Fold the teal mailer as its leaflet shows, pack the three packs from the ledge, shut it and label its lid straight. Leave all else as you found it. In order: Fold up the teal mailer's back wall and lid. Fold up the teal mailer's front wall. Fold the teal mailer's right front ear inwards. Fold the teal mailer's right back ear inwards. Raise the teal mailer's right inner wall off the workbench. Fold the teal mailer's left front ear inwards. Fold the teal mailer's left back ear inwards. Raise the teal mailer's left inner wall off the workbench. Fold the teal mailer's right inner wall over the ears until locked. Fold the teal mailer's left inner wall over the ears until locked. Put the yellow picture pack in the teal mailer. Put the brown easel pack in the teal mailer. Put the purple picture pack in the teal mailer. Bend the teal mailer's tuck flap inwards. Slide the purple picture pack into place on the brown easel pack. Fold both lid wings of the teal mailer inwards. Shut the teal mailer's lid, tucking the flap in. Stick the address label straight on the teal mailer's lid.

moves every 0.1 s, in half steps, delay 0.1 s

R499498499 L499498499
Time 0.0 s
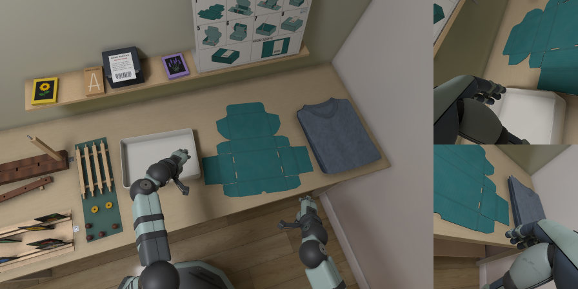C566 R587734289500600500541499591081t513490603i518589604m503590605r489590602e591680200 L483728327500600500460500408081t513510603i518411604m503411605r489410602e478669238

R499496499 L499496499
R499488499e500490503 L499488499e500490503
R499476499e500478503 L499478499e500478503
R499466499e500466503 L499468499e501466504
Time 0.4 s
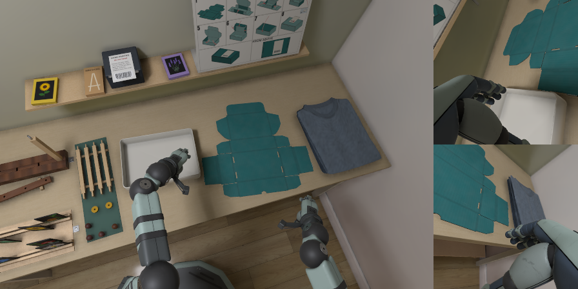C566 R587733289500600500541500591081t513490603i518589604m503590605r489590602e591680200 L483727327500600500460500408081t513510603i518411604m503411605r489410602e478668238

R499458499e500460503 L497458497e500460503
R499450499e497456503 L497450497e499456501
R497444497e496454501 L499444499e497456500
R497450497e497456503 L499450499e499458501
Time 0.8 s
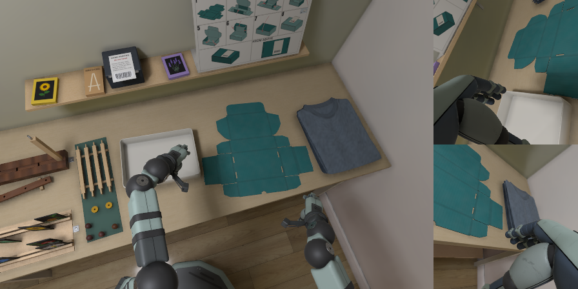C566 R587723289500600500541500591081t513490603i518589604m503590605r489590602e591671200 L483717327500600500460500408081t513510603i518411604m503411605r489410602e478660238

R499456499e500460503 L499456499e500460503
R500462500e501462504 L499462499e501460504
R499460499e500460503 L499460499e501460504
R499456499e500458503 L499456499e500460503
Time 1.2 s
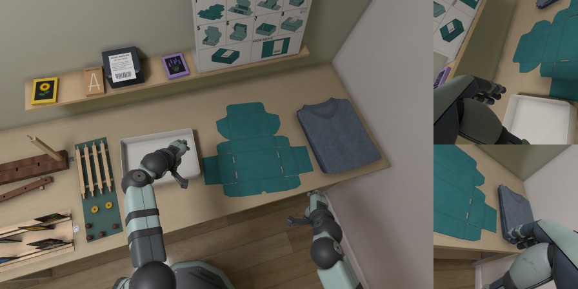C566 R587714289500600500541500591081t513490603i518589604m503590605r489590602e591662200 L483708327500600500460500408081t513510603i518411604m503411605r489410602e477651238

R497458497e500460503 L499458499e500460503
R497458497e500460503 L499458499e500460503
R499460499e500460503 L499460499e500460503
R499458499e500460503 L499458499e500460503
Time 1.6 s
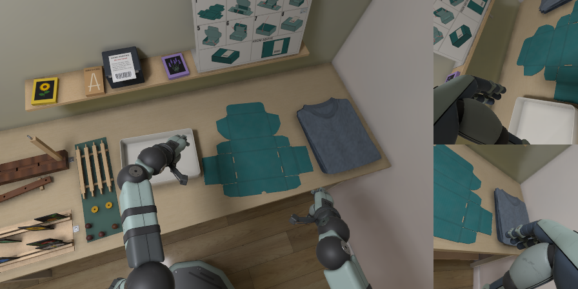C566 R587705289500600500541500591081t513490603i518589604m503590605r489590602e591653200 L483699327500600500460500408081t513510603i518411604m503411605r489410602e477642238

R499456499e500460503 L499456499e500460503
R499460499e501460504 L499460499e501460504
R499458499e500458503 L497458497e501458504
R499456499e500458503 L499458499e500458503
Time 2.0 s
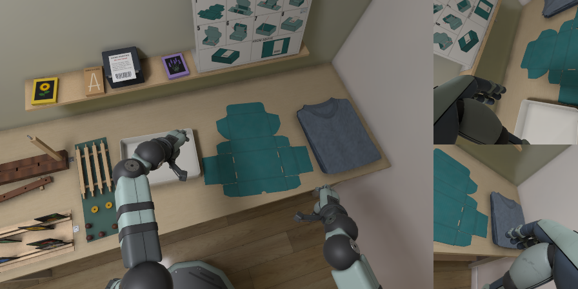C566 R587696289500600500541500591081t513490603i518589604m503590605r489590602e591644200 L483690327500600500460500408081t513510603i518411604m503411605r489410602e477633238

R499458499e500460503 L499458499e500460503
R497460497e500462503 L499460499e501460504
R499458499e500460503 L497458497e501460504
R499460499e501460504 L497462497e501460504
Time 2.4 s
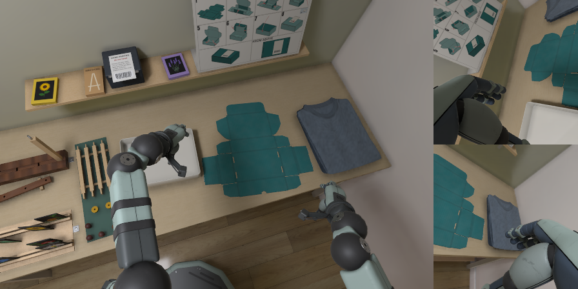C566 R587687289500600500541500591081t513490603i518589604m503590605r489590602e591635200 L483681327500600500460500408081t513510603i518411604m503411605r489410602e477624238

R499470499e504464504 L499470499e504462504
R497482497e504476504 L499482499e503476506
hold
hold
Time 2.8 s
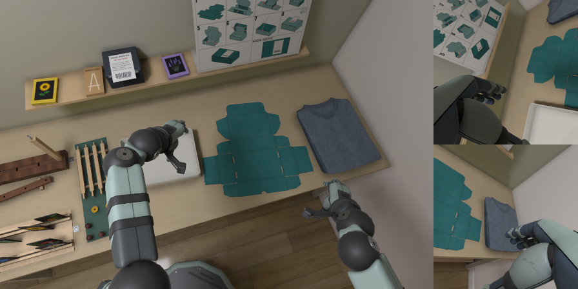C566 R587682289500600500541500591081t513490603i518589604m503590605r489590602e591628200 L483676327500600500460500408081t513510603i518411604m503411605r489410602e478617238

hold
hold
hold
hold
Le484492499
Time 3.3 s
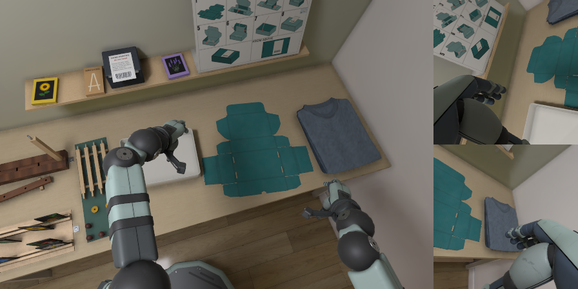C566 R587682289500600500541500591081t513490603i518589604m503590605r489590602e591628200 L483676327500600500460500408081t513510603i518411604m503411605r489410602e478617238

L499498499e470486496
Le465486496
hold
hold
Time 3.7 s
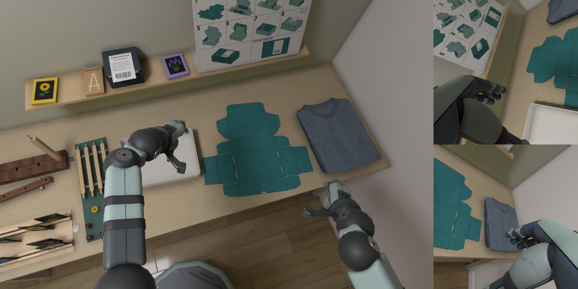C566 R587682289500600500541500591081t513490603i518589604m503590605r489590602e591628200 L483676327500600500460500408081t513510603i518411604m503411605r489410602e473614237

hold
hold
B501498502
B504492506
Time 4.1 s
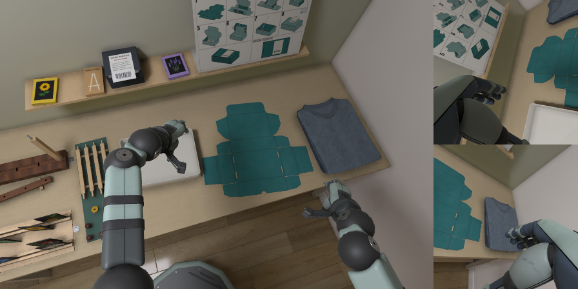C566 R587682289500600500541500591081t513490603i518589604m503590605r489590602e591628200 L483676327500600500460500408081t513510603i518411604m503411605r489410602e472614237

B510483513
B515473519
B520464526
B524458531
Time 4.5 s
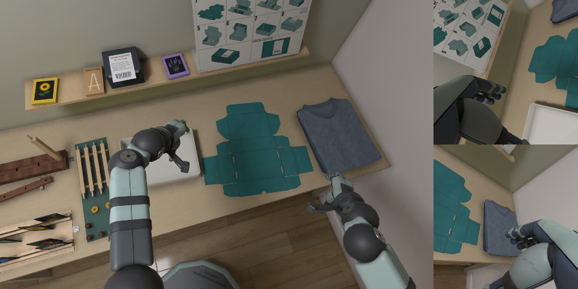C566 R591682294501600500537499593081t513490603i518589604m503590605r489590602e598628205 L485676328500600500464500407081t513510603i518411604m503411605r489410602e478614237

B528452535
B530447539
B532444542
B534442544
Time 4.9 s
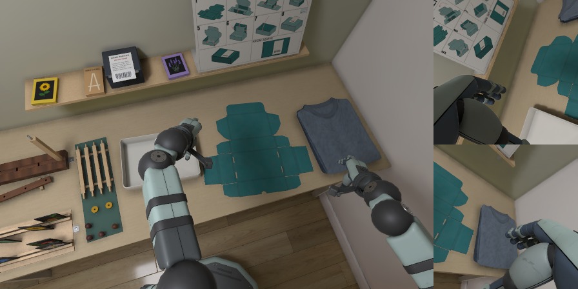C566 R604682308500600500526500596081t513490603i518589604m503590605r489590602e619628218 L495676329500600500474500403081t513510603i518411604m503411605r489410602e496614238

B535441544
B535442544
B533444542
B531447539
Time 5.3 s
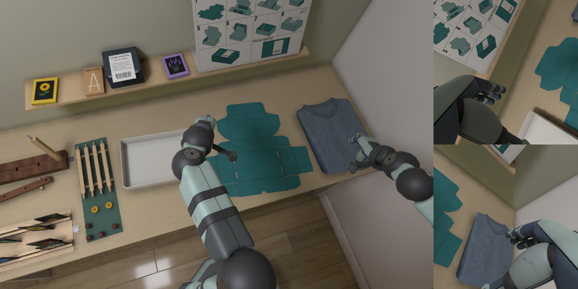C566 R616682326500600500513500599081t513490603i518589604m503590605r489590602e642628239 L506676332500600500487500401081t513510603i518411604m503411605r489410602e518614242

B527452535
B524458532
B519466526
B515474520
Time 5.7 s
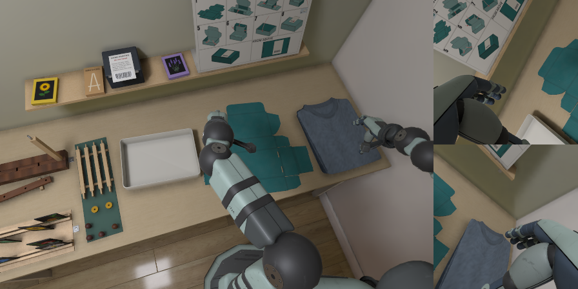C566 R624682340500600500503500600081t513490603i518589604m503590605r489590602e660628258 L514676336500600500498500400081t513510603i518411604m503411605r489410602e536614248

B510482513
B505491506
hold
hold
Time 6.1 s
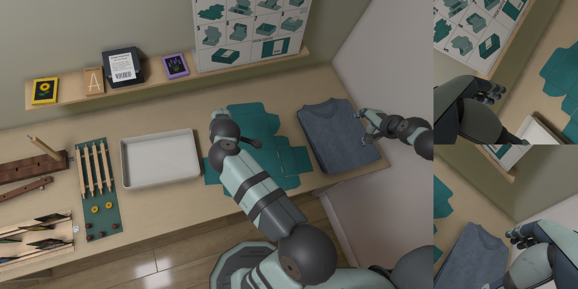C566 R626682346500600500500500600081t513490603i518589604m503590605r489590602e666628266 L516676338500600500501500400081t513510603i518411604m503411605r489410602e543614250

hold
hold
hold
hold
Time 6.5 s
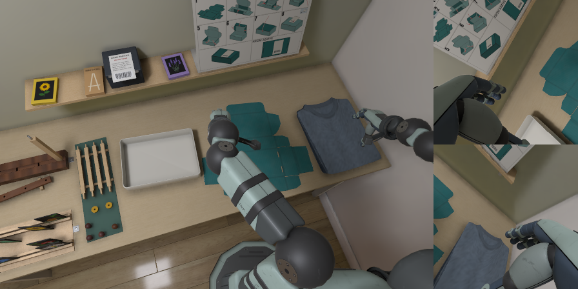C566 R625682345500600500500500600081t513490603i518589604m503590605r489590602e666628266 L515676337500600500501500400081t513510603i518411604m503411605r489410602e543614250

Li499500500m500508500r500503501
Li497500500m500529494r500520500
Li496500500m501547476r501549484
Li496500500m502542464r502551462
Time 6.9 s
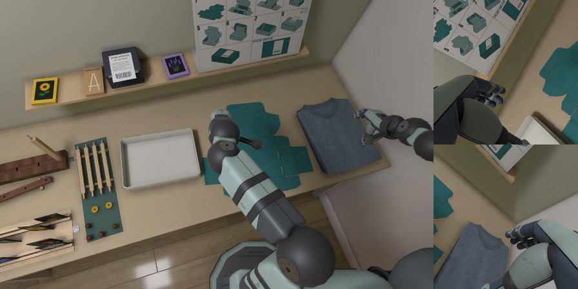C566 R626682345500600500500500600081t513490603i518589604m503590605r489590602e666628266 L515676337500600500501500400077t513510603i516411604m503430603r489423603e543614250

Lm502524467r502534457
hold
Lm500502493
Lm500500495r500500495
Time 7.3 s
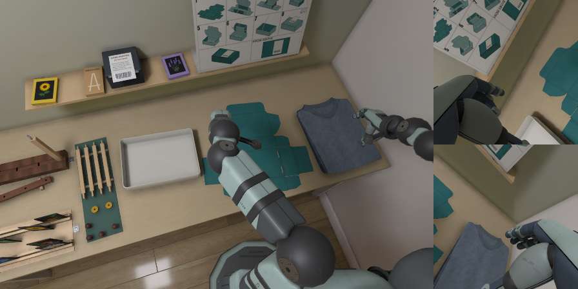C566 R626682345500600500500500600081t513490603i518589604m503590605r489590602e666628266 L515676337500600500501500400060t513511603i513412604m505464566r491467560e543614250

Lr500499496
Ri499500500m500492500r500497501
Ri497500500m500471494r500480499
Ri496500500m501453476r501451484
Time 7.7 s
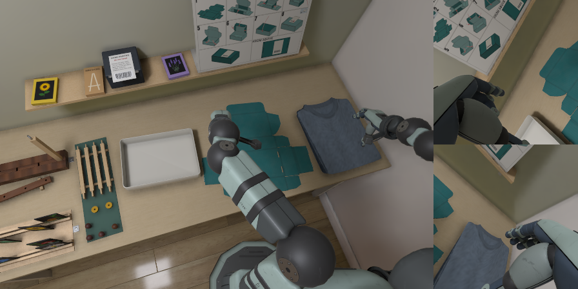C566 R626682345500600500500500600081t513490603i517589604m503585605r489588603e666628266 L515676337500600500501500400060t513511603i513412604m505463563r491466555e543614250

Ri496500500m502458464r502449462
Rm502476467r502467457
hold
Rm500498493r501499490
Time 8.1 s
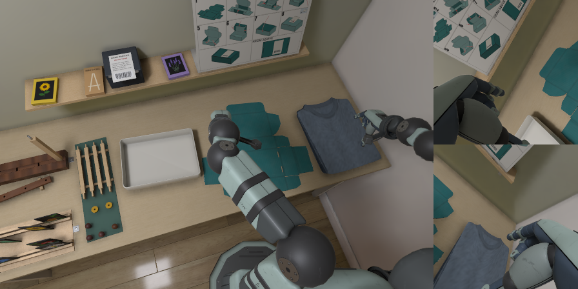C566 R626682345500600500500500600060t513490603i513588604m505537569r491534564e666628266 L515676337500600500501500400060t513511603i513412604m505463562r491466555e543614250

Rm500500495r500500495
hold
L503506503499504501500
L511522511494514506500
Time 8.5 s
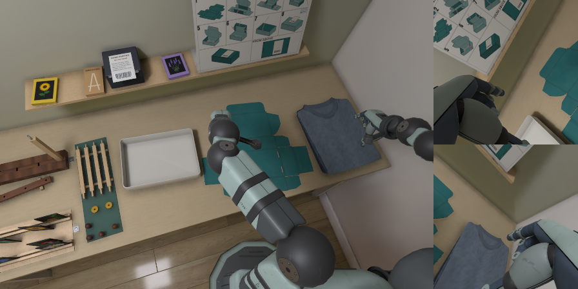C566 R626682345500600500500500600060t513489603i513588604m505537563r491533556e666628266 L515676337500600500501500400060t513511603i513412604m505463562r491466555e543614250

L524544524490526510500e484510538
L535564536489538514500e474514551
L548582543487550515500e470522566
L561596547486560514500e468534579
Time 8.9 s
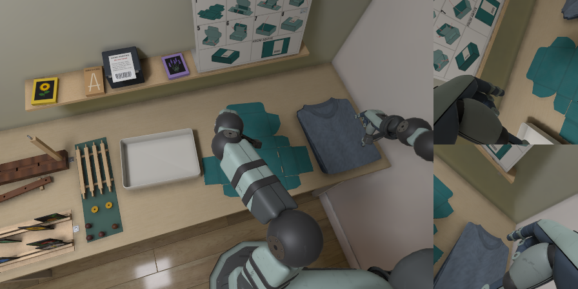C566 R626682345500600500500500600060t513489603i513588604m505537562r491533556e666628266 L521687343491599493479491403060t513511603i513412604m505463562r491466555e540616257

L572608547487566510500e463546587
L580614544491570506500e460558590
L582612540496570501500e459568589
L582608534501568496500e457576585
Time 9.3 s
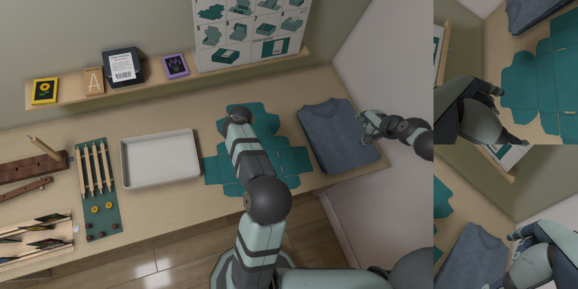C566 R626682345500600500500500600060t513489603i513588604m505537562r491533556e666628266 L537710354480598491436480426060t513511603i513412604m505463562r491466555e532625275

L578600530506562492500e457584576
R499498496 L568590529511556489500e457588568
L555578527513548487500e460588556
L541566524514538486500e462586546
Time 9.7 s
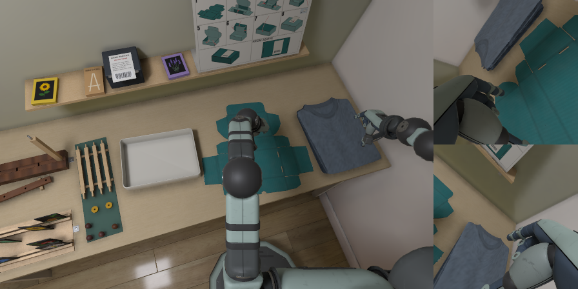C566 R626682345500600500500500600060t513489603i513588604m505537562r491533556e666628266 L553732362485599504409488460060t513511603i513412604m505463562r491466555e523642291

L527556521513528487500e467580535
L515544518513520490500e472568525
L508532514511514492500e480552517
L503522508509508494500e486536508
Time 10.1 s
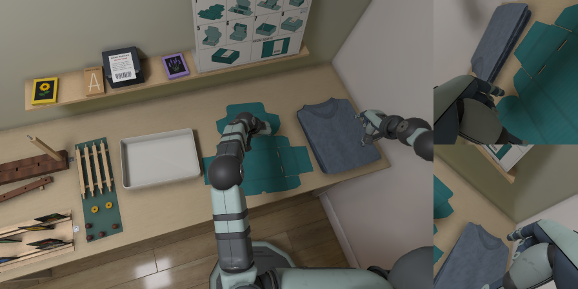C566 R626682345500600500500500600060t513489603i513588604m505537562r491533556e666628266 L558743367495599514403498478060t513511603i513412604m505463562r491466555e516658298

L501510504504504496500
L500502500501502499500
L500498497
hold
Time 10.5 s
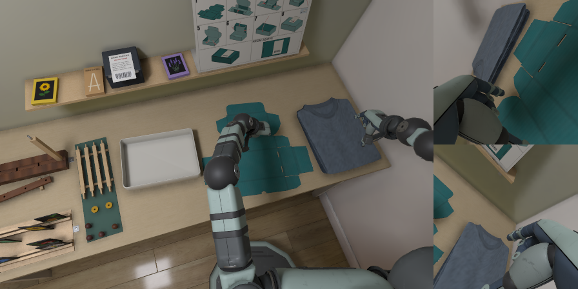C566 R626682345500600500500500600060t513489603i513588604m505537562r491533556e666628266 L559746368497598517402501481060t513511603i513412604m505463562r491466555e514662300

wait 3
L499498496
hold
L499496496
hold
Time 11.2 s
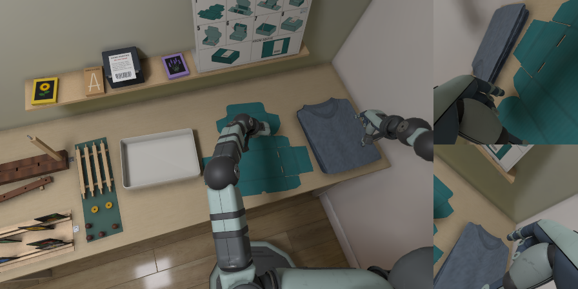C566 R626682345500600500500500600060t513489603i513588604m505537562r491533556e666628266 L558746368497598517402501481060t513511603i513412604m505463562r491466555e514662299

L500498497
Rt500501500i500499500 L500500497
R486518491503496500500t500504501i500496501 L506524503
R468548481506492500500t500507501i500493499 L513556510
R452574474507488501500t500509498i500492494 L515566513
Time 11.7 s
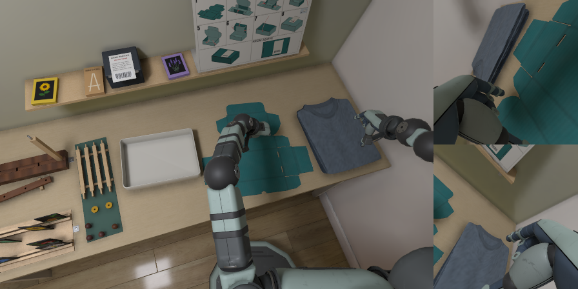C566 R625683345500600501499499600057t513491604i513584605m505537562r491533556e667628266 L559747368497598517402501481060t513511603i513412604m505463562r491466555e514663300

R441588471508486503500t500510493i500491489 L514556511
R435594466508486503500t500511489i500492487 L508534506
R435596463510484501500t500510488i500498494 L503512500
R435596463510484501500t500505493i500497495e473530555
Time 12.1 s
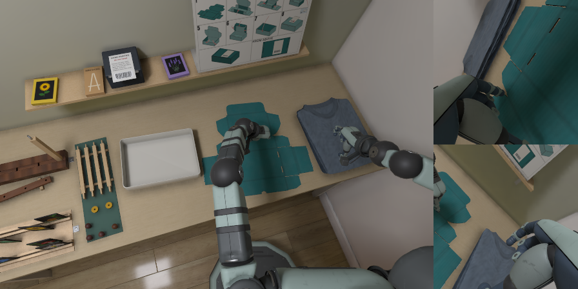C566 R613702339499600507490493599038t513504598i513572596m505537562r491533556e667632271 L562759371497599517402501481060t513511603i513412604m505463562r491466555e518675303

R434598464510484501500t500503497i500499500
R435598466508484503500t500507500i501491497m500500499r500500498
R437598467508484503500t500501499i500499499m500499500r500500499
R437596467510484501500t500505500i500495499m500500499
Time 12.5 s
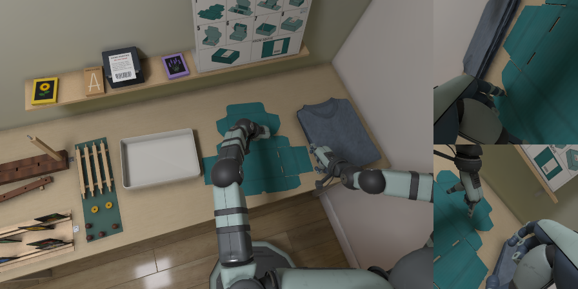C566 R599723332496599513478486597029t513511592i513568592m505537562r491533555e659638283 L562759371497598517402501481060t513511603i513412604m505463562r491466555e518675303

R437596464510486501500t500498499i500503500m500500501r500500501
R442586467508486503500i500502500e437568553
R451574473507488501500e447572544
R470548481506492500500e467550527
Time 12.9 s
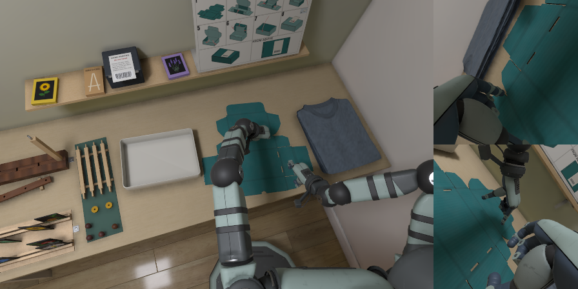C566 R587741326493598518469481593026t513513591i513566591m505537562r491533555e643650295 L562759371497598517402501481060t513511603i513412604m505463562r491466555e518675303

R487518490e487520510
Re501504501
hold
hold
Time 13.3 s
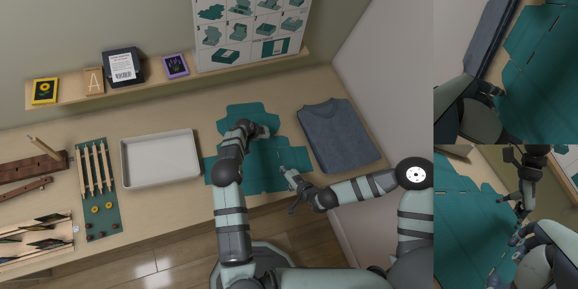C566 R581750323492597521464478591029t513511591i513568591m505537563r491533556e638656298 L562759371497598517402501481060t513511603i513412604m505463562r491466555e518675303

hold
L500500497
hold
hold
R489514491 L493522490
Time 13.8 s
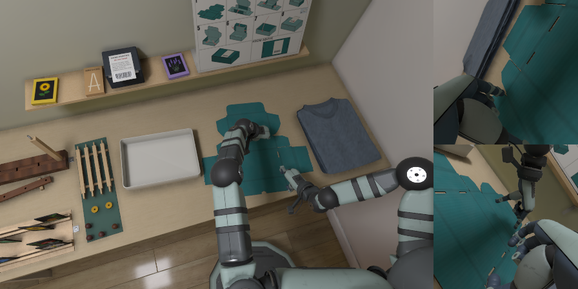C566 R582749323492598521464478591029t513511591i513568591m505537563r491533556e638656298 L562760371497598517402501481060t513511603i513412604m505463562r491466555e518675303

R477530486 L485542484
R469544483 L486548486
R465548481 L493538493
R468544481 L499532496
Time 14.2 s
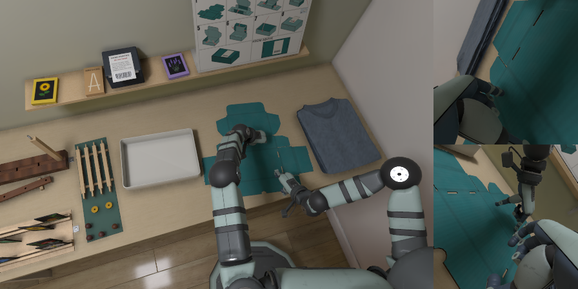C566 R576757320492598521464478591029t513511591i513568591m505537563r491533556e632661300 L559768369497598517402501481060t513511603i513412604m505463562r491466555e517679303

R473536484 L501524499
R484520490 L501518496
R494508497 Li500498499
Lt501497501
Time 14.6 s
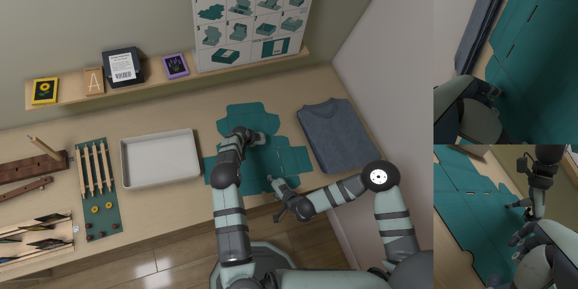C566 R572763318492597521464478591029t513511591i513568591m505537563r491533556e623668302 L560770369497598518402501481062t512513602i512413604m505463562r491466555e518682303

L497516497i501497499
Lt502496502
Lt502495502i502496499
R499508501 L499518496t502495502i502496499
R494526506 L499522496t502495502
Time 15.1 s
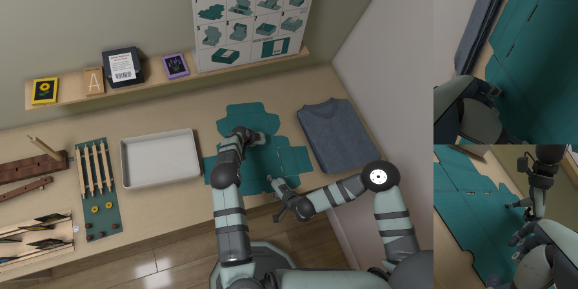C566 R572763318492597521464478591029t513511591i513568591m505537563r491533556e623669302 L559770369497598518402501481062t512512603i512412604m505463562r491466555e518682303

R494538508 L499524493t502494502
R496540510
R497528511 Lt502493503
R497514514 Lt503492503
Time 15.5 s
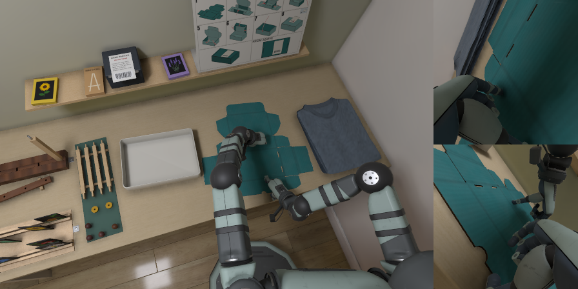C566 R571771320492597521464478591029t513511591i513568591m505537563r491533556e622673302 L560770369497598518402500481064t512513602i512410603m505463562r491466555e518682303

R497508517
R498508518 Li502500500
R500508517 Lt504492503
Lt505491503i503501501
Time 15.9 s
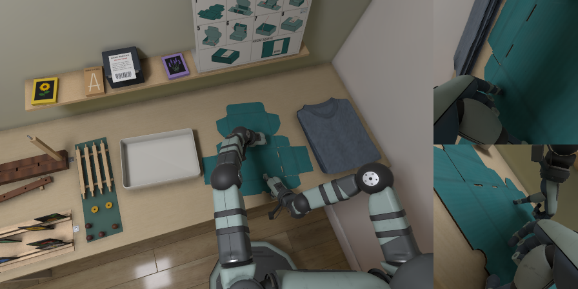C566 R570771322492598520464478591030t513509591i513568591m505537563r491533556e622673302 L560770369496598519402500480064t510512602i512409603m505463562r491466555e518683303

Rt499502500 Li503502501
Lt507491503i503503502
hold
R500506508t498503499 Lt508490503i503504502
R500502508
R500500508 Lt508489503i502505502
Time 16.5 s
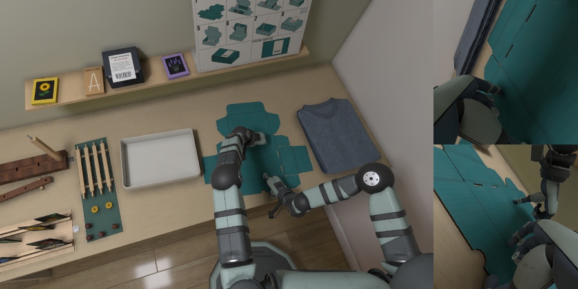C566 R570771322492598519464479591031t514509591i513568591m505537563r491533556e622673302 L560770369496598519402500481064t510512602i513409603m505463562r491466555e519683303

Rt498504499 Lt509489503i502505502
Lt509488504
Rt498504499 Lt510488504
Li502506502
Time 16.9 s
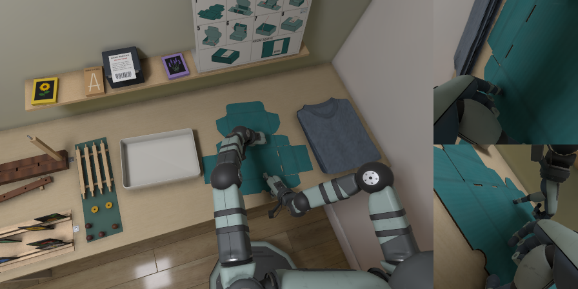C566 R570771322492598520464479591030t513510591i513568591m505537563r491533556e622673302 L559770370496598519402500481064t510512602i513409603m505463562r491466555e519683303

R500496506506500503500 Lt511488504
R500488506513500504500t498504499 Lt511488504i503507503
R501480507517500506500 Lt511487504
R499470510518500507500
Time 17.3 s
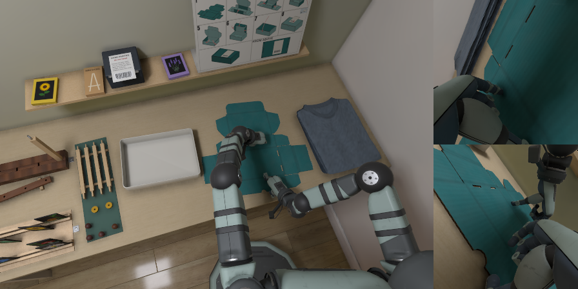C566 R570770323491597523464475590030t513510591i513568591m505537563r491533556e622673302 L559770370497598519402500481063t511512603i512409603m505463562r491466555e518683303

R499460516 Lt512487504i503507503
R496454521501500501500
R496446533490502496500t499504498 Lt513487503
R494440542480502491500
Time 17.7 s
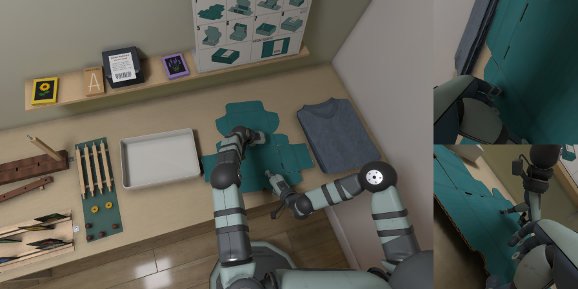C566 R570763324488595529465468588030t513510592i513568591m505537563r491533556e623670302 L559770370497598519402500481060t511510603i512412604m505463562r491466555e518683303

R491436551472500489500t499505497e533438485
R490434558468500487500e530448485 Lt515489502
R491440557469500489500t499505497 Li503502501
R491452551475500491500 Lt515490502i503501501
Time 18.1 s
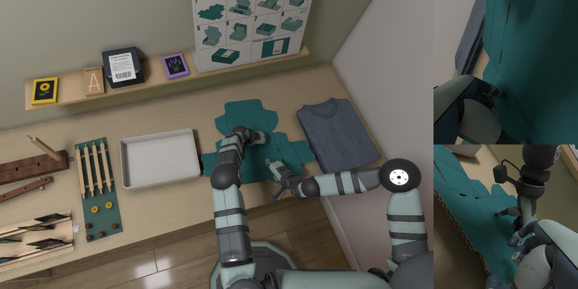C566 R569752330495599513463486592030t513510591i513568591m505537563r491533556e629657299 L559770370497598519402500481058t510509603i513414605m505463562r491466555e518683303

R493470538483502494500t499505498 Lt515490502i503500500
R496488524 Lt516491502
Li503499500
Rt499504498 Lt517491502i504498500
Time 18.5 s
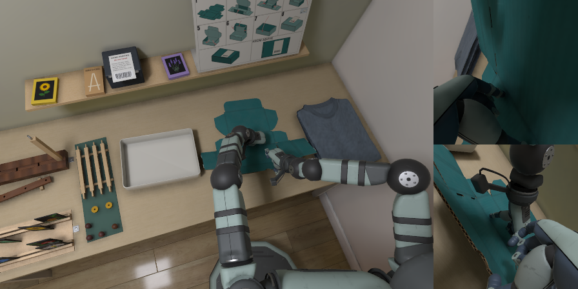C566 R568743337502600496463504593029t512511590i513568591m505537563r491533556e629653297 L559770370496598520402500481057t511509603i513415605m505463562r491466555e518683303

Lt516492502i503497499
Lt516492502i503496499
Lt517493501
Rt500503499 Li503496499
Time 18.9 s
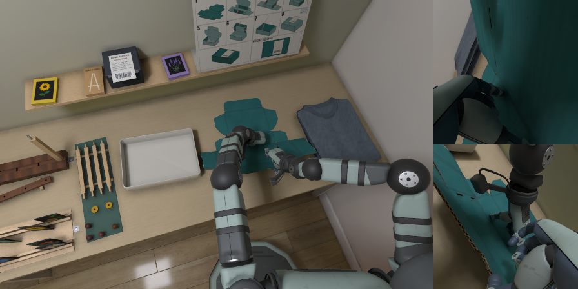C566 R568743337502600496463504593028t512511590i513568591m505537563r491533556e629653297 L559770370496598519402500481058t512509604i513413605m505463562r491466555e519683303

R499518490503492503500
R499538462508480506500 L500524486t518493501i502498499
R502560439516478507500t501502499 L496510484
R506574426521488510500 L490486484i501498499
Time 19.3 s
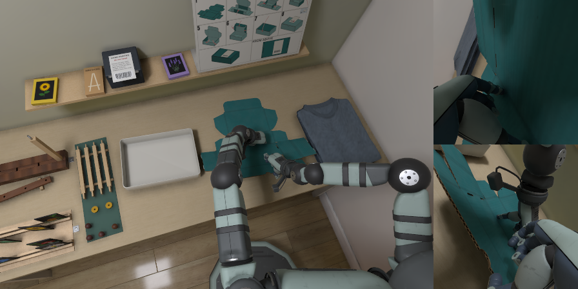C566 R568749332499600500455499589027t512513590i513568591m505537563r491533556e631654298 L559770370496598519402500482060t513510603i515411604m505463562r491466555e519682303

R507546431520496509500t501500500 L475466489490490493500i500498499
R505494445514498506500t500499500 L459454493480476486500t508497500i499498499
R500464472514486497500t500494502i500504502 L442456495466458480500t492505499i498498499
R496466499521468487500t500490507i499507507e516478493 L431466498452442474500t487507499i498498499
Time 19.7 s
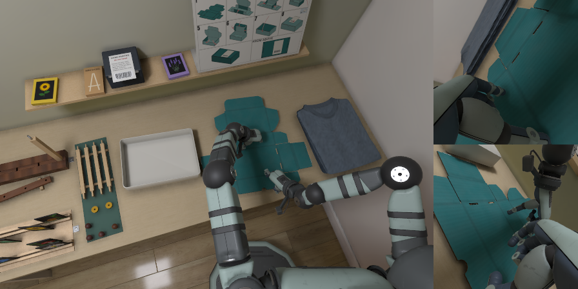C566 R569754321494599513451486586027t513513590i513568591m505537563r491533556e630658299 L553763368501600507405503470053t529504604i515413605m505463562r491466555e513677302

R493478518526454480500t500488511i500510510 L425474504445434470500t486506499
R493490524528448478500t500489512i500508511 L425476507445434470500t491503499
R493492524531446478500t499489508i500507508 L425474507445434470500
R494492523533444476500t500490503i500509502 L428468507444434469500
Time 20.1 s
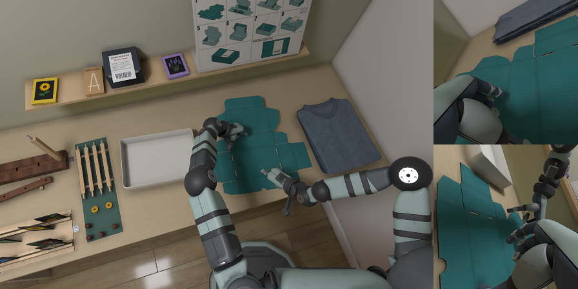C566 R568750325500595531424480561047t513499603i513580603m505537563r491533556e633654298 L538757368527593475430501428059t514510603i513413605m505463562r491466555e500680299

R494494523533444476500t500493499i500507499 L429464508444432469500
R494494523533444476500t500496499 L431464512444434471500
R493494524533444476500 L442474512444434469500
R494496523533444476500 L460488511446434466500
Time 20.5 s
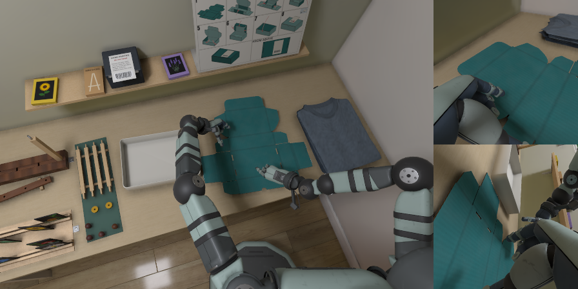C566 R566748331499585553403486521058t513490603i513585605m505537563r491533556e634653297 L523749370563569463471477407059t513510603i513413604m505463562r491466555e493686295

R496506521527452479500 L475504508448436464500
R499520516521462485500 L487514507448436462500
R500542508513476490500e496546518 L494520506448434459500
R500562503507490496500 L493522507448434459500
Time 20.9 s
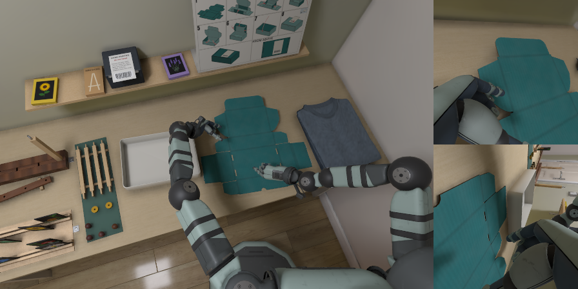C566 R565751336491574566401499488059t512490603i513585605m505537563r491533556e632654298 L519750373592534481504445417060t513510603i513413604m505463562r491466555e489693293

R501566499 L490522510449436460500
R503554497 L489524511449436460500
R503544497 L487524513449436460500
R503540497 L486524514449436460500
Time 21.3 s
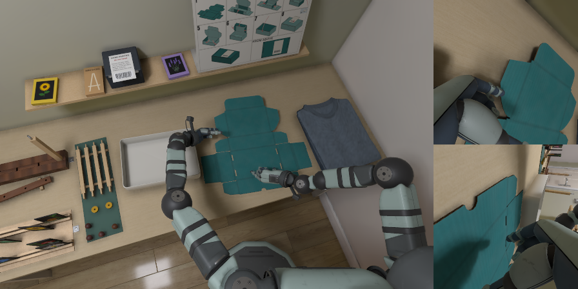C566 R565763336490573568401500485059t512490603i513585605m505537563r491533556e631666302 L517755377598505522515415450060t513510603i513412604m505463562r491466555e483700288

R503536497 L489520511459448467500
R501532499 L491512506473464479500e501526493
R501520499 L497504503486482489500e506516500
R504514496i503504499
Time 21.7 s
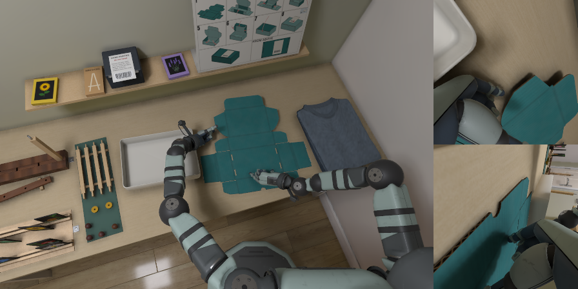C566 R564770336489573568401499485059t509490603i510586604m505537563r491533556e630673303 L513758381585495553508403478060t513510603i513412604m505463562r491466555e481705284

Rt505500500i504505499
Ri506505499
Rt507500500
Rt508500501i507504500
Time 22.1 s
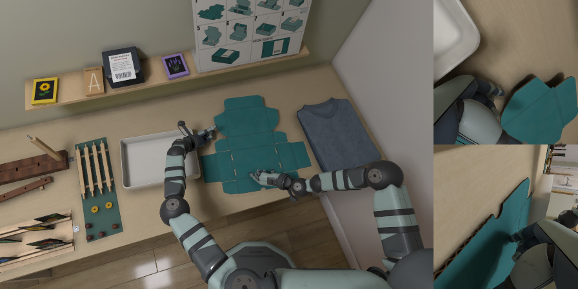C566 R564770336490572568401499486060t508490603i509588604m505537563r491533556e630673303 L513758381584495554508403479060t513510603i513412604m505463562r491466555e482706284

Rt509500501i508504499
Rt510500501i508504499 L504500499
Rt510500501i508504500
Rt511500500i509503500
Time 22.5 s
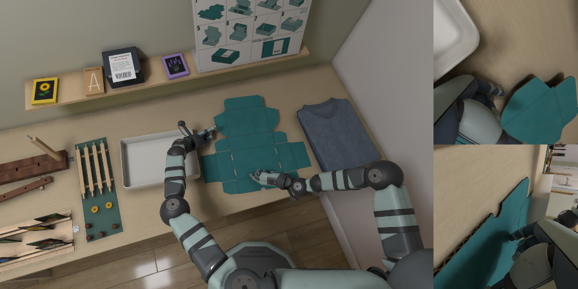C566 R564770336489572568401499486061t509490603i511589603m505537563r491533556e630673303 L514758381584495554508403479060t513510603i513412604m505463562r491466555e482706284

hold
R504514496t512500500
Ri508500501
Rt512501501
hold
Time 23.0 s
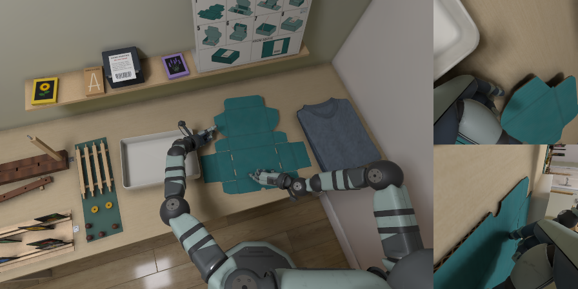C566 R564769336489572568401499486063t510489603i513591603m505537563r491533556e629673303 L514758381584495554508403479060t513510603i513412604m505463562r491466555e482706284

Rt512502500i507499501
Rt513502500
Ri507498501
Rt515502500
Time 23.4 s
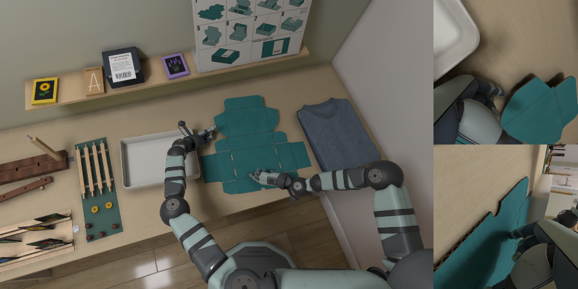C566 R564769337489572568401499485062t511489603i513591603m505537563r491533556e630673303 L514758381584495554508403479060t513510603i513412604m505463562r491466555e482706284

Rt513502500
Ri506497502
Ri506496502
Rt512503501
Rt509503501i506496502
Ri506495502
Rt507504501
Rt506504501
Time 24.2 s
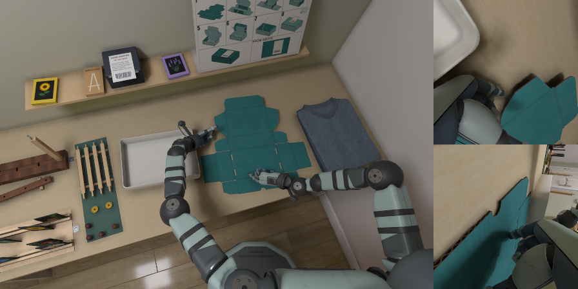C566 R564769336489572568401499485062t512489602i513591603m505537563r491533556e630673303 L514758381584495554508403479060t513510603i513412604m505463562r491466555e482706284

Rt505504501i506494502
Rt504504501
Rt506504501i506493503
Rt504505501
Ri506492502
Rt507505501i506491502
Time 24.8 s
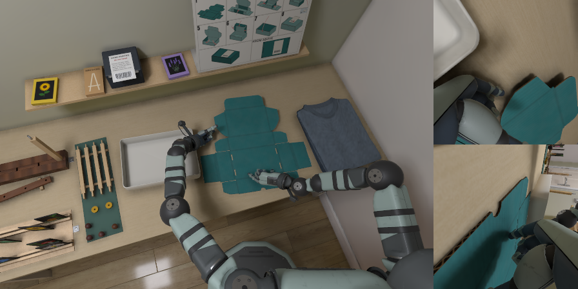C566 R564770336489572568401498486062t510489602i513591603m505537563r491533556e630674303 L514758381584495554508403479060t513510603i513412604m505463562r491466555e482706284

Ri506491503
Rt506505502i506489504
Ri505487504
Rt507504501i506485504
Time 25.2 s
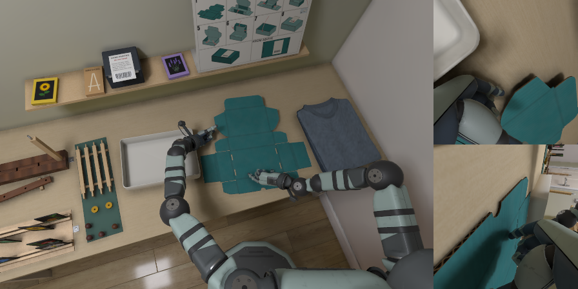C566 R564770336488572568401498485062t510489602i513591603m505537563r491533556e630674303 L514758381584495554508403479060t513510603i513412604m505463562r491466555e482706284

Rt506504501i505484504
Rt505504501i506485504
R508516497497500494500t506504501 L510498507
R508518497t503505501 L523498523500498500500
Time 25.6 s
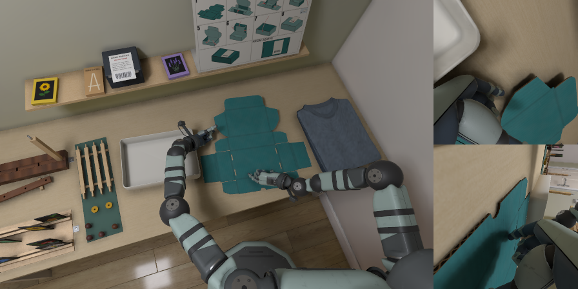C566 R563769336488572568401497485061t511489602i513589603m505537563r491533556e630674303 L514758381584495554508403479060t513510603i513412604m505463562r491466555e482706284

Rt506504501 L534498537500496500500
R511520497t505504502 L542500545500496500500
Rt506504502 L538488536511502500500
L524468510530512499500
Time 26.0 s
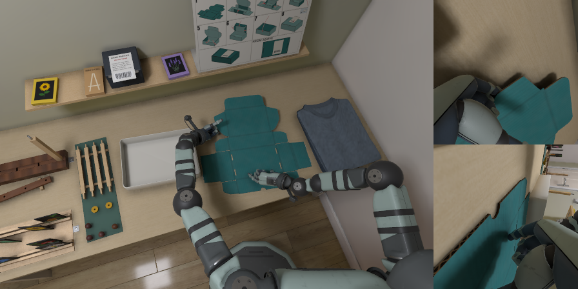C566 R563769336488572568401497485061t510489601i512588604m505537563r491533556e630674303 L521758389583494555508403478060t513510603i513412604m505463562r491466555e491706291

Rt505505501 L507452482547522502500
R506518494t502506501 L502442462557528506500
Rt506506501i508488503 L503438449561530513500
L506440438561528519500
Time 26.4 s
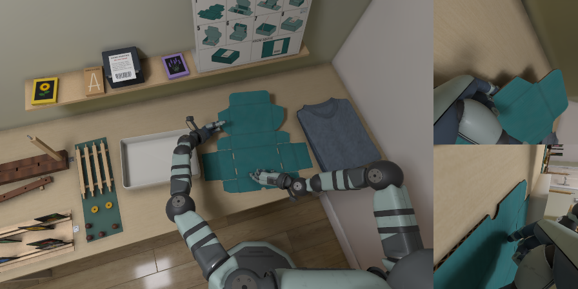C566 R564769336488572568401497486059t510489601i511586604m505537563r491533556e630674303 L523748384592481535504416445060t513510603i513411604m505463562r491466555e486708286

Rt505504501 L509446427559526523500
Rt507504501i509489503 L510452417561526524500
Rt505504501 L515462407556526529500
Rt506503501 L517472398552526536500e447470437
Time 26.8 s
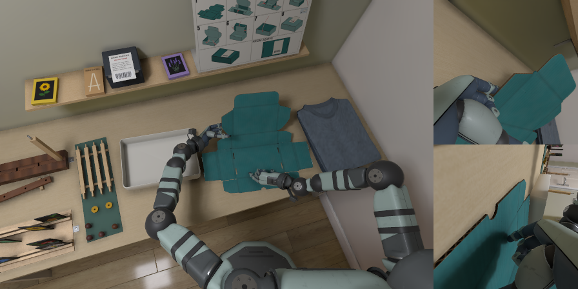C566 R564769336488572568401497486059t510490601i511586604m505537563r491533556e630674303 L525737367599489509502449414061t513510603i513410603m505463562r491466555e472705275

Rt505504501 L522484394546522544500
Rt507504501i510489503 L526498390541518550500i500502500
Rt505504501 L530516388534516545500
Rt506503501 L529534390528512537500
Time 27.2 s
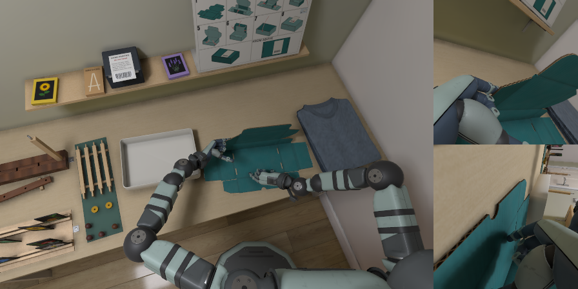C566 R564769336488572568401497486058t510490602i512586605m505537563r491533556e630674303 L529736344598521496501480402060t513510603i513411604m505463562r491466555e461697260

L526542404522510526500
Rt502503501 L522544428517510517500i499502501
Rt506503501 L510520470506506506500
Rt505503501 L493482524493502493500
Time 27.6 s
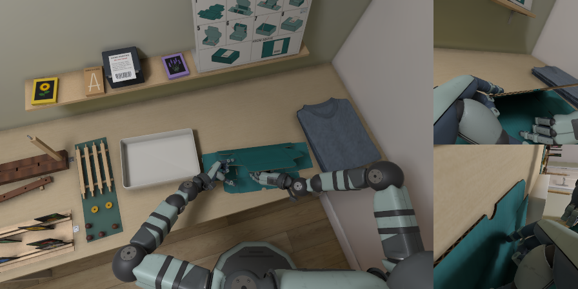C566 R564769336487572568401497485058t511490602i513584605m505537563r491533556e630674303 L532745327592539496498494400061t513510603i514409603m505464562r491466555e456694249

L473458566483498483500i499505501
L459458589478494474500i499505501m500500501
Rt503503501 L449468587476494470500
Rt505503501 L435480576476496470500e520522537
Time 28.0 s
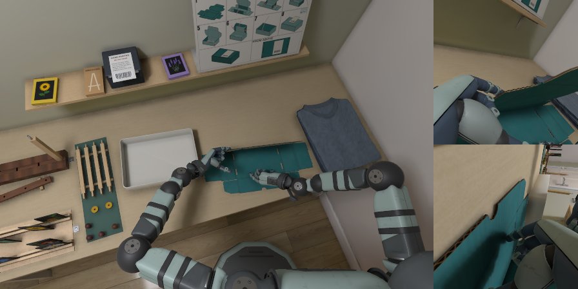C566 R564769336488572568401497485057t511491602i513585605m505537563r491533556e630674303 L525736341597524495499482402059t513510603i513413604m505463563r491466555e458694254

L423492551483496477500i499500500
Rt502503501 L416500521i500499500m500500499
Rt504503501 L435498505i501498500
Rt506503501 L469500500i501498500
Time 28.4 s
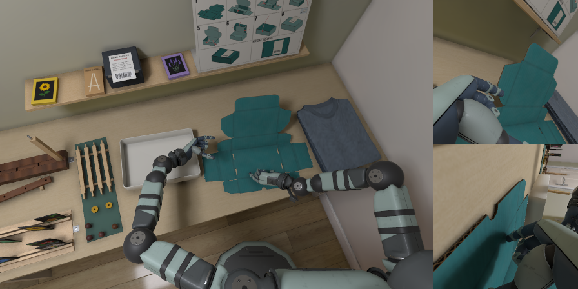C566 R564769336488572568401497486057t511491602i513585605m505537563r491533556e630674303 L509734349599511495498473404059t513510603i512413604m505464563r491466555e460697260

Rt505503501
Rt504503501
Rt505503500
Rt502503500
Rt506503501
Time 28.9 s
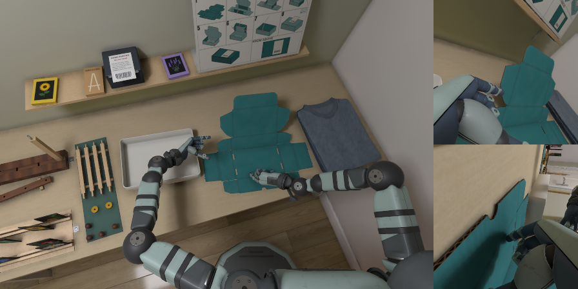C566 R564769336488572568401497486058t511490602i513585605m505537563r491533556e630674303 L507734349599511495498473404060t513510603i513411604m505464562r491466555e460697259

L501502501
Rt504503501
Rt505503501i508490502
hold
Rt504503500
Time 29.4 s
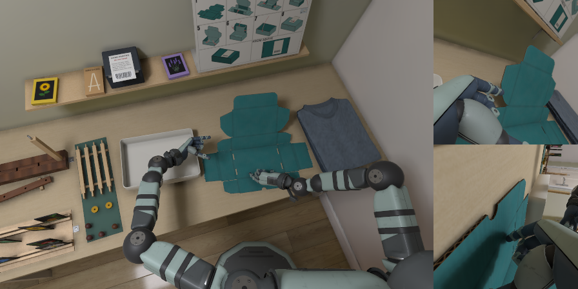C566 R564769336488572568401497485057t511491602i513584605m505537563r491533556e630674303 L507735349599511495498473404060t513510603i513411604m505464562r491466555e460697260

Rt502503501
Rt506503501
Rt506503501
Rt504503501
Rt506503501 L501500501
Rt505503501i507490503
Rt503503501
Rt506503501
Rt505503501
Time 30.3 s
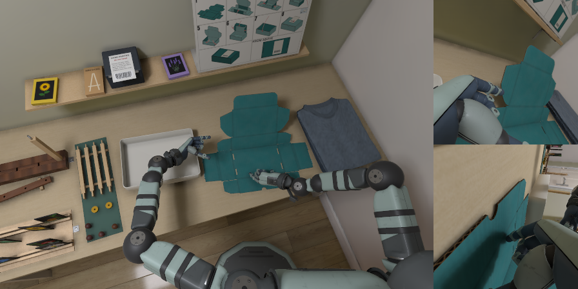C566 R564769336488572568401497486057t511491602i513584605m505537563r491533556e630674303 L507735350599511495498473404060t513510603i513411604m505464562r491466555e460697260

Rt504503501
Rt506503501
Ri508491502
Rt505503501i508492502
hold
Rt506502500
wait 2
Ri507492502
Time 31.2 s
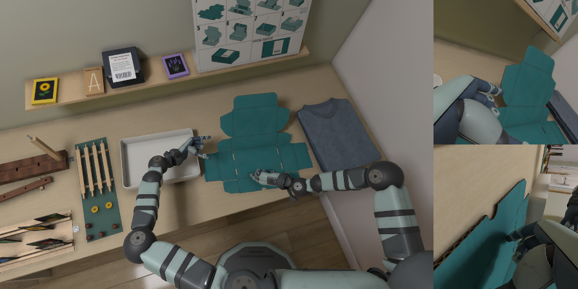C566 R564769336488572568401497486057t511491602i513585605m505537563r491533556e630673303 L507735350599511495498473404060t513510603i513411604m505464562r491466555e460697260

hold
Rt505502501
Rt506502501
Rt505502500
Rt506503500i507492502
Ri507491502
hold
Rt504502501
Rt506502501i507490503
Rt505502501
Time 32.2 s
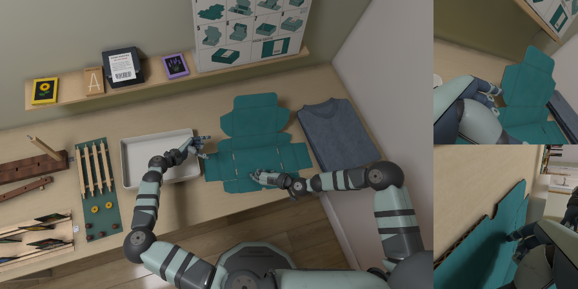C566 R564769336488572568401497485057t511491602i513585605m505537563r491533556e630674303 L507735350599511495498473404060t513510603i513411604m505464562r491466555e460697260

Rt502503500i507490502 L501500501499500499500
Rt506502500 L508508520486494491500
Rt505502501i507491502 L520520545472488483500
Rt504502501 L527530569459482473500
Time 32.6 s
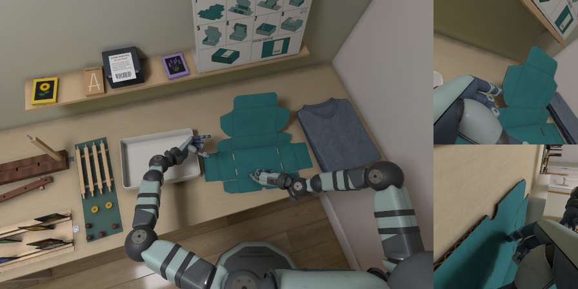C566 R564769336488572568401497485057t510491602i513584605m505537563r491533556e630674303 L508736352600506498500467406060t513510603i513411604m505464562r491466555e461698261

Rt505502501i507490503 L529536581451478467500
Rt502503500i507490502 L538534578453478470500
Rt506502500 L546528567462482476500
L561514544479490484500
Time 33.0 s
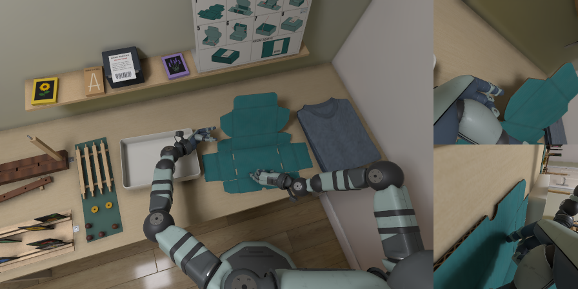C566 R564769336488572568401497486056t510492602i513584605m505537563r491533556e630674303 L514742369598486514502438422060t513510603i513411604m505464562r491466555e471705273

Rt503502501 L576500517497498497500
Rt505502501 L565486481523508509500
Rt506502501 L543476449541516516500
Rt505502501 L524476425549520524500
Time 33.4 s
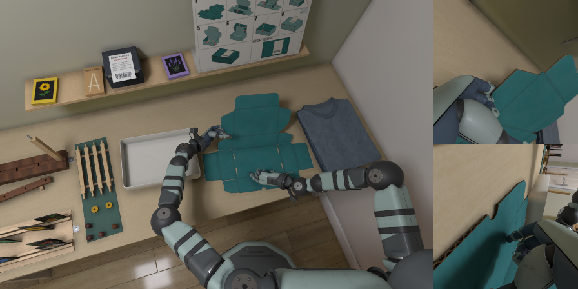C566 R564769336488572568401497486057t510491602i512584605m505537563r491533556e630674303 L527742370598485511501442419060t513510603i513411604m505464562r491466555e475708277

Rt506503501 L520476412551524534500m500500501e454472453
Ri508492502 L520484407546522544500e452462449
Rt504504501 L523496404544520550500m500499501e455458446
Rt502504500 L525514400537516545500i500503501
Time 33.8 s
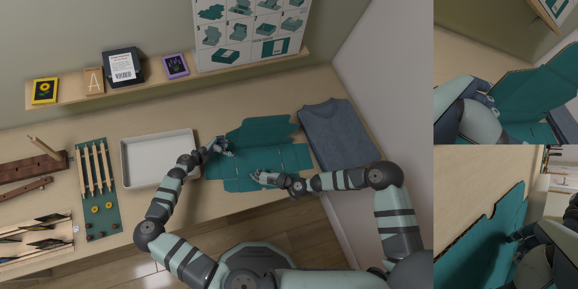C566 R564769336488572568401497486057t511490602i512583605m505537563r491533556e630673303 L531739351599512495499473404061t513510603i513409603m505464562r491466555e465702267

Rt505503500 L526530401531512537500
Ri509491502 L523540412524510527500i500505502
Rt504502501 L517544429517508520500i500506502
Rt506502501 L513540448508504514500i499508503
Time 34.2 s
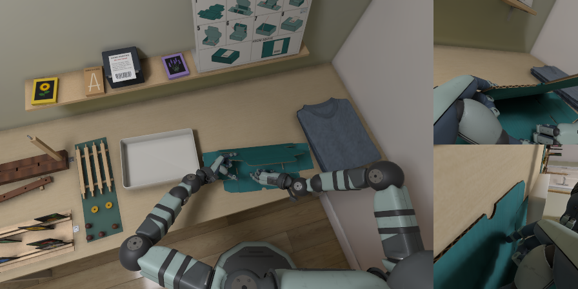C566 R564769336488572568401497486056t510491602i512583605m505537563r491533556e630674303 L535746332592538494496492400063t513510603i513406602m505463563r491466555e459696255

Rt503502501 L513534462504500513500i499509503
Rt506502501 L510524476500500508500i498509503m499500500
Rt505502500 Li498511504
Rt506502500 L506508494497502503500i497513504
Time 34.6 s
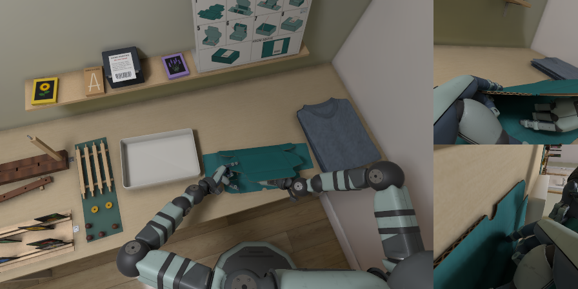C566 R564769336487572568401497485056t510491602i513583605m505537563r491533556e630674303 L536751326589544496497496400063t513510603i515405602m505463563r491466555e457696252

Rt505502500 Li496514505
Rt506502500 L506508494i496515505
Rt505502501 Li496515504
Rt502502501 Li496516504
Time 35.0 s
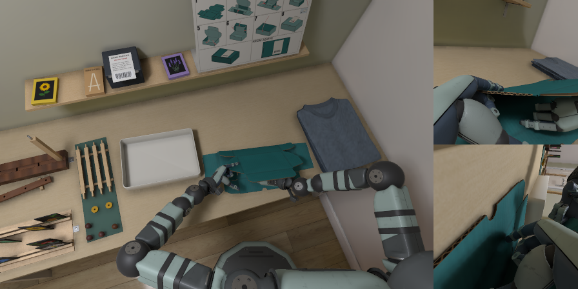C566 R564769336487572568401496485055t511492602i513583605m505537563r491533556e630674303 L536751326589545496497497400062t513510603i516407602m505464562r491466555e457696252

Rt505502501 Li495517505
Rt506502500 Lm500499501
Li495517504m500499502
Rt505502500 Li495517504
Rt502502500 L506510492i494518504
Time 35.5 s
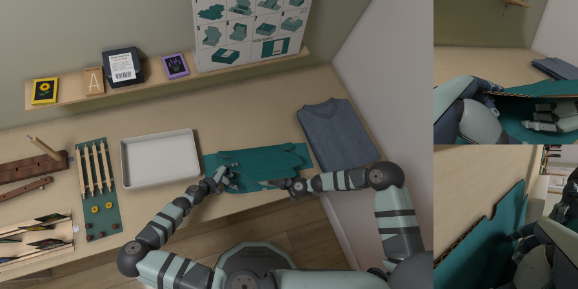C566 R564769336487572568401497485055t511492602i513583605m505537563r491533556e630674303 L536751326589545497498497400061t513510603i515408603m505464562r491466555e457696252

Rt506501501 L509516489493502504500i494519504
Rt505501501 L511522483493500507500m500498501
Rt506501501i507492502 L511522483i494520504
Ri507492502 L509512492490504501500
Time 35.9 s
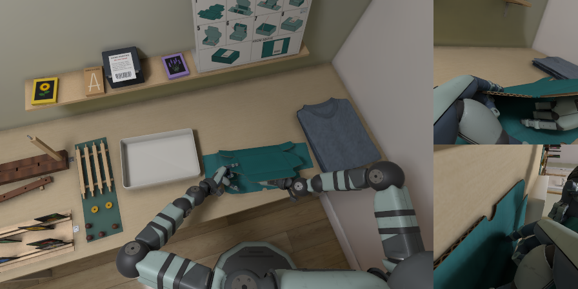C566 R564769336487572568401496485055t510492602i513583605m505537563r491533556e630674303 L536752325588547498499497400061t513510603i515408603m505464563r491466555e457696251

L500488517490508490500i493522504m500499501
Rt506501500 L491462548489508480500
Rt504501500 L481448578482502476500i495520504
Rt506501500 L468450596472496472500
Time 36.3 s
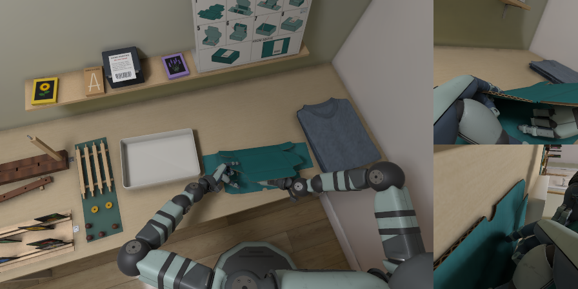C566 R564769336487572568401497485055t511492603i513583605m505537563r491533556e630674303 L536748329591540494496495400058t513510603i511416605m505463562r491466555e458696254

Rt505501500 L457466604465492462500i497512502e528522551
Rt502501500 L444482603462488456500i498511502
Rt506500500 L425500583461486457500i498511502m499496506
L412508553465486464500i498510502m499495507
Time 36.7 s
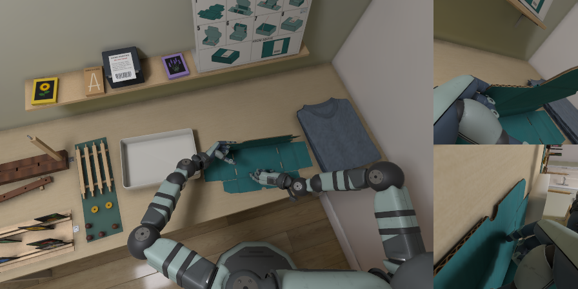C566 R564769336488572568401497486054t508494602i513585605m505537563r491533556e630674303 L530736348599514492496477403056t513510603i511416605m506467558r491466555e463699264

Ri507489503 L407506514476488479500i497509502m499494508
L415500485m499493508
L446494483i498511502
Rt509499500 L477492494m498492508
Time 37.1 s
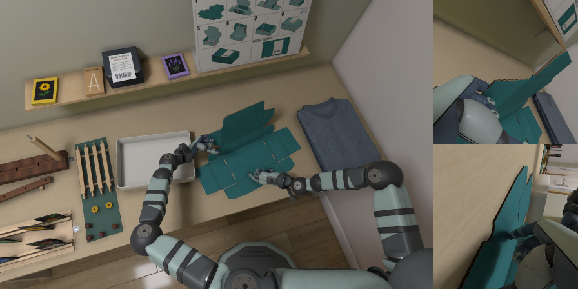C566 R563769337487572568401497485056t507494602i513590603m505537563r491533556e630674303 L514736353600497498497461408058t513510603i511411604m506467558r491466555e463700263

L493494501501498499500m498491509
hold
Li499513503m499491510
Li499514504m499490510
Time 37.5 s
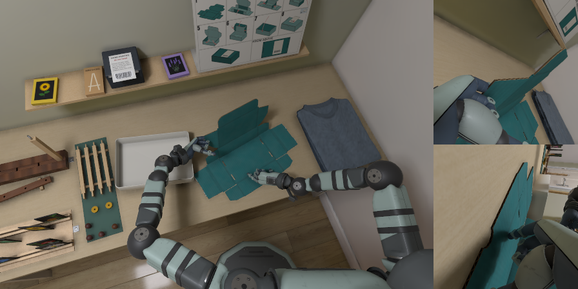C566 R563769336488572568401497485057t509494602i513590603m505537563r491533556e630674303 L512735352600496498496460408059t513510603i512410603m505466559r491466555e462700262

Lm499490510
Ri506484504 Lm499490510
Li499516504m499490510
Li499517505
Ri506485504 Li499517505
Li499517504m499490508
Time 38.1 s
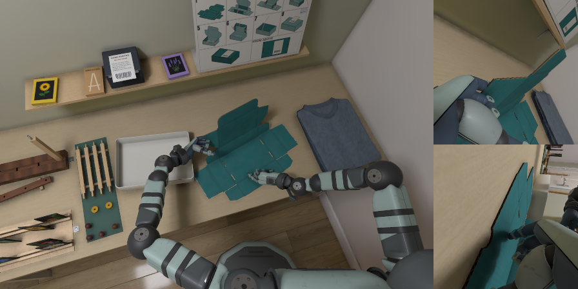C566 R563769336488572568401497485057t509494602i513590604m505537563r491533556e630674303 L512735352600495498496460408061t513510603i512409603m506465561r491466555e462700262

hold
Li500522506
L493498504i500523506m498490509
Lm498489509
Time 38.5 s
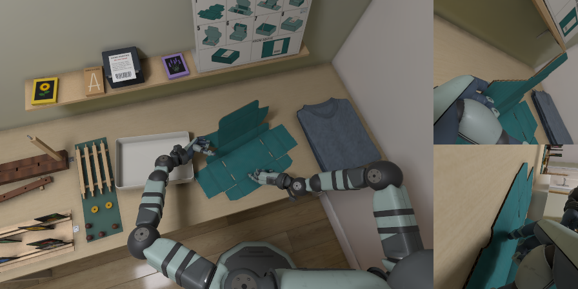C566 R563769336488572568401497485057t509494602i513590604m505537563r491533556e630674303 L512735352600495498496460408062t513510603i512407602m507464561r491466555e462700262

Li501524506
Li501525506
Lm496489509
Li499523505
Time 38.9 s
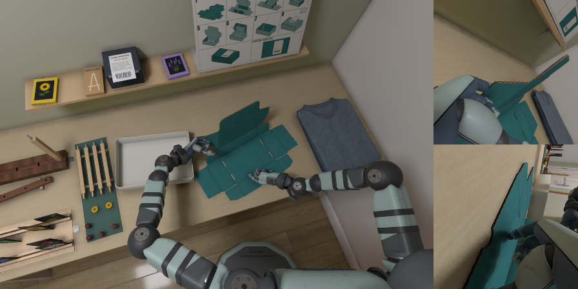C566 R563769336488572568401497485057t509494602i513589604m505537563r491533556e630674303 L512735352600495498496460409061t513510603i514410603m508463561r492466555e462700262

hold
Ri506486503 Li496523504m501489510
Ri506487503 Li495524504
hold
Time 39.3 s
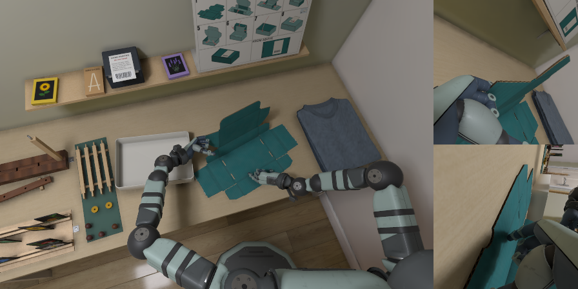C566 R563769336488572568401497485056t509493602i512587604m505537563r491533556e630674303 L512735352600496498496460408059t513510603i513413604m505464562r492466555e462700262

hold
Li500518504
hold
Li501517504m497491508
hold
Li502519504
Lm496491507
hold
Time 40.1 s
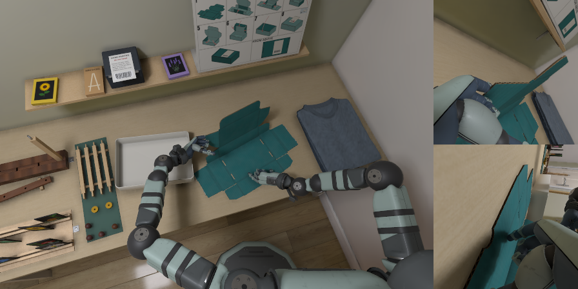C566 R563769336488572568401497485056t509493602i512587604m505537563r491533556e630674303 L511734352600496498497461408061t513510603i511409603m508463564r492466555e462700262

Ri507488503 Li500522505m497491507
Li498522505
Li497522505
Rt506501500 Li496522505m503490508
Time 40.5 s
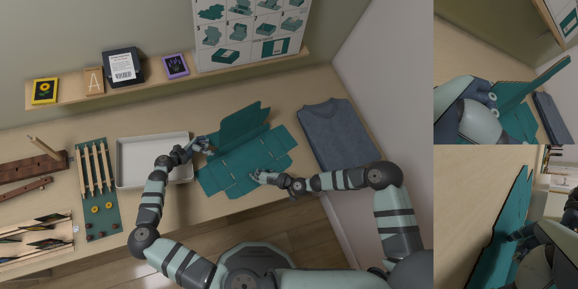C566 R563769336488572568401497486056t509493602i512586604m505537563r491533556e630674303 L512735352600496498497460408061t513510603i517409603m501464562r491466555e462700262

Rt507501501i508489503 Li496522504
Rt506501501 Li495522504
Rt503501501
Rt507501500i508489503 Li496517503m502490507
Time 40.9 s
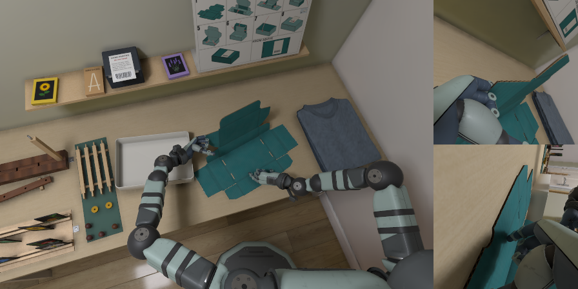C566 R563769336488572568401497486056t509492602i512586605m505537563r491533556e630674303 L511735352600496498497461408059t513510603i515414605m502464562r491466555e462700262

Rt506501500 Li496517503
Rt507501501 Li495516503m502490508
Rt505501501 Li496516503
Rt507501500 Li496516503
Rt507501500i509489502 Li496517503
Rt505501500 Li496515503m502490508
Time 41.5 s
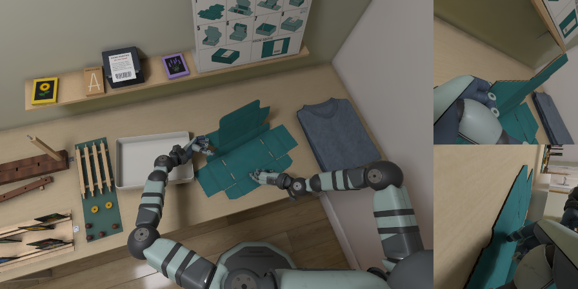C566 R563769336488572568401497486056t509492602i512585605m505537563r491533556e630674303 L511735352600496498497461408060t513510603i513412604m502463562r491466555e462700262

Rt507501500
Rt503502501i509489503
Rt507501501 Lm501491507
Rt506501501
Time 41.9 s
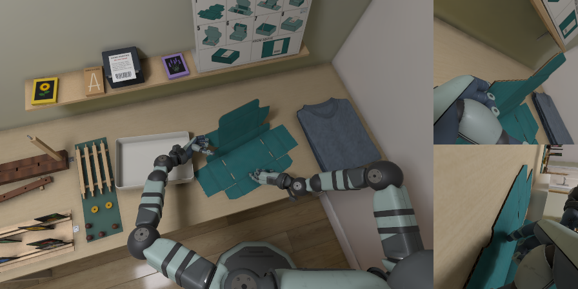C566 R563769337488572568401497486056t510492602i513586605m505537563r491533556e630674303 L511735352600496499497461408061t513510603i510410603m504462563r491466555e462700262

Rt505501500 Li500516504m501492507
Rt507501500
Rt505501500 Li502515504
Rt506501501 Li503515504
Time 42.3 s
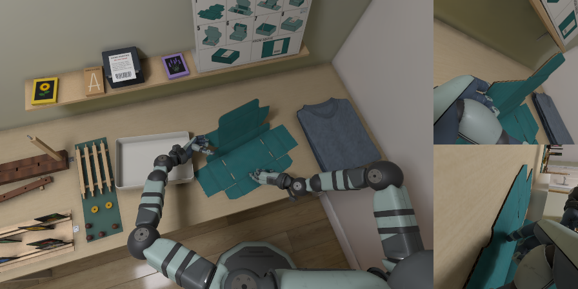C566 R563769337488572568401497486056t510492602i513585605m505537563r491533556e630674303 L511734353600496499497462408061t513510603i509411603m507462564r491466555e462700262

Rt506501500 Li503514504
Rt503502500 Li503514504
Rt506501500 Li503514504
hold
Lm498494505
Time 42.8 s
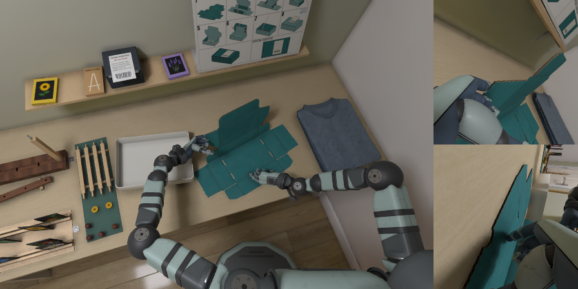C566 R563769337488572568401497486056t510492602i513586605m505537563r491533556e630674303 L511735353600496499497461408061t513510603i512411603m507461565r491466555e462700262

Rt507501501
Rt505501501 Li502514503m498495505
Rt506501501 L501500501500500500500
Rt505501500 L501498501492500500500m498495504
L501494504483500500500
L501492504476502501500i499512503m499496503
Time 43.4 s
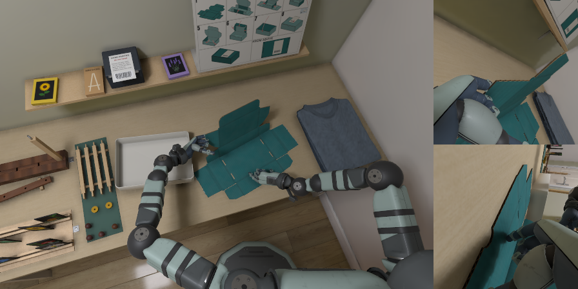C566 R563769336488572568401497486056t510492603i513585605m505537563r491533556e630674303 L511735353600496499497458409060t513510603i515414604m506461565r491466555e462699262

Rt506501500 L500490506470502501500
Rt505501500 L500490506470502501500m499497502
Rt506501500 L499492504473502501500m499498502
L494496503482500501500
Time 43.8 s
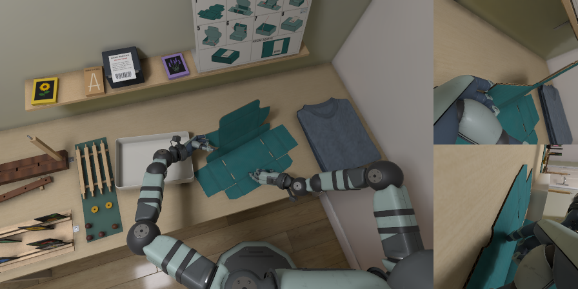C566 R563769337488572568401497486056t510492602i513586605m505537563r491533556e630674303 L511733354600495499496440420060t513510603i516415605m505461565r491466555e463695265

Rt503501501 L490498501490500501500i497510502m499498501
L489500500i496509501m499499501
Ri508488503 L490498501i495510501
Rt507500500 Lm499499501
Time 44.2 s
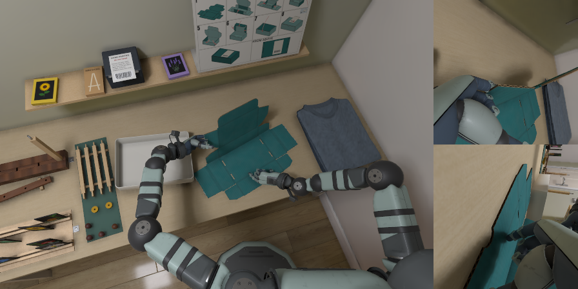C566 R563769336487572568401496485056t509493603i513586605m505537563r491533556e630674303 L510733354600495499496432427059t513510603i516416605m505461565r491466555e464694267

Ri508488503 Lm500499500
Rt508500500 L499500499i495508501m499500500
hold
Li495508501m500501500
Lm500500499
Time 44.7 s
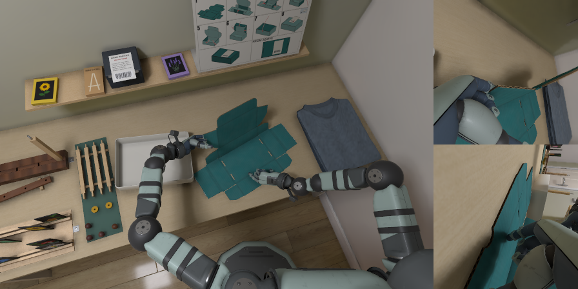C566 R563769336487572568401497485056t509493603i513587605m505537563r491533556e630674303 L509733355600495499496432427058t513510603i514417605m504463563r491466555e464694267

Rt506500500i507488503 Lm500500499
Rt507500500
Li497508501
Lm500500501
L497500497501496501500
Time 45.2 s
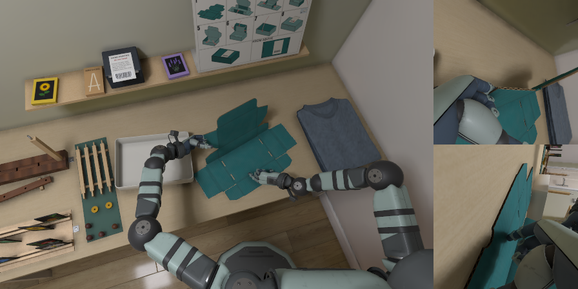C566 R563769336487572568401497485056t509493602i513587605m505537563r491533556e630674303 L509733355600495499496432426057t513510603i512418605m505464561r491466555e464694267

L493502496501488501500
L490504496500480500500i499507501
L486504494500476500500m500499502
L477502491500476500500
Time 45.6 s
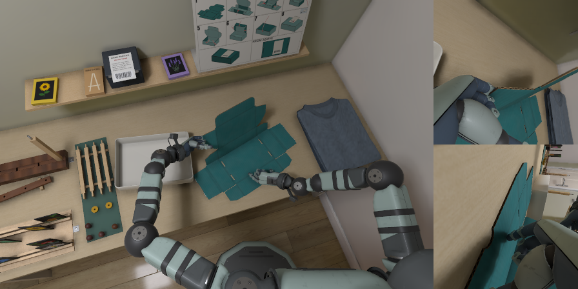C566 R563769336487572568401497485056t509493602i513587605m505537563r491533556e630674303 L508733354599495509503432426056t513510603i511418605m505464562r491466555e462694263

L468502487500476500500i500507501m500498502
L465504484500476500500i501497500m500499500
Rt506501501 L462504484500478500500i502489498m500500499
Rt507501501 L463504486500480500500i502488498
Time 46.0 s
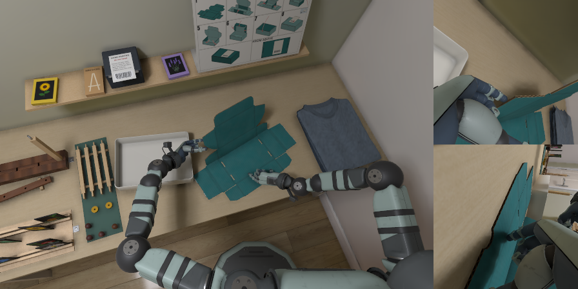C566 R563769336487572568401497485056t510493602i513587605m505537563r491533556e630674303 L500734352596495526516433428055t513510603i511422606m505463563r491466555e458693254

Rt503501500 L469504486500484500500i501492498
Rt507501500 L483502491500490500500
Rt503501500
Rt506501500
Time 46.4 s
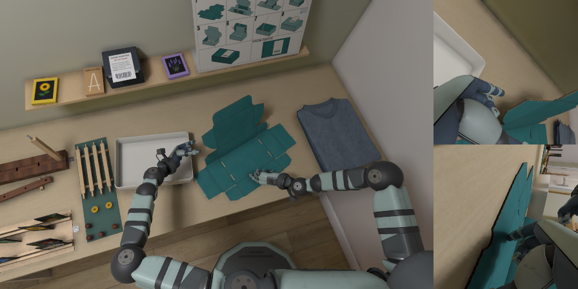C566 R563769336487572568401497485056t509493602i513587605m505537563r491533556e630674303 L495735350593495536524433430059t513510603i513413604m505463563r491466555e456692248

Rt507501501i506488503 Li500498499
Rt506501500
Rt507501500
Rt506501500
Rt507501501
Rt506501501
Rt507500501
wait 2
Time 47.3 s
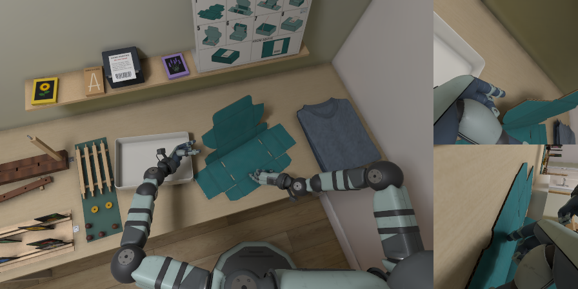C566 R563769336488572568401497485056t509493603i513587605m505537563r491533556e630674303 L495735350593495536524433430058t513510603i513415605m505463563r491466555e456692248

Rt507501500
hold
Rt507501500
hold
Rt506501500
Rt507501500
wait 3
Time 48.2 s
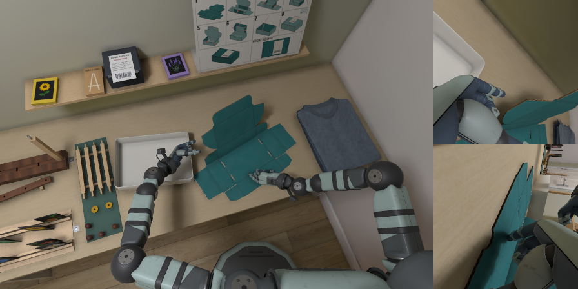C566 R563769336487572568401497485056t509493602i513586605m505537563r491533556e630674303 L495735350593495536524433430059t513510603i513414605m505463563r491466555e456692248

R511494494496506496500t505502502i504487503 L513504485514516514500
R514470492492514500500t504506501i501491500 L524510470530532530500
R514462486482528510500t501512495i499492494 L534510458541546538500
R516464479474542520500t499515487i497496488e535480496 L541510451545552543500
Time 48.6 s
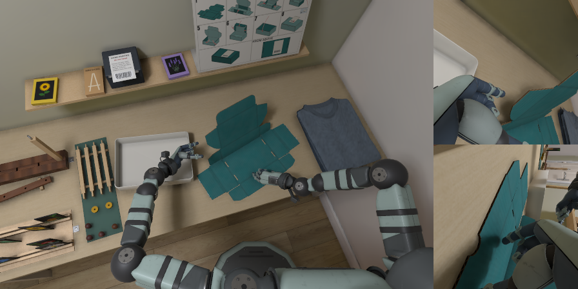C566 R565766335491575565400495492047t514496604i515576606m505537563r491533556e631670303 L498737346598505521520446418059t513510603i513414605m505463563r491466555e456692248

R520470475472550525500t499511487i498494486 L545510461548554546500e506504520
R521474476472552525500t500508496i500494498m500500499 L552510482549556547500e513506538
R523478477470552527500t501514499i502484496m500500497r500500498 L557510512549556547500
R524480476470552527500t500500498i500500497m500500499r500501500 L561508536549556547500
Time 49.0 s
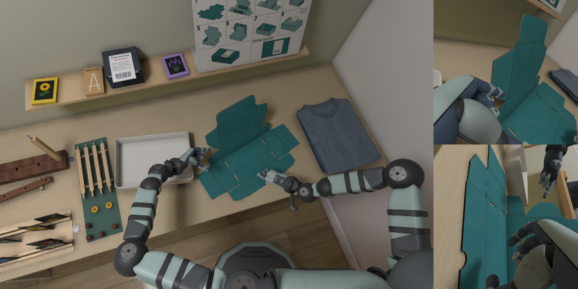C566 R569760330497587549407480531029t513511593i513569595m505537562r491533556e639667302 L508740339592536488495481402059t513510603i513414605m505463563r491466555e457692252

R527480476470552527500t500502498i500500499 L565508543549556547500
R528480475470552527500t499496497i499505498m500500501r500500501 L568508540549556547500
R528482472470552527500t499496499i499503499m500500501e527506496 L566508539549556547500
R527484473473548527500e523508497 L566508539549556547500
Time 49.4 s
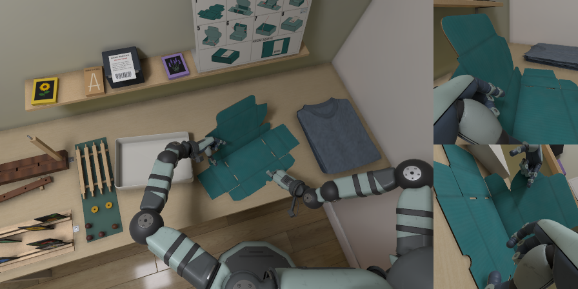C566 R574757325495595532427475563025t513514591i513566593m505537562r491534555e646666301 L519743347570567474461505408059t513510603i513414605m505463563r491466555e465689270

R521490482482536518500e513506499 L566508539549554547500
R514494489489522508500t500499500 L568510537549554547500
L566512536549556547500
R501498496499502501500 L566510533548554546500
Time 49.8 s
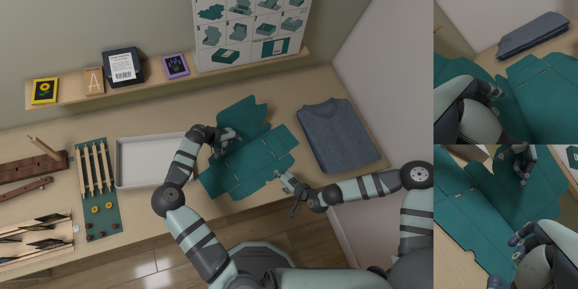C566 R578755321489597520451478584029t513510591i513568592m505537562r491534556e649667300 L533746357526595484421512441059t513510603i513414605m505463563r491466555e479681286

L559510529542548540500
L548508523535540533500
L527504513521524518500
L510502501508508506500
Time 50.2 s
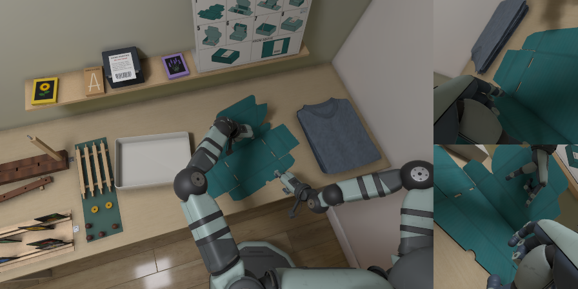C566 R578755321489597519451478584029t513510591i513568592m505537562r491534556e649667300 L543749364498600508404500473059t513510603i513413605m505463563r491466555e494674295

L500500497
hold
hold
hold
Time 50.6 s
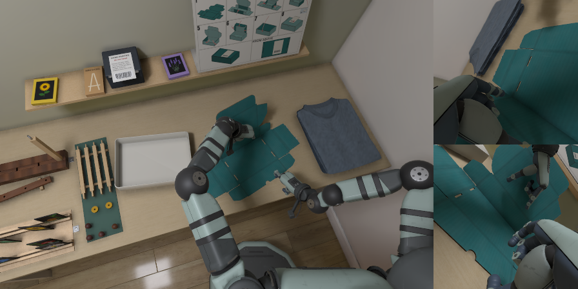C566 R578755321489597519451478584029t513510591i513568592m505537562r491534556e649667300 L543749365497599510404500474059t513510603i513413604m505463563r491466555e495673296

L501498496
R500500497 L501496493
hold
hold
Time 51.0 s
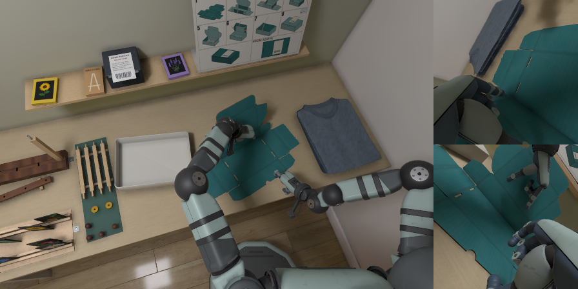C566 R578755321489597519451478584029t513510591i513568592m505537562r491534556e649667300 L543749364497599510404500474059t513510603i513413604m505463563r491466555e494673296

hold
hold
B499497504
B497487517
B495472534
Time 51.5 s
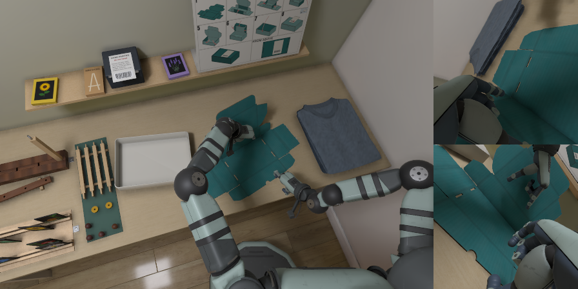C566 R578755321489598519450478584029t513510591i513568592m505537562r491534556e649667300 L543749364498599510404500473059t513510603i513413604m505463563r491466555e494673295

B493459550
R510498496 B492450560
B491446565
B491447564
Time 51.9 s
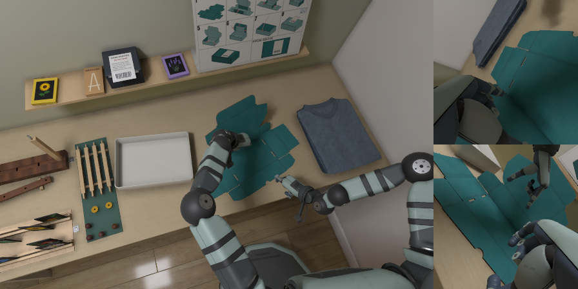C566 R580755316486597517438478575029t513510591i513568592m505537562r491534556e653667307 L539748353496599510409500458059t513510603i513413604m505463563r491466555e500673281

B492454557
B494464545
B496477529
hold
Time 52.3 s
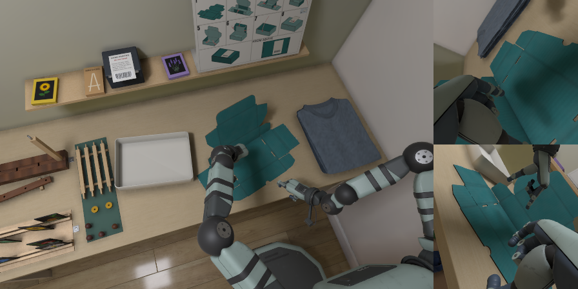C566 R583755312483597515427477565029t513510591i513568592m505537562r491534556e656667315 L536748343494599509417500445059t513510603i513413604m505463563r491466555e510673263

hold
hold
hold
hold
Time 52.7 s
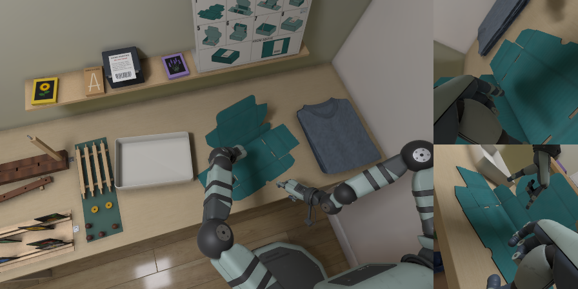C566 R581755312483598515426478564029t513510591i513568592m505537562r491534556e656667316 L534749342495599509417500444059t513510603i513413604m505463563r491466555e511673261

hold
hold
hold
hold
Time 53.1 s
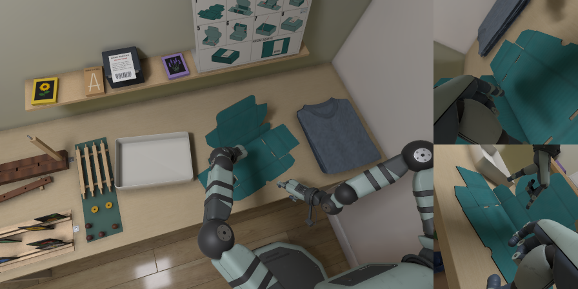C566 R582755312483597515426478564029t513510591i513568592m505537562r491534556e656667316 L535749342494599509417500444059t513510603i513413604m505463563r491466555e511673261

hold
hold
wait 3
L503502500
L511524509501500501500
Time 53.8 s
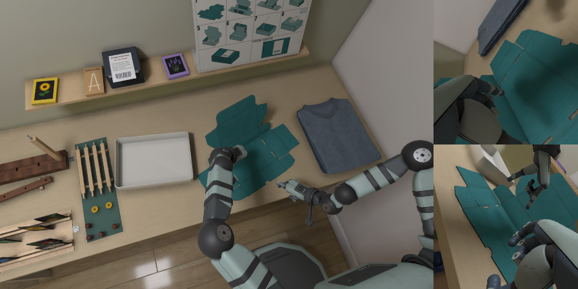C566 R582755312483597515426478564029t513510591i513568592m505537562r491534556e656667316 L535749342494599509417500444059t513510603i513413604m505463563r491466555e511673261

L521550518503500503500
L530572527503500503500
L532580533504500501500
L525570523504500501500
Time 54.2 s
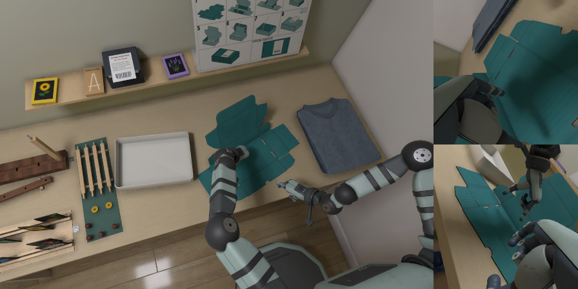C566 R582755312483597515426478564029t513510591i513568592m505537562r491534556e656667316 L540761347493599510417500444060t513510603i513413604m505463563r491466555e515679266

L513552510
L504532501501500501500
R501502499 L504522493500502500500
R499518510 L509516475494506497500
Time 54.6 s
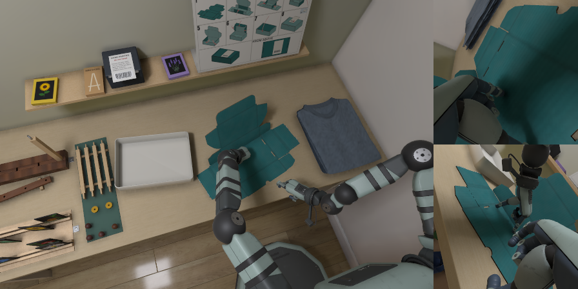C566 R582755312483597515426478564029t513510591i513568592m505537562r491534556e656667316 L542770350492599512417500444061t512511603i512413604m505463563r491466555e521688270

R497538523 L513516459487512493500
R497546525 L517514449483516491500i502498499
R497542523 L519516445484516493500t504498501
R499524513 L516520453487512493500t505498501i503497499
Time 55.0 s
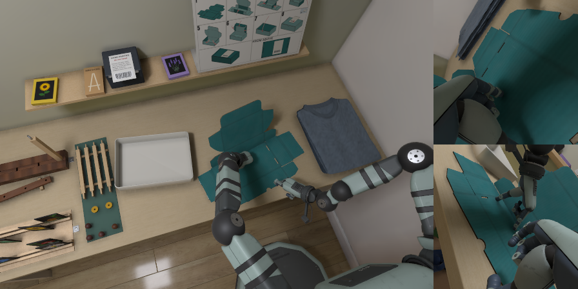C566 R582763316483598515426478564029t513510591i513568592m505537562r491534556e656672317 L545770343497600505412500452061t509512602i511412604m505463563r491466555e520687270

R500508503 L510524468490508496500t506497501
L504524479
L501524484t507496501i503496499
R499500501 Lt507496501
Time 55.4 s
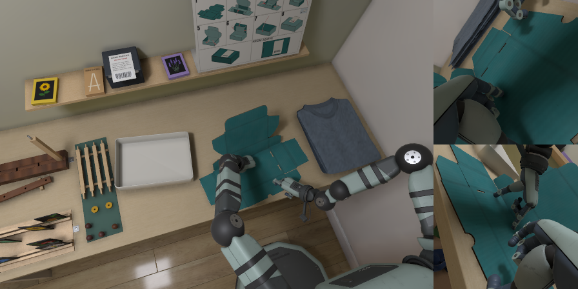C566 R582765317483597515426478564029t513510591i513568592m505537562r491534556e656674317 L547770339499600502410500456062t510512602i512412604m505463563r491466555e519686269

Lt508496501i504497499
Lt509496501
Lt509496501
Lt508495501
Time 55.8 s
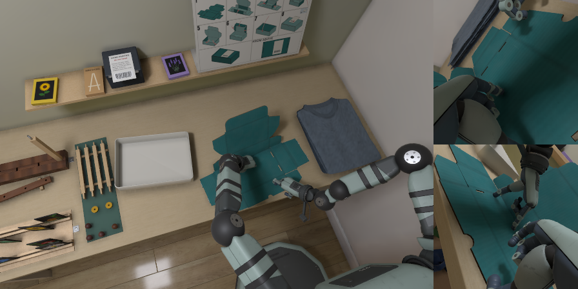C566 R581765317483597515426478564029t513510591i513568592m505537562r491534556e656674317 L547770339498600501410499456061t512511603i514410604m505463563r491466555e519685269

R499500501 Lt507496501i501499500
hold
Li500499500
R500498500
hold
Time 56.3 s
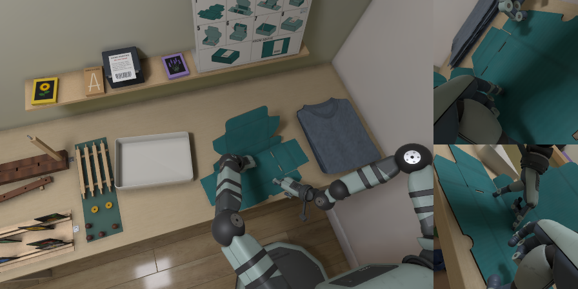C566 R581765318483597515426478564029t513510591i513568592m505537562r491534556e656674317 L547770339498600501410499456062t513511603i514410604m505463563r491466555e519685270

hold
Li500501500
hold
Lt506495501
Lt506495501
hold
R500512503500502500500 Li500499500
R499526507500504500500 L499526490
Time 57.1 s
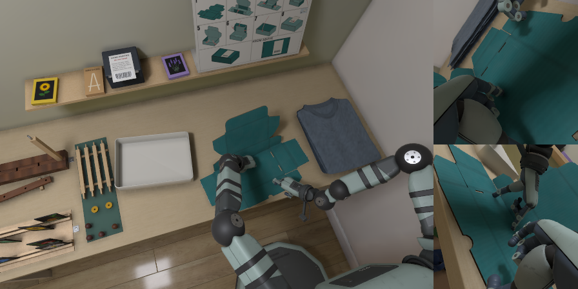C566 R581765318483597515426478564029t513510591i513568592m505537562r491534556e656674317 L547770339499600501410499456061t513511602i513411604m505463563r491466555e519685270

R499532507500504500500
R497528508 L497526492
R496518510 Lt506496500
R494508514 Lt505496500i499501500
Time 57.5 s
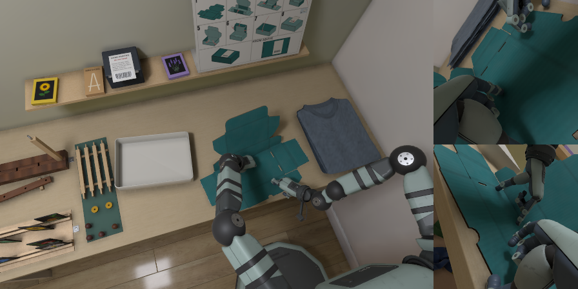C566 R581770319483597515428477566029t513510591i513568592m505537562r491534556e654678317 L547770339498600501410499456062t514511603i513410603m505463563r491466555e520685270

R493504516 Li499502500
R493504516
R494506514t500501500
Lt504496501
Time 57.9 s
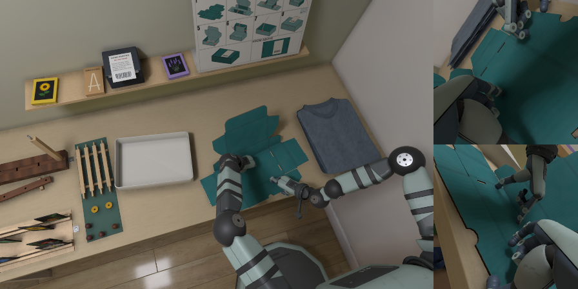C566 R580771321484598515428478566031t513509591i513568592m505537562r491534556e653678317 L547770339498600501410499456061t513511602i512411604m505463563r491466555e520686270

Rt499502500 Lt504495501
Rt499503500 Li501501500
Lt504495501i501501500
Rt498503499 Lt503495501i501501500
R496504507t498504499 Li501500499
R497502508 Lt503494501i502500499
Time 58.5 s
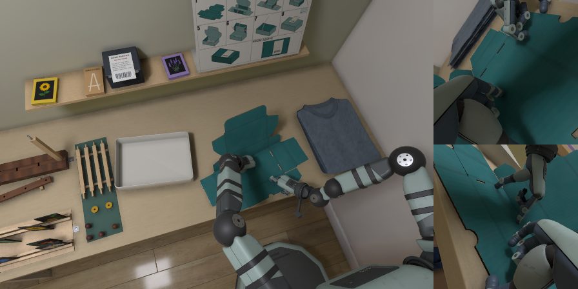C566 R580771321484598515428478566031t514509591i513568592m505537562r491534556e653678317 L547770339499600501410499456062t513512602i512411604m505463563r491466555e520686270

R494500508 Li502499499
hold
Li503498499
Rt499503499 Li503498499
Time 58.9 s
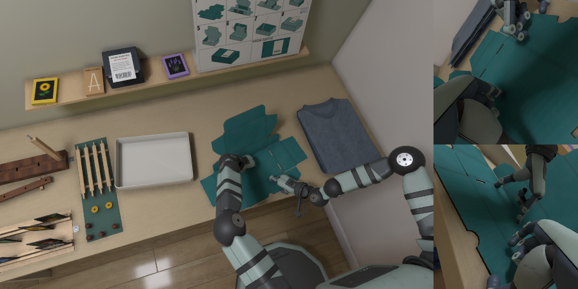C566 R580771322484598515428478566030t513510591i513568592m505537562r491534556e653678317 L547770339498600501410499456062t514511602i512411603m505463563r491466555e520686270

hold
Lt503494502i504498499
R497498506 Li504498499
R496494507 Lt503493502i504498499
R494488508 Li504497499
R493478510e508490500 Li504497498
R491470511t499503498e511488500 Li504497498
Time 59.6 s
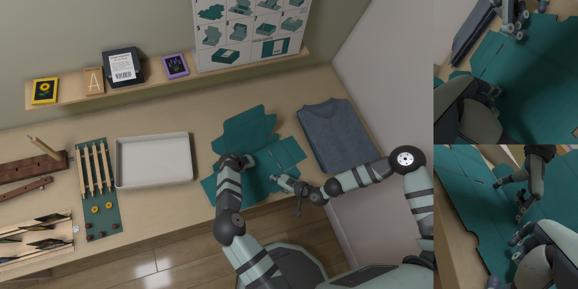C566 R580769323484598515428478565030t513510591i513568592m505537562r491534556e654678317 L547770339498600501411499455062t514511602i513410603m505463563r491466555e520686270

R490462516t499503498 Lt502493501i503497498
R491458517t500499500
R487458527t501497501 Lt502494501i503497498
R484464535
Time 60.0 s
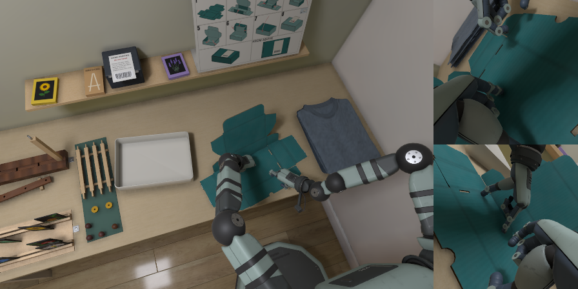C566 R578761326483597515428477565027t512513590i513568592m505537562r491534556e655673317 L547770339498600501411498455062t514510602i513409603m505463563r491466555e520685270

R481472544 Lt502495501
R479482547 Li502498499
R477494548
R477504548
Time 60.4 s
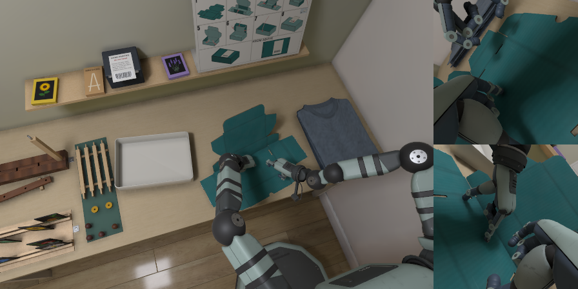C566 R573756335484597515428478566029t513511591i513568592m505537562r491534556e655669316 L547770339498600501410498455062t514511602i514409603m505463563r491466555e520685270

R479518547 Lt501495501
R481526541 Li501498499
R486528534
R490524524
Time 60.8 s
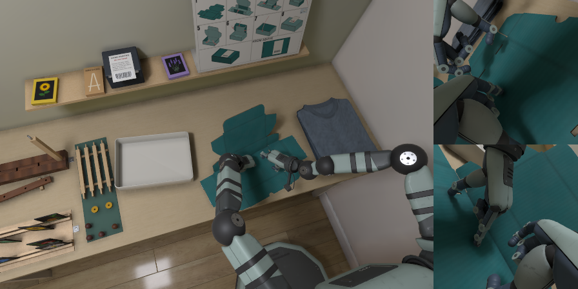C566 R569760345484597515428478566029t513511591i513568592m505537562r491534556e651673316 L547770339498600501410498455062t514511602i513409603m505463563r491466555e520685270

R496514510 Lt501496501
hold
hold
hold
R501468496e511482500
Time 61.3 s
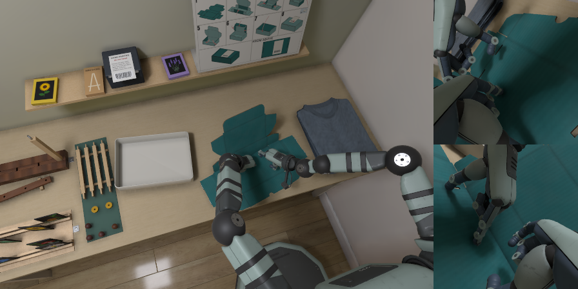C566 R568762347483597515428477565029t513511591i513568592m505537562r491534556e649676316 L547770339498600501410499456062t514511602i513409603m505463563r491466555e520685270

R506440489e521462499 Lt501495500
R516438465e528456497
R527458439
R536478420
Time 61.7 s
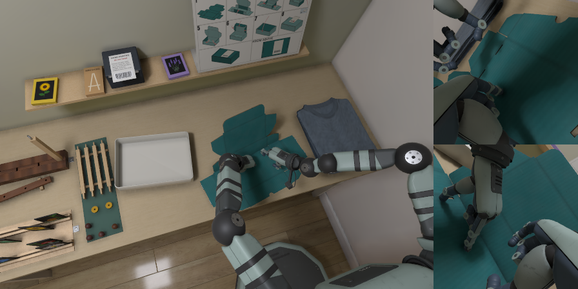C566 R569754345483597516428477566029t513511591i513568592m505537562r491534556e653669316 L547770339498600501410499456062t514511602i513409603m505463563r491466555e520685270

R540498410 L501524490
R539528417 Lt502495502i502499499
R531554432 Li502499499
R523568452 Lt502494502i502499499
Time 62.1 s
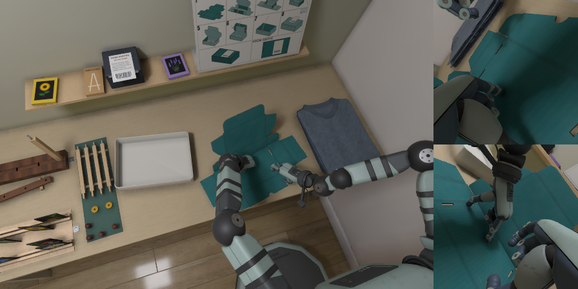C566 R578752326483597516428477565029t513511591i513568592m505537562r491534556e657665316 L547770339498600501410499456062t513511601i513409603m505463563r491466555e520685270

R514562466 Lt501493502i502498499
R507540482e497536506
hold
hold
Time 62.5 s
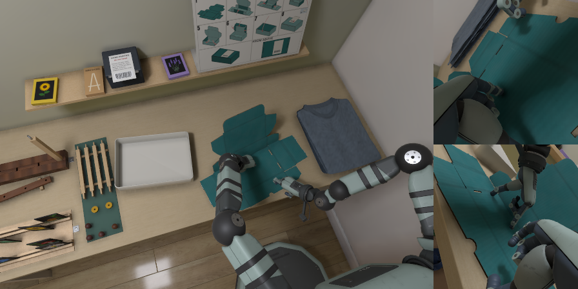C566 R582765318484597515428477566029t513511591i513568592m505537562r491534556e655674317 L547770339498600501410499456062t514511602i513410603m505463563r491466555e520685270

hold
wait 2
R500502503
hold
Li501498498
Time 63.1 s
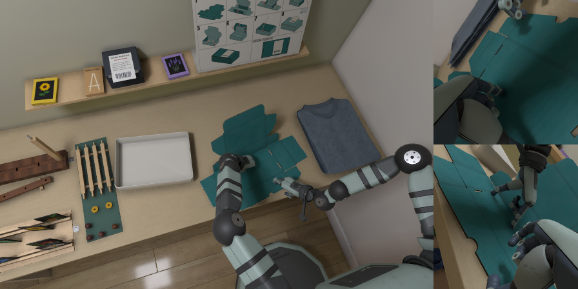C566 R582765318483597515428477566029t513511591i513568592m505537562r491534556e656674317 L547770339498600501410499456062t514511602i513409603m505463563r491466555e520685270

hold
hold
Lt500494501
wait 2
Li502498499
Lt500495501i502498499
R499510507500498500500 Li502498499
R498522518500492500500 Li502498499
R500528523500492500500 L499524490i502498499
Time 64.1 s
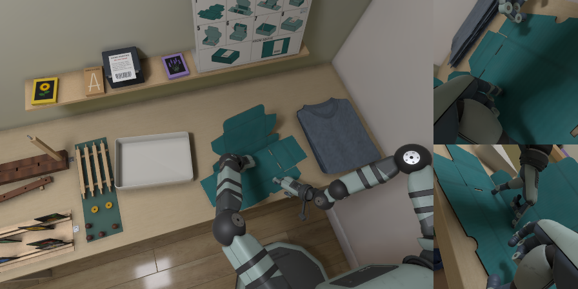C566 R581766319483597515427477565029t513511591i513568592m505537562r491534556e656675317 L547770339498600501410498456062t513511602i513409603m505463563r491466555e520685270

R501526518500494500500 Li502498499
R497518514 Li502498499
R493510516 Li502498499
R490504513 Li502498499
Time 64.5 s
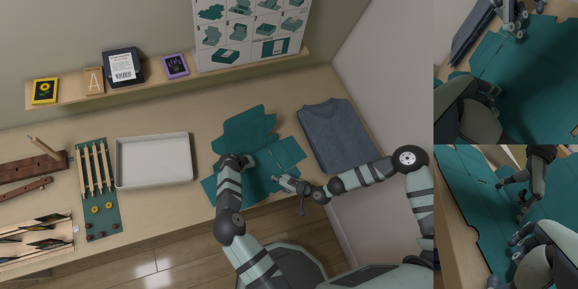C566 R581771323483597515425477562029t513511591i513568592m505537562r491534556e656677317 L547770339498600500410498455062t514511602i513409603m505463563r491466555e520685270

R491502514 Li502498499
R493504513 Li502498499
Li502498499
Rt499503500 Li502498499
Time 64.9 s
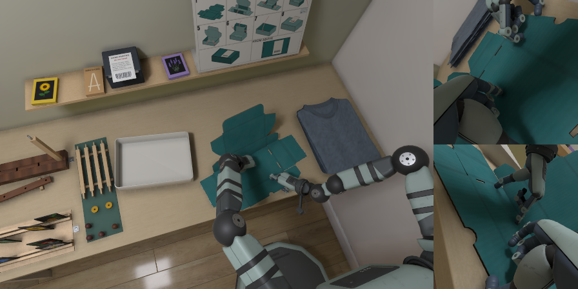C566 R580771324483598514424478562031t514509591i513568592m505537562r491534556e655677317 L547770339498600501411499455062t513511602i512409603m505463563r491466555e520686270

Rt498503499
hold
Rt498504499
R494502508 Li503498499
Li503498499
R494502508
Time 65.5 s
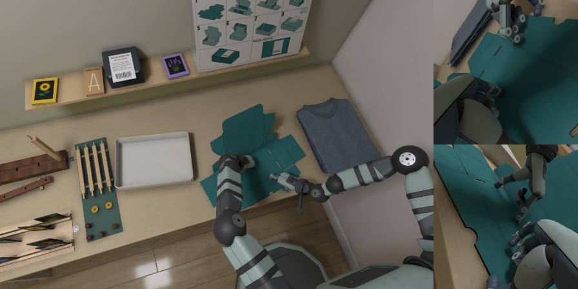C566 R580771324483598514424478562030t513510591i513568592m505537562r491534556e655677317 L547770339498600501411498455062t512511602i512409603m505463563r491466555e520686270

Rt499504499 Lt502495501
hold
hold
hold
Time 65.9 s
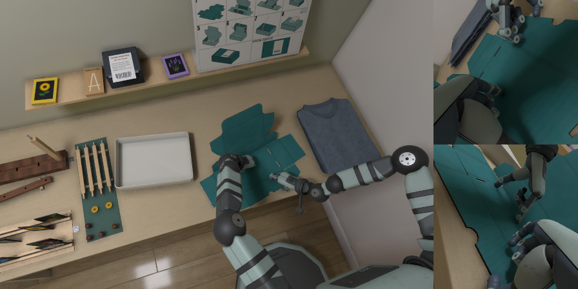C566 R580771325483598514424478562029t513511591i513568592m505537562r491534556e655677317 L546770339498600501411499455062t512511602i512409603m505463563r491466555e520686270

R493496507 Li504498499
R491492508
R491480508 Li504499499
R491470508 Li504499499
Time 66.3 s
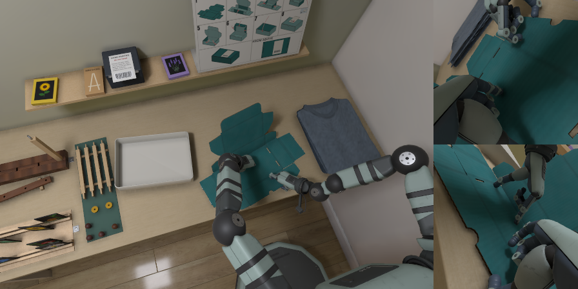C566 R580770325484598514424478562029t512511591i513568592m505537562r491534556e655677317 L546770339498600501411499455063t512512602i513409603m505463563r491466555e520686270

R489460514 Lt503495501
R484454521
R479452530t501503498 Li503499499
R476456538 Li503499499
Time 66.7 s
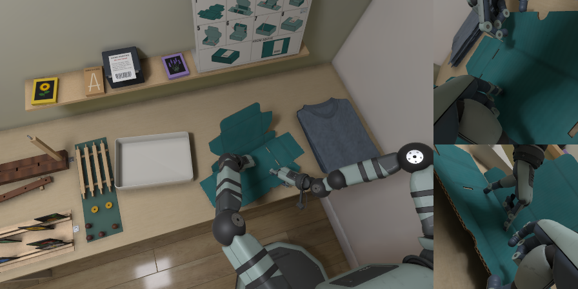C566 R578763328483598514424478562029t512511591i513568592m505537562r491534556e656672317 L546770339498600501411499455063t512512602i513409603m505463563r491466555e520686270

R473464544 Li503499499
R469476548e493498499 Lt504495501i503499499
R469490551 L503524489i503499499
R470504552t500501499 Lt505495501i503499499
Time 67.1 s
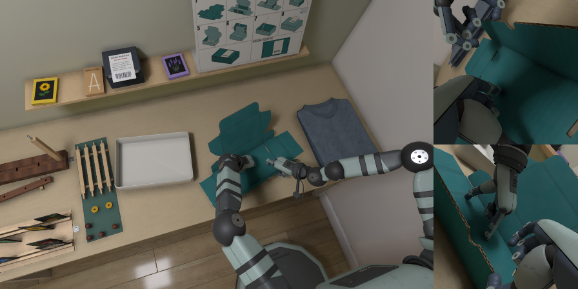C566 R573757337483598514424478562028t513512590i513568592m505537562r491534556e655668316 L546770339498600501410499455063t511512602i513409603m505463563r491466555e520686270

R474516551 Li503499499
R477524545 Li503499499
R483528537t499499500 Lt505494501i503499499
R489528525 Li503499499
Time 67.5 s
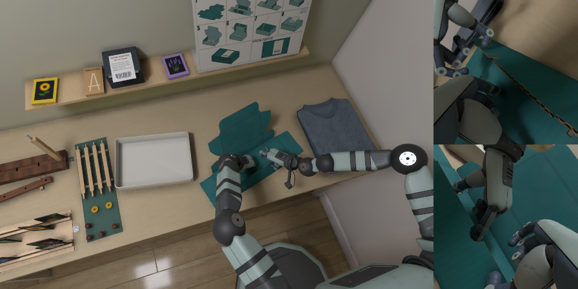C566 R568760346483598514425478562027t514513590i513568592m505537562r491534556e650672316 L546770339498600501410499456063t512512602i513409603m505463563r491466555e520686270

R496518516t499498500
Rt498498500 Li502500499
Rt498498500
hold
R503510503t498498500
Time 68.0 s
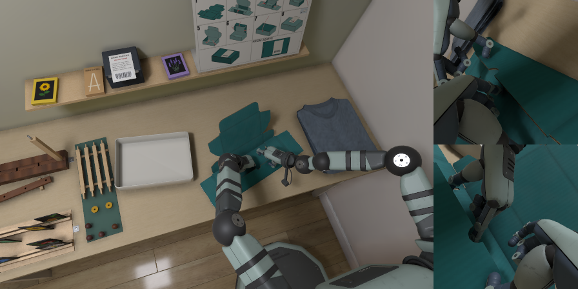C566 R566762349483597514425478562028t514512590i513568592m505537562r491534556e648675316 L546770339498600501410499456063t512511602i513408603m505463563r491466555e520686270

Lt505494502i502500500
hold
Li502501500
Rt497498500 Lt505493502i502500500
hold
Rt497497500
R501512504
R499512510
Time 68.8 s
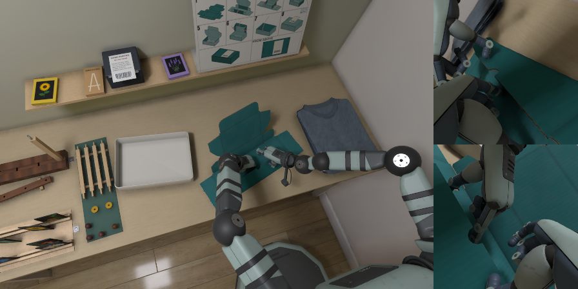C566 R566761349483597514425477562029t513511591i513568592m505537562r491534556e648675316 L546770339498600501410499456063t512512602i513409603m505463563r491466555e520686270

R497514511
R496514513
R499506504 Li502500499
R507494490t498501500 Li502500499
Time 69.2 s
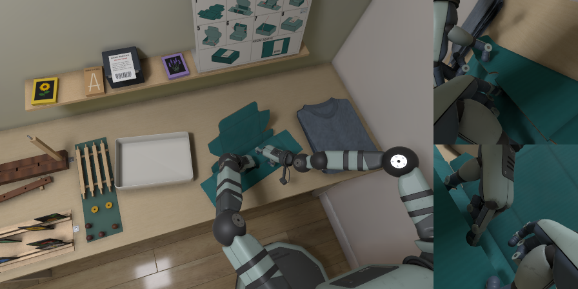C566 R565762350483597514425478562031t512509591i513568592m505537562r491534556e646676316 L547770339498600501410499456063t512512602i513409603m505463563r491466555e520686270

R521482470 L501522487
R534474449t500501500 L501518484i502499499
R543476435e544470502 L504516473499504496500t504494501i502499499
R544484428e544478502 L510516459499510496500i502499499
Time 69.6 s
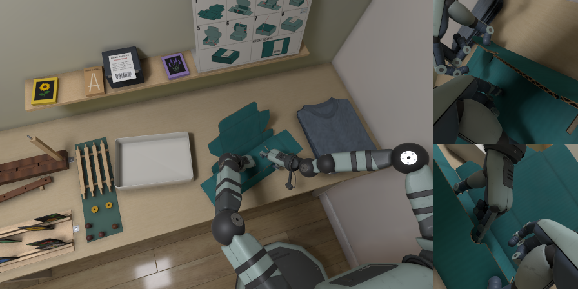C566 R570758343483597514425478562030t511510591i513568592m505537562r491534556e651671316 L547770339498600501410499456062t513511602i513409603m505463563r491466555e520685270

R548480438499502501500t502496502i500504503 L513516448499514496500e476508481
R553466462497504503500t501492507i500507507 L513516445500514497500i501499499
R558464485491512511500t501490511i500510511 L510518451500512497500t504496500
R561472502481528524500t499489511i500508511 L507522462499510496500i500499499
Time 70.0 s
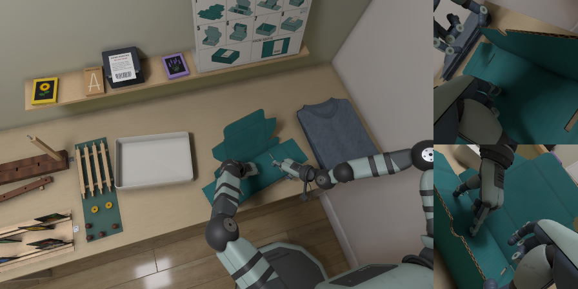C566 R581752332481597514427477564038t513505595i513574597m505537562r491534556e661665316 L549770330498600501406499465061t513510602i514409603m505463563r491466555e515683266

R562484512473540532500t500490507i500508507 L504526473t504497500
R562494514470544535500t501491502i501507502 L503526483497502497500i500499499
R562498512472544537500t501494499i501506498 Lt504496501
R561500507472544537500i500504499 Li501499499
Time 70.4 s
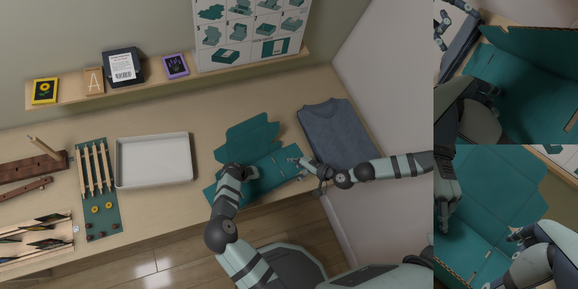C566 R594749334461592503454477586056t513492604i513585605m505537562r491534556e679667314 L550770328498600501405499468062t512511601i512409603m505463563r491466555e514682265

R564500505472544537500 Lt504495502
R564502502470544538500 Li502499499
R557504500472542534500 Lt505494502i502499499
R548506497476536530500e555530471 Li502498499
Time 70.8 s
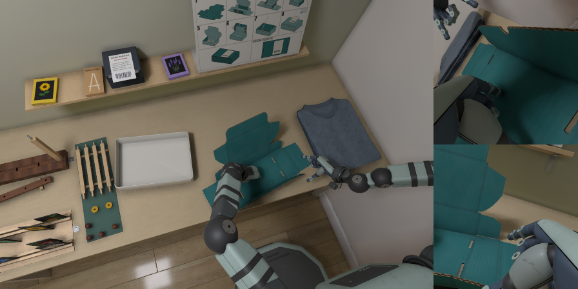C566 R607749335438578501490490599061t513490603i513589604m505537562r491534556e697674309 L551770328498600501405499468062t512511602i512410603m505463563r491466555e514682265

R531504497484526521500e540526478 Lt505493502i502498499
R514502500 Li502498499
Li502498499
hold
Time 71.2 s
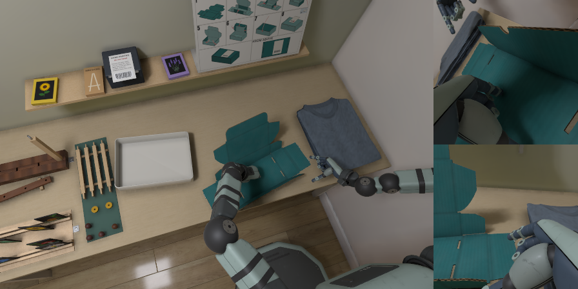C566 R613749335429570504506500600061t513489603i513589604m505537562r491534556e706679305 L551770328498600501405499468062t512511602i512410603m505463563r491466555e514682265

hold
Li502497498
Lt504494501
R497500497 Li503497499
Lt505495501
hold
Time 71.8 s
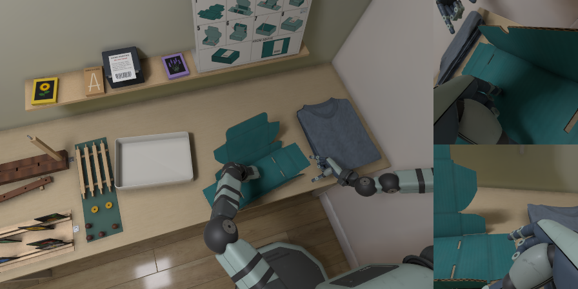C566 R613749335429571504505500600061t513489603i513589604m505537562r491534556e706679305 L550770328498600501405498468062t512510602i513409603m505463563r491466555e514682265

Li502498499
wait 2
Lt504496501i502498499
hold
Li502498499
Li502498499
hold
R501508510
R508526528500496500500 L497528486
R504546533500494500500
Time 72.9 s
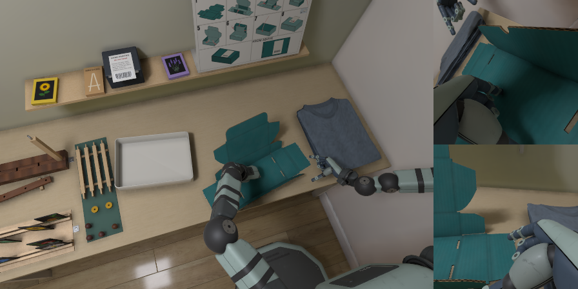C566 R613750337429571504505500600061t513489603i513589604m505537562r491534556e706679305 L550770328498600501405499468062t512511602i513409603m505463563r491466555e514682265

R487562524
R472566511
R467560504
R476540501500500500500
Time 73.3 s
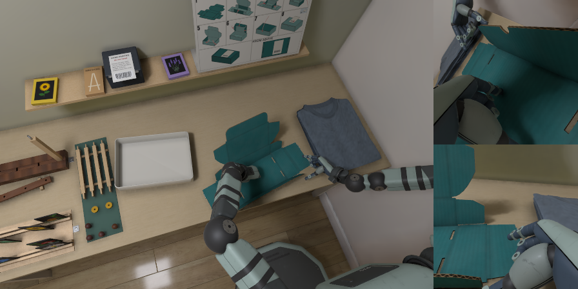C566 R610763341429570502502500600061t513489603i513589604m505537562r491534556e700685309 L550770328498600501405499468062t512511602i513409603m505463563r491466555e514682265

R489518500
Lt504496500
hold
hold
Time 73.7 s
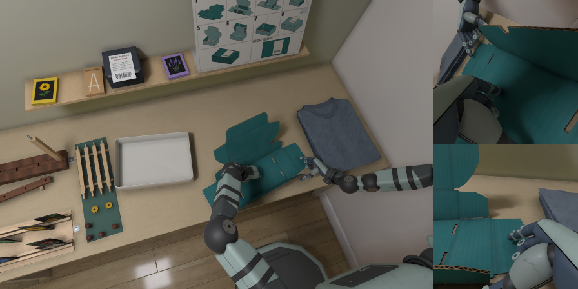C566 R608767341429570502502500600061t513489603i513589604m505537562r491534556e695689311 L550770328498600501405499468062t512511602i513409603m505463563r491466555e514682265

Li502498499
hold
R500500500 Lt504495502
hold
Lt504494502
Li502499499
Lt504493502
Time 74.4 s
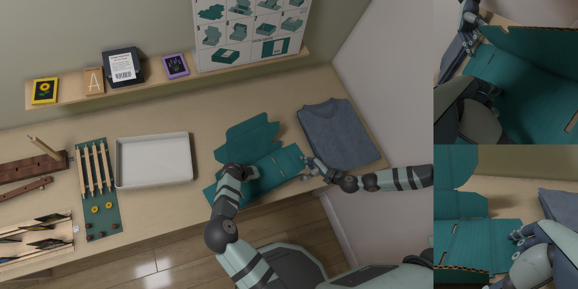C566 R608767341429570502502500600061t513489603i513589604m505537562r491534556e695689311 L550770328498600501405499468062t512511602i513409603m505463563r491466555e514682265

Li501498499
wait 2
Li502498499
Li502498499
Li502498499
R491498511 Lt504494501i502498499
R481492530 Li502498499
R467486544 Li502498499
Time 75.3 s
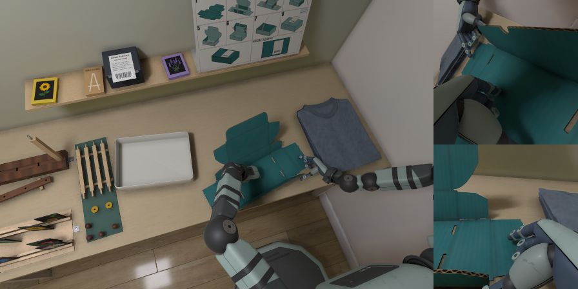C566 R607767343429570502502500600061t513489603i513589604m505537562r491534556e695689311 L550770328498600501405498468062t512511602i513409603m505463563r491466555e514682265

R457484548 Lt504495501i502498499
R446484539e453498518
R435486525e449500517
R431492501t501502501e448504515
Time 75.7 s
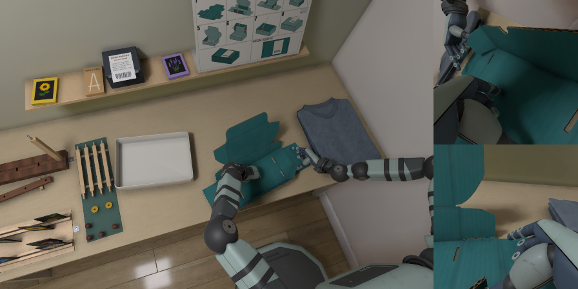C566 R597763352429570502502500600062t512488603i513589604m505537562r491534556e687687314 L550770328498600501405498468062t512511602i513409603m505463563r491466555e514682265

R434498478
R445508459 Lt504495501
R459516445
R475518446t502501500
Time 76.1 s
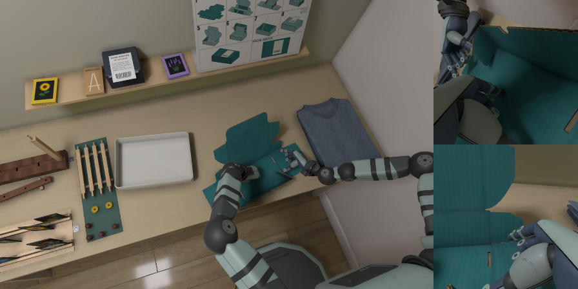C566 R585764346429570502502500600060t512490603i513589604m505537562r491534556e677688317 L550770328498600501405498468062t512511602i513409603m505463563r491466555e514682265

R489514458 Lt504496501
R499508479t501499500 Li502499499
R501502499t500497499 Li502499499
R513492533 Li502499499
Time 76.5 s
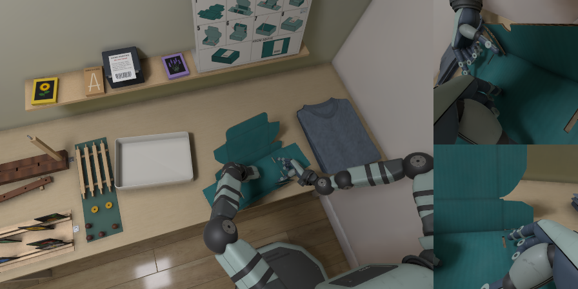C566 R583766339429570502503500600058t514492604i513589604m505537562r491534556e673690317 L550770328498600501405498468062t512511602i513409603m505463563r491466555e514682265

R528482568t499497499
R546482578500492497500t499498499
R560490564500480494500t499499500
R558498547501462490500
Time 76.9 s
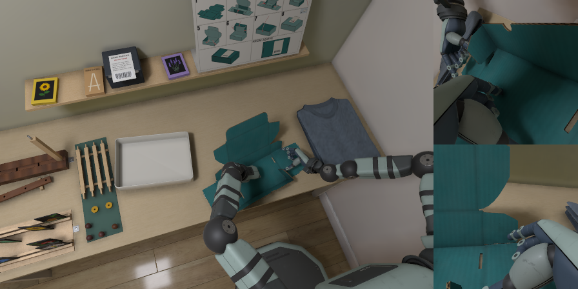C566 R590763352430571499498500600061t513489603i513589604m505537562r491534556e678687317 L550770328498600501405498468062t512511602i513409603m505463563r491466555e514682265

R545502534504444487500
R527502533504434487500 Li502498499
R514504540503432489500t500501500
R498508538500438492500
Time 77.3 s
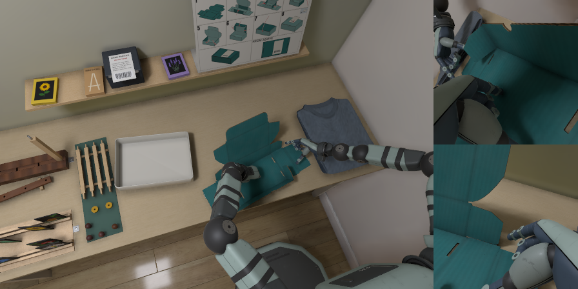C566 R599763359442577475458498591061t513489603i513589604m505537562r491534556e682683316 L550770328498600501405499468062t512511602i513409603m505463563r491466555e514682265

R484510530497446497500
R476508524497452503500
R482502504497460503500
R492492475497472503500
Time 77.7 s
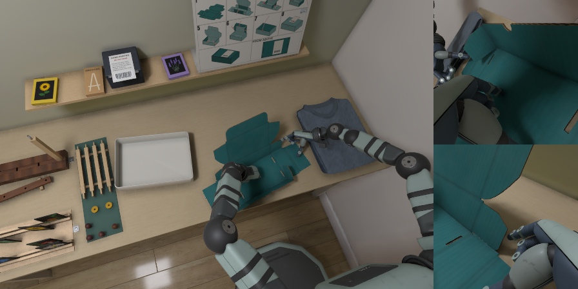C566 R597766365457578454426500568060t513490603i513589604m505537562r491534556e669692317 L550770328498600501405499468062t512511602i513409603m505463563r491466555e514682265

R497482449497482503500
R502478436e545454500
R490482433e541456499
R473486436i501500500e517464500 Li502498499
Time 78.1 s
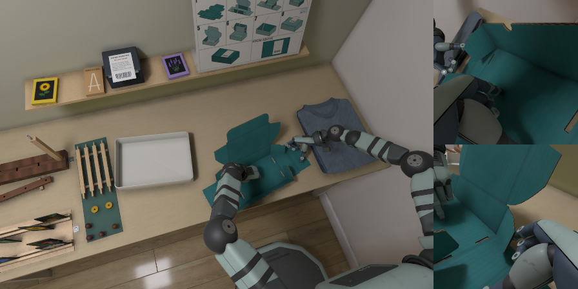C566 R597762354461576448420500559060t513490603i512589604m505537562r491534556e671689318 L550770328498600501405498468062t512511602i513409603m505463563r491466555e514682265

R455496449e492484500
R439506464e469500505
R434516484e448518504 L499528487
R435524502i501500500e441532503
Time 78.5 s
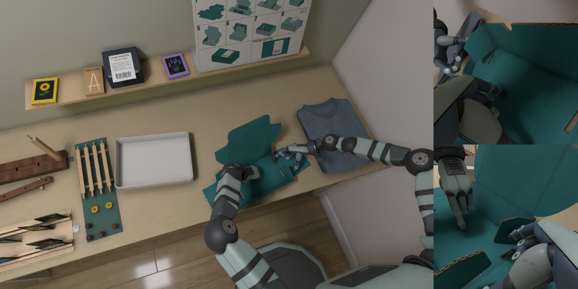C566 R587762344462576448419500559060t513490603i513589604m505537562r491534556e671684318 L550770328498600501405499468062t512511602i513409603m505463563r491466555e514682265

R449522511e449534500
R472512508e473522498
R501498501
R530488493 Li501498499
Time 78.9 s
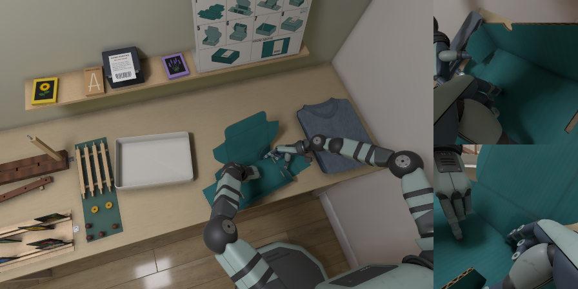C566 R578765346462576448419500559060t513490603i513588604m505537562r491534556e662689318 L550770328498600501405499468062t512511602i513409603m505463563r491466555e514682265

R559482497
R586482508i500501499
R595486522
R589494533i499501500
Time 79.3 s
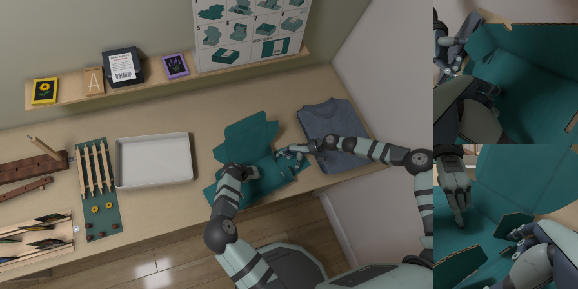C566 R593762347462577448420500559060t513490603i514589603m505537562r491534556e671684318 L550770328498600501405499468062t512511602i513409603m505463563r491466555e514682265

R562500529
R527502513
R503500503
Ri500499500
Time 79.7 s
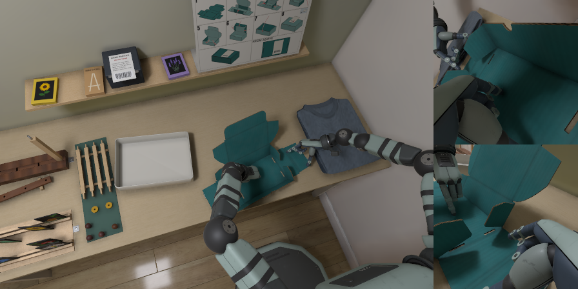C566 R603761351462576448419500559061t513490603i513590603m505537562r491534556e678684317 L550770328498600501405499468062t512511602i513409603m505463563r491466555e514682265

R497500500
hold
hold
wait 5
R521482507t500508501i500491500 Li501498499
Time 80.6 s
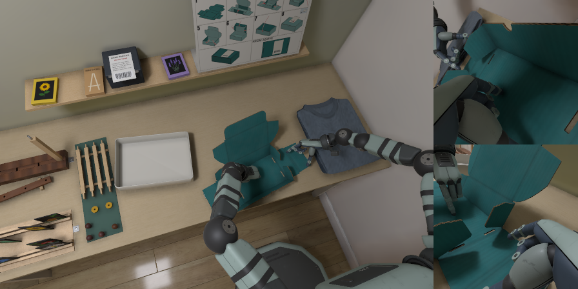C566 R603761351462576448419500559061t513490603i513589603m505537562r491534556e678684317 L550770328498600501405499468062t512511602i513409603m505463563r491466555e514682265

R541466516503496500500t500511497i500487495
R540472517513484501500t500514492i500486491
R524486513523470503500t500512488i500489488
R506500506530458504500t500510490i500496494
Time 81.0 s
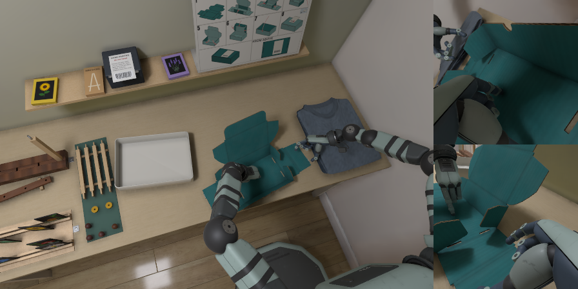C566 R610756354464578450417497555043t513501601i513575599m505537562r491534556e681681316 L551770328498600501405498468062t512511602i513409603m505463563r491466555e514682265

R494510503534452506500t500505494i500496496
R493514501535450507500t500502500i500498500
R494514500535450507500t500509500i501489497m500500498r500500498
R497514500537450506500t500501500i500501500m500500501r501500500
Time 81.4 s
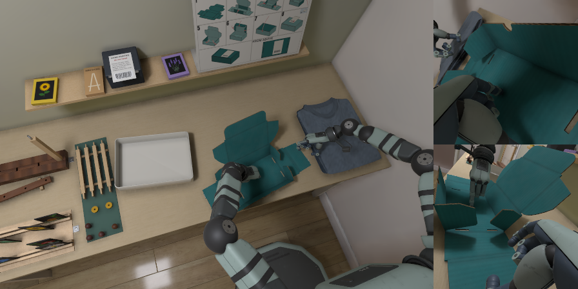C566 R610758355475588460404483522030t513510591i513569592m505537562r491534556e675684317 L550770328498600501405499468062t512511602i513409603m505463563r491466555e514682265

R497516500537450506500t500499498i500502499m500500501r500500501
R499516499537450506500m500500501r500500501
R500518497534452506500t500498499
R500514500531458506500
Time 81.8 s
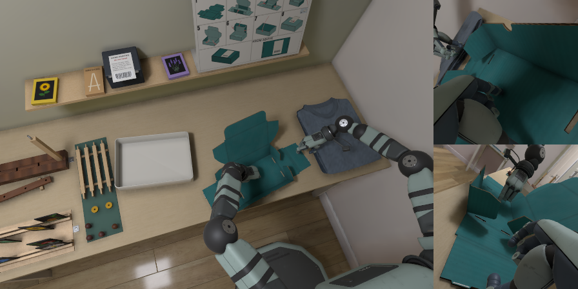C566 R611762356483596477404478480029t513511591i513568591m505537563r492534556e668689318 L550770328498600501405499468062t512511602i513409603m505463563r491466555e514682265

R503514500525466506500
R500508500514480503500
hold
R499500499
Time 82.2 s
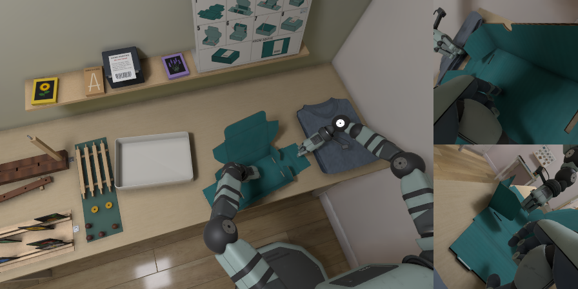C566 R611764357483598491414481453029t513511591i513568591m505537563r492534556e665692318 L550770328498600501405499468062t512511602i513409603m505463563r491466555e514682265

Li501498499
hold
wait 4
R499516499501500499500
R499532499503500497500 L497528489
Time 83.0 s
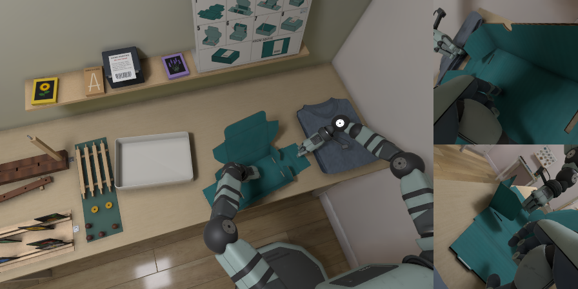C566 R611764356483598491414481453029t513511591i513568591m505537563r492534556e664692318 L550770328498600501405499468062t512511602i513409603m505463563r491466555e514682265

R496536496
R493528496
R489516494
R486506491
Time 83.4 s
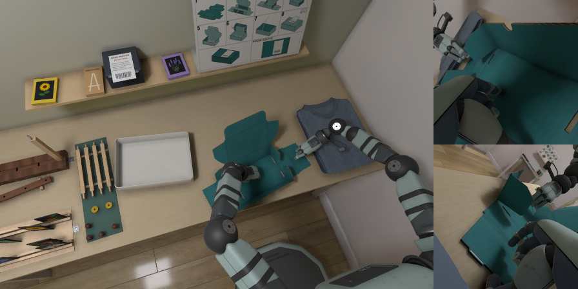C566 R610771356484598492414482453029t513511591i513568591m505537563r492534556e663697317 L550770328498600501405499468062t512511602i513409603m505463563r491466555e514682265

R484504490 L496528490
R486504491
hold
R490504493
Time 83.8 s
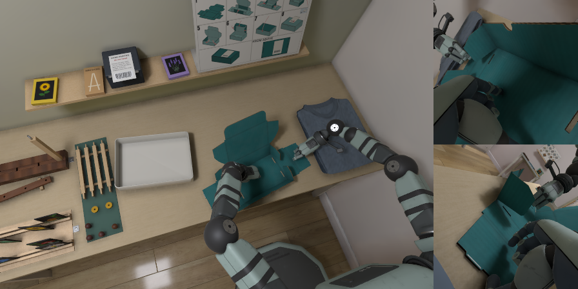C566 R609771355484598492413483453030t513509591i513568591m505537563r492534556e662696317 L550770328498600501405498468062t513511602i513409603m505463563r491466555e514682265

Rt499502500
L497528489
hold
Rt499503499 Li501498498
R492502494t499504499
R494498494496498504500
R492490494489498520500
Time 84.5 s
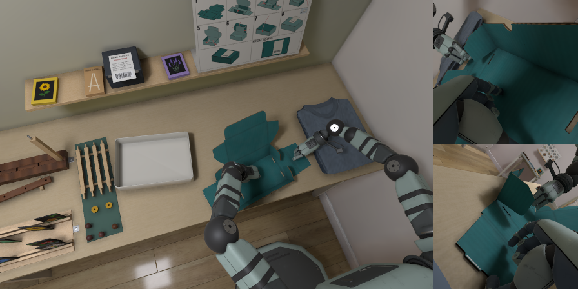C566 R609771355484598492413482453031t513509591i513568591m505537563r492534556e662695317 L550770328498600501405499468062t513511602i513409603m505463563r491466555e514682265

R490478496481498535500
R493468496479500541500t499504498
R490458493480500539500t498505498 Li500497498
R477448486484498530500 Li500497498
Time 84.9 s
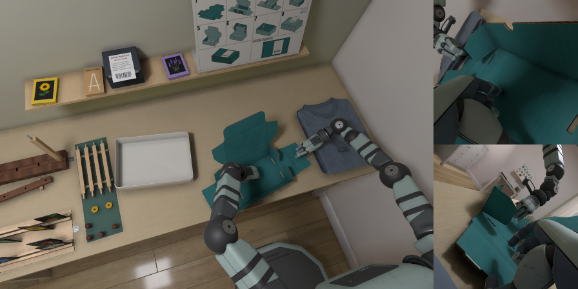C566 R608765355462590480420457457031t514509591i513568591m505537563r492534556e664707314 L550770328499600501405499468063t514512602i513410603m505463563r491466555e514682265

R463438477490498518500 Lt503494501i500497498
R449432471t499503499 Li500497498
R439432467 Li500496498
R428438461
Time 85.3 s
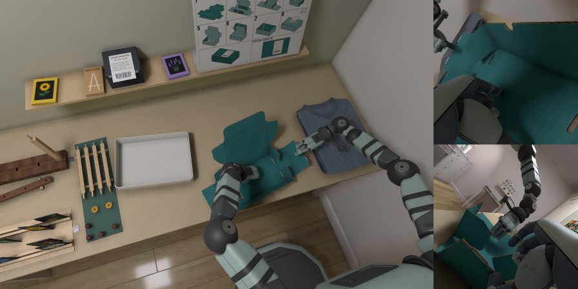C566 R600752351453584475426446460026t512513590i513568591m505537563r492534556e668702316 L550770328499600501405499468063t514512602i513410603m505463563r491466555e514683265

R422448459499500501500t500499500 Li500496498
R421462457
R422478459t501498500
R431492464t501498500
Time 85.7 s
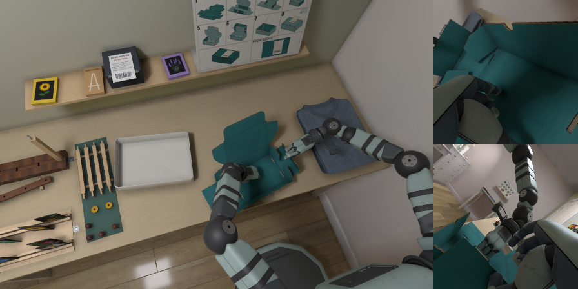C566 R584742342452584474426446460027t512513590i513568591m505537563r492534556e666689318 L550770328498600501405499468063t514512602i513410603m505463563r491466555e514682265

R446502471 Lt503494501i500496498
R466504483t501498500
R487504493
R497502500t501498500
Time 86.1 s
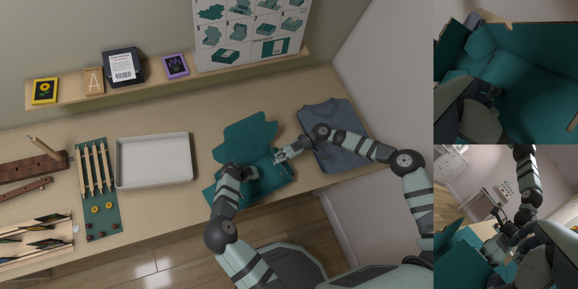C566 R575742336453584474426446460028t513512590i513568591m505537563r492534556e660686318 L550770328498600501405499468063t514512602i513409603m505463563r491466555e514682265

hold
Lt503493502
hold
Li499497498
Rt500498500
hold
Lt503492502
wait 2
R528492514t501500500 Li500496497
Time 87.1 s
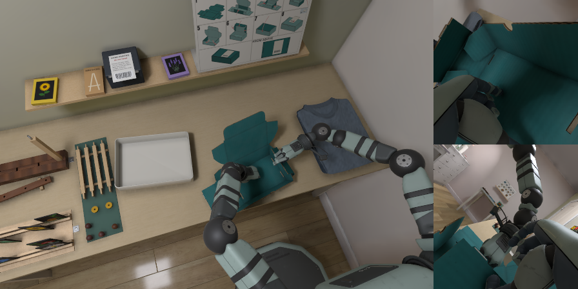C566 R575742337452584474426446460030t513509591i513568591m505537563r492534556e660686318 L550770327499600501405499468063t513512602i512410603m505463563r491466555e514682265

R558482530
R583484544t500501500
R594492550
R594506550e544532496 L500524492i500496497
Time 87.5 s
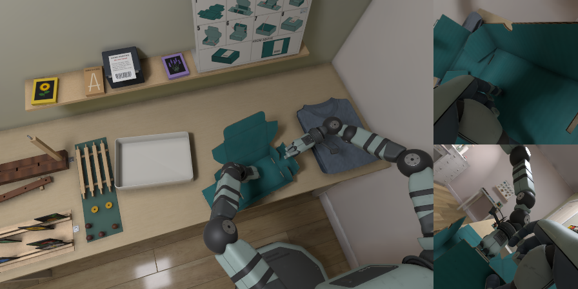C566 R588739344452584474426446460030t513510591i513568591m505537563r492534556e666686318 L550770327498600501405499468063t513512602i512410603m505463563r491466555e514682265

R578512541504500496500t500499501i500502501 L499516490t503493501
R521492513517500483500t500495504i500505505 L499488490i501496497
R459472481528502469500t500491509i500508509 L500452492
R415480457536504462500t500489511i500510512 L499418493t500499501i501498499
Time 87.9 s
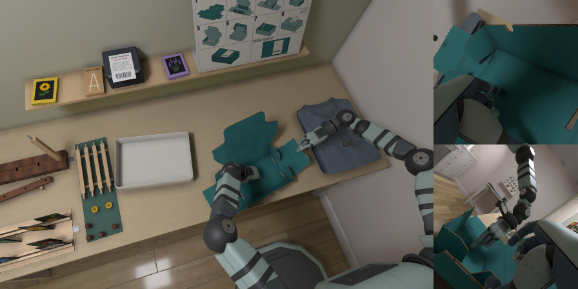C566 R598739351459589481422455456034t513507593i513572594m505537563r492534556e673685317 L550768327499600499405499468058t515507603i513408603m505463563r491466555e513681265

R398506449540506461500t501489509i500510509e397382478 L496406490t498504501i500501501
R398526451538506462500t500491505i500509504e384422471 L493416484501490499500t497505500i500502501
R410540460534504466500t500492501i500507500 L485432479500478500500
R438566471521502479500t499495499 L469458460499460499500e447490432
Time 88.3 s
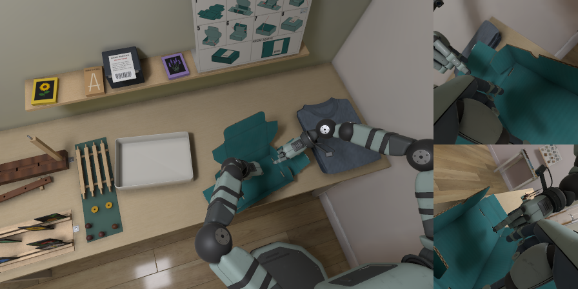C566 R579742341485599509413491452055t513494604i513586605m505537563r492534556e653659313 L549750325500600501407500463061t514510603i513410603m505463563r491466555e509670259

R466586483509502492500 L455482440499442499500
R483596489 L448494430500432500500
R487590490t500499500 L449492432500430500500
R493570493 L451492433500432500500
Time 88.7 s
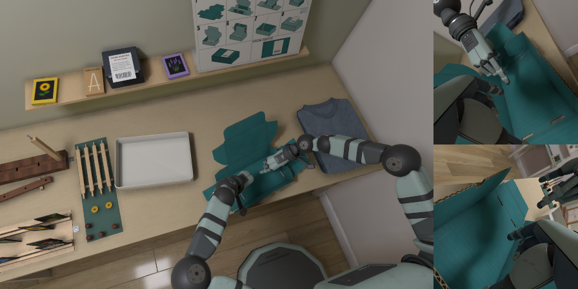C566 R571760338493599515412501452060t513490603i513589604m505537563r492534556e639665311 L539746313500600500431500428061t513511603i513411604m505463563r491466555e497669240

R500548497 L454494436501432496500
R503534497 L463500455503436486500
R501526499 L475504474506440475500
R504518499 L482506487509442466500
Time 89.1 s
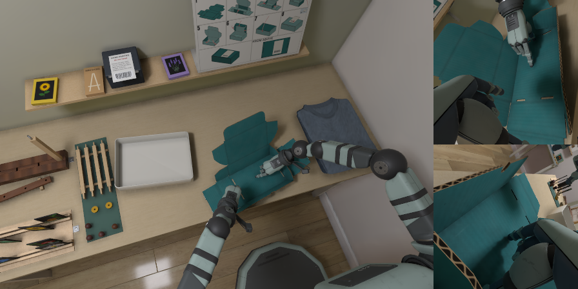C566 R570769338491598515412500452061t512489603i512589604m505537563r492534556e637675312 L530745301507600503474505404061t513511603i513411604m505463563r491466555e490673220

Ri501500500 L484510490510442465500
L484514490510442465500
Ri502500500 L487516487512442463500
Rt501502501 L489516483513442465500
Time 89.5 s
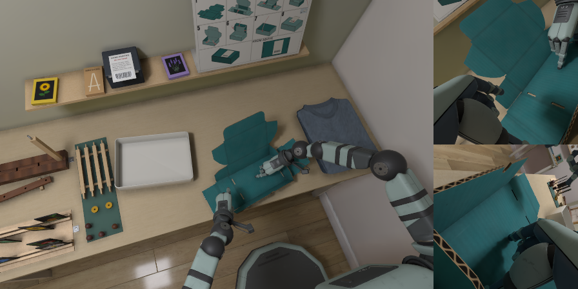C566 R570769337491598516412500452062t512488603i511588604m505537563r492534556e637676312 L527747299528594519519514403061t513511603i513411604m505463563r491466555e489679208

Ri503501500 L489518477513442465500
Rt502503501 L492518475513442465500
Ri503502500 L493522473512442463500
Rt502504501 L497524472510444465500
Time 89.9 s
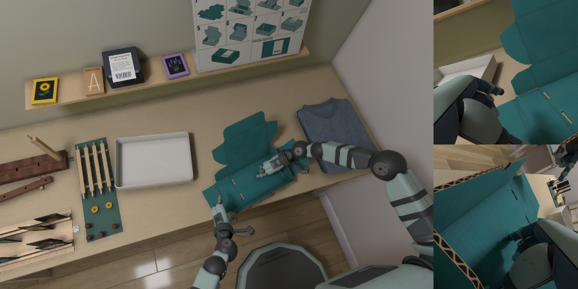C566 R570769338491598516412499452062t512488603i512588604m505537563r492534556e637676313 L525751295538582542562511422061t513511603i513411604m505463563r491466555e490685199

L502530476510448468500
L509546494509462477500e497528559
L514560514506480489500
L518564527503492494500
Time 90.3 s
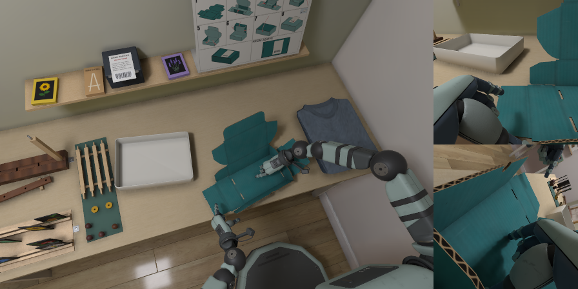C566 R570769338491598516412500453062t512489603i513590603m505537563r492534556e636676312 L526759292537572559585500447061t513511603i513411604m505463563r491466555e489689203

Rt501504502 L517554528
L511530517
Ri502499501 L506510506
Rt501505501
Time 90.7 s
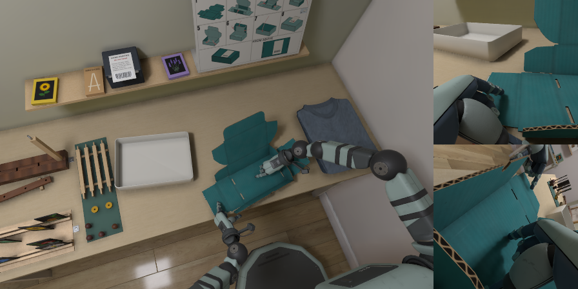C566 R570769338491598516412500453062t513489603i513590603m505537563r492534556e636675312 L529768296537570561586500449061t513511603i513411604m505463563r491466555e490696218

hold
hold
hold
L500498503
Rt501506501 L499500504
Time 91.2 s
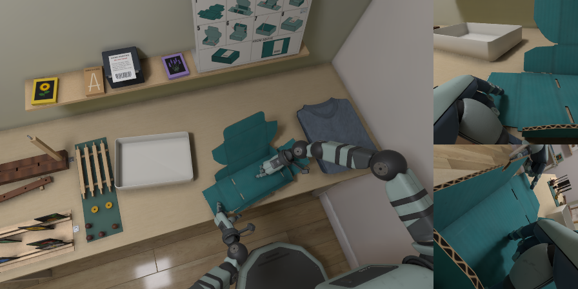C566 R570769338491598516412500453062t513489603i513590604m505537563r492534556e636675312 L529768296537570561586500449061t513511603i513411604m505463563r491466555e490696219

hold
Ri502498501
hold
Rt502504500
Rt501504500
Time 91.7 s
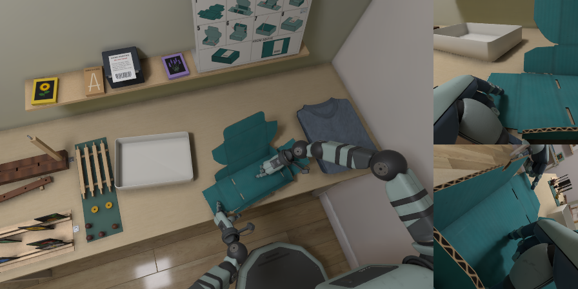C566 R570769338492598516412501453061t513489603i513590603m505537563r492534556e636675312 L528768297537570561586500449061t513511603i513411604m505463563r491466555e490696219

hold
Ri501496501
hold
hold
L493494518
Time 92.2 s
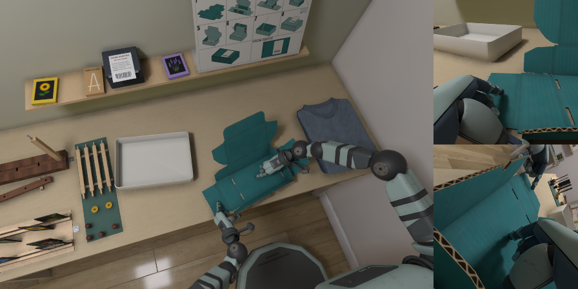C566 R570769338492598516412501453062t513489602i513589604m505537563r492534556e636675312 L528768297537570561586500449061t513511603i513411604m505463563r491466555e490696219

L484490541
L483484556
L487480564
Rt502504501 L505480565
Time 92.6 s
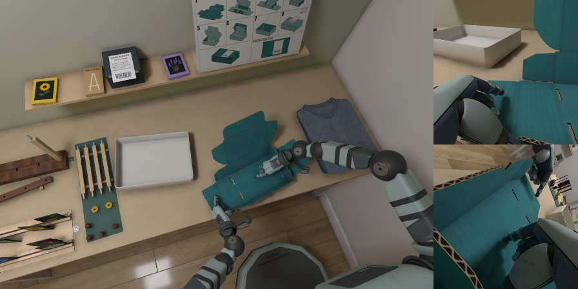C566 R569769338492598516412500452061t512489602i513588604m505537563r492534556e636675312 L525767304537570561586500449061t513511603i513411604m505463563r491466555e490693221

L525482562
Rt503504501 L545490551t502498501
L558500538
Ri503499500 L568512517e522522551
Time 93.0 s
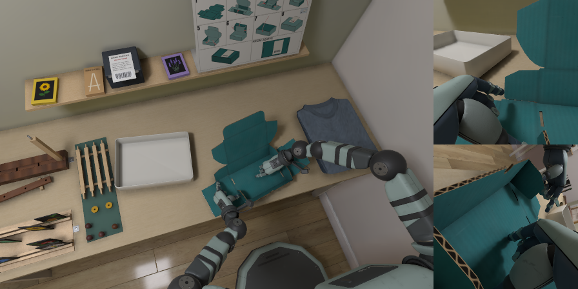C566 R569769338492598516412500453060t512489602i512588604m505537563r492534556e636675312 L529763317537570561586500449062t511512603i513411604m505463563r491466555e493690232

L568520500t502499500
L552520488t502500500
Rt503504501 L534514486
Ri502499500 L514506492
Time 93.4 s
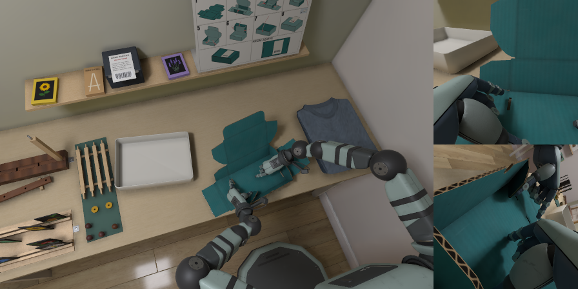C566 R569769338492598516412500453060t512489602i513588604m505537563r492534556e636675312 L542766318537570561586500449059t514508604i513411604m505463563r491466555e497695242

Ri502500500 L492498500t500502499
L452486508t499502499
Ri502501499 L419478512499502501500t499502499
Ri502501499 L408484498497512503500t499502500
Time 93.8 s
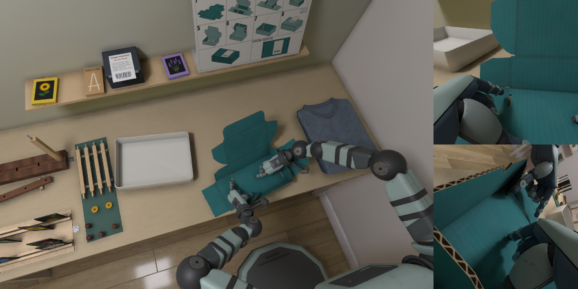C566 R569769338492598516412500453060t512490602i513588604m505537563r492534556e636675312 L540766318536570561586500449060t514509603i513411604m505463563r491466555e496694240

Ri502502499 L415496483496524504500t499501500
L435502480494544508500
Rt504504501 L453502487491560511500e488484450
Ri503502499 L459504501491568511500
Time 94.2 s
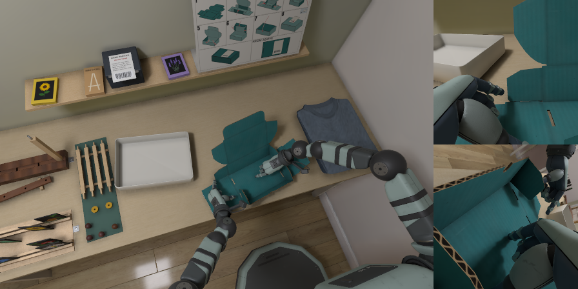C566 R569769338492598517412501453060t512490602i513589604m505537563r492534556e636675312 L522765315544574551575501434062t513511603i513411604m505463563r491466555e491688226

Ri502503499 L460508514491568508500
L473512532496570504500
L490510541500568497500
Ri502503499 L515498518500550494500
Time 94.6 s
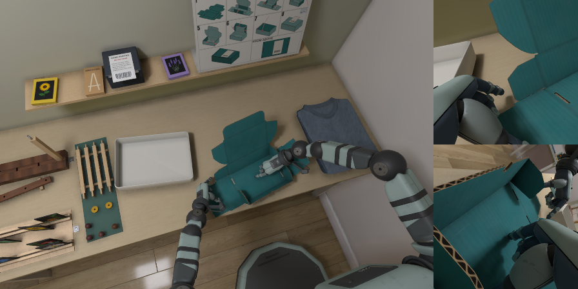C566 R570769338492598517412501453061t512490602i513590603m505537563r492534556e636675312 L514767317558579521534500406062t513511603i513411604m505463563r491466555e491686228

L537484489501530496500
L550478468501514499500
R506518494i502502499 L557478464
Ri502501499 L565482478
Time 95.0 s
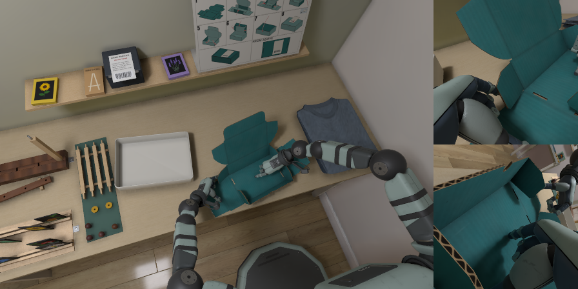C566 R570769338492598517412501453061t513491603i513591603m505537563r492534556e636675312 L520765316564577506508501400062t513511603i513411604m505463563r491466555e493685233

L568488498i500501500
L566500522
Ri501502499 L561510538
L544520550
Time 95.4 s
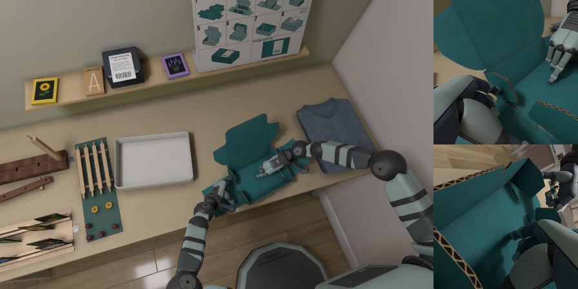C566 R570769338492598517412501453060t513490603i513590603m505537563r492534556e636675312 L533762315564577506508501400061t513511603i512411604m505463563r491466555e493682233

Ri501502498 L527524552
L514518537499500499500
Ri501503498 L504508516t500499500
Ri501503498 L493492487
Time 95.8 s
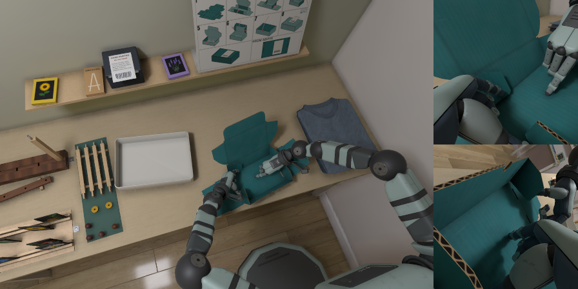C566 R569769338492598517412501453060t513490603i513590603m505537563r492534556e636675312 L540766325564576505508500400061t513511603i513412604m505463563r491466555e497686244

Ri501503498 L483484460i500498499
Ri501503498 L458480438i500498499e469486432
Ri501503498 L437484428e468492419
Rt504503500i501503498 L425490436i500499500
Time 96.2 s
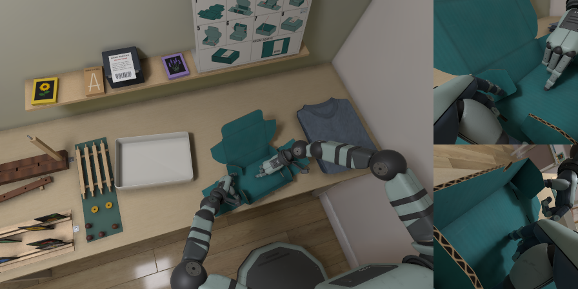C566 R570769338492598517412501452060t513490603i513590603m505537563r492534556e636675312 L535764318564576505508500400060t513510603i513411603m505463563r491466555e494684236

L432498452
L459502473
L487500493
hold
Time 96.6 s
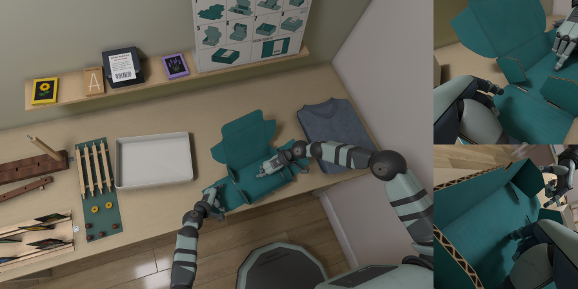C566 R570769338492598517412501452061t513490602i513590603m505537563r492534556e636675312 L522763307564576506508500400061t513510603i513410603m505463563r491466555e490683224

Ri502503498
Ri502503498
Rt505503501
hold
Ri501503498
Ri501503498
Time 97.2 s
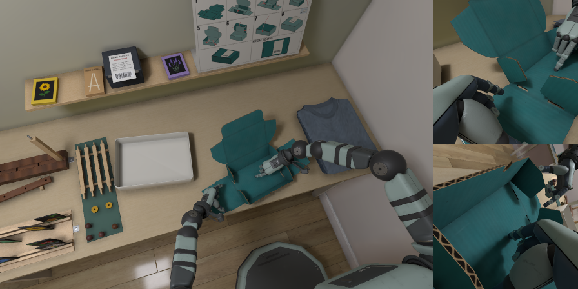C566 R569769338492598517412501452061t513490602i513590603m505537563r492534556e636675312 L522763307564576505508500400061t513510603i513410603m505463563r491466555e490683224

Ri501503498
Ri501503498 L492492494t500492501i500509501
R507522496 L473476479501500501500t500489497i500513496
Ri501504498 L465468473506508506500t500486492i500514492
L470476481511524511500t500488488i500511488
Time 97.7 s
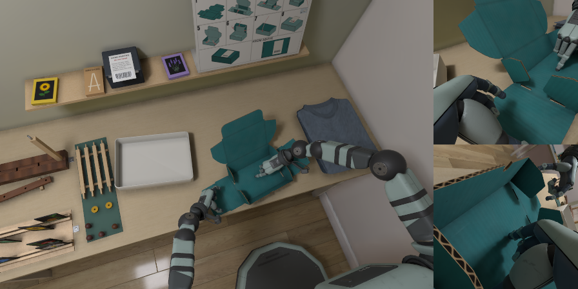C566 R569769338492598517412501452061t513490602i513590603m505537563r492534556e636675312 L518760304564577506508501400046t513501603i513422602m505463563r491466555e490682221

L483492494517536520500t500489492i500507495
L494504503522544526500t500489499i501511497m500500498r500500499
L501510504524550527500t500500498i500500498m500501500r500500501
L503512506525550528500t500499498i500499499m500501500r500500501
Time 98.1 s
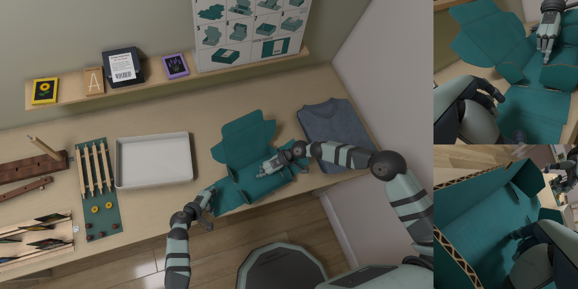C566 R570769338492598517412501452061t513490602i513591603m505537563r492534556e636675312 L515758302552585501479514403026t513488594i513434594m505463562r491466555e490679221

L503514503525550528500t501490497i501510495m500500499r500500499
L501514501524550527500t500500498i500500499m500499500r500499500
L500516500527550527500r501500500
L501518499527550527500m500500501r500500501
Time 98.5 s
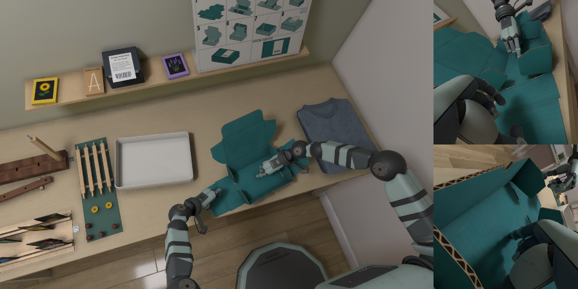C566 R570769338493598517412502452061t513490602i513591603m505537563r492534556e636675312 L514761303536593500446521419020t513483592i514439591m505463561r491466555e492678230

L500516497522548526500
L499514499520540523500
Rt504503500 L499510499515530516500
Ri501503498 L500506500
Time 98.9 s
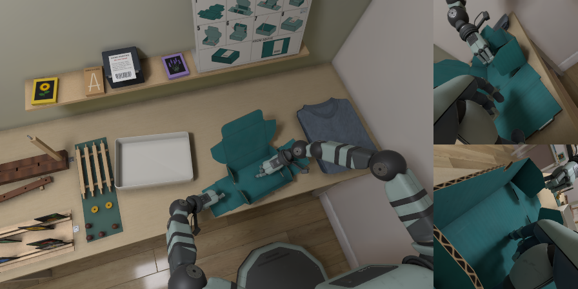C566 R570769338493598517412502452061t513490602i513591603m505537563r492534556e636675312 L513765302518598508416520449028t513489591i513432592m505463562r492466556e494676237

hold
R506522494 L503500500499500501500
hold
Rt504503501i502502499 L503500500500500500500
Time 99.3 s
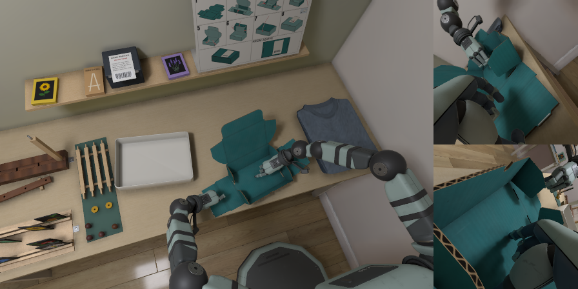C566 R570769338492598517412501452061t513490602i513591603m505537563r492534556e636675312 L513766302517598509414519453028t513489591i513432592m505463562r491466556e495675238

hold
L500500500
Rt504504501i502503498
Ri502503498
hold
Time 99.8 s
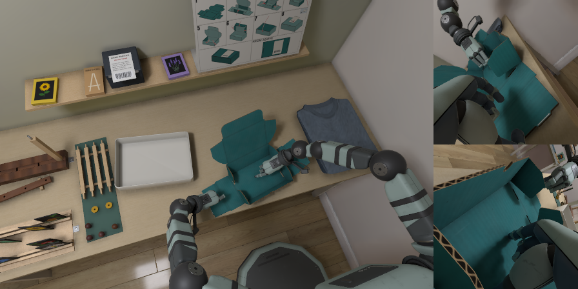C566 R569769338492598517412501452061t513490602i513591603m505537563r492534556e636675312 L513766302517598509414519453028t513489591i513432592m505463562r491466556e495675238

L501512501499500501500
R507522496 L501528501
R509522494 L503534503500498503500
L504530504500498503500
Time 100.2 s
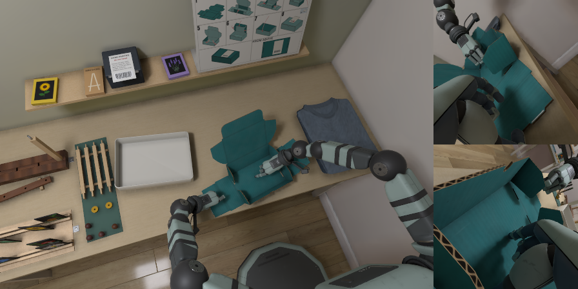C566 R570769338492598517412501453061t513490602i513591603m505537563r492534556e636675312 L513770302516598509414518452028t513489591i513432592m505463562r491466556e495677239

L508518506
L514508506
R507522496 L517510509
Rt504503500 L517510509
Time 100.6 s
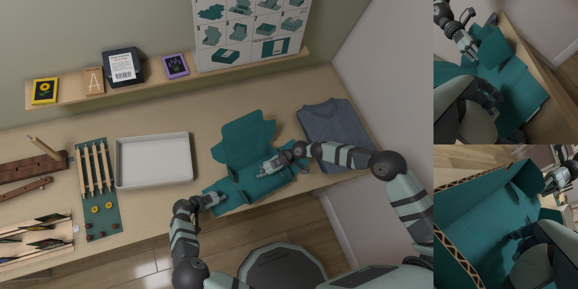C566 R570769338492598517412501453061t512491602i513591603m505537563r492534556e636675312 L514772303515599509414517452029t513489591i513432592m505463562r491466556e496679241

L513510504e499514501
Ri501502499 L511510503
Ri502502499 Lt499499500
hold
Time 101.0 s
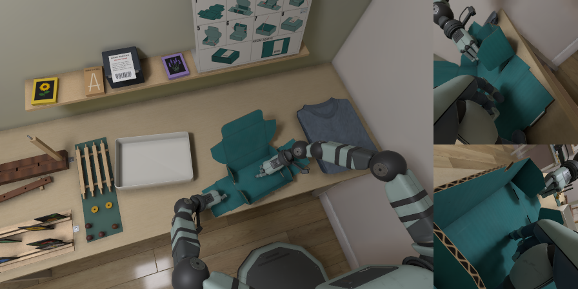C566 R570769338492598517412501453061t512490601i512591603m505537563r492534556e636675312 L515772304514599509414517451030t514491591i513432592m505463562r491466556e496679241

Ri502502499
Rt504504502 L510510501t499498499
L510508501t498497499
L511504503
Rt505506502 L510502501
Ri503503498 L508502503t499497499
hold
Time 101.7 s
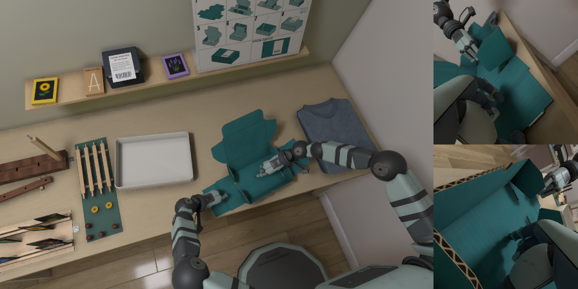C566 R570769338492598517412501453061t512489602i512590603m505537563r492534556e636675312 L516772304514599509414517451030t512490591i513432592m505463562r491466556e496679241

Ri503503498 Lt500497499
Rt504505501
Ri502504498
L508500503501502496500
L508494503509502483500
Rt504504500 L508486503514502472500t500497499
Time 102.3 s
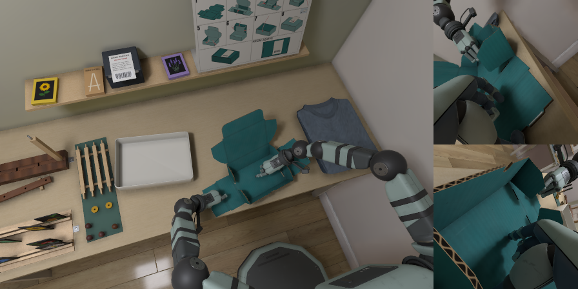C566 R570769338492598517412501453061t512490602i513590603m505537563r492534556e636675312 L516772304517598510414519452030t513490591i513432592m505463562r491466556e496679241

L508476503520502463500
L510466504523500461500
Ri503504498 L514454506519500468500t500496499
Rt504505501i503504498 L523444511513502476500
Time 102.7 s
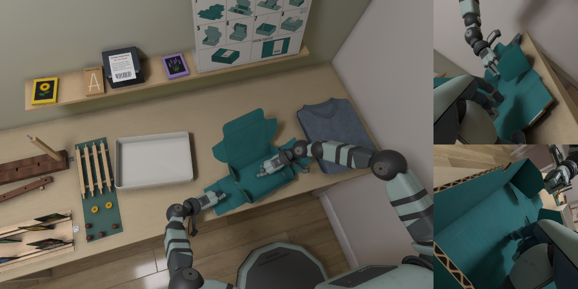C566 R570769339492598517412501453062t512489601i513590603m505537563r492534556e637675313 L517766305540589523423546456029t513490591i513432592m505463562r491466556e493689235

Ri503504498 L534436517507502487500
Rt504506502i503504498 L548434523504502493500
Ri503504498 L561436530t499499500
Ri503504498 L568442534t499500500
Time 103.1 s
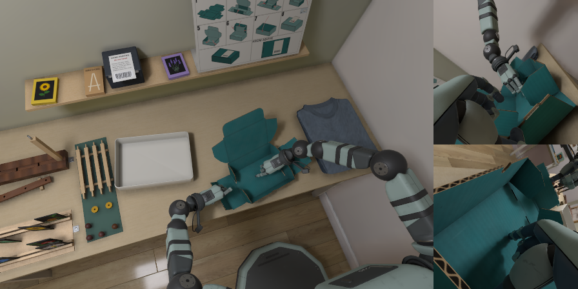C566 R570769338492598517412501453062t512489602i513590603m505537563r492534556e637675312 L524753309547584527427554459027t513487590i513432592m505463562r491466556e492686232

Rt504507502i503505498 L573450540
L575462541t499501500e511484528
Ri503505497 L572478539e514494531
L566490536t500501500e517500534
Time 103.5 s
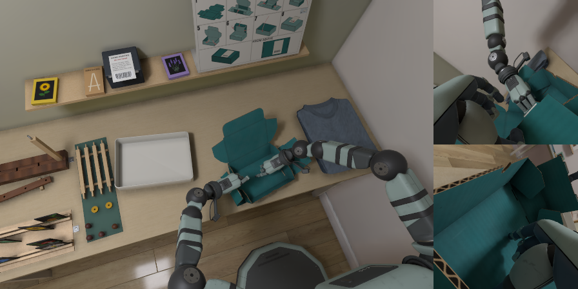C566 R570769338492598517412501453062t512489602i513590603m505537563r492534556e636675312 L539743317548584527427555459027t513488590i513432592m505463562r491466556e494680236

L554498529t500501500
L539504520t500501500
L521504510
Rt504506501 L507502504
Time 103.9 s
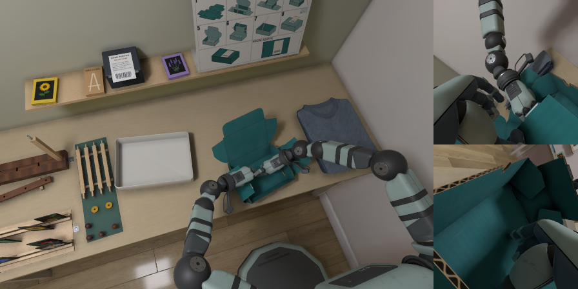C566 R570769339492598517412501453062t512489602i513591603m505537563r492534556e636675312 L549743323547584527427554459028t512489590i513432592m505463562r491466556e497680242

Lt501501500
Rt504505501 Lt501502500
hold
hold
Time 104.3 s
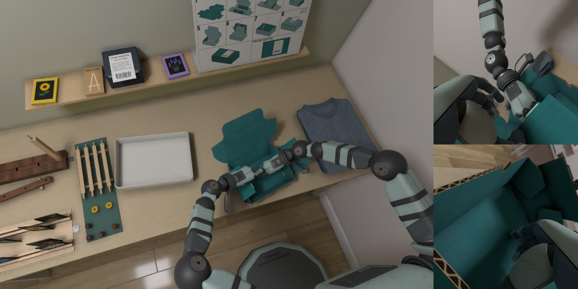C566 R570769338492598517412501453062t512490602i513591603m505537563r492534556e636675312 L549743323548584527427555459029t513489591i513432592m505463562r491466556e497680243

L483494491
Ri502504498 L456484476
Ri502503498 L429484460
Rt504504500i502503498 L411490450
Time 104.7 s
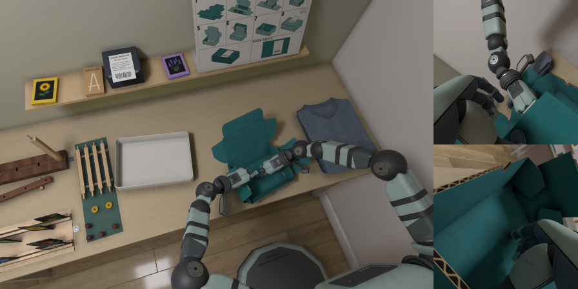C566 R570769338492598517412501453062t512490602i513591603m505537563r492534556e636675312 L543741319548584527427555459030t513490591i513432592m505463562r491466556e495679240

Ri502503498 L404502449500498500500
Ri502503498 L407514451497496500500i500499500
Ri502503498 L429508463490478501500t499503502i499496502
Rt504504501 L462484479480450503500t500507507i499492507e485482416
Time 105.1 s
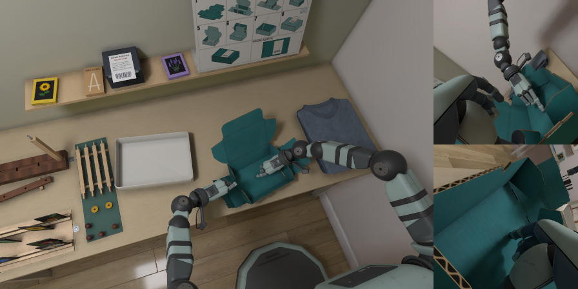C566 R570769338492598517412501453062t512490601i513591603m505537563r492534556e636675312 L523742308547584527428554456030t513490591i513432592m505463562r491466556e491679228

L499474493475430506500t500510510i500490510e489478412
Ri502502498 L525484506470424507500t499510511i500491511e496482439
Rt504505501 L542496517467422507500t501510507i501493507e500482477
Rt505505502 L545502523467420507500t502510502i500493502
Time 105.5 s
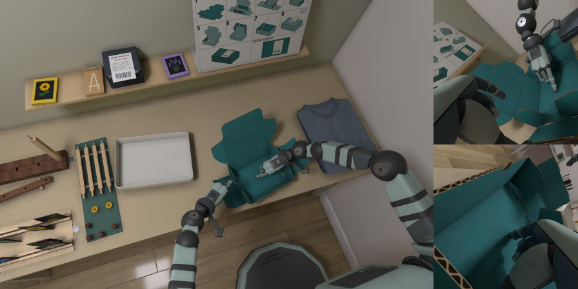C566 R570769338492598517412501453061t512490602i513591603m505537563r492534556e636675312 L523739307529591529460539417048t512502603i512418604m505463562r491466556e489675212

L545504523470424507500t500507500i500494499
L541504521475430506500
L539502520476434504500e546432618
L538502519476436504500e571430638
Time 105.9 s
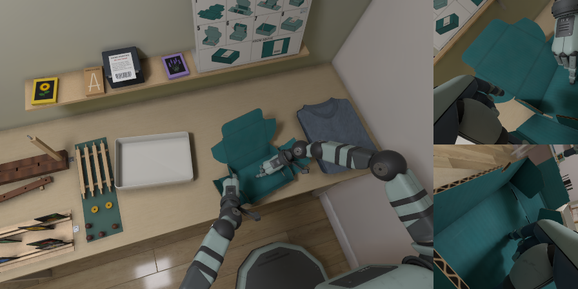C566 R570769338492598517412501453062t512489602i513591603m505537563r492534556e636675312 L532740311511597519508519402060t513510603i513412604m505463562r491466556e492666223

L537504520477438506500
L534504520477440506500
Rt504505501 L534504517479440504500
L527502513483450503500
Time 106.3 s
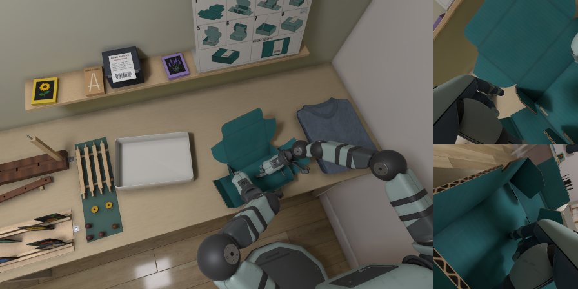C566 R570769338492598517412501453061t512490602i513591603m505537563r492534556e636675312 L539740315502600506549504413060t512510603i513412604m505463562r491466556e511651252

Rt504504500i501502498 L513500507492474503500
Rt504503500
L497502500
L500502500
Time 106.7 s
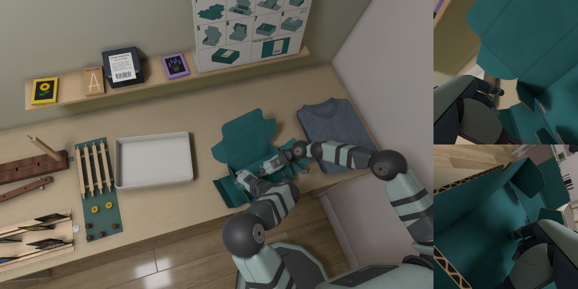C566 R570769338493598517412502453061t512490602i513591603m505537563r492534556e636675312 L541740316500600501563501423060t512510603i513412604m505463562r491466556e524649262

Ri502501499
Ri502501499 Lt500501500i500498500
Ri502501499 Lt500505498i501493497m500497509r500500504
Ri502501499 Lt499512493i503486492m498480528r499496520
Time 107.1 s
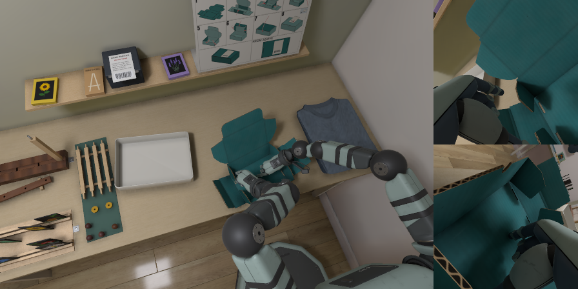C566 R570769338492598517412501453061t512490602i513591603m505537563r492534556e636675312 L542740316500600501563501423061t512511603i513410604m505463563r491466556e524649262

Ri502501499 Lt500517489i504482488m498448533r498464540
Ri502501499 Lt498515488i504484489m499436520r497431531
Rt505504501i502501499 Li503489491m500444501r499429510
Ri502501499 Li502495495
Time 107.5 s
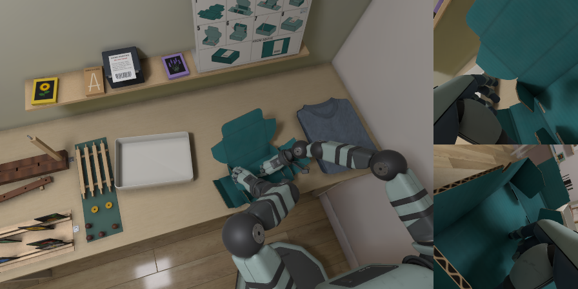C566 R570769338492598517412501453061t512490602i513591603m505537563r492534556e636675312 L542740316500600501563501422081t511528592i517393593m503409598r489420599e524649262

Ri502501499 Lt502502498
Ri502501499 Li500500499r500494496
Rt504505501i502501499 Lr500497499
Ri502501499
Ri502501499
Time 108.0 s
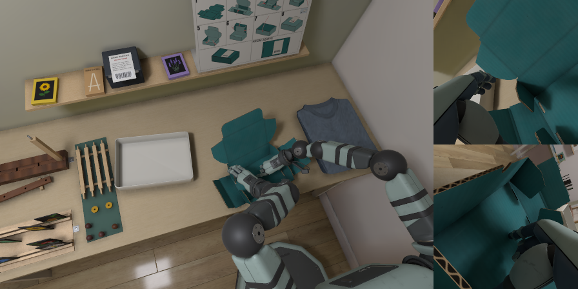C566 R570769338492598517412501453061t512490602i513591603m505537563r492534556e636675312 L541740316500600501563501423081t513531589i518390590m503390591r489389588e524649262

Ri502501499
Ri502501499
Ri502501499
Ri502501499
Ri502501499
Ri502501499
Ri502501499
Ri502501499
Ri502501499
Ri502501499
Ri502501499
Ri502501499
Ri502501499
Ri502501499
Ri502501499
Ri502501499
Ri502501499
Ri502501499
Ri502501499
Ri502501499
Ri502501499
Ri502501499
Ri502501499
Ri502501499
Ri502501499
Ri502501499
Ri502501499
Ri502501499
Ri502501499
Ri502501499
Ri502501499
Ri502501499
Ri502501499
Ri502501499 L499512507503502494500
Ri502501499 L498526518506504489500
Ri502501499 L497540525510506484500
Ri502501499 L497548531516508482500
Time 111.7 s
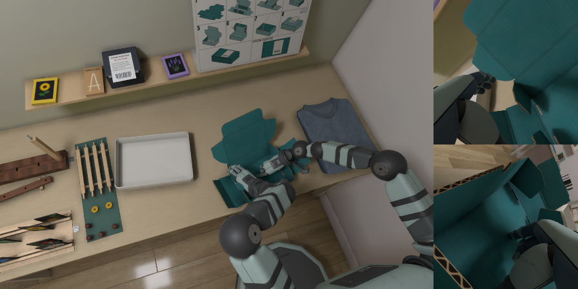C566 R570769338492598517412501453061t512490602i513591603m505537563r492534556e636675312 L541743318504600503562500422081t513531589i518390590m503390591r489389588e521651262

Ri502501499 L496544527513506485500
Ri502501499 L494534517
Ri502501499 L497520508503500497500
Rt504504501i502501499
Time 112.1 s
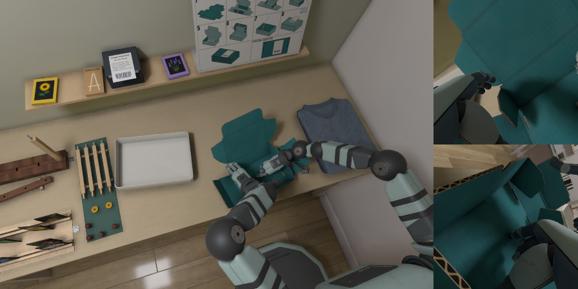C566 R570769338492598517412501453061t512490602i513591603m505537563r492534556e636675312 L541752323514599510559500419081t513531589i518390590m503390591r489389588e515659261

Ri502501499
Ri502501499
Ri502501499
Ri502501499
Ri502501499
Ri502501499
Ri502501499
Ri502501499
Ri502501499
Ri502501499
Ri502501499
Ri502501499
Ri502501499
Ri502501499
Ri502501499
Ri502502499
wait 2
Rt505503501
L500504500499500499500
L503508497496500499500
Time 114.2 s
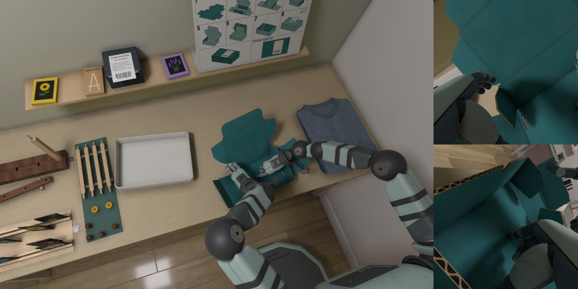C566 R570769338492598517412501453061t512490602i513591603m505537563r492534556e636675312 L541753324514598511559500419081t513531589i518390590m503390591r489389588e515660261

L506510494494500497500
L507512493493500496500
L509512489496500496500
Rt504504500 L510508484
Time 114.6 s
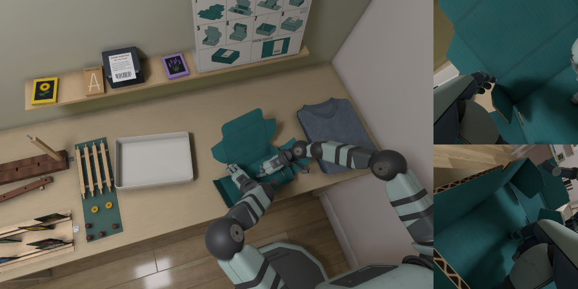C566 R570769338492598517412501452061t512490602i513591603m505537563r492534556e636675312 L541754323516598508559497419081t513531589i518390590m503390591r489389588e515661261

L514506480
L514506480
L516506482e500508503
L514508480
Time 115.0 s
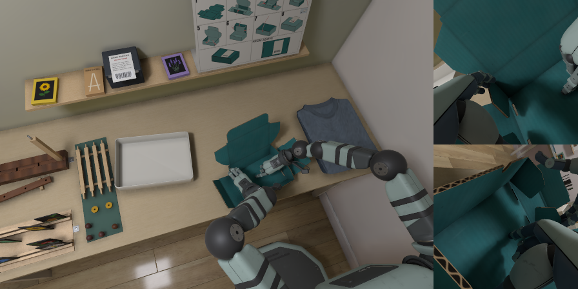C566 R570769338492598517412501453061t512490602i513591603m505537563r492534556e636675312 L544756319517598507559496419081t513531589i518390590m503388590r489389588e515661262

L513512482m500503502
L513516482503500503500
Rt504504501i501501499 L514520489506492506500m500504503
L517518500506478506500m499505503
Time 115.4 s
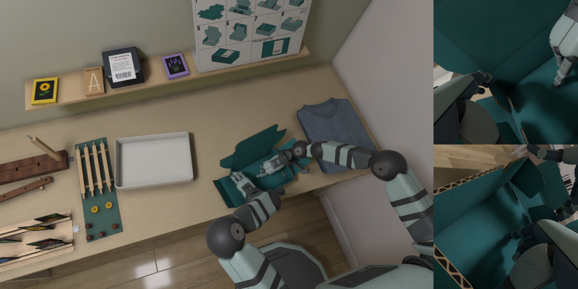C566 R570769338492598517412501453061t512490601i513591603m505537563r492534556e636675312 L547757315515598509559498419081t513531589i518390590m504387589r489389588e516662263

Rt505505502 L518514513504464504500m499505504
Ri502501499 L521510521500454500500m499506504
Ri502501499 L518508524497452497500e582508543
Ri502501499 L513508524497456497500e573500531
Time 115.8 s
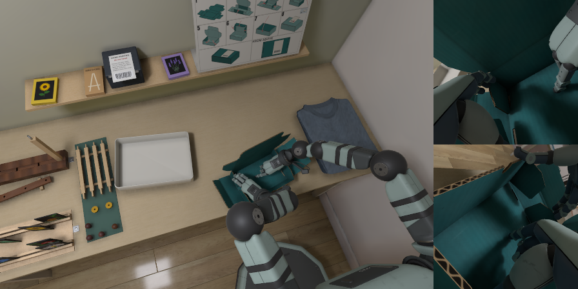C566 R570769338492598517412501452061t512490602i512591603m505537563r492534556e636675312 L550759317508598516576505435081t512531589i518390590m504388590r489389588e530665273

Ri502501499 L508508520497468497500m499506504e554500520
Ri502501499 L506508511497482497500m498506504e527502510
Ri502501499 Lt502500500
Rt505505501
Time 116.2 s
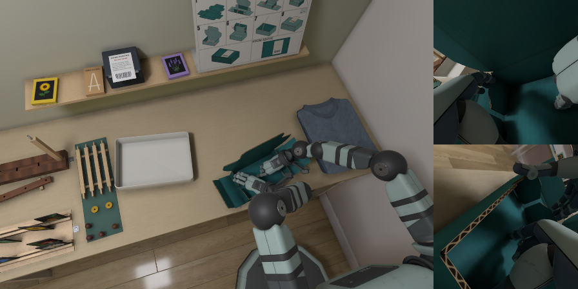C566 R570769338492598517412501453061t512490602i512591603m505537563r492534556e636675312 L552759321504598517589504454081t511531589i518390590m504388590r489389588e541664278

Lm498507504
Rt505504501i503501499 Lt503500500
Ri503501499
Ri503501499
Ri502501499 Lm498507505
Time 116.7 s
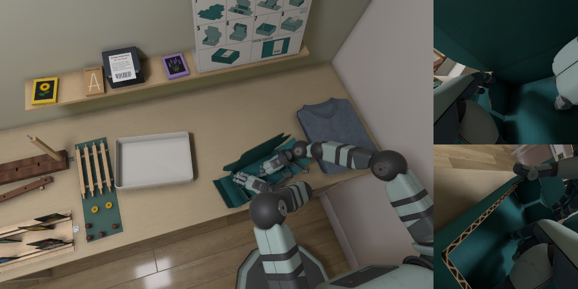C566 R570769338492598517412501453061t512490602i513591603m505537563r492534556e636675312 L552759321504598517589504454081t512531588i518390590m504388590r489389588e542664278

Rt504503500i502502499
Lm498508505
L500510500499500496500t502500501
hold
Ri502501499 Lt502500501m498508504
Rt505504501i502501499
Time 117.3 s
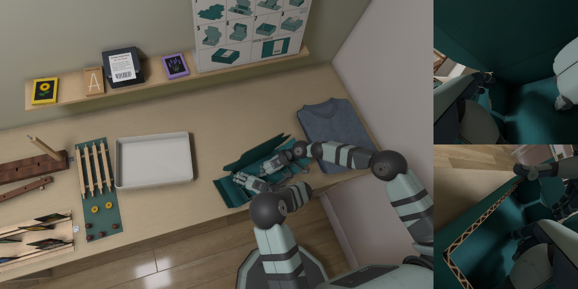C566 R570769338492598517412501453061t512490602i513591603m505537563r492534556e636675312 L552759321504598518589505454081t513531589i518390590m504389591r489389588e542664278

Ri502501499
Ri502501499 L503510500
Ri502501499 Lt501500500
Ri502501499
Ri502501499
Ri502501499 Lm498508504
Lt501500499
hold
Ri502501499
Ri502501499 Lm498509505
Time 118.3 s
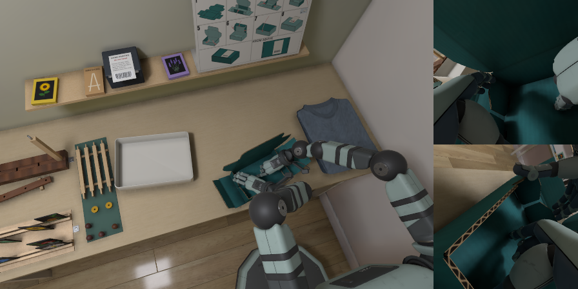C566 R570769338492598517412501453061t512490602i513591603m505537563r492534556e636675312 L552759321504598518589505454081t513531588i518390590m503389590r489389588e542664278

Rt505504501i502501499
Ri502501499
Ri502501499 Lt500500501
Ri502501499
Ri501501499
Ri501500499
L501510499499502496500
L500510497497504494500m498510505
R506514494 L497510497497506494500
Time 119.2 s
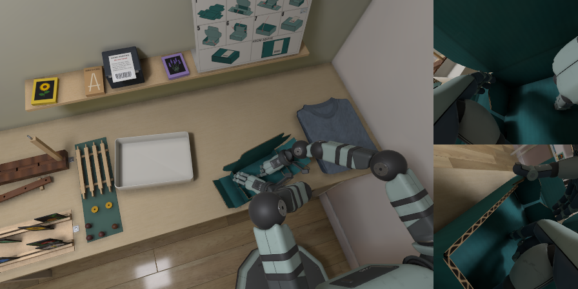C566 R570769338492598517412501452061t512490602i513591603m505537563r492534556e636675312 L552759321504598518588505453081t513531589i518390590m503389590r489389588e541664278

R506502494i502501499 L497510497497506494500t500499500
R504466496t505504501i502501499 Lt499499500
R501426496i502501499 L501510499497502494500
R499400499t499498501i500501500
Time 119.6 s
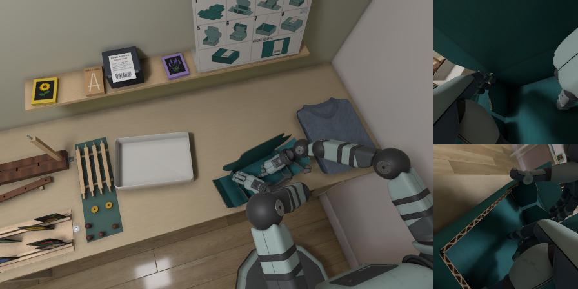C566 R571765338492598516412501453057t516494603i514589604m505537563r492534556e637673312 L551758321505598517587505450081t513531589i518390590m502390590r489389588e540663277

R504400499t497496501i499500500 Lm500508505
R524414510496498501500t497496500
R548432523493498504500
R578452536490498504500 Lm500507505
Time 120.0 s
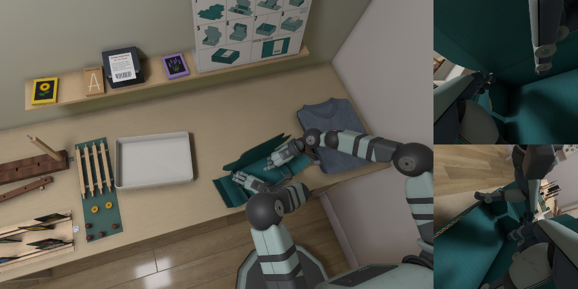C566 R574745339491599514412499452060t514490603i513589604m505537563r492534556e642658310 L551758321505598518586504450081t513531589i518390590m503390591r489389588e540663277

R597466544487498504500
R604474549487498504500
R603478550487498504500 Lm501507505
R602492551486496506500
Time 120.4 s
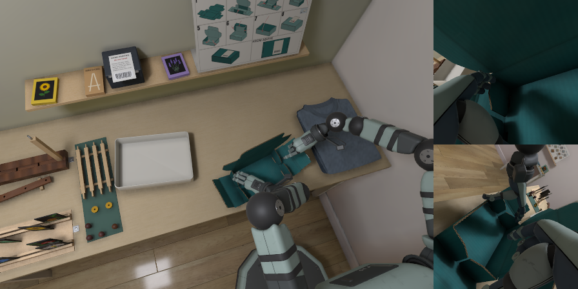C566 R594737349488599505413492451061t513490603i513589604m505537563r492534556e656656313 L551758321505598517586505450081t512531589i518390590m503389591r489389588e540663277

R600510553486496506500
R597526553487498504500
R587536549487498504500 Lm500508505
R561554533489498503500
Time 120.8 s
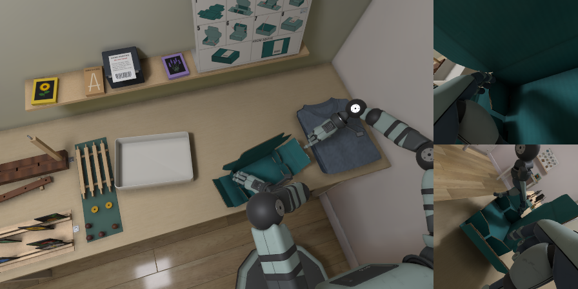C566 R615740360484599495415484451061t513490603i513589604m505537563r492534556e669670317 L551758321505598517587505450081t512531589i518390590m503389591r489389588e540663277

R532564516492500503500e494590503 Lm500509505
R511542503496500501500
hold
L501510496
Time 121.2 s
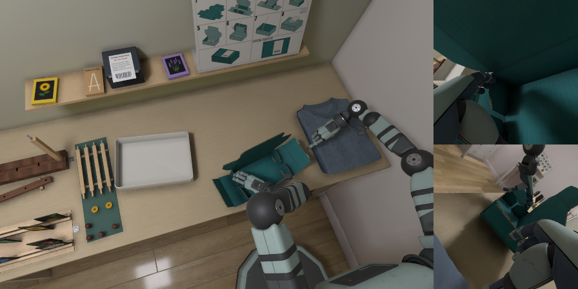C566 R622750364482598489415479451061t513490603i513589604m505537563r492534556e670687318 L551758321505598517586505450081t512531589i518390590m504389591r489389588e540663277

Lt501500501
hold
R499500499
Lm499509505
Ri501500500m500501509r500499504
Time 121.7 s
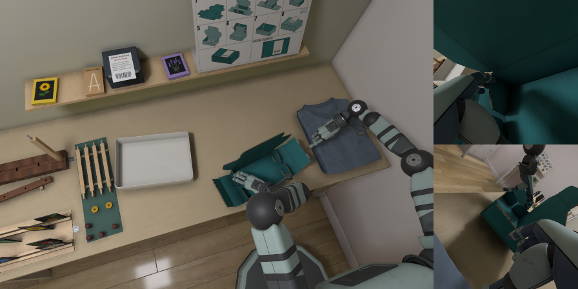C566 R622750364482598490415479451061t513490603i513589604m505537563r492534556e670687318 L551759321505598517586504450081t513531589i518390590m504389591r489389588e540663277

Ri503500500m499509527r499501521
Ri504500500m498532539r498523542 Lt500500499
Rm499550532r498546542 Lm499510505
Rm499538516r499554524
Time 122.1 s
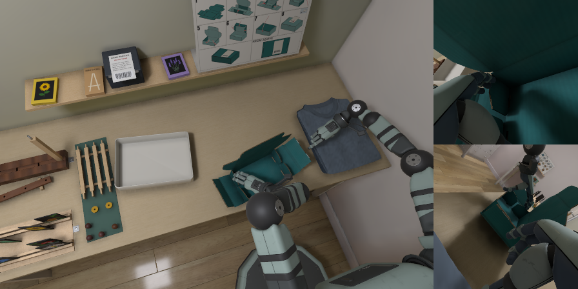C566 R622750364482598490415479451069t513490603i516589604m504553597r491541589e670687318 L551758321505598517586504450081t513531589i518390590m504389591r489389588e540663277

Rm500523502r500533506 Lt499500500
Rm500511500r500516498
Rm500507500r500507499 Lm498510505
hold
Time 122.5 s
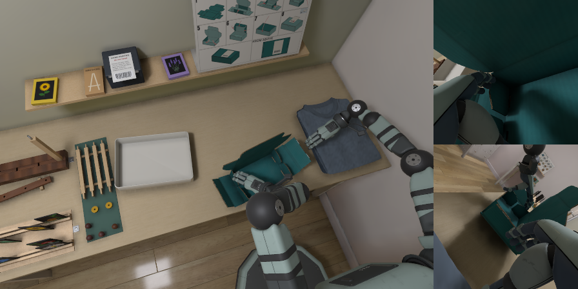C566 R622750364482598490415479451081t513490603i517589604m503588605r490586603e670687318 L551758321505598518586505450081t512531589i518390590m504389591r489389588e540663277

hold
hold
hold
hold
Lm499510504
hold
Lt501500500
hold
hold
Lm498510505
Lm498510506
hold
hold
hold
hold
Lt500499501
hold
Lm499511506
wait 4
Lt499500500
Lm498511506
hold
hold
hold
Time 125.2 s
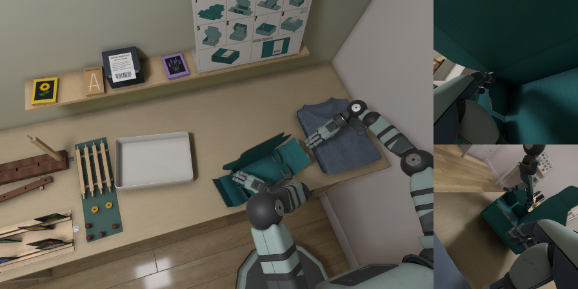C566 R622750364482598490415479451081t513490603i517589604m503590605r490590602e670687318 L551758321505598518586505450081t513531589i518390590m503389591r489389588e539663277

hold
hold
Lt501500500
hold
hold
hold
hold
Lm499512507
hold
hold
hold
Lm499512506
hold
hold
Lm498511505
hold
hold
hold
hold
hold
hold
hold
Lm499511505
hold
Lt499500500
hold
hold
hold
hold
hold
hold
Lt501500500
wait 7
Lm498511505
hold
hold
hold
hold
hold
hold
Lt500499501
hold
hold
hold
hold
hold
L501510496497502494500
L500510494497504497500t499500500
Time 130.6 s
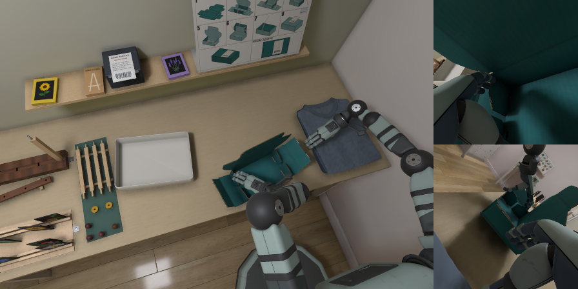C566 R622750364482598490415479451081t513490603i517589604m503590605r490590602e670687318 L551759321505598517586505449081t513531589i518390590m503389591r489389588e539663277

L499510496499504499500
L499510496499506499500m499510505
L497510494500506497500
L497510494500504497500m501509505
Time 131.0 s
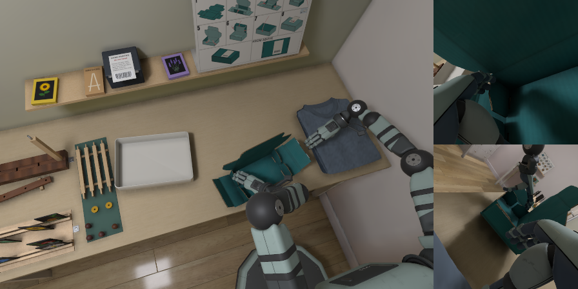C566 R622750364482598490415479451081t513490603i517589604m503590605r490590602e670687318 L551759321504598518584506446081t513531589i518390590m502390591r489389588e539663277

hold
L500510497497502497500
Lm501508504
Lt497499500m502507504
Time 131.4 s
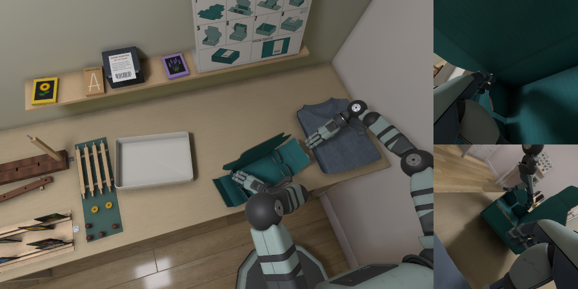C566 R622750364482598490415479451081t513490603i517589604m503590605r490590602e670687318 L550759321504598518583507445081t514531589i518390590m502391591r489389588e539663277

hold
hold
L500510497m502506504
hold
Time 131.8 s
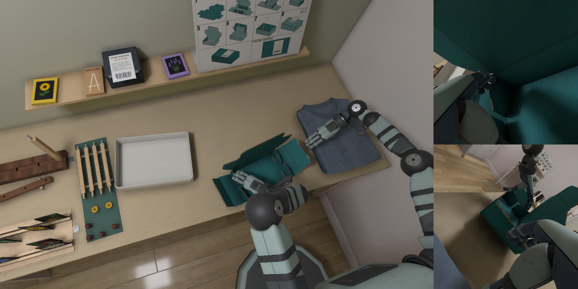C566 R622750364482598490415479451081t513490603i517589604m503590605r490590602e670687318 L550759321504598518583507445081t513531588i518390590m503391591r489389588e539663277

hold
Lm501506504
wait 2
Lm500506503
hold
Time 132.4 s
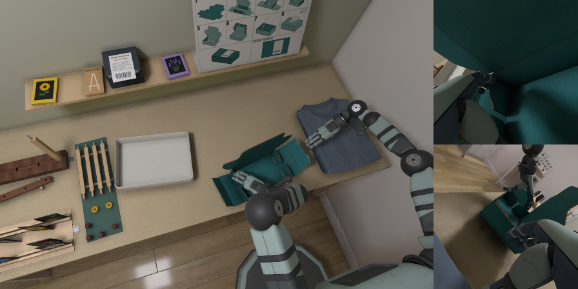C566 R622750364482598490415479451081t513490603i517589604m503590605r490590602e670687318 L550759321504598518583507445081t513531588i518390590m504390591r489389588e539663277

hold
Lm500505503
hold
hold
hold
Lt499499501
hold
Lt500500501
hold
hold
hold
Lm499504503
Lt499499500
Lm499504502
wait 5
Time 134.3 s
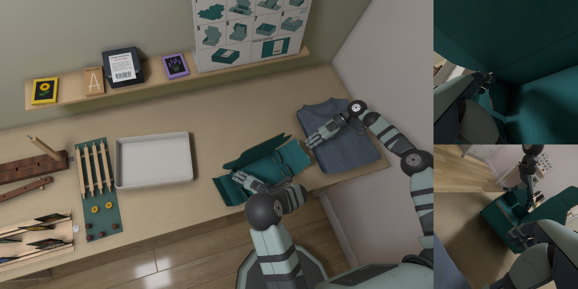C566 R622750364482598490415479451081t513490603i517589604m503590605r490590602e670687318 L550759321504598518583506445081t513531589i518390590m503389591r489389588e539663276

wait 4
Lm499504503
Lt500500501
hold
hold
hold
Lt500499500
hold
hold
Lt499499500
hold
hold
R496500493499500501500t500506501i500494501m500498500r500498500 Lm500504503
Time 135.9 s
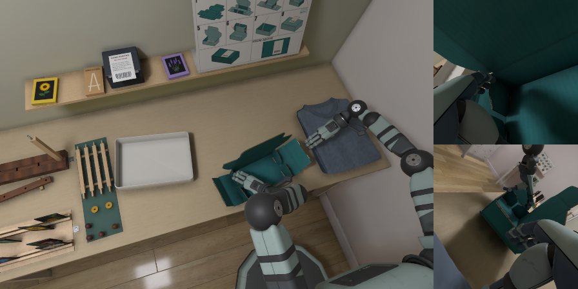C566 R622750364482598490415479451081t513490603i517589604m503590605r490590602e670687318 L550759321504598518583506445081t514531588i518390590m503389591r489389588e539663276

R494502491t500510501i500490501m500495500r500494500
R493504490499502504500t499512501i500488501m500491500r500491500
R492502489499502504500t499512500i500493500m500490500r500490500 Lt500499501
R492504489499502504500t500505500i500494500m500489500r500490500
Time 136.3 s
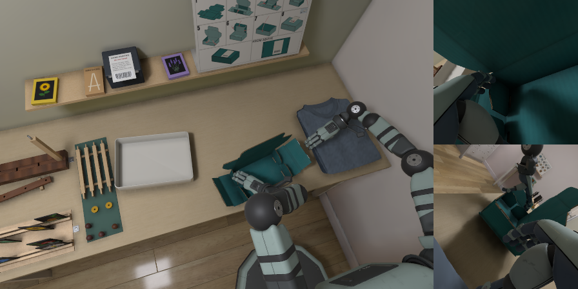C566 R621751363480597489415477452067t513500605i517578605m503583605r490583602e671687318 L550759321504598518583506445081t514531588i518390590m503389591r489389588e539663276

R492504489499502504500t500504500i500495500m500495500r500496500
R490504487496502504500m500495500r500496500 Lt500499501
R492504489497502503500t500505500m500500499r500497500
R492504489499504504500t500512500i500495501m500498500
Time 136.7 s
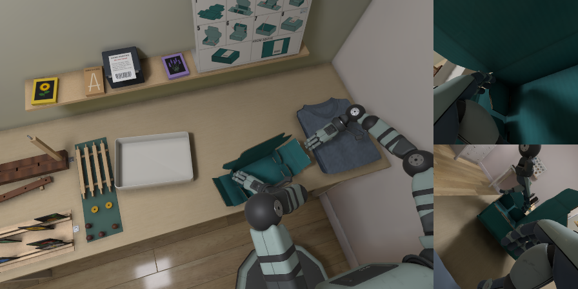C566 R619752361477596487416473454055t513506605i517572605m503575605r490575602e672687317 L550759321504598518583506445081t514531588i518390590m503389591r489389588e539663276

R492504489499504504500t500501500i500499500m500498500 Lt500499501
R492508489497502506500t500502500i500498500r500498500
R489512489496502507500t500494500i500502500r500499500 Lt501499501
R479518484491504517500t500493500i500505500m500502500r500502500 Lm499505503
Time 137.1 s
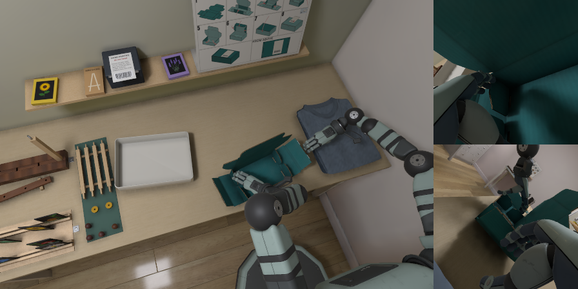C566 R618754359473595486416469456048t513511605i517570605m503573605r490573602e674688317 L550759321504598518583506445081t514531589i518390590m504389591r489389588e539663276

R469522480486506531500t500496500i500502500m500499500r499500500
R462512473481510544500t500496500i500503500m500502500r500503500 L497508497500504497500
R456498470479512549500t500501500i500499500m500499500r500499500 L496508499500506500500
R445492467481510544500t500501500 L494508497500508500500
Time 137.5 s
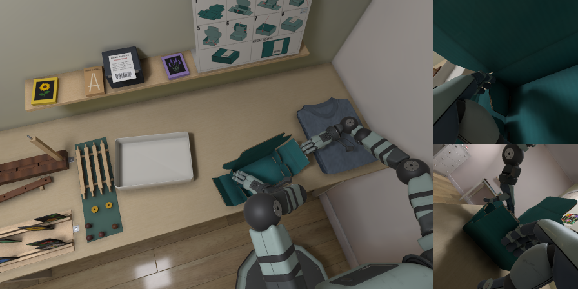C566 R610756354449583477424444466056t512505605i517574606m503573605r489574602e675700315 L550759321505598518582507443081t515531589i518390590m503390591r489389588e538663276

R439494464486508537500t500501500r500499500 L494506497500508500500
R439494467490506527500 L494506497501508501500
R449496471493504518500 L496506499501506501500t499499500
R469496480i501502500 L499506499t500499500m501503502
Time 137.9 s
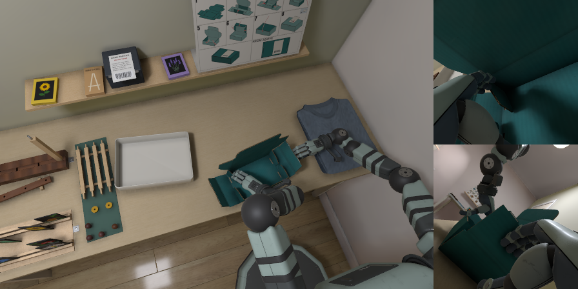C566 R598755348430566473439424477052t513506605i517571605m503571605r490573602e675712311 L549759321504598518579508439081t514531589i518390590m502390592r489389588e537662275

R489496491m500503501
Rm500501500 Lt499500500m501498498
Lt499501500m500496497
hold
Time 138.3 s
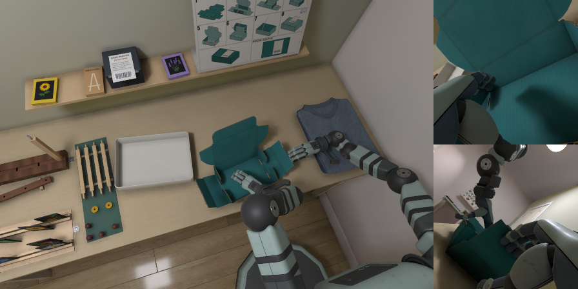C566 R595755346428564472440423478054t513506605i518572605m503573606r490573602e675713311 L549760321504598518578508438081t514530589i518390590m503393593r489389588e537663276

Lm500498499
R500498494 L499500496
R499498493
hold
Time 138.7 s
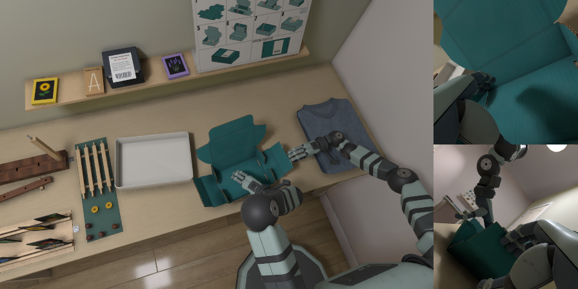C566 R595755346428564473440423478054t513506605i518573605m503572605r490573602e675713311 L549760321504598519578508439081t513531589i518390590m503389591r489389588e537663276

L499498496
hold
hold
L500482497
L496468499
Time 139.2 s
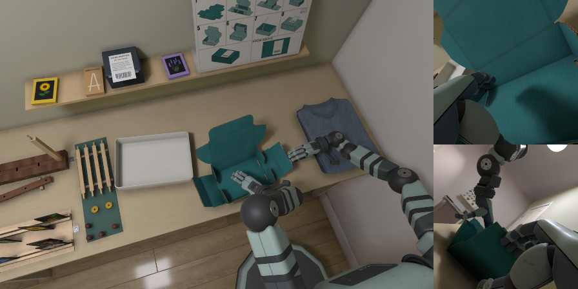C566 R595755346428564473440423477054t513506605i518573605m503572605r490573602e675712311 L549759320504598518578508439081t513531589i518390590m503389591r489389588e536662275

L477466503500502497500
L458474505497502494500
L441484508496502493500
L433490512494502494500
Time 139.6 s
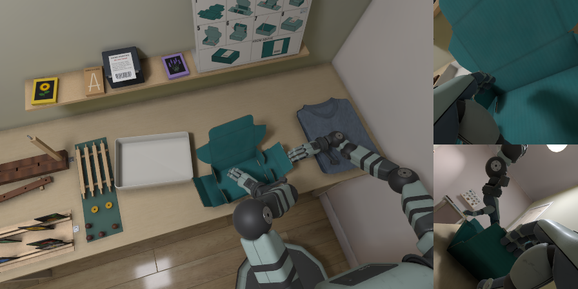C566 R595754346428564473440423477054t513506605i518573605m503572605r490573602e675712311 L543753321507598517578505438081t513531589i518390590m503389591r489389588e531657271

L432492511494500494500
L436494510496500493500
L453502510497502494500
L470510507
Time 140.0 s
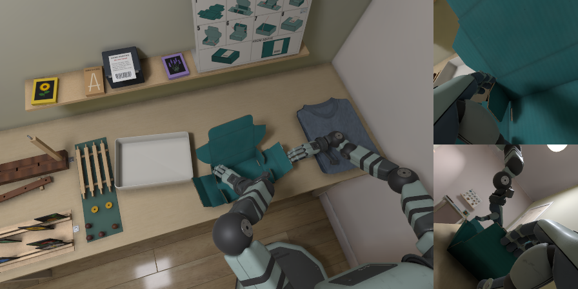C566 R595755346428564473440423477054t513506605i518573605m503572605r490573602e675712311 L529752324512598513578499437081t513531589i518390590m503389591r489389588e519656263

L487508501
hold
hold
hold
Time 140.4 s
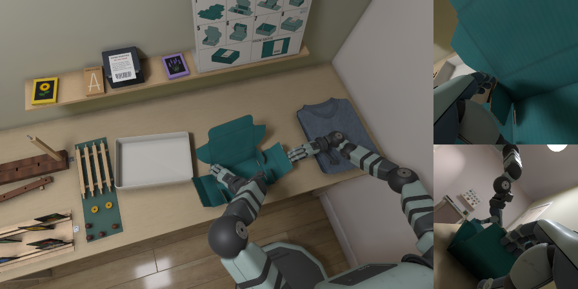C566 R595755346428564473440423477054t513506605i518573605m503572605r490573602e675712311 L527754324512598513577499437081t513531589i518390590m503389591r489389588e517657261

hold
L501498499
L503498500
hold
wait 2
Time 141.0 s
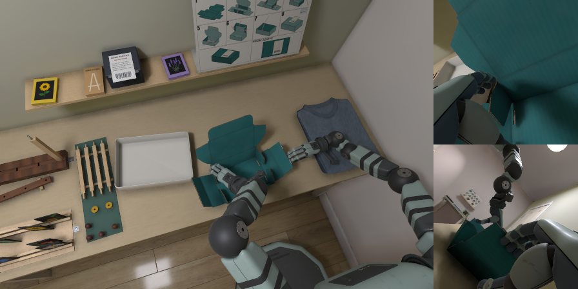C566 R595755346428564473440423477054t513506605i518573605m503572605r490573602e675712311 L527754325512598513577499437081t513531589i518390590m503389591r489389588e517657262

L497506497499500499500
L497510494497500497500
L499510490497498497500
L504508487497498497500
L510508482497498497500e494510500
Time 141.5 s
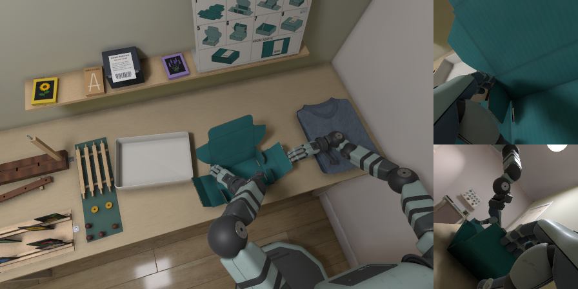C566 R595755346428564473440423477054t513506605i518573605m503572605r490573602e675712311 L527755324514598511578497437081t513531589i518390590m503389591r489389588e516658261

L513508479497496497500
L511508480
L510508484499498499500m499503502
Lm499504503
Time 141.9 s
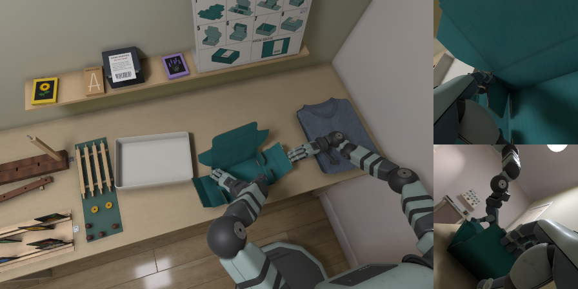C566 R595754346428564473440423477054t513506605i518573605m503572605r490573602e675712311 L529756321514598511579495439081t513531589i518390590m504386589r489389588e516659262

L503504494m499505503
Lm499505504
Lm499506504
L503504497499500496500
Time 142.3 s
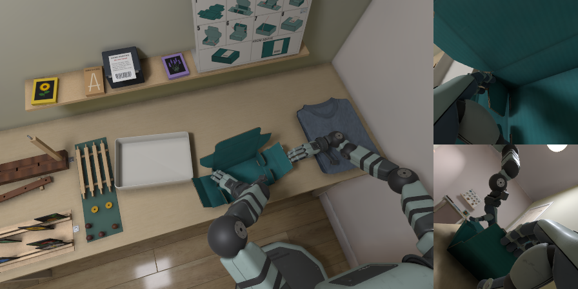C566 R595755346428564473440423477054t513506605i518573605m503572605r490573602e675713311 L529757320514598511579496439081t513531589i518390590m503387589r489389588e516659262

Lm500506504
hold
hold
hold
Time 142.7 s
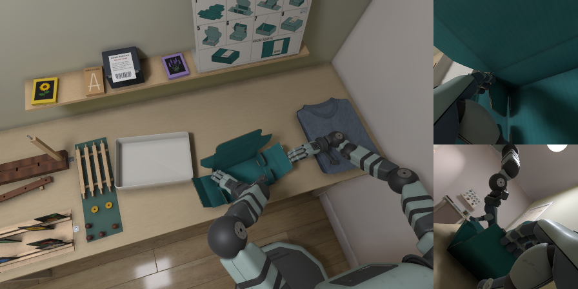C566 R595754346428564473440423477054t513506605i518573605m503572605r490573602e675713311 L529757320514598511579496439081t513531589i518390590m503389590r489389588e516659262

L500506497497500497500
Lm499505504
L501506496497502497500
L501508493499504499500
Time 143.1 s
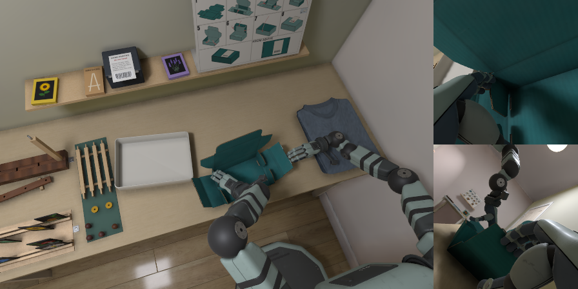C566 R595754346428564473440423477054t513506605i518573605m503572605r490573602e675713311 L529756320514598511580496440081t513531589i518390590m504389591r489389588e516659262

L501510490499506499500
L501512490499506499500
L500512492501504499500m500504502
L501512493501502499500t500499501i500500501m500505503r500502501
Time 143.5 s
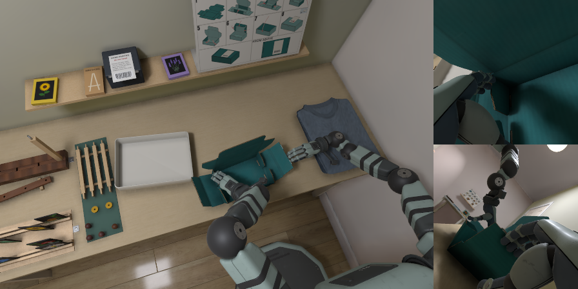C566 R595755346428564473440423477054t513506605i518573605m503572605r490573602e675713311 L529757319513599512578497437081t513531589i518390590m503390592r489389588e516659261

L503512494500500500500m500502501
L503512497500498500500t499494504i500504502m500504502r500504503
L500510500499496499500t500485509i500510505m500507504
L499506501497496497500t500473515i499516508m500512506r500504503
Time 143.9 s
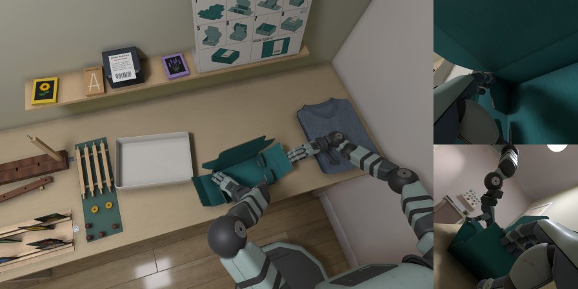C566 R595754346428564473440423477054t513506605i518573605m503572605r490573602e675713311 L530758318511598514578501437081t513531589i518391591m504389590r489391589e516660262

L499506501497494497500t501467515i499517507m499514506
L496508501499494499500t501468514i499513505
L496512501t501469512i500510503m500511504r500501501
L496516501499496501500t500471510i500506502m500508503
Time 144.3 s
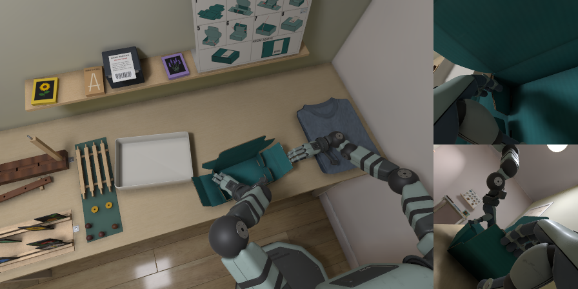C566 R596754345428564473440423477054t513506605i518573605m503572605r490573602e675713311 L530757319512598514580499440081t514519596i517410599m503398595r489395592e517659262

Lt499473508i500505502m500505503
Lt496513494i501484495m500493500r500502502
Lt494514493i501484496m500493501r500503502
Lt494519490i501483494m500491498r500499500
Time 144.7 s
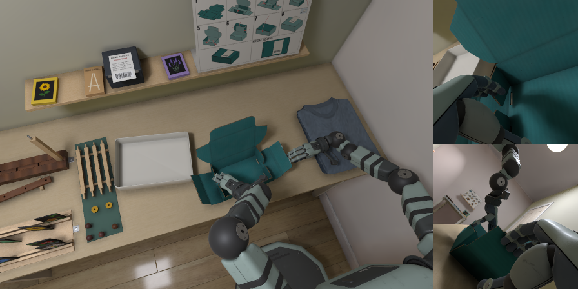C566 R596754345428564473440423477054t513506605i518573605m503572605r490573602e675713311 L530756319514598512581496441081t518512602i517412601m503404598r490395593e516659262

Lt498509495m500496498
Lt500503498
L501496496500500500500t498498500i500499499r500500499
hold
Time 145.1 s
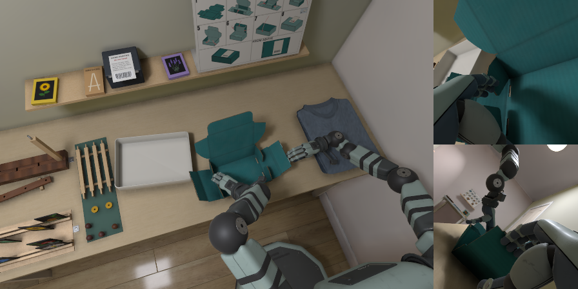C566 R595755346428564473440423478054t513506605i518573605m503572605r490573602e675712311 L529759319512598513581498441081t512528594i518396595m503396596r489395593e517660263

R500498497 L500500497t501499500
R503496494 L503496494503500503500
R504496493501500501500
L501496496
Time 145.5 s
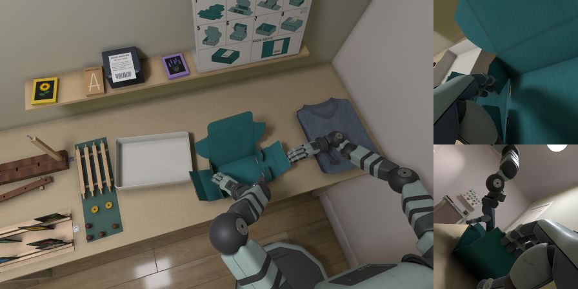C566 R596754346428564472440423478054t513506605i518573605m503572605r490573602e676712311 L529759319511599513581498441081t512526594i518396595m503396596r489395593e518660263

R501498496
hold
hold
hold
L501482496t500497502i500503502m500503502r500502502
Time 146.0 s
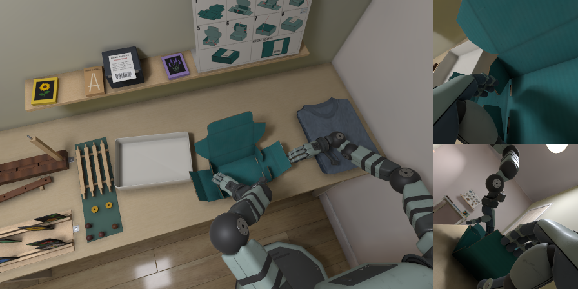C566 R596754345428563473441423477054t513506605i518573605m503572605r490573602e676712311 L529758319511598513581499441081t512526594i518396595m503396596r489395592e518660263

L501466496500502500500t500494505i500507505m500506505r500505504
L499466504497512503500t500491506i500510506m500509506r500509506
L497478514494526508500t500490506i500511507m500511507r500511507
L494490523493536513500t500492504i500509505m500506503r500511506
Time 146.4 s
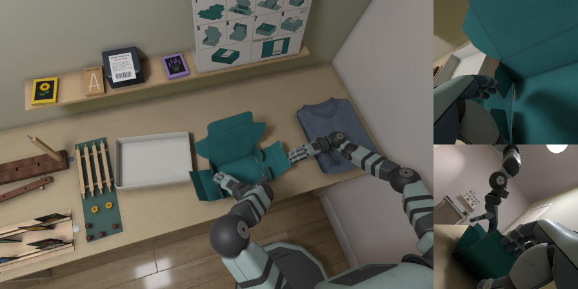C566 R596754345428563473441423477054t513506605i518573605m503572605r490573602e676712311 L529753319511599512579499438081t512521598i518402599m503401600r490400596e517656261

R501498499500500497500i500499500m500498500r500499500 L493496527490540513500i500505503m500505503r500504503
R517496506507496482500m500499500r500497500 L490496527490540513500t500495503i500504502m500504502r500504502
R537492514514494466500t501511500i499494500m500497500 L493502524493538513500t500488503i500505501m500503500
R552488521520492455500t500501500i500499500m500499500r500499500 L494532517494528508500t500498501i500501501m500501501
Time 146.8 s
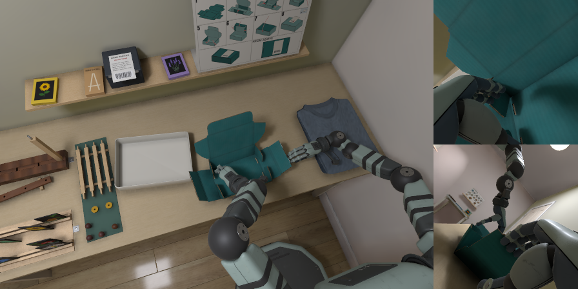C566 R597754346432568473437426475053t513506605i518572605m503571605r490572602e677709312 L527752325504600503559500419081t512513602i518410604m503409605r490409602e517655260

R558488524523490446500t500502500i500499500m500499500r500499500 L497564511497516503500t500493502i500504501m500503500r500501500
R555490524521490448500t500497500 L497574506499506501500t501503500i500498500m500501501e500560525
R545492520519492456500 L499566501t500503499i500499500m500501500
R528494511511496472500 L500548500
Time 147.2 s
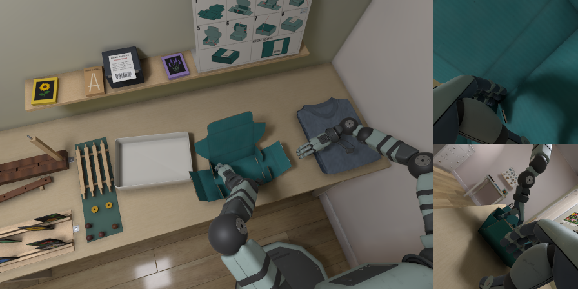C566 R610753352462591483418458461048t513509605i518570605m503570605r490570602e678687317 L526763328500600499546500411081t512506605i518413605m503412605r490411602e517663264

R513496501 L503530497
L518514490501498501500
L534514483499494499500
L547512479497492497500t501500500
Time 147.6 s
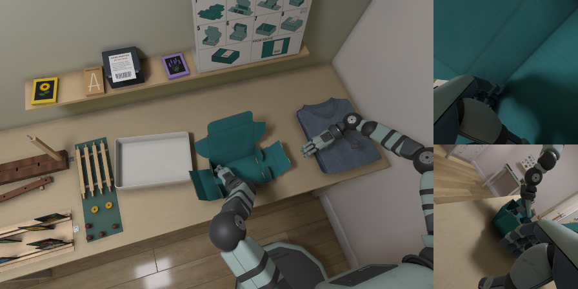C566 R614752354473596487415470457049t513509605i518570605m503570605r490570602e676681317 L527769327499600501547502412081t512510603i518412604m503409604r490411602e518668266

L554512475497492497500m501503502
L557512472497490497500m501504502
L554512472496490499500t503500500
L540518478496492499500t503501500m501506502
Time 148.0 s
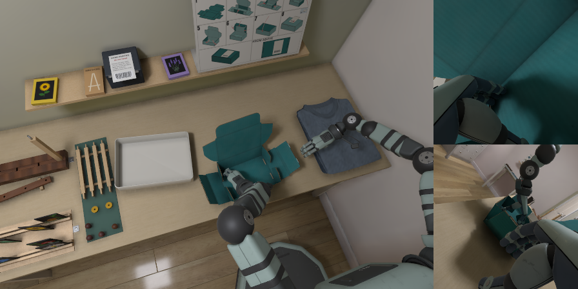C566 R614753354473595487415470457049t513509605i518570605m503570605r490570602e676681317 L537769324499600502553502415081t511509604i518412604m503408604r490411602e523668270

L526522483
R499498499 L514522486t503501500m501507502
Lt504501500
Lm501508502
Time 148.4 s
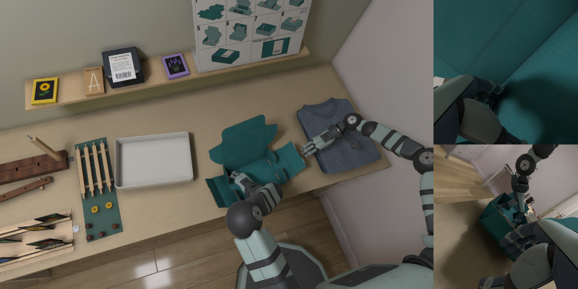C566 R614752354473595487415470457049t513509605i518570605m503570605r490570602e676681317 L543769323499600502556503417081t511509603i518412604m503408604r490411602e527668273

Lt502495501i500503501m500504501
Lt501487503i500508502m500505501
Lt501478504i500512503m500507501
R497500500 Lt502480504i500508502m500509502
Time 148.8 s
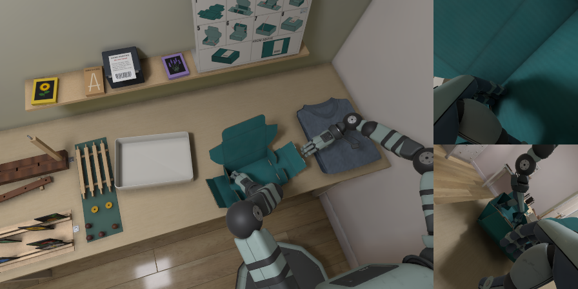C566 R614752354473595487415470457049t513509605i518570605m503570605r490570602e676681317 L543769322499600502556502417081t511510603i518414605m503408604r490411602e527668273

Lt502487503i500504501m501508502
Lt502492502i500501500m501506502
Lt502495502i500499500m501505502
Lt502497501i500498500m500504502
Lt502498500i500498499m500503501
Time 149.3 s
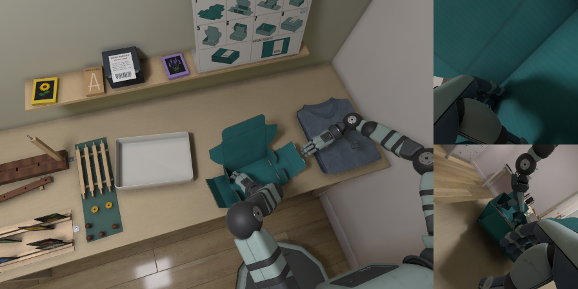C566 R614753354473595487415470457049t513509605i518570605m503570605r490570602e675681317 L544769322499600502556502417081t510507604i518416606m503410604r490411602e527668273

R490508499499502504500t500496500i500504500m500504500r500504500 Lt502500500i500498499
R479526493494504511500t500495500i500505500r500505500 Li500497499m501502501
R466528486489508525500m500504500 Li500496499
R458512477481510544500 Lt502499501
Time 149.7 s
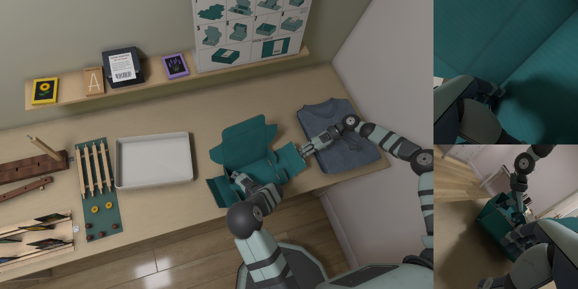C566 R612755353469594485415466459054t513506605i518573606m503573605r490573602e675685317 L544769322499600502556502417081t510508604i517417606m503410604r490411602e527668273

R451498473479512552500 Lt502500500
R444496469481512549500 Li500498499
R434494467484510541500t500502500i500497500m500496500r500497500
R428496464489506531500t500503500i500496500r500496500 Lt502498501
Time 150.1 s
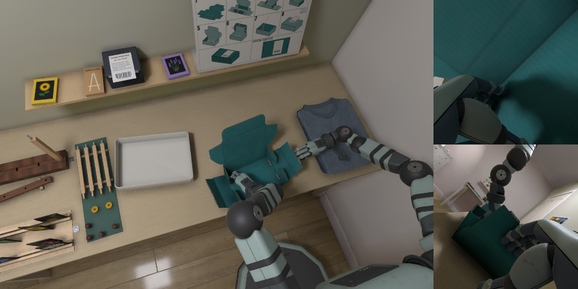C566 R601756347439576477430434473058t513504605i518575606m503574605r490575602e678703314 L544769322499600502556503417081t510509604i517414605m503410604r490411602e528668273

R429496466493504524500t500509500i500495500m500497500r500498500 Li500499500
R435494469494504517500t501525497i500487499m500493499
R442496473499502501500t501520497i500490499m500495499
R449500477507496482500t500505499i500499500m500499500r500501500
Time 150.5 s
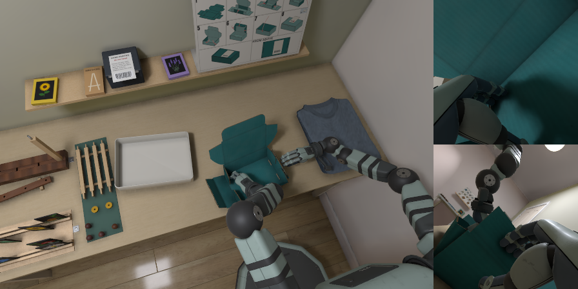C566 R587754340425561474442421481042t513514605i518567605m503570605r490572602e674712311 L544769322499600502556502417081t510509604i517414605m503410604r490411602e528668273

R460506483513492465500t499485501i500509501m500506501r500502500
R470512487516490456500t499480502i500513501m500507501
R483514494514492463500i500511500
R493510499507496479500i500507499 L500522492
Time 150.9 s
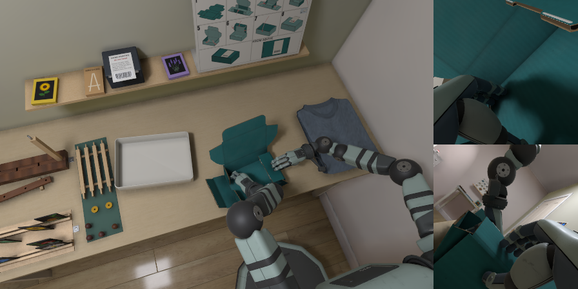C566 R579755336440577477429436472046t513512605i517570606m503572605r490574602e668699316 L544769322499600502556502417081t510509604i517414605m503410604r490411602e528668273

Rm500502501
Ri500501500
Ri500498500
R499506499497502503500t500502500i500494501m500496501r500497500
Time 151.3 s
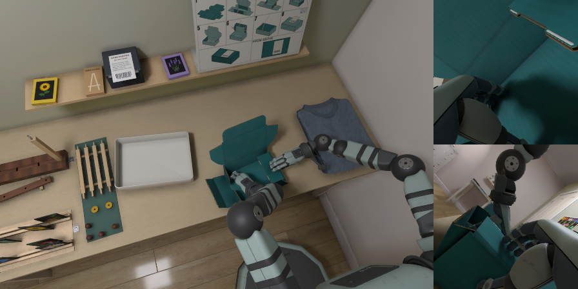C566 R579755337447582479424443468058t513505605i518577605m504574604r490574602e667695317 L544769322499600502556502417081t510509604i517413605m503410604r490411602e528668273

R504502501493504513500t500504500i500496501m500498501
R510500504491504520500t501515499i500491500m500495500r500495500
R513504507493504518500t502529495i500484499m500491499r500496500
R511508506496502513500t504541486i500474495m500484497r500496500
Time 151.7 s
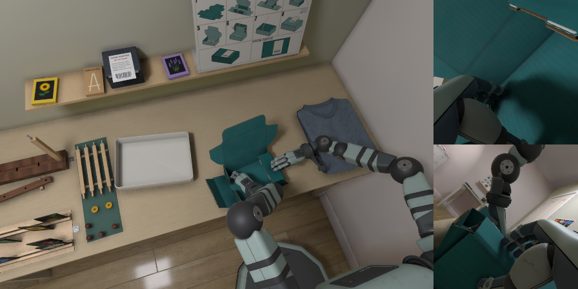C566 R579755337440576477429435472050t513510605i517571606m504573605r490571602e669700316 L544769322499600502556502417081t511509604i517414605m503410604r490411602e528668273

R506510503497502506500t503533486i499475494m500485497
R501510501t498480503i500503500m500502501
Rt497465508i500511501
Rt497467508i501513501
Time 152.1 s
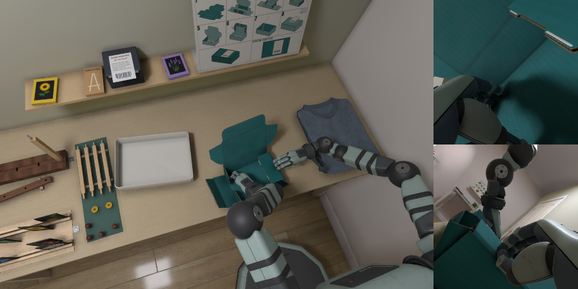C566 R581755337434572476433430475003t515542596i517557604m504558603r490567602e670704315 L544769322499600502556502417081t510509604i517414605m503410604r490411602e528668273

R497506500t499487502i500509501m500504501
Ri500501500
Rt500501500i500498500
Rm500502501
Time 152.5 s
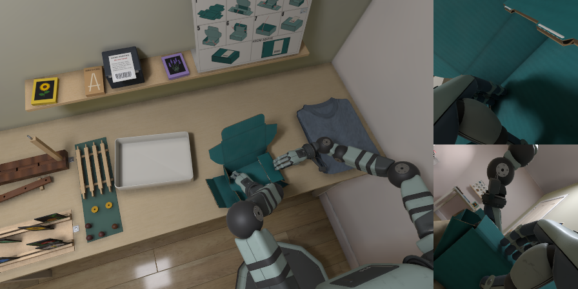C566 R581756338435572476433430475045t512511605i518570606m504566605r490567602e670705315 L544769322499600502556502417081t510509604i517414605m503410604r490411602e528668273

Ri500498500
R499500499499500504500t500504500i500497500m500498501r500497500
R501498501496502510500t500505500i500495500m500496500r500495500
R506496503494504514500i500495500m500495500r500495500
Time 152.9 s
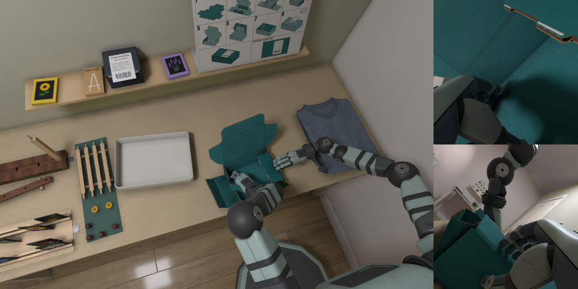C566 R581756338434571476434429475042t512512605i518567605m504567605r490567602e670705315 L544769322499600502556502417081t510509604i517414605m503410604r490411602e528668273

R508496503494504520500t500505500i500495500m500495500r500495500
R508494503493504521500t500498500i500502500m500502500r500503500
R506492503494504517500i500504500
R503490503496504513500t500496500i500505500
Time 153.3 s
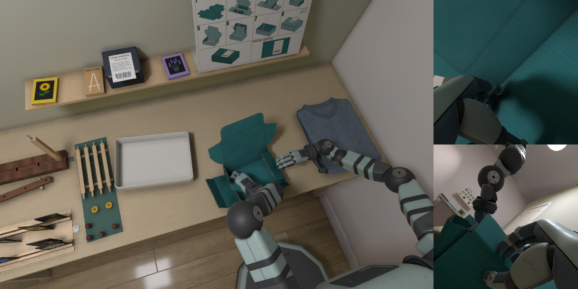C566 R582754338425560474443420480032t512517605i518562605m504562605r490562602e671713312 L544769322499600502556502417081t510509604i517414605m503410604r490411602e528668273

R499492501m500501500
R494492497500500500500t500497500i500503500m500501500r500502500
R493490496t500495500i500507500m500505500r500505500
R494492497501500496500t500493500i500510500m500507500r500507500
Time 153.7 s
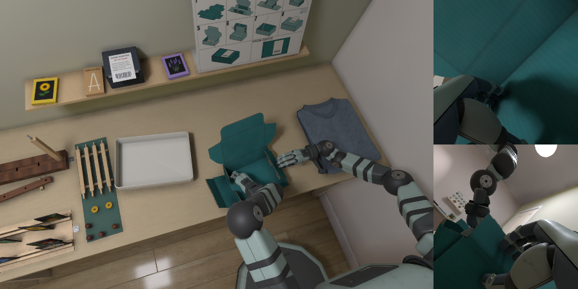C566 R582752338421556474447417483041t512513605i518567605m504566605r490566602e671714311 L544769322499600502556502417081t510509604i517414605m503410604r490411602e528668273

R494494497501498496500
R494494497501498496500i500506499
R493494496500500494500
R494496497501500496500i500498500
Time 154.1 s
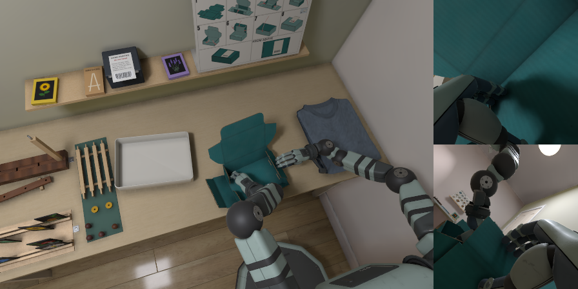C566 R581750338423558474445419481055t512507605i518576605m504572605r490573602e672711312 L544769322499600502556502417081t510509604i517414605m503410604r490411602e528668273

Ri500496501
R497500500i500495501
hold
hold
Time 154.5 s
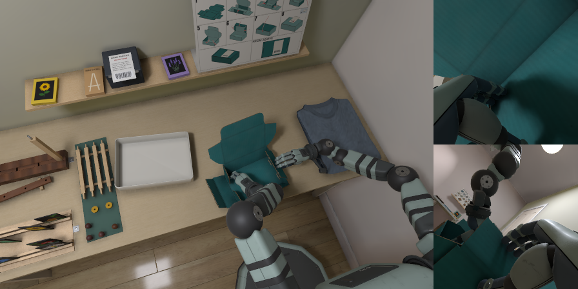C566 R581750337424559475444420481055t512506605i518575605m504573605r490573602e672710313 L544769322499600502556502417081t510509604i517414605m503410604r490411602e528668273

Ri500498500
hold
R497502500i500498500
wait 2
R492504497506496483500t500498500i500501500m500502500r500502500
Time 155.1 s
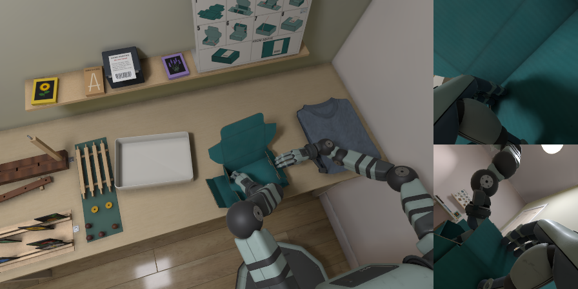C566 R580750337424559475444420481054t512506605i518573605m504573605r490573602e672710313 L544769322499600502556502417081t510509604i517414605m503410604r490411602e528668273

R486510494511492466500t501500500i500498500m500499500r500499500
R483518494516490453500t501503500e479418524
R484528496519490448500t501515499i500491500m500495500
R490528499516492456500t502528495i500484499m500490499
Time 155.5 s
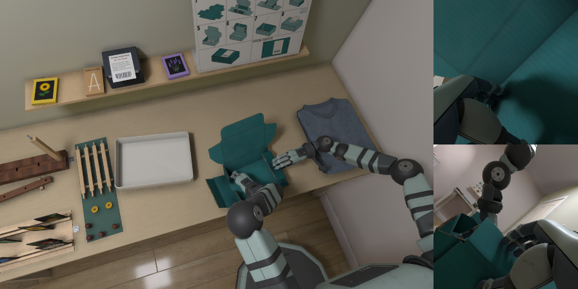C566 R579752337435572476433431474055t512505605i518573605m504574605r490573602e670699316 L544769322499600502556502417081t510509604i517414605m503410604r490411602e528668273

R494524500513494468500t502533491i500479497m500486498
R500524500507498479500t499489500i500499500m500497500
R500526500t499482501 Lt502499500
Rt499477501m500498501 Li500499500
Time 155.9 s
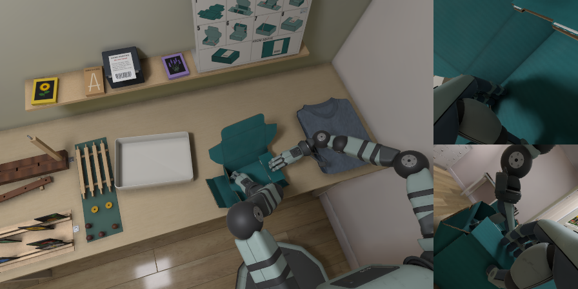C566 R578754337457589483419454463036t514523603i518572605m503573604r490572602e664687318 L544769322499600502556502417081t511508604i517413605m503410604r490411602e528669273

Rt500490500 Lt502500500
Rt500499500i499496500m500494501
Rt500503500i499495500
R499524496m499493502
R500522497t500502500i499494500m499492502
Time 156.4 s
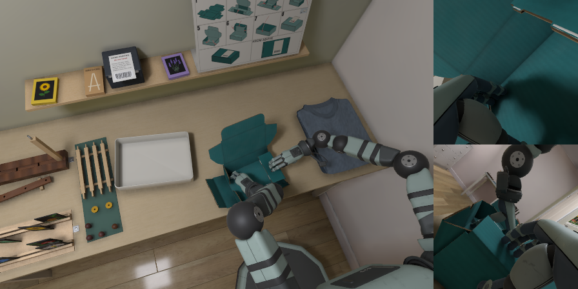C566 R579754337457589483420454463057t513506604i518574605m504575604r490572602e664688318 L544769322499600502556502417081t510509603i517413605m503410604r490411602e528669273

R501522499
R504522499i499493500m500491501
R506522500m500490501
R504520499m500488501
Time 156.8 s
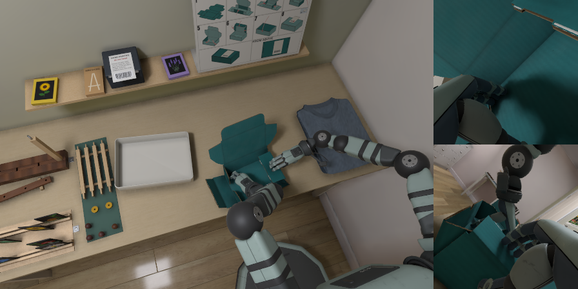C566 R579754337457589483419454463055t513507604i517573605m503576605r490572602e664687318 L544769322499600502556502417081t511509603i517413605m503410604r490411602e528669273

Rm500487501
Ri500493500m500486500
Rm500485499
R503522500m501485499
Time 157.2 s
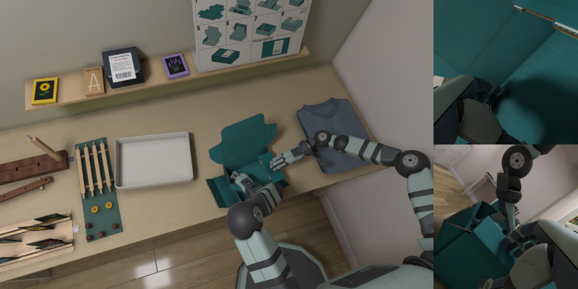C566 R579754337457589483419454463054t513507604i517571605m503576606r490572602e665687318 L544769322499600502556502417081t511509603i517413605m503410604r490411602e528668273

Ri501495501m501484499
hold
Rm500483498 L500520492
Rm500483498 L500502492
L500482492t502500500m500501501
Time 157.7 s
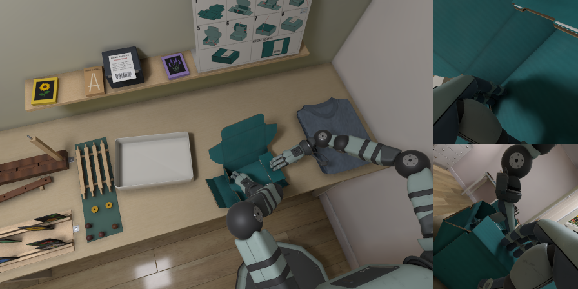C566 R579754338457589483419454463053t513507604i517571606m503575606r490572602e665687318 L544769322499600502556502417081t511509603i517413605m503410604r490411602e528668273

Rm500483497 L499450496t501507498i500493497m500497498r500494497
Ri500495499 L499424499t500516492i500483491m500487492r500488493
L500426497501496499500t498520488i500476485m500484490r500480487e487454476
L496444499501494496500t500516488i500482488m500484489e487468479
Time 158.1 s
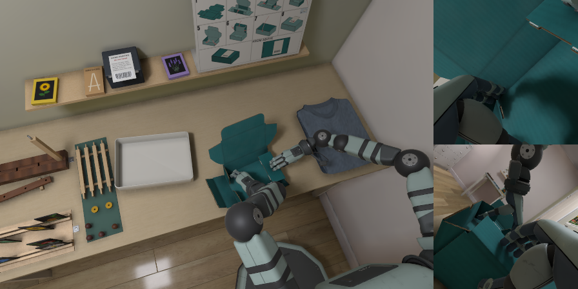C566 R579754338457589482420454463052t513507604i518571606m503572605r490572602e665687318 L544762321500600500556500417081t512512603i517411604m504409604r490408601e527661270

Ri500496500 L493468501504490493500i500488490m500489492r500489492e486482483
L490488501507486490500t500504496i501493493
Ri500497500m501486499 L492498500507484487500t500502498i501495494
L492498500507482487500t501501499
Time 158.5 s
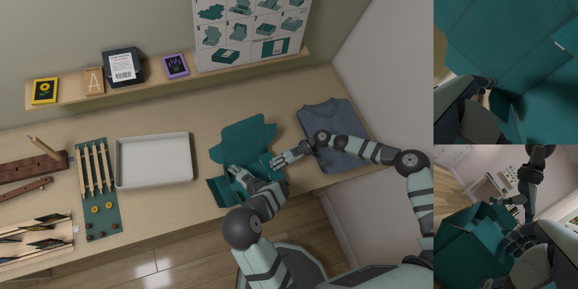C566 R579754338457589483419454463051t513507604i518570605m503571605r490572602e665687318 L542752321504600504562500421081t512530590i517392593m504390591r490389588e524657266

L489498500507484490500t501500499
Ri500497500 L490500501506486492500i500501499
Ri500498500 L489506503504490493500
L490512504501494496500
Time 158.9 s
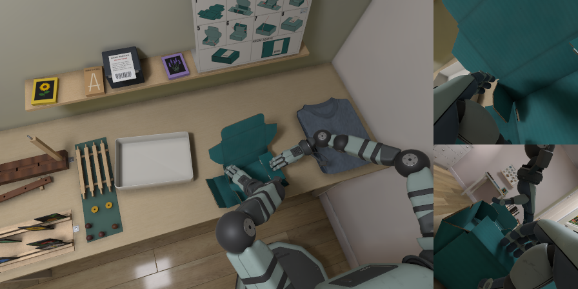C566 R579754338457589483419454463051t513507604i518570605m504571605r490572602e665687318 L540752322512599510570499429081t513531589i518389589m504389591r489389588e521657264

Rm500486499 L493510501501498499500
L499504501
Rm500486500
Ri499499501
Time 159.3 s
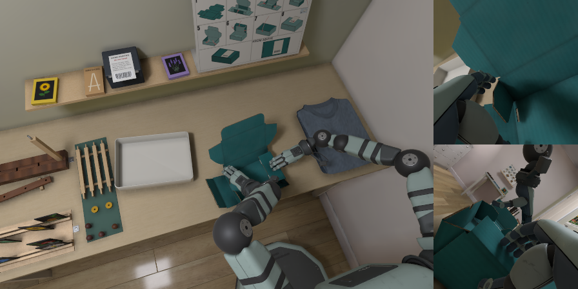C566 R579754338457589483419454463051t513507604i518571605m503571605r490572602e665687318 L539753322513598512572499431081t513531589i518390590m504389591r489389588e519659264

hold
hold
L499502501
hold
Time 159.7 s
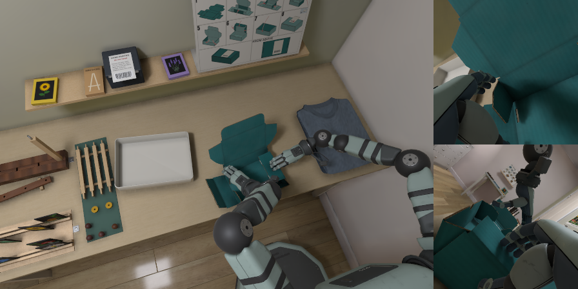C566 R579754338457589483419454463052t513507604i517571606m503572606r490572602e665687318 L539753322513598512572499431081t513531589i518390590m504389591r489389588e519659264

Ri500499499 L499502501
hold
Ri500500499
Rm500485498
Ri500501500 L497502497500508500500
L492504491499522499500
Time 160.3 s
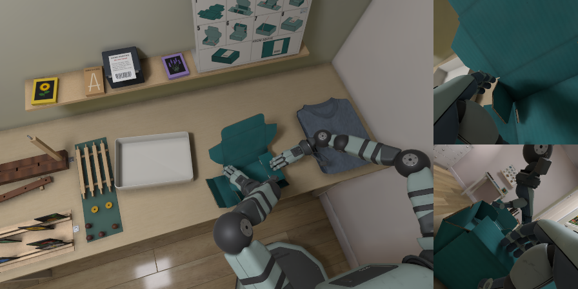C566 R579754338457589483419454463052t513507604i517570605m503572605r490572602e665687318 L539754322513598512572499430081t513531589i518390590m504389591r489389588e519659264

Ri500501500m500484498 L489506486497530497500
R503520497 L489508483496530496500
R503520497 L496510482494524497500
R503518497 L504508482
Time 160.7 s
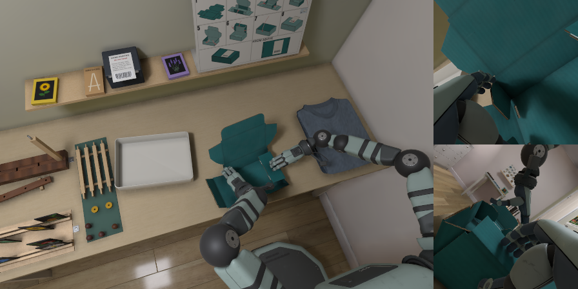C566 R579754338457589483419454463052t513507604i517571605m503571605r490572602e665687318 L537755319517598506556495417081t513531589i518390590m504389591r490389588e512659258

L511508480
Rm501486499 L513510479499500499500m499503502
Rm501488500 L511510480497500497500
R503518497 L510510482m499506504
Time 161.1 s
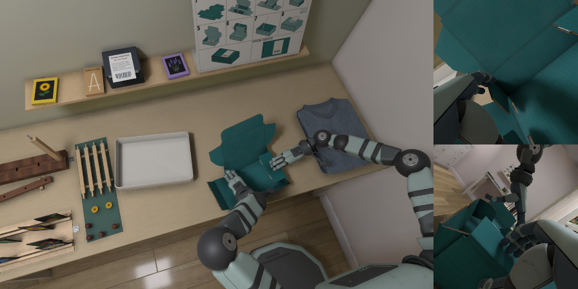C566 R579753338458589483419454463050t513507604i517571605m504568604r490572602e665686318 L539756315517598505554495416081t513531589i518390590m504385588r490389588e510659256

Rm500490500 L507510484494500497500
Rm500491500 Lm499509506
Rm500492500 Lm499511507
Rm499493501 Lm499512508
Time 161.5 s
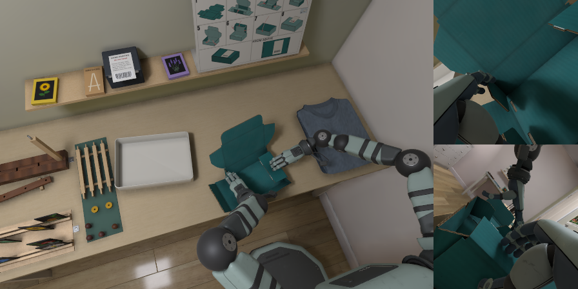C566 R579753338458589483419455463050t513507604i517571605m504568605r490572602e665686318 L540756314518598505553494416081t513531589i518390590m504383586r490389588e510659256

Rm499494501 Lm499514508
Rm499495501 L503510497m498515508
R503516497 L503512497494496497500m498515508
R501514499m500495501 L504514499493492496500m498515508
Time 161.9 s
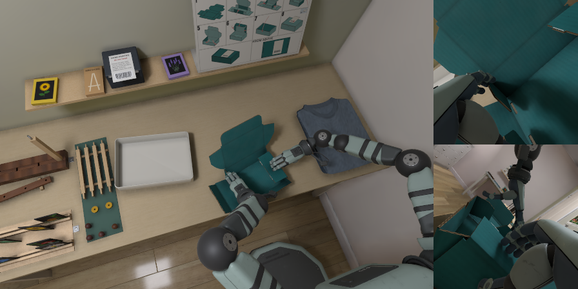C566 R579753338458589483419455463050t513507604i517571605m503569605r490572602e665686318 L540756314517598505554495416081t513531589i518390590m504386588r490389588e510659256

R500512497m500496501 L506514500492490494500m498515509
R500510497 L506516500492490494500m498516509
R500508497m500497500 L503518497492492494500m498516509
L501518496490494493500m498516509
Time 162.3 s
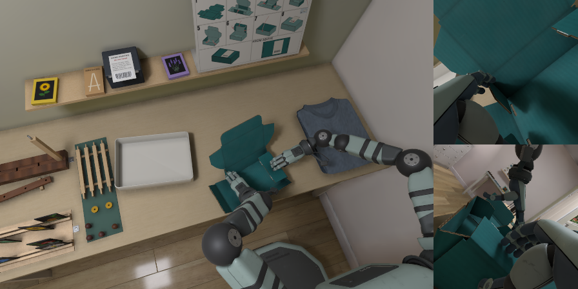C566 R580753338459589483419455463051t513507604i517571605m503569606r490572602e665686318 L541756315517598507559495419081t513531589i518390590m504387589r490389588e513659258

R497508497m500497500 Le494518503
L501520493m497516509
Rm500498500 Lm497516509
Lm496516510
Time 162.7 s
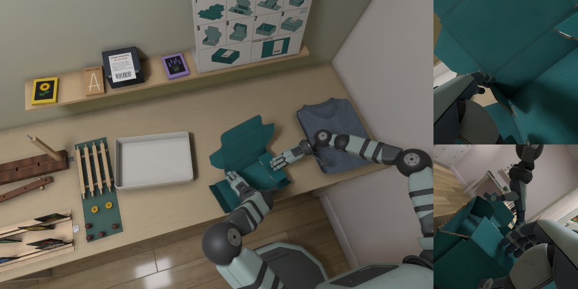C566 R580753338459590483418456463051t513507604i517571605m503569605r490572602e665685318 L541756316517598507560495420081t513531589i518390590m505388589r490389588e513660259

Rm500499500
Rm500499501 Lm496517510
Rm500499501
Rm500499501 L501522490
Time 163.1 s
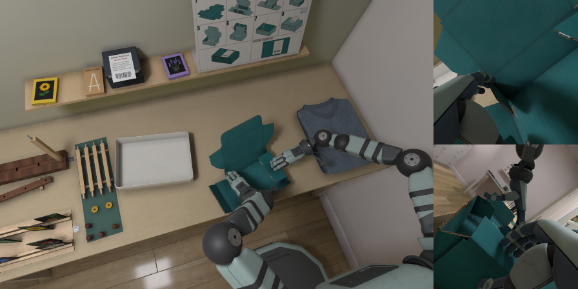C566 R580753338459590483418456463051t513507604i517571605m503570605r490572602e665685318 L541756316517598507560496420081t513531589i518390590m504388590r490389588e513660259

Rm500500501 L503522486m496517509
L506522483487498493500
L507524479
R497506497499500499500m500500501 L511524475489498491500m495520509
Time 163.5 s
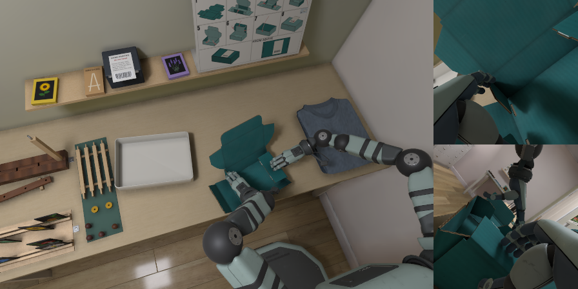C566 R580753338459590483418456463052t513507604i517571605m503571605r490572602e665685318 L541756315517598507561495421081t513531589i518390590m504387590r490389588e513659259

L509522475490498493500
L504512487m499503501
R501504496 Lm502490495
Rm500497500 L501498496m502488494
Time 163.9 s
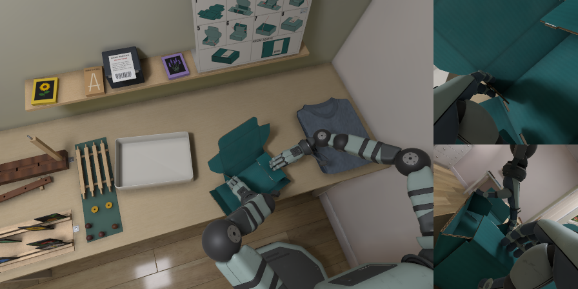C566 R579754338460590482418456463053t513507604i517571605m503573606r490572602e665685318 L543759311519598503561491421081t513531589i518390589m500403598r489389588e513661260

Lm503487493
Rm501496499 Lm503489494
Rm501495499 Lm504491494
hold
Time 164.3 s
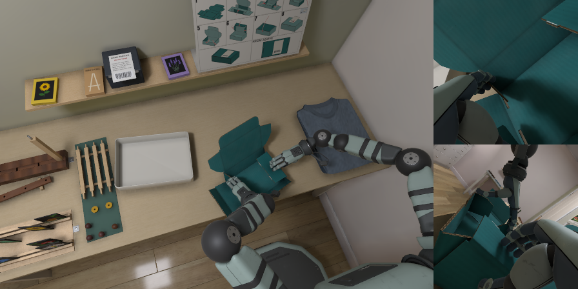C566 R580754338460590482418456463053t513507604i517571605m503573605r490572602e665685318 L543759311520598503561490422081t513531589i519390589m502389591r489389588e513660259

Li498500501
Rm500496500 Lm503499499
Li498501501m503500500
Lm503500501
R500506497 Li498502501m504501501
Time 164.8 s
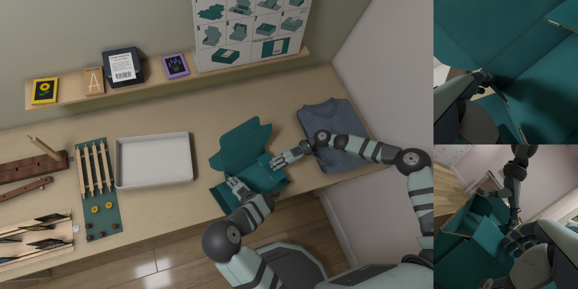C566 R580754338460590482418456463052t513507604i517571605m504572605r490572602e665685318 L543759311520598503561490422081t513531589i518389589m503386588r489389588e513660259

R500510497 L500498497m504501501
R501510499 L497492494m504502502
R501510499m500495501 L494482494
L493472499501500501500i498501501m503502502
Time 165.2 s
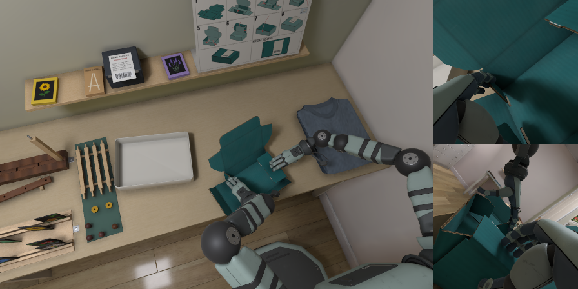C566 R579754338459590482418456463053t513507604i518572605m504573605r490572602e665686318 L542758310520598503561490422081t513531589i518390590m504387590r489389588e513660259

L493470504503498503500m502502501
L494484514510494507500i498500500
R500510497 L496500518513492510500i500499499m499501500
Rm499494500 L497504514510494507500i501499499m498500500
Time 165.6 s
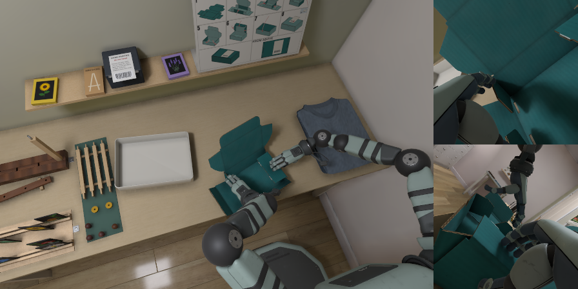C566 R580754338459590483418455463053t513507604i517572605m504573605r490572602e665686318 L541753313516598508564496423081t513531589i516391591m506389591r489389588e513657258

hold
Rm499493500
hold
hold
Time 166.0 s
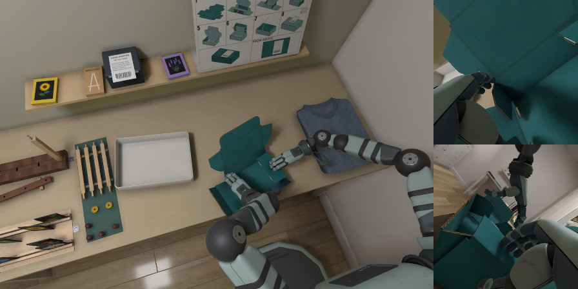C566 R579754338459589482419455463052t513507604i517572605m503573605r490572602e665686318 L540754314514598511565499424081t513531589i517390590m504389591r489389588e515657260

hold
L501506499
Rm499493500 L500512497499500499500
L501514496494500497500
L501512496490500493500
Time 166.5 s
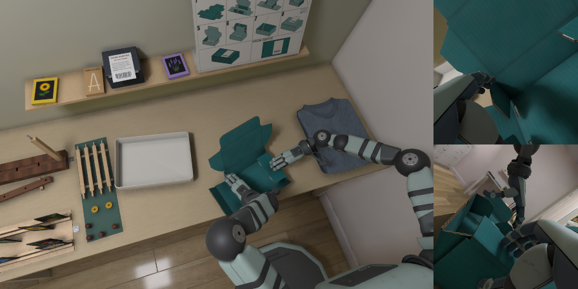C566 R579754338459589482419455463052t513507604i517572605m503572605r490572602e665686318 L541755314515598510565498424081t513531589i517390590m504389591r489389588e515658260

Rm500492500 L503512494489500491500
L500512494490500490500m499503502
hold
L501510496m498508505
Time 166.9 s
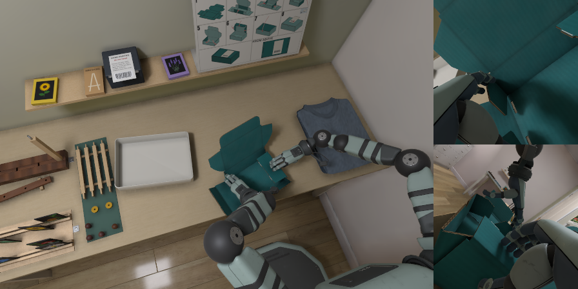C566 R579754338459590483419455463052t513507604i517572605m503572605r490572602e665686318 L541756313519598506565492425081t513531589i517390590m505384586r489389588e514659259

L503510494494502497500m498509506
Lm498510507
Lm498511508
R501510499499498499500 Lm498512508
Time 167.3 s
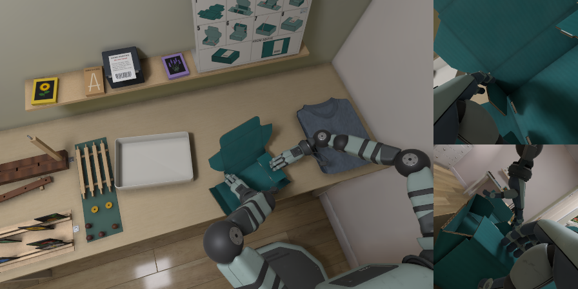C566 R579754338459589482419455463052t513507604i517572605m503572605r490572602e665686318 L541756313518598506565492424081t513531589i517390590m504384586r489389588e514659259

R499504504496490504500 Lm498513509
R497498508491482511500t500499500i500501500m500493500r500501500 Lm498514509
R499492507486486525500t500498500i500502500m500497500r500502500 Lm498515509
R501488504480496537500m500500501 Lm498515509
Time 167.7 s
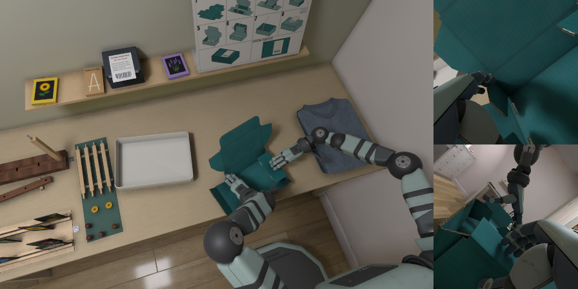C566 R579753339455586475425449458050t513507604i518572605m503567605r490572602e662691318 L541756314518598506565493424081t513531589i517390590m504386588r489389588e514659259

R507488501480502537500m500503501 Lm498515509
R508492500484506532500m500504500 Lm499515508
R506496500491506520500m500504500 Lm499515508
R500500500496502507500m500504499
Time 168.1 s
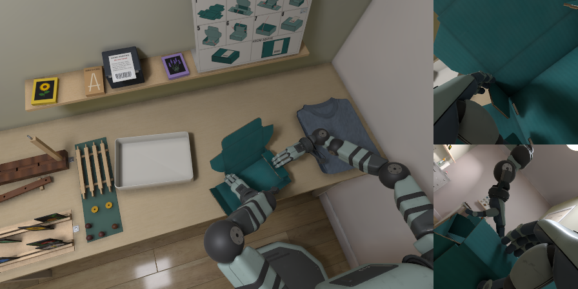C566 R579751339436569466440427467054t512505604i518574605m503570606r490574602e664707314 L541755313517598507565494424081t513531589i517390590m503389590r489389588e514658259

L501516493
Rm500502499
hold
Rm500501500 Lm499511507
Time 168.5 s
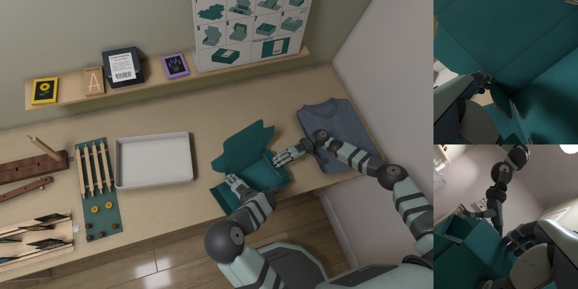C566 R579751339435567465441426468056t513504604i518574605m503573605r490574602e663709314 L541755314517598507565494424081t513531589i517390590m503391591r489389588e514658259

Rt500501501 L506518489
L509518483490498493500m499510507
L510520482
L510520482
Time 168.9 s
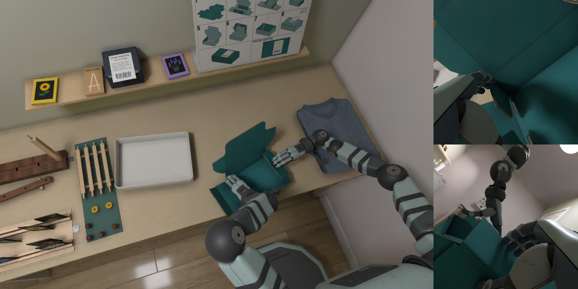C566 R579751339435567465441426468057t513504605i518574605m503574605r490574602e663709314 L542755312517598507566494425081t513531589i517390590m504390591r489389588e515658260

R499500499
Ri500498500m500499500r500499500 Lm498510506
Rt500506500i500496500m500498500r500501500 Lm498507504
Rt500507500i500495501m500497500 L501516493493500493500m498505504
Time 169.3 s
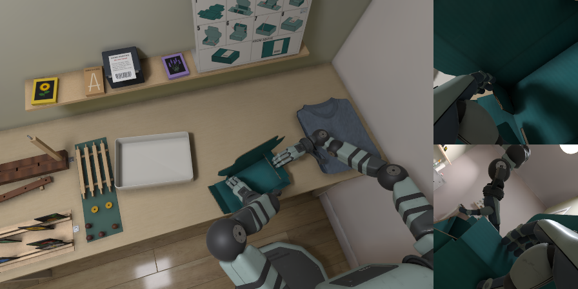C566 R579751339435567465441426468055t513505605i518573605m503574605r490574602e663709314 L542756311517598506565493425081t513531589i517390590m504394593r489389588e515658260

Rt500499499i500502500m500501500r500501500 Lm498504504
Lm498503503
Rt500496499i500504500m500502500 L499514493493502493500m498503503
Rt500498500 L496516493496506496500m498502503
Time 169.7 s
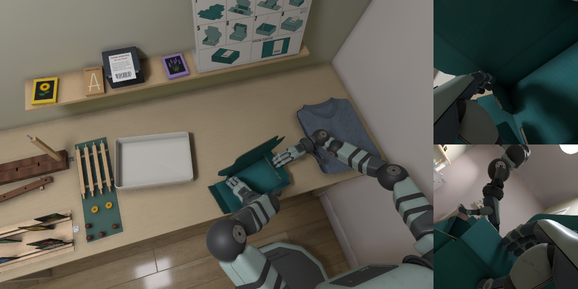C566 R579751339435567465441426468055t512506604i518573605m503574605r490575602e663709314 L543756311517598507565493425081t513531589i517390590m504393593r489389588e515658260

L494516494499510499500m498502502
Ri500499500 L496514493496508499500m498502502
Ri500499500
hold
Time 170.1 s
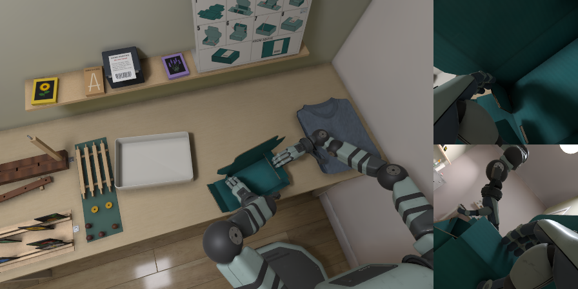C566 R579751339435567465441426468057t512504604i518574605m503574605r490575602e663709314 L542757311516598507561496421081t513531589i517390590m503390592r489389588e514659259

hold
R497500497501504499500t500501500r500499500 L497514492497506497500m498504502
R494502494501508496500 L496518487501512499500
R492502494503508494500m500499500 L496520487503514500500
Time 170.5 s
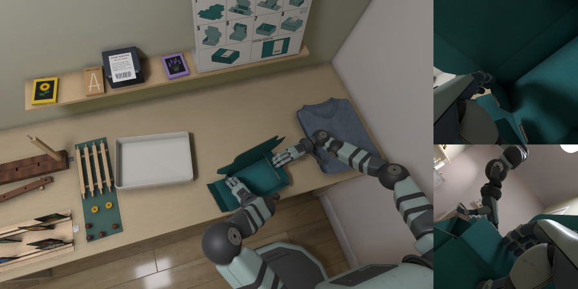C566 R579751339435568467439427469057t512504604i518574605m503574605r490574602e664708314 L541757310515598508559497419081t513531589i517390590m503388590r489389588e513659258

R493502493501508496500 L496520487501510501500
L499520490501506501500
R497502497501502499500 L501518493501502501500m499507505
Lm499508506
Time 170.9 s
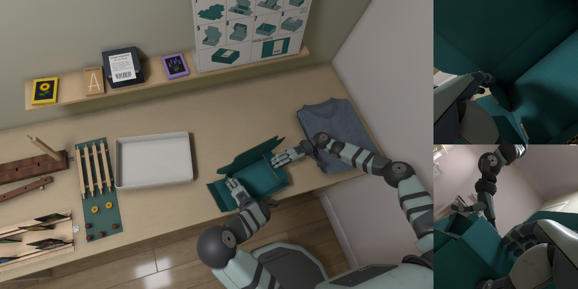C566 R578751338435570471436428471056t512505604i518574605m503574605r490574602e667705315 L541759309512598513554504416081t513531589i517390590m503386589r489389588e510661257

R499500499500500500500 Lm499509506
Rt500501500m501500501 L500510494496500496500m499510506
Lm499510507
Lm499511507
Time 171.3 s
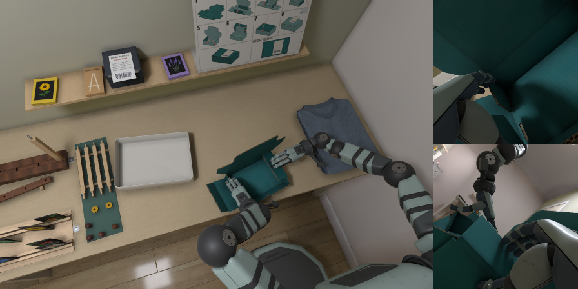C566 R578751338435570471436429471056t512505604i518574605m503574605r490574602e667705315 L541760309511598514554506416081t513531589i517390590m503386589r489389588e510662257

hold
Rt500502500m499500499 Lm499512507
R499500496
R500498494 Lm499513507
R500498497t501502500
Lm499514507
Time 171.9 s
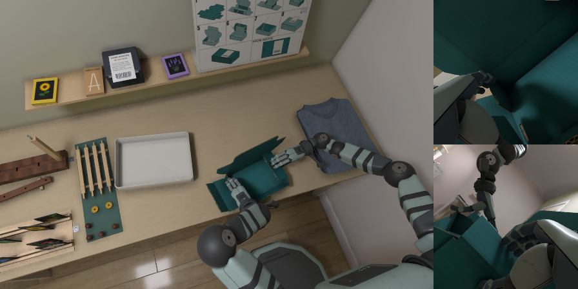C566 R578751338435570471436429471056t512505604i518574605m503574605r490574602e667705315 L541759309511598515554507416081t513531589i517390590m503387590r489389588e510662257

hold
Lm499514507
L504512496493494496500m499515507
L510514499492484494500
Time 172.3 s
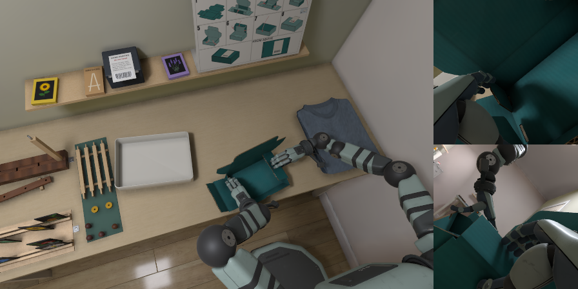C566 R578751338435570471436429471056t513505604i518574605m503574605r490574602e667705315 L541759309511598515554507416081t513531589i517390590m503387590r489389588e510662257

L514514503492474494500
Rt500501501 L517514506492468494500e551514548
L517516509492466494500m498515507e551518546
L516516507493468493500m497516507
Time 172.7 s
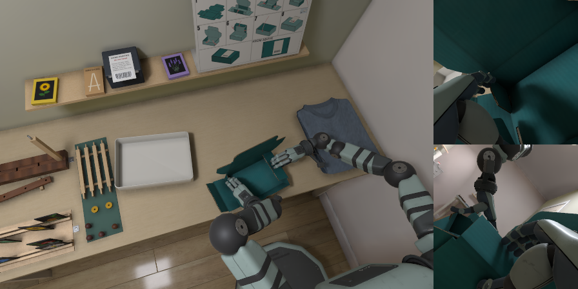C566 R578751338435570471436429471056t513505604i518574605m503574605r490574602e667705315 L542759312509598516567506426081t512531588i517390590m505388590r489389588e519662265

L511516503493476493500t501500501
Rt500507499i500496500m500498500r500496500
Rr500495500 Lt502500501m496516508
hold
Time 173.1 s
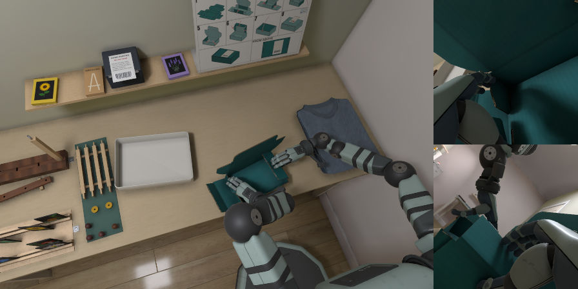C566 R578751338435570471436429471055t513506605i518573605m503573605r490573602e667705315 L544759314507598517578505437081t511531589i517390590m505388590r490389588e526663270

Rt500507500i500496500m500497500r500496500 Lm495517508
Rt501507500i500496500m500497500r500496500
Rt501508500i500496500m500497500 L503518494494494494500t503500500
Ri500496500m500497500r500497500 L504518496494490494500m495517508
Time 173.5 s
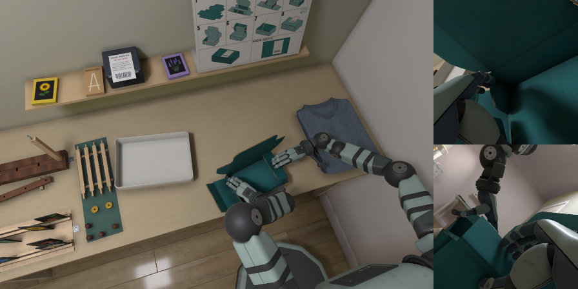C566 R578751338435570471436429471049t512508604i517570605m503570605r490567603e667705315 L544759314507598517577505437081t511531589i517390590m505388590r490389588e526663270

L507518499494488494500m495518508
Rt501505500i500498500 L508516500494484491500
Rt501504500i500500499 L507518499494482491500t502500500
Rt501502500i500501500 L507518499494484491500
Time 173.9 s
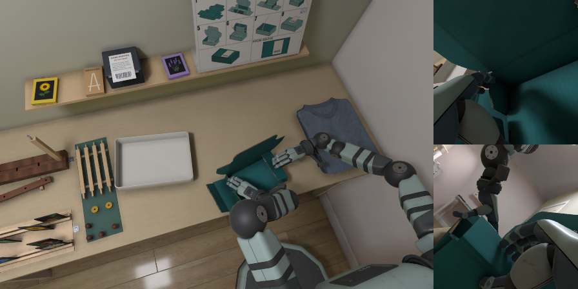C566 R578751338435570471436429471045t512510605i517567605m503567605r490565603e667705315 L545759315506598518583505444081t513531589i517390590m504388590r490389588e529664272

Rm500501500 L506518497494488491500e514508509
Rt501501500 Lm495519509
Ri500501500
hold
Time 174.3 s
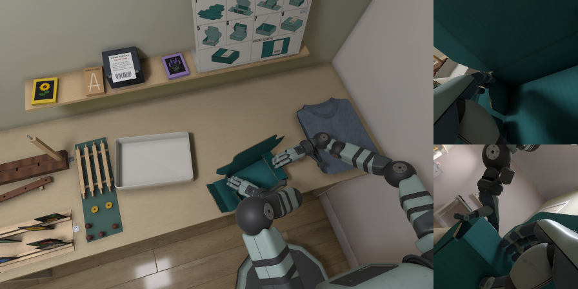C566 R578751338435570471436429471047t512509605i517568605m503568605r490565603e667705315 L545759316505598518586505449081t513531589i517390590m504389590r490389588e533663274

Rt501501500
R493504496503498492500
R490516493509496477500r500502500
R486524491517494463500r500504500
R483526491523490452500r500505500
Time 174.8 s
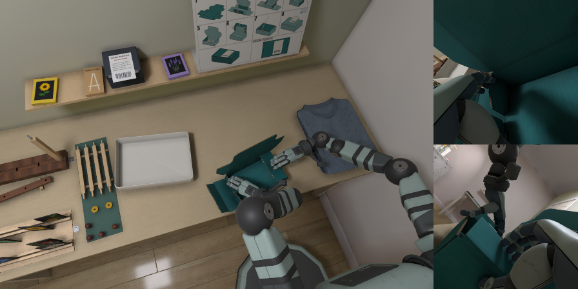C566 R577753337443578473430437467048t512508604i517569605m503569605r490565603e666701316 L545759316505598518586505449081t513531589i517390590m503389590r490389588e533663274

R487526496524490451500i500496500m501497500r500499500 Lm495520509
R493524499520492458500t500508500m500498501r500496500
R497520500516494468500
R499516501513496476500t500508499i500496500m500498500r500496500
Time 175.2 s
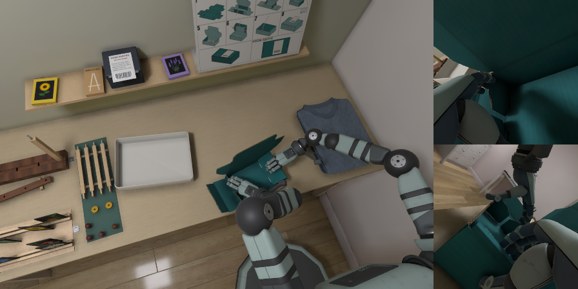C566 R576759337472595484417468454043t513511605i517566605m503568605r490565603e656686318 L545759316505598518586505449081t513531589i517390590m504389590r490389588e533663274

R499512501509498486500t500506499i500495499m500496499r500496500
Rt500506499i500494499r500496499
Lt501500500
Rt500505500i500496500m500498500
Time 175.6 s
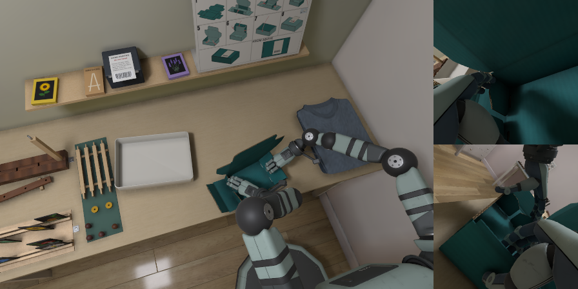C566 R577761338481598489415478451035t513516604i518563605m503564605r490562602e651682317 L545759316505598518586506449081t513531589i517390590m503389591r490389588e533663274

Rt500505500r500499500
Rt500507499i500496500m500498500 Lm495520508
Rt500509499i500494499m500497500 Lt500499500
R499506499501500499500t500510498i500493499r500499500
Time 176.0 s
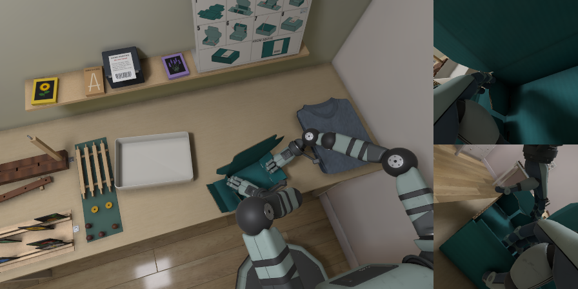C566 R577761338481598489415478451033t513516604i518562605m503563605r490561602e651682317 L545759316505598518586506449081t513531589i517390590m503389591r490389588e533663274

R499510499503500494500t500511498i500493499m500497500 L503518492494498491500
R501514499504500493500t501512498i500492499m500496500r500498500
R501516499504500490500t501512498 Lm496520508
R501516499506500489500t501512497i499493498m500496499r500498500
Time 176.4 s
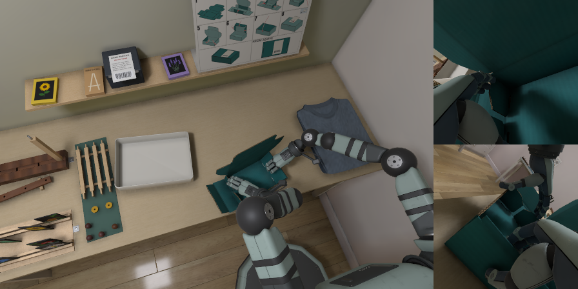C566 R578763338485598492415483451023t513522603i518557605m503559605r490559602e650682317 L545759316504598518586506449081t513531588i517390590m502390591r490389588e533663274

R500514500507500487500t501512497i499493498m500496499r500498500 Lm497520508
R500510500506500489500t501512497i500493498
R501508499506500489500i500493499m500497500r500498500
R500508497506500492500t501511497i500492498m500497499r500498499
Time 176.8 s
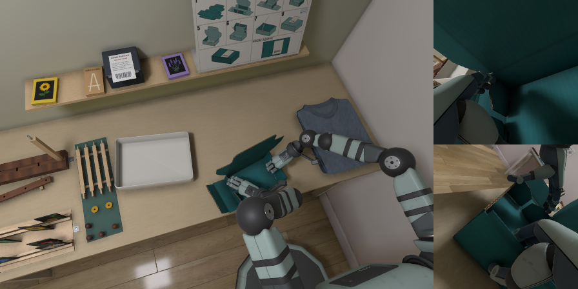C566 R579765339493600496413492451014t513528602i517553604m503555604r490557602e647679316 L545759316504598518586506449081t513531588i517390590m502390591r490389588e533663274

R499508499503500494500t501512497i500491498m500496499r500498499 Lt501499502
R500508497500500494500t501514496i500490497m500496499r500498500 Lm498519509
R500506497500500494500t501515495i500490497m500496499r500499500
R500506497501498496500t502515495i499489497m501496499r500499500
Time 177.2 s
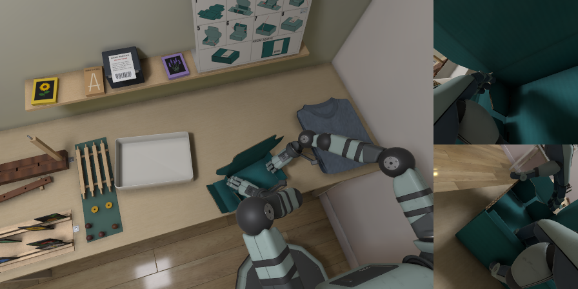C566 R579765339498600499413498451008t513531602i518551604m503552604r490555601e645678315 L545759316504598518586506449081t513531589i517390590m503390591r490389588e533663274

R497504497503498497500t502516494i499489497m501495499r500498500
R497500497t502516494i499488496 Lt501500500m497518508
R497498497t502518492i500487495m500495498r500498500
R497496497499500499500t502520492i500487495m500494498r500498500
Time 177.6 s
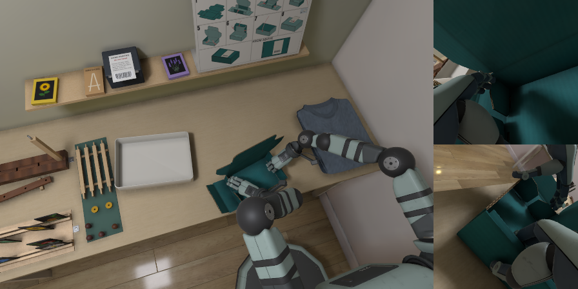C566 R579765339500600500413500450005t513532602i517549604m504550604r490553601e644677315 L545759316504598518586506449081t513531589i517390590m503390591r490389588e533663274

Rt503521491i499486495r500498499
R497496497t503522490i498485493m500493497r500498499 Lm498518508
Rt503523489i498483493m500492497r500498500
Rt503525488i500482492m500491496
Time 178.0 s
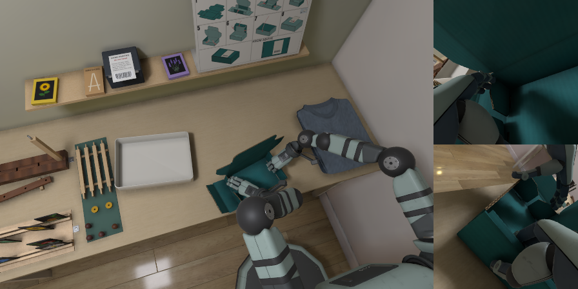C566 R580765339500600500413500450004t513533603i516549604m504549604r490551601e644676315 L545759316504598518586506449081t513531589i517390590m503390591r490389588e533663274

Lm497517508
Rt505527486i503482492r500497499
Rt505528485i501481491m501491496 Lt500500499m497517507
Rt504524489i501484493m501493497
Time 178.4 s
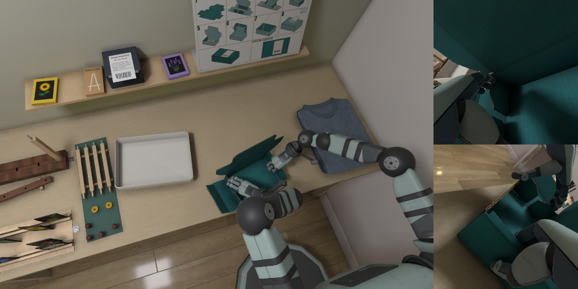C566 R579764339500600500413500450003t512532603i516548605m503549604r490550601e644676315 L545759316504598518586506449081t513531589i517390590m503390591r490389588e533663274

Rt501509497i499494498m500497499r500499500
Rt499500500i497500500m499500500r500501500 L504520493t501500500
Rt499500500i497501500m499501500r500502500 Lm497516507
Rt499500499r500502500
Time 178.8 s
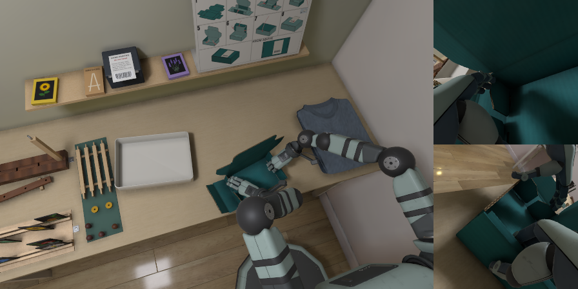C566 R579764339500600500413500450007t513530604i516549605m503549605r490550601e644676315 L545759316504598518586506449081t512531588i517390590m503390591r490389588e533663274

Rt500500499i499501499m500501499r500502500
Rt500499499i499502499m500502499r500503500
Rt500494500i500507500m500507500r500507501 Lt501500501
Rt500488500i501511500m500512500r500510501 Lm497515508
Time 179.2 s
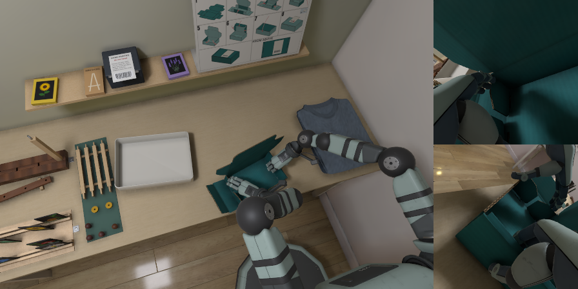C566 R579764339500600500413500450012t512528603i515552605m503552604r490553601e644676315 L545759316504598518586506449081t513531588i517390590m503390591r490389588e533663274

Rt500488501i501513500m501514500r500509501
Rt500492501i502511499m501512500
Ri502507500m500503501
R500500500i502500500m500497500 Lm497516507
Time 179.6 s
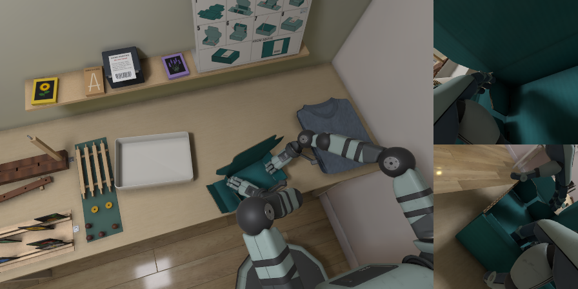C566 R579764339500600500413500450038t512516604i517567604m504567605r490563602e644676315 L545759316504598518586506449081t513531589i517390590m503389591r490389588e533663274

R500494500i501496501m500495501
R500484500500500503500i500495501
R503462503497498506500 Lt500500499
R507442507494496508500m500498499 Lt500500499
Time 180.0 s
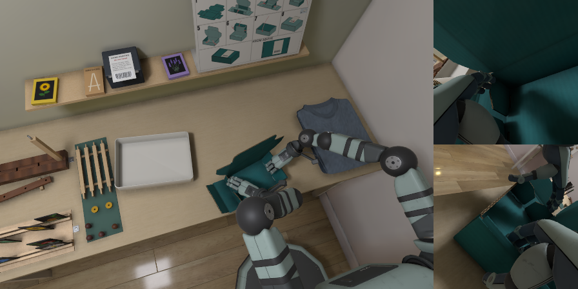C566 R579762339499600500413499450036t512515605i518564606m504564606r490563602e644675315 L545759316504598518586506449081t513531589i517390590m503390591r490389588e533663274

R515446513493498513500i500498500m500498499 Lm498515507
R524468516490500516500m500498499 Lt500500501
R520494511493500513500
R511514506
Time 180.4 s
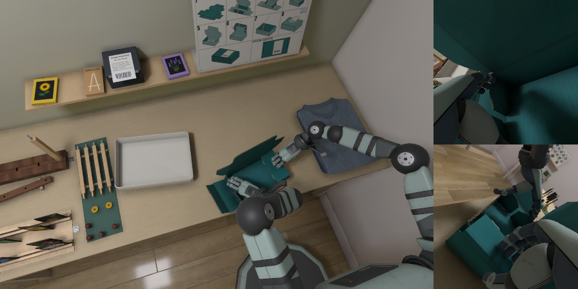C566 R583752342489599494415488449034t512515605i518562606m504562605r490563602e651672316 L545759316504598518586506449081t513531589i517390590m503390591r490389588e534663275

R501524501m500501501
R500530500 Lt499500500
R501534499 Lm498514508
R503536500i499501500m499502501 Lt498499500
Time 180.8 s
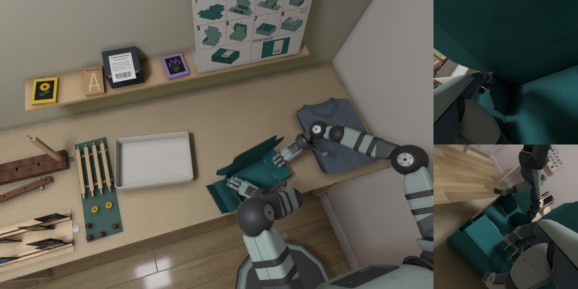C566 R583754342486599493416485449033t512515605i518562605m504561604r490563602e653675317 L545759315505598518586505449081t513531589i517390590m504389591r490389588e533663274

hold
hold
Rm499502502 Lt500500499
Ri499500501 Lm497516508
Lt501500500m497517507
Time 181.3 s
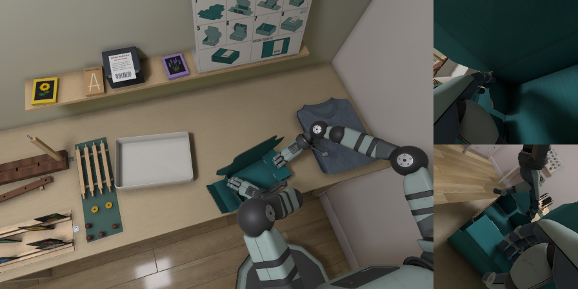C566 R583754342485599493416483448034t512515605i518563605m503562604r490563602e653676317 L545759315504598518586506449081t512531588i517390590m504388591r490389588e533664275

R500538500m499502503
R500542500
R500544500500502492500m499503503
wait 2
R501546501i499501502m499504504 Lm497517507
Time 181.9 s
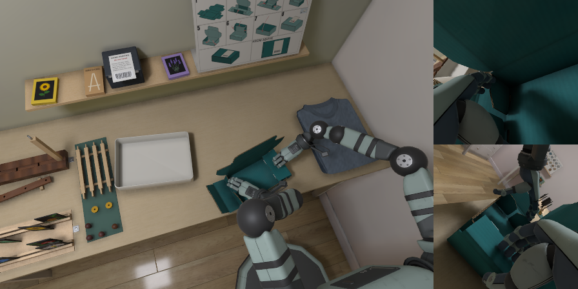C566 R583754342484598492416483448034t512515605i518562605m503562604r490563602e653677317 L545759315504598518586505449081t513531589i517390590m504389591r490389588e533664275

R501548501
hold
Rm500504503 Lm497517507
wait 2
Ri499500500
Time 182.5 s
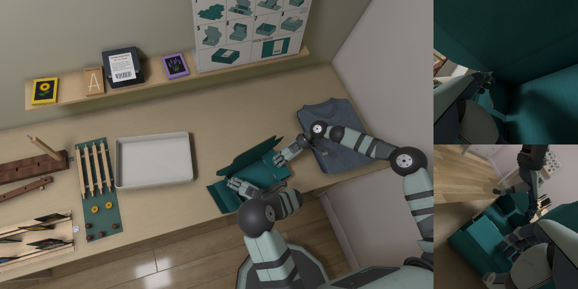C566 R583754343484598492416482448035t512515605i518563606m503563605r490563602e653678317 L545759315504598518586506449081t513531589i517390590m503389591r490389588e533664275

hold
R501548496i499499500
R501534496
R503520497500502492500t501499500i499501500m500505503r500502500 Lt499500501
R504506499496502499500t501497500i499502500m500507503r500503500 Lm499516507
R504494499490504510500i500503500
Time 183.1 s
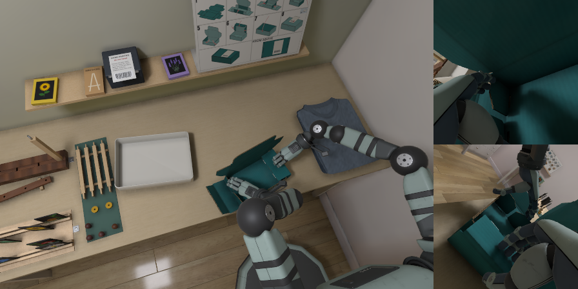C566 R583754343484598492416482449036t512515605i517564606m503564605r490563602e654677317 L545759315504598518586506450081t513531589i517390590m502390591r490389588e533664275

R501496499481504530500t500498500i501502500m500506502 Lm500514507
R500500500476506547500m500502500 Lt499500500
R501506501473508552500m500500499
R499508501476508547500t500499500m500497498r500501500 Lm501513508
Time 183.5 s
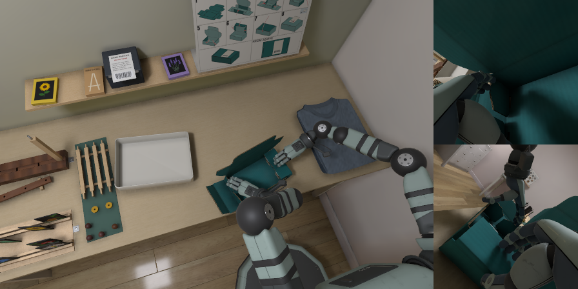C566 R583753342464591480420459455043t513513605i518566606m503571608r490566602e661687318 L545759316504598518586506450081t512531590i517390590m502391591r490389588e534663274

R486508491t500497500i500502500m500498498r500503500 Lt499500500m501512508
R468508481500498500500
R458510477510494479500m500500499
R462518479517492466500i500497500m500497500r500498500 Lt500500499m501513507
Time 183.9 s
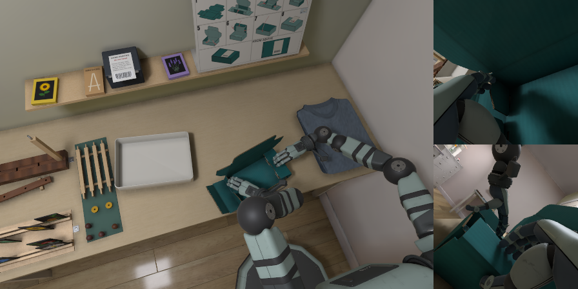C566 R582753341446580473429440463044t513511605i518567606m503568606r489568602e663700316 L545759316504598518586506450081t511531590i517390590m502390591r490389588e534663275

R475524486521492459500t500509499i500495499m500497499r500494500
R486528494521492462500t501515498i500492499m500496499r500494500 Lm500512507
R493522499519494470500t501512499i500496499m500498499 Lt501500499
R496518499513496479500t500511499i500495499m500497500r500496500 Lt502500500m498512507
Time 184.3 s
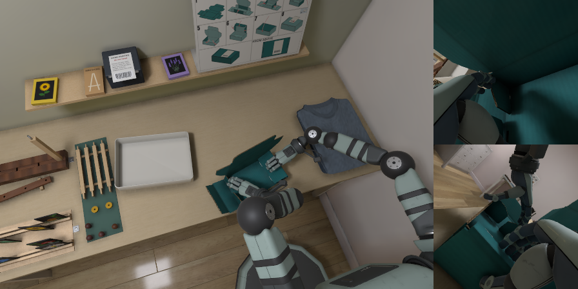C566 R576758338472594483419467451040t513512604i518564605m503566605r490564602e653687317 L545759316504598518586506450081t511531589i517390590m505390591r490389588e534663275

R499512499506498489500t500509499i500494499m500496500r500496500
R497506500501500496500t500510499i500494500m500496500r500496500 Lt502500500m497512507
Rt500510498i500493499m500496499r500497500 Lt502500500
Rt500510498m500497499r500497500 Lt502500500
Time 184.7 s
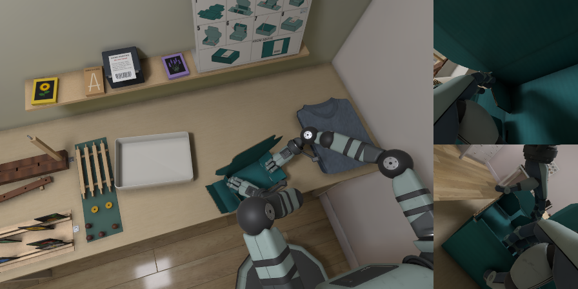C566 R576761339482598489417478448030t513518604i518560605m503561605r490559602e648684316 L545759316504598518586506450081t512531588i517390590m505389591r490389588e534663275

Rt500506499i500496499m500498500r500497500
Rt499503500i500499500m500500501 Lm497513507
Rt499501500i500501500 Lt502500500m497513506
Rt499501500m500501500
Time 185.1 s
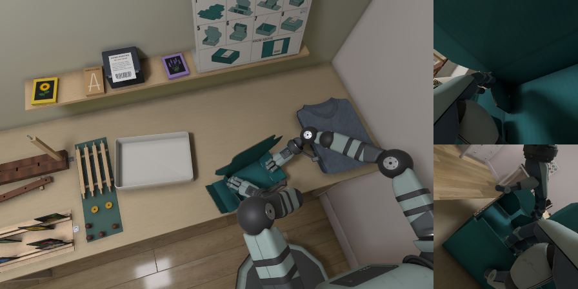C566 R576761339482598489417479448026t513520604i518558604m503559604r490556602e648684316 L545759316504598518586506450081t513531588i517390590m504389591r490389588e534663275

R497502497t499500500m500501500 Lm497513506
Rt500501500i500501500 Lt501500501
Rt500501500 Lm497513507
Ri500501501
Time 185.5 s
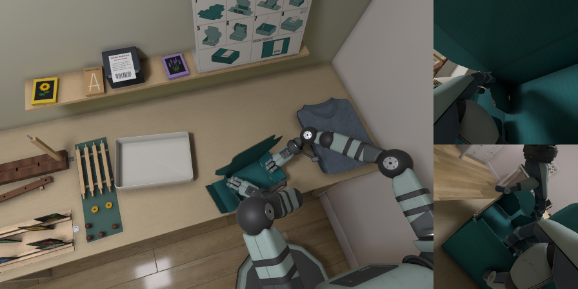C566 R576761339482598489417478448029t512517604i518559604m503560605r490556602e648684316 L545759316504598518586506449081t513531588i517390590m504389590r490389588e533663275

Rt500503500i500500501
R499506499500500497500t501508499i500497500m500499500r500499499 Lm497514507
R500512500503500494500t501516497i499492498m500497499r500498499
R500516500503502494500t503527491i499486496m501493498r500496499e497506500
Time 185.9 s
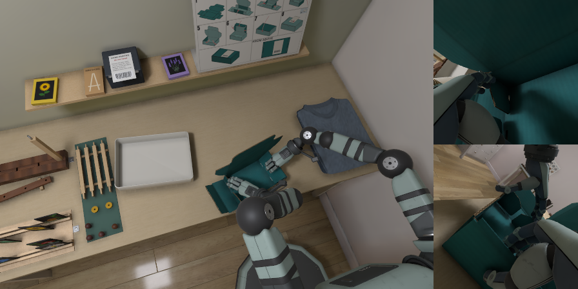C566 R576761339483598489417480448028t513519604i518558605m503560605r490556602e648684316 L545759316504598518586505449081t513531589i517390590m504389590r490389588e533663274

R500516500503502494500t503526491i499487496e501508499 Lm497514507
R501514499t503524491i500486496m500492499e496508501 Lt500499500
R500510497501500499500i500486496m500494499r500497499e496506499
R500510497501500499500t502518493i500485495m500494499
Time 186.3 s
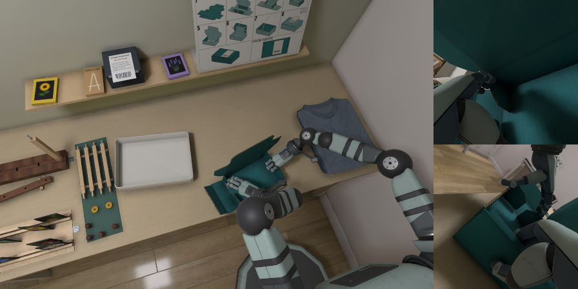C566 R577764340486599492416483449005t513534601i517551603m504552603r489553601e648684316 L545759316504598518586505449081t512531589i517390590m503388590r490389588e533663274

R500510497500500497500t502518492i499484493m500493498 Lt501500500m498515508
R501512499t503520491i499482493m500492498r500498500
R501512499500498497500t503521490i499481492m500492497
Rt503522489m501491496r501497499 Lm498516508
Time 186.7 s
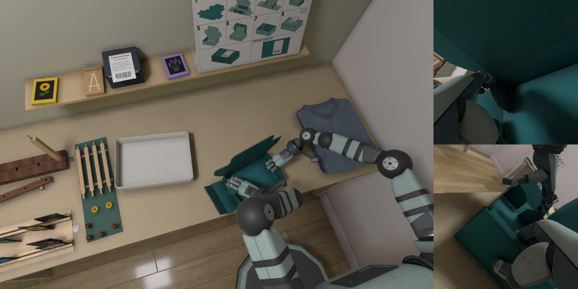C566 R578764340486599492416484448003t513535601i518550604m503551604r489552601e648684316 L545759315504598518586505449081t513531589i517390590m503388590r490389588e533663274

R503514497500500497500t503523488i498480490r501496499
R503512497
R504512499500500497500t503524487i498479490m500490496 Lm499517508
R503508500
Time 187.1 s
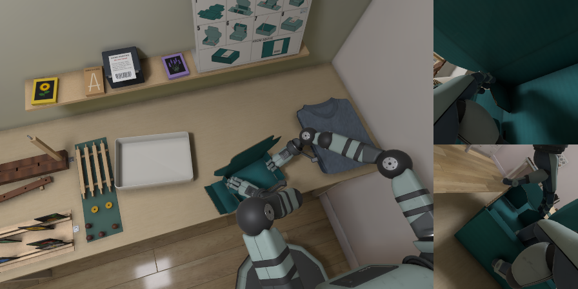C566 R578764340487599493416485448003t513535601i516550604m504550604r490551601e647684316 L545759315504598518586506449081t513531589i517390590m503388590r490389588e533663274

R503506500t504525486i501478489m500489495r500496499
R503504500
Lm498517508
R503504500t504526485m500489494r500495498
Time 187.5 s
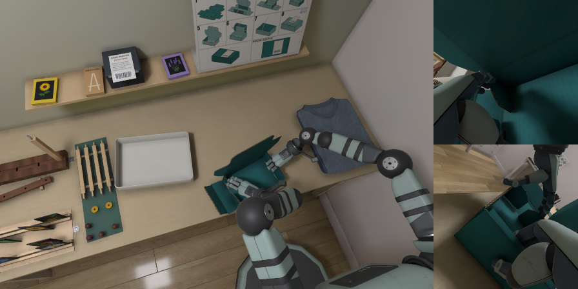C566 R578764340488599493416486448003t513534601i517550604m504550604r490551602e647683316 L545759316504598518586506450081t513531589i517390590m503389590r490389588e533663274

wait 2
R501506499503500494500
R501508499506502489500 Lt499500500
R501510499509502486500
R500512497510500482500 Lm498517509
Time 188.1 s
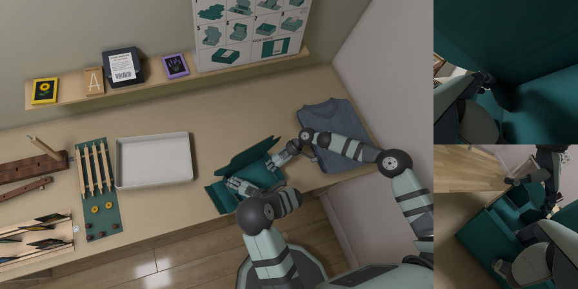C566 R578764340490599494416488448003t513534601i517550604m504550604r489550601e646681316 L545759316504598518586506449081t513531589i517390590m503389590r490389588e533663274

R500516497510500482500
R500518497510500482500 Lm498518509
R500520497509502480500
R501522499509502480500
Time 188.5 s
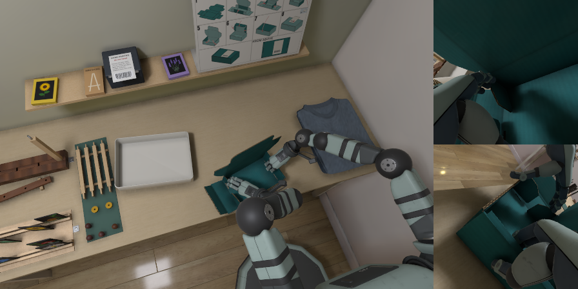C566 R577764340502600503415503447003t513533602i517549604m504549603r489549601e641677314 L545759316504598518586506450081t512531589i517390590m504389591r490389588e533663274

R501524499506500486500t505530481i500482491m500492497 Lt501500500m498518508
R503524500503500492500
hold
Lm497519508
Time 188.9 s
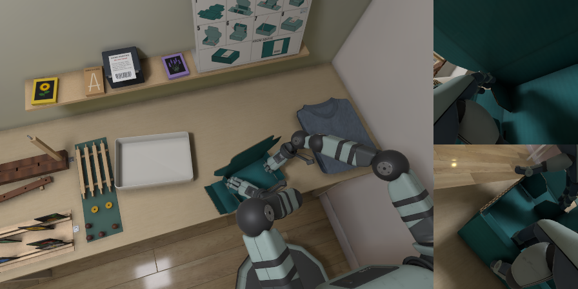C566 R577764339511599508416513448003t513532602i515547603m504548602r489548600e636674312 L545759315504598518586506449081t513531589i517390590m504389591r490389588e533664275

hold
hold
R506518500t504526487i502486495m500495499r501499500 Lt499500500
R506514500t503520491i502490497m499497500r500500501
R504512499t502516493i501492497m499498500
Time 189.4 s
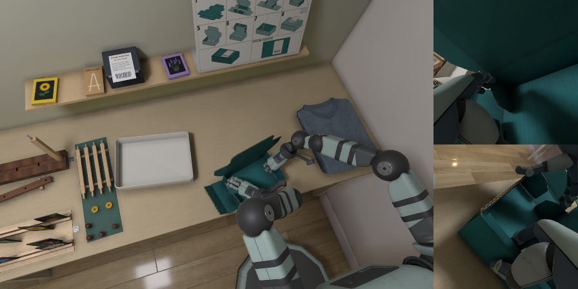C566 R577764339511599508416513448003t513532602i517548604m504548603r490548601e636674312 L545759316504598518586506449081t513531589i517390590m504389591r490389588e533664274

R506510497t501513495i499493498m500499500
Rt501511496i500494498
R506510497t501510497i500495499
Rt501509497i500495498
Rt501508498m500499500 Lt500499501
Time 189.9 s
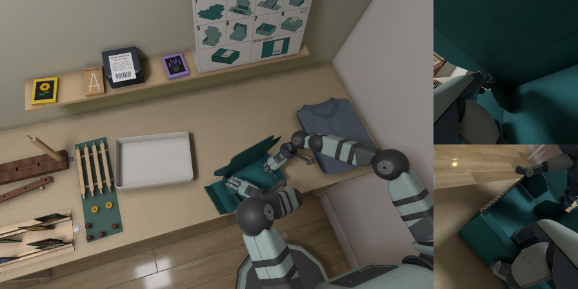C566 R577764339511599508416514448005t513532603i517549604m504549604r489549602e637673312 L545759316504598518586506450081t512531589i517390590m503389591r490389588e533663274

Rt502507498i500495498
Ri500496499 L506516494496500493500
L504514496496502496500
Rt501508498i500495499m500498500 L504512496497504497500t501500500
L503510494499504499500m498517507e504496501
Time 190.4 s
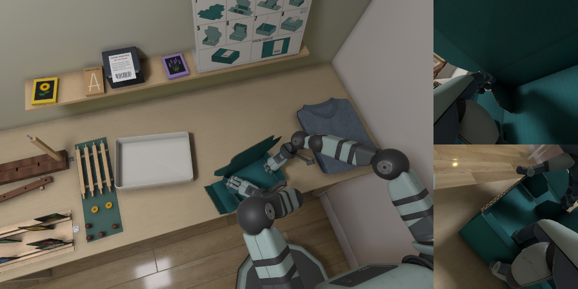C566 R577764339512599508416514448006t513531603i517549604m504550604r489549602e637673312 L545759316503598518585507449081t512531589i517390590m503391592r490389588e534663275

Ri500494498m500497499 L503508494499502499500e511492503
Rt501509497 L503508497499502499500m499512505e510494501
L503508497t499500500m499509503e503498500
Lm500507503
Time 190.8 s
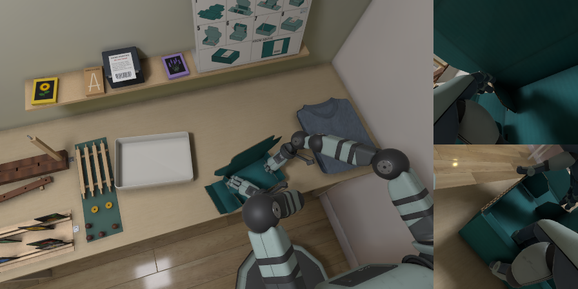C566 R577764339512599508416514448005t513531603i517549604m504549604r489549601e637673312 L545758316501598520584510447081t514531589i517390590m502397595r490389588e537661275

Lt498500500m500505502
Lm500502501
Rt501507498i500496499 Lm500501501
R501506499496500507500t500502500i500499500m500499500 Lm501499500
R500504500491500514500t500499500i500501500m500501500r500501500 Lm501498500
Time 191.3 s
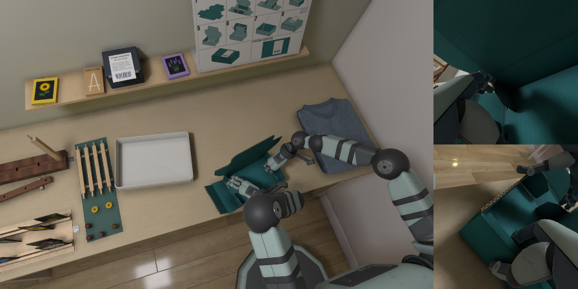C566 R577764339512599508416514448005t513531603i517549604m504549604r489549601e637673312 L545758316502598519584509447081t513531589i517390590m502397594r490389588e537661275

R500504500489500520500 Lm501497500
R499502501486502523500t500502500i500499500m500499500r500500501 Lm500497499
R499498499487500518500t500502500i500499500m500499500r500500501 Lm500499500
R496494496491500514500t500500499i500501500m500502500r500502500 Lm499499500
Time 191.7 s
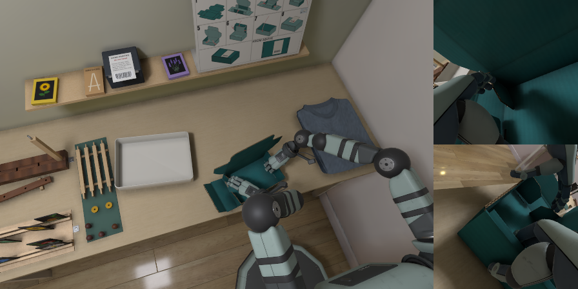C566 R577765339499600499415499448009t513528604i517550605m504550604r489549602e642678315 L545759316502598519584508447081t512531589i517390590m504391592r490389588e537661275

R494490494494500511500t500496499i500506500m500507500r500506499
R494488494496500510500t500501499i500502500m500502500r500503499 Lm500501500
R496486493494500511500t500499499i500504500m500503500r500504500
R497484494491500514500t500496499i500506499m500505500r500506500
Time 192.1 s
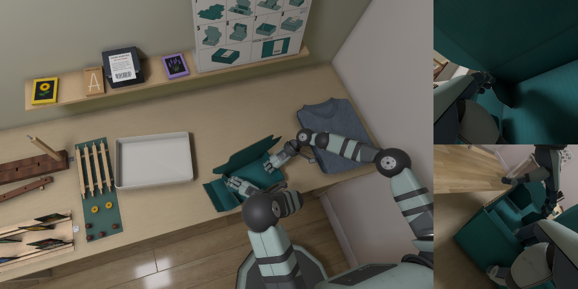C566 R575764339490599494415488448018t513524604i517555605m504554604r489553601e645681316 L545759316503598519584508447081t512531589i517390590m503389591r490389588e537661275

R499484496490500516500t500491499i500511499m500510500r500510501
R497488497491500514500t500488499i500514499m500513500r500511500 Lt501500500
Rt500490500i500509500m499511500r500507500
R500498497t500493500i500502501m499508500
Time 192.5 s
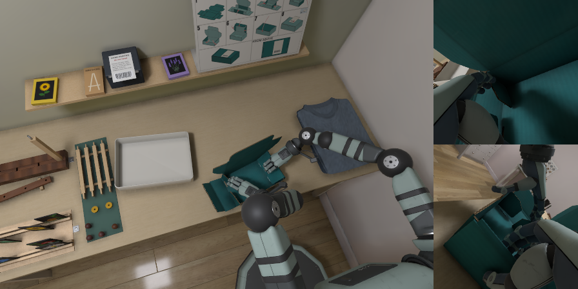C566 R574761338480597487417476449037t513515603i517565604m504564605r489562602e649684317 L545759316503598519584508447081t512531589i517390590m503389591r490389588e537661275

Rt500500501i500497501
Rt500503501m500498501
Rm500495501
Ri500498500
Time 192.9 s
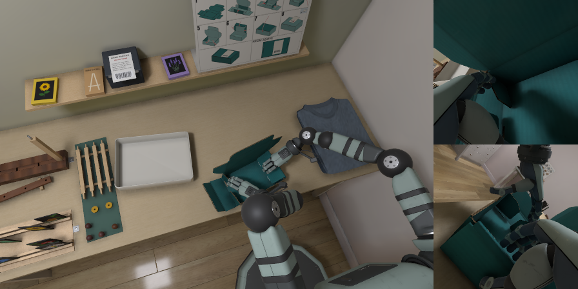C566 R574760338479597487417475449046t513510604i517567605m503571605r489566602e649684317 L545759316503598519584508447081t513531589i517390590m503389591r490389588e537661275

R503500497t500508500i500496500m500500499r500498500
hold
Rt501508499i500495500m500500499r500496500
Rt501508499i500494500m500498500
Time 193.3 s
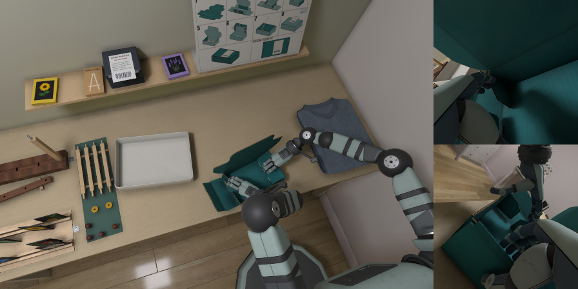C566 R574760338479597487417475449040t512514605i517566605m503568605r489564602e650684317 L545759316503598519584508447081t513531589i517390590m503389591r490389588e537661275

Rt501508498i500494499m500497500r500497500
Rt500509498i500493499m500496500r500498500
Rt500509499i500494499r500498500
Rt500505500i500496500r500498500
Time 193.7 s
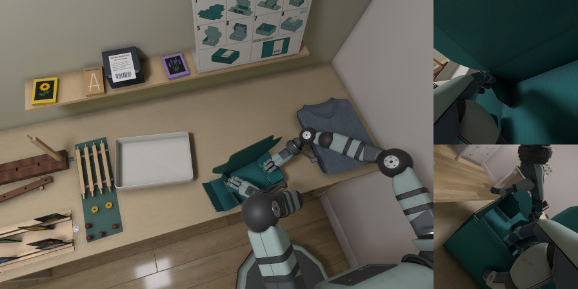C566 R575760338479597487417475449032t513519604i517562605m503565605r489561602e650684317 L545759316503598519584508447081t513531589i517390590m503389591r490389588e537661275

Rt500503500r500497500
Rt500501500i500498500
Rt499500500i500499500 L500496497
L501484496m500502501
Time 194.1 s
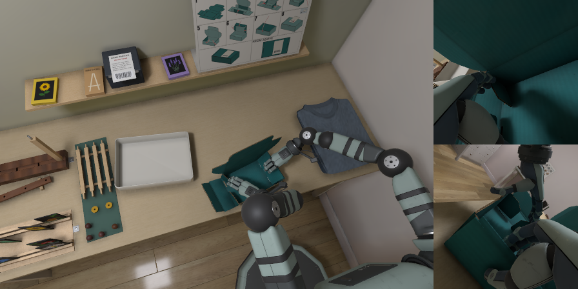C566 R574760338479597487417475449029t513520604i517560605m503564605r489558602e650684317 L545759316503598519584508447081t513531589i517390590m503389591r490389588e537661275

Rt499500500 L503472497500504500500t500498502i500503502m500503502r500503502
Ri500499500 L503464500499516501500t500494505i500506505m500505504r500507505
Ri501500500 L506462506496530504500t500491507i500509507m500508506r500510507
L507464516490550507500t500490508i500511508m500510508r500511508
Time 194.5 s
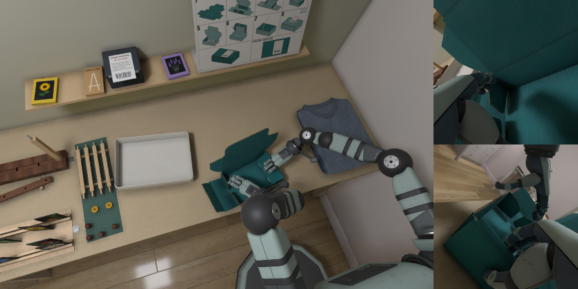C566 R574760338479597487417475449031t512518604i517560605m503564605r489558602e650684317 L545755316503598518581508443081t513529591i517392592m503393593r490391590e535657273

Rt501500500 L508468523487566510500t500492506i500512508m500511508r500511508
Ri499499500 L507468524487574510500i500512507m500511507r500511507
L508468523487572510500t500496502i500505503m500505503r500505503
L508472520489564508500t500495503i500505503m500505503r500505503e455494463
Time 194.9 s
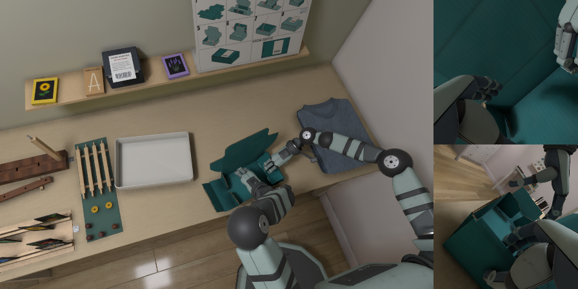C566 R574760338479597487417475449032t513518605i518561605m503564605r489558602e650684317 L547748320503600507549505413081t513519599i517406601m503405602r490405599e525650264

L508480514491548508500t500494504e472500477
Rt500501500 L504488507496526504500t500492503i500506502m500504501
Lt500501499i500501500m500501500
Lt500498501
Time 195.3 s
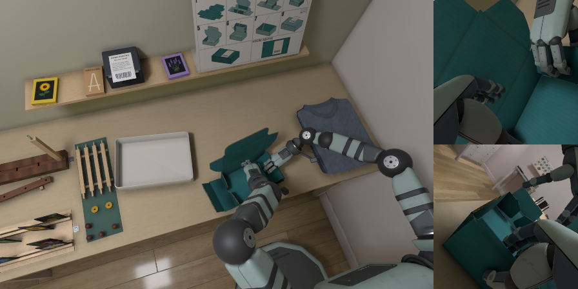C566 R574760338479597487417475449032t513518605i517561606m503564605r489558602e650684317 L548744323500600500516500401081t513513602i517411604m503410605r490409602e519649258

hold
Li500499500
hold
L501500496
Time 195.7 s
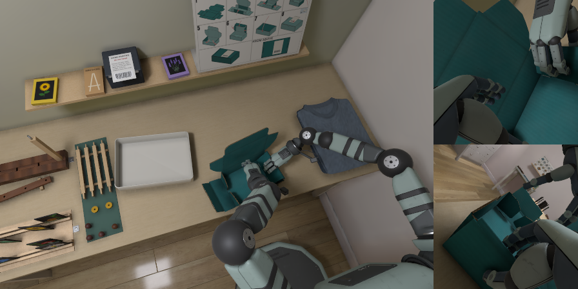C566 R574760338479597487417476449032t513518605i517561606m503564605r489558602e650684317 L548743323500600500515500401081t513511603i517410604m503410605r490410602e519649258

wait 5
Rt499500500
hold
hold
Rt500501500
hold
hold
R501504499503502497500 L507498496501510504500t500499500i500504501m500502500r500501500
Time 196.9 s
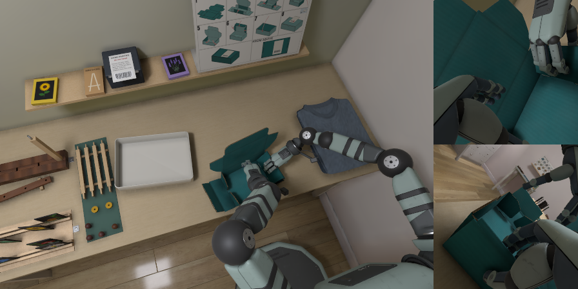C566 R574760338479597487417476449032t512518605i517561606m503564605r489558602e650684317 L548744323500600500516500401081t513511603i517410604m503410605r490410602e519649258

R500508497504504493500t500505499i500497499 L511500494504520507500t500496501i500507501m500505500r500505500
R501512496506504489500t501510498i500495499m500498500 L516500493504526510500t500493501i500510501m500508500r500508500
R500512497507504487500t502517496i500491498m501496500r500498500 L517500492503530511500t500491501i500510500m500510500r500510500
R501510499509504489500t503526491i500485496m501492499r500497499 L518500493504534513500t500489500i500510500m500511500r500510500
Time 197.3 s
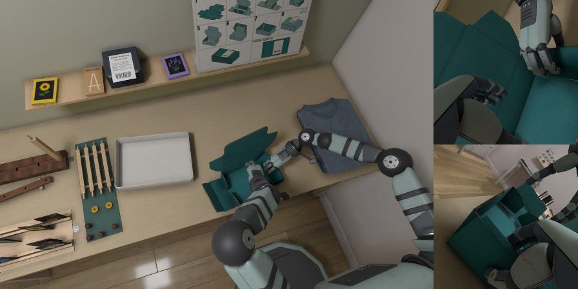C566 R575762338485598491415482451025t513523604i517558605m503563605r489558602e648683316 L550744322494600503501503400075t513505604i517419605m504416605r490416602e518649257

R506508500506502492500i500485495m500493498r500496499 L518500493506534511500t500489500i500510500m500511500r500511500
R507508499504500493500t502522491i500481494m500492498r501495499 L518500493506532511500t500489500i500506500m500511500r500511500
R508510500503500494500t502522491i499480493m500493498 L517502494504532513500t500494500i500505500m500505500r500510500
Rt502523490i499479493m500493498r501495499 L518502496504534513500t500494500i500505500m500505500r500504500
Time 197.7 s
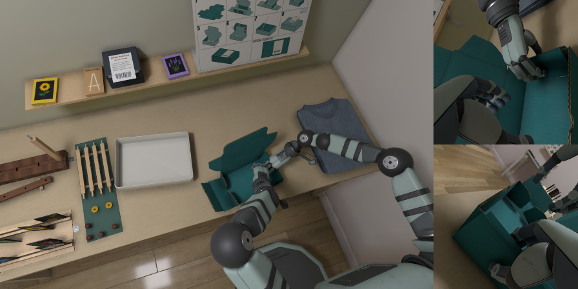C566 R575763338490599495414489451015t513529603i518556605m503557604r490556602e646680316 L554744321487599508476505403050t513493604i517430605m504430605r490429603e518648257

R508510500t503525488r500495499 L521500496503534511500t500496500m500504500r500503500
Rt503526487i499479492 L521500496503532511500t500490499i500505500m500503500
R508512500 L520500497504532513500t499500500i501501500m500501500
Rt503527487i499477492m500493498r500494498 L520500497506532511500t500496500i500503500m500501500
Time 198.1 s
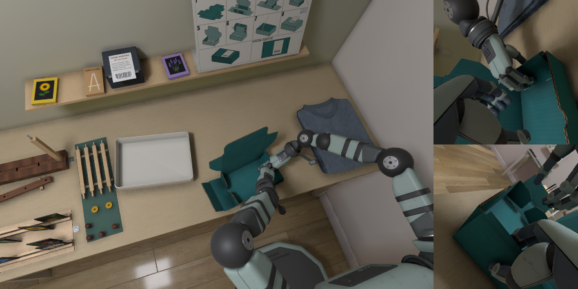C566 R576763338490599496414489451014t513529603i516556605m503556604r489555602e646680316 L558744320481597515452504412038t513485604i517435605m504433605r490433603e518648257

L520500497506534511500t500502500i500499500e496508501
R506510500t504528485i503476490m501492497 L520500497504534513500t500501500i500499500e497508503
Rt505530484i504476490 L520500497503532511500e501504504
R504508499 L520500497504530510500
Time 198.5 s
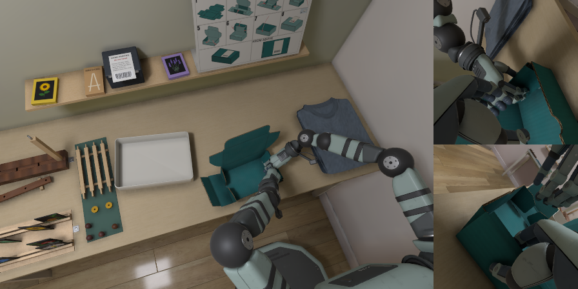C566 R576763339490599496414489451014t512529603i513555605m503555604r489553601e646680316 L562744320477594523432501427039t512486604i517435605m504434605r490434603e518649257

Rt504531483i501475489 L514500497503524508500
R504512496501500493500 L511500497503514506500
R504514496504500487500 L504498499501506501500
R503516494506500486500
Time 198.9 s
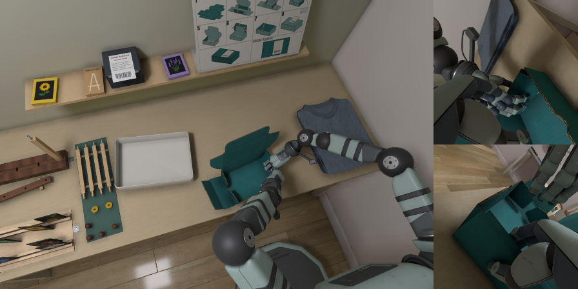C566 R576763339493600497413492451013t515529603i520555605m504555603r489553601e646679316 L564744320476593529422499438040t512487604i518435605m504434605r490434603e518649258

R504518496506500486500
hold
R506518497t502533482i496477490m500495499
Rt504534480i496479491m500493498r501497500
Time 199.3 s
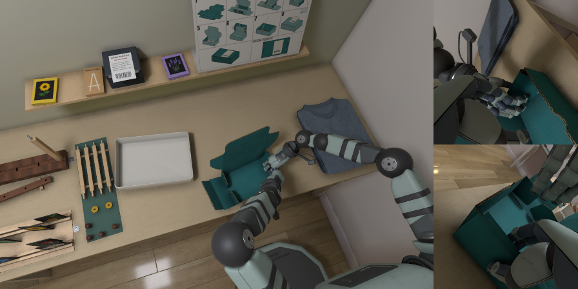C566 R576763339499600500413499451013t515528603i520554604m504554603r489552601e642676315 L564744320476593529421499438040t512487604i518435605m504434605r490434603e518649258

hold
hold
hold
L500500503
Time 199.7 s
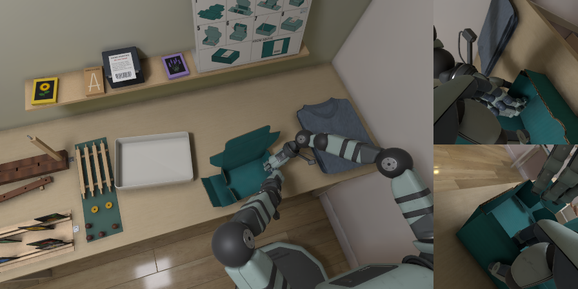C566 R576763339499600500413499451013t514529603i514554604m503554603r490552601e642677315 L564744320476593529421499438040t512487604i518435605m504434605r490434603e518649258

hold
hold
hold
R506514497497504503500
R506512497493506510500
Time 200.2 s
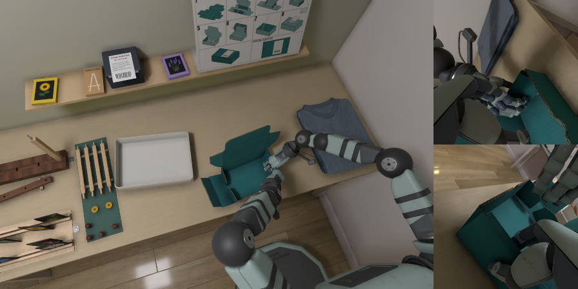C566 R576763339499600500413499451013t514529603i514554604m503554603r490552601e642677315 L564744320476593529421499438040t512487604i518435605m504434605r490434603e518649258

R507510499491506514500
R507506499490506518500r500495499
R507504499490508518500
R504500499491508517500t504531482i503476490
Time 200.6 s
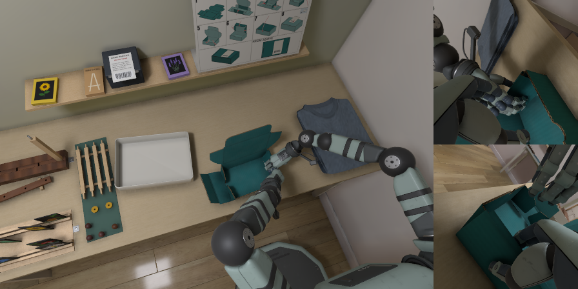C566 R576763339489599495412488454012t514530602i514555605m503555604r490553602e648680316 L564745320476593529421499438040t512487604i518435605m504434605r490434603e518649258

R503500497493504513500
Rt501529483i502474489m500492497
hold
hold
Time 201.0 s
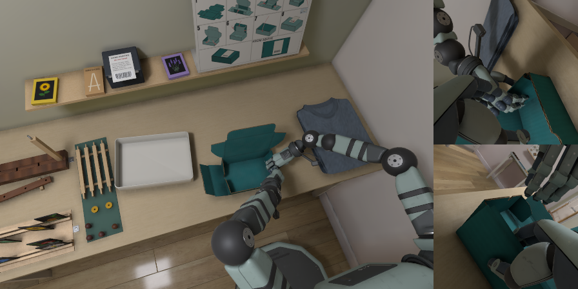C566 R577763339480598491412478458012t517531602i519557605m504554604r490552602e652683317 L564744321476593529421499438040t512487604i518435605m504434605r490434603e518649258

Rt499529483r501495498
hold
hold
L480504514493512496500t500504500i500496500m500496500r500497500
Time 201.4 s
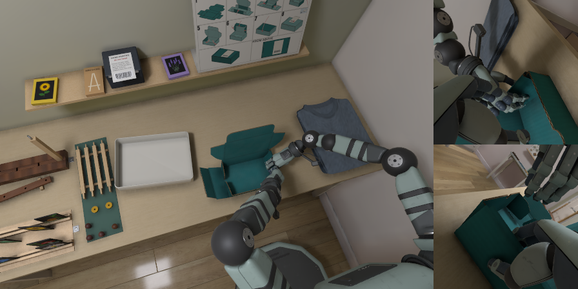C566 R576763339480598491412478458012t517531602i520556605m503554604r490552602e652683317 L564744321476593529421499438040t512487604i518435605m504434605r490434603e518649258

L456510529484526490500t500505500i500495500m500495500r500495500
Rt499529484i497474488r500494498 L439514541480534486500
L438520542480538486500
L457546531486528489500
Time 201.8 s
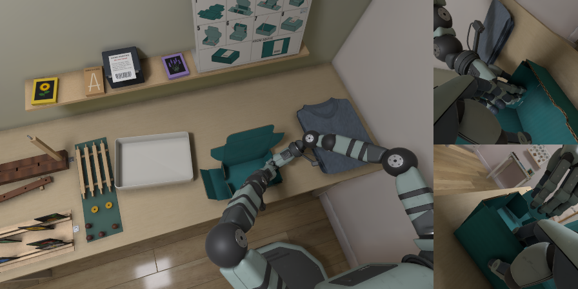C566 R577763339480598491412478458012t516531602i519556605m503555604r490552602e652683317 L557746326486596523413499451048t512491604i518430605m504430605r490430603e515654257

L483572517493514493500
L499584507497506497500
Rm501491496r501494498 L503584503
L504566501
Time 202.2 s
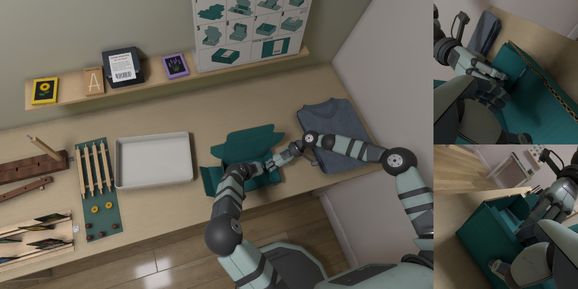C566 R576763339480598491412478458012t516531602i517556605m503555604r490552602e652683317 L551760331495598517407502464049t512491604i518430605m504429605r490429603e515666264

L503544500
L501526499
R501500499 L500528494
R500496500 L497528494
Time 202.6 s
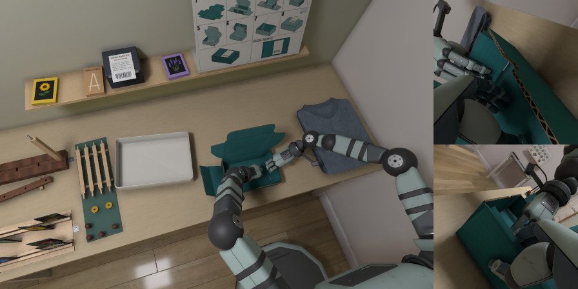C566 R577763339480598491412478458012t516531602i517556605m503554604r490552602e652683317 L552769331495598518407502464050t511493604i517430605m504429605r490429603e517673267

R500494500t498528484 Lt502498501i501499500
R500492500 L494528494
R500490500 Lt503497501i501498501
R499490501
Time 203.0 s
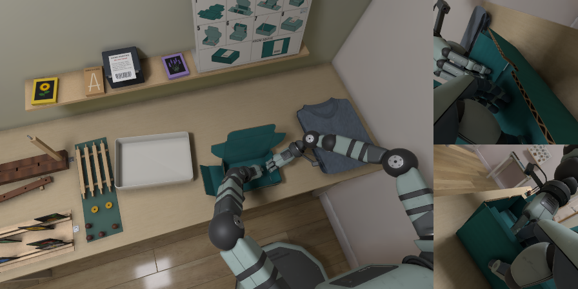C566 R577763339480598491412478458012t515531602i517556605m503554604r490551602e652683317 L552769331495598518407502464051t511494604i518431605m504429605r490429603e517673267

R499490501 Lt503497501
Lt503497501i500497501
hold
Lt504497501
Lt504497501
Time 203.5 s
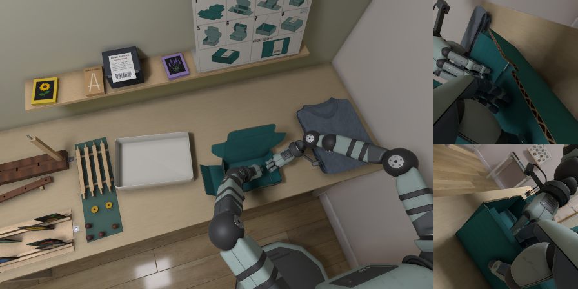C566 R577763339480598491412478458012t515530603i516555605m503553603r490551602e652683317 L552769331495598518407502464050t511492605i517430606m504429605r490429603e517673267

L496530493i501497500
Rm501493497r500497499 Lt503498500i500498499
Lt502491499i500504499m500502500
R500496500 L496526493t502484498i500508499m500505499
R500498500 L496522490t502481498i500510500
R501500501500498500500 L500518489499496499500t502485499i500507500m500502500
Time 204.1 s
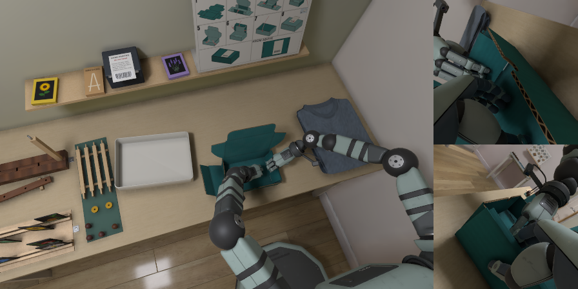C566 R577763339480598491412478458012t515530603i516555605m504553603r490551602e652683317 L552769331494598518407501464049t511492604i517430605m504431605r490429603e517673267

R504502501500494500500 L504516487497492500500t503494500i500504500m500499501
R510502504500490500500 L509514486497488500500t502502501i501501501m500498501
R513502507500486500500 L514514486497486500500t503505501i501499501e494510497
R514502509500484500500 L516514487497484500500t502506501m500498500
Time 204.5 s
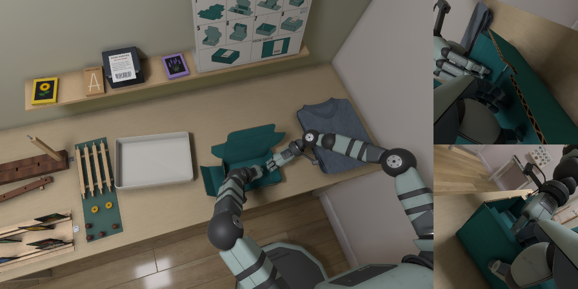C566 R577763339480597490413478456011t515530602i516555605m504553603r490551602e652684317 L553769331494598518408502461036t510481603i516433605m504433605r490429603e516672266

R514502509500484500500 L516514487497484500500t502507501i501498500
R514502509500484500500 L516514487496484501500t502507501
R513502507500488500500t498529485 L513514487496488501500t502508501i501497500m500499500
R508502503499494499500 L507514490497494500500
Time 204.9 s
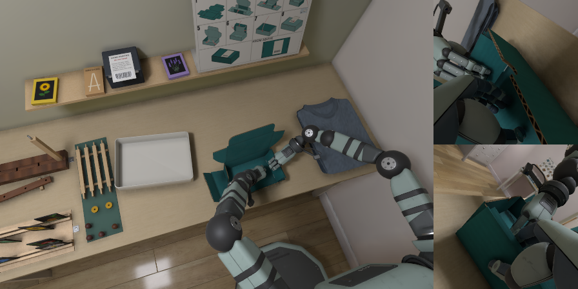C566 R579763341481597488419478446011t515530602i516555605m504553603r490551602e649688317 L556769330493598517413503451037t510482604i516434605m504431605r490429603e516672266

Li501497500
L497514492499498501500t503508501
Lt503508501
hold
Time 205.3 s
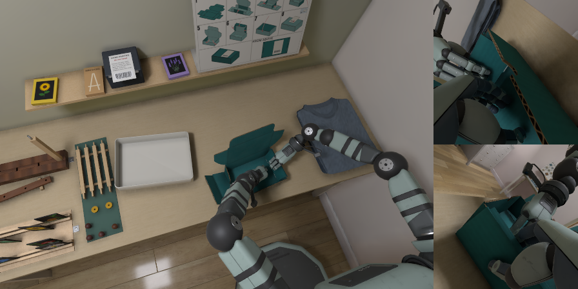C566 R580763342482597487421478443011t515530603i516555605m504554603r490551602e649689316 L558769330492598517415502447038t510482604i517433605m504430605r490429603e516672266

Rt498522490i500480492m501495498r501497499
R503502497501502499500t499508497i500493498m500498499r500499500
R501502499501506499500t500499500i501500500m499500500r500501500 Lt503509501
R500502497501510496500i501501500m500501500
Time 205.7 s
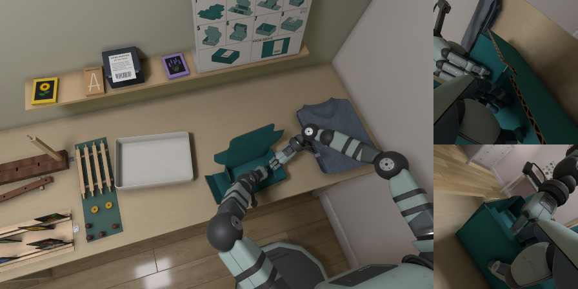C566 R580763342482598488420478444013t515530603i516556605m504554604r490552602e649688316 L558769330492598517415502447038t510482604i517433605m504430605r490429603e516672266

R499500496501512496500r500501500
R497500494501512496500t499500500i499500500m500501500
R497500494501512496500t500499500i500502500m500502500r500502500
R499500493503512494500t499494500i500505500m500506501r500507499
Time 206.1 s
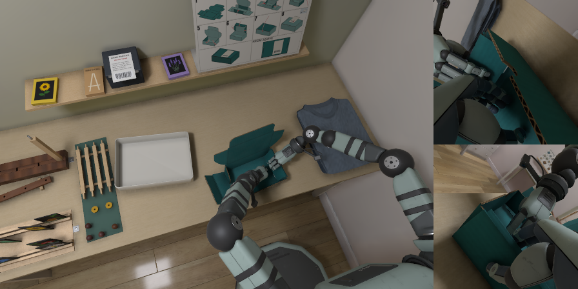C566 R580763341484598491415481450018t515526604i516558605m504556604r490554602e650684317 L558769330492598517415502447038t510483603i517433605m504430605r490429603e516672266

R497500494503512494500t498492500i501504500m500508501r500508499
R497500494501510496500t498491500r500508499
R496500496503510497500t498496501r500503500 Li501497501m500499500
R497500497501506499500t499499501i501500500m500500501r500500501e504500501 L496508493t503511501i501494501m500495500r500496500
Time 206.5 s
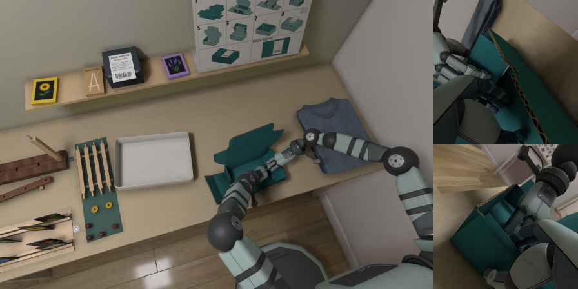C566 R579763341486599493411485457033t513518604i517563606m504564605r490562601e651680317 L558769329492598517415502447042t510485604i517431605m504430605r490429603e516672266

Rm500498501r500498501e506506500 L496494493497500500500t503518501i500487501m500487501r500489500
Rm500497500 L496462493t502521500i500482499m500482500r500485500
Rm500497500 L496426496t501518498m500485500
Ri500498500m500499500 L494412491500492500500i500492498r500491499
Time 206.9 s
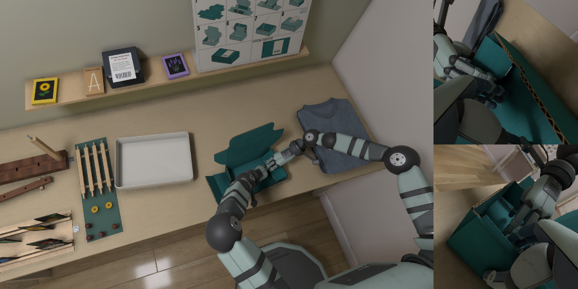C566 R579763341487599494410485459032t513518605i518563606m504562605r490561602e652680317 L557764329492598515415501447076t512504605i517416606m504416606r490416603e515669265

Rt500505499i500497499m500499499r500497500 L492420489500480497500t500504499m500495499
Rt501511498i500494499m500497499r500496500 L479448487497454494500e478474466
Rt501515497i499493499m500496499 L468476484497430492500m500499500
Rt501512497 L465488481497418489500m500501500
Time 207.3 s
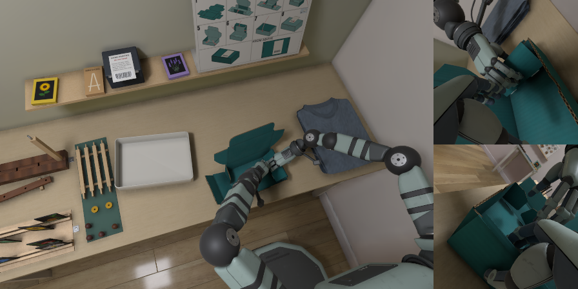C566 R579763340487599494410485459027t513521604i518560605m504561605r490559602e652679317 L553750327491599512431503428081t512511603i517411604m504409605r490410602e512658257

Rt500508498 L463492480497414489500
Rt500504499i500496499 L463490480496414490500
Rt499502500i500497500m500499500 L465492479496414490500
Rt499501500i500498500 L466492480496414490500
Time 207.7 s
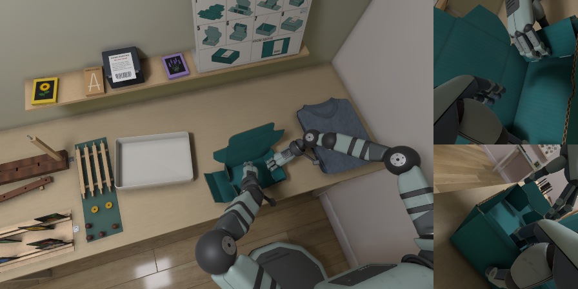C566 R579763340487599494410485459025t513522604i517560605m504560605r490558602e652679317 L545748322493600505487504401081t512511603i517411604m504410605r490410602e510655253

Rt499501500i500499500 L465492481497414489500e532490527
Rt500501500 L468490484497422492500
L473494484497436492500
Rt500501500 L484496490499462496500
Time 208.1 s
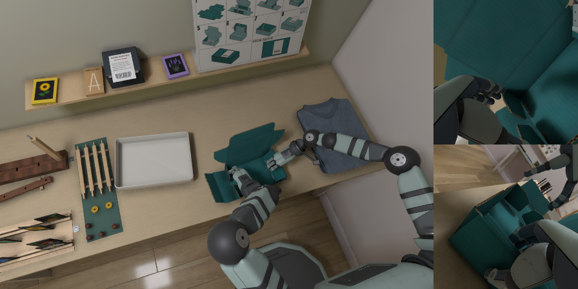C566 R579763341487599494410485459027t513520605i517560605m504560605r490558602e652680317 L538747319498600501545501410081t512511603i517411604m504410605r490410602e516652258

Ri501500500m500501500
hold
hold
Rt500501500
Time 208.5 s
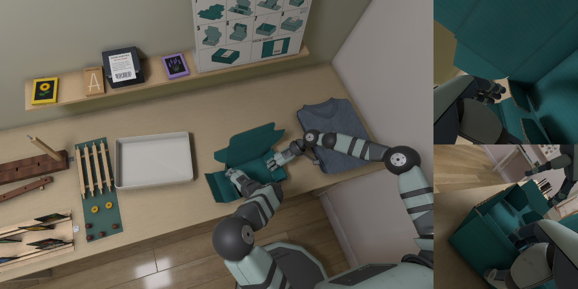C566 R579763341487599494410485459028t513520605i518561606m504561605r490558602e652679317 L537747318500600500554501416081t512511603i517411604m504410605r490410602e519651260

hold
L504498496
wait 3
Lt500501500i500498500
Lt500505498i500493497m500496498r500498499
Lt499513493i500486492m500489494r500492496
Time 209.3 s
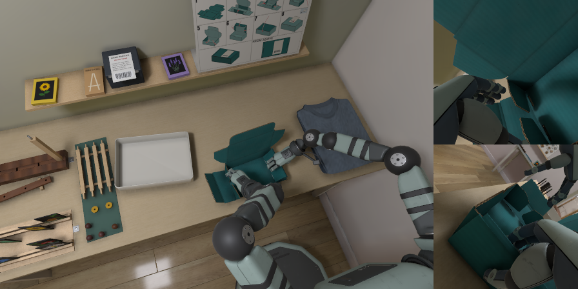C566 R579763341487599494410485459029t513519605i518561606m504561605r490558602e652679317 L537746317500600500554501416081t512511603i517410604m504410605r490410602e519651260

Lt500517489i500483488m500486491r500488493
Ri499500500 L500500497t501515488i500484487m500486490r500482488
Li500491492m500488491r500487490
Lt500504495i500495495
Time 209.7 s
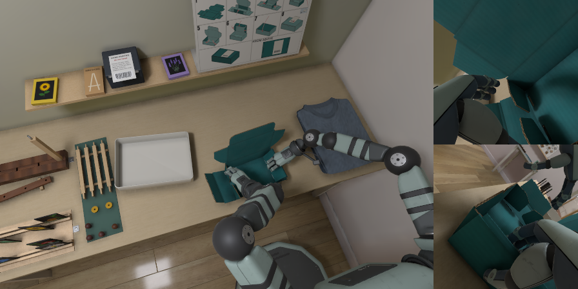C566 R579763341487599494410485459029t513519605i518561606m504561605r490558602e652680317 L537746317500600500554501416081t512527594i517395595m504397597r490398595e519651260

Lr500496497
hold
L503508503500502492500r500499499
L504522510503504477500
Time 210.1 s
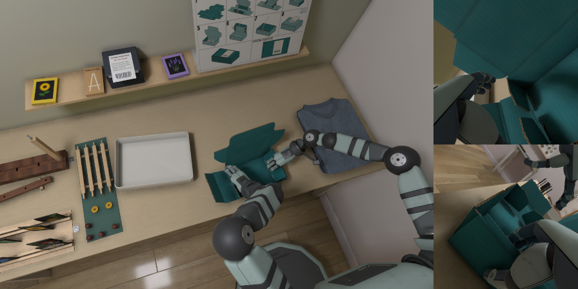C566 R579763341487599494410485459029t513519605i517561606m504561605r490558602e652680317 L537747317500600500554501416081t513531589i517390590m503389591r490389588e519651260

L501532513504504473500
L499536513504502479500
L500532508503502486500
L501526504
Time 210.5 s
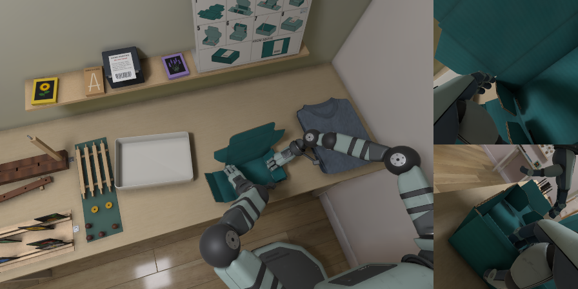C566 R579763341487599494410486459029t513519605i517561606m504561605r490558602e652680317 L538753320516599502552494415081t512531589i517390590m503389591r490389588e512658257

L501516501
hold
hold
Rm500499500 Lm499503502
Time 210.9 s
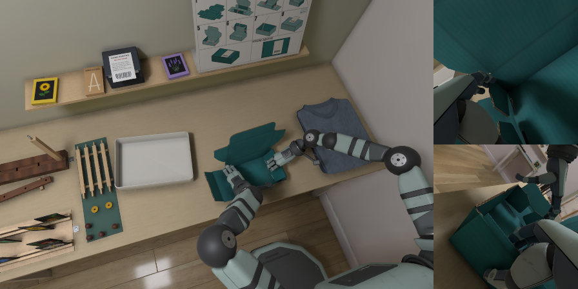C566 R579763340487599494410485459029t513520605i517561606m504561605r490558602e652680317 L538756321518598504551494414081t512531589i517390590m504387589r490389588e510661257

hold
Lm499504502
L503506494m499504503
L503508489494502497500
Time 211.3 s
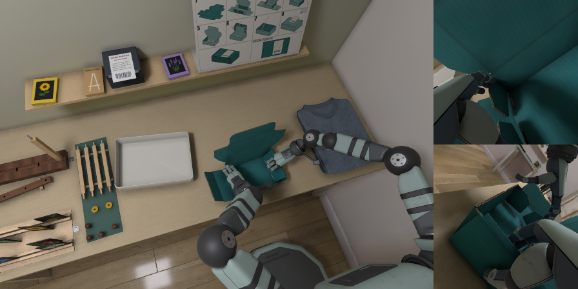C566 R579763340487599494410485459029t513520605i517561606m504560605r490558602e652680317 L538756321518598504551494414081t512531589i517390590m504387589r490389588e510661257

L504510484493504496500m499505503
L506514483493502496500m499506504
L504514487493502496500
L503512492m499506505
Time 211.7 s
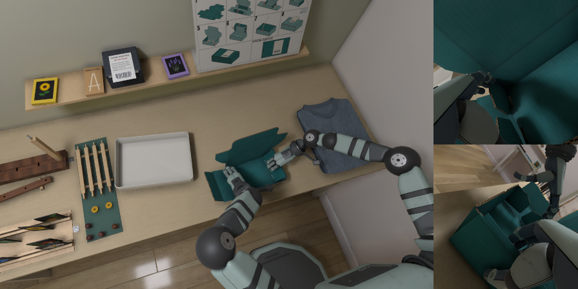C566 R579763340487599494410485459029t513520605i517561606m504560605r490558602e652680317 L538757319519598503550493414081t512531589i517390590m504387589r490389588e510661256

hold
Lm499508506
hold
L503512494494496497500m499509506
L507516496499490501500m499509507
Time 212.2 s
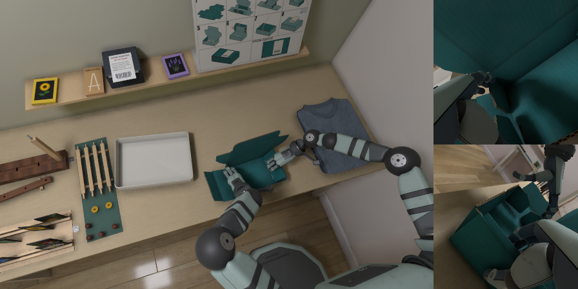C566 R579763340487599494410485459029t513520605i517561606m504560605r490558602e652680317 L538757319519598503550494413081t512531589i517390590m504387589r490389588e510661256

L510520499501484504500m498510507
L513522501504480504500
L514522503501478501500
L513518504499476499500m497511506
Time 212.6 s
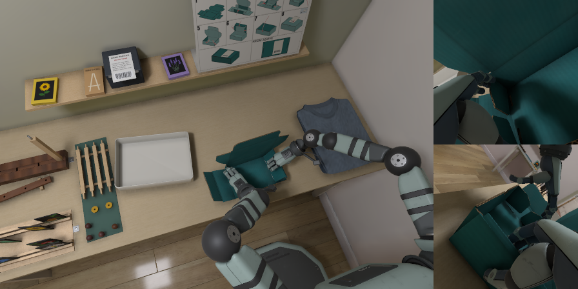C566 R579763340487599494410485459028t513520605i517561606m504560605r490558602e652680317 L540758320513598511559501419081t512531589i517390590m505387590r490389588e514662261

L510516504494476497500
L510516504493476496500m497512507
L510516504492478494500
Ri500499500 L508516503493480493500m496512507
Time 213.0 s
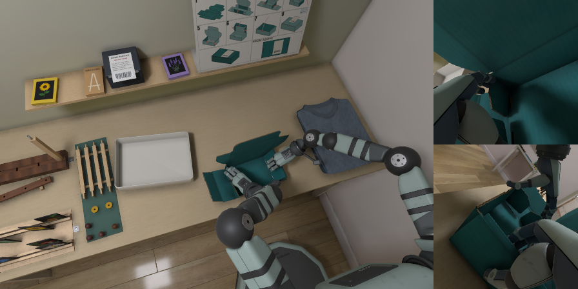C566 R579763340487599494410485459028t513520605i517561606m504560605r490558602e652680317 L542759323509598516571505430081t512531588i517390590m505388590r490389588e522663268

L506516500494484494500t502500501m495512507e510522513
L503516497e500518506
Lm495513507e499508501
Lt503500500m495513507
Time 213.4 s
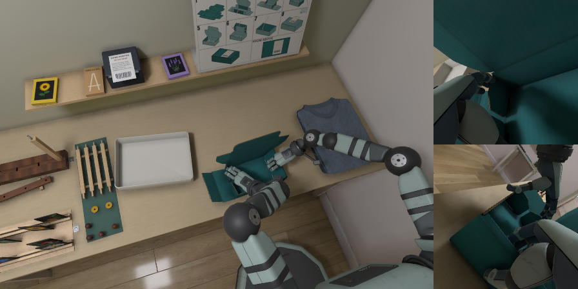C566 R579763341487599494410485459028t513520605i517561606m504560605r490558602e652680317 L543759324508598517578505437081t511531589i517390590m505388590r490389588e525665271

Lt503500500m494513507
hold
R499500501 Lm494514507
R497500506501504499500t500501500 L500516494493500493500
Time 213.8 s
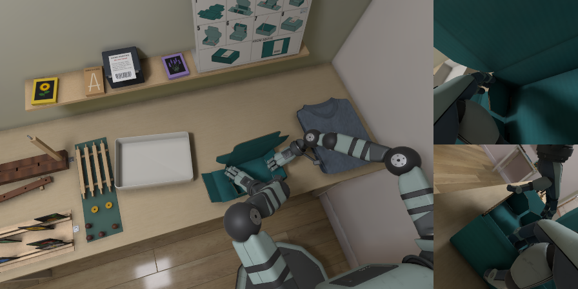C566 R579763340487599494410485459028t513520605i517561606m504560605r490558602e652680317 L543759324508598517578505437081t513531589i517390590m505388590r490389588e526665271

R496500510500506497500t500499500i500501500m500501500r500501500
R496502513500506497500 L499516493493500493500m495514507
R494502514501506499500t500502500i500495500m500497500r500499500 L499518493493502493500
R497502511503506497500i500494500m500495500r500499500 Lm495514507
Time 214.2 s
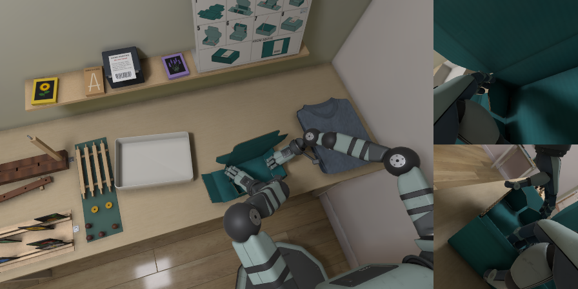C566 R579763342488599495409487462030t512519605i517562606m504561605r490559602e651680317 L543759324508598517577505436081t514531589i517390590m503389590r490389588e526665271

R500504508501504496500i500494500 Lt499500500
R503506506501502496500t501509498i500496499m500499499r500498499
R504506504t502524492i500488496m500495498r500496499 Lt498500500m496514507
R503502503500500500500t504536483i500480492m500491496r500495498
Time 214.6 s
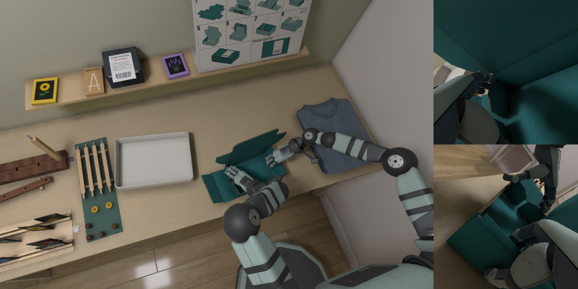C566 R579764344490599496407489464022t513522605i517557606m504557605r490558602e650681317 L542759325508598517576505436081t514531589i517390590m502389590r490389588e525665271

R501502501t505535480i499479490m500490496r500495499 Lm497514508
R499500499499498504500t504529483i499480491m500491497r500496499
Ri500479490m500491497 Lm499515508
R497500500499500504500t505526485r500496499 L503518492493500493500m500515508
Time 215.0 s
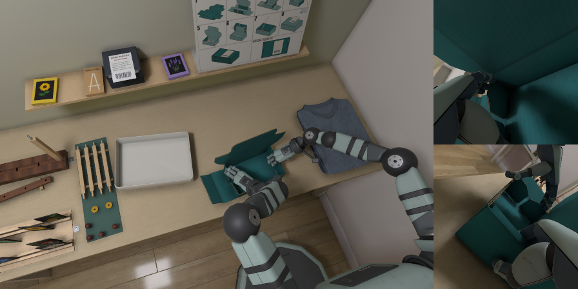C566 R580765345489599496407488464003t512535601i514551603m503552603r490554601e651682317 L542759324508598517577505436081t512531589i517390590m500388590r489389588e525665270

R500500500
R500500500t505527484 Lm501516508
hold
hold
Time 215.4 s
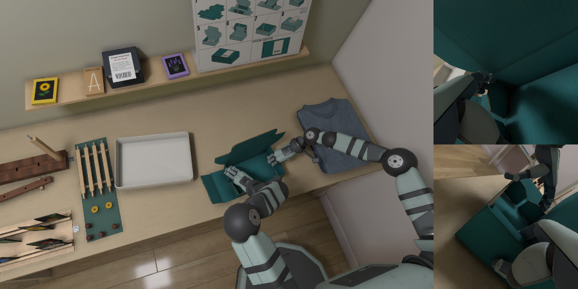C566 R580765345487599495408486464003t512535602i515550604m503552603r489553601e651683317 L542759324507598517577505436081t513531589i517390590m502388590r489389588e525665271

Lm500516509
Lm500516509
Rt505526484r501495499 Lm501516509
hold
Lm501517508
hold
L503518494
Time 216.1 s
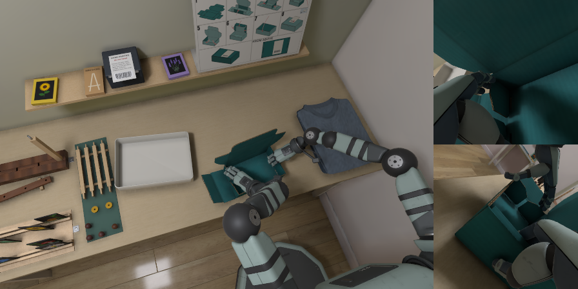C566 R580765345487599495408486464003t512535601i515550604m503552603r490553602e651683317 L542759324507598517577505436081t513531589i517390590m504389591r489389588e525665271

Rt504526485m501491495r500494498
Lm498515507
R496498501 Lm497514507
hold
hold
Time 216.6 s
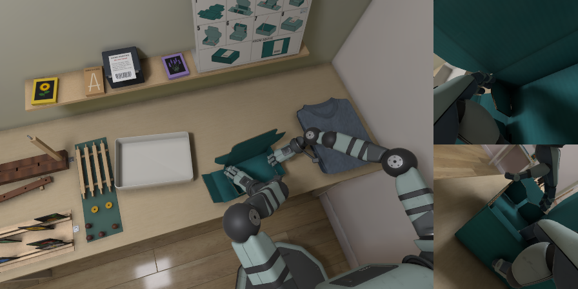C566 R580765345487599495408486464003t512535602i515550604m503551603r489552602e651683317 L542759324507598517577505436081t513531589i517390590m505390591r489389588e525665271

Lt499499500m497514507
Ri501481491
L503516492m497513507
L504506490m497513507
L504490490t500499502i500501502m498509506r500501501
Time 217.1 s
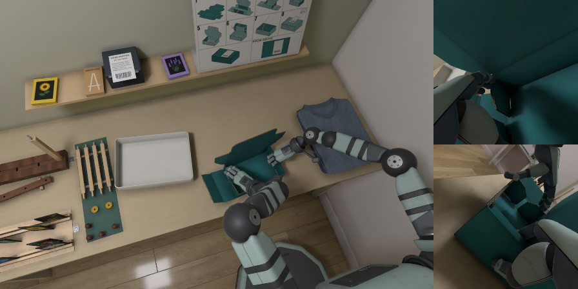C566 R580765345487599495408486464003t513535602i518550604m503551603r489552602e651683317 L542759324507598517577505436081t512531589i517390590m504390591r489389588e525665271

Rt504526486i498482492r501493497 L509474489494508494500t500496505i500505504m499507505r500505504
L516462490496520499500t501493507i500508507m501506505r500508507
Rt503525486i499481491 L527458493499540507500t501490507i500511507m501505504r500510508
Rt502527485i502475488m501489495r500497499 L538462496500562514500t500491506i500511508m501508506r500511508e475476472
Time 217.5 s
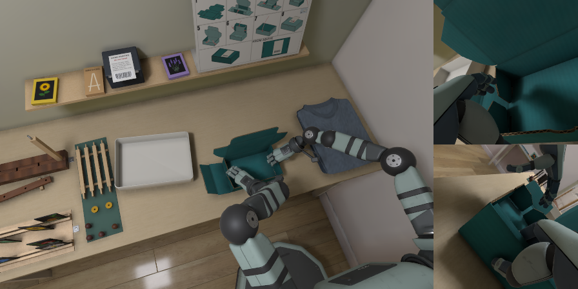C566 R579765346487599495408486464003t514536602i514551604m503550603r490549600e651682317 L544754323510599514572502431081t512527593i517394593m503397597r490393591e523660268

Rr500500501 L544466499503574517500t500493504i500512507m500510506r500511507e468482467
L547468499503576517500t500495503i500511506m500511505r500512506e466486466
L547476499503576517500t500495503i500511505m500511503r500512503
Rt499528484r500497499 L550486499503576517500t500494504i500511503m500511502r500512502
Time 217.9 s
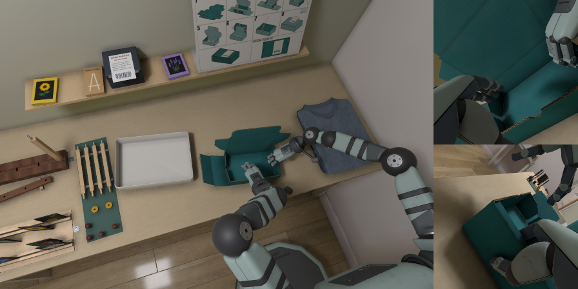C566 R579765346487599495408486464002t516535602i517551605m504549603r490547600e651682317 L552747323504599511530509405081t513517599i517408602m503408604r490407601e518655261

L551496500501576518500t500493503i500510501m500510500r500511500
L555502502503578520500t500493503i500509500m500510500r500510500
L557504503504578518500t500491502i500508500m500510500r500510500
L555506502503576517500t500490501m500505500r500505500e510512516
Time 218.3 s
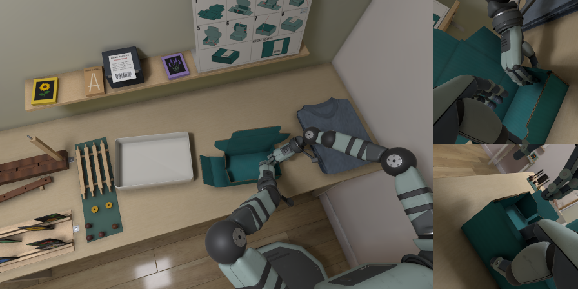C566 R579765346487599495408486464002t515535603i517550605m504549603r490547600e651682317 L563745324497599511473510404077t513510603i517421605m503421605r490421602e515655259

Rt499528484i499477489m500491496r500496499 L549508507503576517500t500489501i500505500m500505500r500505500e517514523
L547510513503576517500t500491500i500504500e527514530
L541510519503568517500t500492499r500502500
Rt498527484r501495498 L531508520503556514500t500497500i500504500m500503500
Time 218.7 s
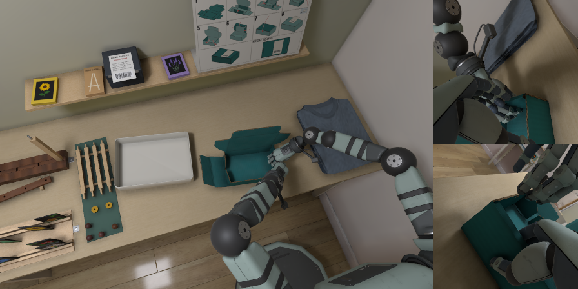C566 R579765346487599495408487464002t515535603i518551605m504549603r490546600e651682317 L572747325493599515430506429059t513499605i517427605m504427605r490428602e519657263

L518504513501534507500t501479498i500514498m500508499
Lt500500499i501500500m499500500
Lt500501499m500498500
L499500496
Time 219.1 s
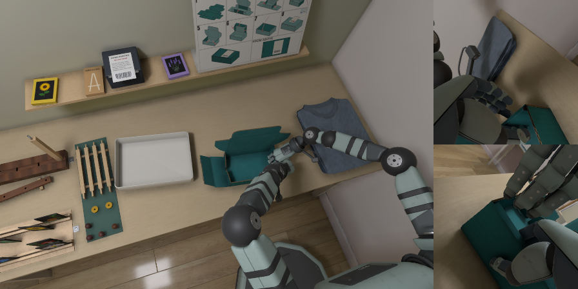C566 R579765346487599495408486464002t515534603i518550605m504549603r490546601e651682317 L578748329491598519410500457037t513485604i517437605m503433605r490429602e524657267

Lt500503500i500497500
hold
hold
Rt497527484r500494497 L499500499
hold
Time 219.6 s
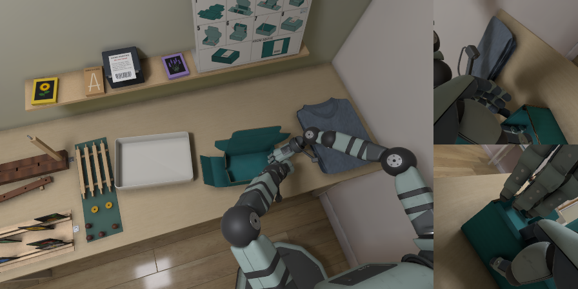C566 R579765346487599495408486464002t515534603i518550605m504549603r490546601e651682317 L578749329491598519410500457050t513492604i518429605m504430605r490429602e524657267

hold
hold
L489502500496518499500
L477506503490534499500
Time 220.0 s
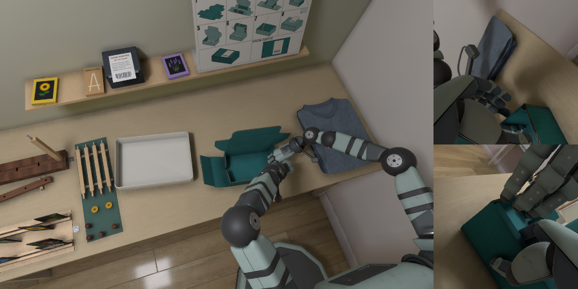C566 R579765346487599495408486464002t515534603i518550605m504548603r490546600e651682317 L577749329491598519410500457050t513492604i518429605m504430605r490429602e524658267

L473510504489536497500
Rt497528484r501493496 L480514503492530497500
L489516500496518499500
L497512500
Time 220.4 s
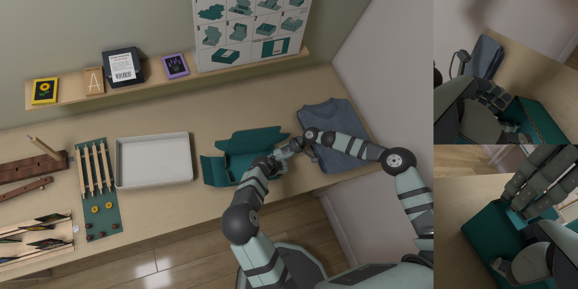C566 R579765346487599495408487464002t515534603i518550605m504548603r490546600e651682317 L573751330497599513402500479050t513492604i518429605m504430605r490429602e525661269

hold
L499504499
hold
L499504499
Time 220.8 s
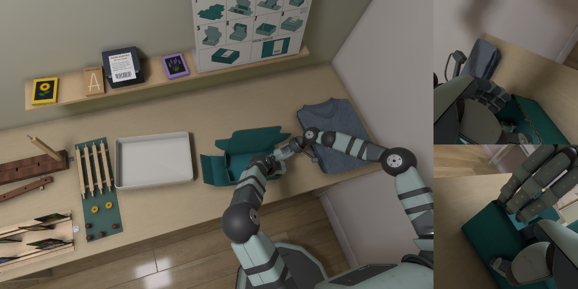C566 R579765346487599495408487464002t515534603i518550605m504548603r490545600e651682317 L572752330498599513402500482050t513492604i518429605m504430605r490429602e525662270

hold
L500508500499500501500
R501500499 L500514500496500501500i499501500
R501502499 L500522500496498501500
L499526501496498501500
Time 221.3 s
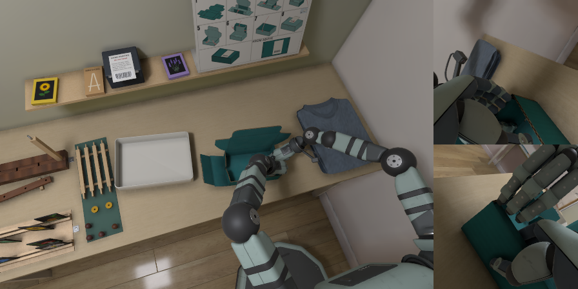C566 R579765346487599495408487464002t515534603i518550605m504548603r490545600e651683317 L573753330499599512401501483050t513492604i518429605m504430605r490429602e525663270

R500504497 L497528503494498503500
Rr501493496 L496528501
L496524499
Li500502501m499495503
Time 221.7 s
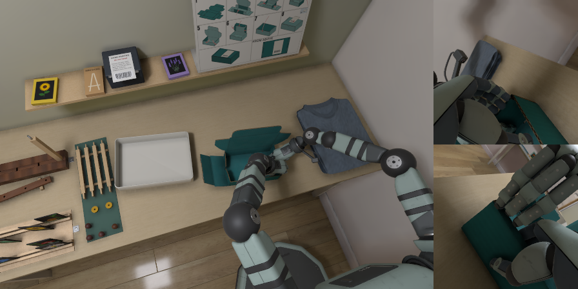C566 R579765346487599495408486464002t515534603i518550605m504548603r490545600e651683317 L573754331501599510401503483049t513492604i517428605m504433603r490429602e526665271

Li500503501m499494504
hold
Rr501492495 Lm499493504
R501506499 L494524500490498510500m498492504
R501510499 L493524501484498513500m498491504
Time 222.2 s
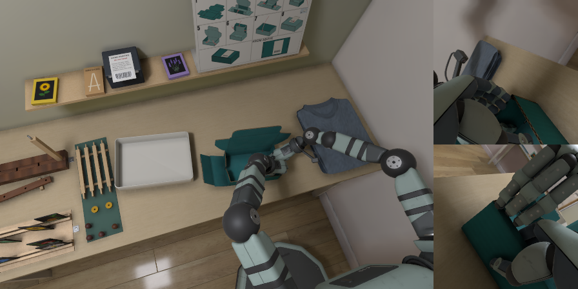C566 R579765346487599495408486464002t515534603i518550605m504548603r489545599e651683317 L573753331501599510401503483049t513492604i517428606m504433604r490429602e525665271

R501514499 L493526501484496513500i501504500m498490503
R501518499 L493530501486496511500m498490503
R501520499 L493536501m498489504
R501524499 L492540500i500505500m497488504
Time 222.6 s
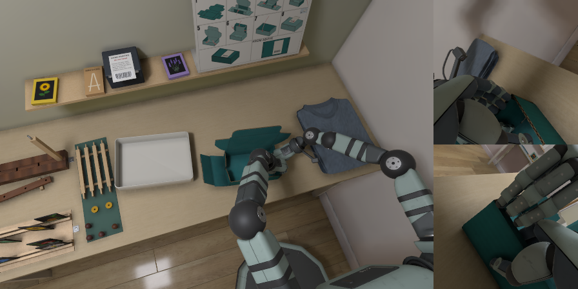C566 R579765346487599496408486464002t515534603i518550605m504548603r489545599e650684317 L573753331498600502401498483049t513492604i518428606m504433604r490429602e529666273

R501524499 L493542499494496508500m497487504
Li500506500
L492542500m497485503
Li500507500m497484503
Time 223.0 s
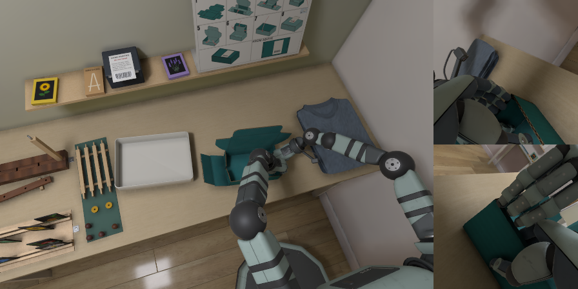C566 R579766346486599496408486464003t514534603i518550605m504548603r489545599e650685317 L573753331499600502401499483049t513492604i518428605m504433604r490429602e529666273

L490542499m496483503
Lm496483503
R501522499 Li500508500m496482503
Li500509500m496482503
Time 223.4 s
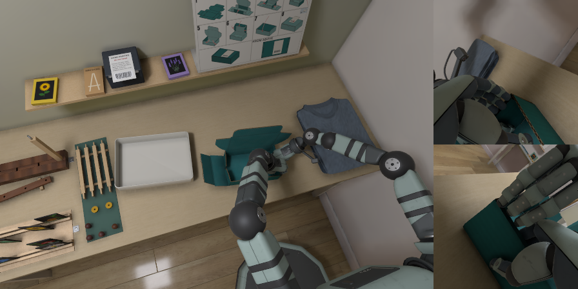C566 R579766346486599496408486464003t514534603i518550605m504548603r489545599e650685317 L573754331499600502401500483050t513492604i518427605m504433604r490429602e529667273

Lm496481503
Li500510500
Li500511500
Lm495480502
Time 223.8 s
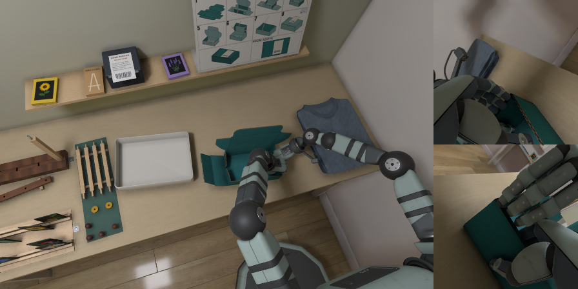C566 R579766346486599496408486464003t514534603i518550605m504548603r489545599e650685317 L573754331499600502401500483050t513492604i518426605m504432605r490429602e529667273

Li500512500
R500518497 L493530499i500513500
R500512497 L492516497m495479502
R501506499 L490494493t500503500i500511500m495476500r500497500
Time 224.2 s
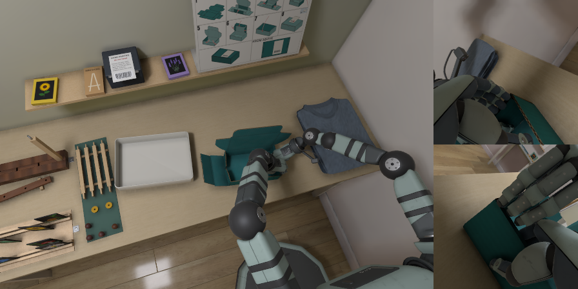C566 R579766346487599496408486464003t514533603i518550605m504548603r489545599e650685317 L573753331499600501402499483051t513492604i517426605m503432605r490429602e529666273

R501498499 L485470484m495475500
R501496496 L465454476500498503500i500506500
R503496494t497530482i499479489r502493497 L435446466501494499500i500493500m502505500e446466454
R504496493501496501500 L410452463501492493500i500491500m504515500
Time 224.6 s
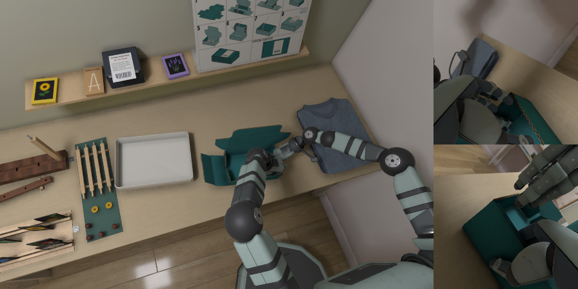C566 R579766346487599495408486464003t514533603i518549605m504548603r489545599e651683317 L567747328496600500402496481060t513495604i517436605m499407605r490426602e526660269

R509496494501490501500 L394458464501492490500i500492500m504516500
R513498496500484500500t497530483i500478489m499492495r500494497 L388466467503490489500m502510499
R516500496500480500500 L388472467503490489500
R517500494500480500500 L387484465503490489500m501502500
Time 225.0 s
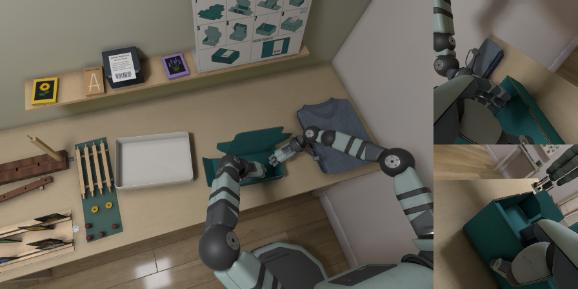C566 R581765345488599494411486456003t514533603i516550605m503548603r490545599e651683317 L544738320504600502403504474057t513495604i517427605m503425605r490426602e512655255

R518498493500480500500t500526486i500479490m501493496 L386496464503490489500
R513498493500486500500t498513495i500491497m501497499r501497499 L384502463504490490500
R507500496500492503500t500500499i499500500m501500500r501500500 L384506463504490490500
Rt499500500i499501500m500501500r500501500 L394522464501492490500
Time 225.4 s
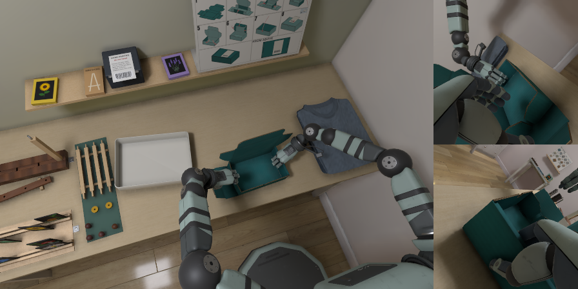C566 R584765344489599493417487446004t514533603i517550605m503548603r490545600e649685317 L520737313512599506406513467056t513495604i517427605m504426605r490426602e502658243

Rt499499500 L404544466501492490500
R503494500500500500500i501500500m500501500r500501500 L429546474503492492500
R501486499t499499500i500501500m500502500r500502500 L460534483501494496500
R503462497t499494500i500506500m500506501r500506501 L486516491
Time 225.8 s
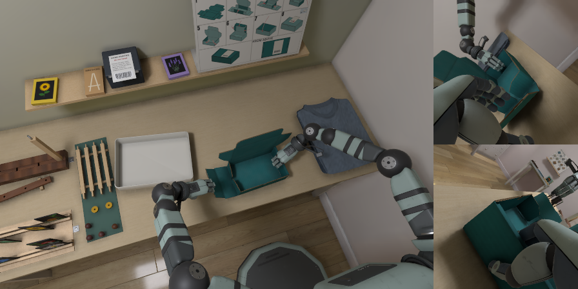C566 R584765344489599492418486445008t514530604i516552606m503550603r490546600e650685317 L502745306519598508410521462056t513495604i517427605m504426605r490426602e496668237

R504434496t499487500i501511499m500511501r500511501 L499504496
R486428494507506499500t499485500i501513499m500514501r499514502 L504498499500500500500
R459440487516516496500t500486501i501512500m500514501r499514501 L504498499
R435462480523524492500t500488501i501510501m500513501r500513501
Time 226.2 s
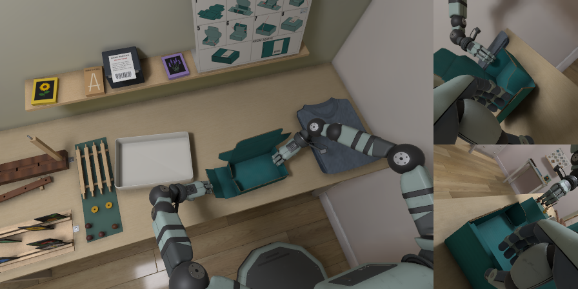C566 R581752344489599496416489447032t513518604i517564605m503562604r490559602e651675317 L501747306519598508410521462056t513495604i517427605m504426605r490426602e495670237

R425480476525528492500t500489501i501510501m500512501r500513500
R445492481520520494500t500489500i500510500m500512500r500513500
R479498493t500491500i500508500r500510500
R500500500503502500500i500504500
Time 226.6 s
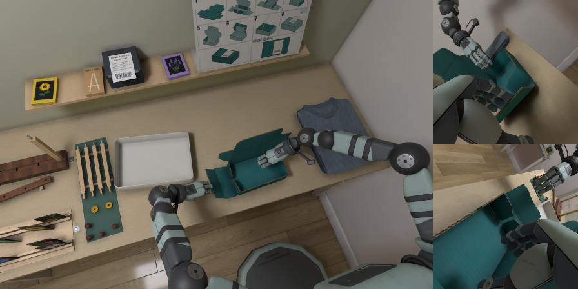C566 R568748340495599513408500460060t513504605i518576606m503577605r489575602e644663312 L500747305519598508410521462056t513495604i517427605m504426605r490426602e495670237

Ri500501500m501500500
R503498497500500500500
hold
hold
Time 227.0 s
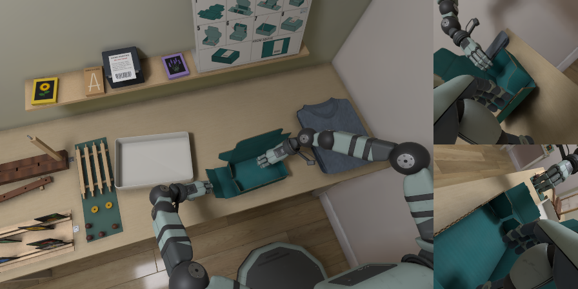C566 R569749341495599513408500461066t513500605i518578606m504579605r490579602e643662312 L501747306519598508410521462056t513495604i517427605m504426605r490426602e496670237

hold
R506498497
L504496499
hold
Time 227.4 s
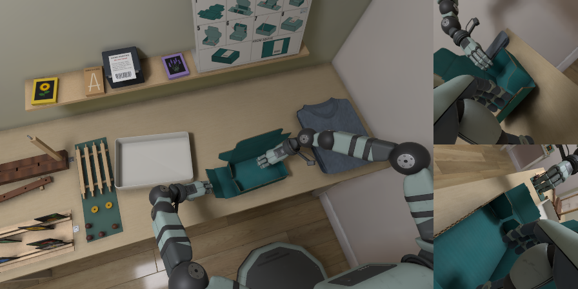C566 R569748340495599513408500461066t513500605i518578606m504579605r490579602e643662312 L501747306519598508410521462056t513495604i517427605m504426605r490426602e495670237

L503498497
hold
R501508499 L501504501503500497500t500497500i500502500m500502500r500503500
R496534501500502500500 L500518514504502490500t500496501i500501500m500501500
R490560504500504500500e483556508 L497530523507504484500t501484499i500508500m500504499
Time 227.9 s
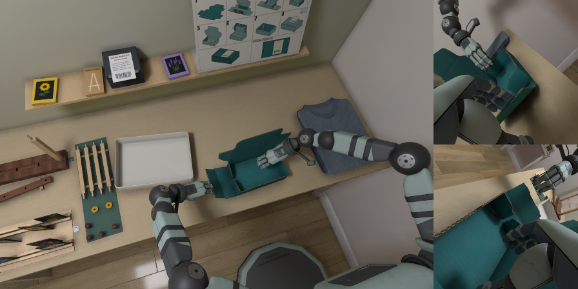C566 R569749340495599513408500461066t513500605i518578606m504579605r490579602e643662312 L501747306520598509410522462055t513495604i517427605m504426605r490426602e495671237

R486580508500506500500e477576508 L496532521506504486500t500499500i500501500m500502500
R486582508500506500500 L499524513504504490500i500501500
R494564503 L501510504503502494500m500501500
R501542499 L508504500i500499500m499500500
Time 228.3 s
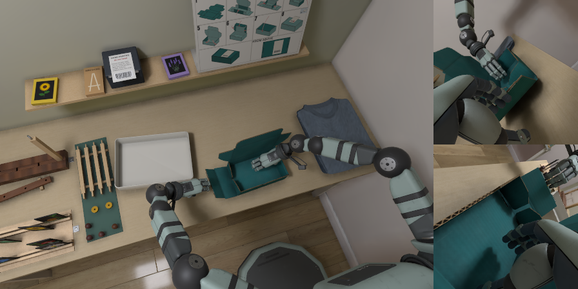C566 R566765342496599513407500464066t513500605i517578606m504579605r490579602e639676313 L500753310530595512412532466047t513489604i517430606m504429605r490429602e496684242

R503530497 L520512500503498494500
R507536496 L532522507506498486500t500502500i500498500m500498500r500498500
R506538497 L541518516511494466500t500504500i500496500m500496500r500496500
Ri502500500 L551508520517494452500t500502500i500498500m501497500r500498500
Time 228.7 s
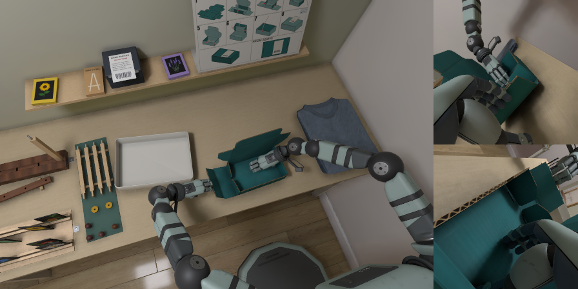C566 R565768342493599514407499464067t512499605i516578605m504579605r490579602e638681313 L503755311535593515414538466050t513492604i517429606m503430605r490429602e497688242

L555502521520492449500t500503500i500497500m500495500r500497500
L564498524519492456500t500500501i500501500m500499500r500501500
Rt500503500 L569496527514494466500t500499500i500501500
Rt500504500i502502500 L571494529511496475500t500496500m500502500r500503500
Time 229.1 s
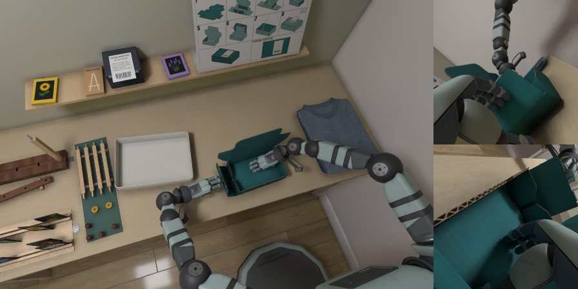C566 R564768342493599513407498464068t513498604i517577605m504579605r490579602e637681313 L516755315562573529434569469057t513495605i517426606m503425605r490425602e499706239

L568496526510496479500i500503500m500505501r500504500
L561498524507496484500t500501500i500499500m500501500r500499500
Rt500504501i502502501 L554498523503500494500r500498500
Rt500505501 L545500523497502508500t500498500i500502500m500502500r500502500
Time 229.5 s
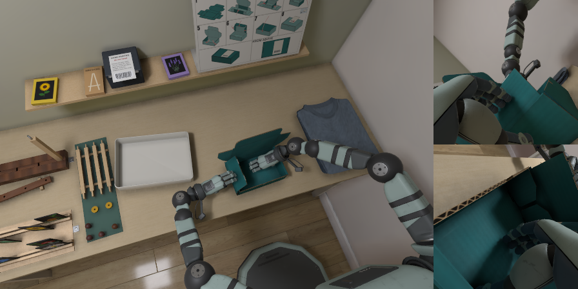C566 R564768342493599513407499464067t513498604i518578605m504579605r490579602e637681313 L530754321572560536447580473050t513492605i517430606m503428606r490429602e502713239

L534506520489504525500t500494500m500502500
Rt499505501 L523512517481506541500t501479497i500511499m500507499
L517514514476508552500t501479497i500510499r500504500
L514518511474508556500t500487499i500506500m500503500e503406540
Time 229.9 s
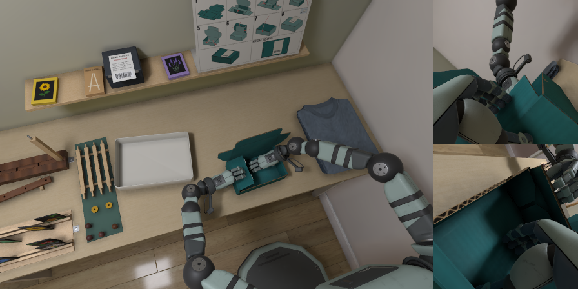C566 R565768342493599513407498464067t513499604i518578606m504579605r490579602e637681313 L537755324562573529434569470048t513491604i518431605m503430605r490430602e500704244

L513518510479508552500t499496500i500499500m500498500r500503500e513424538
Rt499506501 L510520507483508542500t499499500
L506524506486506534500
Rt499506500 L500524503489504528500t500494500i500504500m500504500r500501500
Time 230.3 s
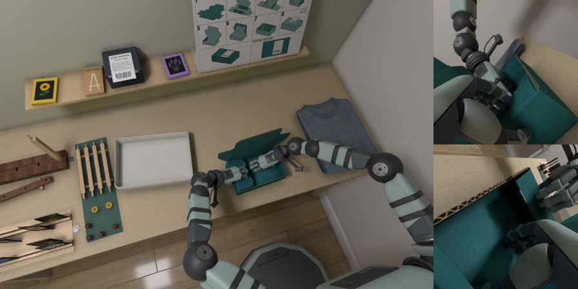C566 R564768342493599513407498464067t513499605i518578606m504579605r490579602e637681313 L538758325532594514413535466042t513487604i518434605m503432605r490434602e502687251

Ri500501500 L496520501490502524500r500504500
Rt500510500i500496500m500497500 L493516501491500520500i500505500r500505500
Rt500515500i500492500m500496500 L492516500493500516500t500495499i500505499m500504500r500505500
Rt500512501i500493500m500497500 L492512500496500510500t500495499i500506499r500504500
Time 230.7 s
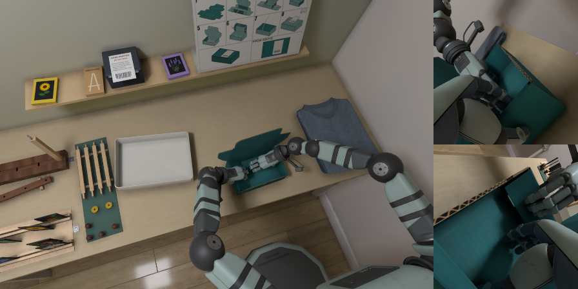C566 R565768342493599513407498464066t513500604i517579605m504578605r490579602e637681313 L537762325515599506408516466036t513483604i518435605m503434605r490437602e505682256

Rt500509501i500495501m499500500 L492510500497500506500t500495499i500504500m500503500r500501500
Rt500507501i500496501 L492508500499502504500i500504500m500503500r500501500
Rt500505501i501497501m500502500 L493506501500508503500t500497500r500501500
Rt501504501i501497501 L494506503499510501500i500504500m500503500
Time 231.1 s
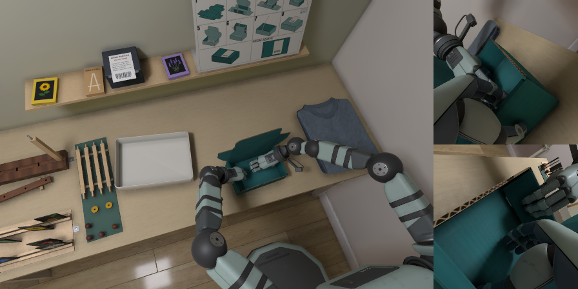C566 R565768342494599514407499464065t512500604i517579605m503576605r490579602e637681313 L536764324510599504407511466028t514478603i518438605m503438605r490439602e506681258

Rt501503501i501498501 L496506501499510501500t500498500
Rm500501500 L496504501500510500500t500497500i500505500m500503500r500501500
Rt501503500 L494504503500510500500t500495499i500506499m500503500
Rt501502500 L497504503499508499500t500494499i500507499m500504500r500502500
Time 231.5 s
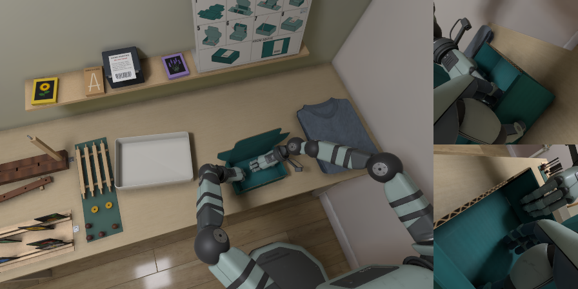C566 R564768342493599514407499464066t512500604i516579605m504577605r490579602e637681313 L535764325510599503404510473023t514476603i518440605m503440605r490440602e508681260

Ri501499500 Lt500494498i500508498m500504499
Lt500493498i500508498m500504499
Lt500492498i500508498r500502499
Rm500501500 L499502501t500491497i500508498
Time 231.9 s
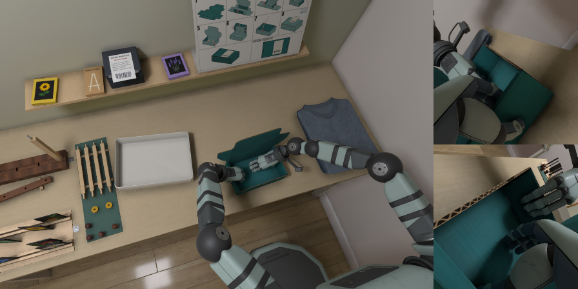C566 R564768342493599514407499464066t512499604i516579605m503578605r490579602e637681313 L534764325510599503403511477019t514473603i518442605m503443605r490442602e509681261

Lt500489497i499509498m500503499
Lt500488496m500504499r500501500
Lt500488496i499510498
Lt501486496i500511498m500505499
Lt501485495i500512497r500501500
Rt501502501 Lt501483494i500513496m500506498
Lt501482493i500514496m501507498r500501500
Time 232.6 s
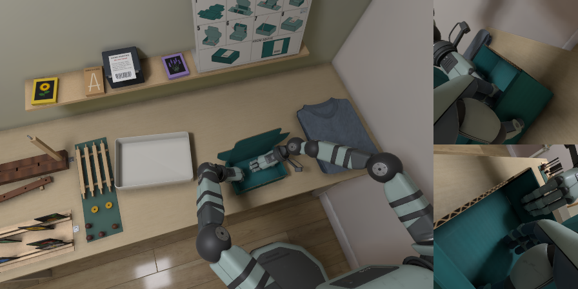C566 R564768342493599514407499464067t512499604i516579605m503578605r490579602e637681313 L534764325510599503403511476016t514472603i517443605m503444605r490444601e509681261

L499500501
L499496501t501480492i499515496r500502500
L499492501t502479491i499516495m500508497
L499492501t502477491i499517495r500502500
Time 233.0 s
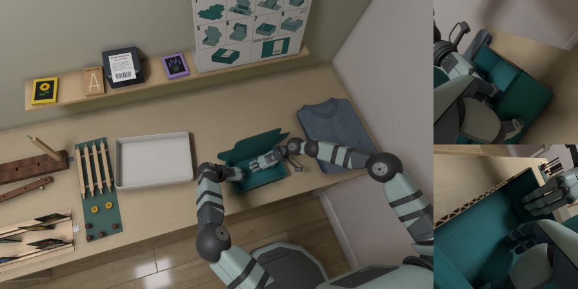C566 R564768342494599514407499464067t512499604i516579605m503578605r490579602e637681313 L534764325510599503403511476015t514472603i517443605m504444605r490445601e509681261

Lt502476489i500517494m500509497r500502500
Lt502476489i500517494r500502500
Lt503475488i500517494m500508498r500503499
Lt503475487
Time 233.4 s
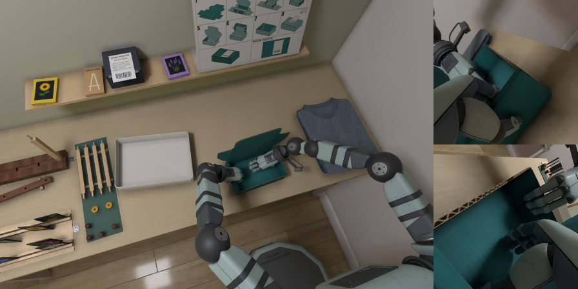C566 R564768342494599514407499464067t512499604i516578605m503578605r490579602e637681313 L533764324510599502403510476005t513468603i518450604m504450604r490448601e509681260

Lt503475487i499514495r500502499
Lt503473486i498515494m500506498
Lt504472484i498517493r500501500
L504494504t504470483i498518492m501507497
L504498504500500503500t504469482i499519492m501508497r500501500
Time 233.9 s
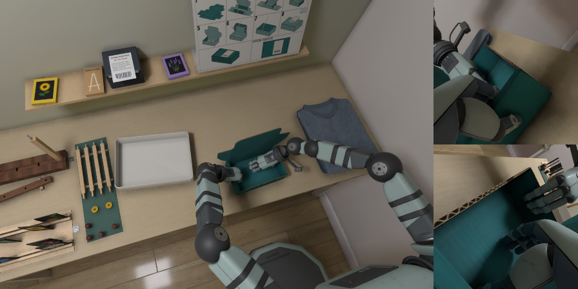C566 R564768342494599514407499464067t512499604i516578605m503578605r490579602e637681313 L533764324510599502403510476003t514467603i518451605m503451604r490450600e509681260

L506504503500500506500t504468481i497520491m501509496r500501500
L504512501499502507500t503467480r500502500
L503520503497502508500t504466479i498520490
L503528503496500510500
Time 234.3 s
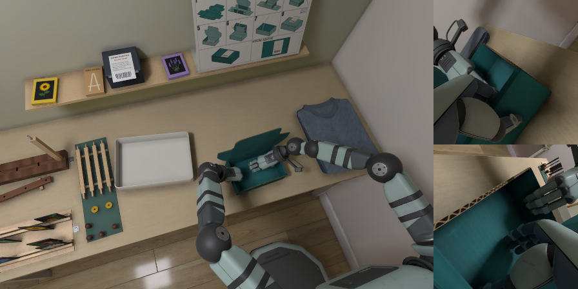C566 R564768342494599514407499464067t511499604i516578605m503578605r490579602e637681313 L533764324506600503403507476003t514467603i515451605m504452604r490452601e510680261

L503536503496500510500t504466478i501522489m500509496r500502500
L503540500496500507500m500511495r500503499
L501540499497500506500
hold
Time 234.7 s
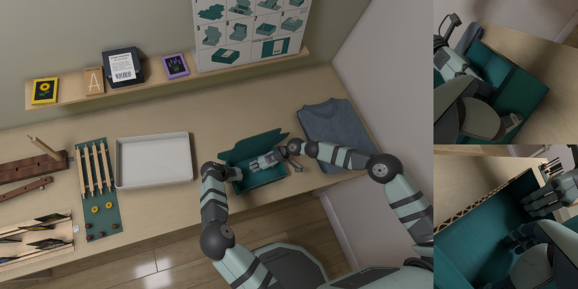C566 R564768342494599514407499464067t511499604i516579605m503578605r490579602e637681313 L533766325501600502403502476002t516467603i517451605m504452604r490453601e511679263

hold
L500536500494498506500
L500540500493498507500
L499544499494500508500
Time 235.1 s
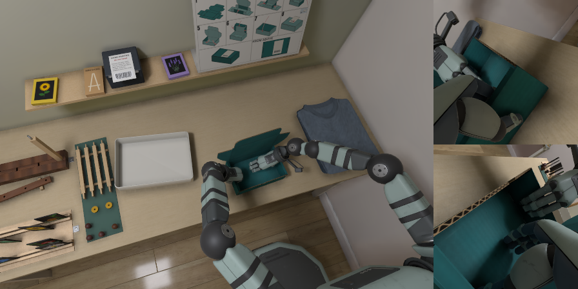C566 R564768342493599514407499464067t511499604i516579605m503578605r490579602e637681313 L533766325499600502403499476002t516467603i516452605m504452604r490453600e512679263

L497544497496500510500
L497540497494498508500
hold
hold
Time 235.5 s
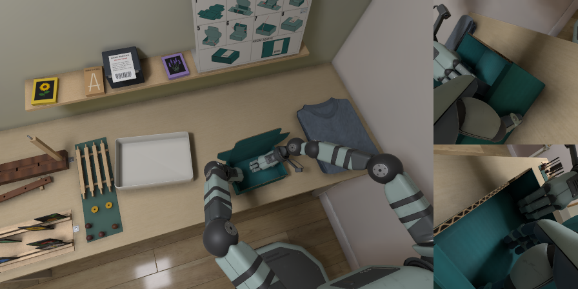C566 R564768342494599514407499464066t511500604i516579605m503578605r490579602e637681313 L533768325494600501403494476002t516467603i516452604m504453604r490453600e513679264

L499528496
L500522494
L500514494
L501506493496500501500t502472485i501517493m500508497
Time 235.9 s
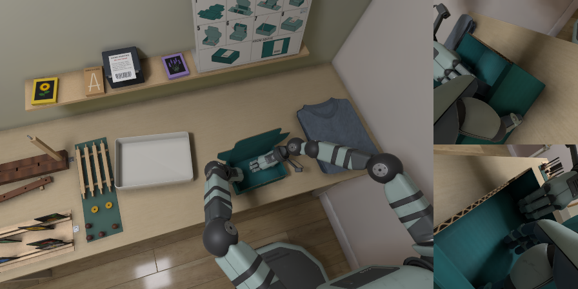C566 R564768342494599514407499464067t511500605i516579605m503578605r490579602e637681313 L533768325494600500403494476002t515467603i516452605m504452604r490453600e513678264

L503502494t501490496i500506498m500503499r500501500
L503500494t501500500i501500500m500500499r500499500
Lt501500500i501500500
L501500496t501500499i501499499m500499499r500499500
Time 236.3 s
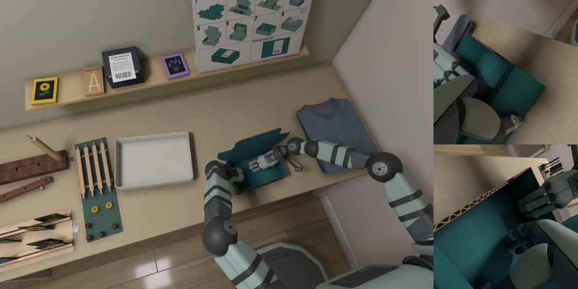C566 R564768342494599514407499464067t512499605i517579605m503578605r490579602e637681313 L534767324493600499403493476006t515469604i515450605m504451604r490453601e513677264

L499486499500496497500t501500499i500499499m500499500r500498500
L497468500501492493500t501502499i501497499m500497500r500497500
L493448501503490489500t499508500i501493500m500493500r500492501
L493438501503488486500t498512501i501488501m500487501r500489501
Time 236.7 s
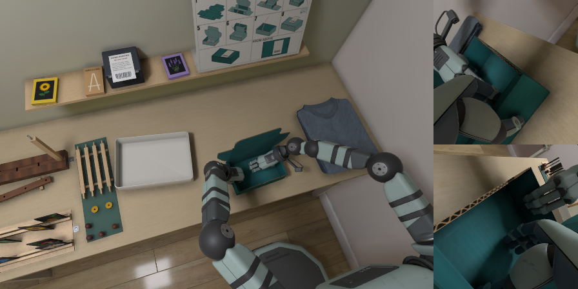C566 R564768342494599514407499464067t512499605i516579605m503578605r490579602e637681313 L533762324497600500404497473010t516471603i516448604m504449604r490450601e511675262

L493438501503488486500t498512501i501489501m500488501r500489501
L496450501503490489500t498508501i501494501m499493501e476492470
L499474501501494493500i501499500m499499500e485502482
L499494501e494504494
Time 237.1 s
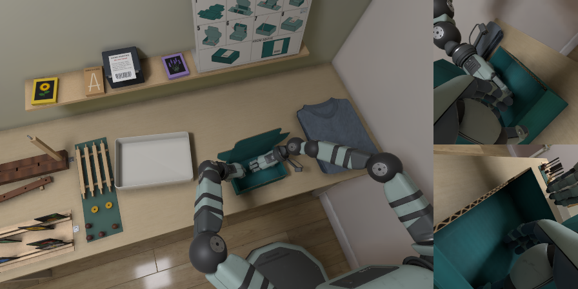C566 R564768342494599514407499464067t512499604i516579605m503578605r490579602e637681313 L532750324506600503407506465034t513483604i517436605m504436605r490438602e506671255

Lm500501500r500499500
hold
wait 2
L501502504
L499504507
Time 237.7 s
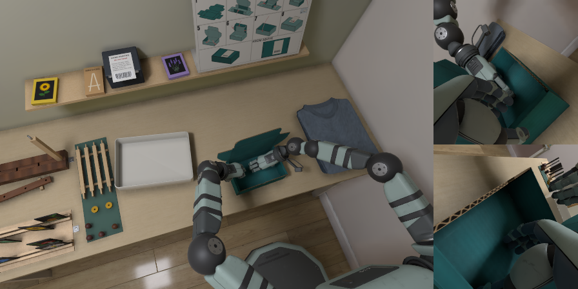C566 R564768342494599514407499464067t512499604i516579605m503578605r490579602e637681313 L532750324506600503407507465034t513484604i518437605m503438605r489437602e505671254

L499506507
hold
hold
hold
L489506497501500496500
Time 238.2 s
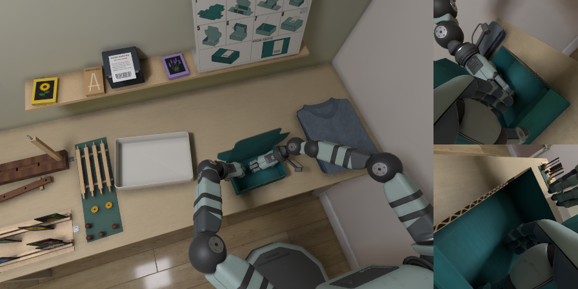C566 R564768342494599514407499464067t512499604i516579605m503578605r490579602e637681313 L532750324506600503407507465034t513484604i518437605m503438605r489437602e505672255

L479510493503500492500
L479518493
L486522497501500496500
L493526501
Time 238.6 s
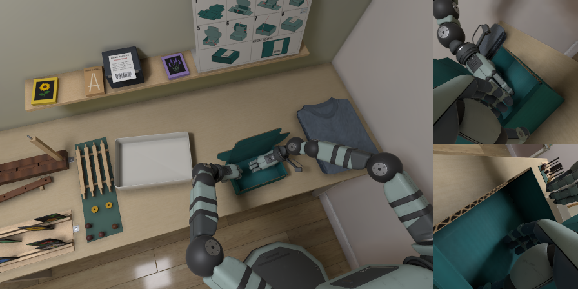C566 R564768342494599514407499464067t512499604i516579605m503578605r490579602e637681313 L529752323510599504407511465034t513484604i518437605m503438605r489437602e504674253

L499528501
L499534501
L497542500m500499502
L494544500
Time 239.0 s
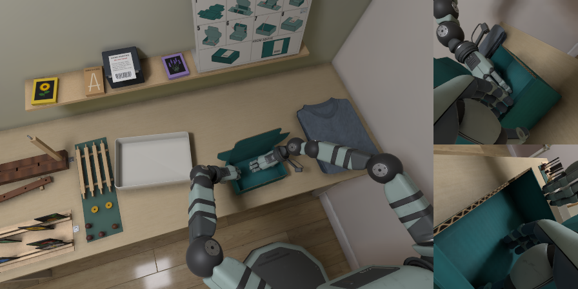C566 R564768342494599514407499464066t511500604i516579605m503578605r490579602e637681313 L529754323512599506407514465033t513484604i518438605m504438603r489437602e503676253

L493542499i500499501m499498504
hold
Lm499497504
Lm499497505
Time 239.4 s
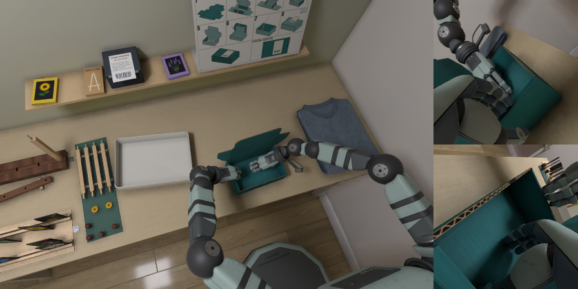C566 R564768342494599515407499464066t510500604i515579605m503578605r490579602e637681313 L529755323514599508407516466033t513484604i518438605m504439603r489437602e503677253

Li500498501m499496505
L494540500
L493520499i500498501m499496505
R508536500 L492496497t500502500i500495501m498493506r500497500
R508532500 L493466496493494504500t500506500i500492500m499489504r500494500
R510526499497502497500 L493436493497488503500t500509500i500492499m499485501r500491500
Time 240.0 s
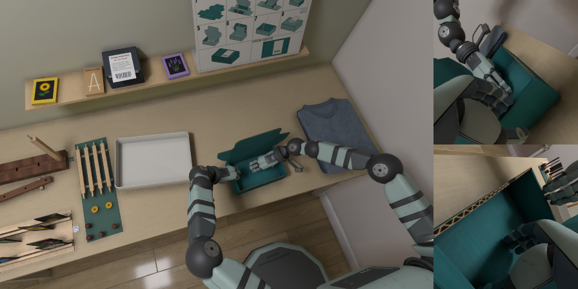C566 R564768342494599514407499464067t511499604i516579605m503578605r490579602e637681313 L528754322513599506407514465036t513484604i518436606m503436607r489437602e503676252

R507522499499508496500 L487410473497468503500t500511500i500491499m501490498r500490500
R503518500500514497500 L480402452494446503500t500511500i500491500m501493497r500489500
R497518500500520497500 L472400440494434500500t500512500i500490500m501494497r500489500
R492518500500526497500 L464408440494432500500t500512500i500492501m500492499r500489500
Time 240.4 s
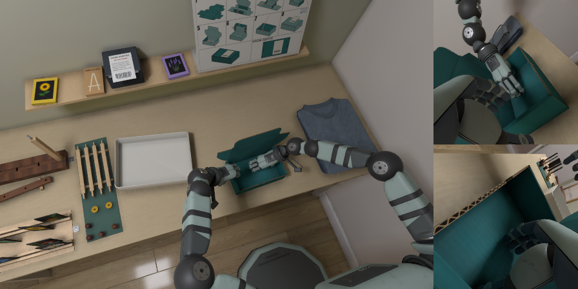C566 R564768343495599513405499469066t511500605i518579605m503578605r490579602e637680313 L525737317509599505418511444059t513496605i518425605m503422607r489425602e497665238

R489518503500528497500t503502500 L439428447494430500500t500511499i500492500m500490500r500489500e478502395
R489518503500528497500 L415450454493430501500t500510497i500489497m500489498r500489498
R489518503500528497500 L400462458493432501500t500510495i500488494m500489495r500489496
R489518503499528496500 L396464460494432503500t500512494i500487493m500489494r500489495
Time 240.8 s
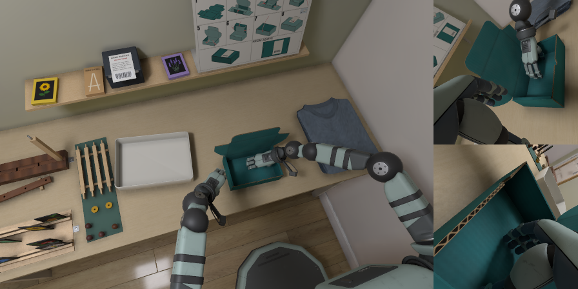C566 R561768343497599514401498487066t510500604i518579605m503578605r490579602e636679313 L512721305506600506457508410081t513509604i518413605m503411605r489411602e492664214

R489518503499528496500 L396466460494430503500t499512493i500488492m500489493r500490494
R490518501500530497500 L396466460493430501500t498509495i500488492m500492495r500492495
R492518503500530497500t503501500 L396466460494430500500t500505497
R490518504499528496500 L396464460494430503500i500497498
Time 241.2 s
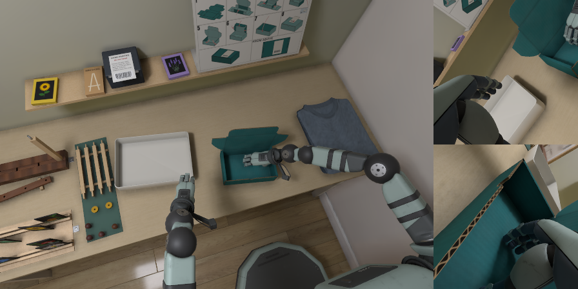C566 R557768345499599514400498507066t509500604i518579605m503578605r490579602e634679312 L489713296503600504507504400081t512523597i518400598m503398598r489398595e491667203

R489518503499528496500 L397466461494432503500
R490518501499528496500 L407468466494438503500i500501500
R490518501499528496500 L436478478496458501500
R490518501499528496500 L469488491497480500500
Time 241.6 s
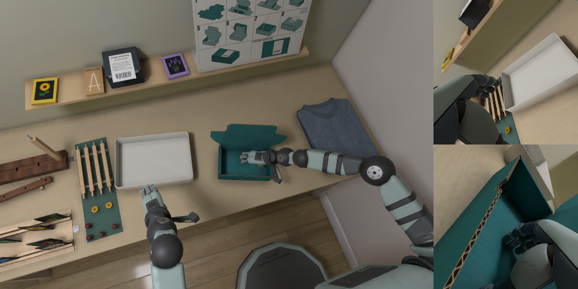C566 R554768346502599514403498526065t510501604i518579605m503578605r490579602e630680310 L468706287501600502554501416081t513525596i518397596m503397597r489396594e492664202

R492518503499528496500 L490498499499494501500
R492514503499526496500
R496494499499518496500e486502491
R501466499 Le497506506
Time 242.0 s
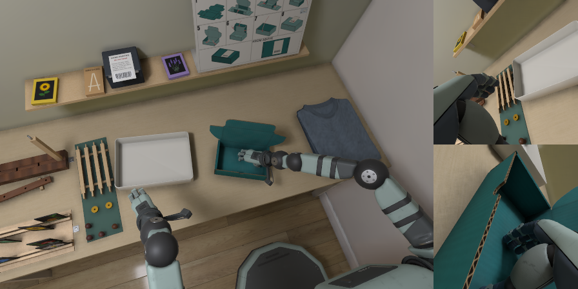C566 R551768347504599513410498544065t510500604i517578605m503578605r490579602e625681307 L463705286500600501561501421081t513525595i518397595m503397597r489396594e492662203

R503422500t501500500
R506390497t500499500i500501500
R518388493
R540408492497498500500
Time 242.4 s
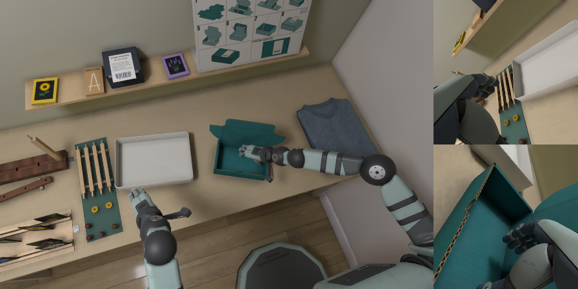C566 R551754347506599512412500547065t512501604i517578605m503578605r490579602e627671307 L463705286500600500561500421081t513525595i518397595m503397597r489396594e492664203

R575442490496496501500
R606470488494496503500e605456523
R620482485494494503500e619468520
R620482482494494503500
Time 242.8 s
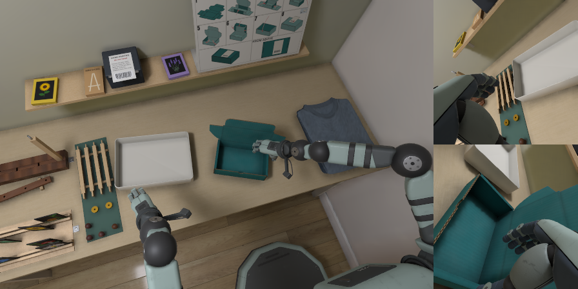C566 R562741345506599511411500546066t512500604i517579605m503578605r490579602e643657310 L463705286500600501561500421081t513525595i518397595m503397597r489396594e492663203

R622482481493494501500
R619482481493494501500
R617484482494492503500
R619484484494492503500
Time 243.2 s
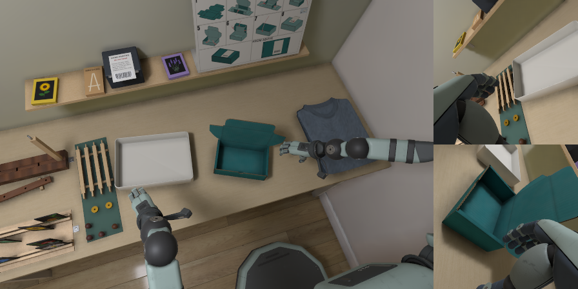C566 R591737342503600507409500541066t512500604i517579605m503578605r490579602e669651310 L463705286500600501561500421081t513525595i518397595m503397597r489396594e492664203

R620484485493494501500e616506467
R616484484493494501500
R606486485494496503500
R586488488494496503500
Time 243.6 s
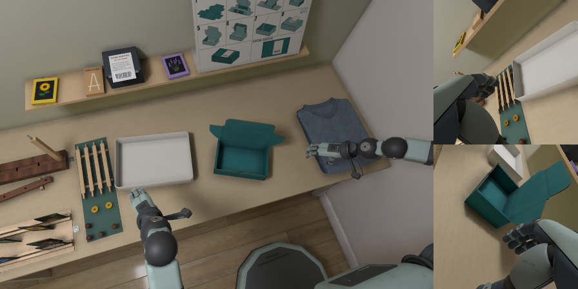C566 R616734339501600502407500537066t512500604i517579605m503578605r490579602e695651303 L463705286500600501561500421081t513525595i518397595m503397597r489396594e492663203

R548494492
R517498497
hold
hold
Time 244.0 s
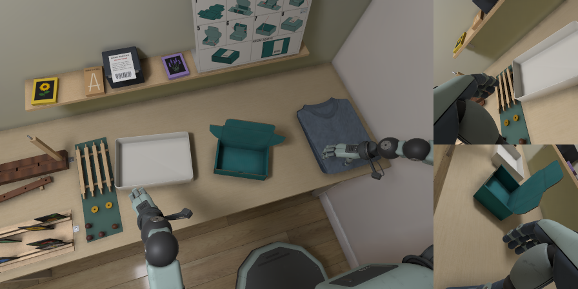C566 R628732338500600500406500535066t512500604i517579605m503578605r490579602e705653297 L464705286500600501561501421081t513525595i518397595m503397597r489396594e492663203

hold
hold
L504496496
L503494494
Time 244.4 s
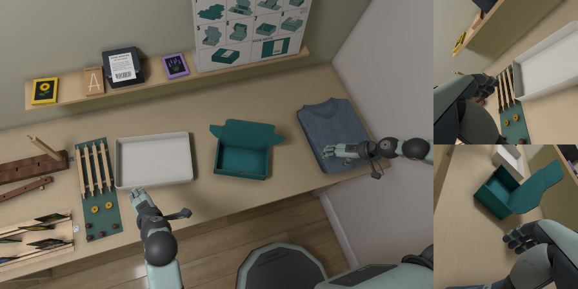C566 R627732338500600500406500535066t512500604i517579605m503578605r490579602e705653297 L463705286500600500561500421081t513525595i518397595m503397597r489396594e492663203

L503494494
hold
hold
hold
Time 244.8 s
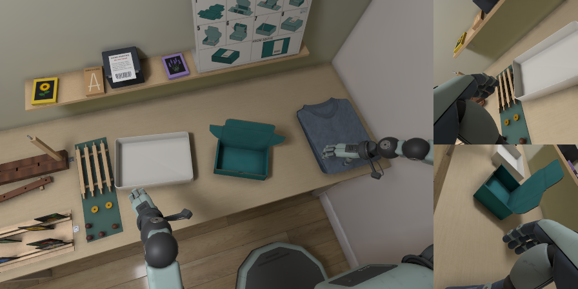C566 R627732338500600500406500535066t512500604i517579605m503578605r490579602e705653297 L464704285500600501561501421081t513525595i518397595m503397597r489396594e492664203

R501494499 L503494497
R501482499e497484503 L503480497e501478504
R501464499e497466503 L501462499e501460504
R501452499e499456501 L501452499e501452504
R503450497e497456500 L503450497e500452506
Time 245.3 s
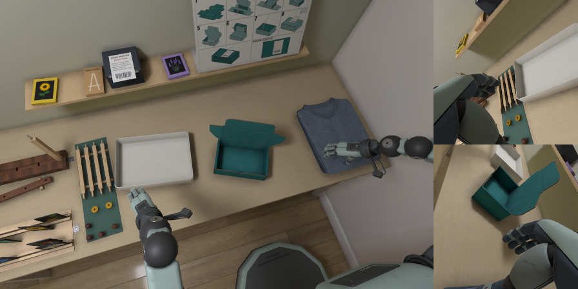C566 R627728338500600500406500535066t512500604i517579605m503578605r490579602e705649297 L464700285500600501561500421081t513525595i518397595m503397597r489396594e492659203

R501456499e499458501 L503454497e501456504
R501468499e496464504 L503466500e500462503
R501484499e497478506 Le499478501
hold
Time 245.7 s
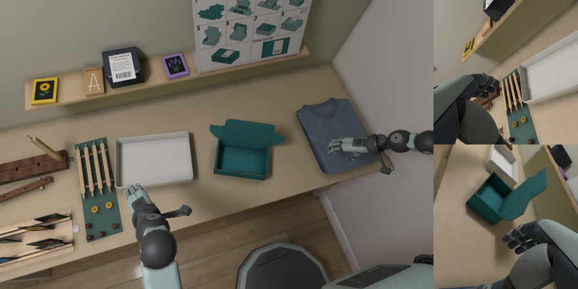C566 R627719338500600500406500535066t512500604i517579605m503578605r490579602e705640297 L464691285500600501561501421081t513525595i518397595m503397597r489396594e492650203

R501500499
hold
hold
L503496497
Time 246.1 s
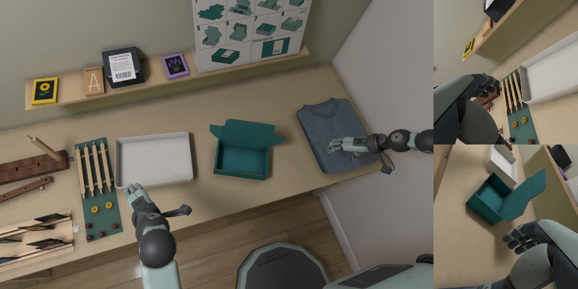C566 R627718338500600500406500535066t512500604i517579605m503578605r490579602e705640297 L464691286500600500561500421081t513525595i518397595m503397597r489396594e492650203

B501503498
B502510496
B503517492
B504524489
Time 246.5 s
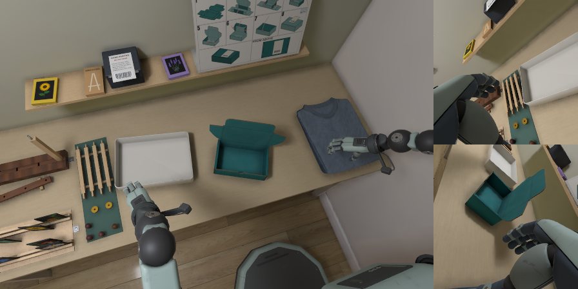C566 R627719338500600500407500536066t512500604i517579605m503578605r490579602e704640297 L463690287499600500560501420081t513525595i518397595m503397597r489396594e490650203

B506530486
B507536483
L497500497 B508542480
B509547478
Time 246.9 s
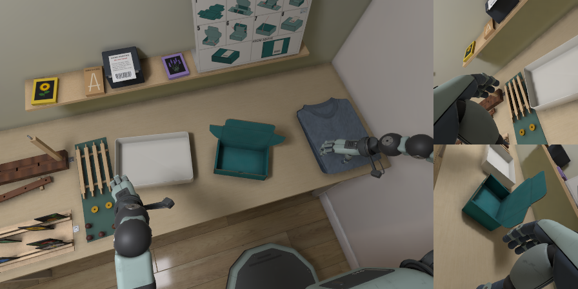C566 R618718335500600500408500540066t512500604i517579605m503578605r490579602e695640292 L452691292500600500556501417081t513525595i518397595m503397597r489396594e478650207

B510552476
B511556474
B512560472
B513562470
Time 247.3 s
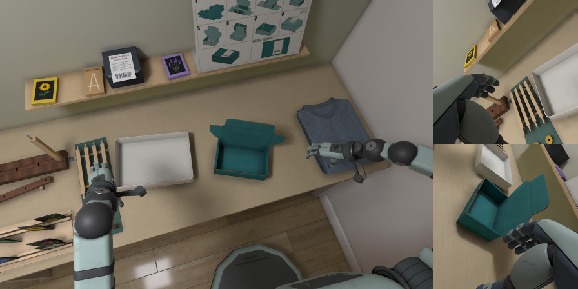C566 R604718332500600500412500547066t512500604i517579605m503578605r490579602e678640283 L435691301500600501550501414081t513525595i518397595m503397597r489396594e455650214

B513565469
B513566469
B514567468
B514567468
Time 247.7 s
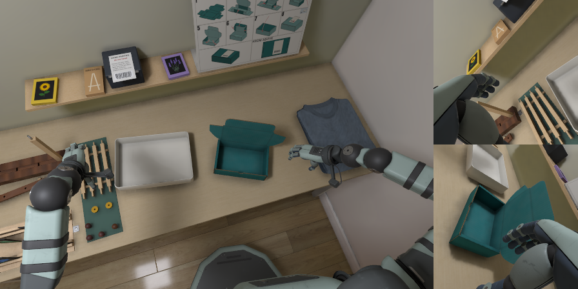C566 R587718330500600500416500555066t512500604i517579605m503578605r490579602e657640274 L416691314500600500542500409081t513525595i518397595m503397597r489396594e428650226

B513567468
B513566469
B513563470
B513561471
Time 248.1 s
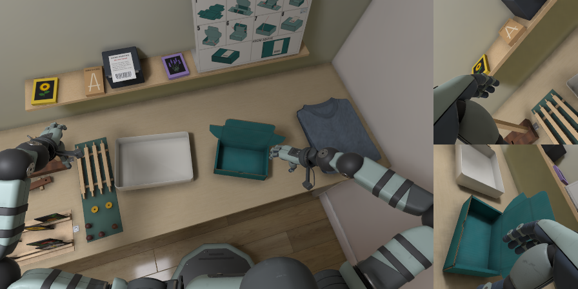C566 R569718329500600500422500563066t512500604i517579605m503578605r490579602e633640267 L397691330500600501533500406081t513525595i518397595m503397597r489396594e402650241

B511557473
B510554475
B510549477
B509544479
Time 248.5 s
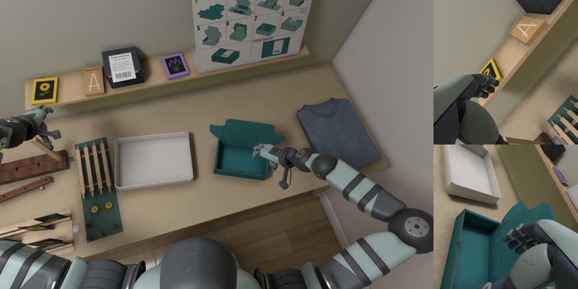C566 R554718330500600500427500569066t512500604i517579605m503578605r490579602e613640262 L383691344500600500525500403081t513525595i518397595m503397597r489396594e379650255

B507538482
B506532485
B505526488
B504520491
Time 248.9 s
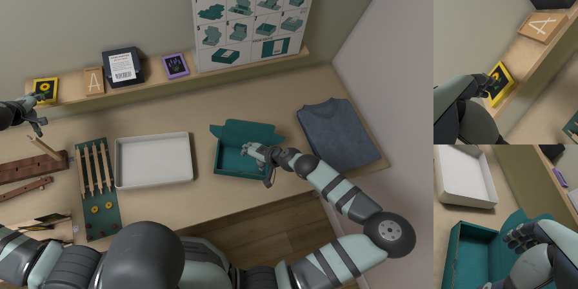C566 R544718331500600500431500572066t512500604i517579605m503578605r490579602e599640261 L374691355500600500520500402081t513525595i518397595m503397597r489396594e365650267

B502513494
hold
hold
hold
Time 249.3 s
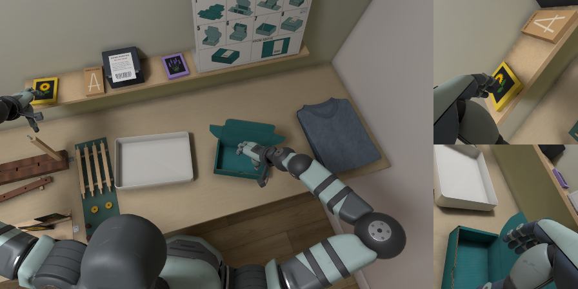C566 R541718331500600500432500573066t512500604i517579605m503578605r490579602e594640260 L372691357500600500519500402081t513525595i518397595m503397597r489396594e360650271

hold
hold
hold
hold
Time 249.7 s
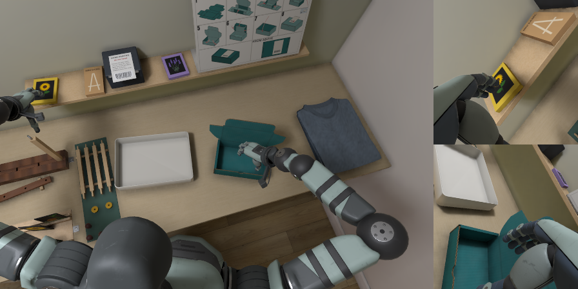C566 R542718331500600500432500573066t512500604i517579605m503578605r490579602e594640260 L372691357500600500519500402081t513525595i518397595m503397597r489396594e360650270

hold
hold
L496500524
L486504554
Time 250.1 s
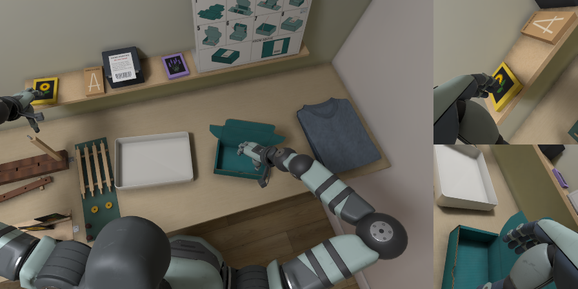C566 R542718331500600500432500573066t512500604i517579605m503578605r490579602e594640260 L372691358500600501519501402081t513525595i518397595m503397597r489396594e360650270

L480506579
L477506590500502500500
L478506583
L483504565
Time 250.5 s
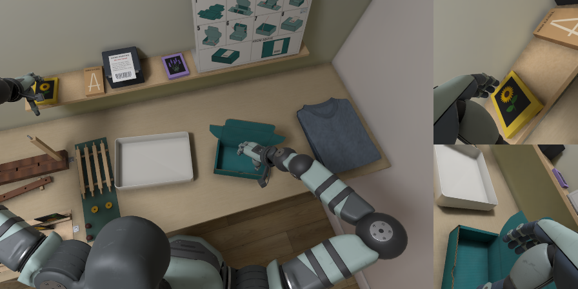C566 R542718331500600500432500573066t512500604i517579605m503578605r490579602e594640260 L367692375500600500518500402081t513525595i518397595m503397597r489396594e368643282

L490500535501500501500
hold
L501496496
hold
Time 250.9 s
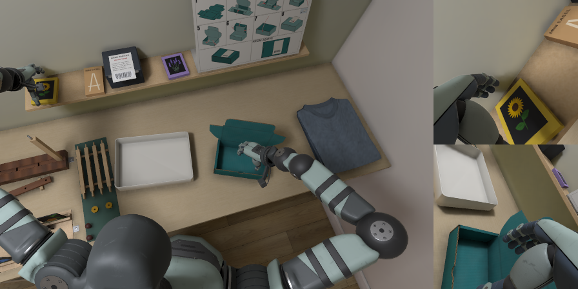C566 R542718331500600500432500573066t512500604i517579605m503578605r490579602e594640260 L365693382500600500518500402081t513525595i518397595m503397597r489396594e375642290

L501500499
L499514507
L496528516500502500500
L496536513
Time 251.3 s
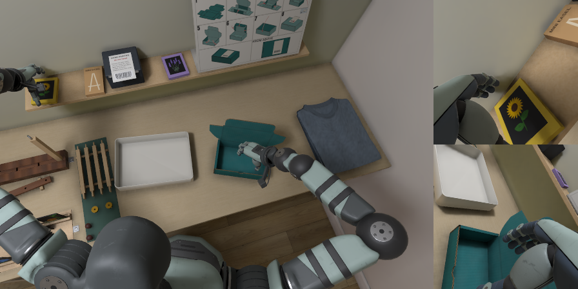C566 R542718331500600500432500573066t512500604i517579605m503578605r490579602e594640260 L365695383500600500518500402081t513525595i518397595m503397597r489396594e375643291

L497536506t500498500i500501501m500502501r500502501
L499528499t500495503i500505504m500505504r500506504
L500520497t500491505i500508506m500508506r500509506
Lt500491506i500511507m500505504r500511507
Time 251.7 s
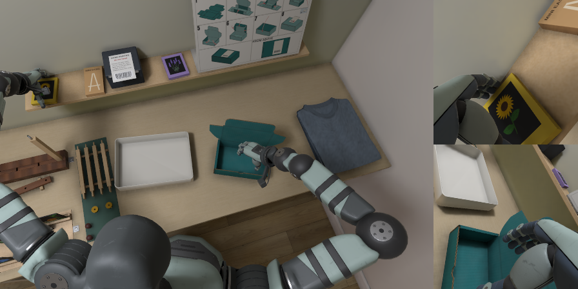C566 R542718331500600500432500573066t512500604i517579605m503578605r490579602e594640260 L364702385500600500517500402081t513522597i518399597m503398598r489400596e376646293

Lt500493504i500501500m500499498r500499499
Lt500499501i500504502m500501500r500502500
L501502496t500500498i500506502m500503501r500503501
Li500508503r500502501
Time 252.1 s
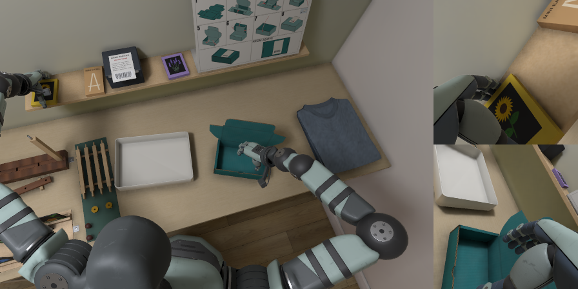C566 R542718331500600500432500573066t512500604i517579605m503578605r490579602e594640260 L364703385500600500517500402081t512518600i518402600m503401600r489403598e375647293

Lt500497501i500511505m500509504
Lt500491504r500501500
Lm500505503
Lm500503501
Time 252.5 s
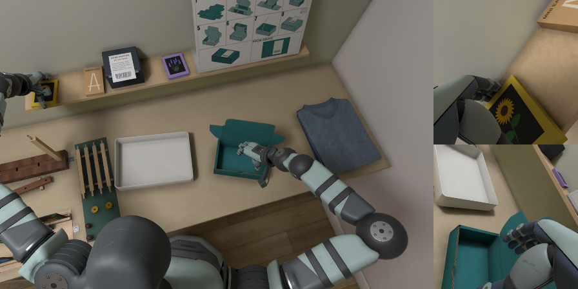C566 R542718331500600500432500573066t512500604i517579605m503578605r490579602e594640260 L364703385500600500517500402081t512520598i518406602m503407603r489405599e375647293

L500496497r500499500
L501490496
L503478489
L506466477
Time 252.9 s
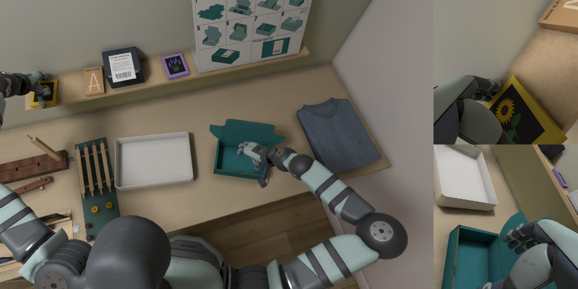C566 R542718331500600500432500573066t512500604i517579605m503578605r490579602e594640260 L364702385500600500517500402081t513519599i518405602m503407604r489404599e375646293

L516466448
L526474421
L543486415500508500500e451518439
L563496424500516500500
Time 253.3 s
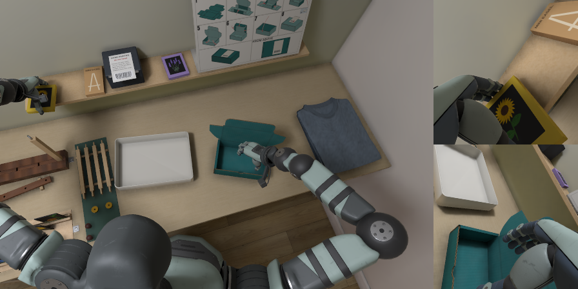C566 R542718331500600500432500573066t512500604i517579605m503578605r490579602e594640260 L368696373500600500517500401081t513519599i518405602m503407604r489404599e369644283

L589506445500526500500
L611512461499536501500t501490503i499507503r500501500
L619514467499540501500
L620514465499542499500
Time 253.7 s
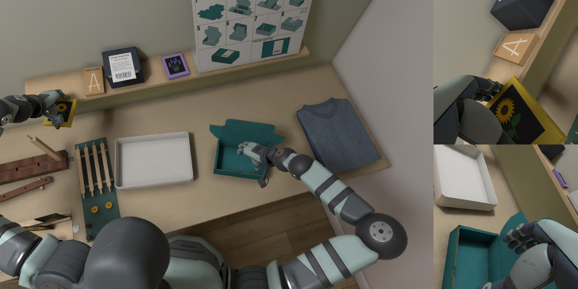C566 R542718331500600500432500573066t512500604i517579605m503578605r490579602e594640260 L388698362499600500495500400081t513518599i518405602m503406604r489405599e363648276

L619514464499542499500
L618514465500540500500t498494502i500504502m501507502
L618516465500540500500
L619516467499540499500t496495502i500502501r501503501
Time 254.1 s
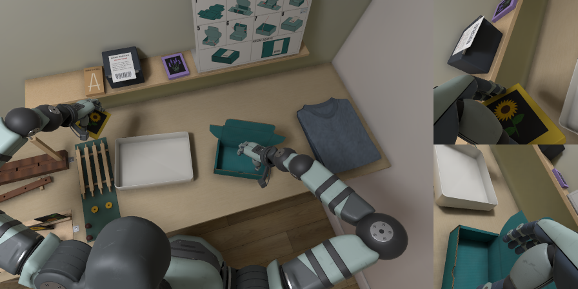C566 R542718331500600500432500573066t512500604i517579605m503578605r490579602e594640260 L414701356499600500466500406081t514515601i518412605m502404603r489403598e365646278

L618514468499540499500e531486540
L616514467500540500500
L618516465501540499500i500499500m502507501r500502501
L618516465500540497500
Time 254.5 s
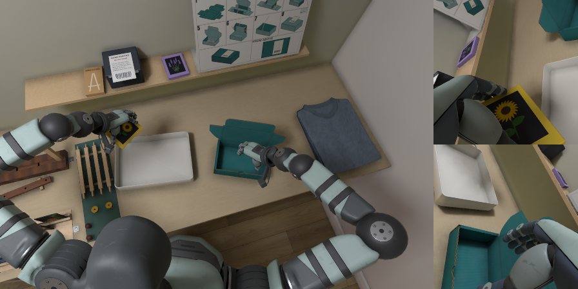C566 R542718331500600500432500573066t512500604i517579605m503578605r490579602e594640260 L439705349499600500439499420081t512516600i518414605m503405604r490404598e371643286

L618514465499542499500
L615514468500540500500t500493502m501506501r500503501
L601514471500536500500e562496548
L584510474501528499500
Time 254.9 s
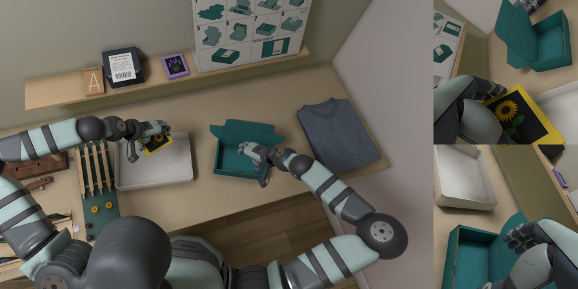C566 R542718331500600500432500573066t512500604i517579605m503578605r490579602e594640260 L464708343499600500419499442081t513516601i518412605m503404603r490404598e384638296

L547506485501516499500
L514500494
L497498497t498495501m501506501
L496498499499500499500
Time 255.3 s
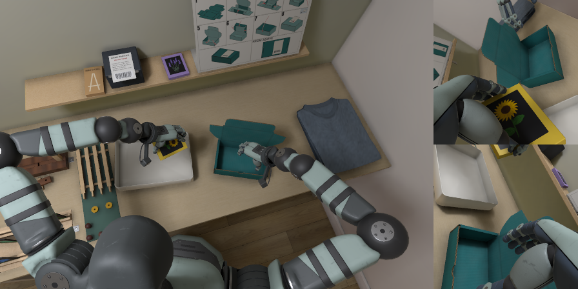C566 R542718331500600500432500573066t512500604i517579605m503578605r490579602e594640260 L473709341499600500413500451081t513515601i518412605m503404603r490404598e391638302

hold
hold
hold
hold
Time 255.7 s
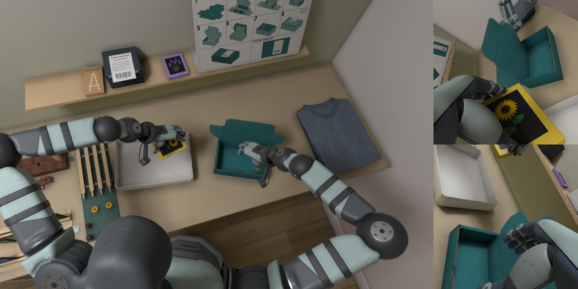C566 R542718331500600500432500573066t512500604i517579605m503578605r490579602e594640260 L473709341500600500413500451081t513515601i518412605m503404603r490403598e391638302

L497498497
L496500499
L496500499
hold
Lt497497501
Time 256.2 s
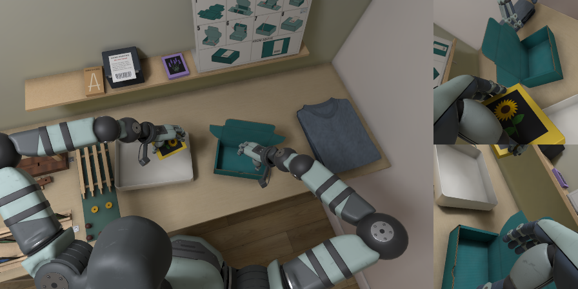C566 R542718331500600500432500573066t512500604i517579605m503578605r490579602e594640260 L472710341500600500413500451081t513515601i518412605m503404603r490403598e391638302

L499498499
hold
hold
B500500499
B500500498
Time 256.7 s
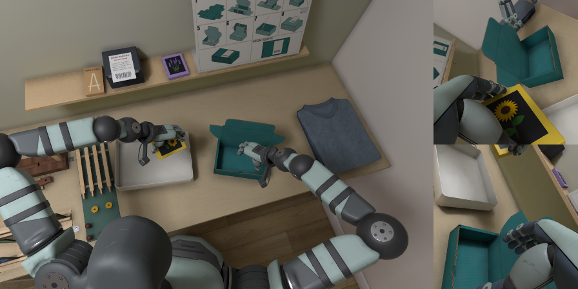C566 R542718331500600500432500573066t512500604i517579605m503578605r490579602e594640260 L472710341500600500413500451081t512516601i518412605m503404603r490404598e391638302

B500500497
B500500496
B501500496
Lt500495501m501507502 B501500496
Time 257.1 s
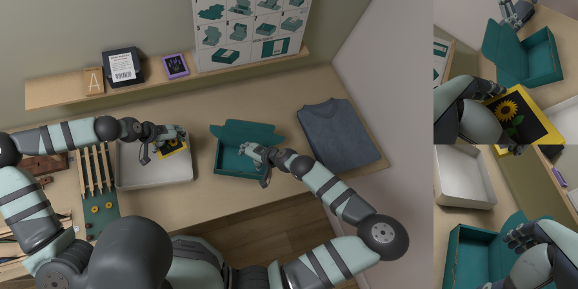C566 R543718331500600500432500574066t512500604i517579605m503578605r490579602e594640259 L473710341500600500413500451081t512516600i518412605m503404603r490404598e392638302

B501500495
B500501494
B500501494
B501500494
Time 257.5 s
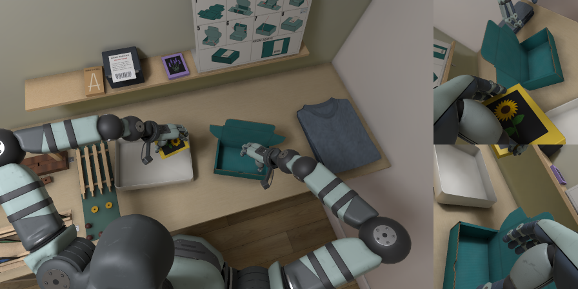C566 R545718330500600500434500575066t512500604i517579605m503578605r490579602e594640258 L475710341500600500412500453081t513515601i518412605m503404603r490403598e393638304

B501500493
B501500492
Lt497497501 B501500492
B501500492
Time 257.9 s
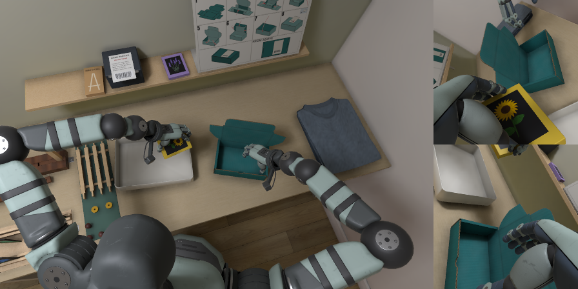C566 R547718329500600500435500576066t512500604i517579605m503578605r490579602e595640256 L478710342500600500411500455081t514515601i518412605m503404603r490403598e394638306

B500501492
B500501491
B501501491
B501500491
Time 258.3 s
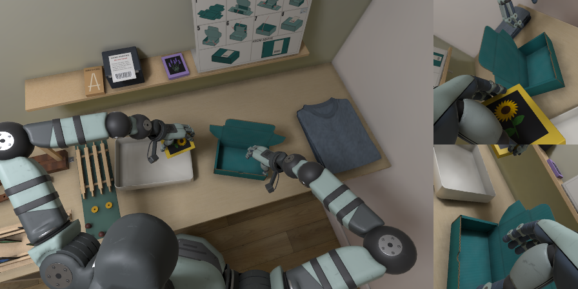C566 R549718328500600500437500578066t512500604i517579605m503578605r490579602e596640253 L480710342500600500410500457081t513516600i518412605m503404604r490404598e396638308

B501500491
B501500491
B501501491
B501501491
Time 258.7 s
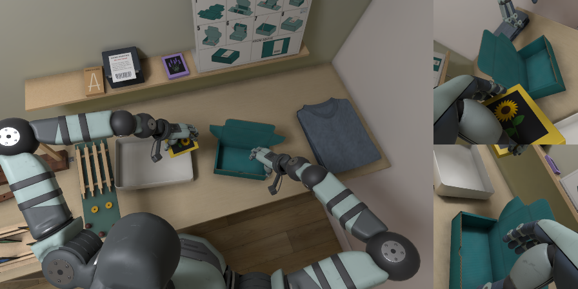C566 R552718326500600500439500579066t512500604i517579605m503578605r490579602e597640250 L484710342500600500409500459081t513516600i518412605m503404604r490404598e399638311

B501500491
B501500492
B501500492
B501501492
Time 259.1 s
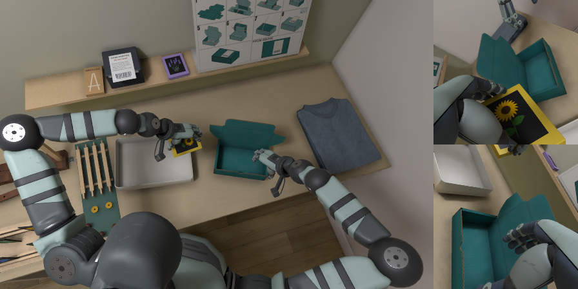C566 R555718324500600500441500581066t512500604i517579605m503578605r490579602e597640248 L487710342500600500408500462081t513516600i518412605m503404604r490404598e401638313

Lt499496501 B501501492
B500500492
B500500493
B501500494
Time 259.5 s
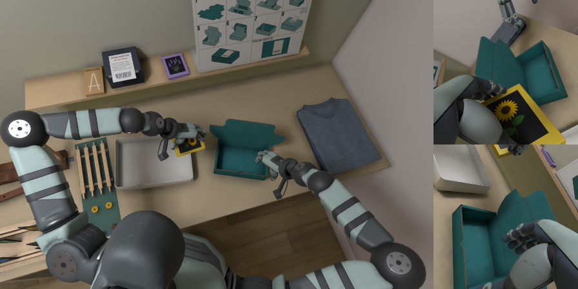C566 R557718323500600500443500582066t512500604i517579605m503578605r490579602e598640245 L489710343500600500407500464081t513516601i518412605m503404604r490404598e403638315

B501500494
B501500495
B500501495
B500501496
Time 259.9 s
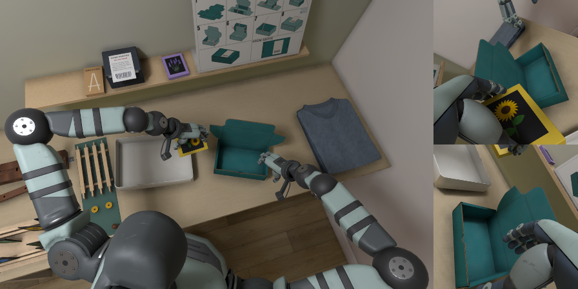C566 R559718322500600500445500583066t512500604i517579605m503578605r490579602e598640243 L491710343500600500406500465081t513516601i518412605m503404604r490404598e405638317

B500500496
B501500497
hold
B500500499
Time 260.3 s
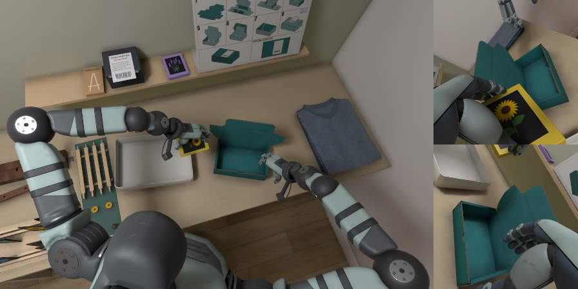C566 R560718321500600500446500584066t512500604i517579605m503578605r490579602e598640242 L493709342500600500406500467081t513516601i518412605m503404604r490404598e406638318

hold
B500500499
B500500497
B501500493
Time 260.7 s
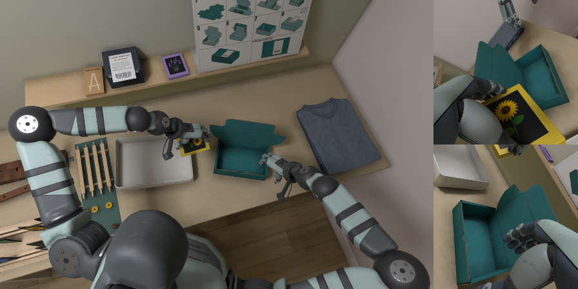C566 R560718321500600500446500584066t512500604i517579605m503578605r490579602e598640242 L493710343500600500406500467081t513516601i518412605m503404604r490404598e406638318

B501501489
B501501486
B501501485
B502500485
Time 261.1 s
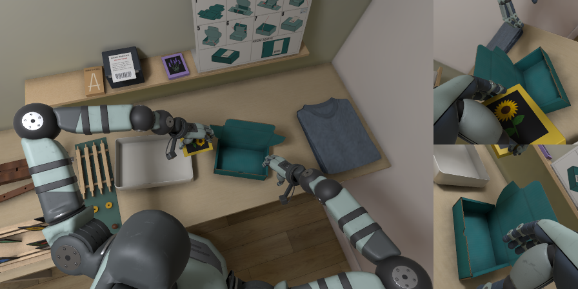C566 R563718319500600500448500586066t512500604i517579605m503578605r490579602e598640239 L496710343500600500405500470081t513516601i518412605m503404604r490404598e409638321

B502500485
B501501487
B501501490
B501500495
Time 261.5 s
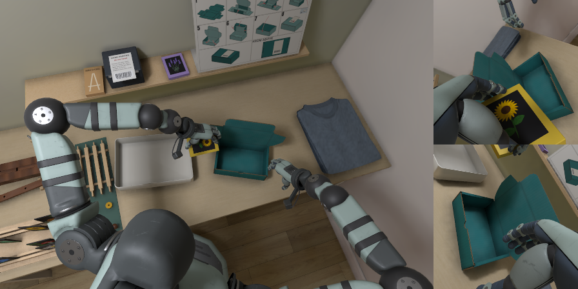C566 R567718316500600500452500588066t512500604i517579605m503578605r490579602e599640234 L502710342500600500403500474081t513516601i518412605m503404604r490404598e413638324

hold
hold
L521516499499504499500
L544534499496510496500
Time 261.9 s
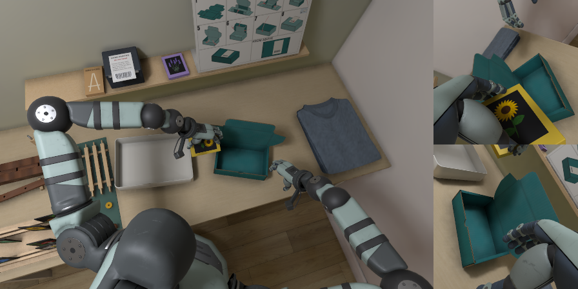C566 R568718315500600500453500588066t512500604i517579605m503578605r490579602e599640233 L503710342500600500403500475081t513516601i518412605m503404604r490404598e414638325

L562550500493514496500
L571556503493514496500
L574558503494516494500
L574556500494516494500
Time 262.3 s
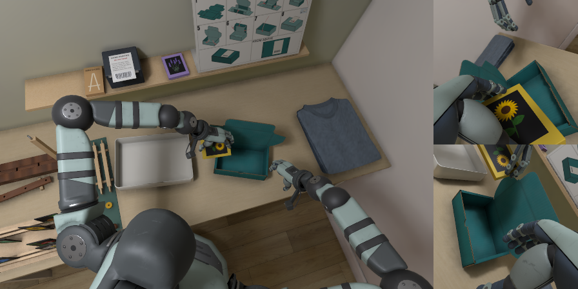C566 R568718315500600500453500588066t512500604i517579605m503578605r490579602e599640233 L515719343502600495401501483081t513516601i518412605m503404604r490404598e426644330

L571556500494516494500
L569560502493516493500
L561568505493516493500
L548574506494514494500
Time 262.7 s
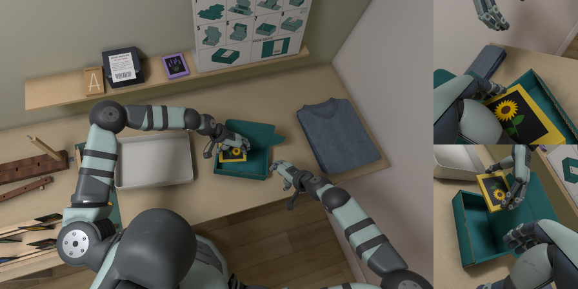C566 R568718315500600500453500588066t512500604i517579605m503578605r490579602e599640233 L531732343505599490400505495081t513516601i518412605m503404604r490404598e442654333

L537570506494512494500
L528558506496512496500
L514532503
L503508500499502499500
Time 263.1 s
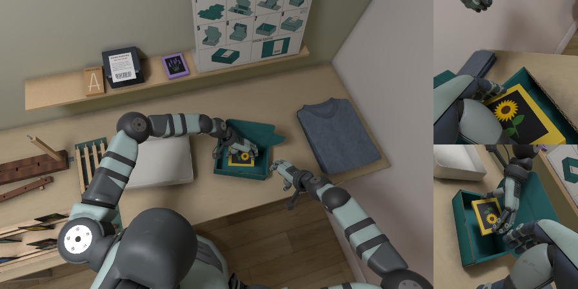C566 R568718315500600500453500588066t512500604i517579605m503578605r490579602e599640233 L540747345507599485400508505081t513516601i518412605m503404604r490404598e454667333

hold
hold
L499520499
L500542500
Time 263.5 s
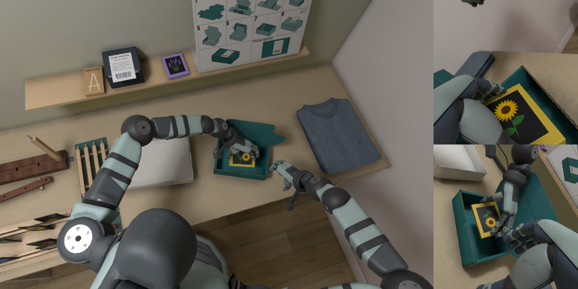C566 R568718315500600500453500588066t512500604i517579605m503578605r490579602e599640233 L541748345507598484401509506081t513516601i518412605m503404604r490404598e455669332

L500558500
L501560501
L499552501
L497538503
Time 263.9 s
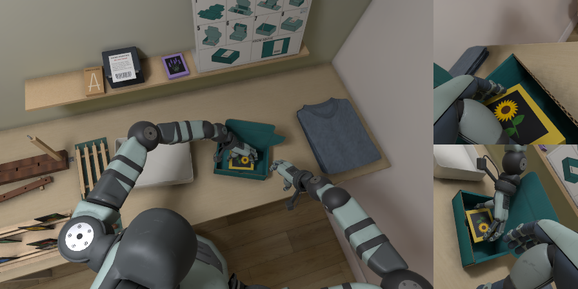C566 R568718315500600500453500588066t512500604i517579605m503578605r490579602e599640233 L542758345507598484401508506081t513516601i518412605m503404604r490404598e459677331

L499524501
L499514501t499498501m500505501r500502501
L497508500t500499500m500502500r500501500
L497506500t500500499m500499500r500499500
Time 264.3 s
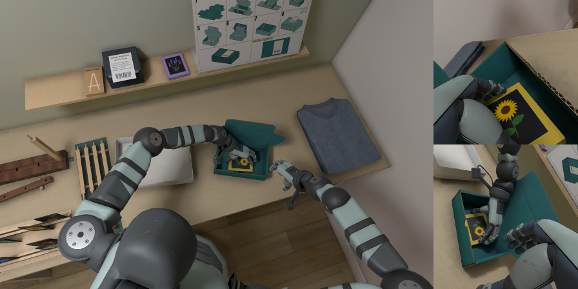C566 R568718315500600500453500588066t512500604i517579605m503578605r490579602e599640233 L542766346507598484401508506081t513516600i518412605m503404604r489404598e461682329

Lt500501499i500498499m500497499r500497499
L499500499t500502499i500495498m500498499r500497498
Lt500505498i500491495m500498497r500495496
Lt502508496i500490494m500495496r500492494
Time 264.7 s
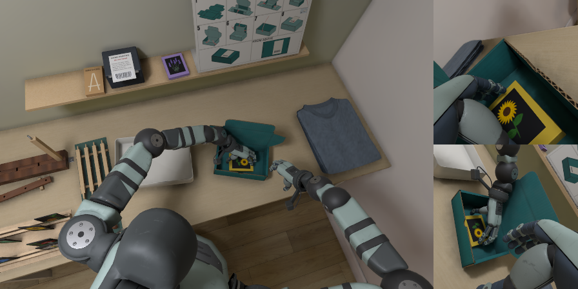C566 R568718315500600500453500588066t512500604i517579605m503578605r490579602e599640233 L542767346507598484401508506081t513516600i518410604m503404603r489402598e462683329

L496498499t501507496i500492495m500495496
Lt499503497r500497498
Lt499499500
Li500499499r500502502
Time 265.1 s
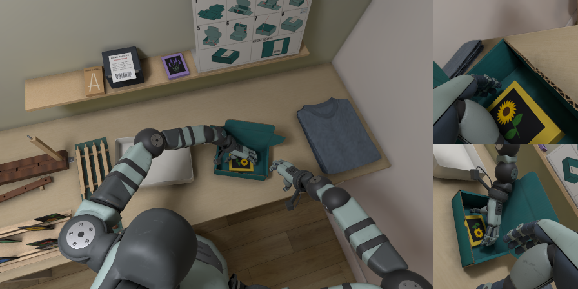C566 R568718315500600500453500588066t512500604i517579605m503578605r490579602e599640233 L542767346507598484401508506081t514524596i518400598m503399599r489395592e461683329

Lr500502502
Lr500503502
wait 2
L497472497e491492506
L497446494e483468511
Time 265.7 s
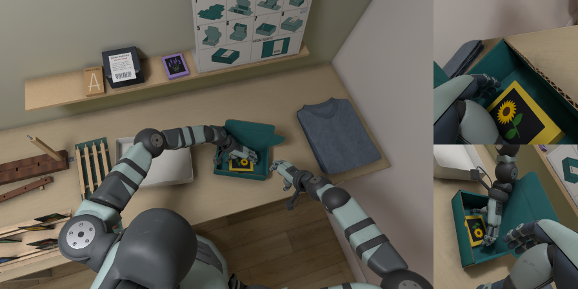C566 R568718315500600500453500588066t512500604i517579605m503578605r490579602e599640233 L542767346507598484401508506081t513522597i518399597m503399598r489398595e461683329

L494424494e480448514
L489414494t500499501i500502501m500502501r500501501e474442514
L467408496503498500500t500495503i500505503m500506503r500504503
L443412497504496501500t500492504i500508505m500509505r500508505
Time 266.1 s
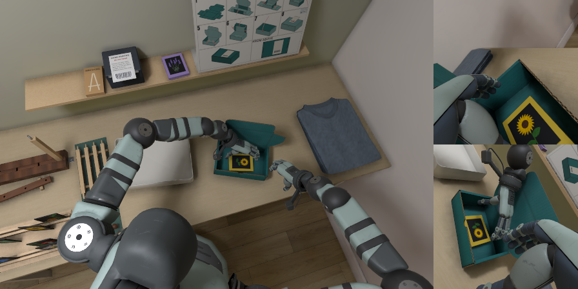C566 R568718315500600500453500588066t512500604i517579605m503578605r490579602e599639233 L541750345508598484401509506081t513522597i518400598m503400599r490399595e456673332

L426412500506496503500t500490505i500510506m500505503r500510506
L419414498507496501500t500492504i500504503m500504503r500505503
L417414498507494501500i500504503m500504503r500504503
L418416500506494503500t500504498i500502500m500501500
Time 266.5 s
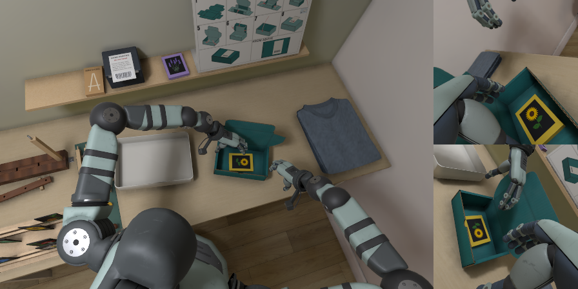C566 R568718315500600500453500588066t512500604i517579605m503578605r490579602e599640233 L525732345507599490400507502081t513512602i518408603m503407603r490408601e439656334

L418416502506494503500t500502499m500501500r500501501
L418420508506494503500t500499500i500502500m500501500r500501500e421456474
L418430528507494504500t500493502i500502500m500503501r500501500e429468474
L419440549507494504500t500492502i500501500m500503501
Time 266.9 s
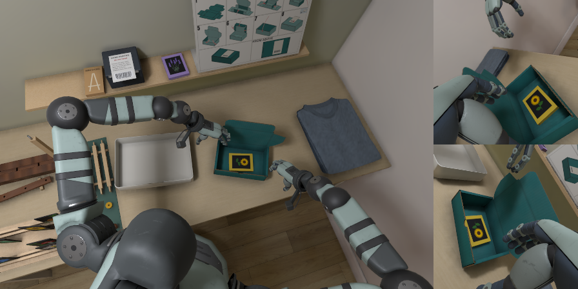C566 R568718315500600500453500588066t512500604i517579605m503578605r490579602e599640233 L508714347506600495400505498081t513512602i518415605m503409604r490409602e420644329

L420444562507494501500t500502500i500495499m500500501
L420448565507494501500t500503499i500495498
L419448566507494504500t500502500i500494498m500499500
L419448563507494504500m500501500
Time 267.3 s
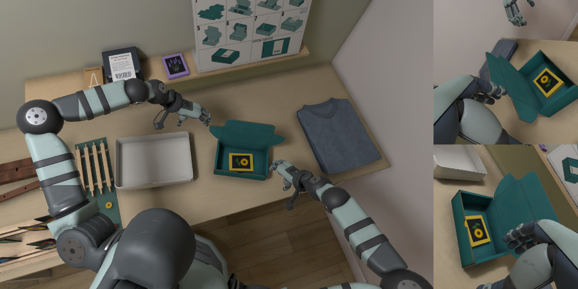C566 R568718315500600500453500588066t512500604i517579605m503578605r490579602e599640233 L490703360504600500400504493081t513511603i518415606m503410605r490410602e408639323

L419446563507494501500m500501500
L419446563507494501500
L419446563508494503500t500501500
L418448559508494503500e500486492
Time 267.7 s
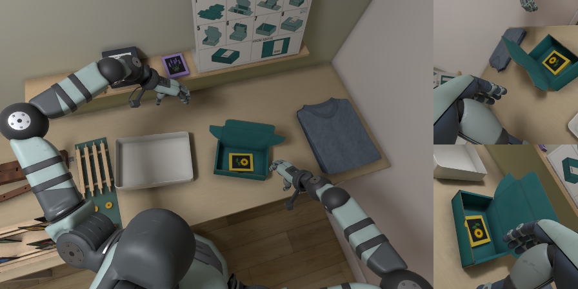C566 R568718315500600500453500588066t512500604i517579605m503578605r490579602e599640233 L473692375502600505401503489081t513510603i518413605m503410605r490410602e403636319

L409452545507494504500e490490487
L399458526507494504500
L392460514508494503500
L390462508508494503500
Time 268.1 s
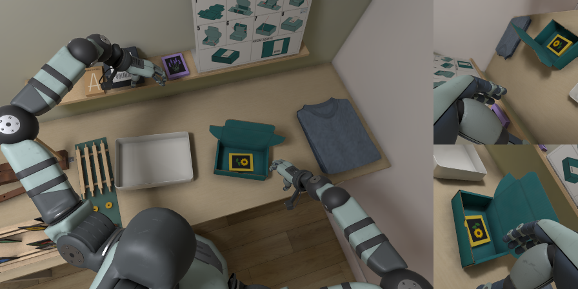C566 R568718315500600500453500588066t512500604i517579605m503578605r490579602e599640233 L453682383500599511401501485081t513511603i518413605m503410605r490410602e399633315

L388468504506494503500
L390478502506494503500
L388492501507492504500
L384500497508494503500
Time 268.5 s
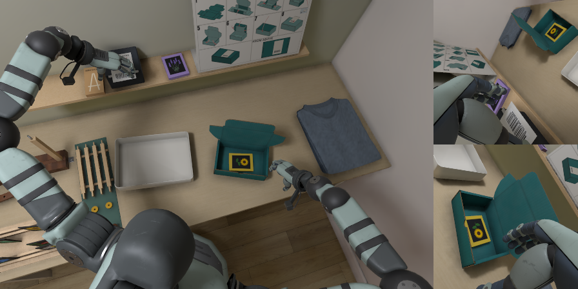C566 R568718315500600500453500588066t512500604i517579605m503578605r490579602e599640233 L429676385498599516402501481081t513511603i518413605m503410605r490410602e393631308

L384504494508494503500
L390510497506494503500
L414532512503494503500
L443556531503496503500
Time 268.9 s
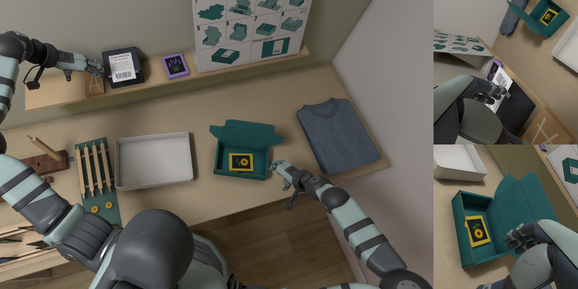C566 R567718315500600500453500588066t512500604i517579605m503578605r490579602e599640233 L404678384496598521403501476081t513511603i518413605m503410605r490410602e387632303

L467570541
L483564537
L494538520
hold
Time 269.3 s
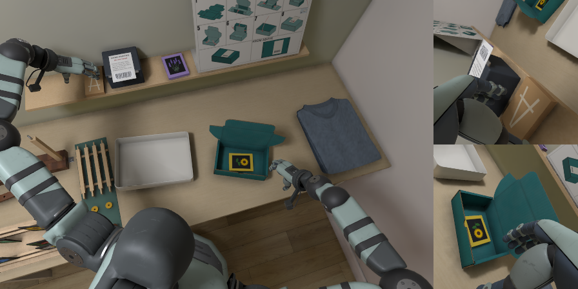C566 R567719315500600500453500588066t512500604i517579605m503578605r490579602e599640233 L398692393494598521403500475081t513511603i518413605m503410605r490410602e388638310

hold
hold
L500498497
hold
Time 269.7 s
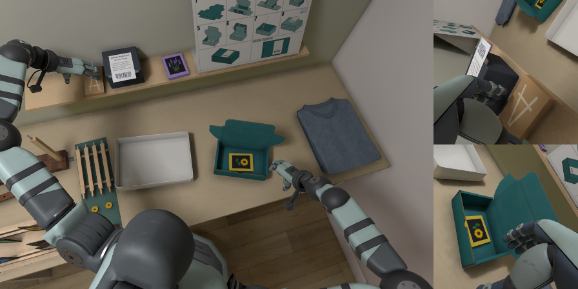C566 R567718315500600500453500588066t512500604i517579605m503578605r490579602e599640233 L398692392494597522403500475081t513511603i518413605m503410605r490410602e388639310

L500500500t500503498i500495497m500497498r500497498
L500502503t500507496i500491495m500493496r500494496
L499504504t500509495i500486493m500490495r500492495
L497508506t498507496i500487493r500493496
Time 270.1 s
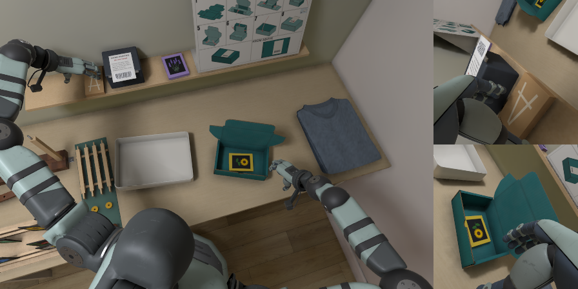C566 R567718315500600500453500588066t512500604i517579605m503578605r490579602e599640233 L397693394494597522403500475081t513516601i517410604m503406603r490406600e388640311

L497510508
L496510510t500502499m500499499
L499512507t500501499r500499499
L506518503t501500499
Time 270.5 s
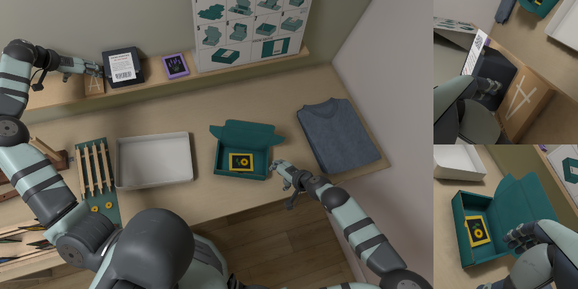C566 R567718315500600500453500588066t512500604i517579605m503578605r490579602e599640233 L396696396494598521403500475081t512520598i517401600m503400600r490401597e390642314

L508522500
L504524499
L503522497
L500518497
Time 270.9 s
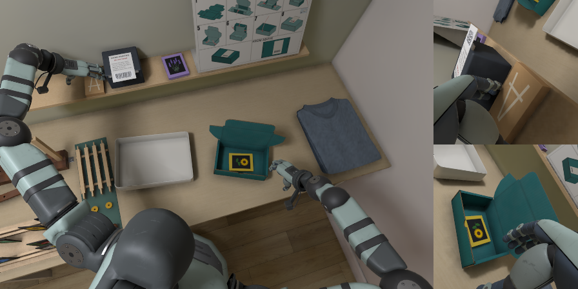C566 R567718315500600500453500588066t512500604i517579605m503578605r490579602e599640233 L397701397494598521403500475081t512520598i517401600m503401600r489400596e390644314

L499510496i501497497
Li501497496
hold
Li500500497
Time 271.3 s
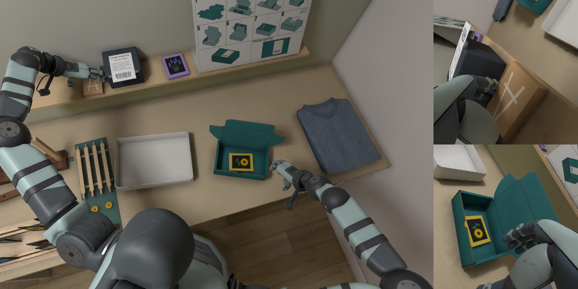C566 R567718315500600500453500588066t512500604i517579605m503578605r490579602e599640233 L397703397494597522403500475081t512520598i518399598m503401600r489400596e389645314

Li500501500
Li500502502
hold
L504496496
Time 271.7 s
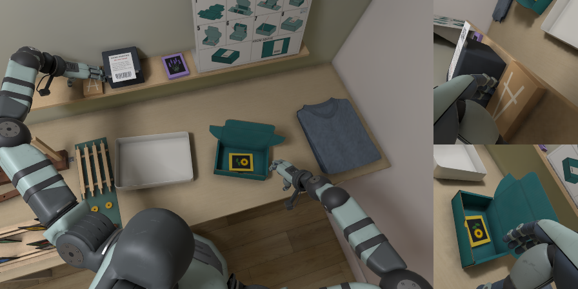C566 R567718315500600500453500588066t512500604i517579605m503578605r490579602e599640233 L397703397494597521403500475081t512520598i518400597m503401600r489400596e389645314

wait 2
L501498496
hold
Li500501501m500501501
Lt500496502i500504503m500505503r500503503
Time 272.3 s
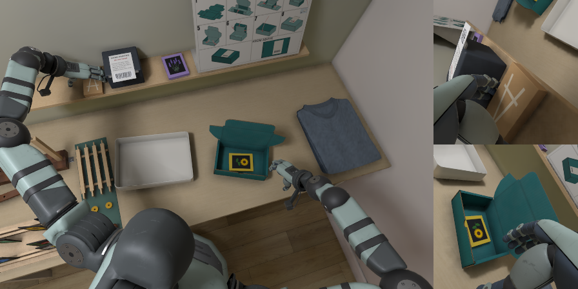C566 R567718315500600500453500588066t512500604i517579605m503578605r490579602e599640233 L398703396494597522403500475081t512520598i518401598m503401600r489400596e389645314

Lt500493505i500508505m500508505r500507505
Lt500490506i500510506m500511505r500510506
Lt500492504i500511505m500511503r500511504
Lt500493503i500501500m500511501r500511502
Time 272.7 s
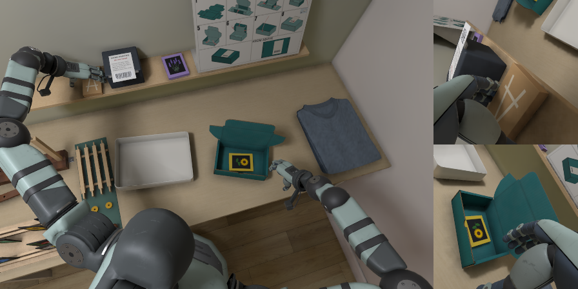C566 R567718315500600500453500588066t512500604i517579605m503578605r490579602e599640233 L398703396494597522403500475081t512516601i518405602m503406603r490404599e389645314

Lt500492501m500512500r500511500
Lt500490501m500511500r500511500
Lt500491500m500511500r500511500
Lt501490500m500505500r500505500
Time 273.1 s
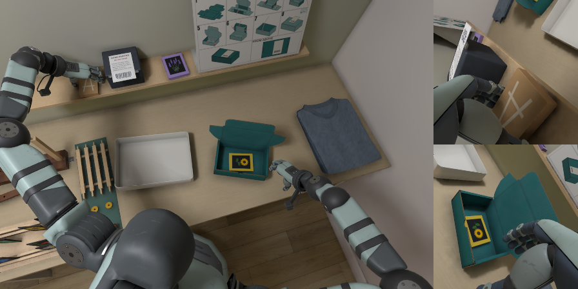C566 R567718315500600500453500588066t512500604i517579605m503578605r490579602e599640233 L398702396494597522403500475076t512505604i518411604m503422605r490420602e389645314

Lt501493500m500504500r500505500
Lt501497501i500502501m500501500r500499500
L503500497t501494501i500504501m500503500
Lt501492501i500504501m500504499
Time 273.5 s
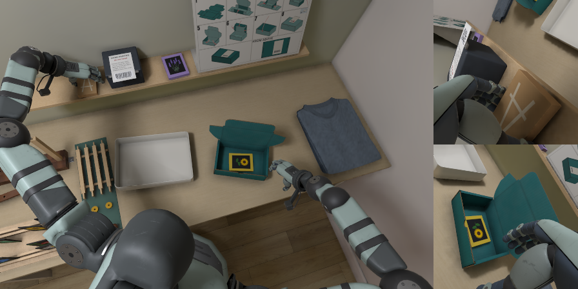C566 R567718315500600500453500588066t512500604i517579605m503578605r490579602e599640233 L398702396494597522403500475069t512500604i518412604m503426605r490426602e389645314

Lt501491501m500504500r500501500
Lt500491501m500505500
hold
hold
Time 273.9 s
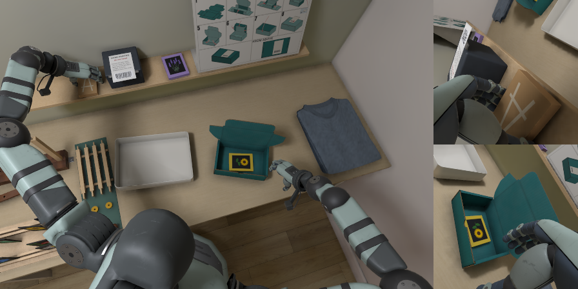C566 R567718315500600500453500588066t512500604i517579605m503578605r490579602e599640233 L398702396494597522403500475066t512499605i517415605m503426606r490425602e389645314

L503500497
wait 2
L503500497
hold
L504500499
hold
L503498497
hold
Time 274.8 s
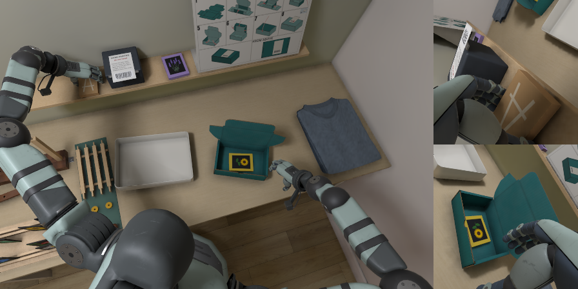C566 R567718315500600500453500588066t512500604i517579605m503578605r490579602e599640233 L398702396494597522403500475066t512499605i517416605m503426606r490425602e389645314

hold
hold
hold
Lt499492500i500499500m501506499
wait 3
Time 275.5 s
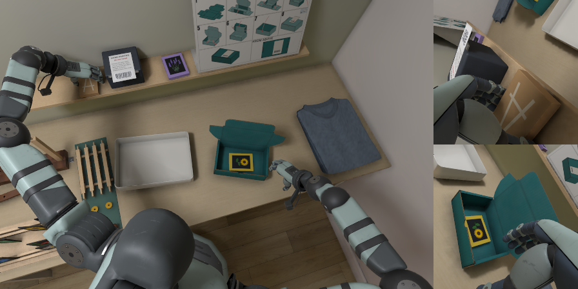C566 R567718315500600500453500588066t512500604i517579605m503578605r490579602e599640233 L399702397494597521403500475066t512499605i517414605m503426605r490425602e389645314

hold
L501496499
hold
Lt498493500i500502500m500505499
L501496496
hold
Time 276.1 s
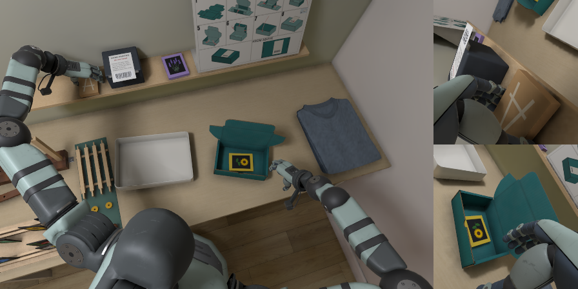C566 R567718315500600500453500588066t512500604i517579605m503578605r490579602e599640233 L399702397494598521403500475066t512499605i517415605m504426605r490425602e389645314

hold
hold
L501490496
L501482493
L503474489e504494501
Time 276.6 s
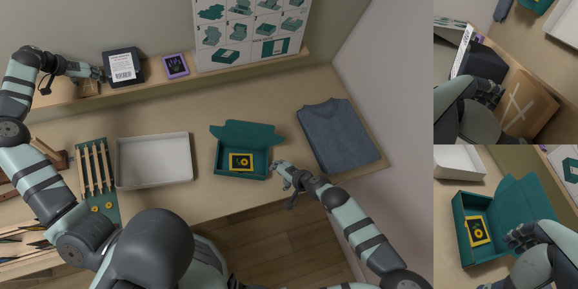C566 R567718315500600500453500588066t512500604i517579605m503578605r490579602e599640233 L399701397494598521403500475065t511499604i517417605m503426605r490425602e389644314

L504472487
L503482492
L501492496
hold
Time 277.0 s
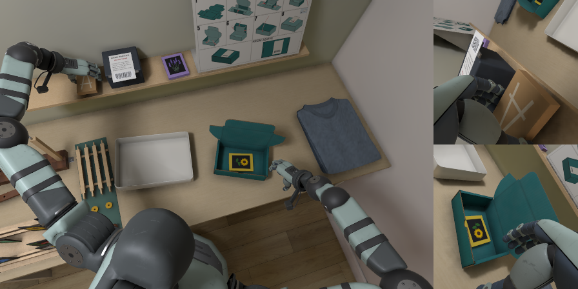C566 R567718315500600500453500588066t512500604i517579605m503578605r490579602e599639233 L399697395494597522403500475065t511499604i517417605m503426605r490425602e389643313

hold
hold
hold
L507492470
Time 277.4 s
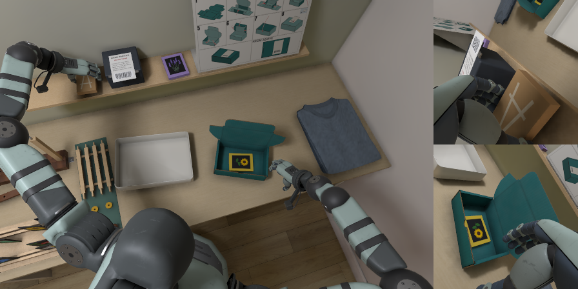C566 R567718315500600500453500588066t512500604i517579605m503578605r490579602e599639233 L399697395494598521403500475065t511499604i517417605m503426605r490425602e389642313

L516486445
L523480427501492499500
L529482424500480500500t500493501i500500501m500505500
L537490435499460499500e438568452
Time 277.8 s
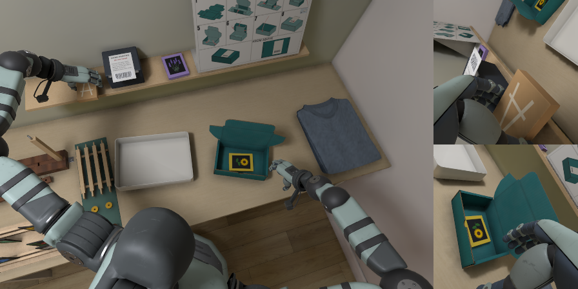C566 R567718315500600500453500588066t512500604i517579605m503578605r490579602e599639233 L403694384494597522404500471065t511499604i517416605m503426605r490425602e381642304

R503500497 L543492449499442499500e453590473
R513500485500494500500 L541494456499432501500e472576486
R524498468500488500500 L543492458500430500500e490546499
R536496451500484500500 L547494456500434500500e500506503
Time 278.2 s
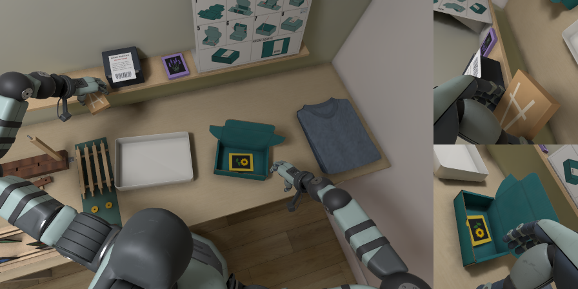C566 R569718313500600500450500587066t512500604i517579605m503578605r490579602e600640232 L411693374485598516425500434065t511499605i517417606m503426605r490425602e370658296

R537494446501482501500 L554498458500442500500e513472513
R529496458501486501500 L572504465500460500500e525446523
R517498477500492500500 L591514475499476499500
R509498492 L598518482499486499500
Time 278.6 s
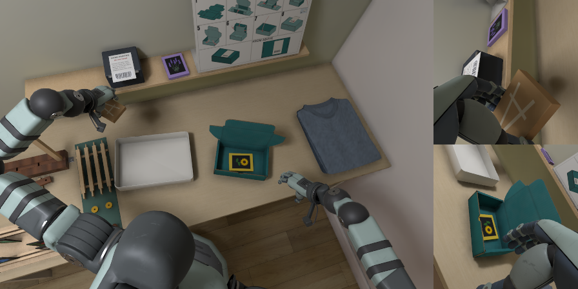C566 R576717304500600501441499581066t512500604i517579605m503578605r490579602e602644221 L424694366480597511453500411065t511499605i517417606m503426605r490425602e372655299

L598522482499488499500
R499498499 L596522472500490497500
L594522464500490497500
L591524455500490497500e599428532
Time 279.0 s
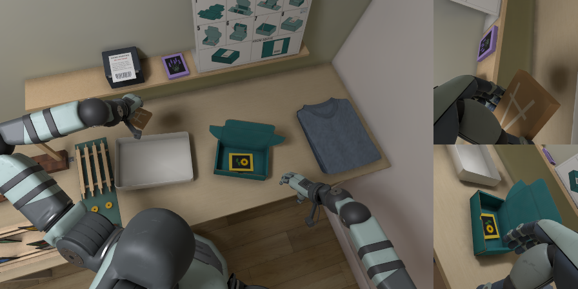C566 R576717304500600500441500581066t512500604i517579605m503578605r490579602e602644220 L445699362479597509461500408065t511499605i517417606m503426605r490425602e386638307

L588524452499488499500e613428526
L585524450500488500500
L585526450500490500500
L585526452500490497500e639460504
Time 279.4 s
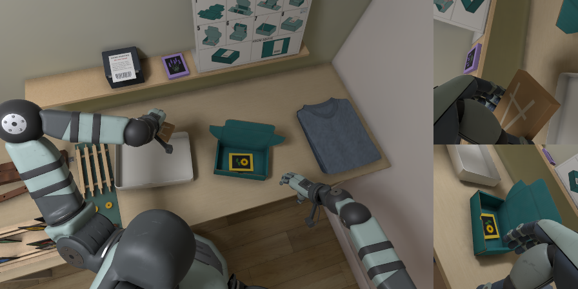C566 R576717304500600500441500581066t512500604i517579605m503578605r490579602e602644220 L462703353478597507468500405065t511499605i517417606m503426605r490425602e409624314

L585526452499488499500
L584524451500488500500
L584524451500490500500e627496484
L572522457500490497500e612496471
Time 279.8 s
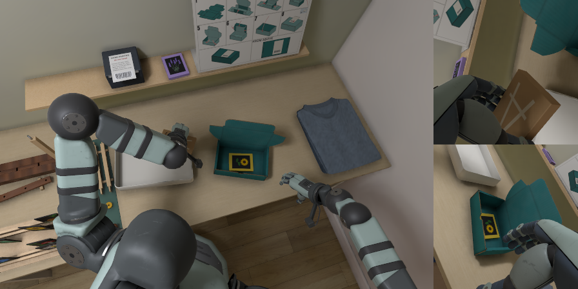C566 R577717304500600500441500581066t512500604i517579605m503578605r490579602e602644220 L483710342477597505477500403065t511499605i517417606m503426605r490425602e438618314

L558518465500492497500
L531510480
hold
hold
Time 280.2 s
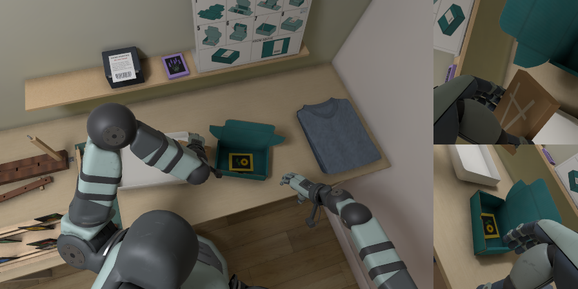C566 R577717303500600500441500581066t512500604i517579605m503578605r490579602e602643220 L494713336478597504481500402065t511499605i517417606m503426605r490425602e456617309

L496498499500500500500
L499498499
hold
B501499500
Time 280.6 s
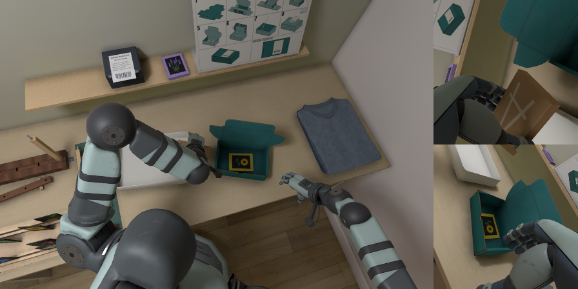C566 R577717304500600500441500581066t512500604i517579605m503578605r490579602e602643220 L494713336478597504481500402065t511499605i517417606m503426605r490425602e457617309

B506493501
B516482504
B526470507
B531464509
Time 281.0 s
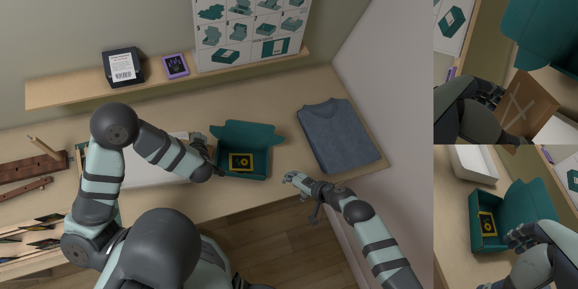C566 R580716306501600500440500580066t512500604i517579605m503578605r490579602e606643223 L497713338479598504482500402065t511499605i517417606m503426605r490425602e460618310

B531464508
B525471507
B515482504
hold
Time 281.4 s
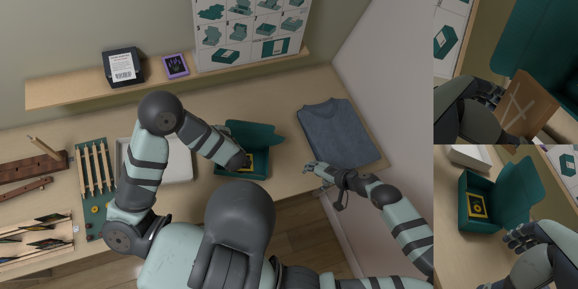C566 R599719315499600500439500579066t512500604i517579605m503578605r490579602e624643232 L515714345477597503484500401065t511499605i517417606m503426605r490425602e477618316

hold
hold
hold
hold
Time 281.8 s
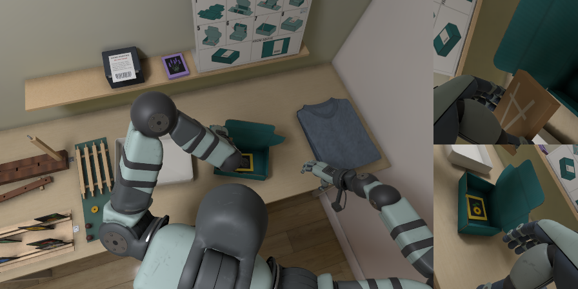C566 R597717314501600500438500579066t512500604i517579605m503578605r490579602e626643232 L513713345479598504484500401065t511499605i517417606m503426605r490425602e477617316

hold
hold
hold
hold
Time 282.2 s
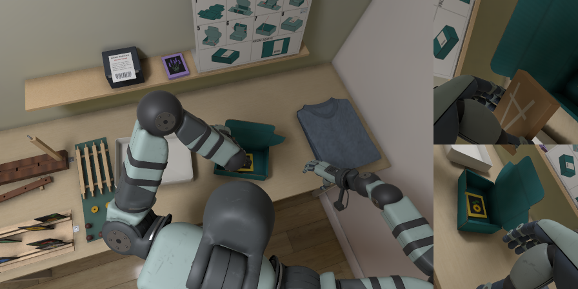C566 R599718315500600500438500579066t512500604i517579605m503578605r490579602e626643232 L515713345478597504484500401065t511499605i517417606m503426605r490425602e478618316

hold
L524512499
L551526500
L571536500500498500500
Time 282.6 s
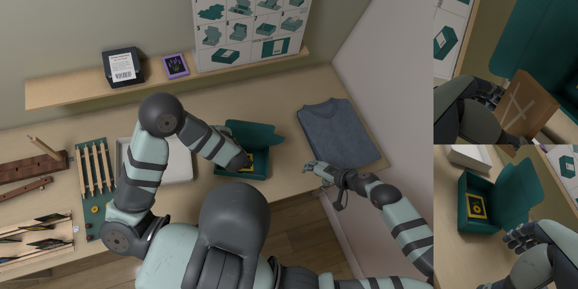C566 R598717315500600500438500579066t512500604i517579605m503578605r490579602e626643232 L518715345478597504484500401065t511499605i517417606m503426605r490425602e480618316

L579540500
L581542499
L578544499
L558552502501498499500
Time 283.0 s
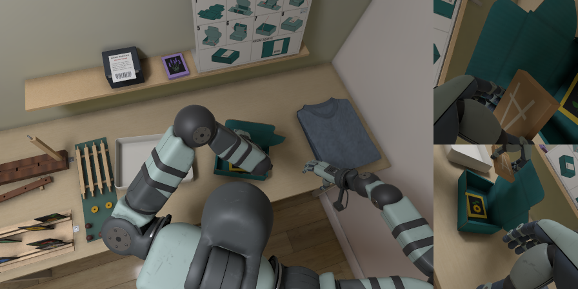C566 R598717315500600500438500579066t512500604i517579605m503578605r490579602e626643232 L535724346478597503485500401065t511499605i517417606m503426605r490425602e496627315

L535562504e542562506
L514570509e524570524
L501572510e514572528
L497566508e510566524
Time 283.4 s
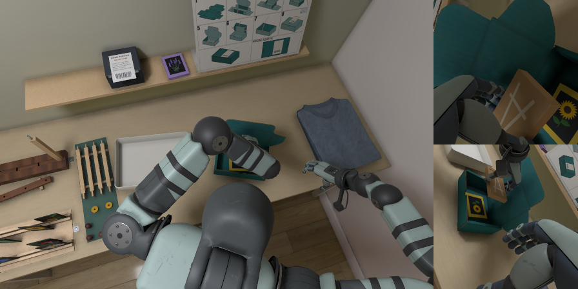C566 R598717315500600500438500579066t512500604i517579605m503578605r490579602e626643232 L543738347478597503486500401065t511499605i517417606m503426605r490425602e506641316

L499552504e504554518
L499530501e500532511
hold
hold
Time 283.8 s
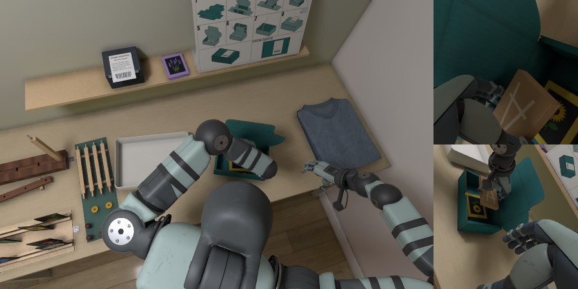C566 R598717315500600500438500579066t512500604i517579605m503578605r490579602e626643232 L543747348478597503486500401065t511499605i517417606m503426605r490425602e507652320

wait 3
L497498500
L494500500
L494500500
hold
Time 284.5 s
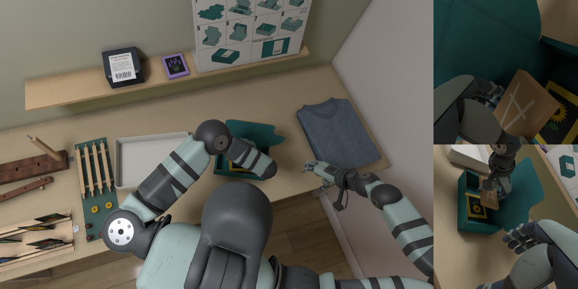C566 R598717315500600500438500579066t512500604i517579605m503578605r490579602e626643232 L542747349478597504486501401065t511499605i517417606m503426605r490425602e507652320

hold
L499516499
L499536499
L500552500e507546504
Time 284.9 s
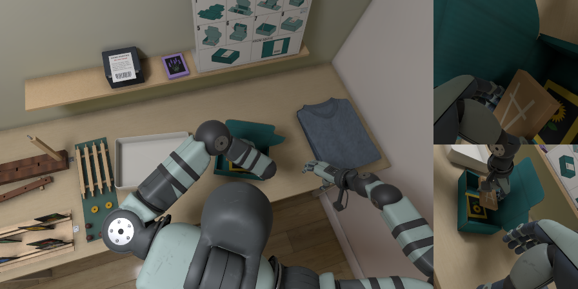C566 R598717315500600500438500579066t512500604i517579605m503578605r490579602e626643232 L542750349478597504486500401065t511499605i517417606m503426605r490425602e507653321

L500558500e501560510
L500556500e501560507
L497546500
L499532499
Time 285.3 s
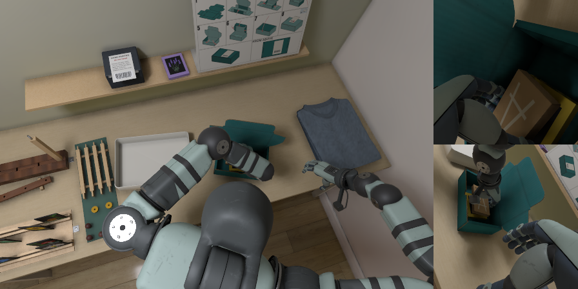C566 R598717315500600500438500579066t512500604i517579605m503578605r490579602e626643232 L543762349478597503486500401065t511499605i517417606m503426605r490425602e508664322

L499520499e499526501
L499508499
L496504499499500499500
hold
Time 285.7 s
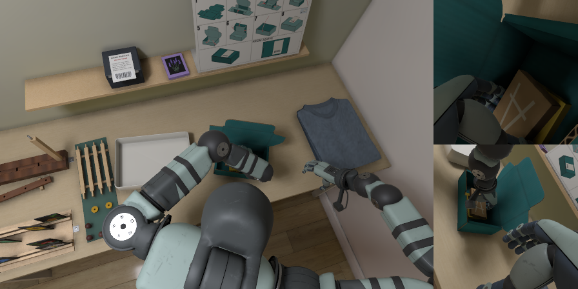C566 R598717315500600500438500579066t512500604i517579605m503578605r490579602e626643232 L543765349478597504486500401065t511499605i517417606m503426605r490425602e508669322

hold
L496502499t501495500m501504500
L496500499t500498500m500501500r500501500
Lt500501500m500499500r500499500
L496498499i500499500
L497492497t500501500m500499500r500498500
L497480497t500501500i500498499m500499500
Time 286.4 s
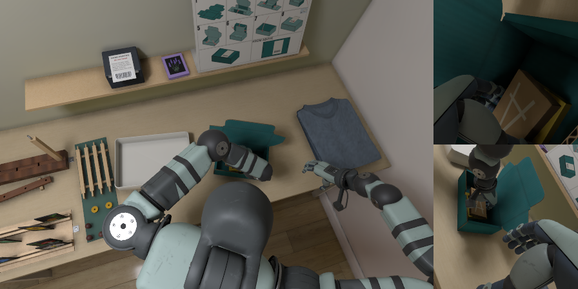C566 R598717315500600500438500579066t512500604i517579605m503578605r490579602e626643233 L543765349478598503486500401068t511501604i517416606m503425605r489424602e508669322

L497454497t500503500i500497499m500497500r500496500
L496426496t500501500i500499499m500499500r500499500
L487404493500504500500t501504500i500494497m500494500r500494500
L476392487500508500500t501507499i500489495m500488500r500490500e469404503
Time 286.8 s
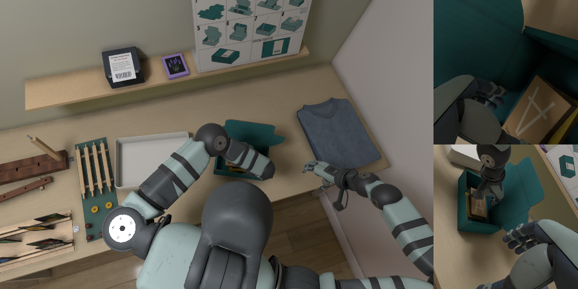C566 R598717315500600500438500579066t512500604i517579605m503578605r490579602e626643232 L543754348478598503485500401070t511503604i517416606m503423605r489422602e506661323

L455390488500516500500t501510497i500484493m500485498r500488498e449390503
L436396490500524500500t501508497r500490498e431384498
L428398490500528500500i501492495e414386492
L425400490500528503500i501497498
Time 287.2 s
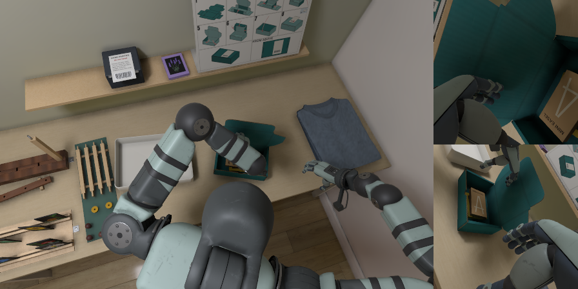C566 R598717315500600500438500579066t512500604i517579605m503578605r490579602e626643232 L533731346479598507472501404081t512512602i517405602m503408604r489409601e495638324

L424404497499528501500i500499499
L422412509499530501500i500501500
L422430538500530500500i500501500
L419446563500528500500i500501500
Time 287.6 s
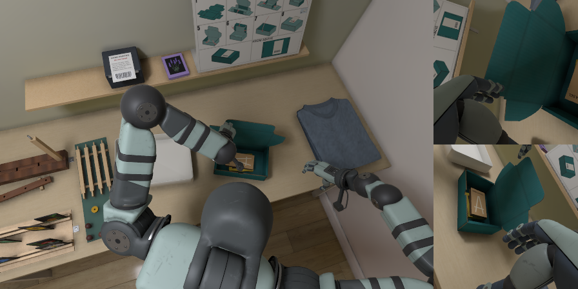C566 R598717315500600500438500579066t512500604i517579605m503578605r490579602e626643232 L517711347481598511452500413081t512514601i517408603m503407604r489407601e470620322

L416454577500526500500e340528506
L416456580501528501500
L413454580501530501500
L415454579501530501500
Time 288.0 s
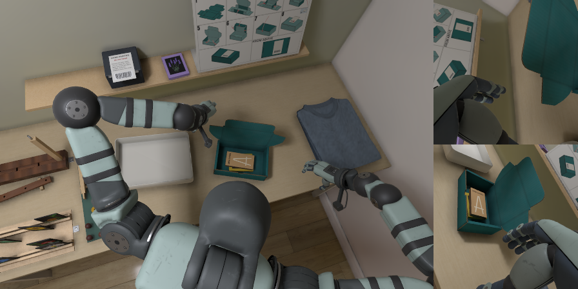C566 R598717315500600500438500579066t512500604i517579605m503578605r490579602e626644232 L499702364483598514435500424081t512514601i517411604m503407604r489407601e436623322

L418456579500528500500
L425462583501528501500
L440476596501530501500
L454490607501530501500
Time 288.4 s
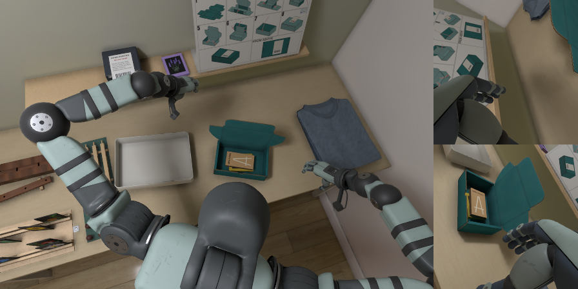C566 R598717315500600500438500579066t512500604i517579605m503578605r490579602e626644232 L483693381487598517420500439081t512514601i517411604m503407604r489407601e417632317

L461498614501528501500
L464498614503528500500
L468498602503524500500
L474496582501520499500
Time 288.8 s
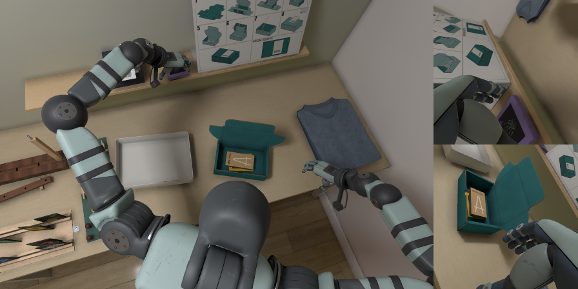C566 R598717315500600500438500579066t512500604i517579605m503578605r490579602e626644232 L474693406491598520409500458081t512514601i517411604m503407604r489407601e424635324

L483496545500512500500
L493496513
hold
hold
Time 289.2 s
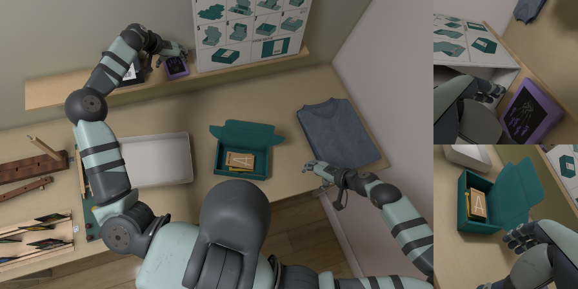C566 R598717315500600500438500579066t512500604i517579605m503578605r490579602e626644232 L472693415492598520406500465081t512514601i517411604m503407604r489407601e433638330

hold
hold
L501500499
hold
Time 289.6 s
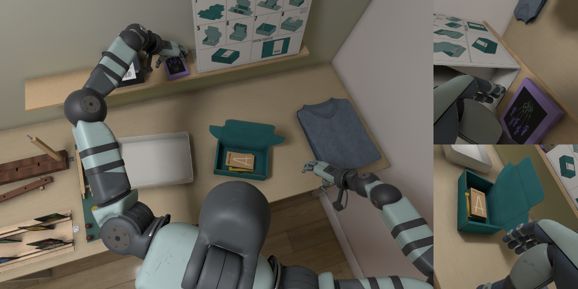C566 R598717315500600500438500579066t512500604i517579605m503578605r490579602e626644232 L472693414492598520407500464081t512514601i517411604m503407604r489407601e433638330

L500500497
hold
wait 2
L503506506497500497500
L506516514494500497500
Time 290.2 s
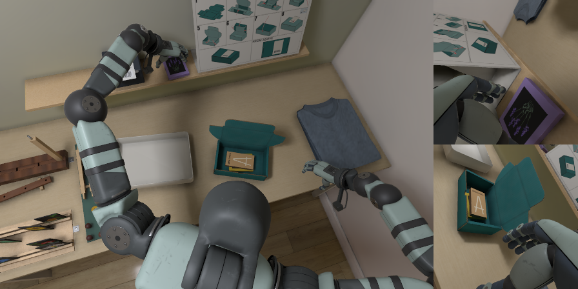C566 R598717315500600500438500579066t512500604i517579605m503578605r490579602e626644232 L472693415492598520407500464081t512514601i517410604m503407604r489407601e433638330

L506526517492500497500
L503530514493500499500t500499501i500502501m500502501r500501501
L499532507t500496502i500505501m500505501r500505502
L500526500t500492503i500509501m500508501r500508501
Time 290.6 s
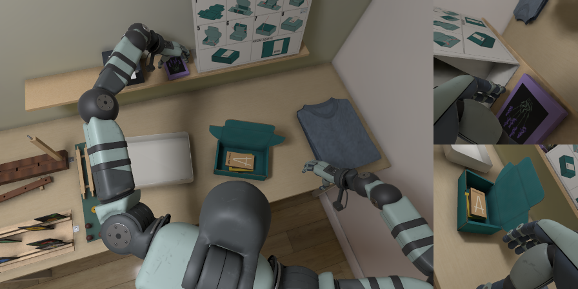C566 R598717315500600500438500579066t512500604i517579605m503578605r490579602e626644232 L473698418494599515407500464081t512514601i517411604m503407604r489407601e438643334

L499514496t500490502i500505500m500510501r500511501
L499504496t500490501i500505500m500507501r500505500
Lt500504499i500500501m500506501r500505500
Lt500502500i500505501m500501500r500501500
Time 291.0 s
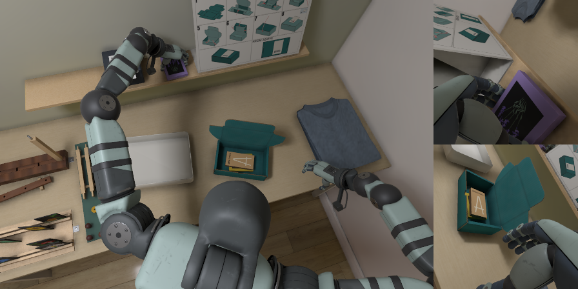C566 R598717315500600500438500579066t512500604i517579605m503578605r490579602e626644232 L473702418494599515407500464077t512507604i517417605m503417605r489417602e438645335

Lt500497501i500507501
Lt501493502i500505500m500499500r500502500
Lt500489503i500506500m500505500r500501500
Li500507500
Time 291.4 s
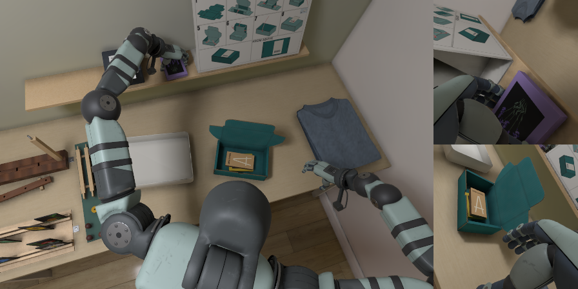C566 R598717315500600500438500579066t512500604i517579605m503578605r490579602e626644232 L473702418494599515407500464078t512509603i517419605m503418605r489418602e438645335

Lr500501500
Lt501491502m500503500
hold
L497496497
L499490496
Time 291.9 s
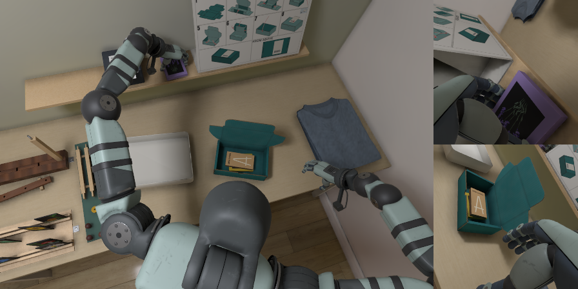C566 R598717315500600500438500579066t512500604i517579605m503578605r490579602e626644232 L473702418494599515407500464077t512509604i517420605m503419605r489419602e438645335

L500478492
L504468482
L512470458
L519476431e448474470
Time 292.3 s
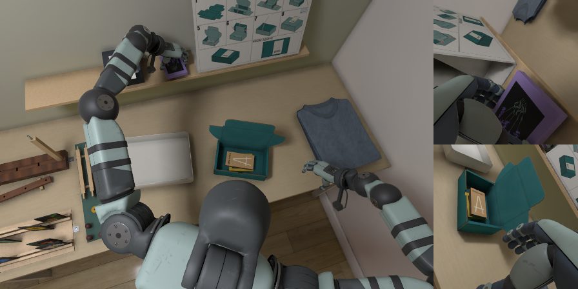C566 R598717315500600500438500579066t512500604i517579605m503578605r490579602e626644232 L473698417494599515407500464077t513509604i517420605m503419605r489419602e437642334

L529484415499496499500t499491502r500502500e441480466
L539494414499492499500
L560512421500480500500
L581526428500470500500
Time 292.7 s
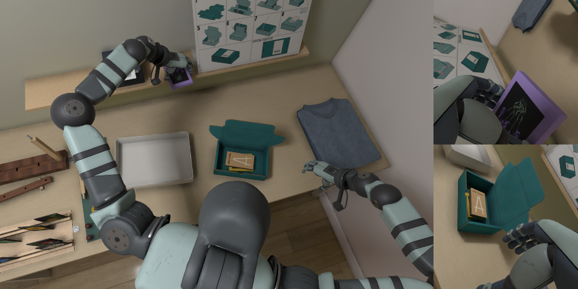C566 R598717315500600500438500579066t512500604i517579605m503578605r490579602e626644232 L480695401494599515408500461077t513509604i517420605m503419605r489419602e425637326

L591534433499464499500
L592534434499462499500
L589532434499462499500
L588532433500462500500e583484522
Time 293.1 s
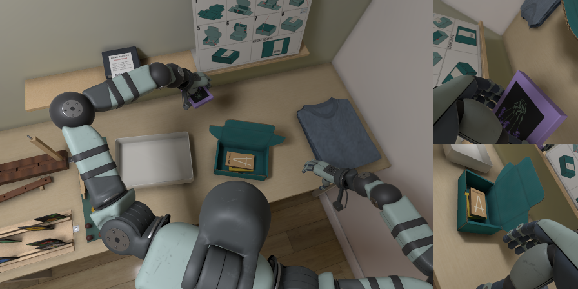C566 R598717315500600500438500579066t512500604i517579605m503578605r490579602e626643232 L498702387490599513420500440077t513509604i517420605m503419605r489419602e429634327

L589532434500462500500
L588534435499464499500
L578530442499468499500
L561524454501472499500
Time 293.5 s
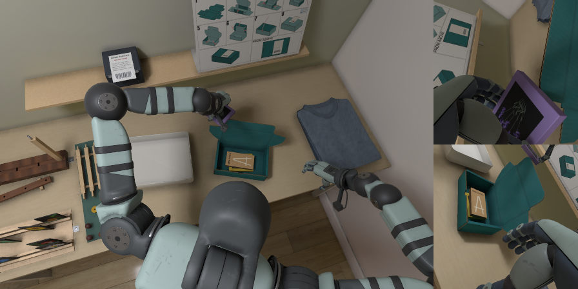C566 R598717315500600500438500579066t512500604i517579605m503578605r490579602e626643232 L517709374487599510440500420077t512509604i517420605m503419605r489420602e450631331

L534514472501482499500r500502500
hold
hold
hold
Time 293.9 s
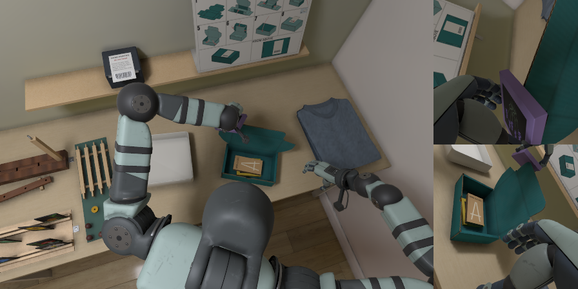C566 R599718315500600500438500579066t512500604i517579605m503578605r490579602e626643232 L527712367486599509451501413076t512509604i517420605m503420605r489422602e463630330

Lt500492502i500507501r500502500
hold
L496492499
L489482500
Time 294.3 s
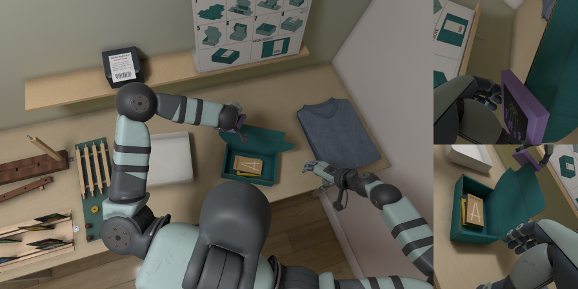C566 R598717315500600500438500579066t512500604i517579605m503578605r490579602e626643232 L526712368486599509451501413076t512509604i518420605m503420605r490423602e463630330

L487474501501500504500r500502500
L492472503507502513500
L501472504511502523500
L508472506515502530500e565486478
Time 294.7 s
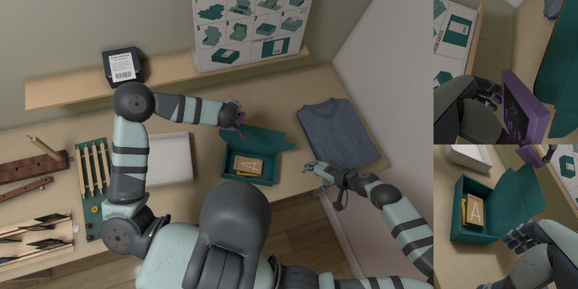C566 R598717315500600500438500579066t512500604i517579605m503578605r490579602e626643232 L524708368482598511450500413076t512509604i518420605m503420605r490425602e463627328

L513476504517502531500t501492502m501502500r500502500e569492476
L510478504514502528500
L503484503511502520500
L499492501
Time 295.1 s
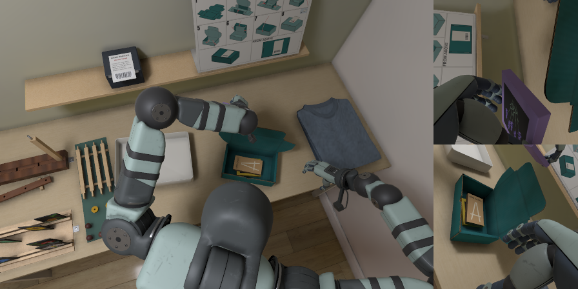C566 R599718315500600500438500579066t512500604i517579605m503578605r490579602e626644232 L526702370462590521449498414076t512509604i518420605m504420605r490427602e477624323

L496498499501500501500
hold
L499500499
B498497503
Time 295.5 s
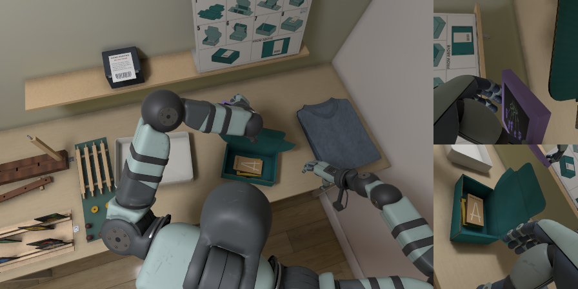C566 R598717315500600500438500579066t512500604i517579605m503578605r490579602e626643232 L526701370459588523449499414076t512509604i518420605m504420605r490427602e479624322

B492488511
B483475523
B476463533
B471455540
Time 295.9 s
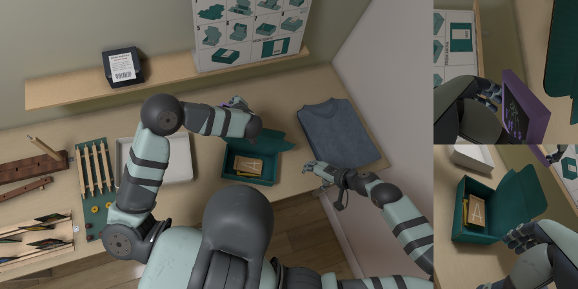C566 R598718315500600500437500577066t512500604i517579605m503578605r490579602e630644231 L525702369458588522451498413076t512509604i518420605m504420605r490427602e480624316

B469452543
B470454542
B474460537
B480470528
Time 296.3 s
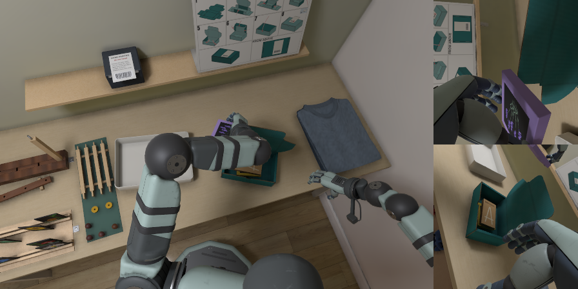C566 R603717305500600500427500568066t512500604i517579605m503578605r490579602e643644229 L524701349455588517463499407076t512509604i518420605m504420605r490427602e484624294

B488482517
hold
hold
hold
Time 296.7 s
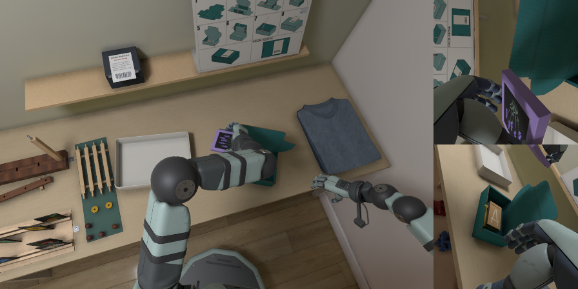C566 R605717303500600500423500564066t512500604i517579605m503578605r490579602e649643229 L523701342454588514468499405076t512509604i518420605m504420605r490427602e487624285

hold
hold
Lt502492502i499507501m500502500r500501500
hold
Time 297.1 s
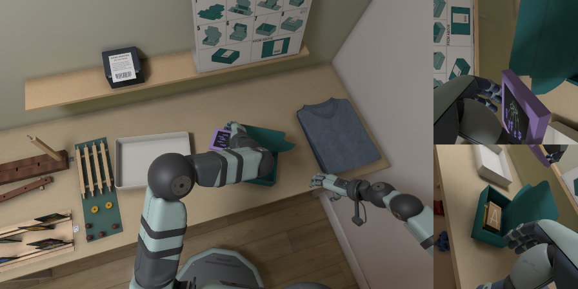C566 R604717304500600500423500564066t512500604i517579605m503578605r490579602e649644228 L522702343455588514468498405076t512509604i518420605m504420605r490427602e487624285

hold
hold
hold
L524526496500498500500t499492502
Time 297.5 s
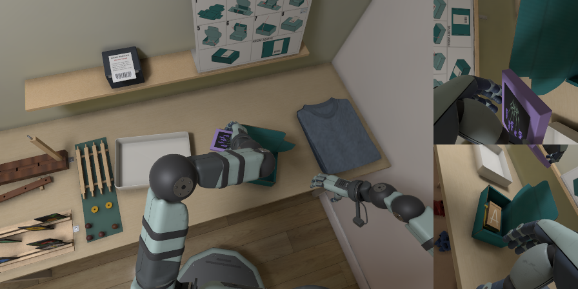C566 R604717303500600500423500564066t512500604i517579605m503578605r490579602e649643229 L523702342455588514468499405076t514509604i517420605m504420605r490428602e487624285

L551554495500496500500
L572576496500494500500
L579584498500492500500
L578590496500492500500
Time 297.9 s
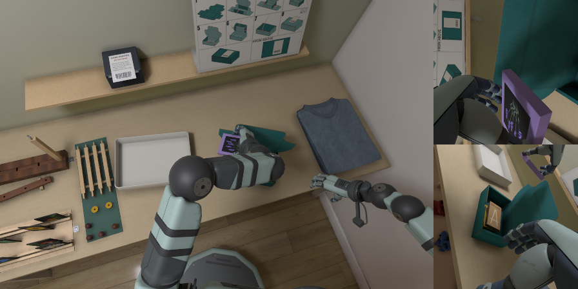C566 R605717303500600500423500564066t512500604i517579605m503578605r490579602e649644228 L532711342454588512471498404076t513509604i517420605m503420605r490428602e498631287

L566590496500492500500
L548590500
L531588503501498499500e542594503
L520578506501498499500e527590504
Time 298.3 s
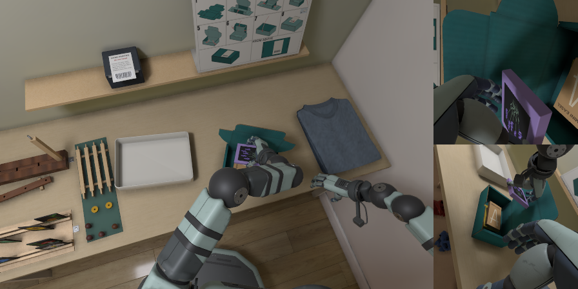C566 R605717303500600500423500564066t512500604i517579605m503578605r490579602e649643228 L547731342453588509476497403076t513509604i517420605m503420605r490428602e517649287

L514566506e518582502
L506538503e508550500
hold
Lt499492502
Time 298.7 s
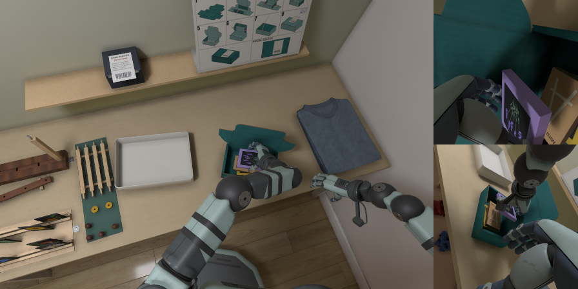C566 R604718303500600500423500564066t512500604i517579605m503578605r490579602e649643228 L551745343453588509477498403076t513509604i517420605m503420605r490428602e520665287

hold
hold
hold
hold
L494498497
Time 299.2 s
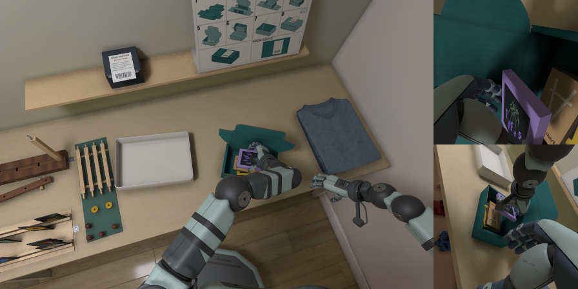C566 R605717303500600500423500564066t512500604i517579605m503578605r490579602e649644228 L551745343453588510477498403076t512509604i517420605m503420605r490428602e520664288

hold
L497496497
hold
hold
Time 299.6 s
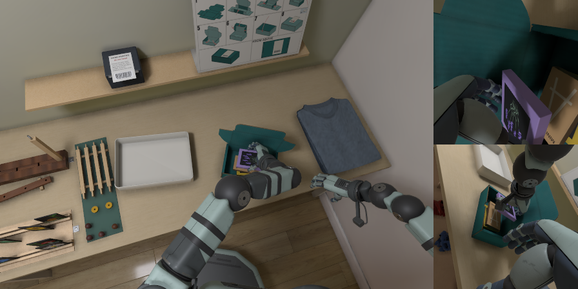C566 R604717303500600500423500564066t512500604i517579605m503578605r490579602e649644228 L550745343453588510477498403076t512509604i517420605m503420605r490428602e520664288

L497516500
L497534500e503538500
Re499496504 L497546500e503554500
L499550501499498499500e500560497
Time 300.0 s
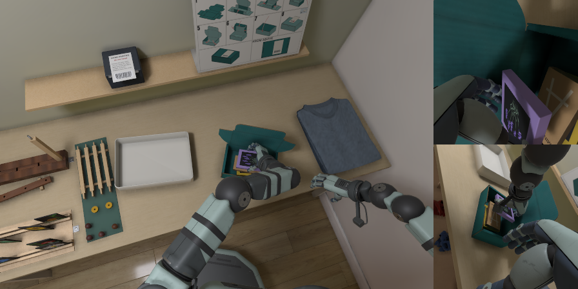C566 R605717303500600500423500564066t512500604i517579605m503578605r490579602e649643228 L550749343453588510477498403076t512509604i517420605m503420605r490428602e520668288

L499544499e503552494
L496530499e503536494
L497520497e503524494
L497514497e501520496
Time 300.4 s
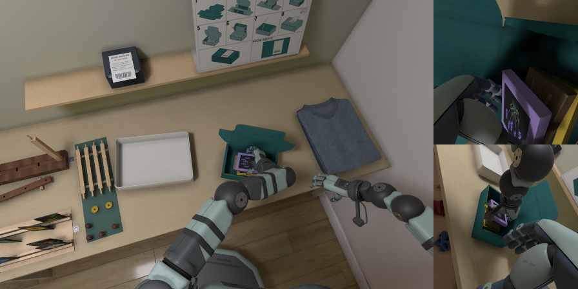C566 R605717303500600500423500564066t512500604i517579605m503578605r490579602e649643229 L550758344453588508477497403076t512509604i517420605m503420605r490428602e520677287

L497508497
hold
hold
hold
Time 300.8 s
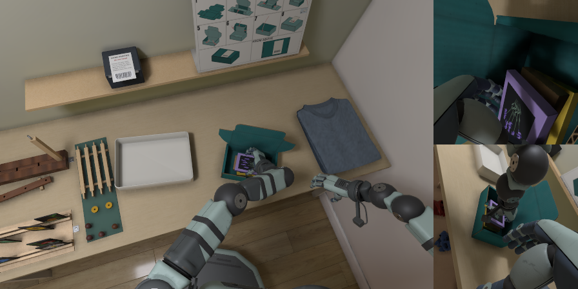C566 R605717303500600500423500564066t512500604i517579605m503578605r490579602e649643228 L550760344453588509477497403077t512510604i517421605m504420605r490428602e520680287

Rm500499500
Rt500497500i499503500m500490499r500494500
Rt500493500i497507500m500468484r500473492
Rt500491500i496509499m501462468r501458473
Rt501492499m502473463r502464459
Ri498503499m501488476r502483464
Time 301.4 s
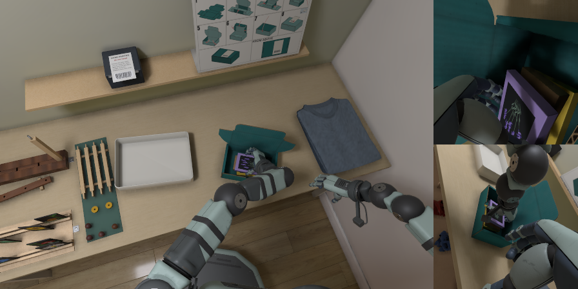C566 R605717303500600500423500564061t512494604i515586605m504548590r490552593e649643229 L550760344454588509477497403077t512510604i517421605m504420605r490428602e520680287

Rr501496479
Rm500499494
Rr500499497
R499498504496508507500t500508501i500497501 Lt500496501i500503500m500501500
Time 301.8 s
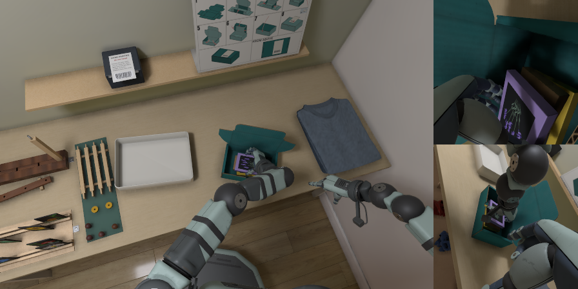C566 R605717303500600500423500564061t513489603i513589604m505537566r492534557e649643229 L550760344454588509477497403077t512510604i517421605m504420605r490428602e520680287

R498500518489522523500t500509501i500493501r500500499 L497500497t499500500i500501500m500501500
R501502533481536538500t500508501m500499500 L497502497t500501500i500499500m500499500r500499500
R503504542476548549500
R503504545473552555500i500498500 Lt500500499i500499500m500498500r500498500
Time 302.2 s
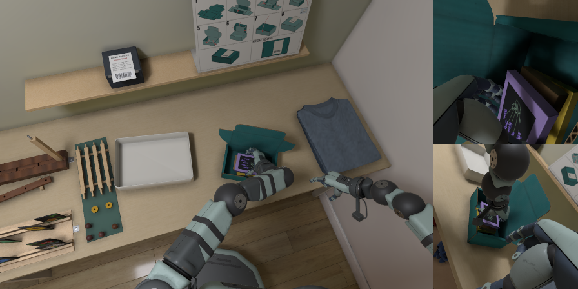C566 R604718307484598493434494575049t513498604i513582605m505537562r492534556e650646230 L550760344454588509477497403079t512511603i517420605m504420605r490428602e520680287

R501504544473554555500i500498500 L496498496t500501499i500499500m500498500r500498500
R500504542473554555500 L496486496t500504497i500497500m500496500r500496500
R500506542473554555500 L496468496t500504498m500497500
R500506542473554555500 L492446491501500496500t500502499i500495500m500495500r500495500
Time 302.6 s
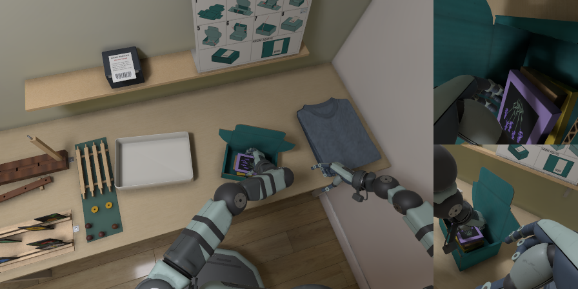C566 R603718317443581489471493595047t513499605i513580605m505536563r492534556e651655233 L550760344454588509477497403081t512512602i517418605m503417605r490425602e520679287

R498506541473554555500 L482424484500500489500i500494499m500494500r500493500
R496506538473554555500 L479422482499502484500t501499501r500492500
R494508540471554556500 L482442484499502484500t501498501r500490500
R494508540471554556500 L489468489t501498502r500492500
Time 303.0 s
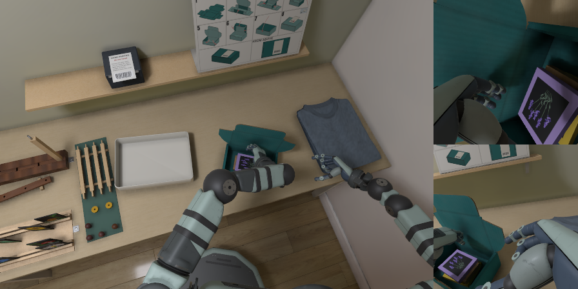C566 R602719327413550504510510599047t513499605i513580605m505536563r492534556e652664235 L548746341460591509476499403081t512514601i517411604m503411605r490418602e511666294

R496508538470554555500 Lt500497502
R494508537471554554500 L500496497
R490506538473554555500
R487502535467550552500
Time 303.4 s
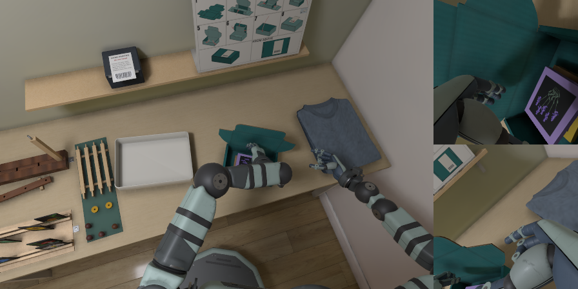C566 R601720336407516533537541584047t513499605i513580605m505536563r492534556e652670237 L547742340463593509476500403081t513511603i517411604m503410605r489410602e507662295

R483496528456540549500e491500523
R480490520445528544500e491486523
R479486513435518539500
R477482511429512539500
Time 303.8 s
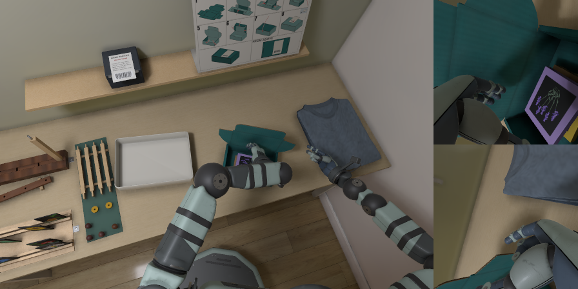C566 R599720343417499556539572557047t513499605i513580605m505536563r492534556e650670242 L547742340463593509476500403081t513510603i517411604m503410605r489410602e507662295

R477482511428510538500
R479480515428506538500
R483478523426502536500
R487480524429500531500
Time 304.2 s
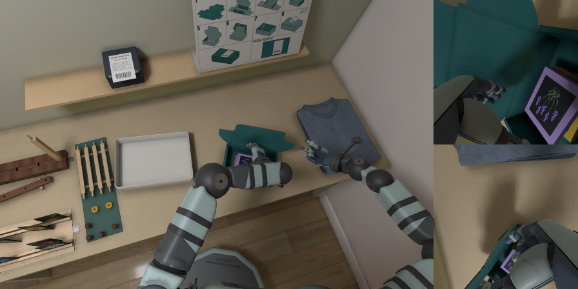C566 R594717347422509561513599503047t513499605i513580605m505536563r492534556e644662251 L547742340463592509476500403081t513510603i517411604m503410605r489410602e507662295

R487482521439500527500
R489484514457500520500
R493490504
L499498496501500499500
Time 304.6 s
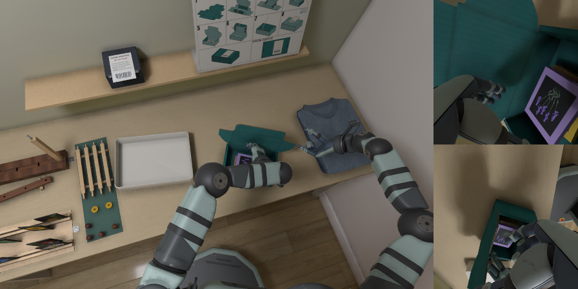C566 R592714351419519556496592462047t513499605i513580605m505536563r492534556e631658267 L547742340463593509476500403081t513510603i517411604m503410605r489410602e507662295

hold
R499498496500500500500
hold
hold
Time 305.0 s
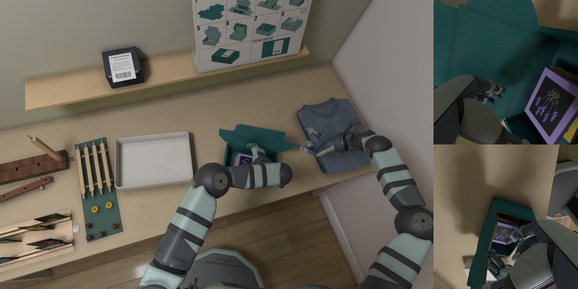C566 R592713351419520555494590458047t513499605i513580605m505536563r492534556e630658267 L548742340463593509476500403081t513510603i517411604m503410605r489410602e507662295

hold
R497498497
hold
R496498499
hold
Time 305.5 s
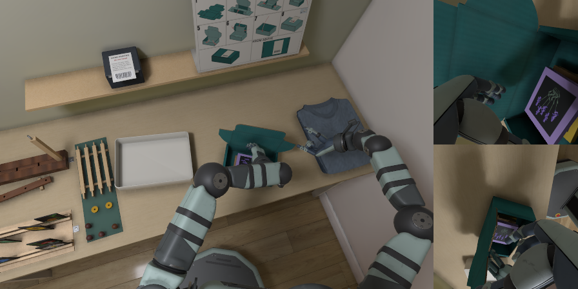C566 R592713352419520555494590458047t513499605i513580605m505536563r492534556e630658268 L547742340464593509476500403081t513510603i517411604m503410605r489410602e507662295

hold
hold
hold
Lm500506500r500502500
Li498500500m500528496r500517501
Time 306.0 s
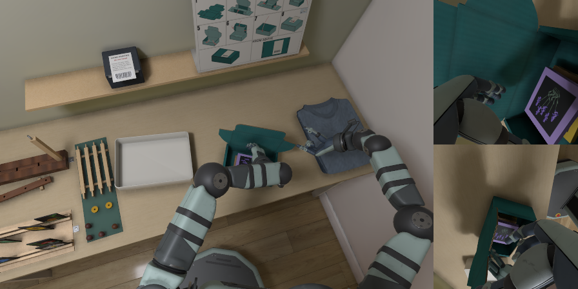C566 R592713352419520555494590458047t513499605i513580605m505536563r492534556e630658268 L547742340464593509476500403081t513510603i517411604m503410605r489410602e507662295

Li496500500m501547478r501544490
Li496500500m502544463r502553465
Li498500500m500525466r502536457
Li498500500m500507479r502514467
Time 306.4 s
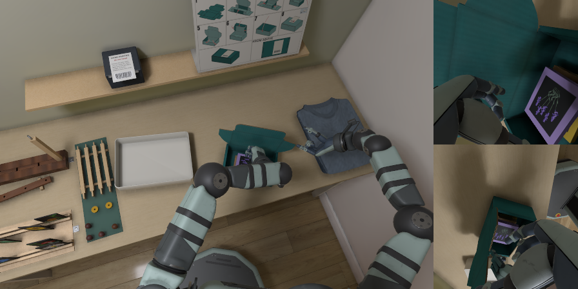C566 R592713352419520555494590458047t513499605i513580605m505536563r492534556e630658268 L547742340464593509476500403062t513510603i514411604m504460578r491461581e507662295

Li499500500m501502494
Lm500501495r500501494
Lt500499500i499502500r500500496
L496500493t500496501i500505501
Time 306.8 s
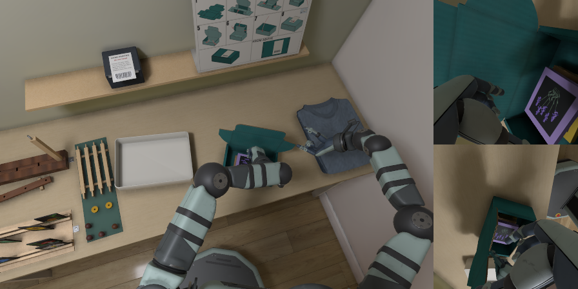C566 R592713352419520555494590458047t513499605i513580605m505536563r492534556e630658268 L547742340464593509476500403060t513510603i513411604m505463564r492467558e507662295

L492504489501500499500t500492501i500508501
L490506484503500497500t500490501i500509501
L487506482506500497500t500489500i500510500e497494500
L486506480506500497500t500489500i500511500e504492499
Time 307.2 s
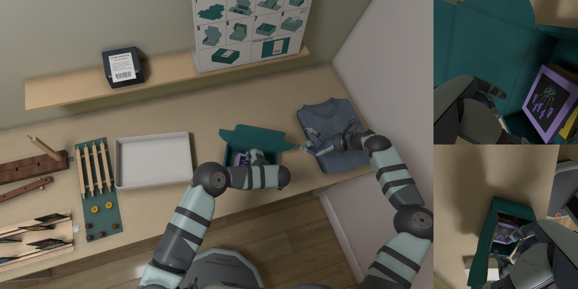C566 R592713352419520555494590458047t513499605i513580605m505536563r492534556e630658268 L546744338465593511476502403046t513501605i513421605m505463562r492466556e506662295

L489506480t500489500i500511500e506492497
L490508482503500497500t500489500i500511500e503492497
L489508480506500497500t500489500i500511500e503494497
L489508480506500497500t500491500i500510500e506498497
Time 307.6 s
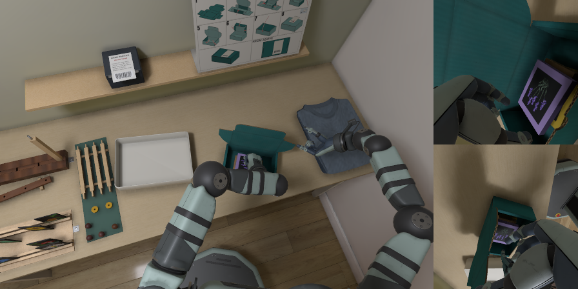C566 R592713352419520555494590458047t513499605i513580605m505536563r492534556e630658268 L544745334466593514476506403026t513488605i513435605m505463562r492466556e506660295

L489508480504500499500t500492500i500505500e507496496
L489506480503500497500t500498500i500504500e506496497
L489506480504500496500t500497500e506496497
L487508482506500497500t500491498i501510498m500500499r500500499
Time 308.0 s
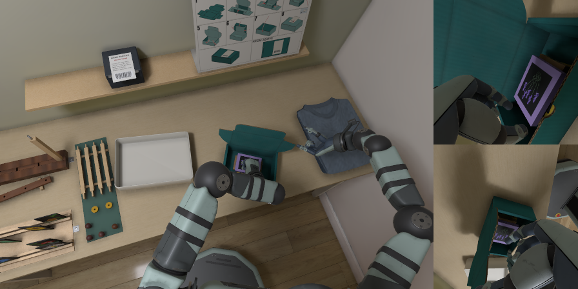C566 R592713352419520555494590458047t513499605i513580605m505536563r492534556e630658268 L543747331468593517476509403015t513480605i513442605m505464562r492466556e507658294

L487508482504500499500t500499500i500501500m501500500r499500500
L489510483504500499500t500493499i500506499
L490514484t500503501i499496501m500500501
L494522491501500499500
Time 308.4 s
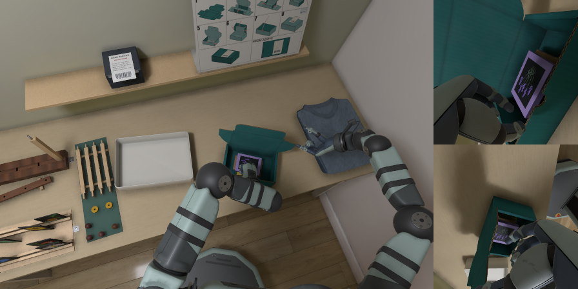C566 R592713352419520555494590458047t513499605i513580605m505536563r492534556e630658268 L541749327469593520476513404007t513475604i513447605m506464562r491466556e508659294

L497530497r501500500
R497498497 L497534500
L499532501t500497500i500502500
L500522500t500493500i500505500
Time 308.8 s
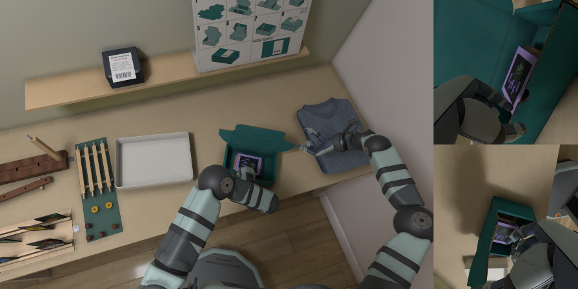C566 R592713352419520555494590458047t513499605i513580605m505536563r492534556e630658268 L540756327470593520476513404012t513478605i513444605m505464563r492466556e509663294

L499512499i500505500
Lt500494500i501506500
R494498497 Lt500494500i501506500
R489498500 Lt500495500i501506500
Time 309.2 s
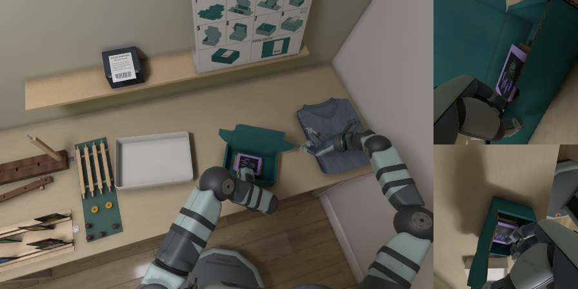C566 R591713352419520555494590458047t513499605i513580605m505536563r492534556e630658268 L540759327470593520476513404001t513471605i513450606m505464563r492466556e510666294

R479500504 Lt499494500i500506500
R469500505 Li500505499
R465500507 Lt501487495i502513495m500500499r500500499
R476498504 L497502500t504473485i506526484m500500497r500500498
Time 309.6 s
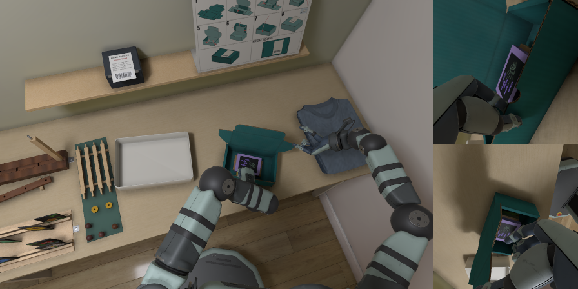C566 R587713353419520554494590458047t513499605i513580605m505536563r492534556e628659269 L541759327470593520476513404000t512467605i514454606m505464563r492466556e510666294

L497506500t507462473i509536472r500500497
R497498497 L497512497i509536472m500500497
L499516496m500500497r500500498
L499516496500500500500t507464475r500500498
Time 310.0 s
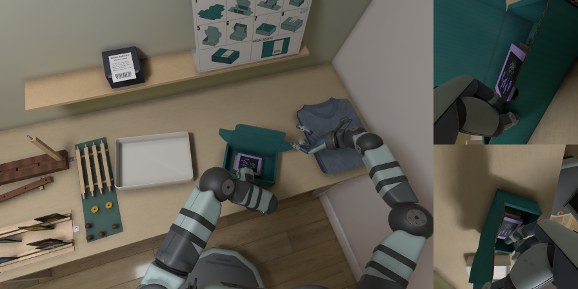C566 R585713353419520555494590458047t513499605i513580605m505536563r492534556e627659270 L540759327470593521476514404000t512463603i514455605m505463559r492466553e510667294

Lt507465476m500500497r500500498
hold
Lt507466477i509538471m500500497r500500498
hold
hold
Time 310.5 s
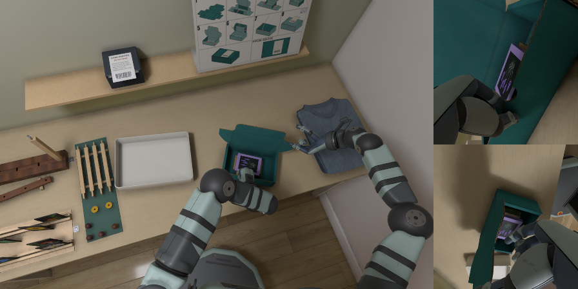C566 R585713353419520555494590458047t513499605i513580605m505536563r492534556e627659270 L540760327470593522477515404000t511462603i514454605m505463555r492466550e511667293

R499500501 Lt508466477m500499498r500499498
hold
R499500501
hold
Lr499499499
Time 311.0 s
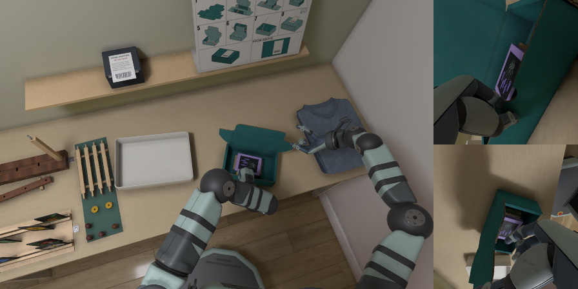C566 R585713354419520555494590458047t513499605i513580605m505536563r492534556e627659270 L540760327470593522477515404000t511462603i514454605m505462553r492465548e511667293

hold
R490498501
R476500501500502500500
R465506504
R460514505
R462520507t500503500i500495500
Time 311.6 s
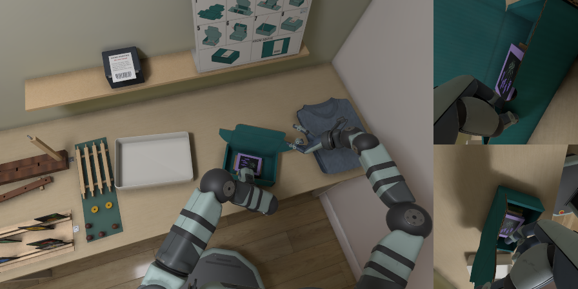C566 R581714354419520555493590458047t513499605i513580605m505536563r492534556e626660271 L540760327470593522477515404000t512462603i514454605m505462553r491464547e511667293

R467522507t500507500i500491500
R476516504501502499500t500510500i500489500
R487510501504502499500t499511500i499494500
R497504500506502497500t499503500i499495500
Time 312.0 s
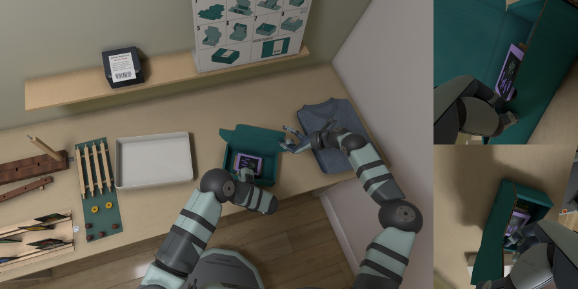C566 R574718356419520556493590458037t513505605i513572605m505536563r492534556e624663273 L540760327470593522477515404000t512462603i514454605m505462553r491464547e511667293

R499502499506500497500t500502500i500497500
R497500500506500497500t500502500
R497502500504500499500
R499502499504502499500t500503500i500495500
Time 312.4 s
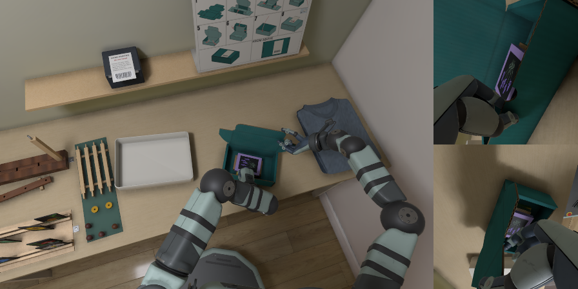C566 R574719356420519557494592461030t513509605i512567605m505536563r492534556e625663272 L540760327470593522477515404000t512462603i514454605m505462553r491464547e511667293

R499502499507502499500t501514498i501484498m500500498r500500498 Lt509467478i510538471r500499500
R497504492520500494500t502524494i503475494m501500497
R493508479540500486500t500498500i500505500m500501500r500500501
R492510469558500479500t498494501i499509501m500500502r500500501
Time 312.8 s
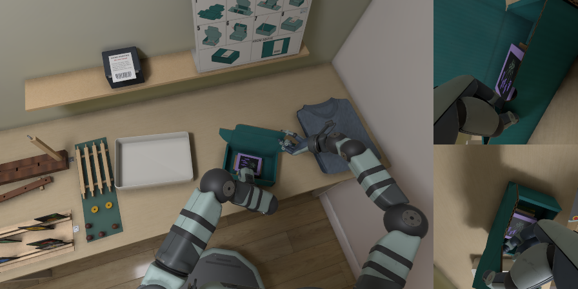C566 R574719355421517559495594466018t513517604i513559605m505536561r492534555e628664269 L540760328470593522477515404000t512463603i514454605m505462553r491464547e511667293

R490510470567500473500t496490502i499514502m500500502
R490510479571496469500t495497501i500507502
R492514486571494466500t496507499i501495500
R496516490569494462500t496510498i502492499m500500499r500500499
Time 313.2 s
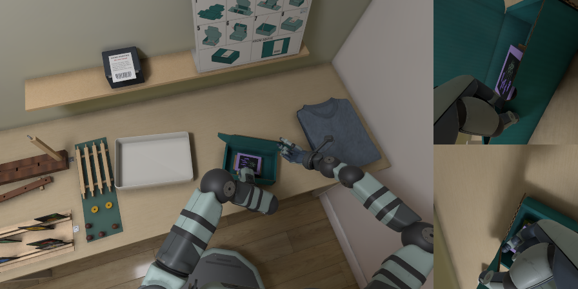C566 R573720349421501562513598515024t517514605i511564605m505536562r492534555e639668259 L541760328470593522477515404000t512462603i514454605m505462553r491463547e511667294

R497516494568494458500t496511498i502490498m500500498r500500498
R497518497567494457500t496510498i502491498
R497522497565492455500t496509499m500500498r500501498e493556501
R497528500562494452500t496510498i501495499
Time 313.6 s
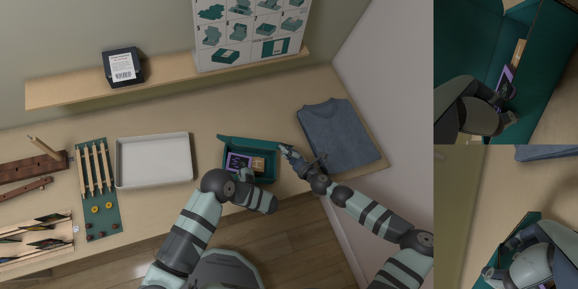C566 R573723347418494556536572559013t518520604i513555604m505536560r492534554e641675256 L541759328470593522477515404000t513462603i514454605m505462553r491463547e511667294

R497532506558498451500t496511498i501495499m500500498
R497530508550506456500t496512497i501494499r500500499
R499530507536514468500t496512497i501494499 Li510539470
R499522504517512483500t495512497i500494499r500500499
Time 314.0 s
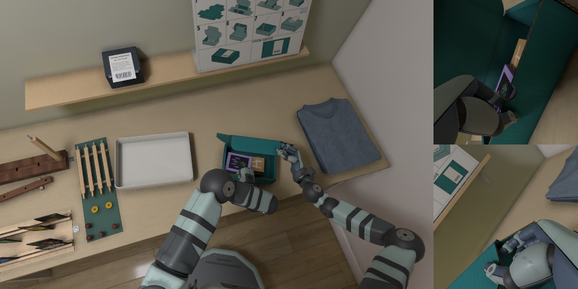C566 R573727348416498554551528581004t519526603i514549603m506536558r492535552e637686259 L541760328470593522477515404000t513462603i514454605m505462553r491463547e511667294

Rt495512497i500494498m500501499r500500499
Rt496512497i501493498
R500500500500500500500t496513496i501492497 L500500500500500500500
Rt496514494i502490496r500500499
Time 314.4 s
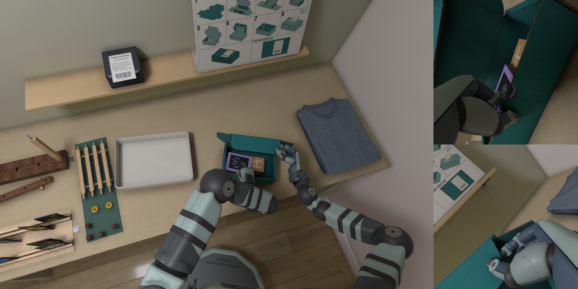C566 R572729348419499558557518580000t519531603i514544602m506537557r492535551e635690260 L541760328470593522477515404000t513462603i514454605m505462553r491463547e511667293

Rt496515494i502488495
Rt496516494i503487494m500500499
Rt496517493i503485493
Rt496518492i503484492r500501499
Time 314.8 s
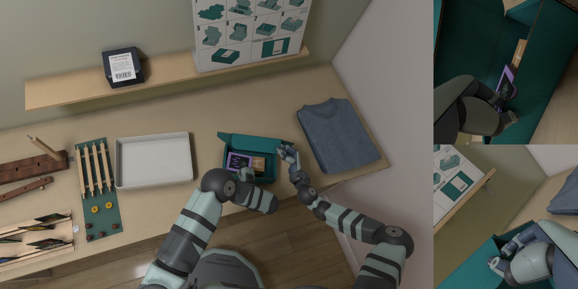C566 R573729348419499559557518580000t519533603i514544603m506537557r492535550e635689260 L541759328470593522477516404000t514462603i514454605m505462553r491463547e511667293

R497504500t496517493i503485493m500500498r500501498 L496504496t506468479
R499510499501502496500t495511496i502491496 L496512493497500500500
R499516499503502492500t494507498i501495498m500500498r500501498 L496518490494500500500
R500518500503504492500t492504499i500498500m500500498 L494518491
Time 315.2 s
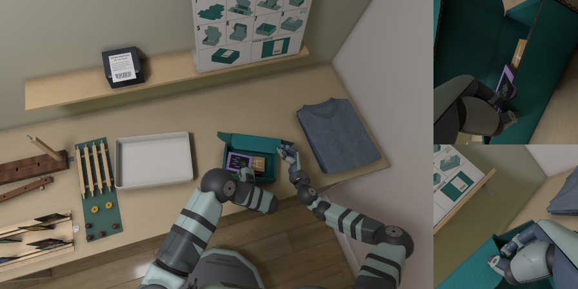C566 R573729348419499559558517580000t520533603i514543603m506537555r492536549e635690260 L541759328470593522477516404000t513462603i514454605m505462553r491463547e511667293

Rt492502499i499500500
R497512503500502497500t492501499i500501500m500501500
R497508503t493500500i500502501m500500502r500499502 Lt507470481i511540469
Rt494500500i500502501m500500503
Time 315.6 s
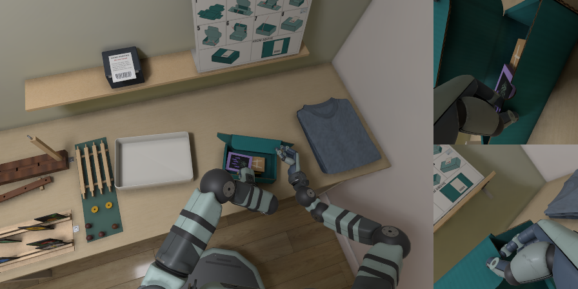C566 R573730348421500561560514578000t519531604i514545604m506537553r492536548e634691261 L541760328470593522477515404000t513461603i513453606m505462553r491463547e511667293

Rt495499500i500502500m500499503r500499503
R496502501497498500500i499502500r500499503 Lt506467476i509539471
R496496504487488510500t496498500i499504500m500499503r500499503
R494488508474480520500t496498500i499504501m500500504r500499504 Lt504475485i506530483
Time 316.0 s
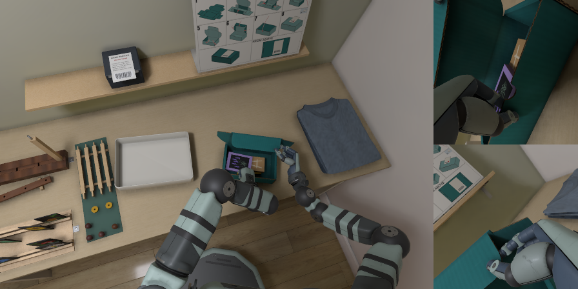C566 R573731348421501561560515578000t516529604i514548604m506537557r492535551e634691261 L541760328470593522477515404000t513461603i513453606m505462553r491463547e511667293

R493482510463478528500t497493501i499508501m500500504r500499504 Lt502493497i502510496
R494480508455482534500t497489501i499510501m500500503 Lt501501501i500501500
R500478506442496538500t498488500i500509500 Lt501502501i500501500
R504476504432508539500t498497500i500500499 L496502496t501502500i500501499
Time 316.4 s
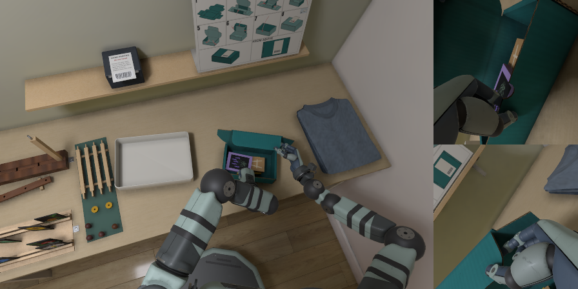C566 R572728350413498549543544578011t514523605i513555605m506537561r492534555e638682259 L541761327470593521477514404000t512461602i513450606m505462553r491463547e511668293

R513476501429512536500t498498499i500501500 L497474494t500501500i500501499
R527478499432512534500t499497499i500503500 L497454494t500503500i500498499
R561482496439512527500t499496499i500505500 L496454501499500499500t500510500i500494499m500500502r500501503
R586488493453508518500t500499500i500503500 L496466510496500496500t500516500i500490499m500500504r500501504
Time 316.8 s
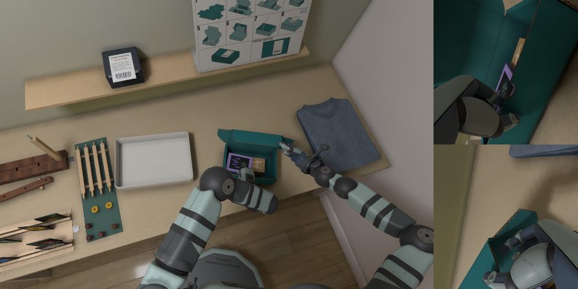C566 R576723351417501556529586542019t512516604i513559605m506536562r492534556e640670258 L541757327470593520477513404000t513464603i513450606m505462553r491463547e510664294

R595496493479500504500t501500500i500503500 L496480518493498493500t500516501i500489500m500501503r500501504
R583506496504490490500 L494488523492498491500t500514501i500490500m500501506r500501504
R551516506527476470500t501501500i500501500e504514496 L493492524490498490500t500512501i500490501m500501506r500501504
R520522514543464455500 L494490525490498490500t500512500i500490500m500500505
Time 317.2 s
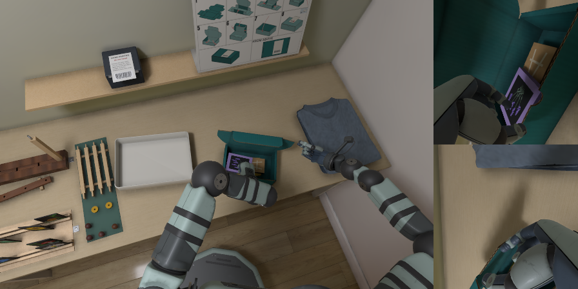C566 R595722350417507556526593526023t512514604i513563605m506536562r492534556e644666253 L540752330474595516478510403017t513481604i513438605m505463557r491465551e504659296

R504524518551460449500 L494492525490498490500t500512500i500489500r501501503
R501524518551458449500 L494492525490500490500t500512500i500489500
R504526518551458449500 L494492525490500490500t500512500i500488500
R503524517550460451500 L494492525492500491500t500512500i500489499
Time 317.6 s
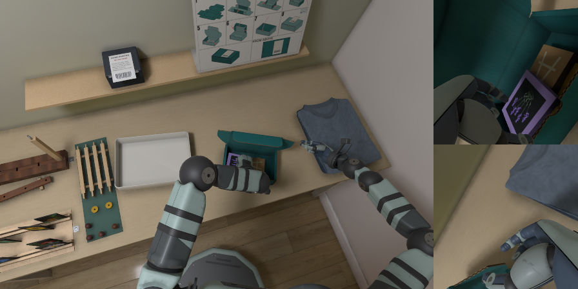C566 R598728354409522535541566563022t513515604i513564605m506536562r492534556e642669256 L539751336481598508480504402038t513495604i513425605m505463562r492466555e497657298

R500518511540468461500 L496494521493498493500t500511499i500490498
R499512507528476472500 L494498517494498494500t500508499
R499504504516488485500 L497504511
L497508508
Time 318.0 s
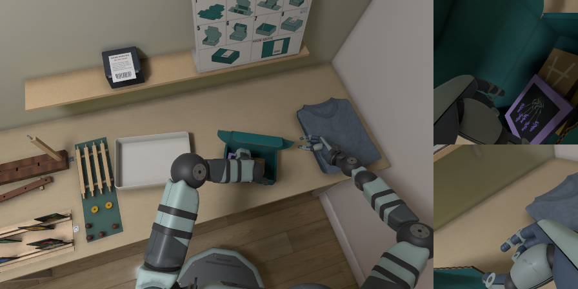C566 R598733356411540522536531588022t513515604i513564605m506536562r492534556e638672260 L539750341486599502481500402058t513509604i513412604m505463562r492466556e493657299

R497498497 L497510506
L497510506
L499510507
L499508507
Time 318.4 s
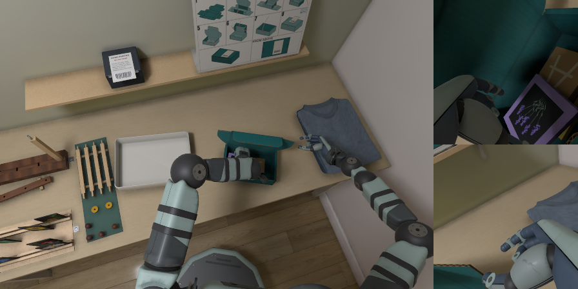C566 R598733357412541522535528589022t513515604i513564605m506536562r492534556e638672260 L539752343486599502481499402060t513510603i513411604m505463562r492466556e493658299

L497506506
L497506503
hold
hold
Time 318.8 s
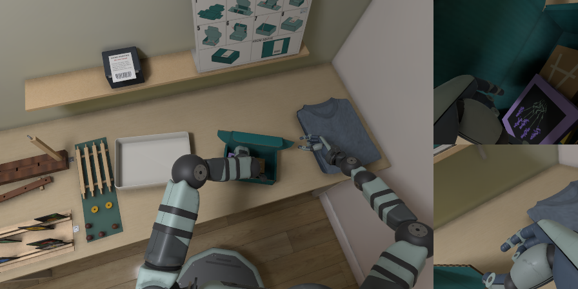C566 R598733357412541522535529589022t513515604i513564605m506536562r492534556e638672260 L539754344486599502481499402060t513510603i513411604m505463562r492466556e493660299

hold
hold
hold
R496496496
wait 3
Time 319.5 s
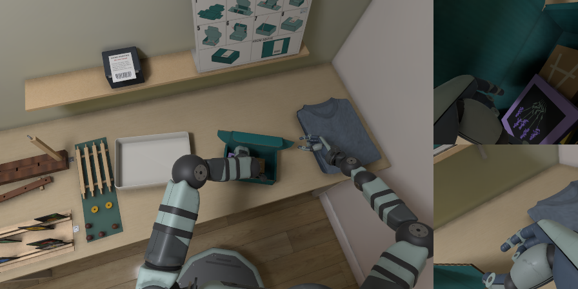C566 R598733356412541522535529589022t513515604i513564605m506536562r492534556e638672260 L539754344486599502481499402060t513510603i513411604m505463562r492466556e493660299

R499498499
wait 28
L501506496
L503516492500502500500e503522503
L503524492
L499528496t500494501i500507501
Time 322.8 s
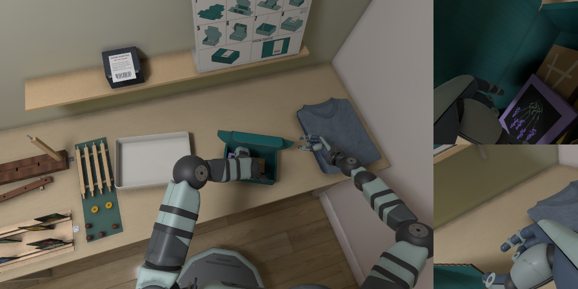C566 R598733356412541522535529589022t513515604i513564605m506536562r492534556e638672260 L539756344486599502480499402060t513510603i513411604m505463562r492466556e494662300

L499528496t500491501i500509501
L499524499t500492502i500509502r500500499
L499514499t500492502i500508502m500500497r500500497
hold
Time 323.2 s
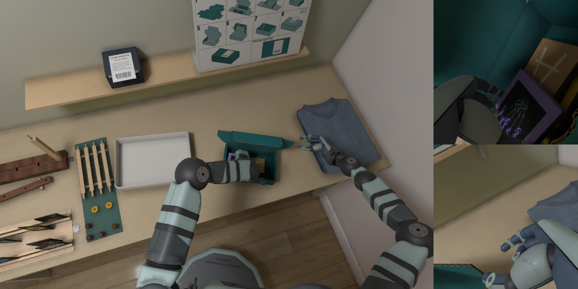C566 R598733356412541522535529589022t513515604i513564605m506536562r492534556e638672260 L540761343486599502480499402053t512506604i513417604m505463562r492466556e495666300

hold
Lm500500497r500500498
Lr500500498
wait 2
L499498496m500500499r499499499
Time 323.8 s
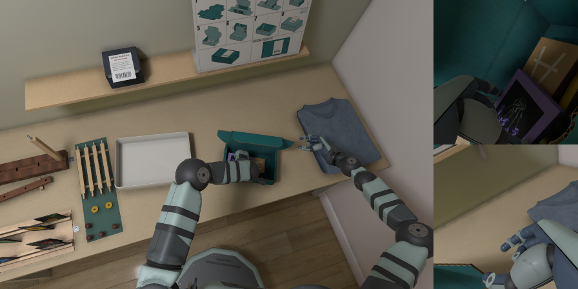C566 R598733356412541522535529589022t513515604i513564605m506536562r492534556e638672260 L540762343486599502480499402054t512507604i513417605m505463557r492466551e495667300

L501494496
L513492499500498500500
L523492500501496499500
L530494499501492499500
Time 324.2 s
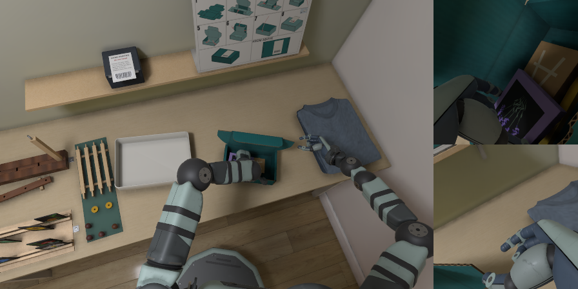C566 R598733357412541522535529589022t513515604i513564605m506536562r492534556e638672260 L542761343486599502481499402053t512506604i513417605m505463556r491465550e496666299

L534498500500492500500
L534500500500492500500
L530500502500492500500
L517502500
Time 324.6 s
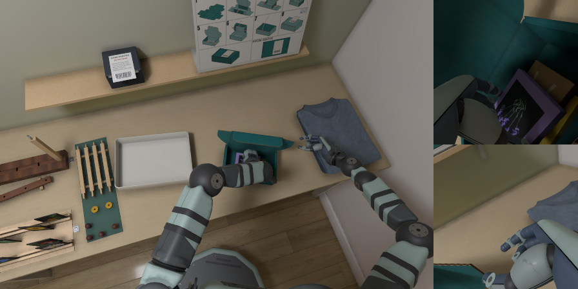C566 R598733356412541522535529589022t513515604i513564605m506536562r492534556e638672260 L549761344486599501487500401053t512506604i513417605m505463556r491465550e504669297

L507504499
hold
hold
hold
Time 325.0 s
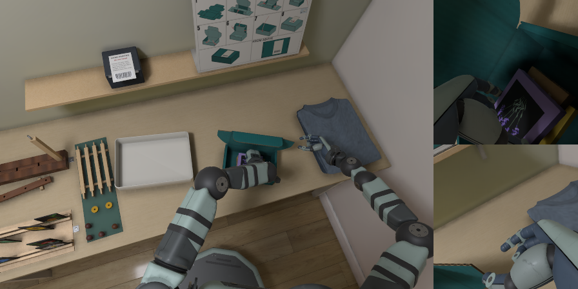C566 R598733356412541522535529589022t513515604i513564605m506536562r492534556e638672260 L551762344486599501488499401053t512506604i513417605m505463556r491465550e507671295

hold
Lt501496501i500504501
Lt500499500i500500501
Lt500501500i500499500
hold
Lt500501500i501500500
Li500499500
Lt500503499i500495499
Lm500500503r500501503
Li500498499m500500504r500501504
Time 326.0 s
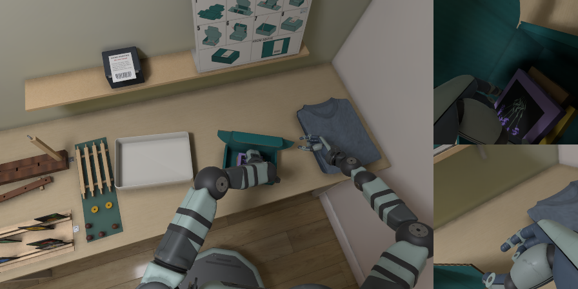C566 R598733356412541522535529589022t513515604i513564605m506536562r492534556e638672260 L551762344486599501488499401060t512510603i513412604m505463556r491465550e507671295

Lt501500500m500500505
Lr500500502
Lm500500502r500500502
L497490497
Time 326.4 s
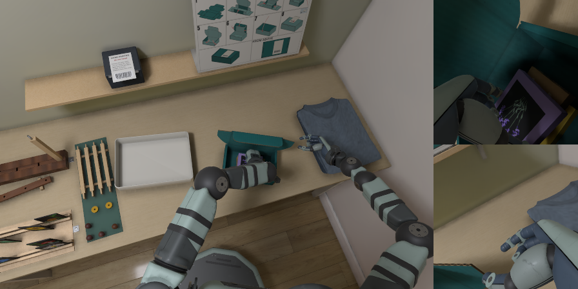C566 R598733356412541522535529589022t513515604i513564605m506536562r492534556e638672260 L551762344486599501488499401059t513511603i513414605m505463561r491466554e507671295

L497476497m500500501
L494456491t500492501i500504500
L487436482t500489501i500507500
L463434480497496489500t500487501i500509500
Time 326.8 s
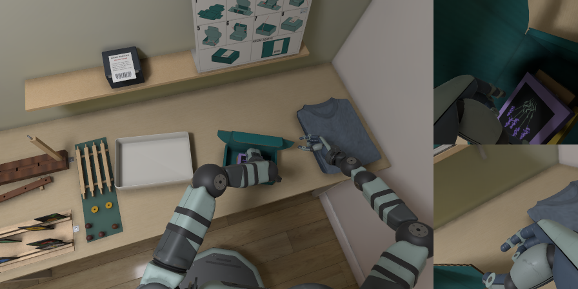C566 R598733356412541522535529589022t513515604i513564605m506536562r492534556e638672260 L551755343486599501488499401054t513506604i513417606m505463562r491466556e506667296

L429448483493490470500t500488500i500508499
L398464488490486453500t500488500i500508499e326472529
L381476491488482445500t500494500i500509500e292494509
L378482497486480441500t500495500i500506500e287514481
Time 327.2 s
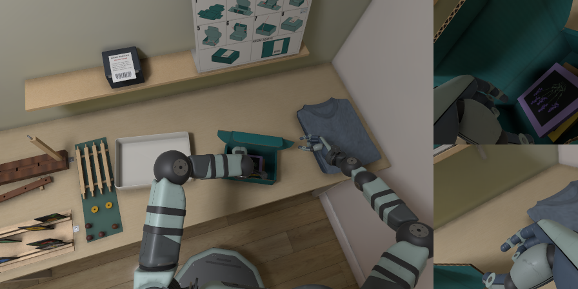C566 R598733356412541522535529589022t513515604i513564605m506536562r492534556e638672260 L536745340511599496495497400033t513492604i513428605m505463562r491466556e482656300

L380482506488480439500t499500500i500501500e298528452
L388482526488482439500t500495500i500504500m500500499r500500499e324546433
R500498494 L398478556488482436500t500501500i500501500m499500500r501500500e370550434
R500498494 L416476580488480436500t500498500i500502500m499500500e427544454
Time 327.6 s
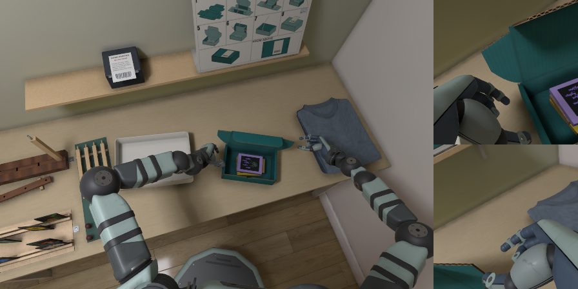C566 R598733356412541522535529589022t513515604i513564605m506536562r492534556e638672260 L513741343554584492506487401027t513488604i513433605m505463562r491466555e440662291

R501500493 L447476592488480436500t500496500i500504500m500500499r500500499e472546483
R503500494 L480476590488482442500t500499500i500501500m501500500r499500500e506550503
R501500493 L505478582489484449500t500498500i500502500
L517486559493488462500t500501500i500499500m500500501r500500501
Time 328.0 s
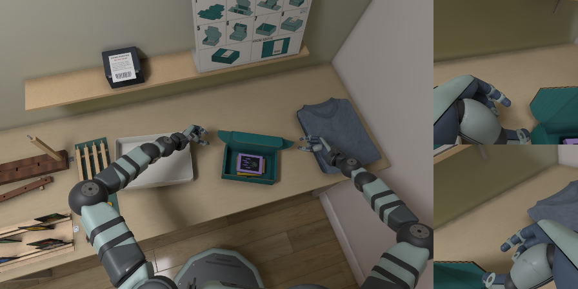C566 R598733355412541522536529589022t513515604i513564605m506536562r492534556e639671260 L504735362585552496511474404024t513486605i513436605m505463562r491466555e430671286

R500498494 L513492527497494480500
hold
hold
hold
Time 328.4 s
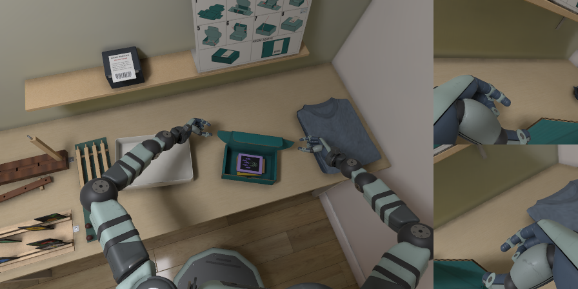C566 R598733355412541522535529589022t513515604i513564605m506536562r492534556e639671259 L507734368592540498511471405025t513487605i513435605m505463562r491466556e434676288

hold
hold
R501500499 L501500499
L503498497
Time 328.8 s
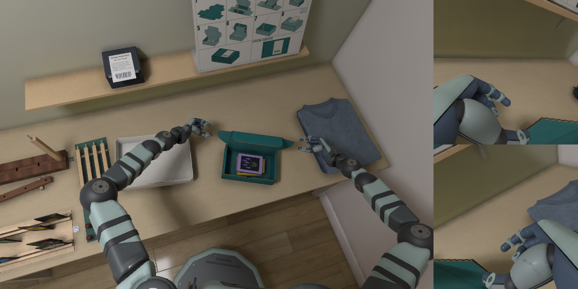C566 R598733355412541522535529589022t513515604i513564605m506536562r492534556e639671259 L507734368591540499511471405025t513487605i513435605m505463562r491466556e434676288

hold
hold
hold
R483498500t500503500i500497500 L516498493t500497500i500503500
R466498503t500505500i500496500 L531498489t500495500i500505500
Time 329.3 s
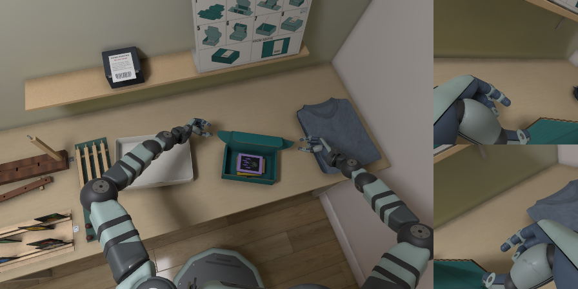C566 R598733355412541522535529589022t513515604i513564605m506536562r492534556e639671259 L507734368591540499511471405025t513487605i513435605m505463562r491466556e434676288

R452498503500498500500i500496500 L544500485t500495500
R449498503t500503500i500497500r500500499 L548500483t500495500i500505500
R455498503t500499500i500500501r500501500 L545498483t500496500i500505500
R467498501t500502500i500497500r500501500 L533498487t500496500
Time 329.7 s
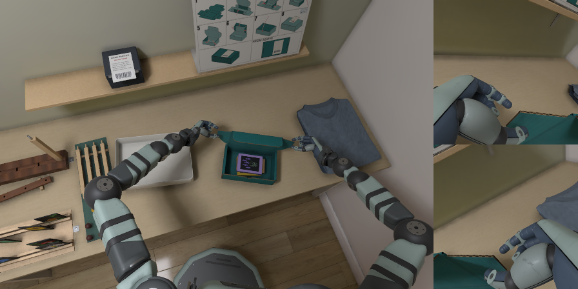C566 R589733356411541521535529589016t513520604i513559605m506536562r492534555e637671262 L516734366591541498511471405018t513482605i513440605m505463562r491466556e437676290

R482498498t500503500i500495500r500500501 L517498492t500496500i500505500
R494498497i500494499 Lt500495500i500505500
Rt500504500i500495500 Lt500495500i500505500
Rt500503500i500495500 Lt500495500i500505500
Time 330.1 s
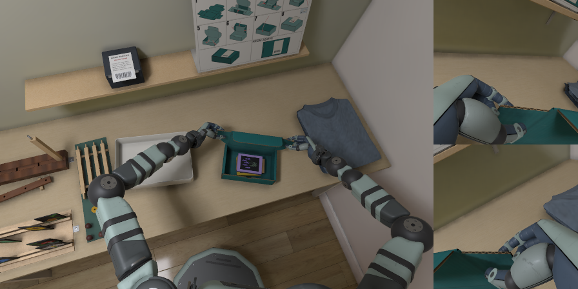C566 R585733356411541521535529589011t513522604i513555605m506536562r492534556e635671263 L520734364591541499511471405010t513478605i513445605m505463562r491466556e439676291

Rt500503500 Lt500495500i500505500
Rt500503500i501495500 Lt499495500i500505500
Rt500504500i501495500 Lt500495500i501505500
Ri501495500 Lt500495500i501506500
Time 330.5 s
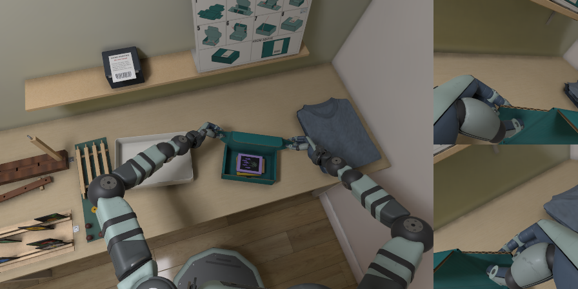C566 R585733356411541521535529589005t513525604i513550605m506536562r492534556e635671263 L520734364591541499511471405002t513472605i513451606m505463562r491466556e439676291

Rt499504500i500495500 Lt500495500i501506500
Rt499504500i500495499 Lt500498499i500503499
Rt500504500 Lt501495498i501506498m500500499r500500499
R499498496500502500500t500504500i500499500 L501498496500498500500t501490496i501509496m500500497r500500497
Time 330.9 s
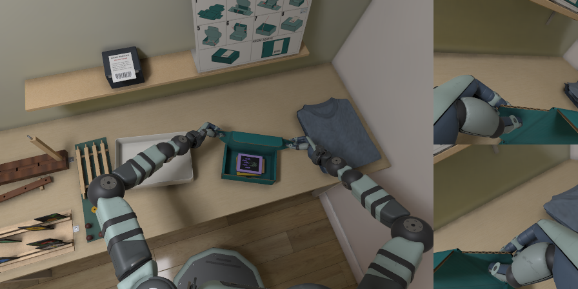C566 R585733356411541521535529589000t512530604i514545606m506536562r492534556e635671263 L520734364591541499511471405000t512469605i514455606m505463562r491466556e439676291

R494500489500516500500t500502499i500498499r500500499 L499498487500488500500t502488495i502511495
R489500477500530500500t501505498i501493497m500500499r500500498 L499500476500474500500m500500497
R485500467500540500500t501508497i502489496m500500497r500500497 L500500466500462500500t502489496i502511496m500500497r500500498
R480500466500548500500t501509497i502490496e509506492 L503502460500454500500t502490497r500500498
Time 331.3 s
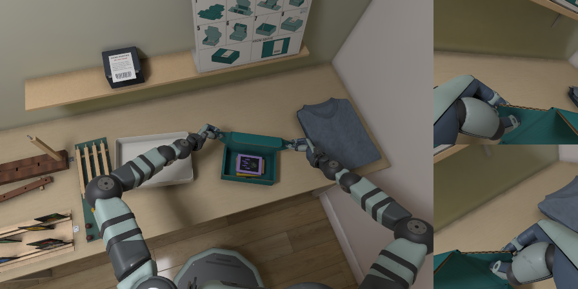C566 R584733355414541531545529585000t512531604i514544605m506536561r492534555e637670261 L520734363591541507520471407000t512467604i514456605m505463559r492466553e437676290

R476502470500550500500t502510497i502489496m500500497r500500498 L509504460499450499500m500500497r500500498
R472504472500550500500t503508497m500500497r500500498 L517506463497448500500
R465506476499550499500r500500498 L526506466497448500500t503492497m500500498r500500498e547524524
R459506481499548499500t503506498m500500498r500500498 L533508468500450500500m500500498e561542527
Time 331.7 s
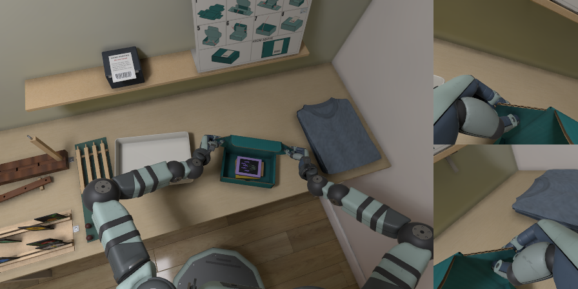C566 R583733350428541556569529567000t511534603i514544606m506537558r492534553e638670260 L520734357584541535548471417000t512465603i514455606m505463556r492466551e436678289

R456506490500540500500t502504499m500500498r500500498 L541506473500460500500
R453504496501530501500t501506498m500500498r500500498 L545506480499472499500t501493497m500499499r500499498
R460504503500520500500r500500498 L540506492499482499500m500499499
R465504504499510501500t501509497i502487495m500501498r500501498 L535506493499492499500t501491497
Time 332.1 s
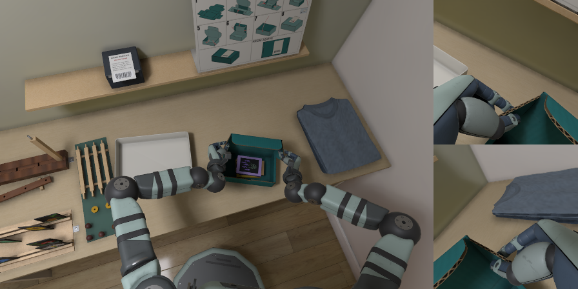C566 R577734347453541578588528538000t513533603i514546606m506537555r492534550e630677268 L525734353566540563575471440000t513465603i514453606m505463554r492466549e447688294

R465508498 L535508487r500499499
R465514490t500507498r500501499 L531514480i502517494
R469522477t500505498i501479493r500501499 L524522470
R475528469t501507498 L517530460496506499500t501493498r500499499
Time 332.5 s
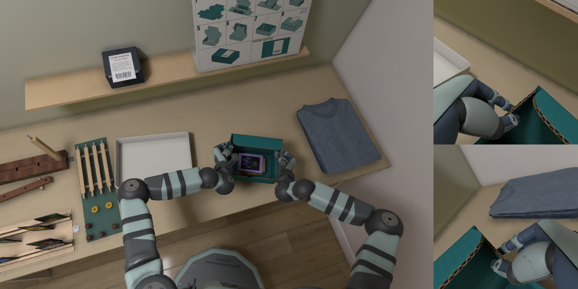C566 R573734346459541582591527532000t513534603i515554608m506538553r492535548e626683271 L528735352562540567578472444000t513465603i514448607m505462553r491465547e452693294

R480534466 L512536460
R486536466 L509538463
R492536469 L503540466
R496536473 L499540470
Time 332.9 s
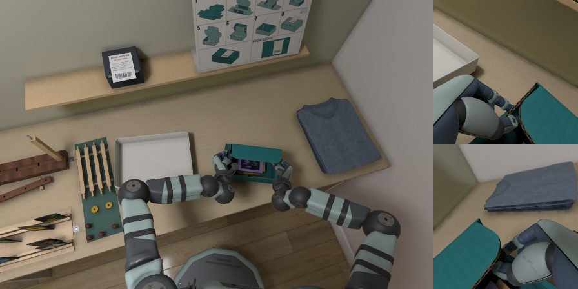C566 R572741340459541581591527533002t512532604i512554608m506538553r492536547e626685270 L528741345562540567578472444000t512466604i513447607m505462553r491464546e452694294

R500532477t501510497i503480494r500501500 L494536477
R503524483 L494528483
R500514489 L497518489t503489496
hold
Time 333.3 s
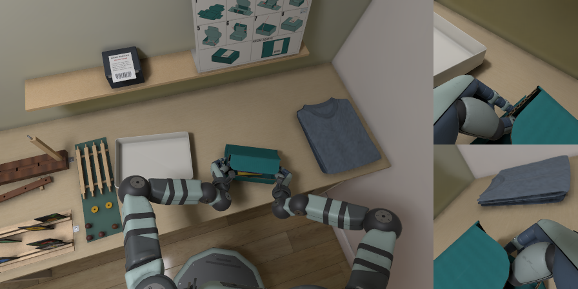C566 R573747335458541581590527533000t511532604i513550607m506538553r492536547e625682271 L526747341563540567578472444000t511468604i513449607m505462553r491464546e453690295

hold
Ri503485495
Rt501505499i501493498 L501506496
R496502499t501500500i499500500 L503508494
R500504492t500499500i499500500 L503508494
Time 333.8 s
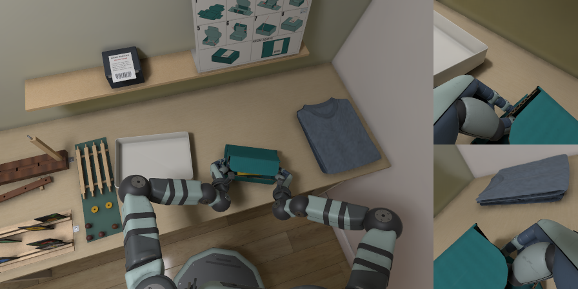C566 R573747335458541581590528533000t511531604i514550607m506538553r492537547e625682271 L526748340563540567578472444000t512467604i513449607m505462553r491464546e454690295

R509508483499494501500i499500500
R519516470499490501500t500499500i500499500
R524524462499486501500t500502500i500498500 L503504497
R536524465500484500500t500499499i500501499
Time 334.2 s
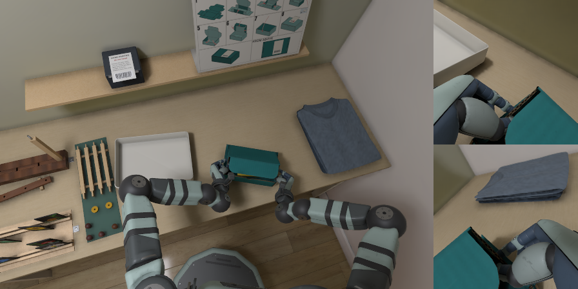C566 R575749331454541579589529537004t511528604i513552607m506538553r492537547e624675273 L526748340563541566577472444000t512467604i513451607m505462553r491464546e454690295

R547514473500484500500t501495500i499506499m500500502r500499502e425428538
R564500479499484499500t502489499i499509498m500497504r500498505e442448524 Li502513495
R588482481496488496500t502487499i500510499m500500504r500498506e463458508
R578452491490478490500t501488499i500509499m500498504r500499505 L500500497t501487495i502510496
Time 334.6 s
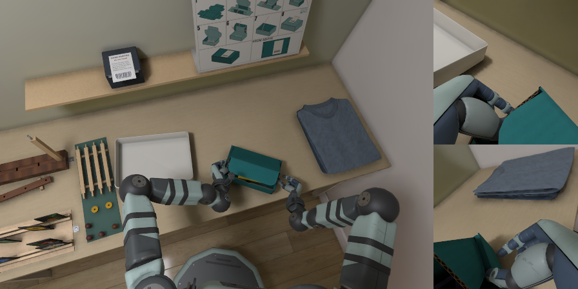C566 R584753325445542573584529547012t511521605i512555606m506537555r492535549e610660280 L526749340564541566577471443000t513467604i514455606m505462553r491464546e454690296

R533418502479456479500t501489500i501510500m499500506r500499504
R491392511469436469500t500490501i500510500e438352463 L500500497500500500500
R470384515465428462500t500490501i500511500
R450402524463428460500t500489500i500511500
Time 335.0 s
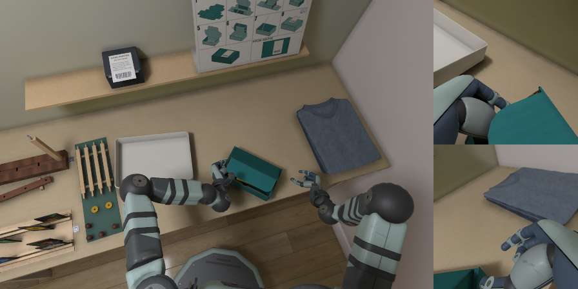C566 R592737325434559547570525567031t512508604i513567605m505536561r492534555e601638276 L527749340564541565577471443000t513466604i514455606m505462553r491464546e454689296

R423444536461428460500t500489500i500511500
R398482548461426460500t500489499i500511500
R385500552461424460500t500491499i500510499e438528519
R388504549463430463500e470542527
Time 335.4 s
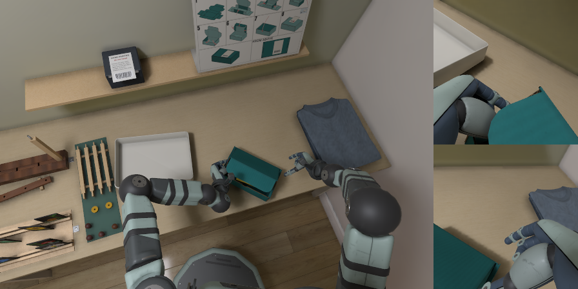C566 R577725331446584493535530589052t512494605i512582605m505536562r492534555e579625271 L526749339564541565577471443000t513466604i514455606m505462553r491464546e454689296

R402502543469440469500e470556532
R428502529477456477500t501500500
R466500511490478490500t500501500
R492498500
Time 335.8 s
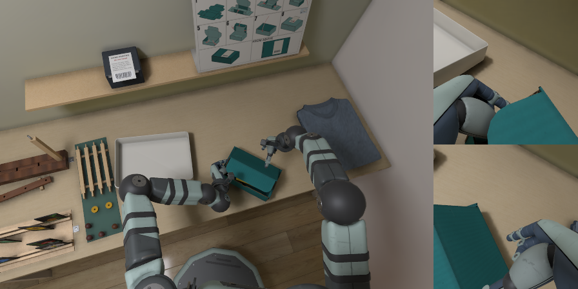C566 R557726339478587456504546589059t512490603i513587605m505536562r492534555e572635276 L526749340564541565577471443000t513466604i514455606m505462553r491464546e454689296

R503498494500500500500
hold
hold
Lt502488496i501509497
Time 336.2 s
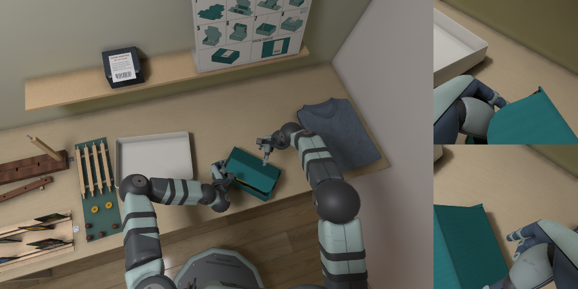C566 R556726339480587454502547588058t513491603i513587605m505536562r492534555e571635277 L526749340564541565577471443000t513466604i514455606m505462553r491464546e454689296

R501498499
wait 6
R493508482503518500500e494488491
R485518465507536499500e490470482
R478522452508546497500e489466477
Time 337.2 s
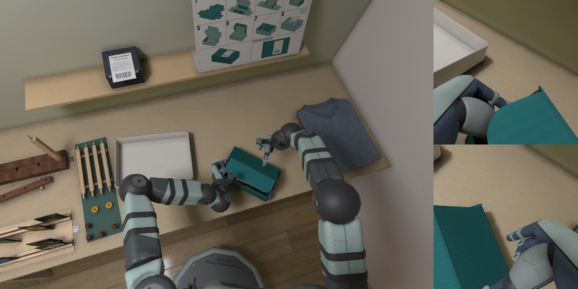C566 R555727338478587456506547588058t513491603i513587605m505536562r492534555e570634276 L526749340564541565577471443000t513466604i514454606m505462553r491464546e454690296

R478524449510548496500e493474482
R485528462507534496500e500492494 Lt502487495
R493530479504516499500e508508509 Lt502490496i501508497
R497530492e513518516 Lt500497499i500503499
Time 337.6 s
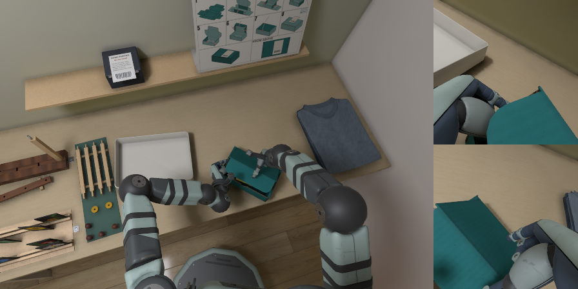C566 R551732329468590470535541585058t513491603i513587605m505536562r492534555e569628272 L526749339564541565577471443000t513465604i514454606m505462553r491464546e454690296

R500526494e511520514 Lt500501500i500499500
R500516497e510514510
Re510510507 L500500497500504500500t500501500i500499500
R499502496500500500500 L501498496500518500500i500499500
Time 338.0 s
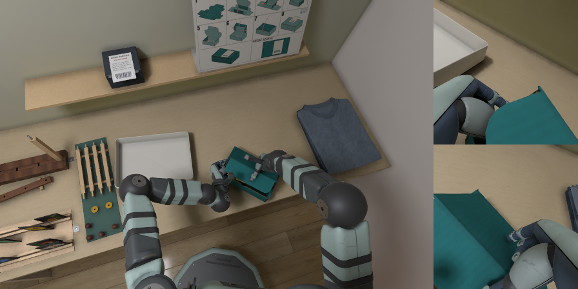C566 R551738329468590471536540584058t513491603i513587604m505536562r492534555e571631274 L526749340564541565577471443000t513467604i514453606m505462553r491464546e454690296

Ri500501499 L501498496500530500500t500503500i499497500e527400524
R500500497e497504503 L497496497500536500500t500507500i499492499m500501502r500501503e531394520
R500500497500500500500e501506504 L490502496500536500500t500511500i499489498m500501503r500502505e532418510
R500500497i501503499 L479512487500534500500t500512500i499486498m500501506r500502506e535446507
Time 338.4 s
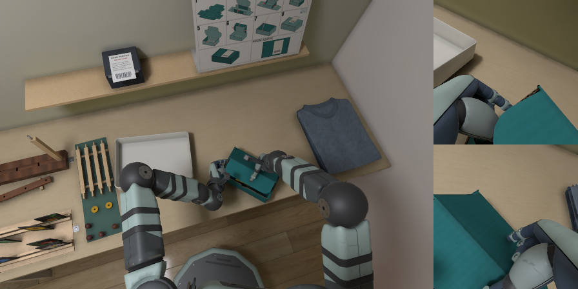C566 R550738329468590471537540584058t512490603i512587604m505536562r492534555e572631274 L526749339573541555568471432000t512469604i513450606m505462553r491464546e459672300

L466518483500530500500i499492500m500500504r500501505
L455518488500524500500i500498500m500500505r500500504
Ri500503499 L443510500501520499500t500503501i500500501m500500504r500500503
Ri500503499 L431488518501514499500t500506500i500497500
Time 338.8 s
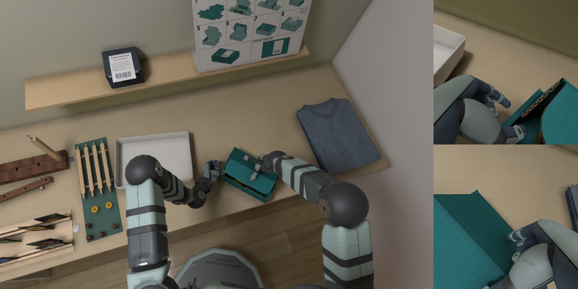C566 R550738328468590471537540584059t513490603i513587604m505536562r492534555e572631274 L520752336584541534548471417018t512481604i512438605m505463559r492466554e464665301

Rt500501500 L426468531503510500500t500508500i500493500
Ri500501500 L439460541510514507500t500510500i500490500m500500501
Ri500499500 L467466541523526514500t500511500i500489500
Rt501501500i500498501 L511480542538546524500t500512500i500489500
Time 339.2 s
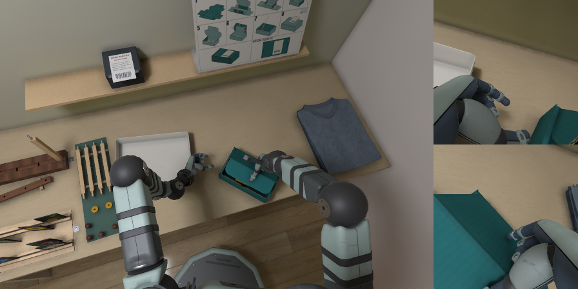C566 R550738328468590471537540584060t512490603i513590604m505536562r492534555e572631274 L506748342587542526539474412029t512489604i512432605m505463562r492466555e456660298

Rt501502500 L546496538551562534500t500512500i500489500
L562502537558568538500t500512500i500489500
Rt501503500 L563502536559568537500t500511499i500490499
Rt500504501 L562500534559568537500
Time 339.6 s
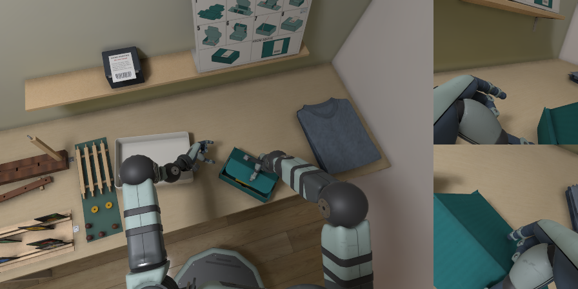C566 R550738328468590471537540584059t513491603i513589604m505536562r492534555e572631274 L510746349584553509507506400048t512502605i512419605m505463562r492466555e463664300

Rt500504501i499499500 L562500534559570537500
L563500533559570537500
L559500529554562534500
L542498520539544526500e511560494
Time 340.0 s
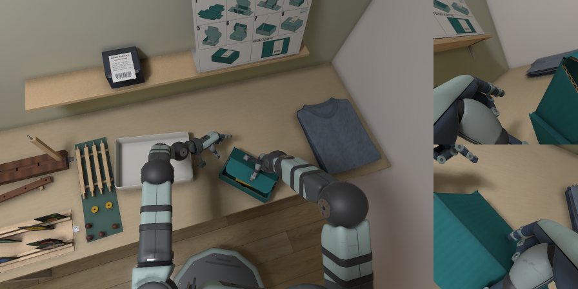C566 R550738329468590471537540584057t513493603i513589604m505536562r492534555e572631274 L524748358564577496445542428060t512510603i512413604m505463562r492466555e473675302

Ri500498501 L527496513527530516500e499554487
L521496510520522511500e499562487
Rt500502500 L523498509520522511500e506574480
L520498509520520511500
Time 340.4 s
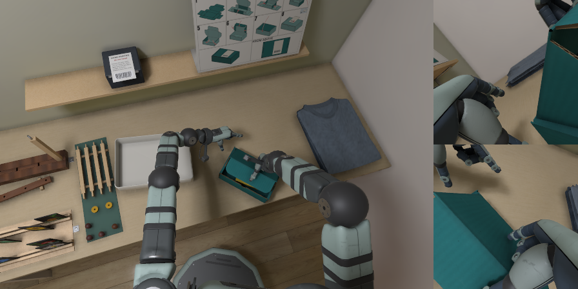C566 R550738328468590471537540584056t513494603i513589604m505536562r492534555e572631274 L532748362551586499423546456060t512511603i512413604m505463562r492466555e475687300

L517500509523522514500
Ri500498501 L535502499535540524500
L555504488549560533500
Ri500497501 L567508473558570536500e558472505
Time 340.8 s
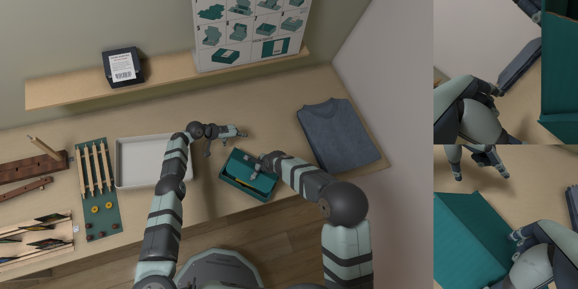C566 R550738329468590471537540584055t513494603i513589604m505536562r492534555e572631274 L536750365541591505411541482060t512511603i512413604m505463562r492466555e480696297

L564512462559570537500e555474502
Rt500501501 L554512464554562534500e548472500
L543508469542550529500e538470499
L523504480524528516500
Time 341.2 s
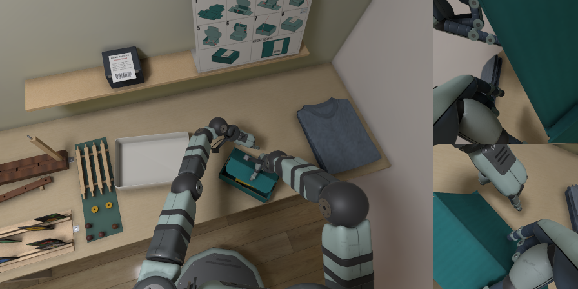C566 R550738329468590471537540584056t513494603i513588604m505536562r492534555e572631274 L549752360524593527409512540060t512511603i512413604m505463562r492466555e491691297

Rt500501500 L507500490508510506500
hold
Ri500499500
Rt500502500
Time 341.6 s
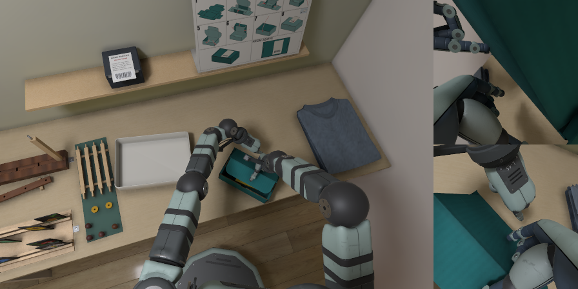C566 R550738328468590471537540584056t513493603i513587604m505536562r492534555e572631274 L552753359521592534415500552060t512511603i512413604m505463562r492466555e494689297

L499496493
hold
hold
hold
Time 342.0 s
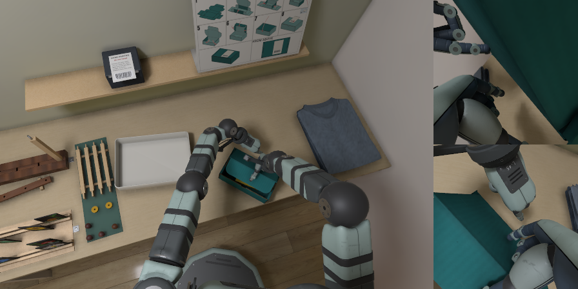C566 R550738328468590471537540584055t513494603i513588604m505536562r492534555e572631274 L552753359521592534414500552060t512511603i512413604m505463562r492466555e494688297

Ri500499500
Ri500498500
Ri500497500
Ri500496501
R500500497t499507503i499489504 L499498493
R496508490511502494500t500504501i500491503e493500499 L494504486
R492516480526502489500t499507502i500487503e483500497 L492512477503500500500
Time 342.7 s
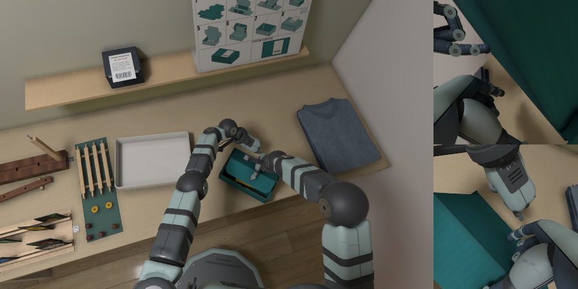C566 R550738329468590471537540584055t513494604i513586604m505536562r492534555e572631274 L552753359521592534414500552060t512511603i512413604m505463562r492466555e494688297

R490520476533500485500t499505502i500493502e483506500 L492512477
R492522480534500483500t500509502i500493501m500500499r500500499e487516507 L494506483
R496520487528498486500t500508502i500496501e493524513 L496508487
R501514496524498490500m500500498r500501498e499524516 L496510487
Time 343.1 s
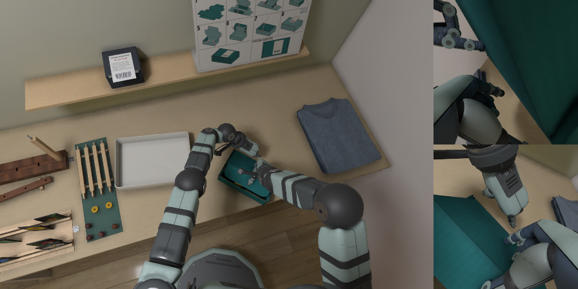C566 R549742326476597492540517590050t513495605i513579607m505536562r492534555e569631274 L551756356521591535414500552060t512511603i512413604m505463562r492466555e493684299

R503512500520498492500t500506501e500524514 L494508486
R503510500516498493500e497522511 L494504486
R503508500516498493500i500498500e496522510 L496502487
R503508500517498494500e494524511
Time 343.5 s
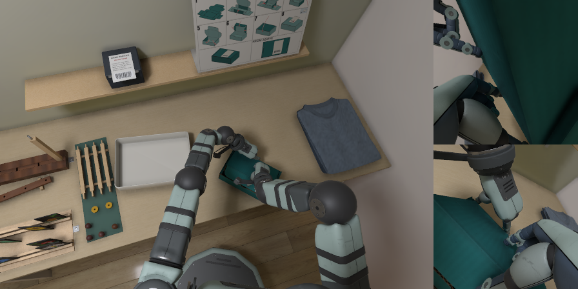C566 R549744326482598506539502592046t513498606i513577607m505536560r492535553e568635276 L550758354521591535414500552060t512511603i511413604m505463562r492466555e493682299

R501514499518498493500t499505501i500501500e491532514 Li503497499
R500516494521500493500t499506501i500503499e491540517
R500512494517500494500e496530513 Li504496499
hold
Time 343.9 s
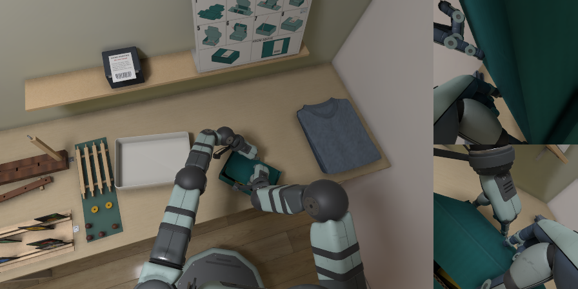C566 R550746326486597519538488592045t513498605i513575607m505536560r492535553e567640278 L550758354521591535414500551059t512510603i511413604m505463562r492466555e493681299

R501502499501500499500 Li504495499
hold
L499500493
hold
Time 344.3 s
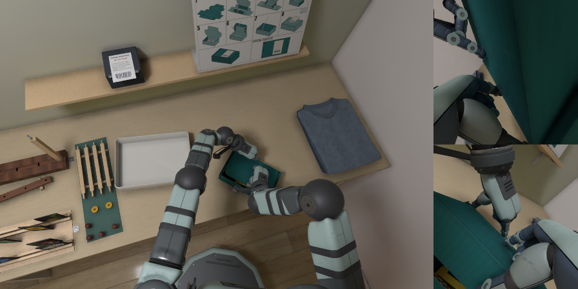C566 R549747326487597522538485591044t513499606i513575607m505536560r492535553e566642279 L549758354521591535414500551060t512510603i513412604m505463562r492466555e493681299

Li503497499
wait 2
R501510496508500497500
R500518489514500494500e486538511
R497520486517500494500e486548514 Li502499500
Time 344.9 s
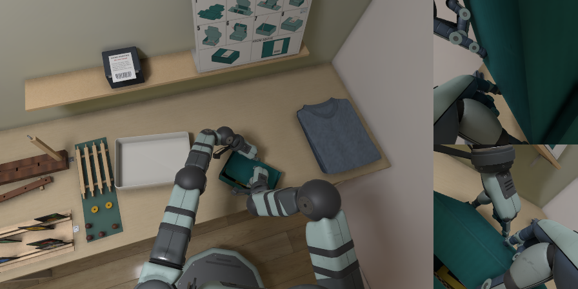C566 R549748326488596525537481591044t513499606i513575607m505536560r492535553e565643279 L549757354521591535414500551061t512510603i513410603m505463562r492466555e493681299

R496520487516500496500t500504500e483548511
R497514492e490534507 L499500493500502500500
Ri500499500e497514503 L499500493i501501500
R500506497500500500500 Li501501501
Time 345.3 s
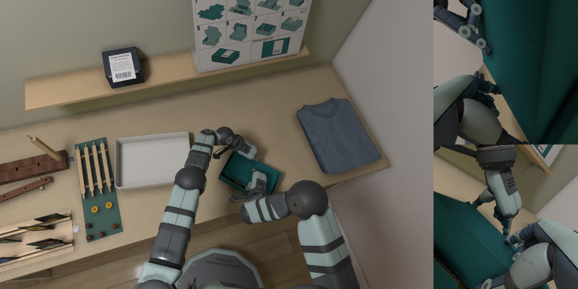C566 R549750324491594533537472589043t513501606i513577607m505536560r492535553e562651281 L549757354522591535414500552062t512510603i513409603m505463562r492466555e493681299

Li501501501
hold
Li502501500
Rt500501500i500499500 Li502502500
R500504494497500500500t499500500i500501500e517506506
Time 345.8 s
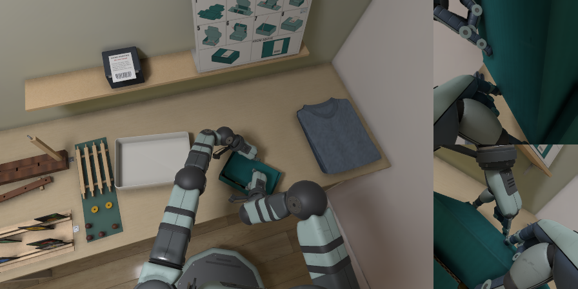C566 R549750324491594534537472589044t513500605i513577607m505536560r492535553e562651281 L549757353522591535414500552061t512510603i513410604m505463562r492466555e493681299

R499504493494500500500t500499500e524506507
R497504492493502501500e524504507
R497504492492502503500t500498500i500501500e523504506 Li501497499
R496504490493502504500t500497500e523504506
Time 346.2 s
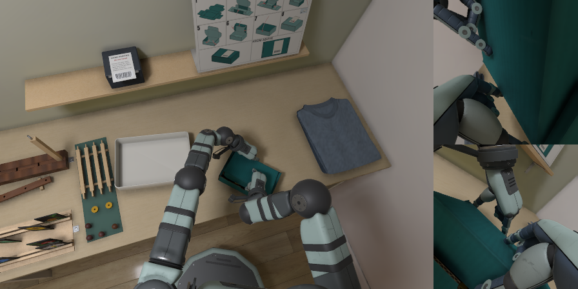C566 R548750323491594532537474589045t513500605i513579607m505536560r492535553e565652282 L549758353521591535414500552059t512510603i514414605m505463562r492466555e493681299

R496504490493502504500t500496500i499501500e523506506 Li500496498
R499504490493502501500t500496499e524510507
R496504490493502501500t500495499e525506506 Li499497499
R496504490492502503500e525508506 Li499498499
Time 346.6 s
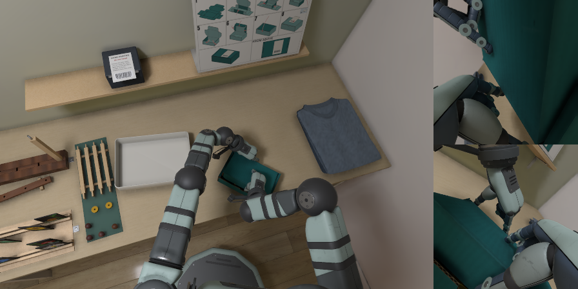C566 R548750322490595528539478589047t513500606i513582606m505536560r492535553e569652283 L549758353521591535415500552059t512510603i514413605m505463562r492466555e493681299

R499504493483502506500t500495499i499502499m500500503r500499502e538498504
R501506493469502511500t500498499i499502499
R501504496462502515500t500499500i499502499
R501502499462500515500i499502499
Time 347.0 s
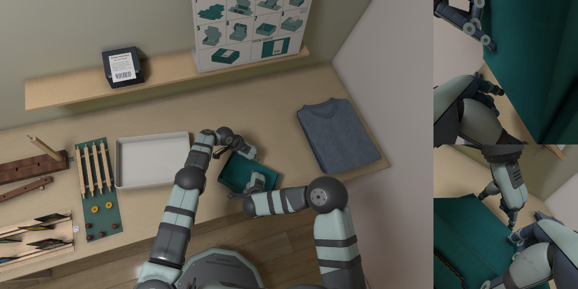C566 R547751321487598517541490591054t513493604i513584605m505536562r492534555e577651283 L549758353522591535415500552060t512510603i513412604m505463562r492466555e493681299

R500500500472498511500
R500500497486498506500
R499500496494500503500
Ri500503499
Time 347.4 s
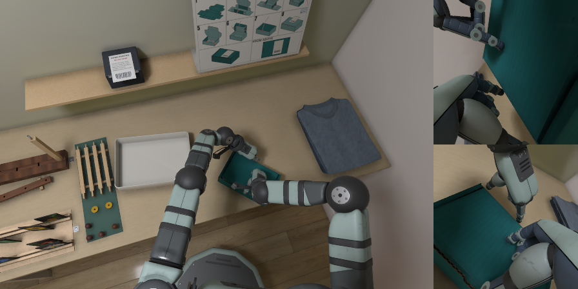C566 R547751321480598498540510591054t513493604i512584605m505536563r492534555e585648283 L549758353521591535415500552060t512510603i513411604m505463562r492466555e493681299

hold
R500502497i500503499
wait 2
Ri500502498
Ri500502498
Ri500502498
R501502507500500500500i500503498 L499480499
R506504520501498499500i500504498 L496456501t501494501i500505501
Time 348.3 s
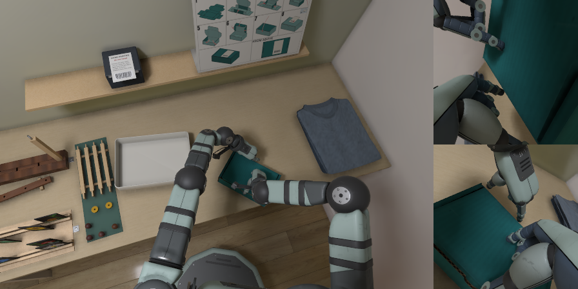C566 R547751321479598498541511591054t513493604i512585605m505536563r492534555e585648283 L549758353521591535415500552060t512510603i513411604m505463562r492466555e493681299

R510508524508498497500i500505497 L483436506t501491501i500510501
R513514521517500494500i500505497 L469428511t500489501i499512501
R508518514516500493500i500506497 L448424518t500489501i500512501
R504520507511500494500i500505497 L429430522t500489500i500511500
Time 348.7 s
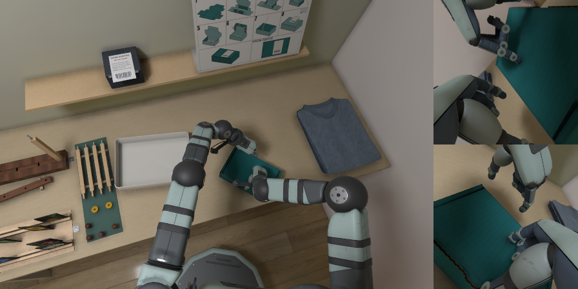C566 R549752326481598504540504591055t513493604i512586605m505536563r492534555e584650283 L546746356521591535414500552047t513502604i513421605m505463562r492466555e492671300

R503516503i500505497 L432442519t500488500i500511500
R501512499i500504497 L450458515t500489500i500511500
Ri500502498 L476476507t500490500i500511500
Ri500501498 L492492500t500491500i500505500
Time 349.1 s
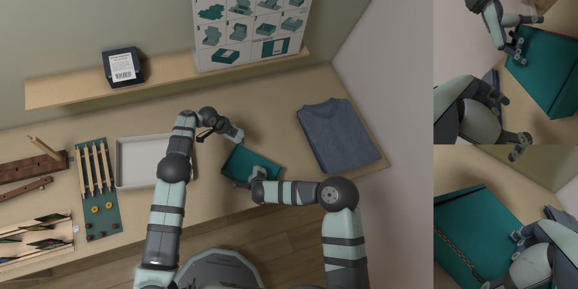C566 R549754327484598510540497591057t513493604i512590603m505536563r492534555e582653284 L533734360522591535415500552027t513489605i513434605m505463562r492466555e483664301

Ri500501499 Lt500493500i500505500
Ri500498499 Lt501495499i501509499m500500499
Ri500496501 Lt500501500i500501500m500500501
Ri500493503 Lt500499500i500501500m500500501
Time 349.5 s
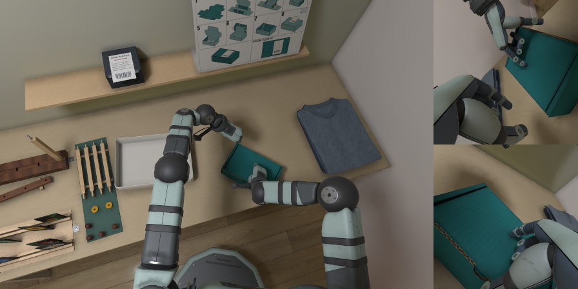C566 R549755327484598510540497591059t513493604i513594601m505536563r492534555e582653284 L531733361522591535415500552016t513481605i513441605m505463562r492466555e482664302

Ri500492504 Li499497500
Ri500490504 L503498494
Ri500488504 Lm500500499
Ri500487504
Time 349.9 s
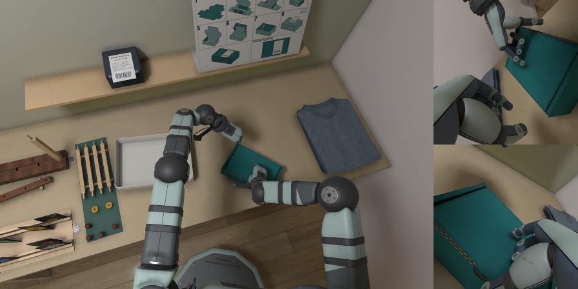C566 R549755328484598511540497591059t513493604i513593602m505536563r492534555e582653284 L531733361522591535415500552014t513479605i513443605m505463563r492466555e482664301

Ri500486504
Ri500486504
Ri500485504
Ri500485504
Ri500485504
hold
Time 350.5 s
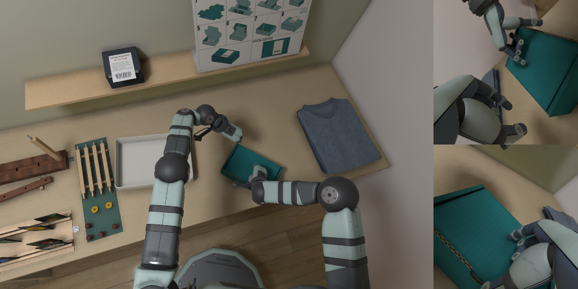C566 R550754328484598511541496591056t513493604i513588604m505536563r492534555e582653284 L532733360521591535415500552014t513479605i513442605m505463562r492466555e482664301

R499506493i500486503 L496498496499496499500
R497496492 L479488498494476489500
R499482490496498501500 L460476503490452479500
R499454493497496500500 L443468505487434470500
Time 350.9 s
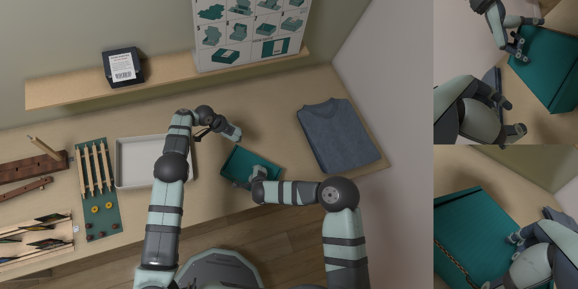C566 R550753328484598511540496591052t513493604i513580607m505536563r492534555e582652284 L530732361522591535411504546014t513479605i513442605m505463562r492466555e481661301

R504434496499488499500t500502500i500502499 L435464505486424466500
R518442499500464494500t500506500i500504498 L431462504486420463500
R533460502503438489500t500509500i500502498 L432462505485418465500
R544472504503424486500t500510500i500497499e598472468 L435464508485420465500
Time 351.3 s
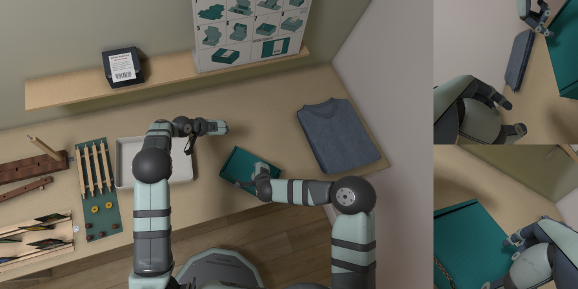C566 R551743327485599508528497596047t513496605i513575607m505536563r492534555e588642281 L516725363524589539405529493014t513479605i513442605m505463562r492466555e472644297

R547476504501418484500t500511500i500493500e598482465 L436464510485420465500
R547478504504416484500t500511500i500491500 L435464508485420465500
R544476504504416484500t500509500i500491500m500500499 L433462507483422463500
R542476503504416484500t501525496i502475495m500500498r500500498 L433464507478430457500
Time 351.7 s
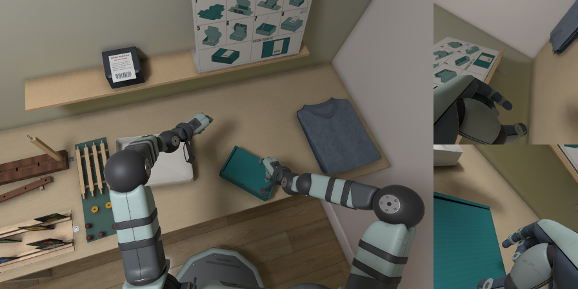C566 R561738328494600504471494596032t513508605i513570606m505536563r492534555e607637273 L502717365523587543436547439014t513479605i513442605m505463562r492466555e461633290

R542478503504416484500t500498500i500501500m500501500r500500501 L436466510473440448500
R540480503504424484500t499496500i499505500r500500501 L438470511468448439500
R533484502504438487500t499494501i498508501m500500501 L438472511465454433500
R517490500501464493500t499497500i499503500 L438470508465456431500
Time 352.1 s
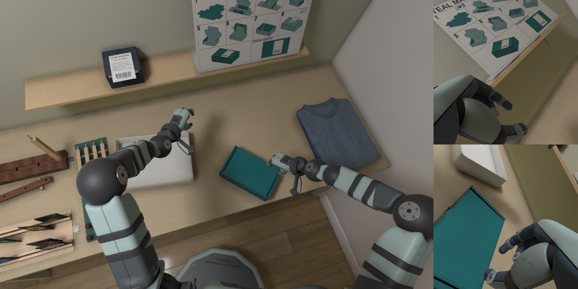C566 R570733330503600506422498563021t513516604i513562605m505537562r492533555e614635269 L489710367536585539490545411014t513479605i513442605m505463562r492466555e451629284

R506496497500486497500t500499500 L439472507465456431500e435514469
L441472505465456431500
R500498497 L441472505465456431500
L442472507465454431500
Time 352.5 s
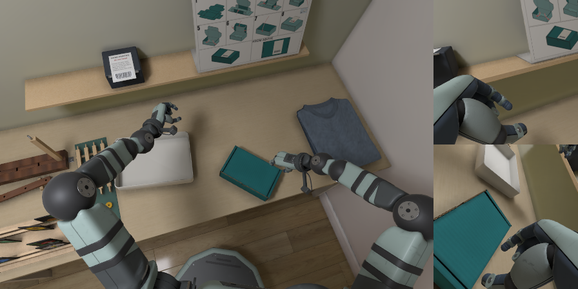C566 R572732330505600507413501548024t512514605i512565605m505536562r492534556e614635269 L476704368564568536537514408014t513479605i513442605m505463562r492466555e437631277

L443474505465456431500
L443474505465456431500
L445472504465456431500
L446474503464456432500
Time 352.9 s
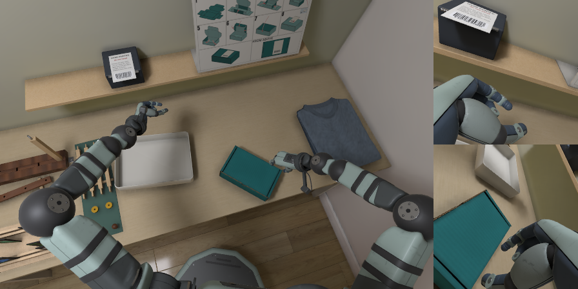C566 R572732330505600507413501549025t512513605i512565605m505536562r492534556e614635269 L464698370579540547560466428014t513479605i513442605m505463562r492466555e427634270

L449472503465456431500
L449472503465456431500
L448472504465456431500
L449472503465456433500
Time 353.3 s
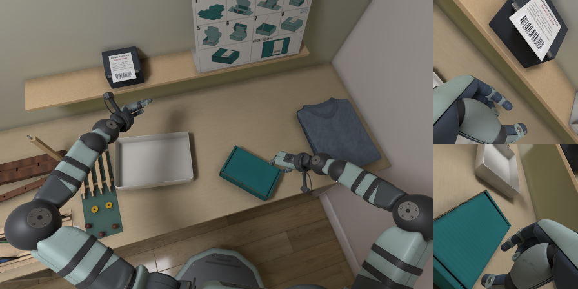C566 R572732330505600507413501549025t512513605i512565605m505536562r492534556e614635269 L452692372574514566549421462014t513479605i513442605m505463562r492466555e421638264

L452472503466456435500
L459472501469462440500
L467478501475470452500
L483486500487482473500
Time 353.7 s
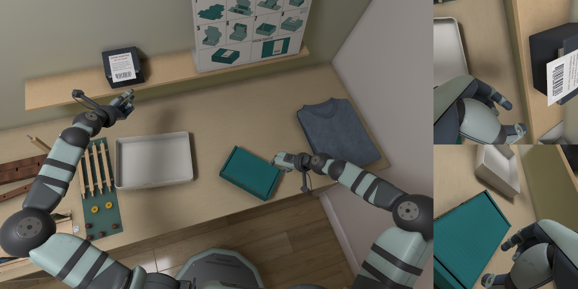C566 R572732330505600507413501549025t512513605i512565605m505536562r492534556e614635269 L441686374553501585511401494014t513479605i513442605m505463562r492466555e417642262

hold
hold
hold
hold
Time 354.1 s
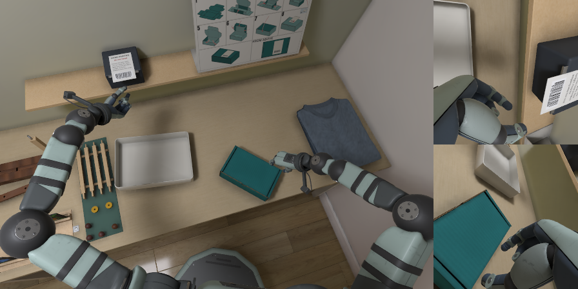C566 R572732330505600507413501549025t512513605i512565605m505536562r492534556e614635269 L438684374546500589500400500014t513479605i513442605m505463562r492466555e416643262

hold
R503498497
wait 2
L501498501
L498502518
L496506538
L493510549
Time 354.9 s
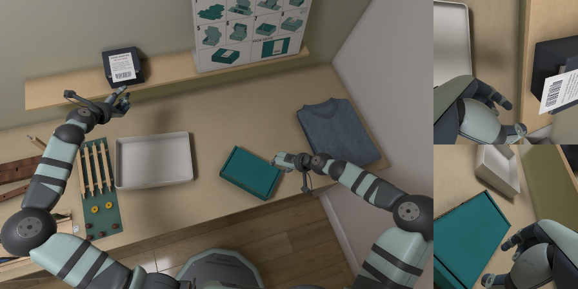C566 R572732330505600507413501549025t512513605i512565605m505536562r492534556e614635269 L438684376546500589500400500014t513479605i513442605m505463562r492466555e418643263

L488512551
L488506542500500500500
L490500532t499498500
L496496518t499495500i500504500
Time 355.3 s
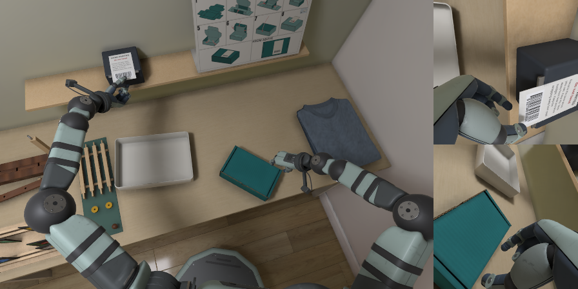C566 R572732330505600507413501549025t512513605i512565605m505536562r492534556e614635269 L435687387547500588500400500014t513479605i513442605m505463562r492466555e424645274

L497498508t500495500
Lt500495500
Lt500495500i500504500
Lt500495500i500504500
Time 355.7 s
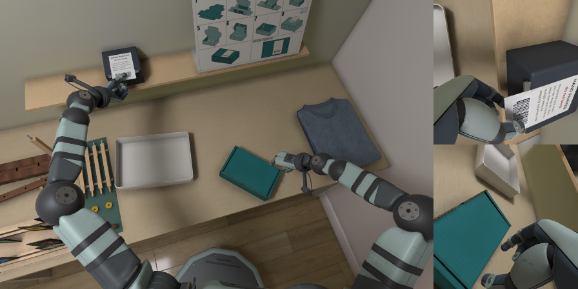C566 R572732330505600507413501549025t512513605i512565605m505536562r492534556e614635269 L434687390547500588500400500007t513474605i513445605m505464562r492466555e427647277

Lt500495500i500504500
Lt500495500i500504500
Lt500495500i501504500
Lt500498500i501504500
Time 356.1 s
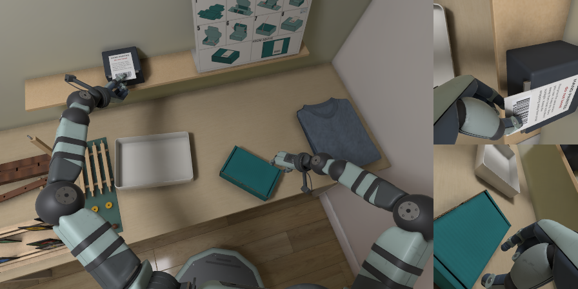C566 R572732330505600507413501549025t512513605i512565605m505536562r492534556e614635269 L434687390547500588500400500000t513469605i513450605m505463562r492466555e427647277

Lt500500499i501504500
Lt500501499i500504500
Li500504500
Lt500497499i500501499
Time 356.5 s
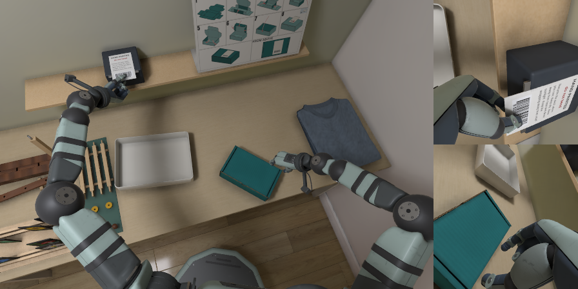C566 R572732330505600507413501549025t512513605i512565605m505536562r492534556e614635269 L434687390547500589500400500000t513469605i514454605m505463562r492466555e427647277

Lt501490497i501507497m500500499r500500499
L501496496t502483494i503513493m500500497r500500497
L503490494t502479491i503517491
L504484490m500500497
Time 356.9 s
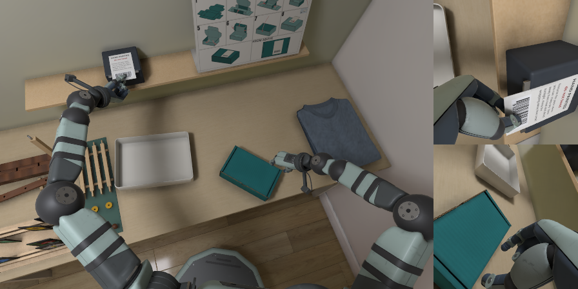C566 R572732330505600507413501549025t512513605i512565605m505536562r492534556e614635269 L434687390547500588500400500000t513466604i514458604m505463561r492466554e427647277

L507478479m500500497r500500498
L510472465r500500498
L516470451500502500500t503482492m500500497r500500498
L530476445r500500498
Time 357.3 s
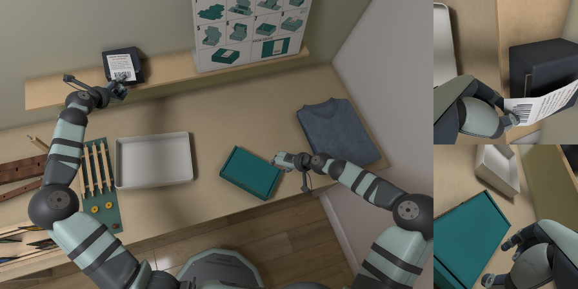C566 R572732330505600507413501549025t512513605i512565605m505536562r492534556e614635269 L435683387546500589500400500000t512464603i515458604m505463557r492466551e424644273

L557496452497508500500
L586516462494516500500t504483492m500500498r500499498
L605528469493520499500
L612532471493522496500
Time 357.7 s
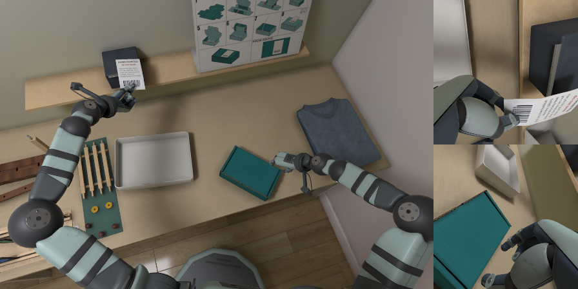C566 R572732330505600507413501549025t512513605i512565605m505536562r492534556e614635269 L447683377552501585499400502000t512464603i515458604m505463555r492466549e421641267

L610536467493522496500m500499499r500499498
L606538462494522497500
L603542460493522499500
L602548458492522497500
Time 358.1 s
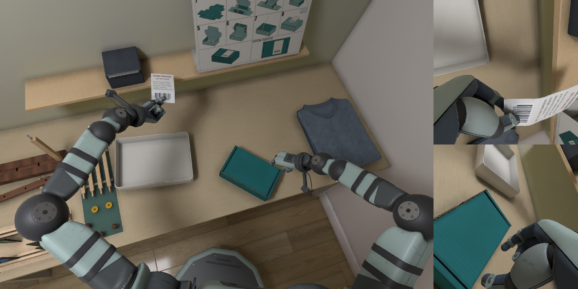C566 R572732330505600507413501549025t512513605i512565605m505536562r492534556e614635269 L470691371565504576498400507000t512464603i515458604m505463553r491464547e423641270

L601550457493522496500
L601550457494520497500
L601548457493520499500
L601548457493522499500
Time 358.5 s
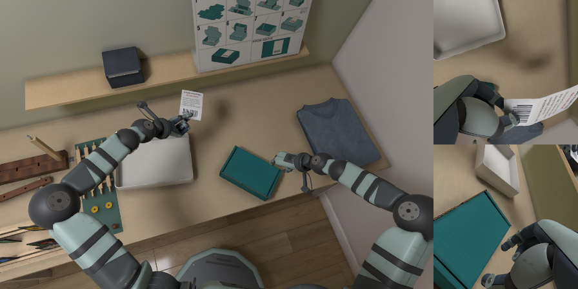C566 R572732330505600507413501549025t512513605i512565605m505536562r492534556e614635269 L490700363575506566497401512000t512464603i515458604m505462553r491464547e427642276

L601548457493522496500t505483492
L599550455493522496500
L598550454494522497500
L592550451493520499500
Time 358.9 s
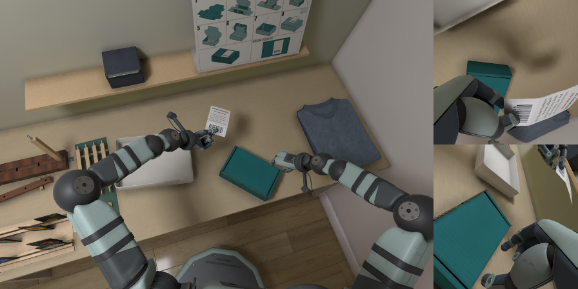C566 R573732330505600507413501549025t512513605i512565605m505536562r492534556e614635269 L515712353585508552497402519000t512464603i515458604m505462553r491464547e436645285

L581554437493520499500
L568556424494522497500
L560556415493522496500
L556556417493520496500
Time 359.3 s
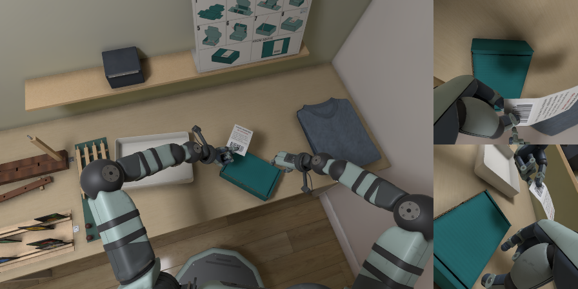C566 R573732330505600507413501549025t512513605i512565605m505536562r492534556e614635269 L533724340592508537499403524000t512464603i515458604m505462553r491464547e445650292

L548560430494516497500
R500500497 L537562446496512499500
L523558469
L510550484t506482492
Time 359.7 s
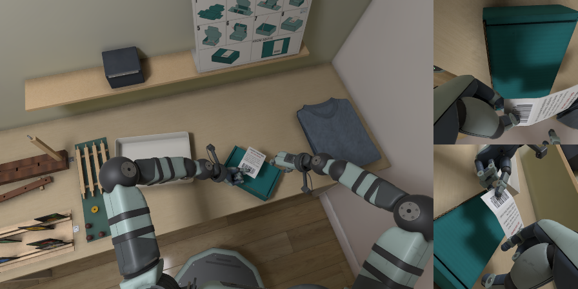C566 R573732330505600507413501549025t512513605i512565605m505536562r492534556e614635269 L543736326596507526500404528000t512464603i515458604m505462553r491464547e452659297

L501528493
L499510499
hold
L500498497
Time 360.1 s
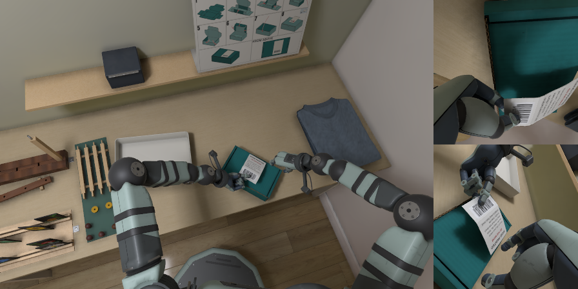C566 R573732330505600507413501549025t512513605i512565605m505536562r492534556e614635269 L545744323597507525500404529000t513464603i515458604m505462553r491464547e454664298

R496502501t500502500i500498500
R476514518t500505500i500495500 L501502501494500503500
R453530538t500502500i500497500 L506506506489500503500
R435546553t501511498i501489498m500500499r500500499 L507510507483500503500
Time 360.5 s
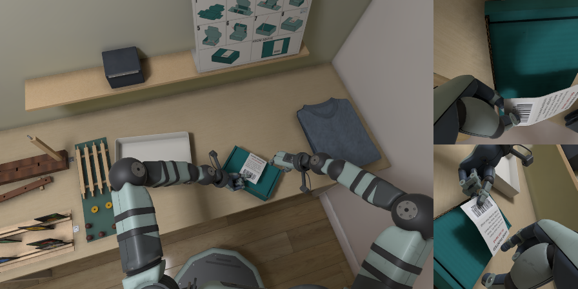C566 R571733331505600507413501549022t512515605i512563605m505536562r492534556e612636271 L545745323597509524501405530000t513464603i515458604m505462553r491464547e455664298

R429554556500502500500t500501500i500498500m500501500r500500499 L507512507483500503500
R447552538t500505499i500495499 L504506504489498503500
R476542515t501517495i502484495m500500499r500500498 L501502499
R494522503t500499500i500502500m500500501r500500501 L501498496500500500500
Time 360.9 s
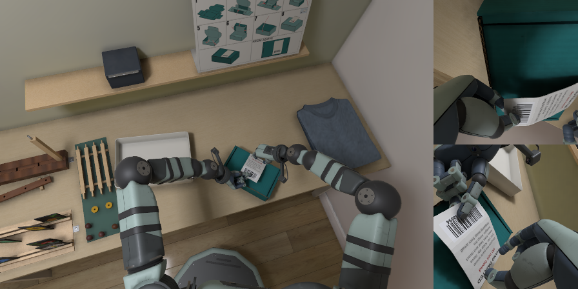C566 R557744342505600507413501549014t513520604i513558605m505537562r492534555e601648280 L546747325596513524502409540000t513464603i515458604m505462553r491464547e458665299

R500506497r500500501
Rm500500501
hold
Rt500498501
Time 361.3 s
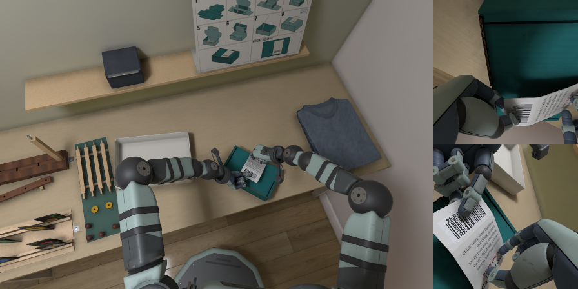C566 R556747343505600507413501549014t513521604i513559605m505537563r492534555e600651281 L547747325596513524502409540000t513464603i515458604m505462553r491464547e458665299

hold
L499498499t507482492
hold
hold
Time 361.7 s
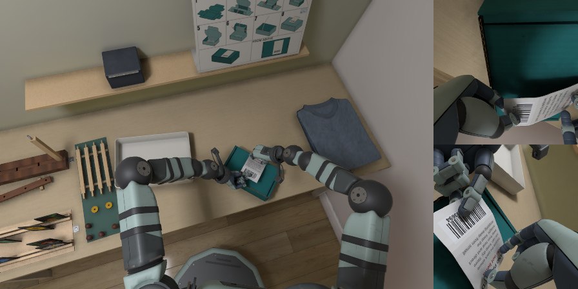C566 R556747343505600507413501549017t513519605i513560605m505537562r492534555e600651281 L546747325596513524502409540000t513465604i515458604m505462553r491464547e458665299

L499500499
hold
hold
R499506499 L500502497
R497514500 L500508497500498500500
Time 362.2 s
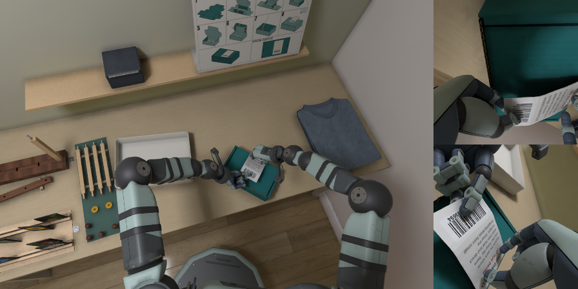C566 R556747343505600507413501549017t513519605i513560605m505537562r492534555e600651281 L546747325596513524502409540000t513465604i515458604m505462553r491464547e458665299

R497520500 L500514497
R497522500 L500516497
R499524499 L500512497
R500522497
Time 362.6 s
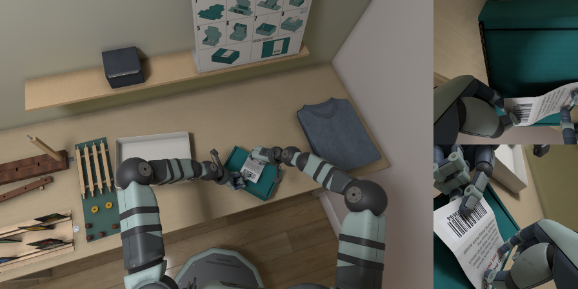C566 R556751343505600507413501549017t513519605i513560605m505537562r492534555e599655282 L546750325596513525502409541000t513465604i515458604m505462553r491464547e458667299

R500520494
R501522496
Ri500500501
hold
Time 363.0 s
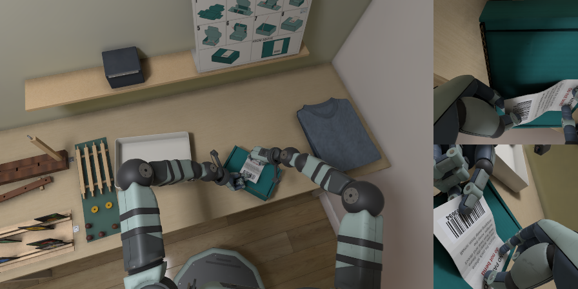C566 R555752344505600508413500549017t512518605i513559605m505537562r492534555e599656283 L546750325596513525502408540000t514465604i515458604m505462553r491464547e458668300

Rt501507499i500498500
R504522493t501513497i501492498m500500497r500500498
Rt501514497
Rt501511498i501494499r500500497
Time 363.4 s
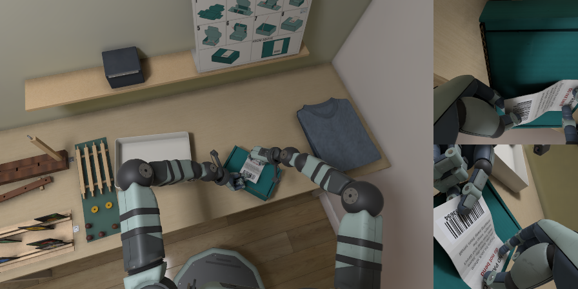C566 R555752344505600508413500549017t512517605i513558605m505537562r492534555e599656283 L546750325596513525502409540000t514465604i515458604m505462553r491464547e458668300

Rt502506499i500499500m500500497 L501500501
Rt501505500i499501501r500500498 L503500503
Rt501504500i499503501m500500497r500500498
Rt501503500i499504501r500501498
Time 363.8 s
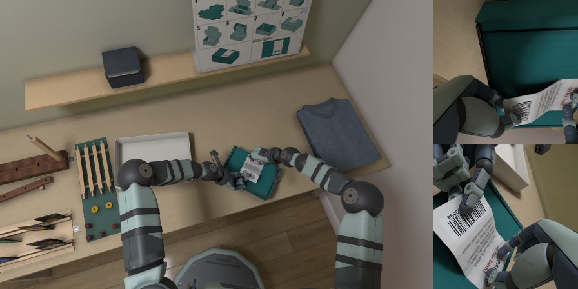C566 R556753344505600508413501549012t512521604i514553604m505537558r492534552e598656283 L546751325596513525502409540000t514465604i515458604m505462553r491464547e459668300

Rt501502500m500500501r500501499
Ri499505501r500501501
Rt501501500i499506501m500500503r500500502 Lt503490496i501508496
L501498501t500501500i500501500
Rm500500502r500499502 Li500499500
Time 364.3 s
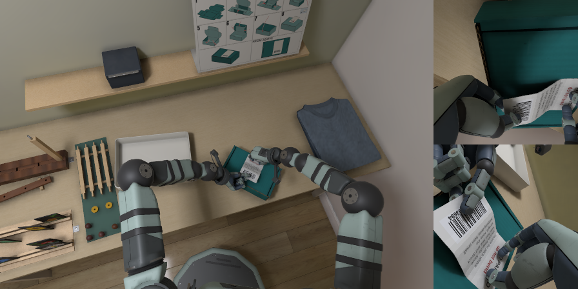C566 R556753343505600508413501549011t511521604i513553604m505536558r492535552e598656283 L546750325596513525502409540000t514465604i516458604m505462553r491464547e459668300

Lt500501500
Rm500500501 Li500499500
Rm500500501r500500501 Lt501501500i500498500
Lt500505500i499494500
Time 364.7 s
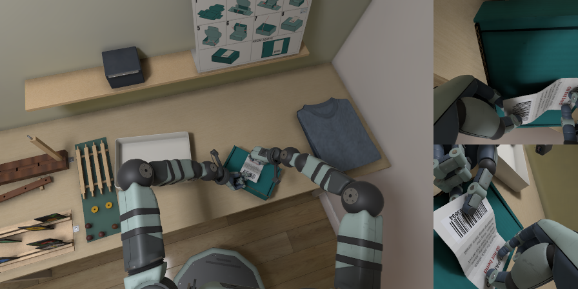C566 R556753343505600508413501549011t511521603i513553604m505536560r492534553e598656283 L546750325596513525502409540000t514467604i516457604m505462553r491464547e459668300

Rt501500501 Lt500511500i499487501m500501504r500501504
Lt499510500i498484501m500500505
Lt499506500i497483501m500500505r500501504
Li496484501m500500505r500501505
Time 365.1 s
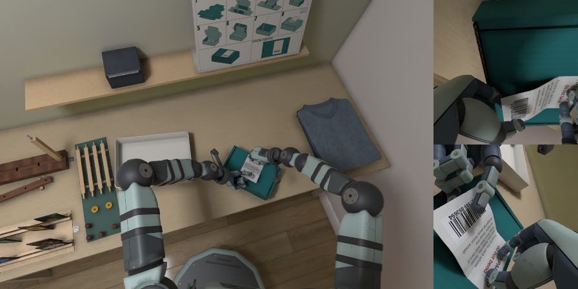C566 R556753343505600508413501549011t511521604i513553604m505536560r492534554e598656283 L546749326596513525502408540006t514475604i515451604m505463556r492465550e459668300

Rt502499500m500500501 Li496485501m500500502
Li496486501m500500502r500501504
L499510493m500500502r500500502
L493508490
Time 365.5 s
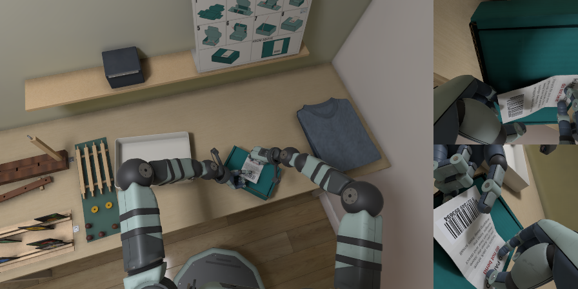C566 R555753344505600508413501549013t511520604i513554604m505536561r492534554e598657283 L546749326596513525502408540012t513478604i512444604m505463560r492466554e459667300

Rt502504500i500501501m500500499 L482508484i498489500
Rt502508499i500498500m500500498r500500498 L468508479i498490500
Rt501509499i500496499m500500497 L455506474
R504518496t500506500i500497500r500500498 L438500483i499493500
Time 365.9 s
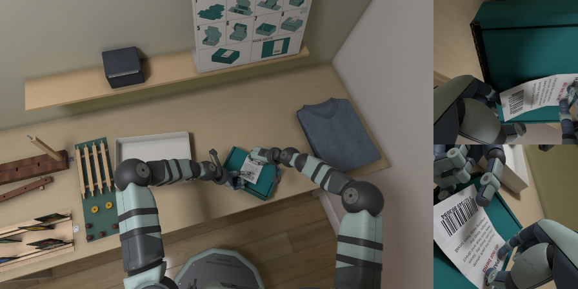C566 R555752343504600508413500549011t513522603i513555604m505536560r492534554e599657283 L544748324596512525502408540013t513478604i512440605m505463562r492466556e456666299

R504516496t500502500i500500501m500500497r500500498 L428478507i499497500
R500506489i500502501r500500498 L423462534i501507500
R492490477t500500501i500503501m500501498r500501498 L425458558i502509500
R483486466t500499501i500504501m500501500r500501500 L430460572i501508500
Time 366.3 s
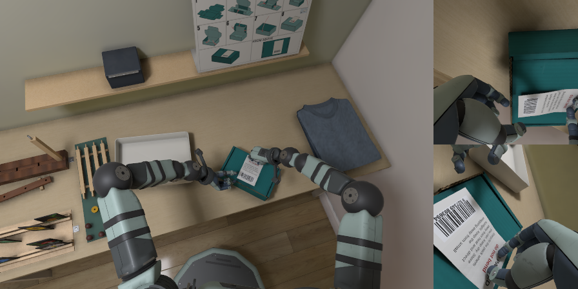C566 R555752343505600508413500549008t513525603i513553604m506536557r492534551e599656283 L529745325596513525502409541016t513478604i511435605m505463562r492466556e445662294

R475496457t500494501i499505501m500500504r500500505e504486496 L436462575
R478514460m500500503e501504501 L450470558
R490524479m500501503 L474484531i500501500
Ri500501500m500500502 L493494510
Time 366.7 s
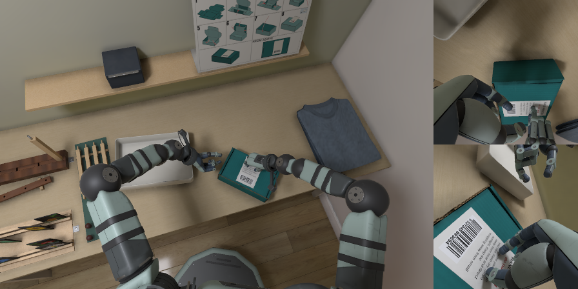C566 R551752336505600507413501550014t513521604i512559605m506536559r492534554e599652282 L516737340596513525502409541012t513478604i512443605m505463562r492466556e441658292

R504512493
R497502483i500503500m500500502 L501500501
R487488465i501503500
R479488456
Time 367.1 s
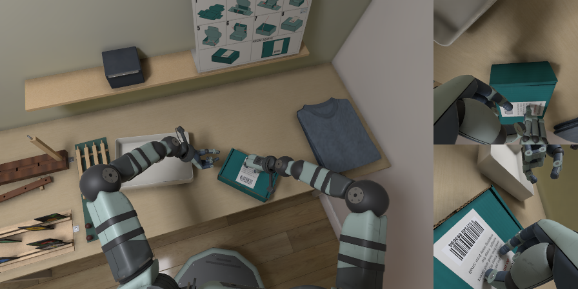C566 R550753334504600508413500550016t512519604i512559605m506537561r492534555e599652282 L515736342596513525502409541012t513477604i513443605m505463562r492466556e441658292

R480502460i500500501
R489518472i500499500
R496524487
R501522496
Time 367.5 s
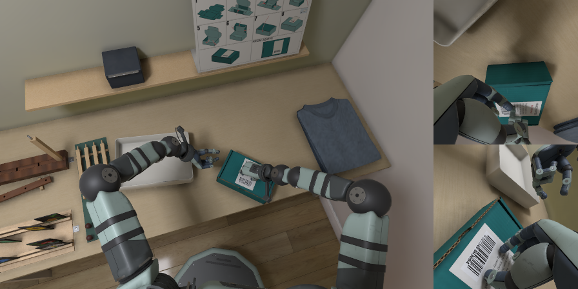C566 R546753327505600508413500550017t512519604i513560605m506537562r492534555e598650281 L514736342596513525502409541012t513477604i513443605m505463562r492466556e441658292

R503522494t500501500
hold
Ri500501501
R506522494
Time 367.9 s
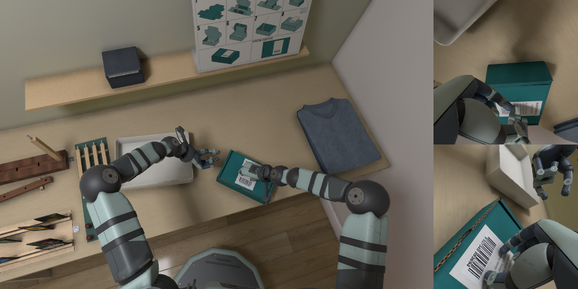C566 R545753327505600508413500550018t512518604i512559605m506537562r492534555e598650282 L515736341596513525502409541012t513477604i513443605m505463562r492466556e441659292

Rt501502500
Rt501503500
R507522496 L487490504t500505500i500496500
R507518499 L459472513t500508500i500493500
R508518509t501504500i500502501 L435456522t500511500i500490500
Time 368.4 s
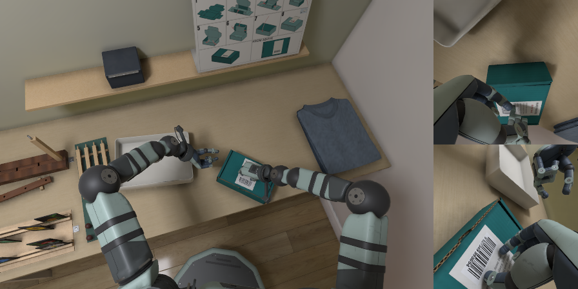C566 R545753327504600508413500549018t512518604i512559605m506537562r492534555e598650282 L512735342596513525502409541015t513480604i513441605m505463562r492466556e441658292

R510516524i500503501 L422446526t500512500i500489500
R511518534t501504500 L435456522t500512500i500489500
R514518540 L467476513t500509500i500491500
R514518537 L493494504
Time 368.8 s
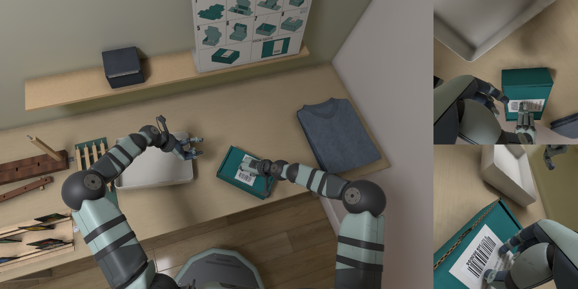C566 R546753333504600508413499549016t513519605i513559605m506537562r492534555e597652282 L498725347596513525502409541035t513493604i513428605m505463562r492466556e435654287

R513518530
R510512518t500502500
R508498506
R506488497t499501500
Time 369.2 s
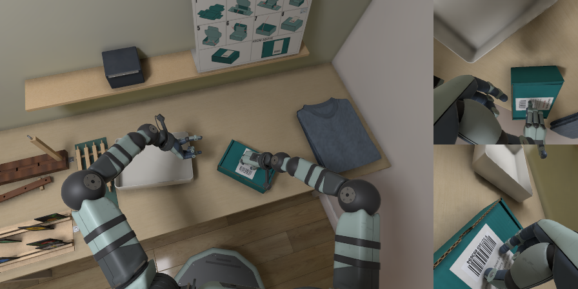C566 R547753339504600508413500549015t514521605i513560606m506537562r492534555e596655283 L498725347596513525502409541040t513497604i513424605m505463562r492466556e434654287

R500478492500496497500t499499500
R492480483501492499500t499498500i500499500
R486492472500488500500i500498499
R487500473500490500500
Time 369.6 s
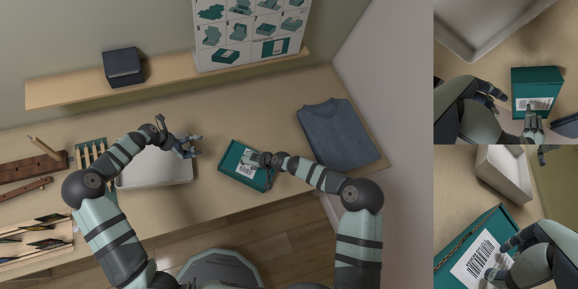C566 R546750337505600508411501546016t513520605i513561606m506537562r492534555e596651282 L498725347596513525502409541040t513497604i513424605m505463562r492466556e434653286

Rt500499500
hold
hold
L501498496
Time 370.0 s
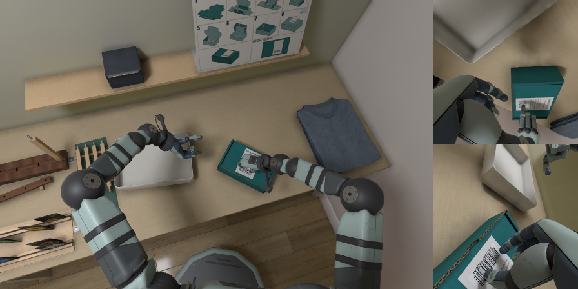C566 R545750334505600508410501543016t513519605i513560605m506537562r492534555e595650282 L498725347596513525502409541040t513497604i513424605m505463562r492466556e434653286

R499504496
R496514493
R496522493
R499524496
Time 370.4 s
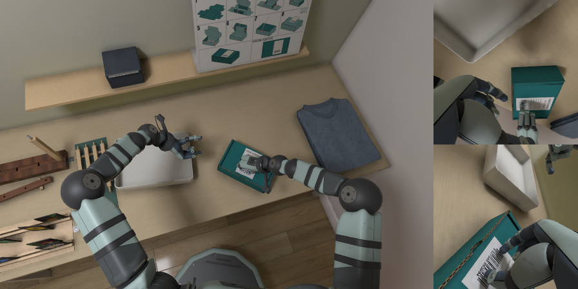C566 R544752334505600507410501543017t513519605i513560605m506537562r492534555e595651283 L498725347596513525502409541040t513497604i513424605m505463562r492466556e434653286

R500520497
R503520497
R503522497i500502501
Ri500503501
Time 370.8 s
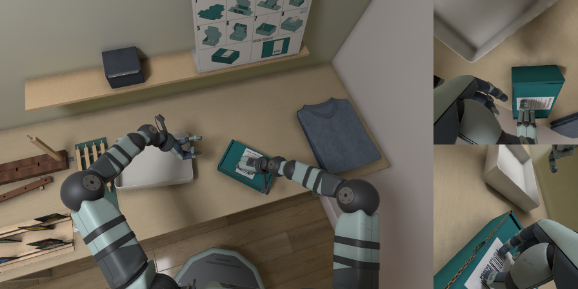C566 R543753334505600508410501543017t512518604i513558604m506537562r492534555e594653283 L498725346596513525502409540040t513497604i513424605m505463562r492466556e434653286

Rt500502500
hold
Rt500503500i499505502
R506514494t500504500i499506502 L500496500t500503500i500497500
R506502494 L494492500t500507500i500494500
R504480496t500498500i500511501 L490486499t500509500i500491500
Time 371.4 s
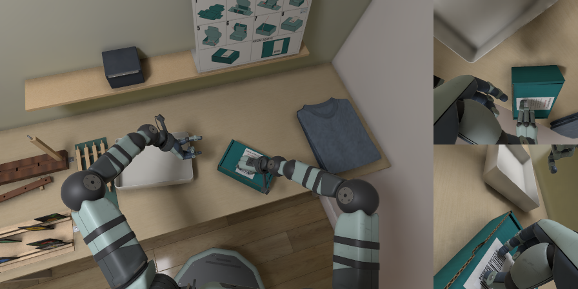C566 R543753334504600508410501543016t513518605i513557605m506537562r492534555e594653283 L498725347596513525502409541041t513497604i513424605m505463562r492466556e434653286

R503452497500500500500t500492500i500515500e511468489 L487480496t500510499i500490499
R517428492t500488500 L486478494t500508499
R544422482t500487500i500508499 L486476494i500497499
R568426475t500488500i500507499 L486478494
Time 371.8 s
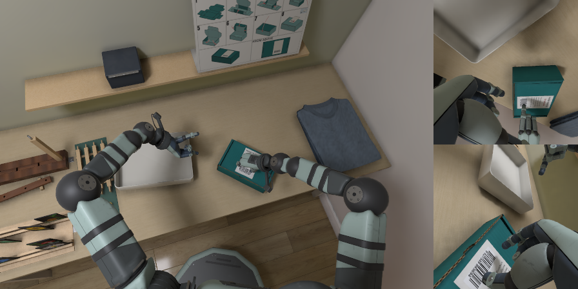C566 R545745333505600508410501543028t513514605i512571606m506537562r492534555e597646281 L495722347596513525502409541058t513509604i512413604m505463562r492466556e432651284

R582432472499502501500t500488500i500508500 L487480496i500498499
R588434472t500488500i500510500 L489482497
R589434471500502500500t500488499i500510499 L489484497
R584438471t500491498i500508498 L492490497
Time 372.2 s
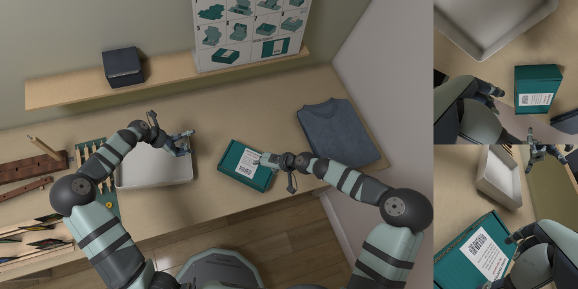C566 R561730328504600507410501544048t512498605i512581606m506537562r492534555e609633270 L492718347596513525502409541060t513511603i512414605m505463562r492466556e431649282

R571448475
R550464482
R523484492t500499500
hold
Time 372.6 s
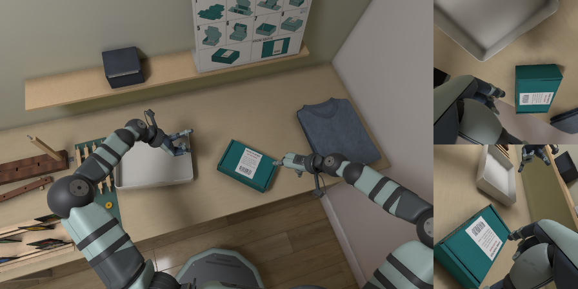C566 R576719324505600508410501544061t512490603i512589604m506537562r492534555e618625259 L490716346596513525502409541059t513511603i513415605m505463562r492466556e430649282

hold
R500500497
hold
L501496496
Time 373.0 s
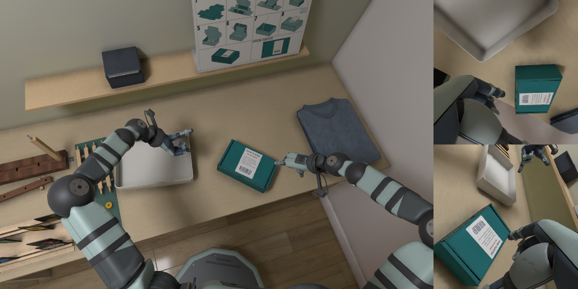C566 R577718324505600508410501544061t512489603i512589604m506537562r492534555e618625259 L490717347596513525502409541059t513511603i513415605m505463562r492466556e430649282

L501496493
hold
hold
hold
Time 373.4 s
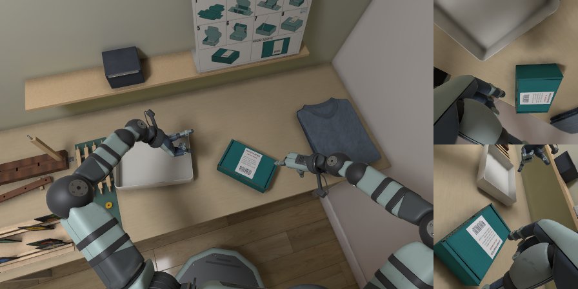C566 R577718324505600508410501544061t512489603i512589604m506537562r492534555e618625259 L491716346596513525502409541059t513511603i513415605m505463562r492466556e430648281

hold
hold
hold
hold
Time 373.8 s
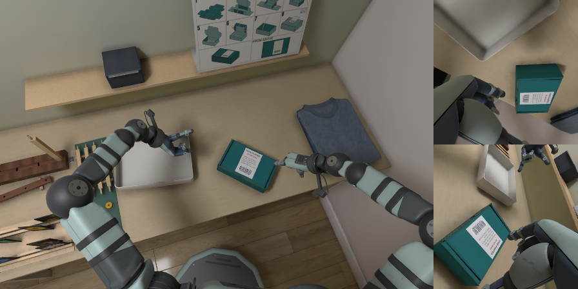C566 R577718324505600508410501544061t512489603i512589604m506537562r492534555e618625259 L490716346596513525502409541059t513511603i513415605m505463562r492466556e430648281

hold
hold
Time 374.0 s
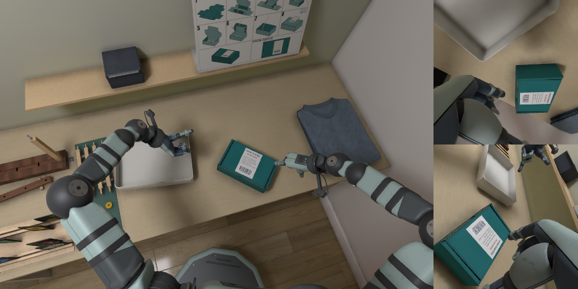C566 R577718324505600508410501544061t512489603i512589604m506537562r492534555e618625259 L490716346596513525502409541059t513511603i513415605m505463562r492466556e430648281

hold
hold
hold
hold
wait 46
done
